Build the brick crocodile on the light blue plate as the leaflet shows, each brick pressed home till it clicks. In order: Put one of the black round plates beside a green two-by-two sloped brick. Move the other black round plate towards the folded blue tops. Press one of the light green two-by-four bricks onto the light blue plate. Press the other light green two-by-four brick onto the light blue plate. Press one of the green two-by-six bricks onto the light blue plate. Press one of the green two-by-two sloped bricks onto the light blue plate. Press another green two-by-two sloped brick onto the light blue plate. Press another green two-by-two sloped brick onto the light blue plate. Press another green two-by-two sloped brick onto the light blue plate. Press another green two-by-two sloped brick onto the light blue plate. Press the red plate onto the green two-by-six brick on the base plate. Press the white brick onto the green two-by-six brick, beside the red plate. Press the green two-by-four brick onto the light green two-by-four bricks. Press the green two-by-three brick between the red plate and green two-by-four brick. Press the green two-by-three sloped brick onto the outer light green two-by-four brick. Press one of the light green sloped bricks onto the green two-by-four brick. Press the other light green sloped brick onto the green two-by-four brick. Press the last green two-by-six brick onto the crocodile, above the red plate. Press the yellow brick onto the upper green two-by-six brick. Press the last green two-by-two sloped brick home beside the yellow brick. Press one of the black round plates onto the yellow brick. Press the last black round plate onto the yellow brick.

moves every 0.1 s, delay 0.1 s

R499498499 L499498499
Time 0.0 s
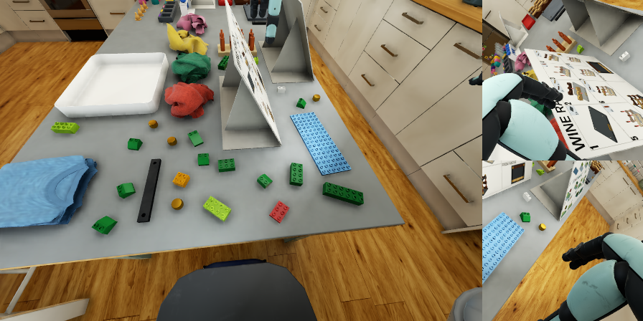C557 R597533301500600500491500600081t513490603i518589604m503589605e615499206 L510522329500600500509500400081t513510603i518411604m503410605e443499284 E495541

R500494502e505502508
R500488508e510505516
R502483523e520511536
R503479542e529521562 L499499499
R502481546500500499500e525525570
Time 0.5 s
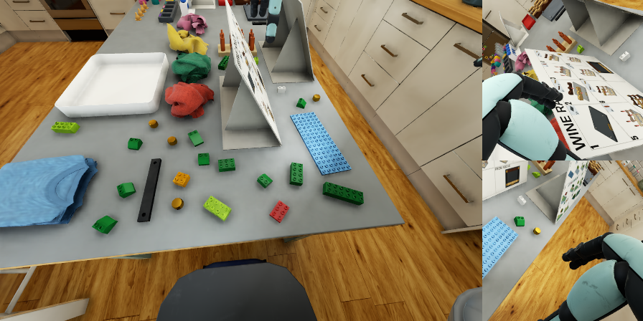C557 R598528309500600500491500600081t513490603i518589604m503589605e619502215 L510522329500600500509500400081t513510603i518411604m503410605e443499284 E495541

R497486538e519534569
R496488530501500500500e515554579
R497487528
R485488513
R466489483
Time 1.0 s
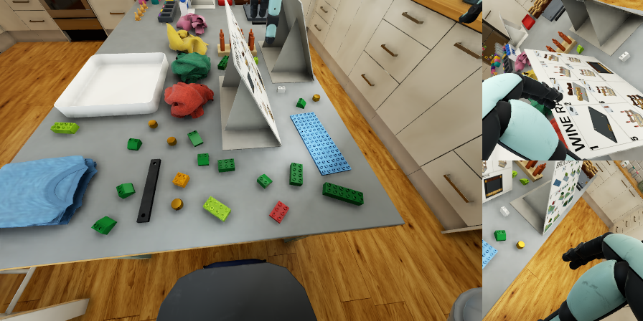C558 R597521328499600499491501600081t513490603i518589604m503590605e628523254 L510522329500600500509500400081t513510603i518411604m503410605e442499284 E495541

R460493458
R465501448
R475507455500500500500
R486511471
R494510486
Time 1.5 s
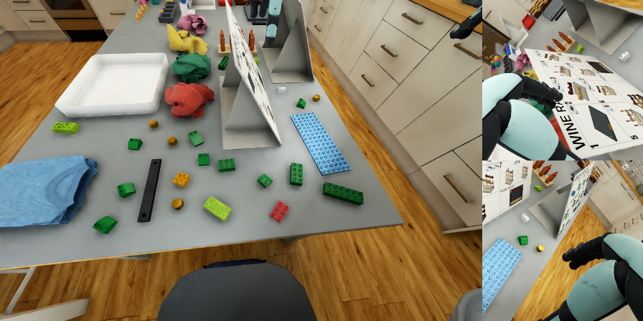C557 R580522309501600501492499600081t513490603i518589604m503590605e628515242 L510522329500600500509500400081t513510603i518411604m503410605e443499284 E495541

R497504495
hold
hold
hold
hold
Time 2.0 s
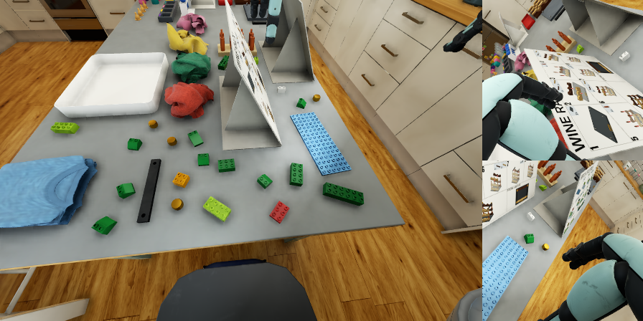C557 R579524306500600500491500600081t513490603i518589604m503590605e627511233 L510522329500600500509500400081t513510603i518411604m503410605e443499284 E495541

R499498498
R499497497
hold
hold
hold
R499499498 L499499498
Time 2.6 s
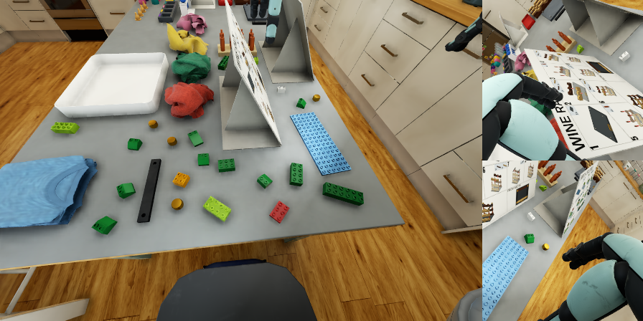C557 R579523306500600500491500600081t513490603i518589604m503590605e627511233 L510522329500600500509500400081t513510603i518411604m503410605e443499284 E495541

L499500499
R499499499e501494499 Le500499501
Re502489497 Le499496500
Re502487497 Le499495500
R499500498e502487497 Le499496501
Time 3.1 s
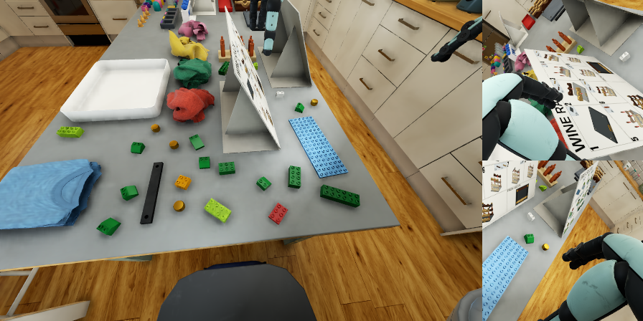C556 R579528308500600500491500600081t513490603i518589604m503590605e627512233 L510527331500600500509500400081t513510603i518411604m503410605e442502286 E495541

Re502485497 Le499495500
Re502483497 Le499493499
Re503482497 L499501499e499493499
Re503481497 Le499492499
Re503481498 Le499492498
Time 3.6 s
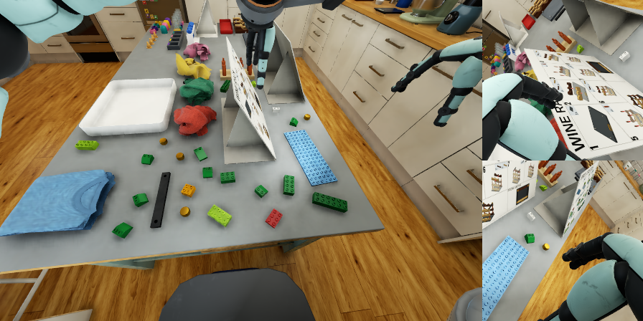C553 R578540315500600500491500600081t513490603i518589604m503590605e628516237 L509539338500600500509500400081t513510603i518411604m503410605e440510292 E495541

Re503482499 Le500492498
Re503482500 Le500492498
Re503482500 Le500492498
Re503483501 L498498499e500492498
Re502486502 Le500493498
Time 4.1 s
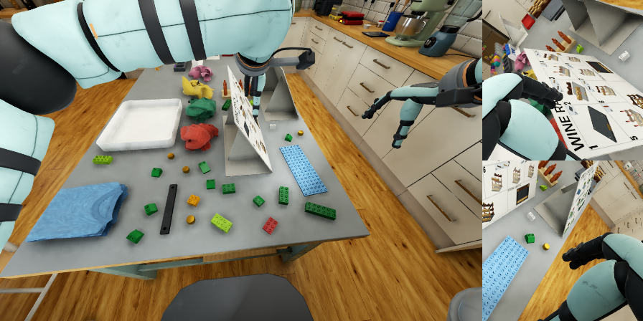C549 R578555323500600500491500600081t513490603i518589604m503590605e628519244 L508554346500600500509500400081t513510603i518411604m503410605e439519298 E495541

R498498498e502487502 Le501493498
Re502489502 Le501494498
R499497499e502491502 L499498499e501494498
Re502493502 Le501496499
Re501494501 L499497499e501497499
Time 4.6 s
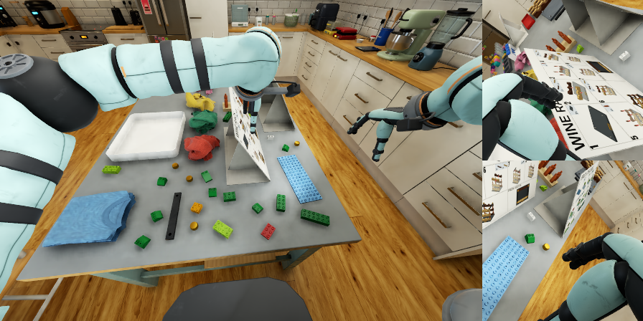C547 R577565328500600500491500600081t513490603i518589604m503590605e629522249 L507564351500600500509500400081t513510603i518411604m503410605e439525302 E495541

Le501497499
R499497498
L499497498
hold
hold
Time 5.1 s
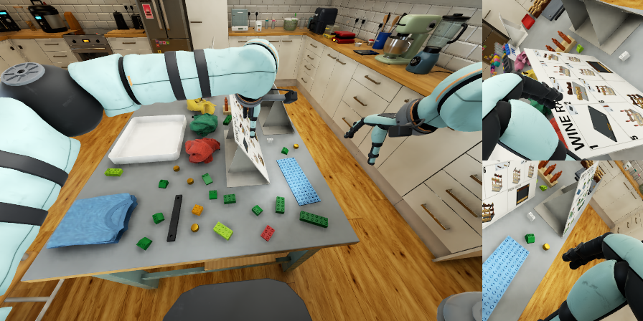C547 R577568329500600500491500600081t513490603i518589604m503590605e629523250 L507567352500600500509500400081t513510603i518411604m503410605e439526302 E495541

hold
E505500
E524501
L499498499 E552503
R499498499 E584505
E613507
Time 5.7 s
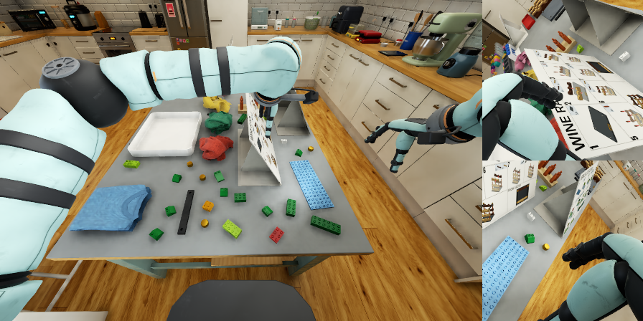C547 R589567318500600500504500600081t513490603i518589604m503590605e630522233 L523566350500600500496500400081t513510603i518411604m503410605e449525310 E503542

E635508
E648509
E651509
E643509
E625508
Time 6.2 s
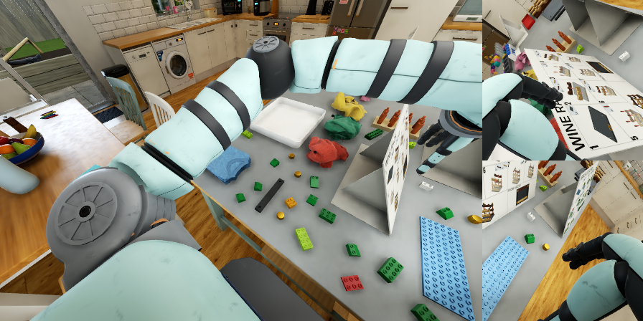C548 R625567235500600500571500570081t513490603i518589604m503590605e597522145 L599566303500600500428500430081t513510603i518411604m503410605e517525325 E546544

E599506
E566504
hold
hold
hold
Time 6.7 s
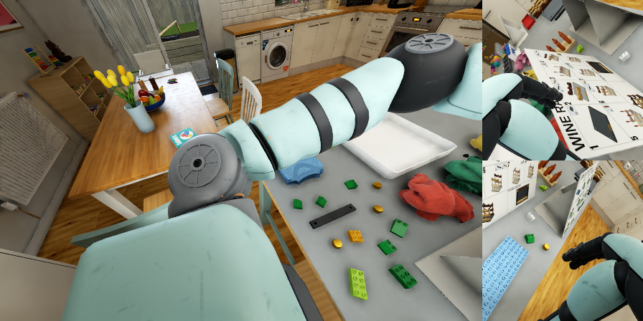C547 R615567182500600500594500533081t513490603i518589604m503590605e551523112 L620566255500600500406500467081t513510603i518411604m503410605e556525309 E571546

hold
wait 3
E495500
E482500
E461499
E436499
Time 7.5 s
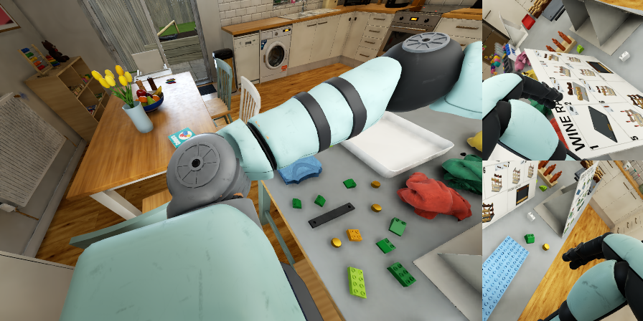C547 R616567186500600500593500536081t513490603i518589604m503590605e555522114 L619566259500600500407500464081t513510603i518411604m503410605e553525311 E569546

E411498
E389498
E369497
E352497
E339497
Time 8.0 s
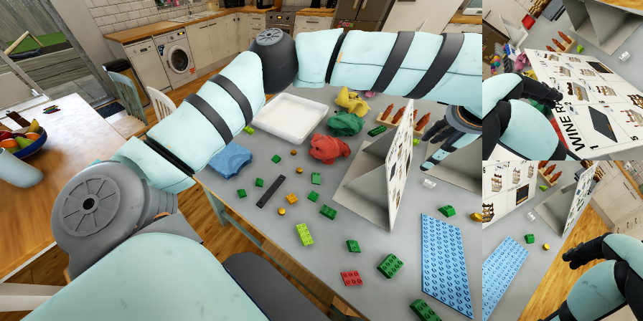C549 R623567254500600500560500580081t513490603i518589604m503590605e609522160 L587566317500600500440500420081t513510603i518411604m503410605e503525327 E537545

E330497
E325497
E325496
E329496
E337497
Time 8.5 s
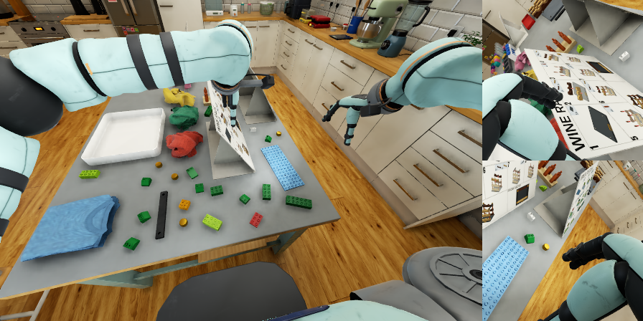C549 R555567343500600500471500596081t513490603i518589604m503590605e622522277 L482565351500600500529500404081t513510603i518411604m503410605e425525289 E483544

E350497
E366497
E386498
E409498
E434499
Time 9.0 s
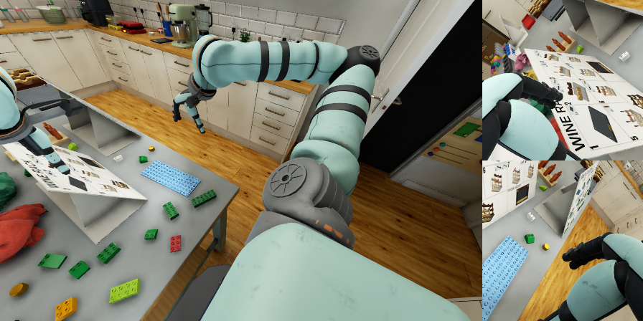C546 R462568349500600500412500548081t513490603i518589604m503590605e556523348 L404567304500600500588500452081t513510603i518411604m503410605e407526220 E439543

E460499
hold
hold
hold
hold
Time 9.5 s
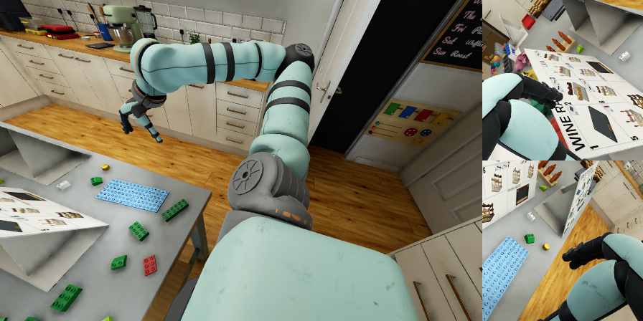C544 R441568340500600500405500531081t513490603i518589604m503590605e534523356 L392567285500600500595500469081t513510603i518411604m503410605e410526202 E428543

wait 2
E501500
E512501
E536502
E567503
E599504
E625505
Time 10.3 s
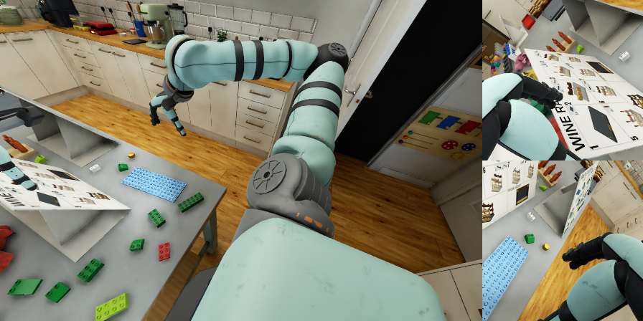C546 R462568349500600500412500548081t513490603i518589604m503590605e556523348 L404566304500600500588500452081t513510603i518411604m503410605e407526219 E439543

E641505
E647506
E642505
E627505
E601504
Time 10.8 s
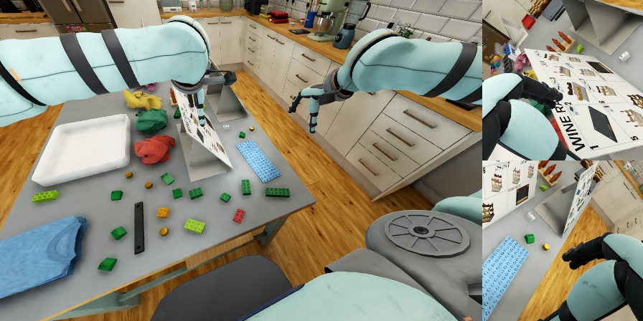C550 R554566344500600500470500595081t513490603i518589604m503590605e622521278 L481565351500600500530500405081t513510603i518411604m503410605e425524288 E483545

E567503
hold
hold
hold
hold
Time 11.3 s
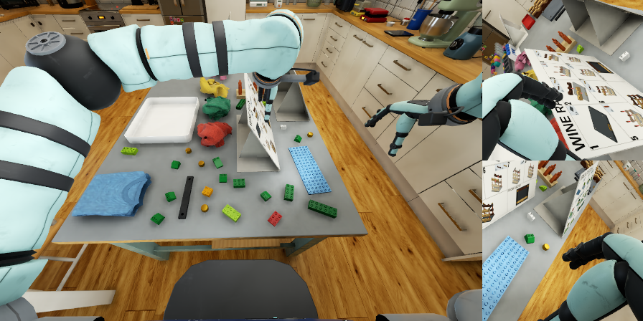C551 R585566324500600500499500600081t513490603i518589604m503590605e630521241 L517565352500600500501500400081t513510603i518411604m503410605e445524308 E500546

hold
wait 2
R497493492500498500500 L491498495
R495487484500495500500 L481496490
R491478473501491500500 L465494483500502500500
R488472466501487500500 L451493477500503500500
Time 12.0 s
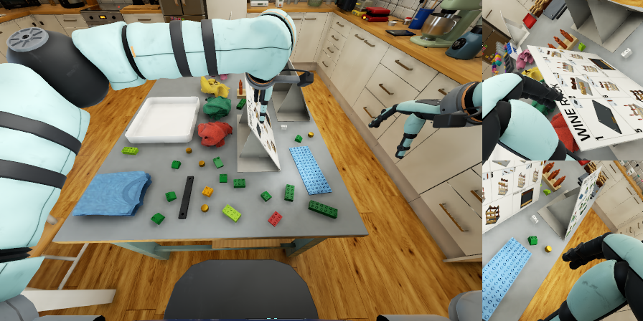C551 R584563319500600500494500600081t513490603i518589604m503590605e628517236 L512564349500600500500500400081t513510603i518411604m503410605e440523308 E500546

R489475470500489500500 L443492473500503500500
R493483480499493500500 L440492472499503500500
R497492491 L441492473499503500500
L441492474499504501500
L440493473498504501500
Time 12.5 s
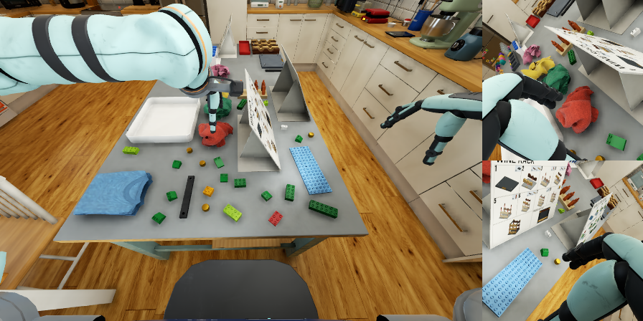C551 R581554309500600501480499598081t513490603i518589604m503590605e623509222 L482561335501600502494502400081t513510603i518411604m503410605e409520299 E500546

L440492472498504501500e444506454
R499498497500500500500 L439491471499504501500
L438492471499504501500
L439492471499504501500
L441492472499504501500
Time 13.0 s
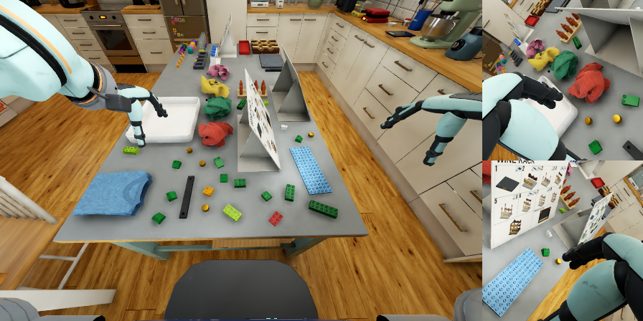C551 R581554308500600500480500598081t513490603i518589604m503590605e623509221 L448557320501600501486501401081t513510603i518411604m503410605e379522270 E500546

L444492474499503500500
R501499500 L449492476499502500500
L462494482
L477496489499501501500
L489497495
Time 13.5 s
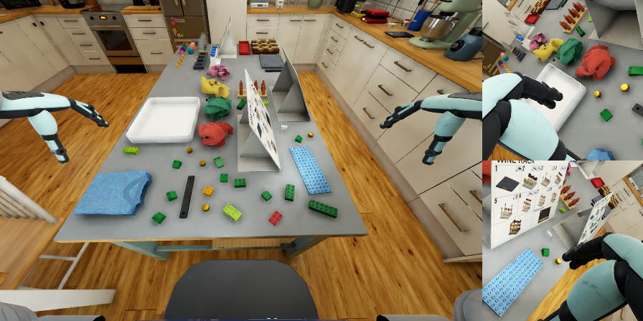C551 R581554309500600500480500598081t513490603i518589604m503590605e624509223 L423554309501600501481501402081t513510603i518411604m503410605e372519229 E500546

hold
L500499500500500500500
hold
hold
R500498498 L500498498
hold
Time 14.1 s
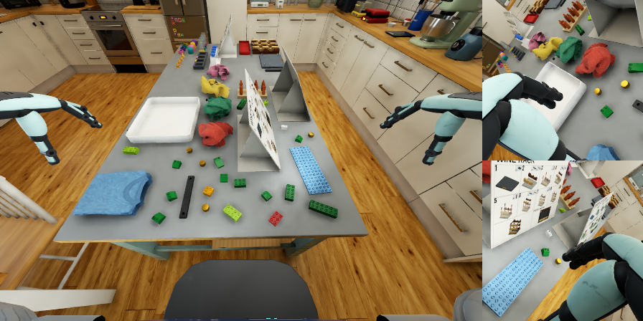C551 R581554309500600500480500598081t513490603i518589604m503590605e623509222 L421554308500600500480500402081t513510603i518411604m503410605e373519226 E500546

hold
R501498499
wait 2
R500499499
hold
B499498501
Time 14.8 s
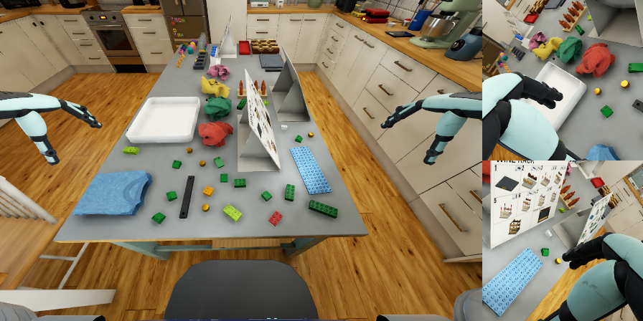C551 R581554309500600500480500598081t513490603i518589604m503590605e623509222 L421554308500600500480500402081t513510603i518411604m503410605e373519226 E500546

B498494503
B496488505
B493481508
B490474511
B488467513
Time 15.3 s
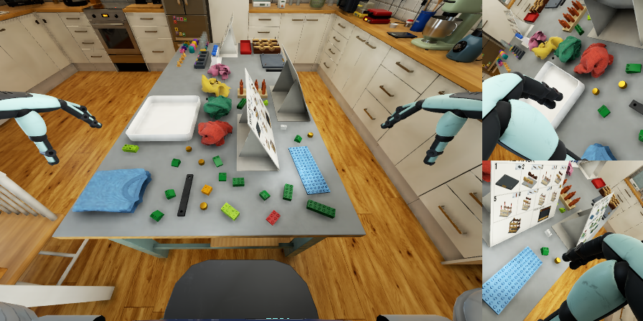C551 R581554308501600500480500598081t513490603i518589604m503590605e625509221 L421554308501600500481500402081t513510603i518411604m503410605e374519225 E500546

B486461516
B484456518
B483451520
B482447522
B480443524
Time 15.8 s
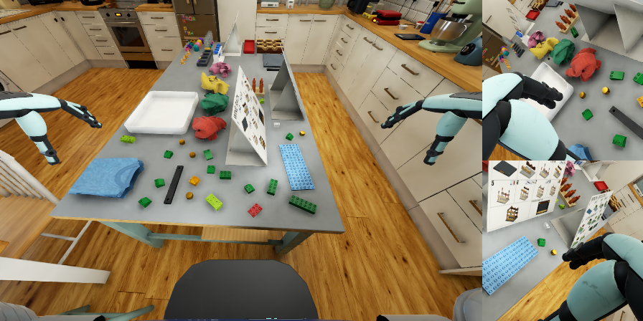C551 R581554309500600500480500598081t513490603i518589604m503590605e624509222 L421554308500600500480500402081t513510603i518411604m503410605e373519226 E500546

B479440525
B478438526
R502499499 B477435526
B477433527
B477434528
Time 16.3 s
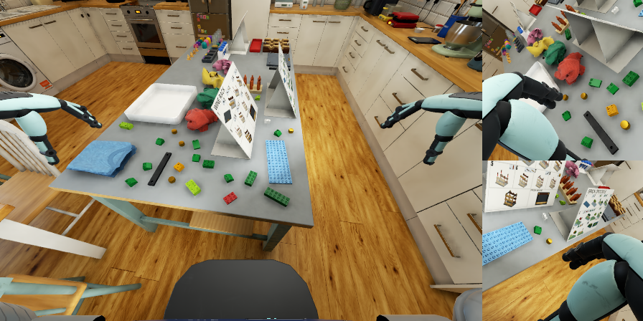C551 R581554309500600500480500598081t513490603i518589604m503590605e624509222 L421554308500600500480500402081t513510603i518411604m503410605e373519226 E500546

B477434528
B478435527
B478436526
B478438525
B479441524
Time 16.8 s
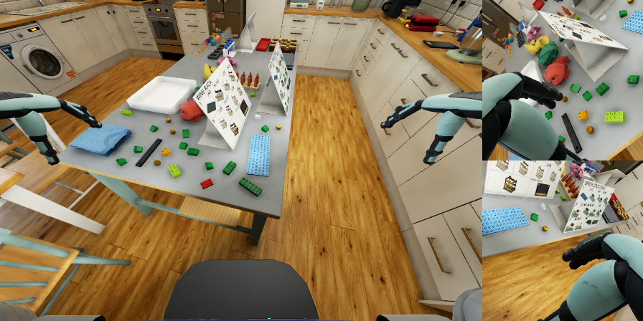C551 R581554309500600500480500598081t513490603i518589604m503590605e623509223 L421554308500600500480500402081t513510603i518411604m503410605e373519226 E500546

B481445523
B482449521
B484454519
B486460517
B488465514
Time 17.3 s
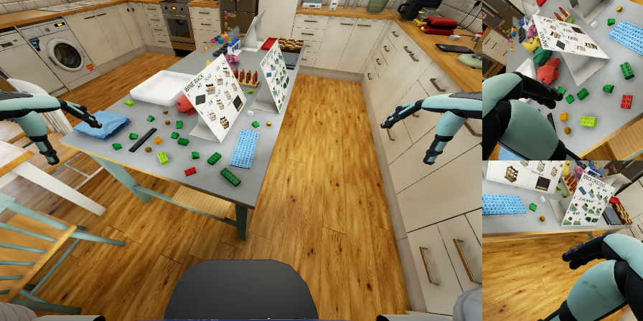C551 R581554309500600500480500598081t513490603i518589604m503590605e623509223 L421553308500600501480501402081t513510603i518411604m503410605e372519226 E500546

B489471512
B491477510
B494484507
B497491504
hold
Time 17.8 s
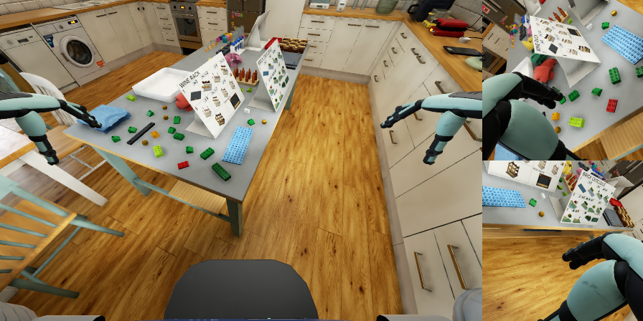C551 R581554309500600500480500598081t513490603i518589604m503590605e622509223 L420553308500600501480501402081t513510603i518411604m503410605e371519226 E500546

B502496504
B504490510
B506484517
B509478524
B512472531
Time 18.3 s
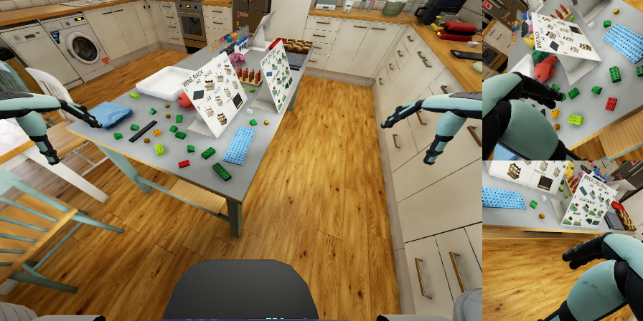C551 R582553309501600500480500598081t513490603i518589604m503590605e625509222 L421554308501600500481501402081t513510603i518411604m503410605e375519226 E500546

B514466536
B516461541
B519456547
B521452552
B523448557
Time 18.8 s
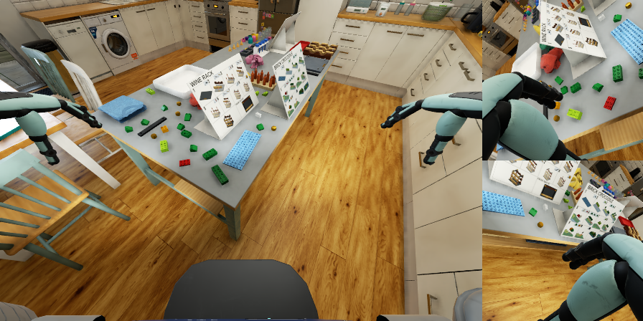C551 R581554309500600500480500598081t513490603i518589604m503590605e624509223 L421554308500600501480501402081t513510603i518411604m503410605e373519226 E500546

B524445560
B526442563
B527440566
B528438568
B529436569
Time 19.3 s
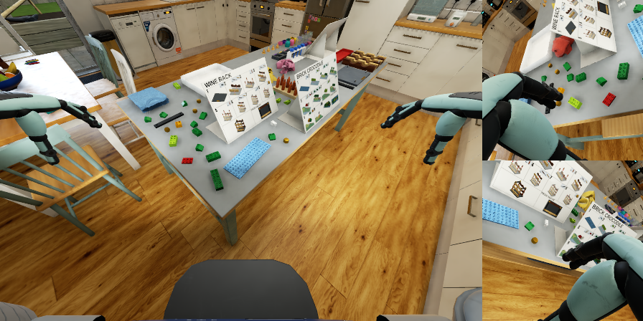C551 R581554309500600500480500598081t513490603i518589604m503590605e623509223 L421554308500600501480501402081t513510603i518411604m503410605e373519226 E500546

B530435571
B530436571
B529436570
B528437568
B528438567
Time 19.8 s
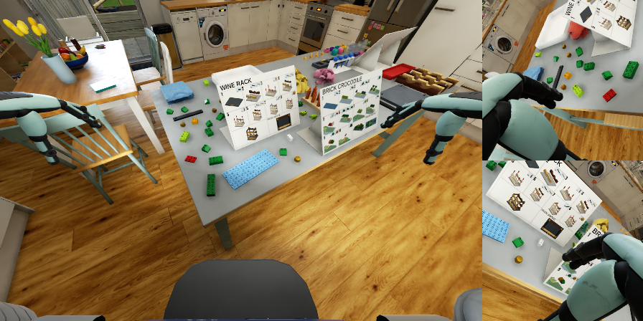C551 R581554309500600500480500598081t513490603i518589604m503590605e623509223 L421554308500600501480501402081t513510603i518411604m503410605e372519226 E500546

B527441565
B525444562
B523447558
B522450554
B520454549
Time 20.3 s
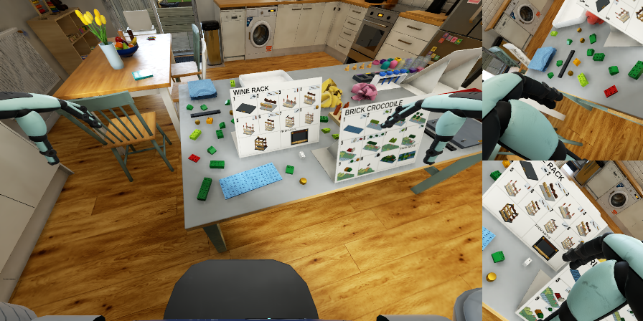C551 R581554309500600500480500598081t513490603i518589604m503590605e623509222 L421554308500600500480500402081t513510603i518411604m503410605e372519225 E500546

B517459544
B515464539
B513469533
B510475527
B508481521
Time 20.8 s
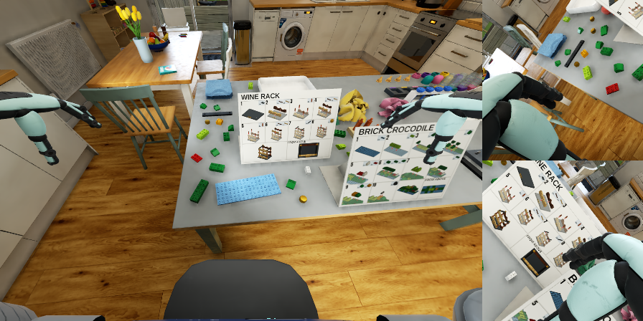C551 R581554309500600500480500598081t513490603i518589604m503590605e622509222 L421553308500600500480500402081t513510603i518411604m503410605e372519225 E500546

B506487514
B503494507
hold
hold
hold
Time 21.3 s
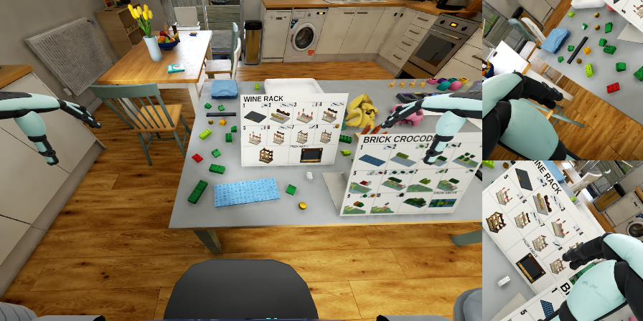C551 R581554309500600500480500598081t513490603i518589604m503590605e623509222 L421554308500600500480500402081t513510603i518411604m503410605e372519225 E500546

hold
hold
hold
B500496500
B500490500
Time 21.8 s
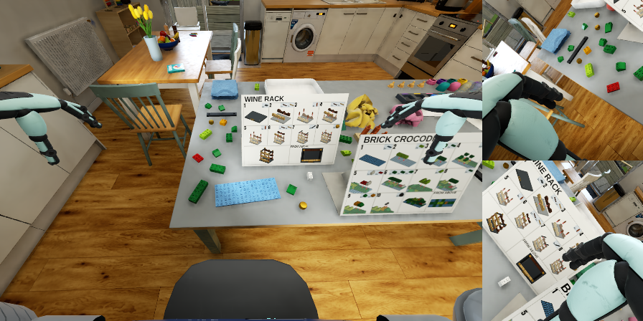C551 R581554309500600500480500598081t513490603i518589604m503590605e623509222 L421554308500600500480500402081t513510603i518411604m503410605e372519225 E500546

B500483500
B500476500
B499469500
B499463500
B500457500
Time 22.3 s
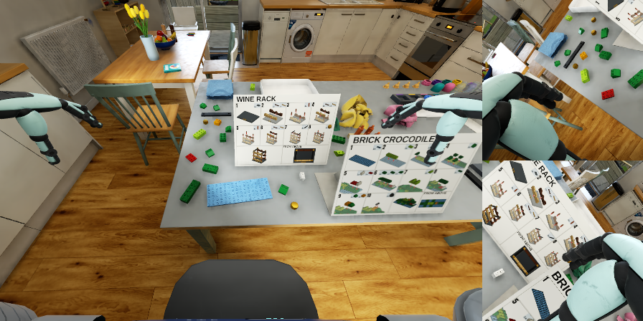C551 R582554309500600500480500598081t513490603i518589604m503590605e625509222 L421554308501600500480500402081t513510603i518411604m503410605e374519226 E500546

B500451500
B499446500
B499442500
B499438499
B499436499
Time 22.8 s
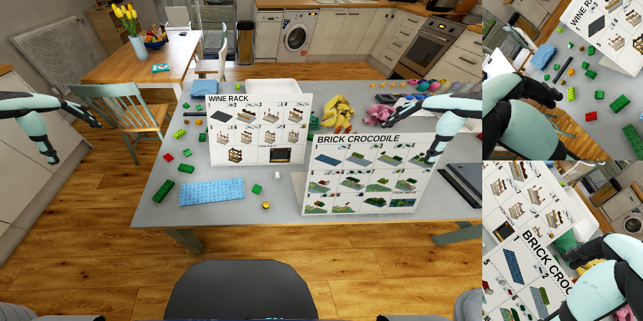C551 R581554309500600500480500598081t513490603i518589604m503590605e624509222 L421554308501600500480500402081t513510603i518411604m503410605e373519226 E500546

B499433500
B499431500
B499430500
B499429500
B499429500
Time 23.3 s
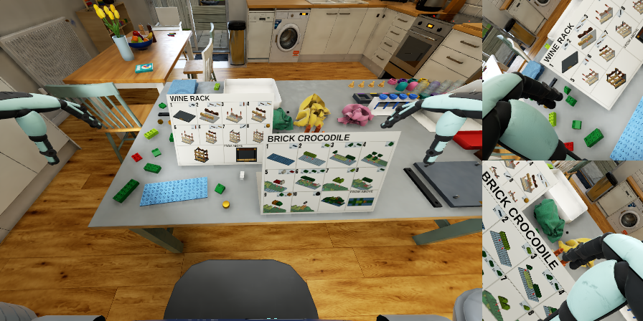C551 R581554309500600500480500598081t513490603i518589604m503590605e623509222 L421554308500600500480500402081t513510603i518411604m503410605e373519226 E500546

B499431500
B500433499
B500436499
B499439500
L498499499 B499443500
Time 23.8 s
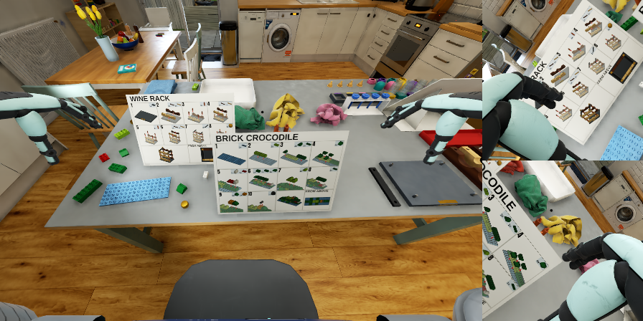C551 R581554309500600500480500598081t513490603i518589604m503590605e623509222 L421554308500600500480500402081t513510603i518411604m503410605e372519226 E500546

B499448500
B499453500
B500458500
B500465500
B500471500
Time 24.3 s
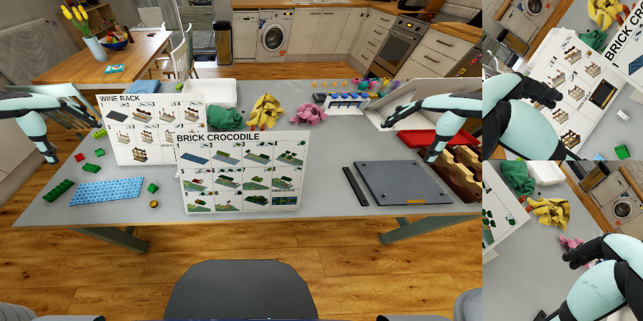C551 R581554309500600500480500598081t513490603i518589604m503590605e622509223 L421553308500600500480500402081t513510603i518411604m503410605e372519226 E500546

B500477500
B499484500
B499492500
hold
hold
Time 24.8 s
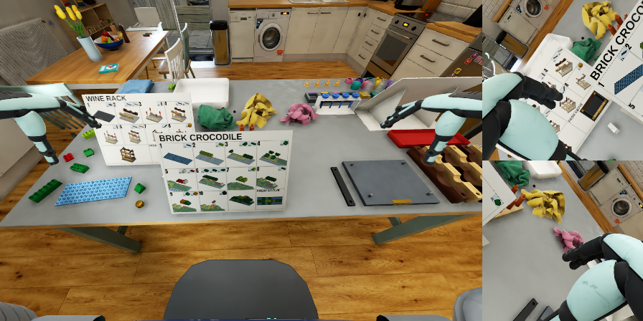C551 R581554309500600500480500598081t513490603i518589604m503590605e622509222 L420553308500600500481500402081t513510603i518411604m503410605e371519225 E500546

hold
hold
hold
hold
hold
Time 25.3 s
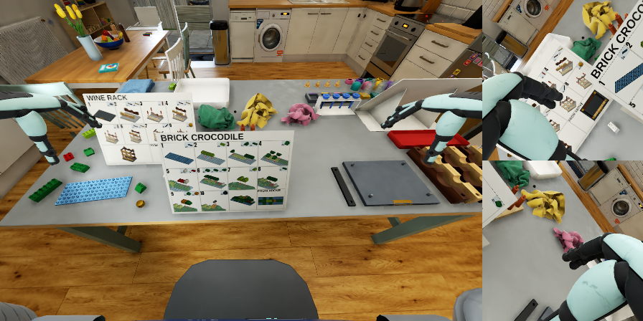C551 R581554309500600500480500598081t513490603i518589604m503590605e624509222 L421554308500600500480500402081t513510603i518411604m503410605e373519225 E500546

hold
hold
B500499500
B498497501
B496494503
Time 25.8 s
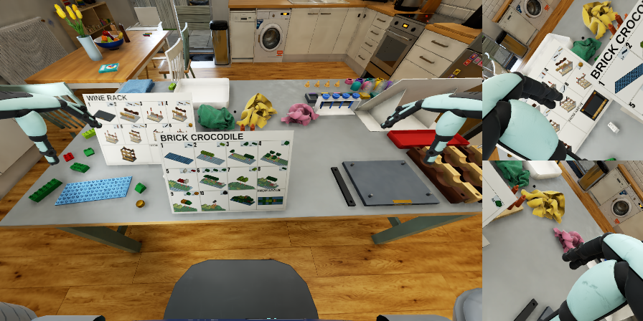C551 R581554309500600500480500598081t513490603i518589604m503590605e624509222 L421554308500600500480500402081t513510603i518411604m503410605e373519226 E500546

B494490505
B491486507
B489482508
B487479509
B485475511
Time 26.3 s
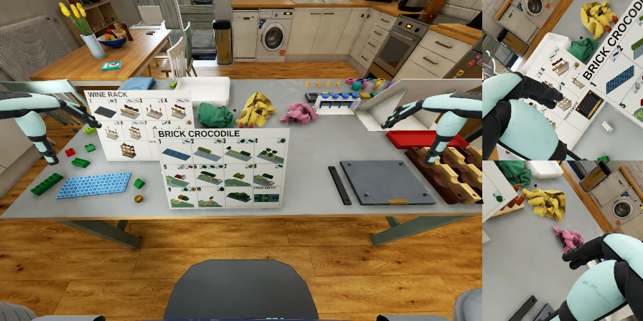C551 R581554309500600500480500598081t513490603i518589604m503590605e624509222 L421554308500600500480500402081t513510603i518411604m503410605e373519225 E500546

B483472513
B482469514
B480465516
B477462517
B475460518
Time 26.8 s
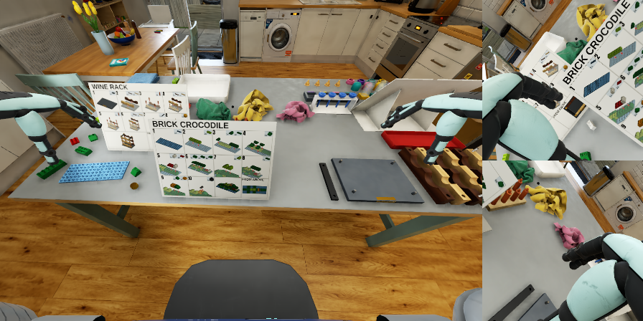C551 R581554309500600500480500598081t513490603i518589604m503590605e624509222 L421554308501600500480500402081t513510603i518411604m503410605e373519225 E500546

B474457520
B473454521
B472451522
B470449523
B469447524
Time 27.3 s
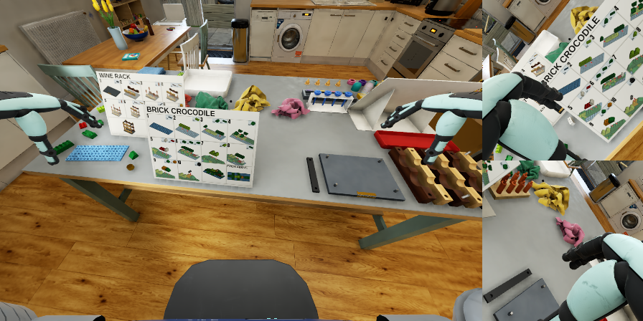C551 R581554309500600500480500598081t513490603i518589604m503590605e624509222 L421554308500600500480500402081t513510603i518411604m503410605e373519226 E500546

B468445524
B466443525
B466442526
B465440527
B464439528
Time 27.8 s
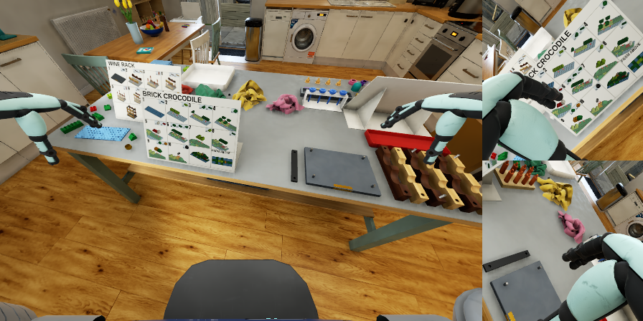C551 R581554309500600500480500598081t513490603i518589604m503590605e624509223 L421554308500600500480500402081t513510603i518411604m503410605e373519226 E500546

B464438528
B463437528
B463436529
B463436529
B463436529
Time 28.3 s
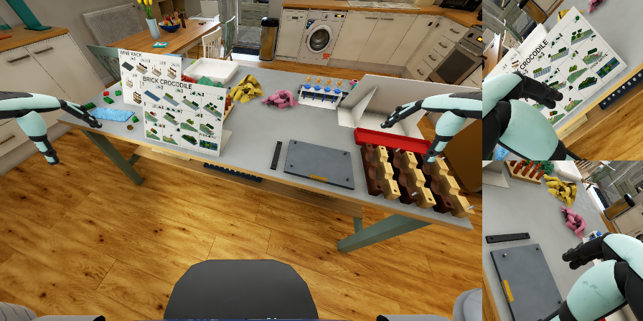C551 R581554309500600500480500598081t513490603i518589604m503590605e624509222 L421554308500600500480500402081t513510603i518411604m503410605e373519226 E500546

B463436529
B463437528
B463437528
B464438528
B465439528
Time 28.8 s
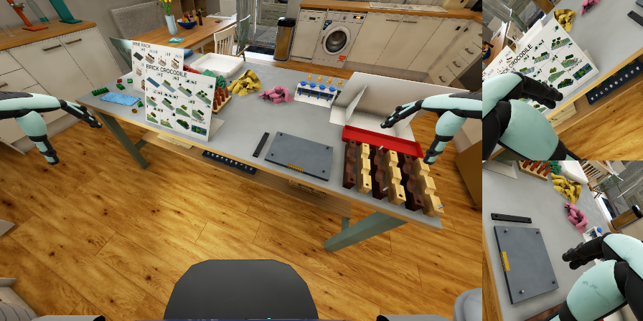C551 R581554309500600500480500598081t513490603i518589604m503590605e623509223 L421554308500600500480500402081t513510603i518411604m503410605e373519226 E500546

B465440527
B465441526
B467443526
B468445525
B469447524
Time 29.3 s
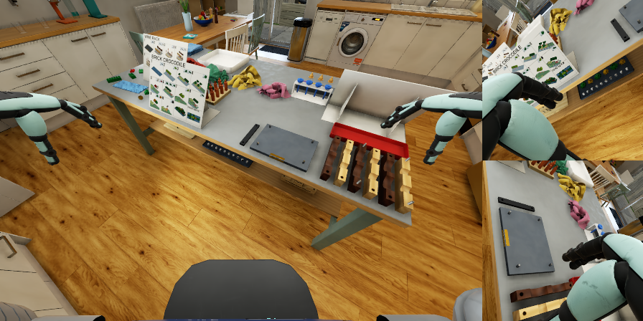C551 R581554309500600500480500598081t513490603i518589604m503590605e623509223 L421553308500600501480501402081t513510603i518411604m503410605e372519226 E500546

B470449523
B471451522
B473454521
B474457519
B476459518
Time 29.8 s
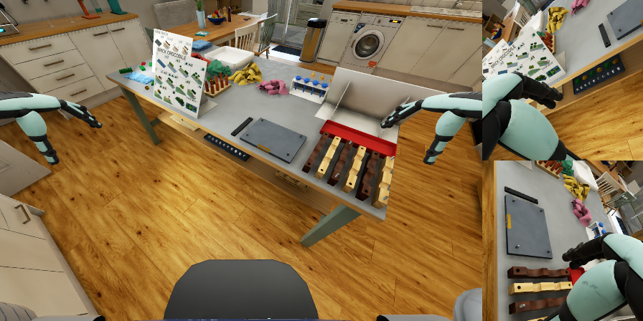C551 R581554309500600500480500598081t513490603i518589604m503590605e623509223 L421553308500600501480501402081t513510603i518411604m503410605e372519226 E500546

B478462517
B479465516
B481469514
B483472513
B485475511
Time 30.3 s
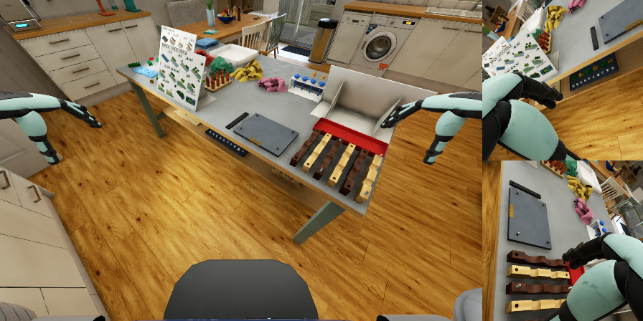C551 R581554309500600500480500598081t513490603i518589604m503590605e623509223 L421553308500600500480500402081t513510603i518411604m503410605e372519226 E500546

B487479510
B489483508
B492486506
B494489505
B496493503
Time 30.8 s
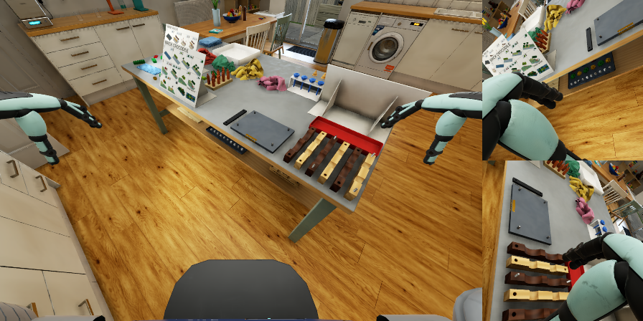C551 R581554309500600500480500598081t513490603i518589604m503590605e623509223 L421553308500600501480501402081t513510603i518411604m503410605e372519226 E500546

B498497501
B499498501
B499495502
B499491504
B499487505
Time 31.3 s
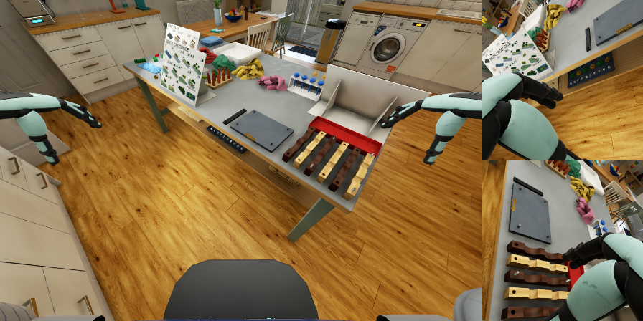C551 R581554309500600500480500598081t513490603i518589604m503590605e624509222 L421554308501600500480500402081t513510603i518411604m503410605e373519225 E500546

B499483507
B498478509
B497474510
B497471512
B497467514
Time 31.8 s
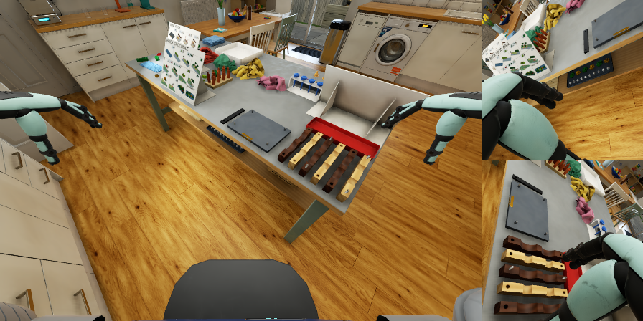C551 R581554309500600500480500598081t513490603i518589604m503590605e624509222 L421554308500600500480500402081t513510603i518411604m503410605e373519225 E500546

B496462515
B496458517
B496455518
B495452519
B495449521
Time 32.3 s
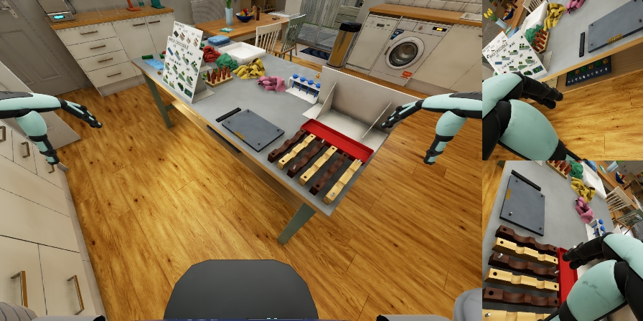C551 R581554309500600500480500598081t513490603i518589604m503590605e624509222 L421554308500600500480500402081t513510603i518411604m503410605e373519226 E500546

B495446522
B495443523
B495440524
B495438525
B494436526
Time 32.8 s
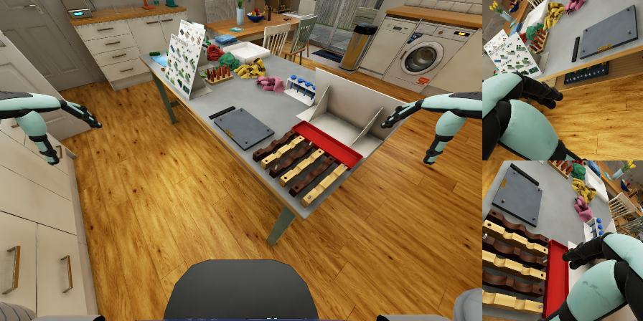C551 R581554309500600500480500598081t513490603i518589604m503590605e624509223 L421554308500600500480501402081t513510603i518411604m503410605e373519226 E500546

B494433527
B494432527
B494430528
B494429529
B494428529
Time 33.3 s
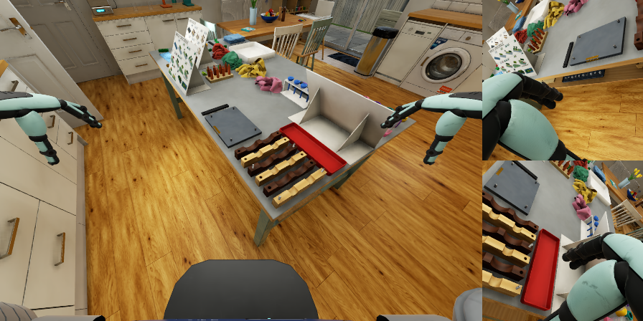C551 R581554309500600500480500598081t513490603i518589604m503590605e624509223 L421554308500600500480501402081t513510603i518411604m503410605e373519226 E500546

B494428529
B494427530
B494427530
B494426529
B493426529
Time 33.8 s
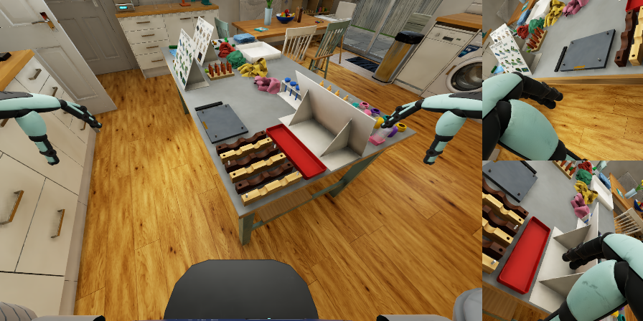C551 R581554309500600500480500598081t513490603i518589604m503590605e623509223 L421554308500600500480501402081t513510603i518411604m503410605e373519226 E500546

B493427530
B494428529
B494428529
B494430528
B495432527
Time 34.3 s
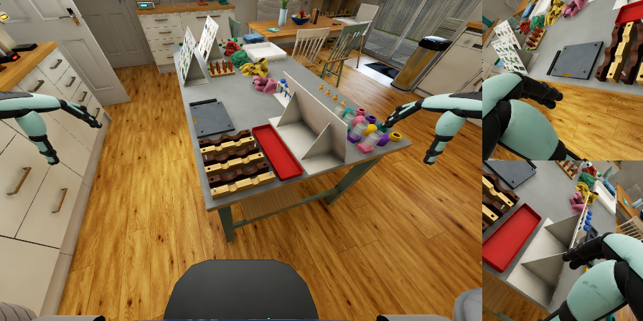C551 R581554309500600500480500598081t513490603i518589604m503590605e623509223 L421554308500600500480501402081t513510603i518411604m503410605e373519226 E500546

B495433527
B494435527
B494438525
B495440524
B495442523
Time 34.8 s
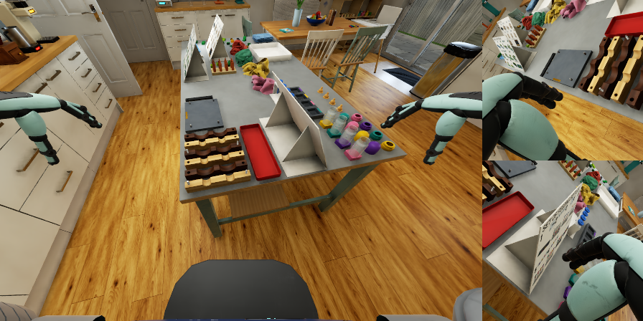C551 R581554309500600500480500598081t513490603i518589604m503590605e623509222 L421554308500600500480500402081t513510603i518411604m503410605e372519226 E500546

B495445522
B495448521
B495451520
B496455519
B496458517
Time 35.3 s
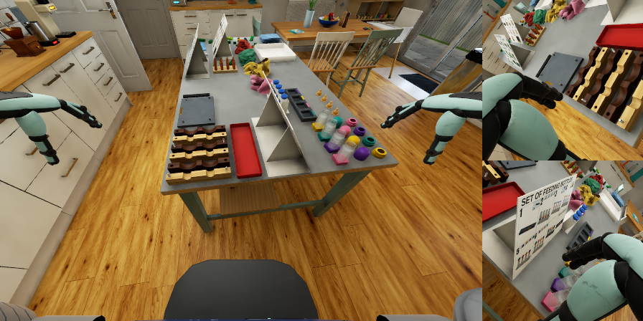C551 R581554309500600500480500598081t513490603i518589604m503590605e623509222 L421554308500600500480500402081t513510603i518411604m503410605e372519226 E500546

B496461515
B497465514
B497469513
B497474511
B498478509
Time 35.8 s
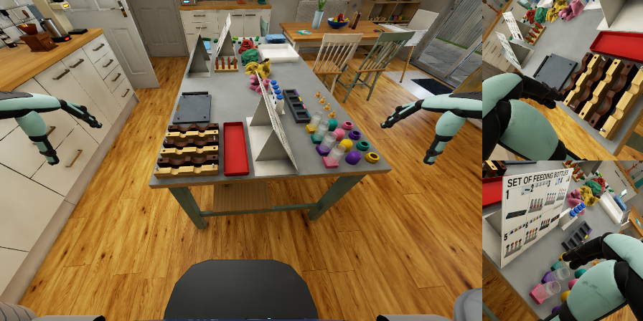C551 R581554309500600500480500598081t513490603i518589604m503590605e623509222 L421553308500600500480500402081t513510603i518411604m503410605e372519226 E500546

B498481507
B498485506
B499490504
B500494502
hold
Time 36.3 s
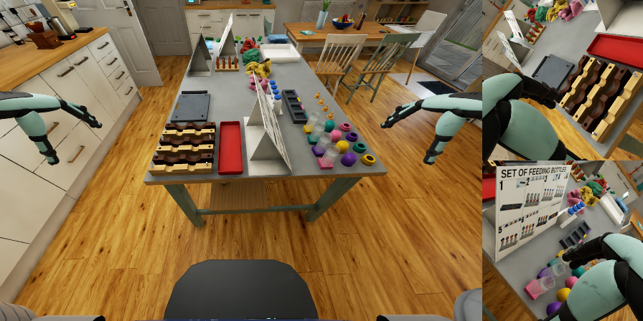C551 R581554309500600500480500598081t513490603i518589604m503590605e623509222 L421553308500600500480500402081t513510603i518411604m503410605e372519226 E500546

B500498501
B500494503
B500490504
B501486505
B501482507
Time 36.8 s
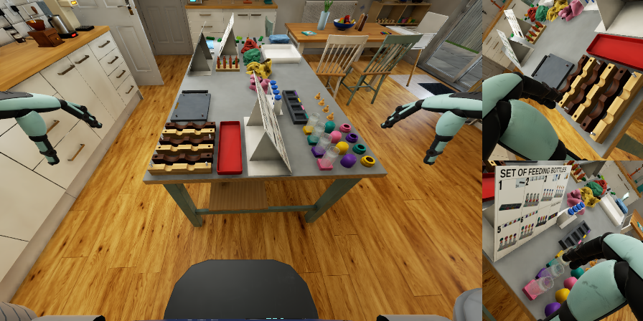C551 R581553309501600500480500598081t513490603i518589604m503590605e625509222 L421554308501600500480500402081t513510603i518411604m503410605e374519226 E500546

B501478508
B501474510
B501470511
B502466512
B502463514
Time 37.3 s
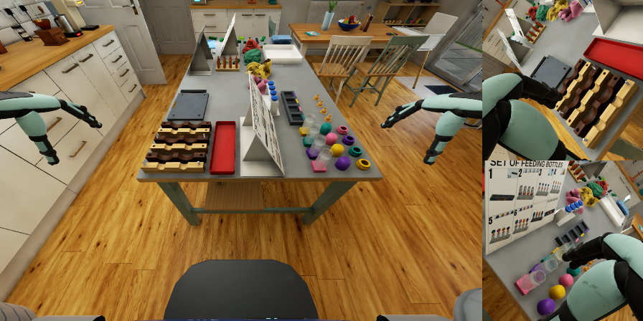C551 R581554309500600500480500598081t513490603i518589604m503590605e624509222 L421554308500600500480500402081t513510603i518411604m503410605e373519225 E500546

B502460515
B502457516
B502453517
B503450519
B503447520
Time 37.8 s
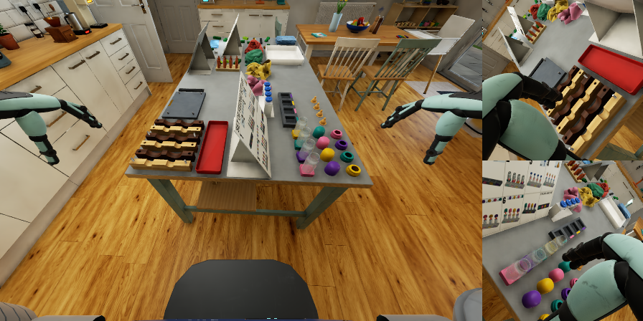C551 R581554309500600500480500598081t513490603i518589604m503590605e624509222 L421554308500600500480500402081t513510603i518411604m503410605e373519226 E500546

B503445520
B503442521
B503440523
B504437524
B504435524
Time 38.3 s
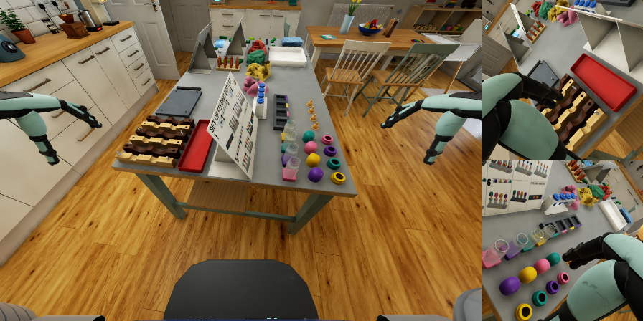C551 R581554309500600500480500598081t513490603i518589604m503590605e624509222 L421554308500600500480500402081t513510603i518411604m503410605e373519226 E500546

B504434524
B504432525
B504430526
B504429527
B504428527
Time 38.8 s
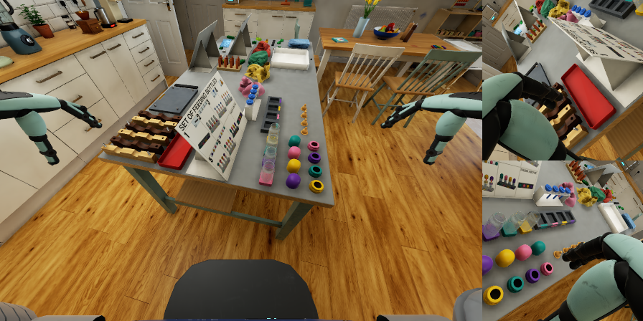C551 R581554309500600500480500598081t513490603i518589604m503590605e624509222 L421554308500600500480500402081t513510603i518411604m503410605e373519226 E500546

B505427527
B505427527
B504427528
B504426528
B505426527
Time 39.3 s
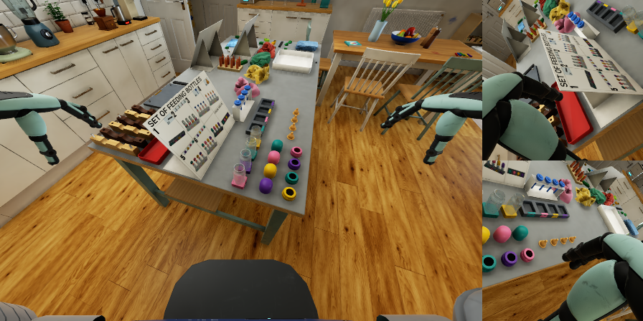C551 R581554309500600500480500598081t513490603i518589604m503590605e623509222 L421554308500600500480500402081t513510603i518411604m503410605e373519226 E500546

B505426527
B504426528
B504427527
B505428527
B505429526
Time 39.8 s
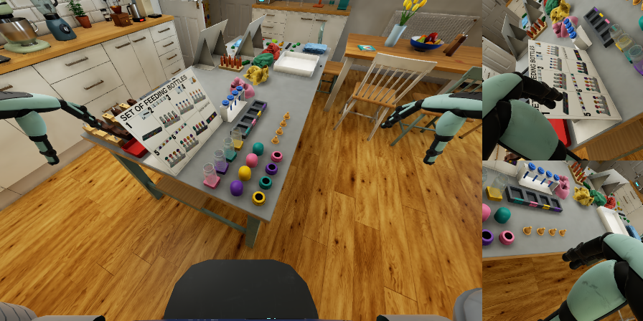C551 R581554309500600500480500598081t513490603i518589604m503590605e623509222 L421554308500600500480500402081t513510603i518411604m503410605e372519226 E500546

B504431526
B504433525
B504434524
B504436524
B503438524
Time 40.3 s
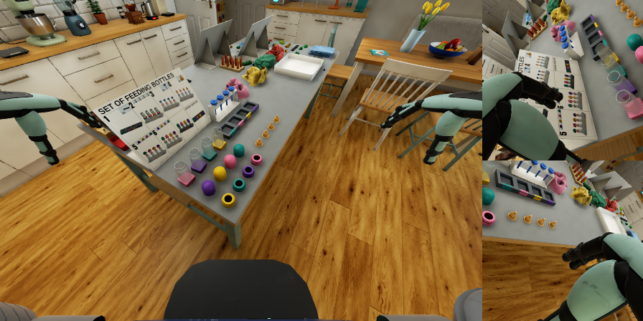C551 R581554309500600500480500598081t513490603i518589604m503590605e623509222 L421554308500600500480500402081t513510603i518411604m503410605e372519226 E500546

B503440523
B503442521
B503445520
B503448519
B503451518
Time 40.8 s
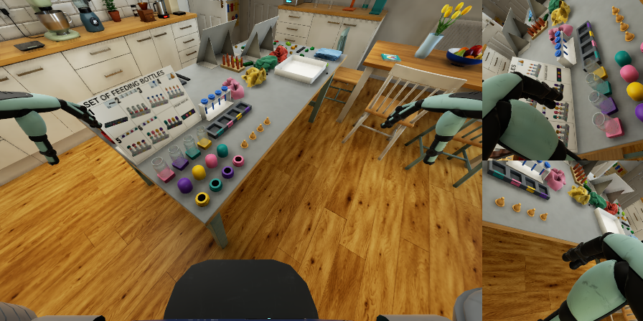C551 R581554309500600500480500598081t513490603i518589604m503590605e623509223 L421553308500600500480500402081t513510603i518411604m503410605e372519226 E500546

B503454518
B502457516
B502460515
B502464514
B501467512
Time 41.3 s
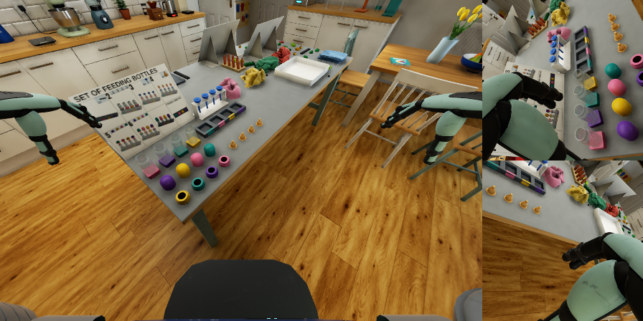C551 R581554309500600500480500598081t513490603i518589604m503590605e623509222 L421554308500600500480500402081t513510603i518411604m503410605e372519226 E500546

B501471510
B501475509
B501478508
B501482507
B501486505
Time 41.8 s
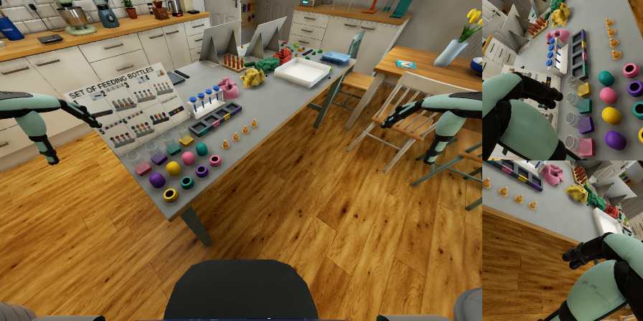C551 R581554309500600500480500598081t513490603i518589604m503590605e623509222 L421554308500600500480500402081t513510603i518411604m503410605e372519226 E500546

B501490504
B500494503
hold
hold
hold
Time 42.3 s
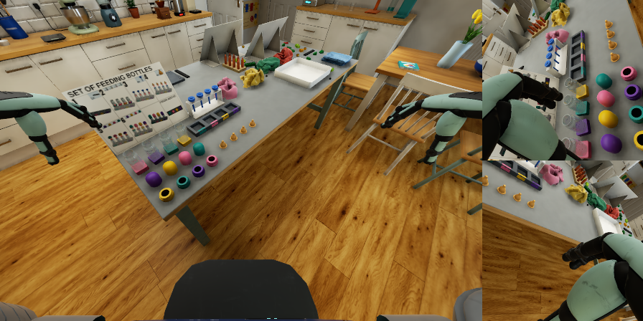C551 R581554309500600500480500598081t513490603i518589604m503590605e623509222 L421554308500600500480500402081t513510603i518411604m503410605e372519225 E500546

hold
hold
hold
hold
hold
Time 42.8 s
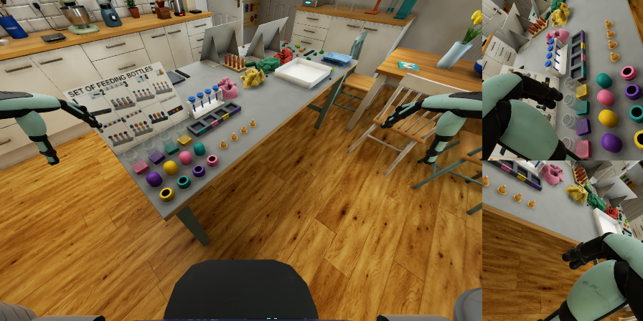C551 R581554309500600500480500598081t513490603i518589604m503590605e623509222 L421554308500600500480500402081t513510603i518411604m503410605e373519225 E500546

hold
B501499500
B502496502
B504493504
B507490505
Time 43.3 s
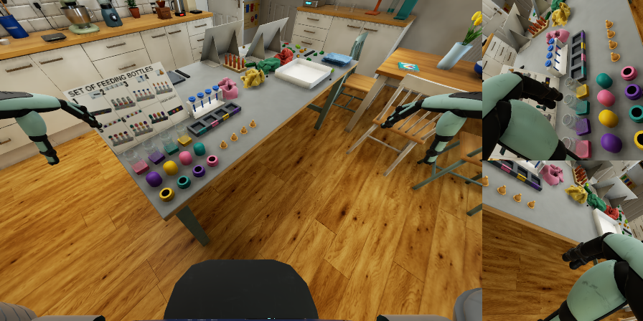C551 R581554309500600500480500598081t513490603i518589604m503590605e624509222 L421554308501600500480501402081t513510603i518411604m503410605e373519226 E500546

B509486506
B511482508
B514479510
B516476512
B518473513
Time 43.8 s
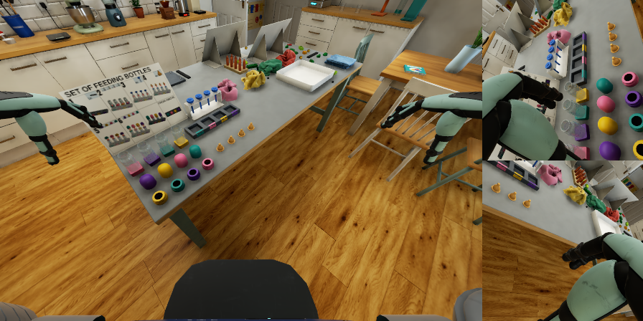C551 R581554309500600500480500598081t513490603i518589604m503590605e622509221 L421554308500600500480501402081t513510603i518411604m503410605e372519226 E500546

B520470514
B522467516
B524464517
B526461519
B528458520
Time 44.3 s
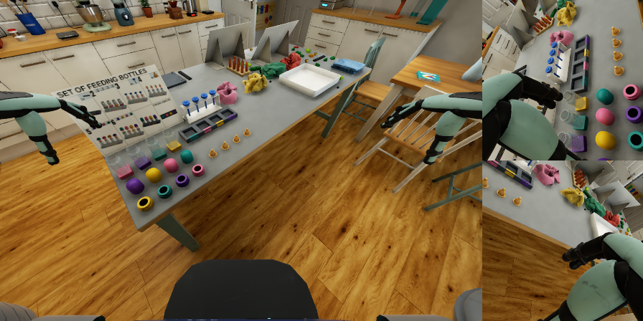C551 R581554309500600500480500598081t513490603i518589604m503590605e622509220 L421554308500600500480501402081t513510603i518411604m503410605e371519225 E500546

B530456521
B532454522
B533452523
B534450524
B535448525
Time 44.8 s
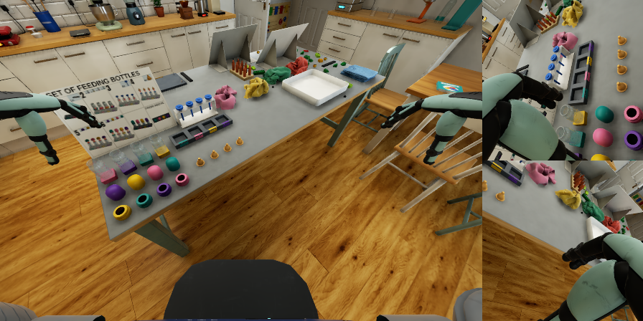C551 R581554309500600500480500598081t513490603i518589604m503590605e621509220 L421554308500600500480500402081t513510603i518411604m503410605e370519225 E500546

B537446526
B538444527
B539443528
B539442528
B540441528
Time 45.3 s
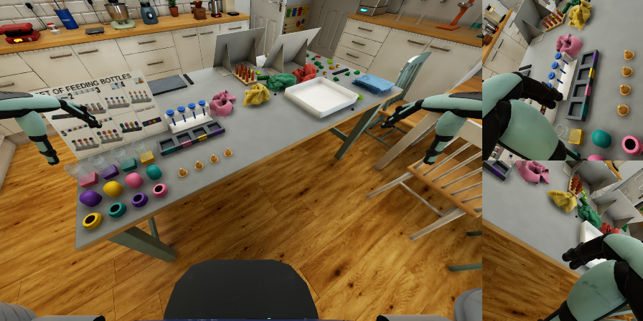C551 R581554309500600500480500598081t513490603i518589604m503590605e620509219 L421554308500600500480501402081t513510603i518411604m503410605e369519225 E500546

B541440529
B541440529
B542440529
B542439529
B542439529
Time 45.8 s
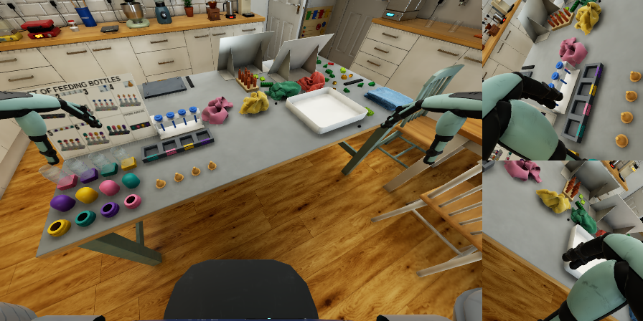C551 R581554309500600500480500598081t513490603i518589604m503590605e620509219 L421554308500600501480501402081t513510603i518411604m503410605e369519225 E500546

B541440529
B541440530
B541440529
B541441528
B540442528
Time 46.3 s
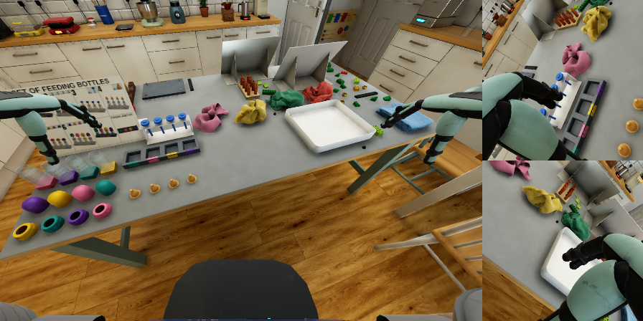C551 R581554309500600500480500598081t513490603i518589604m503590605e620509219 L421554308500600500480501402081t513510603i518411604m503410605e369519225 E500546

B539443528
B538444527
B536446526
B535448525
B535449524
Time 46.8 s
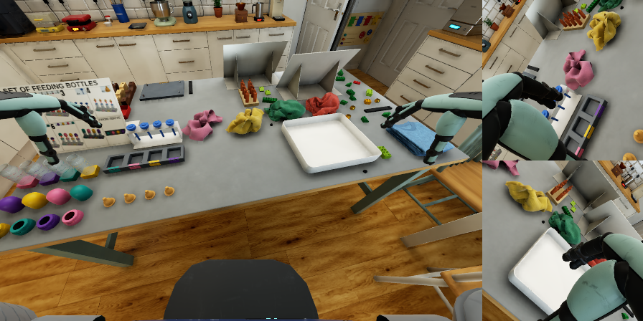C551 R581554309500600500480500598081t513490603i518589604m503590605e620509219 L421554308500600500480500402081t513510603i518411604m503410605e369519225 E500546

B533451523
B531454522
B530456521
B528458520
B526461519
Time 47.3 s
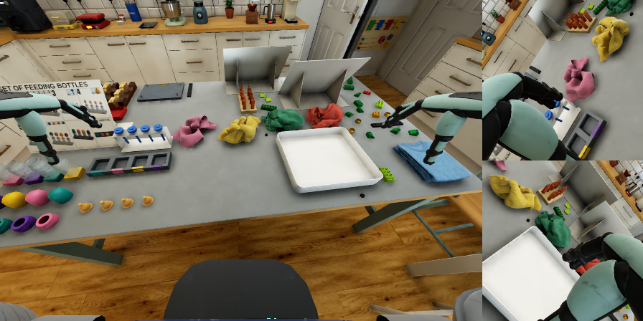C551 R581554309500600500480500598081t513490603i518589604m503590605e621509220 L421554308500600500480500402081t513510603i518411604m503410605e370519225 E500546

B525464518
B523466516
B520469515
B518473513
B516476512
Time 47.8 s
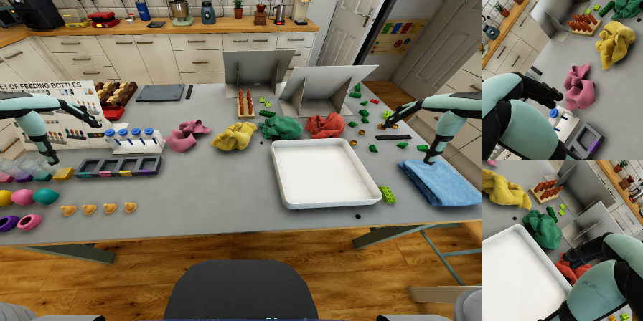C551 R581554309500600500480500598081t513490603i518589604m503590605e621509220 L421554308500600500480500402081t513510603i518411604m503410605e371519225 E500546

B514479510
B512482508
B510485507
B507489506
B505493504
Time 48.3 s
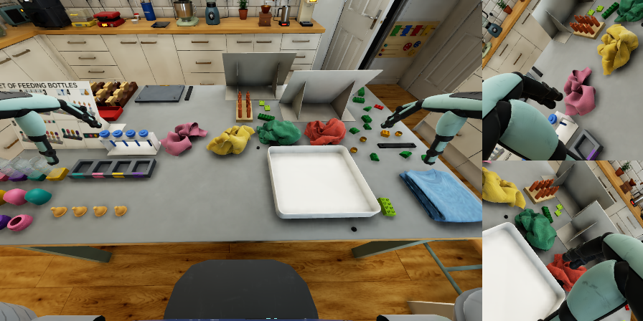C551 R581554309500600500480500598081t513490603i518589604m503590605e622509221 L421554308500600500480500402081t513510603i518411604m503410605e372519225 E500546

B503496502
hold
hold
hold
hold
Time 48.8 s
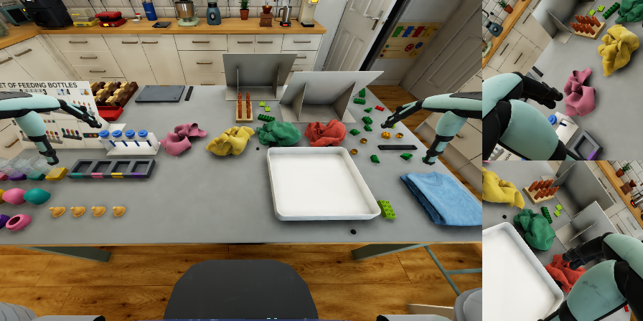C551 R581554309500600500480500598081t513490603i518589604m503590605e623509222 L421554308500600500480500402081t513510603i518411604m503410605e373519225 E500546

hold
hold
hold
hold
R496503503
R492509510
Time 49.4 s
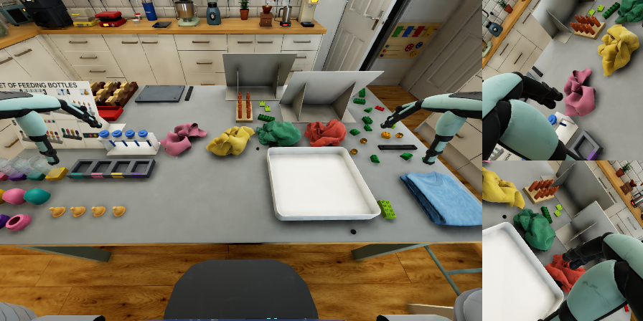C551 R581554309500600500480500598081t513490603i518589604m503590605e623509222 L421554308500600500480500402081t513510603i518411604m503410605e373519226 E500546

R485518520500501500500
R479527528
R475532534500502500500e520570578
R472534538501503500500
R469535539502503500500
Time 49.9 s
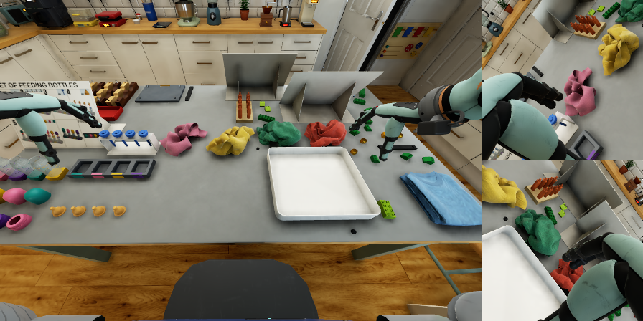C551 R572566321500600499482501598081t513490603i518589604m503590605e632529250 L421554308500600500480500402081t513510603i518411604m503410605e373519226 E500546

R469536537501503500500
R469535536501504499500
R469535536502504499500
R470536537502503500500
R471536538501503500500
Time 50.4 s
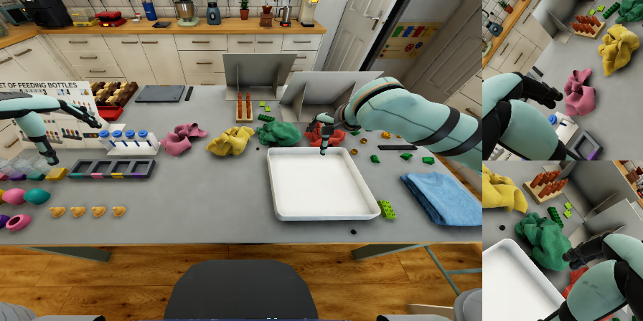C551 R556587343500600499489501599081t513490603i518589604m503590605e621555281 L421554308500600500481500402081t513510603i518411604m503410605e373519225 E500546

R471536538501504500500
R471536537501504500500
R471536537502503500500
R471536537502503500500
R471536537502503500500
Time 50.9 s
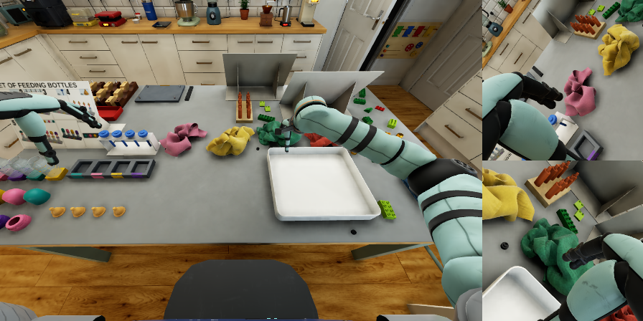C551 R539607364500600499496501600081t513490603i518589604m503590605e600571296 L421554307500600500481500402081t513510603i518411604m503410605e373519225 E500546

R472535537502502500500
R474533535502502500500
R477528531
R484520522502501499500
R491511514
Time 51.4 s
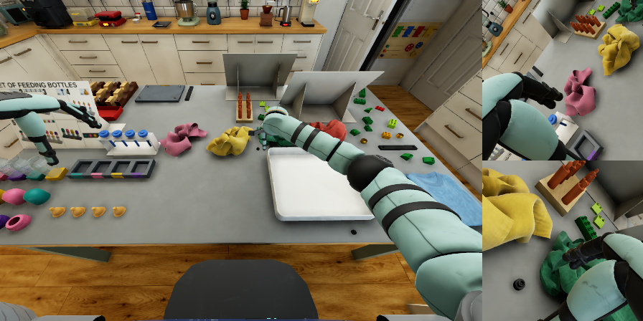C551 R524627383500600499500501600081t513490603i518589604m503590605e574578304 L421554307500600500481500402081t513510603i518411604m503410605e373519224 E500546

R497503506
R501499501
hold
hold
hold
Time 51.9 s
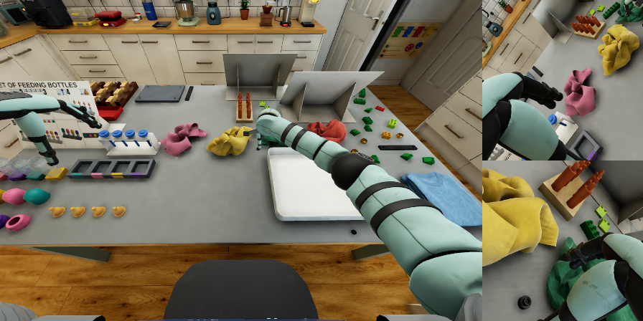C551 R521630388500600500501500600081t513490603i518589604m503590605e567577305 L421554307500600500480500402081t513510603i518411604m503410605e373519225 E500546

hold
hold
R501499500
hold
R501498499
hold
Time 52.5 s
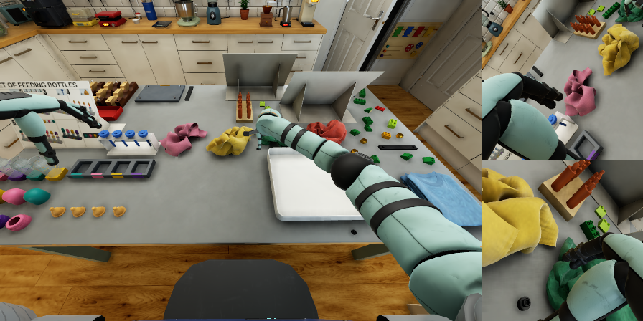C551 R521631388501600500501500600081t513490603i518589604m503590605e567577305 L421554307500600500480500402081t513510603i518411604m503410605e373519225 E500546

hold
Rm500499500
Ri498500500m500487500
Ri497500500m500460488
Ri496500500m501454471
Ri497500500m502464460
Rm502484469
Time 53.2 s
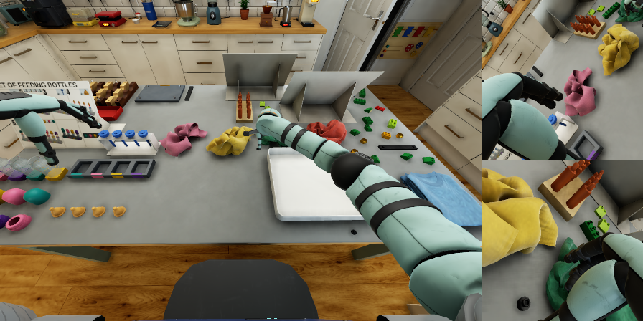C551 R521631388501600500501500600065t513490603i514589604m504546586e567577305 L421554307500600500480500402081t513510603i518411604m503410605e373519225 E500546

Ri499500500
hold
hold
R501504499500496501500t500505501i500495501
R501510499500492501500t500509500i500489498
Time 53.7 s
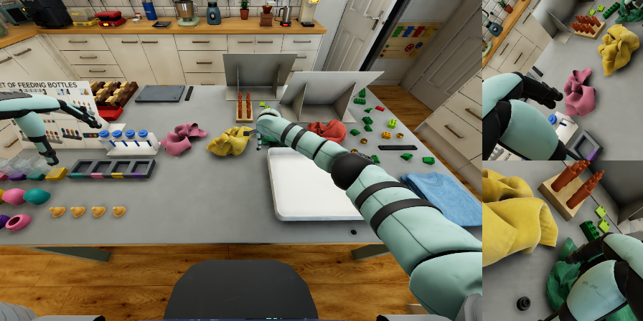C551 R521631388500600500500500600060t513490603i513589604m505536563e567577306 L421554307500600500480500402081t513510603i518411604m503410605e373519225 E500546

R501511498500490500500t500512495i500489495
R501511498500490500500t500513489i500488488
R501511499500490500500t500511487i500490488
R501512499500491501500t500511491i500490492
R501514499500495501500t501511495i501490497
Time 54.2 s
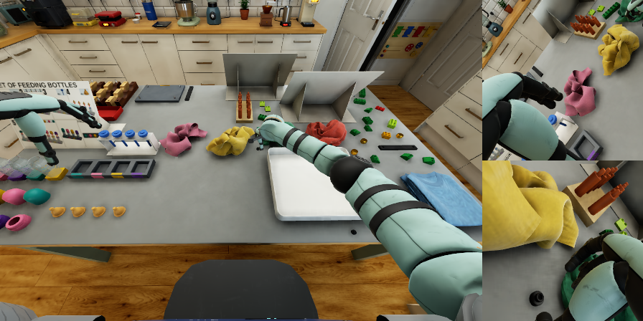C551 R521638388500600500481500598032t513508593i513569593m505536563e567579305 L421554307500600500480500402081t513510603i518411604m503410605e373519225 E500546

R501515498t501510499i501495500
R501514498t500504499i500495500
R501511499i500496500
R502507499
R501504498t500501500
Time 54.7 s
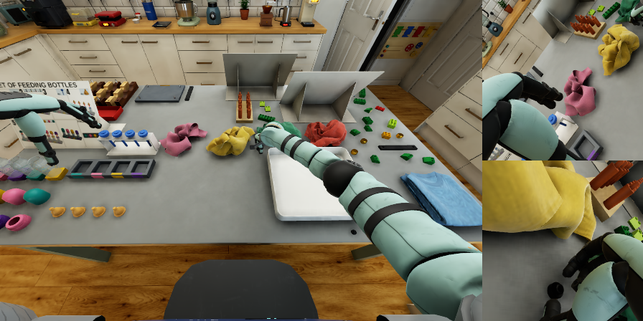C551 R522646388499600499478500598018t513518590i514559591m505536563e563582303 L421554307500600500480500402081t513510603i518411604m503410605e373519225 E500546

R501502498
Rt500502500i500497499m500500499
Rt501505499i501494498m500500497
Rt501507498i501493497
Rt501501500i500499501m500500501
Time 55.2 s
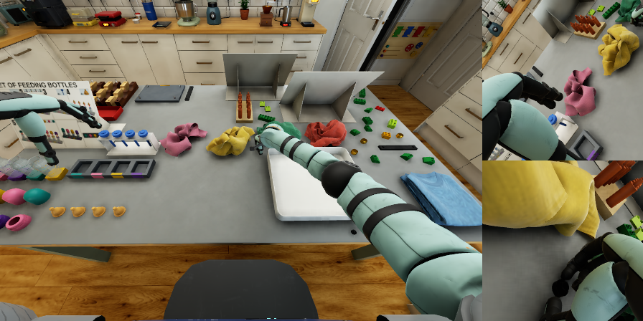C551 R522648388499600500478500598012t514521590i515554590m505536561e562583303 L421554307500600500480500402081t513510603i518411604m503410605e373519225 E500546

Rt501502501i500498502
Rt500501501i500498502
R501498499t500503501i500496501
Rt500504500i501495500
Rt500504500i501495500
Rt500501499i500499499m500500499
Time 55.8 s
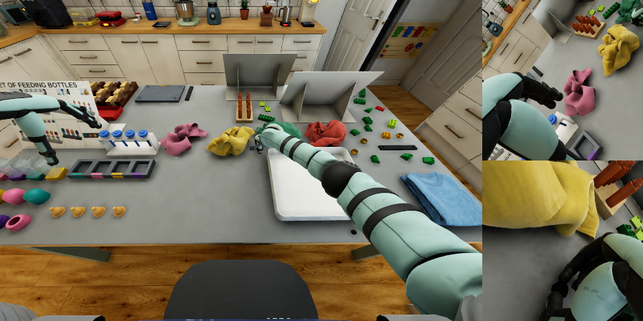C551 R522648388499600500478500598006t515525591i515550592m505536563e562583303 L421554307500600500480500402081t513510603i518411604m503410605e373519225 E500546

Rt500503498i500497498m500500498
Rt500504497m500500497
Rt501505498i501495498m500500497
Rm500500497
Rm500500497
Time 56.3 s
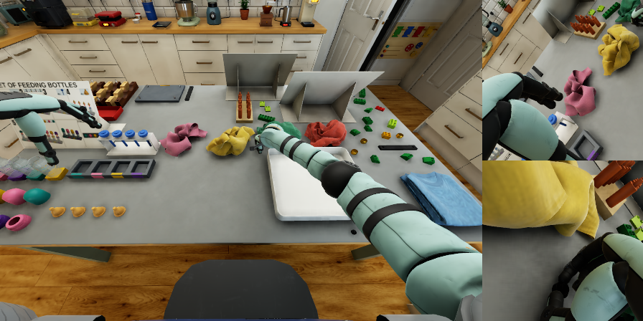C551 R522648388499600500479500598005t515526590i515550592m506536560e562583303 L421554307500600500480500402081t513510603i518411604m503410605e373519225 E500546

hold
Rm500500497
hold
R501497499
Rm500500498
R501496498
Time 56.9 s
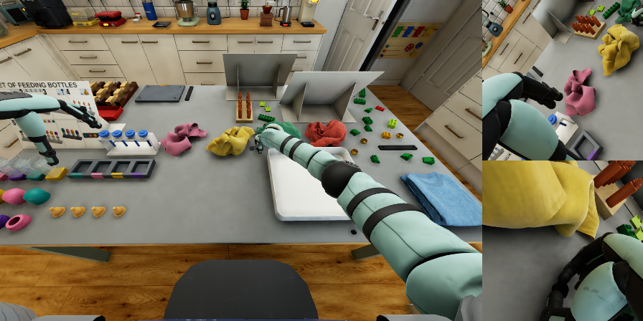C551 R522647388499600500478500598005t515526590i515549592m506536555e562583303 L421554307500600500480500402081t513510603i518411604m503410605e373519225 E500546

R501494498
R501492499m500501499
R500490499
R500488498
R501488498
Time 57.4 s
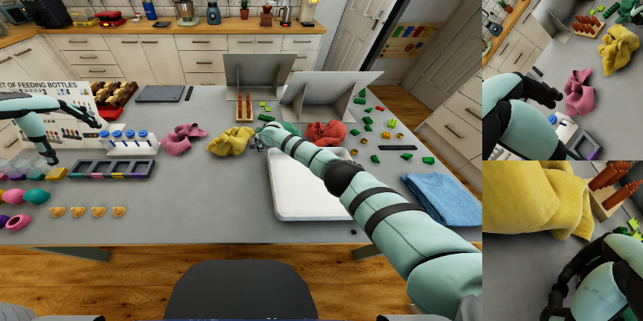C551 R521645388500600500478500598005t515526590i515549592m506537553e564582304 L421554307500600500480500402081t513510603i518411604m503410605e373519225 E500546

R502492499
hold
hold
hold
R500505499
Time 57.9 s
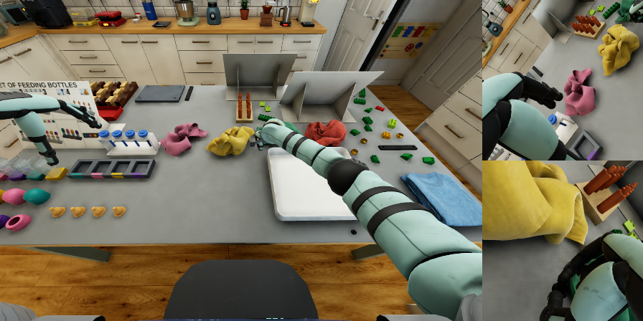C551 R522642388500600500478500598006t515526590i515549592m506537553e566581304 L421554307500600500480500402081t513510603i518411604m503410605e373519225 E500546

R500510498
R501509498
R501506499
R501503499
hold
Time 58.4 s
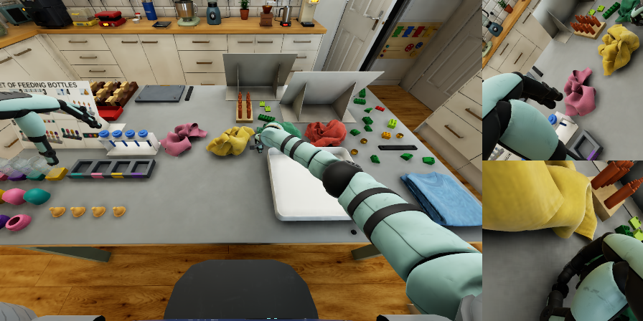C551 R521647388499600499478500598006t515526590i515549592m506537553e563582303 L421554307500600500480500402081t513510603i518411604m503410605e373519225 E500546

hold
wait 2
Rt500504499i501496498
Rt500501500i500499500
Rt500499500i500501500
Rt500498500
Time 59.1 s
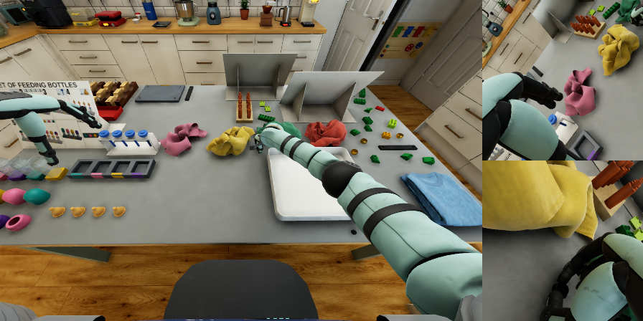C551 R521647388499600500478500598006t515525591i515550592m506537553e563583303 L421554307500600500480500402081t513510603i518411604m503410605e373519225 E500546

Rt500498500i500502500
Rt500497500i500503500
Rt499494501i499507500m500500501
Rt499495500i499508500m500499505
Rt499498500m500499506
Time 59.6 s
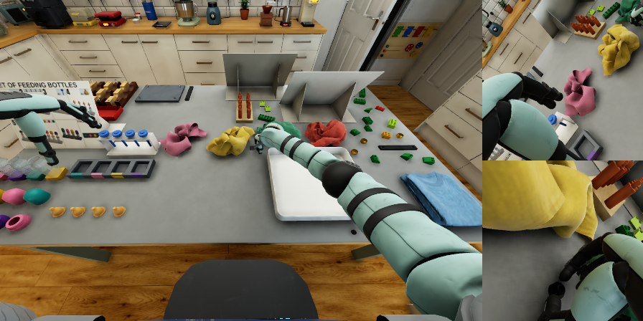C551 R521647388499600500479500598014t514520591i515555592m506537554e563583303 L421554307500600500480500402081t513510603i518411604m503410605e373519225 E500546

Rm500499506
Rm500500505
hold
hold
R501496498
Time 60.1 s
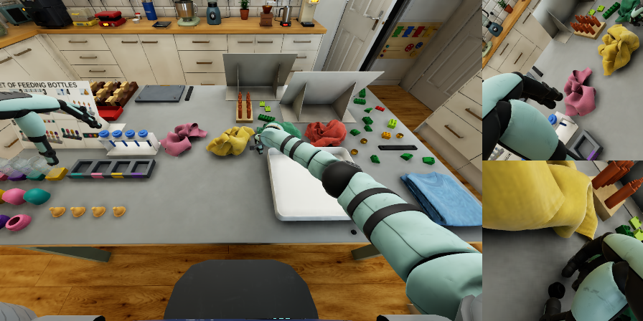C551 R521647388499600500478500598017t514519591i514560592m506536562e563583303 L421554307500600500480500402081t513510603i518411604m503410605e373519225 E500546

R501493498
R501487499
R501481499
R501476499e511490504
R500472498
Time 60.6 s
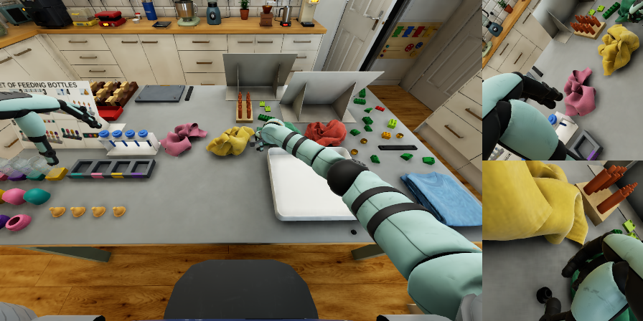C551 R522641388500600500479500598017t514519591i514560592m506536562e566581304 L421554307500600500480500402081t513510603i518411604m503410605e373519225 E500546

R501473498
R501477499
R501485499
R501494499
hold
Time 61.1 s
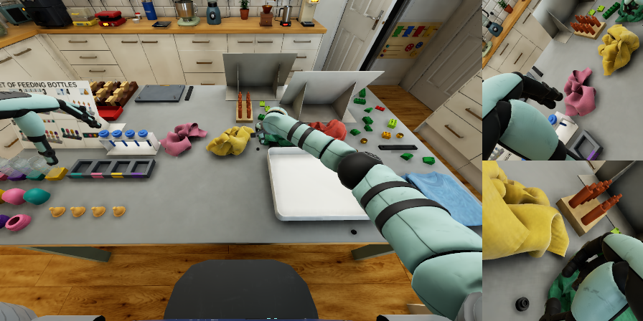C551 R521630388500600500478500598017t514519591i514560592m506536562e571577305 L421554307500600500480500402081t513510603i518411604m503410605e373519225 E500546

hold
hold
hold
R501516498500500499500t501501500i500498500
R501533497
R500530497t500501500
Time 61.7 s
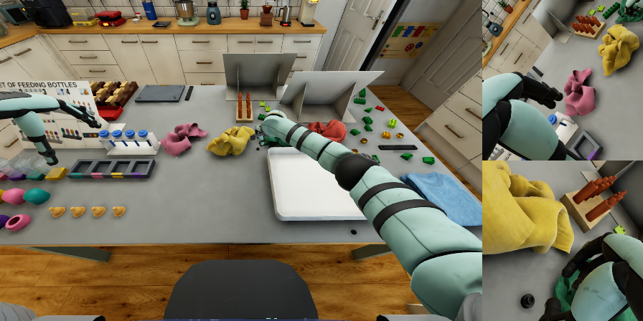C551 R522635387500600499478501598016t514519591i514559592m506536562e569578305 L421554307500600500480500402081t513510603i518411604m503410605e373519225 E500546

R500521498501499500500
R501515499
R501510499
R501507498
R501505498
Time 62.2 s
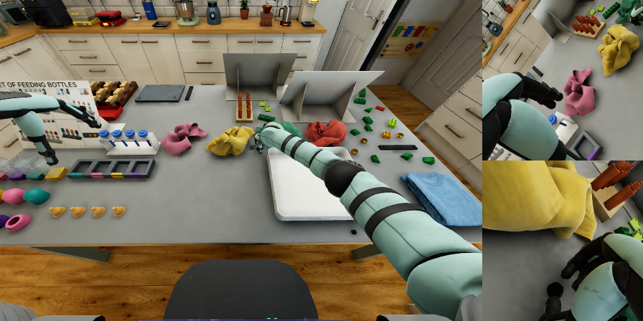C551 R522646387501600500478500597015t514520591i514558592m506536562e564582303 L421554307500600500480500402081t513510603i518411604m503410605e373519224 E500546

R500502499
hold
Ri500501500
hold
Rt500502500i500497500
Rt500505500i500495501
R502499499t501505500
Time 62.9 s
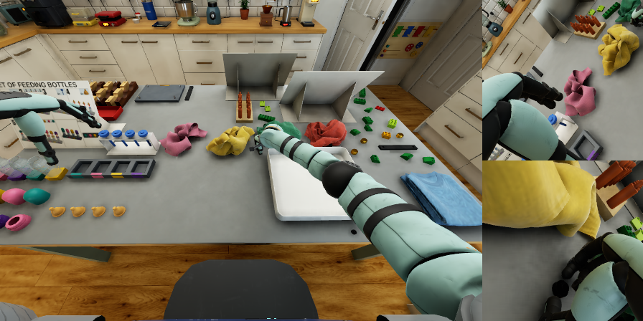C551 R521647387500600500478500597013t514521591i514556591m506536562e563583303 L421554307500600500480500402081t513510603i518411604m503410605e373519225 E500546

Ri501495500
R502499498i501495500
Rt500502500i501495500
Rt500498499i500500499
Rt500501498i500498498m500500499
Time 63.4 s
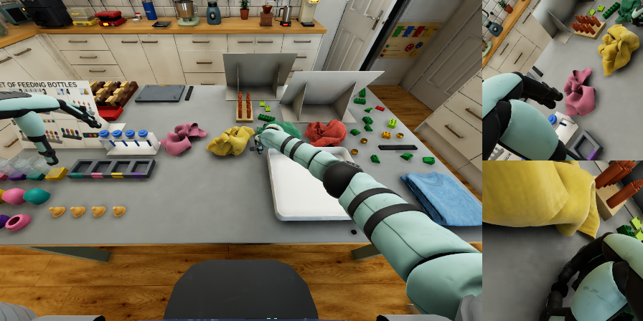C551 R522647387500600500478500597006t515525591i515550592m506536562e563583303 L421554307500600500480500402081t513510603i518411604m503410605e373519225 E500546

Rt500503498i500497498m500500497
R500497499i500497499
Rm500500497
R501496498t500503499i500496499m500500497
R501494498
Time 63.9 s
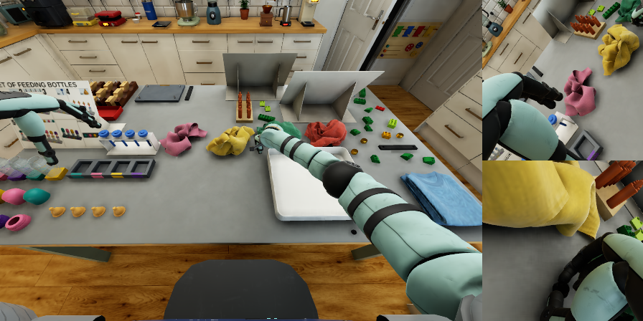C551 R521647387501600500478500597005t515526590i515550591m506536558e563583303 L421554307500600500480500402081t513510603i518411604m503410605e373519224 E500546

R501492499t501504499i501496499m500500497
R501490499
R501488499i501495498m500500498
R501488499t500505498m500501498
R501492498
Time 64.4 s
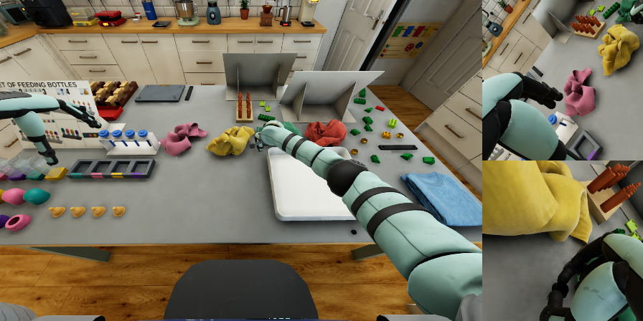C551 R522643387501600500478500597005t515525590i515549592m506537555e565582303 L421554307500600500480500402081t513510603i518411604m503410605e373519224 E500546

hold
R501498499
hold
R501497499
R501491499
R503484497500501500500
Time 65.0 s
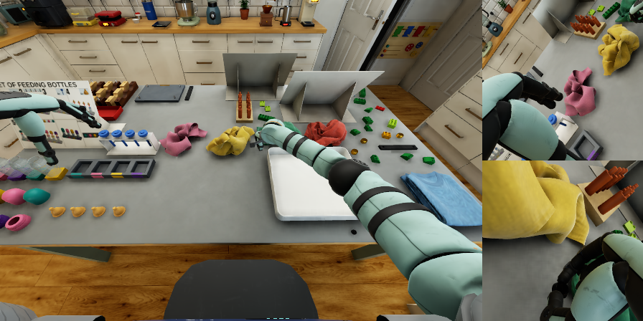C551 R522642387501600500478500597006t515526590i515549592m506538554e566581304 L421554307500600500480500402081t513510603i518411604m503410605e373519224 E500546

R512477491500504500500e524493500
R521472484500507500500
R531473479500509501500
R537477476499511501500
R539480476499512500500
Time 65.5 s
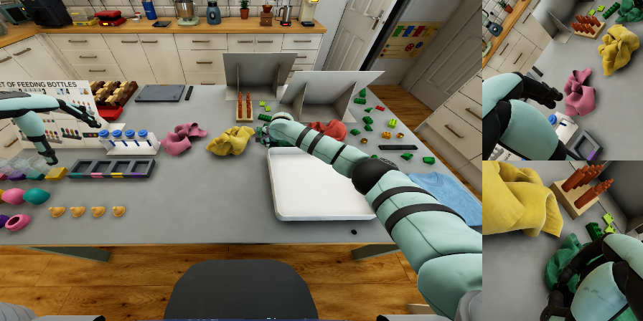C551 R530630381500600501487499599005t515526590i515549592m506538554e582579302 L421554307500600500480500402081t513510603i518411604m503410605e373519224 E500546

R540483478499513500500
R542485479499514500500
R542487480499514500500
R543488481499514500500
R544489482499515500500
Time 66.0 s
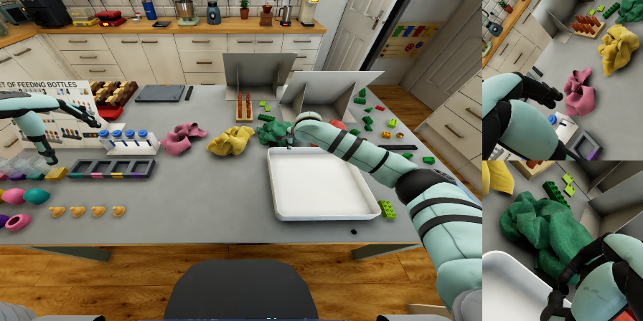C551 R552621370500600501512499599005t515526590i515549592m506538554e602577293 L421553307500600500480500402081t513510603i518411604m503410605e373519225 E500546

R545491483499515500500
R545491485499514500500e523487483
R546492486499513499500
R547493486500512499500
R548494488500511500500
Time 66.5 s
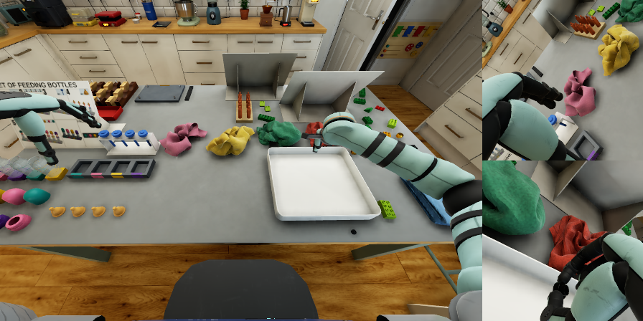C551 R576616362500600500538500593005t515526590i515549592m506538554e616571282 L421554307500600500480500402081t513510603i518411604m503410605e373519225 E500546

R549495489499509500500
R550498491499506500500
R551500492500503500500
R552502493
R552505495
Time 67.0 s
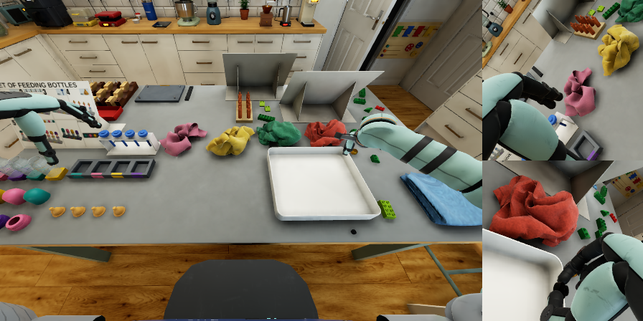C551 R604615357499600500550500586005t515526590i515549592m506538554e626564270 L421554308500600500480500402081t513510603i518411604m503410605e373519225 E500546

R550510497
R549515499
R545523500
R539530501
R528536502
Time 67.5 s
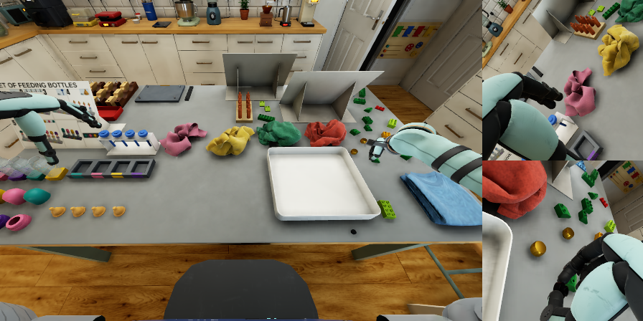C551 R631623356499600499550501586005t515526590i515549592m506538554e629564263 L421554308500600500480500402081t513510603i518411604m503410605e373519225 E500546

R517538501
R508530500501500499500t501504499i501494497m500500499
R502518500
R499508499
hold
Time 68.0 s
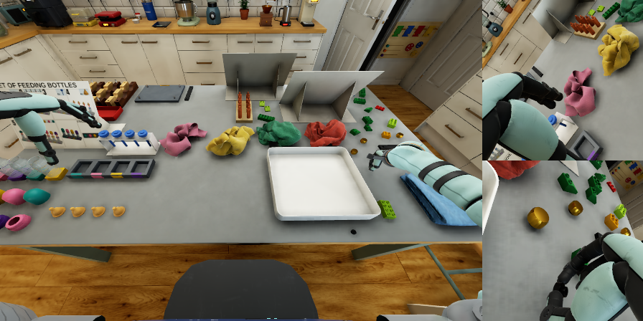C551 R641640357500600500551500586006t515525591i515549592m506538553e625573266 L421554308500600500480500402081t513510603i518411604m503410605e372519225 E500546

hold
hold
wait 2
R499498500
R498498500
hold
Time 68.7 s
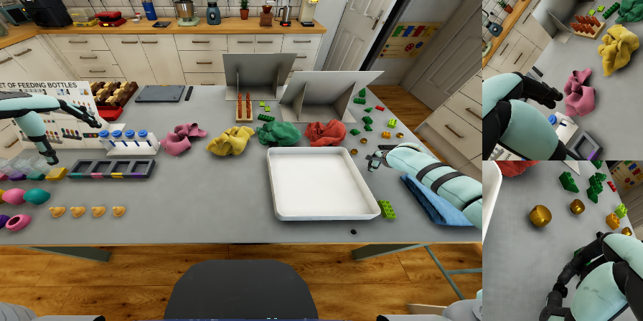C551 R640641357500600500551500586006t515525591i515549592m506537553e625574266 L421554308500600500480500402081t513510603i518411604m503410605e373519225 E500546

hold
hold
R499502498496500493500
R499506498491500485500
R498508500490500482500
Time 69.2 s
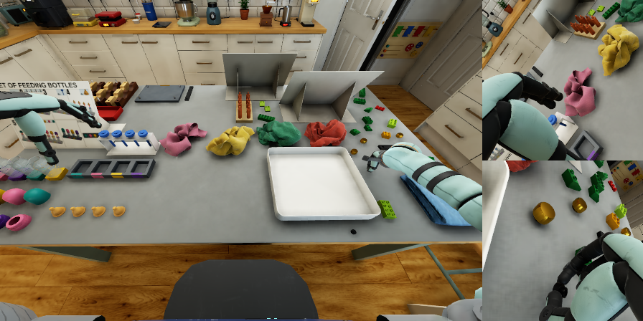C551 R640642357507600496550500586006t515525591i515549592m506537553e624574267 L421553308500600500480500402081t513510603i518411604m503410605e372519225 E500546

R497509501490500483500e486507518
R498506500494500490500e490504513
R499503499e496502505
R500501499500500499500
hold
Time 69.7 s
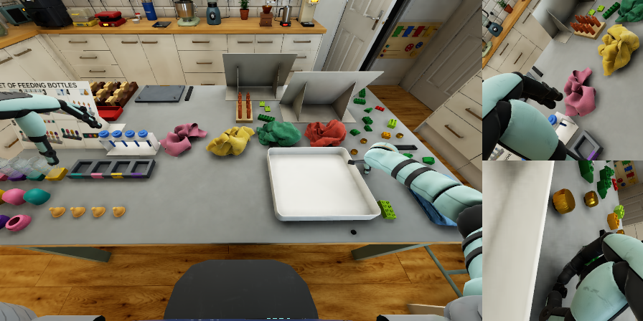C551 R640647356526595485550500586006t515525591i515549592m506537553e620577273 L421554307500600500480500402081t513510603i518411604m503410605e373519225 E500546

R500498499
hold
Rt500504499i501496498
Rt500501499i500499499
Rt500499500i500501500
Rt500498500i500502500
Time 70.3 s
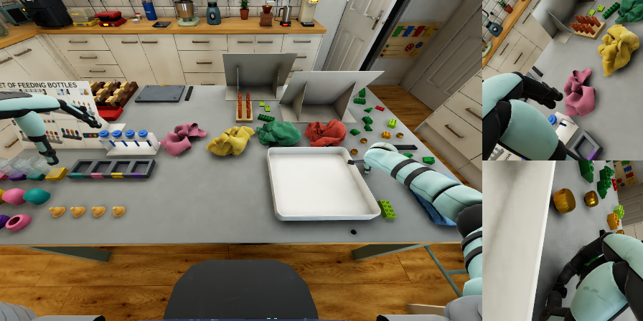C551 R640646356527595485550500586006t515525591i515549592m506537553e620577273 L421554308500600500480500402081t513510603i518411604m503410605e373519225 E500546

Rt500497500i500502500
Rt499496500i499505500m500500501
Rt499494500i499509500m500499505
Rt499497500i499508500
Rm500500505
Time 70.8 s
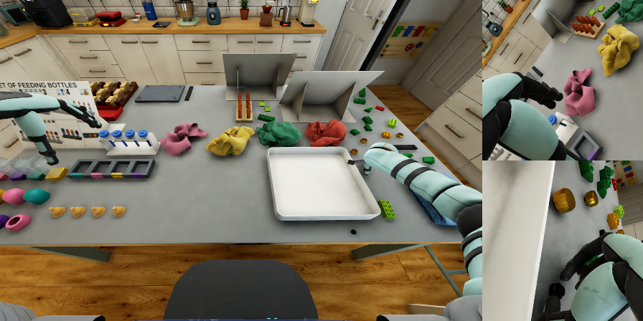C551 R640646356527595485550500586015t515519591i515556592m506537555e620577273 L421554308500600500480500402081t513510603i518411604m503410605e373519225 E500546

Rm500500505
hold
Rm500500503
hold
R500496499
R500493499
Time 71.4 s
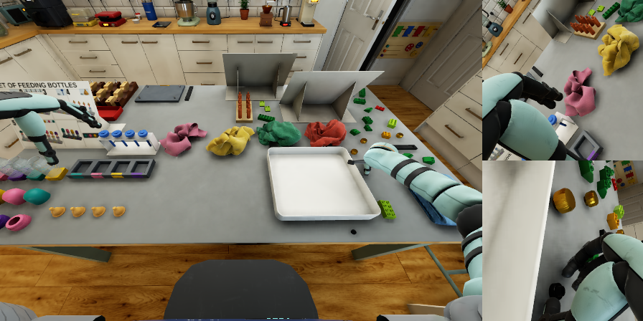C551 R640646356527595485550500586017t514519591i514559592m506537562e620577273 L421554308500600500480500402081t513510603i518411604m503410605e373519225 E500546

R500487499501500501500
R499480499501499502500
R497471498501493503500
R494464496501484503500
R488466492501476503500
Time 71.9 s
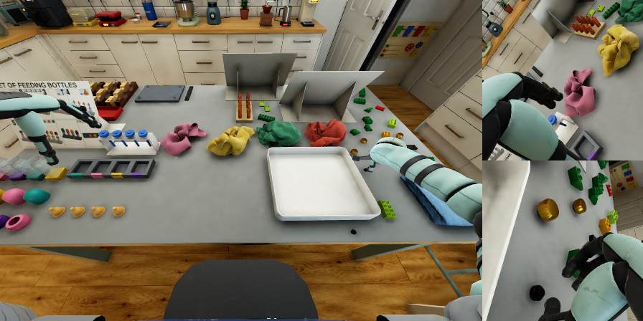C551 R640638356525596487546500589017t514519591i514559592m506537562e623572270 L421554307500600500480500402081t513510603i518411604m503410605e373519225 E500546

R483473488501470504500
R480480486500467504500
R479485485500466504500
R479489484499465505500
R480492483499465504500
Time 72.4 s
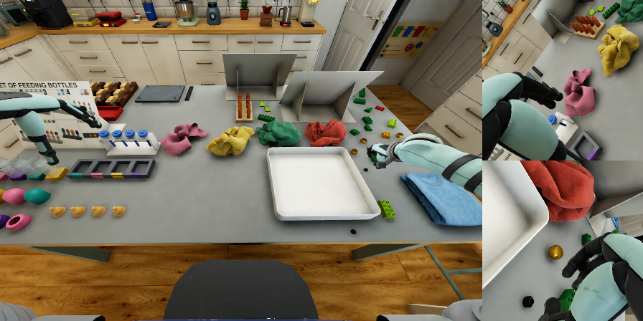C551 R630625351523597502492500600017t514519591i514559592m506537562e632558258 L421554308500600500480500402081t513510603i518411604m503410605e373519225 E500546

R481493483499465504500
R481494482498465504500
R481495481498465504500
R481496481498465504500
R482498480497465503500
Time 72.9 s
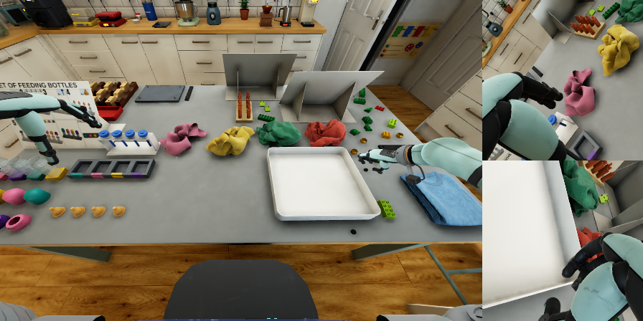C551 R620622342513599511432501574017t514519591i514559592m506537562e634556253 L421554308500600500480500402081t513510603i518411604m503410605e372519225 E500546

R482499478497465502500
R481499475497466502500
R480500472496468502500
R478502464496474501500
R476503456496481501500
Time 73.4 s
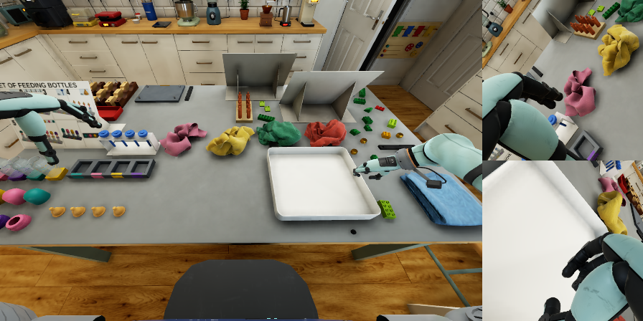C551 R609622329502599510402500518017t514519591i514559592m506537562e633560253 L421554308500600500480500402081t513510603i518411604m503410605e372519225 E500546

R477505447496490501500e507477475
R479508441496497501500
R484510442496500501500
R490510448496500501500
R495510463496500501500
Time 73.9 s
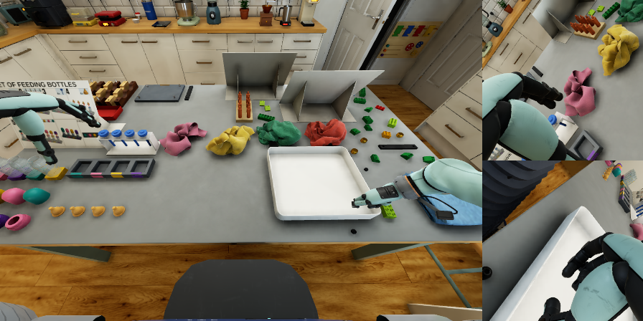C551 R598625301501600505400500501017t514519591i514559592m506537562e636546240 L421553307500600500480500402081t513510603i518411604m503410605e373519225 E500546

R498509478496500501500
R500505490
hold
hold
hold
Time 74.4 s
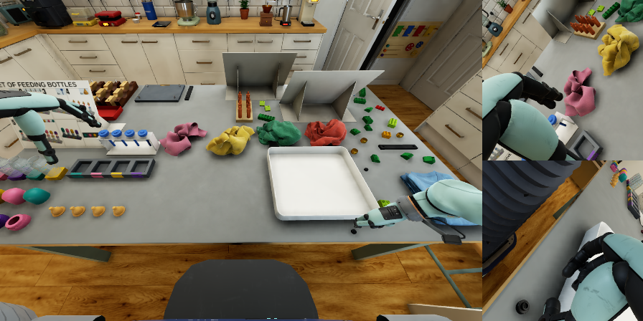C551 R597630290499600500400499501017t514519591i514559592m506537562e636542237 L421553308500600500480500402081t513510603i518411604m503410605e372519225 E500546

R501516499500499499500t500502499i500498499
R503533500t500505499i500496499m500500498
R502531501t500502500i500499500m499500500
R500521500500500499500
R499514499t500499500
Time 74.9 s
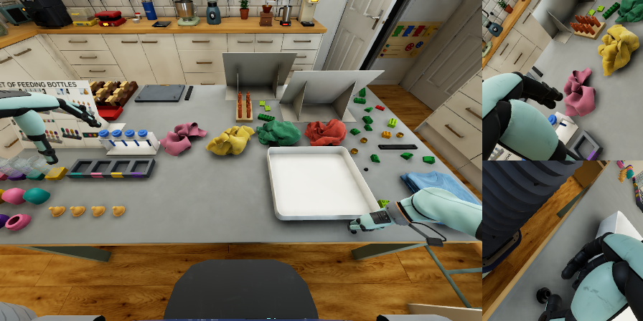C551 R597642291500600500400500500013t514522590i514557591m505537561e636554237 L421553308500600500480500402081t513510603i518411604m503410605e372519225 E500546

R499510499t500499500m500500501
R500507499
R500505499
R500502499
R500500499
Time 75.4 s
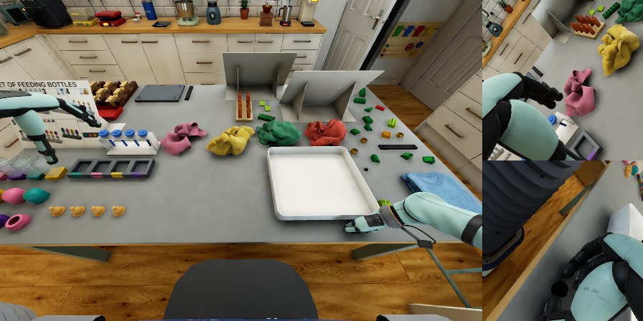C551 R598647291501600500400501500014t514521590i514558591m505537562e636560237 L421553308500600500480500402081t513510603i518411604m503410605e373519225 E500546

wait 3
R501499500
hold
hold
Ri499501501
hold
Rt500503500i500498501
Rt500505500i500495500
R500499499
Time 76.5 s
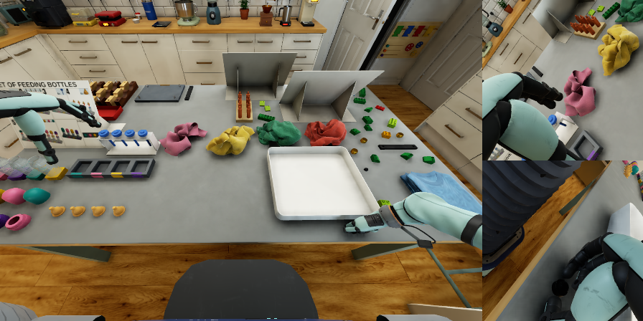C551 R598647291501600500400501500014t514521590i514558591m505537562e636561237 L421553308500600500480500402081t513510603i518411604m503410605e373519225 E500546

Ri501495500
Ri500495500
Rt500501500i500495500
Rt500499500i500499500
Rt500500499i500499499m500500499
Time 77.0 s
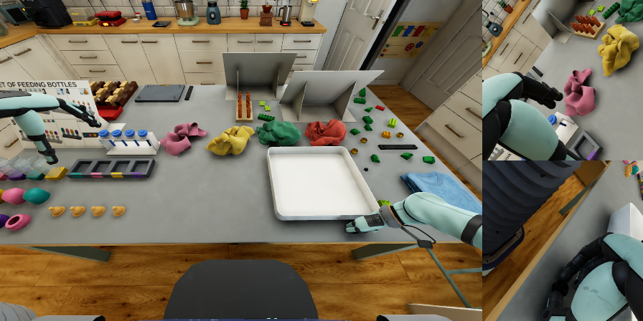C551 R598647291501600500400501500006t514525591i515551592m505537562e636561237 L421553308500600500480500402081t513510603i518411604m503410605e373519225 E500546

Rt501503498i501497498m500500497
hold
Ri500497500m500500497
Rt500501500i500499500m500500497
hold
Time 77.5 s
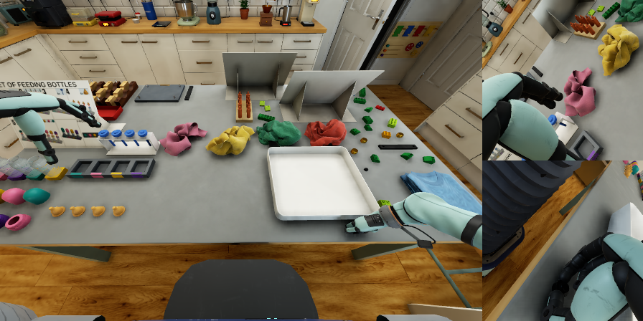C551 R598647291501600500400501500005t515526590i515550591m505537559e636561237 L421553308500600500480500402081t513510603i518411604m503410605e372519225 E500546

R500498499
R500497499t500502500i500498500
R499496499
R499495499
R500492499
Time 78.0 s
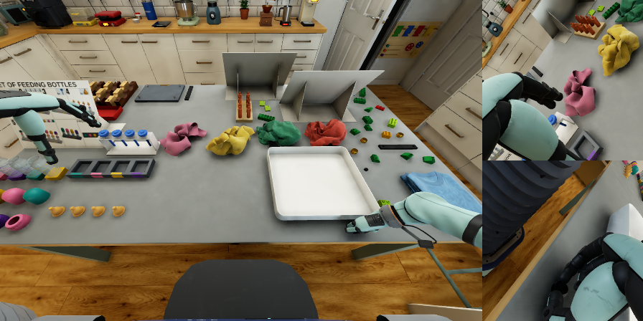C551 R598646291501600500400501500005t515526590i515550592m505537557e636560237 L421553308500600500480500402081t513510603i518411604m503410605e372519225 E500546

R500490499t500503499i500497499
R500489500
R500488500
R499492499
hold
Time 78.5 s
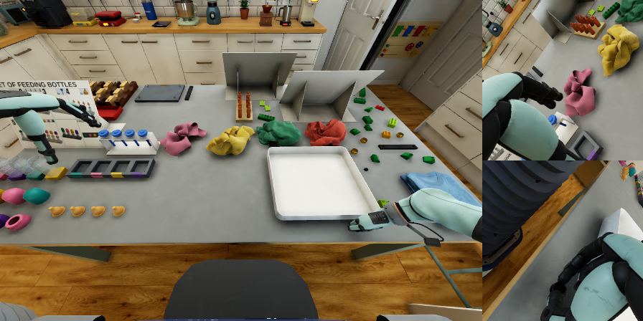C551 R598641291501600500400501500005t515526591i515550592m505537557e636556237 L421553308500600500480500402081t513510603i518411604m503410605e373519225 E500546

hold
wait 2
R500505499
R500511499i501496498
R500510499
R500506499m500500499
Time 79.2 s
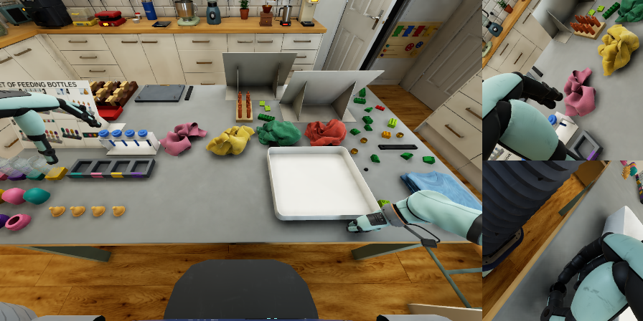C551 R598645291501600500400501500005t515526591i515550592m505537557e636558237 L421553308500600500480500402081t513510603i518411604m503410605e373519225 E500546

hold
hold
Ri500497498
Rt500501500i500499500
Rt500499500i500501500
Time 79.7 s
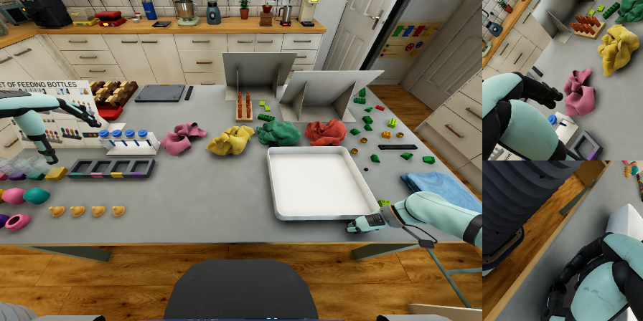C551 R598646291501600500400501500005t514526591i515550592m505537556e636560237 L421553308500600500480500402081t513510603i518411604m503410605e373519225 E500546

Ri500502500
Rt500497500i500503500
Rt500497500i500504500m500500501
Rt499492501i499508500m500500503
Rt500495500m500500504
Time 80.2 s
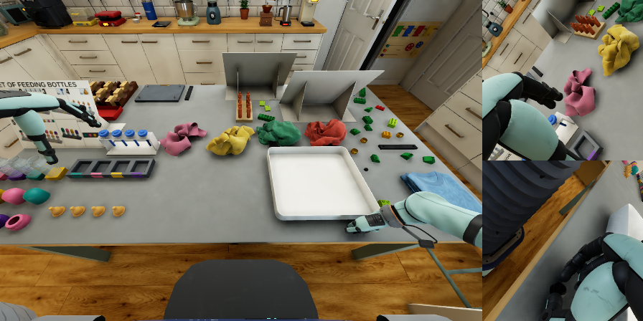C551 R598646291501600500400501500010t514523591i515554592m505536557e636560237 L421553308500600500480500402081t513510603i518411604m503410605e372519225 E500546

Rm500500504
Rm500500503
Rm500500502
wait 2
R500497499
R500494499
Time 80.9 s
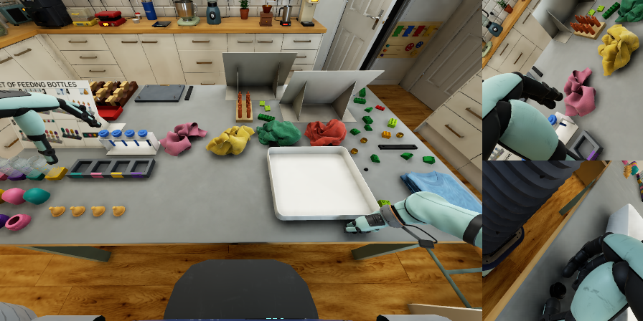C551 R598646291501600500400501500017t514519591i514560592m505536562e636560237 L421553308500600500480500402081t513510603i518411604m503410605e372519225 E500546

R499487499
R499481500
R500476499e501476503
R500473499
R500473499
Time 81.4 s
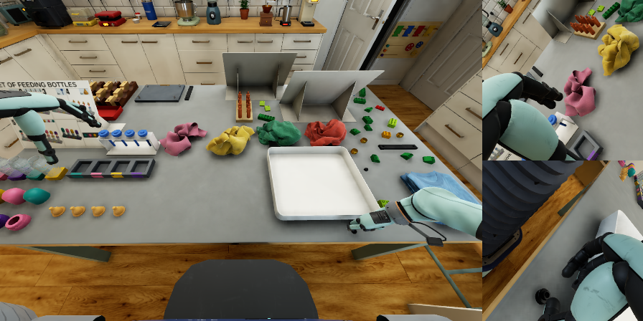C551 R598639291501600500400501500017t514519591i514560592m505536562e636552237 L421553308500600500480500402081t513510603i518411604m503410605e372519225 E500546

R499477499
R500486499
hold
R500499499
hold
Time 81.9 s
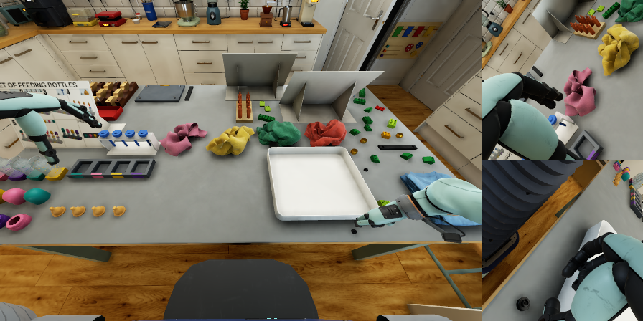C551 R598630291501600500400501500017t514519591i514560592m505536562e636543238 L421554308500600500480500402081t513510603i518411604m503410605e373519225 E500546

hold
hold
R501516499t500501500i500498499
R501532500500501501500t500504499i501496498m500500499
R500530500t500501500i500499500m500500501
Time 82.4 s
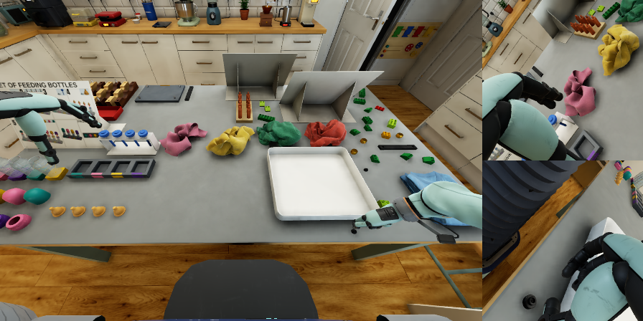C551 R598635291500600500400500500016t514519591i514559591m505536562e637547237 L421554308500600500480500402081t513510603i518411604m503410605e373519226 E500546

R500521499t500503499i500497499m500500499
R500514499t500500501i500501501m500500501
R499510499
R499507499i500502501
R500505499t500499500
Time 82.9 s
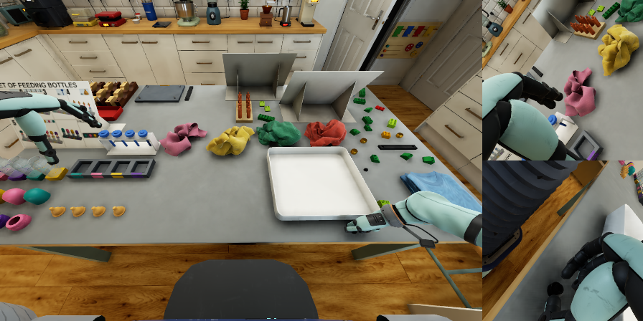C551 R598646291500600500400500501013t514521591i515557592m505536562e636560237 L421554308500600500480500402081t513510603i518411604m503410605e372519225 E500546

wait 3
R500499500
hold
Ri499500500
hold
hold
Rt500505500i500495500
hold
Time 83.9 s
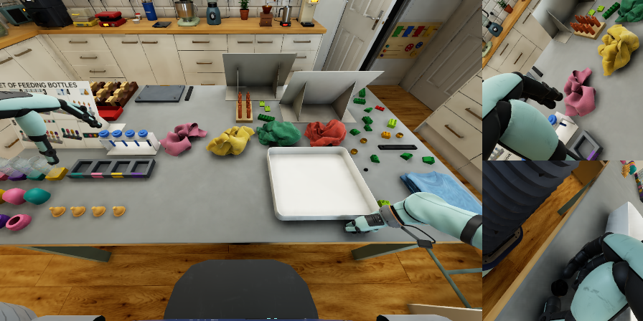C551 R598647291500600500400500501014t514521591i514558591m505536562e636561237 L421554308500600500480500402081t513510603i518411604m503410605e373519226 E500546

hold
Ri500495500
Rt500502500i500495500
hold
Rt500499499i500500499
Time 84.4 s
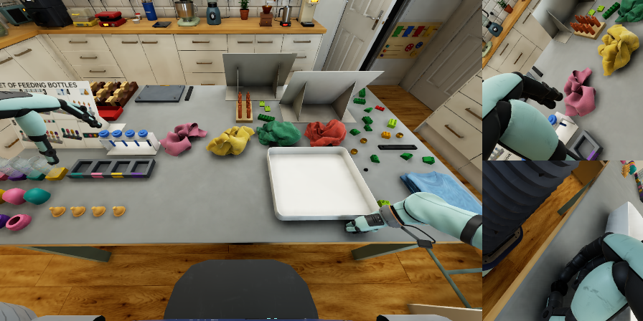C551 R598647291500600500400500501006t514525591i515551592m505536562e636561237 L421554308500600500480500402081t513510603i518411604m503410605e373519225 E500546

Rt500501498i500498498m500500498
Rt501503498i501497498m500500497
hold
Rt501504499i501496499m500500497
Rm500500497
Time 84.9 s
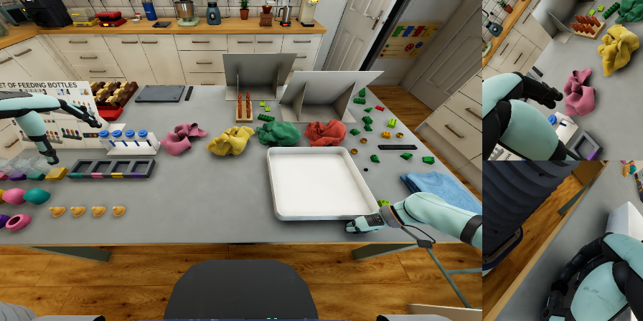C551 R598647291500600500400500501005t515526590i516550591m505536560e636561237 L421554308500600500480500402081t513510603i518411604m503410605e372519225 E500546

Rt500504499
Ri500496499m500500497
hold
R500498499i500495498m500500497
hold
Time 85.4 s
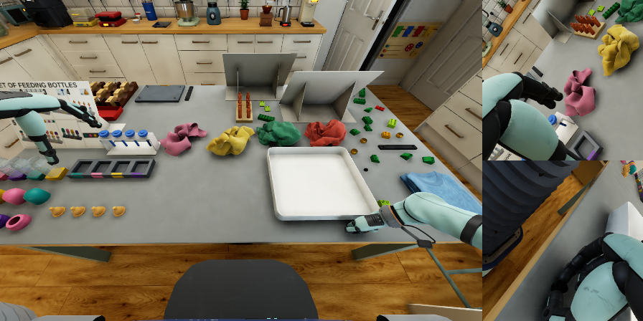C551 R598647291500600500400500501005t515526590i515550592m505536555e636561237 L421554308500600500480500402081t513510603i518411604m503410605e373519225 E500546

R500498500
R500497500t501505498m500501499
R500495499
R500493499
R500491499
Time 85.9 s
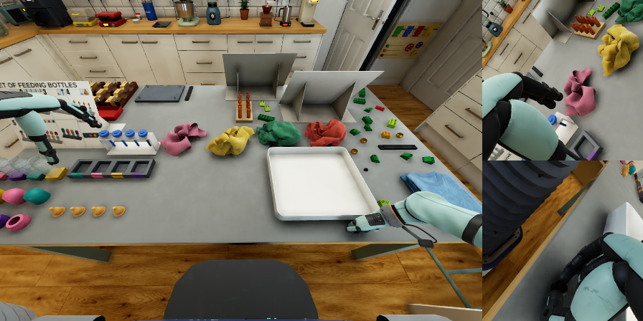C551 R598646291500600500400500501005t515526590i515550592m505537553e636560237 L421554308500600500480500402081t513510603i518411604m503410605e372519225 E500546

R499489499
R499488499
R500490499
hold
hold
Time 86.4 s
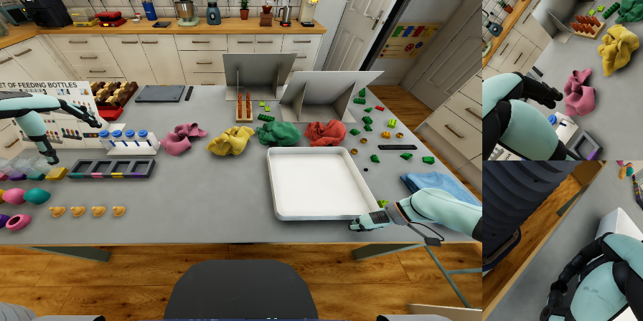C551 R598642291500600500400500501005t515526590i515550592m505537553e636556237 L421554308500600500480500402081t513510603i518411604m503410605e373519225 E500546

hold
hold
R500505499
R500510499
R500510499
R500506499
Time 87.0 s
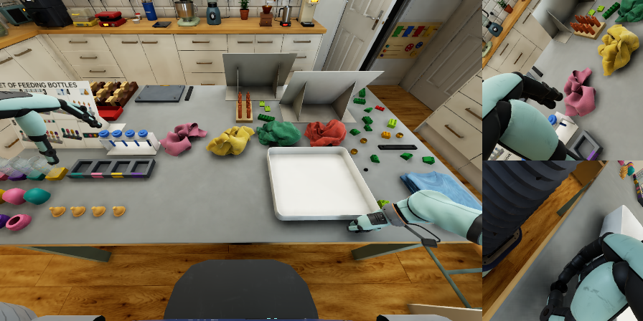C551 R598645291500600500400500501005t515526590i515550592m505537553e636559237 L421554308500600500480500402081t513510603i518411604m503410605e373519225 E500546

R499502499
hold
hold
R500499499
Rt500503499i501496498
Rt500501500i500499500
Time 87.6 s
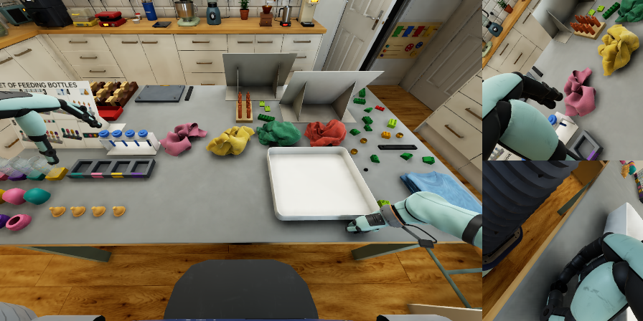C551 R598647291500600500400500501005t515526590i515550592m505537553e636561237 L421554308500600500480500402081t513510603i518411604m503410605e373519225 E500546

Rt500499500i500501500
Rt500498500
Rt500497500i500502500
Rt500497500i500503500
Rt499494501i499507500m500500502
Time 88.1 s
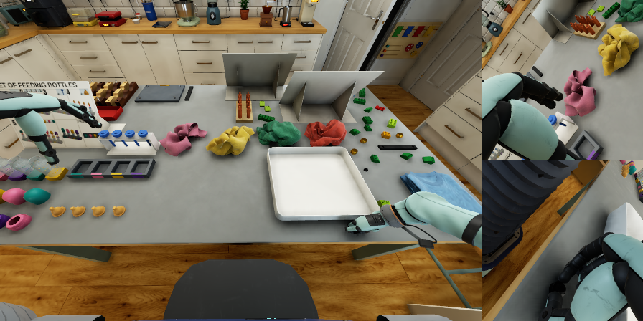C551 R598647291500600500400500501008t515524590i515551592m505537553e636561237 L421554308500600500480500402081t513510603i518411604m503410605e373519225 E500546

Rt499495500i499508500m500500505
Rt499497500m500499506
Rm500499506
Rm500500504
Rm500500503
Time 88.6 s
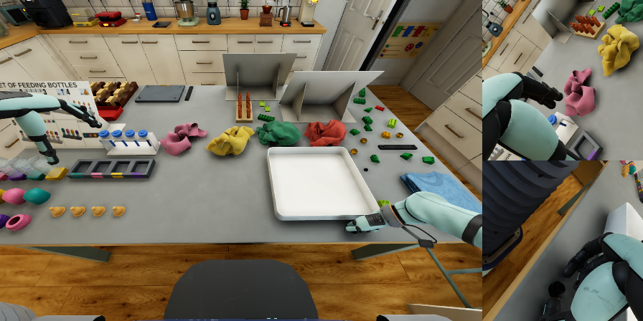C551 R598647291500600500400500501017t514519590i514560592m505536560e636561237 L421554308500600500480500402081t513510603i518411604m503410605e372519225 E500546

hold
R500496499
R500493499
R499487499
R499481500
R500476500
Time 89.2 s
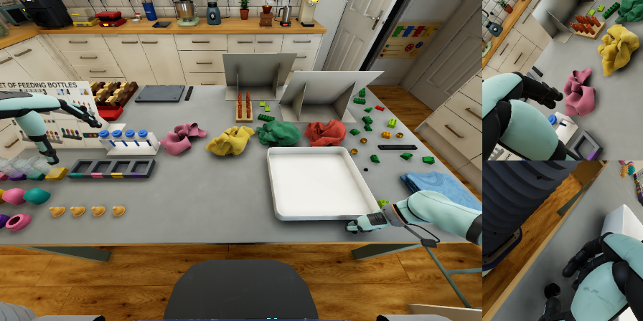C551 R598644291500600500400500501017t514519590i514560592m505536562e636558237 L421554308500600500480500402081t513510603i518411604m503410605e372519225 E500546

R500473499
R500473499e499471504
R499477499e499474502
R499486499
hold
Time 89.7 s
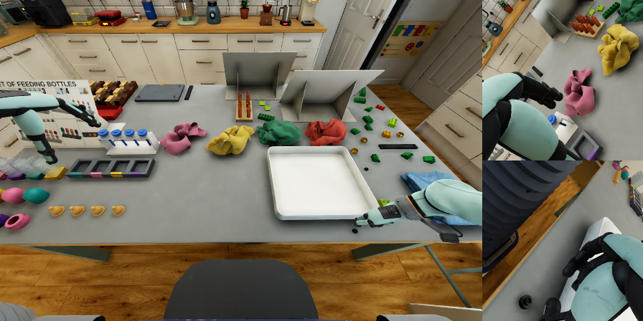C551 R598631291500600500400500501017t514519590i514560592m505536562e636544238 L421553308500600500481500402081t513510603i518411604m503410605e373519225 E500546

hold
hold
hold
hold
R501516499t500501500i500498500
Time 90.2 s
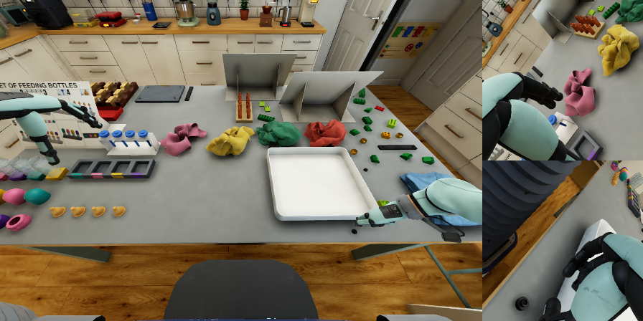C551 R598630291500600500400500501017t514519590i514560592m505536562e636544238 L421554308500600500480500402081t513510603i518411604m503410605e372519226 E500546

R501532498t500504499i500496498m500500499
R500530498501499499500t500501500i500499500m500501500
R500521499t500503499i500497499m500500499
R500514499t500500501i500501501m500500501
R499510499
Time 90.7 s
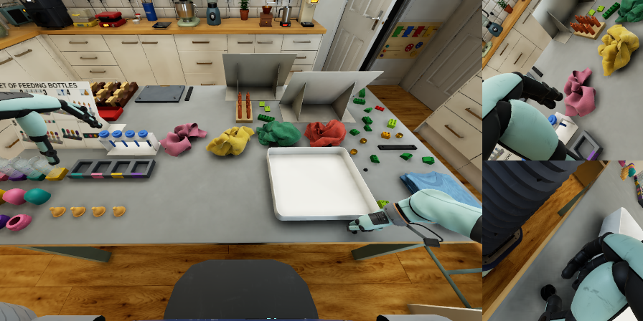C551 R598644291500600500400500500013t514522590i514557591m505537562e636557237 L421554308500600500480500402081t513510603i518411604m503410605e372519225 E500546

R499507499
R500505499t500499500
R500502499
hold
R500499499500500500500
hold
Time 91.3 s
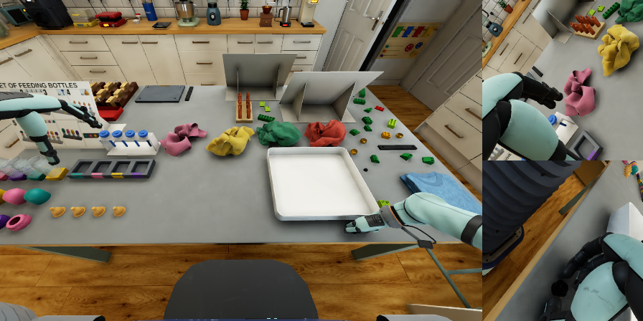C551 R599648291501600500400501500014t514521591i514558591m505537563e636561237 L421554308500600500480500402081t513510603i518411604m503410605e372519226 E500546

Rt500503500i500497500
Rt500505500i500495500
R501499499
Rt501503500i501495500
Ri501495500
Rt500502500
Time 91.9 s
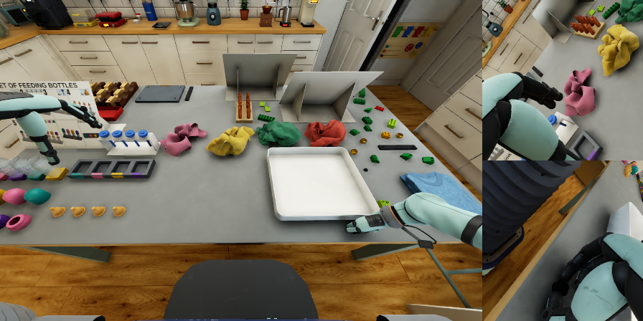C551 R599648291501600500400501500007t514525591i515552591m505537563e636561237 L421554308500600500480500402081t513510603i518411604m503410605e373519226 E500546

Rt500498500i499500500
Rt500501499i500499499m500500499
Rt500503498i500497498m500500497
hold
Rt501504499i501496499m500500497
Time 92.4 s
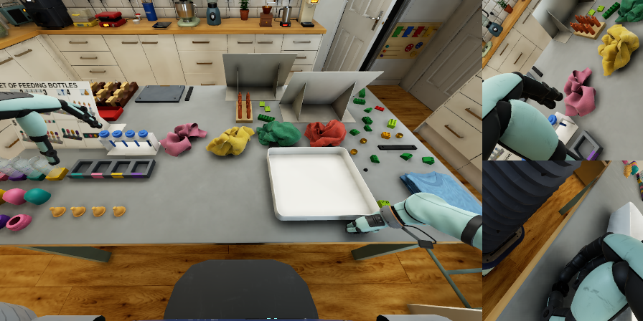C551 R599648291501600500400501500005t515526590i515550591m505537561e636561237 L421554308500600500480500402081t513510603i518411604m503410605e372519226 E500546

Rm500500497
R499497499i501496499
Rt500504498i500495498m500500497
Rt500505498
R500497499
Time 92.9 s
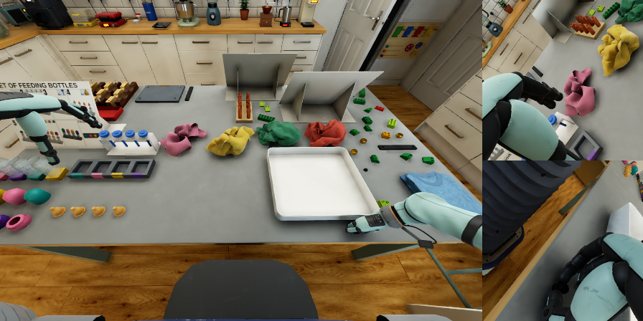C551 R599647291501600500400501500005t515526590i515550591m505537556e636561237 L421554308500600500480500402081t513510603i518411604m503410605e372519226 E500546

R500494499i501495498m500500498
R500492499
R500490499
R499489499m500501498
R499489499
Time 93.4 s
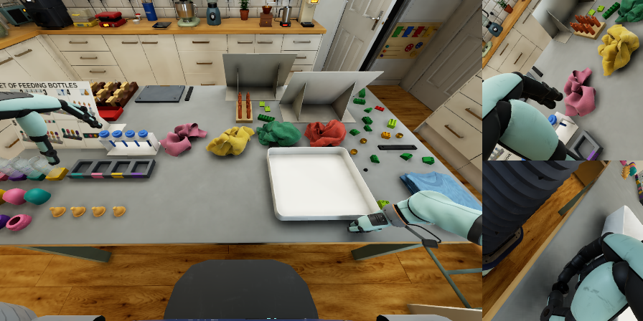C551 R599644291501600500400501500005t515526590i515550592m505537554e636558237 L421554308500600500480500402081t513510603i518411604m503410605e372519226 E500546

R500492499
hold
hold
hold
R500492500502501500500
R500484501503502500500
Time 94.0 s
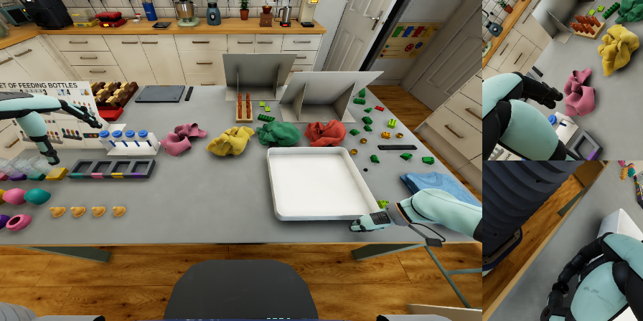C551 R599642291501600500400501500005t515526590i515550592m505538553e636556237 L421554308500600500480500402081t513510603i518411604m503410605e372519226 E500546

R501474505504505500500
R502466513504509500500e498464503
R506468523504513500500
R510475531504516500500
R514481535504517499500
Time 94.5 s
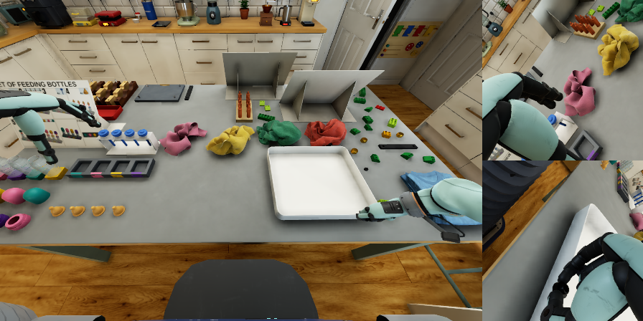C551 R600628297502600507401501514005t515526590i515550592m505538553e636540237 L421553307500600500480500402081t513510603i518411604m503410605e373519225 E500546

R517487535505518499500
R521492533505519499500
R523496531504520498500
R525499530504520498500
R527501528504520498500
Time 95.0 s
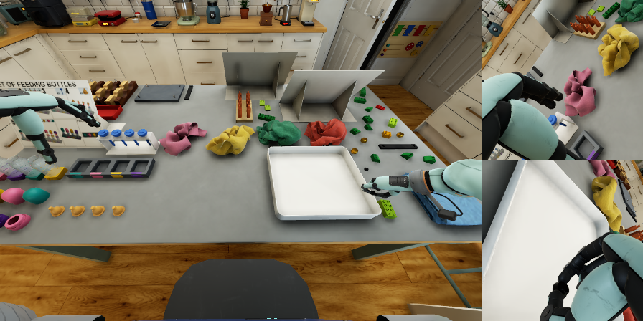C551 R611622316507599512412500548005t515526590i515550592m505538553e636542239 L421553307500600500480500402081t513510603i518411604m503410605e372519225 E500546

R529503525504520497500
R531505523504520496500
R533507520504520496500
R534510517503520496500
R535513514503519496500e498508510
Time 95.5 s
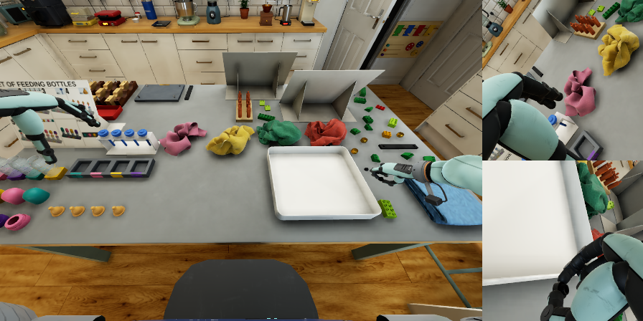C551 R628624330517598514436500577005t515526590i515550592m505538553e636549243 L421553307500600500480500402081t513510603i518411604m503410605e373519225 E500546

R535517511503517495500 Le500497500
R532523507502515495500
R526528504502513495500
R516521502502509495500
R507516500502505496500
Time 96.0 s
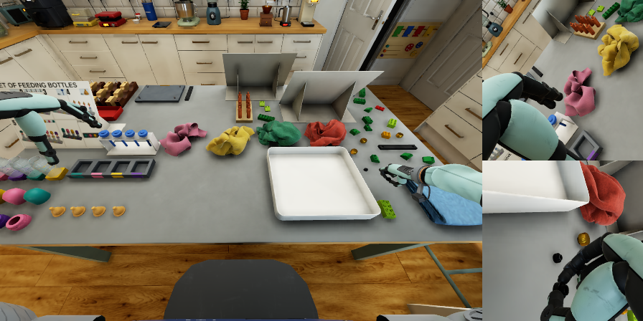C551 R645636337527596511463500593005t515526590i515550592m505538553e634557249 L421553308500600500480500402081t513510603i518411604m503410605e372519225 E500546

R502508499501502497500
hold
hold
hold
R500503498497500508500
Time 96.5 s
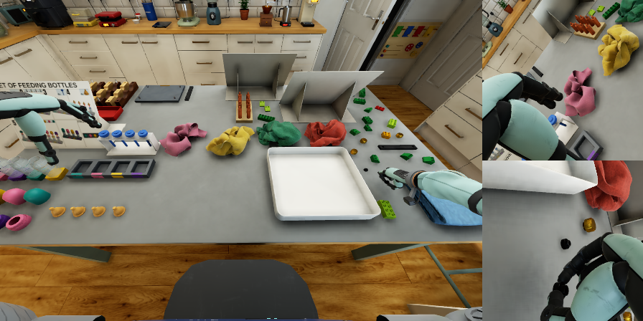C551 R648641337531594511467500594005t515526590i515550592m505538553e634559250 L421554308500600500480500402081t513510603i518411604m503410605e373519225 E500546

R500508498494500517500
R500509499493500521500
R501508500493500520500
R500506500496500512500
R499503500499500504500
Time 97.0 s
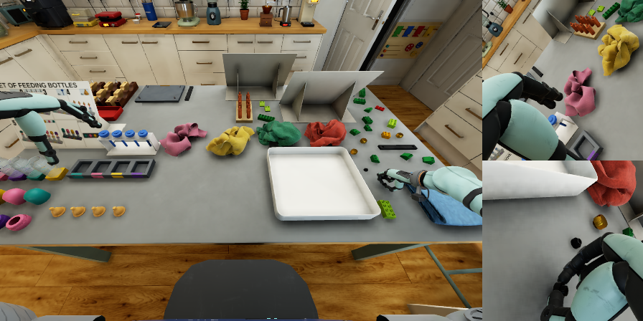C551 R647645336503600501467500594005t515526590i515550592m505538553e630571254 L421554308500600500480500402081t513510603i518411604m503410605e372519225 E500546

R499500499
hold
hold
hold
Rt500503499
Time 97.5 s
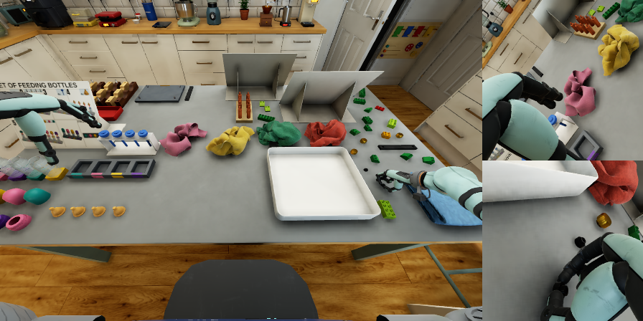C551 R647646337500600500467500594005t515526590i515550592m505538553e630573255 L421554308500600500480500402081t513510603i518411604m503410605e373519225 E500546

Rt500501500i500499500
Rt500499500i500501500
R500499499i500502500
Rt500498500i500502500
Rt500497500i500503500
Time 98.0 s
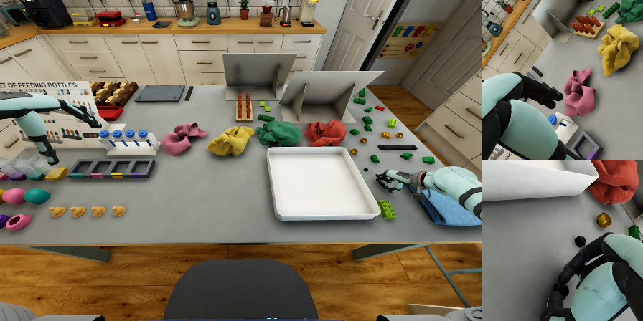C551 R647647336500600500467500594007t515525591i515551592m505538553e630573255 L421554308500600500480500402081t513510603i518411604m503410605e372519225 E500546

Rt499494501i499507500m500500501
Ri499508500m500499505
Rt500497500m500498506
Rt500499499m500499506
Rm500500505
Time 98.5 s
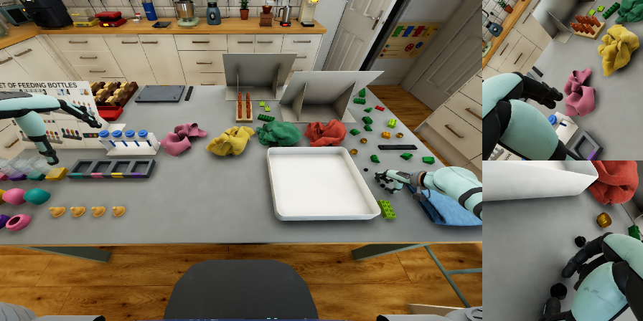C551 R647647336500600500467500594016t514519591i514559592m505536558e630573255 L421554308500600500480500402081t513510603i518411604m503410605e373519225 E500546

hold
hold
R499496499m500500501
R499492499
R500486499
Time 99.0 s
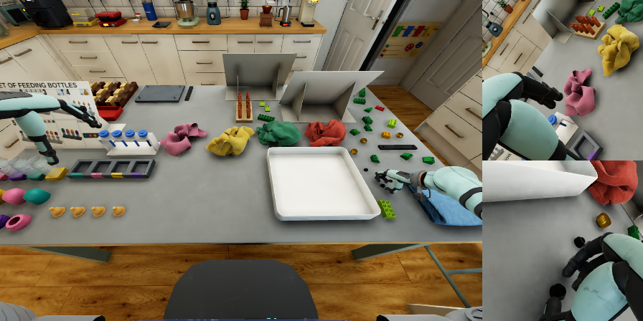C551 R647646336500600500467500594016t514519590i514560592m505536562e630572255 L421554308500600500480500402081t513510603i518411604m503410605e372519225 E500546

R501479499500501500500
R507468496500507500500
R515461492500514500500
R523463485500521500500
R527469479501526501500e507456484
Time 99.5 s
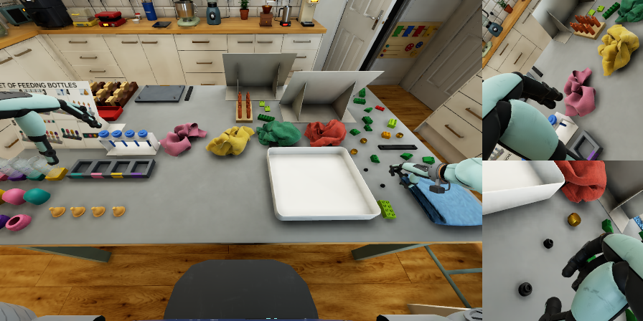C551 R652631334500600500482500598016t514519590i514560592m505536562e634561250 L421554308500600500480500402081t513510603i518411604m503410605e372519225 E500546

R525473474501529501500e503452485
R521474470500530500500
R515474465500528500500
R510473459500526500500
R503471452499518500500
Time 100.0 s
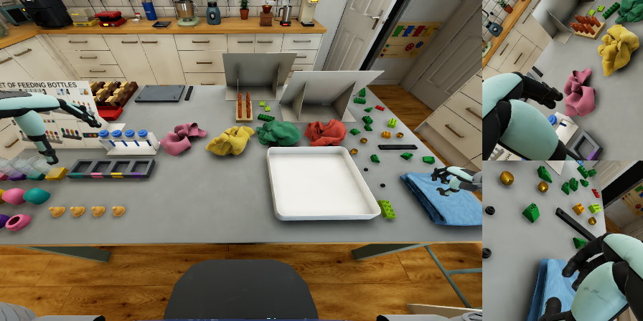C551 R664617318500600501535499594016t514519590i514560592m505536562e634534241 L421553308500600500480500402081t513510603i518411604m503410605e372519225 E500546

R496469447499509500500
R492468446
R492471450
R495479462
R498487477499500502500
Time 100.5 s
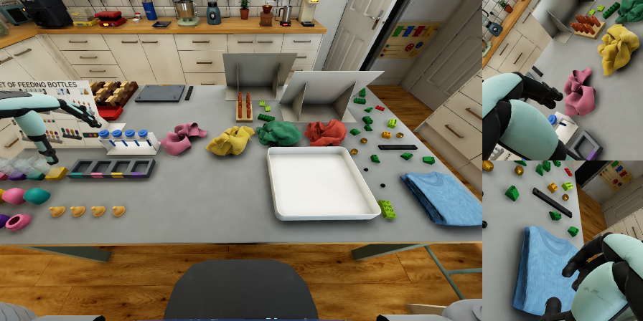C551 R663601291501600501548499588016t514519590i514560592m505536562e624508226 L421553308500600500480500402081t513510603i518411604m503410605e373519225 E500546

R500493491
hold
R500499501
hold
hold
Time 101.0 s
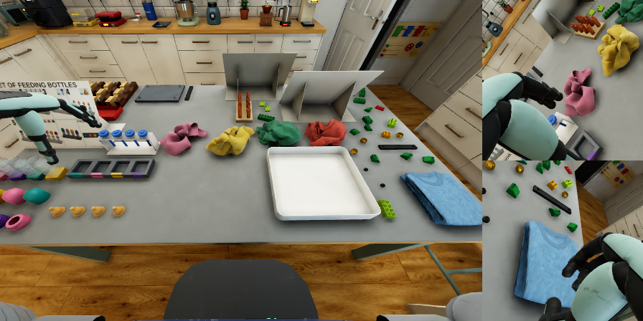C551 R662599287500600500548500588016t514519590i514560592m505536562e621508219 L421553308500600500480500402081t513510603i518411604m503410605e372519225 E500546

R499498499 B499499504
B498498510
B498496517
B497495523
B495494530
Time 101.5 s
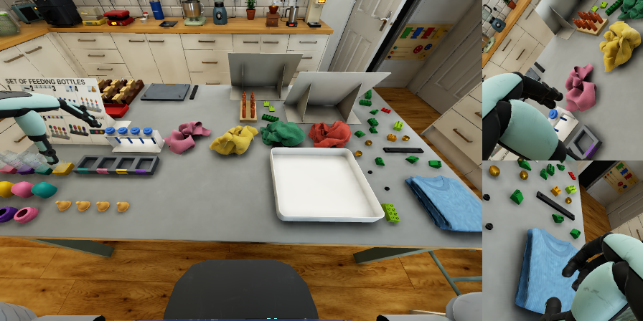C551 R662598287500600500548500588016t514519590i514560592m505536562e622508218 L421553308500600500480500402081t513510603i518411604m503410605e373519227 E500546

B494492537
B493490543
B493489549
B492488554
B491487559
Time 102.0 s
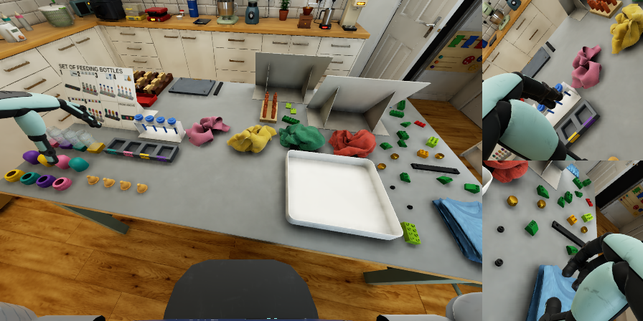C551 R662598287500600500548500588016t514519590i514560592m505536562e621508217 L421553308500600500480500402081t513510603i518411604m503410605e372519229 E500546

B490485564
B490484568
B489484572
B489483575
B488482578
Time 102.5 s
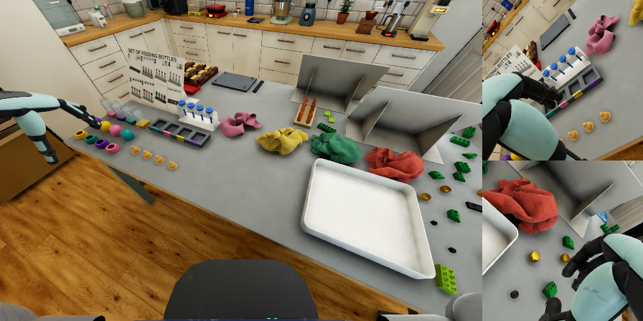C551 R662598287500600500548500588016t514519590i514560592m505536562e621508216 L421553308500600500480500402081t513510603i518411604m503410605e372519230 E500546

B488482580
B488482581
B488482582
B488481582
B488481581
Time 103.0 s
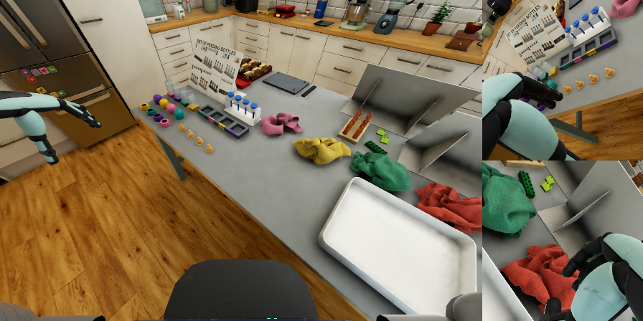C551 R662598287500600500548500588016t514519590i514560592m505536562e621508216 L421553308500600500480501402081t513510603i518411604m503410605e372519231 E500546

B488482581
B488482580
B489482577
B489483574
B489484571
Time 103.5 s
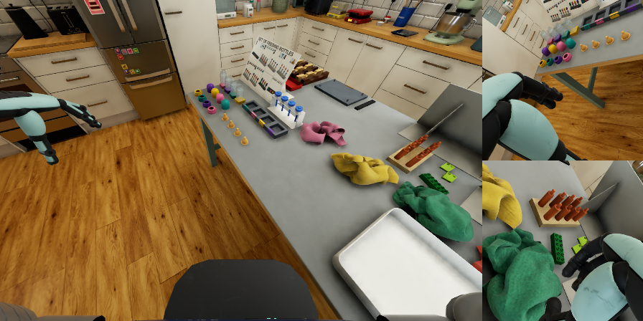C551 R662598287500600500548500588016t514519590i514560592m505536562e621508216 L421553308500600501480501402081t513510603i518411604m503410605e372519230 E500546

B490485568
B491486564
B491487558
B492488553
B493489548
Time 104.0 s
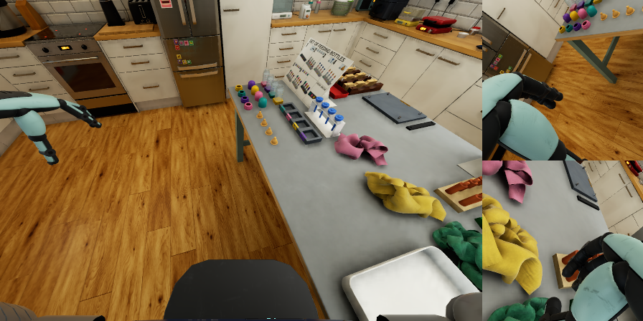C551 R662598287500600500548500588016t514519590i514560592m505536562e621508217 L421553308500600500480500402081t513510603i518411604m503410605e372519229 E500546

B493490543
B494492536
B495494529
B497495522
B498496516
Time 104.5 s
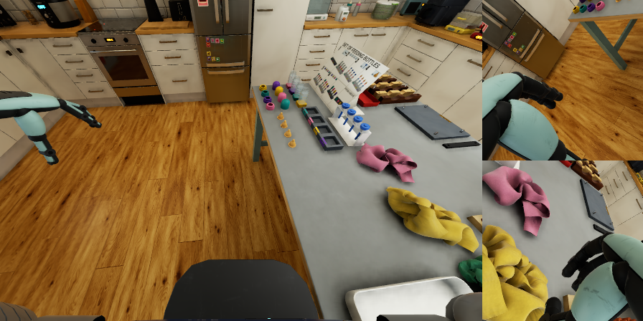C551 R662599287500600500548500588016t514519590i514560592m505536562e621508218 L421553308500600500480501402081t513510603i518411604m503410605e372519227 E500546

B498498509
hold
hold
hold
hold
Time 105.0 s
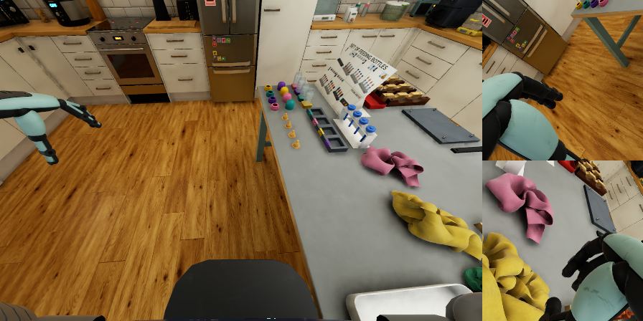C551 R662598287500600500548500588016t514519590i514560592m505536562e622508219 L421553308500600500480500402081t513510603i518411604m503410605e372519226 E500546

hold
R504493501500502500500
R511489502500505500500
R525495502500511500500
R538503502500517500500
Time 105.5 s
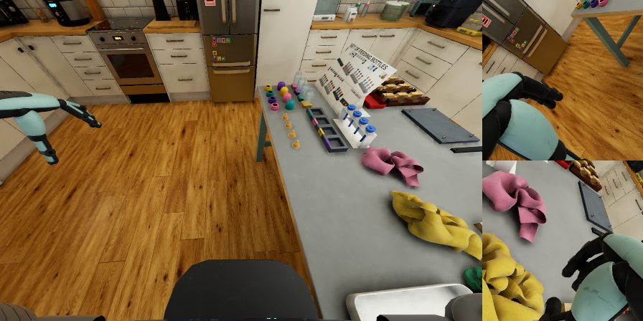C551 R666596288500600500553500585016t514519590i514560592m505536562e621507220 L421553308500600500480500402081t513510603i518411604m503410605e373519226 E500546

R543510498500521499500
R544516492500524499500
R541519486500526499500
R537519481500528499500
R533519477500528499500
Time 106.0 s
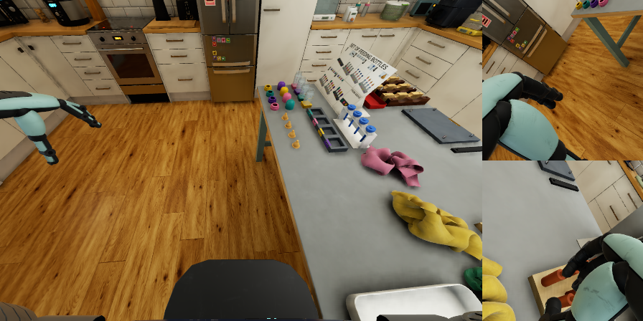C551 R688605284499600500584501555016t514519590i514560592m505536562e626512234 L421553308500600500480500402081t513510603i518411604m503410605e372519225 E500546

R531519474500528499500e506519522
R530519471500528498500e509524512
R528519468500528498500
R528518466500527499500
R528518464500526499500
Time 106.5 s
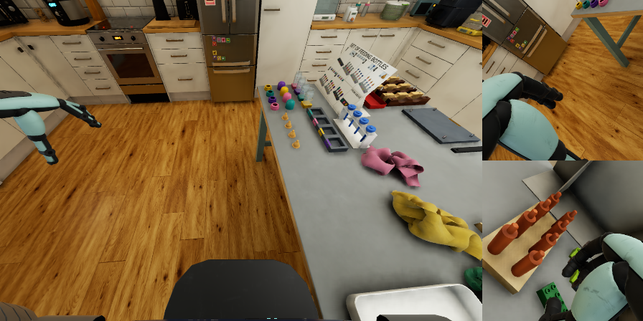C551 R705616270499600500600501505016t514519590i514560592m505536562e631524241 L421553308500600500480500402081t513510603i518411604m503410605e372519225 E500546

R528518464500523498500
R526517467499519498500
R519513476499513499500
R513508486500507499500
R506503494500503499500
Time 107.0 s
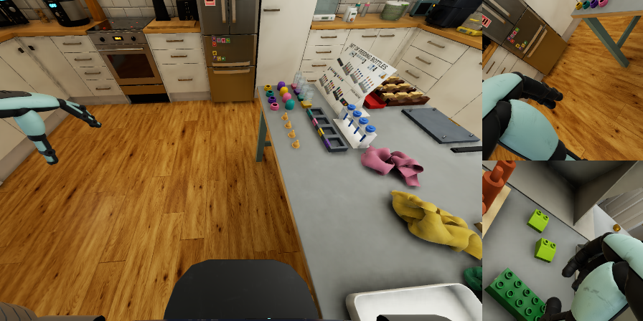C551 R718626255499600500595501470016t514519590i514560592m505536562e636547231 L421553308500600500480500402081t513510603i518411604m503410605e372519226 E500546

R501500498
hold
hold
hold
Rt500498503i499503504m500500504
Rt500491510i500512511m499503517
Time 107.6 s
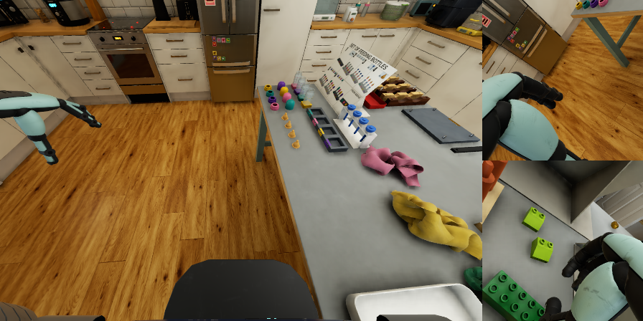C551 R719627254500600500595500469017t514519590i514560592m505536562e636551231 L421553308500600500480500402081t513510603i518411604m503410605e372519225 E500546

Rt500480514i501522513m498520536
Rt499475510i503522508m498546538
Rt500480504i504516501m499545525
Rt499490499m500533507
Rt499495499m500516500
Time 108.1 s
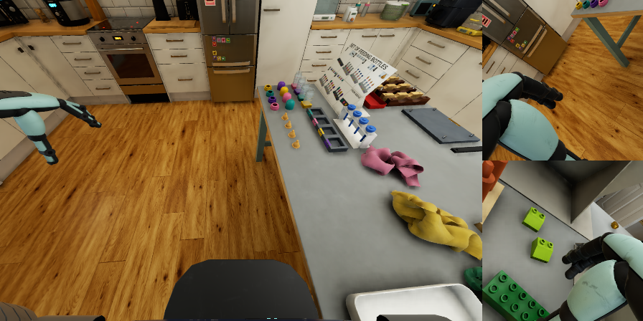C551 R719627254500600500595500469078t514493604i517588605m503578606e636551231 L421553308500600500480500402081t513510603i518411604m503410605e372519225 E500546

Rm500508499
hold
hold
R498504500t500502501i500497501m500497500
R497511500499501500500t500508501i500491501m500491500
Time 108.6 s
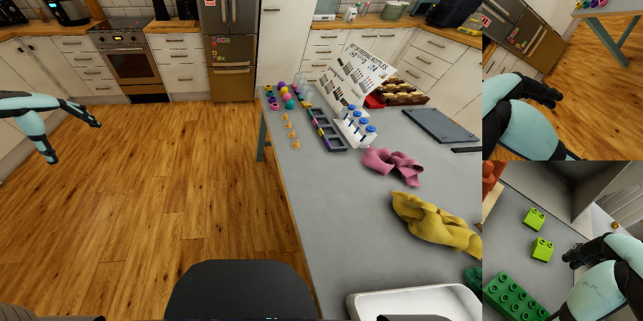C551 R719627254500600500595500469081t513490603i517588605m503589605e636551231 L421553308500600500480500402081t513510603i518411604m503410605e372519225 E500546

R496513500t500511501i500488500m500488500
R497514501500500499500t500512501m500488500
R498518500m500488500
R499520499t500506499i500494499m500495500
R499517499t500503498m500495500
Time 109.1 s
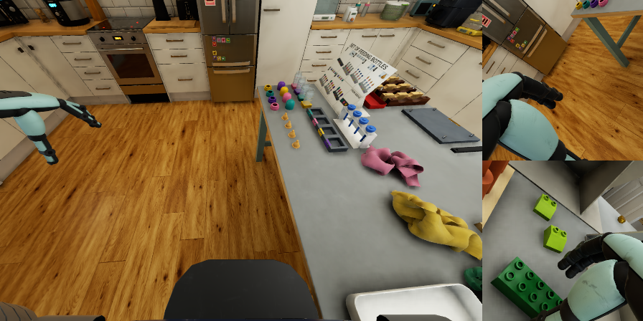C551 R718637254500600500595500468057t513504606i517575605m503573605e636558232 L421553308500600500480500402081t513510603i518411604m503410605e372519225 E500546

R499512500t500503499i500499500m500499500
R499505500i500496500m500495500
R499500499i500498500m500498500
Rt500502500m500499500
Rt500508500i500496500m500498500
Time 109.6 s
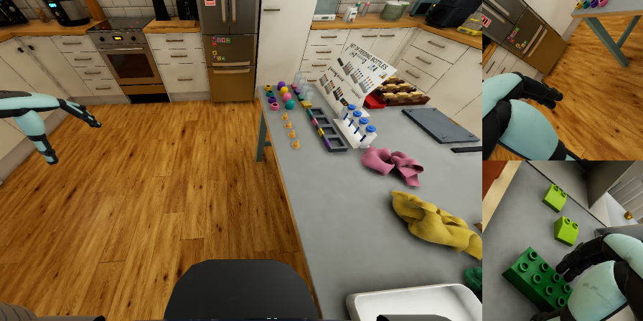C551 R718642254500600499595500468049t513507604i517569605m503568605e635565234 L421553308500600500480500402081t513510603i518411604m503410605e372519225 E500546

Rt500505500i501497500m500497500
Rt500505500i501495500m500495500
Rt500504500i500495500m500495500
Rt500504500i500495500m500495500
Rt500504500i500495500m500495500
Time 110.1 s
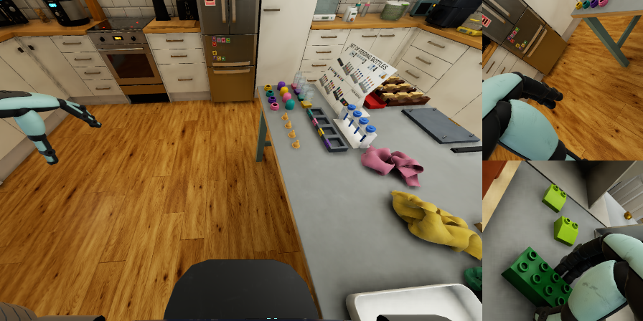C551 R718642254500600500595499468036t513515604i518563605m503563605e635565234 L421553308500600500480500402081t513510603i518411604m503410605e372519225 E500546

Rt500504500i500496500m500495500
Rt500504500i500496500m500495500
Rt500499500i500498500m500495500
Rt500504499i500498499m500499499
Rt500510498i500495499m500498499
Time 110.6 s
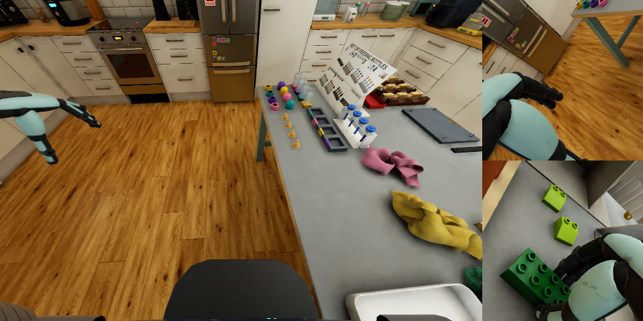C551 R718642254500600500595499468030t513516605i518558605m503558606e635565234 L421553308500600500480500402081t513510603i518411604m503410605e372519225 E500546

Rt501516496i500493498m500498498
Rt501514497m500496499
Rt501514497i499491498m500495498
hold
hold
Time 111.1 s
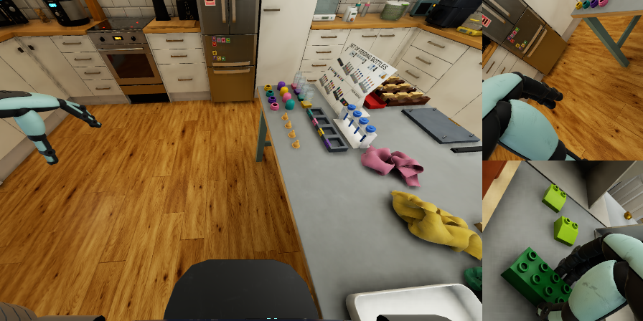C551 R718642254500600500595499468027t513519604i518558605m503558605e635565234 L421553308500600500480500402081t513510603i518411604m503410605e372519225 E500546

hold
R499496499
R499490499
R499481500500499500500
R495466504500495500500
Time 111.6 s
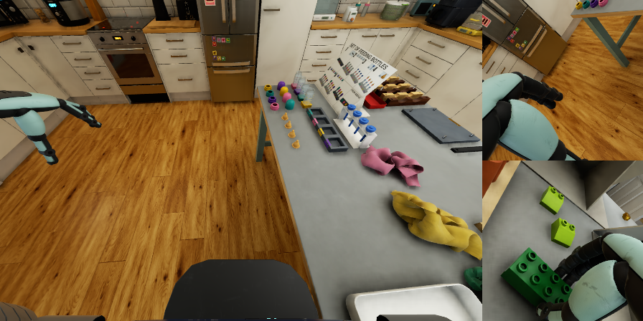C551 R718639254500600499595499468027t513519604i517558605m503558605e635563233 L421553308500600500480500402081t513510603i518411604m503410605e372519225 E500546

R489455509500489500500
R480454516500484500500
R472459523500479501500
R467466527500476502500e481439541
R467470527500475502500
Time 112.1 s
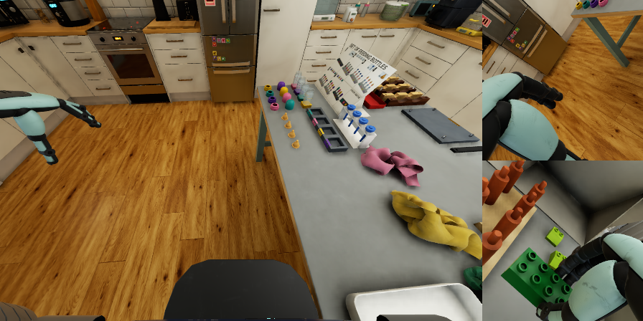C551 R709619263501600500600499497027t513519604i517558605m503558605e634532236 L421553308500600500481500402081t513510603i518411604m503410605e372519226 E500546

R470469524500475501500
R470470522500474500500
R469472521500473500500
R468474521500473501500
R467477522500472502500
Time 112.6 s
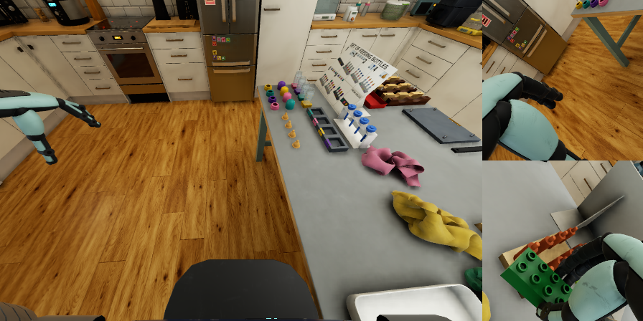C551 R692603275502600499589499545027t513519604i517558605m503558605e625510239 L421553307500600500480500402081t513510603i518411604m503410605e372519225 E500546

R467478522500471501500
R467478522501471501500
R466477522501471501500
R466477522500471501500
R466477522500471501500
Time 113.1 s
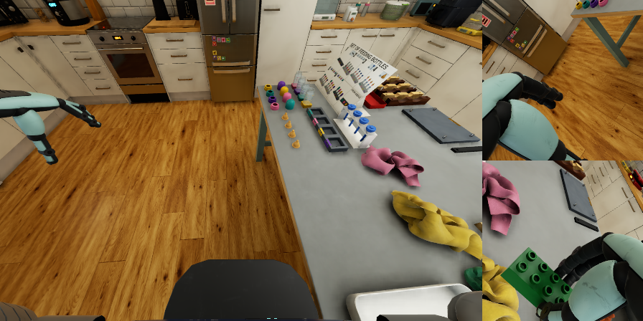C551 R674591287501600500554499584027t513519604i517558605m503558605e623510219 L421553308500600500480500402081t513510603i518411604m503410605e372519225 E500546

R465476521500472501500
R464476521500472501500
R464476522501473501500
R462477522500473501500
R460476522500474501500
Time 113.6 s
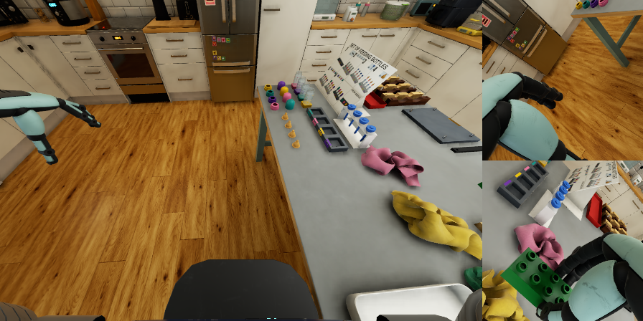C551 R655579299501600500505500600027t513519604i517558605m503558605e624515213 L421553308500600500480500402081t513510603i518411604m503410605e372519225 E500546

R459475522501475501500t500513497m500496499
R457474523501477500500
R454474523500481500500
R451473523500487501500
R449472524500493501500
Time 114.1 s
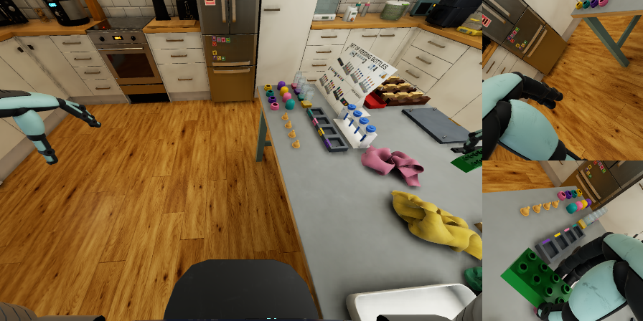C551 R631566311501600500465500594027t512519604i517558605m503558605e627517219 L421553308500600500481500402081t513510603i518411604m503410605e372519225 E500546

R447472524
R445473523
R444474522
R444474521
R444475520
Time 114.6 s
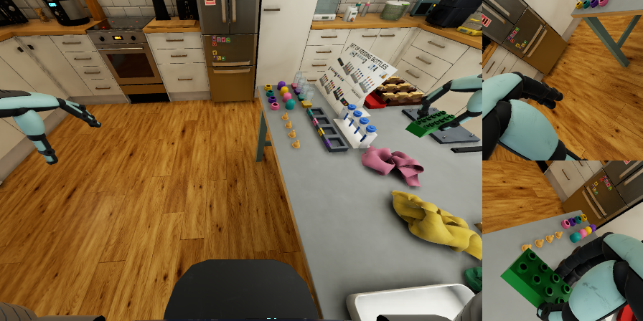C551 R601552324501600499461501592027t512519604i517558605m503558605e630519232 L421553308500600500481500402081t513510603i518411604m503410605e373519225 E500546

R443477519
R442479518e494509555
R441481517e486501555
R443487514e482499550
R448494511
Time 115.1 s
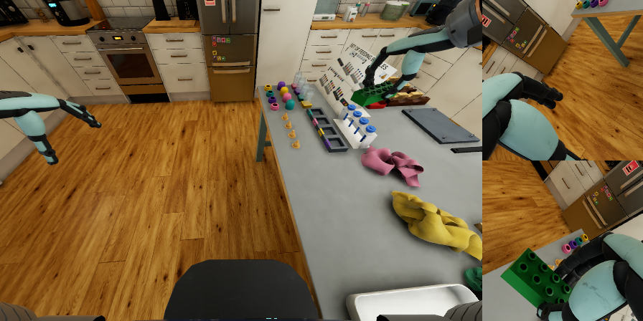C551 R569541335501600499461501592027t512519604i517558605m503558605e627524262 L421553308500600500481500402081t513510603i518411604m503410605e373519225 E500546

R465503506
R483509502
R494507499
hold
hold
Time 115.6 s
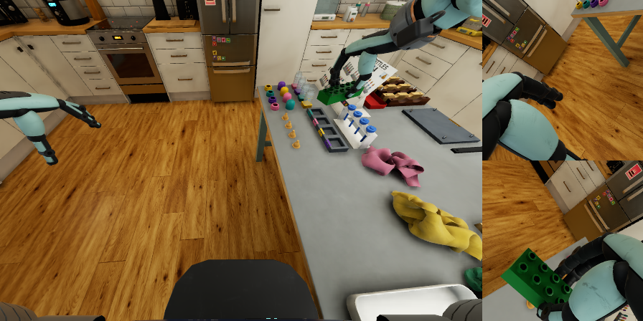C551 R556544338500600500461500592027t512519604i517558605m503558605e621524275 L421553307500600500480500402081t513510603i518411604m503410605e373519225 E500546

hold
hold
B502501500
B505502499
B508504498
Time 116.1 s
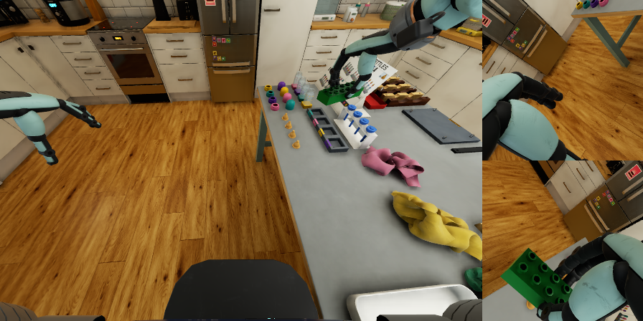C551 R556543338500600500461500592027t512519604i517558605m503558605e621524275 L421553308500600500480501402081t513510603i518411604m503410605e373519225 E500546

R500499501 B512506497
B516508496
B519510495
B522511494
B525512494
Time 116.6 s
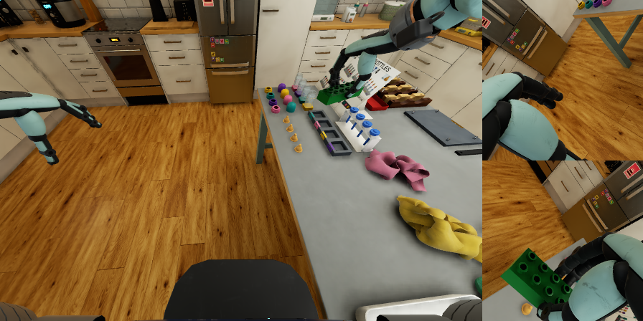C551 R556544338500600500461500592027t512519604i517558605m503558605e621524274 L421553308500600500480500402081t513510603i518411604m503410605e373519224 E500546

B529514493
B532516492
B535517491
B538519491
B541520490
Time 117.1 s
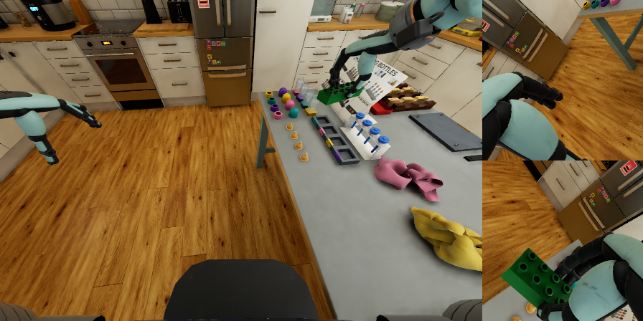C551 R556544338500600500461500592027t512519604i517558605m503558605e622524274 L421553308500600500480500402081t513510603i518411604m503410605e374519223 E500546

B544521489
B547523488
B549524488
B551525488
B553526487
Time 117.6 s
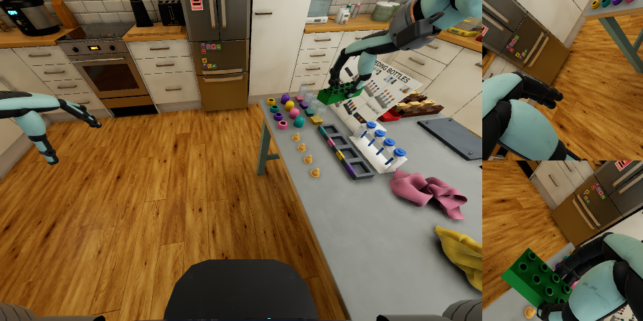C551 R556544338500600500461500592027t512519604i517558605m503558605e622524273 L421553308500600500480500402081t513510603i518411604m503410605e374519222 E500546

B555527486
B558527486
B560528485
B560529485
B562530485
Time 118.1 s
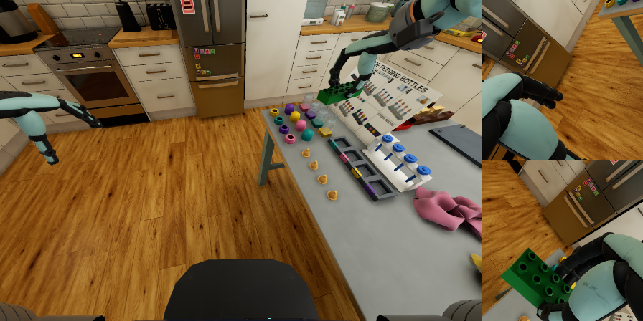C551 R556544338500600500461500592027t512519604i517558605m503558605e622524273 L421553308500600500480500402081t513510603i518411604m503410605e374519221 E500546

B564531484
B564531484
B565531484
B566532484
B566532484
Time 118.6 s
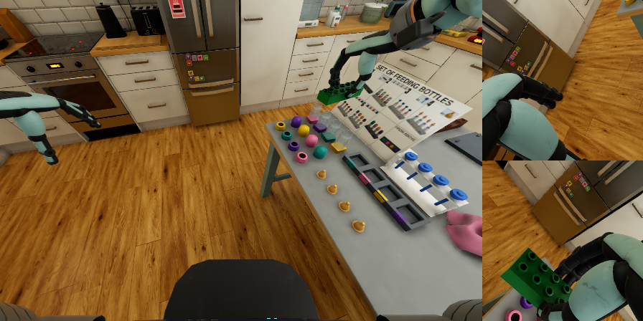C551 R556543338500600500461500592027t512519604i517558605m503558605e623524272 L421553308500600500480500402081t513510603i518411604m503410605e375519221 E500546

B567532483
B567533483
B567533484
B567532484
B566531484
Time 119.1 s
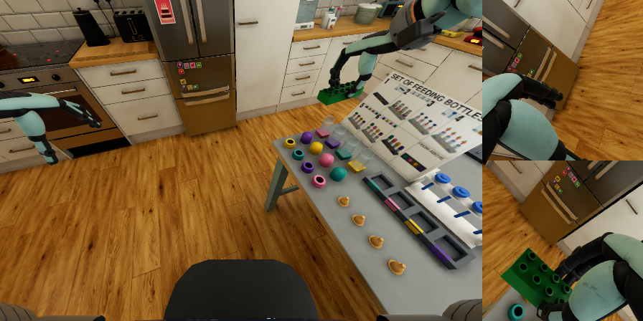C551 R556543338500600500461500592027t512519604i517558605m503558605e623524272 L421553308500600500480500402081t513510603i518411604m503410605e375519221 E500546

B566531484
B564531484
B563531484
B563530484
B561529485
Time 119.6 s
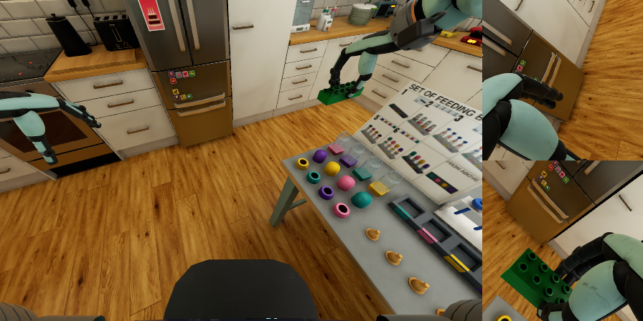C551 R556543338500600500461500592027t512519604i517558605m503558605e623524272 L421553307500600500480500402081t513510603i518411604m503410605e375519220 E500546

B559529485
B558528486
B556527486
B554526487
B552525487
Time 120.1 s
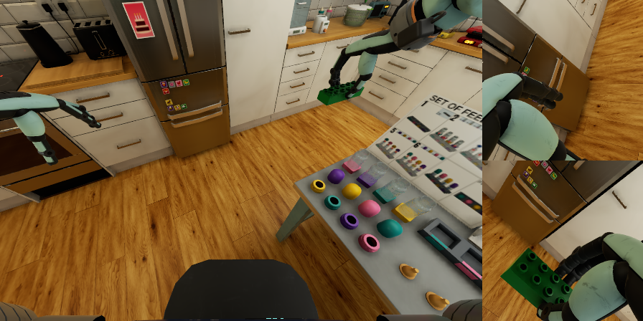C551 R556543338500600500461500592027t512519604i517558605m503558605e623524272 L421553307500600500480500402081t513510603i518411604m503410605e375519221 E500546

B549524488
B547523488
B544522489
B542521490
B539519491
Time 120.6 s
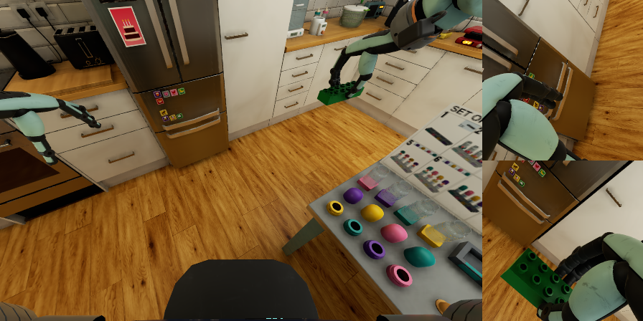C551 R556543338500600500461500592027t512519604i517558605m503558605e622524272 L421553307500600500480500402081t513510603i518411604m503410605e374519221 E500546

B536517491
Rt502513497 B533516492
B529515493
B526513493
B523511494
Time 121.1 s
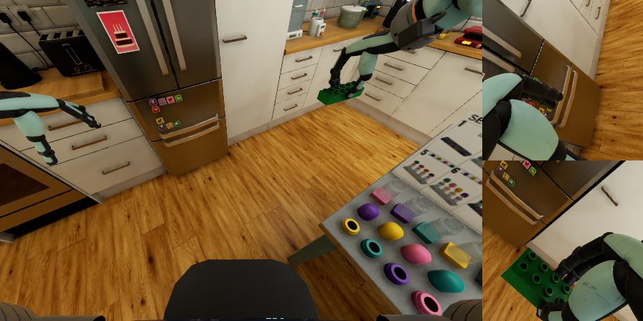C551 R556544337500600500461500592027t513519604i517558605m503558605e622524273 L421554307500600500480500402081t513510603i518411604m503410605e374519222 E500546

B520510495
B517508496
B513506497
B509505498
B506503498
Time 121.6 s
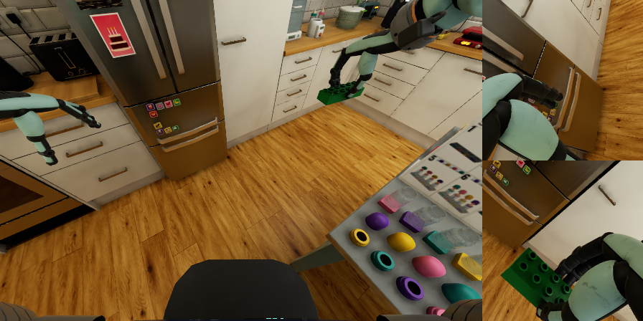C551 R556544338500600499461501592027t513519604i517558605m503558605e622524273 L421554307500600500480500402081t513510603i518411604m503410605e373519223 E500546

hold
B502501497
B506504491
B512508484
B517511478
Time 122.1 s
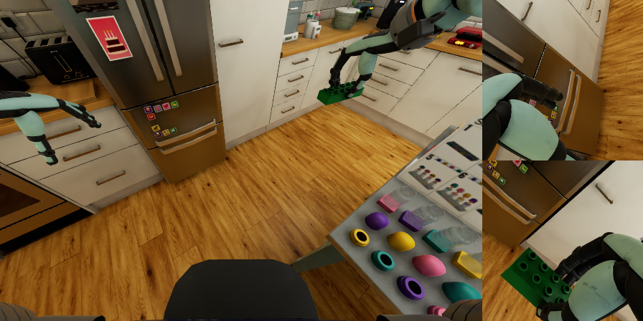C551 R556543338500600500461500592027t513519604i517558605m503558605e620524276 L421553308500600501480501402081t513510603i518411604m503410605e372519225 E500546

B522513471
B527516464
B532519458
B536521453
Rt500513497i500490497 B541523447
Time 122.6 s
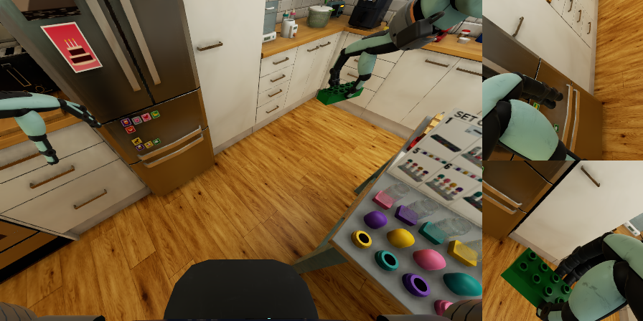C551 R556543338500600500461500592027t513519604i517558605m503558605e621524276 L421553308500600500480500402081t513510603i518411604m503410605e374519221 E500546

B545525441
B548527437
B551529433
B554530429
R501499500 B557531426
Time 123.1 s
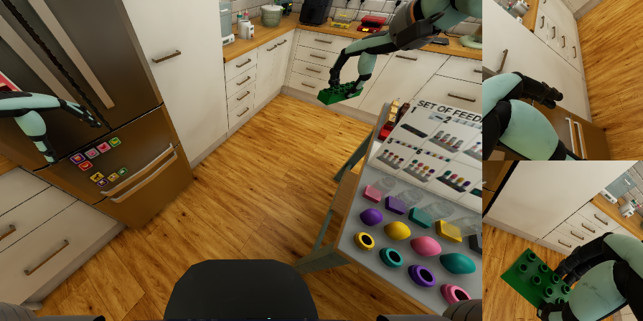C551 R556543338500600500461500592027t512518604i518557605m503558605e622524276 L421554308500600500480500402081t513510603i518411604m503410605e375519219 E500546

B560532423
B561533421
B562534420
B563534419
B563534418
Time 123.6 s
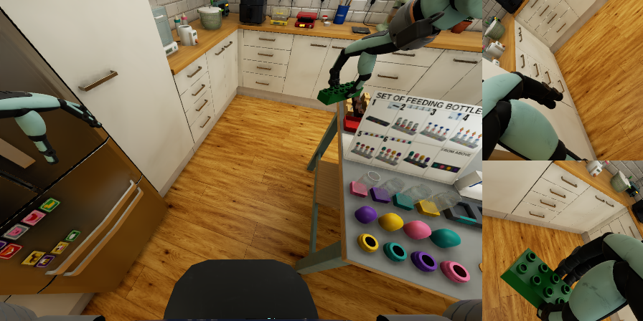C551 R556544338500600500461500592027t512518604i518557605m503558605e622524276 L421554308500600500480500402081t513510603i518411604m503410605e375519218 E500546

B563534419
B563533420
B562533421
B560532422
B557531425
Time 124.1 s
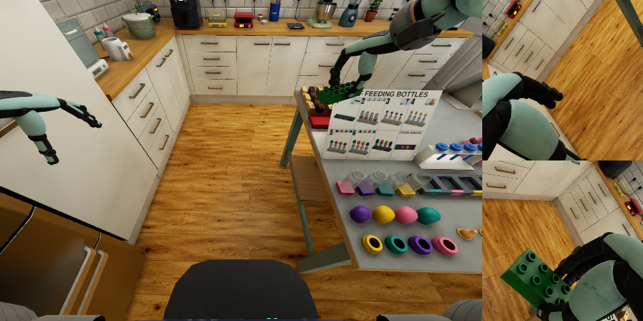C551 R556544338500600500461500592027t512518604i518557605m503558605e622524275 L421554308500600500480500402081t513510603i518411604m503410605e375519218 E500546

B555530429
B553529432
Rt502513498i500491498 B549528436
B545526440
B542523445
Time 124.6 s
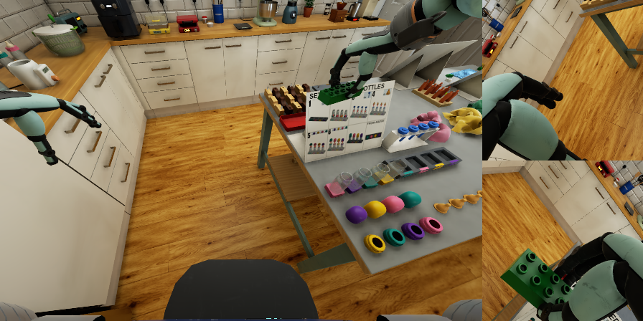C551 R556544338500600500461500592027t512518604i518557605m503558605e622524275 L421554307500600500480500402081t513510603i518411604m503410605e375519219 E500546

B538521451
B533519457
B528517463
B523514469
B518511476
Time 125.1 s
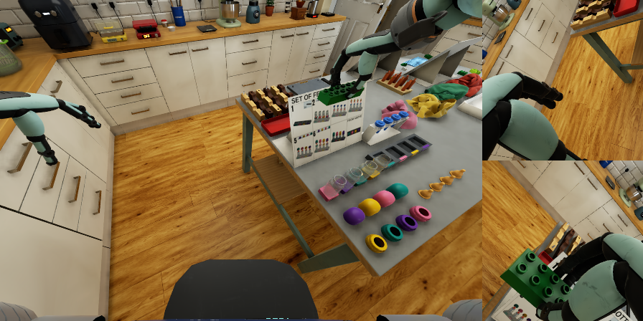C551 R556544337500600500461500592027t513518605i518557605m503558605e622524274 L421554307500600500480500402081t513510603i518411604m503410605e374519221 E500546

B513508482
B508505489
B504502496
B503502499
B505504500
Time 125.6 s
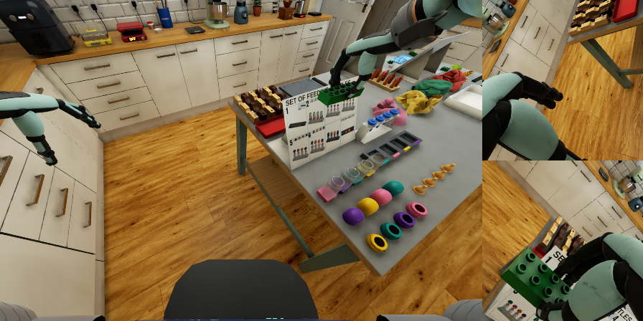C551 R556543338500600500461500592027t513518605i518557605m503558605e622524274 L421553307500600500480500402081t513510603i518411604m503410605e373519224 E500546

B510507500
B515510499
B519513499
B523515499
B527518498
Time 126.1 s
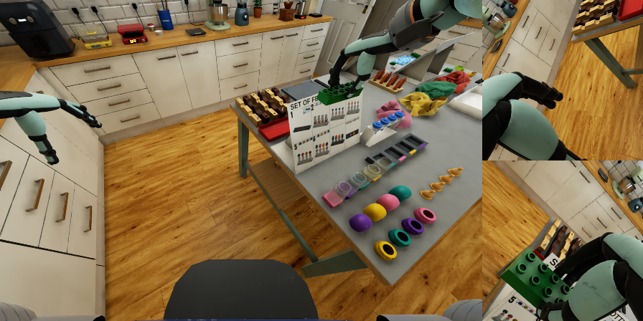C551 R556544338500600500461500592027t513518605i518557605m503558605e622524274 L421553308500600500480500402081t513510603i518411604m503410605e373519224 E500546

B531521498
B535523498
B538526497
B541528497
B545530497
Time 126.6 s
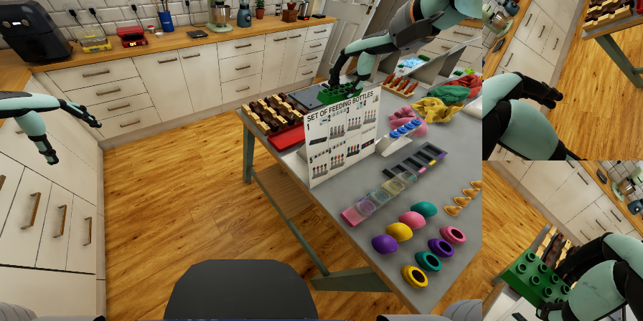C551 R556544338500600500461500592027t513518605i518557605m503558605e622524274 L421553308500600500480500402081t513510603i518411604m503410605e374519223 E500546

B548532497
B550534497
B553536497
B555537497
B556537496
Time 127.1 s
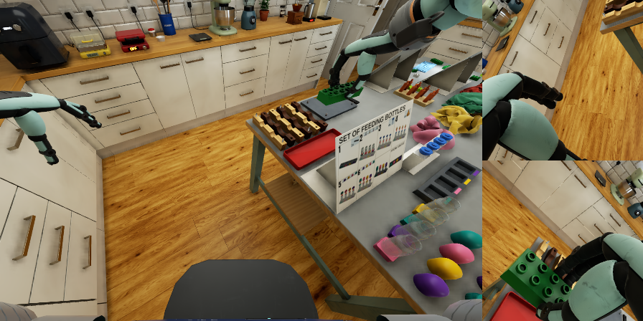C551 R556544338500600500461500592027t513518605i518557605m503558605e623524273 L421553308500600500480500402081t513510603i518411604m503410605e375519222 E500546

B557538496
B559540496
B560540496
B560540496
B560541496
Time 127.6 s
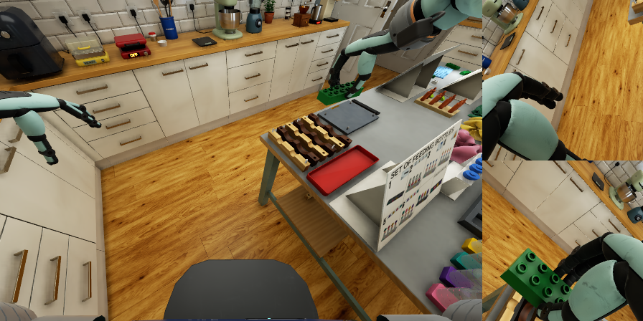C551 R556544338500600500461500592027t513518605i518557605m503558605e623524272 L421553308500600500480500402081t513510603i518411604m503410605e375519222 E500546

B560541496
B560540497
B559540497
B558539496
B557538496
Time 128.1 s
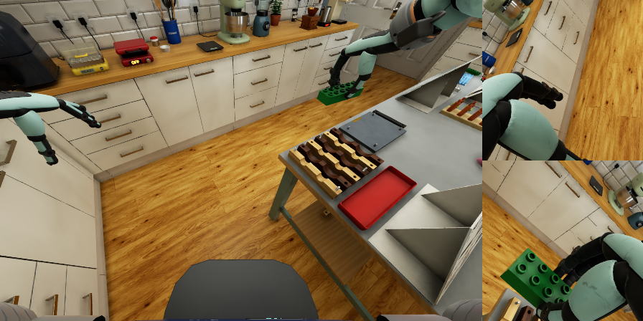C551 R556544338500600500461500592027t513518605i518557605m503558605e623524272 L421553307500600500480500402081t513510603i518411604m503410605e375519221 E500546

B555537497
B553536497
B551534496
B548532497
B545530497
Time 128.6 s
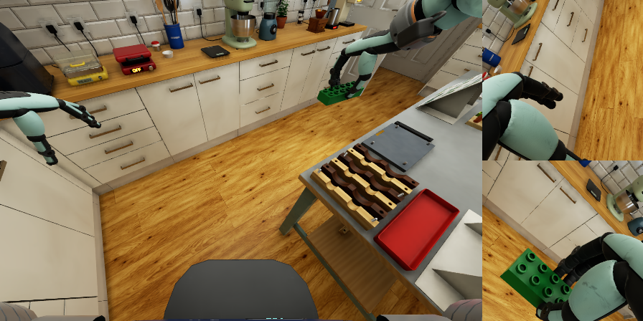C551 R556543338500600500461500592027t513518605i518557605m503558605e623524272 L421554307500600500480500402081t513510603i518411604m503410605e375519221 E500546

B542528497
B539527497
B536524498
B532521498
B528519498
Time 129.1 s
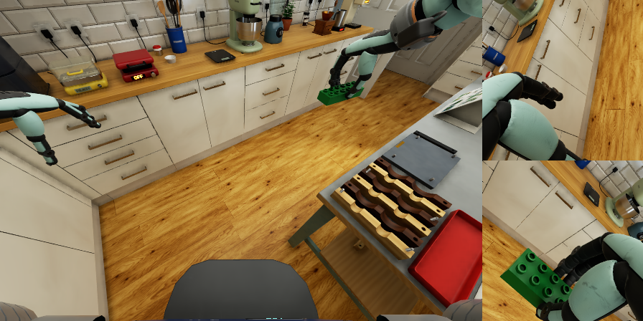C551 R556543338500600500461500592027t513518605i518557605m503558605e623524273 L421554307500600500480500402081t513510603i518411604m503410605e375519222 E500546

B524517499
B520514499
B516511499
Rt502514497m501497500 B512508499
B508505499
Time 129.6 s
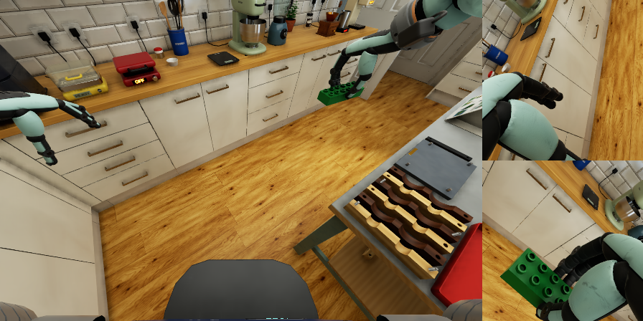C551 R556543338500600500461500592027t513518605i518557605m503558605e622524273 L421554307500600500480500402081t513510603i518411604m503410605e374519223 E500546

hold
B502501497
B506504491
B512507484
B517510478
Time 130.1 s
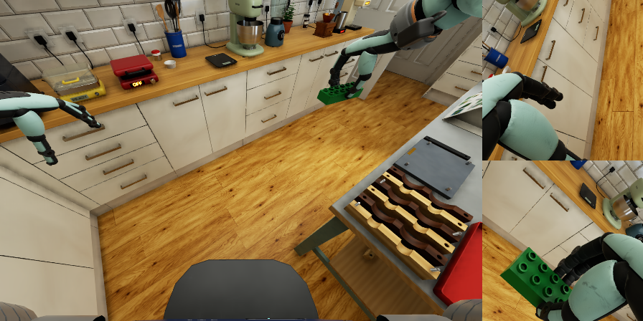C551 R556543338500600500461500592027t513518605i518558605m504559606e620524277 L421553308500600501481501402081t513510603i518411604m503410605e372519225 E500546

B522514471
B526517464
B531519458
B536521452
B540524447
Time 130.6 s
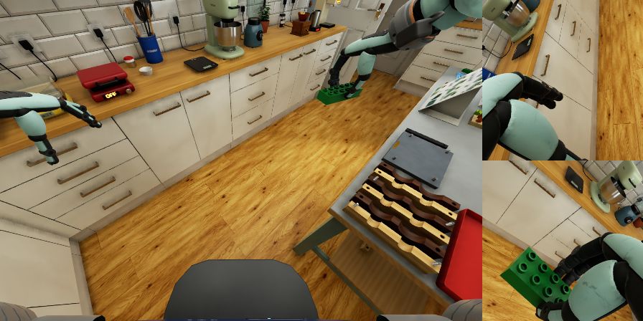C551 R556543338500600500461500592027t513518605i518558605m504559606e622524276 L421553308500600500480501402081t513510603i518411604m503410605e374519222 E500546

B544526442
B547527437
B551529432
B554531428
B556532426
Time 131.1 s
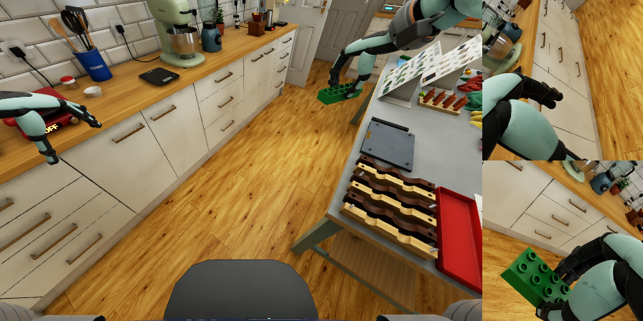C551 R556543338500600500461500592027t513518605i518558605m504559606e622524276 L421553308500600500480501402081t513510603i518411604m503410605e375519219 E500546

B559533423
B560534421
B561535419
B562535418
B563535418
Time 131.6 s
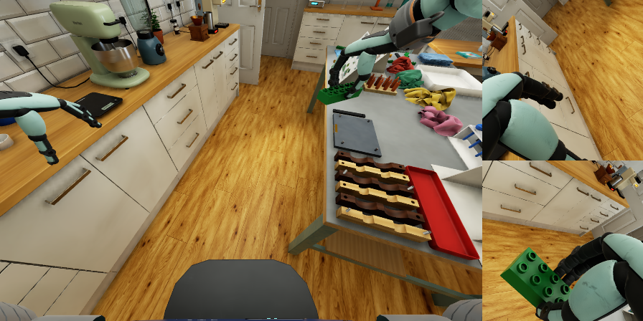C551 R556543338500600500461500592027t513518605i518558605m504559606e622524276 L421554308500600500480500402081t513510603i518411604m503410605e376519218 E500546

B563534419
B562534419
B561534419
B559533421
B557532425
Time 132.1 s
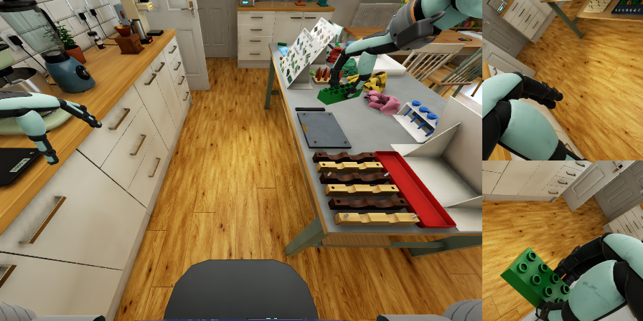C551 R556544338500600500461500592027t513518605i518558605m504559606e622524275 L421554308500600500480500402081t513510603i518411604m503410605e375519218 E500546

Rm500496499 B555531428
B552530431
B549528435
B545526440
B541525445
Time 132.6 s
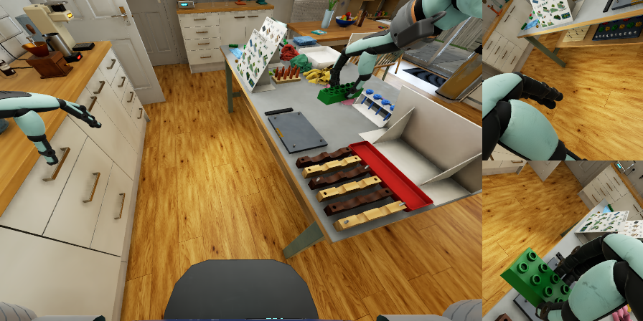C551 R556544338500600500461500592027t513518605i518558605m504558606e622524275 L421554307500600500480500402081t513510603i518411604m503410605e375519219 E500546

B537523450
B533520456
B529517462
B524514469
B518511475
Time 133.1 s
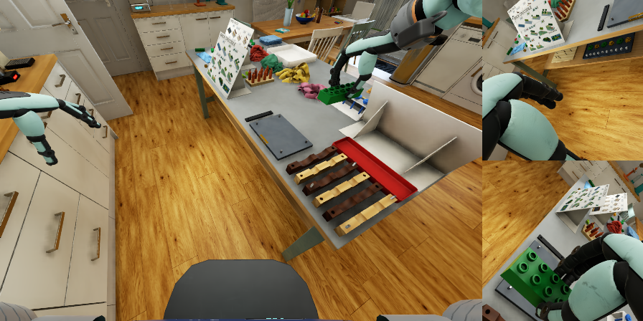C551 R556543338500600500461500592027t513518605i518558605m504558606e622524274 L421554307500600500480500402081t513510603i518411604m503410605e374519221 E500546

B513509481
B509506488
hold
B502501500
B504503500
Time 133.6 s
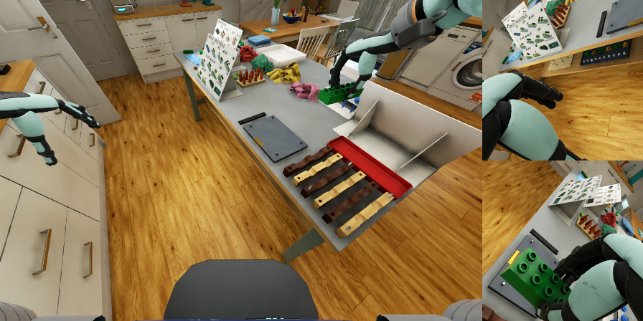C551 R556543337500600500461500592027t513518605i518558605m504558606e622524274 L421554307500600500480500402081t513510603i518411604m503410605e373519224 E500546

B508505500
B512507500
B516510500
B519512500
B522514501
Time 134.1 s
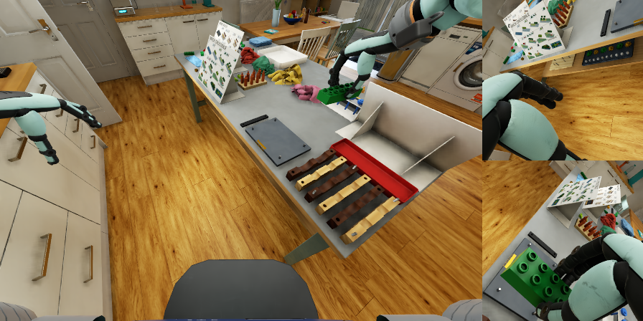C551 R556544338500600500461500592027t513518605i518558605m504558606e621524274 L421553308500600500480500402081t513510603i518411604m503410605e373519224 E500546

B526517501
B529519500
B532520500
B535522500
B538524500
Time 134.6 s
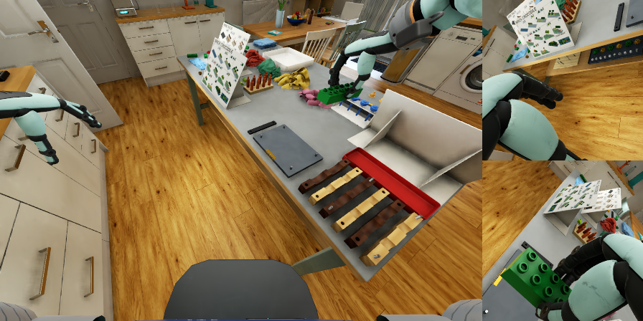C551 R556544338500600500461500592027t513518605i518558605m504558606e622524274 L421553308500600500480500402081t513510603i518411604m503410605e374519224 E500546

B541526500
B544528500
B547530500
B549531500
B551532500
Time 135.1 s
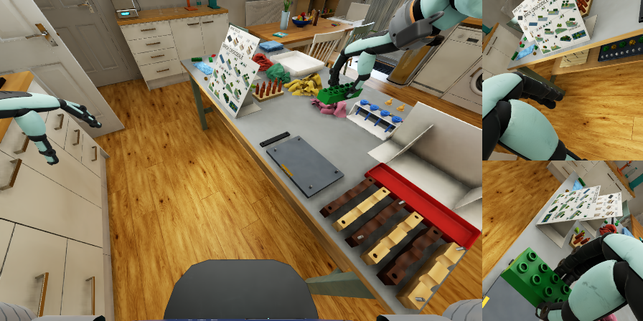C551 R556544338500600500461500592027t513518605i518558605m504558606e623524273 L421553308500600500480500402081t513510603i518411604m503410605e374519223 E500546

B553533500
B555535500
B556536500
B558537500
B560538500
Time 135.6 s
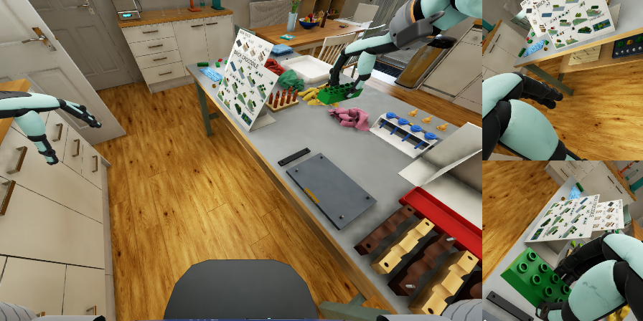C551 R556544338500600500461500592027t513518605i518558605m504558606e623524272 L421553308500600500480500402081t513510603i518411604m503410605e375519222 E500546

B560538500
B561538500
B562539500
Rt503514497m500495499 B562540500
B562540500
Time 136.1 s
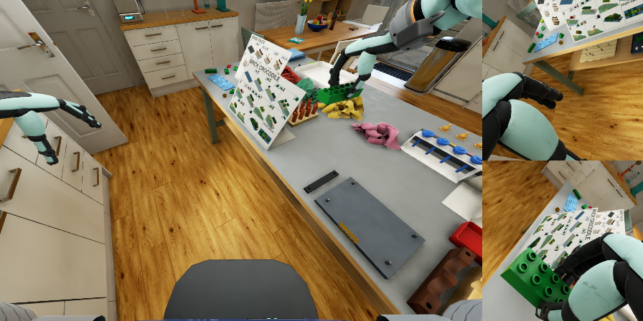C551 R556544338500600500461500592027t513518605i518558605m504558606e623524272 L421553307500600500480500402081t513510603i518411604m503410605e375519221 E500546

B562539500
B562539500
B562539500
B561539500
Rt500514497 B560538500
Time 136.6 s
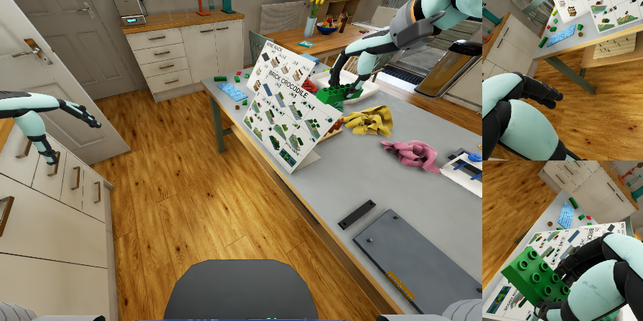C551 R556544338500600500461500592027t515518605i518558605m504558606e623524271 L421553307500600500480500402081t513510603i518411604m503410605e375519221 E500546

B559538500
B558537500
B557536500
B555535501
B553534501
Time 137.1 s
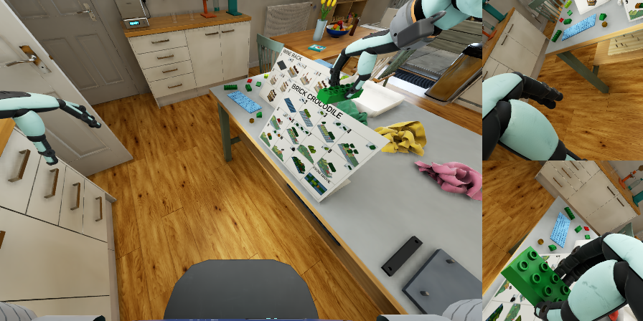C551 R556544338500600500461500592027t515518605i518558605m504558606e623524272 L421553307500600500480500402081t513510603i518411604m503410605e375519221 E500546

B551532500
B548530500
B546529500
Rt499514497m500496498 B544528500
B541527500
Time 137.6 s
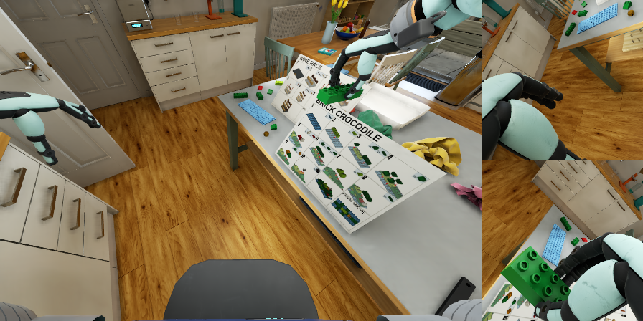C551 R556543338500600500461500592027t514518605i518558605m504558606e623524272 L421553307500600500480500402081t513510603i518411604m503410605e375519222 E500546

B538525500
B536522500
B533520500
B529519500
B526517500
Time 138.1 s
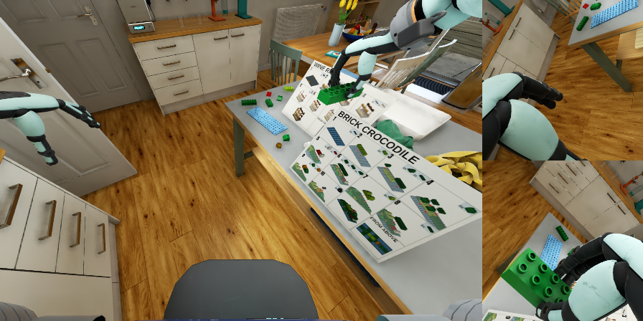C551 R556544338500600500461500592027t513518605i518558605m504558605e623524273 L421554307500600500480500402081t513510603i518411604m503410605e374519222 E500546

B523514500
B519512500
B516510500
B512508500
B508505500
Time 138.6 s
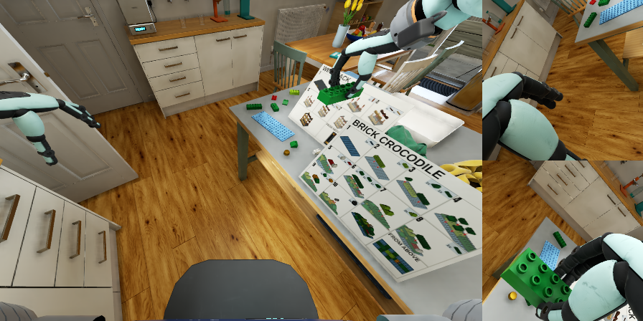C551 R556543338500600500461500592027t513518605i518558605m504558605e622524274 L421554307500600500480500402081t513510603i518411604m503410605e374519223 E500546

B505503500
hold
hold
hold
B501502498
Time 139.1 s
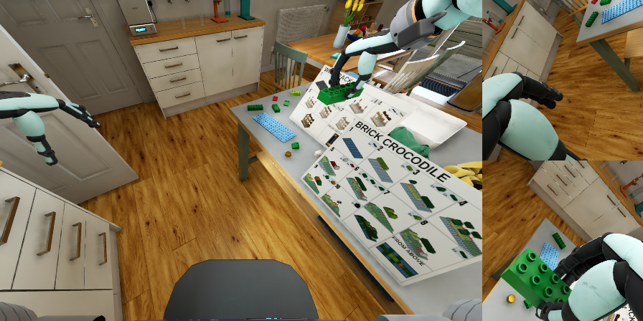C551 R556543338500600500461500592027t513518605i518558605m504558605e621524275 L421553307500600500480500402081t513510603i518411604m503410605e373519225 E500546

B505506495
B509510490
B513515485
B517521480
B521525476
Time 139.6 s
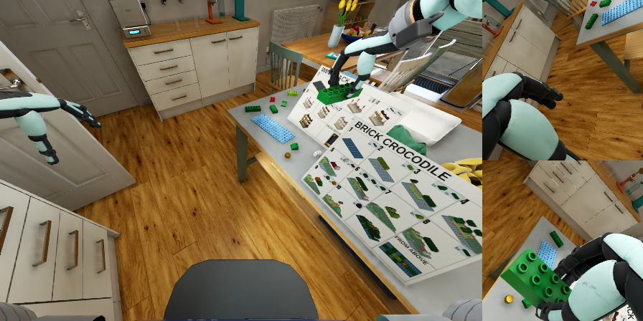C551 R556544338500600500461500592027t513518605i518558605m504558605e621524276 L421553308500600500480500402081t513510603i518411604m503410605e373519224 E500546

B525529472
B529534468
B532538464
Rt502513497 B535540460
B538543457
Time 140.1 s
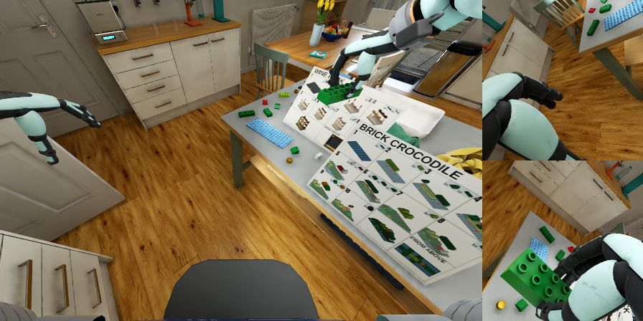C551 R556544338500600500461500592027t513518605i518558605m504558605e622524276 L421553308500600500480500402081t513510603i518411604m503410605e375519222 E500546

B541546455
B543549453
B544550451
B546552449
B547553448
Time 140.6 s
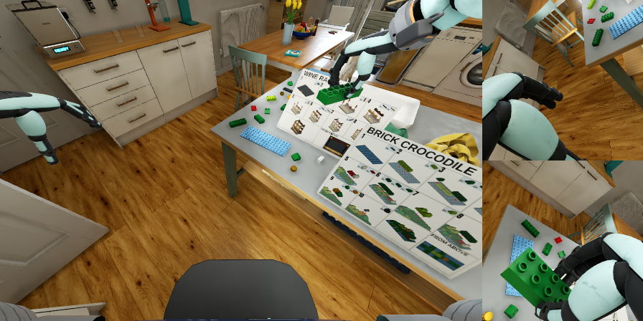C551 R556544338500600500461500592027t514518605i518558605m504558605e623524275 L421554308500600500480500402081t513510603i518411604m503410605e376519221 E500546

B548553448
B547553448
B547552448
B546551449
B545551450
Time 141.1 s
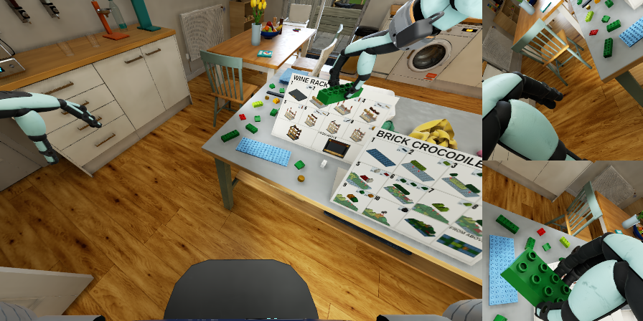C551 R556543338500600500461500592027t514518605i518558605m504558605e624524275 L421554308500600500480500402081t513510603i518411604m503410605e376519220 E500546

B543549452
B541547454
B539544457
B536541460
B533538463
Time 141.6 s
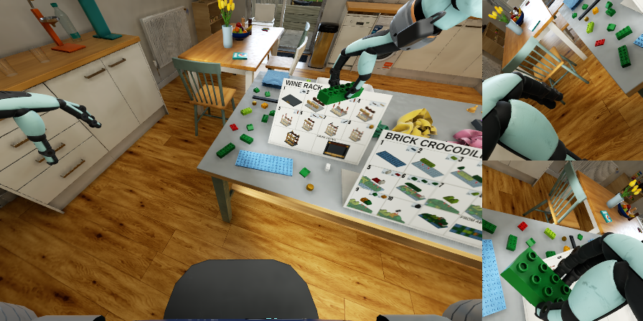C551 R556543338500600500461500592027t514518605i518558605m504558605e624524275 L421554307501600500481500402081t513510603i518411604m503410605e376519221 E500546

B530534467
Rt500514497 B526530471
B522526474
B519522479
B514517484
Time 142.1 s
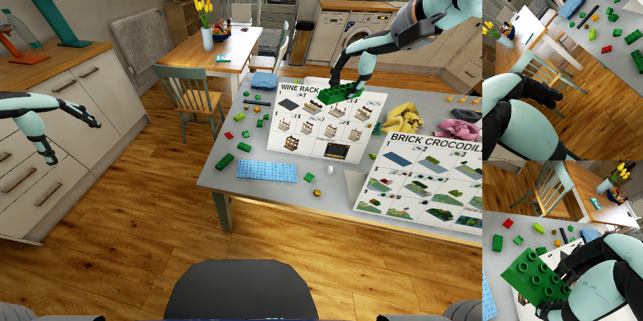C551 R556543338500600500461500592027t513518605i518558605m504558605e623524274 L421554307500600500480500402081t513510603i518411604m503410605e375519222 E500546

B510512488
B506507493
B502503497
B500505496
B501511492
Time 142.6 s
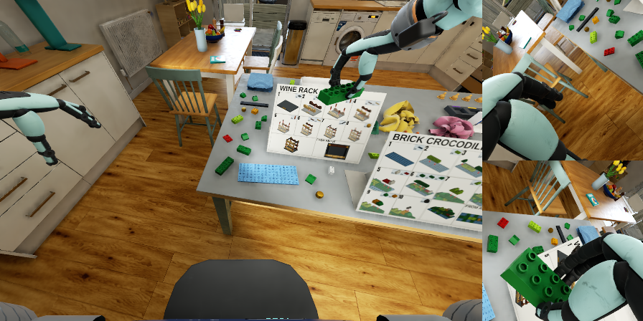C551 R556544338500600500461500592027t513518605i518558605m504558605e622524274 L421553307500600500480500402081t513510603i518411604m503410605e373519224 E500546

B502518486
B502525480
B503531475
B504538470
B504544465
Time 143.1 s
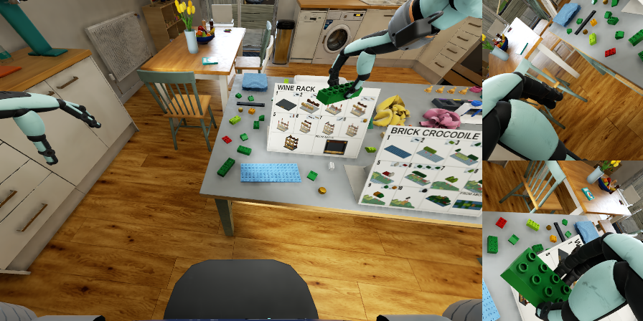C551 R555544338500600500461500592027t513518605i518558605m504558605e622524277 L421553308500600500481500402081t513510603i518411604m503410605e374519223 E500546

B505549461
B506553457
B507558453
B508562450
B508565448
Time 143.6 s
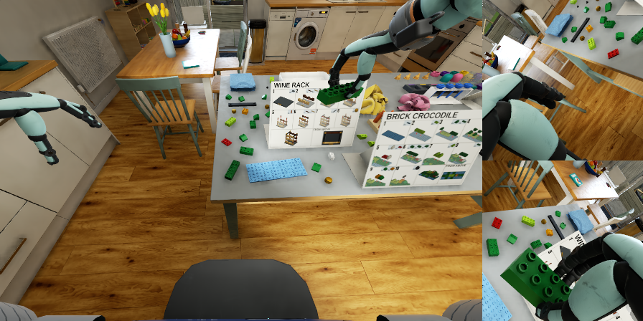C551 R556544338500600500461500592027t513518605i518558605m504558605e623524278 L421553308500600500480500402081t513510603i518411604m503410605e375519223 E500546

B508566447
B509569445
B509570444
B509570444
B509570444
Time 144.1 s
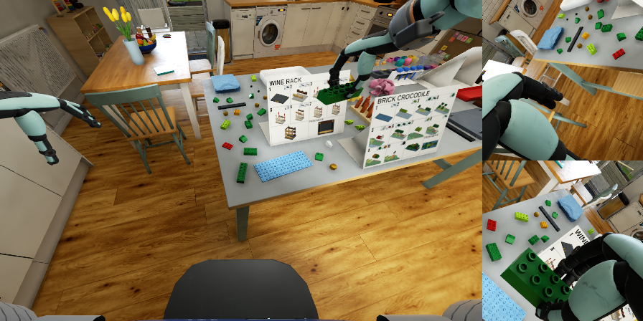C551 R556544338500600500461500592027t513518605i518558605m504558605e624524278 L421553308500600500480500402081t513510603i518411604m503410605e377519223 E500546

B509568445
B509567446
B508564448
B508561451
B507557454
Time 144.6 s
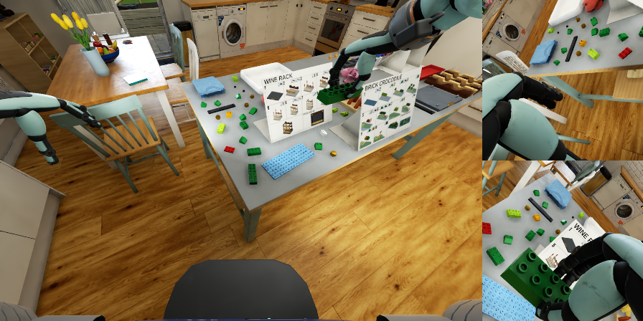C551 R556544338500600500461500592027t513518605i518558605m504558605e624524277 L421554308500600500480500402081t513510603i518411604m503410605e377519223 E500546

B506553457
B505548461
B505543466
B504537471
B503531476
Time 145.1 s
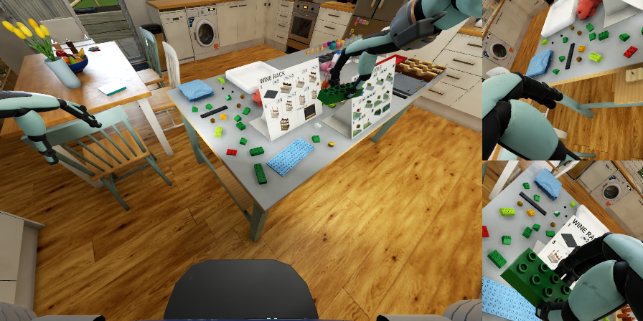C551 R556543338500600500461500592027t513518605i518558605m504558605e624524276 L421554308500600500480500402081t513510603i518411604m503410605e376519224 E500546

B502524480
B502517486
B501510492
hold
hold
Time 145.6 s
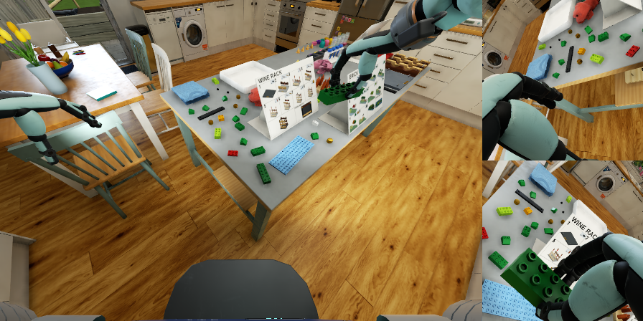C551 R556543338500600500461500592027t513518605i518558605m504558605e623524275 L421554307500600500480500402081t513510603i518411604m503410605e374519225 E500546

hold
hold
hold
hold
B501502499
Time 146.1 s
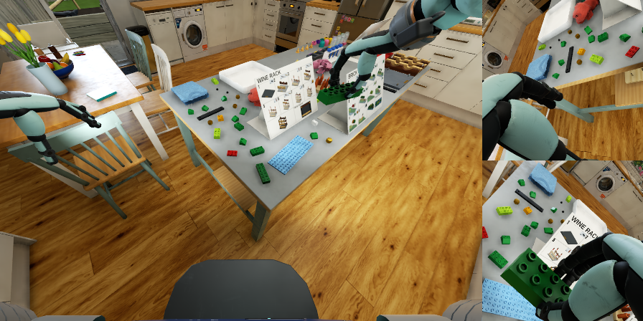C551 R556544338500600500461500592027t513518605i518558605m504558605e621524275 L421553307500600500480500402081t513510603i518411604m503410605e373519225 E500546

B503505496
B506510491
B510516487
B514521483
B517526479
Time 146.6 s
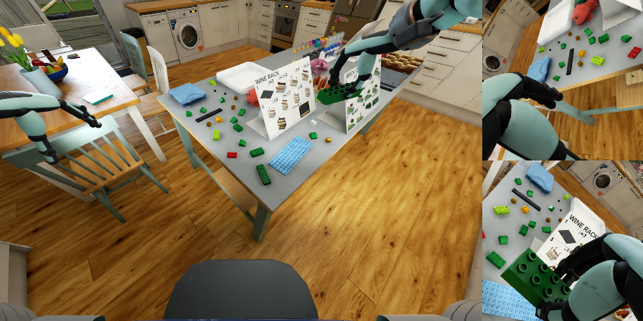C551 R556544338500600500461500592027t513518605i518558605m504558605e621524276 L421553308500600501480500402081t513510603i518411604m503410605e373519224 E500546

B520531475
B523535471
B525539467
B528543465
B531547462
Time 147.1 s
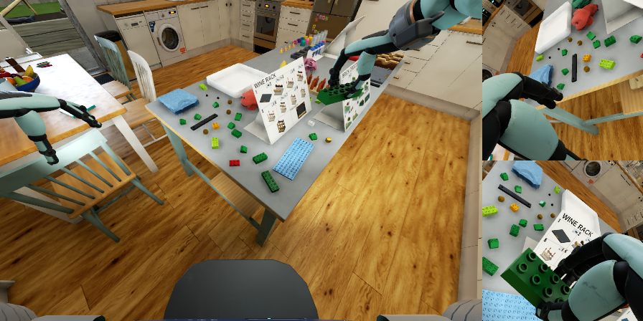C551 R556544338500600500461500592027t513518605i518558605m504558605e622524276 L421553308500600500480500402081t513510603i518411604m503410605e375519222 E500546

B533550459
B535552457
B536554455
B538556453
B539558452
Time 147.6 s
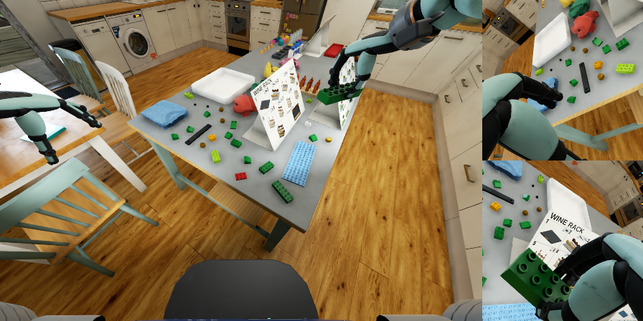C551 R556544338500600500461500592027t513518605i518558605m504558605e623524276 L421553308500600500480500402081t513510603i518411604m503410605e376519221 E500546

B540559451
B540559451
B540559451
B540559450
B540558451
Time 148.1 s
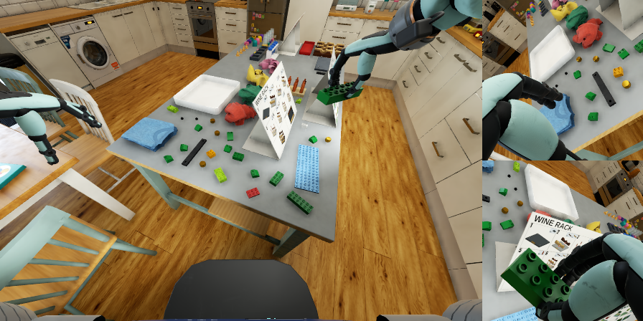C551 R556544338500600500461500592027t513518605i518558605m504558605e624524276 L421554308500600500480500402081t513510603i518411604m503410605e376519221 E500546

B539557453
B537555454
B535553456
B534551458
B532548460
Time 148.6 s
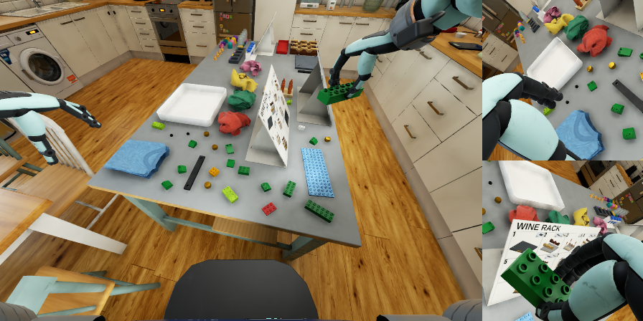C551 R556543338500600500461500592027t513518605i518558605m504558605e624524275 L421554307500600500480500402081t513510603i518411604m503410605e376519221 E500546

B529544463
B527540467
B524537470
B521533473
B518528477
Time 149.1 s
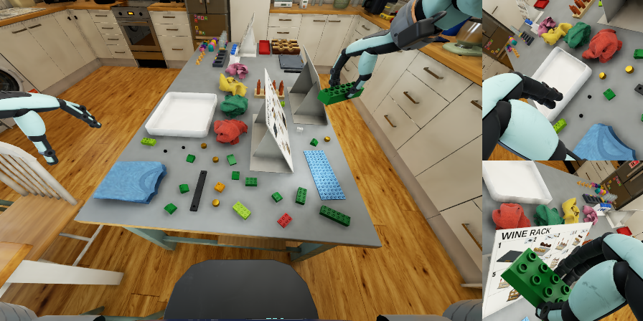C551 R556544338500600500461500592027t513518605i518558605m504558605e623524274 L421554307500600500480500402081t513510603i518411604m503410605e375519222 E500546

B515523481
B512518485
B508513489
B505508494
hold
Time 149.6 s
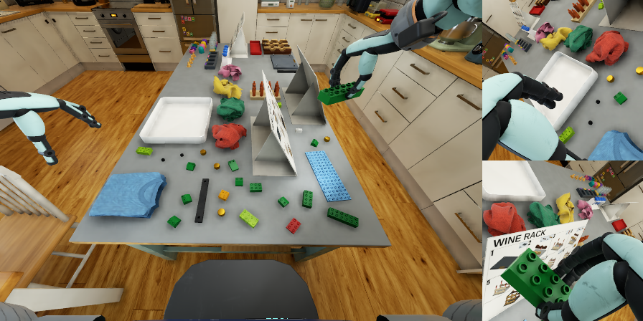C551 R556544338500600500461500592027t513518605i518558605m504558605e622524274 L421554307500600500480500402081t513510603i518411604m503410605e374519224 E500546

hold
L502499499
L498504505
L493512513
L488524525500499500500
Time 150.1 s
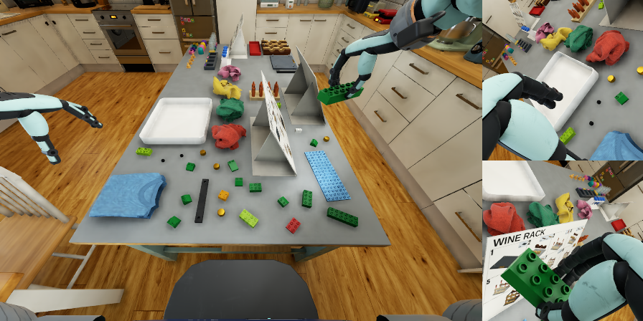C551 R556543338500600500461500592027t513518605i518558605m504558605e621524275 L420555310500600500480500402081t513510603i518411604m503410605e372519226 E500546

L483534535500498500500
L481539540500497500500
L480542542501496500500
L480543543502496501500
L480543543502496501500
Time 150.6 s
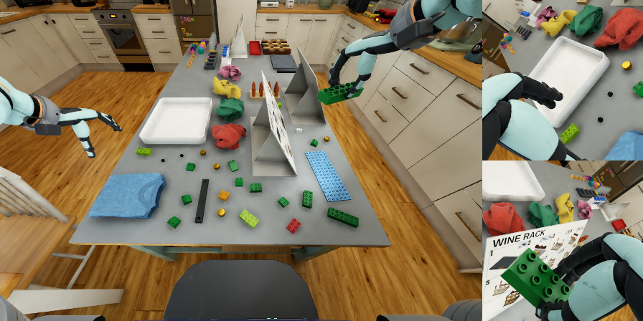C551 R556544338500600500461500592027t513518605i518558605m504558605e621524275 L410576330501600499485499401081t513510603i518411604m503410605e371523241 E500546

L479543544501496501500
L479543544501496501500
L479543544501496501500
L479543544501496501500e511529538
L480542544502496501500e515530538
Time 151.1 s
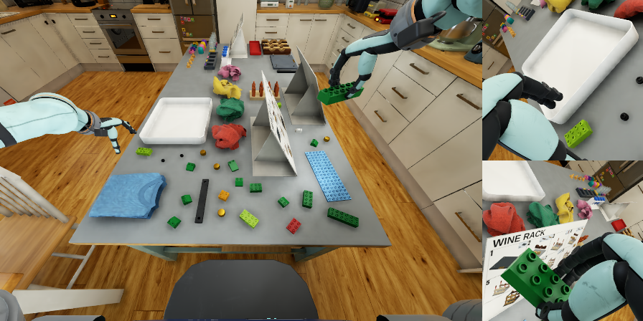C551 R556544338500600500461500592027t513518605i518558605m504558605e621524275 L399601355501600498492498400081t513510603i518411604m503410605e372537262 E500546

L480542543502497501500e520534540
L480540541502497501500
L482536538502497501500
L487527528
L492516517
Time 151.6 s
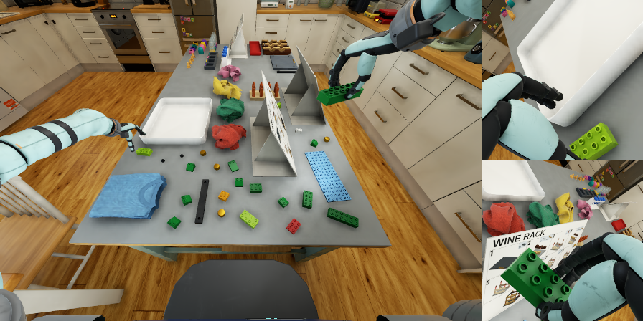C551 R556544338500600500461500592027t513518605i518558605m504558605e621524274 L388624377501600499497499400081t513510603i518411604m503410605e384556283 E500546

L496505508
L499499501501499501500
hold
hold
hold
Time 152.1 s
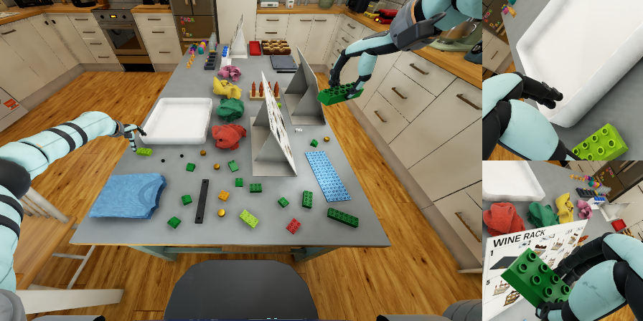C551 R556544338500600500461500592027t513518605i518558605m504558605e621524274 L386627381500600500498500400081t513510603i518411604m503410605e389561287 E500546

hold
L501497499
L501496499
hold
hold
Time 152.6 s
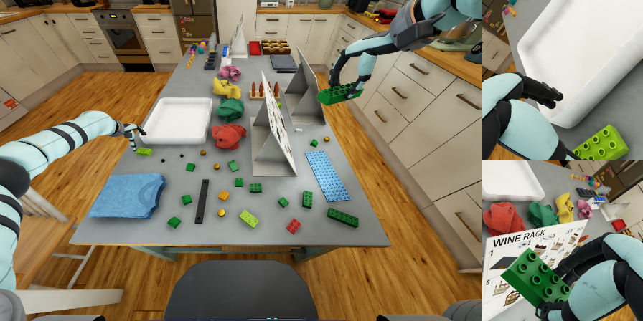C551 R556544338500600500461500592027t513518605i518558605m504558605e621524274 L387627381500600500498500400081t513510603i518411604m503410605e389561287 E500546

hold
L499503499500502500500t500495501i500505501m500506500
L497508498500504500500t500489501i500511501m500511500
L497509498500505500500t500489501i500512501m500512500
L496509498500505500500t500488500i500511500m500512500
L496509498500505500500t500489500i500510500m500511500
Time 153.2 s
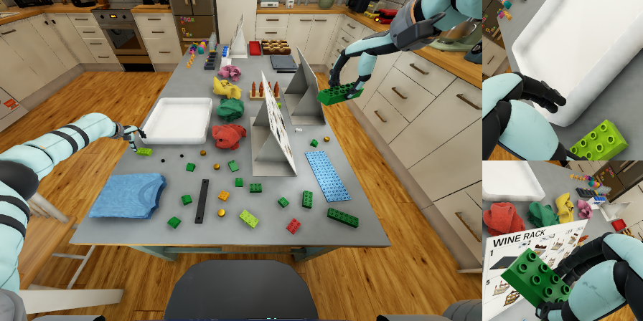C551 R556544338500600500461500592027t513518605i518558605m504558605e621524274 L385630381500600500493500400068t513501605i518421606m503420605e390564288 E500546

L496510497501505500500t500493500i500504500m500502500
L499516498t500499500m500501500
L500520499t500499500i500501500m500501500
L500518498t500488499i500508499m500506499
L501511498t500499500i500501500m500502500
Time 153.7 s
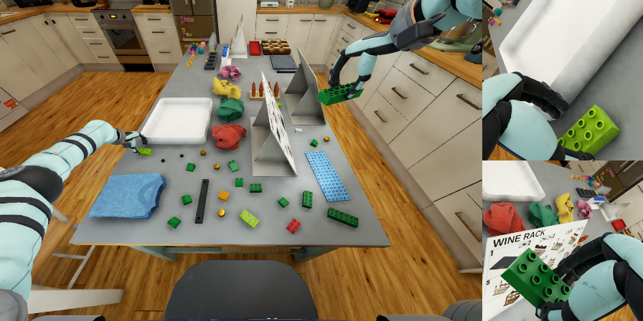C551 R556544338500600500461500592027t513518605i518558605m504558605e621524274 L384638380500600500486500401052t513492605i518429606m504428605e396571291 E500546

L501504498t500495500i500503500m500503500
Lt500504500i500498500m500500501
hold
hold
hold
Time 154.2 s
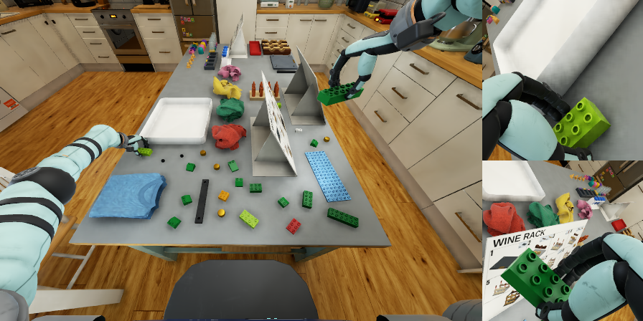C551 R556544338500600500461500592027t513518605i518558605m504558605e621524274 L384642380500600500486500401045t513489604i518432605m504431606e398574291 E500546

hold
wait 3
L501498497t500495500i500505500m500506499
hold
Lt500495500i500505500m500506500
Lt500496500i500505500m500505500
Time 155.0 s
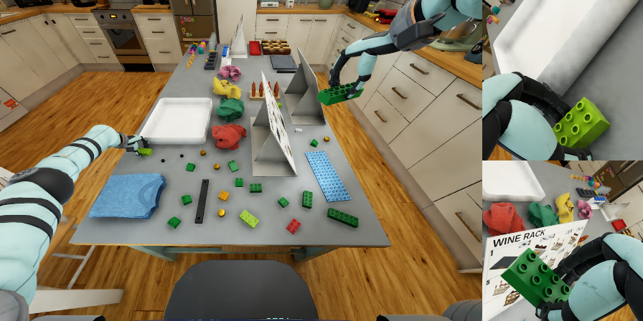C551 R556544338500600500461500592027t513518605i518558605m504558605e621524274 L384642380500600500486500401039t513487604i518435605m504435605e398574291 E500546

Lt500496500i500505500m500505500
Lt500496500i500505500m500505500
Lt500496500i500505500m500505500
Lt500501500i500505500m499500500
Lt500495499i500502499m500501499
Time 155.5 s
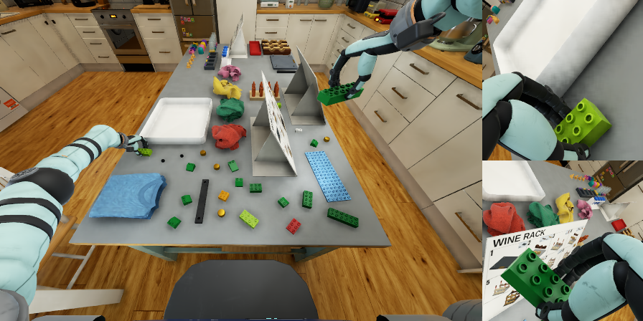C551 R556544338500600500461500592027t513518605i518558605m504558605e621524274 L384642380500600500486500401029t513483605i518441605m504442606e398574291 E500546

Lt500489498i500504499m500502499
Lt501484497i500506498m500504499
Lt501486497i500507498
Lt501486497i500509498m500506498
hold
L501493499
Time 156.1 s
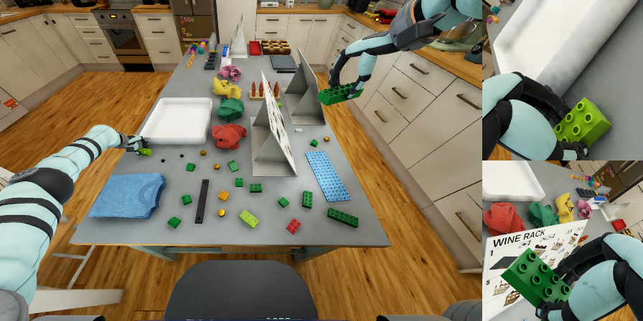C551 R556544338500600500461500592027t513518605i518558605m504558605e621524274 L384642380500600500486500401027t513481604i518442605m503442605e398574291 E500546

L501485499
L503473495500501500500
L508458488500502500500e467469482
L515451478500504500500e463460474
L523452467499506499500
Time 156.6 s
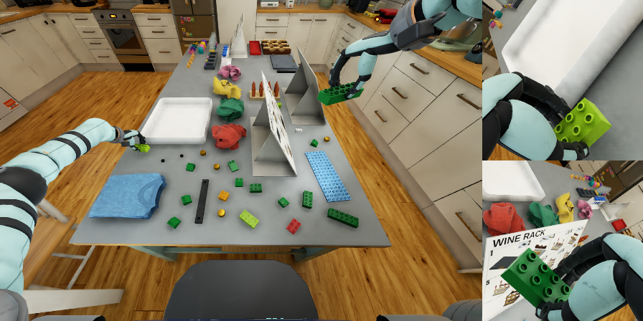C551 R556544337500600500461500592027t513518605i518558605m504558605e621524274 L385631378499600501485501401027t513481604i518442605m503442605e388565286 E500546

L529454462499507499500
L531457460499508499500
L531458460499508499500
L531459459499509499500
L532460459499509499500
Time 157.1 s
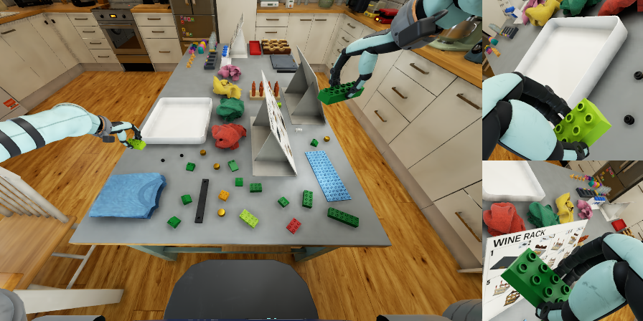C551 R556543338500600500461500592027t513518605i518558605m504558605e621524274 L400607359499600501473501404027t513481604i518442605m503442605e374544268 E500546

L532460459499508499500
L531461460499507499500
L529462462499506499500
L523468469499505499500
L516477480
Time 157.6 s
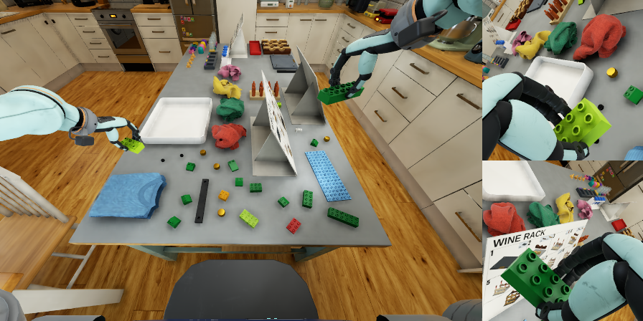C551 R556543338500600500461500592027t513518605i518558605m504558605e621524275 L417586337499600501460501408027t513481604i518442605m503442605e370531253 E500546

L509487489499502500500
L503494496
hold
hold
hold
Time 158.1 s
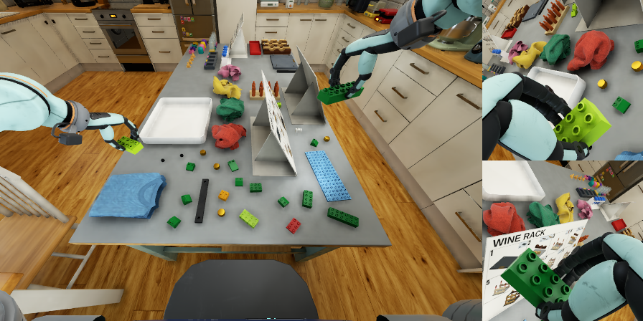C551 R556543338500600500461500592027t513518605i518558605m504558605e621524275 L421580332499600500457500410027t513481604i518442605m503442605e370528250 E500546

hold
hold
hold
hold
L500499499t502486497i499509498 B499498498
B494490494
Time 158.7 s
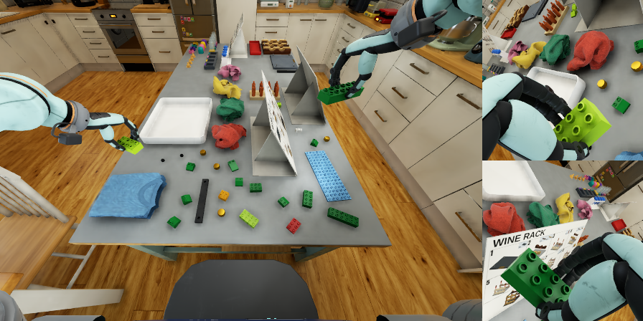C551 R556543338500600500461500592027t513518605i518558605m504558605e621524275 L421580332500600500457500410027t513481604i518442605m503442605e370528250 E500546

B487479489
B481469483
B475460478
B471454475
B469450473
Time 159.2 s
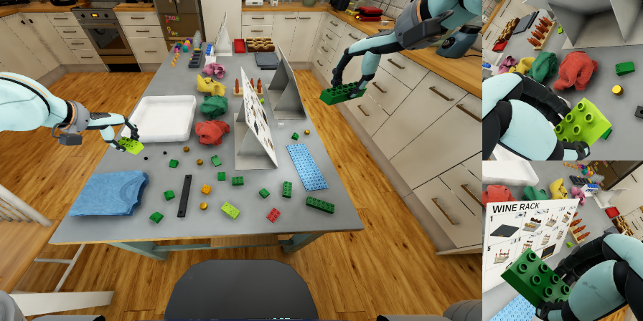C552 R557543337500600500461500592027t513518605i518558605m504558605e620524275 L422580331500600500457500410027t514482604i518442605m503442605e368528249 E500546

B468448472
B468449472
B470453474
B474459478
B480467482
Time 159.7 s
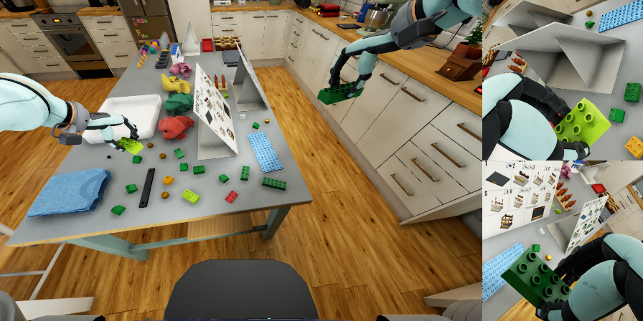C551 R556543338500600500461500592027t513518605i518558605m504558605e617524277 L421580332499600500457500410027t514482605i518442605m503442605e367528251 E500546

B486476487
B492487493
B499494496
B507489493
B514478486
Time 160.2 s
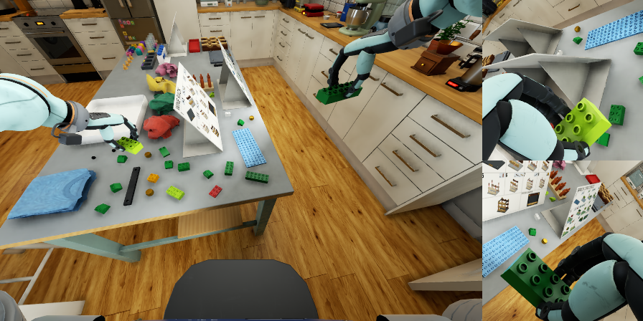C551 R555543338500600500461500592027t513518605i518558605m504558605e620524276 L420580333500600500457500410027t514482605i518442605m503442605e370528250 E500546

B520467479
B525458474
B529451470
B530448468
B529450469
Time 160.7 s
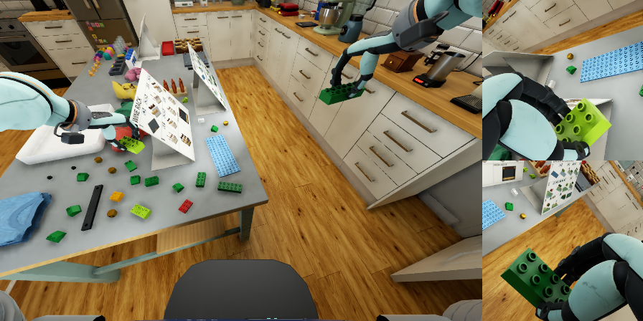C551 R556544338500600500461500592027t513518605i518558605m504558605e618524274 L422580332499600500457500410027t514482605i518442605m503442605e367528247 E500546

B527454471
Lt500486497m501505499 B523461475
B518470481
B511481489
B504492496
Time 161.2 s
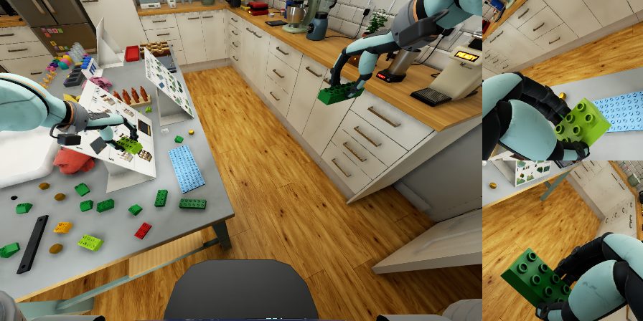C552 R555544337499600500461500592027t513518605i518558605m504558605e618524273 L420580331499600500457500410027t513482604i518442605m504442605e367528247 E500546

Rt502514497i499492498
hold
hold
hold
L504499502500500500500
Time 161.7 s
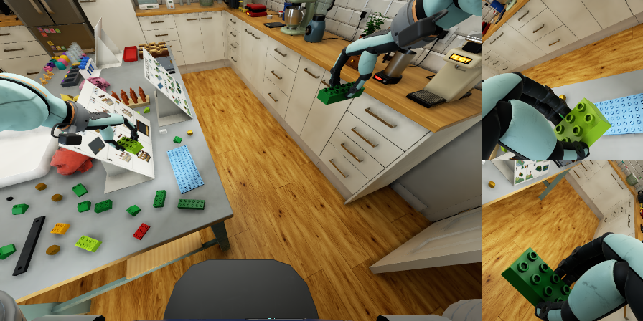C551 R556543338500600500461500592027t514518605i518558605m504558605e622524275 L421580332500600500457500410027t513482604i518442605m504442605e371528251 E500546

L503498500
hold
hold
hold
L501505504500501500500
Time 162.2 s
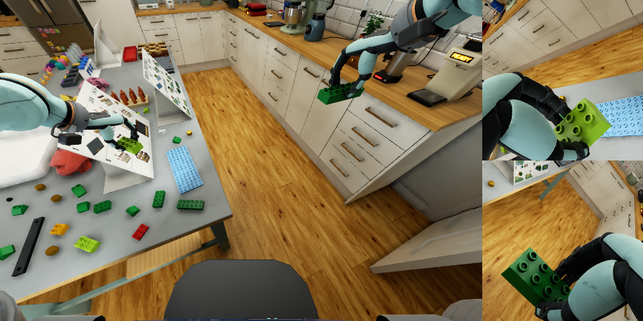C551 R556543338500600500461500592027t514518605i517558605m504558605e621524275 L421580332500600500457500410027t513482604i518442605m504442605e370528250 E500546

L503513510500503500500
Rt500514497i500492498 L504524519500507500500
L505534526500511500500
L505540530501514500500
L505542532501516500500
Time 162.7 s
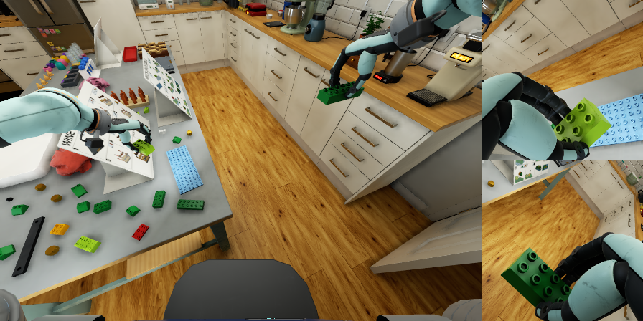C551 R556543338500600500461500592027t513518605i518558605m504558605e621524275 L423593342500600499445500416027t513482604i518442605m504442605e371535260 E500546

L506543532501517500500
L506543531501518500500
L506543532501518500500
L506542532501517500500
L506541532502515500500
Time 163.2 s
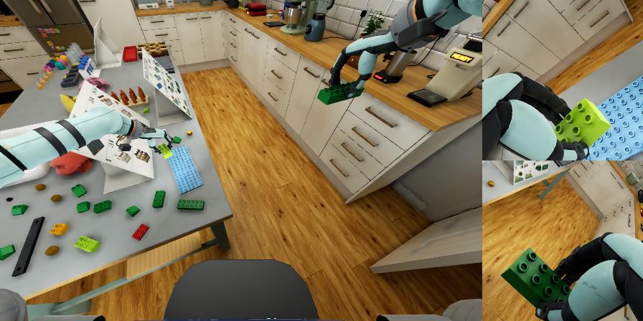C551 R556543338500600500461500592027t513518605i518558605m504558605e621524274 L426618360501600499421500439027t513482604i518442605m504442605e381557279 E500546

L506538529502512500500
L505527520501508501500
L503516511501504501500
L501506505
L500500501
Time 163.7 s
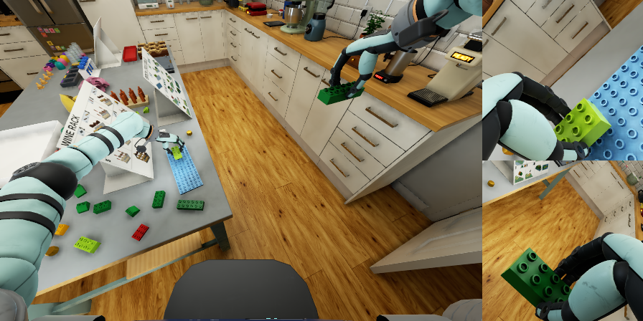C551 R556543337500600500461500592027t513518605i518558605m504558605e621524274 L428634372502600499412501453027t513482604i518442605m504442605e399572293 E500546

L500498499
hold
L500499499
L501504499501500501500
L501508498
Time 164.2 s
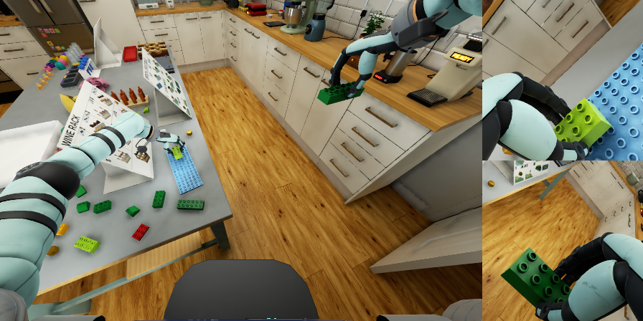C551 R556543337500600500461500592027t513518605i518558605m504558605e621524274 L428635372501600500412501453027t513482604i518442605m504442605e400572294 E500546

L500508498501500501500
L500506498
L500504498
L500502498
L500502499
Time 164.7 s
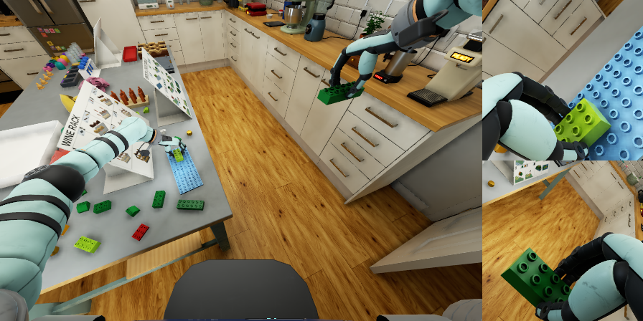C551 R556543337500600500461500592027t513518605i518558605m504558605e621524274 L428639372500600501412501453027t513481604i518442605m504442605e402575293 E500546

L500502499
Lt502486497
L500502499
hold
hold
L500502498t502483496i499510497m500506498
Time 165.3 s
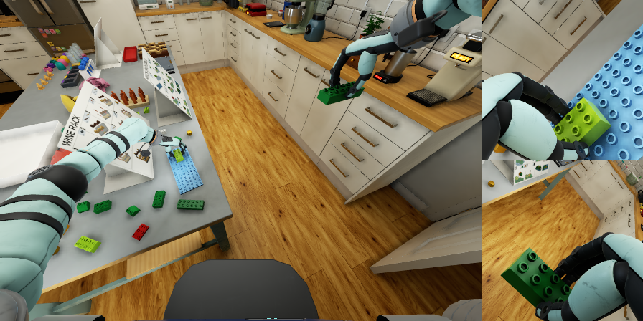C551 R556543338500600500461500592027t513518605i518558605m504558605e621524275 L428640373500600502412501453027t513482605i518443605m504442605e402575294 E500546

L500503498t503474492i499516495m500509497
L500506499t503471489i499518493m500510496
L500508499t503470489i500519494m500511497
L500510498i500518494m500510497
L500512498
hold
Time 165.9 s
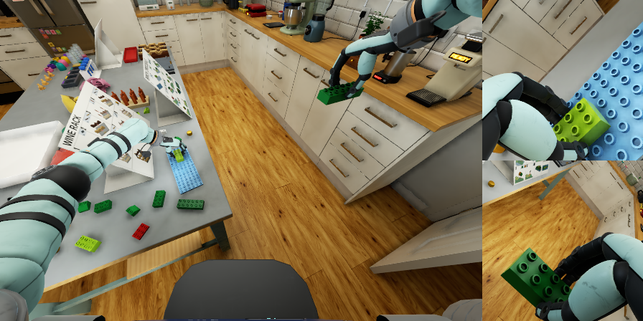C551 R556543338500600500461500592027t513518605i518558605m504558605e621524276 L428641373500600502412501453026t513481604i518444605m503443605e403576295 E500546

L499509498
hold
Rt499514496
L499508498t502476493i499514496m500507498
L499504498t500492498i500505499m500503499
L499500498t500501500i500499500m500499500
L499500498t500501500i500499500m500499500
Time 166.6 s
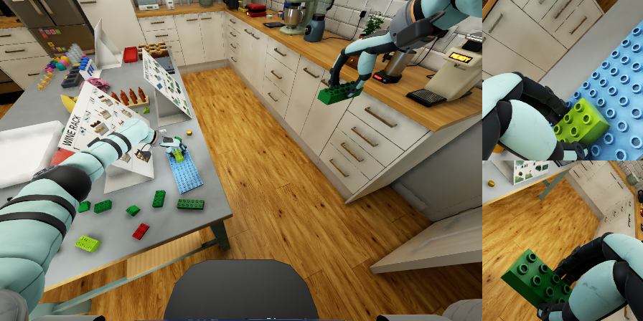C551 R556543338500600500461500592027t512519604i518558605m504558605e621524276 L428641373500600502412501453026t513482604i517444605m503443605e403576295 E500546

L499499498t500501500i500498500m500498500
Rt502514497m499495499 L500496498t500501500i500498500m500498500
L500493498t500505500i500494500m500494500
L500488498t500507500i500491500m500491500e497492502
L500483499t500505500
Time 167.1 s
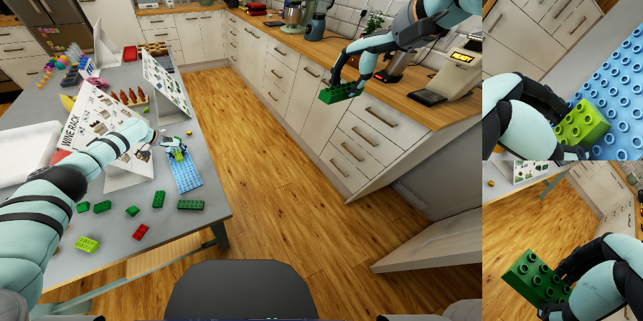C551 R556543337500600500461500592027t512519604i518558605m503558606e621524274 L428640372500600501412500453033t513486604i518440605m503440605e402575293 E500546

L500474499m500495500
L500466499
L500471498
L500481498
L501490499
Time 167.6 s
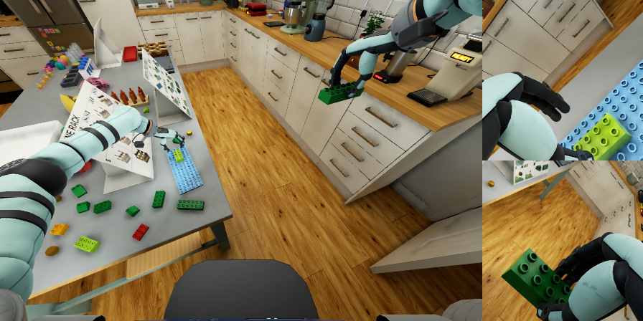C551 R556543337500600500461500592027t512519604i518558605m503558606e621524274 L428627372499600502412500453046t513491604i518432605m503432605e396568292 E500546

L500496499
Lt500499500
hold
hold
Le503506501
Le505513500
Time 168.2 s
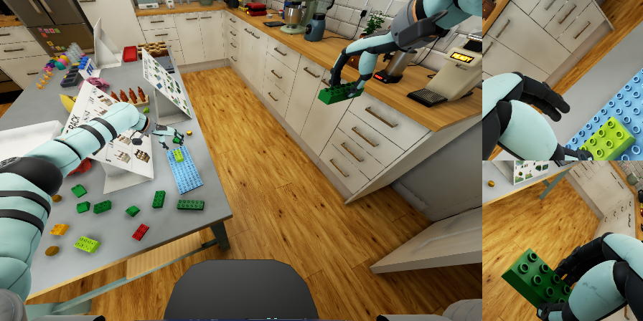C551 R556543337500600500461500592027t512519604i518558605m503558606e621524274 L428625372500600501412500453046t513490604i518432605m503432605e396567292 E500546

L501498499e507517499
Le508517499
Le508516499
hold
L500499499
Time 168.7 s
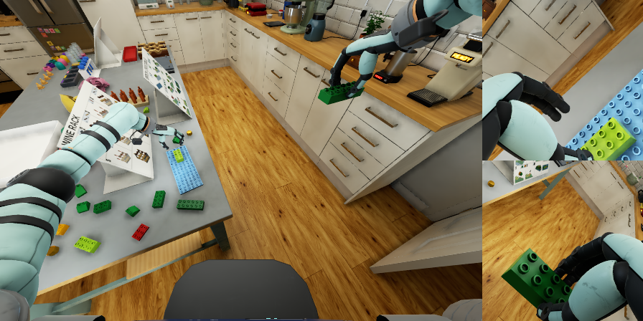C551 R556543337500600500461500592027t512519604i518558605m503558606e621524274 L428625372500600501412501453045t513490604i518432605m503432605e398575291 E500546

hold
hold
L501492494500498500500
L503485488500496500500
L505482475500490500500
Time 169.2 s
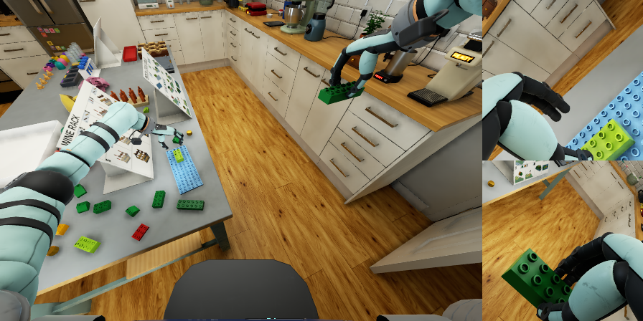C551 R556543337500600500461500592027t512519604i518558605m503558606e621524274 L428623371500600501413500451045t513490604i518432605m503432605e397575290 E500546

L506482460500485500500
L504485451500481499500
L500489448499478499500
L496492447499477499500e470482457
L493494446499478499500
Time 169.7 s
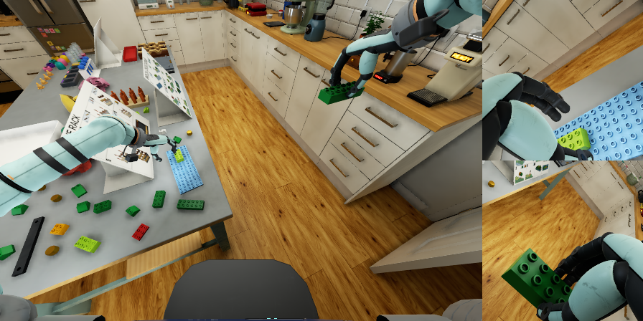C551 R556543337500600500461500592027t512519604i518558605m503558606e621524274 L430615348499600502434500425045t513490604i518432605m503432605e378568271 E500546

L487495445499481498500
L480497444499485499500
L472499444499491500500
L467502445
L464507451
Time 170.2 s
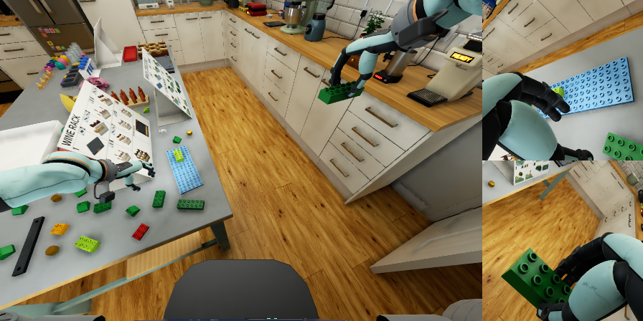C551 R556543338500600500461500592027t512519604i518558605m503558606e621524275 L419614318499600502457501410045t513490604i518432605m503432605e367548245 E500546

L465511459
L475513473
L487512485
L493508492499500500500
L497502495
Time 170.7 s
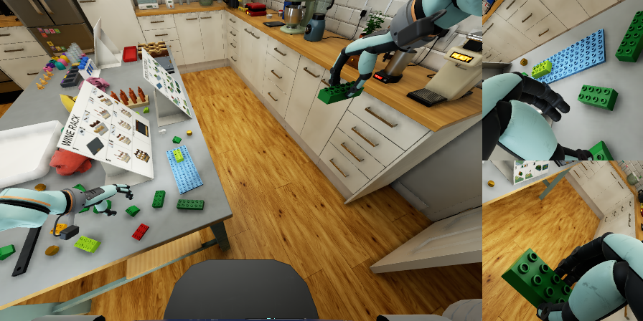C551 R556543338500600500461500592027t512519604i518558605m503558606e621524275 L406621303500600501457501410045t513490604i518432605m503432605e371523238 E500546

hold
hold
hold
hold
B501500504
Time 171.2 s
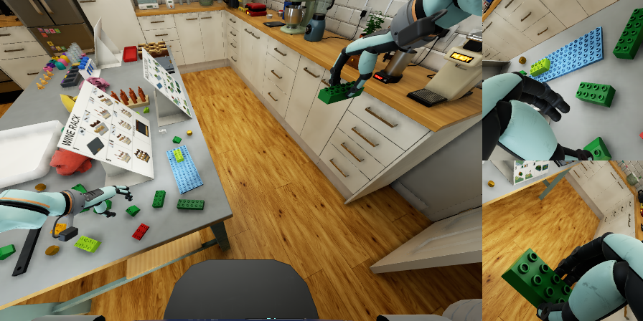C551 R556543338500600500461500592027t512519604i518558605m503558606e621524275 L406621302500600500457500410045t513490604i518432605m503432605e371523239 E500546

Rt502513497m501495498 B505501516
B511502532
B516504547
B519505558
B521505564
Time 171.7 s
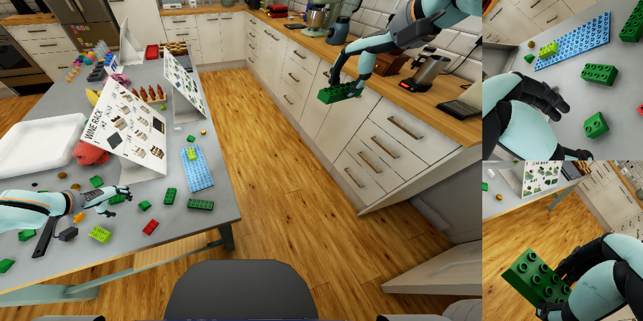C551 R556543338500600500461500592027t513518604i518558605m503558605e622524272 L405621303500600501457500410045t513490604i518432605m503432605e371523241 E500546

B522505566
B520505562
B517505554
B514504543
B509502527
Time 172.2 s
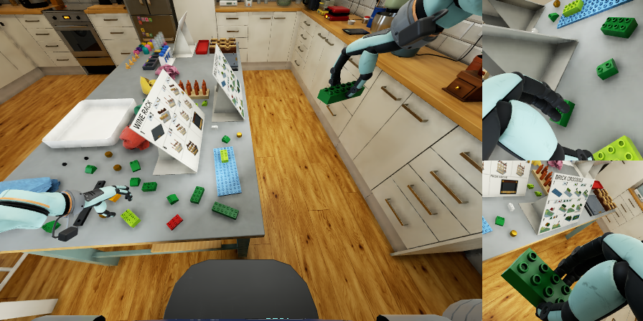C552 R556543337500600500461500592027t513518604i518558605m503558605e622524271 L406621302500600500457500410045t513490604i518432605m503432605e371523239 E500546

L501498497500500500500
hold
hold
hold
hold
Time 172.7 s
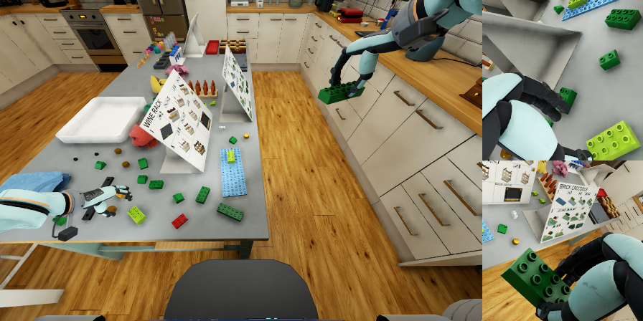C551 R556543338500600500461500592027t513518604i518558605m503558605e621524275 L406621303500600500457500410045t513490604i518432605m503432605e371523239 E500546

hold
hold
hold
hold
L502511498500506500500
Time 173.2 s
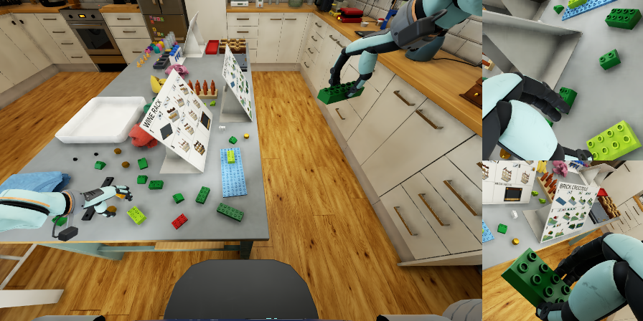C551 R556543338500600500461500592027t513518604i518558605m503558605e621524275 L406621302500600500457500410045t513490604i518432605m503432605e371523238 E500546

L501523500500511500500
L500526500500512500500
L502526500500513500500e492538498
L502526500500508500500e494536498
L501523499
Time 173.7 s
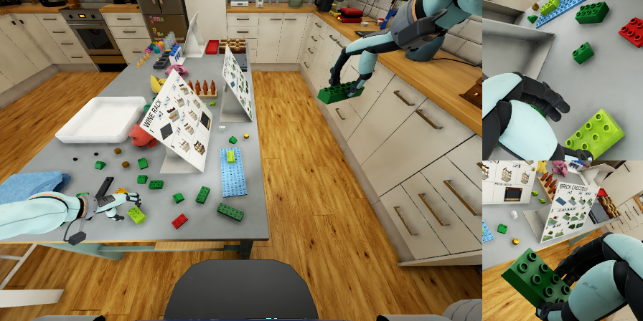C551 R556543338500600500461500592027t513518604i518558605m503558605e621524275 L407634303500600499440500420045t513490604i518432605m503432605e367539238 E500546

L501517499
L501511499
L500504499
L500500499
hold
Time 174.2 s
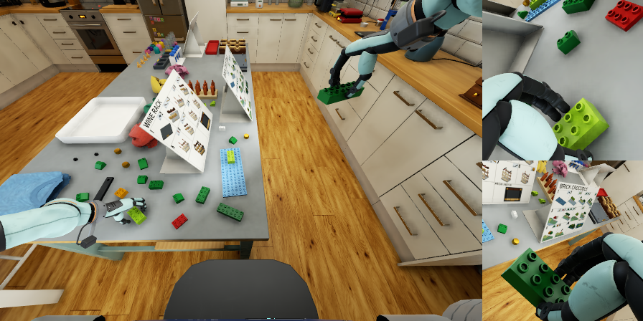C551 R556543338500600500461500592027t513518604i518558605m503558605e621524275 L407642303500600500440500420045t513490604i518432605m503432605e366550237 E500546

hold
Lt500497500i500503500m500502500
Lt500495500i500505500m500505500
Lt500495500
Lt500496500i500505500m500504500
Lt500496500i500504500m500504500
Lt500496500i500504500m500504500
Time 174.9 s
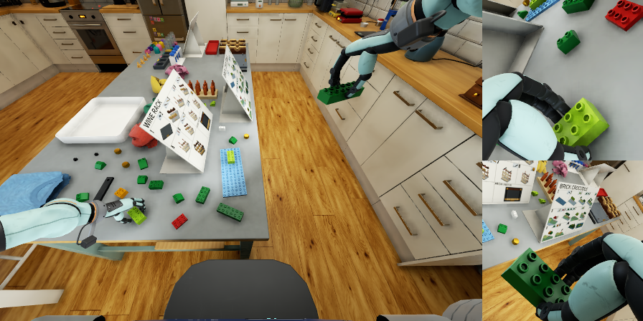C551 R556543338500600500461500592027t513518604i518558605m503558605e621524275 L407642303500600500440500420036t513485604i518437605m503436605e366550237 E500546

Lt500496500i500504500m500504500
Lt500496500i500504500m500504500
Lt500501500i500499500m500504500
Lt500496499i500502500m500501500
Rt500513497 Lt500490498i500505499m500501499
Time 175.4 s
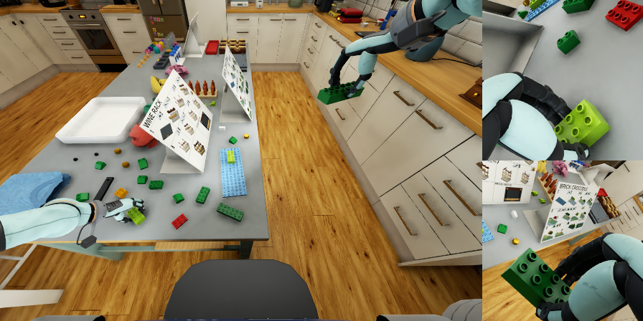C551 R556543338500600500461500592027t513518604i518558605m503558605e621524275 L407642303500600500440500420030t513483605i518441605m503441605e366550237 E500546

Lt501485497i500508498m500502499
Lm500503499
Lt501487497i500509498m500505499
L500497499
L500490499i499509498
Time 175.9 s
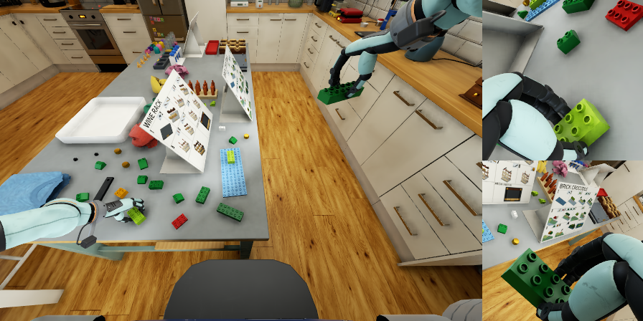C551 R556543338500600500461500592027t513518604i518558605m503558605e621524275 L406642303500600500440500420027t513481604i518441605m503441605e366550237 E500546

L503481501
L515473508
L529469515
L541474523
L551482530
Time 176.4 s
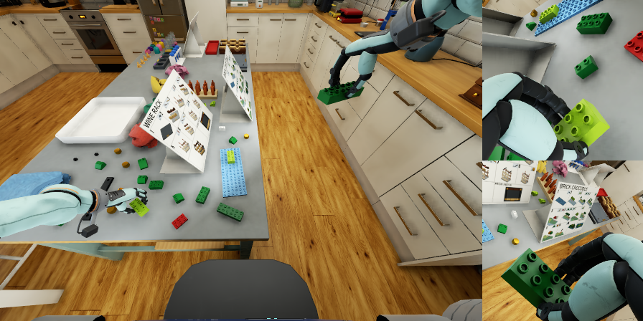C551 R556543338500600500461500592027t513518604i518558605m503558605e621524275 L415630308500600500440499420027t513481604i517441605m503441605e366545239 E500546

L555488533
L555491533501502500500
L554493532501507500500
L552495530501512500500
L549496528500517500500
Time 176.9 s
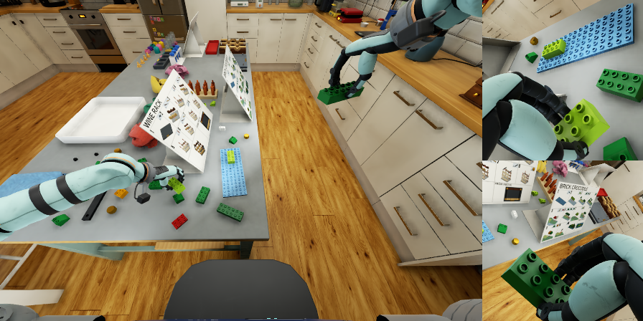C551 R556543338500600500461500592027t513518604i518558605m503558605e621524275 L445625327500600500434500425027t513481604i517441605m503441605e373571258 E500546

L547497527500520499500
L546498526501522499500
L544500525501523500500
L544501526501523500500
L544503527501522499500
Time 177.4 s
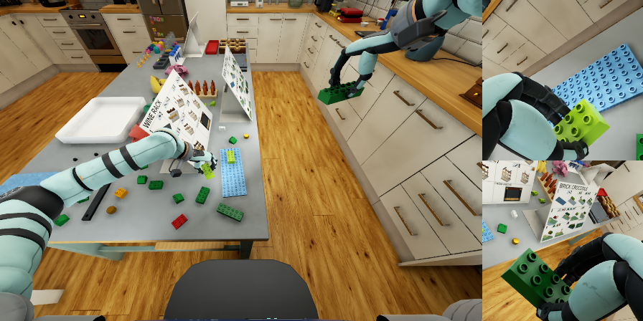C551 R556543338500600500461500592027t513518604i518558605m503558605e621524274 L471625342499600499410499457027t513481604i517441605m503441605e392579283 E500546

L542507525501519499500
L538510522501516500500
L526512515501511500500
L513512508501505499500
L503507502501502499500
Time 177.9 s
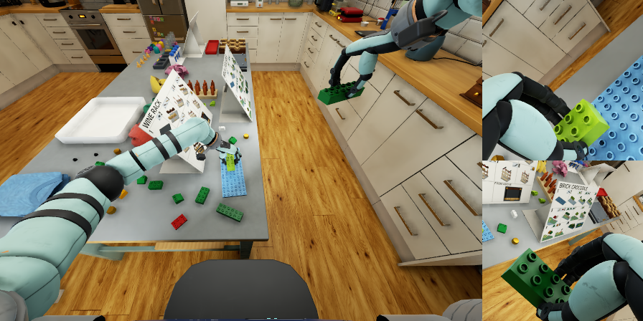C551 R556544337500600500461500592027t513518604i518558605m503558605e621524274 L490631354500600499401500486027t513481604i517441605m503441605e417582298 E500546

hold
hold
hold
hold
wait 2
L498499499
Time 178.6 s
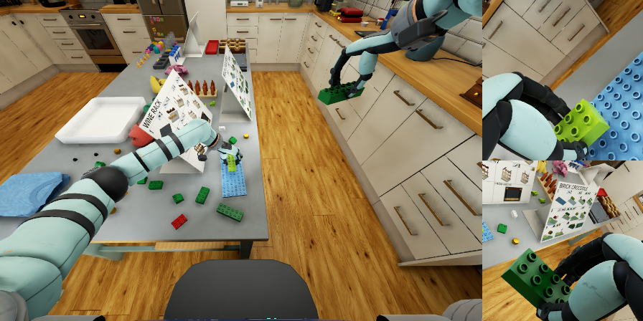C551 R556543337500600500461500592027t513518604i518558605m503558605e621524274 L491632354500600500401500487027t513481604i517441605m503441605e420583298 E500546

hold
hold
hold
L500501498
L500505497501500500500
L499510497
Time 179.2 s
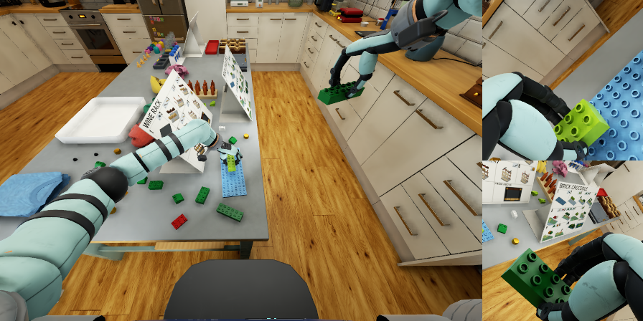C551 R556543337500600500461500592027t513518604i518558605m503558605e621524274 L490633354500600500401500487027t513481604i517441605m503441605e420583298 E500546

L499512498
L499509500
L499505501
L499503501
L500503499
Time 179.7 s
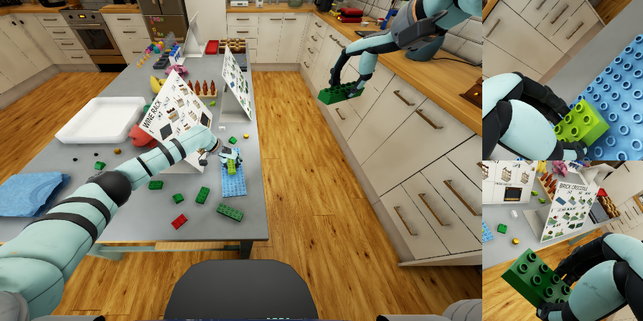C551 R556543337500600500461500592027t513518604i518558605m503558605e621524274 L490638354500600501401500487027t513481604i517441605m503441605e421586297 E500546

L500502499t500487497m501505498
L499502499
L499502499
hold
hold
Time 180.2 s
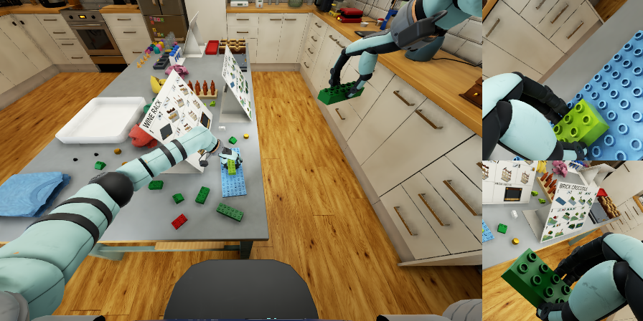C551 R556543338500600500461500592027t513518604i518558605m503558605e621524275 L490640355500600501401501487027t513481604i517442605m504441605e422587297 E500546

L499502499t502479494i500513496m500507498
L499503499t503472490i500518494m500510497
L499505498t503471490
L499508498
L499510499
L499512499
hold
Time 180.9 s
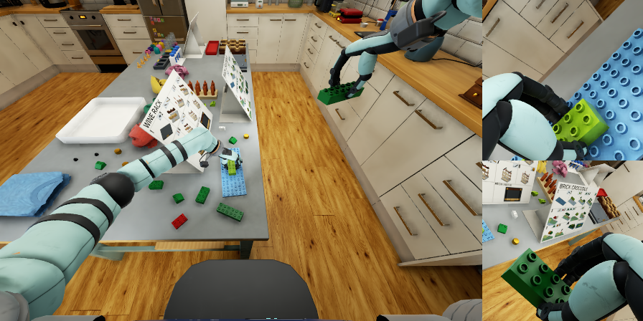C551 R556543338500600500461500592027t513518604i518558605m503558605e621524275 L490641355501600501401501487026t513480604i518443605m503442604e422587298 E500546

hold
L499504498t502477493i499513496m500507498
L499500498t501492498i500505499m500502499
L499500498t500501500i500499500m500499500
L499499498t500501500m500499500
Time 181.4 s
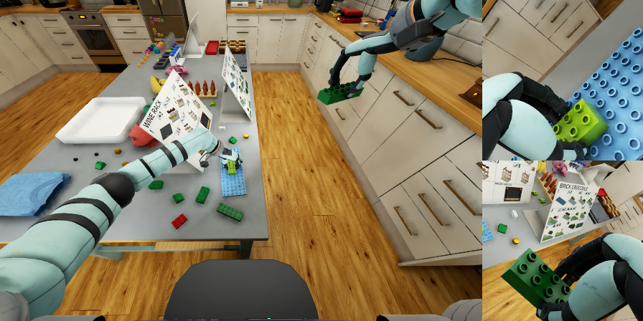C551 R556544338500600500461500592027t513518604i518558605m503558605e621524275 L490641355500600501401500487027t513481604i518442605m503442604e422587297 E500546

L499497498t500501500i500498500m500498500
L499493498t500502500i500498500m500498500
L499487499t500506500i500494500m500494500
L498480498t500508500i500492501m500492501
L491470489t500505500
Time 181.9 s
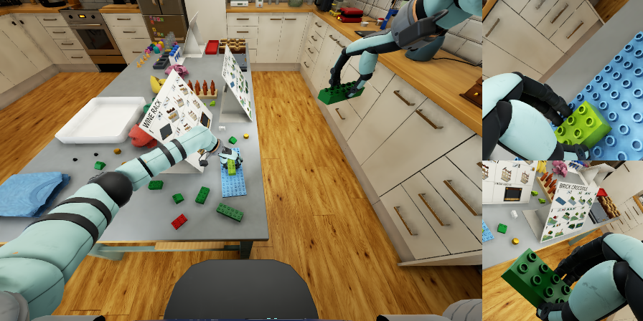C551 R556543337500600500461500592027t513518604i518558605m503558605e621524274 L490638354500600501401500487034t513485604i518439605m503438604e421586297 E500546

L481464478i500496500
L469471466
L460483456499500500500
L459489454
L463491458
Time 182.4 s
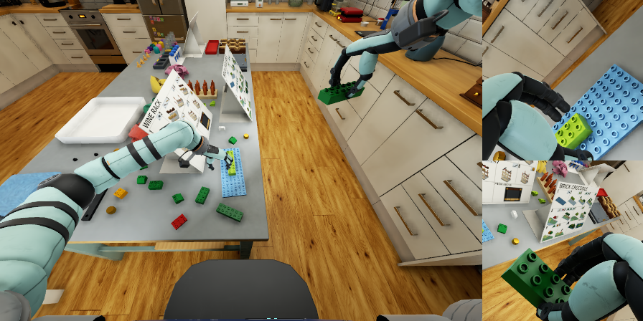C551 R556543337500600500461500592027t513518604i518558605m503558605e621524274 L478624340500600502401500486046t512490604i518432605m503432605e400580290 E500546

L473493469
L484495481498500500500
L493497491
L498498497
hold
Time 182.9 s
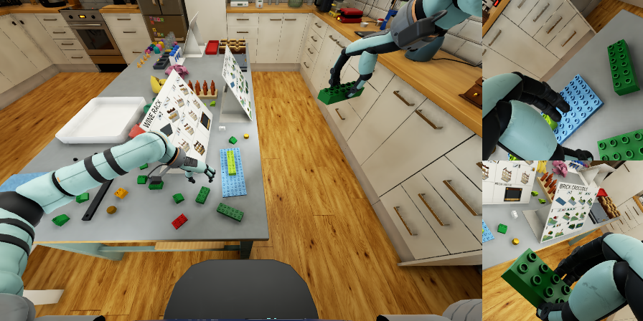C551 R556543338500600500461500592027t513518604i518558605m503558605e621524275 L466621326500600501401500486046t512490604i518432605m503432605e387577279 E500546

hold
B499501501
B494507507
B485517517
B475527528
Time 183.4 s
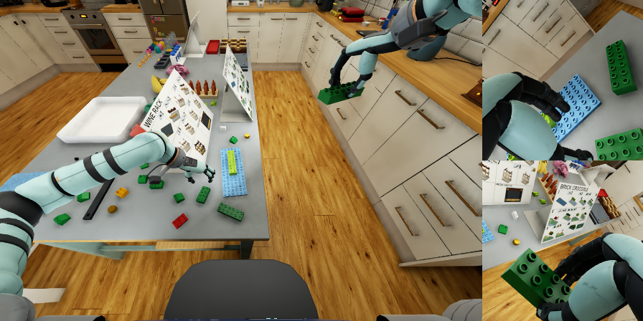C552 R556544337500600499461500592027t513518604i518558605m503558605e620524273 L465621326500600500401500486046t512490604i518432605m503432605e385576278 E500546

B467535536
B464539540
B464538539
B469533535
B477525526
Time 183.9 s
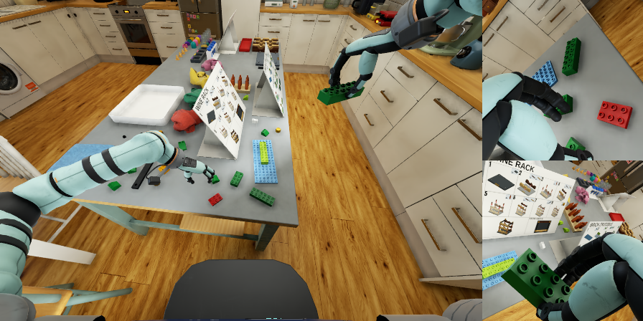C551 R556543337501600500461500592027t513518604i518558605m503558605e623524275 L466621326501600500401501486046t512490604i518432605m503432605e388576279 E500546

Rt502513498i500491498m500495498 B487514515
B499506508
B514508513
B527516524
B537523534
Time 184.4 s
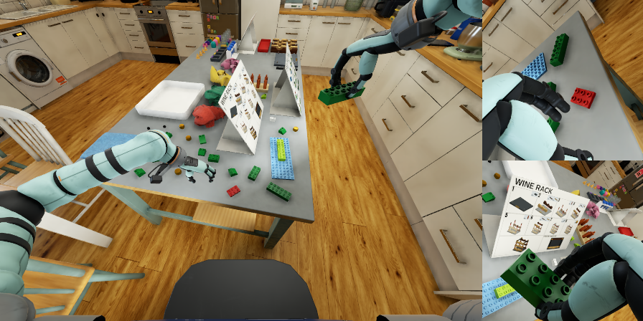C551 R556543338499600500461499592027t514518605i518557605m503558605e620525277 L465620328500600501401500486046t512490604i518432605m503432605e385577282 E500546

B543527540
B544528542
R499498498 B540525538
B531519529
B518511517
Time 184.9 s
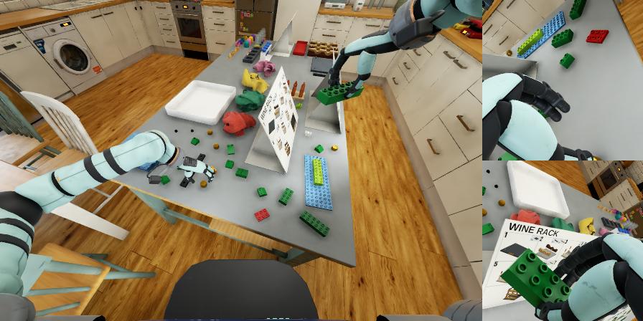C552 R556544337501600499461501592027t514518605i518557605m503558605e623524272 L466622325501600499401501486046t512490604i518432605m503432605e388576276 E500546

hold
hold
hold
Rt500514497
hold
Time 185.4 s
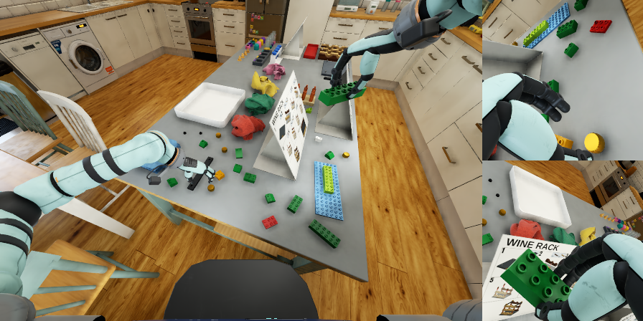C551 R556543337500600500461500592027t514518605i518557605m503558605e621524275 L465621326500600501401500486046t512490604i518432605m503432605e386576280 E500546

hold
hold
hold
hold
hold
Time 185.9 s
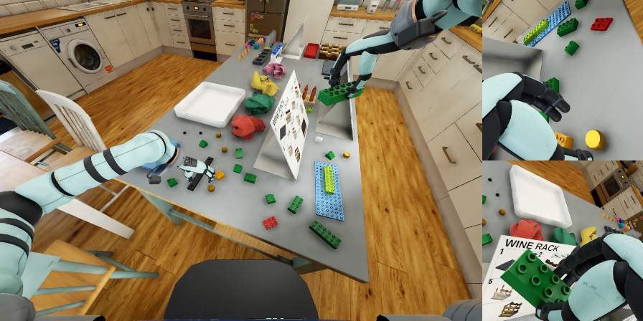C551 R556543337500600500461500592027t513518605i518557605m503558605e621524274 L466621326500600500401500486046t512490604i518432605m503432605e387576278 E500546

R503507498500499500500
R506517497500497500500
R514530497500493500500
R522542496500490501500
R528548497500487501500
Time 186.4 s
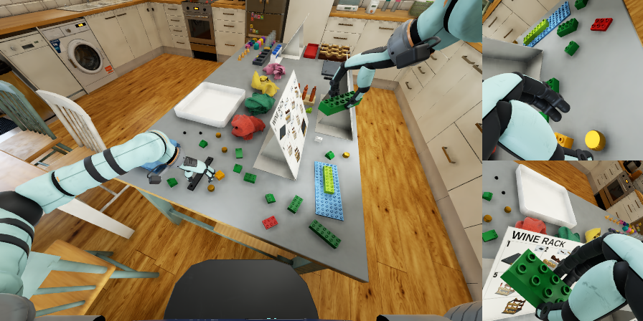C551 R559552337500600500456500590027t513518605i518557605m503558605e625528270 L466621326500600500401500486046t512490604i518432605m503432605e387576279 E500546

R529550499500484500500
R527551498500483500500
R525551496500482501500
R521551491500481501500
R517551486501481500500
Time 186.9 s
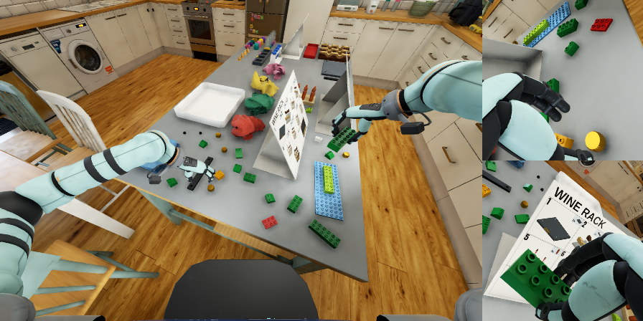C551 R574580336498600499431499572027t513518605i518557605m503558605e631536259 L465621326500600500401500486046t512490604i518432605m503432605e386576279 E500546

R513551480501481499500
R509551476500482500500
R506551473499483500500
R505550471500483500500
R504548472500485500500e501518497
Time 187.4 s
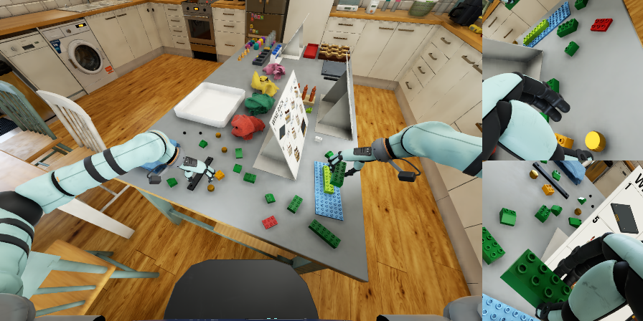C551 R581610325498600499410499545027t513518605i518557605m503558605e633546254 L465621326500600500401500486046t512490604i518432605m503432605e386576279 E500546

R505545476500488500500
R505534483500492500500
R504521490500496500500
R502509495
hold
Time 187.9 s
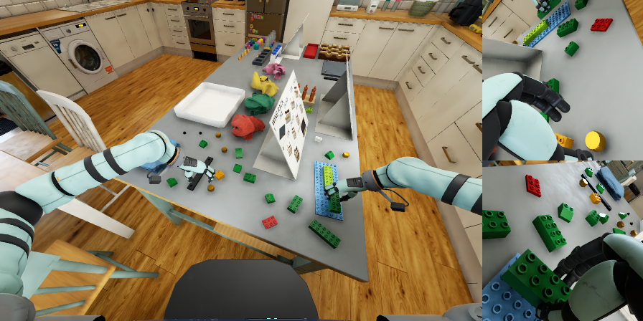C551 R583632315497600498404497526027t513518605i518557605m503558605e634555252 L465621326500600500401500486046t512490604i518432605m503432605e386576279 E500546

hold
Rm500496500
hold
R499499499499499499500
R497501498499499498500
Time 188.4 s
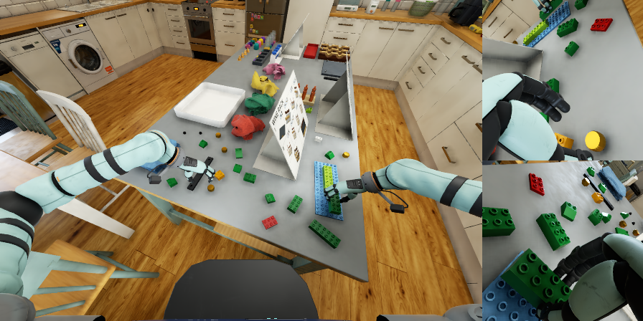C551 R584633314497600498403498526027t513518605i518557605m503558606e634556252 L465621326500600500401500486046t512490604i518432605m503432605e386576279 E500546

R496505498499500498500
R498511498499500499500
R499511499
R500507501
R500504501
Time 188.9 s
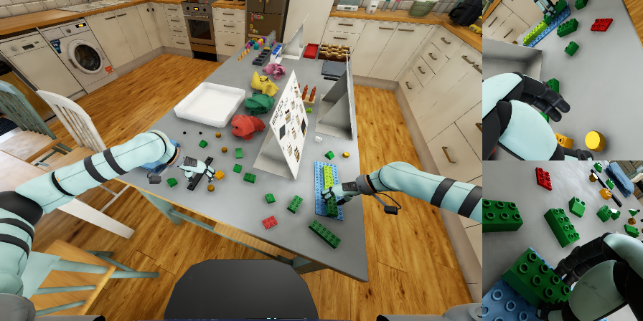C551 R583637314499600496403500525027t513518605i518557605m503558606e633559254 L466621326500600500401500486046t512490604i518432605m503432605e386576279 E500546

R500503500
R500502499
R500502499
R500502499
hold
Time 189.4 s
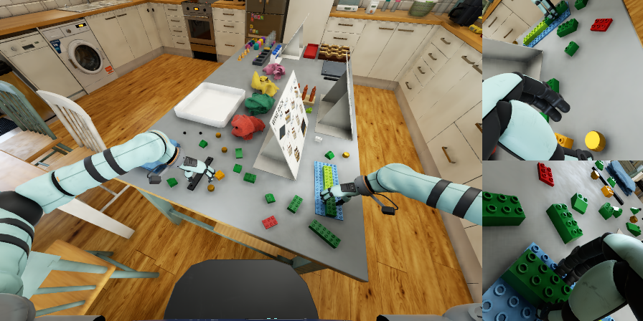C551 R583639315499600497403500525027t513518605i518557605m503558606e633561255 L466621326500600500401500486046t512490604i518432605m503432605e386576279 E500546

hold
R500500500t501507499i499496499m500498499
R500498499t499500500i500499500m500499500
Rt500499500i500501500m500501500
R500498500t500498500i500502500m500502500
R501494500t500498500i500502500m500503500
R501491499t500498500i500503500m500503500
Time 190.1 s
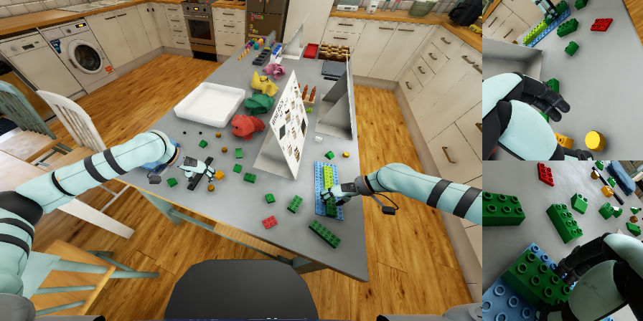C551 R583639314500600496403500525031t513516605i518559605m503559606e633561254 L466621326500600500401500486046t512490604i518432605m503432605e386576279 E500546

R501493498t500497500i500505500m500506500
hold
Rt500499500
Rm500501500
Rt500505500i500497500m501496500
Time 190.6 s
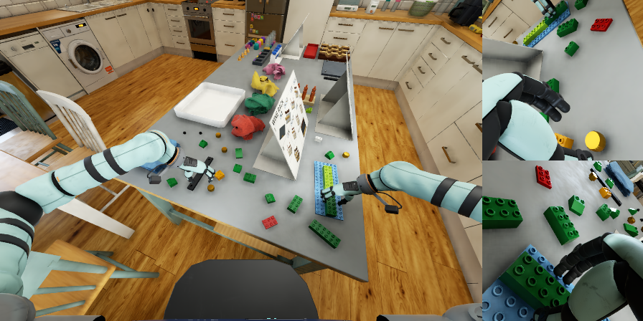C551 R584637314499600496403500525040t513513605i518565605m503566606e633559254 L465621326500600500401500486046t512490604i518432605m503432605e386576279 E500546

Rt500506500i500495500m501494500
R499498499t500506500i500495500m500494500
Rt500506500i500494500m500494500
Rt500505500i500494500m500494500
Rt500505500i500494500m500498499
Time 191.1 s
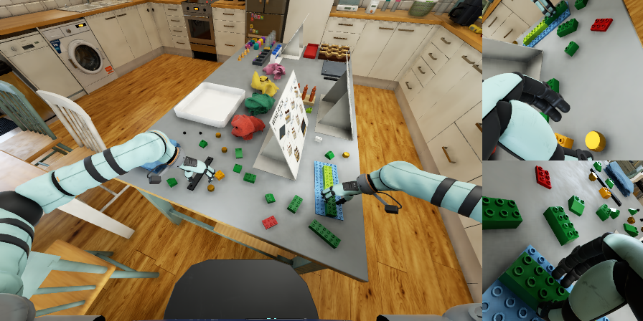C551 R584637314499600496403500525026t513520605i518558606m503559606e633559254 L465621326500600500401500486046t512490604i518432605m503432605e386576279 E500546

Rt500506498i499496499m500497498
Rt500508497m500497498
Rt500509498i499494498m500495499
hold
R500500499t500508499i500494499
R500504499t501509498m500495499
R500508499t501510497i500494498
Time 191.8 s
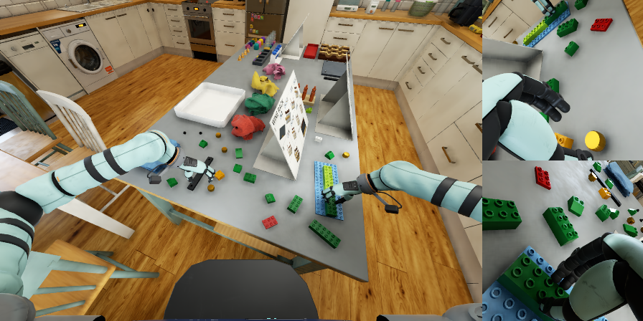C551 R584637315499600497403500525019t513524604i517554605m504556605e633559254 L466621326500600500401500486046t512490604i518432605m503432605e386576279 E500546

R501511499
R501514499t501513496i500494498m500495499
R502514499t501515496i500493498
hold
Rt501517495i500492498m500495499
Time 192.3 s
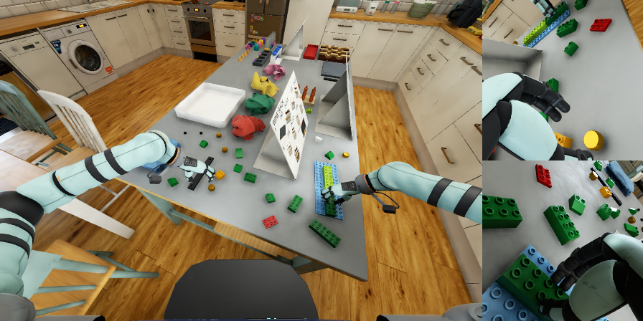C551 R584638316500600497403500526019t513522604i517552604m504555604e633561255 L466621327500600500401500486046t512490604i518432605m503432605e387577280 E500546

Rt501518495
Rt501519494i500491497m500494498
R502513499t502520494i500490497
R502515499t502521493
Rt502523493i499489497m500493499
hold
Rt502525491i499488496m500493498
hold
R503514498t502526491m500493498
R503507498t501519494i500494498m500497499
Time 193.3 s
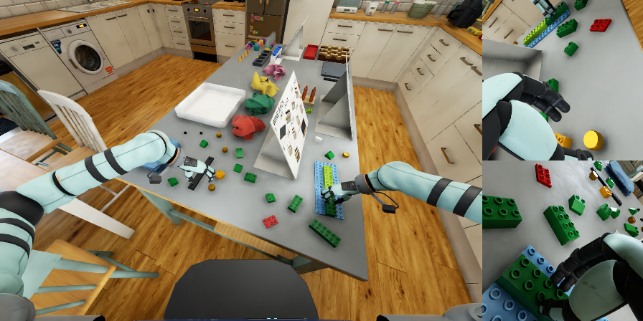C551 R584638316500600497403501526019t513522604i517551604m503554604e634561256 L466621327500600500401501486046t512490604i518432605m503432605e388577280 E500546

R503500499t500504499i500505501m500505501
R502499499t500493500i500512501m500510501
R501499499t500490501i500513501m500511501
R501499500t499487500i500511500
R502499504t500492500i500504500m500503500
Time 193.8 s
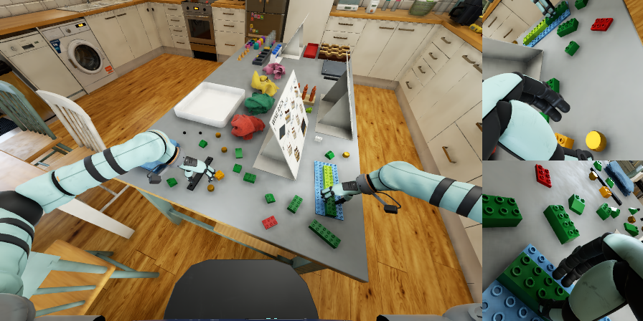C551 R584638314499600496403500525031t513519604i517562605m503563605e633560254 L465621326500600500401500486046t512490604i518432605m503432605e386576279 E500546

R505498513t500498500
R507498518t500501500i500499500
R505499512
hold
hold
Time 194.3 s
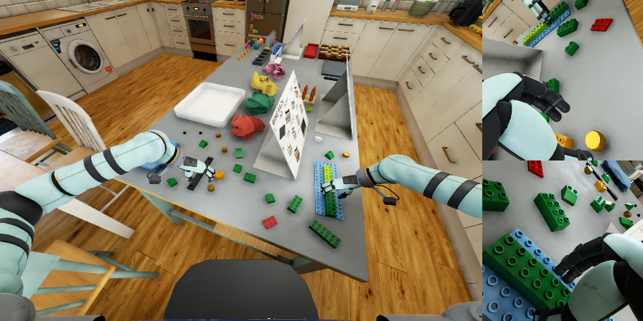C551 R586638321499600496403500525040t513513604i517565605m503566605e631563257 L465621326500600500401500486046t512490604i518432605m503432605e386576279 E500546

hold
hold
Rt500503500i500497500m500497500
R500499500t500505500i500495500m500495500
Ri500495500m500495500
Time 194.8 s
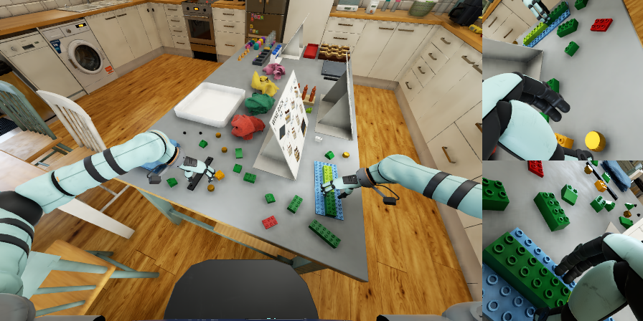C551 R586638321499600496403500525039t513514604i517565605m503565605e631563257 L465621326500600500401500486046t512490604i518432605m503432605e386576279 E500546

Rt500504500i500495500m500494500
Rt500504500i500495500m500494500
Rt500504500i500495500m500494500
Rt500504500i500495500m500494500
Rt500499500i500495500m500499499
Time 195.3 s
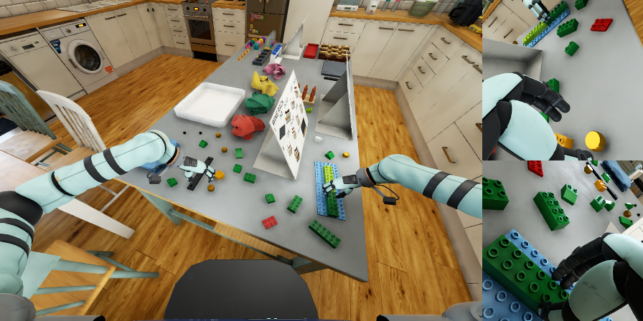C551 R587638321499600496403500525025t513520604i517557605m503557606e631563257 L466621326500600500401500486046t512490604i518432605m503432605e386576279 E500546

Rt500501500i500499500m500498499
Rt501508498i500496498m500496498
Rt501509498m500497499
R499502499
R499506499i500497500m500497500
R500508499i500498500
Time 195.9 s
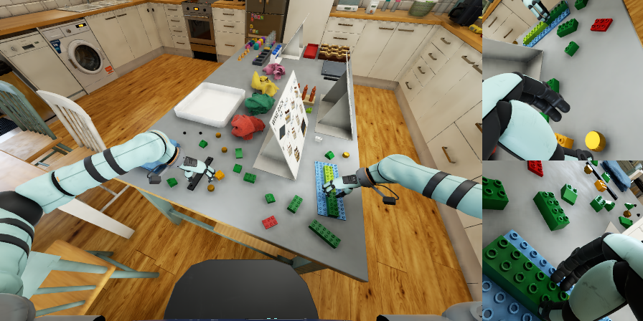C551 R586638321499600497403500525021t512520604i517553604m503555604e631563257 L466621326500600500401500486046t512490604i518432605m503432605e386576279 E500546

R500510499
R501511499
hold
hold
R502505498t500505499m500499500
R501500498t500501500m500499500
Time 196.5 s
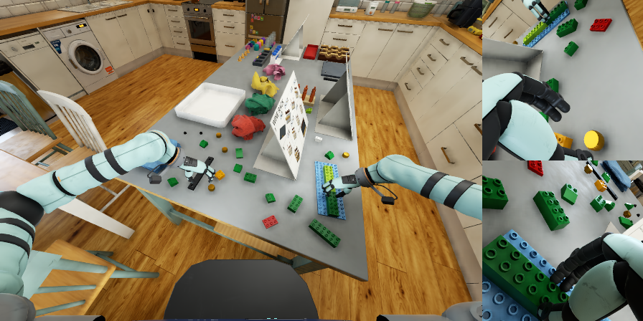C551 R587638322500600497403500525022t512519604i517552604m503553604e632564259 L466621327500600500401500486046t512490604i518432605m503432605e387577280 E500546

R501500499t500499500i500501500m500501500
R501500498t500498500i500502500m500502500
R501497498t500497500i500503500m500503500
R500494499t500496500i500503500m500503500
R499488499t500491500i500512500m500511500
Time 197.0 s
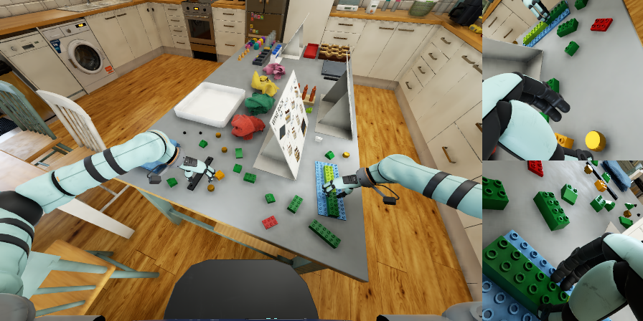C551 R587638321500600496403500525026t512517604i518554605m503556604e632563257 L466621326500600500401500486046t512490604i518432605m503432605e386576279 E500546

R497482499501501500500t500493500i500512501m500511501
R489475499501505500500t501496500i500510501m500509501
R479472499500511500500
R467480499500518499500i500502500
R458490498501522499500
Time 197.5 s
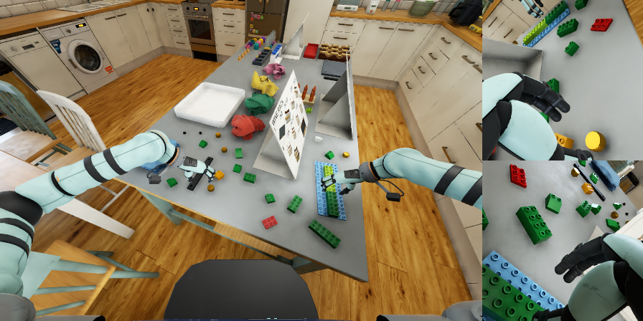C551 R582627321500600497406501534045t513510604i518567606m503568605e633555256 L465621326500600500401500486046t512490604i518432605m503432605e386576279 E500546

R456497498501524500500m500501500
R456500498501525501500
R456501497501526501500
R456501498501526500500
R456501499501526500500
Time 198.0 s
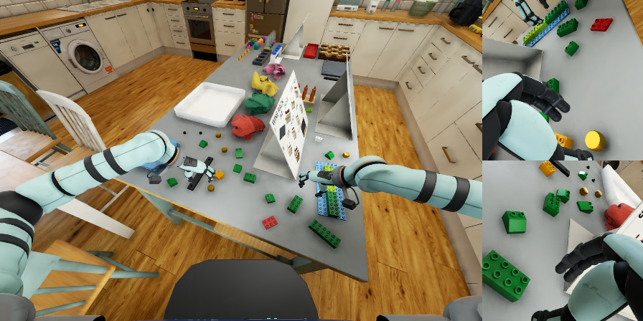C551 R558626320500600498430501572046t513510604i518568605m503569605e630559262 L466621326500600500401500486046t512490604i518432605m503432605e386576279 E500546

R456501500501526500500
R457501500501523500500
R459500499501519499500e462537529
R469499498501513499500e468524523
R481498498501507499500e479515514
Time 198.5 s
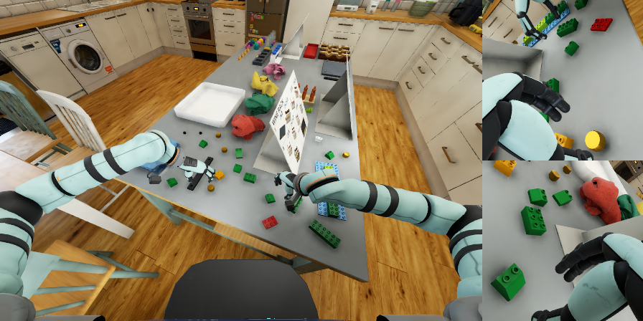C551 R535627320499600499468501595046t513510604i518568605m503569605e614583276 L466621326500600500401500486046t512490604i518432605m503432605e386576279 E500546

R491498498
hold
hold
hold
hold
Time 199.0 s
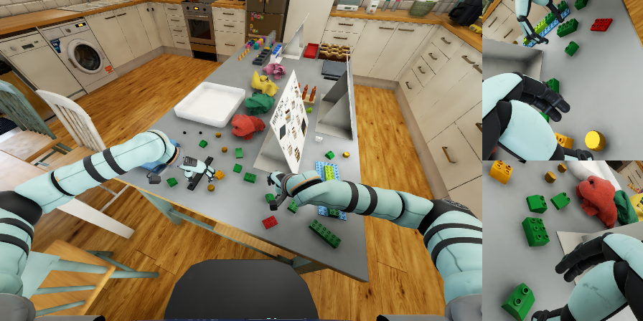C551 R530627320500600500474500597046t513510604i518568605m503569605e609587280 L466621326500600500401500486046t512490604i518432605m503432605e386576279 E500546

hold
hold
R501500499
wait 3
Ri500501500m500499500
Rt500495501i499506501m500492498
Rt499488501i497514500m501475483
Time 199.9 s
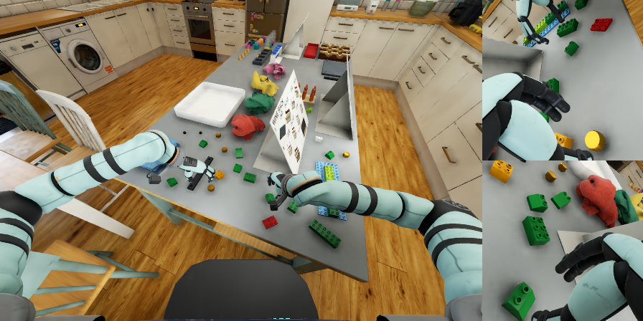C551 R530627320500600500474500597047t513510604i518569606m503568605e609587279 L466621326500600500401500486046t512490604i518432605m503432605e387576279 E500546

Rt500483500i496517499m502471467
Rt500485498i496514498m502479463
hold
hold
Rm500499496
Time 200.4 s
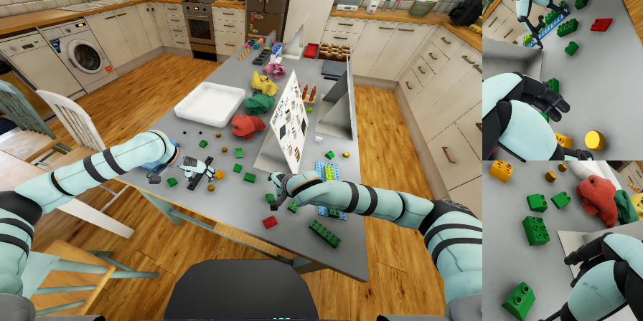C551 R530627320500600500474500597059t513491604i513587604m505537565e609587279 L466621326500600500401500486046t512490604i518432605m503432605e387576279 E500546

hold
hold
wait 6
R499505499t500509501i500496501
R498511500t500514501i500490501
R499513500t500515501i500488501
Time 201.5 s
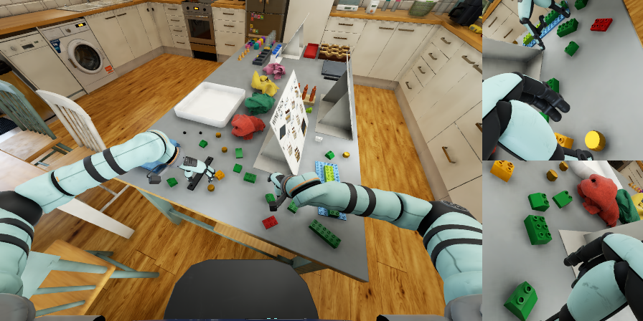C551 R530629320500600500474500597053t513494604i513584605m505536563e609587279 L466621326500600500401500486046t512490604i518432605m503432605e387576279 E500546

R499514500t500513500i500491499
R499518499t500506500i500492499
R500521499t500505500i500500499
R500518499t501514499i501490500m500500498
R500512498t500501500i500498500m500500499
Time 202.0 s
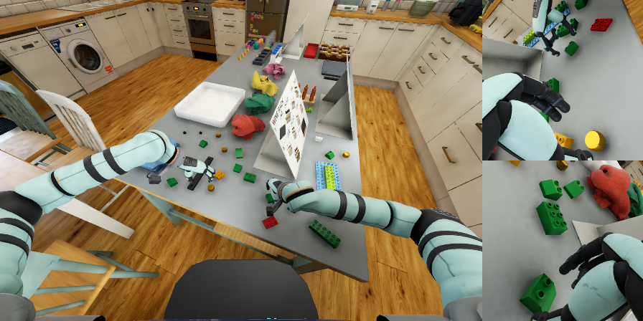C551 R529639320500600500474500597032t513509604i513572605m505536563e607592276 L466621326500600500401500486046t512490604i518432605m503432605e387576279 E500546

R500505499t500508499i500489499m500500499
Rt499495500i499502500m500500501
hold
hold
hold
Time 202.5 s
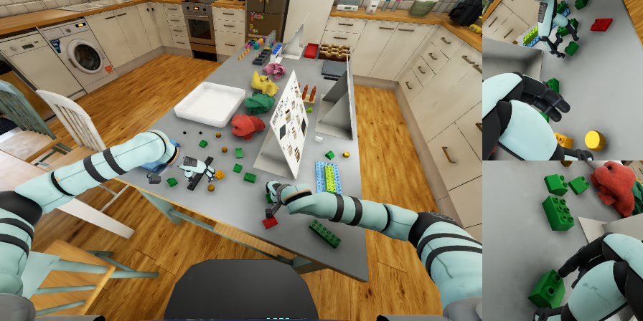C551 R529642320500600500474500597028t512512604i512568605m505536562e607594275 L466621326500600500401500486046t512490604i518432605m503432605e387576279 E500546

Rt500505500i500495500
hold
Ri500495500
Rt500504500i500495500
Rt500504500i500495500
Ri500495500
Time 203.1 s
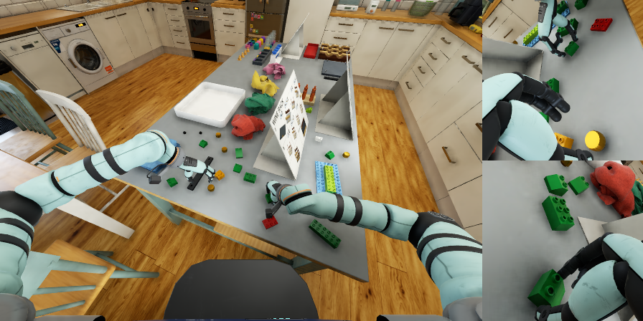C551 R529642320500600500474500597021t512516604i512563605m505536562e607594275 L466621326500600500401500486046t512490604i518432605m503432605e387576279 E500546

Rt500503500i500494500
Rt500501500i500497500
Rt501507499i501493498m500500498
Rt501512498i502488497m500500497
Rt501514497i502487497
Rt501515497i502487497m500500497
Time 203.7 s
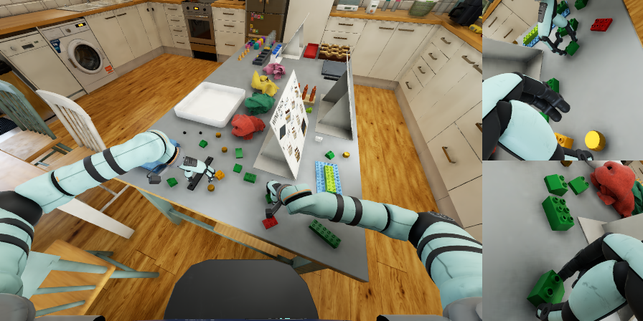C551 R529642320500600500474500597017t513518604i513558605m505536561e607594275 L466621326500600500401500486046t512490604i518432605m503432605e387576279 E500546

Rm500500497
hold
Ri501486496m500500497
hold
R500494499
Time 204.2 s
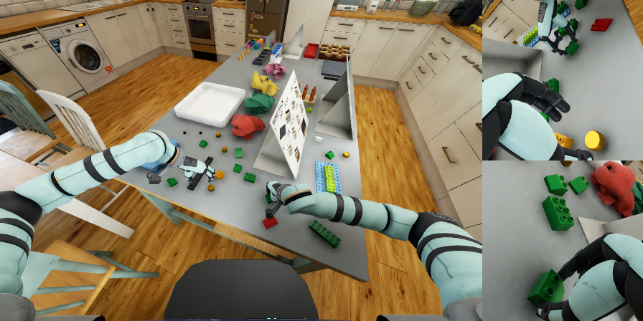C551 R529642320500600500474500597016t513519605i513558605m505536557e607594275 L466621326500600500401500486046t512490604i518432605m503432605e387576279 E500546

R501487499m500500498
R501474500500498500500e504486509
R503458501500496500500e508475514
R509448504500492500500m500501499
R517446509500488500500
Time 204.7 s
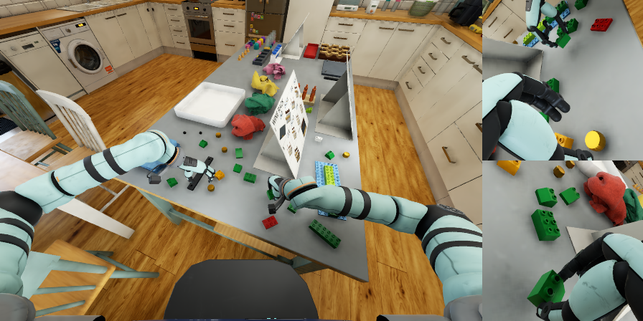C551 R530631321500600500471500596016t513519605i512558605m505536554e609587279 L466621326500600500401500486046t512490604i518432605m503432605e387576279 E500546

R526451514500486500500
R534459519499484500500
R541467523499483500500
R545475525500483500500
R546483527500482500500
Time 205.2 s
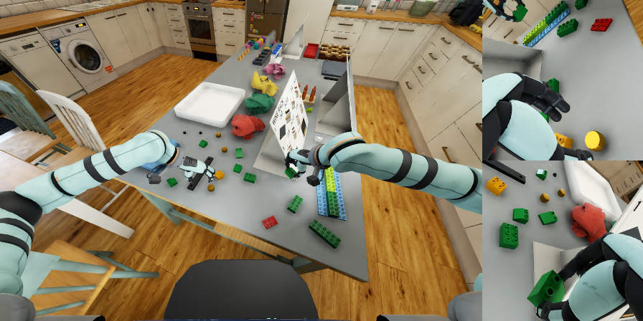C551 R545607330500600499446501584016t513519605i512558605m505537553e623563275 L466621326500600500401500486046t512490604i518432605m503432605e386576279 E500546

R547489528500481500500
R548495528501481500500e503500494
R548502527501482500500
R547509526500482500500
R545515525500482500500
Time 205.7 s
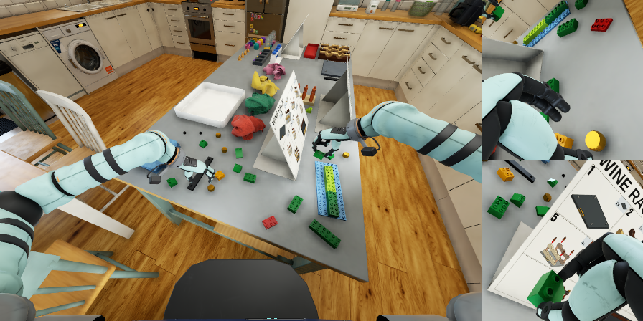C551 R572603346500600500421500561016t513519605i512558605m505537553e627558270 L466621326500600500401500486046t512490604i518432605m503432605e386576279 E500546

R542523524500483499500
R538532522500484499500
R530540517501485499500
R520545511501487498500
R511540505500491498500
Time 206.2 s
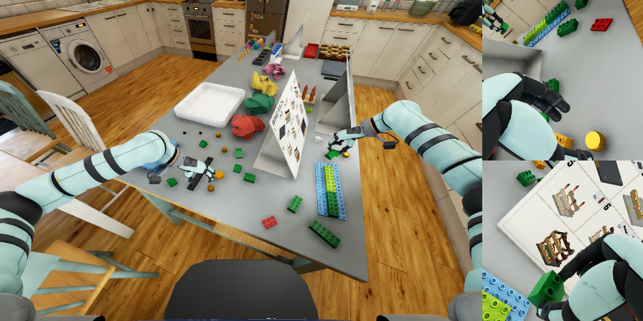C551 R594618359498600500406498533016t513519605i512558605m505537553e617569281 L465621326500600500401500486046t512490604i518432605m503432605e386576279 E500546

R503528501500494498500
R499515499
R499505498
hold
hold
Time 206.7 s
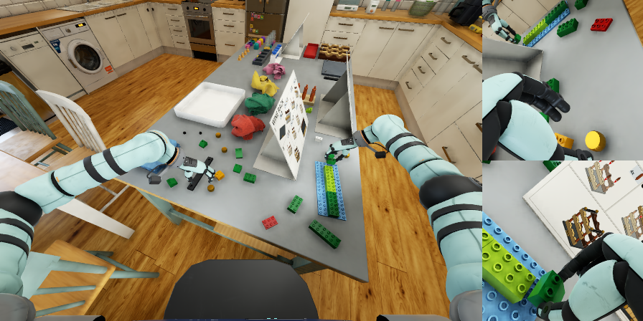C551 R597632360499600500403499524016t513519605i512558605m505537553e608574288 L466621326500600500401500486046t512490604i518432605m503432605e386576278 E500546

hold
hold
hold
R498497499
hold
hold
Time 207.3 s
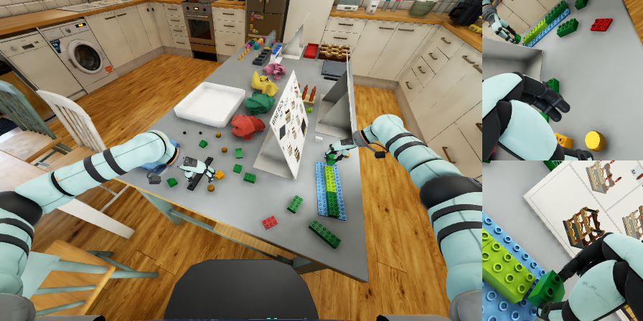C551 R597632360499600500403500524016t513519605i512558605m505537553e608574288 L466621326500600500401500486046t512490604i518432605m503432605e386576278 E500546

hold
R499501501500499500500
R498504502499498499500
R498509501
R499512499
R499509497
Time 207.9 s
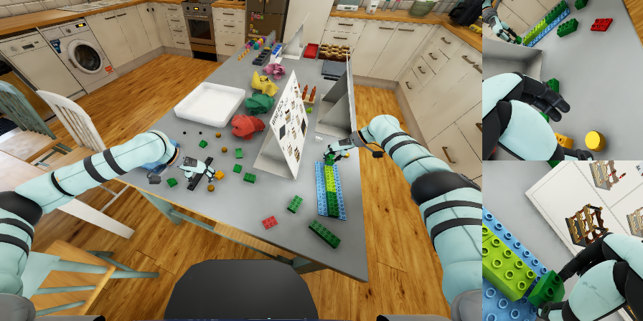C551 R597635361500600499402500522016t513519605i512558605m505537553e605575291 L466621326500600500401500486046t512490604i518432605m503432605e386576278 E500546

R499505496
R499503497
R499502498
R499502498
R499502498
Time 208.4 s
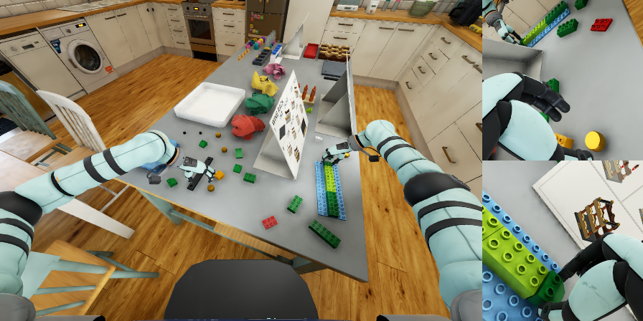C551 R596639361500600499402501522016t513519605i512558605m505537553e603577291 L465621326500600500401500486046t512490604i518432605m503432605e386576279 E500546

hold
hold
Rt501518495i503484496
R500502499t502527490i505476491
R500503499t502530489i505473489
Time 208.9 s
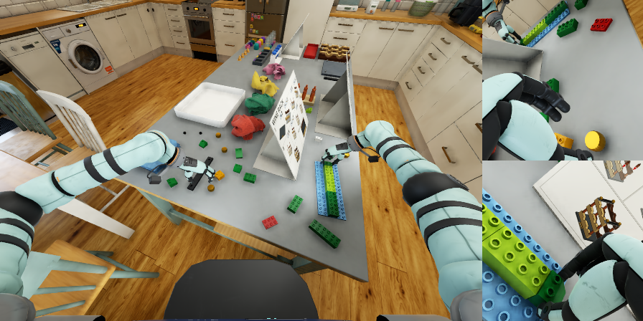C551 R596640361500600499402501522016t513519604i513558605m505537553e603577291 L466621326500600500401500486046t512490604i518432605m503432605e386576279 E500546

R499505498i502472488
R499506497
R499506498t503529489
hold
hold
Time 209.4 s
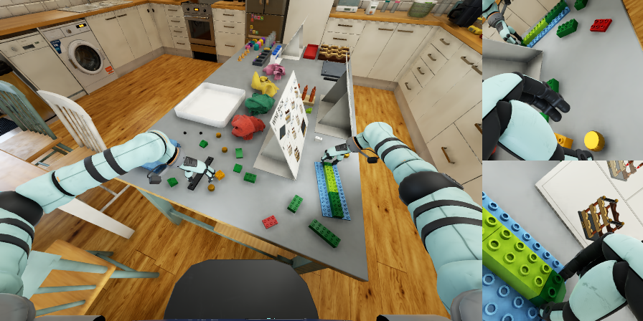C551 R597641361500600499402501522015t511519604i512557605m505537553e602577293 L466621327500600500401500486046t512490604i518432605m503432605e387577280 E500546

R500502500t504523493i504479493
R500499500t501508499i501493499
R500499499t500499500i499500500
R500499499t499499500i499501500
R500497498t499499500i499502500
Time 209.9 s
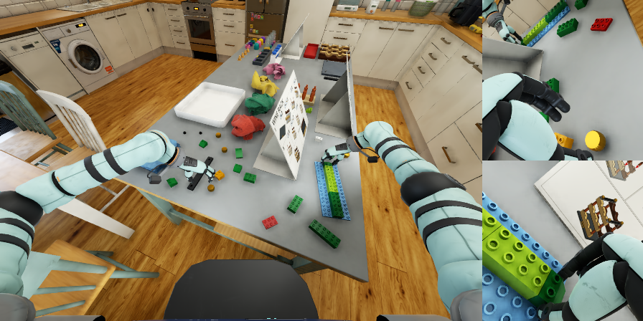C551 R596641361500600499402501522018t512518605i512558605m505537553e602577292 L466621326500600500401500486046t512490604i518432605m503432605e387576279 E500546

R500492498t499498500i500502500
R500486498t500495500i500505500m500500501
R498481496t501492500i500509500m500499505
R491474486t501494500i500507500m500500505
R482470473t501497500m500500505e537491467
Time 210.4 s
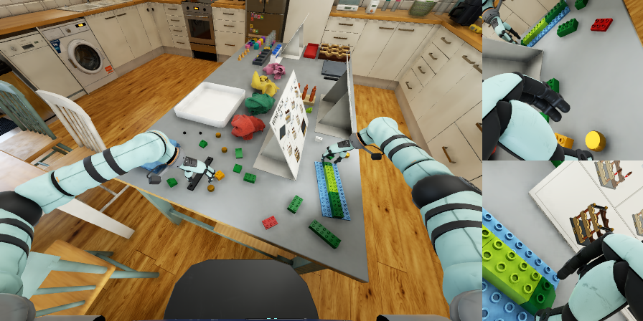C551 R595634359501600499402501522028t511511605i512566605m505537556e606576289 L466621326500600500401500486046t512490604i518432605m503432605e386576278 E500546

R470476461m500500505
R459484456t501500500
R451490459
R446493464
R443495471500499502500
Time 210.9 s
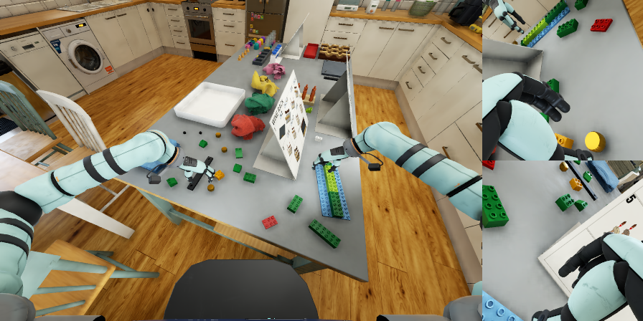C551 R575625340502600499402502522030t513510605i512568605m505537562e623571271 L465621326500600500401500486046t512490604i518432605m503432605e386576279 E500546

R441496476
R439496481
R437496484
R437495488
R437494490
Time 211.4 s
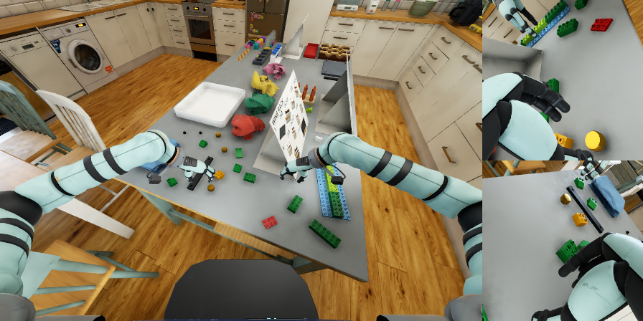C551 R542623328501600499402501521030t513510605i512568605m505537562e619575275 L466621326500600500401500486046t512490604i518432605m503432605e386576279 E500546

R441494490
R448494490501500501500
R463495491
R478496492
R490497495
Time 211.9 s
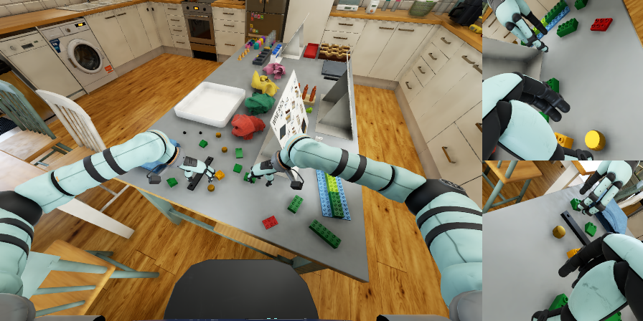C551 R515621324500600500402500521030t513510605i512568605m505537562e605580288 L466621326500600500401500486046t512490604i518432605m503432605e387576279 E500546

hold
hold
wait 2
R501499499
R502499499
hold
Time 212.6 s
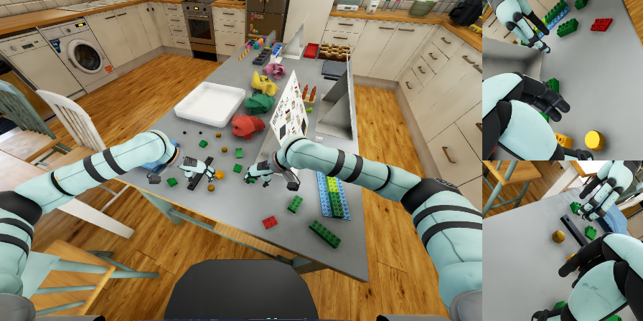C551 R514621323500600500402500521030t513510605i512568605m505537562e603580289 L466621326500600500401500486046t512490604i518432605m503432605e387576279 E500546

hold
hold
B502503500
B506513500
B511526500
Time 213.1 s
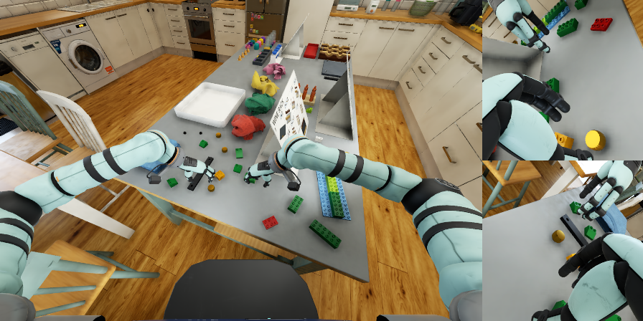C551 R514621323499600500402499521030t513510605i512568605m505537562e603580289 L465621326500600500401500486046t512490604i518432605m503432605e386576279 E500546

B515537499
B519546499
B522552500
B523554500
B522551499
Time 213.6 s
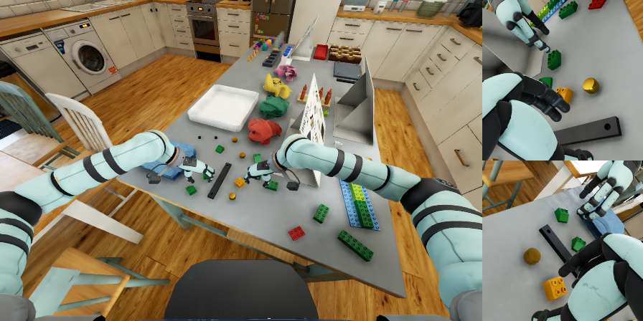C551 R514621323500600500402500521030t513510605i512568605m505537562e606580288 L465621326500600500401500486046t512490604i518432605m503432605e390576277 E500546

B519545499
B515537500
B511525500
B505512500
hold
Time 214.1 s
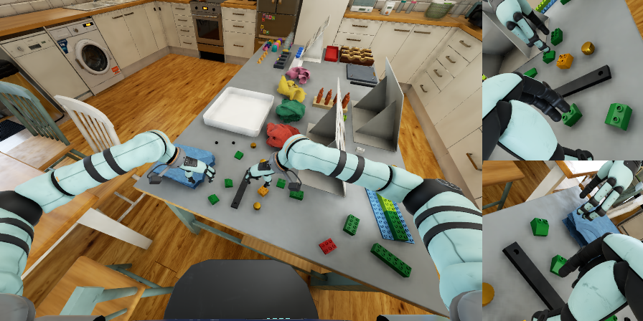C552 R515621323500600500402500521030t513510605i512568605m505537562e607580288 L467621326501600500401501486046t512490604i518432605m503432605e390576278 E500546

hold
hold
hold
hold
hold
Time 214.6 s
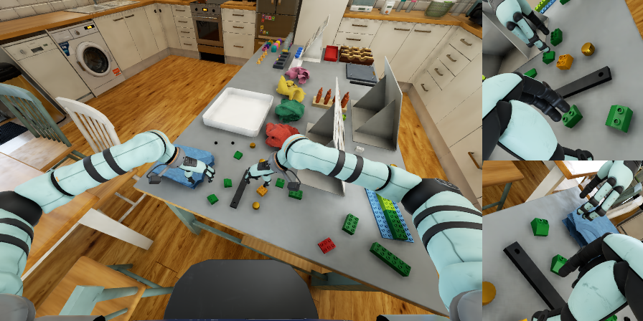C551 R514621323500600500402500521030t513510605i512568605m505537562e603580289 L465621326500600500401500486046t512490604i518432605m503432605e386576279 E500546

hold
hold
hold
R498499506500501500500
R495500515500503500500
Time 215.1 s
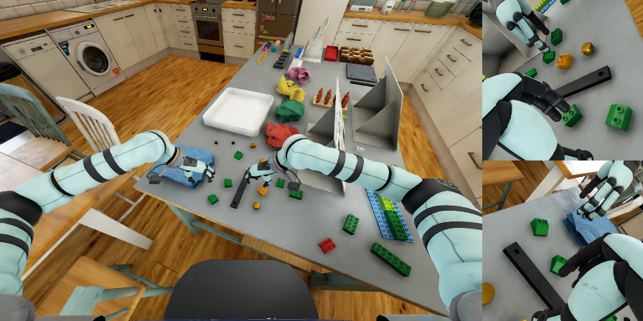C551 R514621324500600500402500522030t513510605i512568605m505537562e603580289 L465621326500600500401500486046t512490604i518432605m503432605e386576279 E500546

R492502527500506500500
R488503539500509500500
R486504546501512500500
R485504549501515500500
R485504551501516500500
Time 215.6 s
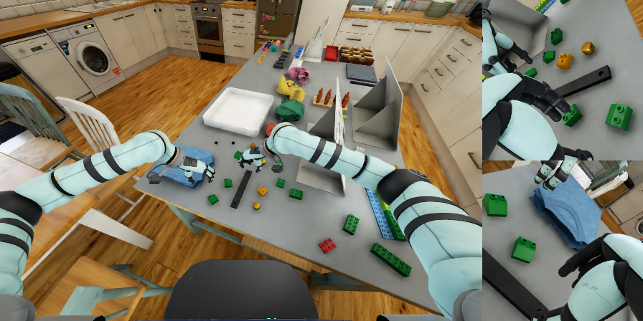C551 R508623343500600499407500537030t513510605i512568605m505537562e593580296 L466621326500600500401500486046t512490604i518432605m503432605e387576278 E500546

R485504550502515500500
R486503547502513500500
R487503543502511500500
R491502531502508500500
R495500519502505500500
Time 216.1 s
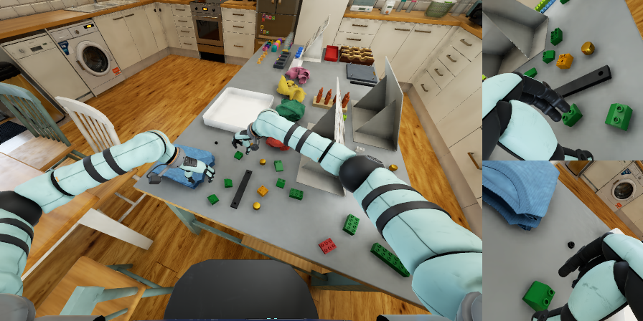C551 R500626369500600499419500558030t513510605i512568605m505537562e572578304 L466621326500600500401500486046t512490604i518432605m503432605e387576278 E500546

R498499508
hold
R501498499
hold
R500501499
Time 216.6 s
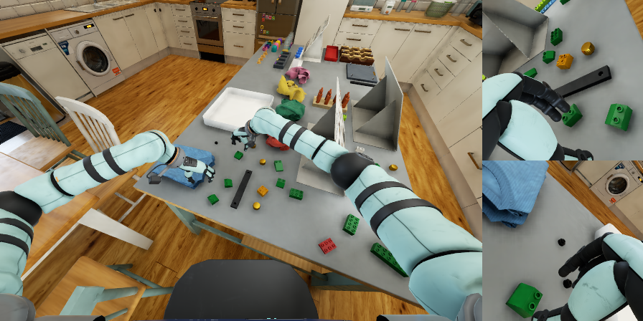C551 R499626373500600500420500560030t513510605i512568605m505537562e567577305 L466621326500600500401500486046t512490604i518432605m503432605e387576278 E500546

R498512502500498500500
R497523505500496499500
R497526503500497499500
R499524500
R501517498
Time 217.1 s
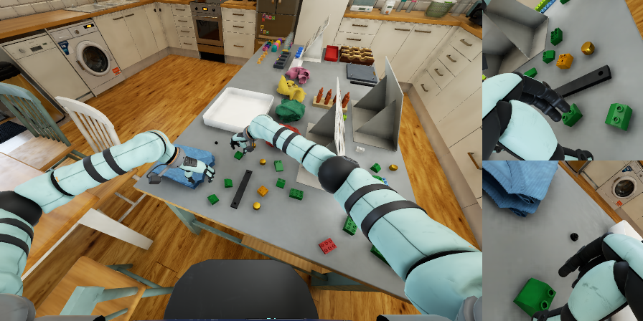C551 R498637375501600500418501557030t513510605i512568605m505537562e560580304 L466621326500600500401500486046t512490604i518432605m503432605e387576278 E500546

R501511498
hold
hold
R501498498
hold
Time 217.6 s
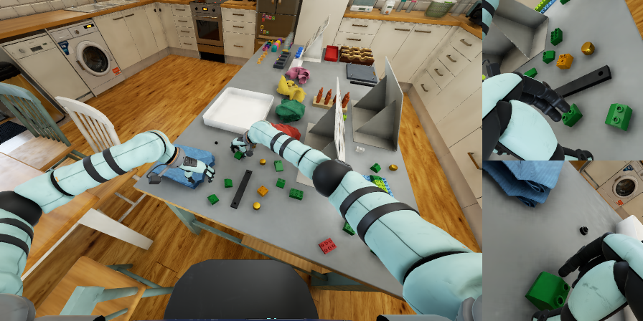C551 R498642375501600500418501557030t513510605i512568605m505537562e557582303 L466621326500600500401500486046t512490604i518432605m503432605e387576278 E500546

Rt500503500i501497500
R501498499t500505500i501495500
Rt500505500
Rt500505500i500495500
Rt500504500i500495500
Rt500504500i500495500
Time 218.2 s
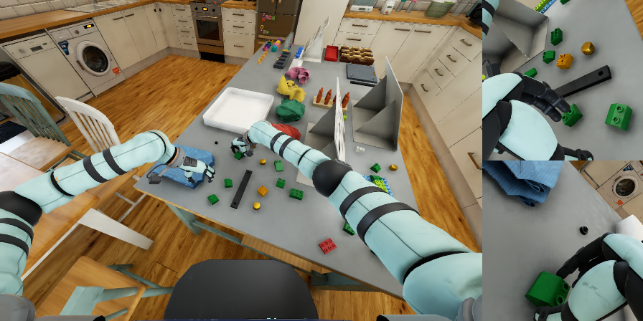C551 R498642375501600500418501557023t513515605i513563605m505537562e556582303 L466621326500600500401500486046t512490604i518432605m503432605e387576278 E500546

Rt500504500i500495500
Rt500505500i500495500
Rt500503499i500496499
Rt501508498i501492498m500500498
Rt501513496i502487496m500500497
Rt501514497
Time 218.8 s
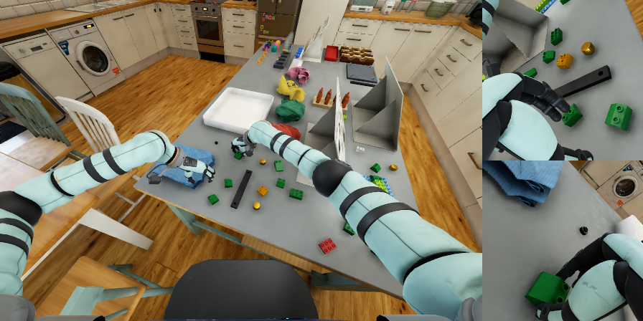C551 R498642375501600500418501557017t513518605i513558605m505537562e556582303 L466621326500600500401500486046t512490604i518432605m503432605e387576278 E500546

Rt501514497i502487496m500500497
hold
Ri501487497m500500497
hold
hold
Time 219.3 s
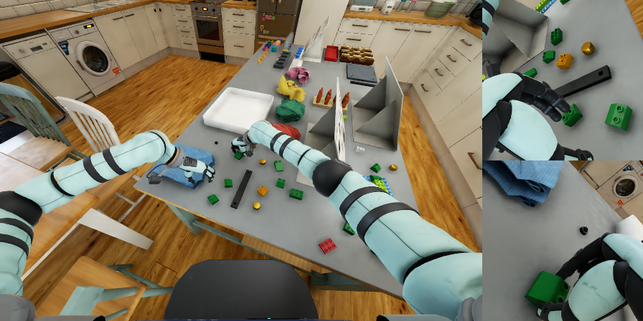C551 R498642375501600500418501557016t513519604i514557605m506537557e556582303 L466621326500600500401500486046t512490604i518432605m503432605e387576278 E500546

Rm500500498
R501497498
R501490498
R502480498m500501498
R502463499
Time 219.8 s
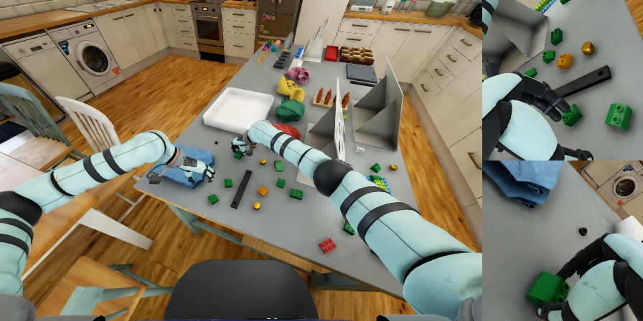C551 R498640375501600500418501557016t513519604i513558605m506537554e557581303 L466621326500600500401500486046t512490604i518432605m503432605e387576278 E500546

R502448499
R506440498
R509436499
R513435499
R517435499e517467507
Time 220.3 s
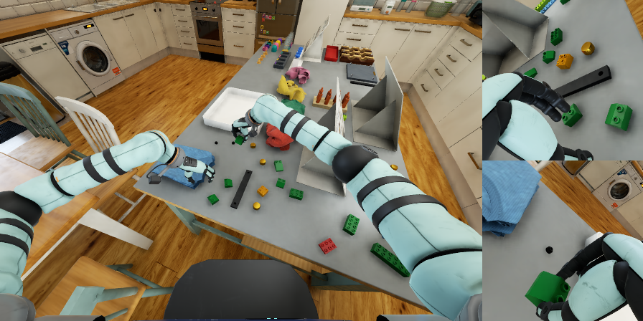C551 R500613375501600501418500557016t513519604i513558605m506538553e567571307 L466621326500600500401500486046t512490604i518432605m503432605e387576278 E500546

R523437499e518466505
R528439498
R533442497
R539446496
R544450495
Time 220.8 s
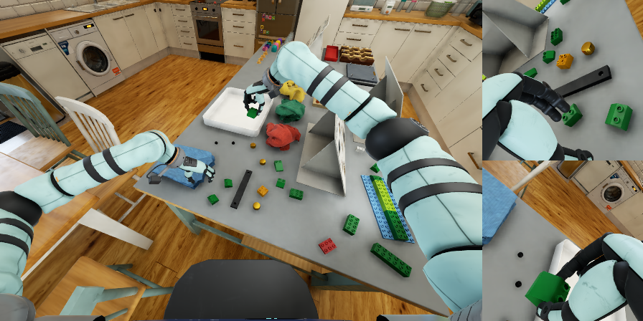C551 R513580374501600501418500557016t513519604i513558605m506538553e579554309 L466621326500600500401500486046t512490604i518432605m503432605e387576278 E500546

R548455493
R553461491
R557466490
R559472487499503500500
R560478485499506500500
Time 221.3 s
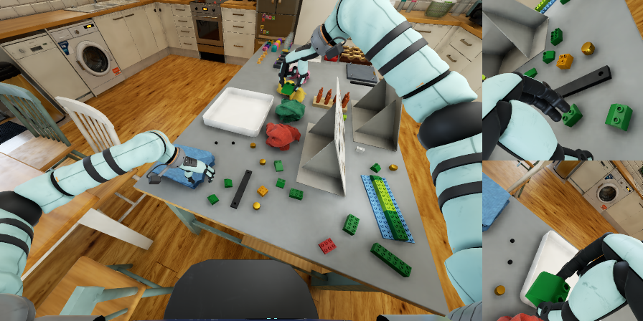C551 R540557371501600501418500557016t513519604i513558605m506538553e595543303 L466621326500600500401500486046t512490604i518432605m503432605e386576278 E500546

R560485484500508500500
R560491482500510500500
R559496480499512500500
R558501479499513500500
R556507477499514500500
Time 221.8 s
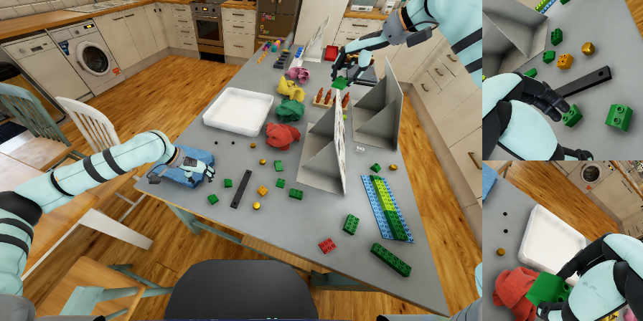C551 R572551362500600501429500570016t513519604i513558605m506538553e615540287 L466621326500600500401500486046t512490604i518432605m503432605e386576278 E500546

R554512476499515500500
R551517476499515500500
R549522476500515500500
R545528476500516499500
R541532476499516499500
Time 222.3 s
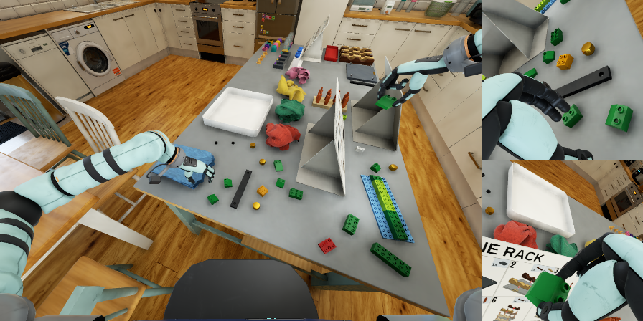C551 R602559350500600501452499588016t513519604i513558605m506538553e630539263 L465621326500600500401500486046t512490604i518432605m503432605e386576279 E500546

R537537478499516500500
R533542479500516500500
R528546480500515500500
R523548482500515500500
R519551485500514499500
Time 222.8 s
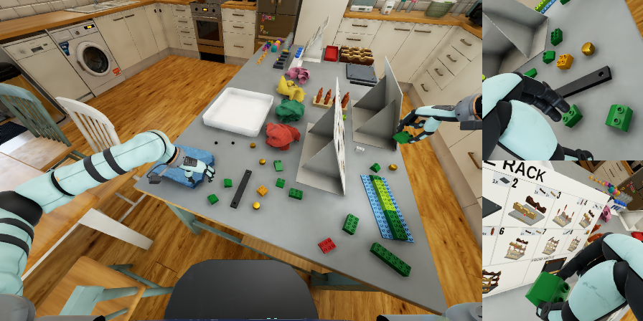C551 R622582339500600500480500598016t513519604i513558605m506538553e633530244 L465621326500600500401500486046t512490604i518432605m503432605e386576279 E500546

R516554487500514499500
R512557489500513500500
R509557491500512500500
R506556494500510500500
R502551497501508499500e503536508
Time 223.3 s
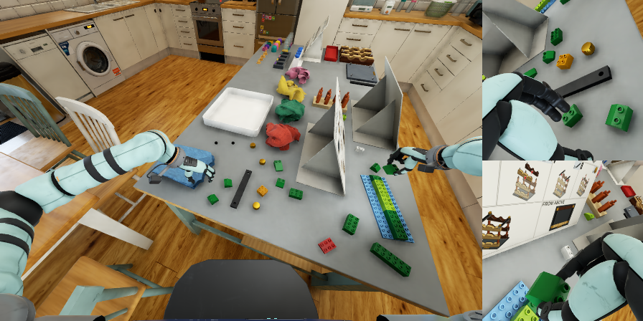C551 R631614333500600499506501600016t513519604i513558605m506538553e635538243 L465621326500600500401500486046t512490604i518432605m503432605e386576279 E500546

R500537498501506499500e501530505
R499521500501504499500e500521503
R499509500
R499501499
R499499499500500500500
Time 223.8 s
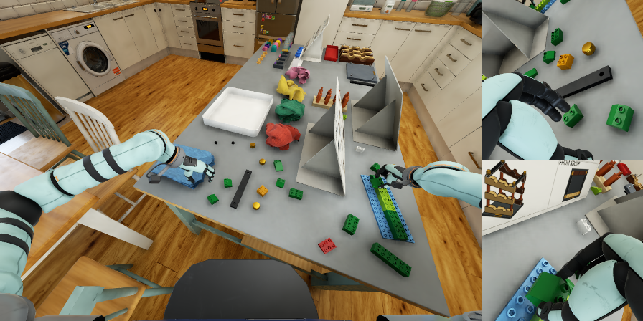C551 R632632332501600500516500599016t513519604i513558605m506538553e635551245 L465621326500600500401500486046t512490604i518432605m503432605e386576279 E500546

Rt500513497i502486496
hold
hold
hold
R499497498
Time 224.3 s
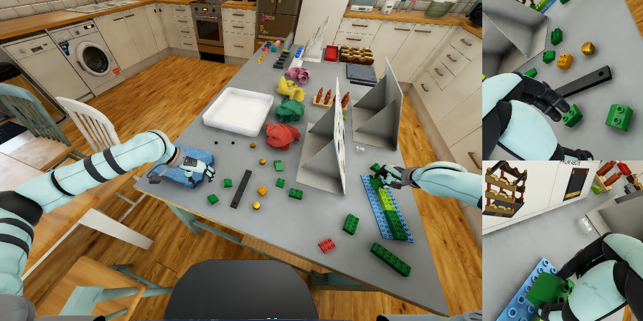C551 R632632332500600500516500599016t512519604i513558605m506538553e635551245 L465621326500600500401500486046t512490604i518432605m503432605e386576279 E500546

R498497498
hold
hold
R498501500501502500500
R497505501
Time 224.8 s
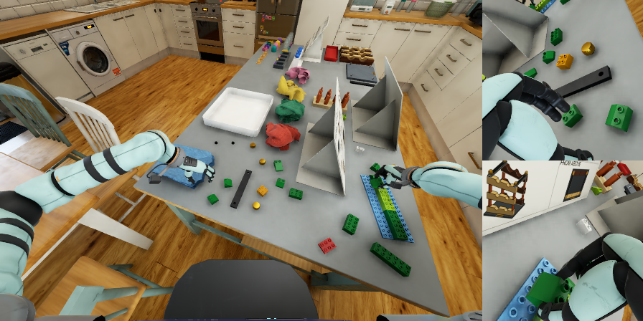C551 R631632332501600500516500599016t512519604i513558605m506538553e635551245 L465621326500600500401500486046t512490604i518432605m503432605e386576279 E500546

R497510501501501500500
R499512500
R500509499
R501505498
R501503498
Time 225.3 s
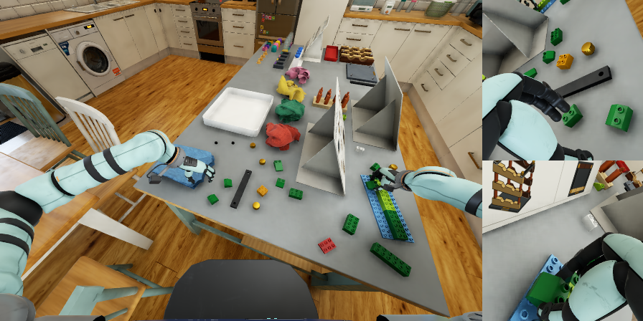C551 R631637332500600501518499598016t512519604i513558605m506538553e635556246 L465621326500600500401500486046t512490604i518432605m503432605e386576279 E500546

R500502499
R499502499
R499502499
hold
hold
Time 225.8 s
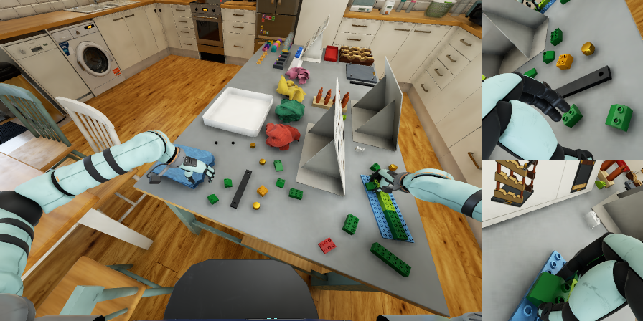C551 R632639332501600501518499598016t512519604i513557605m506538553e635558246 L466621326500600500401500486046t512490604i518432605m503432605e386576279 E500546

R499498499
R500495499
R500495500500501500500
R500496500t502513497
R500498499
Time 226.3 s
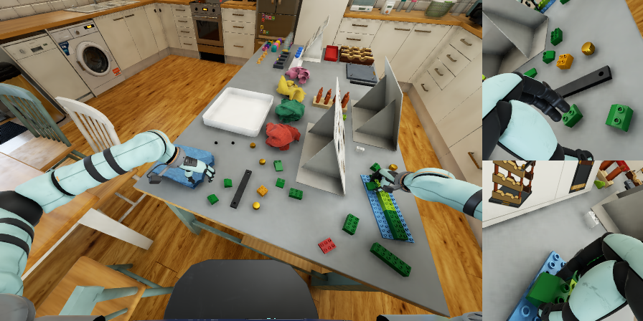C551 R631639332500600501518499598017t512519604i513557605m506538553e635557246 L465621326500600500401500486046t512490604i518432605m503432605e386576279 E500546

R499500499
R499502499
R500503499
hold
hold
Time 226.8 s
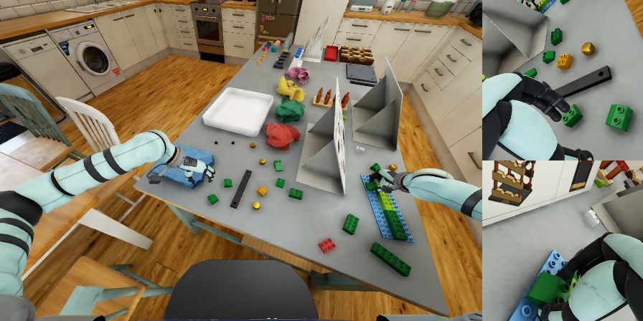C551 R632640333501600501519499598017t513518604i513557605m506538553e635558246 L465621326500600500401500486046t512490604i518432605m503432605e386576279 E500546

R499501499t503517496i502484495
Rt503526492i503475491
R499503499t504529490i504473489
R499504499t504530489i505472488
R500506499
R500507499
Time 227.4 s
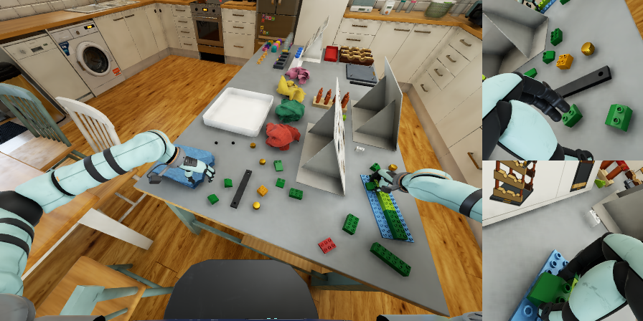C551 R632640333501600501518499598016t512519604i512557605m506538553e635559246 L466621327500600500401500486046t512490604i518432605m503432605e387576279 E500546

hold
hold
R500502499t503522493i503478492
R500499499t501508498i501492498
R500499499t500499500i501500500
Rt500499500i500501500
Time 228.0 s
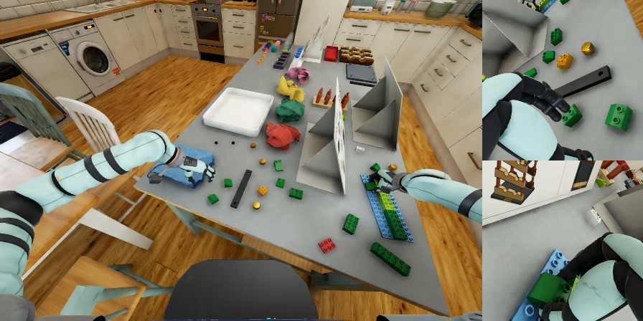C551 R632640333501600501518499598017t512518604i512557605m506538553e635559246 L466621327500600500401500486046t512490604i518432605m503432605e387576279 E500546

R499496498t500499500i500502500
R499493498t500499500i500502500
R500487499t500495500i500506500m500500501
R500480500500502500500t500493500i500509500m500499505
R502474503500510500500t501494500m500498506
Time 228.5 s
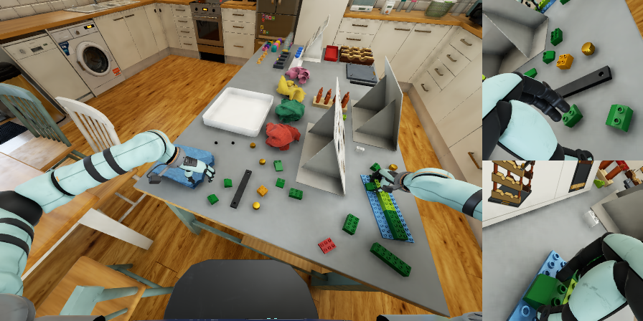C551 R632638332500600501519499598022t512515604i513561605m506538553e635557246 L465621326500600500401500486046t512490604i518432605m503432605e386576279 E500546

R505472507500520500500t501497500m500499506
R509478513499528500500m500500505
R513487518499532500500
R516494523500533500500
R519497526500531499500
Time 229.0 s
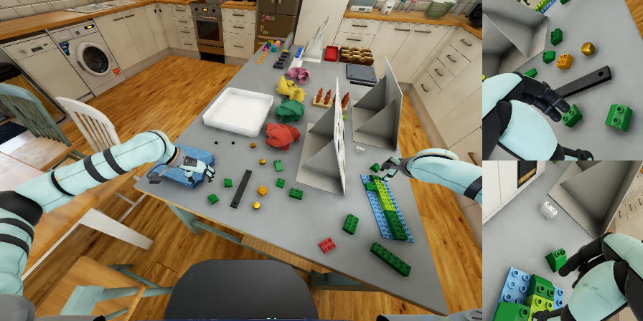C551 R636627338500600500556500583030t513510604i512568605m506536561e634557250 L465621326500600500401500486046t512490604i518432605m503432605e386576279 E500546

R523499532500521499500
R526499536500510499500
R520498528500504499500
R512497517
R506497508
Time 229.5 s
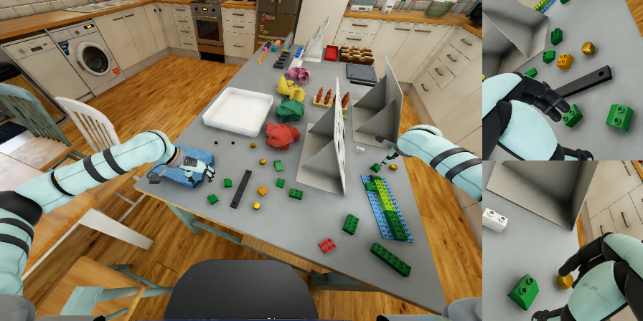C551 R648626355499600499580501560030t513510604i512569605m506536562e626568267 L465621326500600500401500486046t512490604i518432605m503432605e386576278 E500546

hold
hold
hold
R499512499
R499526498
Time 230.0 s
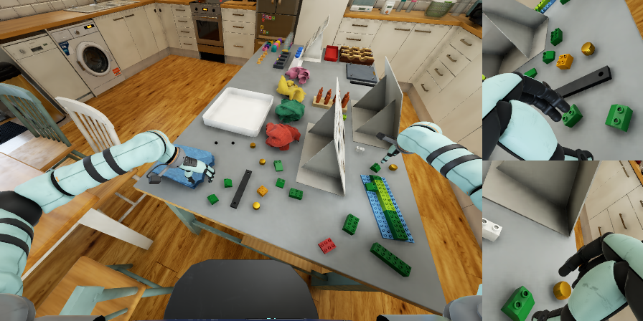C551 R650626357500600500580500560030t513510604i512569605m506536562e625569269 L465621326500600500401500486046t512490604i518432605m503432605e386576279 E500546

R499528498
R499524499
R499517499
R499511499
hold
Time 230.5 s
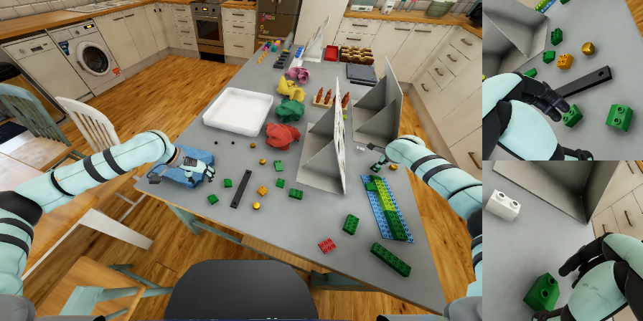C551 R650640357500600500580500560030t513510604i512569605m506536562e621575271 L465621326500600500401500486046t512490604i518432605m503432605e386576279 E500546

R499500499
hold
hold
Rt500504500i500497500
Rt500506500i500495500
Ri500495500
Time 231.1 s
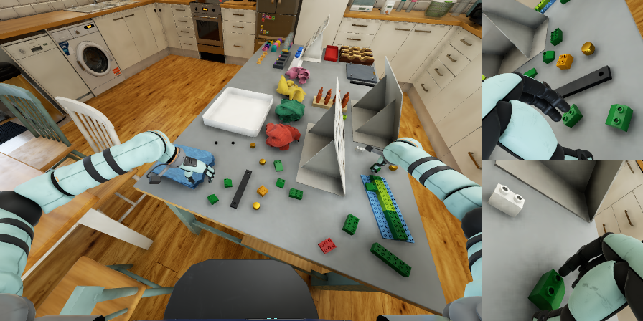C551 R650642357500600500580500560030t513510604i512568605m506536562e620576272 L465621326500600500401500486046t512490604i518432605m503432605e386576279 E500546

Rt500504500i500495500
Rt500504500i500495500
Ri500495500
Rt500504500i500495500
Rt500504500i500495500
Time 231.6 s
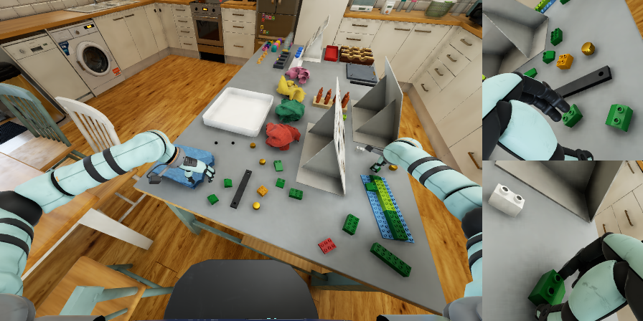C551 R650642357500600500580500560019t513517604i513560605m506536562e620576272 L465621326500600500401500486046t512490604i518432605m503432605e386576279 E500546

Rt500502500i501497500
Rt500507498i501493498m500500499
Rt501512497i502488497m500500497
Rt501513497i502488497
Rt501514497i502487497m500500497
Rm500500497
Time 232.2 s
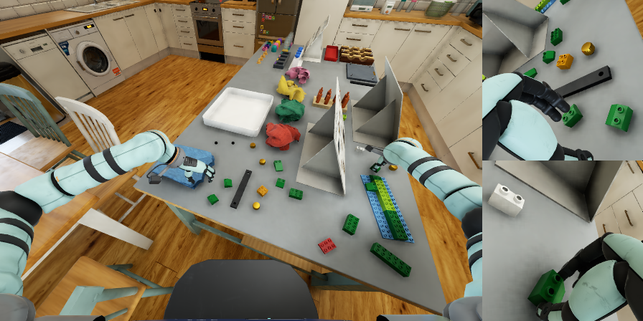C551 R650642357500600500580500560016t513519604i513558605m506537559e620576272 L465621326500600500401500486046t512490604i518432605m503432605e386576279 E500546

hold
Rm500500497
hold
hold
R499496499m500500498
R499489499
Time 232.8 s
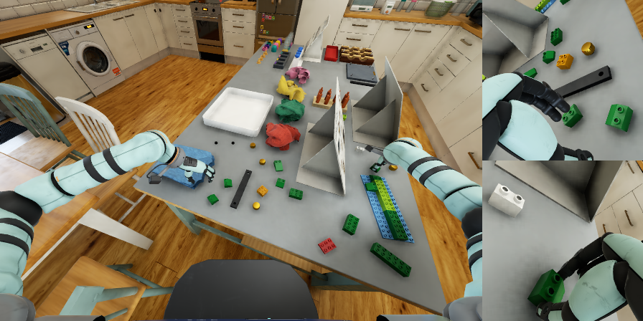C551 R650642357500600500580500560016t513519604i514558605m506537555e620576272 L465621326500600500401500486046t512490604i518432605m503432605e386576279 E500546

R501480497500499500500
R509470491500493500500t502513497m500501499
R516465483500486500500e520474477
R521471472500479500500
R520479463500474501500
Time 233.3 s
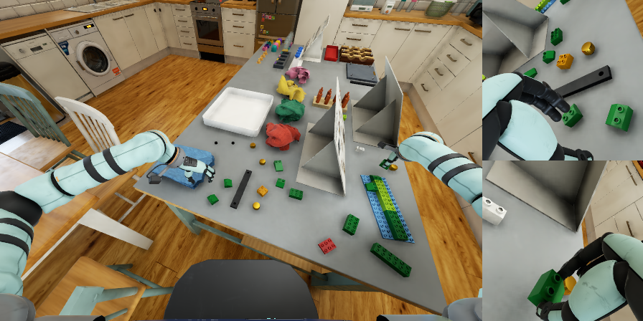C551 R654630353501600500573500568016t513519604i514558605m506537553e627569265 L465621326500600500401500486046t512490604i518432605m503432605e386576278 E500546

R506487459500472501500
R490494459500472500500
R477504465500474500500
R470511473500478501500
R476514484500484501500
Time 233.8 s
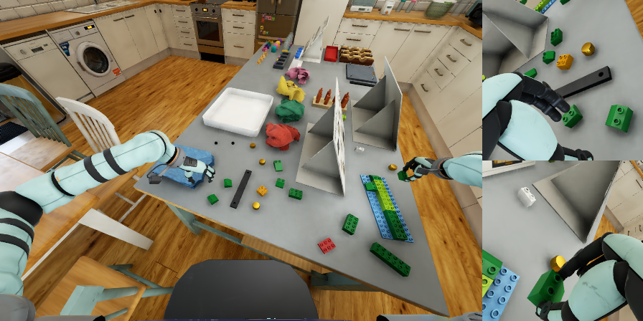C551 R654626334502600500531499595016t514519604i514558605m506538553e635553245 L465621327500600500401500486046t512490604i518432605m503432605e386576279 E500546

R487513492499491501500
R494508496499496501500
hold
hold
hold
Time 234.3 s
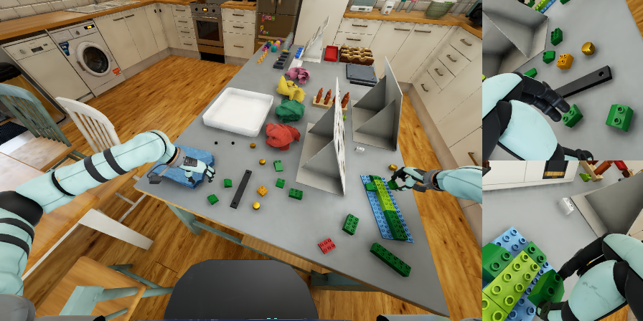C551 R647632330501600500515500599016t514519604i514558605m506538553e635554242 L465621326500600500401500486046t512490604i518432605m503432605e386576279 E500546

R499502499501501500500
R500507499
R500511499501500499500
R500512499
R498509499
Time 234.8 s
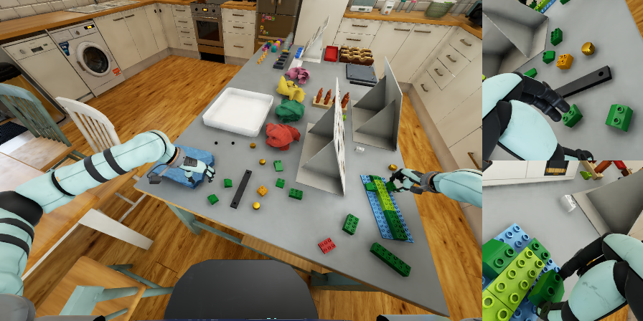C551 R647635330501600501516499599016t514519604i514558605m506538553e635557242 L465621326500600500401500486046t512490604i518432605m503432605e386576279 E500546

R497505500
R497503499
R498502499
R499502499
R500502499
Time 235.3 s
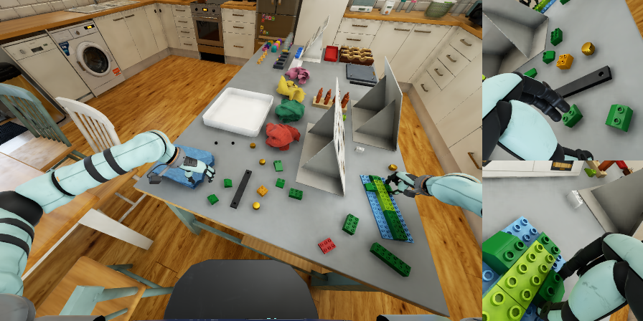C551 R646640330501600501516498599016t514519604i514558605m506538553e635560242 L465621326500600500401500486046t512490604i518432605m503432605e386576279 E500546

hold
hold
R500502499t502516496i501484495
R500503499t503525492i503476491
R500504499t503528490i504473489
R500505498t503529490i504473489
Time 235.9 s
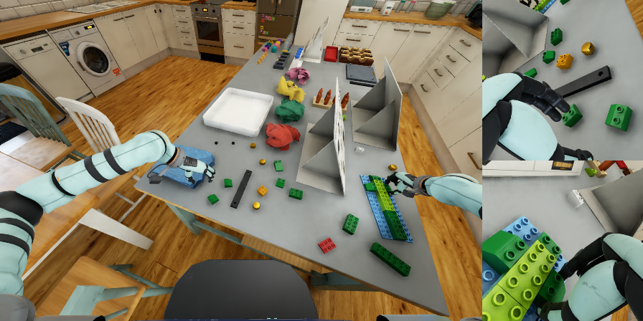C551 R647640330501600502516498599016t514519604i514557605m506538553e635561243 L466621327500600500401500486046t512490604i518432605m503432605e387576279 E500546

R500507499
R500507499
R500506498
hold
hold
Re500501503
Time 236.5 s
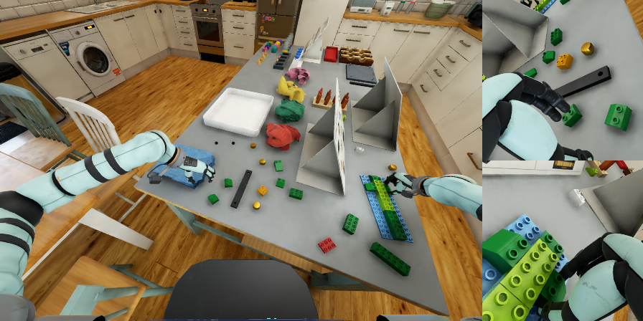C551 R647641330501600502516498599015t513519604i513557605m506538553e635562244 L466621327500600500401500486046t512490604i518432605m503432605e387577280 E500546

Re500497505
Re500495506
R501504499t502517496i502484496 L502499499500502500500
R500501498t500502500i500498500 L504501497500507500500
R500499498t500499500i500501500 L506502495500515500500
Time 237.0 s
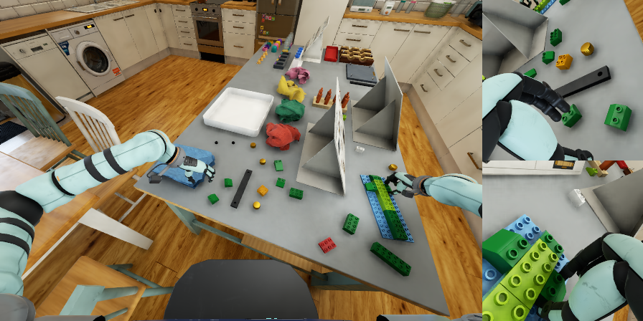C551 R647640330502600501516498599016t513519604i512557605m506538553e636558245 L466621326500600500401500488046t512490604i518432605m503432605e387576280 E500546

Rt500498500i500501500 L508503493500526500500
R500498499t500498500i500501500 L509504492500533500500
R500495499t500498500i500502500 L509505491500537500500
R500490499t500493500i500508500m500499503 L509505491500538501500
R499484498t500493500i501508500m500500505 L509504492500537501500
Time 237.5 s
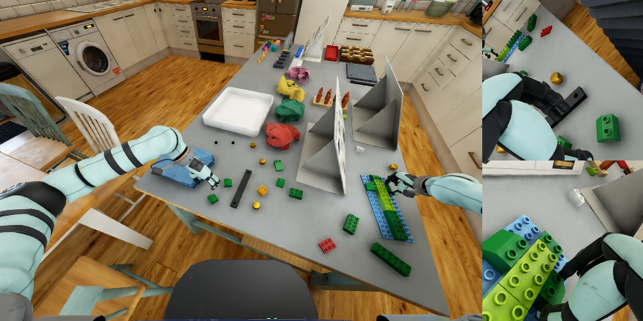C551 R647640330501600501516499599020t513516604i512560605m506538553e635557244 L470624322501600500407501538046t512490604i518432605m503432605e394578286 E500546

R499474499t500495500m500500505 L507504492500531500500
R498458499m500500505 L505503493500520500500
R496445500500499500500i500501500m500500504 L503501495501511500500
R493438501m500499504
R490435503500498501500 L499499499500501500500
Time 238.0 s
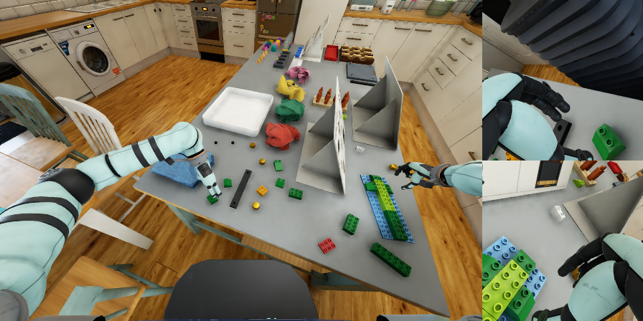C552 R646622330502600501515498599030t513510604i513568605m506537560e635542242 L473626319500600500436500577046t512490604i518432605m503432605e404578294 E500546

R487435504
R484437506499498501500
R480438508499497500500 L500499499
R475439508500497500500
R470442509500498501500
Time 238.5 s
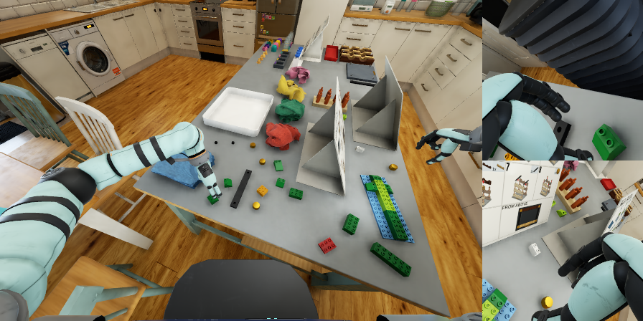C551 R639588333502600501512499599030t513510604i513568605m506536562e630521240 L474626319500600500437500578046t512490604i518432605m503432605e405578294 E500546

R465446510500498501500
R460450510500497501500
R456454510500497500500e515546523
R453459510500497500500e510547537
R448464510500497500500
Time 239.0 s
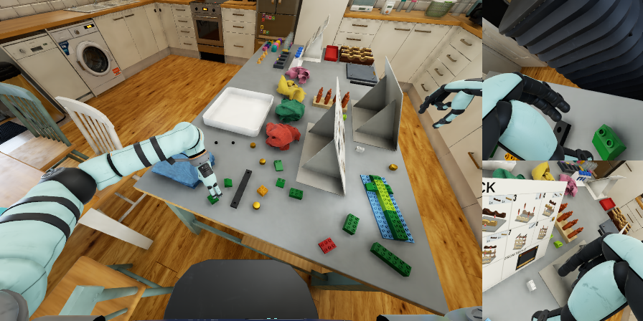C551 R619560339501600501507499600030t513510604i513568605m506536562e632527244 L474626319500600500437500578046t512490604i518432605m503432605e405578294 E500546

R443470509500497500500
R439475507500497500500
R437481506500497500500
R436488504500497500500
R436494501500497500500
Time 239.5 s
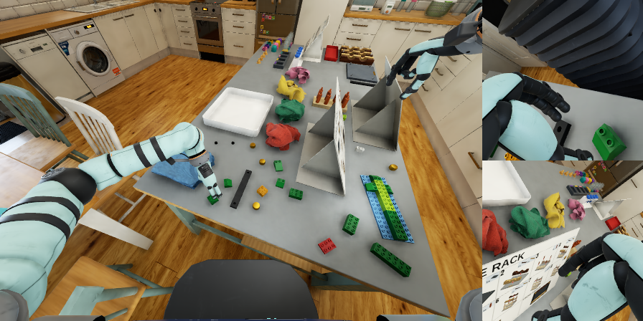C551 R588545344501600501502499600030t513510604i513568605m506536562e627535268 L474626319500600500437500578046t512490604i518432605m503432605e405578294 E500546

R437501499500497501500
R438509497500497501500e475503535
R440516495500497501500e472505534
R442523494500497501500e473508530
R446531493500497501500e474513527
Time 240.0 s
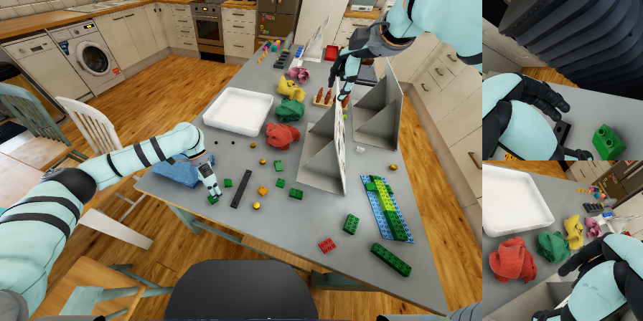C551 R553548344501600500497500600030t513510604i513568605m506536562e614535287 L474626319500600500437500578046t512490604i518432605m503432605e405578294 E500546

R452538491500497501500e475519524
R458544491500497500500e477526521
R464549491500497500500
R470553491500497501500
R476556492
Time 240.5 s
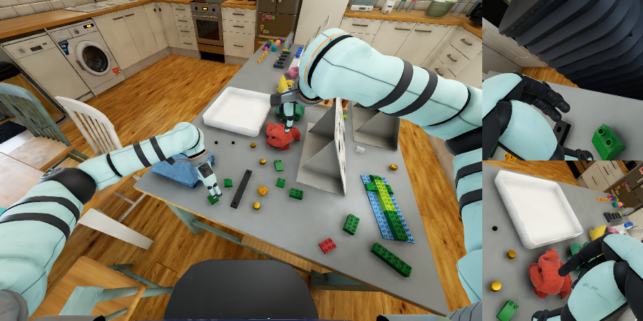C552 R528571340501600500491500600030t513510604i513568605m506536562e600545300 L474626319500600500437500578046t512490604i518432605m503432605e405578294 E500546

R481558493501498501500e487546501
R486560494e490550496
R491559495500498500500
R495557497500498500500
R498547498
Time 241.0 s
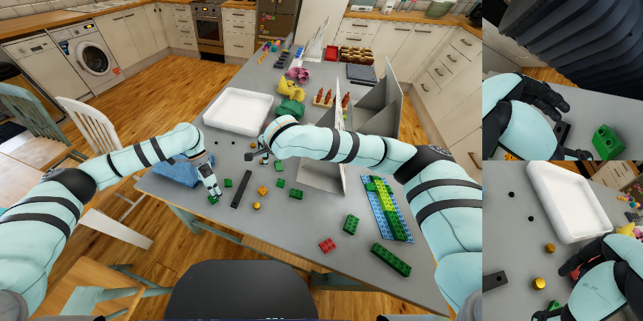C551 R518604337501600500488500599030t513510604i513568605m506536562e594569300 L474626319500600500437500578046t512490604i518432605m503432605e405578294 E500546

R500532498
R501517499
R501506499
hold
hold
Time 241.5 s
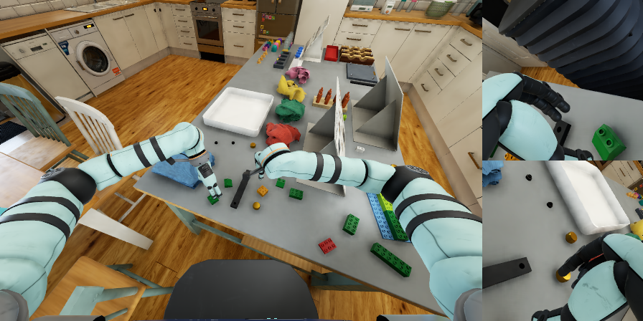C551 R517620336501600500487500599030t513510604i513568605m506536562e593579296 L474626319500600500437500578046t512490604i518432605m503432605e405578294 E500546

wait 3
R501499499
hold
L501499499
hold
hold
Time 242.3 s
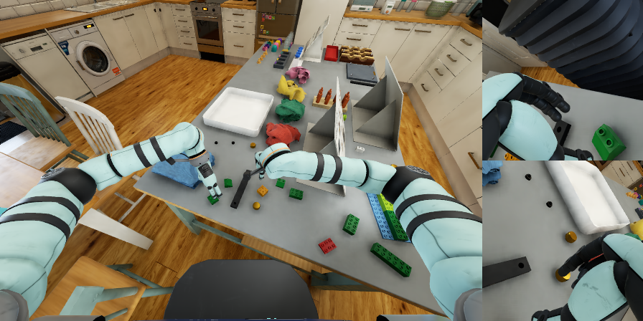C551 R517621336500600500487500599030t513510604i513568605m506536562e593579296 L474626319500600500437500578046t512490604i518432605m503432605e405578294 E500546

Li499499500
Lt500504501i499494501m500507498
Lt500511501i497488501m501522485
Lt500517500i496486500m501529469
Lt500516498i496486498m501523465
Lm501510473
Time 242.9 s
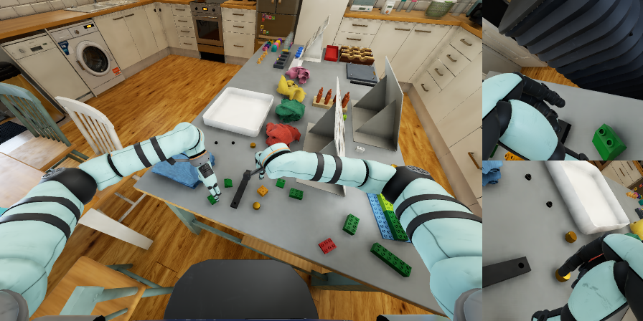C551 R517621336500600500487500599030t513510604i513568605m506536562e593579296 L474626319500600500437500578053t512504605i515417606m504458583e405578294 E500546

hold
Lm501500494
hold
L500501498t501496501i500505501m500500499
L499508498t501490501i500511501
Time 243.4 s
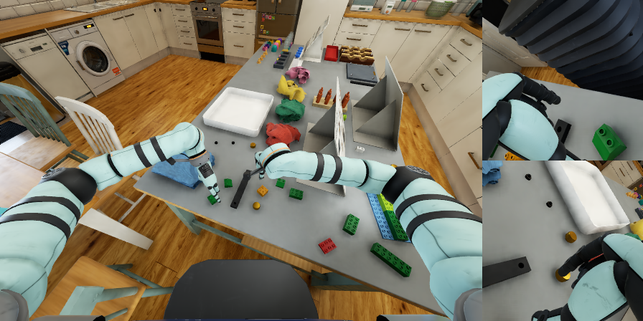C551 R517621336500600500487500599030t513510604i513568605m506536562e593579296 L474627319500600500437500578060t512510603i513412604m505463563e405578294 E500546

L498513499t500487501i500512501
L498514499t500487500i500509499
L499516499500500501500t500489500i500508499
L500520498i500505500
L500520498t500498500i500501500
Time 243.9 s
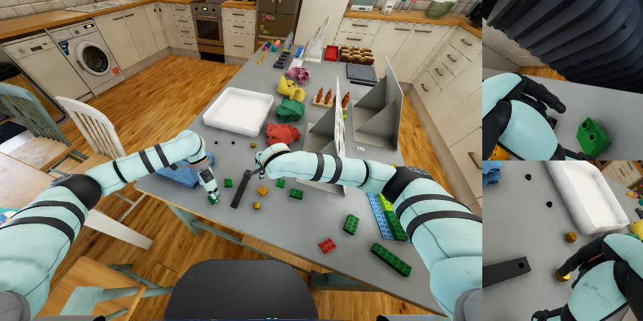C551 R517620336501600500487500599030t513510604i513568605m506536562e593579296 L474635319500600500437500578034t513493605i513429605m505463562e407582293 E500546

L500514499t500497500i500504500
L500508499t500487499i501514499m500500498
L500503499t500501500i500501500m500501500
Lt500502500m500500501
Lm500500501
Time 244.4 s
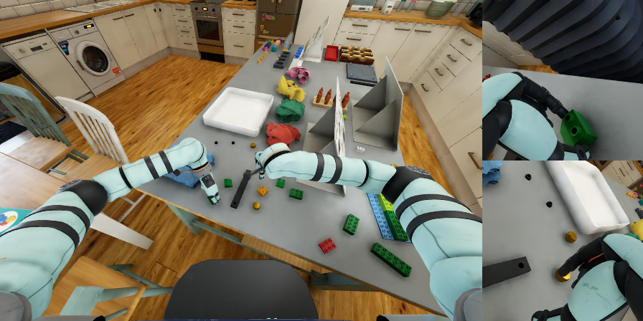C551 R517620336500600500487500599030t513510604i513568605m506536562e593579296 L473642319500600500437500578024t513487605i513436605m505464562e408586291 E500546

hold
Lt500495500i500505500
Lt500494500i500505500
Li500505500
Lt500495500i500505500
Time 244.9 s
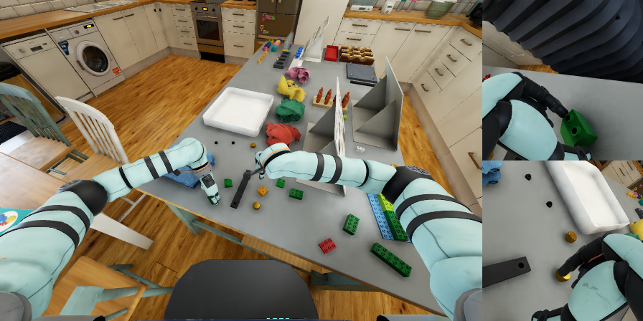C551 R517621336500600500487500599030t513510604i513568605m506536562e593579296 L473642319500600500437500578023t513485605i513436605m505463562e408586291 E500546

Lt500496500i500505500
Lt500496500i500505500
Lt500496500i500505500
Lt500497499i500503499
Lt500492498i501508498m500500498
Lt501487497i502513497m500500497
Lt501487497
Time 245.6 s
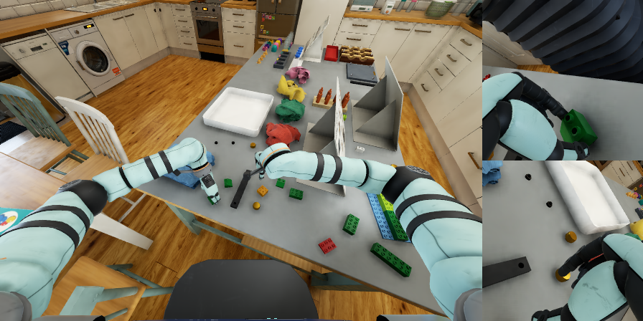C551 R517621336500600500487500599030t513510604i513568605m506536562e593579296 L473642319500600500437500578017t513481604i513441605m505463562e408586291 E500546

Lt501486497i501514497m500500497
hold
Lm500500497
hold
hold
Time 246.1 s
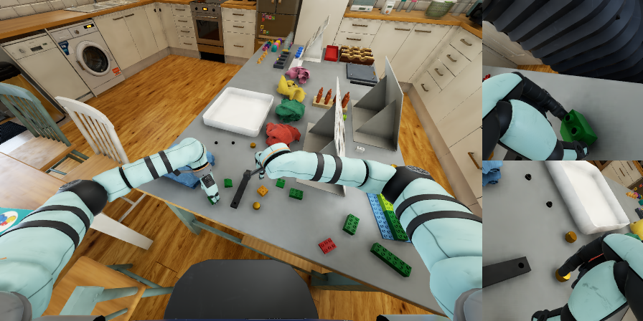C551 R517621336500600500487500599030t513510604i513568605m506536562e593579296 L473642319500600500437500578016t513481604i513442606m505463557e408586291 E500546

L500495499i502513496m500500498
L500487499
L499478501500496500500
L498470505500488500500m500500498
L494468510500479500500
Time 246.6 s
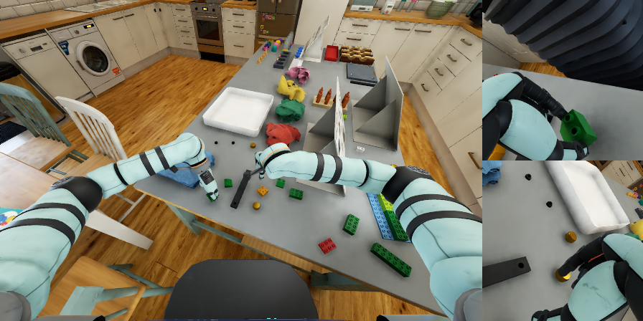C552 R517621336500600500487500599030t513510604i513568605m506536562e593579296 L473635319499600500433500574016t513481604i513442605m505463555e406584292 E500546

L490474516500472500500
L488480520500468499500m500499499
L488484521500467499500
R497499499 L488487521500466500500
R490500499 L488489520500466500500
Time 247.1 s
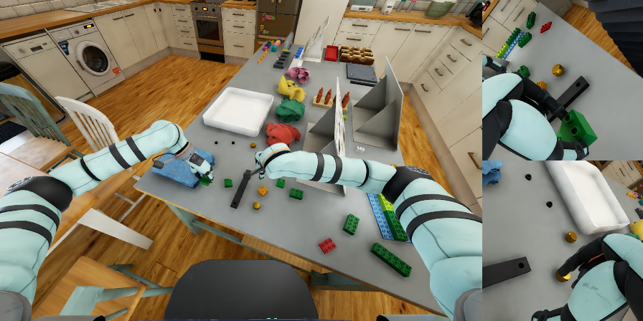C551 R517621336500600500487500599030t513510604i513568605m506536562e594579296 L468623330499600500403500526016t513481604i513442605m505462553e396577288 E500546

R478503500 L488490520501466500500
R463506500 L488490520501465500500
R453507500 L488490520501465499500
R450508500 L488490520501466500500e494496495
R457506500 L488490521501466500500
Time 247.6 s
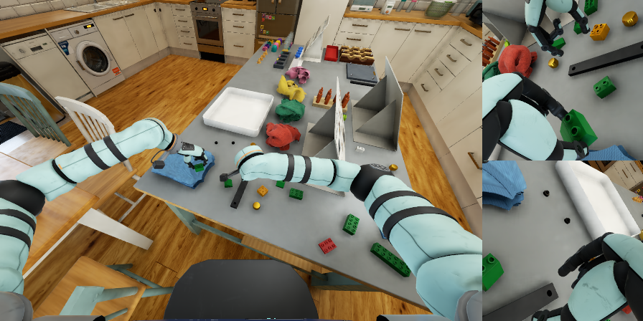C551 R499624337501600500487500599030t513510604i513568605m506536562e579583300 L461618342500600500408500460016t513481604i513442605m505462553e388573283 E500546

R471504499 L488489522501466500500
R484501498 L489488522500468500500
R495499499 L489487523500471501500
R500499499 L489488521501476501500
L492491515501484501500
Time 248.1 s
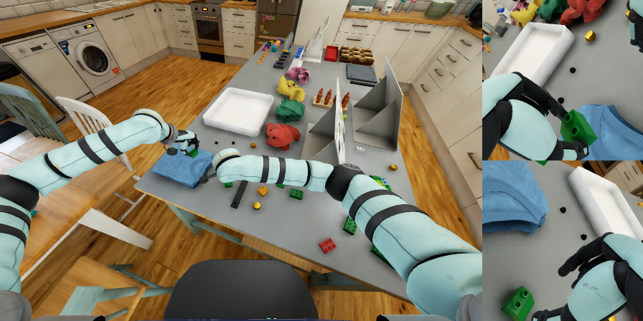C551 R487626337501600500487500599030t513510604i513568605m506536562e565584302 L454612355500600499447500415016t513481604i513442605m505462553e388569284 E500546

L496493508501491501500
L499496503
R501498499
hold
hold
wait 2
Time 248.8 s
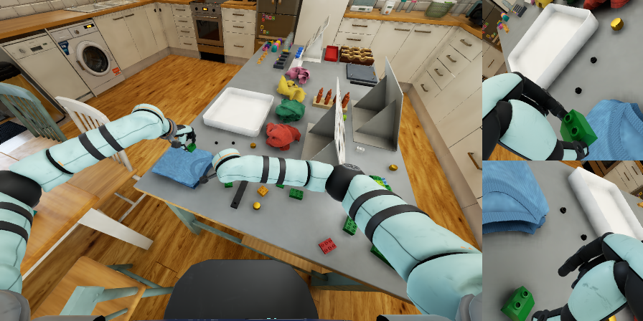C551 R487626337501600500487500599030t513510604i513568605m506536562e565584302 L452611358500600500457500410016t513481604i513442605m505462553e389568285 E500546

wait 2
R501512498
R502525498500499501500e501508496
R502527498e501508495
R501524499e498508495
R501518499
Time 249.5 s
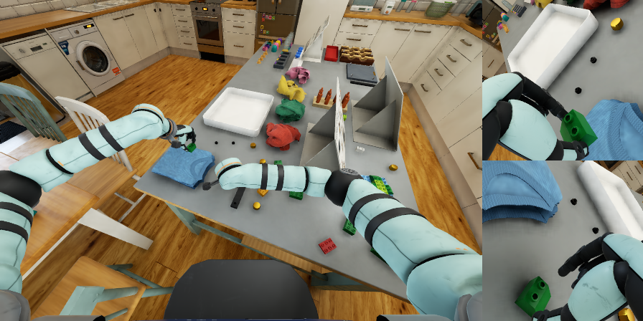C551 R488637337500600500486500599030t513510604i513568605m506536562e565587300 L452611358500600500457500410016t513481604i513442605m505462553e389568285 E500546

R501512498
hold
R501500499
hold
hold
Rt500503500i500497500 L502498492
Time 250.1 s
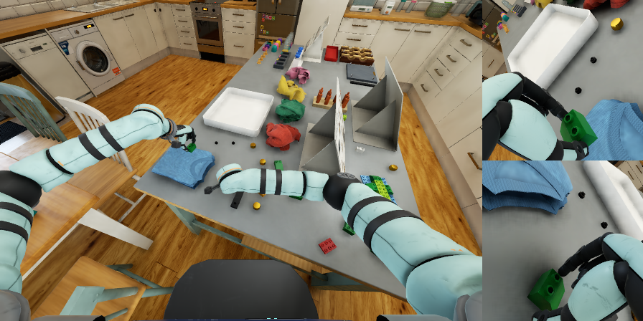C551 R488642337500600500486500599030t513510604i513568605m506536562e564590299 L452611358500600500457500410016t513481604i513442605m505462553e389568285 E500546

Rt500505500i500495500 L502498484
Rt500505500i500495500 L501498473
Rt500505500i500495500 L501498462
Rt500504500i500495500 L501499457
Rt500504500i500495500 L501499459
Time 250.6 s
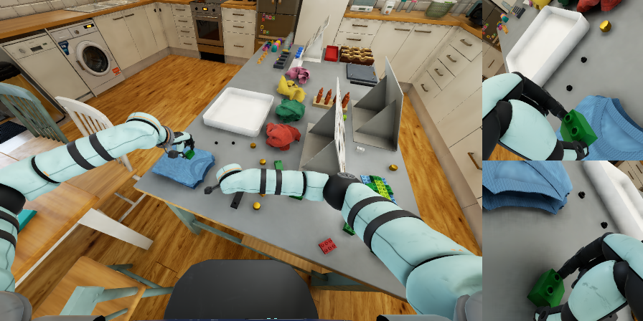C551 R488642337500600500486500599022t513515604i513563605m506536562e565590299 L452611347500600501457501410016t513481604i513442605m505462553e384567279 E500546

Rt500504500i500495500 L501499469
R501497499t500504500i500494500 L501499480
R501491500t500504499i500495499 L501499491
R501483500500501500500t500509498i501491497m500500498 L501498497
R504470501500503500500t501514497i502487496m500500497
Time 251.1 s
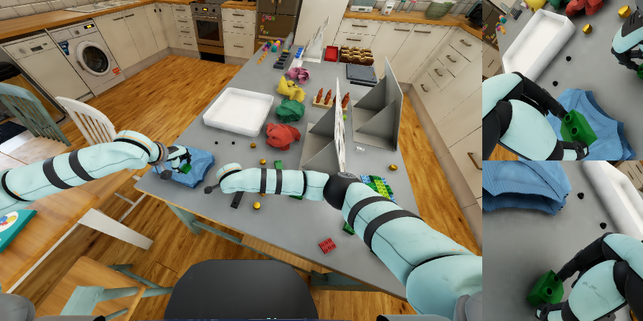C551 R488640337500600500486500599017t513517605i513558606m506536562e565589299 L452611333500600501457501410016t513481604i513442605m505462553e379566273 E500546

R510459503500506500500e504485509
R521457509500511500500t501514497i502487497m500500497
R531460514500514499500m500500497
R535465516500513499500
R534470515500512500500m500500497
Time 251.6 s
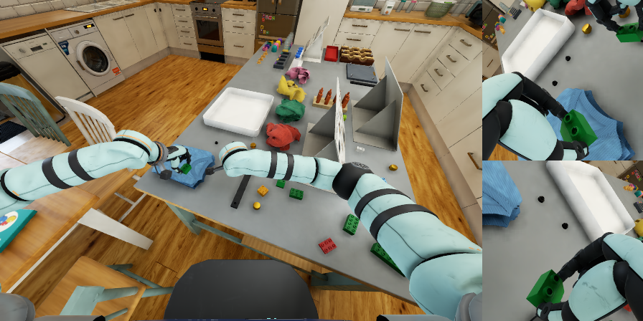C551 R496621341500600500501500600016t513518604i513557605m506536558e570582303 L452611333500600500457500410016t513481604i513442605m505462553e379565273 E500546

R525478511500508499500
R514485506500504499500
R506491502m500500498
hold
hold
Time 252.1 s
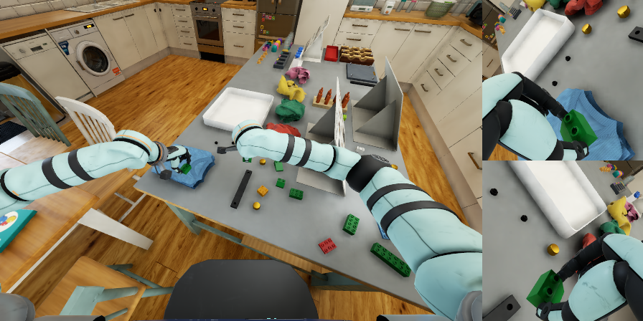C551 R507611346500600500514500599016t513519604i513557605m506536555e575578304 L452611333500600500457500410016t513481604i513442605m505462553e379565273 E500546

Rm500501499
hold
hold
R502499498
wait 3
B498499500
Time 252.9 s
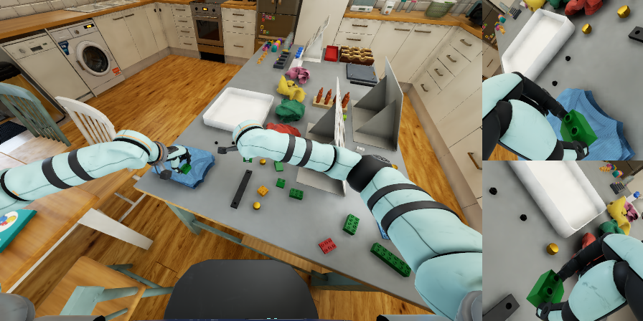C551 R507611346500600500514500599016t513519604i513557605m506537553e576578304 L452611333500600500457500410016t513481604i513442605m505462553e379565273 E500546

B491495500
B482489500
B472484499
B463479499
B457475499
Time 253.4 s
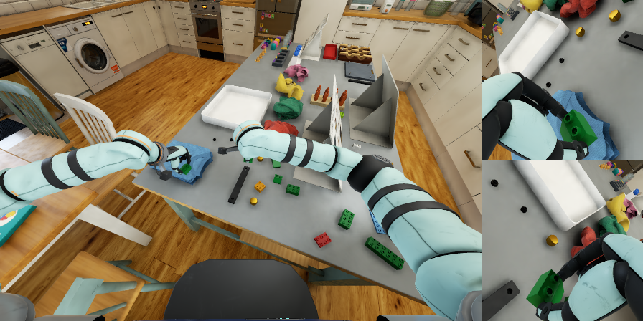C552 R508611345501600500514500599016t513519604i513557605m506537553e577577301 L453611332500600500457500410016t513481604i513442605m505462553e380565271 E500546

B452472499
B447469499
B444467499
B444468499
B446469499
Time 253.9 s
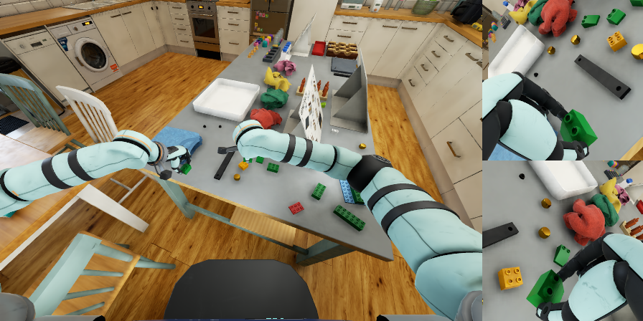C552 R507611346500600500514500599016t513519604i513557605m506537553e576578303 L452611333500600500457500410016t513481604i513442605m505462553e379565272 E500546

B449470499
B454473499
B460477499
B468481499
Rt502514497 Lt502486497 B477486499
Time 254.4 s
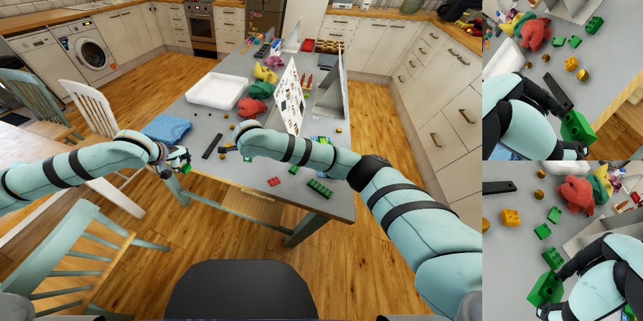C551 R507611347500600500514500599016t513519604i513557605m506537553e575578305 L452610334500600500457500410016t513481604i513442605m505462553e378565274 E500546

B486492499
B495496500
B502493500
B506484500
B509473500
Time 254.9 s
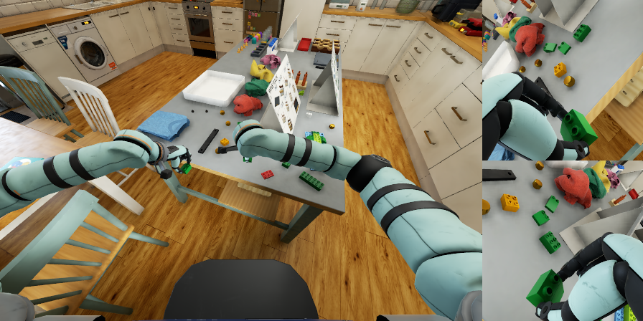C551 R507611347501600500514500599016t513519604i513558605m506537553e577578305 L452611334500600500457500410016t514481604i513442605m505462553e380565274 E500546

B512463500
B515455500
B517448500
B518443500
B519440500
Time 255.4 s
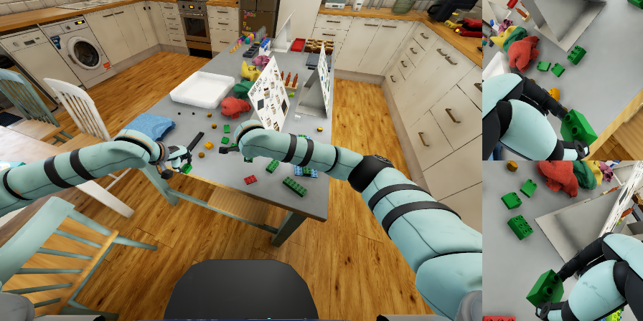C551 R508611347500600500514500599016t513519604i513558605m506537553e576578304 L453610333500600500457500410016t514481604i513442605m505462553e379565274 E500546

B520438500
B520439500
B519441500
B517445500
B515452500
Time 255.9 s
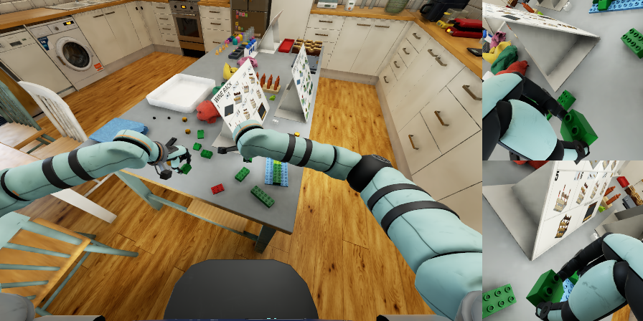C552 R507611346500600500514500599016t513519604i513558605m506537553e575578303 L452611333500600500457500410016t514481604i513442605m505462553e378565273 E500546

B513460500
B510469500
B507479500
B504489500
hold
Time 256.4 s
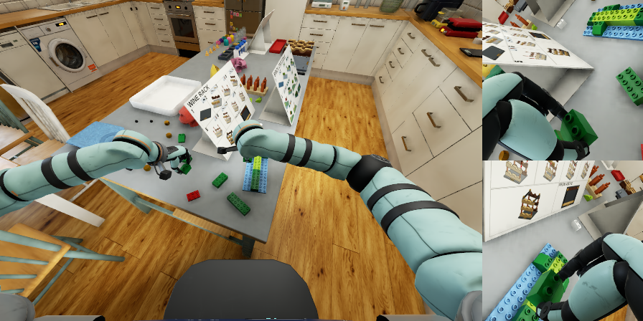C552 R506611346500600500514500599016t513519604i513558605m506537553e574578303 L451610333499600500457500410016t514481604i513442605m505462553e377565272 E500546

hold
hold
hold
hold
hold
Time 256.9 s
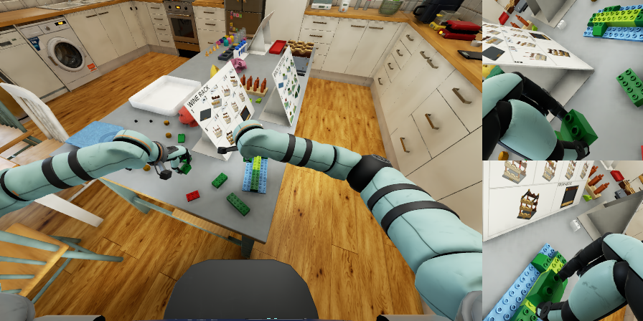C551 R507611346500600500514500599016t513519604i513558605m506537553e576578304 L452611333500600500457500410016t514481604i513442605m505462553e379565273 E500546

hold
hold
R505503501
R511510505
R521521511
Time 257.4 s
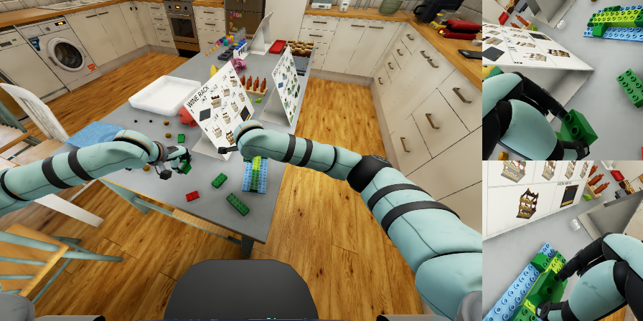C551 R508612347500600500514500599016t513519604i513558605m506537553e577578303 L452611333500600500457500410016t514481604i513442605m505462553e379565273 E500546

R529530516500501501500
R532533518 Lt500486496
R530532517
R522524513
R514514507
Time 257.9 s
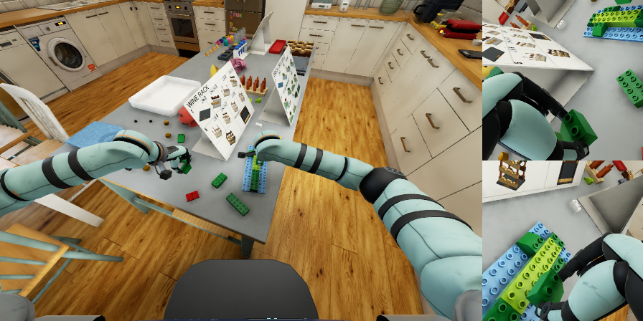C551 R522628355500600499515501599016t513519604i513558605m506537553e585583298 L452611333500600500457500410016t513481604i513442605m505462553e378565273 E500546

R507505503
R503500500
R501498499501501501500
hold
hold
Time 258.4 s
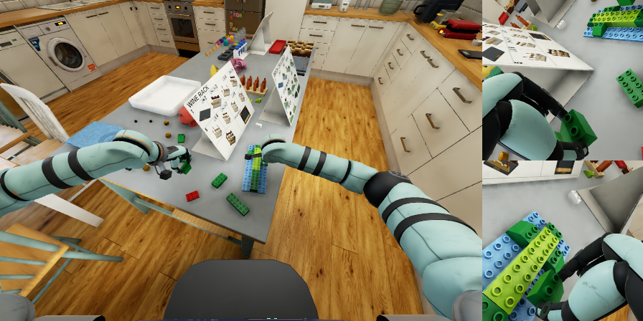C551 R525632358499600500515500599016t513519604i513558605m506537553e587584296 L452611333500600500457500410016t513481604i513442605m505462553e379565273 E500546

R502502499500499499500
R502506499500498499500
R502510499
R501512499
R499509500
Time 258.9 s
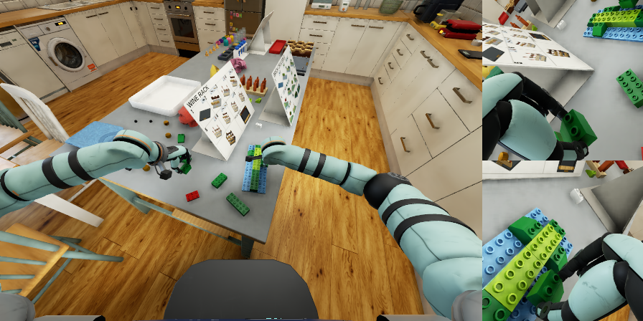C551 R526635358500600500514500599016t513519604i513558605m506537553e588585296 L452611333500600500457500410016t513481604i513442605m505462553e379565273 E500546

R498506499
R499504499
R500502499
R500502499
R501502499
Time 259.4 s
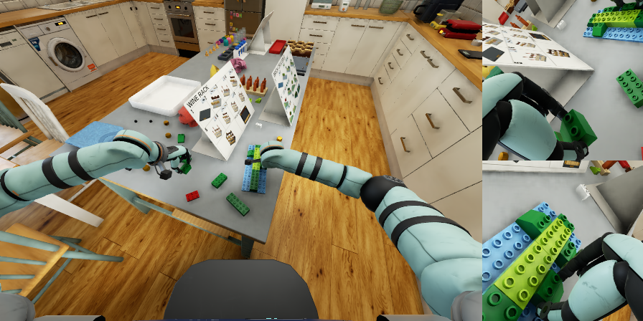C551 R525639358500600500514500599016t513519604i513558605m506537553e586587295 L452611333500600500457500410016t513481604i513442605m505462553e379565273 E500546

R501501499
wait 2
R501501499t502521494i503479493
R501502499t503528490i504473489
R501503499t503529489i504472488e499498502
R500505499t503529489i504472488m500501500
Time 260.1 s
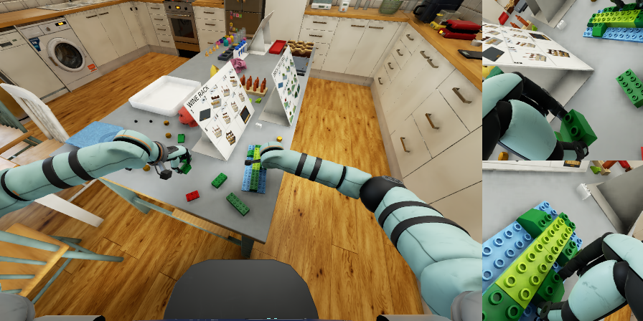C551 R525640358500600501514500599016t514519604i513557605m506537553e586587295 L452611333500600500457500410016t513481604i513442605m505462553e379565273 E500546

R501506499
R501506499
hold
hold
hold
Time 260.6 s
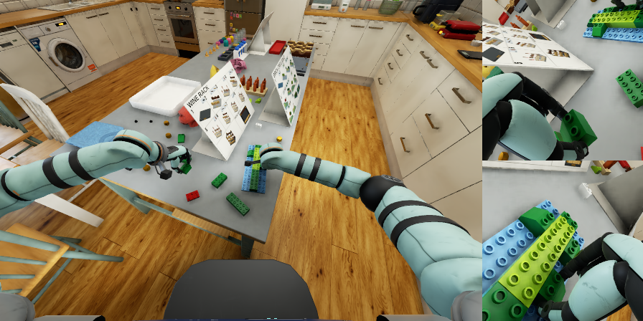C551 R525641359500600501514499599016t513520604i513557605m506538553e586587296 L452611334500600500457500410016t513481604i513442605m505462553e379565274 E500546

R501502499t501515497i502485496
R501500499t500501500i500500501
R501500499t500499500i500501500
R501499499t500499500i500501500
R501496499t500499499i500502499
R501493499t500498500i500502500 L502497499
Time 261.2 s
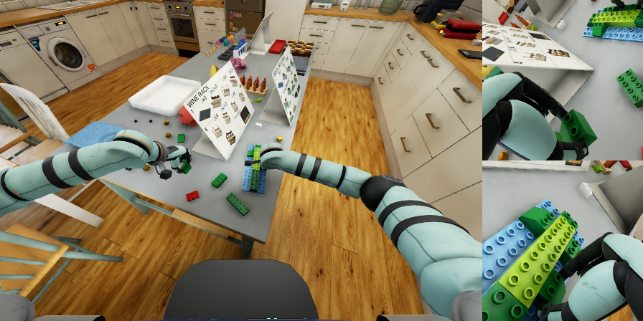C551 R525640358500600500514500599019t513517604i512559606m506538553e586587295 L452611333500600500457500410016t513481604i513442605m505462553e379565273 E500546

R501486499t500492500i500508500m500499503 L505492500
R503478499i500508500m500500505 L511488503500499500500
R515469503t500495500 L526492511500497500500
R529463508500499500500m500500505 L542498518500495500500t502486497
R542472512499491500500 L552504522500493500500
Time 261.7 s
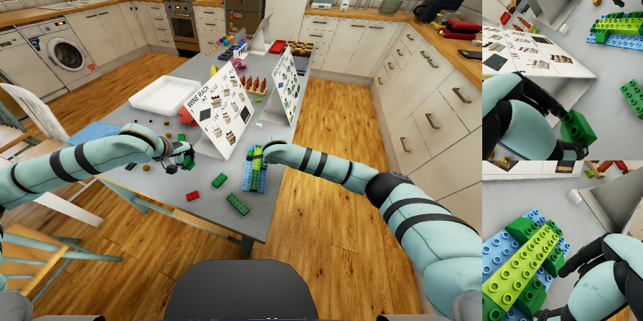C551 R528631359500600501514499599030t513510604i512568605m506538557e590583296 L458608336500600500459500409016t513481604i513442605m505462553e383566279 E500546

R549484514499483500500m499499504 L556510524501492500500
R548490513500478500500 L556515524501492500500
R542492510500477500500 L554518522501491500500
R530492507500483500500 L552520522501491499500
R519492505501490500500 L550523522501492499500
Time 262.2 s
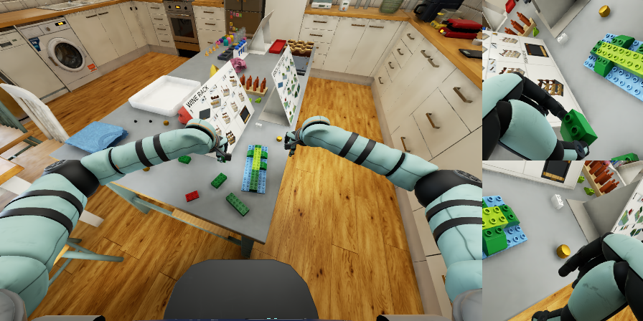C552 R551622366500600500482500598031t513510604i512568605m505537562e607573289 L486615349499600499473499404016t513481604i513442605m505462553e411576298 E500546

R509495502 L545527519502493499500
L538528516502494499500
L524524510
L511517504501498499500
L503508500
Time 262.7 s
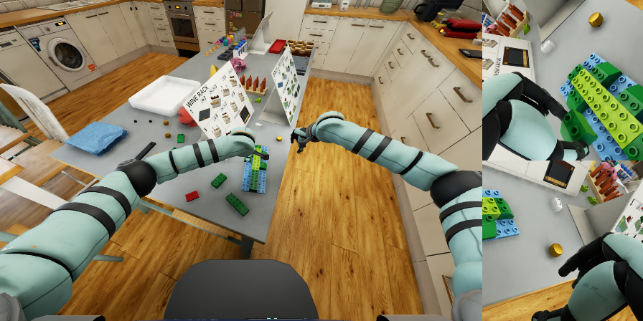C552 R557621367500600501474499597031t513510604i512568605m505537562e610570287 L508629359500600499484499401016t514481604i513442605m505462553e437582302 E500546

R498498499 L499501499
L499499499501500500500
L499499499
hold
hold
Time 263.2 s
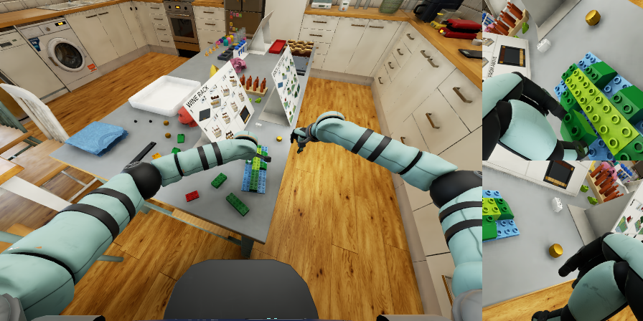C552 R557621367500600501474499597031t513510604i512568605m505537562e610570287 L510632360500600500486500401016t514481604i513442605m505462553e439583302 E500546

R498498498 L498498499
L497498499
hold
hold
hold
L498502500500501500500
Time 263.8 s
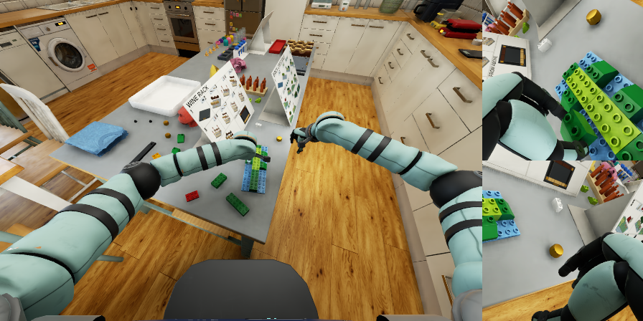C551 R556621367500600501474499597031t513510604i512568605m505537562e610570287 L509632360500600500486500401016t514481604i513442605m505462553e439583302 E500546

L497507500501502500500
L497511499
L498513499
L500509499
L502505498
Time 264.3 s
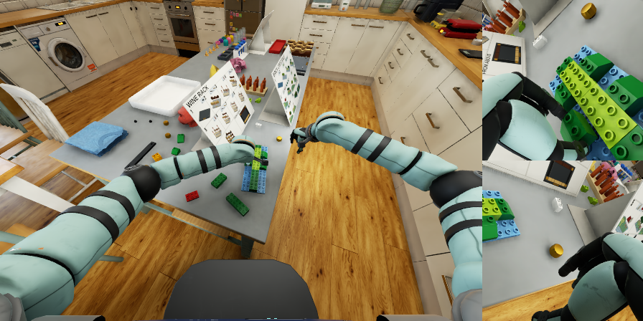C552 R556621367500600501474500597031t513510604i512568605m505537562e610570287 L509637360500600501484501401016t514481604i513442605m505462553e439585301 E500546

L501503498
L500502499
L499502499
L499502499
L499502499
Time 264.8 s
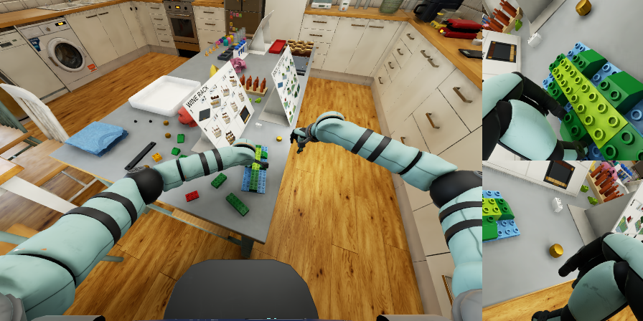C551 R556621367500600501474499597031t513510604i512568605m505537562e610570288 L509639360500600501484501401016t514481604i513442605m505462553e440586300 E500546

hold
R499499500
Lt500486497
Lt500483496i502516496
Lt501474491i503524491
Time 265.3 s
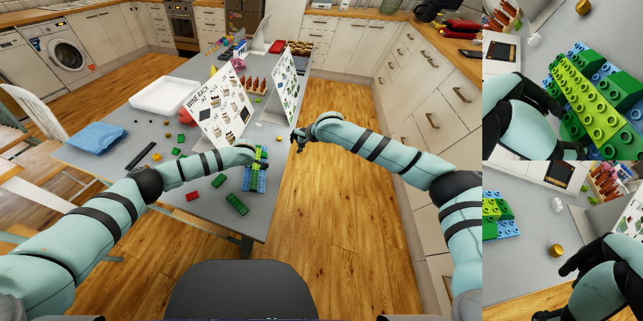C551 R556621368500600501474499597031t513510604i512568605m505537562e610571288 L509640360500600501484501401016t513481604i513442605m505462553e440586300 E500546

L498502499t502471489i504527489
L498504499t503470489i505528489
L498505499t503471489
L498506499
L499506499
hold
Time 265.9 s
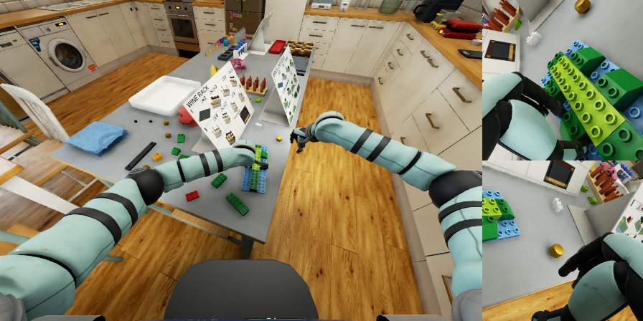C551 R556621368500600501474499597031t513510604i512568605m505537562e610571288 L509641361500600501484501401015t513480604i514442605m505462553e440587300 E500546

hold
hold
L499502499t501485496i501515496
L499500499t500499500i500500501e500496502
L499500499t500501500i500499500e500496502
L499499499t500501500i500499500e501499501
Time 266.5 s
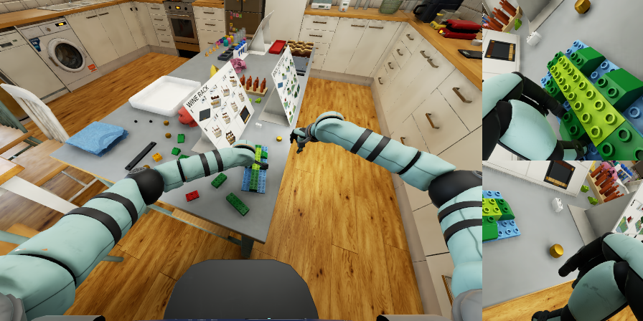C551 R556621368500600501474499597031t513510604i512568605m505537562e610571288 L509641360500600501484501401016t513481604i513441605m505462553e440586301 E500546

L499497499t500501500i500498500
L499493499t500502500i500497500
L499485499499500497500t500509500i500491500m500501504
L495479499499501494500t500509500i500493500m500501506
L481474501498506493500t499506500i499495500m500501506
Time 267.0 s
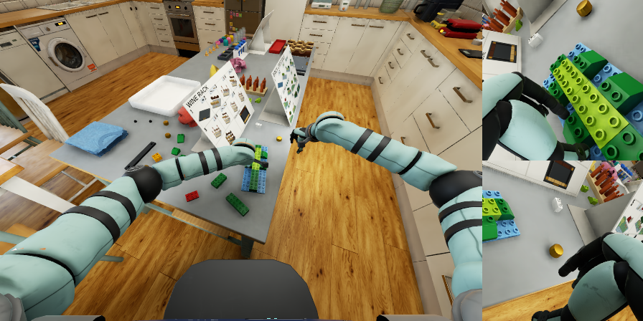C552 R556621367500600501474499597031t513510604i512568605m505537562e610570287 L509638360502600500484501401023t513485604i514436606m505463554e439585301 E500546

L465473501498511493500m500500505
L453480497498516492500m500500504
L446490491497520493500t500499500
L447496482496523493500
L451500475496524493500
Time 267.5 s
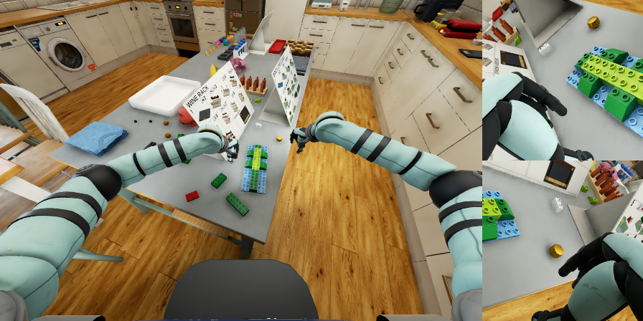C552 R556621367500600501474500597031t513510604i512568605m505537562e610571287 L490627359514599495461501408031t512491604i513431606m505464562e413580297 E500546

L456501469495524494500
L460501465494524494500
L464502460494524494500
L466502457493523495500
L468501457493520496500
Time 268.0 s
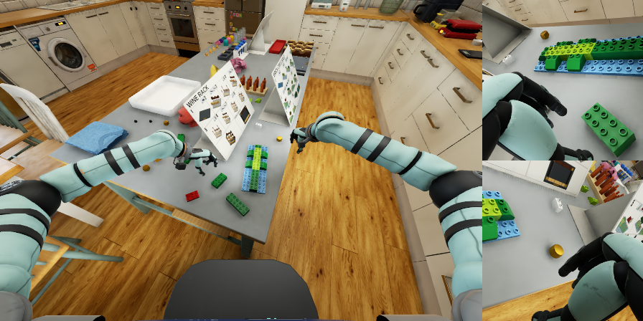C551 R556621367500600501474499597031t513510604i512568605m505537562e610571288 L467628341519596479425501434030t513490604i513431606m505464562e391576283 E500546

L470499459493517496500
L476499470492512496500
L483499482492507496500
L491499492495504498500
hold
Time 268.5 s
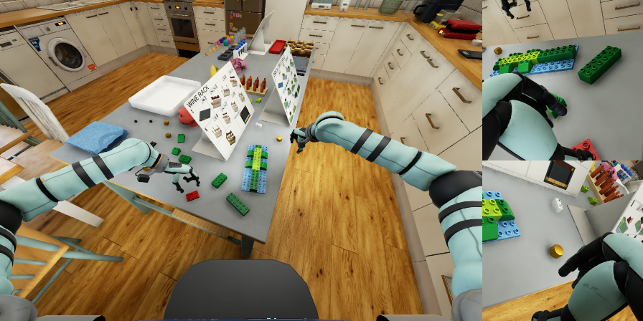C551 R557621368500600501474499597031t513510604i512568605m505537562e610571288 L453628323519591463410501456030t513490604i513431606m505464562e382575273 E500546

hold
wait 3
L501499499
hold
L501499499
hold
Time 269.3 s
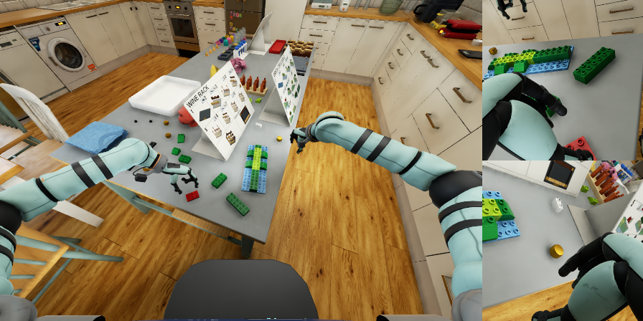C551 R556621368500600501474500597031t513510604i512568605m505537562e610571288 L453629322518590461409500458030t513490604i513431606m505464562e382575273 E500546

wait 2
Lt500502500i500497500
Lt500509501i500490500
Lt500516500i500484499
Lt500518499i500484499
Li500489498
hold
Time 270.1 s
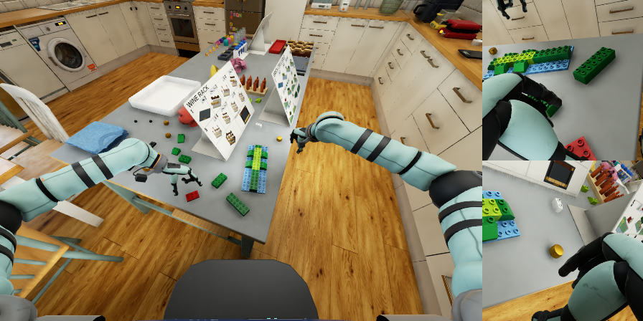C551 R556621368500600501474500597031t513510604i512568605m505537562e610571288 L453629322518590461409500458056t512507604i512413605m505464562e382575273 E500546

hold
hold
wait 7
L500504498t500494501i500502501
L500510498500499500500t500490499i500507500
L501513498t500487494i500512494
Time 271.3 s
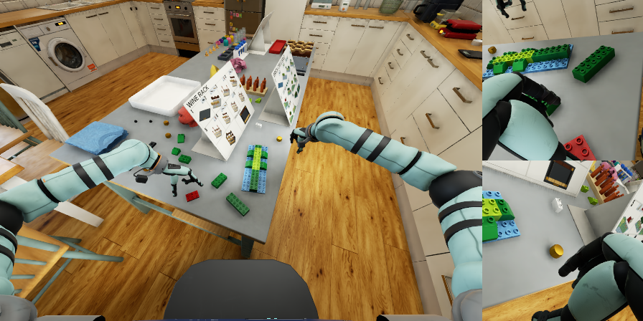C551 R556621368500600501474500597031t513510604i512568605m505537562e610571288 L453630322519590461410500457056t513507604i512413605m505464562e382575273 E500546

L501513498t500489490i500512489
L500512499t500491498i500508500
L500512499t500500498i500498500
L500515499t500499498i500501499
L500516499t500491496i501511495m500500499
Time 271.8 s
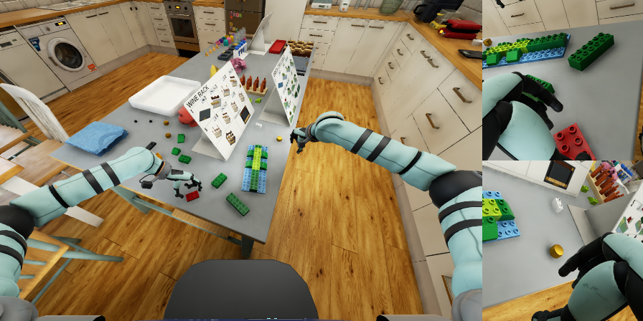C551 R556621368500600501474500597031t513510604i512568605m505537562e610571288 L453638322519590461410500457036t513494598i512426601m505464562e384580272 E500546

L500514499t500501498i500499498m500500501
L500511499t500501500i500499500
L501508499t501495500i501504499m500500499
L500505498t500501500i500499499m500499500
L500502498t500495500i500505499m500500498
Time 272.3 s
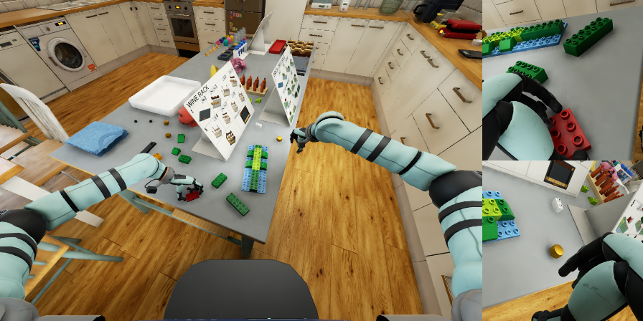C551 R556621368500600501474500597031t513510604i512568605m505537562e610571288 L453645322519590461410500457029t513490596i513432597m505464562e386584272 E500546

Lt500494499i501507499m500500497
L500501499i501507499
Li501505499m500500497
Lt499496499i500503499m500500497
Lt499497499i500502499
L499500499t499498499m500500497
Li500501499
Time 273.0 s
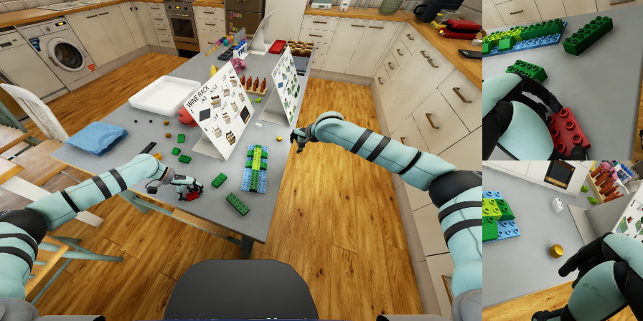C551 R556621368500600501474500597031t513510604i512568605m505537562e610571288 L453646322519590461410500457028t514488595i514433596m505463557e386585272 E500546

L499500499t499499500m500500498
Lm500500498
Lt499499500m500499498
L500497499
L500494499
L499492499i499501500
L500490499t499500500i499500500m500500501
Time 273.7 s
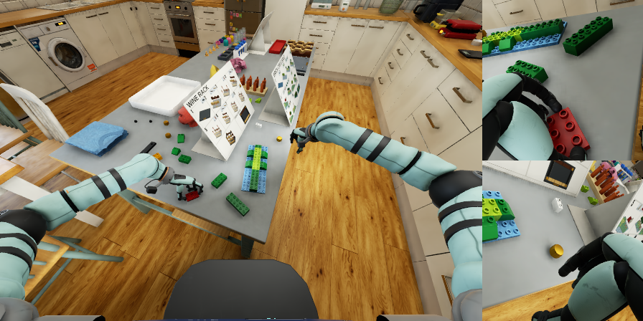C551 R556621368500600500474500597031t513510604i512568605m505537562e610571288 L453645322519590461410500457029t513489594i514433595m505462553e386584272 E500546

L500488499
L500488499t500499500i500501500
L501492499
Lm500500499
Lt500502496i500499496m500501509
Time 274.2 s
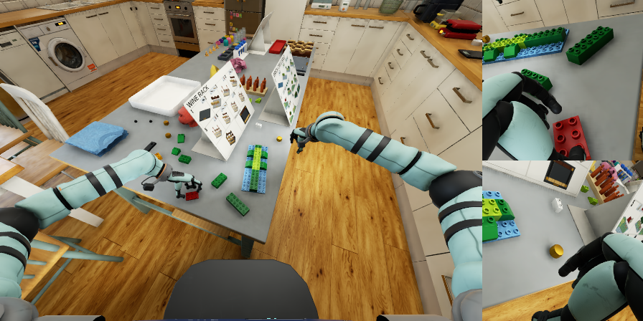C551 R556621368500600501474500597031t513510604i512568605m505537562e610571288 L453640322519590461410500457028t513488594i513433595m505462554e385582272 E500546

hold
Lt500500497i500499497
Lt500497499i500504499
Lt501495500
Lt501495500i501505500
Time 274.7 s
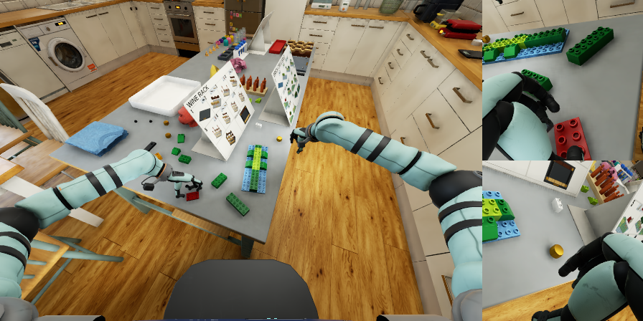C551 R556621368500600501474500597031t513510604i512568605m505537562e610571288 L453640322519590461410500457027t513488591i513434591m505463562e385582272 E500546

Li501505500
Li500505500
Lt500499500i500505500
Lt500498500i500505500
Lt500497500i500505500
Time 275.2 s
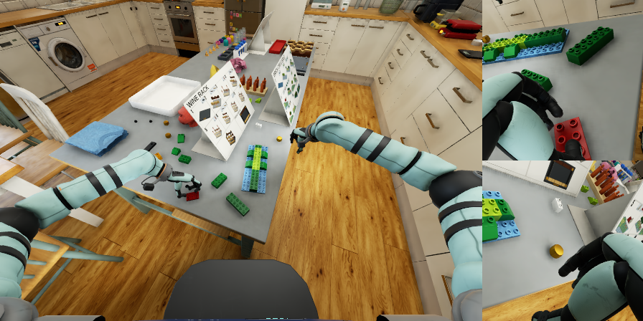C551 R556621368500600501474500597031t513510604i512568605m505537562e610571288 L453640322519590461410500457018t514483591i514442591m505463563e385582272 E500546

Lt501496500i501505500
Lt501496500i501505500
Lt501496500i501505500
Lt500496500i500505500
Lt500496500i500505500
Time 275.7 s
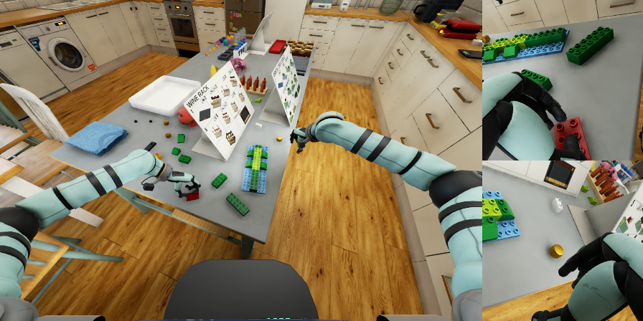C551 R556621368500600501474500597031t513510604i512568605m505537562e610571288 L453640322519590461410500457009t514478591i515449591m505463563e385582272 E500546

Lt500496499i500505500
Lt500496500i500505500
Lt500496500i501505500
Lt500496500
L500497499t500501500i499492500
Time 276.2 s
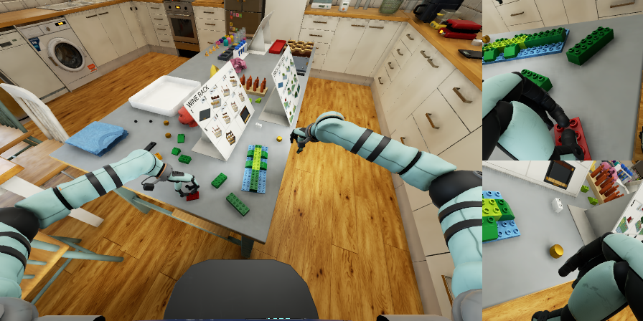C551 R556621368500600501474500597031t513510604i512568605m505537562e610571288 L453640322519590461410500457000t515472591i516456592m505463563e385582272 E500546

L500490499t500508501i498485500
L500483499500502500500t499513501i498482500
L501478500500509500500t499516500i498482499
L501477500500515500500t498516503i498484503
L501481500500514500500t499511502i499489503
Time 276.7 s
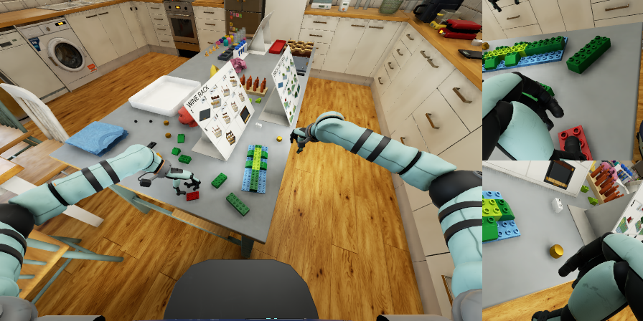C551 R556621368500600501474499597031t513510604i512568605m505537562e610571288 L453634322516590460407500462019t514482592i514439592m505463563e384578274 E500546

L501486500500509500500
L500492499500504500500
hold
hold
hold
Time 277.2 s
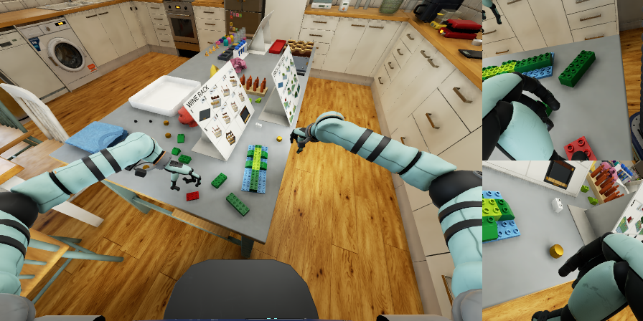C551 R556621367500600501474500597031t513510604i512568605m505537562e610571288 L453628322510590458403500476035t513493594i513428595m505463563e385576278 E500546

L501517499499501500500
L501534498
L500531498
L500521498
L500514498501500501500
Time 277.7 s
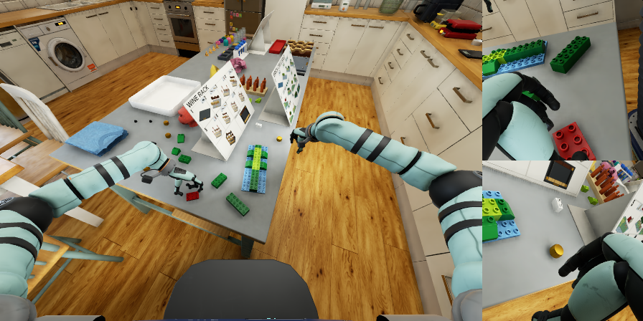C551 R556621367500600500474500597031t513510604i512568605m505537562e610571288 L453639322510590457403500477035t513493594i513428595m505463563e389582277 E500546

L500510498
L500508499
L500506500
hold
hold
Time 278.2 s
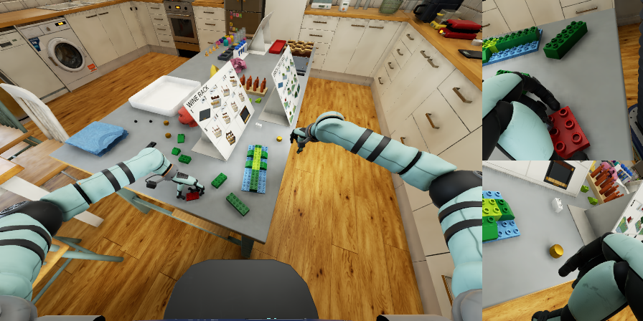C551 R556621368500600501474500597031t513510604i512568605m505537562e610571288 L453646322510590457403500477035t513493594i513428595m505463563e391585277 E500546

Lt499499499i499502497
Lt500496497i500504497
Lt500495497i500505497
Lt500495498i500504499
Lt500496499i500505500
Lt500499500i500501500
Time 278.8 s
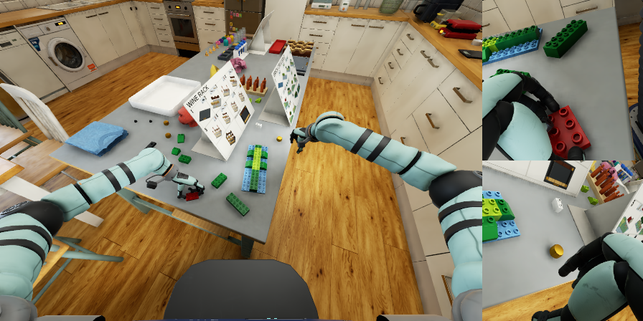C551 R556621367500600501474500597031t513510604i512568605m505537562e610571288 L453646322509590457403500477028t513489591i513433591m505463563e391585277 E500546

Lt500497499i500503499m500500498
L500497500t500496499m500500497
L500494500t500495499i501504499
L500491499i501506499m500500497
L500490498m500500497
L500489499
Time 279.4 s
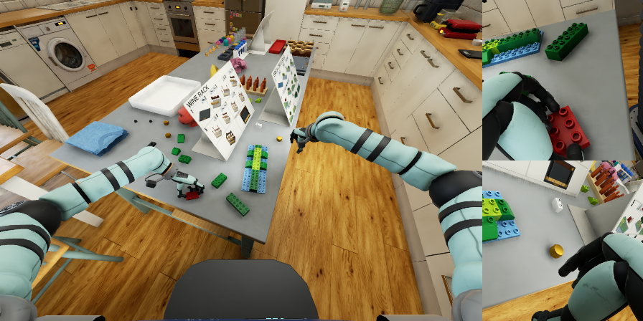C551 R556621367500600500474500597031t513510604i512568605m505537562e610571288 L453644322509590457403500477027t513487591i513433591m505463559e390584277 E500546

L500488499m500500497
L500492499
hold
Lm500500498
hold
L500498499
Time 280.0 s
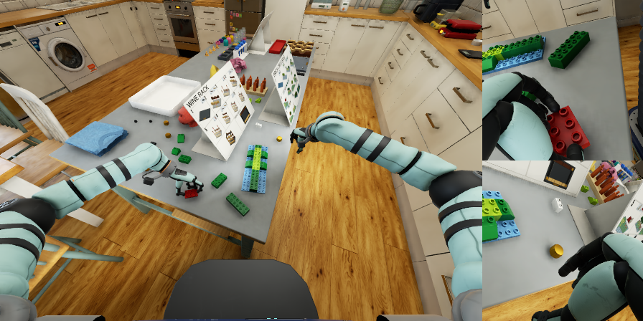C551 R556621367500600501474500597031t513510604i512568605m505537562e610571288 L453640322509590457403500477027t513487591i513433591m505463555e389582277 E500546

L500492499m500499498
L502486500500499500500
L511480502500494500500e497490504
Re499497502 L522476504500489499500e498490505
L530480506500485499500
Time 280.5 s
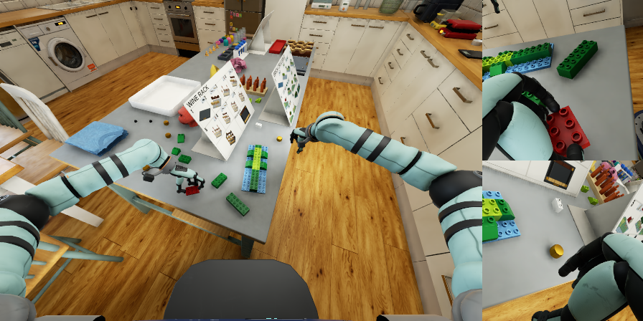C551 R556621367500600500474500597031t513510604i512568605m505537562e610570288 L456634323512590458404500471027t513487591i513433591m505462553e388579278 E500546

L534485507500482499500
L535489507500480500500
L535491507500479500500
L534493507501478499500
L534494506501478499500
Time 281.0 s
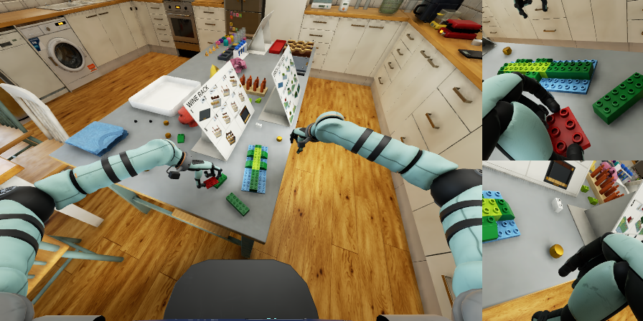C551 R556621367500600501474500597031t513510604i512568605m505537562e610570288 L475627327526590465421499439027t513487591i513433591m505462552e390577282 E500546

L534495506501478500500
L535497506501478500500
L535498506501478499500
L535498506501478499500
L536500507501479500500
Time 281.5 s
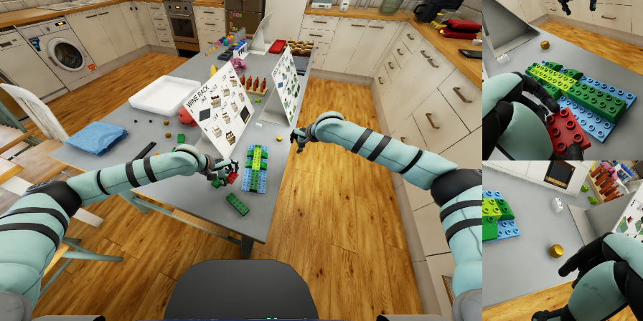C551 R556621367500600500474500597031t513510604i512568605m505537562e610570288 L495626332539590479452500412027t513487591i513433591m505462552e398581287 E500546

L537502507501480500500
L536506507501482500500
L531511506501485500500
L520512503501489500500
L509511500501493501500
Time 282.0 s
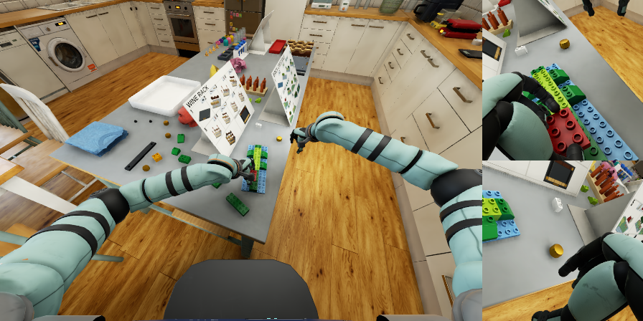C551 R556621367500600501474500597031t513510604i512568605m505537562e610570288 L513630336544590492482500402027t513487591i513433591m505462552e418595290 E500546

L503506499
hold
L499500499501500500500
hold
hold
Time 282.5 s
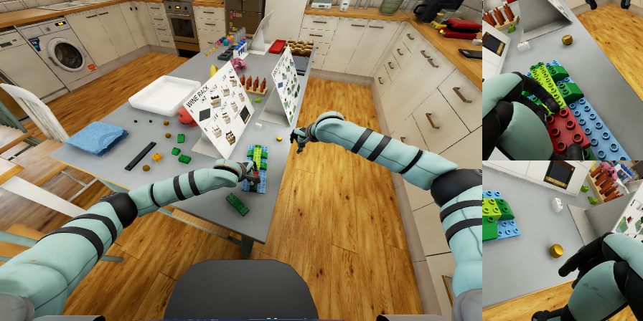C551 R556621367500600501474500597031t513510604i512568605m505537562e610570288 L515633337543590495486501401027t514487591i513433592m505462552e423598289 E500546

L499505499499502495500
L498511500498503492500
L498510500499502494500
L499507499500501498500
L499505499
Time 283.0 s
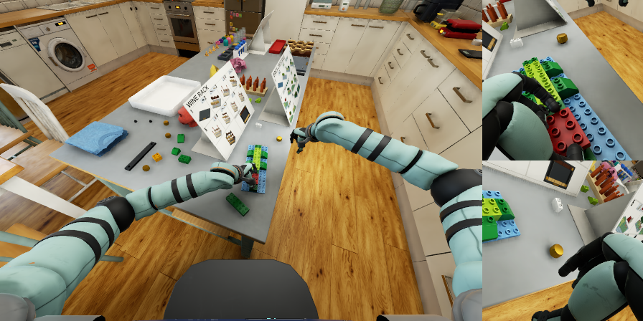C551 R556621367500600501474500597031t513510604i512568605m505537562e610570288 L515637337550586492483501401027t514487591i513433592m505462552e421599287 E500546

L499504499
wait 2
Lt499497500i500504499
L500499499t500499500i500502500
Lt500501500i500499500
L500498499t499501500i500498500
L499495499500500503500t499502500i500497500
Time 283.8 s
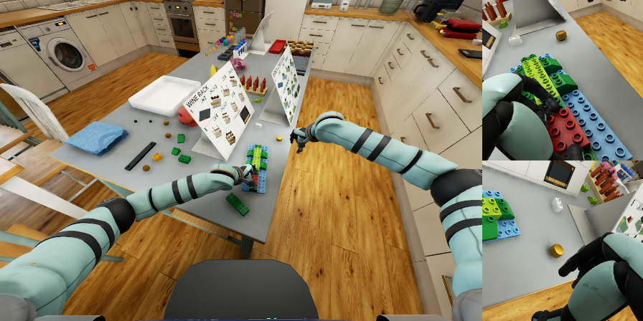C551 R556621368500600500474500597031t513510604i512568605m505537562e610570288 L515638337550586492483501401027t514488591i513433591m505462552e421600286 E500546

L499492499501500507500t500504502i500496503m500501502
L500490499503500517500t500504502i499497502m500501505
L501488499505500526500t501503502m500502506
L502488499505500530500t500502501m500501506
L502491499505500529500m500500505e536484518
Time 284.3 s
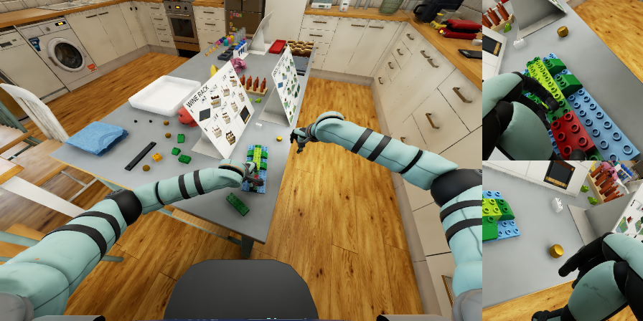C551 R556621367500600501474500597031t513510604i512568605m505537562e610570288 L514635337528596496483501402033t513492593i513429594m505464557e427596291 E500546

L500494498503500519500
hold
hold
Lm500500501
hold
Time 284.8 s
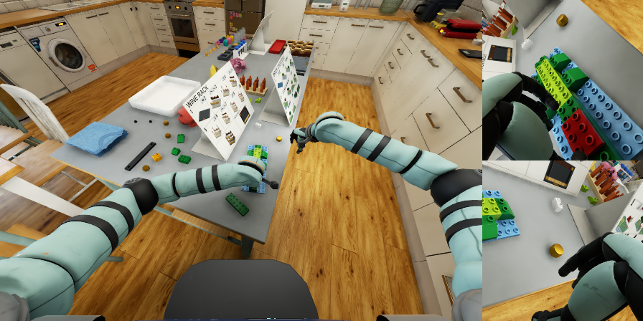C551 R556621367500600501474500597031t513510604i512568605m505537562e610570288 L514633337500600500483500401034t513493593i512429593m505464562e436592296 E500546

hold
L499501500t500494497i501505498
L497502501
L497501501
Lt500495499i500504499
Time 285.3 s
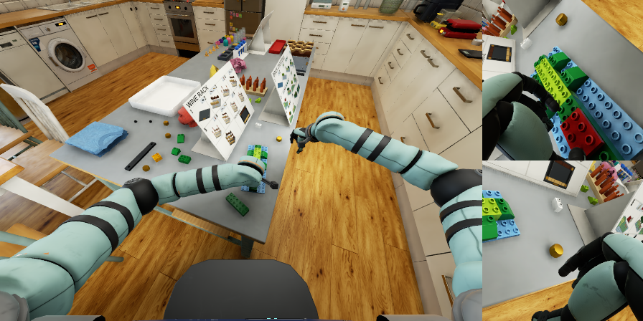C551 R556621367500600501474499597031t513510604i512568605m505537562e610570288 L513634337500600500483500402028t513489591i513432592m505464562e436592296 E500546

Li500505500
L499499499i500505500
L499503499t501498500i501505500
L499506499t501498500i501505500
L499506499i501505500
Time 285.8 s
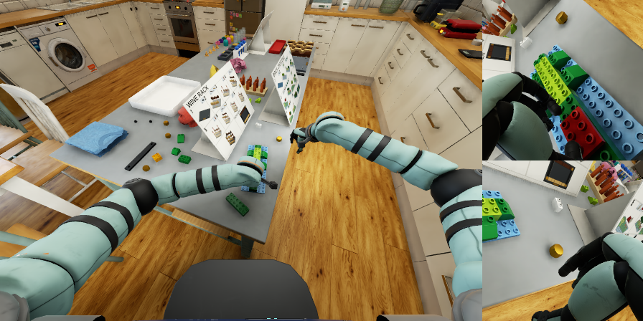C551 R556621368500600501474499597031t513510604i512568605m505537562e610570288 L513635338500600500483500401020t513484590i514439591m505464562e436593296 E500546

L499506499t500498500i500505500
L499509499t500496500i500505500
L499512499i500504501
L499511498t501496501i500504501
R499499500499500500500 L499508499500500501500t501497502i500504501
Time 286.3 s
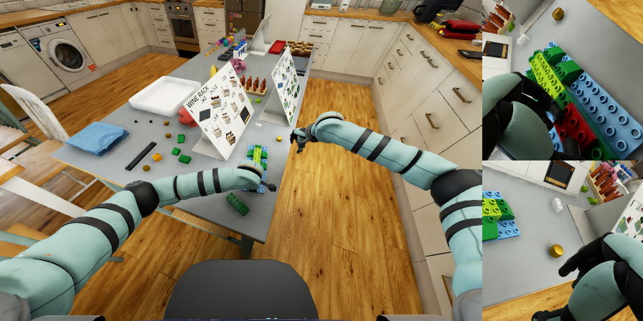C551 R556621368500600501474499597031t513510604i512568605m505537562e610570289 L513639338500600500483500402013t513480589i515445591m505464562e436594296 E500546

L499501499t501497502
L499492499t501497502i500504501
L499483499t501496501i500505500e498494505
L499476498t501496500i501504500e498491506
L499483497t500496500
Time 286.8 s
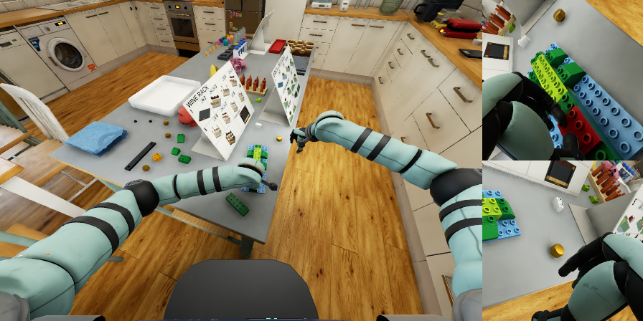C552 R556621367500600500474500597031t513510604i512568605m505537562e610569288 L513635337499600500483500402007t514476591i515450592m505464562e436593295 E500546

L499493498t500497500i500502500
R499499499 Lt500497500
Lt500496500
Lt500500499
Lt501495497i501506497m500500499
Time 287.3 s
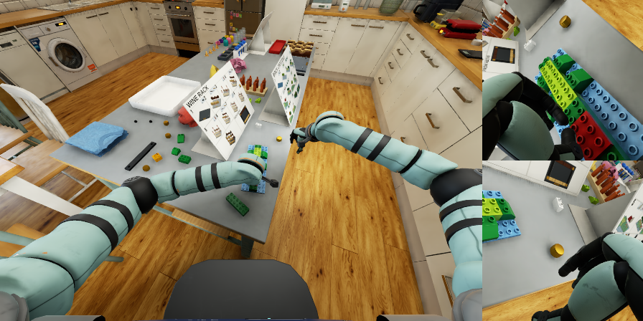C551 R556621367500600500474500597031t513510604i512568605m505537562e610570288 L513632338500600500483500402000t514471591i515453592m505464562e436592297 E500546

Lt500498500i500501500m500499500
L498498499t500497499i500502499
Lt500500501i500497501m500500501
Li500498501
hold
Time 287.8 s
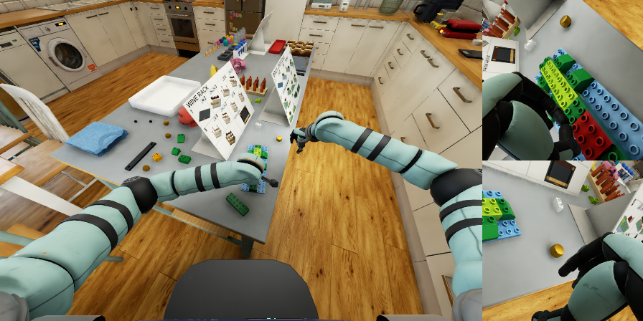C551 R556621367500600500474500597031t513510604i512568605m505537562e610569288 L513631338500600500483500402000t515468590i516455591m505463562e436592297 E500546

hold
L499490499500501500500t500506501i499494500
L497479500500503500500t499511501i498489499
L489468503500508500500
L480459506500514500500i499494500
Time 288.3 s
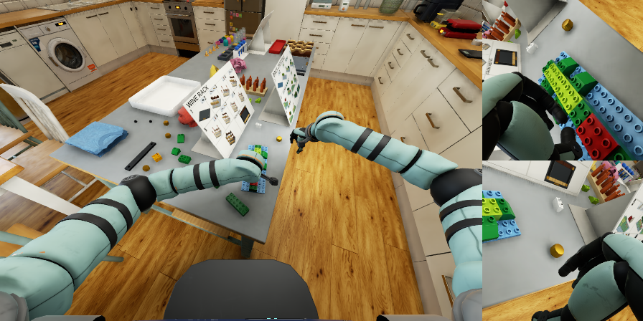C551 R556621367500600500474500597031t513510604i512568605m505537562e610570288 L512627338500600500481500402004t515473591i515448592m505464563e435590298 E500546

L472457509500520499500t500502499
L468458511499523500500
L466460512499525500500
L465462513500526500500
L464462513500526500500
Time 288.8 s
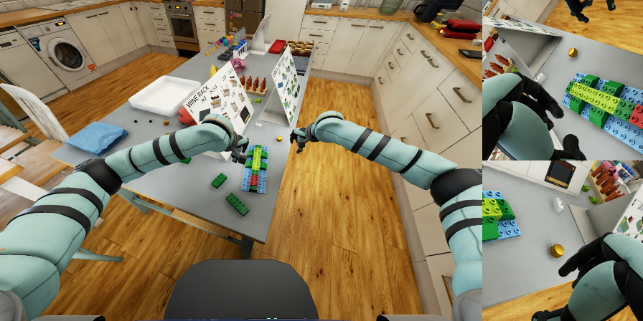C551 R556621367500600500474500597031t513510604i512568605m505537562e610570288 L498606343500600500446500416013t514478590i514442592m505464563e416577300 E500546

L464461513500525500500
L465462513499522500500
L468464512499518500500
L476471509500513499500
L485481505500507499500
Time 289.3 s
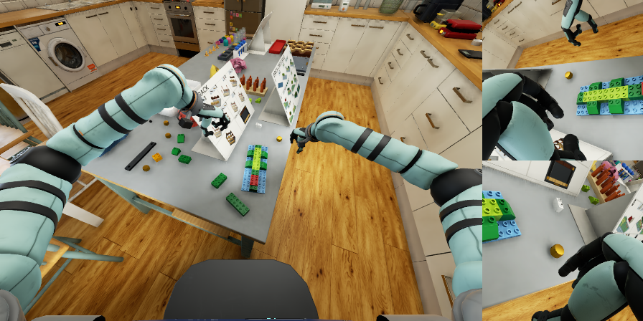C551 R556621367500600500474500597031t513510604i512568605m505537562e610570288 L479586351500600500415500447013t514478590i514442592m505464563e403564298 E500546

L492490502
hold
L500498499
hold
B500499501
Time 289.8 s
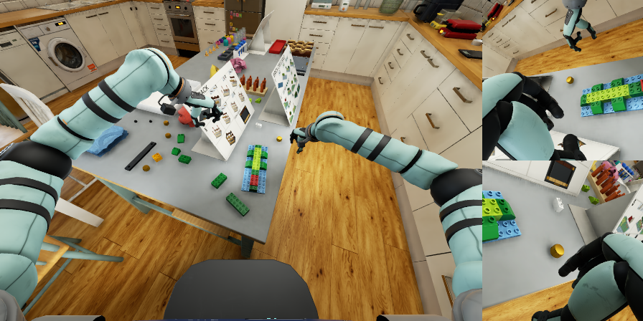C551 R556621367500600500474500597031t513510604i512568605m505537562e610570288 L475581352500600500412501452013t514478590i514442592m505464563e402561298 E500546

B496495506
B489486515
B482476526
B476466536
B471459544
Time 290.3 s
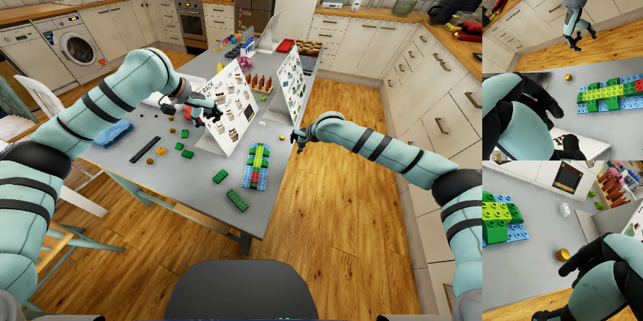C552 R557621366501600500474501597031t513510604i512568605m505537562e611569286 L476581351501600500412501452013t514478590i514442592m505464563e403561299 E500546

B468454550
B465450554
B465449555
B466450554
B468453550
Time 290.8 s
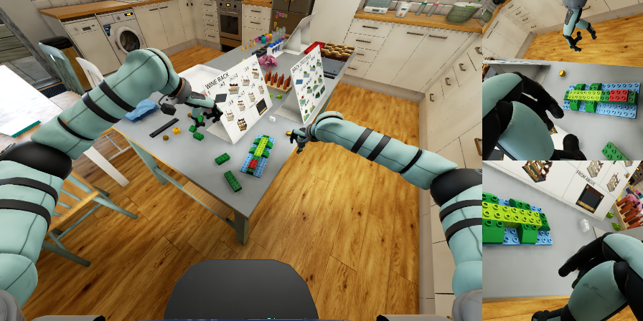C551 R556620368500600500474500597031t513510604i512568605m505537562e609570288 L475581352501600500412501452013t514478590i514442592m505464563e401561302 E500546

B471459544
B476467536
B482475527
B489485516
B497494507
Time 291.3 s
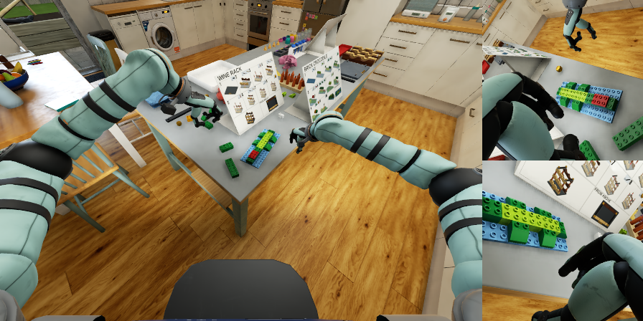C551 R556621368500600500474500597031t513510604i512568605m505537562e608570290 L475581353500600500412500452013t514478590i514442592m505464563e400561300 E500546

B505493508
B514486517
B522477527
B529469537
B535462545
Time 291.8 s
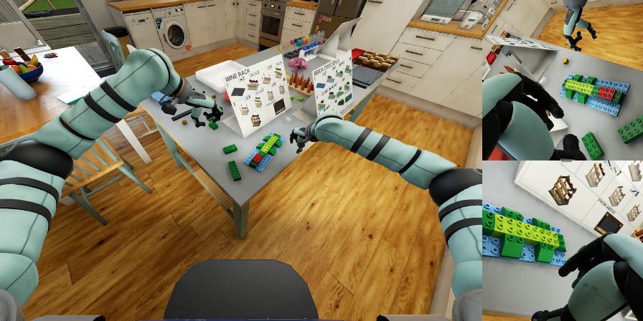C551 R557620368501600500474500597031t513510604i512568605m505537562e611570286 L476581353501600500412501452013t514478590i514442592m505464563e403561299 E500546

B539458550
B542455554
B543455555
B542456553
B539459549
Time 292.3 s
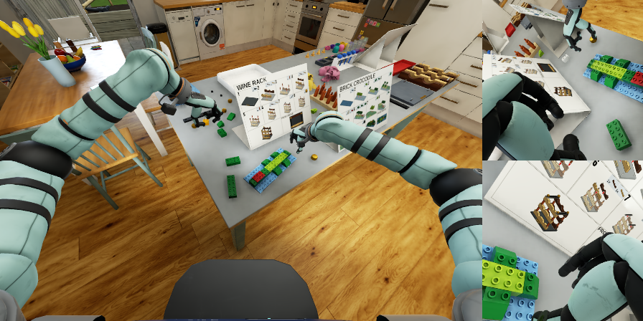C551 R556621368500600500474500597031t513510604i512568605m505537562e608570284 L475581353500600500412500452013t514478590i514442592m505464563e400561298 E500546

B534463544
B528470536
B520478527
B512486516
hold
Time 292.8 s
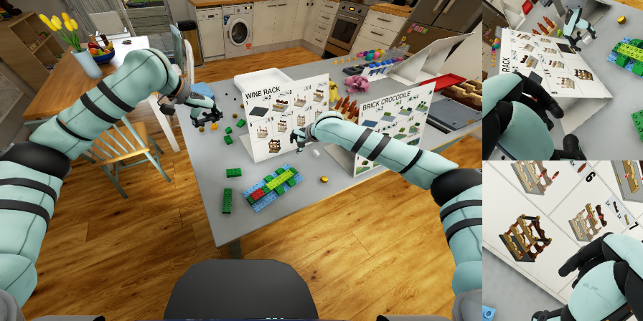C552 R555621366500600499474501597031t513510604i512568605m505537562e608569285 L475581351500600500412500452013t514478590i514442592m505464563e399561296 E500546

hold
R506498499501500497500 B500500500
R519502503501500495500
R536507509501500495500
R550508512502500495500
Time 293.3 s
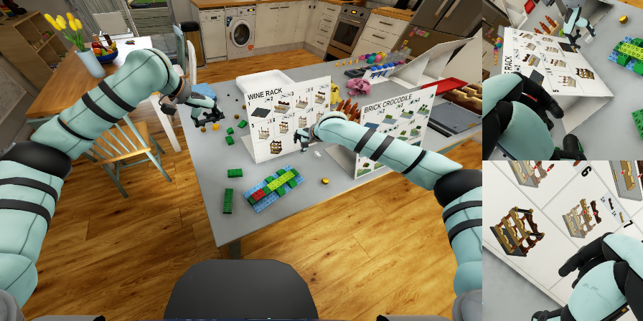C551 R563622369505600501474501597031t513510604i512568605m505537562e612569288 L475581352501600500412501452013t514478590i514442592m505464563e402561298 E500546

R555507512502500494500
R552506510502500494500
R539504506502501494500
R523502504502501494500
R510500502
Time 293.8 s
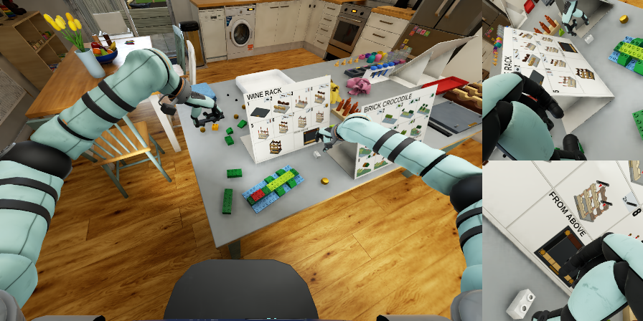C551 R588626375515599504474500597031t513510604i512568605m505537562e615568283 L475581352500600500412501452013t514478590i514442592m505464563e401561298 E500546

hold
hold
hold
R499512499501499499500
R499526500501498499500
R499528500
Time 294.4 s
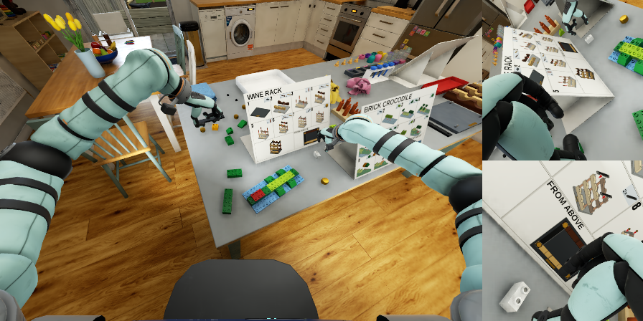C551 R590629375518598505474500597031t513510604i512568605m505537562e615569283 L475581352500600500412501452013t514478590i514442592m505464563e402561298 E500546

R499524499
R499518498500500500500
R499511499
R499504499
hold
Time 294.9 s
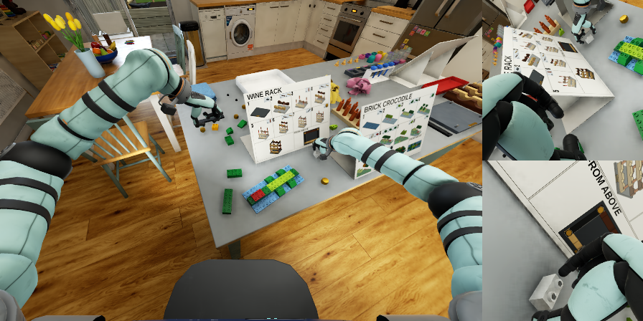C551 R590641375518598505473500596031t513510604i512568605m505537562e611576284 L475581352500600500412500452013t514478590i514442592m505464563e401561298 E500546

hold
hold
Rt500506500i500495500
hold
Ri500495500
Rt500504500i500495500
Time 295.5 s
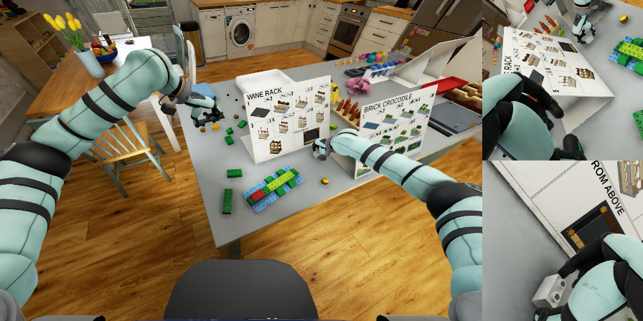C551 R590642375518598505473500596024t513514604i512565605m505537562e611576284 L475581352500600500412501452013t514478590i514442592m505464563e402561298 E500546

Rt500503500i500495500
Rt500503500i500495500
Rt500504500i500495500
Ri500495500
Rt500502500i500497499
Rt500506499i501492498m500500498
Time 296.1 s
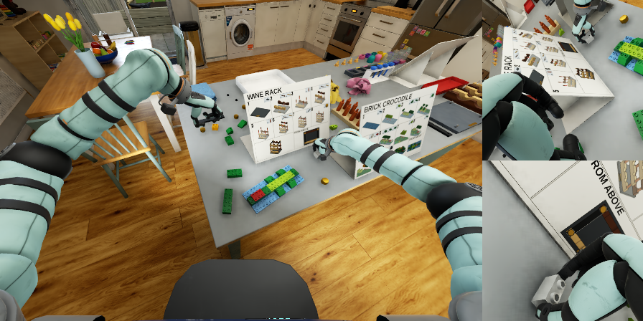C551 R590642375518598505473500596018t513518604i513559606m505537562e611576284 L475581352500600500412501452013t514478590i514442592m505464563e402561298 E500546

Rt501512498i502488497m501500497
Rt501513497i502487497
Rt501514497i502487497m500500497
Rt501514497
R500494499i501486496m500500497
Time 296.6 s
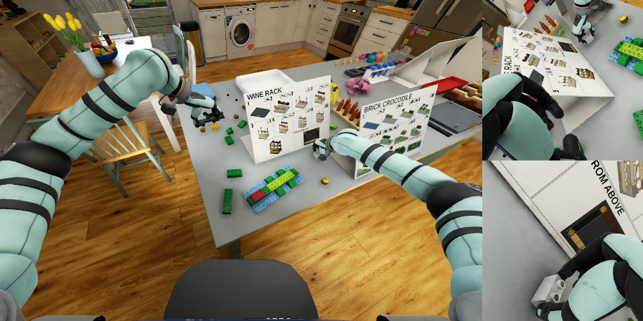C551 R590642375518598505473500596016t513519604i513558605m506537559e611576284 L475581352500600500412501452013t514478590i514442592m505464563e402561298 E500546

R500487499
R494478495
R484469488500499500500m500500498
R472469479500497500500
R461476470500496500500
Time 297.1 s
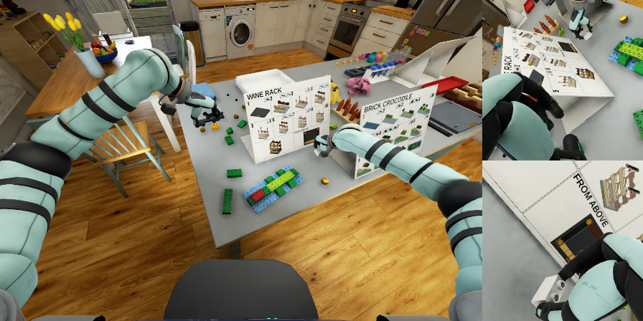C552 R587633373518598505472500596016t513518604i512557605m506537556e614572282 L475581352500600500412500452013t514478590i514442592m505464563e401561298 E500546

R453484465500495500500i502487497m500501498e506494496
R451488463499494500500e502498499
R451491463499493501500e498503501
R451493463499493501500
R450494462499493500500
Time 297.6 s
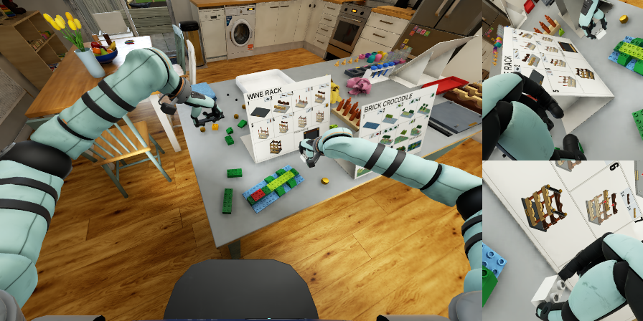C552 R563624355517598508463499593017t513518604i512557605m505538553e617570280 L475581352500600500412500452013t514478590i514442592m505464563e402561298 E500546

R450495462499493500500
R450496463499493500500
R450498463500493500500
R450499463500494501500
R451501463499494501500
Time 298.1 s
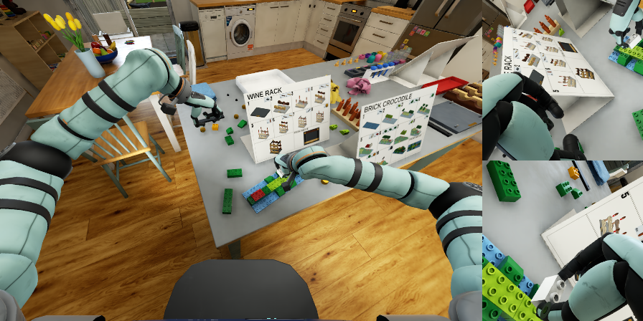C551 R535623335516598510451499587017t513518604i512557605m505538553e610577285 L475581352500600500412500452013t514478590i514442592m505464563e402561298 E500546

R453504465499494500500
R457507468500496500500
R467510475500497500500
R481511484
R493509492
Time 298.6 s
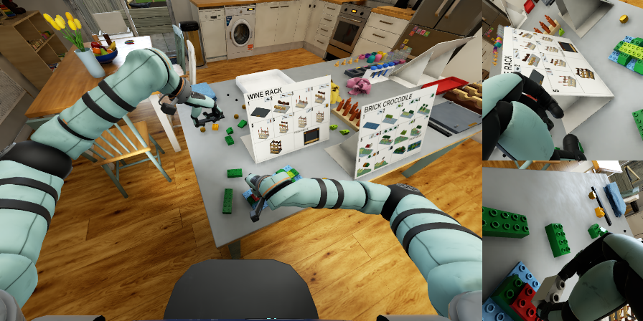C551 R512627318515598511443500582017t513518604i512557605m505538553e593589290 L475581352500600500412501452013t514478590i514442592m505464563e402561298 E500546

R499503497500499501500
hold
R500499499
R500499499
hold
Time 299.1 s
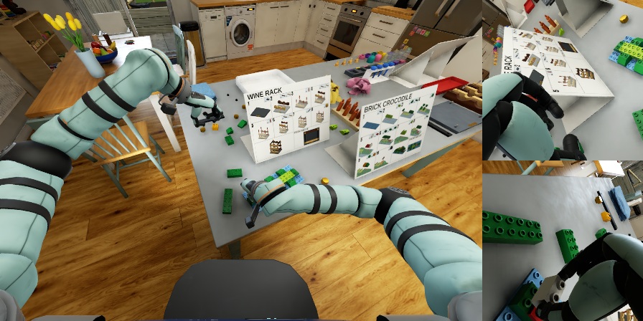C551 R509629316515598511442499582017t513518604i512557605m505538553e591592289 L475581352501600500412501452013t514478590i514442592m505464563e402561298 E500546

hold
R502498499
Re501496502
hold
hold
R499505500500500499500
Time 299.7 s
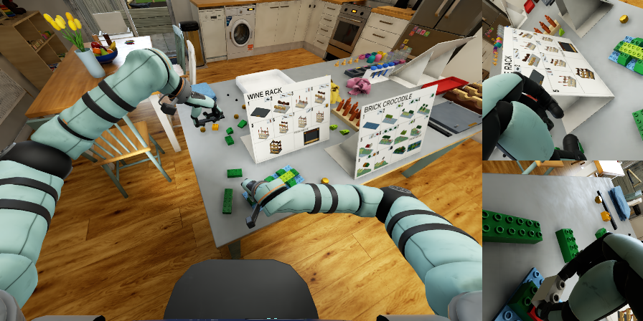C551 R510629316514598511442499582017t513518604i512557605m505538553e592591290 L475581352501600500412501452013t514478590i514442592m505464563e402561298 E500546

R499510501499500498500
R500508501
R500505500
R500504499
R501504499
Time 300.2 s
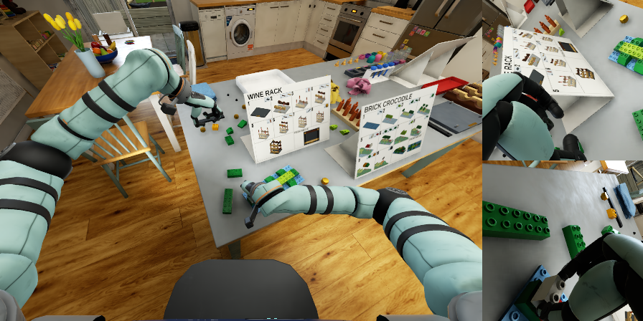C551 R510633317516598510442501582017t513518604i512557605m505538553e591592289 L475581352501600500412501452013t514478590i514442592m505464563e402561298 E500546

R501503499
R500502499
R500502499
hold
hold
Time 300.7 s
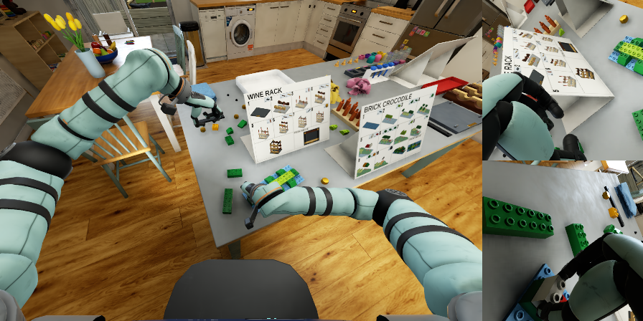C551 R510635317516598510442501582017t513518604i512557605m505538553e591593289 L475581352501600500412501452013t514478590i514442592m505464563e402561298 E500546

Rt501517495i503484495
R500501499t502526491i505475490
R500502499t502529489i505472488
R500502499t502530489i505472488
R500503499t503530489
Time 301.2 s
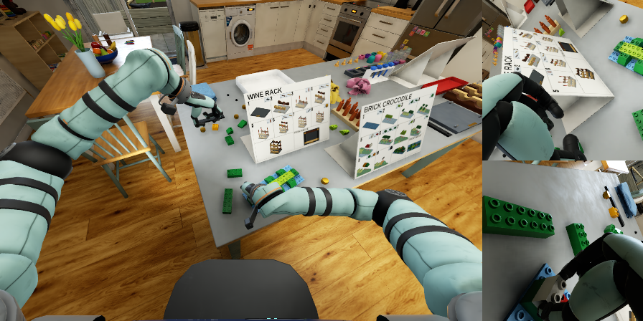C551 R510636317516598510443501582016t512519604i512557605m505538553e591593289 L475581352501600500412501452013t514478590i514442592m505464563e402561298 E500546

R500504499
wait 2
R500502499t502516496i502485496
R500500499t500501500i500499500
R500500499t500499500i500501500
R500500499t500499500i500501500
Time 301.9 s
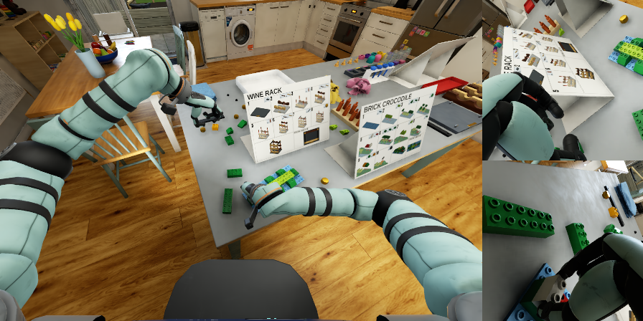C551 R510636317516598510443501582017t512518604i513557605m505538553e591593289 L475581353501600500412501452013t514478590i514442592m505464563e402561298 E500546

R500497499t500499500i500502500
R501493499t500498500i500502500
R501487499499500502500t500492500i500509500m500499503
R499482501498500503500i500509500m500499506
R495474509498500503500t501495500m500499506
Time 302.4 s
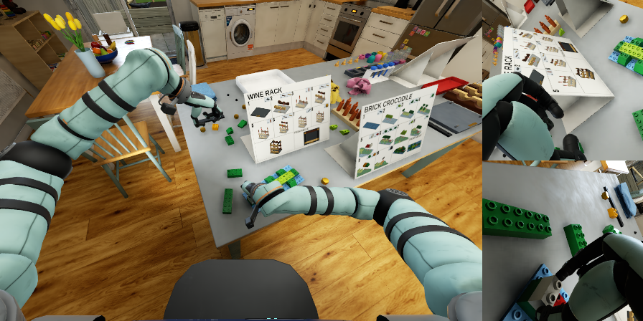C551 R510633317515598509442501582023t512514604i513562605m505537554e591592289 L475581352501600500412501452013t514478590i514442592m505464563e402561298 E500546

R491470520498500504500m500500505e494481517
R484481533498504504500m500500504e484485518
R479496542498511503500t500501500e473495515
R479503540499519504500
R483504535500524504500
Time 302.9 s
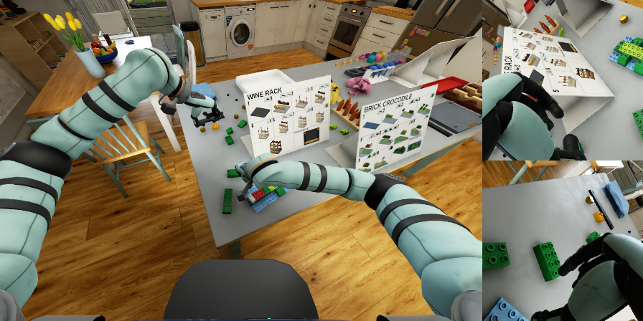C551 R503624331509599504449501586031t513509604i513569605m505536562e584586297 L475581352500600500412501452013t514478590i514442592m505464563e402561298 E500546

R485503530500525504500
R486502527500522504500
R490501521501515504500
R494499514501509504500
R498499506501504503500
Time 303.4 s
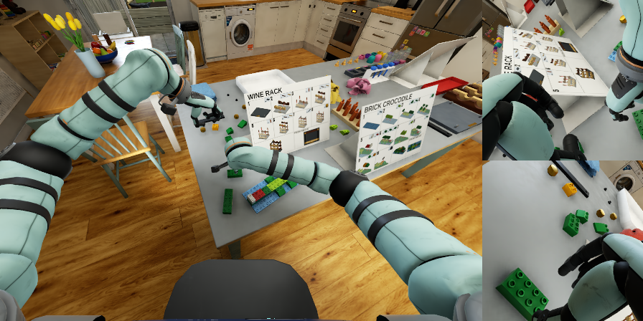C551 R494626347503600499486501599030t513510604i513569605m505537562e568588300 L475581352501600500412501452013t514478590i514442592m505464563e402561298 E500546

hold
hold
hold
hold
Rt500498501i500503501m500500504
Rt500491501i501510501m499503518
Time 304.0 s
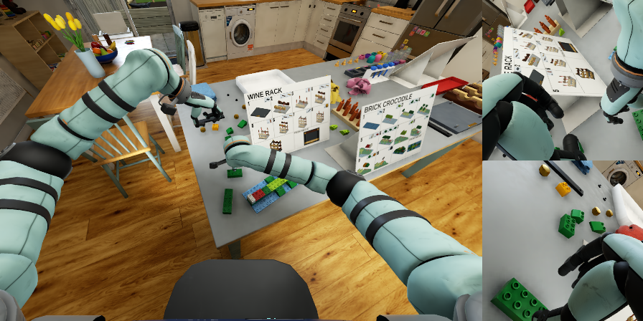C551 R493626349500600500490500599030t513510604i513569605m505537562e566588300 L475581352501600500412501452013t514478590i514442592m505464563e402561298 E500546

Rt500485500i503515500m498520536
Rt500483498i504513498m498546537
Rt500487498i504510498m499545524
Rm500534507
Rm500516500
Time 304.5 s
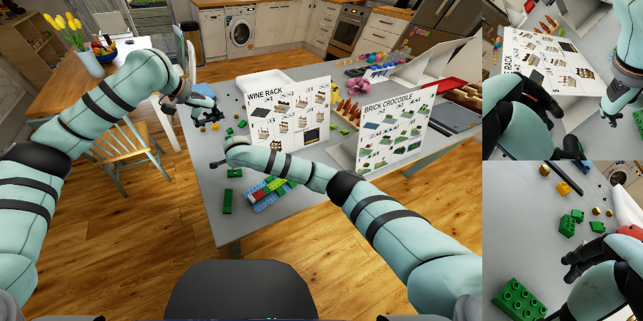C551 R493626349500600500490500599074t513492604i517585606m503573605e566588300 L475581352501600500412501452013t514478590i514442592m505464563e402561298 E500546

hold
R500499499t500502501i500497501m500497500
R501505499t500508501i500491501m500489500
R502512498t500511501i500488501m500488500
R502514498t500512501i500489500m500488500
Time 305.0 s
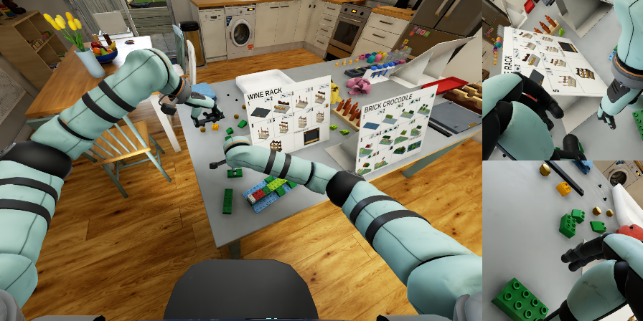C551 R493627349500600500490500599081t513491604i518585606m503584605e566588299 L475581352501600500412501452013t514478590i514442592m505464563e402561298 E500546

R501515498i500490499m500489500
R501519499500501500500t500506499i500497500m500495500e499504497
R501521499t500504498i500496500m500496500e498504497
R501517499i500499500m500499500e498504497
R500511498t500504500i500492499m500496499
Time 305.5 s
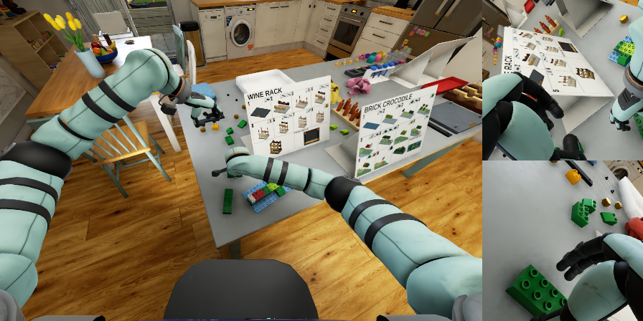C551 R494638349500600500491500600053t513505605i518572606m503570605e566591297 L475581352501600500412501452013t514478590i514442592m505464563e402561298 E500546

R501505499t500502500i500498500m500499500
R501500499t500505500i500498500m500498500
Rt500502500i500502500m500501500
Ri500501500
Rt500502500i500497500m500497500
Rt500505500i500495500m500495500
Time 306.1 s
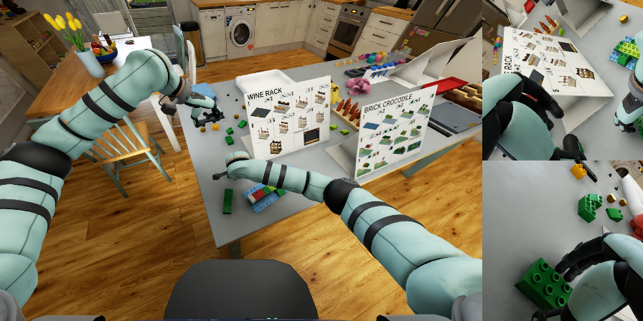C551 R494642349500600500490500600046t513510605i518568605m503568605e566592297 L475581352501600500412501452013t514478590i514442592m505464563e402561298 E500546

R501499499i500495500
Rt500505500i500495500m500495500
Rt500504500i500495500m500495500
Rt500504500i500495500
Rt500504500i500495500m500495500
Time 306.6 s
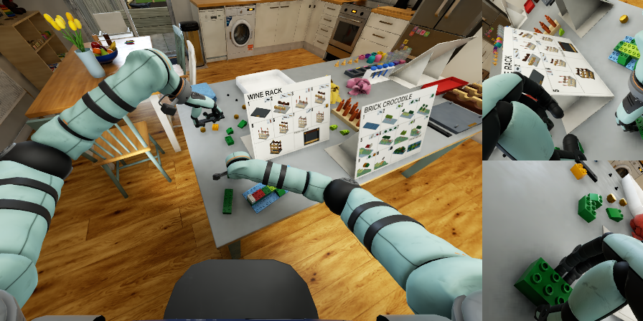C551 R494642349500600500490500600032t513517605i518560605m503560605e566593297 L475581352501600500412501452013t514478590i514442592m505464563e402561298 E500546

Rt500499500i500495500m500495500
Rt500501500i500499500m500501500
Rt500507498i500497499m500500499
Rt501514497i500495498m500499499
Rt501515497i499492498m500496499
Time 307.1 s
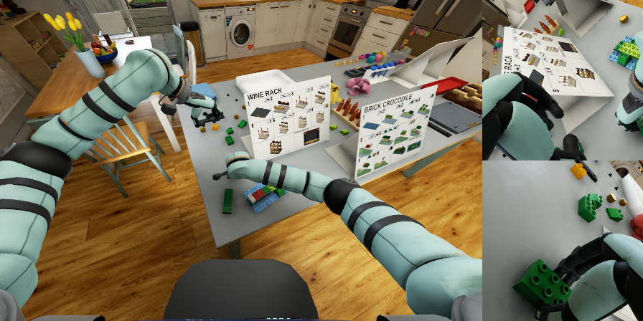C551 R494642349500600500490500600029t513518604i518558605m503559605e566593297 L475581352501600500412501452013t514478590i514442592m505464563e402561298 E500546

hold
Ri499491498m500495499
R500497499
R500489499i500491498
R503480498500499500500
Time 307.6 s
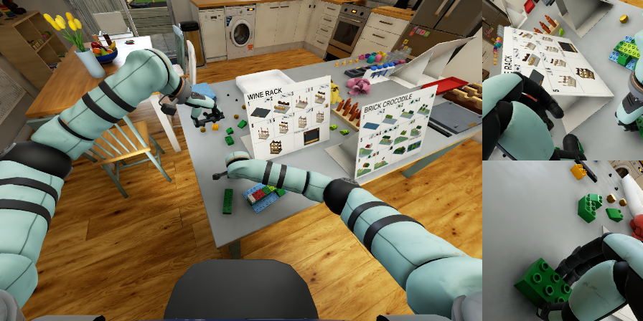C551 R494641349500600500490500600027t513519604i517558605m503559605e565592297 L475581352501600500412501452013t514478590i514442592m505464563e402561298 E500546

R514469495500496500500
R526462491500491500500
R540468487500487500500e551484498
R551478484500483500500
R556487482499481500500
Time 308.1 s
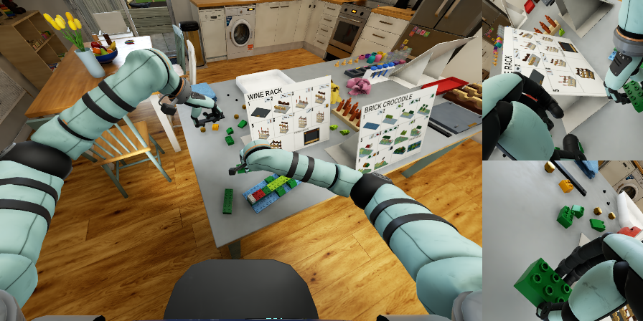C551 R507625345500600501475499597027t513519604i517558605m503559605e581587297 L475581352501600500412501452013t514478590i514442592m505464563e402561298 E500546

R557493482499481500500
R554500483499483500500
R549507484500486500500
R533513489500490499500
R516514494499495499500
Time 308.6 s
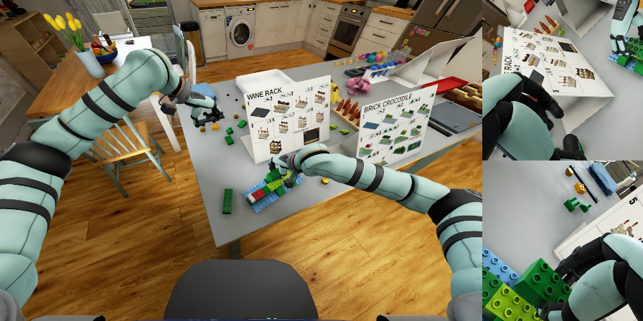C551 R535626336500600501446499584027t513519604i517558605m503559605e612579282 L475581352501600500412501452013t514478590i514442592m505464563e401561298 E500546

R505509498499498500500
hold
R500499499
hold
R500499499
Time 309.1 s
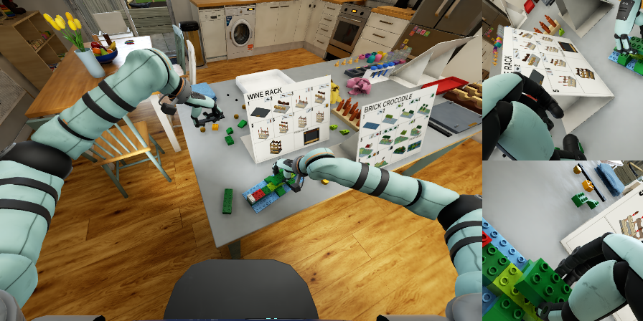C551 R538629335500600501443500582027t513519604i517558605m503559605e615579278 L475581352501600500412501452013t514478590i514442592m505464563e402561298 E500546

R500505500
R500510501501499500500
R500509500
R500506499
R500504499
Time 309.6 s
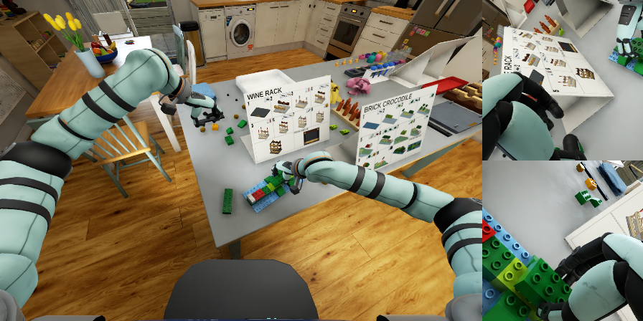C551 R538633336500600501443499582027t513519604i517558605m503559605e614581278 L475581352500600500412501452013t514478590i514442592m505464563e402561298 E500546

R500503499
R500502499
R500502499
R500502499
hold
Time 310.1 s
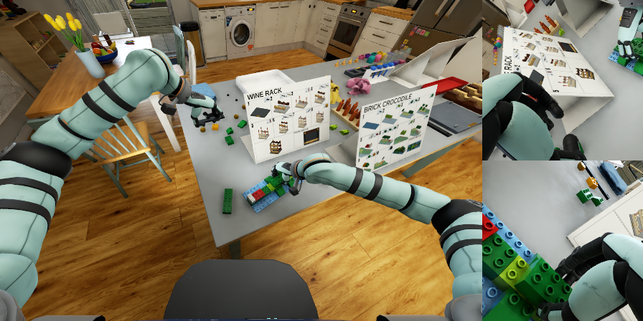C551 R538635336500600502443499582027t513519604i517558605m503558605e614582278 L475581352500600500412501452013t514478590i514442592m505464563e402561298 E500546

hold
R500503499t501520494i500486496m501493497
Rt502528491i500482494m501490497
R500505499t502528490i499482494
R500508499t502529490i499481494m500490497
R500510498
R500512499t503529490m500491497
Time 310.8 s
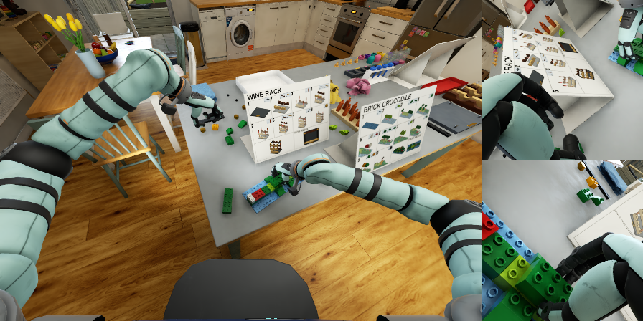C551 R538635337500600502443498582026t513519604i518557605m504558605e614582278 L475581353501600500412501452013t514478590i514442592m505464563e402561299 E500546

R500511499
hold
hold
R500504499t501516496i499491497m500495499 L494502503
R500500498t500501500i500500501m500500501 L485506505
R500500498t500499500i500501500m500501500 L472511509
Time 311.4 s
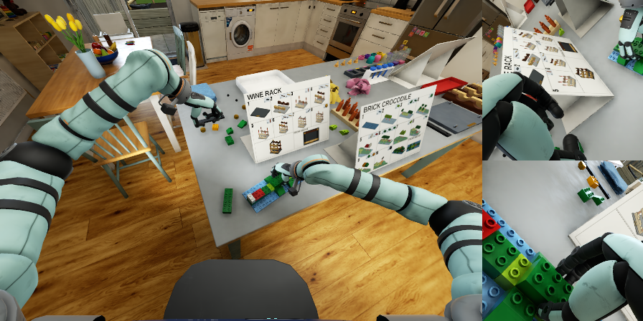C551 R538636337500600502443499582026t512519604i518557605m503557604e613583278 L474581353500600500412501452013t514478590i514442592m505464563e401562299 E500546

R500500498t500499500i500501500m500501500 L460515513
R500497498t500498500i500502500m500502500 L452519515
R500493499t500498500i500503500m500503500 L449521516
R500487499t500492500i500509500m500509500 L451521516
R499480499t500494500m500508500 L456519514
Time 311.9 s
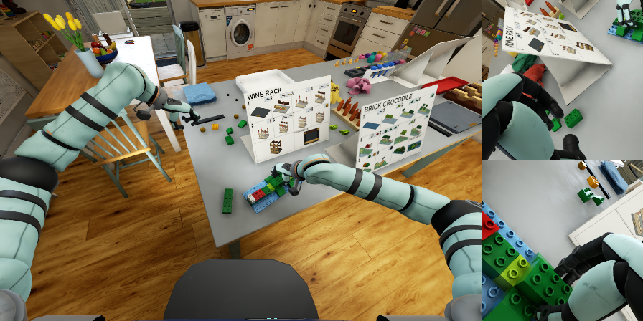C551 R538635336500600501443499582032t512516604i518560605m503560605e614582277 L452591360501600500412501452013t514478590i514442592m505464563e394566291 E500546

R494468500500503500500 L469513510500500501500
R486457501499506500500 L482507506
R473459502499509500500 L492503502
R464466503500509500500
R471475502500506500500
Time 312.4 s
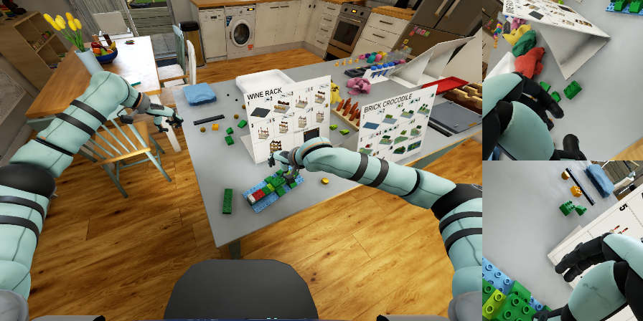C551 R531618337500600501450500587046t512510604i518568605m503568605e610576285 L437598366501600500412500452013t514478590i514442592m505464563e393568289 E500546

R483484501499504500500
R493491500 L501498498
hold
hold
hold
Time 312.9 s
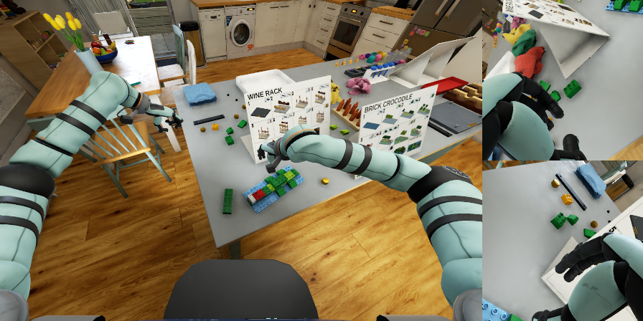C551 R522610337500600500456500590046t512510604i518568605m503568605e603573293 L437598366500600500412500452013t514478590i514442592m505464563e393568289 E500546

R500499499
hold
R500499499
R500499499
L502498499
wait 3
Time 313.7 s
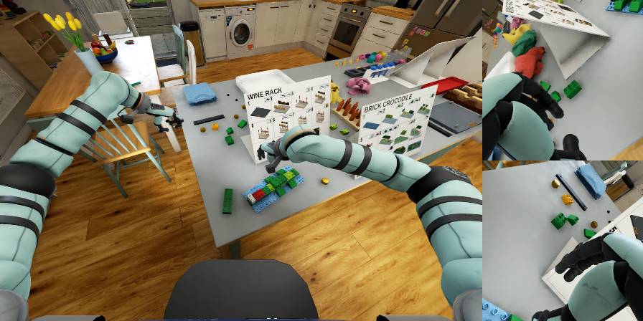C551 R522610338500600500456500590046t512510604i518568605m503568605e603574293 L437598366500600500412500452013t514478590i514442592m505464563e393568289 E500546

B499502498
B497508494
L499499498 B494516487
B491524480
B488533474
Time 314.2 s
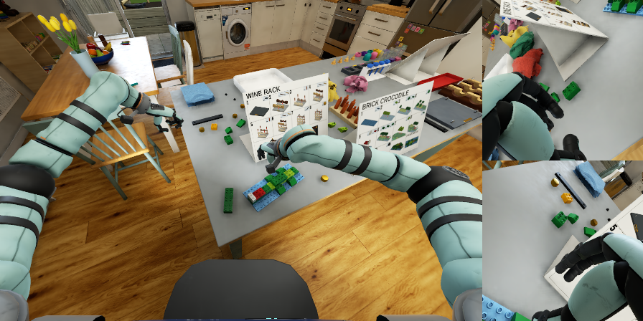C552 R522611337500600500456500590046t512510604i518568605m503568605e602574293 L437598365500600500412500452013t514478590i514442592m505464563e392568288 E500546

B486541468
B484547463
B482552458
B481557455
B480561452
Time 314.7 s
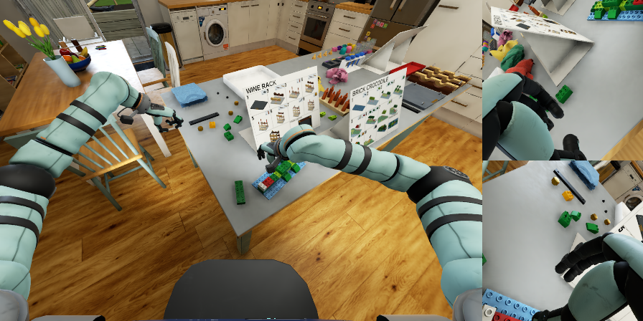C551 R522610338500600500456500590046t512510604i518568605m503568605e604574296 L437598366500600500412500452013t514478590i514442592m505464563e394568288 E500546

B479563450
B479564449
B479564449
B479563450
B480561452
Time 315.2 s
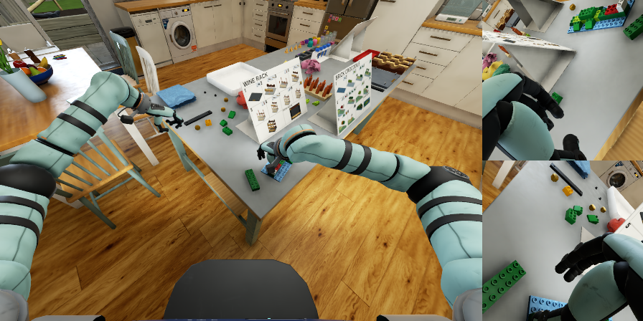C551 R522610338500600500456500590046t512510604i518568605m503568605e605574296 L437598366500600500412500452013t514478590i514442592m505464563e395568289 E500546

B481557455
B482552458
B484546463
B486540468
B488533474
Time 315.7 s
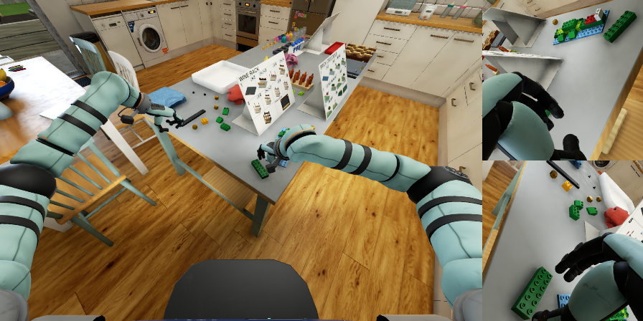C551 R523610338500600500456500590046t512510604i518568605m503568605e605574295 L438598366501600500412500452013t514478590i514442592m505464563e396568289 E500546

B491525480
B494516487
B497508494
B502504496
B507507492
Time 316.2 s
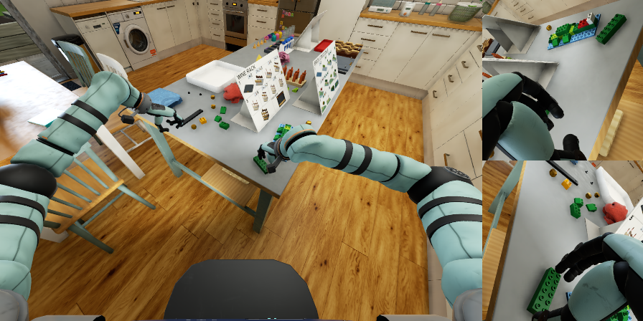C551 R523610338500600500456500590046t512510604i518568605m503568605e604574293 L438598366500600500412500452013t514478590i514442592m505464563e394568290 E500546

B512515485
B517522478
B523528471
B528534465
B532540460
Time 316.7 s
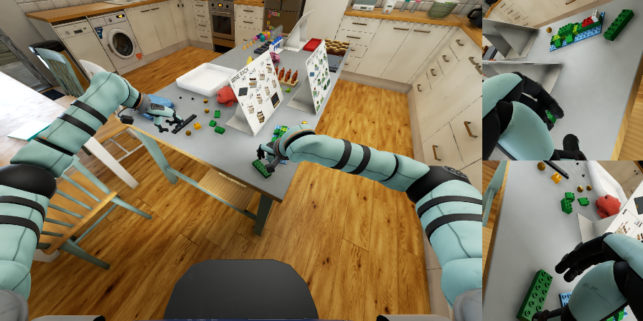C551 R522610338500600500456500590046t512510604i518568605m503568605e603574294 L437598366500600500412500452013t514478590i514442592m505464563e394568287 E500546

B536544455
B539547451
B541549449
B543551447
B544552446
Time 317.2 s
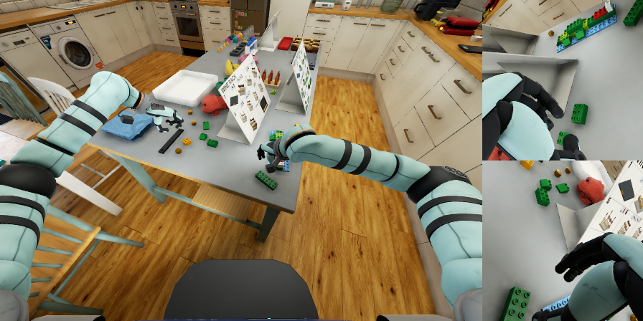C551 R522610338500600500456500590046t512510604i518568605m503568605e604574293 L437598366500600500412500452013t514478590i514442592m505464563e395568285 E500546

B544552447
B542551448
B540549450
B538545453
B534541458
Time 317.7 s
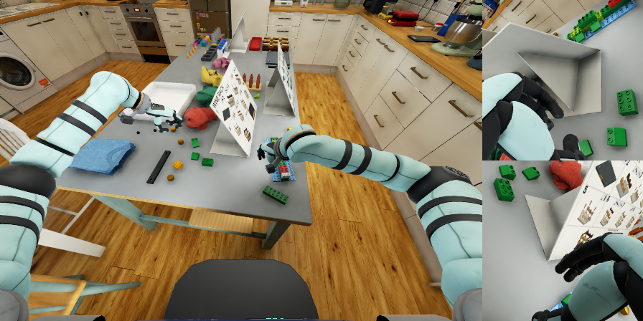C552 R522610337500600500456500590046t512510604i518568605m503568605e605574292 L437598366500600500412500452013t514478590i514442592m505464563e395568285 E500546

B530537463
B525532468
B520525474
B515518481
B509512488
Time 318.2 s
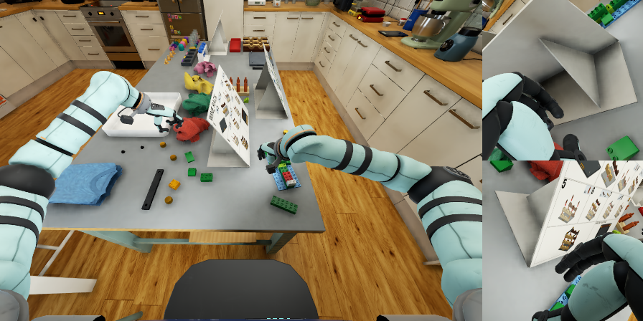C552 R523610337501600500456501590046t512510604i518568605m503568605e605574292 L438598365501600500412500452013t514478590i514442592m505464563e395568287 E500546

hold
hold
hold
hold
hold
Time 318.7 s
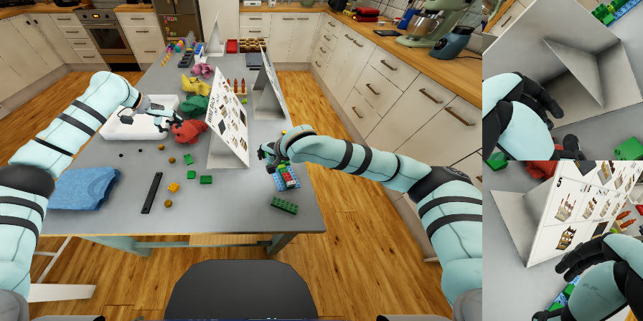C551 R522610338500600500456500590046t512510604i518568605m503568605e603574293 L437598366500600500412500452013t514478590i514442592m505464563e392568289 E500546

hold
hold
hold
hold
R497493496500501500500
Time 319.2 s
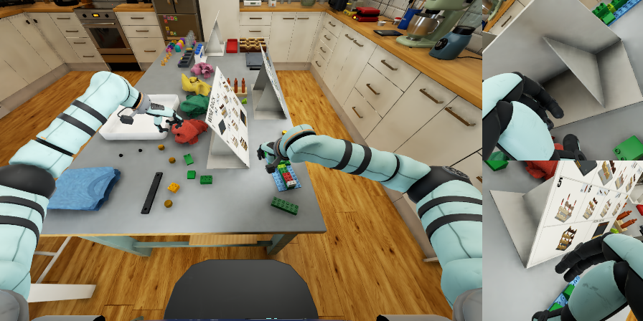C551 R522610337500600500456500590046t512510604i518568605m503568605e603574293 L437598366500600500412500452013t514478590i514442592m505464563e393568289 E500546

R491488493500503500500
R477489485500508500500
R463493479500512500500
R453499481500516500500
R448504485500518500500
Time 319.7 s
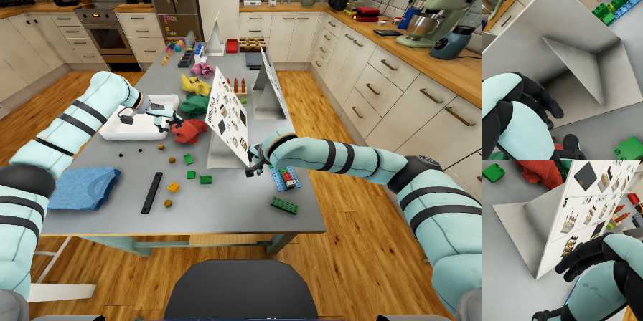C551 R510607331500600500470500595046t512510604i518568605m503568605e594573299 L437598366500600500412500452013t514478590i514442592m505464563e393568289 E500546

R446509492501517500500
R445513500501515500500
R446517509500509501500
R447520516501504501500
R454523521501501501500
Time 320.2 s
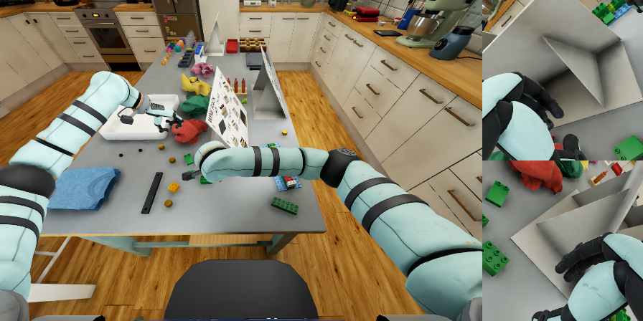C551 R479615331501600499495501600046t512510604i518568605m503568605e559575306 L437598366500600500412500452013t514478590i514442592m505464563e393568289 E500546

R463524523
R478521517
R491515509
R499508504
hold
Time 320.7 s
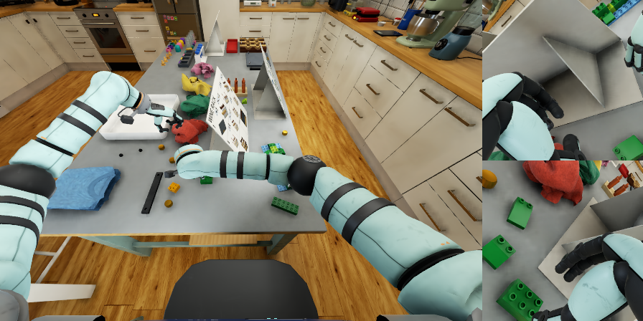C551 R465626340501600500495500600046t512510604i518568605m503568605e540577302 L438598366500600500412500452013t514478590i514442592m505464563e394568289 E500546

hold
hold
hold
hold
hold
R502498499
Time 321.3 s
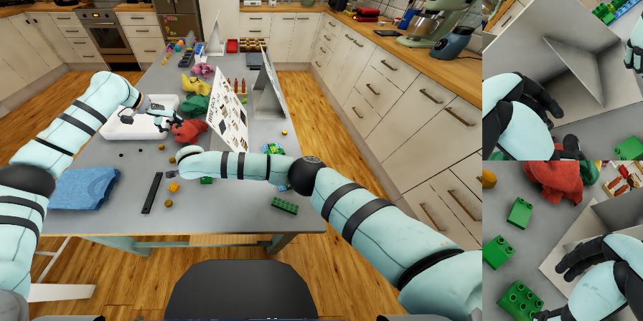C551 R465627340500600500495500600046t512510604i518568605m503568605e540578302 L437598366500600500412500452013t514478590i514442592m505464563e394568289 E500546

hold
hold
hold
R500511500
R500524500
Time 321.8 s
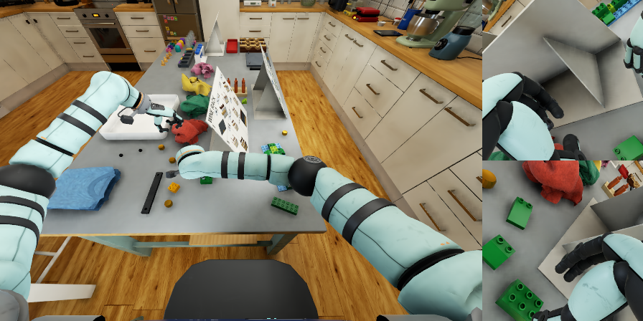C551 R465627340500600500495500600046t512510604i518568605m503568605e540578302 L437598366500600500412500452013t514478590i514442592m505464563e393568289 E500546

R501527499
R501524499
R501518499e495504496
R501510499
R501504499
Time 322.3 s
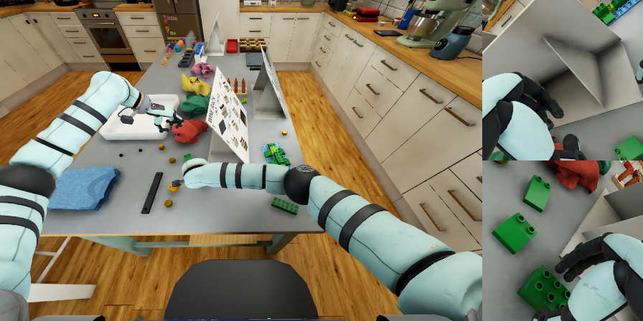C551 R465641341500600500495500600046t512510604i518568605m503568605e538582299 L437598366500600500412500452013t514478590i514442592m505464563e393568289 E500546

hold
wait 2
Rt500506500i500495500m500495500
hold
Ri500495500m500495500
Rt500504500i500495500m500495500
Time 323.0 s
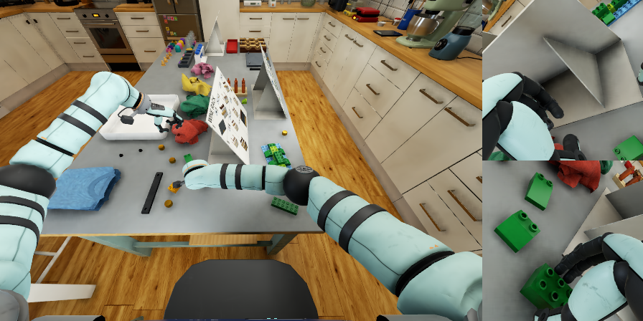C551 R465642341500600500495500600039t512513605i518565605m503565605e538583299 L437598366500600500412500452013t514478590i514442592m505464563e393568289 E500546

Rt500504500i500495500m500496500
Rt500504500i500495500m500496500
Rt500504500i500495500m500496500
Rt500499500i500499500m500495500
Rt500504499i500498499m500499500
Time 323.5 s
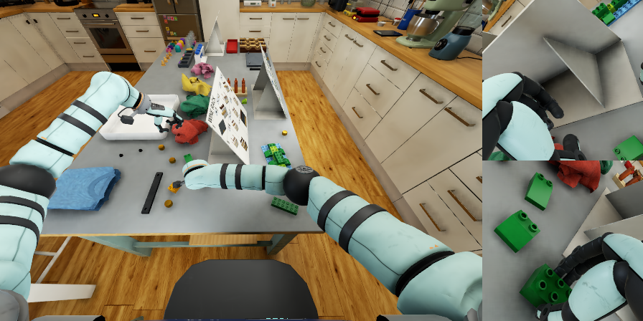C551 R465642341500600500495500600029t512517605i518559606m503559605e538583299 L437598366500600500412500452013t514478590i514442592m505464563e393568289 E500546

Rt501510498i500495498
Rt501516497i500492498m500498499
hold
Rt501514497i499491498m500495498
Ri499490498
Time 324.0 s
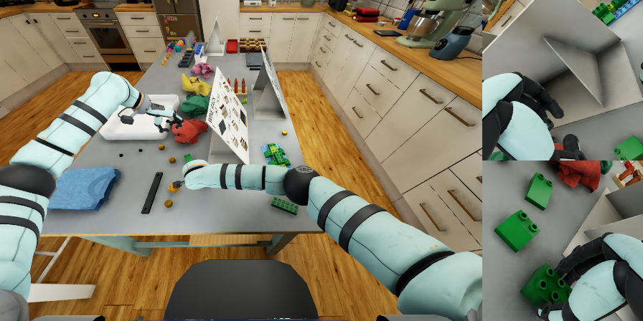C551 R465642341500600500495500600027t513519604i518559605m503559605e538583299 L437598366500600500412500452013t514478590i514442592m505464563e393568289 E500546

R501494499
R501485499
R505473497500497500500
R510460494500491500500
R521457492500485500500e536483517
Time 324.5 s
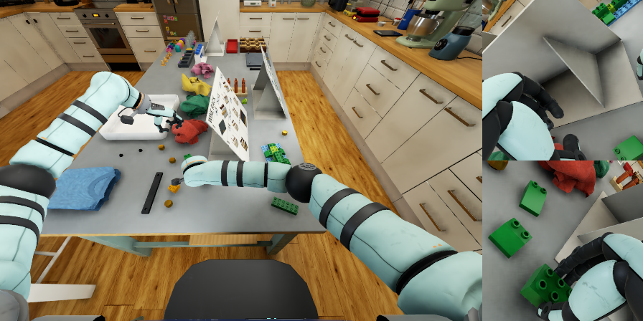C551 R465635340500600500493500600027t513519604i518558605m503559605e540581300 L438598366500600500412500452013t514478590i514442592m505464563e394568289 E500546

R534463489500480500500
R542471488500477500500
R546478489499474499500
R547484492499473499500
R547488495499472500500
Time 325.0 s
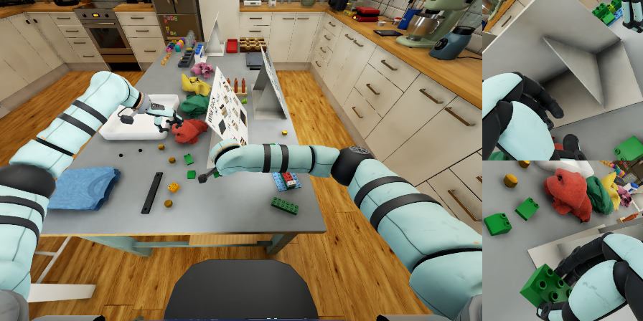C551 R483618335500600501456499590027t513519604i518558605m503559605e569573306 L437598366500600500412500452013t514478590i514442592m505464563e393568289 E500546

R547491498499472500500
R548493501499471499500
R548496504499471499500
R547497507499471500500
R547499510499472500500
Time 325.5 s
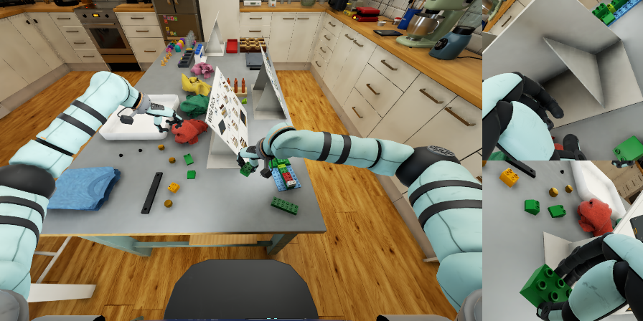C551 R509614335500600501416500554027t513519604i518558605m503559605e598566299 L437598366500600500412500452013t514478590i514442592m505464563e393568289 E500546

R546501514499473500500
R546504518499473500500
R545508520500474501500
R542514521500476501500
R537522521500479500500
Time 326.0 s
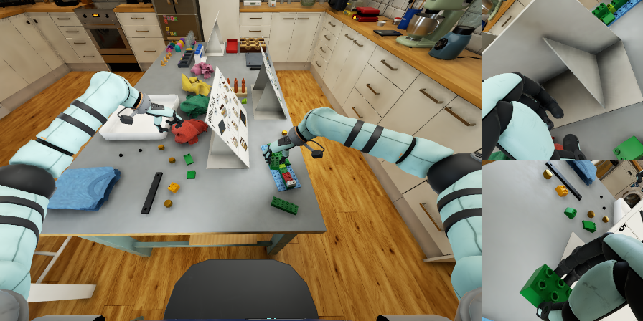C551 R534616344500600500400500505027t513519604i518558605m503559605e607565293 L437598366500600500412500452013t514478590i514442592m505464563e393568289 E500546

R527523517500484500500
R514520509500489499500
R506514503
R502505500500499499500
hold
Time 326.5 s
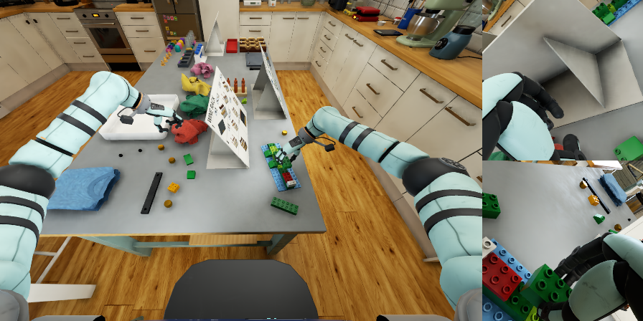C552 R546627352499600499402499479027t513519604i518558605m503559605e600571295 L437598366500600500412500452013t514478590i514442592m505464563e393568289 E500546

hold
hold
hold
R500499499
R499499499
hold
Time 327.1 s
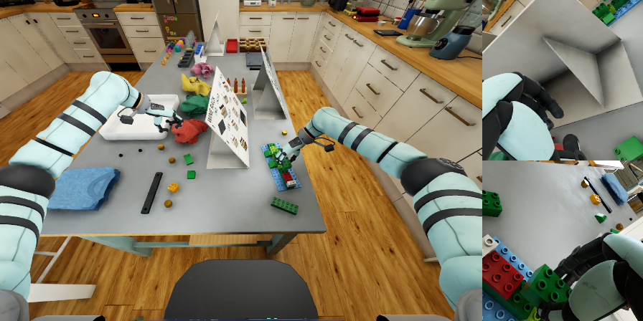C552 R546627352499600499402499479027t513519604i518558605m503559605e600571296 L437598366500600500412500452013t514478590i514442592m505464563e393568289 E500546

hold
hold
R500502499499499500500
R500506498498499500500
R500510498
R500512499
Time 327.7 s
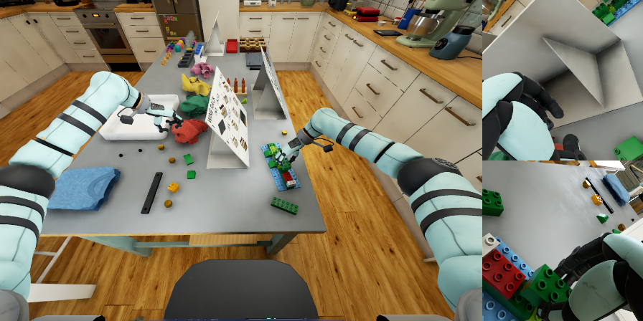C551 R546629352500600498403499478027t513519604i518558605m503559605e599572296 L437598366500600500412500452013t514478590i514442592m505464563e393568289 E500546

R500509500
R500505501
R499503500
R500503500
R501503499
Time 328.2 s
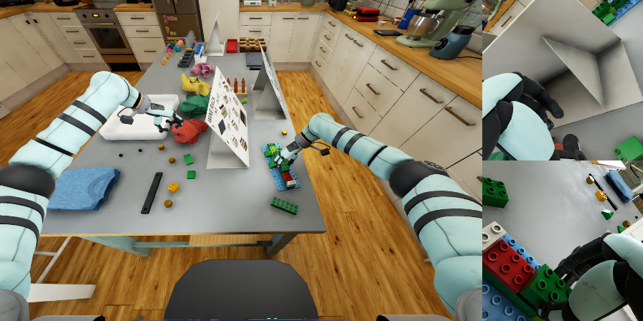C552 R545634352499600497403499478027t513519604i518558605m503559605e596574296 L437598366500600500412500452013t514478590i514442592m505464563e393568289 E500546

R500502498
R500502499
R501502499
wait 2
Rt501521494i500486496m501494498
R501503499t502529490i499481494m501491498
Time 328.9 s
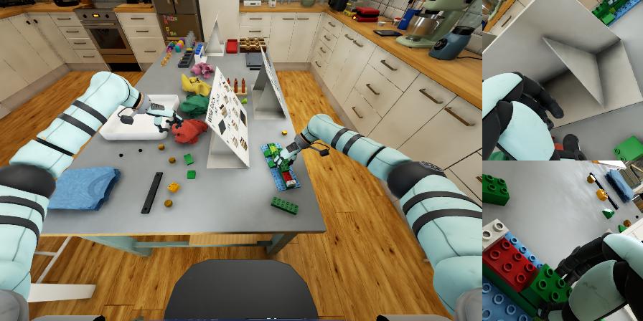C551 R545635353499600498403499478027t513519604i518558605m503558605e596575297 L437598366500600500412500452013t514478590i514442592m505464563e393568289 E500546

R501505499i499481493m501491497
R501507498t502529489i499480493m500490497
R501509498
R501510499
R501508499
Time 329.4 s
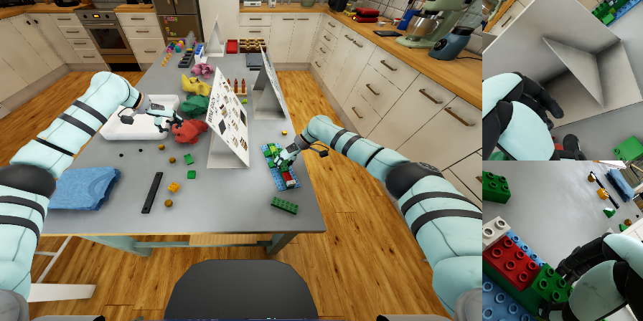C551 R545636353499600498402499478026t512519604i518557605m504558604e596576297 L437598366500600500412500452013t514478590i514442592m505464563e393568290 E500546

hold
hold
R501504499t502523493i499485495m500493498 L502506502
R501500498t501508499i500495499m500498500 L502515502
R501500499t500499500i500501500m500501500 L503529503
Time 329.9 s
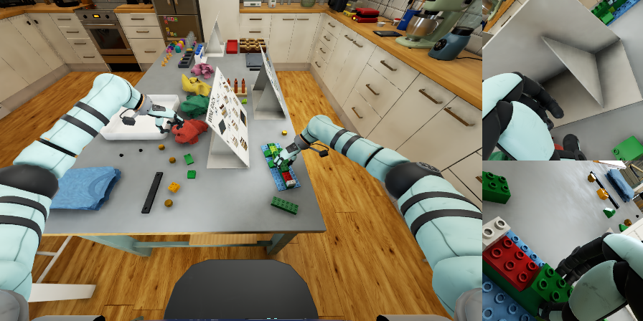C551 R545636353499600498402499478026t512519604i518557605m503558604e595576297 L438601367500600500412500452013t514478590i514442592m505464563e394569290 E500546

R501500499t500499500i500501500m500501500 L504540504
R501497498t500498500i500501500m500502500 L504545504
R500493498t500498500i500502500m500502500 L505543504
R500488498t500495500i500506500m500505500 L504532502
R502483498t500493500i500509500m500508500 L502519500
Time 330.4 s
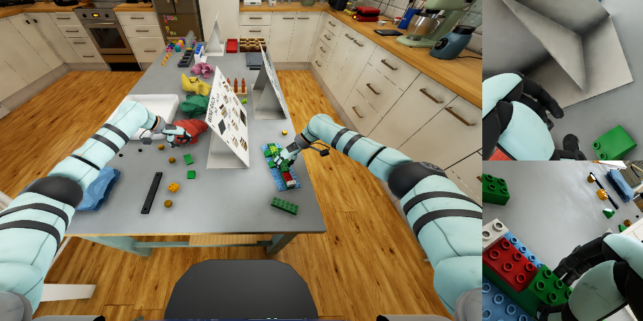C552 R545634352500600498402499478032t513516604i518560605m503561605e596575296 L439623368501600499412500452013t514478590i514442592m505464563e399579289 E500546

R508474499i500507500 L501508499
R517467499t500497500
R534475498501500500500
R549488498
R551495499
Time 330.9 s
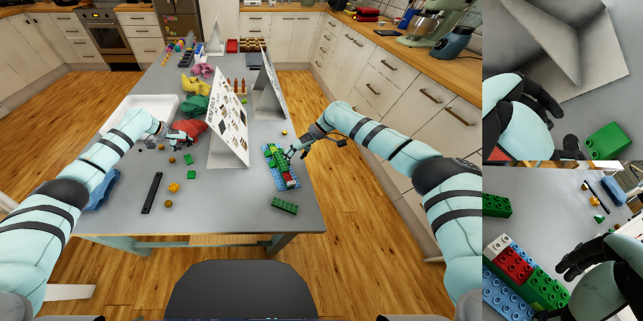C551 R557622352500600499402500478046t512510604i518568605m503568605e604569294 L440627369500600500412500452013t514478590i514442592m505464563e401582289 E500546

R546497500
R532498499501500500500e506494497
R519497498
hold
R502498499
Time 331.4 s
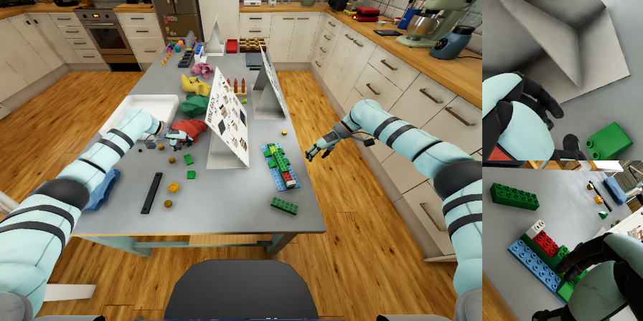C551 R575621352499600500402499478046t512510604i518568605m503568605e610566290 L440627369500600500412500452013t514478590i514442592m505464563e401582289 E500546

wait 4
R499498498
hold
R499499498
hold
hold
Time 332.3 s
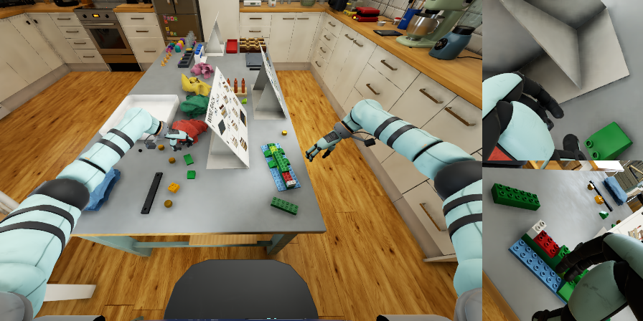C551 R575621352499600500402499478046t512510604i518568605m503568605e610565290 L440627369500600500412500452013t514478590i514442592m505464563e401582289 E500546

hold
Lt500501502i500499502
Lt501505507i499493508
Lt500516513i498481513
Lt499525512i499475510
Lt499526506i500480504
Lt499517501i501490500
Lt499508499i500495499
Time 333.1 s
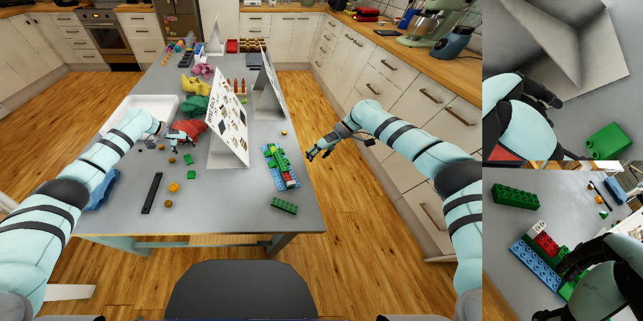C551 R575621352499600500402499478046t512510604i518568605m503568605e610566290 L440627369500600500412500452050t514502605i512416605m505464563e401582289 E500546

Lt499503499i500497499
hold
L499502499t500491501i500505501
L499509499500500501500t500486501i500511501
L499513498t500485501i500512501
L499514498t500488500i500509499
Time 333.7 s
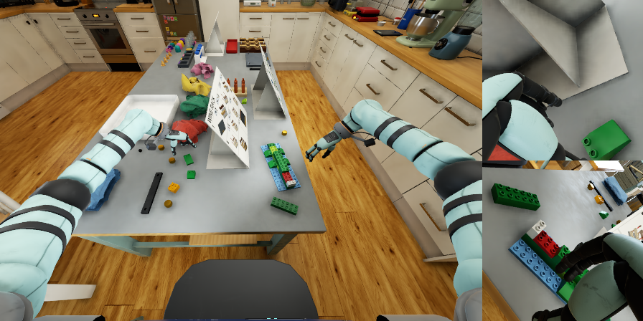C551 R575621352499600500402499478046t512510604i518568605m503568605e610566290 L439629369500600500412500452049t513503605i513418606m505464563e402583289 E500546

L498517499t500495500i500509499
L499521498t500495500i500504500
L500520498t500498500i500501500
L500514499t500493499i500505500m500500499
L500508499t500500499i500502500
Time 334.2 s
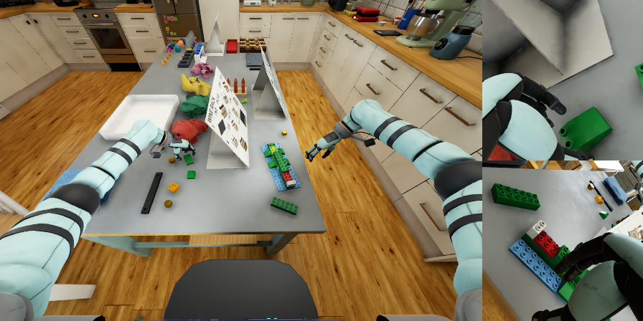C551 R575621352499600500402499478046t512510604i518568605m503568605e610566290 L439640369500600500412499452032t513491605i513429605m505464563e405587289 E500546

Lt500496500i500505500
Lt500502500i500499500
hold
Lt500502500
R501496494 Lt500495500i500505500
R503491486 Li500505500
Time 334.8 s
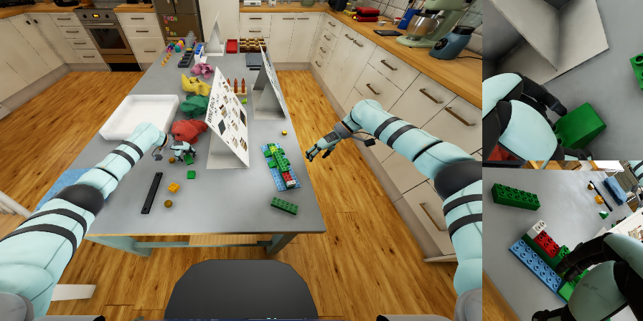C551 R575621352499600500402499478046t512510604i518568605m503568605e610566290 L439642369499600500412499452029t513489604i513432605m505463562e406588289 E500546

R507485474 Li500505500
R511479460 Lt500496500i500505500
R511478458 Lt500496500i500505500
R508483468 Li500505500
R504490481 Lt500497500i500505500m500500501
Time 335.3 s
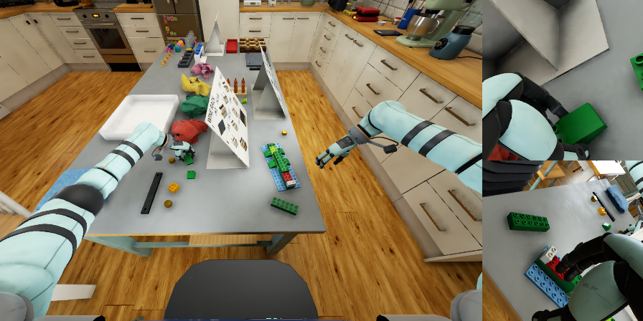C551 R579613337500600501402500478046t512510604i518568605m503568605e623559276 L439642369499600500412499452019t513483604i513439605m505464562e406588289 E500546

Lt500498500i500503500
R500498498 L500494500t500493499i501508498m500500498
L500486499t501487497i502512496
L501473493t501486497m500500497
L504459483t501485497i501513497m500500497
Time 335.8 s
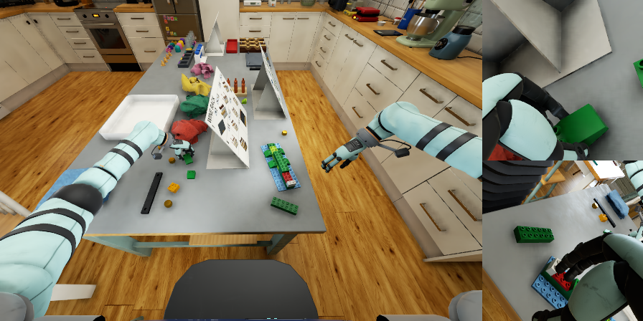C551 R581611333499600500402499478046t512510604i518568605m503568605e626557272 L439640369499600500412499452016t513482604i513442605m506464561e405587289 E500546

L511455470i501513497
L520461457m500500497
L528469450
L535475449499500499500
L541479454499496499500m500500497
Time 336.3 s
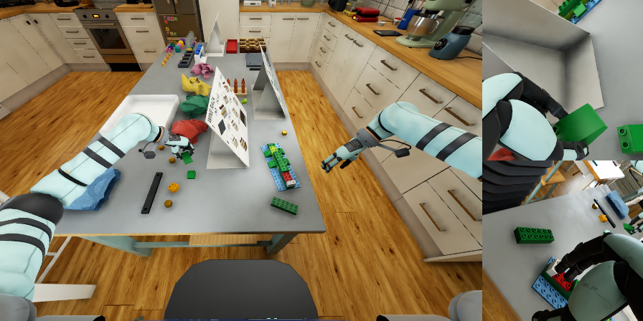C551 R581610333499600500402499478046t512510604i518568605m503568605e626557273 L448620352499600501412499452016t513481604i512442605m506463557e390582280 E500546

L544483462499489499500
L545487471499482499500
L544490480499476499500
L542491489499472499500m500499499e530509524
L540491495500469499500e538510527
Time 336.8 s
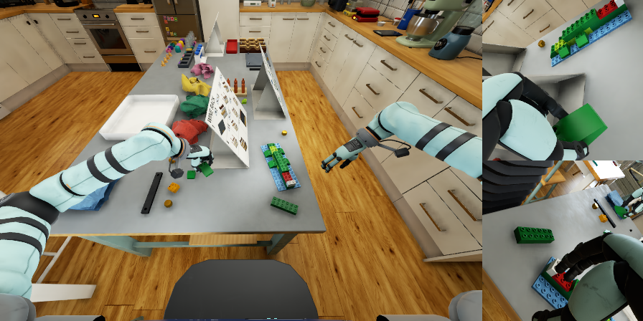C551 R581611333499600500402499478046t512510604i518568605m503568605e625557273 L471612334498600500428499431016t513481604i512442605m506463554e392581282 E500546

L539493500500468499500
L538494505500468499500
L536495509500468499500
L535496512501467500500
L535497516501468500500
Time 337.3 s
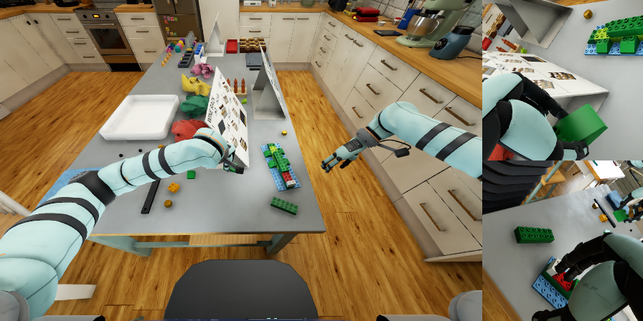C551 R581611333499600500402499478046t512510604i518568605m503568605e625557273 L493609335500600499480499402016t513481604i512442605m506462553e417583297 E500546

L535498519500469500500
L533500521500471500500e559486510
L532501524500473500500e555477509
L525502522501479500500e546479504
L516504515501487499500
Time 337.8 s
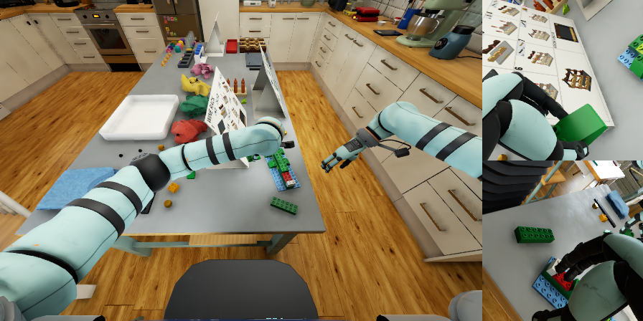C551 R580610333499600500402499478046t512510604i518568605m503568605e625557273 L512609347499600499537499407016t513481604i512442605m506462553e449576305 E500546

L507503508501494499500
L500501502500498499500
hold
L498499499
hold
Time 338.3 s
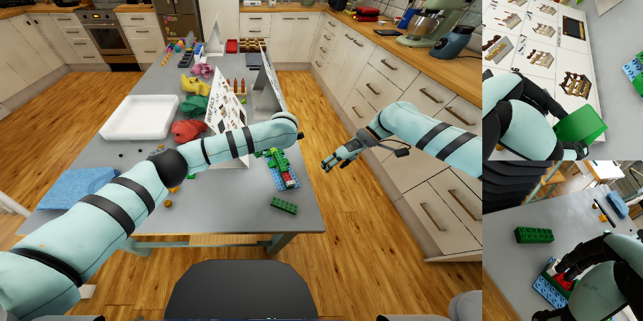C551 R580610333499600500402499478046t512510604i518568605m503568605e625557273 L517610352500600500548500412016t513481604i512442605m506462553e458573305 E500546

B499498501
B497494505
B494487510
B490479515
R502499498 B487472520
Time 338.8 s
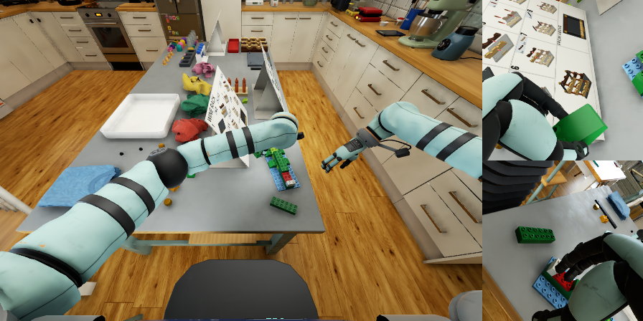C552 R581610332499600500402499478046t512510604i518568605m503568605e626557272 L517611351500600499548499412016t513481604i512442605m506462553e459573304 E500546

B484465524
B481459529
B479454533
B477450536
B475445539
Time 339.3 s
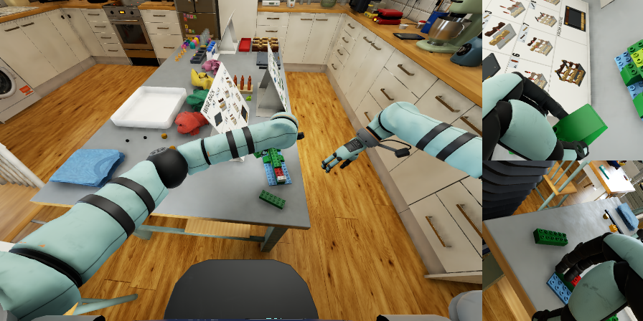C551 R581611333499600500402499478046t512510604i518568605m503568605e626557272 L517611352500600500548500412016t513481604i512442605m506462553e458573304 E500546

B474441541
B473439543
B472438544
B472437544
B472437545
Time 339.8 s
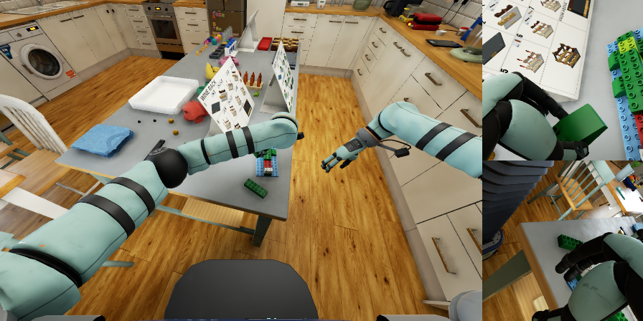C551 R580611333499600500402499478046t512510604i518568605m503568605e625557273 L517611352500600500548500412016t513481604i512442605m506462553e458573305 E500546

B472438544
B473439543
B474442541
B476446538
L498499499500499500500t500486497 B478450535
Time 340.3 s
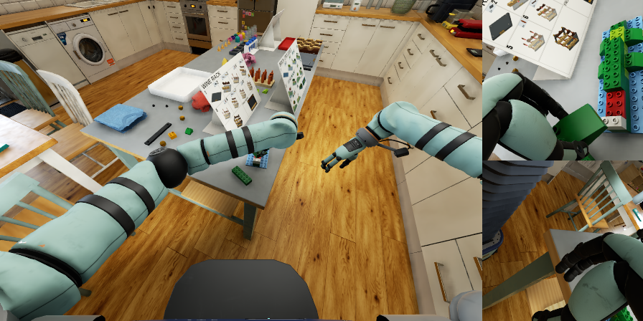C551 R580611333499600500402499478046t512510604i518568605m503568605e624557273 L517611352500600500548500412016t513481604i512442605m506462553e457573305 E500546

B479455532
B482461528
B485467523
B488474518
B491481514
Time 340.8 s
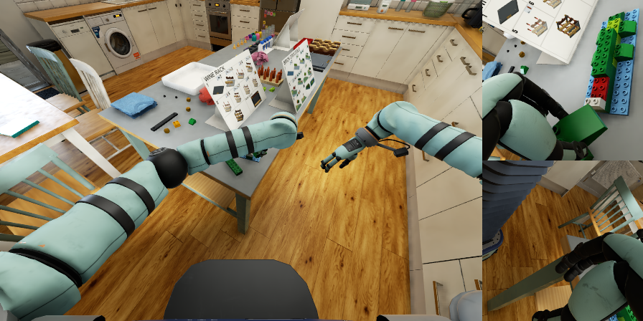C551 R580611333499600500402499478046t512510604i518568605m503568605e624557273 L516611352500600500549500413016t512481604i512442605m506462553e457573305 E500546

B494488509
B497494504
B501495504
B505491508
L501499500 B510483514
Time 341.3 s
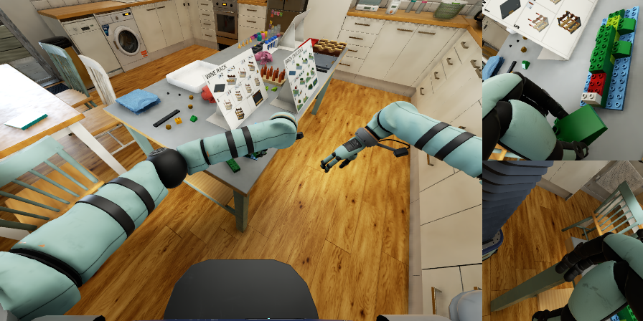C551 R580610333499600500402499478046t512510604i518568605m503568605e625557273 L517611352500600500549500413016t512481604i512442605m506462553e458573305 E500546

B514475520
B517468526
B520462532
B524456537
B527451541
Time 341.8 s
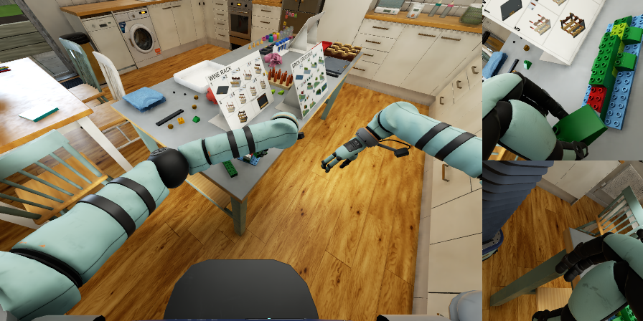C551 R581611333499600500402499478046t512510604i518568605m503568605e625557273 L517611352500600500549500413016t512481604i512442605m506462553e459573305 E500546

B529447544
B531444546
B533442548
B533441550
B533440550
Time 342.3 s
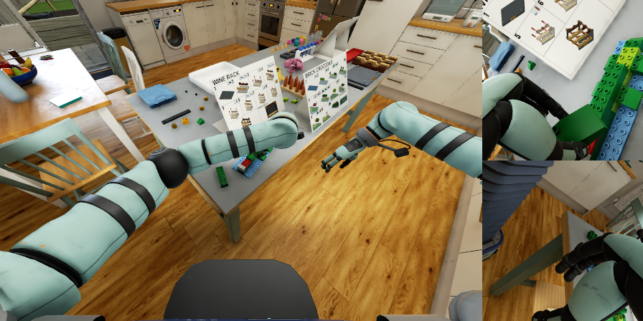C551 R580611333499600500402499478046t512510604i518568605m503568605e625557273 L517611352500600500549500413016t512481604i512442605m506462553e458573305 E500546

B533441549
B532443548
B531446545
B528450542
B525454538
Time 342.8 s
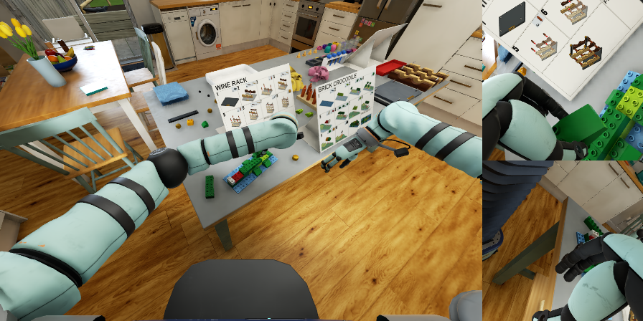C551 R580611333499600500402499478046t512510604i518568605m503568605e624557273 L516611352500600500549500413016t512481604i512442605m506462553e457573305 E500546

B522459534
B519465529
B515471524
B511478518
B507486511
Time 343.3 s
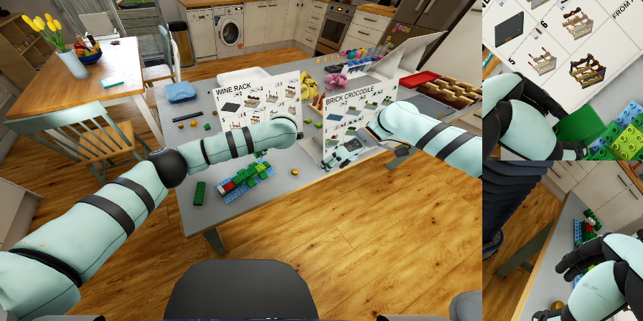C552 R580611332499600500402499478046t512510604i518568605m503568605e624557272 L516611351500600499549500413016t512481604i512442605m506462553e457573304 E500546

B504494505
hold
hold
hold
hold
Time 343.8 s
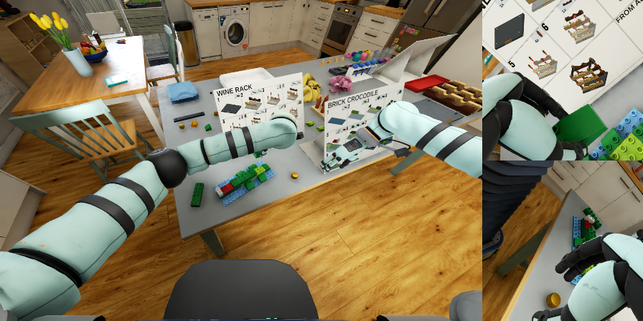C551 R580610333499600500402499478046t512510604i518568605m503568605e625557272 L517611352500600500549500413016t512481604i512442605m506462553e458573304 E500546

hold
hold
hold
hold
L499505498500499500500
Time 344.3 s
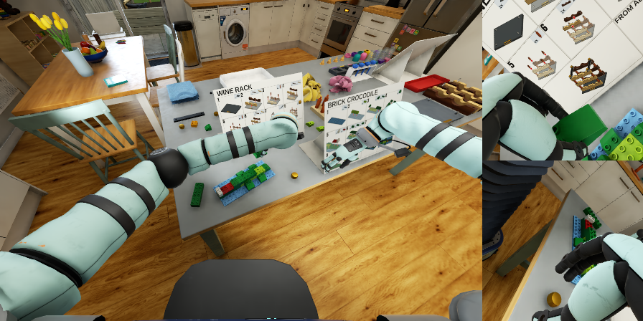C551 R580611333499600500402499478046t512510604i518568605m503568605e625557272 L517611352500600500549500413016t512481604i512442605m506462553e458573304 E500546

L500515497500498500500
L501526496500496500500
L502533495501495500500
L501528495501496501500
L500518496500497500500
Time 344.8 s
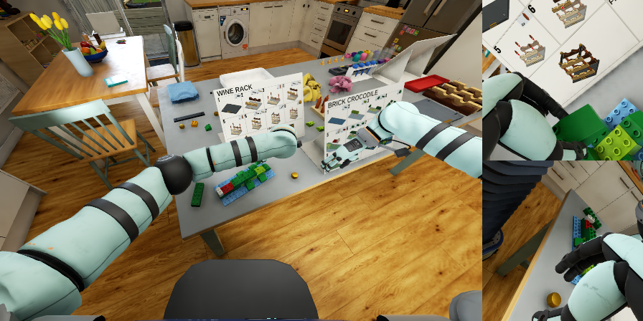C551 R580611333499600500402499478046t512510604i518568605m503568605e625557273 L518622351499600500553500415016t512481604i512442605m506462553e461578302 E500546

L499508498
hold
Lt502486496
hold
hold
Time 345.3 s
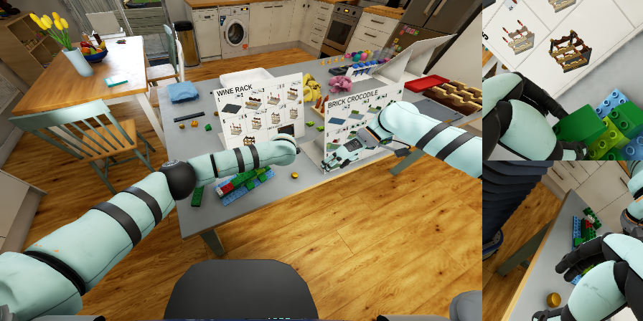C551 R580611333499600500402499478046t512510604i518568605m503568605e625557273 L518627350499600500556500417016t512481604i512442605m506462553e462580300 E500546

hold
hold
L498498498
hold
hold
hold
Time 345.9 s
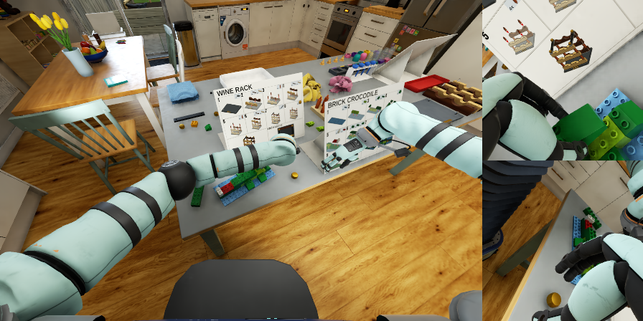C551 R580611333499600500402499478046t512510604i518568605m503568605e625557273 L518627350499600500556500417016t513481604i512442605m506462553e462580300 E500546

L501502499
L502506500501500500500
L501510499
L499513498
L498510498
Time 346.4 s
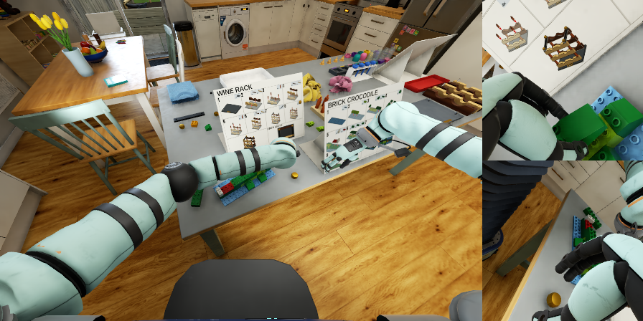C551 R580611333499600500402499478046t512510604i518568605m503568605e625557273 L519632350499600500556501417016t513481604i512442605m506462553e463581300 E500546

L497505498
L497503498
L498502498500500499500
L499502498
L499502499
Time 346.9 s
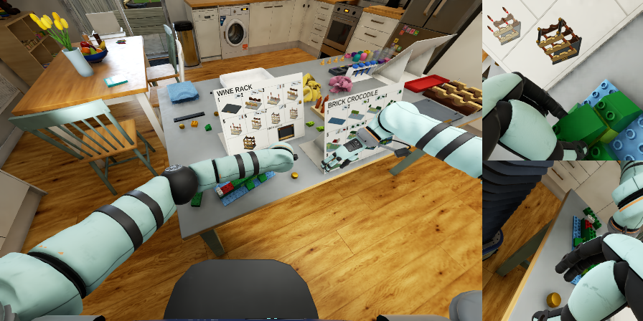C551 R580611333499600500402499478046t512510604i518568605m503568605e625557273 L518635350500600500556500417016t513480604i512442605m506462553e463582299 E500546

L499502499
hold
L499501499
hold
Lt501483496i503517496
Lt502475492i504525491
L499502499t502472490i505528489
L499505499t502471489i505529488
L499507499t503471489
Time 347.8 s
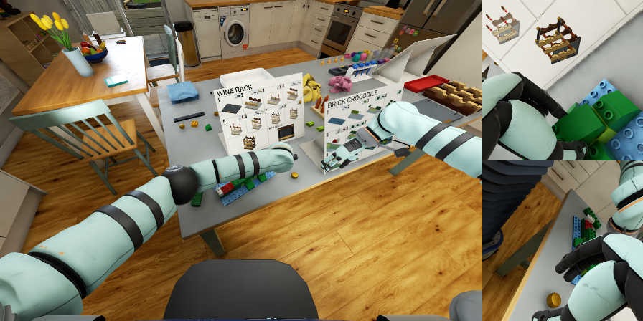C551 R580611333499600500402499478046t512510604i518568605m503568605e625557273 L518635350500600501556500417015t512480604i512442605m506462553e463582299 E500546

L499508499e503498500
L499509499e503496501
Le503499500
hold
hold
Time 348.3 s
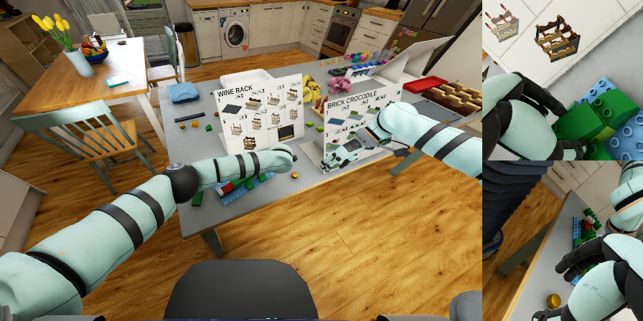C551 R580611334499600500402499478046t512510604i518568605m503568605e625558274 L519637351500600501556501417015t513479604i514442605m506462553e464581301 E500546

hold
L499503500t501485496i501516495
L499499500t500499500i500500501
L499498499t500501500i500499500
Lt500501500i501498500
L500498498t500501500i501498500
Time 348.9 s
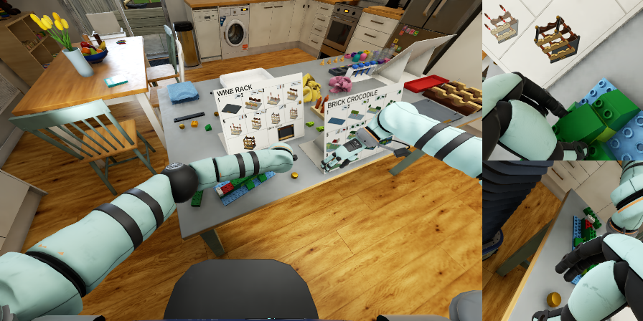C551 R580611333499600500402499478046t512510604i518568605m503568605e625557273 L518636350500600500556500417018t513482604i513441606m506462553e463581300 E500546

Lt500502500i500497500
Lt500505500i500495500m500501503
Lt500504500i499495499m500500505
L499498499i499498500m500500505
Lm500500505
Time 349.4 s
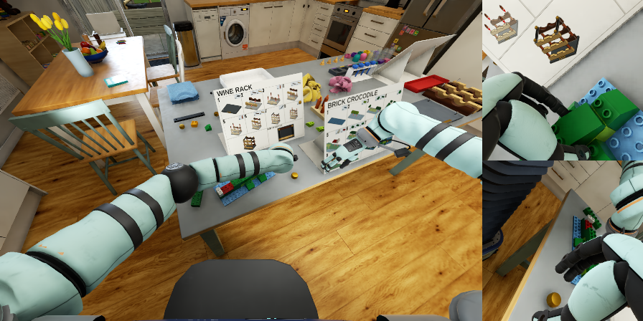C551 R580611333499600500402499478046t512510604i518568605m503568605e625557273 L518636350500600500556500417024t513486604i514435605m506463556e463581299 E500546

L499498499t500497500i499502500m500501505
Lt500495501i500505500
Li500505500
Lt500496500i500505500
Lt500495500i500505500
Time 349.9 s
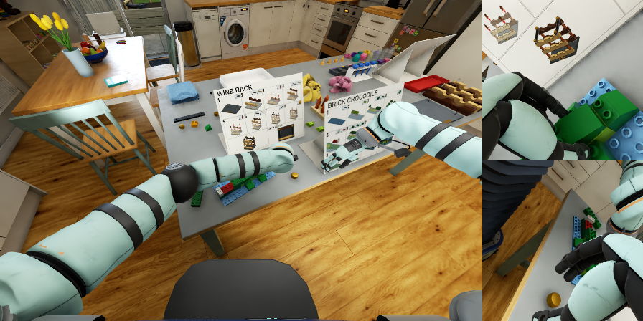C551 R580611333499600500402499478046t512510604i518568605m503568605e625557273 L519636350500600500556500417019t513483605i513438605m506464562e463581299 E500546

Lt500495500i500501500
Lt500490498i501511498m500499499
Lt502479493i503521493m500500498
Lt503471489i505530488m500500497
Lt503472489
Lt503471489i505529488m500500497
L499501499m500500497
L499504499
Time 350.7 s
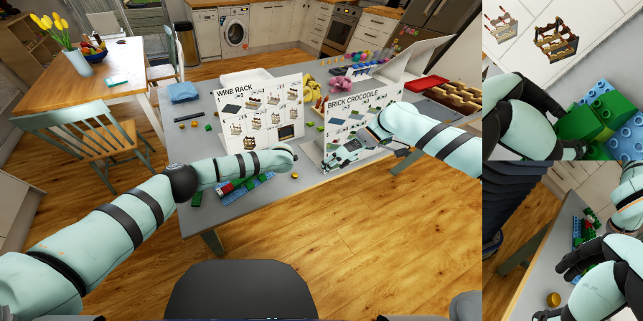C551 R580611333499600500402499478046t512510604i518568605m503568605e625557273 L519636350500600500555500417014t513479604i512441605m506464559e463581299 E500546

L499507499m500500497e504499500
L499509499e504498500
L499510499e503500499
Lm500499498
hold
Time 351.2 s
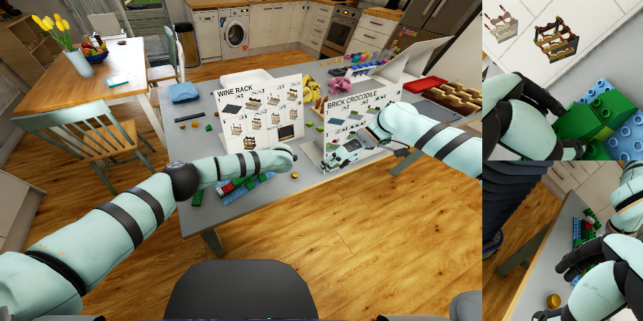C551 R580611334499600500402499478046t512510604i518568605m503568605e625558274 L519637351500600501556501417014t513478604i513441605m506464555e465580301 E500546

hold
L499504499t502478492i503523492
L499499499t501492498i501508498
L499498499t500501500i500499500m500500501
hold
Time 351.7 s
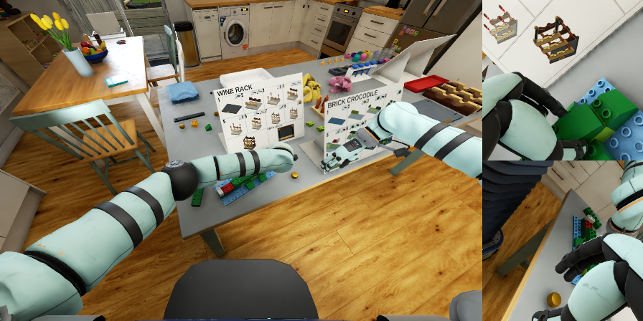C551 R580611333499600500402499478046t512510604i518568605m503568605e625557273 L519636350500600500556500417016t513480604i513441605m506463553e464580300 E500546

L499498498t500501500i500498500
L499497498t500501500i500498500
L500497500t500506500i500495500m500501501
L501498501t500506500i500494500m500501504
Li500497500m500500505
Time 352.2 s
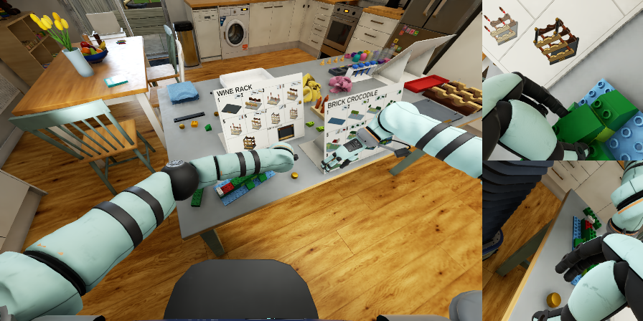C551 R580611333499600500402499478046t512510604i518568605m503568605e625557273 L519636350500600500556500417022t513484604i513436605m506463555e464579300 E500546

Lt500502500i499500500m500500505
L499498499m500500504
Li500501500
Lt500497500i500503500m499500502
Lt500495500i500505500
Li500505500m500500501
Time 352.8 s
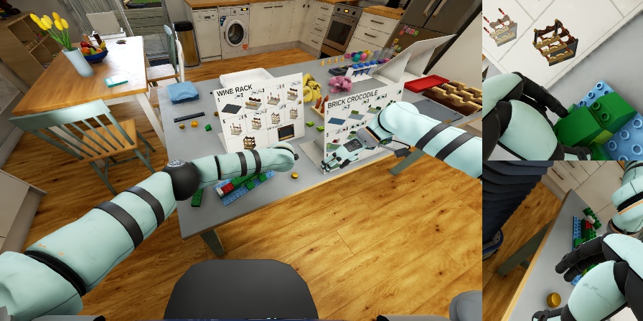C551 R580611333499600500402499478046t512510604i518568605m503568605e625557273 L519636351500600500556500417025t513487604i513435605m505464561e465579300 E500546

Lt500496500i500505500
Lt500496500i500505500
Lt500496500i500501500
Lt500496499i501505499
Lt501485496i502516495m500500498
L499499499t502475492i504526491m500500497
L499502499t502472490i504529489
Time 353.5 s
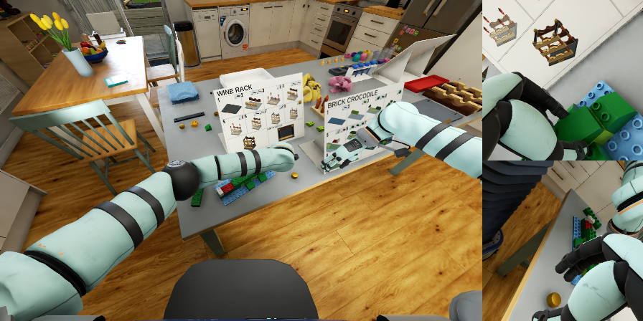C551 R580611333499600500402499478046t512510604i518568605m503568605e625557273 L519636351500600500556500417015t513480604i513441605m506464561e465579300 E500546

L499504499m500500497e504497500
L499507498m500500497e504496501
L499509499t502472490e504498500
L499509499t502473490m500500497e504501499
Le503503498
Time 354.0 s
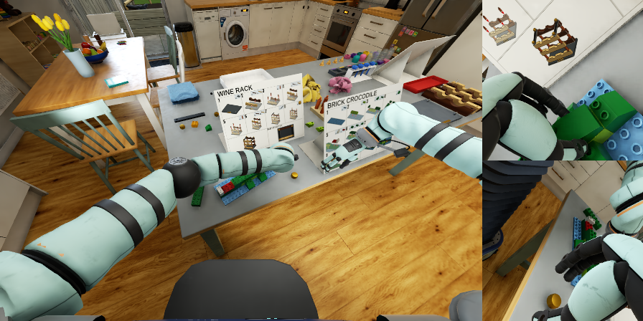C551 R580611334499600500402499478046t512510604i518568605m503568605e625557274 L520637352500600501556501417014t513479604i515441605m506464557e466577302 E500546

hold
Li502529488m500500498
L499508499t501479493i501522492
L499504499t500493498i500508498m500499500
L498499499t500501500i501500500m500500501
L498498498i501499500
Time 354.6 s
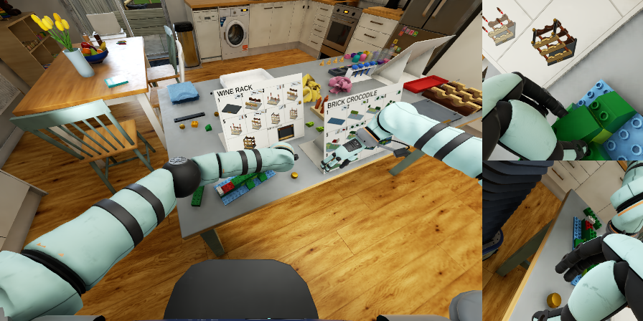C551 R580611333499600500402499478046t512510604i518568605m503568605e625558274 L520636351500600500556500417016t513480604i514441605m506463554e465577301 E500546

Lt500501500i501498500
L499498498t500501500i500497500
Lt500505500i500495500m500500502
L500498499t500505500i499495500m500500504
L500498500i499498500m500500505
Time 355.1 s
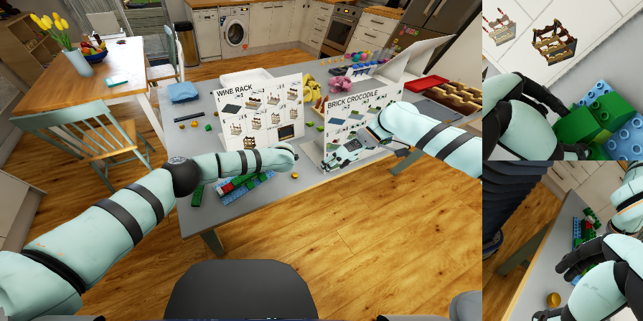C551 R580611333499600500402499478046t512510604i518568605m503568605e625557273 L519636351500600500556500417022t513484604i515436605m506464556e465577301 E500546

Lt500501500i499500500m500500505
Li499500500
hold
Lm500500501
Lt500498500i500502500
Lt500496500i500504500
hold
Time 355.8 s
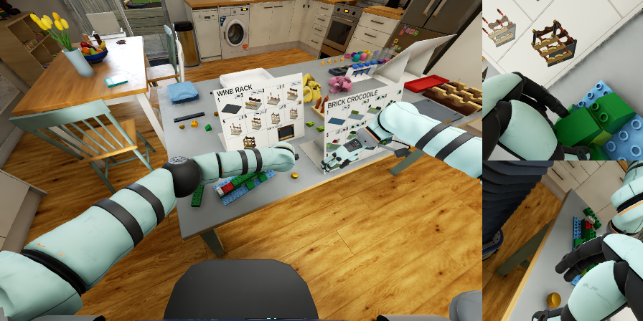C551 R580611333499600500402499478046t512510604i518568605m503568605e625557273 L520636351500600500556500417023t513486604i513436605m506464562e465577301 E500546

Lt500496500i500504500
Lt500496500i500504500
Li500504500
Lt500501500i500501500
Lt500490498i501511497m500500499
L499499499t502479494i503521493m500500497
L499502499t503472490i504527489
L499504498m500500497e504497500
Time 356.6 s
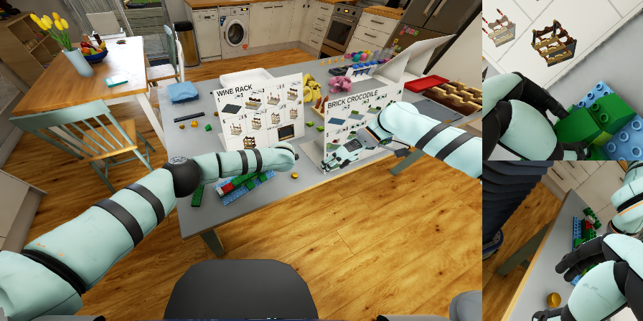C551 R580611333499600500402499478046t512510604i518568605m503568605e625557273 L520636351500600500556500417016t513481604i513442605m506464561e465577301 E500546

L499507498t503472490i504526490m500500497e505496501
L498509499e505499499
L498509499m500500497e504502498
hold
hold
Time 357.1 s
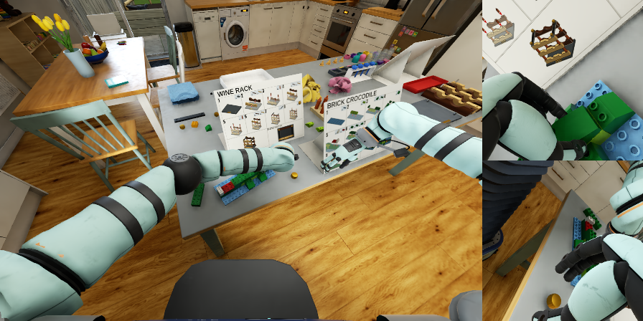C551 R580611334499600500402499478046t512510604i518568605m503568605e625558274 L520637352500600501555500417014t513479603i512442605m506464557e466575303 E500546

Lt503474491m500500498
Lt502480494i504521493
L498504499t500493499i501507499m500499500
L498500499t500501500i499500500m500500501
L498499499t500501500i499499500
L498499498t500501500i500498500
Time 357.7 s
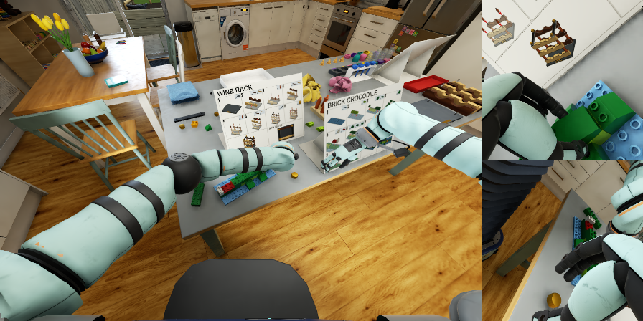C551 R580611333499600500402499478046t512510604i518568605m503568605e625557274 L520636352500600500556500417016t513481604i513441605m506463555e466575302 E500546

L498498498t500501500i500497500
L498497498t500503499i500495500
hold
Lt500503500i500498500m500500501
Lm500500504
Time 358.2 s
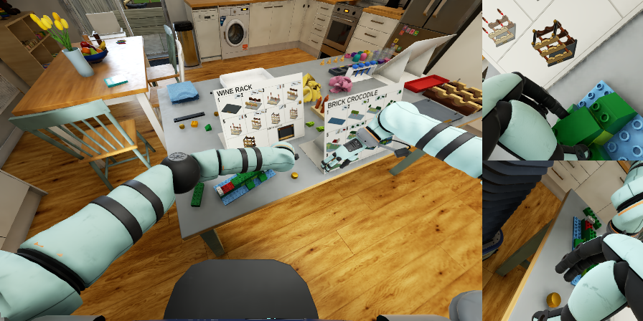C551 R580611333499600500402499478046t512510604i518568605m503568605e625557273 L520636351500600500556500417022t512484603i512436605m506464555e465574302 E500546

Lt500501501i500499500m500500505
Lm500500505
hold
Lt500498501i500502501m500500503
Lt500495501i500504501
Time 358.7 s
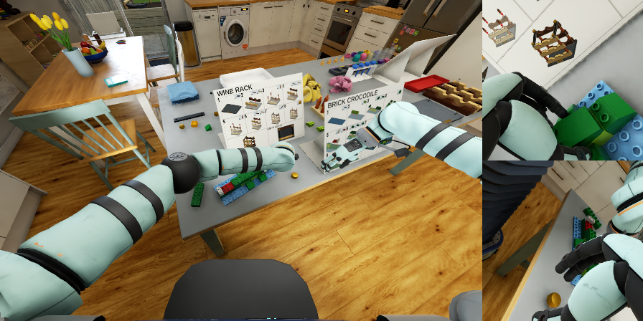C551 R580611333499600500402499478046t512510604i518568605m503568605e625557273 L520636351500600500556500417024t512486604i512435605m506464561e465574302 E500546

Lt500495500
Lt500495500i500506500
Lt500497500i500507500
Lt501500500i500505500
Lt501489497i502512497m500500499
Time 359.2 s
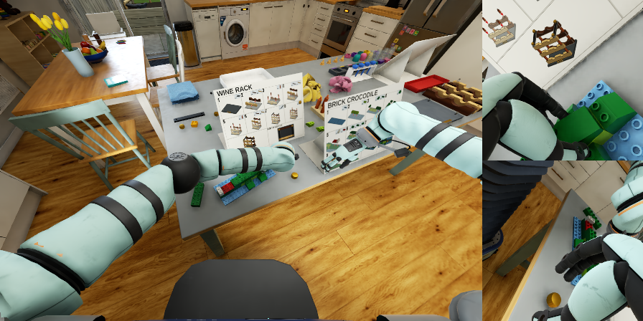C551 R580611333499600500402499478046t512510604i518568605m503568605e625557273 L520636351500600500556500417017t512482605i512441606m506464563e465574302 E500546

Lt502478493i504521492m500500497
Lt503469489i505528488
Lm500500497
L499499498m500500497
L499501498
L499504498m500500497
L498507498
L498510499e505500498
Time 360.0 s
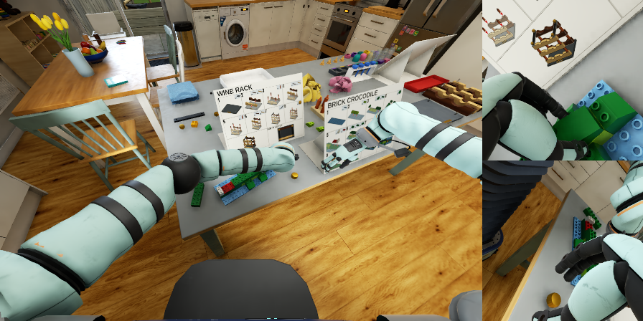C551 R580611333499600500402499478046t512510604i518568605m503568605e625557273 L520636351500600501556500417014t513480604i513442605m506464557e466575302 E500546

Li505529488m500500497e505500499
L498510499
hold
hold
L498505499t502478493i504522492m500499500
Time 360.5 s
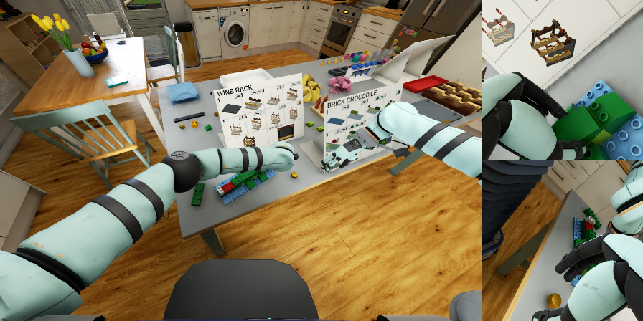C551 R580611334499600500402499478046t512510604i518568605m503568605e625558274 L520636352501600500555500417014t513480604i512442605m506464553e466573303 E500546

L498500499t500492498i501508498
L498499499t500501500i500499500m500500501
L498499498t500501500i500498500m500501500
L498497497i500498500
L498493498t500501500i500497500
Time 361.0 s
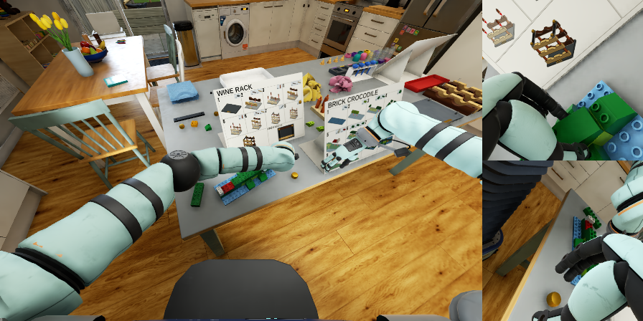C551 R580611333499600500402499478046t512510604i518568605m503568605e625557273 L520636351500600500555500417018t512483604i512441605m506463554e465573302 E500546

L499487499t500505500i500495500m500500501
L500481499t500509500i500491500m500500505
L502471501t500507500i500493500m500499506
L504463502t500504500m500500505
L504468502500499500500t500501500m499500504
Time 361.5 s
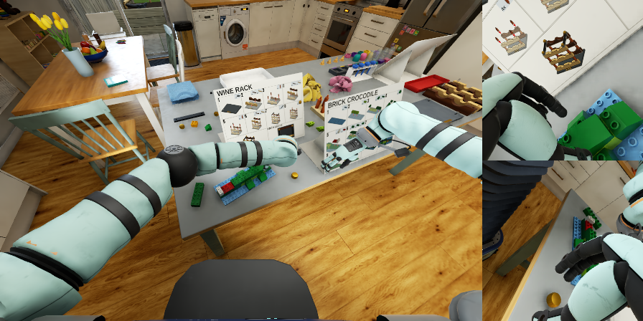C551 R580611333499600500402499478046t512510604i518568605m503568605e625557273 L520628351500600500555500417029t512489604i512432605m506464557e464570304 E500546

L503479501m499500503
L501489500
hold
hold
hold
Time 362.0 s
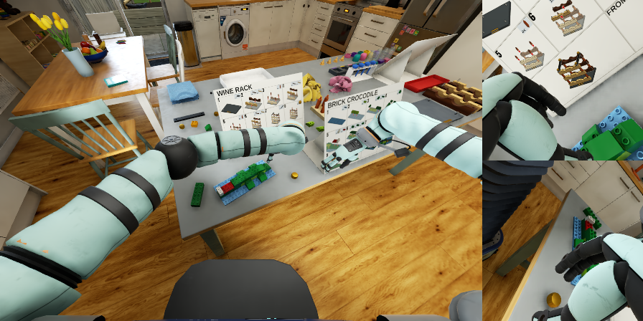C551 R580611333499600500402499478046t512510604i518568605m503568605e625557273 L522618353500600500556500417031t512491604i512431605m505464562e465565305 E500546

hold
Lt500504501i500494501
Lt500512501i500487501
Lt501517499i501483499
Lt501515498i501487498
Li501493498
Lt500505499
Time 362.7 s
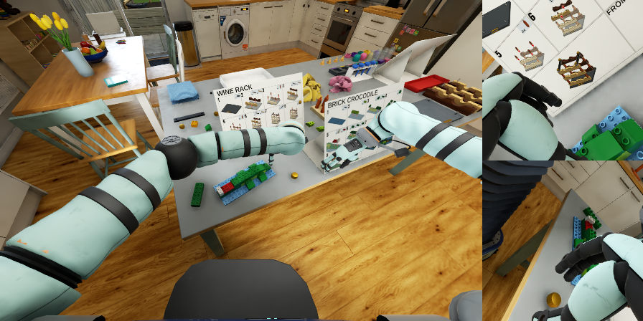C551 R580611333499600500402499478046t512510604i518568605m503568605e625557273 L522618353500600500556500417054t513506604i513414605m505464562e465565305 E500546

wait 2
Lt500495501i500504501
hold
Lt500495501i500504501
Lt500494498i500506497
Lt500494497i500506497
Lt500494494i500506494
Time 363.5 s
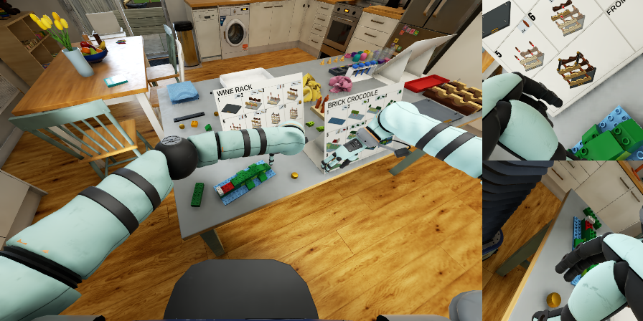C551 R580611333499600500402499478046t512510604i518568605m503568605e625557273 L522618353500600500556500417048t513502604i513420604m505464562e465565305 E500546

Lt500496494i500504494
Lt500495494i500504494
Lt500495493i500504494
Lt499494493i499505494
Li500505495
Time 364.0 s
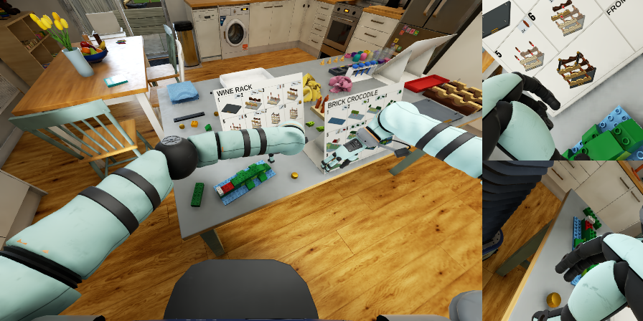C551 R580611333499600500402499478046t512510604i518568605m503568605e625557273 L522618353500600500556500417036t513494594i513428595m505464562e465565305 E500546

Lt500495498i500505498
Lt501495499i501504499
Li501505500
Lt501495500i501505500
Li500505500
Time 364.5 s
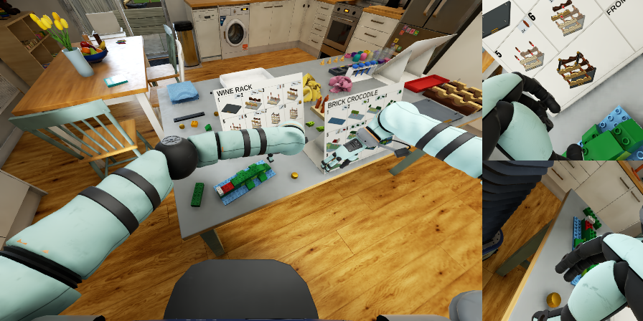C551 R580611333499600500402499478046t512510604i518568605m503568605e625557273 L522618353500600500556500417025t513487590i514435591m505464562e465565305 E500546

Lt500497500i500505500
Lt500498500i500505500
Li501505500
Lt500498500i500505500
Lt500496500i500505500
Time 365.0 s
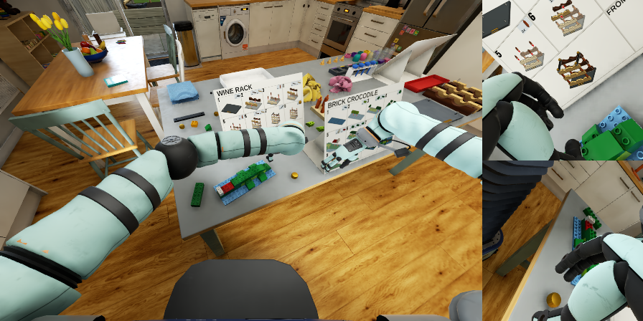C551 R580611333499600500402499478046t512510604i518568605m503568605e625557273 L522618353500600500556500417017t514483591i514443591m505464562e465565305 E500546

Lt501496500i501505500
Lt501496500i501505500
Lt501496500i501505500
Lt500496500i500505500
Lt500496500
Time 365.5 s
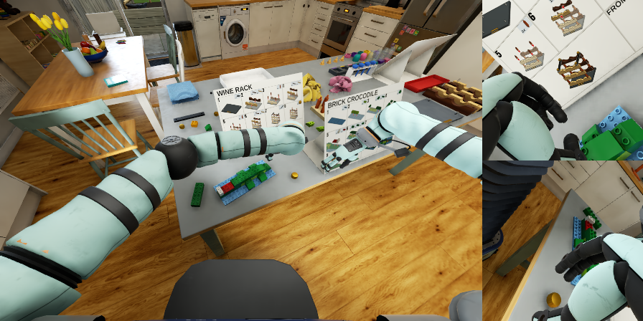C551 R580611333499600500402499478046t512510604i518568605m503568605e625557273 L522618353500600500556500417008t515477591i515450592m505464562e465565305 E500546

Lt500496500
Lt500496500m500500501
Lt500496500i500501500
Lt500496499
Lt500500499
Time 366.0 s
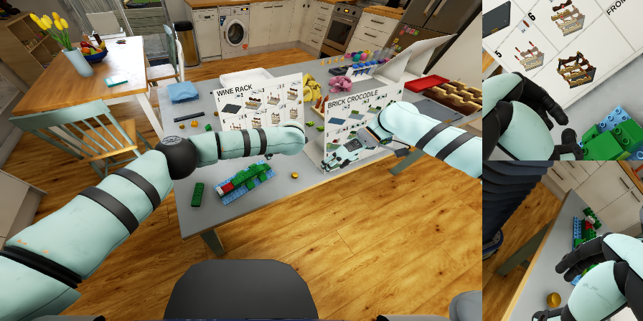C551 R580611333499600500402499478046t512510604i518568605m503568605e625557273 L522618353500600500556500417001t515471591i515452592m505464562e465565305 E500546

Lt501498498i501504498m500500499
Lt500499500i500501500m500499500
Li500502499
Lt500496499i500503499m500500499
Lt499500500i500499500m500500501
Lt500499501m500500501
Lt500500501
hold
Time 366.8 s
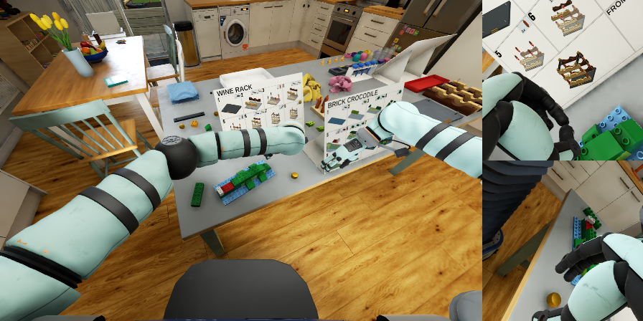C551 R580611333499600500402499478046t512510604i518568605m503568605e625557273 L522618353500600500556500417000t515468591i516454591m505463563e465565305 E500546

hold
L499513498
L499527499
L498530499
L498527498e508507495
L499520499e508500497
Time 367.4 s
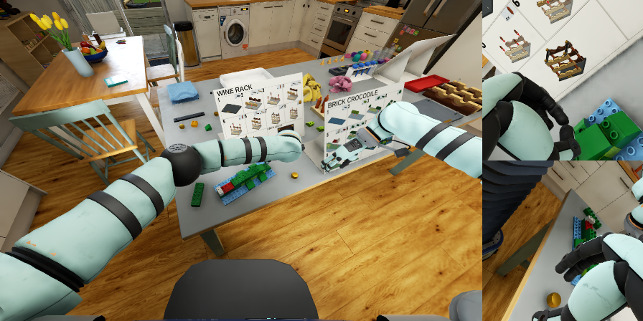C551 R580611333499600500402499478046t512510604i518568605m503568605e625557273 L522628352500600500556500417000t515468591i516453591m505463563e467570303 E500546

L499514499e507502497
L499514499e507506495
L498515499e507508493
L498509498
L498503498
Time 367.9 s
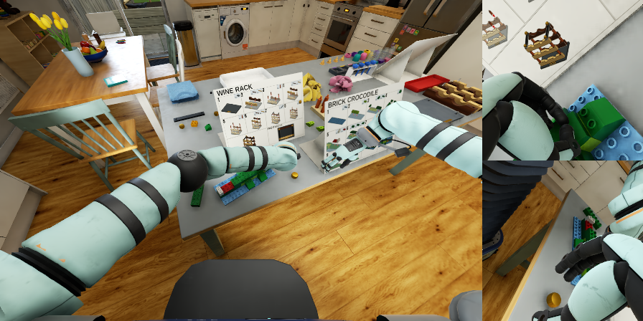C551 R580610333499600500402499478046t512510604i518568605m503568605e625557273 L522638353500600501556501417000t515467589i516454591m505463563e471572301 E500546

L498495498t499502502i499499502
L498485498t500501501i500500501m500500499
L499472499t500501501
L499467499
L499478498
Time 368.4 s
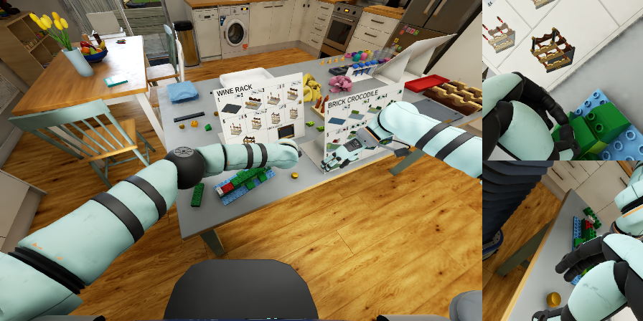C552 R580611333499600500402499478046t512510604i518568605m503568605e625557272 L522632352500600501556500417000t515468590i516453592m505463562e468569302 E500546

L499491498m500500501
hold
hold
hold
hold
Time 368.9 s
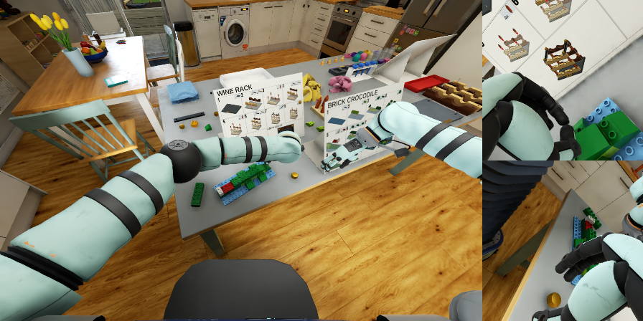C551 R580611333499600500402499478046t512510604i518568605m503568605e625557273 L522627353500600500556500417000t515468591i516453592m505463563e467567304 E500546

R499491499500503500500 L497489498
R500482500500507500500 L494479498
R501470502500515500500 L482468499
R501461505500522500500 L468460499e463476515
R501457507500527499500 L453465499499503500500
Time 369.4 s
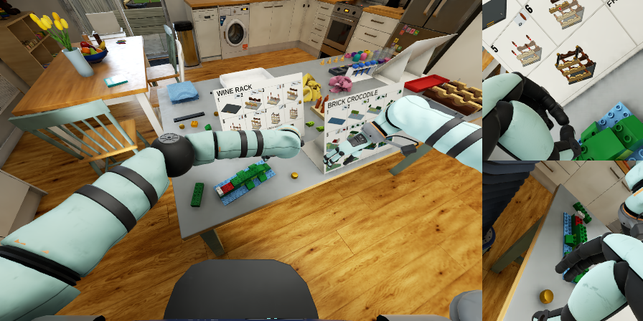C551 R580604333499600500400499490046t512510604i518568605m503568605e626553270 L518619352500600501556501417000t515468591i516453592m505463563e461563307 E500546

R502458508500530499500 L444475499499507500500
R503459509500531500500 L445485499499516500500
R504460509501532500500 L451492499499525501500
R504460510501532500500 L456497499499530501500
R504459510500531501500 L460499499500532500500
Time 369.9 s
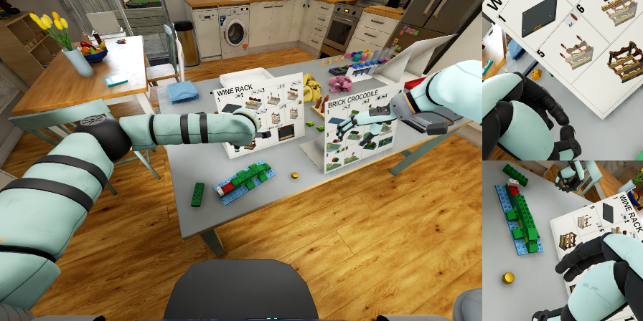C551 R583581339501600500411500546046t512510604i518568605m503568605e630539262 L492607352501600500534500406000t515468591i516453592m505463563e428556309 E500546

R504458509500529500500 L461500499500532500500
R503460509500525500500 L460502499500532500500
R502468507500517500500 L460504499499530500500
R501479504500509500500 L462506499499526500500
R501489501500504500500 L472507500500518499500
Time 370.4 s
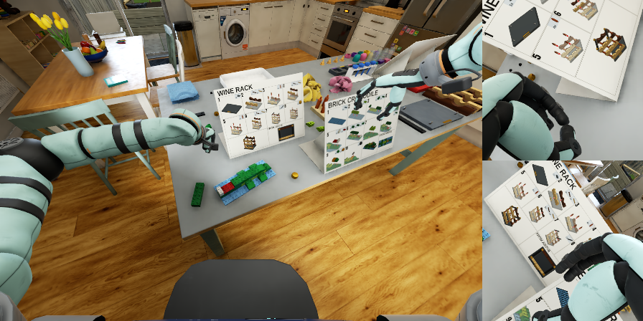C551 R585561344500600499443500582046t512510604i518568605m503568605e629531261 L471609352500600500475500403000t515468591i516453592m505463563e398559296 E500546

L483508500500510499500
L493504499500504500500
R500499499 L498501499500501500500
hold
hold
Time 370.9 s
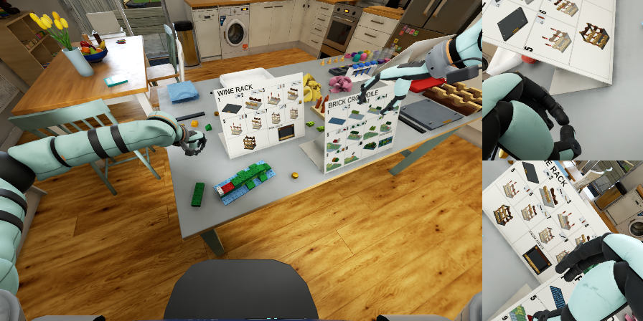C551 R586558345500600499446500584046t512510604i518568605m503568605e629530261 L462612352500600500457500410000t515468591i516453592m505463563e390559290 E500546

hold
B499498502
B498494505
B497490508
B496486511
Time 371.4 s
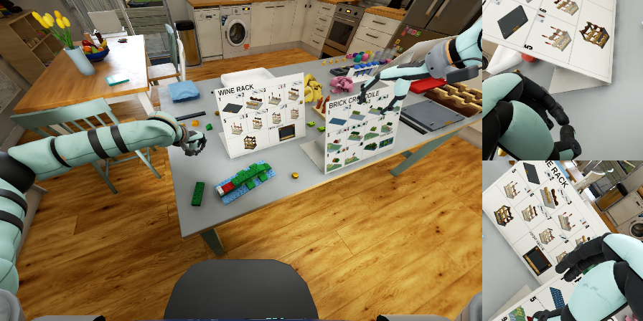C551 R586558345500600499446501584046t512510604i518568605m503568605e629530261 L462612352501600500457500410000t515468591i516453592m505463563e391559290 E500546

B495481514
B494477517
B493474521
L501498499 B492470524
B491466527
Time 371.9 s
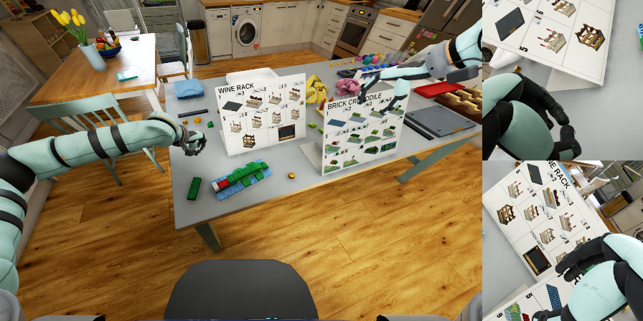C551 R586558345500600499446500584046t512510604i518568605m503568605e628530261 L462612352501600500457500410000t515468591i516453592m505463563e390560291 E500546

B490463530
B489459533
B488455535
B487452538
B487449541
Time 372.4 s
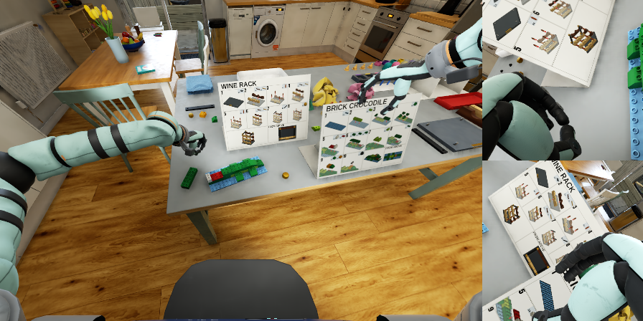C551 R586558345500600499446501584046t512510604i518568605m503568605e627530260 L462612352501600500457500410000t515468591i516453592m505463563e389559292 E500546

B486446542
B486444544
B485442547
B485439549
B484436550
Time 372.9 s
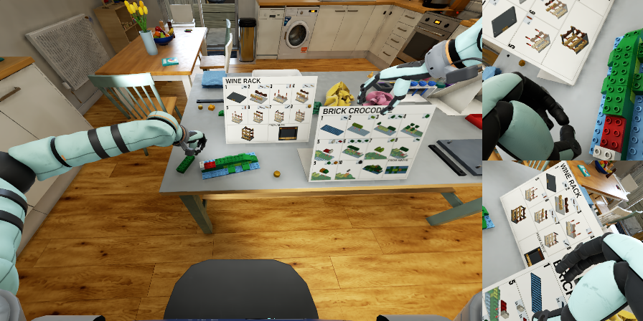C551 R586558345500600499446501584046t512510604i518568605m503568605e627530260 L462612352501600500457500410000t515468591i516453592m505463563e389560293 E500546

B484434551
B484433553
B483432554
B483431554
B483430555
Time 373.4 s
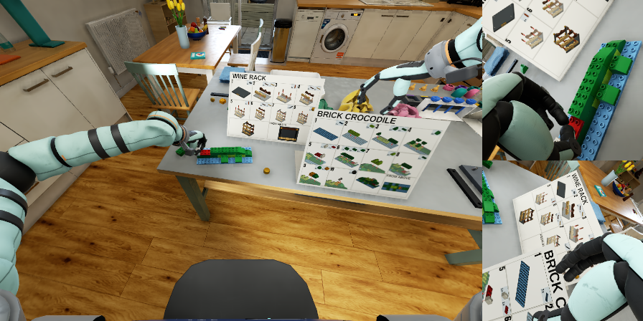C551 R586558345500600499446500584046t512510604i518568605m503568605e626531260 L462612353500600500457500410000t515468591i516453592m505463563e388560294 E500546

B483429557
B483428557
B482428556
B482428556
B483429556
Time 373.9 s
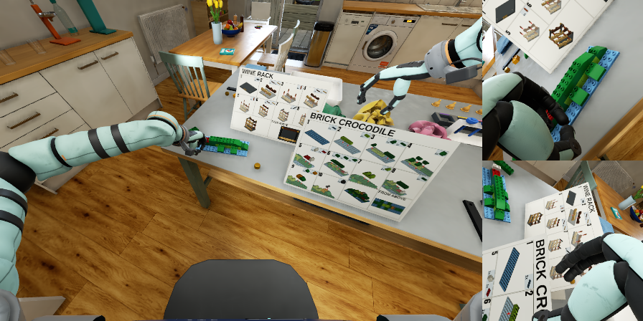C551 R586558345500600499446500584046t512510604i518568605m503568605e626531260 L462612353501600500457500410000t515468591i516453592m505463563e388560294 E500546

B483430556
B483430556
B484432554
B484432553
B483434552
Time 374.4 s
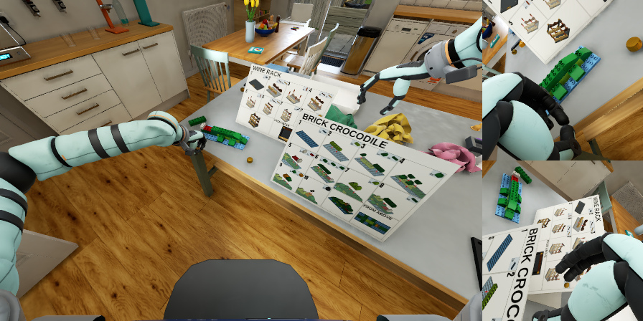C551 R586558345500600499446500584046t512510604i518568605m503568605e626531261 L462612353500600500457500410000t515468591i516453592m505463563e388560294 E500546

B484436551
B485438549
B485440547
B485442545
B486445543
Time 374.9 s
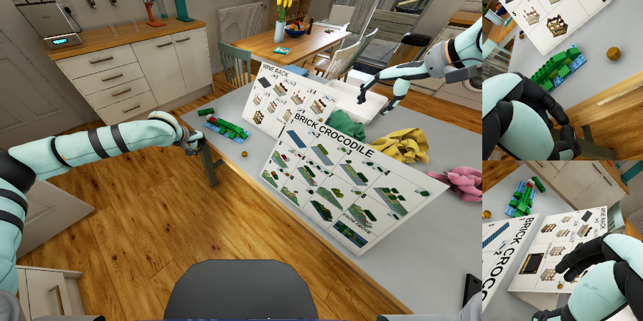C551 R586558345500600499446500584046t512510604i518568605m503568605e626531261 L462612353500600500457500410000t515468591i516453592m505463563e388560293 E500546

B487449541
B487452539
B488454536
B489457534
B490461531
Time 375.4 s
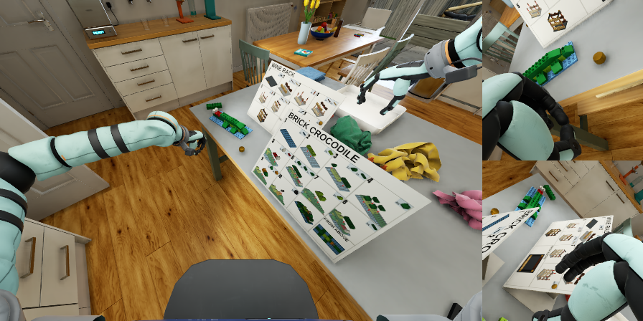C551 R586558345500600499446500584046t512510604i518568605m503568605e627531261 L462612353500600500457500410000t515468591i516453592m505463563e389560292 E500546

B491465528
B491469525
B492473522
B494476519
B495480516
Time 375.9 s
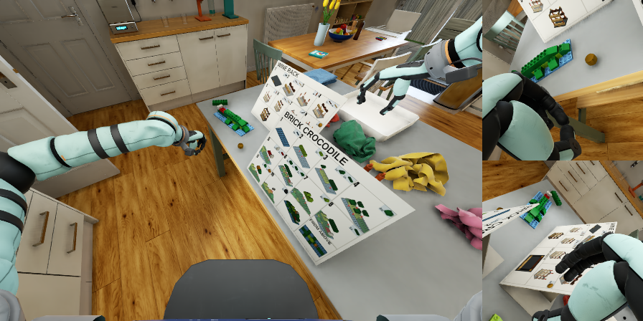C551 R585558345500600499446500584046t512510604i518568605m503568605e627531261 L462612352500600500457500410000t515468591i516453592m505463563e389560291 E500546

B495484512
B496488509
B498493506
hold
hold
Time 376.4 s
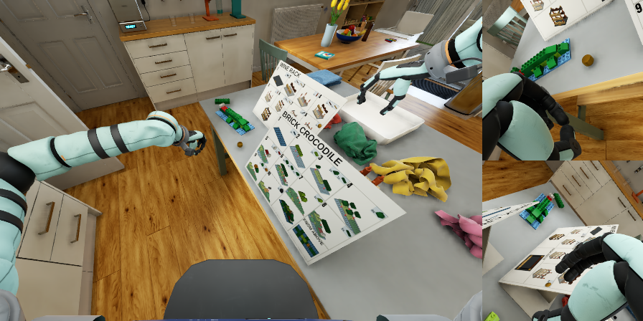C551 R585558345500600499446500584046t512510604i518568605m503568605e628531262 L462612352500600500457500410000t515468591i516453592m505463563e389560290 E500546

hold
hold
hold
R501507500
R501518504
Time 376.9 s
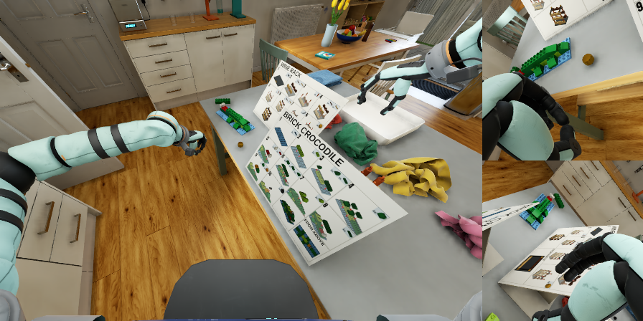C551 R586559345500600499446500584046t512510604i518568605m503568605e629530261 L462612352500600500457500410000t515468591i516453592m505463563e390560290 E500546

R502534510
R503549514
R503557516501499500500
R504561516
R504559515
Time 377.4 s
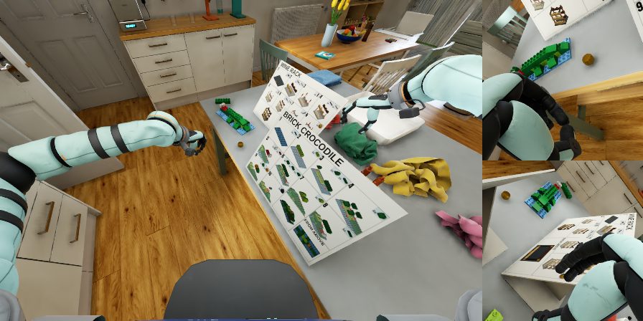C551 R587584352499600499445500584046t512510604i518568605m503568605e629539265 L462612352500600500457500410000t515468591i516453592m505463563e390559290 E500546

R503553514
R502539510
R501524506501500499500
R500511502
hold
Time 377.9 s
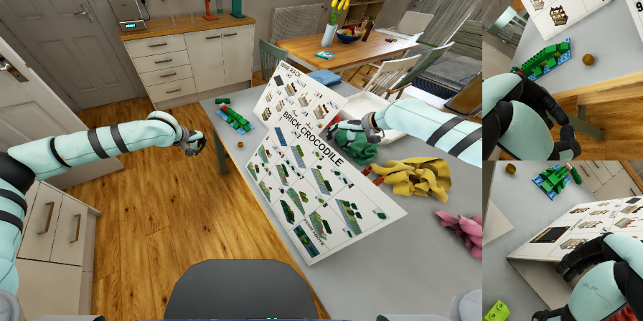C551 R589606358500600500445500584046t512510604i518568605m503568605e627552271 L462612352500600500457500410000t515468591i516453592m505463563e390559289 E500546

hold
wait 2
Rt500498501i499503501m500496499
Rt500492501i498510501m500485491
Rt500485500i496514500m501474477
Rt500483498i496514498m502474467
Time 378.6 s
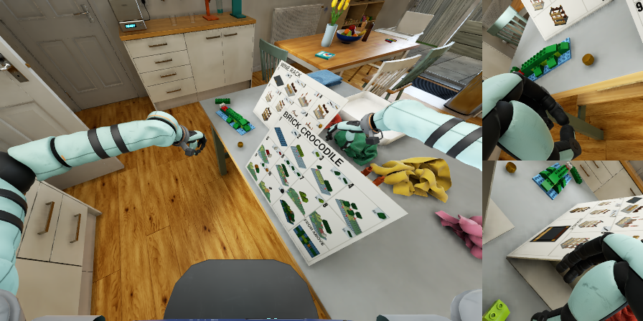C551 R589607359500600500445500584048t512507605i517573606m503563602e626553271 L462612352500600500457500410000t515468591i516453592m505463563e390559290 E500546

Rt500487498i497511497m503484468
hold
Rm500499492
Ri500501500m500500497
hold
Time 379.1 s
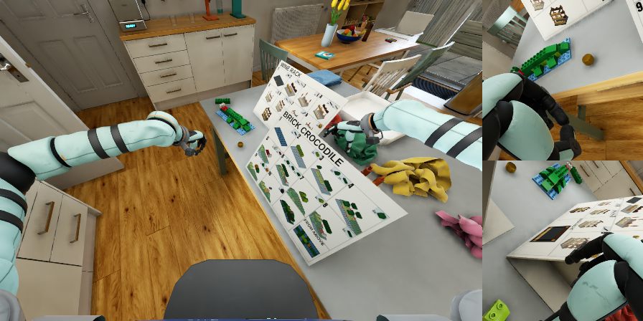C551 R589606359500600500445500584061t512489603i513589604m506537564e626553271 L462612352500600500457500410000t515468591i516453592m505463563e390559290 E500546

hold
R500515499t501503501i500492502
R500533499t501508501i500486501
R500539499t500511501i500485501e495519505
R500538499t500513501i500488500e494519505
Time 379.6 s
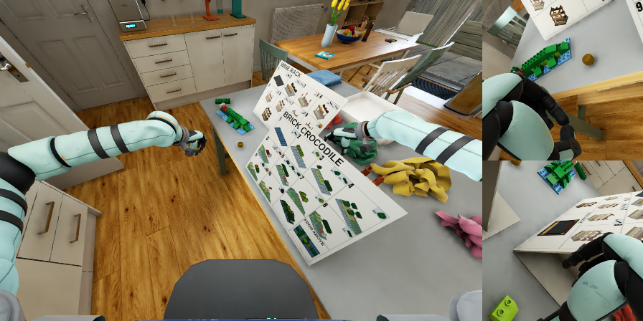C551 R589616359500600500445500584051t513494604i513578605m506537562e626557272 L462612352500600500457500410000t515468591i516453592m505463563e390559290 E500546

R500538499501499500500t500512500i500495500e493521505
R500537498t500502500e493522503
R500532498t500504500i500494500m500500499
R500525499t500501500i500498500m499500500
R499518499t500503500
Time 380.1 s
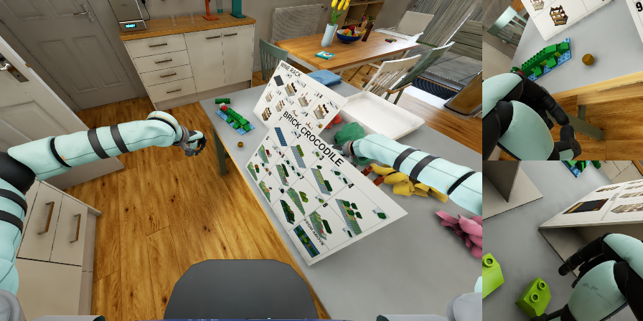C551 R589637359500600500444500583035t513505605i513568605m506537562e623567274 L462612352500600500457500410000t515468591i516453592m505463563e390559290 E500546

R499511499t500503500
R500505499t500501500i500498500
Rt500506500i500493500m501500499
Rt500501500i500499500m501500500
Rt500501500i500503500
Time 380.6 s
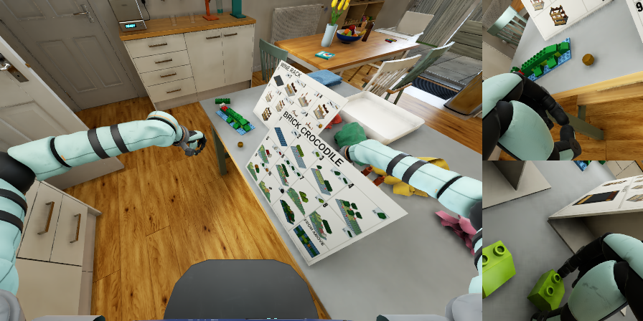C551 R589642359500600500445499583028t513510605i513565605m505537562e621572274 L462612352500600500457500410000t515468591i516453592m505463563e390559290 E500546

Ri500504500
hold
Rt500505500i500495500
hold
Rt500505500i500495500
Rt500505500i500495500
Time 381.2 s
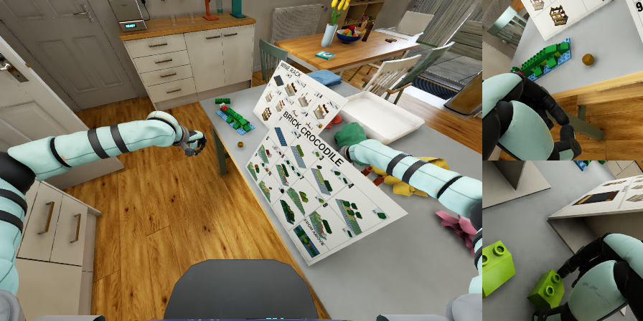C551 R589642359500600501445499583025t513513605i513565605m506537562e621571274 L462612352500600500457500410000t515468591i516453592m505463563e390559290 E500546

Rt500505500i500495500
Rt500504500i500495500
Rt500505500i500495500
Rt500503499i500496499
Rt500509498i501492498m500500498
Rt501514496i502487496m500500497
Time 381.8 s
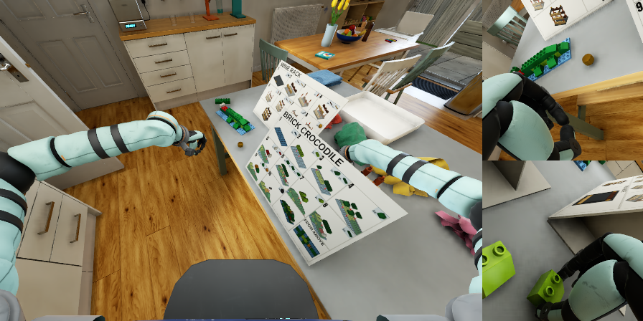C551 R589641359500600501445499583018t513518605i513559606m506537562e621571274 L462612352500600500457500410000t515468591i516453592m505463563e390559290 E500546

hold
Rt501514497i502486497m500500497
hold
Ri501486496m500500497
hold
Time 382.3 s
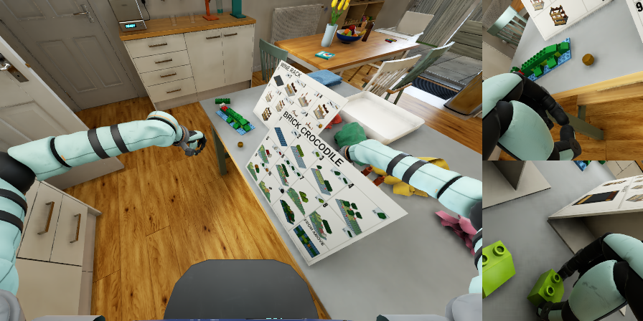C551 R589642359500600501445499583016t513519604i514558606m506537558e621571274 L462612352500600500457500410000t515468591i516453592m505463563e390559290 E500546

hold
R499493499m500500498
R499485499
R499472499
R498455499500501500500m500500498
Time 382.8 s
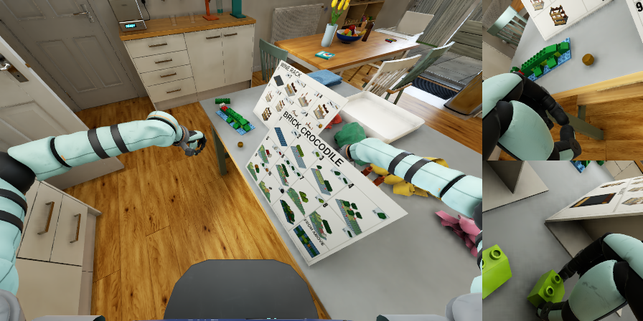C551 R589639359500600501445499583016t513519604i512557605m506537555e622570274 L462612352500600500457500410000t515468591i516453592m505463563e390559290 E500546

R495443501
R491437503499502500500
R488435506499503500500
R484436509500503500500
R479438511500502500500
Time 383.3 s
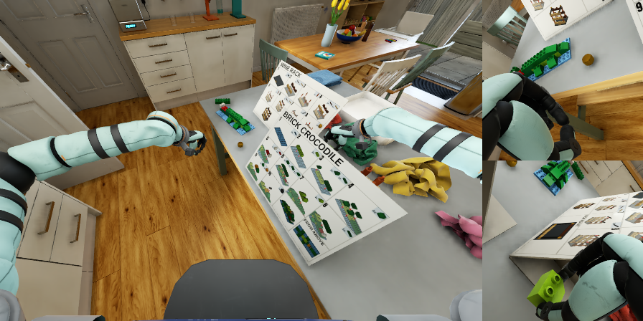C551 R586609361500600500447500585016t513519605i512557605m506537553e625554274 L462612352500600500457500410000t515468591i516453592m505463563e390559290 E500546

R476439512500502500500
R473441513500503500500e484478523
R470443515500503500500e480477525
R467445517500503500500
R464447518500503501500
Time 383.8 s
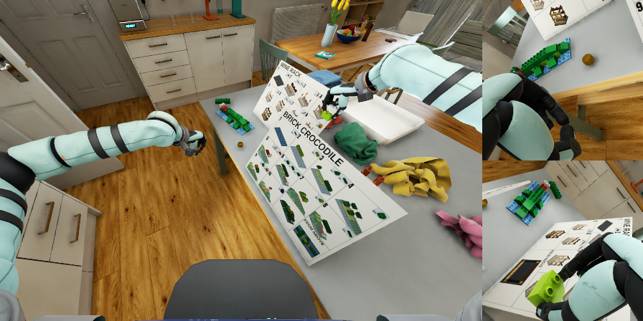C551 R572577368500600500452500588016t513519605i512557605m506537553e618542284 L462612352500600500457500410000t515468591i516453592m505463563e390559290 E500546

R461454519
R460463520501502500500
R467479516501502499500
R481500509
R493509503
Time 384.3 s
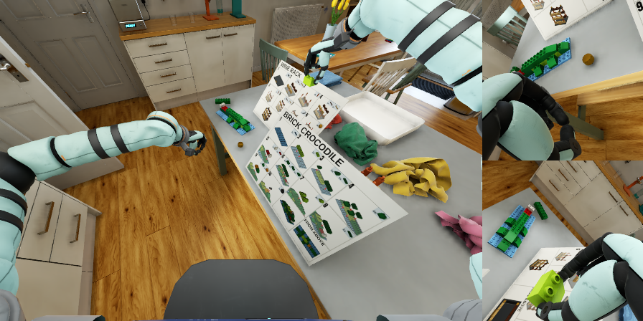C551 R553556378500600499456501590016t513519605i512557605m506537553e601532298 L462612352500600500457500410000t515468591i516453592m505463563e391559289 E500546

R500505499
hold
hold
hold
B501502499
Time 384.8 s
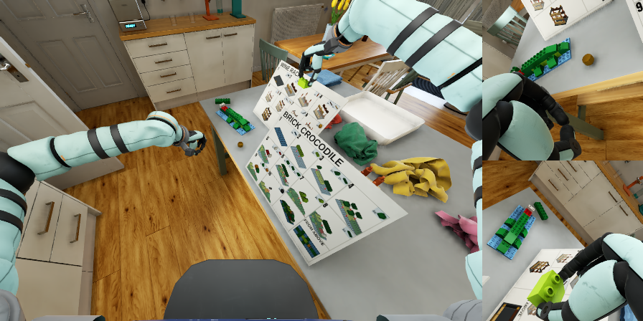C551 R551558380500600500456500590016t513519605i512557605m506537553e600534299 L462612352500600500457500410000t515468591i516453592m505463563e390559289 E500546

B505507496
B510514492
B515522488
B520529483
B525535479
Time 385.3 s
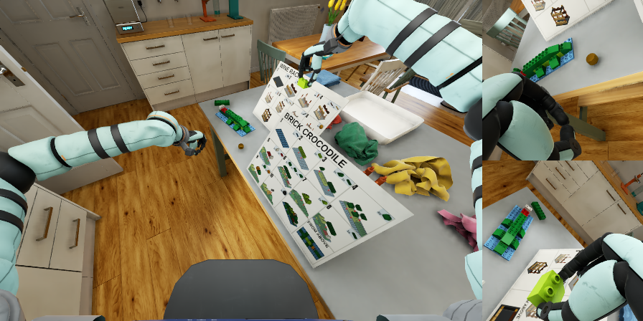C551 R550558380500600500456500590016t513519605i512557605m506537553e598534300 L462612353500600500457500410000t515468591i516453592m505463563e389560291 E500546

B529541477
B532546474
B535549472
B538552470
B539554469
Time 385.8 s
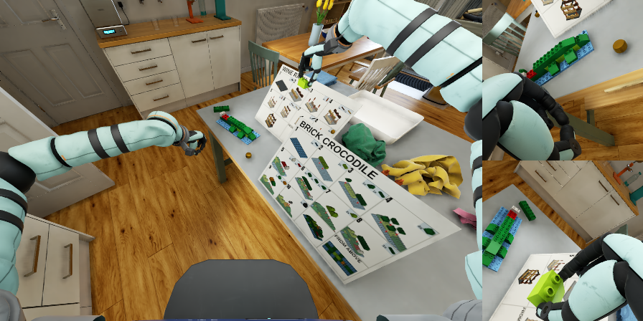C551 R551558380500600500456500590016t513519605i512557605m506537553e599534300 L462612353500600500457500410000t515468591i516453592m505463563e390560290 E500546

B539555468
B539555468
B538553469
B537551471
B534548473
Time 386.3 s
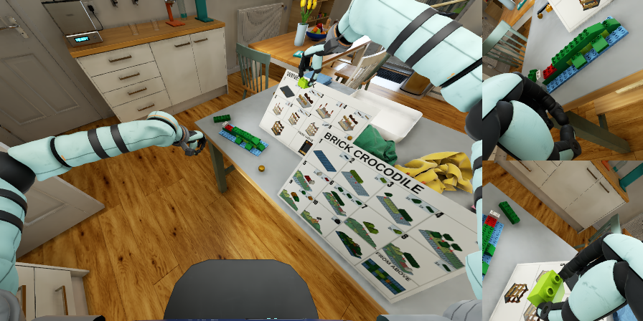C551 R551558380500600500456500590016t513519605i512557605m506537553e601534299 L462612352501600500457500410000t515468591i516453592m505463563e391559289 E500546

B531544475
B527538478
B523532481
Rt500515497m500501500 B518526485
B513519489
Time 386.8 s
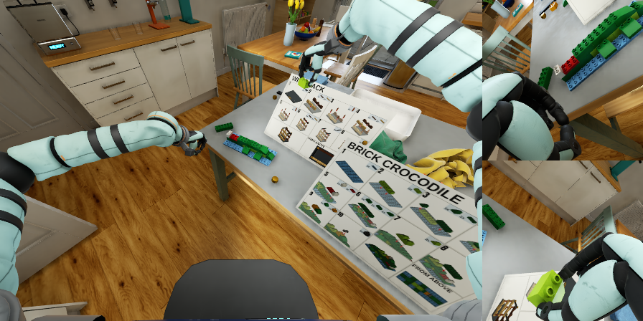C552 R551558379501600500456500590016t513519605i512557605m506537553e601533298 L463612352501600500457500410000t515468591i516453592m505463563e392559289 E500546

B508511494
hold
hold
R502500497 B500500500
R497507498
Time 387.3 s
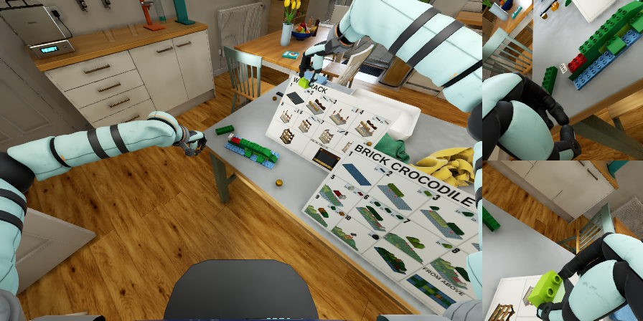C552 R551558379500600500456500590017t512519605i512557605m506538553e601533298 L463612352501600500457500410000t515468591i516453592m505463563e391559289 E500546

R490517500
R482532501
R477546499
R476553497500502501500
R475554497500506501500
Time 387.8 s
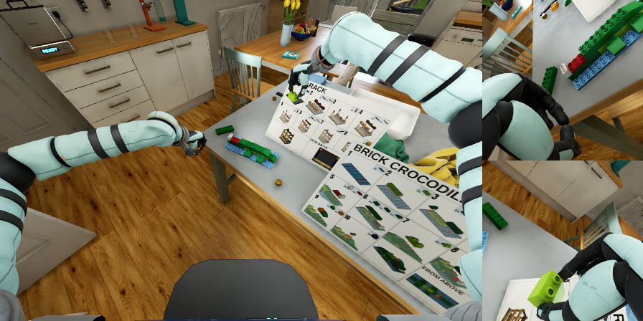C552 R544573379501600500456500590017t512519605i512557605m506538553e599540300 L462612352501600500457500410000t515468591i516453592m505463563e391559289 E500546

R477549497500514500500
R479543497501523500500
R481539498501529500500
R482536498501532500500
R483534498501532500500
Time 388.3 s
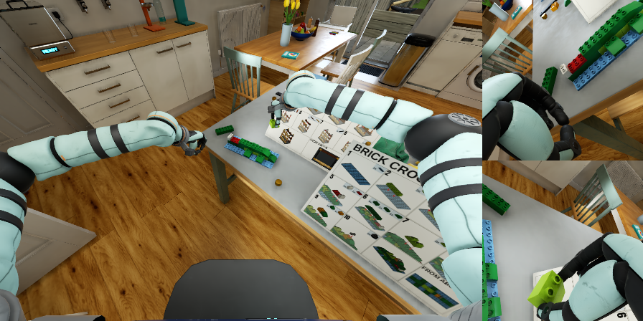C551 R532600379500600499487500599017t512519605i512557605m506538553e590551305 L462612352500600500457500410000t515468591i516453592m505463563e391559289 E500546

R484534499501532500500
R484534499501529500500
R484533498501525500500
R488526498500518500500
R493516498500511499500
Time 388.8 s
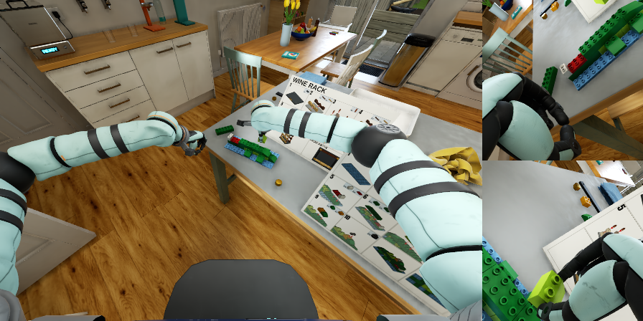C552 R522620379499600500542500591017t512519605i512557605m506538553e570562309 L462612352500600500457500410000t515468591i516453592m505463563e391559289 E500546

R497507498
R500501499501501500500
hold
hold
hold
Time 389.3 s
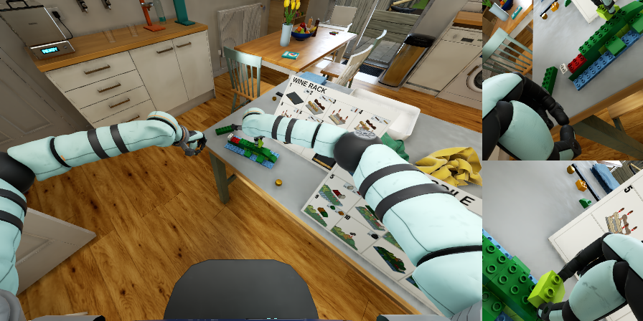C551 R520625379499600501551500586017t512519605i512557605m506538553e564565309 L462612352501600500457500410000t515468591i516453592m505463563e391559289 E500546

Rt502515496i502487497
hold
R502498499
hold
hold
R501498498
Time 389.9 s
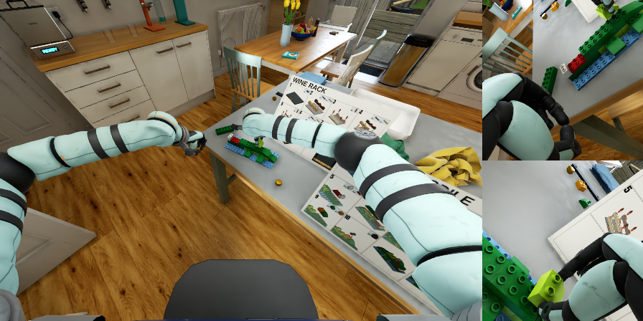C551 R521625379499600501551500586016t512520604i512558605m506538553e565565309 L462612352501600500457500410000t515468591i516453592m505463563e391559289 E500546

hold
R500500499e496498501
R498505499502501500500
R498507498
R499506498
R500504499
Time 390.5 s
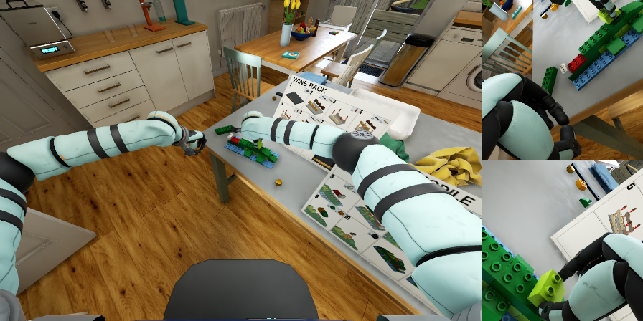C552 R520628379500600502552498586016t512520604i512558605m506538553e564565309 L462612352501600500457500410000t515468591i516453592m505463563e391559289 E500546

R501503499
R501503498
R501502498
R501502499
hold
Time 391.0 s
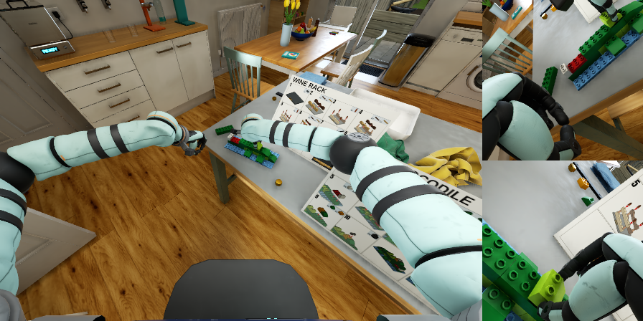C551 R520630379499600503552498586016t513520604i512558605m506538553e563566309 L462612352501600500457500410000t515468591i516453592m505463563e391559290 E500546

hold
hold
Rt502521494i503478493
R501502498t503528490i505472488
R501504498t503529489i505471488
R501505498t503530489
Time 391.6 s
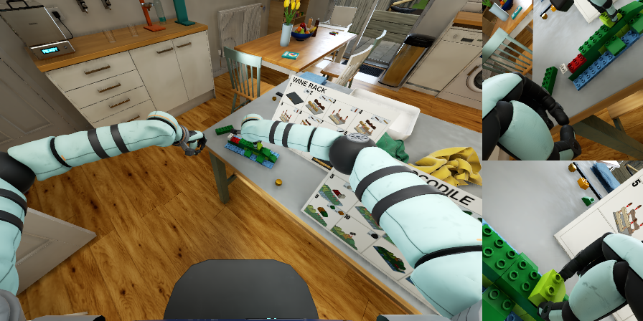C551 R520630379499600503552498586016t513520604i512557605m506538553e562566309 L462612352501600500457500410000t515468591i516453592m505463563e391559290 E500546

R501506498
R501507498i504471488
R501506499
hold
hold
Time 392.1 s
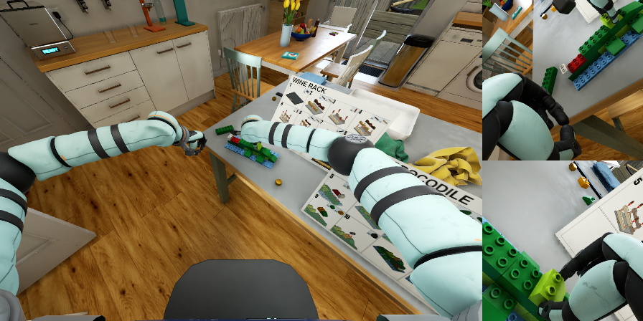C551 R520631380499600503552498586015t512520604i512557605m506538553e562567310 L462612352501600500457500410000t515468591i516453592m505463563e391560290 E500546

hold
R501502498t502516496i503485496 L498498496
R501499498t501500500i500499500 L493497492
R501499498t500499500i500501500 L487496486
R501499498t500499500i500501500 L483495481
R501496498t500499500i500502500 L485496482500500501500
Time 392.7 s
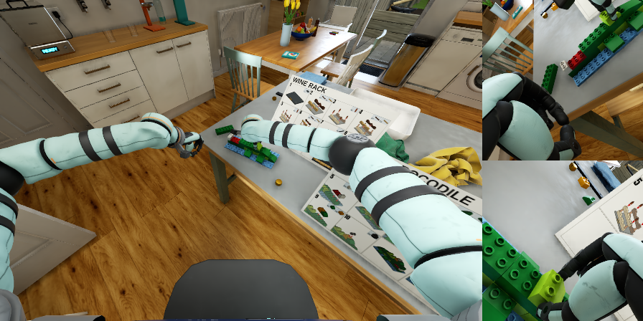C552 R520631379499600502552498586018t513518604i512559605m506538553e562567309 L459611349501600500457501410000t515468591i516453592m505463563e387558286 E500546

R501492498t500498500i500502500 L491497488
R501487499t500492500i500508500m500499503 L496498494
R501480499i500509500m500500505 L500498498
R502466498500495500500i500506500
R503453497499489500500t500498500m499500505e520474503
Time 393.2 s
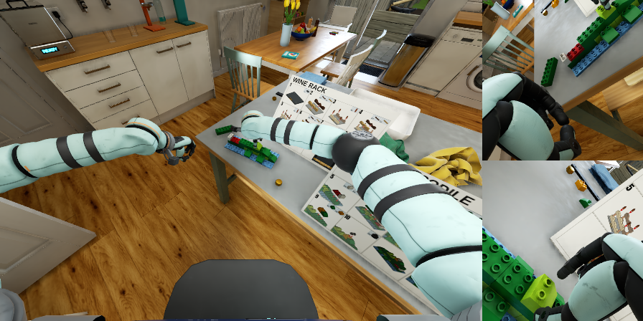C551 R520626379499600503552498586028t512512605i512567606m506537556e564564310 L454610344500600500457500410000t515468591i516453592m505463563e383556281 E500546

R505448496499483500500m499499504e526471501
R506446495499479500500m500499504
R506447494499477500500
R506449494499475500500
R506449495500475500500
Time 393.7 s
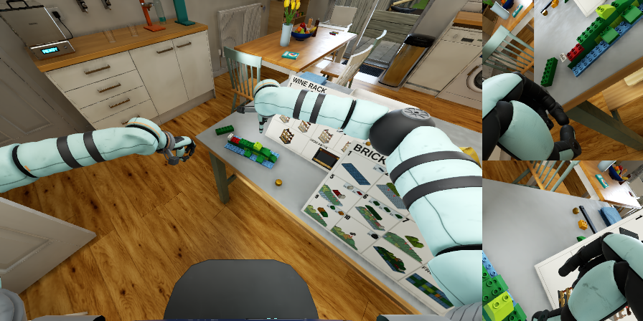C551 R522599377499600502521499598030t512510605i512569606m505537562e579550309 L454610344500600500457500410000t515468591i516453592m505463563e383556281 E500546

R506449495500475500500
R507448494499475499500
R507448494499476500500
R507449494499479500500
R507454494499483500500
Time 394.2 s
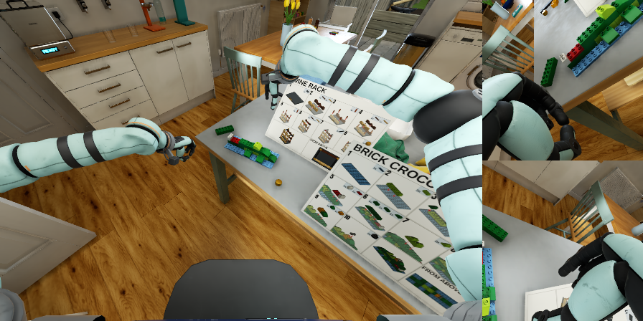C551 R525571374499600501474499597030t512510605i512569606m506537562e589539306 L454610344500600500457500410000t515468591i516453592m505463563e383556281 E500546

R506470495500488500500
R504488496500494500500
R502496497500498500500
hold
hold
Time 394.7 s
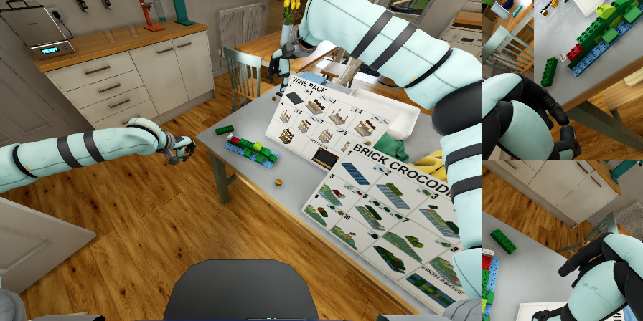C551 R527558372500600500456499590030t512510605i512569606m506537562e591535304 L454611344500600500457500410000t515468591i516453592m505463563e383556281 E500546

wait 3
R501500498 L501499499
hold
hold
R500498499
hold
B499498500
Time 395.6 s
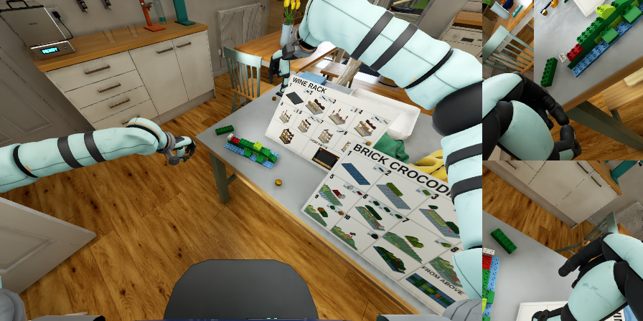C551 R527558372500600500456500590030t512510605i512569606m506537562e591535304 L454611344500600500457500410000t515468591i516453592m505463563e383556281 E500546

B496492500
L502498498 B493484500
B489476500
B485468500
B482460500
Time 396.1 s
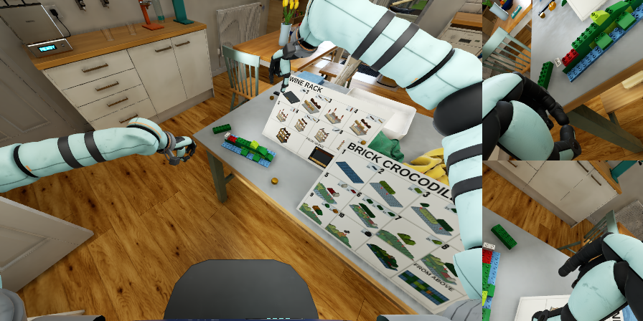C552 R528558372500600500456500590030t512510605i512569606m506537562e594535303 L455611343500600500457500410000t515468591i516453592m505463563e385556281 E500546

B480454501
B477449501
B475445500
B474442500
B473439500
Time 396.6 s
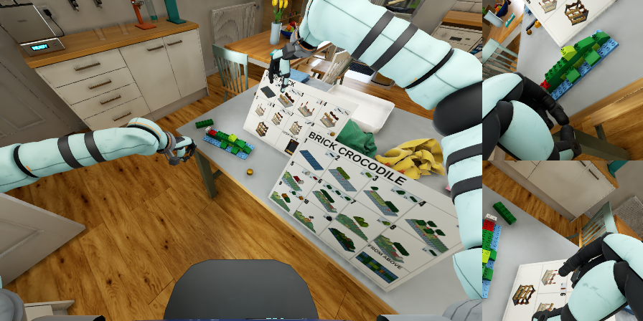C552 R527558372500600500456500590030t512510605i512569606m506537562e592535304 L455611343500600500457500410000t515468591i516453592m505463563e383556281 E500546

B472438500
B472439501
B473441501
B474444500
B476447500
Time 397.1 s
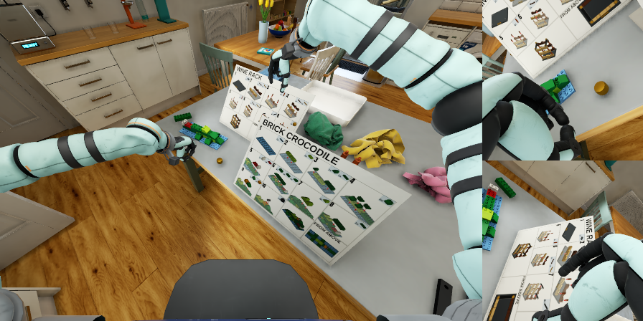C551 R527558372499600500456499590030t512510605i512569606m506537562e591535304 L454610344500600500457500410000t515468591i516453592m505463563e382556282 E500546

B479452500
B481458500
B484465500
B488473501
B491481501
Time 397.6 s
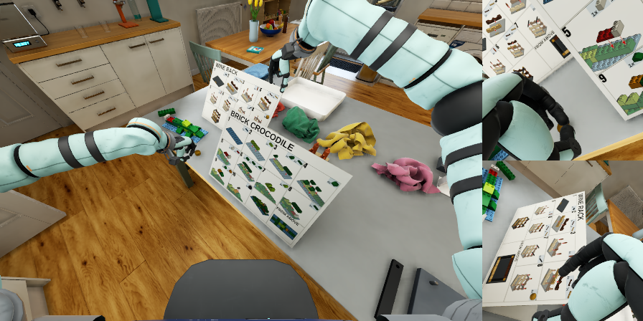C551 R527558373499600500456499590030t512510605i512569606m506537562e590535305 L454610344499600500457500410000t515468591i516453592m505463563e381556282 E500546

B495489500
hold
hold
hold
hold
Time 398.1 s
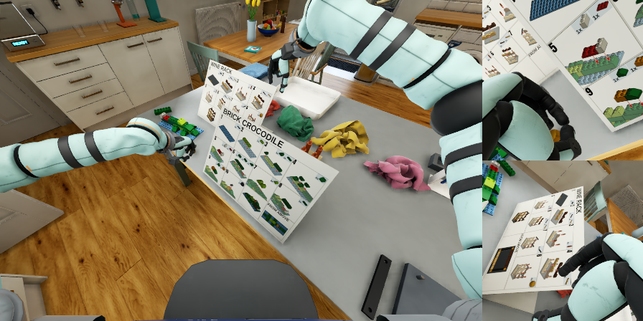C551 R527558373500600500456500590030t512510605i512569606m506537562e591535304 L454611344500600500457500410000t515468591i516453592m505463563e383556282 E500546

hold
hold
hold
hold
R501490499499499501500
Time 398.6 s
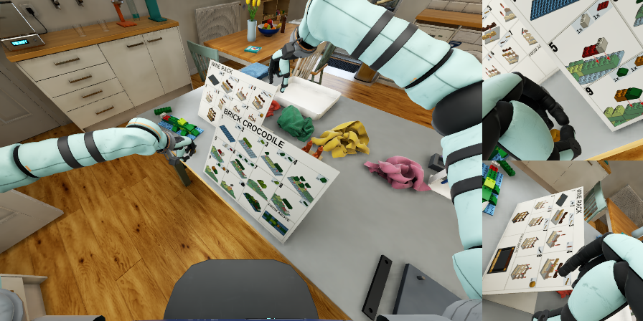C551 R527558372500600500456499590030t512510605i512569606m506537562e591535304 L454611344500600500457500410000t515468591i516453592m505463563e382556282 E500546

R502486497499499503500
R506510492499497503500
R510540489498495503500
R511556490498493504500
R509562492498492504500
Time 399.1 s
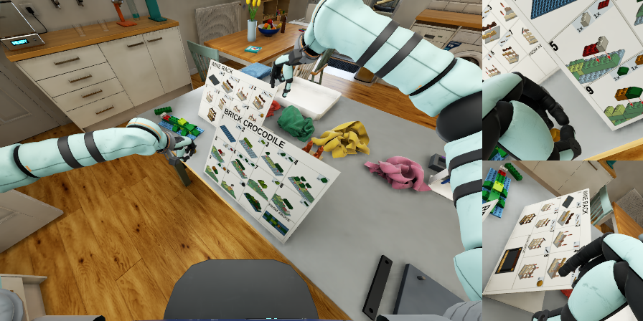C551 R529564370496600498452500588030t512510605i512569606m506537562e596540302 L454611344500600500457500410000t515468591i516453592m505463563e383556282 E500546

R507563493498492503500
R505563494498491503500
R504563495497491503500
R503563496497492503500
R503560497498494503500
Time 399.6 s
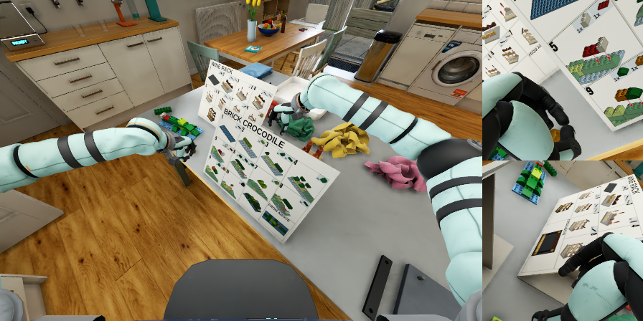C551 R533600367490599492438500579030t512510605i512569606m506537562e601562298 L454611344500600500457500410000t515468591i516453592m505463563e383556282 E500546

R502555497498495503500
R501540498498496503500
R500524499498498502500
R500510499
hold
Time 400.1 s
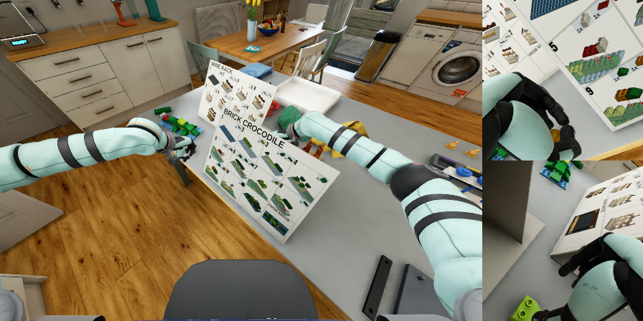C551 R533626366486598486432500573030t512510605i512569606m506537562e597577295 L454611344500600500457500410000t515468591i516453592m505463563e383556281 E500546

hold
hold
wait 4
R502511499
R503524498500500501500
R501526498
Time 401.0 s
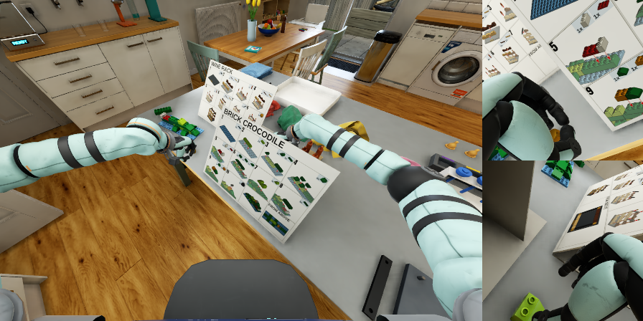C551 R534629366486598486432500573030t512510605i512569606m506537562e596578295 L454611344500600500457500410000t515468591i516453592m505463563e383556282 E500546

R501524498
R500518498
R500511499
R500505499
hold
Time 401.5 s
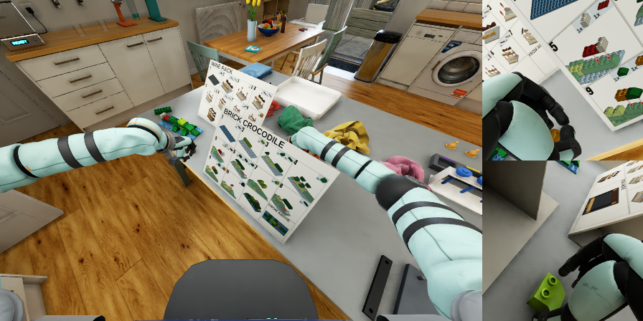C551 R534641366485598486432500573030t512510605i512569606m506537562e593584293 L454611344500600500457500410000t515468591i516453592m505463563e383556282 E500546

hold
hold
Rt500505500i500495500 L500492499
L500484499
Rt500505500i500495500 L500474499
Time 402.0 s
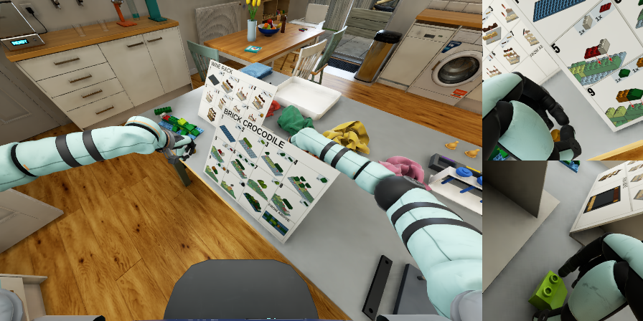C551 R534641366485598486432500573027t512512605i512566606m506537562e593585293 L454609344500600500457500410000t515468591i516453592m505463563e383555281 E500546

Rt500504500i500494500 L501466499
Rt500504500i500494500 L501471498
Rt500504500i500494500 L500481499
Rt500504500i500494500 L500490499
R500497499t500502499i500497499
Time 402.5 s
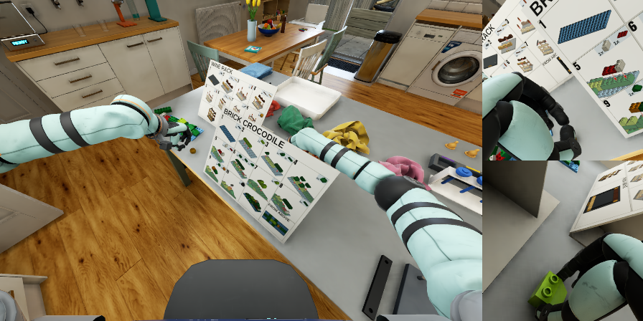C551 R534641366485598486432500573018t513517605i512559606m506537562e593585293 L454596344500600500457500410000t515468591i516453592m505463563e382548281 E500546

R500490499t500507499i501492498m500500499
R501480498t501512497i502488496m500500497
R507466495500501500500t501514497i502487496
R512453490500502500500t501515497i502487497m500500497
R516445484500504500500i502487497m500500497
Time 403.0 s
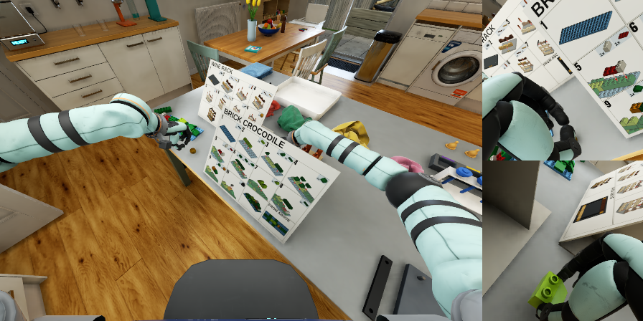C552 R536630364485598487433500574016t513518604i513557605m506537560e597581293 L454596343500600500457500410000t515468591i516453592m505463563e382548281 E500546

R518442481500506500500
R513440481499507500500i502486496m500500497
R506439482499507500500e519461495
R496438485499508501500
R487438487499508501500m500500498
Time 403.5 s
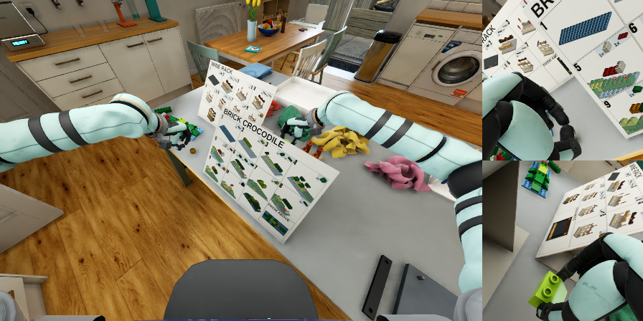C551 R542599356484598489442499582016t512518604i513557605m506537556e612562288 L454596344500600500457500410000t515468591i516453592m505463563e382548281 E500546

R481439490499507500500
R477440492499507500500
R477443493500506500500t502514497m500501499
R480449493500505500500
R487462494
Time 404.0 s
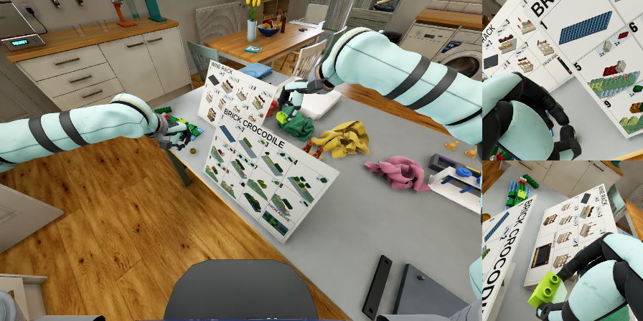C551 R531567351482598491454500589017t513518604i513557605m506537554e610543293 L454596344500600500457500410000t515468591i516453592m505463563e382548281 E500546

R494475495500501500500 L501498499
R499488497
hold
hold
hold
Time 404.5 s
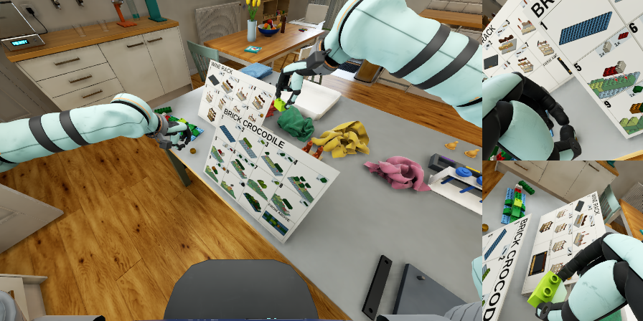C551 R528558350482598491456500590017t513518605i513557605m506538553e607536294 L454596344500600500457500410000t515468591i516453592m505463563e382548282 E500546

hold
hold
R500499498
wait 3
B501502499
B502507497
B503512494
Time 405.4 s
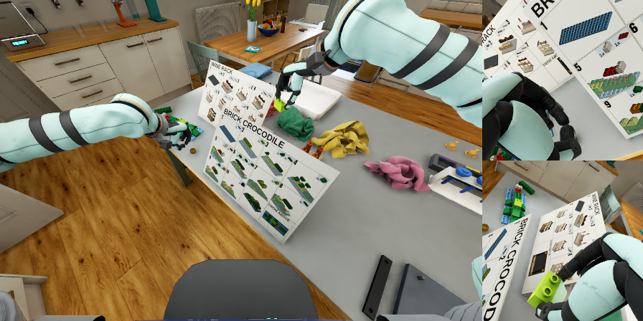C551 R528558350482598491456500590017t513518605i513557605m506538553e607536295 L454596344500600500457500410000t515468591i516453592m505463563e382548282 E500546

B505516492
B507521490
B508526487
B509531485
B511535484
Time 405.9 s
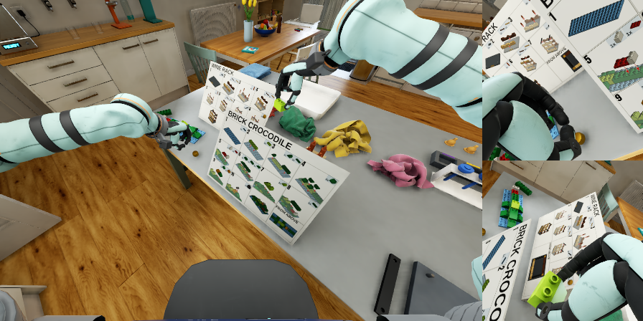C551 R528559350482598491456500590017t513518605i513557605m506538553e606536295 L454596344500600500457500410000t515468591i516453592m505463563e382548282 E500546

B512539482
B513543479
B515546477
B516550476
B517553475
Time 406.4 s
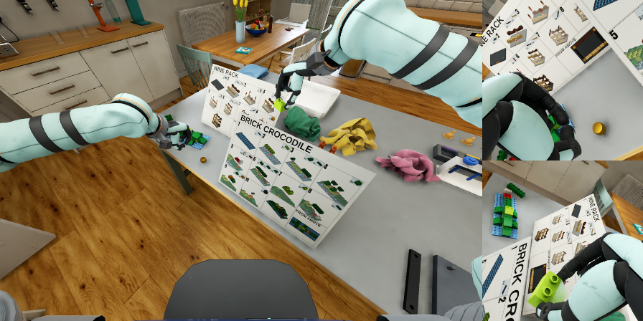C551 R528558350482598491456500590017t513518605i513557605m506538553e607536295 L454596344500600500457500410000t515468591i516453592m505463563e382548282 E500546

B518556473
B519559471
B520562470
B521563470
B521565469
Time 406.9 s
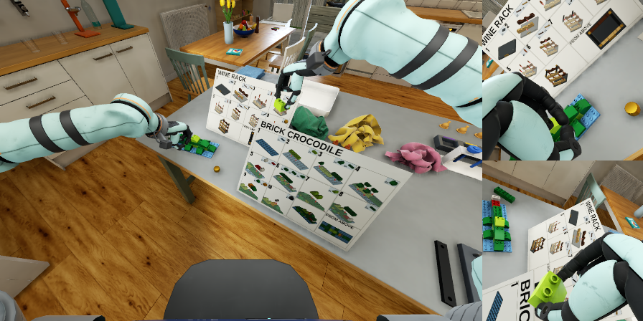C551 R528558350482598491456500590017t513518605i513557605m506538553e607536295 L454596344500600500457500410000t515468591i516453592m505463563e382548282 E500546

B522567468
B522568467
B522568467
B523569466
B523569466
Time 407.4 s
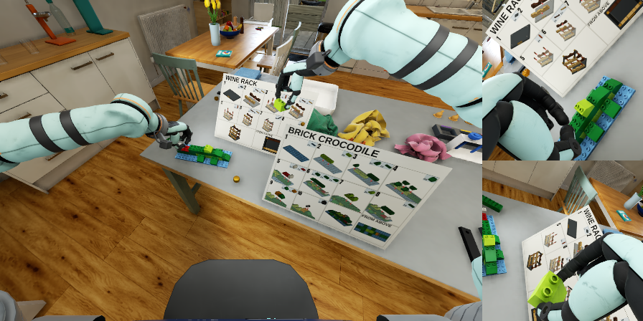C551 R528558350482598491456500590017t513518605i513557605m506538553e607536295 L454596344500600500457500410000t515468591i516453592m505463563e382548282 E500546

B523569467
B523569467
B522568467
B522566468
B521565469
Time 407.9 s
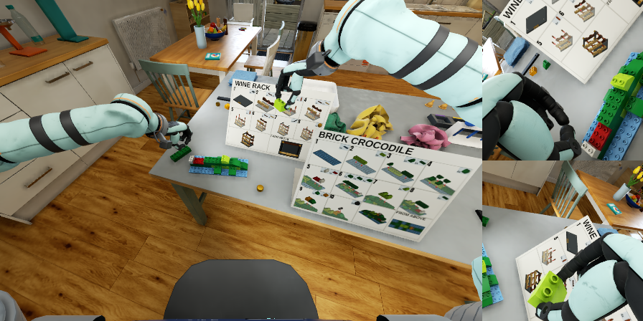C551 R528559350482598491456500590017t513518605i513557605m506538553e607536294 L454596344500600500457500410000t515468591i516453592m505463563e382548282 E500546

B520563469
B520561470
B519558472
B518556473
B517553475
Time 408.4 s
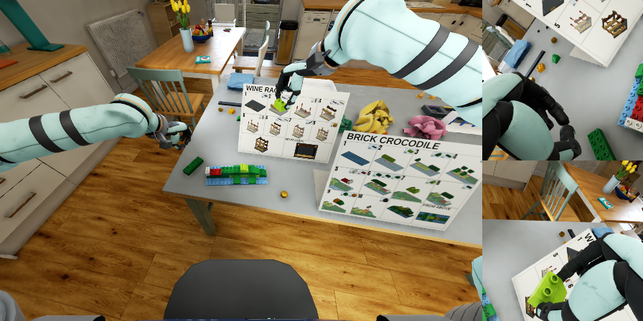C551 R528558350482598491456500590017t513518605i513557605m506538553e608536295 L454596344500600500457500410000t515468591i516453592m505463563e383548282 E500546

B516549476
B514545478
B513542480
B512539482
B511534484
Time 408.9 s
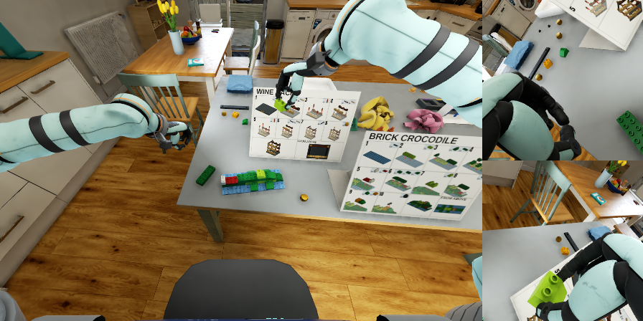C551 R528558350482598491456500590017t513518605i513557605m506538553e608536294 L454596344500600500457500410000t515468591i516453592m505463563e383548282 E500546

B509530485
B508525487
B507520490
B505516493
B503511495
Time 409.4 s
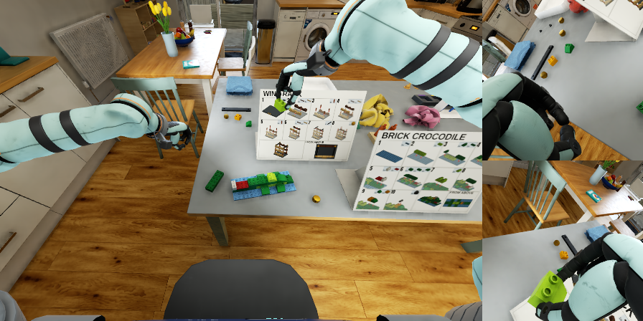C551 R529558350483598491456500590017t513518605i513557605m506538553e608536294 L455596344500600500457500410000t515468591i516453592m505463563e383548282 E500546

B502506497
Rt500514497m500500499
hold
hold
hold
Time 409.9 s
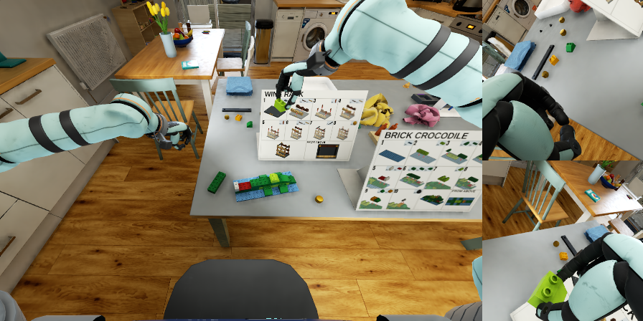C551 R528558350482598491456500590017t513518604i513557605m506538553e607536294 L454596344500600500457500410000t515468591i516453592m505463563e382548282 E500546

hold
hold
R499505497
R500514495500501500500
R500527492500503500500
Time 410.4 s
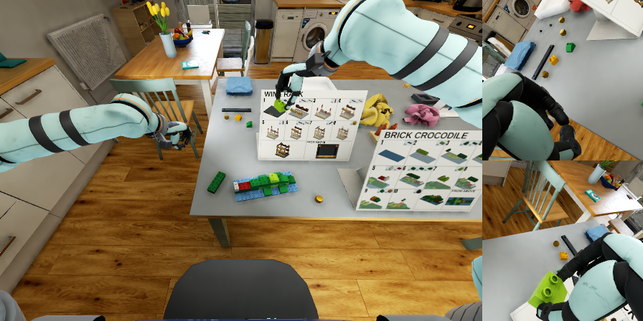C551 R528560349482598491456500590017t512518604i513557605m506538552e607537294 L454596344500600500457500410000t515468591i516453592m505463563e382548282 E500546

R499539490500504500500
R498547488500505500500
R497551487500507500500
R497554486500508500500
R497554486500508500500
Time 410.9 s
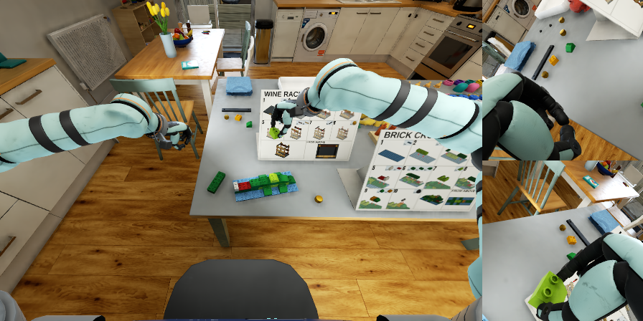C551 R527582345482598493464500593017t512518604i513557605m506538552e610547293 L454596344500600500457500410000t515468591i516453592m505463563e382548282 E500546

R497553486500508500500
R497553486500507500500
R497550487500506500500
R497543488501505500500
R498530492501503500500
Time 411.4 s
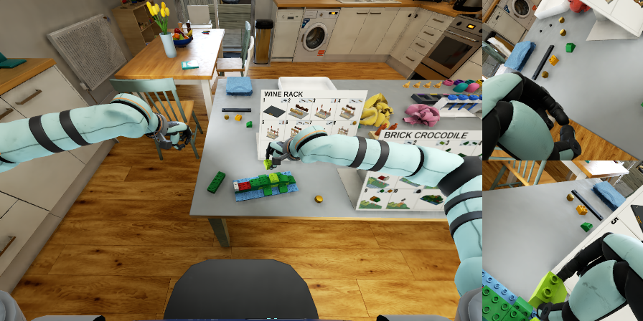C551 R525613338481598495478501597017t512518604i513557605m506538552e609565291 L454596344500600500457500410000t515468591i516453592m505463563e382548282 E500546

R499518495
R500508497500501500500
hold
Rt502514497i502487497
hold
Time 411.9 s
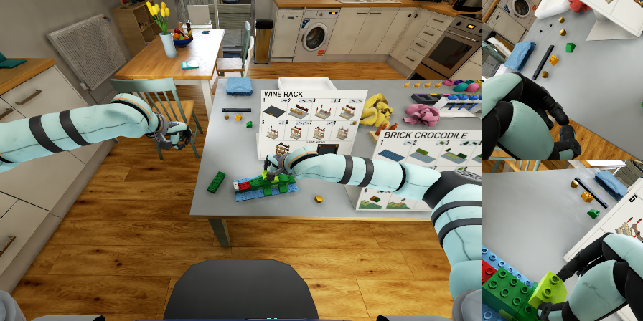C551 R525623335481598496481500598017t512518604i513557605m506538552e608572289 L454596344500600500457500410000t515468591i516453592m505463563e382548282 E500546

hold
hold
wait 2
R500498500
hold
hold
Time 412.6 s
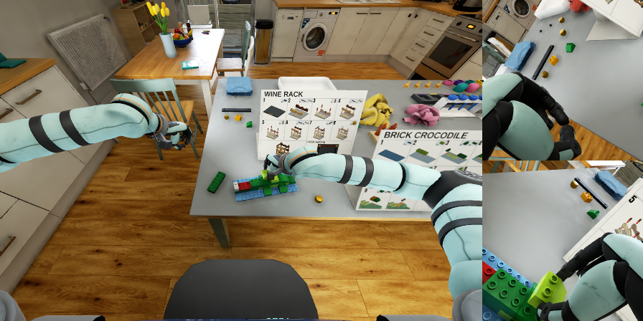C551 R525622336481598496481500598017t513518604i513557606m506538552e608572289 L454596344500600500457500410000t515468591i516453592m505463563e382548282 E500546

hold
R500501498501501500500
R500505497501502501500
R500510498
R500513499
R501510499501500500500
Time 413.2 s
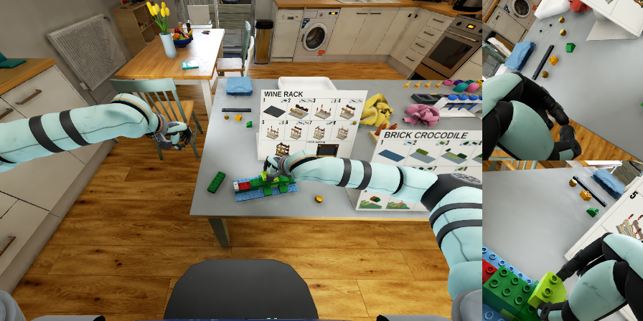C551 R525625336480598497483499598017t513518604i513557606m506538552e608575288 L454596344500600500457500410000t515468591i516453592m505463563e382548282 E500546

R503505499
R502504499
R501503499
R500502499
R500502499
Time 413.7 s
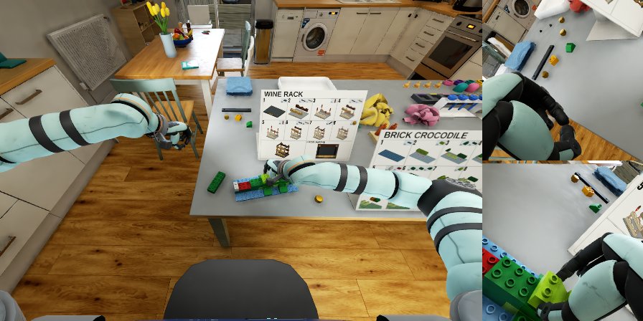C551 R525630336480598498483499598017t513518604i513557606m506538552e608577287 L454596344500600500457500410000t515468591i516453592m505463563e382548282 E500546

hold
R500501499
hold
hold
Rt503522494i502479493m500500501
R500502499t504529490i504473489
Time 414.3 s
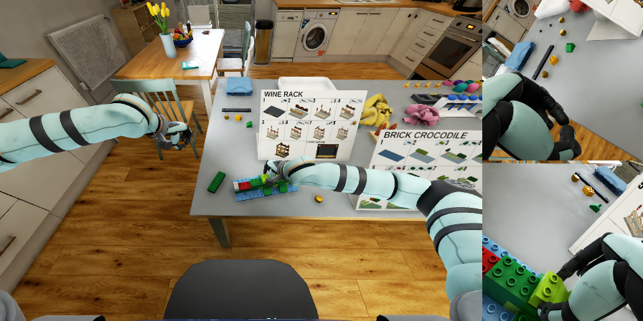C551 R525630336480598498483499598017t513518604i513557606m506538552e608578287 L454596344500600500457500410000t515468591i516453592m505463563e382548282 E500546

R500504499t504529489i505472488
R501505499t504531489i505471488
R501506499
R501506499t504530489m500500499
hold
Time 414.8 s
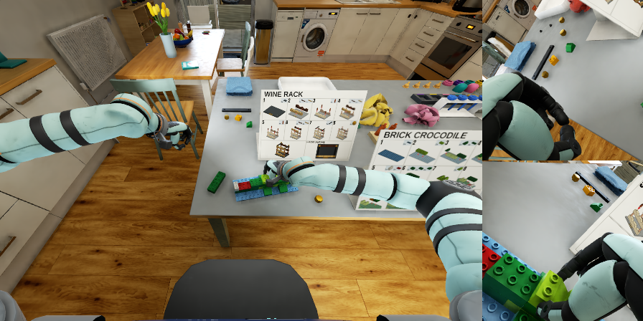C551 R525631336480598498483498598016t514519604i514557605m506538553e608578287 L454596344500600500457500410000t515468591i516453592m505463563e382548282 E500546

hold
R499502499t502523493i502477492
R499499499t500508498i500492498
Rt500499500i500501500
Ri501501500
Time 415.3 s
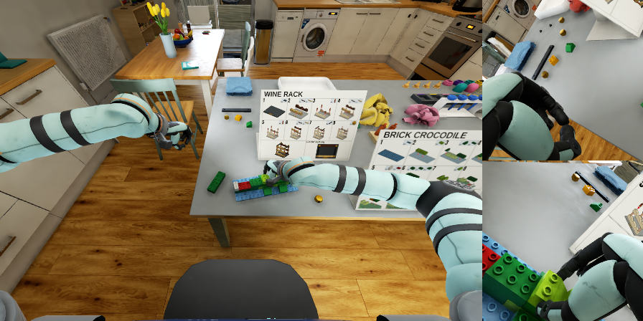C551 R525631336480598498483499598016t514519604i513557606m506538552e608578287 L454596344500600500457500410000t515468591i516453592m505463563e382548282 E500546

R500497498t501499500i501502500
R500493498t501499500i501502500
R500486499500500498500t500496500i500505500m500500502
R498480500500499497500t499492500i499510500m500499505
R487476500501493496500t499494500i499508500
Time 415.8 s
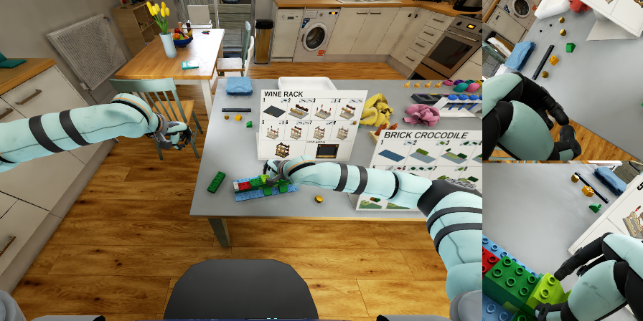C551 R525628335481598498483499598021t514516604i515561606m506538553e608577287 L454596344500600500457500410000t515468591i516453592m505463563e382548282 E500546

R474474501501486496500m500500505
R463485502501480496500t499499500i499501500m499500505
R456498502501475497500m499500505
R455504502501473497500
R456507501502472497500
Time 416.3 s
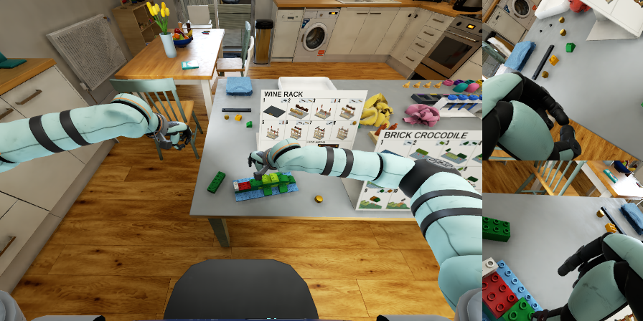C551 R510620336489599495454499589031t513510604i513569606m505537561e597572297 L454596344500600500457500410000t515468591i516453592m505463563e382548282 E500546

R457508501503472498500
R457508501503473498500
R457508501503475498500
R459507501503479499500
R468503501504486499500
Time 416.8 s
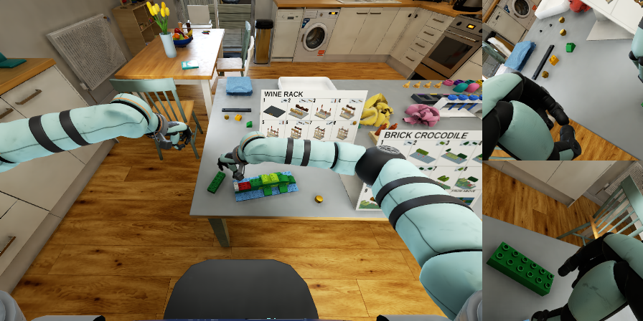C551 R486625337498600496416501555031t513510604i513569606m505537562e576572306 L454596344500600500457500410000t515468591i516453592m505463563e382548282 E500546

R480501500504492499500
R491499499
R499499499501499500500
R501499499
hold
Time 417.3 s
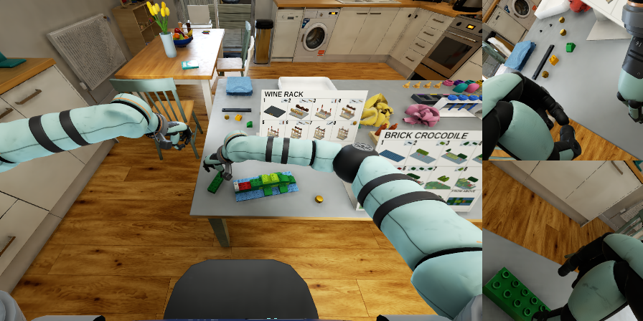C551 R476627338500600500409500541031t513510604i513569606m505537562e567572307 L454596344500600500457500410000t515468591i516453592m505463563e382548282 E500546

hold
Rt500498500i500503500m500500503
Rt500492501i502510500m500501517
Rt500485500i504514500m499524537
Rt500483499i505517499m498546538
Rt500488498m499545524
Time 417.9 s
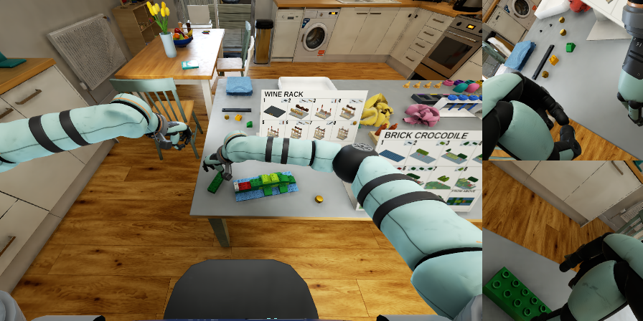C551 R476627338500600500409500541044t513502605i515578606m504539582e566572307 L454596344500600500457500410000t515468591i516453592m505463563e382548282 E500546

Rm500532506
Rm500516500
hold
Rt500499500m500503500
hold
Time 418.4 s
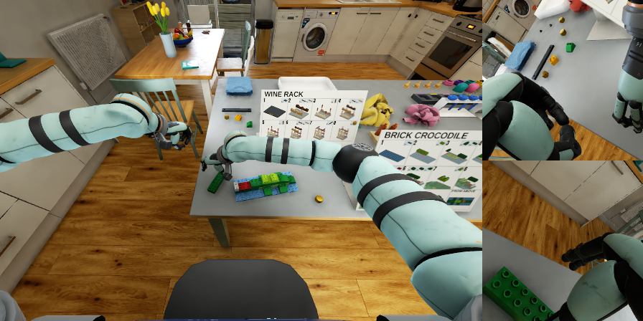C551 R476627338500600500409500542081t513490603i518588605m503589605e566572307 L454596344500600500457500410000t515468591i516453592m505463563e382548282 E500546

R501499499t500507501i500497501m500497500
R501505499t500512502i500491501m500492500
R501511498t500513501i500488500m500488500
R501513498m500488500
R501514499t500506499i500496498m500488500
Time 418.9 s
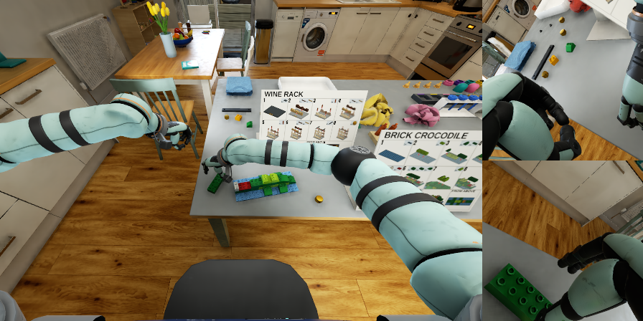C551 R476630338500600500409500542064t513502606i518576607m503580605e566574307 L454596344500600500457500410000t515468591i516453592m505463563e382548282 E500546

R501518499t500504498i500494499m500495500
R501521498t500501499i500495500m500495500
R501518498t500503500i500495500m500496500
R502512499t500503500i500498500m500498500
R501504499t501511500i500494500m500497500
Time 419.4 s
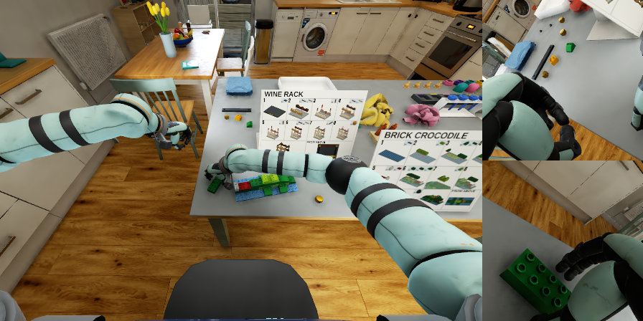C551 R476641338500600500409500542050t513507604i518569605m503570605e564580304 L454596344500600500457500410000t515468591i516453592m505463563e382548282 E500546

R501500499t500501500i500499500m500499500
Rt500501500
Rt500498500
Rt500502500i500497500m500497500
Rt500505500i500495500m500495500
Ri500495500m500495500
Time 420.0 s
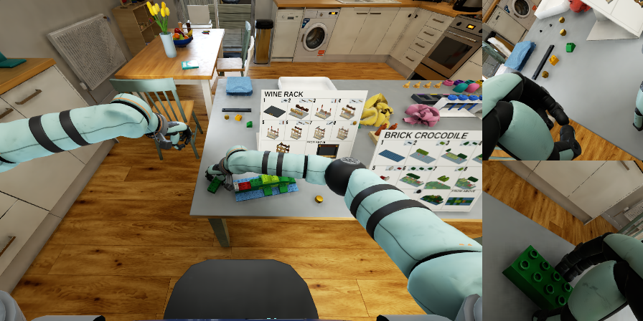C551 R476642338500600500409500542044t513511605i518567605m503568605e564581304 L454596344500600500457500410000t515468591i516453592m505463563e382548282 E500546

Rt500505500i500495500m500495500
Rt500504500i500495500m500495500
Rt500504500i500495500m500495500
Rt500504500i500495500m500494500
Rt500499500i500499500m500494500
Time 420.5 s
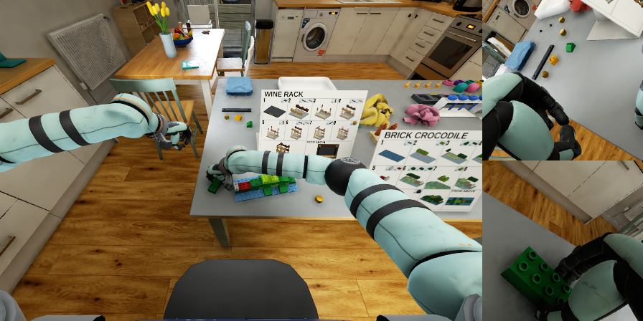C551 R476642338500600500409500542030t513517605i518560605m503560606e564581304 L454596344500600500457500410000t515468591i516453592m505463563e382548282 E500546

Rt500504499i500498499m500499499
Rt500510498i500495499m500499499
Rt501516496i500492498m500498498
Rt501515497m500496498
Ri499490498m500494498
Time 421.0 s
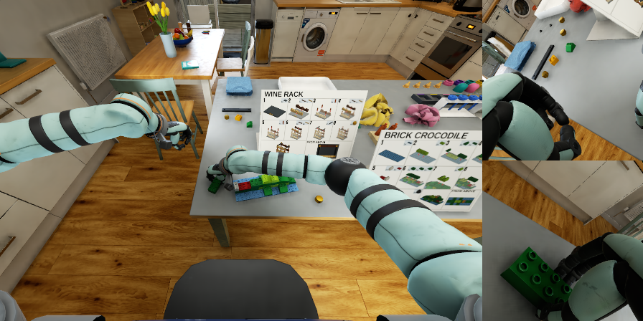C551 R476642338500600500409500542028t513518604i518558605m503559605e564581304 L454596344500600500457500410000t515468591i516453592m505463563e382548282 E500546

hold
hold
hold
hold
hold
R501497499
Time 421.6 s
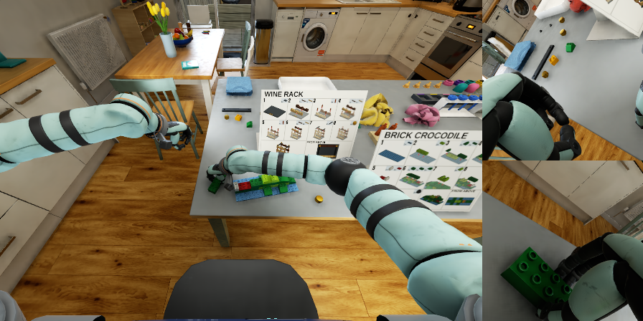C551 R476642338500600500409500542027t513518604i517558605m503558605e564581304 L454596344500600500457500410000t515468591i516453592m505463563e382548282 E500546

R501491499
R501484499500502500500e502490505
R504473498500506500500e508485506
R510465497500511500500e514484505
R518467495500518500500e519487502
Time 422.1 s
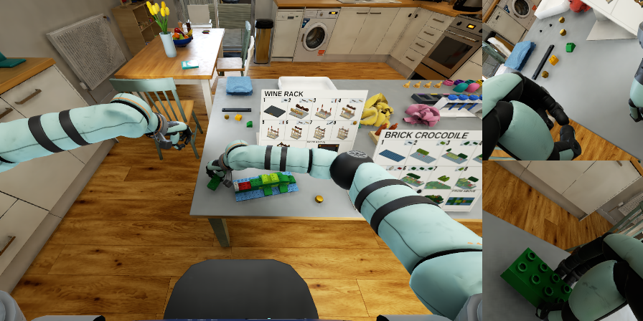C551 R477633338500600500412500548027t513518604i517558606m503558605e566577305 L454596344500600500457500410000t515468591i516453592m505463563e382548281 E500546

R526473493500524500500e522491500
R530479492500527500500
R532484492500528500500
R533488492500529500500
R534492492499528499500
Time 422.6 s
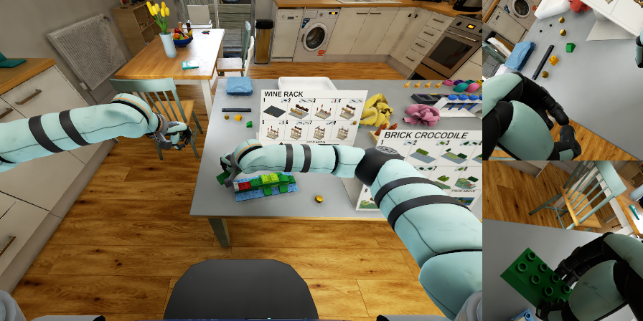C551 R492621335499600500444499583027t513518604i517557606m503558605e578572305 L454596344500600500457500410000t515468591i516453592m505463563e382548282 E500546

R532500492499525499500
R529507493500521499500
R519511495500514499500
R508511497500508499500
R503507498
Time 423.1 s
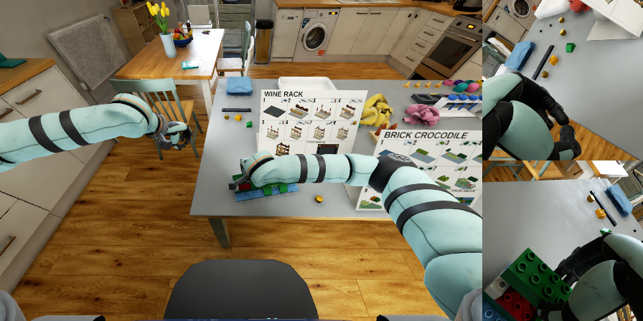C551 R505624332500600500479500598027t513518604i517557606m503558605e585575302 L454596344500600500457500410000t515468591i516453592m505463563e382548282 E500546

Rt500514497m501496499
hold
hold
R501504499500500502500
R502509500500500505500
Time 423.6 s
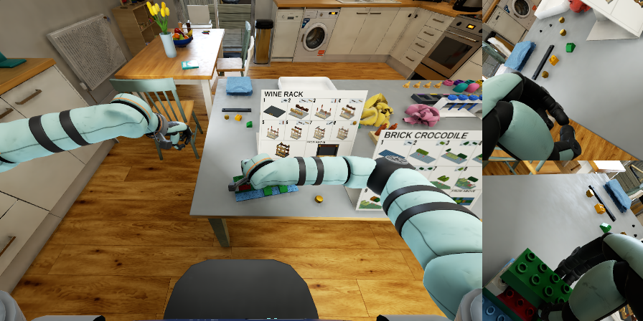C551 R506625332500600500480500598027t512518604i517557606m504558605e585576301 L454596344500600500457500410000t515468591i516453592m505463563e382548282 E500546

R502509500
R501506499
R501505499
R500503499
R500502499
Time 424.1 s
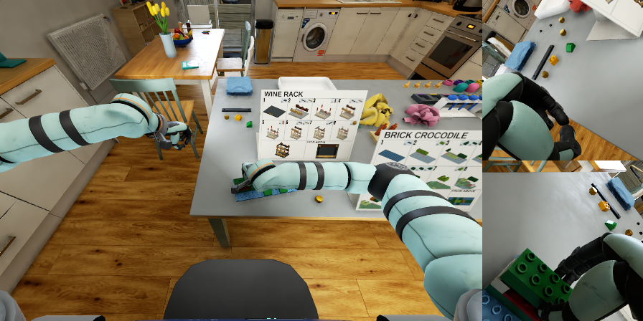C551 R506630332496600500480499598027t512518604i517557606m504558605e587580299 L454596344500600500457500410000t515468591i516453592m505463563e382548282 E500546

R501504499
Rt502514497
hold
hold
R500500499
R500497499
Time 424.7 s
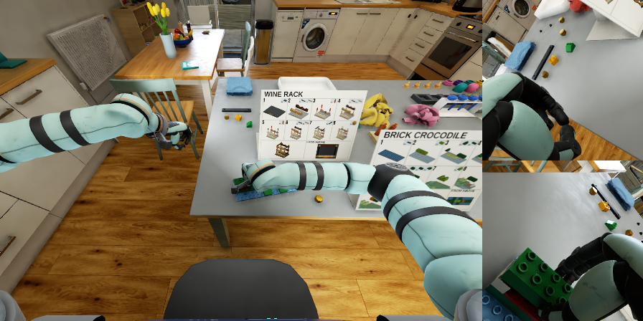C551 R506630332496600500480499598027t512518604i517557605m504558605e587580299 L454596344500600500457500410000t515468591i516453592m505463563e382548282 E500546

R500497498500501500500
R500497498500503500500
R500499498
R501501499
R501502499
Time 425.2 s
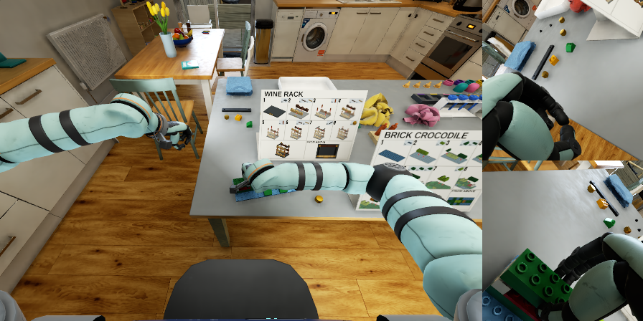C551 R506630332496600500483499599027t512518604i517557606m504558605e586580299 L454596344500600500457500410000t515468591i516453592m505463563e382548282 E500546

R501503499
R501503499
Rt503514497i500491497m499496499e500498501
hold
hold
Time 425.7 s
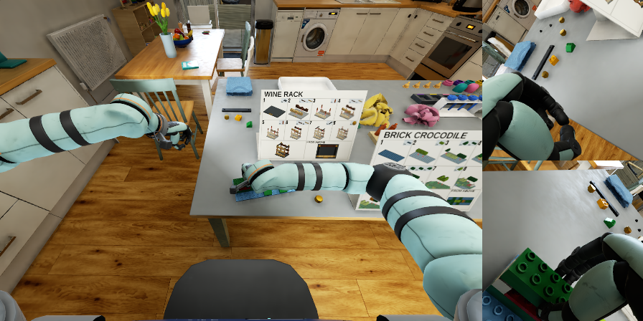C551 R506630332496600500483499598027t513518604i518557605m503558605e586580300 L454596344500600500457500410000t515468591i516453592m505463563e382548282 E500546

Rt503517496i500489497m500495499
R501503499t504526492i499483495m500492498
R501506499t504529490i499481494m501491497
R501508499t504530489i499481493m501490497
R501509499
R501510499t503529490m500490497
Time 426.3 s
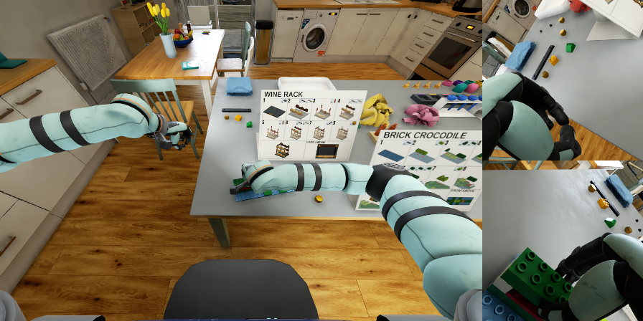C551 R506631332496600501483499598026t513519604i518557605m504558605e586580300 L454596344500600500457500410000t515468591i516453592m505463563e382548282 E500546

R501509499
hold
hold
R501504499t501516497i500490498m500495499 L505500493
R501500499t501500500i500500501m500500501 L511501484
Rt500499500i500501500m500501500 L519503472
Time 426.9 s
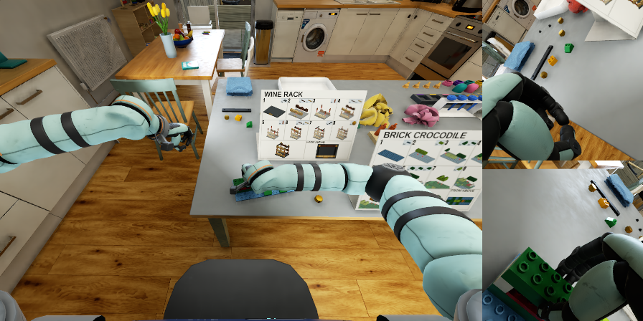C551 R506631332496600500483499599027t512518604i518557605m503558605e586581300 L456596342500600500457500410000t515468591i516453592m505463563e382548282 E500546

R501500499t500499500i500502500m500502500 L524504462
R501497498t500499499i500502499m500502499 L521503467
R501493498t500498500i500503500m500503500 L514501478
R501488499t500493500i500509500m500508500 L507500488
R502482500m500508500
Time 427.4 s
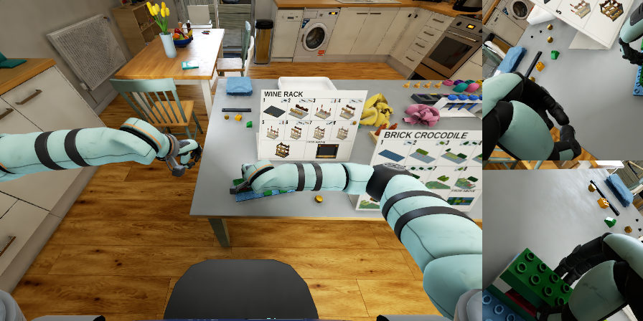C551 R506630332496600500483499599033t512515604i518561605m503561605e586580299 L465598327500600501457500410000t515468591i516453592m505463563e384550284 E500546

R507472499500500499500t500496500 L501499499
R517465499500500498500
R534469499e531474495
R549478499500500499500
R553485499
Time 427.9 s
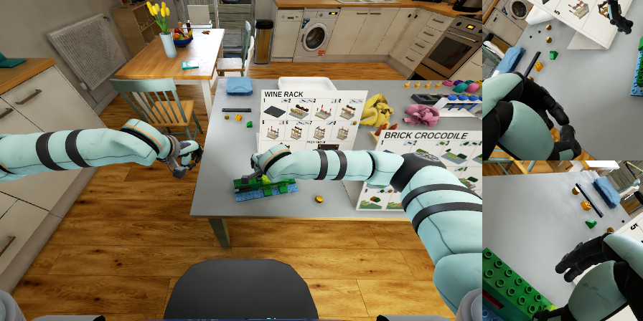C551 R517616332498600501483499599046t512510604i518568605m503568605e594571299 L465599327500600500457500410000t515468591i516453592m505463563e384550284 E500546

R548489499499500498500
R534492499
R519493500
R508495500500500499500
hold
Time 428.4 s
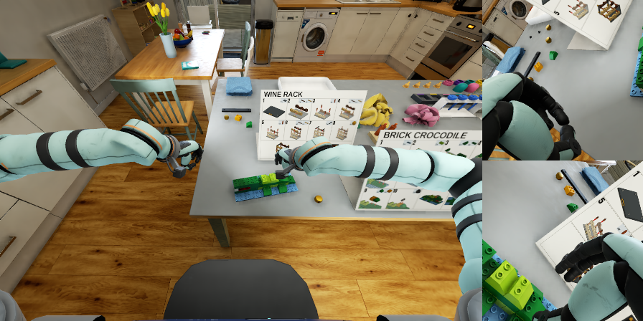C551 R535611332499600500483500598046t512510604i518568605m503568605e612562289 L465599327500600500457500410000t515468591i516453592m505463563e384550284 E500546

R500499499
hold
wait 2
B500502498
B498507491
B496515482
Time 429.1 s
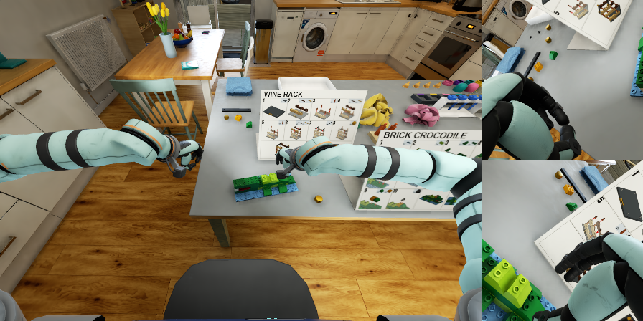C551 R535611332500600500483500598046t512510604i518568605m503568605e612562289 L465599327500600500457500410000t515468591i516453592m505463563e383550284 E500546

B495523472
B493530463
B491537455
B491543447
B490548440
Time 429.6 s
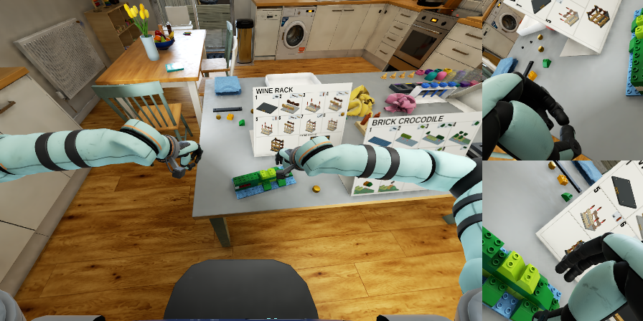C551 R535611332500600500483500598046t512510604i518568605m503568605e611562289 L465599327500600500457500410000t515468591i516453592m505463563e383550283 E500546

B489553434
B488558429
B488561425
B488563423
B488564422
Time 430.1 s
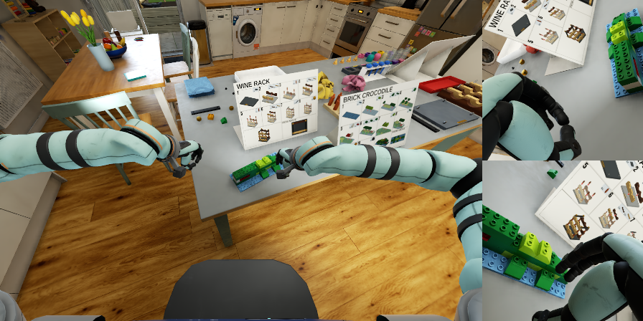C551 R535611332500600500483500598046t512510604i518568605m503568605e611562290 L465598327500600500457500410000t515468591i516453592m505463563e383550284 E500546

B488564421
B488563423
B488561425
B488558428
B489555433
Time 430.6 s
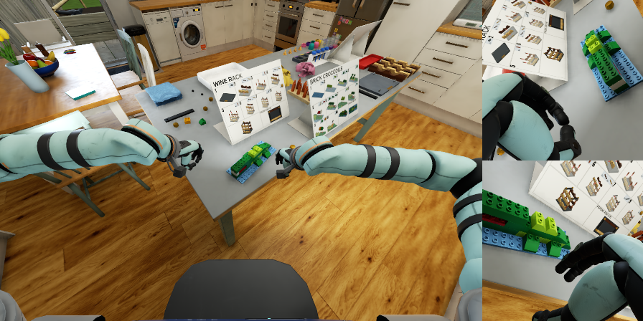C551 R536611332500600500483500598046t512510604i518568605m503568605e612562290 L465599327500600500457500410000t515468591i516453592m505463563e384550284 E500546

B490551439
B491545445
B492538452
B493532460
B494524470
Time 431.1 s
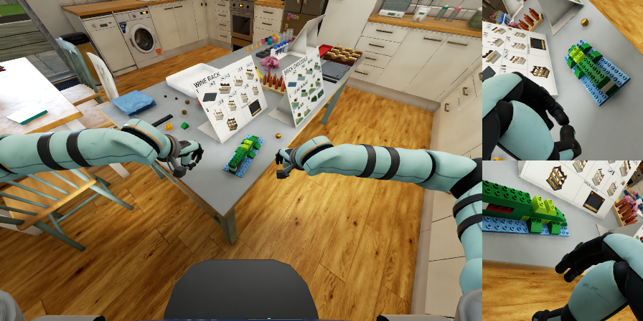C551 R536611332500600500483500598046t512510604i518568605m503568605e613562290 L466599327500600500457500410000t515468591i516453592m505463563e385550284 E500546

B495517479
B497509488
B500504495
B501507494
B501514486
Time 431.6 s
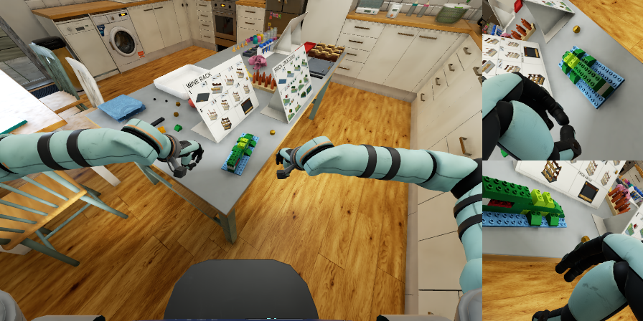C551 R536611332500600500483500598046t512510604i518568605m503568605e613562290 L466599327500600500457500410000t515468591i516453592m505463563e385550285 E500546

B502521478
B503529470
B504536462
B505543455
B505549449
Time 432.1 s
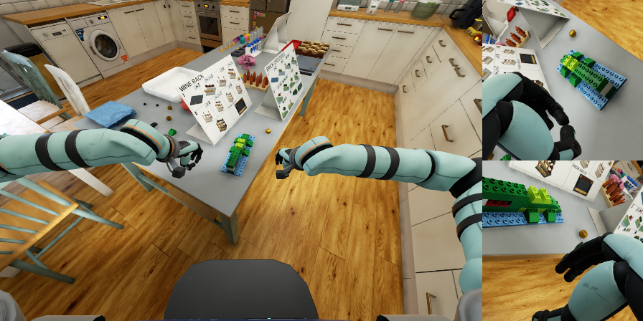C551 R535611332500600500483500598046t512510604i518568605m503568605e611562290 L465598327500600500457500410000t515468591i516453592m505463563e383550284 E500546

B506554444
B507559439
B508562435
B509565432
R499499500 B509567430
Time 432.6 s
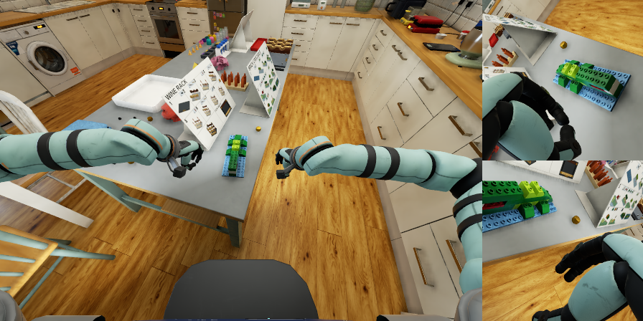C551 R535611332500600500483500598046t512510604i518568605m503568605e612562290 L465598327500600500457500410000t515468591i516453592m505463563e383550285 E500546

B509569428
B509570428
B509569428
B509567430
B508565433
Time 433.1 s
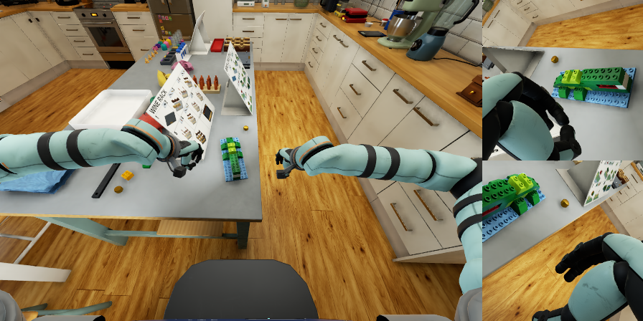C551 R536611332500600500483500598046t512510604i518568605m503568605e612562290 L465599327500600500457500410000t515468591i516453592m505463563e384550285 E500546

B508562436
B507558440
B506552445
B506547450
B505541457
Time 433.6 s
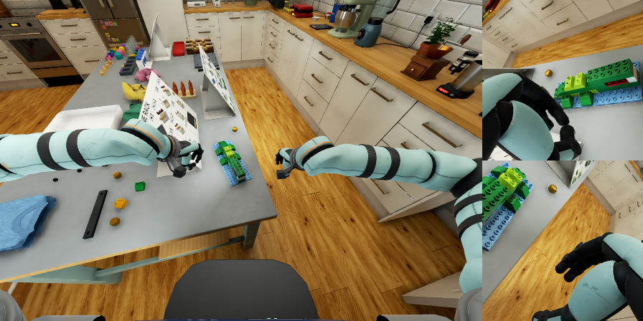C551 R536611332500600500483500598046t512510604i518568605m503568605e613562289 L466599327500600500457500410000t515468591i516453592m505463563e385550284 E500546

B503535464
B502528471
B502520479
B501512487
hold
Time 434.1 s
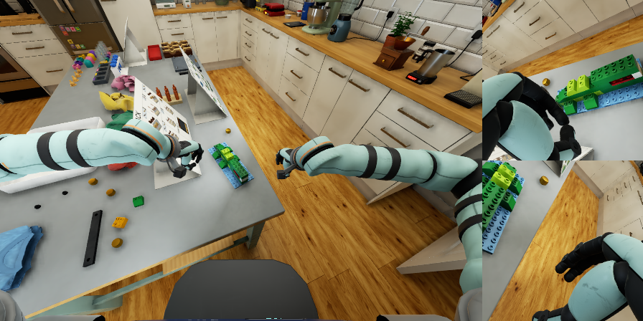C551 R536611332500600500483500598046t512510604i518568605m503568605e614562289 L466599327500600500457500410000t515468591i516453592m505463563e385550284 E500546

hold
hold
hold
hold
L498491499
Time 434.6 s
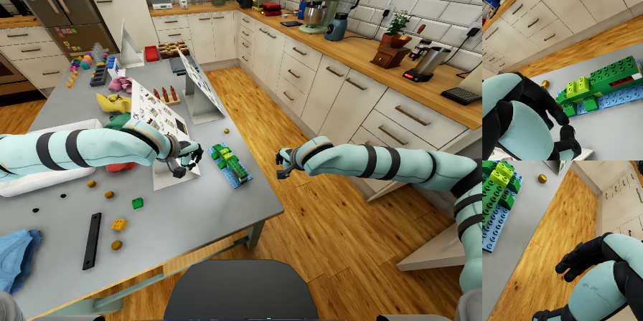C551 R535611332500600500483500598046t512510604i518568605m503568605e612562289 L465599327500600500457500410000t515468591i516453592m505463563e383550284 E500546

L499481499500499500500
L498467499500498500500
L496453500500498500500
L489446501500497500500
L480444501500496500500
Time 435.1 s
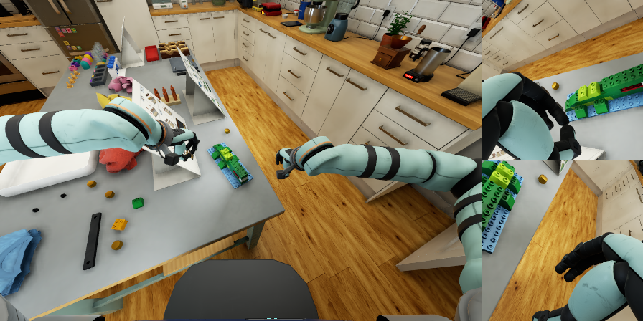C551 R536611332500600500483500598046t512510604i518568605m503568605e612562289 L464585327500600500459500409000t515468591i516453592m505463563e383541283 E500546

L466452500500495500500
L455464498500495500500
L447484494500494500500
L443502490500494500500
L445516486499494500500
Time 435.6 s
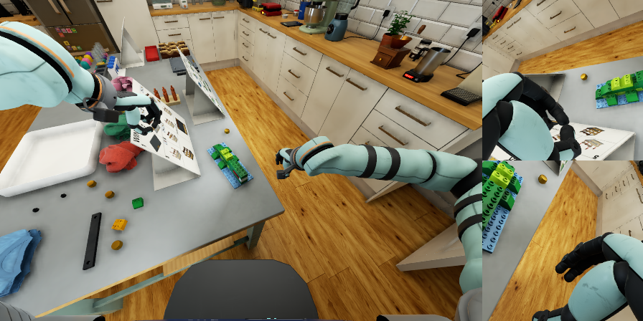C551 R536611332500600500483500598046t512510604i518568605m503568605e612562289 L444564327500600501468501405000t515468591i516453592m505463563e374528263 E500546

L449525482499494501500
L454531479500494501500
L459535477500494501500
L462538475500494500500
L465541474500494500500
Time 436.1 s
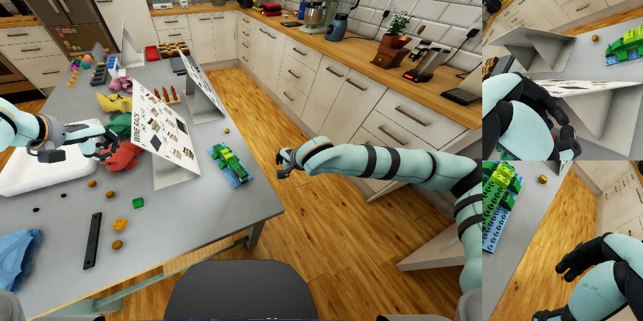C551 R536611332500600500483500598046t512510604i518568605m503568605e612562289 L417579317500600500479500402000t515468591i516453592m505463563e372520233 E500546

L469543473500494501500e504495484
L472545473499494501500
L476547474499495500500
L480549475500496500500
L485549480500496501500
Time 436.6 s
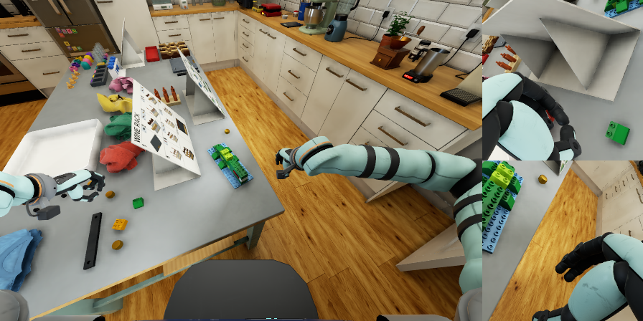C551 R536611332500600500483500598046t512510604i518568605m503568605e612562290 L399605303501600500490500401000t515468591i516453592m505463563e374517225 E500546

L491545485500497501500
L496533491
L499520495
L500508498
L501501499
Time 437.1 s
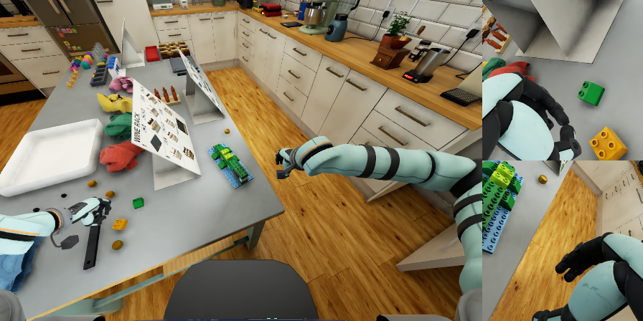C551 R536611332500600500483500598046t512510604i518568605m503568605e612562289 L395626296501600500494500400000t515468591i516453592m505463563e370526232 E500546

hold
hold
Li499499501
Lt500503503i499497503m500500503
Lt499514511i498482512m499496518
Lt499529514i498469513m498477536
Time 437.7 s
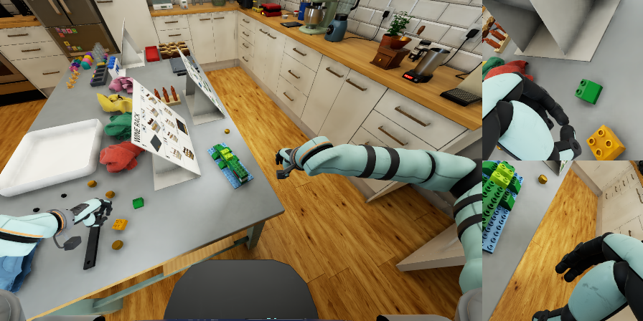C551 R536611332500600500483500598046t512510604i518568605m503568605e612562289 L395627296500600500494500400000t515469591i515452593m505463563e370526232 E500546

Lt499535509i502465508m498456537
Li504475501m499456524
Lt499516499i503489499m500469508
Lt499508498i502496499m500484500
hold
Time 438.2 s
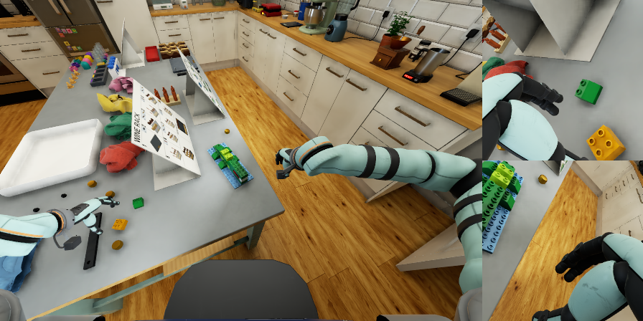C551 R536611332500600500483500598046t512510604i518568605m503568605e612562289 L395627296500600500494500400078t514506604i517412605m503418606e370526232 E500546

Lm500496499
Lt500501500
hold
hold
L501505498500499500500t500492501i500503501m500503500
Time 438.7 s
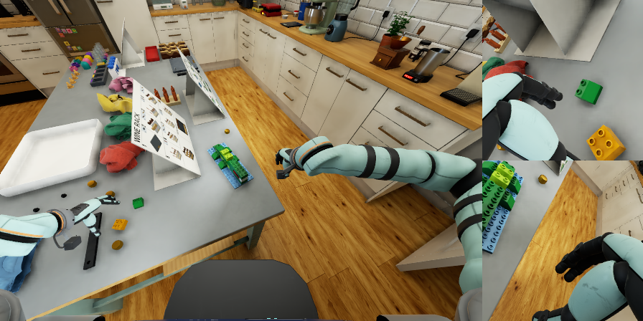C551 R536611332500600500483500598046t512510604i518568605m503568605e612562289 L395627296500600500494500400081t513511603i518411604m503410605e370526232 E500546

L501512498t500488501i500508501m500509500
L501514498500499501500t500488501i500511501m500512500
L501514497t500488500i500512500m500512500
L501518498500499500500t500494500i500511500m500512500
L501521499t500495500i500505500m500505500
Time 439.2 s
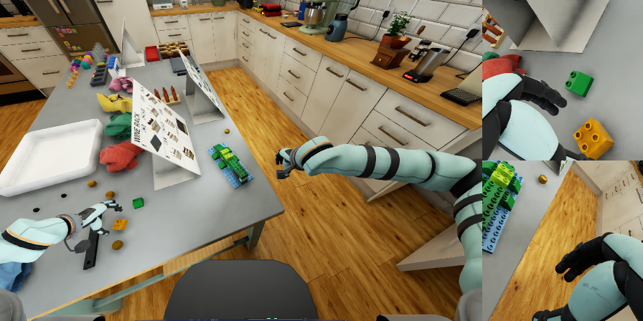C551 R536611332500600500483500598046t512510604i518568605m503568605e612562289 L395635295500600500496500400059t513495605i518424605m503424605e369530237 E500546

L501518499t500496500i500505500m500505500
L501511499i500501500m500501500
L501504498t500493500i500504500m500502500
L501500498t500499500i500501500
Lt500495500i500504500m500503500
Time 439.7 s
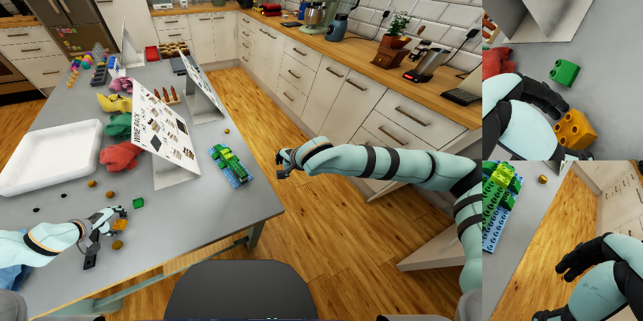C551 R536611332500600500483500598046t512510604i518568605m503568605e612562289 L395642295500600500496500400046t513489605i517430605m503429605e368535244 E500546

Lt500501500i500501500m500502500
Lt500498500i500502500m500502500
Lt500496500i500505500m500505500
L500498500m500505500
Lt500496500i500505500m500505500
Lt500496500i500505500m500505500
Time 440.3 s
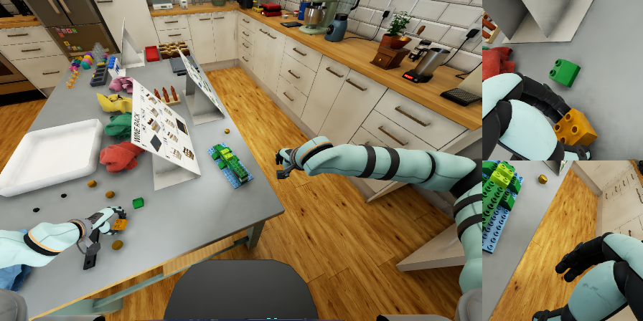C551 R536611332500600500483500598046t512510604i518568605m503568605e612562289 L395642295500600500496500400036t513485605i517436605m503436605e368535244 E500546

Lt500496500i500505500m500505500
Lt499496500i500506500m500505500
Lt499500500i500501500m500505500
Lt500496499i500502499m500501499
Lt501490498i500505499m500501499
Lt501485497i500508498m500502499
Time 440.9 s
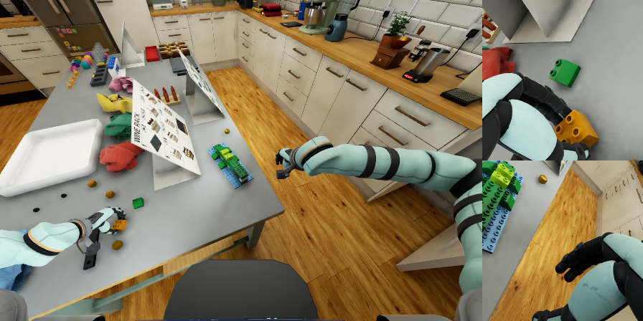C551 R536611332500600500483500598046t512510604i518568605m503568605e612562289 L395642295500600500496500400029t513483605i517441605m503441606e368535244 E500546

Li500509498m500504499
Lt501486497i500510498m500506499
hold
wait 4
L500498499
L501491499
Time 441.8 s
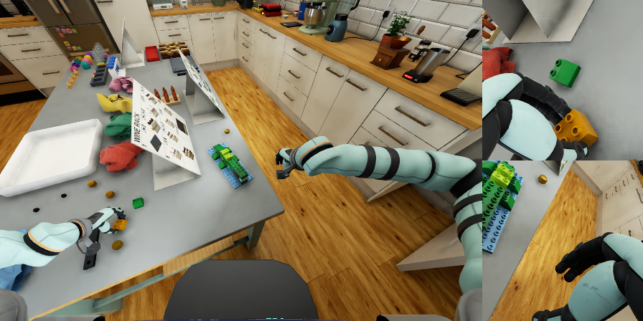C551 R536611332500600500483500598046t512510604i518568605m503568605e612562289 L395642295500600500496500400027t513481605i518442606m503441606e368535244 E500546

L501480499500501500500
L503465500500504500500
L507452503500508500500
L516448508500512500500
L525450514500516500500
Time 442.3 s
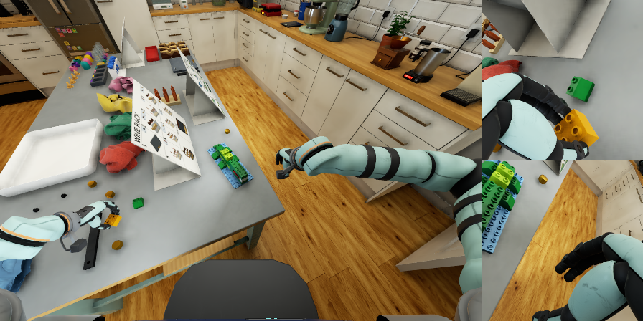C551 R536611332500600500483500598046t512510604i518568605m503568605e612562289 L396628296500600500490500400027t513481605i518442606m503441606e370527233 E500546

L532457519500518500500
L537464522500520499500
L541470524500521499500
L543475524500521499500
L544479524500521499500
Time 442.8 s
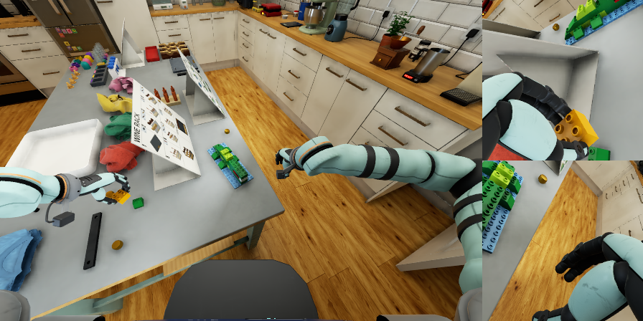C551 R536611332500600500483500598046t512510604i518568605m503568605e612562289 L414606307499600500457499410027t513481605i518442606m503441606e371522234 E500546

L546482525501521499500
L547485527501520499500e503520549
L548487528500518500500e509519555
L550490529500516500500t502486496e515519557
L552493529501514499500e522517557
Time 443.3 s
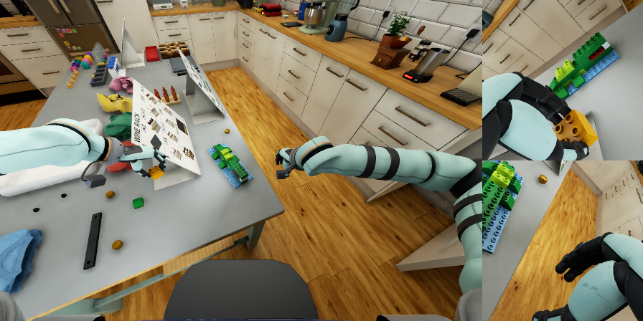C551 R536611332500600500483500598046t512510604i518568605m503568605e612562289 L439597322500600500426499433027t513481605i518442606m503441606e371533258 E500546

L554496530501508499500
L555499531501503500500
L555504532
L554510531
L552519530
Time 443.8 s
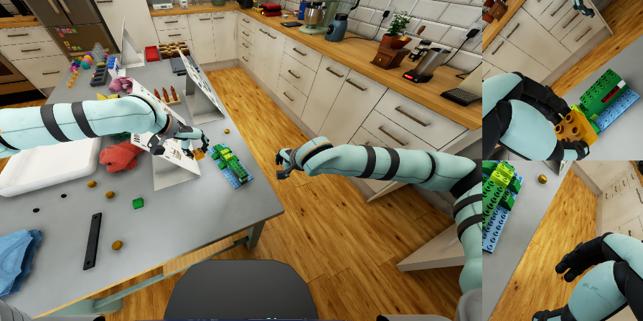C551 R536611332500600500483500598046t512510604i518568605m503568605e612562289 L469597340500600499417499445027t514481604i518442606m503441606e388542288 E500546

L547528528
L536537521
L524543514
L511536507e517523506
L502523502
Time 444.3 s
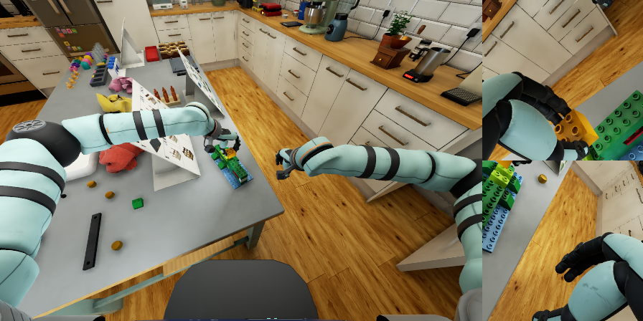C551 R535611332500600500483500598046t512510604i518568605m503568605e612562289 L491614353499600499417499445027t514481604i518442606m503441606e410555304 E500546

L499511500
hold
hold
hold
L499499499
hold
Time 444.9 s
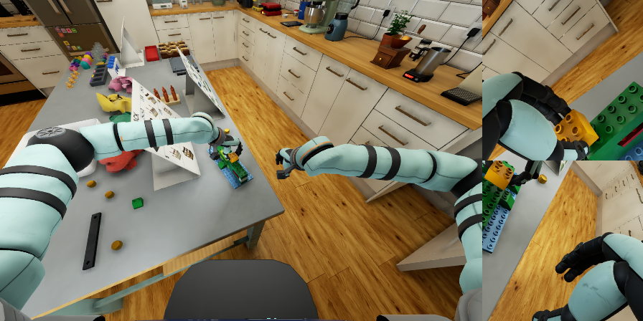C551 R535611332500600500483500598046t512510604i518568605m503568605e612562289 L492620354500600500417500444027t514481604i518442606m503441606e412559304 E500546

L498499499
hold
hold
hold
L501503499501501499500
L503508499502502498500
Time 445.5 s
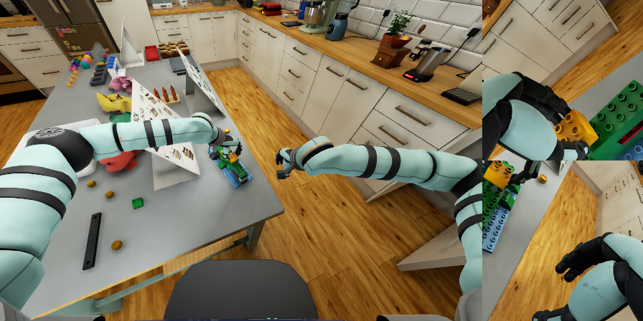C551 R535611332500600500483500598046t512510604i518568605m503568605e612562289 L492621354500600500417500444027t514481604i518442606m503441606e412559304 E500546

L502508499501502499500
L500506499
L500504498
L500503498
L499503499
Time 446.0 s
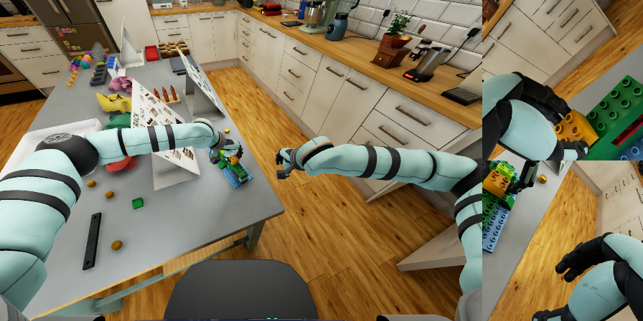C551 R535611332500600500483500598046t512510604i518568605m503568605e612562289 L493625354502600501416502446027t514481604i518442606m503441606e413562304 E500546

L499502499
L499502499
hold
Lt500487497i499510497m501505497
hold
Lt500483496i499512496m501506497
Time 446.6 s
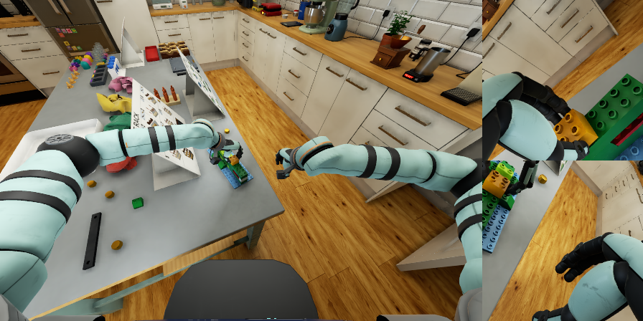C551 R535611332500600500483500598046t512510604i518568605m503568605e612562289 L493625354502600502416502446027t514481604i518442606m503441605e413563304 E500546

L499502499t502474492i499518494m500509497
L499503499t502471490i499519493m500510497
L499504499
L499506499i500519494
L499507499
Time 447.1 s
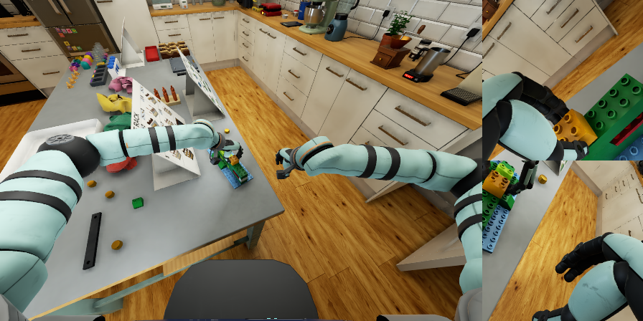C551 R535611332500600500483500598046t512510604i518568605m503568605e612562289 L493626354502600502416502446026t513481604i516443605m504442604e413563304 E500546

L499507499
hold
L499506499
hold
hold
R500508500 L499503499t501485497i500510498m500505499
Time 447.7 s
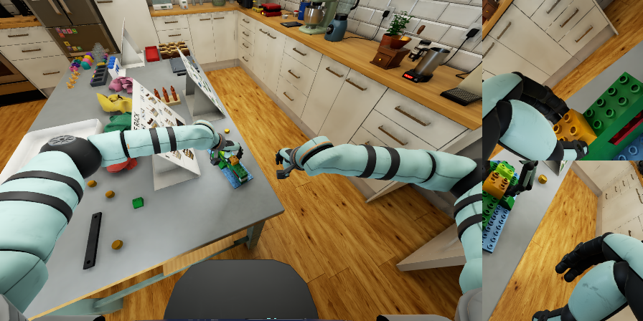C551 R535611332500600500483500598046t512510604i518568605m503568605e612562290 L493627355502600502416502446026t513480604i517442605m504442604e413564304 E500546

R500518500 L499500499t499500500i500501500m500501500
R499521500 Lt500501500i500499500m500499500
R499519499 L499500499t500501500i500499500m500499500
R499511498 L499497499t500501500i500498500m500498500
L499492498t500502500i500498500m500497500
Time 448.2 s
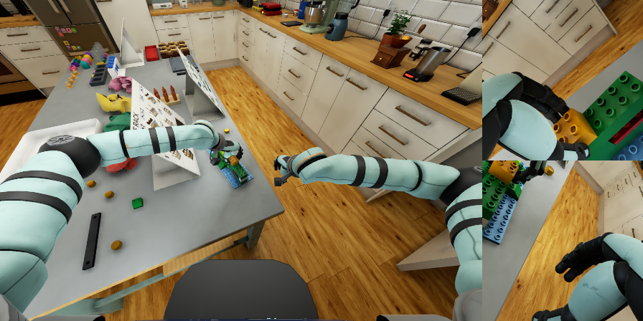C551 R535621332500600500483500598046t512510604i518568605m503568605e611568288 L493627354501600501416502446030t513483604i517440605m504440605e413563303 E500546

L500487498t500509500i500491500m500491500
L500481498t500507500i500492500
L498467496m500495500
L494454493500501500500i500498500
L486450484500502500500
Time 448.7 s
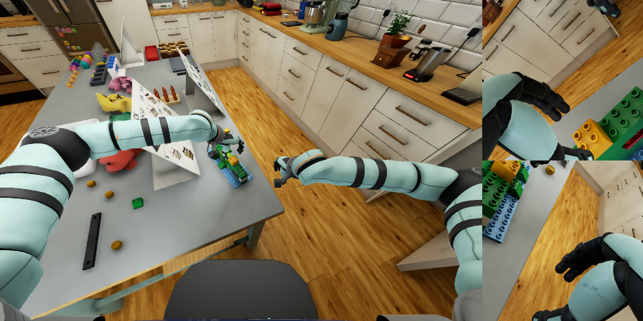C551 R535621332500600500483500598046t512510604i518568605m503568605e611569287 L492615353502600502416502446046t513490604i517432605m503432605e411558303 E500546

L476452475499502500500
L466460468499502500500
L459469464499503500500
L454479464499503500500e459480463
R500499499 L450487466499503501500
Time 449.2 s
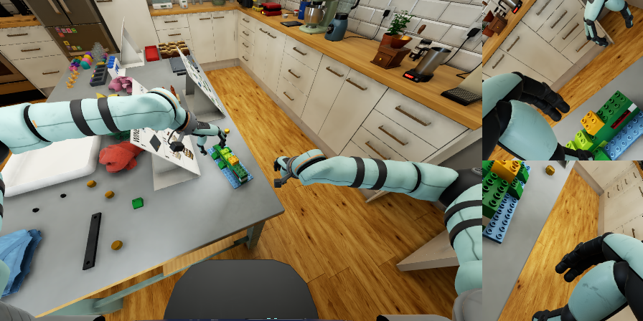C551 R535621332500600500483500598046t512510604i518568605m503568605e611569288 L476594338502600502414503450046t513490604i517431605m503432605e393543293 E500546

L448493468498503501500
L446498470498504501500
L444503474498504500500
L443507477498503500500
L443511481499503501500
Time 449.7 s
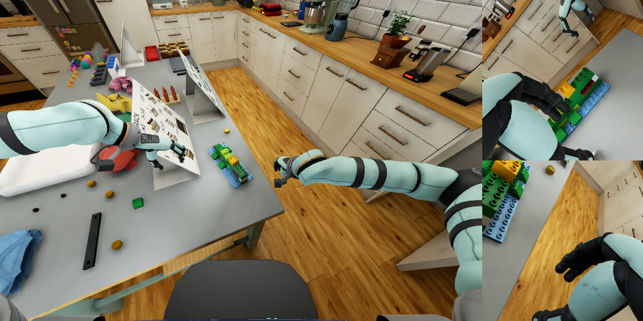C551 R536621332500600500483500598046t512510604i518568605m503568605e612569288 L446593322502600501411502455046t513490604i517431605m503432605e374536266 E500546

L443515484499503501500
L443521488499503501500
L445526491499503501500
L450532494
L456538497500502501500
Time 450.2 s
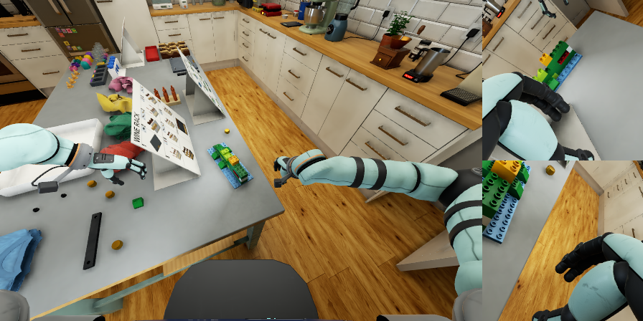C551 R536621332500600500483500598046t512510604i518568605m503568605e612569288 L415605316501600500408501460046t513490604i517431605m503432605e369531247 E500546

L467543499500502501500
L478543499500502501500
L489533499e500517512
L496520499e501509510
L500508499e501504506
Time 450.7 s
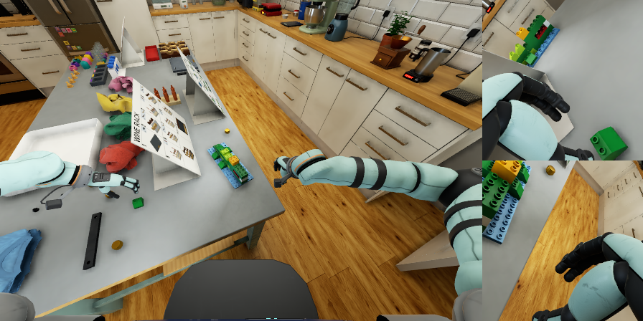C551 R536621332500600500483500598046t512510604i518568605m503568605e612569288 L402626315501600500407501463046t513490604i517431605m503432605e368540250 E500546

L501501499500500501500e500503502
L501499499
hold
hold
hold
L502497499
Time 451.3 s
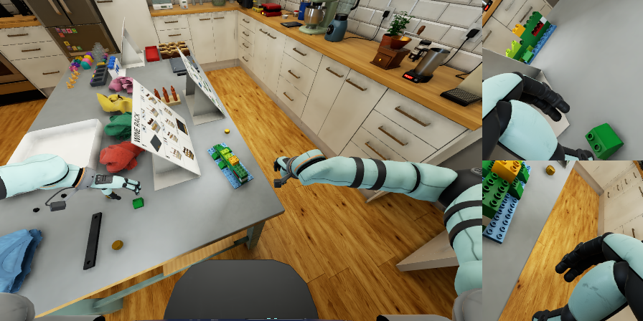C551 R536621332500600500483500598046t512510604i518568605m503568605e612569288 L402628316500600500407500463046t513490604i517431605m503432605e368541252 E500546

L503497500
hold
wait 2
Li500499500
Lt499505501i499494501m500509498
Lt499512501i497487501m501524483
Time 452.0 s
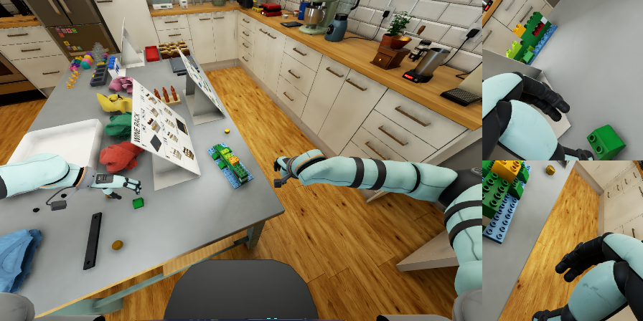C551 R536621332500600500483500598046t512510604i518568605m503568605e612569288 L402627316500600500407500463047t513490604i517431605m503432605e368541252 E500546

Lt500517499i496483498m501529468
Lt500515498i496487497m501520463
Li498493498m500509478
hold
Lm501501495
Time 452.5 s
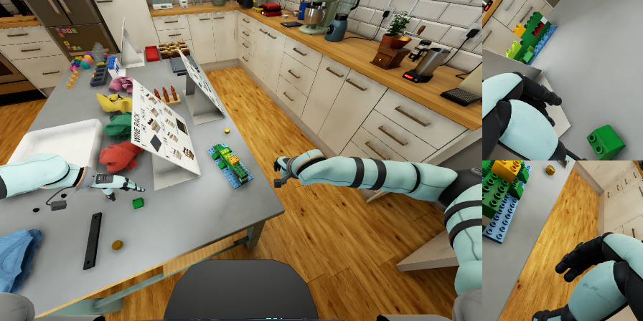C551 R536621332500600500483500598046t512510604i518568605m503568605e612569288 L402627316500600500407500463059t512510604i513413605m505463567e368541252 E500546

Lm501500496
L501502498t500495501i499509501
L501508498t500490501i499515501
L501512498t500486501i500515501
L502513498500499501500t500488500i500511500
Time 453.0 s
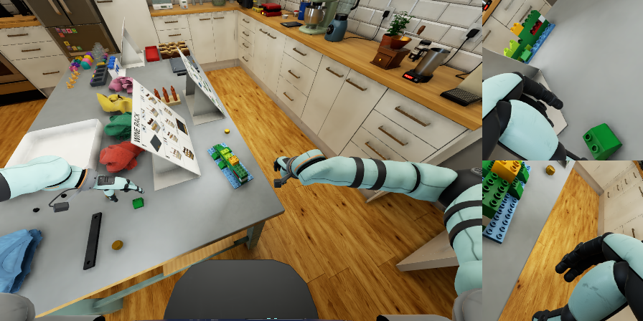C551 R536621332500600500483500598046t512510604i518568605m503568605e612569288 L402630316500600500407500463048t513503605i512423605m505463563e368542252 E500546

L502516498t500489500
L501520499t500497500i500504500
L501520499t501488500i502514499m500500498
L501514499t500498500i500501500m499500500
L500508499t500493499i500506499m500500499
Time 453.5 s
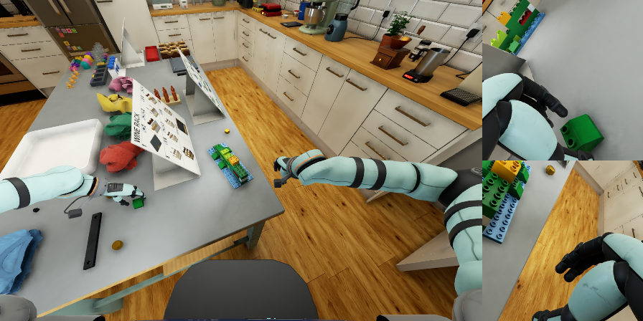C551 R536621332500600500483500598046t512510604i518568605m503568605e612569288 L403641315500600500408500462026t513489605i513437605m505463562e369549255 E500546

Lt500503500i499494501m500500501
Li500495500
hold
L501498499i500498500
Lt500494500i500505500
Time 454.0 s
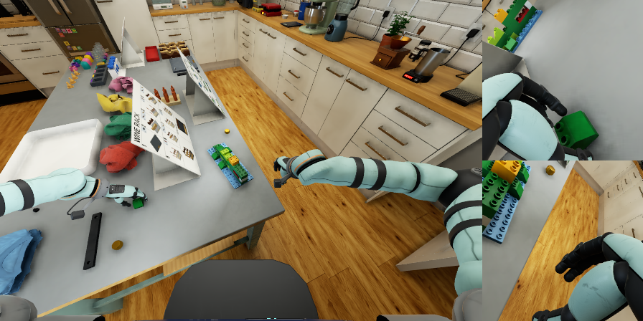C551 R536621332500600500483500598046t512510604i518568605m503568605e612569288 L402642315500600500408500462030t513490605i513432605m505463562e369551255 E500546

Lt500494500i500505500
Li500505500
Lt500495500i500505500
Lt500496500i500505500
Lt500495500i500505500
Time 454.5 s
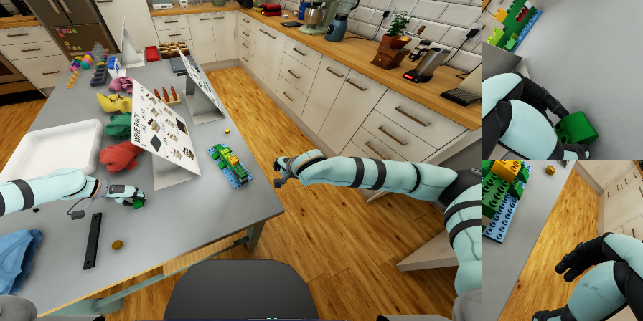C551 R536621332500600500483500598046t512510604i518568605m503568605e612569288 L403642315500600500408500462020t513483605i513438605m505463562e369551255 E500546

Lt500495500i500505500
Lt500497499i500503499
Lt500492498i501508498m500500498
Lt501487497i502513497m500500497
Lt501486497i502513497
Lt501486497i501514497m500500497
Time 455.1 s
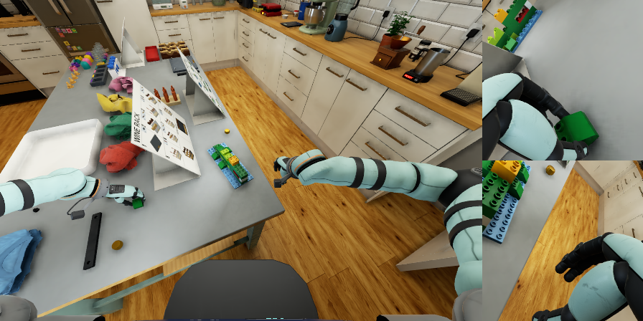C551 R536621332500600500483500598046t512510604i518568605m503568605e612569288 L403642315500600500408500462016t513481604i513441605m505463560e369551255 E500546

Lm500500497
hold
Lm500500497
hold
L501494499
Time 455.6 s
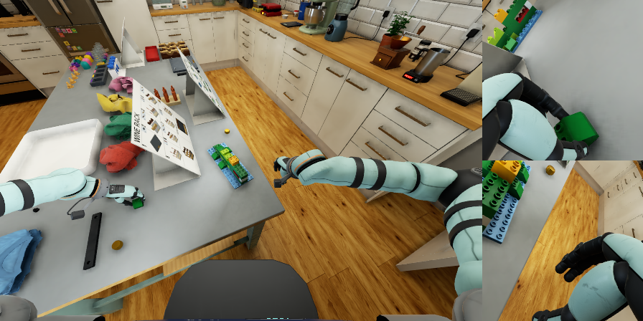C551 R536621332500600500483500598046t512510604i518568605m503568605e612569288 L403642315500600500408500462016t513481605i512442605m505463556e369551255 E500546

L501486499m500500498
L502473499
L505457498
L514447498500499500500m500499499
L527446497500498500500
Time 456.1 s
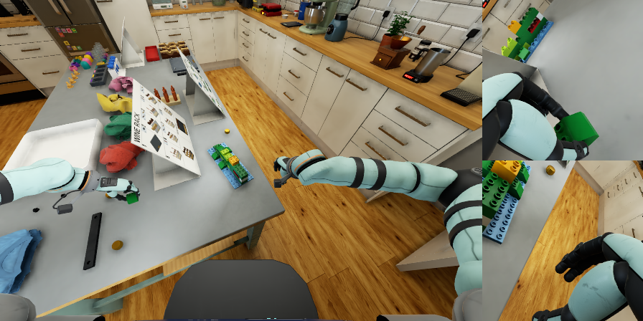C551 R536621332500600500483500598046t512510604i518568605m503568605e612569288 L404628315499600500408499461016t513481605i512442605m505463554e368543252 E500546

L539452497499497499500
L549460499499497499500
L556469503500497499500
L560478506500497499500e506504527
L562485509500496499500
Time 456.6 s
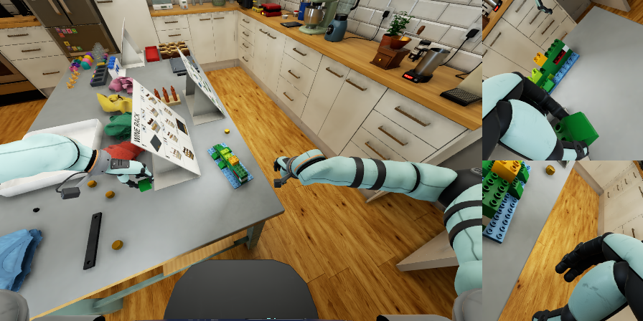C551 R536621332500600500483500598046t512510604i518568605m503568605e611569288 L429606316499600500410499456016t513481605i512442605m505462553e369534251 E500546

L563489513500496499500
L562494516500496499500
L560498519500496499500
L559501523501496499500
L558504526501496499500
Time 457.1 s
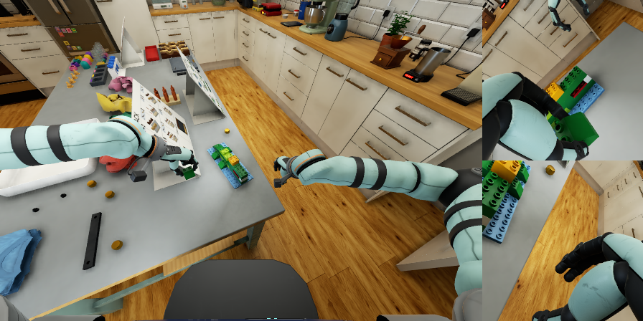C551 R536621332500600500483500598046t512510604i518568605m503568605e611569288 L462603325500600499413499450016t513481605i512442605m505462553e378541276 E500546

L556508529500496500500
L553512532501497500500
L547517533501497499500
L540522531501497499500
L528523524
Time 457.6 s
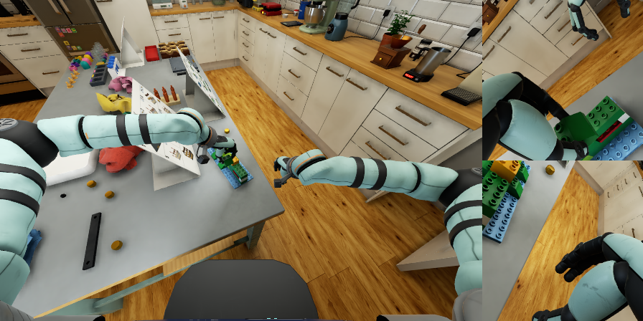C551 R535621332500600500483500598046t512510604i518568605m503568605e611569287 L491610342500600499416499445016t513481605i512442605m505462553e403551300 E500546

L514520513e520514508
L504514505501499499500
hold
L499501499
hold
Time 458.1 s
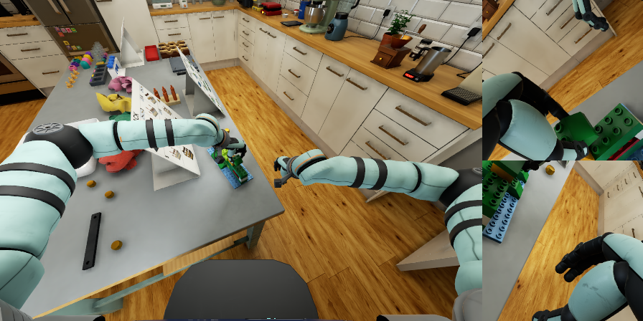C551 R536621332500600500483500598046t512510604i518568605m503568605e611569287 L497618348500600500417500444016t513481605i512442605m505462553e413557305 E500546

hold
Lt500486496i503513496
hold
L498499498
hold
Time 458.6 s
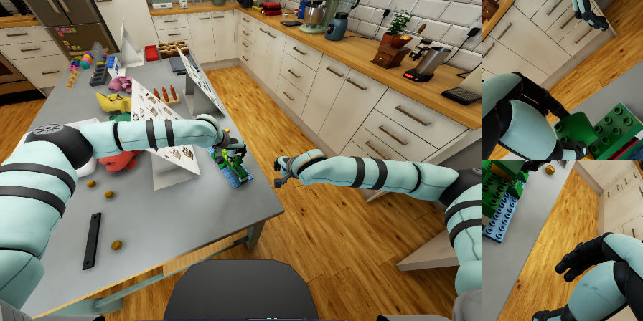C551 R535621332500600500483500598046t512510604i518568605m503568605e611569287 L497618348500600500417500444016t512480604i514442605m505462553e412557304 E500546

hold
hold
L502502497501497500500
L503506495502494500500
L502510496
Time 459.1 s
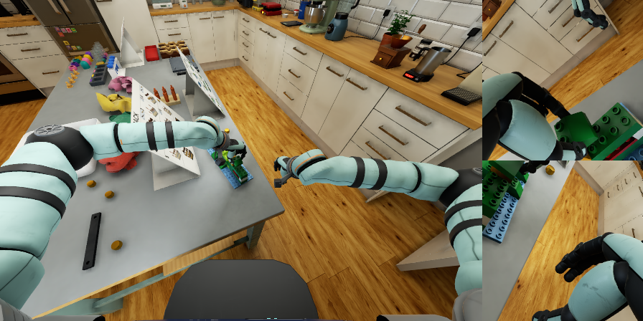C551 R536621332500600500483500598046t512510604i518568605m503568605e611569287 L497619347500600501419501442016t512480604i514442605m505462553e412557304 E500546

L500512498
L499509500t503486497i501513497
L498505501
L499503500
L500503499
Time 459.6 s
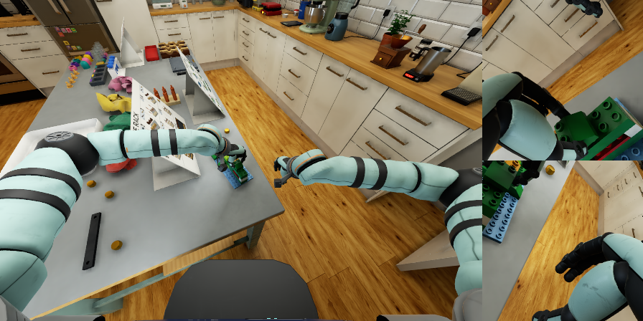C551 R535621332500600500483500598046t512510604i518568605m503568605e611569287 L497625347500600502420501440016t513480604i514441605m505462553e413561304 E500546

L500503499
L499503498
hold
hold
L499502499t503484496i501517495
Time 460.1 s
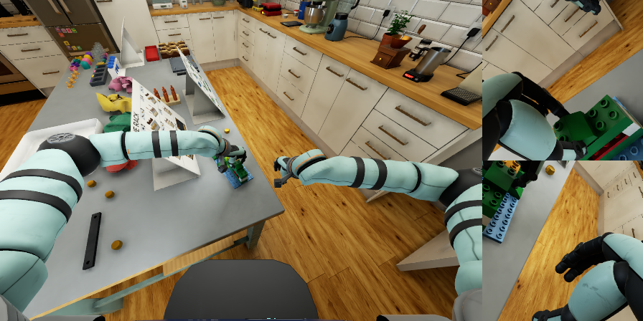C551 R535621332500600500483500598046t512510604i518568605m503568605e611569288 L497626348500600502420501440016t512480604i513441605m505462553e413562304 E500546

L499503499t504475491i503526490
L499504499t504472490i504528489
L499506499t505471489
L499507499500499500500i505528489
L499506499
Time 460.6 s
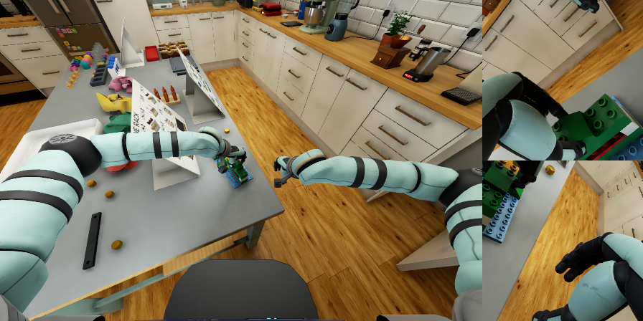C551 R535621332500600500483500598046t512510604i518568605m503568605e611569288 L497627348501600502420502440015t512479604i512442605m505462553e413563304 E500546

L499506499
hold
hold
R507499500 L500503499t502485496i501515496
R517499500 L499500499t500499500i500500501
R531498500 L500500499t500501500i500499500
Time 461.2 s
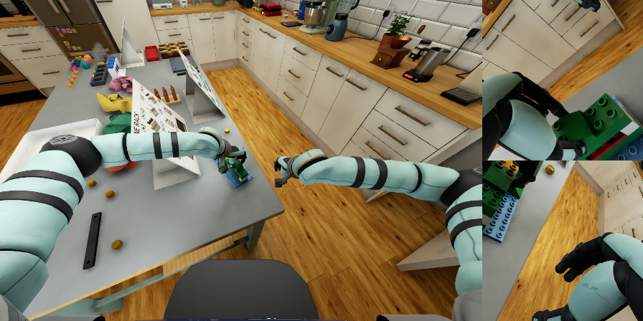C551 R537621332500600500483500598046t512510604i518568605m503568605e612568287 L497627348501600502420502439015t512479604i513441605m505462553e414563304 E500546

R544498499 L500500499t500501500i501499500
R550498499 L500497499t500501500i500499500
R548498499 L499492498t500502500i500498500
R535499499 L499486498t501509500i500491500m500501503
R521499499 L497481497t501509500m500501506
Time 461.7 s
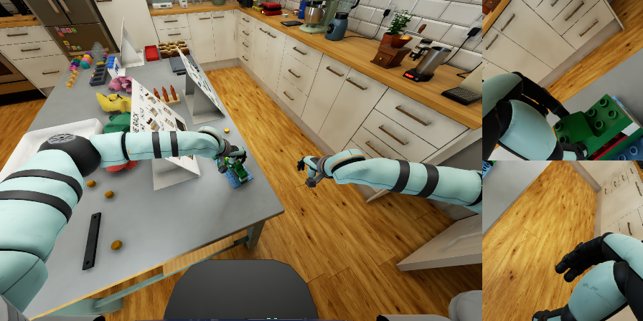C551 R559621332500600500482500598046t512510604i518568605m503568605e626558271 L497625347500600502421501439019t512482604i513438606m505462553e413562304 E500546

R510499499 L487476491500498500500t501506500i500495500m500501506
L474475482500495500500m500500505
L460487473499493500500m500500504
L450500466499493500500
L447507465500493500500
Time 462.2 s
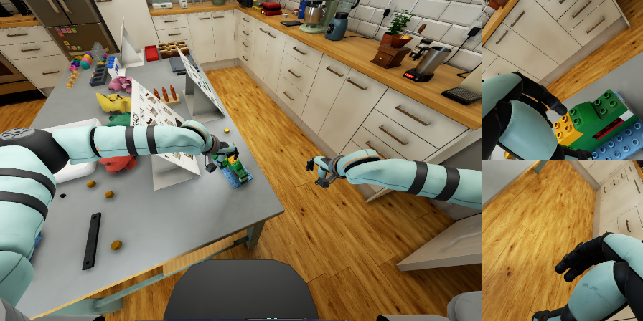C551 R565621332500600500483500598046t512510604i518568605m503568605e628556267 L486616340500600502425502434030t513490604i513431606m505464561e401556299 E500546

R499498499 L446510467499493500500
L444511469499493500500
L444510471499492500500e464487454
L443509473499491501500e470482454
L443509475499490501500
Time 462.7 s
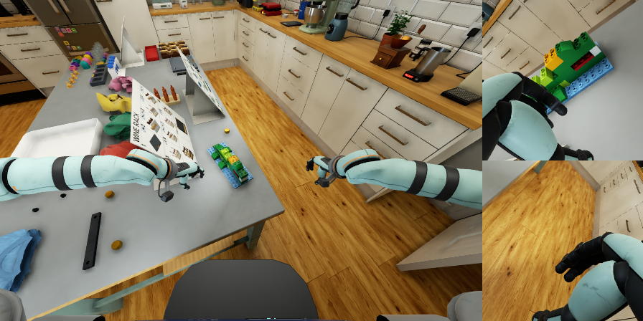C551 R566621332500600500483500598046t512510604i518568605m503568605e629556268 L457621323501600502435502424030t513490604i513431606m505464562e378552276 E500546

L443508478499489500500
L443506480499487500500
L444504483499485501500
L444503485500484501500
L445502488500482500500
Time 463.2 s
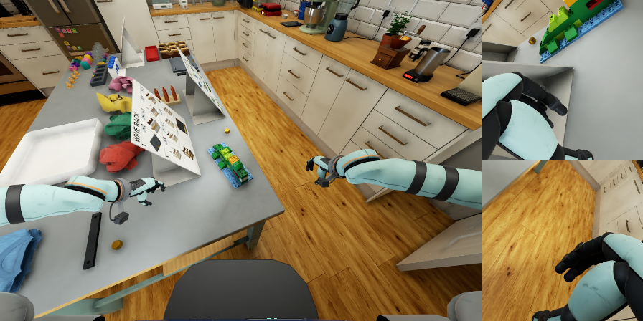C551 R566621332500600500483500598046t512510604i518568605m503568605e629556268 L426625312500600501454501411030t513490604i513431606m505464562e368540251 E500546

L446502490499481500500
L447501493500480501500
L448500495500478501500
L449499497500477500500
L449498499500477500500
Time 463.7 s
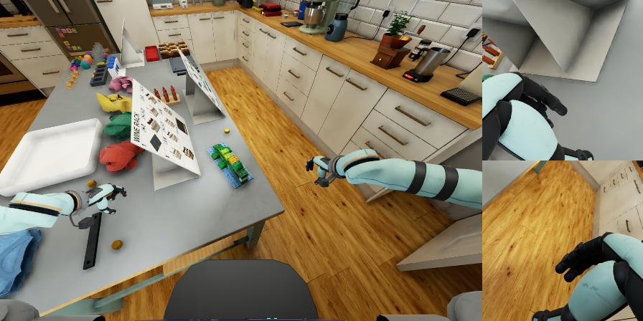C551 R566621332500600500483500598046t512510604i518568605m503568605e629556268 L395626307500600501490501400030t513490604i513431606m505464562e369529239 E500546

L450498501500477501500
L451498503500477501500
L451497505500476501500
L450496507500476501500
L450497509500477500500
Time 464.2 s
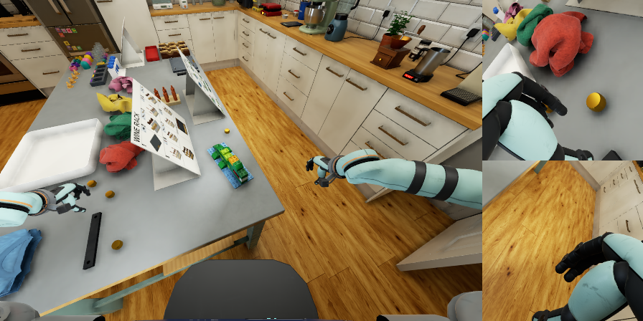C551 R566621332500600500483500598046t512510604i518568605m503568605e629556268 L367626309500600501534501406030t513490604i513431606m505464562e369527237 E500546

L450497512500479500500
L449497515500480501500
L449499518500481501500
L452502520500484501500e498524524
L458505521500488501500e500526525
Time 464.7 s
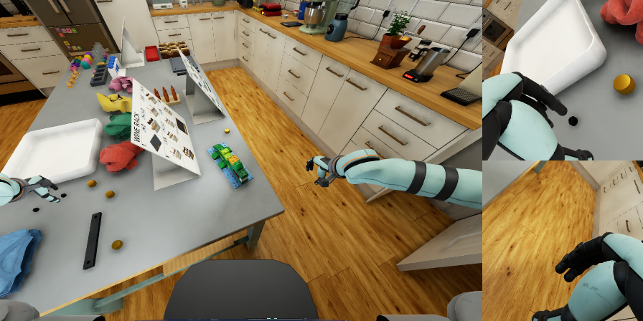C551 R566621332500600500483500598046t512510604i518568605m503568605e629556268 L338625316500600501569500427030t513490604i513431606m505464562e368535242 E500546

L472508516500492501500
L486511508500496501500
L496506504
hold
hold
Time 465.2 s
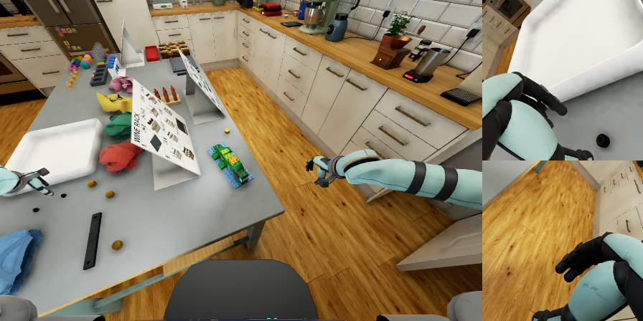C551 R566621332500600500483500598046t512510604i518568605m503568605e629556268 L324630323500600500578500437030t513490604i513431606m505464562e368545251 E500546

L501498499500500500500
hold
hold
hold
hold
L502498499
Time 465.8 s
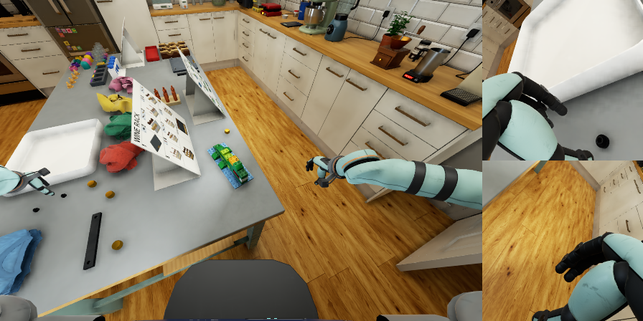C551 R566621332500600500483500598046t512510604i518568605m503568605e629556268 L324630323500600500578500437030t513490604i513431606m505464562e368545251 E500546

L502497500
hold
L501498499
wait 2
Li500499500
Lt500505501i500494501
Lt500512501i500487500
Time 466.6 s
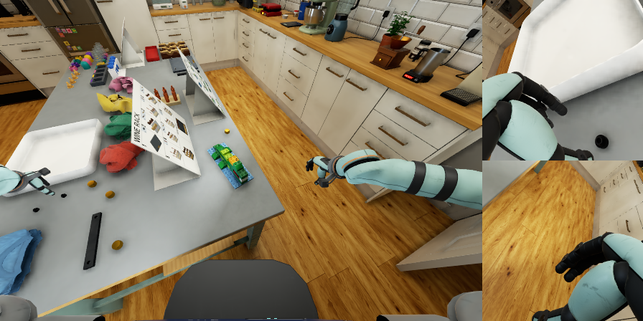C551 R566621332500600500483500598046t512510604i518568605m503568605e629556268 L325630323500600500578500437031t513490604i513431606m505464562e368545251 E500546

Lt500517500i500485499
Lt500515498i500486497
Li500492498
hold
hold
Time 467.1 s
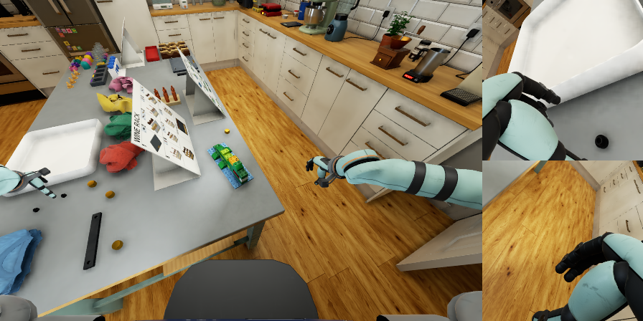C551 R566621332500600500483500598046t512510604i518568605m503568605e629556268 L325630323500600500578500437059t513509604i513412604m505464562e368545251 E500546

hold
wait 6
L501502499t500492500i500509499
L501505499t500488496i500515492
L501507500t500485490i500515488
L501507500t500487487i500511488
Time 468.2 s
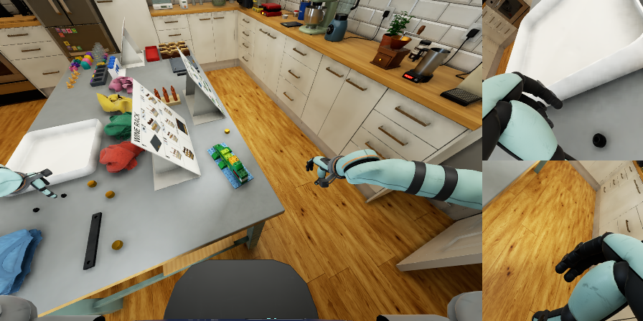C551 R566621332500600500483500598046t512510604i518568605m503568605e629556268 L325632323500600500578500437044t513500602i513425600m505464562e368546252 E500546

L501507499t501488490i501510494
L501506499t501489495i501511498
L501506499t501490499i501505500
L501507499t500496500i500505500
L500506499i500503500
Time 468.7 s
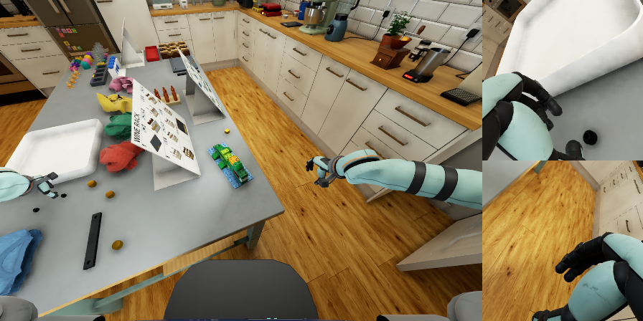C551 R566621332500600500483500598046t512510604i518568605m503568605e629556268 L325637323500600500578500437019t514483591i514438592m505464562e368550253 E500546

L500507500i500503500
L501511500t500499500
L501514499t500500499
L501514499t500497499i500504499m500500499
L501510499t500498500i500501500m500500501
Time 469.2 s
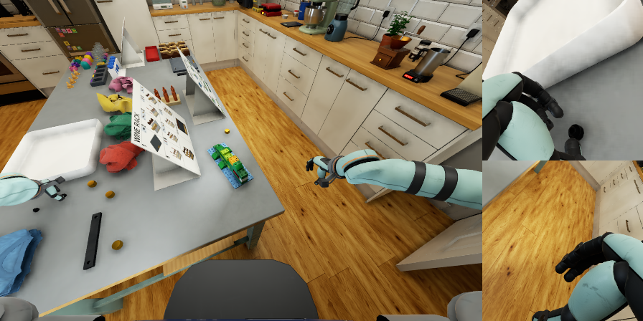C551 R566621332500600500483500598046t512510604i518568605m503568605e629556268 L325644323500600500578500437017t514482591i514442592m505464562e369554255 E500546

L501507499t500498500i500502500m499500500
L500505499i500498500m500500501
hold
L501499499
hold
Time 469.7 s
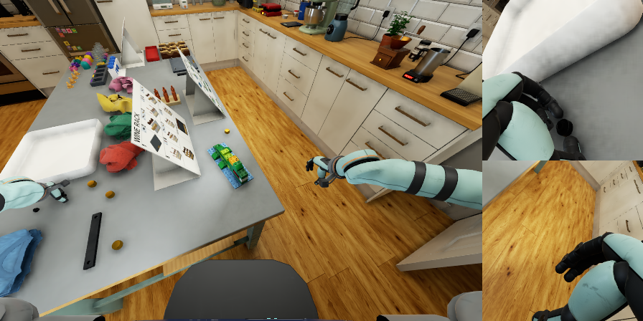C551 R566621332500600500483500598046t512510604i518568605m503568605e629556268 L325648323500600500578500437014t514480590i514442591m505464563e370558256 E500546

hold
Lt501495500i500504501
hold
Li501505500
Li501505500
Lt500499500i500505500
Lt500498500i500505500
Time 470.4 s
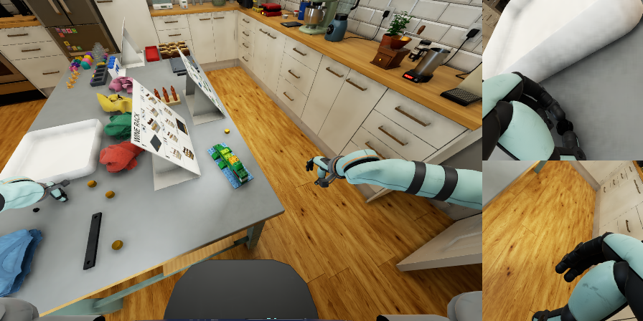C551 R566621332500600500483500598046t512510604i518568605m503568605e629556268 L325648323500600500578500437007t515475590i515447591m505464563e370558256 E500546

Lt500502500i500501500
Lt500499499i500502499m500500499
Lt501497498i501503498m500500497
hold
Lt501495498i501504498m500500497
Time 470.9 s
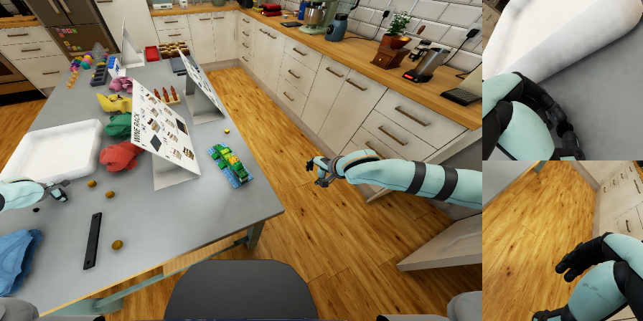C551 R566621332500600500483500598046t512510604i518568605m503568605e629556268 L325648323500600500578500437005t515475590i515450591m505464562e370558256 E500546

Lt500496499m500500497
hold
Lm500500497
hold
hold
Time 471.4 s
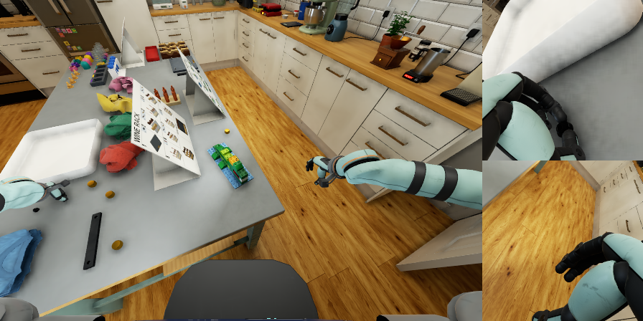C551 R566621332500600500483500598046t512510604i518568605m503568605e629556268 L325648323500600500578500437005t515474590i516450591m505463557e370558256 E500546

Lt500495498i500505498m500500498
L500497499
L500496499
L501495499i501505498m500499498
L501493499
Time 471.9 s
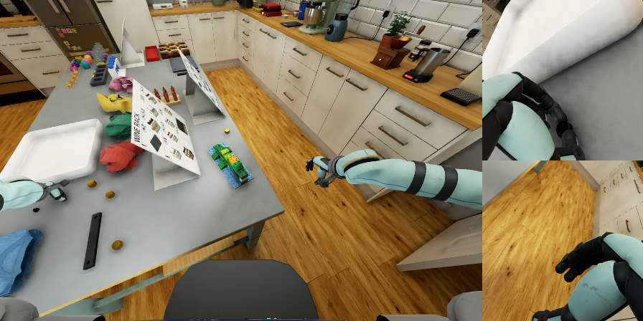C551 R566621332500600500483500598046t512510604i518568605m503568605e629556268 L325647323500600500578500437005t515474590i515450592m505463554e370558256 E500546

L501491499
L501489499
L501487499
L501490499
L501494499
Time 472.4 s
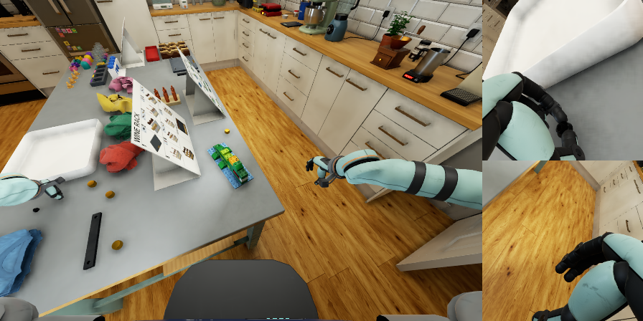C551 R566621332500600500483500598046t512510604i518568605m503568605e629556268 L325642323500600500578500437005t515474590i515450592m505462553e369555255 E500546

hold
hold
hold
L500505499
L500510499
L501509500
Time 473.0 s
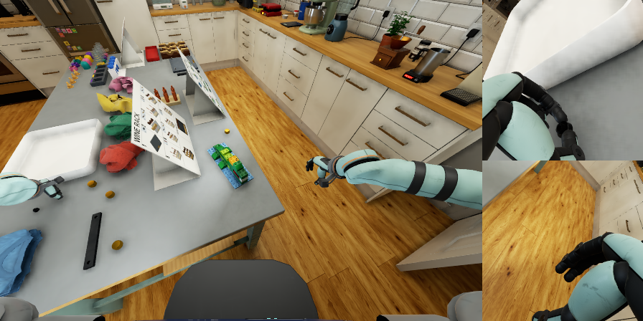C551 R566621332500600500483500598046t512510604i518568605m503568605e629556268 L325643323500600500578500437005t515474590i515450592m505462553e369555255 E500546

L501507500
hold
hold
hold
Lt500498500i500503499
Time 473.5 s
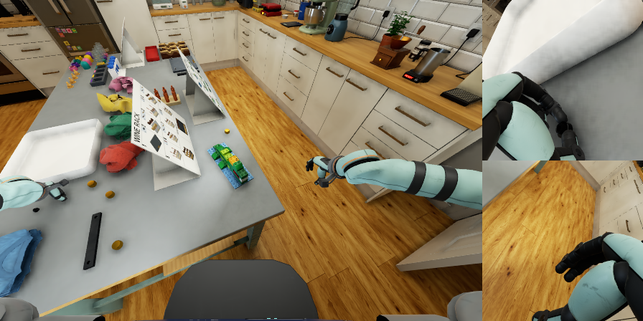C551 R566621332500600500483500598046t512510604i518568605m503568605e629556268 L325647323500600500578500437005t515474590i515450592m505462553e370558256 E500546

Lt500501500i500501500
Li500499500
Lt500502500i500498500
Lt500502500i500497500
Lt500503500i500497500
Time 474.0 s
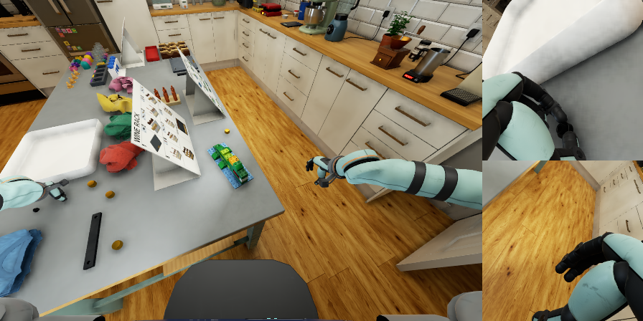C551 R566621332500600500483500598046t512510604i518568605m503568605e629556268 L325647323500600500578500437008t515476590i515449592m505462553e370558256 E500546

Lt499506501i499492500m500501504
Lt499504500m500501506
Lm500501506
Lm500500505
Lm500500504
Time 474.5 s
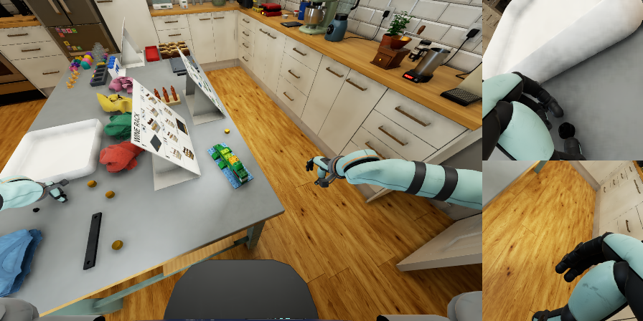C551 R566621332500600500483500598046t512510604i518568605m503568605e629556268 L325647323500600500578500437016t514481590i514441592m505464559e370558256 E500546

hold
L501497499
L501495499
L501490499
L501484499
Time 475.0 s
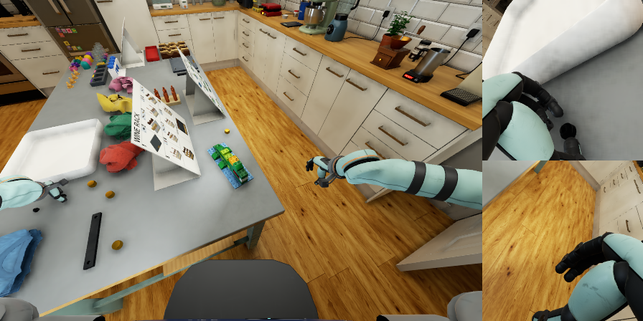C551 R566621332500600500483500598046t512510604i518568605m503568605e629556268 L325646323500600500578500437017t514481590i514441592m505464562e369557256 E500546

L501478499
L501473499
L501471499
L501474499
L501481499
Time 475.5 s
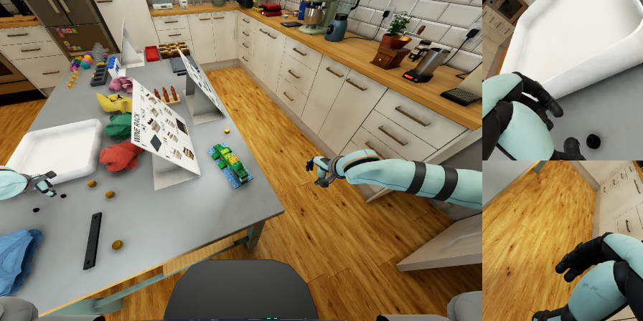C551 R566621332500600500483500598046t512510604i518568605m503568605e629556268 L325633323500600500578500437017t514481590i514441592m505464562e368549252 E500546

L501490499
hold
hold
L500516498499499500500t501498500i500501499
L500532497i500503499e503521513
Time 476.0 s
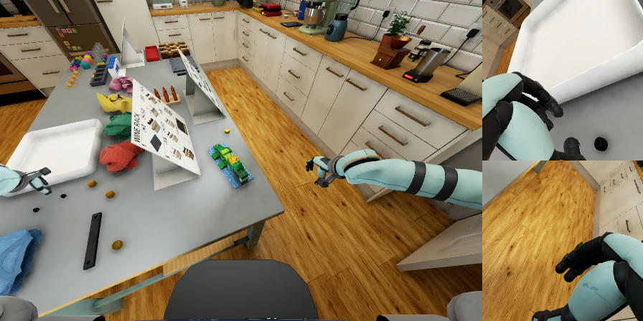C551 R566621332500600500483500598046t512510604i518568605m503568605e629556268 L325631323500600500578500437016t514481590i514441592m505464562e368546251 E500546

L500530498i500501500
L500521499t500499500i500502500
L500515498i500499500
L500510499
L501507499i500499500
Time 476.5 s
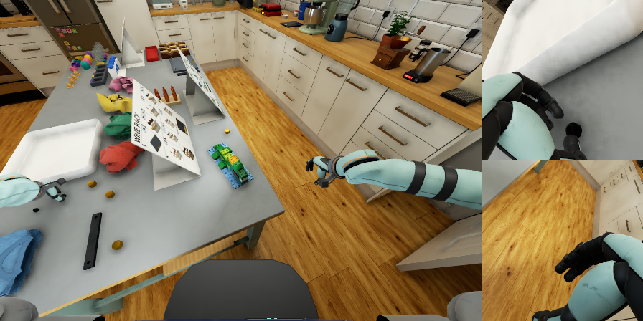C551 R566621332500600500483500598046t512510604i518568605m503568605e629556268 L324645323500600499578499438013t514479590i514442591m505464562e369555256 E500546

L501505499
hold
hold
hold
Lt500495500i500504500
hold
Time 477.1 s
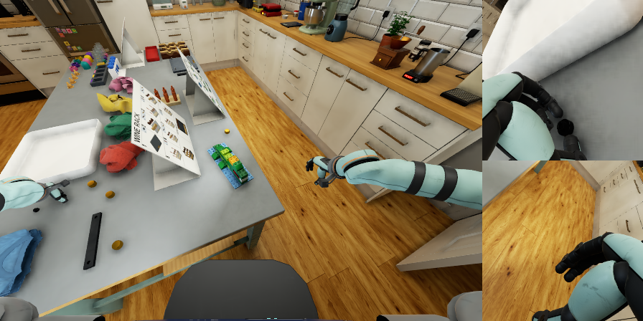C551 R566621332500600500483500598046t512510604i518568605m503568605e629556268 L324648323500600499578499438014t514479590i514442591m505464562e370558257 E500546

Li500504500
Li500504501
Li500504501
Lt500499500i500504500
Lt500501500i500501500
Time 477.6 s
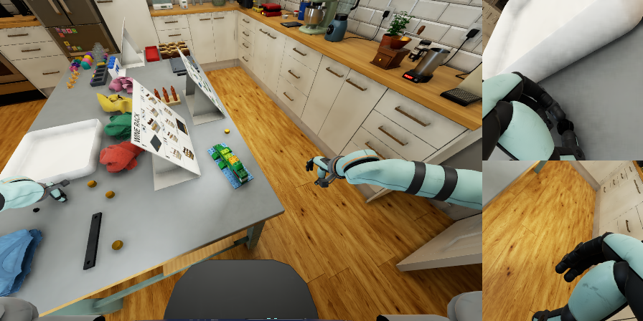C551 R566621332500600500483500598046t512510604i518568605m503568605e629556268 L324648323500600499578500438006t514474590i515448592m505464562e370558257 E500546

Lt500500499i500502499
Lt501497498i501504498m500500498
Lm500500497
Lt501496499i501504499
Lt500496499m500500497
hold
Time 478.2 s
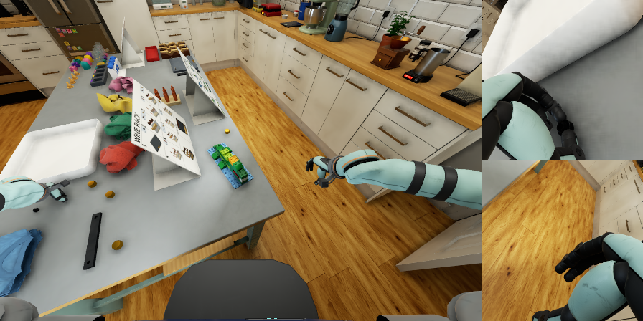C551 R566621332500600500483500598046t512510604i518568605m503568605e629556268 L325648323500600499578499438005t515474590i515450591m506464559e370558257 E500546

Lt500495499m500500497
Li500504498
hold
L500498499m500500498
hold
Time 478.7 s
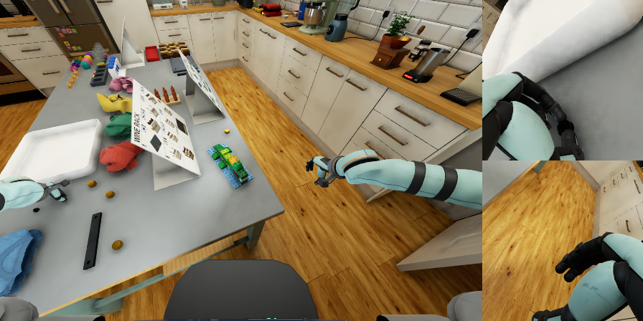C551 R566621332500600500483500598046t512510604i518568605m503568605e629556268 L324648323500600499578499438004t514473590i515450592m506464556e370558257 E500546

L501497499
L501495499i501505498m500499498
L501493499
L501491499
L501489499
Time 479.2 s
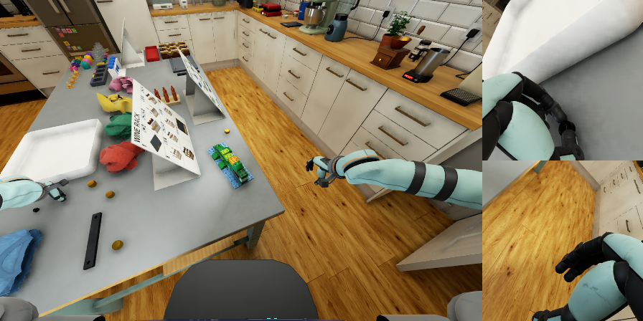C551 R566621332500600500483500598046t512510604i518568605m503568605e629556268 L324646323500600499578499438005t514474591i515450592m506463553e370557256 E500546

L501487499
L501489499
hold
hold
hold
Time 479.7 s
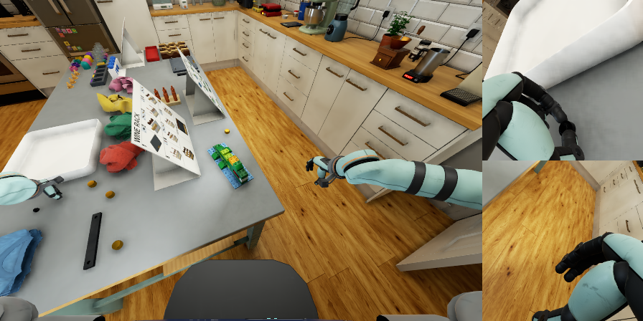C551 R566621332500600500483500598046t512510604i518568605m503568605e629556268 L324642323500600499578500438005t514474591i515450592m506463553e369554255 E500546

L501505499
L501510499
L500509499
L501506499
L501502499
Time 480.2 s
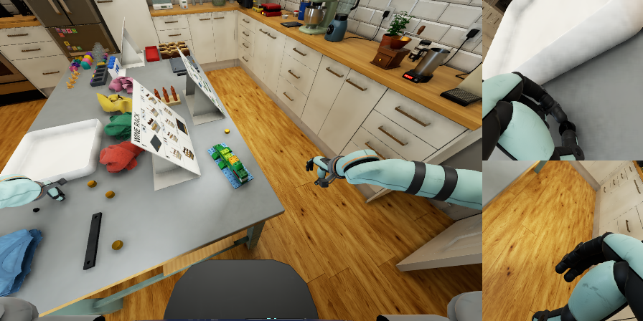C551 R566621332500600500483500598046t512510604i518568605m503568605e629556268 L325646323500600499578499438005t514474591i515450592m506463553e369557256 E500546

hold
hold
Lt500498499i500502499
Lt500501500i500501500
Li500499500
Lt500502500i500498500
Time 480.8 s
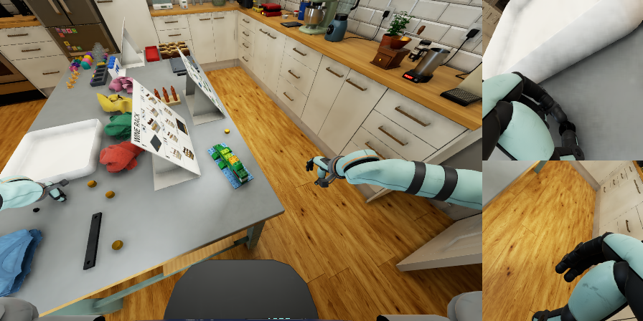C551 R566621332500600500483500598046t512510604i518568605m503568605e629556268 L325647323500600499578499438005t514474591i515450592m506463553e370557256 E500546

Lt500503500i500497500
Lt500503500i500496500
Lt499506501i499492500m500501504
Lm500501506
Lt500503500m500501506
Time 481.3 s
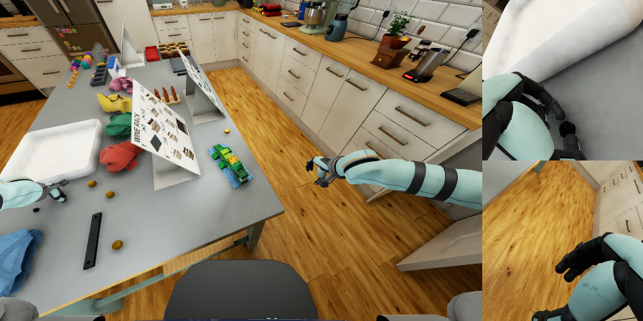C551 R566621332500600500483500598046t512510604i518568605m503568605e629556268 L325647323500600499578499438013t514479591i515443592m506463555e370557256 E500546

Lm500500505
Lm500500504
hold
L500497499
L500495499
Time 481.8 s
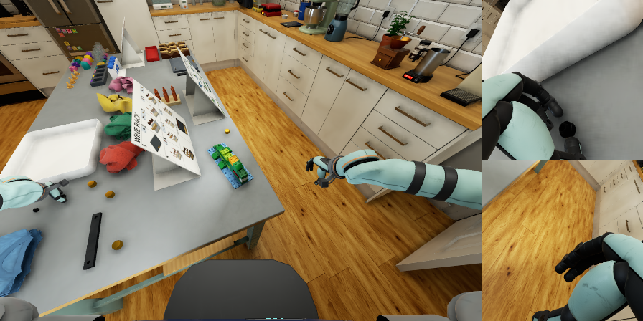C551 R566621332500600500483500598046t512510604i518568605m503568605e629556268 L325647323500600499578499438016t514481591i514440592m506464562e370557256 E500546

L501490499
L501484499
L501478499
L501473499
L501472499
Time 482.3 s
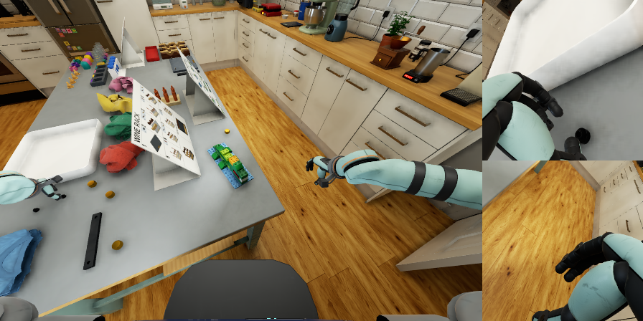C551 R566621332500600500483500598046t512510604i518568605m503568605e629556268 L324639323500600499578500438016t514481591i514440592m506464562e369553254 E500546

L501474499
L501481499
L501490499
hold
hold
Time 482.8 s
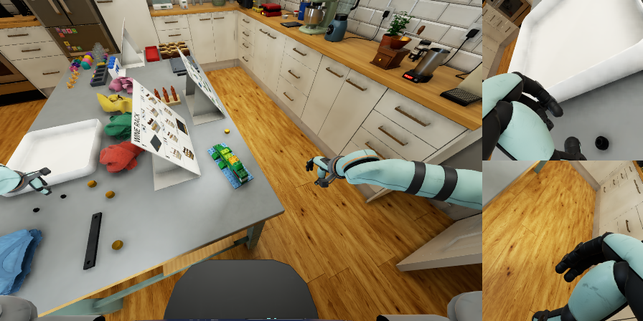C551 R566621332500600500483500598046t512510604i518568605m503568605e629556268 L325630323500600499578500438016t514481591i514440592m506464562e368546251 E500546

hold
L500517498t500498499i500502499
L501533498501501500500t500495499i500505499m500500498
L501530499t500498500i500502500m500499500
L500521499t500500501
L500514499t500502500i500498500m500500501
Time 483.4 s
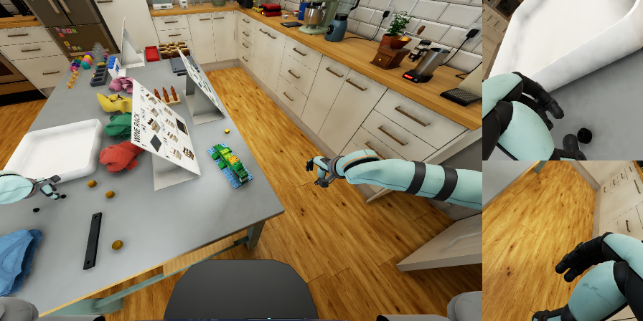C551 R566621332500600500483500598046t512510604i518568605m503568605e629556268 L325641323500600500578500437012t514478590i514443591m506464561e369553254 E500546

L501510499i500499500
L501508499
L501505499
L501502499
Le501499504
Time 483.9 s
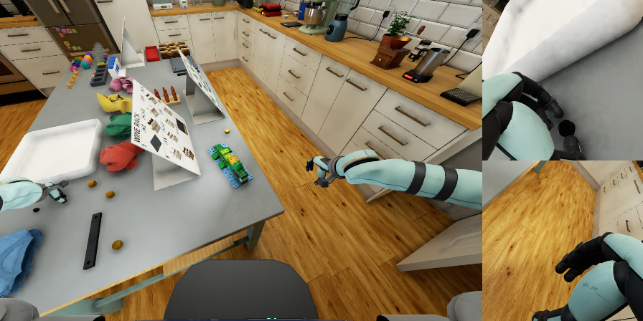C551 R566621332500600500483500598046t512510604i518568605m503568605e629556268 L324648322500600500578500437014t514480590i514442591m506464562e370558256 E500546

hold
hold
Lt500498501i500502501
Lt500495500i500504500
L502499499i500504500
Li501505501
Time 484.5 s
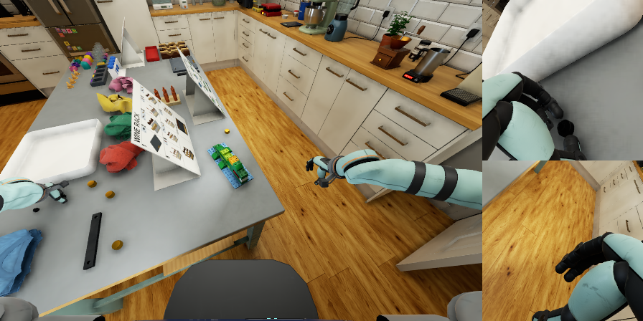C551 R566621332500600500483500598046t512510604i518568605m503568605e629556268 L324648323500600500578500437012t514478591i514444591m506464562e370558257 E500546

Li500504501
Lt500498500i500504500
Li500505500
Lt500501500i500501500
Lt501499499i501502499m500500499
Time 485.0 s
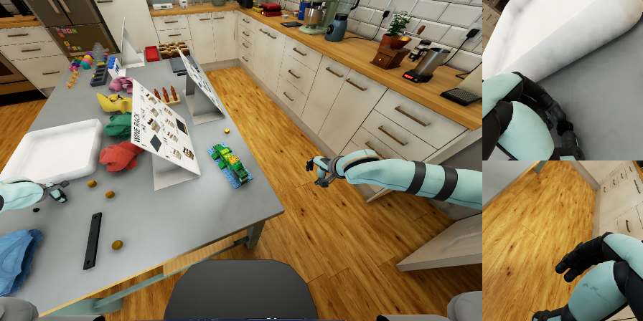C551 R566621332500600500483500598046t512510604i518568605m503568605e629556268 L325648323500600500578500437005t514474591i515449591m506464562e370558257 E500546

Lt501497498i501503498m500500497
L501498499
Lt500497499i500503499m500500497
L500497499t500499500i500502500m500500497
L500496499
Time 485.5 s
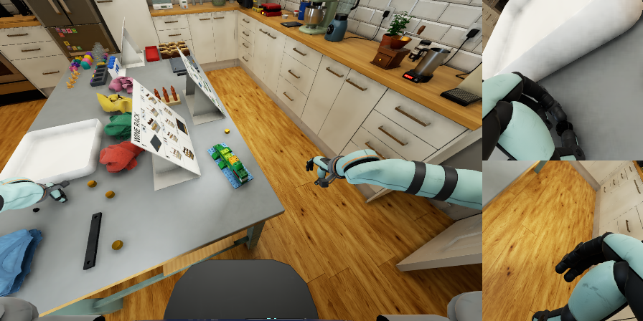C551 R566621332500600500483500598046t512510604i518568605m503568605e629556268 L325648322500600500578500437005t515474590i516450591m506464559e370557256 E500546

L501494499
L501491499t500498499i500503499
L501489499
L501488499
L501489499
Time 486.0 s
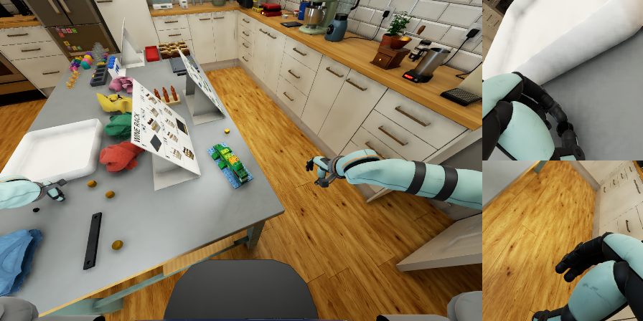C551 R566621332500600500483500598046t512510604i518568605m503568605e629556268 L325645322500600500578500437005t515474590i515450592m506464557e369555255 E500546

L500492499
hold
L501498499
hold
L501497499
L501491499
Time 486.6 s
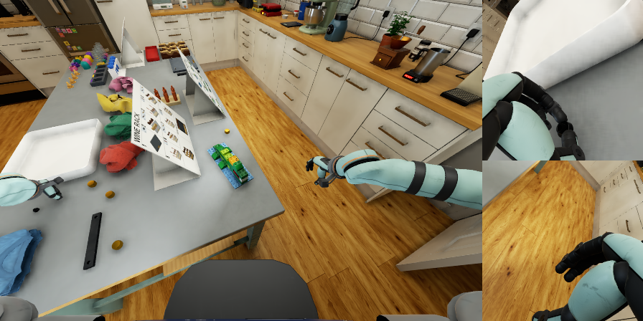C551 R566621332500600500483500598046t512510604i518568605m503568605e629556268 L325642322500600500578500437005t515474590i515450592m506464557e369553255 E500546

L503484498500501500500
L510475494500504500500
L519469489500507500500
L531473484500510499500
L540481482500512499500t500497499
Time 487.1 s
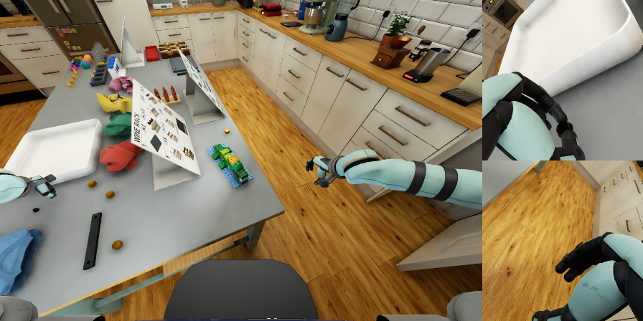C551 R566621332500600500483500598046t512510604i518568605m503568605e629556268 L329633320500600500574500433005t515474590i515450592m506464557e368544249 E500546

L544488482500513499500i501504498m500499499
L545492484500515499500t500496499
L546496486500516499500i501505498m500499498
L546498487499516499500t500495499m500500498
L546498489499516499500m500500498
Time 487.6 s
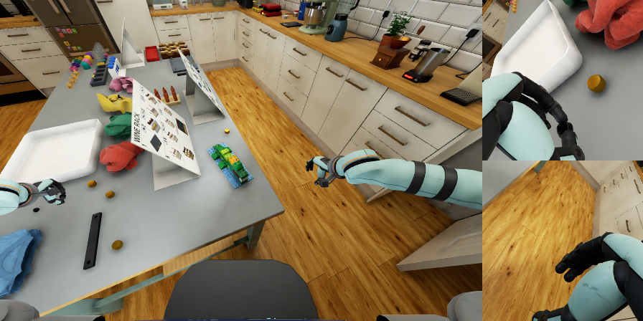C551 R566621332500600500483500598046t512510604i518568605m503568605e629556268 L352626312500600500554501416005t514474590i515450592m506463556e368531240 E500546

L547499491500515499500m500500498
L547499493500515499500
L547499494500515499500
L548499496500515499500
L548499498500514499500
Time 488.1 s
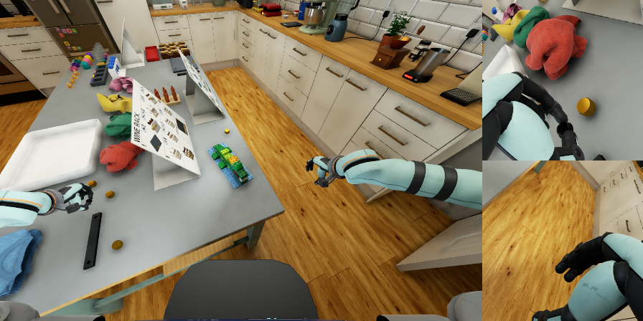C551 R566621332500600500483500598046t512510604i518568605m503568605e628556268 L377626308500600500528500404005t514474591i515450592m506462553e369528238 E500546

L549499500500512500500
L550498502500510500500
L551497505500507499500
L551497507e499526523
L551496508e501528529
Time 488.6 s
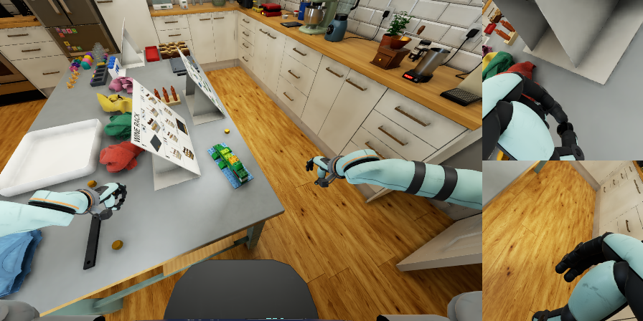C551 R566621332500600500483500598046t512510604i518568605m503568605e628556268 L405626310500600500508500400005t514474591i515450592m506462553e368535243 E500546

L552495510
L552494512
L550494514
L549493516
L549493517
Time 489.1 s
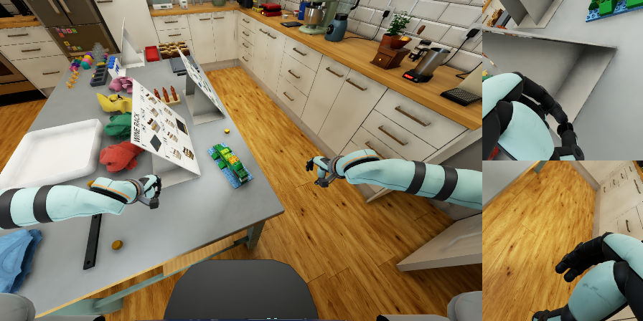C551 R566621332500600500483500598046t512510604i518568605m503568605e628556268 L433624316500600500507500400005t514474591i515450592m506462553e371553262 E500546

L548492519e531523546
L547491521e535516544
L546490523
L545489524
L544490525
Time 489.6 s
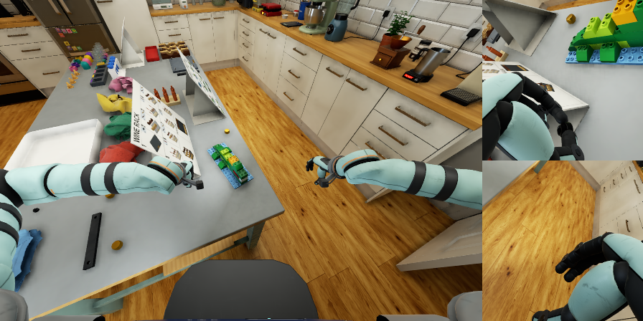C551 R566621332500600500483500598046t512510604i518568605m503568605e628556268 L459620328500600500507500400005t514474591i515450592m506462553e389565286 E500546

L542489527
L541489529
L540492530
L536497530
L530503528
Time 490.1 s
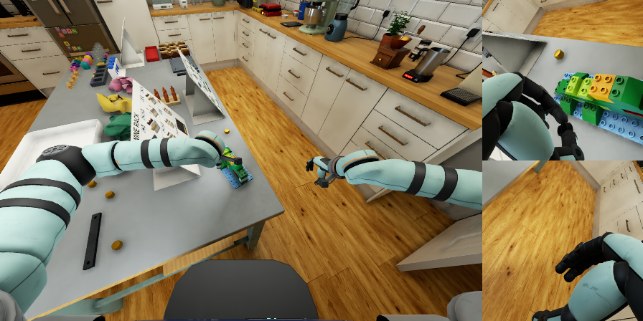C551 R565621332500600500483500598046t512510604i518568605m503568605e628556268 L483616344500600499507499400005t514474591i515450592m506462553e412568302 E500546

L518509518
L506511507
L499507502
hold
hold
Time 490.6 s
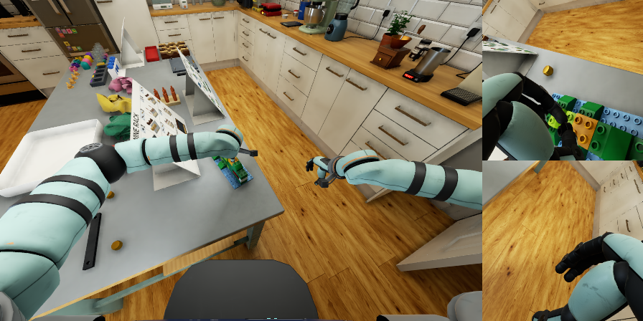C551 R565621332500600500483500598046t512510604i518568605m503568605e628556267 L492620353500600500507500400005t514474591i515450592m506462553e423570305 E500546

L499499499501500500500
hold
L499499499500500501500
L500499499499500508500
L500500499499500515500
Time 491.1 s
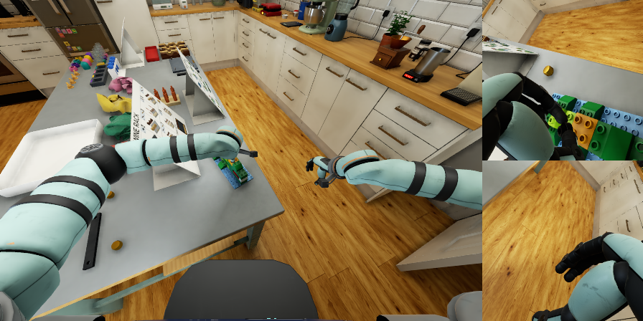C551 R565621332500600500483500598046t512510604i518568605m503568605e628556268 L492620353499600500507500400005t514474591i515450592m506462553e423571305 E500546

L501501498499500518500e527491508
L502501498499500519500
L502501499499500519500
L501501499499500519500
L500501498499500519500
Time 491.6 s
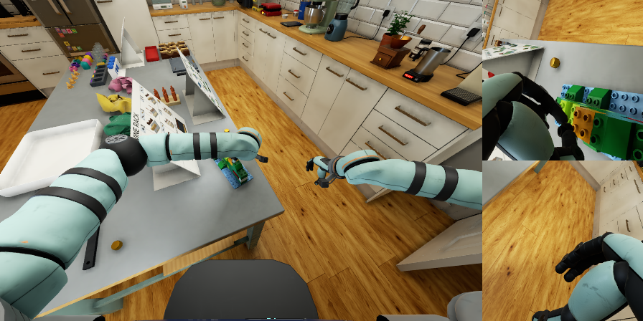C551 R565621332500600500483500598046t512510604i518568605m503568605e628556267 L492621352467594498507500400005t514474591i515450592m506462553e437567308 E500546

L500501498499500517500
L500500498499500511500
hold
L499498499
Lt502495497
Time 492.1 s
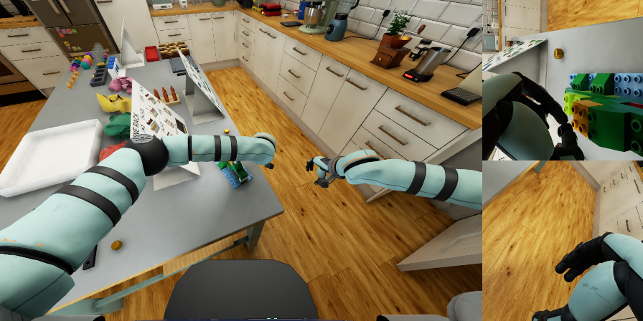C551 R565621332500600500483500598046t512510604i518568605m503568605e628556268 L492622352445583496507499400005t514474591i515450592m506462553e448567308 E500546

hold
hold
L498499498
hold
L498499499
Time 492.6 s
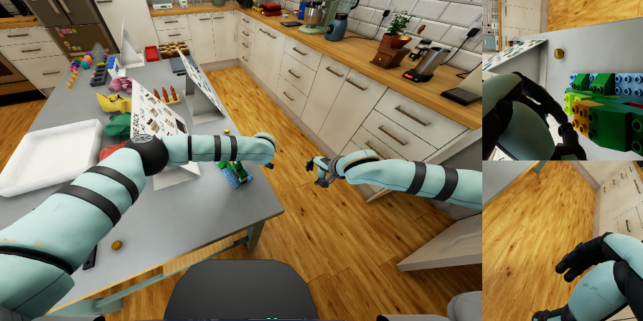C551 R565621332500600500483500598046t512510604i518568605m503568605e628556268 L492622352445583496507500400005t516474590i515450592m506462553e448567308 E500546

hold
hold
L499500498t499495498
L499502498
L499504499
L499505499501500499500
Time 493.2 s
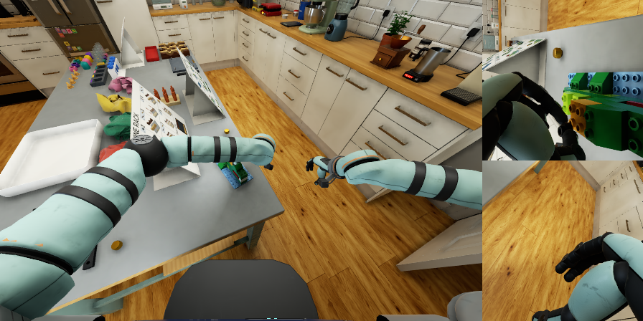C551 R565621332500600500483500598046t512510604i518568605m503568605e628556268 L491623352445583496507500400005t515474590i515450592m506462553e447567308 E500546

L500504499
L499502499
hold
hold
L499501498
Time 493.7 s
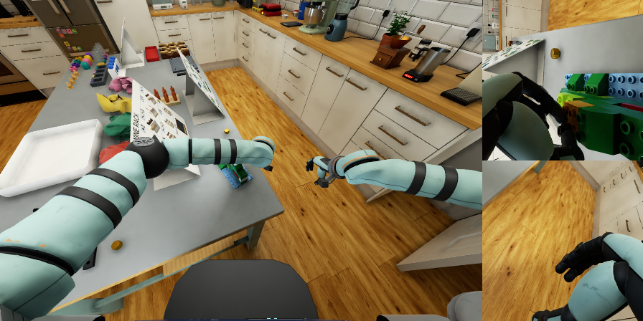C551 R565621332500600500483500598046t512510604i518568605m503568605e628556268 L492625352446584497507500400005t514474590i515450592m506462553e448568308 E500546

hold
L499501499
hold
hold
L498499499
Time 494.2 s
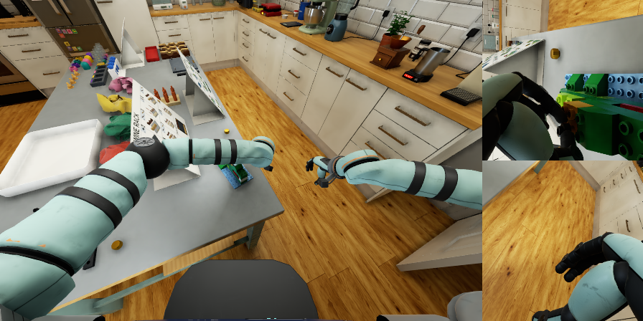C551 R565621332500600500483500598046t512510604i518568605m503568605e628556268 L492625352446584497507500400005t513474590i515450592m506462553e448569308 E500546

L498498498
L499498498
L500498498
L500499498
L500500498
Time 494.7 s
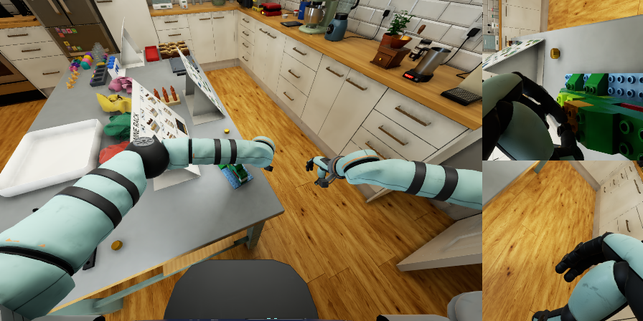C551 R565621332500600500483500598046t512510604i518568605m503568605e628556268 L492625352446584496507500400005t514474590i515450592m506462553e448568308 E500546

hold
L499501499
hold
hold
L499499498t501498500i500503499
L499498498t500501500i500501500
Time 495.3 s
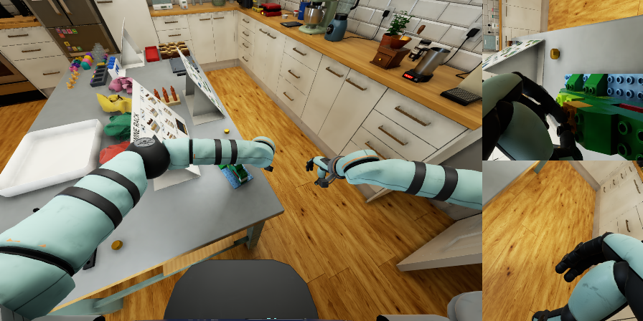C551 R565621332500600500483500598046t512510604i518568605m503568605e628556268 L492625352446584497507500400005t513474590i515450592m506462553e448569308 E500546

Li500499500
L499498499t500502500i500498500
L498495499500500498500t500503500i500497500
L498492499500500494500t500503500i500496500
L498490499501500487500i499495499m500501504
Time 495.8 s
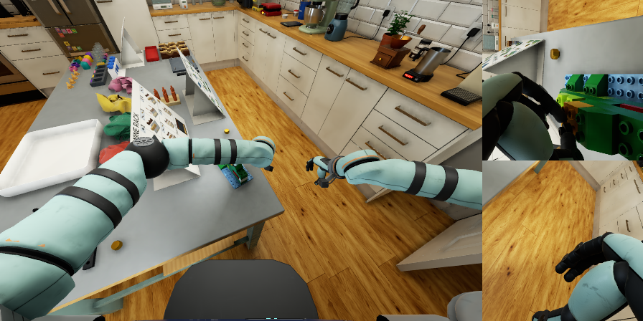C551 R565621332500600500483500598046t512510604i518568605m503568605e628556268 L492625352447585496507500400008t513476590i515448592m506462553e447568308 E500546

L498488499502500480500t501501500m500500505
L498487499502500477500t501500501m500500506
L498487499501500476500m500500505
L498489499501500476500m500501504
L498491499501500479500
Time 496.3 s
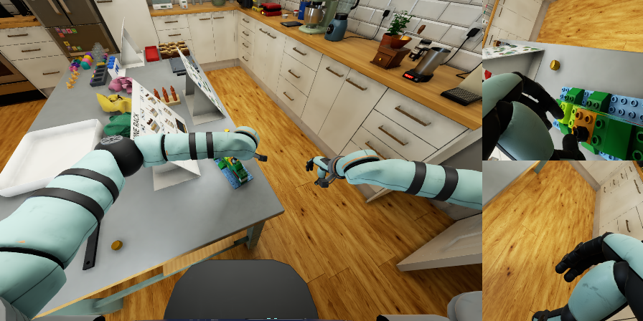C551 R565621332500600500483500598046t512510604i518568605m503568605e628556268 L493619352480598499507500400012t514478591i514444591m506463559e431568308 E500546

L498494499501500488500m500500502
hold
hold
L500499499500500500500
Lt501500500
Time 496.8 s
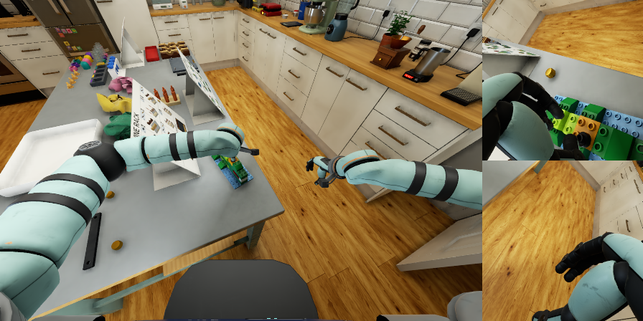C551 R565621332500600500483500598046t512510604i518568605m503568605e628556268 L493617352500600500507500400012t514477591i514443591m506464562e423569306 E500546

Lt511495502i499492504m499500505
Lt530481500i500471507m498491526
Lt539465490i502453501m497455542
Lt531454478i508448487m498418524
Lt505451471i507464483m500418496
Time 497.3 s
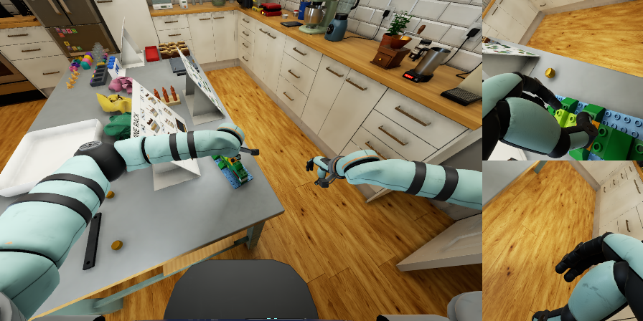C551 R565621332500600500483500598046t512510604i518568605m503568605e628556268 L493617352500600500507500400015t542462592i514416599m504454590e423569306 E500546

Lt493465476i507483487
Lt490481487i503497497m501488492
Lt494496498i498510509m500505504
Lt498511508i492534522m499539517
Lt492524512i492560522m500574500
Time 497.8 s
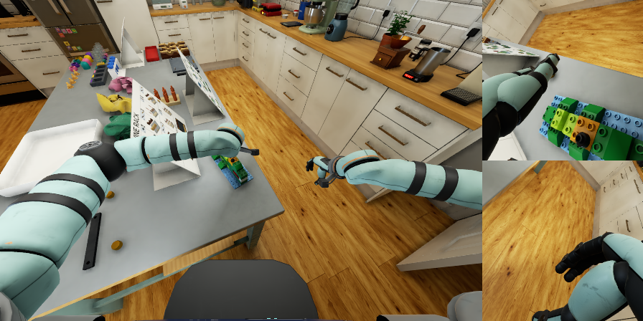C551 R565621332500600500483500598046t512510604i518568605m503568605e628556268 L493617352500600500507500400021t549414562i521383585m503378592e423569306 E500546

Lt482535508i496567511m502574473
Lt473538497i500546501m503548461
Li502523497
Lt488515496i501507498
Lt494506498i500503499m500502494
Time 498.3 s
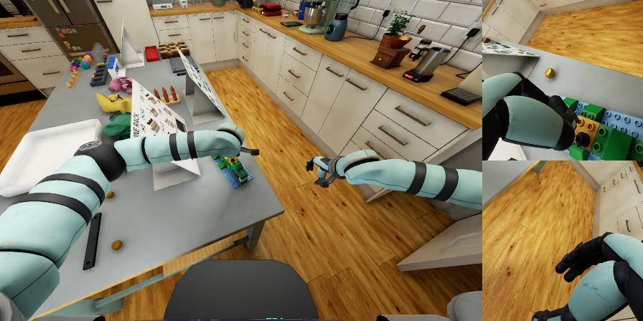C551 R565621332500600500483500598046t512510604i518568605m503568605e628556268 L493617352500600500507500400000t524456570i514456606m505462569e423569306 E500546

L498499499t497503499i500502499m500500495
L496502498i500503499
L494505498
L495505498
L498504498
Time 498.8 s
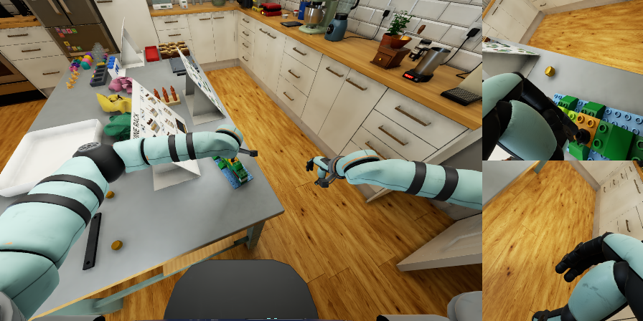C551 R565621332500600500483500598046t512510604i518568605m503568605e628556268 L492619352500600500507500400000t518462568i515461604m505463562e422570305 E500546

L499503499
L500502499
hold
L500501499
L500501499i500498501
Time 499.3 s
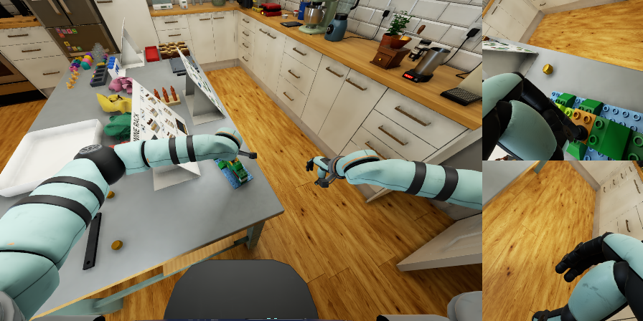C551 R565621332500600500483500598046t512510604i518568605m503568605e628556268 L492621352500600500507500400000t518463568i515463603m505463562e422571305 E500546

L500502498
L499503498i499497502
L499504499i499496502
L498505499i499494502
L499506499
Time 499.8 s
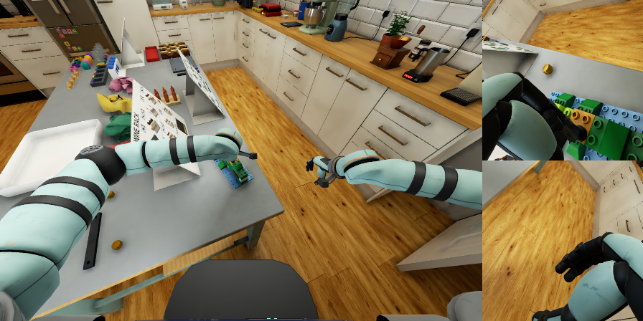C551 R565621332500600500483500598046t512510604i518568605m503568605e628556268 L492621352500600501507501400000t518463567i515464603m505463562e422571305 E500546

Li499493502
hold
L499502498e500498501
L499496498i498492503
L499488499i498491503
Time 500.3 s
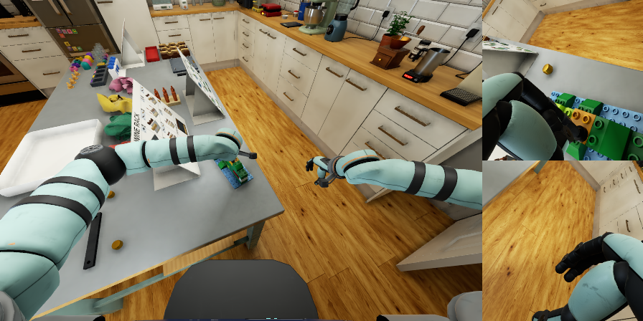C551 R565621332500600500483500598046t512510604i518568605m503568605e628556268 L492621352500600501507501400000t518463567i515463603m505463562e422571305 E500546

L499482499i499495502
L499486498i500502500
hold
Li501504499
hold
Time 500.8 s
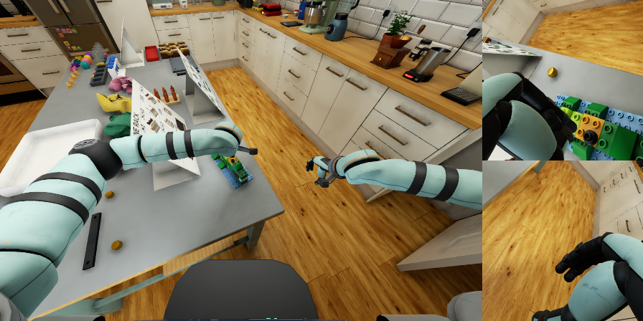C551 R565621332500600500483500598046t512510604i518568605m503568605e628556268 L492616351500600500507500400000t518463567i514457605m505463562e422568306 E500546

L499497499
L499490499i500501500
L496483496
L482485483
L466491470
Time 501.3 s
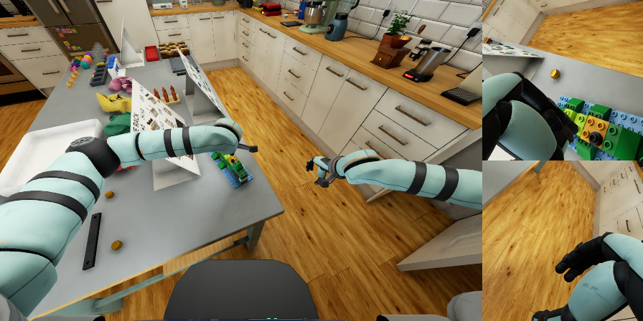C551 R565621332500600500483500598046t512510604i518568605m503568605e628556267 L491612351500600500507500400000t518463567i515460605m505463562e421566306 E500546

L455501464500503500500
L450510462499506500500
L449514463499508500500
L448515465499509500500
L447514467499510500500e449485451
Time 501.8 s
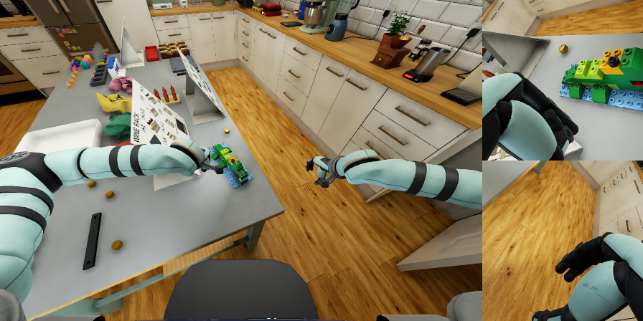C551 R566621332500600500483500598046t512510604i518568605m503568605e628556268 L468614333500600501499501400000t518463567i515460605m505463562e395565292 E500546

L446512469499511501500e453477446
L444511471499511501500e460472442
L443511473500510500500e468463442
L442509475500508500500e478460445
L440507476499505500500e487459449
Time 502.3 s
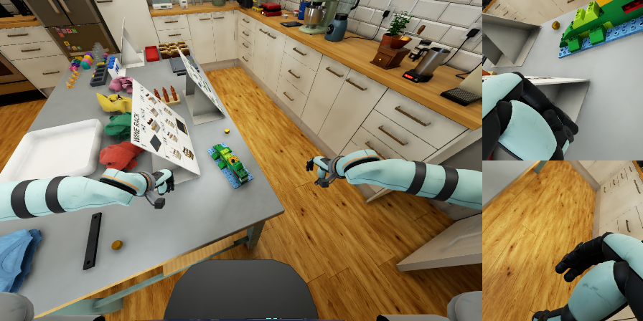C551 R566621332500600500483500598046t512510604i518568605m503568605e629556268 L438621317500600501479501402000t518463567i515460605m505463562e371552262 E500546

L439506479499501500500e495459458
L439505481500497500500
L440504483500492500500
L440502486500489500500
L442501489499486500500
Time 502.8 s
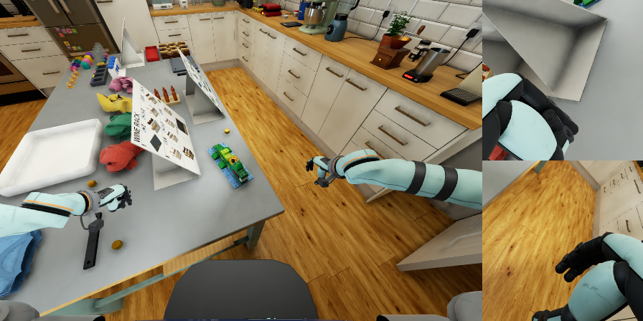C551 R566621332500600500483500598046t512510604i518568605m503568605e628556268 L404625306500600501481501402000t518463567i515460605m505463562e368530240 E500546

L443501490499483500500
L444500492500481500500
L446498494500479500500
L448498497500478501500
L448498498500477501500
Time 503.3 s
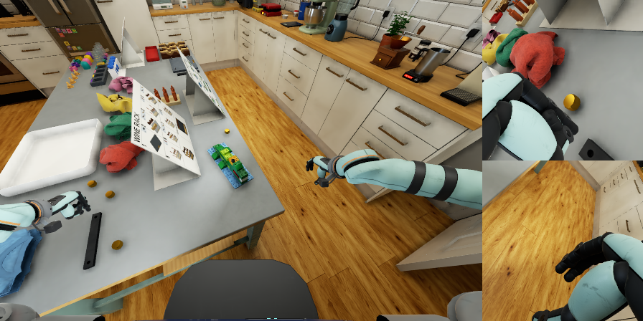C551 R566621332500600500483500598046t512510604i518568605m503568605e629556268 L373626301501600500513500401000t518463567i515460605m505463562e371523235 E500546

L448497500501477501500
L448497502501477501500
L448498503500478501500
L447498505500479501500
L445498508500480501500
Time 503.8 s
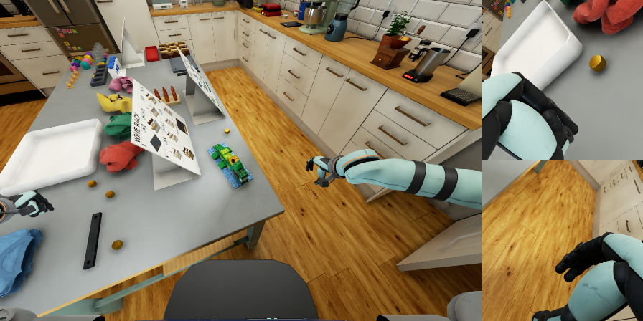C551 R566621332500600500483500598046t512510604i518568605m503568605e629556268 L343625302501600500553500415000t518463567i515460605m505463562e370526236 E500546

L444499510499482501500
L446502513500486501500
L452506513500490501500
L467509510500494500500
L483511506500497500500
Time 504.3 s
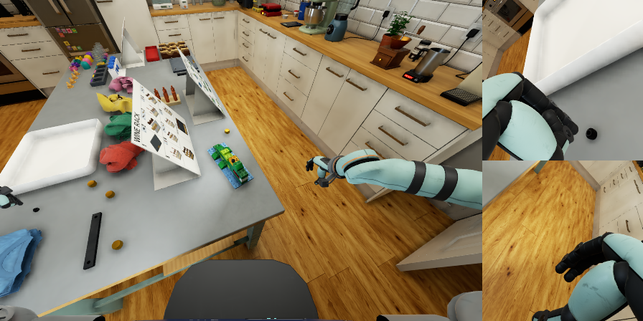C551 R566621332500600500483500598046t512510604i518568605m503568605e629556268 L313627307500600500576500435000t518463567i515460605m505463562e367541243 E500546

L495507502
L501501500
hold
hold
L501499500
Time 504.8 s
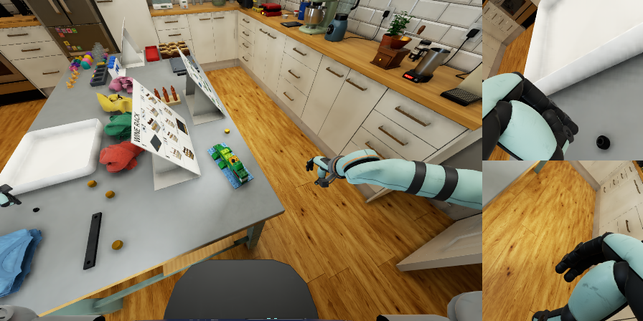C551 R566621332500600500483500598046t512510604i518568605m503568605e629556268 L308630308500600500578500437000t518463567i515460605m505463562e367547246 E500546

hold
Lt500500502i500498501
Lt499502515i498486503
Lt497516532i498469503
Lt496536534i499461500
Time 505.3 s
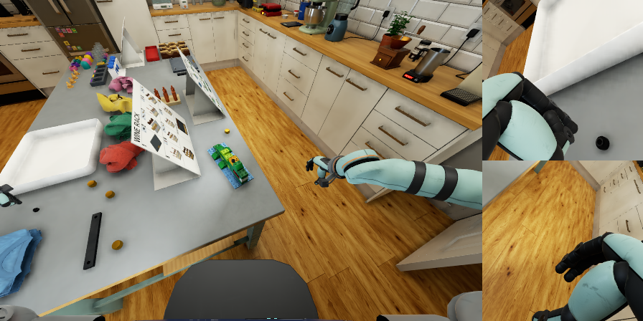C551 R566621332500600500483500598046t512510604i518568605m503568605e629556268 L309630309500600500578500437000t518463571i514456606m505463562e367547246 E500546

Lt496544521i500465497
Lt498532506i500478495
Lt499517499
Lt500507498i500494498
hold
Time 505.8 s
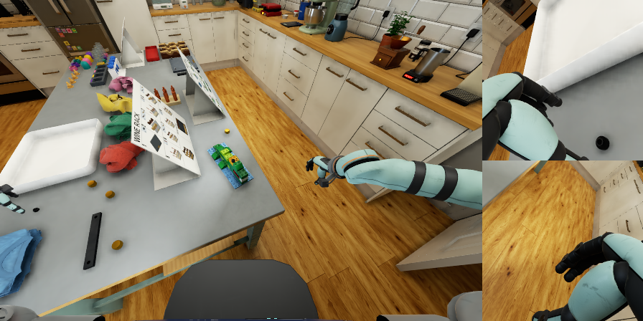C551 R566621332500600500483500598046t512510604i518568605m503568605e629556268 L309630309500600500578500437055t513507604i513415605m505463562e367547246 E500546

hold
hold
L501502499t500494501i500506500
L501506499t500490499i500512494
L501506499t500487494i500512493
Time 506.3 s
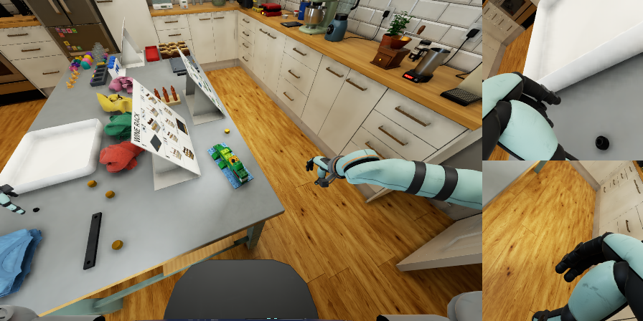C551 R566621332500600500483500598046t512510604i518568605m503568605e629556268 L309631309500600500578500437058t513509603i513414605m505463562e367548246 E500546

L501506499t500486487i500511487
L501507499t499490488i500510491e501505506
L501506500t500490492i501510494
L501506500t500491497i501509499
L501507499i501505500
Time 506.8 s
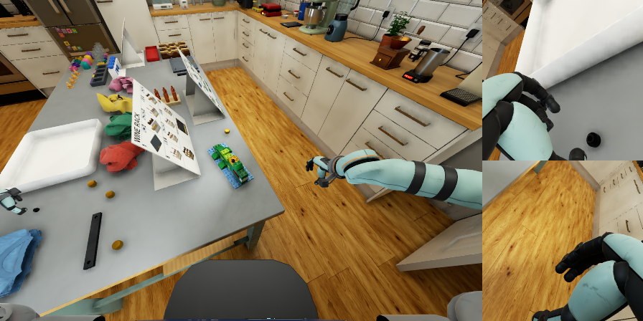C551 R566621332500600500483500598046t512510604i518568605m503568605e629556268 L309636309500600500578500437028t513489592i513434592m505463562e367551248 E500546

L501506499i501505500
L501507499i500503500
L501511499
L501514499t501498500
L501513499t500500499i500501499
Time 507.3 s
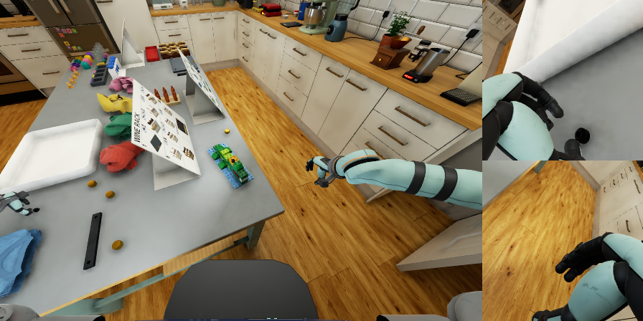C551 R566621332500600500483500598046t512510604i518568605m503568605e629556268 L309641309500600500578500437017t513482591i514442592m505463562e368556249 E500546

L500510499t501497499i501504498m500500499
L500508499t500500499i500500499m500500501
L501505499t500498500i500502500m500500499
L501502499i499498501m500500501
Li500498501
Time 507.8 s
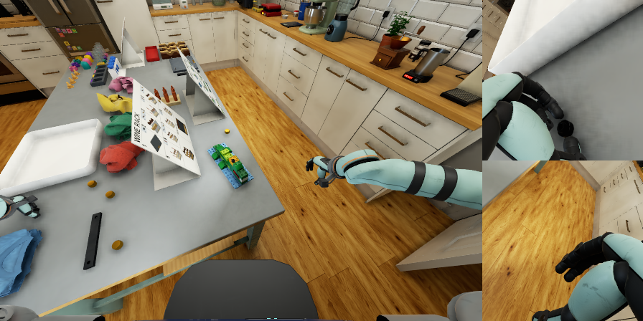C551 R566621332500600500483500598046t512510604i518568605m503568605e629556268 L309648309500600500578500437014t514480590i514444591m505463562e369562251 E500546

hold
hold
Li499498501
L500499499i499497501
hold
Li499497502
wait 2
Lt501496501i501504501
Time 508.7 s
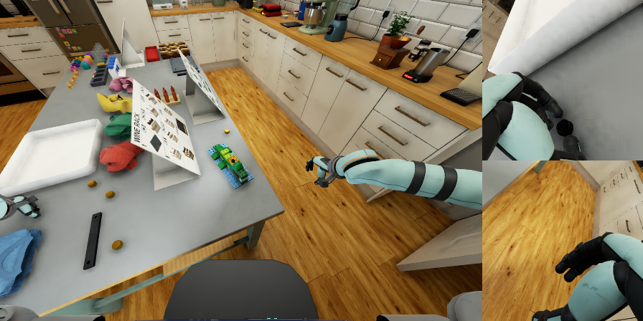C551 R566621332500600500483500598046t512510604i518568605m503568605e628556268 L309648309500600500578500437014t514479590i514442591m505463563e368562251 E500546

hold
L500500498t501496500i501505500
Lt500497500i500505500
Li500505500
L501499499i500504501
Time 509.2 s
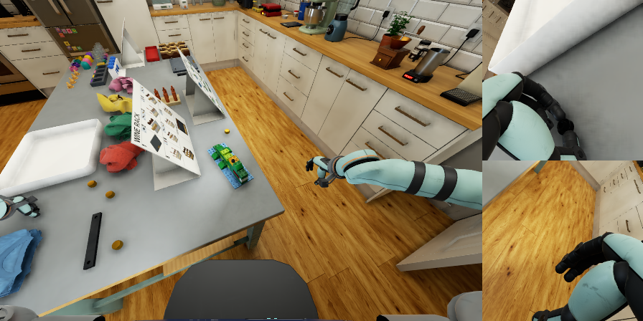C551 R566621332500600500483500598046t512510604i518568605m503568605e629556268 L308648309500600500578500437007t515475591i515448591m505463563e369562251 E500546

Lt500502500i500501500
Lt500499498i500502498m500500498
Lt500497498i500503498m500500497
hold
Lt501496499i501504499m500500497
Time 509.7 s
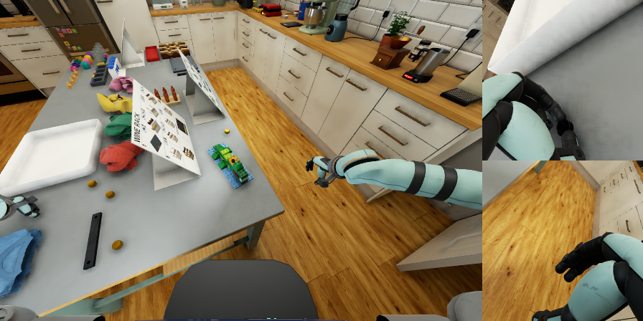C551 R566621332500600500483500598046t512510604i518568605m503568605e629556268 L309648308500600500578500437006t515474590i515450591m505463561e369562250 E500546

L501498499m500500497
hold
Lt500496499m500500497
L501497499i500504499
L501495499m500500497
L501492499
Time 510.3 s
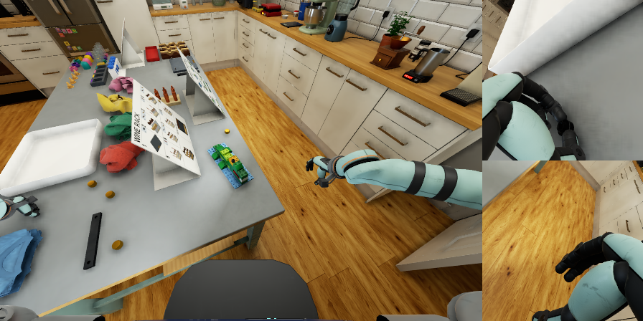C551 R566621332500600500483500598046t512510604i518568605m503568605e629556268 L309648308500600500578500437005t515474590i515450591m505463556e369562250 E500546

L501490499t501495498i501505498m500500498
L501489499
L501488499
L501490499
L501494500
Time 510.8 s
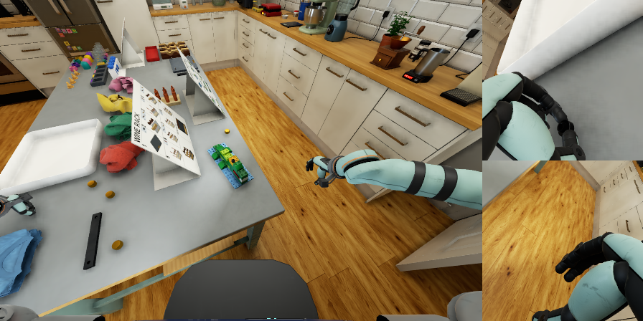C551 R566621332500600500483500598046t512510604i518568605m503568605e629556268 L309643308500600500578500437005t515474590i515450592m505463553e368557249 E500546

hold
L501498499
hold
L501494499
L501488499
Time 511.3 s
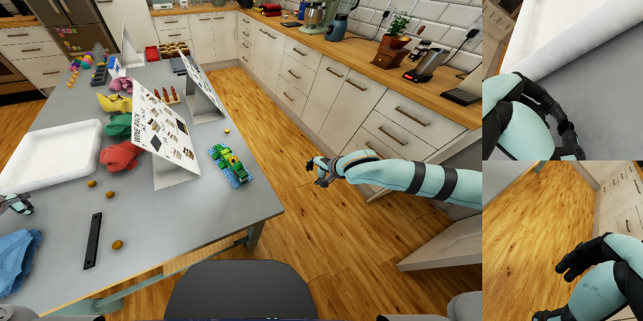C551 R566621332500600500483500598046t512510604i518568605m503568605e629556268 L309642308500600500578500437005t515474590i515450592m505463553e368557249 E500546

L506480498500502500500
L514471495500505500500
L525469492500508500500
L536474490500512500500
L542481490500514499500
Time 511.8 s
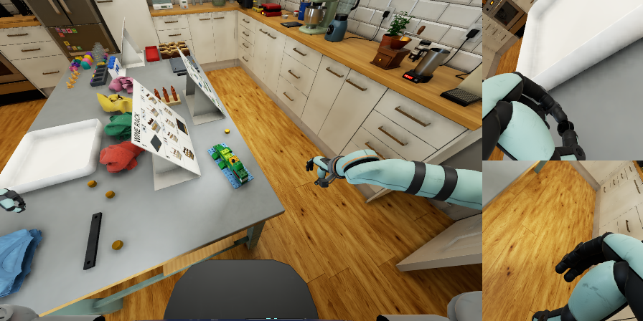C551 R566621332500600500483500598046t512510604i518568605m503568605e629556268 L316630306499600500572501430005t515474590i515450592m505463553e367543244 E500546

L545487490500515499500
L545491491500516499500
L545494492500518499500
L545495494500519499500
L544496494500519499500
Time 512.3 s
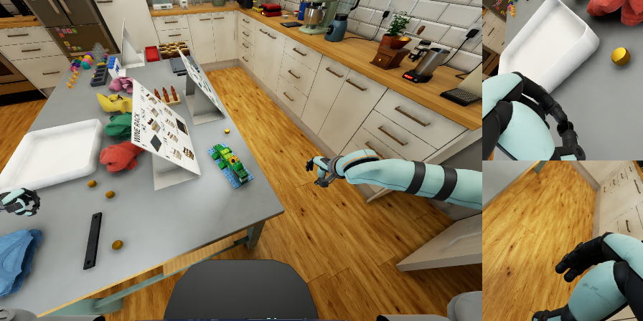C551 R566621332500600500483500598046t512510604i518568605m503568605e629556268 L339624303499600500547500412005t515474590i515450592m505463553e369528237 E500546

L544497494500519499500
L543498495500519499500
L543498496500518499500
L542498497500518499500
L542498499500519499500
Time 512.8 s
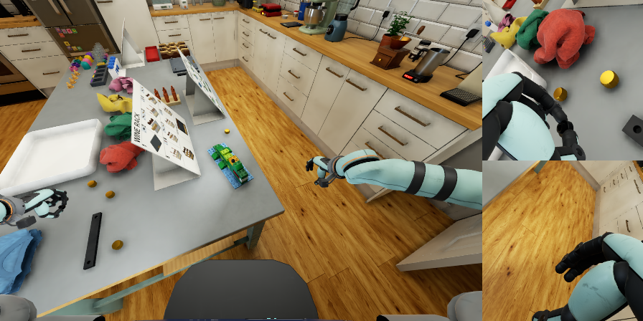C551 R566621333500600500483500598046t512510604i518568605m503568605e629556268 L362623302499600500514500401005t515474590i515450592m505463553e371523233 E500546

L543498501500518499500
L544498502500517499500
L545498503500515499500
L546498504500513499500
L547497505500511500500
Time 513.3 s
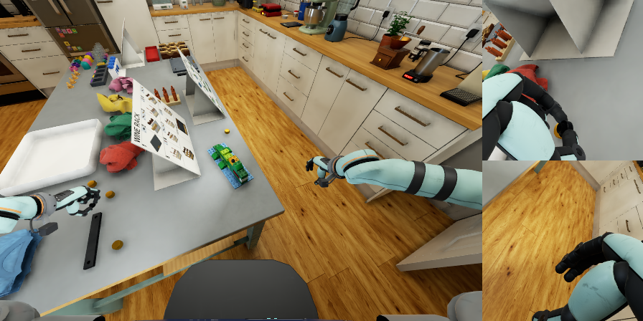C551 R566621333500600500483500598046t512510604i518568605m503568605e628556268 L386622303500600500482500402005t515474590i515450592m505463553e371522234 E500546

L548496507500508500500
L550496508500504499500
L550496510
L549496512e493536516
L549495514501498500500e494544520
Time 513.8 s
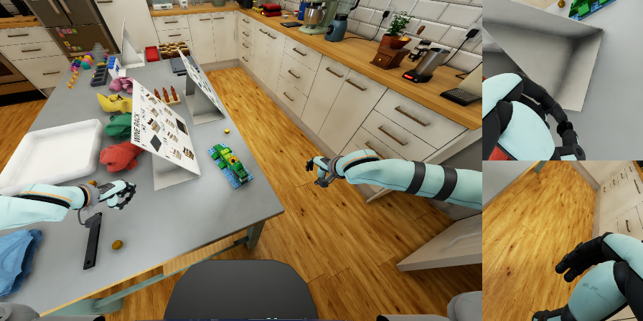C551 R566621332500600500483500598046t512510604i518568605m503568605e628556268 L413621309500600500473500404005t515474590i515451592m505463553e368531240 E500546

L548495514500496500500
L548494516500495500500
L546495517501495500500
L545494518501494500500
L545494519501493500500t500496499m500499499
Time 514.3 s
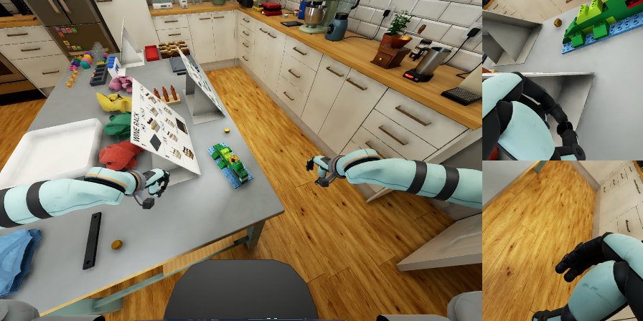C551 R566621332500600500483500598046t512510604i518568605m503568605e629556268 L439618318500600500481500402005t515474590i515451592m505463553e370557257 E500546

L545494520501493500500t500497500i501504498m500499500
L544493521500493500500t500496499
L543493523500493500500
L542493524501493501500t500495498i500504497
L532494518501495501500t500494498i500505497e534505529
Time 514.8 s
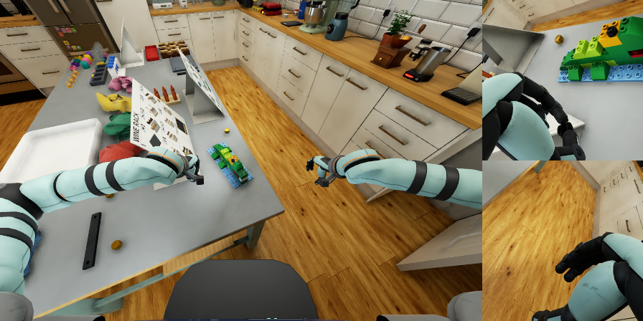C551 R565621332500600500483500598046t512510604i518568605m503568605e628556268 L464616330500600499495499400005t515474591i516451591m505462553e388574282 E500546

L514496507
L502498500m500500499
hold
hold
hold
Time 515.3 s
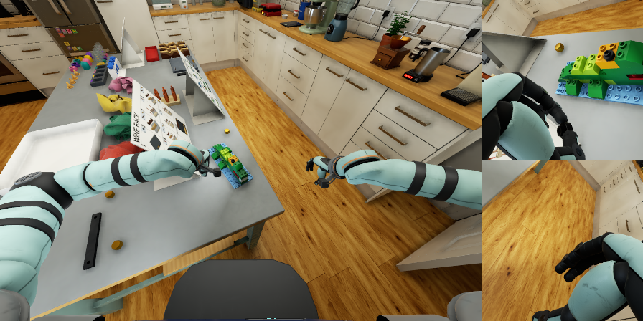C551 R566621332500600500483500598046t512510604i518568605m503568605e628556268 L470615334500600500498500400005t515474591i515451591m505462553e398576290 E500546

hold
L499499500
hold
hold
hold
L502492501500499505500
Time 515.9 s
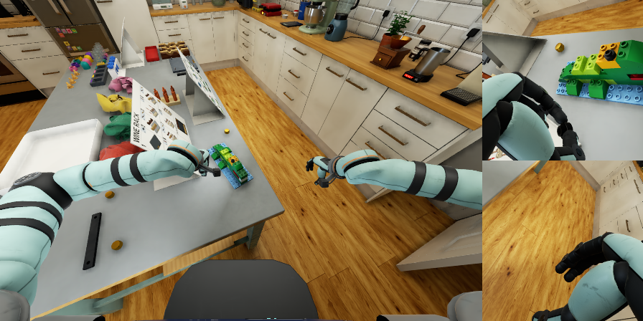C551 R565621332500600500483500598046t512510604i518568605m503568605e628556268 L470615334500600500498500400005t515474591i515451591m505462552e397576290 E500546

L507485504501499510500
L520484513500499512500
L532487522500497512500
L539496527500496512500
L541506529500497512500
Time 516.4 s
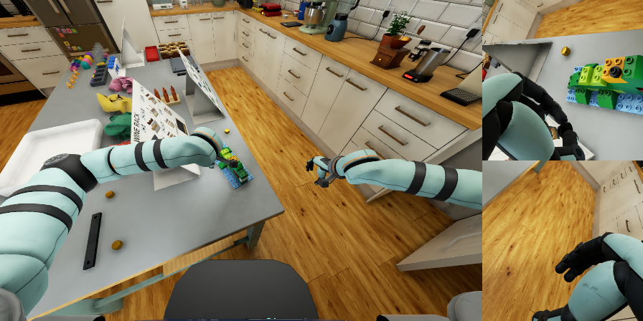C551 R566621332500600500483500598046t512510604i518568605m503568605e628556268 L478610340483599500501500400005t515474591i515451591m505462552e412571301 E500546

L538516527501497512500
L532523522501497512500
L519521512501499512500
L508516504501500510500
L502509501501500506500
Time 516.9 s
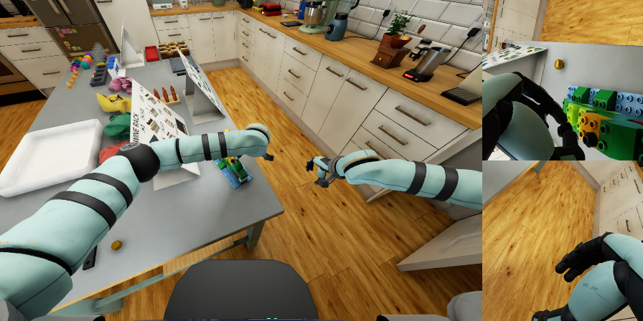C551 R565621332500600500483500598046t512510604i518568605m503568605e628556267 L495619353460591497507499400005t515474591i515451591m505462552e442572307 E500546

L499502499
hold
hold
hold
hold
hold
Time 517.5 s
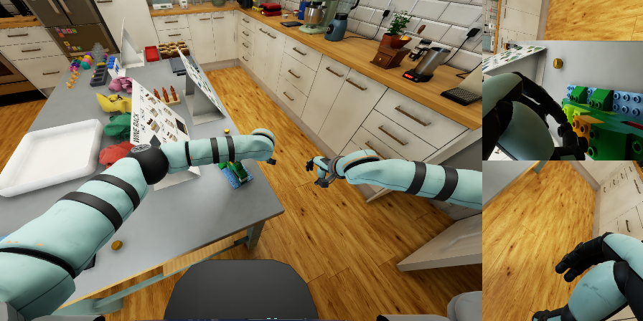C551 R565621332500600500483500598046t512510604i518568605m503568605e628556268 L495621354455589497507500400005t515474591i515451591m505462552e446573307 E500546

L499499498
hold
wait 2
L500501499499500505500
L501505500498499509500
L500505500499499506500
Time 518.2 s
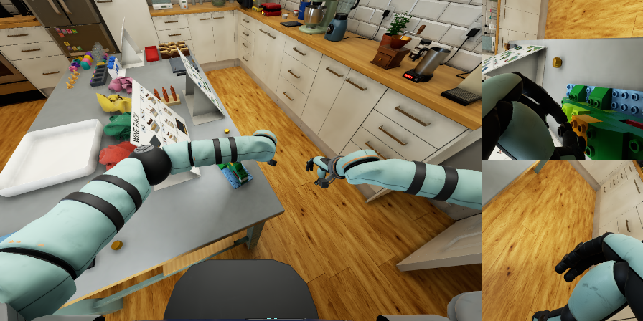C551 R565621332500600500483500598046t512510604i518568605m503568605e628556268 L496622354450587496507500400005t515474591i515451591m505462552e448573306 E500546

L499504499
L499504498
L498503498
hold
hold
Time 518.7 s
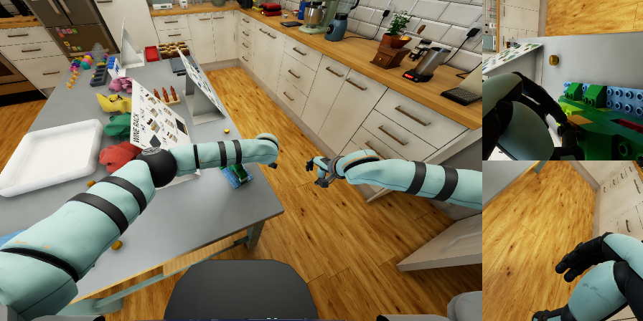C551 R565621332500600500483500598046t512510604i518568605m503568605e628556268 L496625354447585496507499400005t514474591i515450591m505462552e451574306 E500546

hold
Lt501497499i501503499
L498499499t501500500i500501500
Lt500501500i500499500
L499498499t500502500i500498500
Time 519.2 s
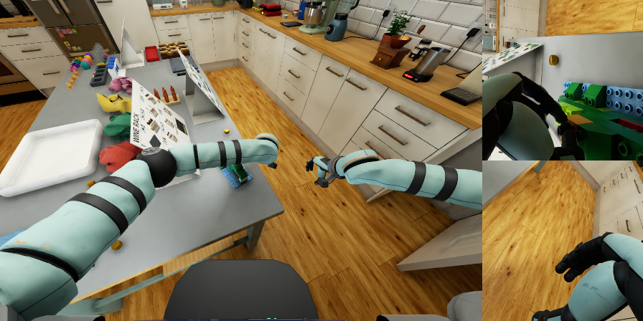C551 R565621332500600500483500598046t512510604i518568605m503568605e628556268 L495625354447585495507499400005t515474591i515450592m505462552e451574306 E500546

L499496499501500498500t500503501i500497500
L499493499501500494500t500504500i500497499
L498490498501500487500i499495500m500501504
L497488498501500481500t500501500m500501505
L498487499502500478500m500500505
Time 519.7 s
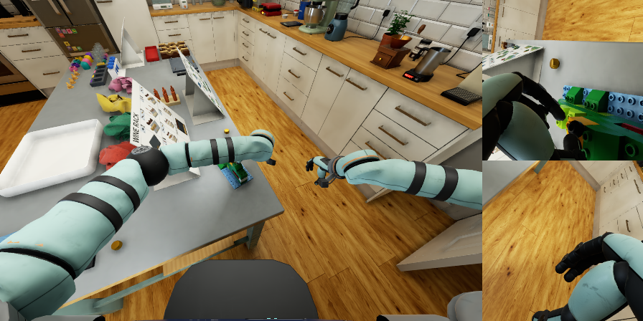C551 R565621332500600500483500598046t512510604i518568605m503568605e628556268 L496622354460592497507500400012t514478591i515445591m506463554e446574306 E500546

L498486499502500476500m500500505
L498488499502500477500m500500505
L498491499501500480500e474502496
L499494499501500488500
hold
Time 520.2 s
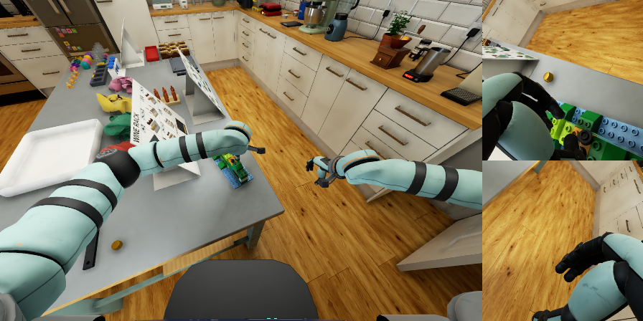C551 R565621332500600500483500598046t512510604i518568605m503568605e628556268 L497617354499600500507500400012t514478591i514443592m505463562e429575305 E500546

hold
L499499499
hold
Lt511494501i500493503m499500506
Lt530480499i500472507m498492527
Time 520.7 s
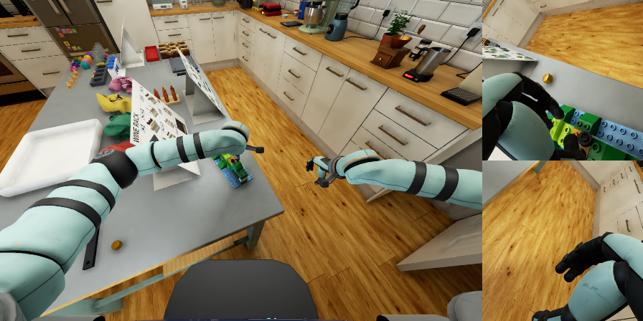C551 R565621332500600500483500598046t512510604i518568605m503568605e628556267 L497617354500600501507501400012t515478591i514443592m505463562e427575304 E500546

Lt539465490i502453501m498456543
Lt530454478i505447486m498418524
Lt505451471i507463482m500417496
Li507482487
Lt490483488i504497497m501489492
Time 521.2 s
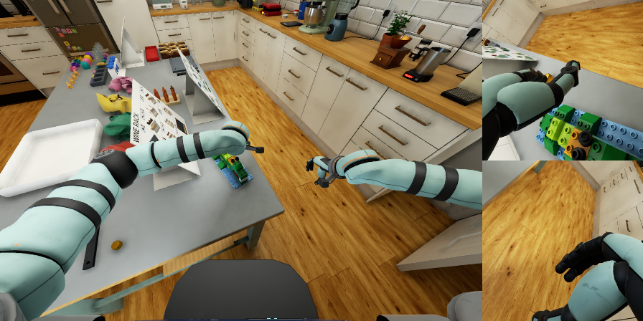C551 R565621332500600500483500598046t512510604i518568605m503568605e628556267 L497617354500600501507501400029t558424569i519382584m503381595e427575305 E500546

Lt495498500i499510510m500505503
Lt497512508i493534522m499535515
Lt491525512i492560523m500572501
Lt481535507i496566512m502577472
Lt473537496m503550458
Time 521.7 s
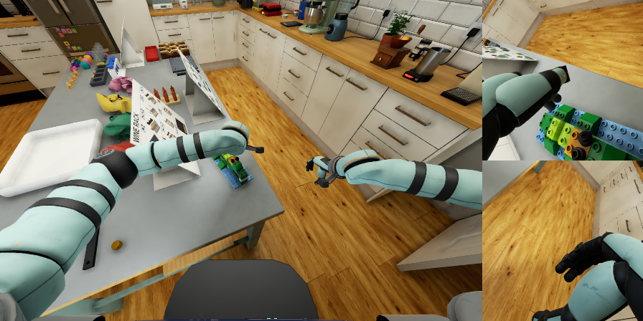C551 R565621332500600500483500598046t512510604i518568605m503568605e628556267 L497617354500600501507501400000t543430573i514423607m503431603e427575305 E500546

Lt479527494i500521497m502517468
Lt489514496i500505499
Li500504499
Lt499501499
L500500498t499501499i500503499
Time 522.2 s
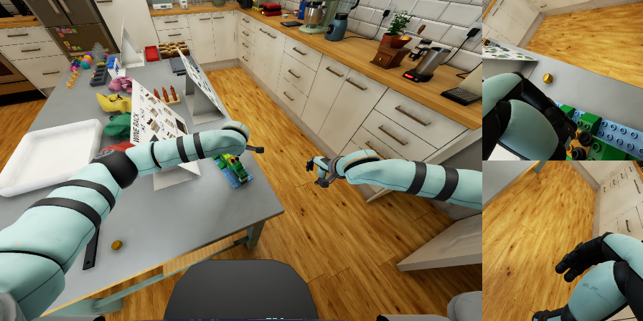C551 R565621332500600500483500598046t512510604i518568605m503568605e628556267 L497617354500600501507501400000t520461569i514457605m505463563e427575305 E500546

L500502497t499501499
L500505497t499501499
L499507498t498501500
L499504499t499501500
hold
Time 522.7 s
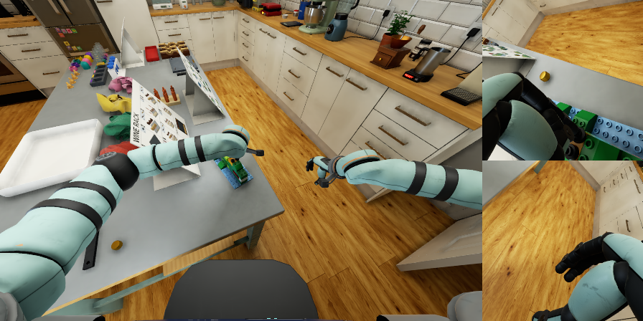C551 R565621332500600500483500598046t512510604i518568605m503568605e628556268 L497620353500600501507501400000t518463568i514460605m505463563e428576304 E500546

hold
L499500498
L500502498i500501500
hold
L498503499i500499500
hold
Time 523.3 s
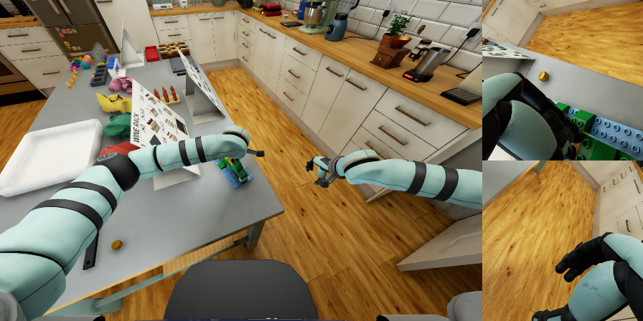C551 R565621332500600500483500598046t512510604i518568605m503568605e628556268 L497620353500600501507501400000t518463568i515461604m505463563e428577304 E500546

Li500498501
L497501500
L496501500
L495500500i499496501
L495500500i499495502
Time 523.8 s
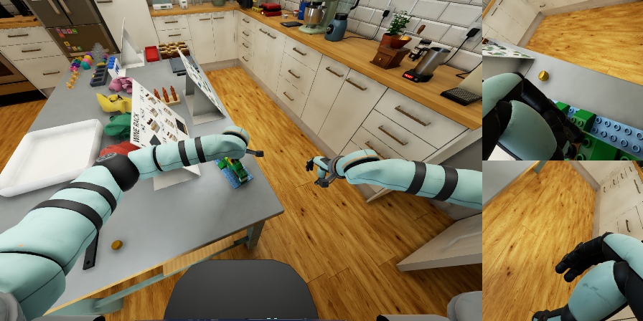C551 R565621332500600500483500598046t512510604i518568605m503568605e628556268 L497621354500600501507501400000t518464568i515465603m505463563e427577304 E500546

L496499500
L496499500i499494502
L495500500
Li499494502
L497501499i499494502
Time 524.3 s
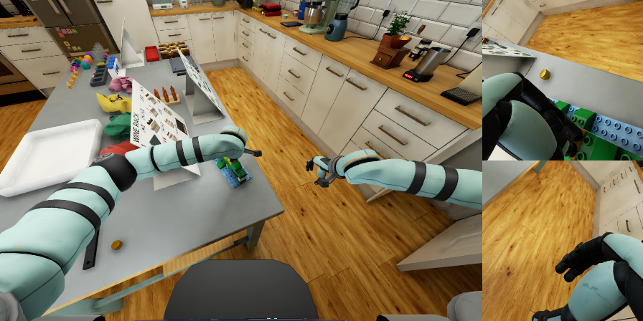C551 R565621332500600500483500598046t512510604i518568605m503568605e628556268 L495621354500600501507501400000t518463568i515462604m505463563e426577304 E500546

hold
L497502500i499494502
hold
Li498493502
hold
Li498492502
L498501499
L499500499
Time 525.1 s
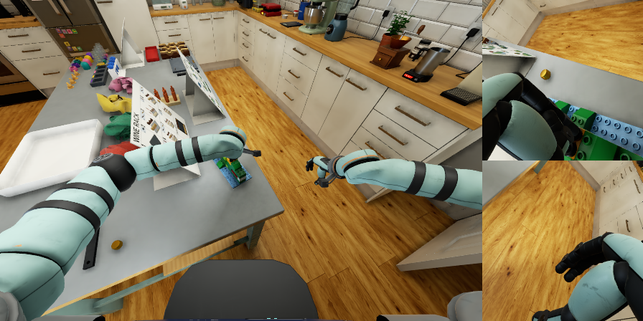C551 R565621332500600500483500598046t512510604i518568605m503568605e628556268 L495621354500600501507501400000t518463568i515461604m505463563e426577304 E500546

L499498500i498492502
L499495500i498492502
L499487499
L499480499i500499500
L499485499i500503499
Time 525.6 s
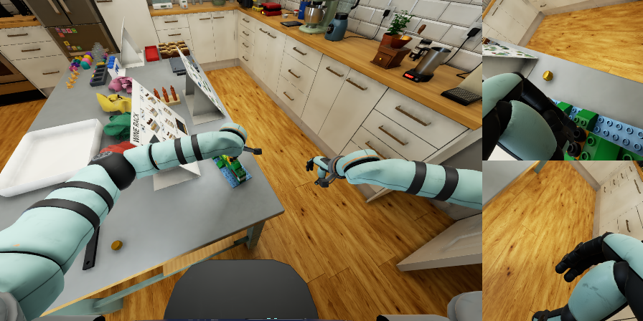C551 R565621332500600500483500598046t512510604i518568605m503568605e628556267 L495617353500600501507501400000t518463568i514455606m505463563e426576304 E500546

Li501504499
hold
hold
L499501497505500506500
L499504496510500511500
L500506497512500513500
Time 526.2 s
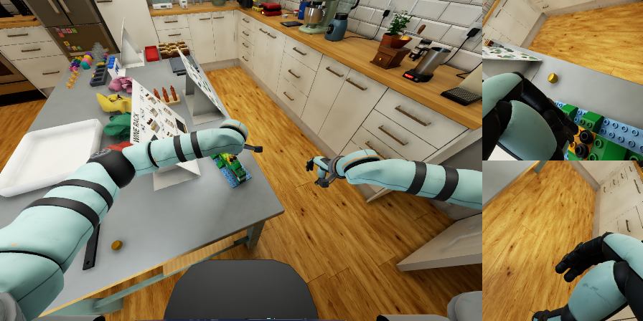C551 R565621332500600500483500598046t512510604i518568605m503568605e628556267 L495615353496600504507504400000t518463568i515460605m505463563e427575304 E500546

L500507498512500513500
L500506499512500513500
L500505499510500511500
L499504499506500506500e508501501
L498503499
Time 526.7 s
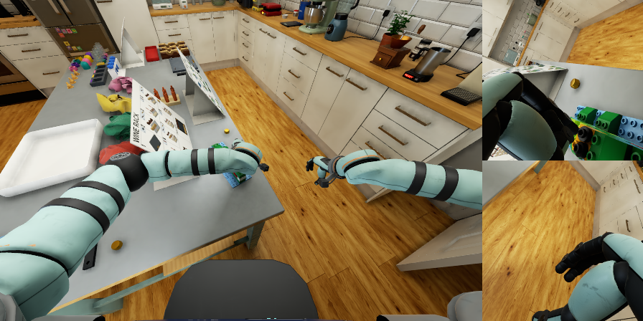C551 R565621332500600500483500598046t512510604i518568605m503568605e628556268 L495619354473593525503526404000t518463568i515460605m505463563e434578304 E500546

L498501499
L498500499
L497500500495500495500
L496500502490500490500
L495500502488500488500
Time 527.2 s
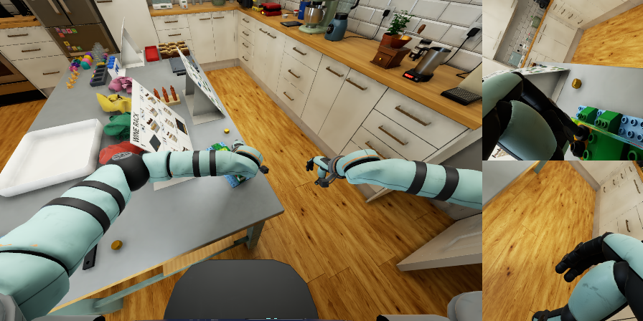C551 R565621332500600500483500598046t512510604i518568605m503568605e628556268 L494620354474594524504526403000t518463568i515460605m505463563e433577305 E500546

L495500502488499487500i499501500
L495499502489500487500
L495500502489500488500
L496500501492500490500
L497500500495500493500
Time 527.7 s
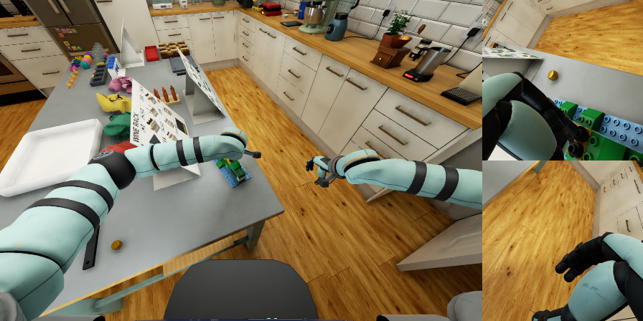C551 R565621332500600500483500598046t512510604i518568605m503568605e628556268 L493620355497600503507503400000t518463568i515461604m505463563e425575304 E500546

L498500499497500497500
L498501499
Li499498501
hold
hold
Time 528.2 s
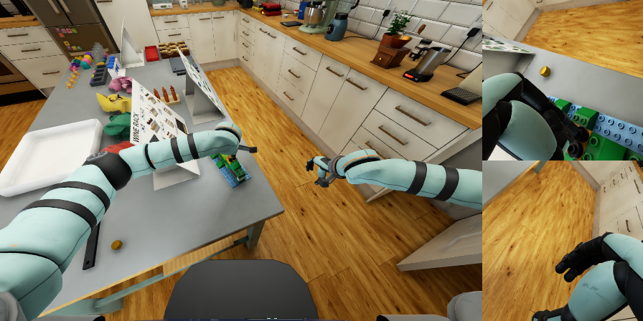C551 R565621332500600500483500598046t512510604i518568605m503568605e628556268 L493620355503600498507497400000t518463568i515460604m505463563e424575304 E500546

hold
L499498498501500501500
L499497498503500503500
L499497497
L499498497
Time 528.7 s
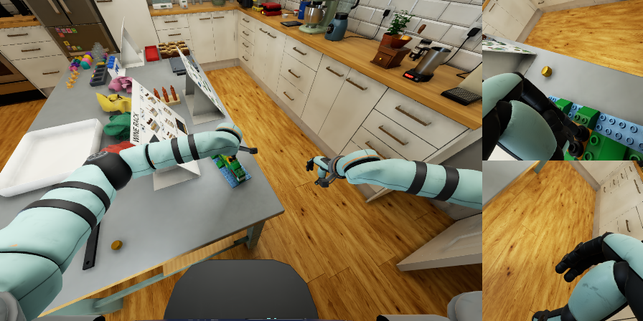C551 R565621332500600500483500598046t512510604i518568605m503568605e628556267 L493620355501600500507500400000t518463568i514460605m505463563e424575304 E500546

L499500498
L499502499
L499503499
L499504499
L499506499i500499500e501500500
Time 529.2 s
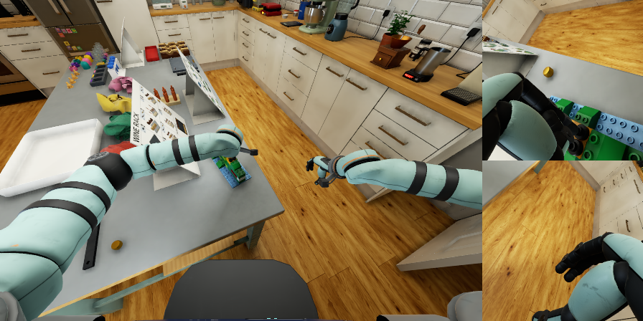C551 R565621332500600500483500598046t512510604i518568605m503568605e628556268 L493621355500600501507501400000t518463568i515460604m505463563e424576304 E500546

L499507499
hold
Li500499500
L500502498
L500496498
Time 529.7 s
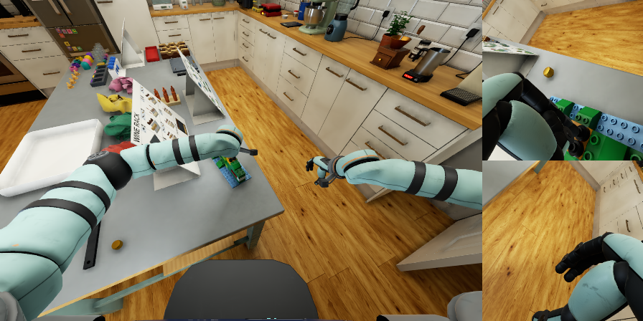C551 R565621332500600500483500598046t512510604i518568605m503568605e628556268 L493621355500600501508501400000t518464568i515462604m505463563e424575304 E500546

L500486498i500498501
L499479498i500499500
L499484498i500498501
Li499498501
hold
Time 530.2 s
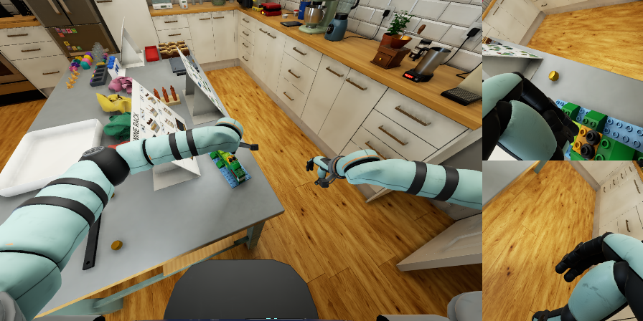C551 R565621332500600500483500598046t512510604i518568605m503568605e628556268 L493615355500600500507500400000t518463568i515461604m505463563e424572305 E500546

hold
L499490499
L499477499
L499460499
L499444499
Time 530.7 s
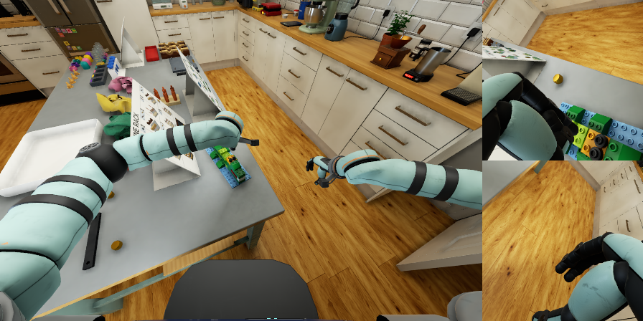C551 R565621332500600500483500598046t512510604i518568605m503568605e628556267 L493608355500600500507500400000t518463568i515461604m505463563e423570305 E500546

L499438499
L499441499
L499461498
L499481498
L499493499
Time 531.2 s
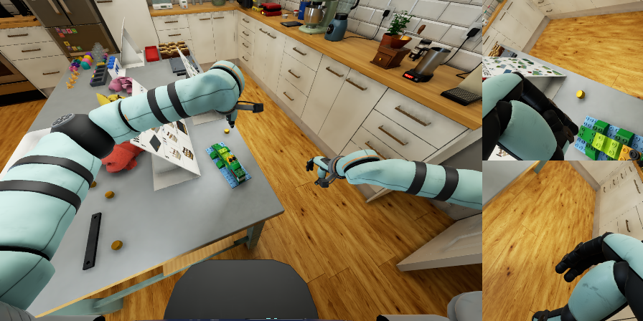C551 R565621332500600500483500598046t512510604i518568605m503568605e628556268 L493582355500600500507500400000t518463568i515461604m505463563e424554309 E500546

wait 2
L499498499
Lt499499506i499492502m500500503
Lt498507524i499476504m499499517
Lt496527536i499464503m498481535
Lt496543529i503461499m498454537
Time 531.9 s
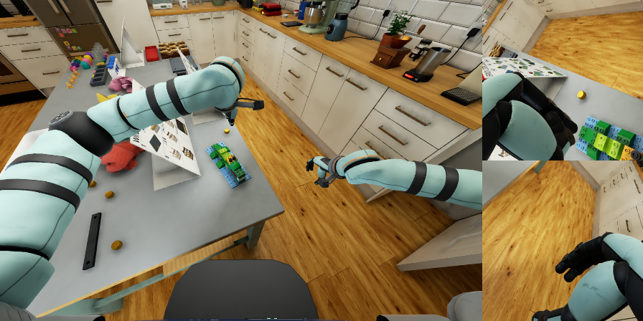C551 R565621332500600500483500598046t512510604i518568605m503568605e628556267 L493581355500600500507500400000t517463576i514454606m505464568e424553309 E500546

Lt497539513i503470496m499455524
Lt499525501i502482496m500469508
Lt500511498i502490497m500484500
Lt500505499i502494498m500491500
hold
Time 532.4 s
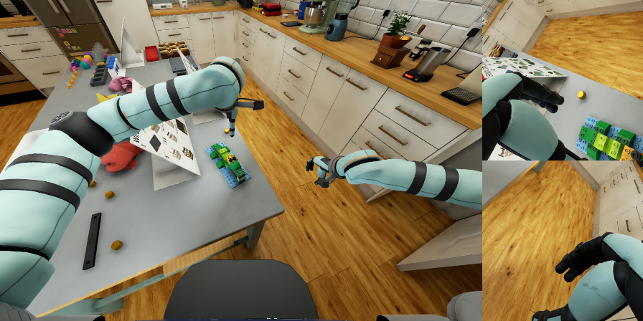C551 R565621332500600500483500598046t512510604i518568605m503568605e628556267 L493581355500600500507500400081t513509604i516415605m503416606e424553309 E500546

Lm500498500
hold
hold
hold
hold
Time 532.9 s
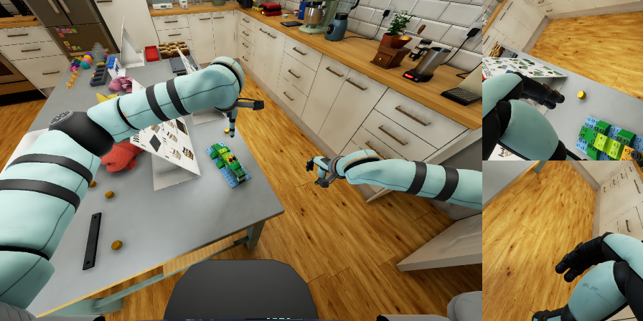C551 R565621332500600500483500598046t512510604i518568605m503568605e628556267 L493581355500600500507500400081t513510603i518414605m503410606e424553309 E500546

hold
hold
hold
hold
hold
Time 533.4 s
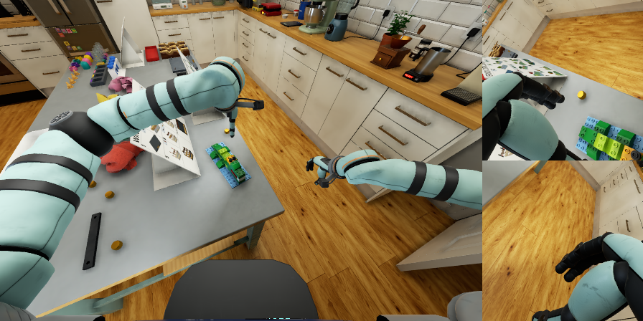C551 R565621332500600500483500598046t512510604i518568605m503568605e628556267 L493581355500600500507500400081t513510603i518414605m503410606e424553309 E500546

done
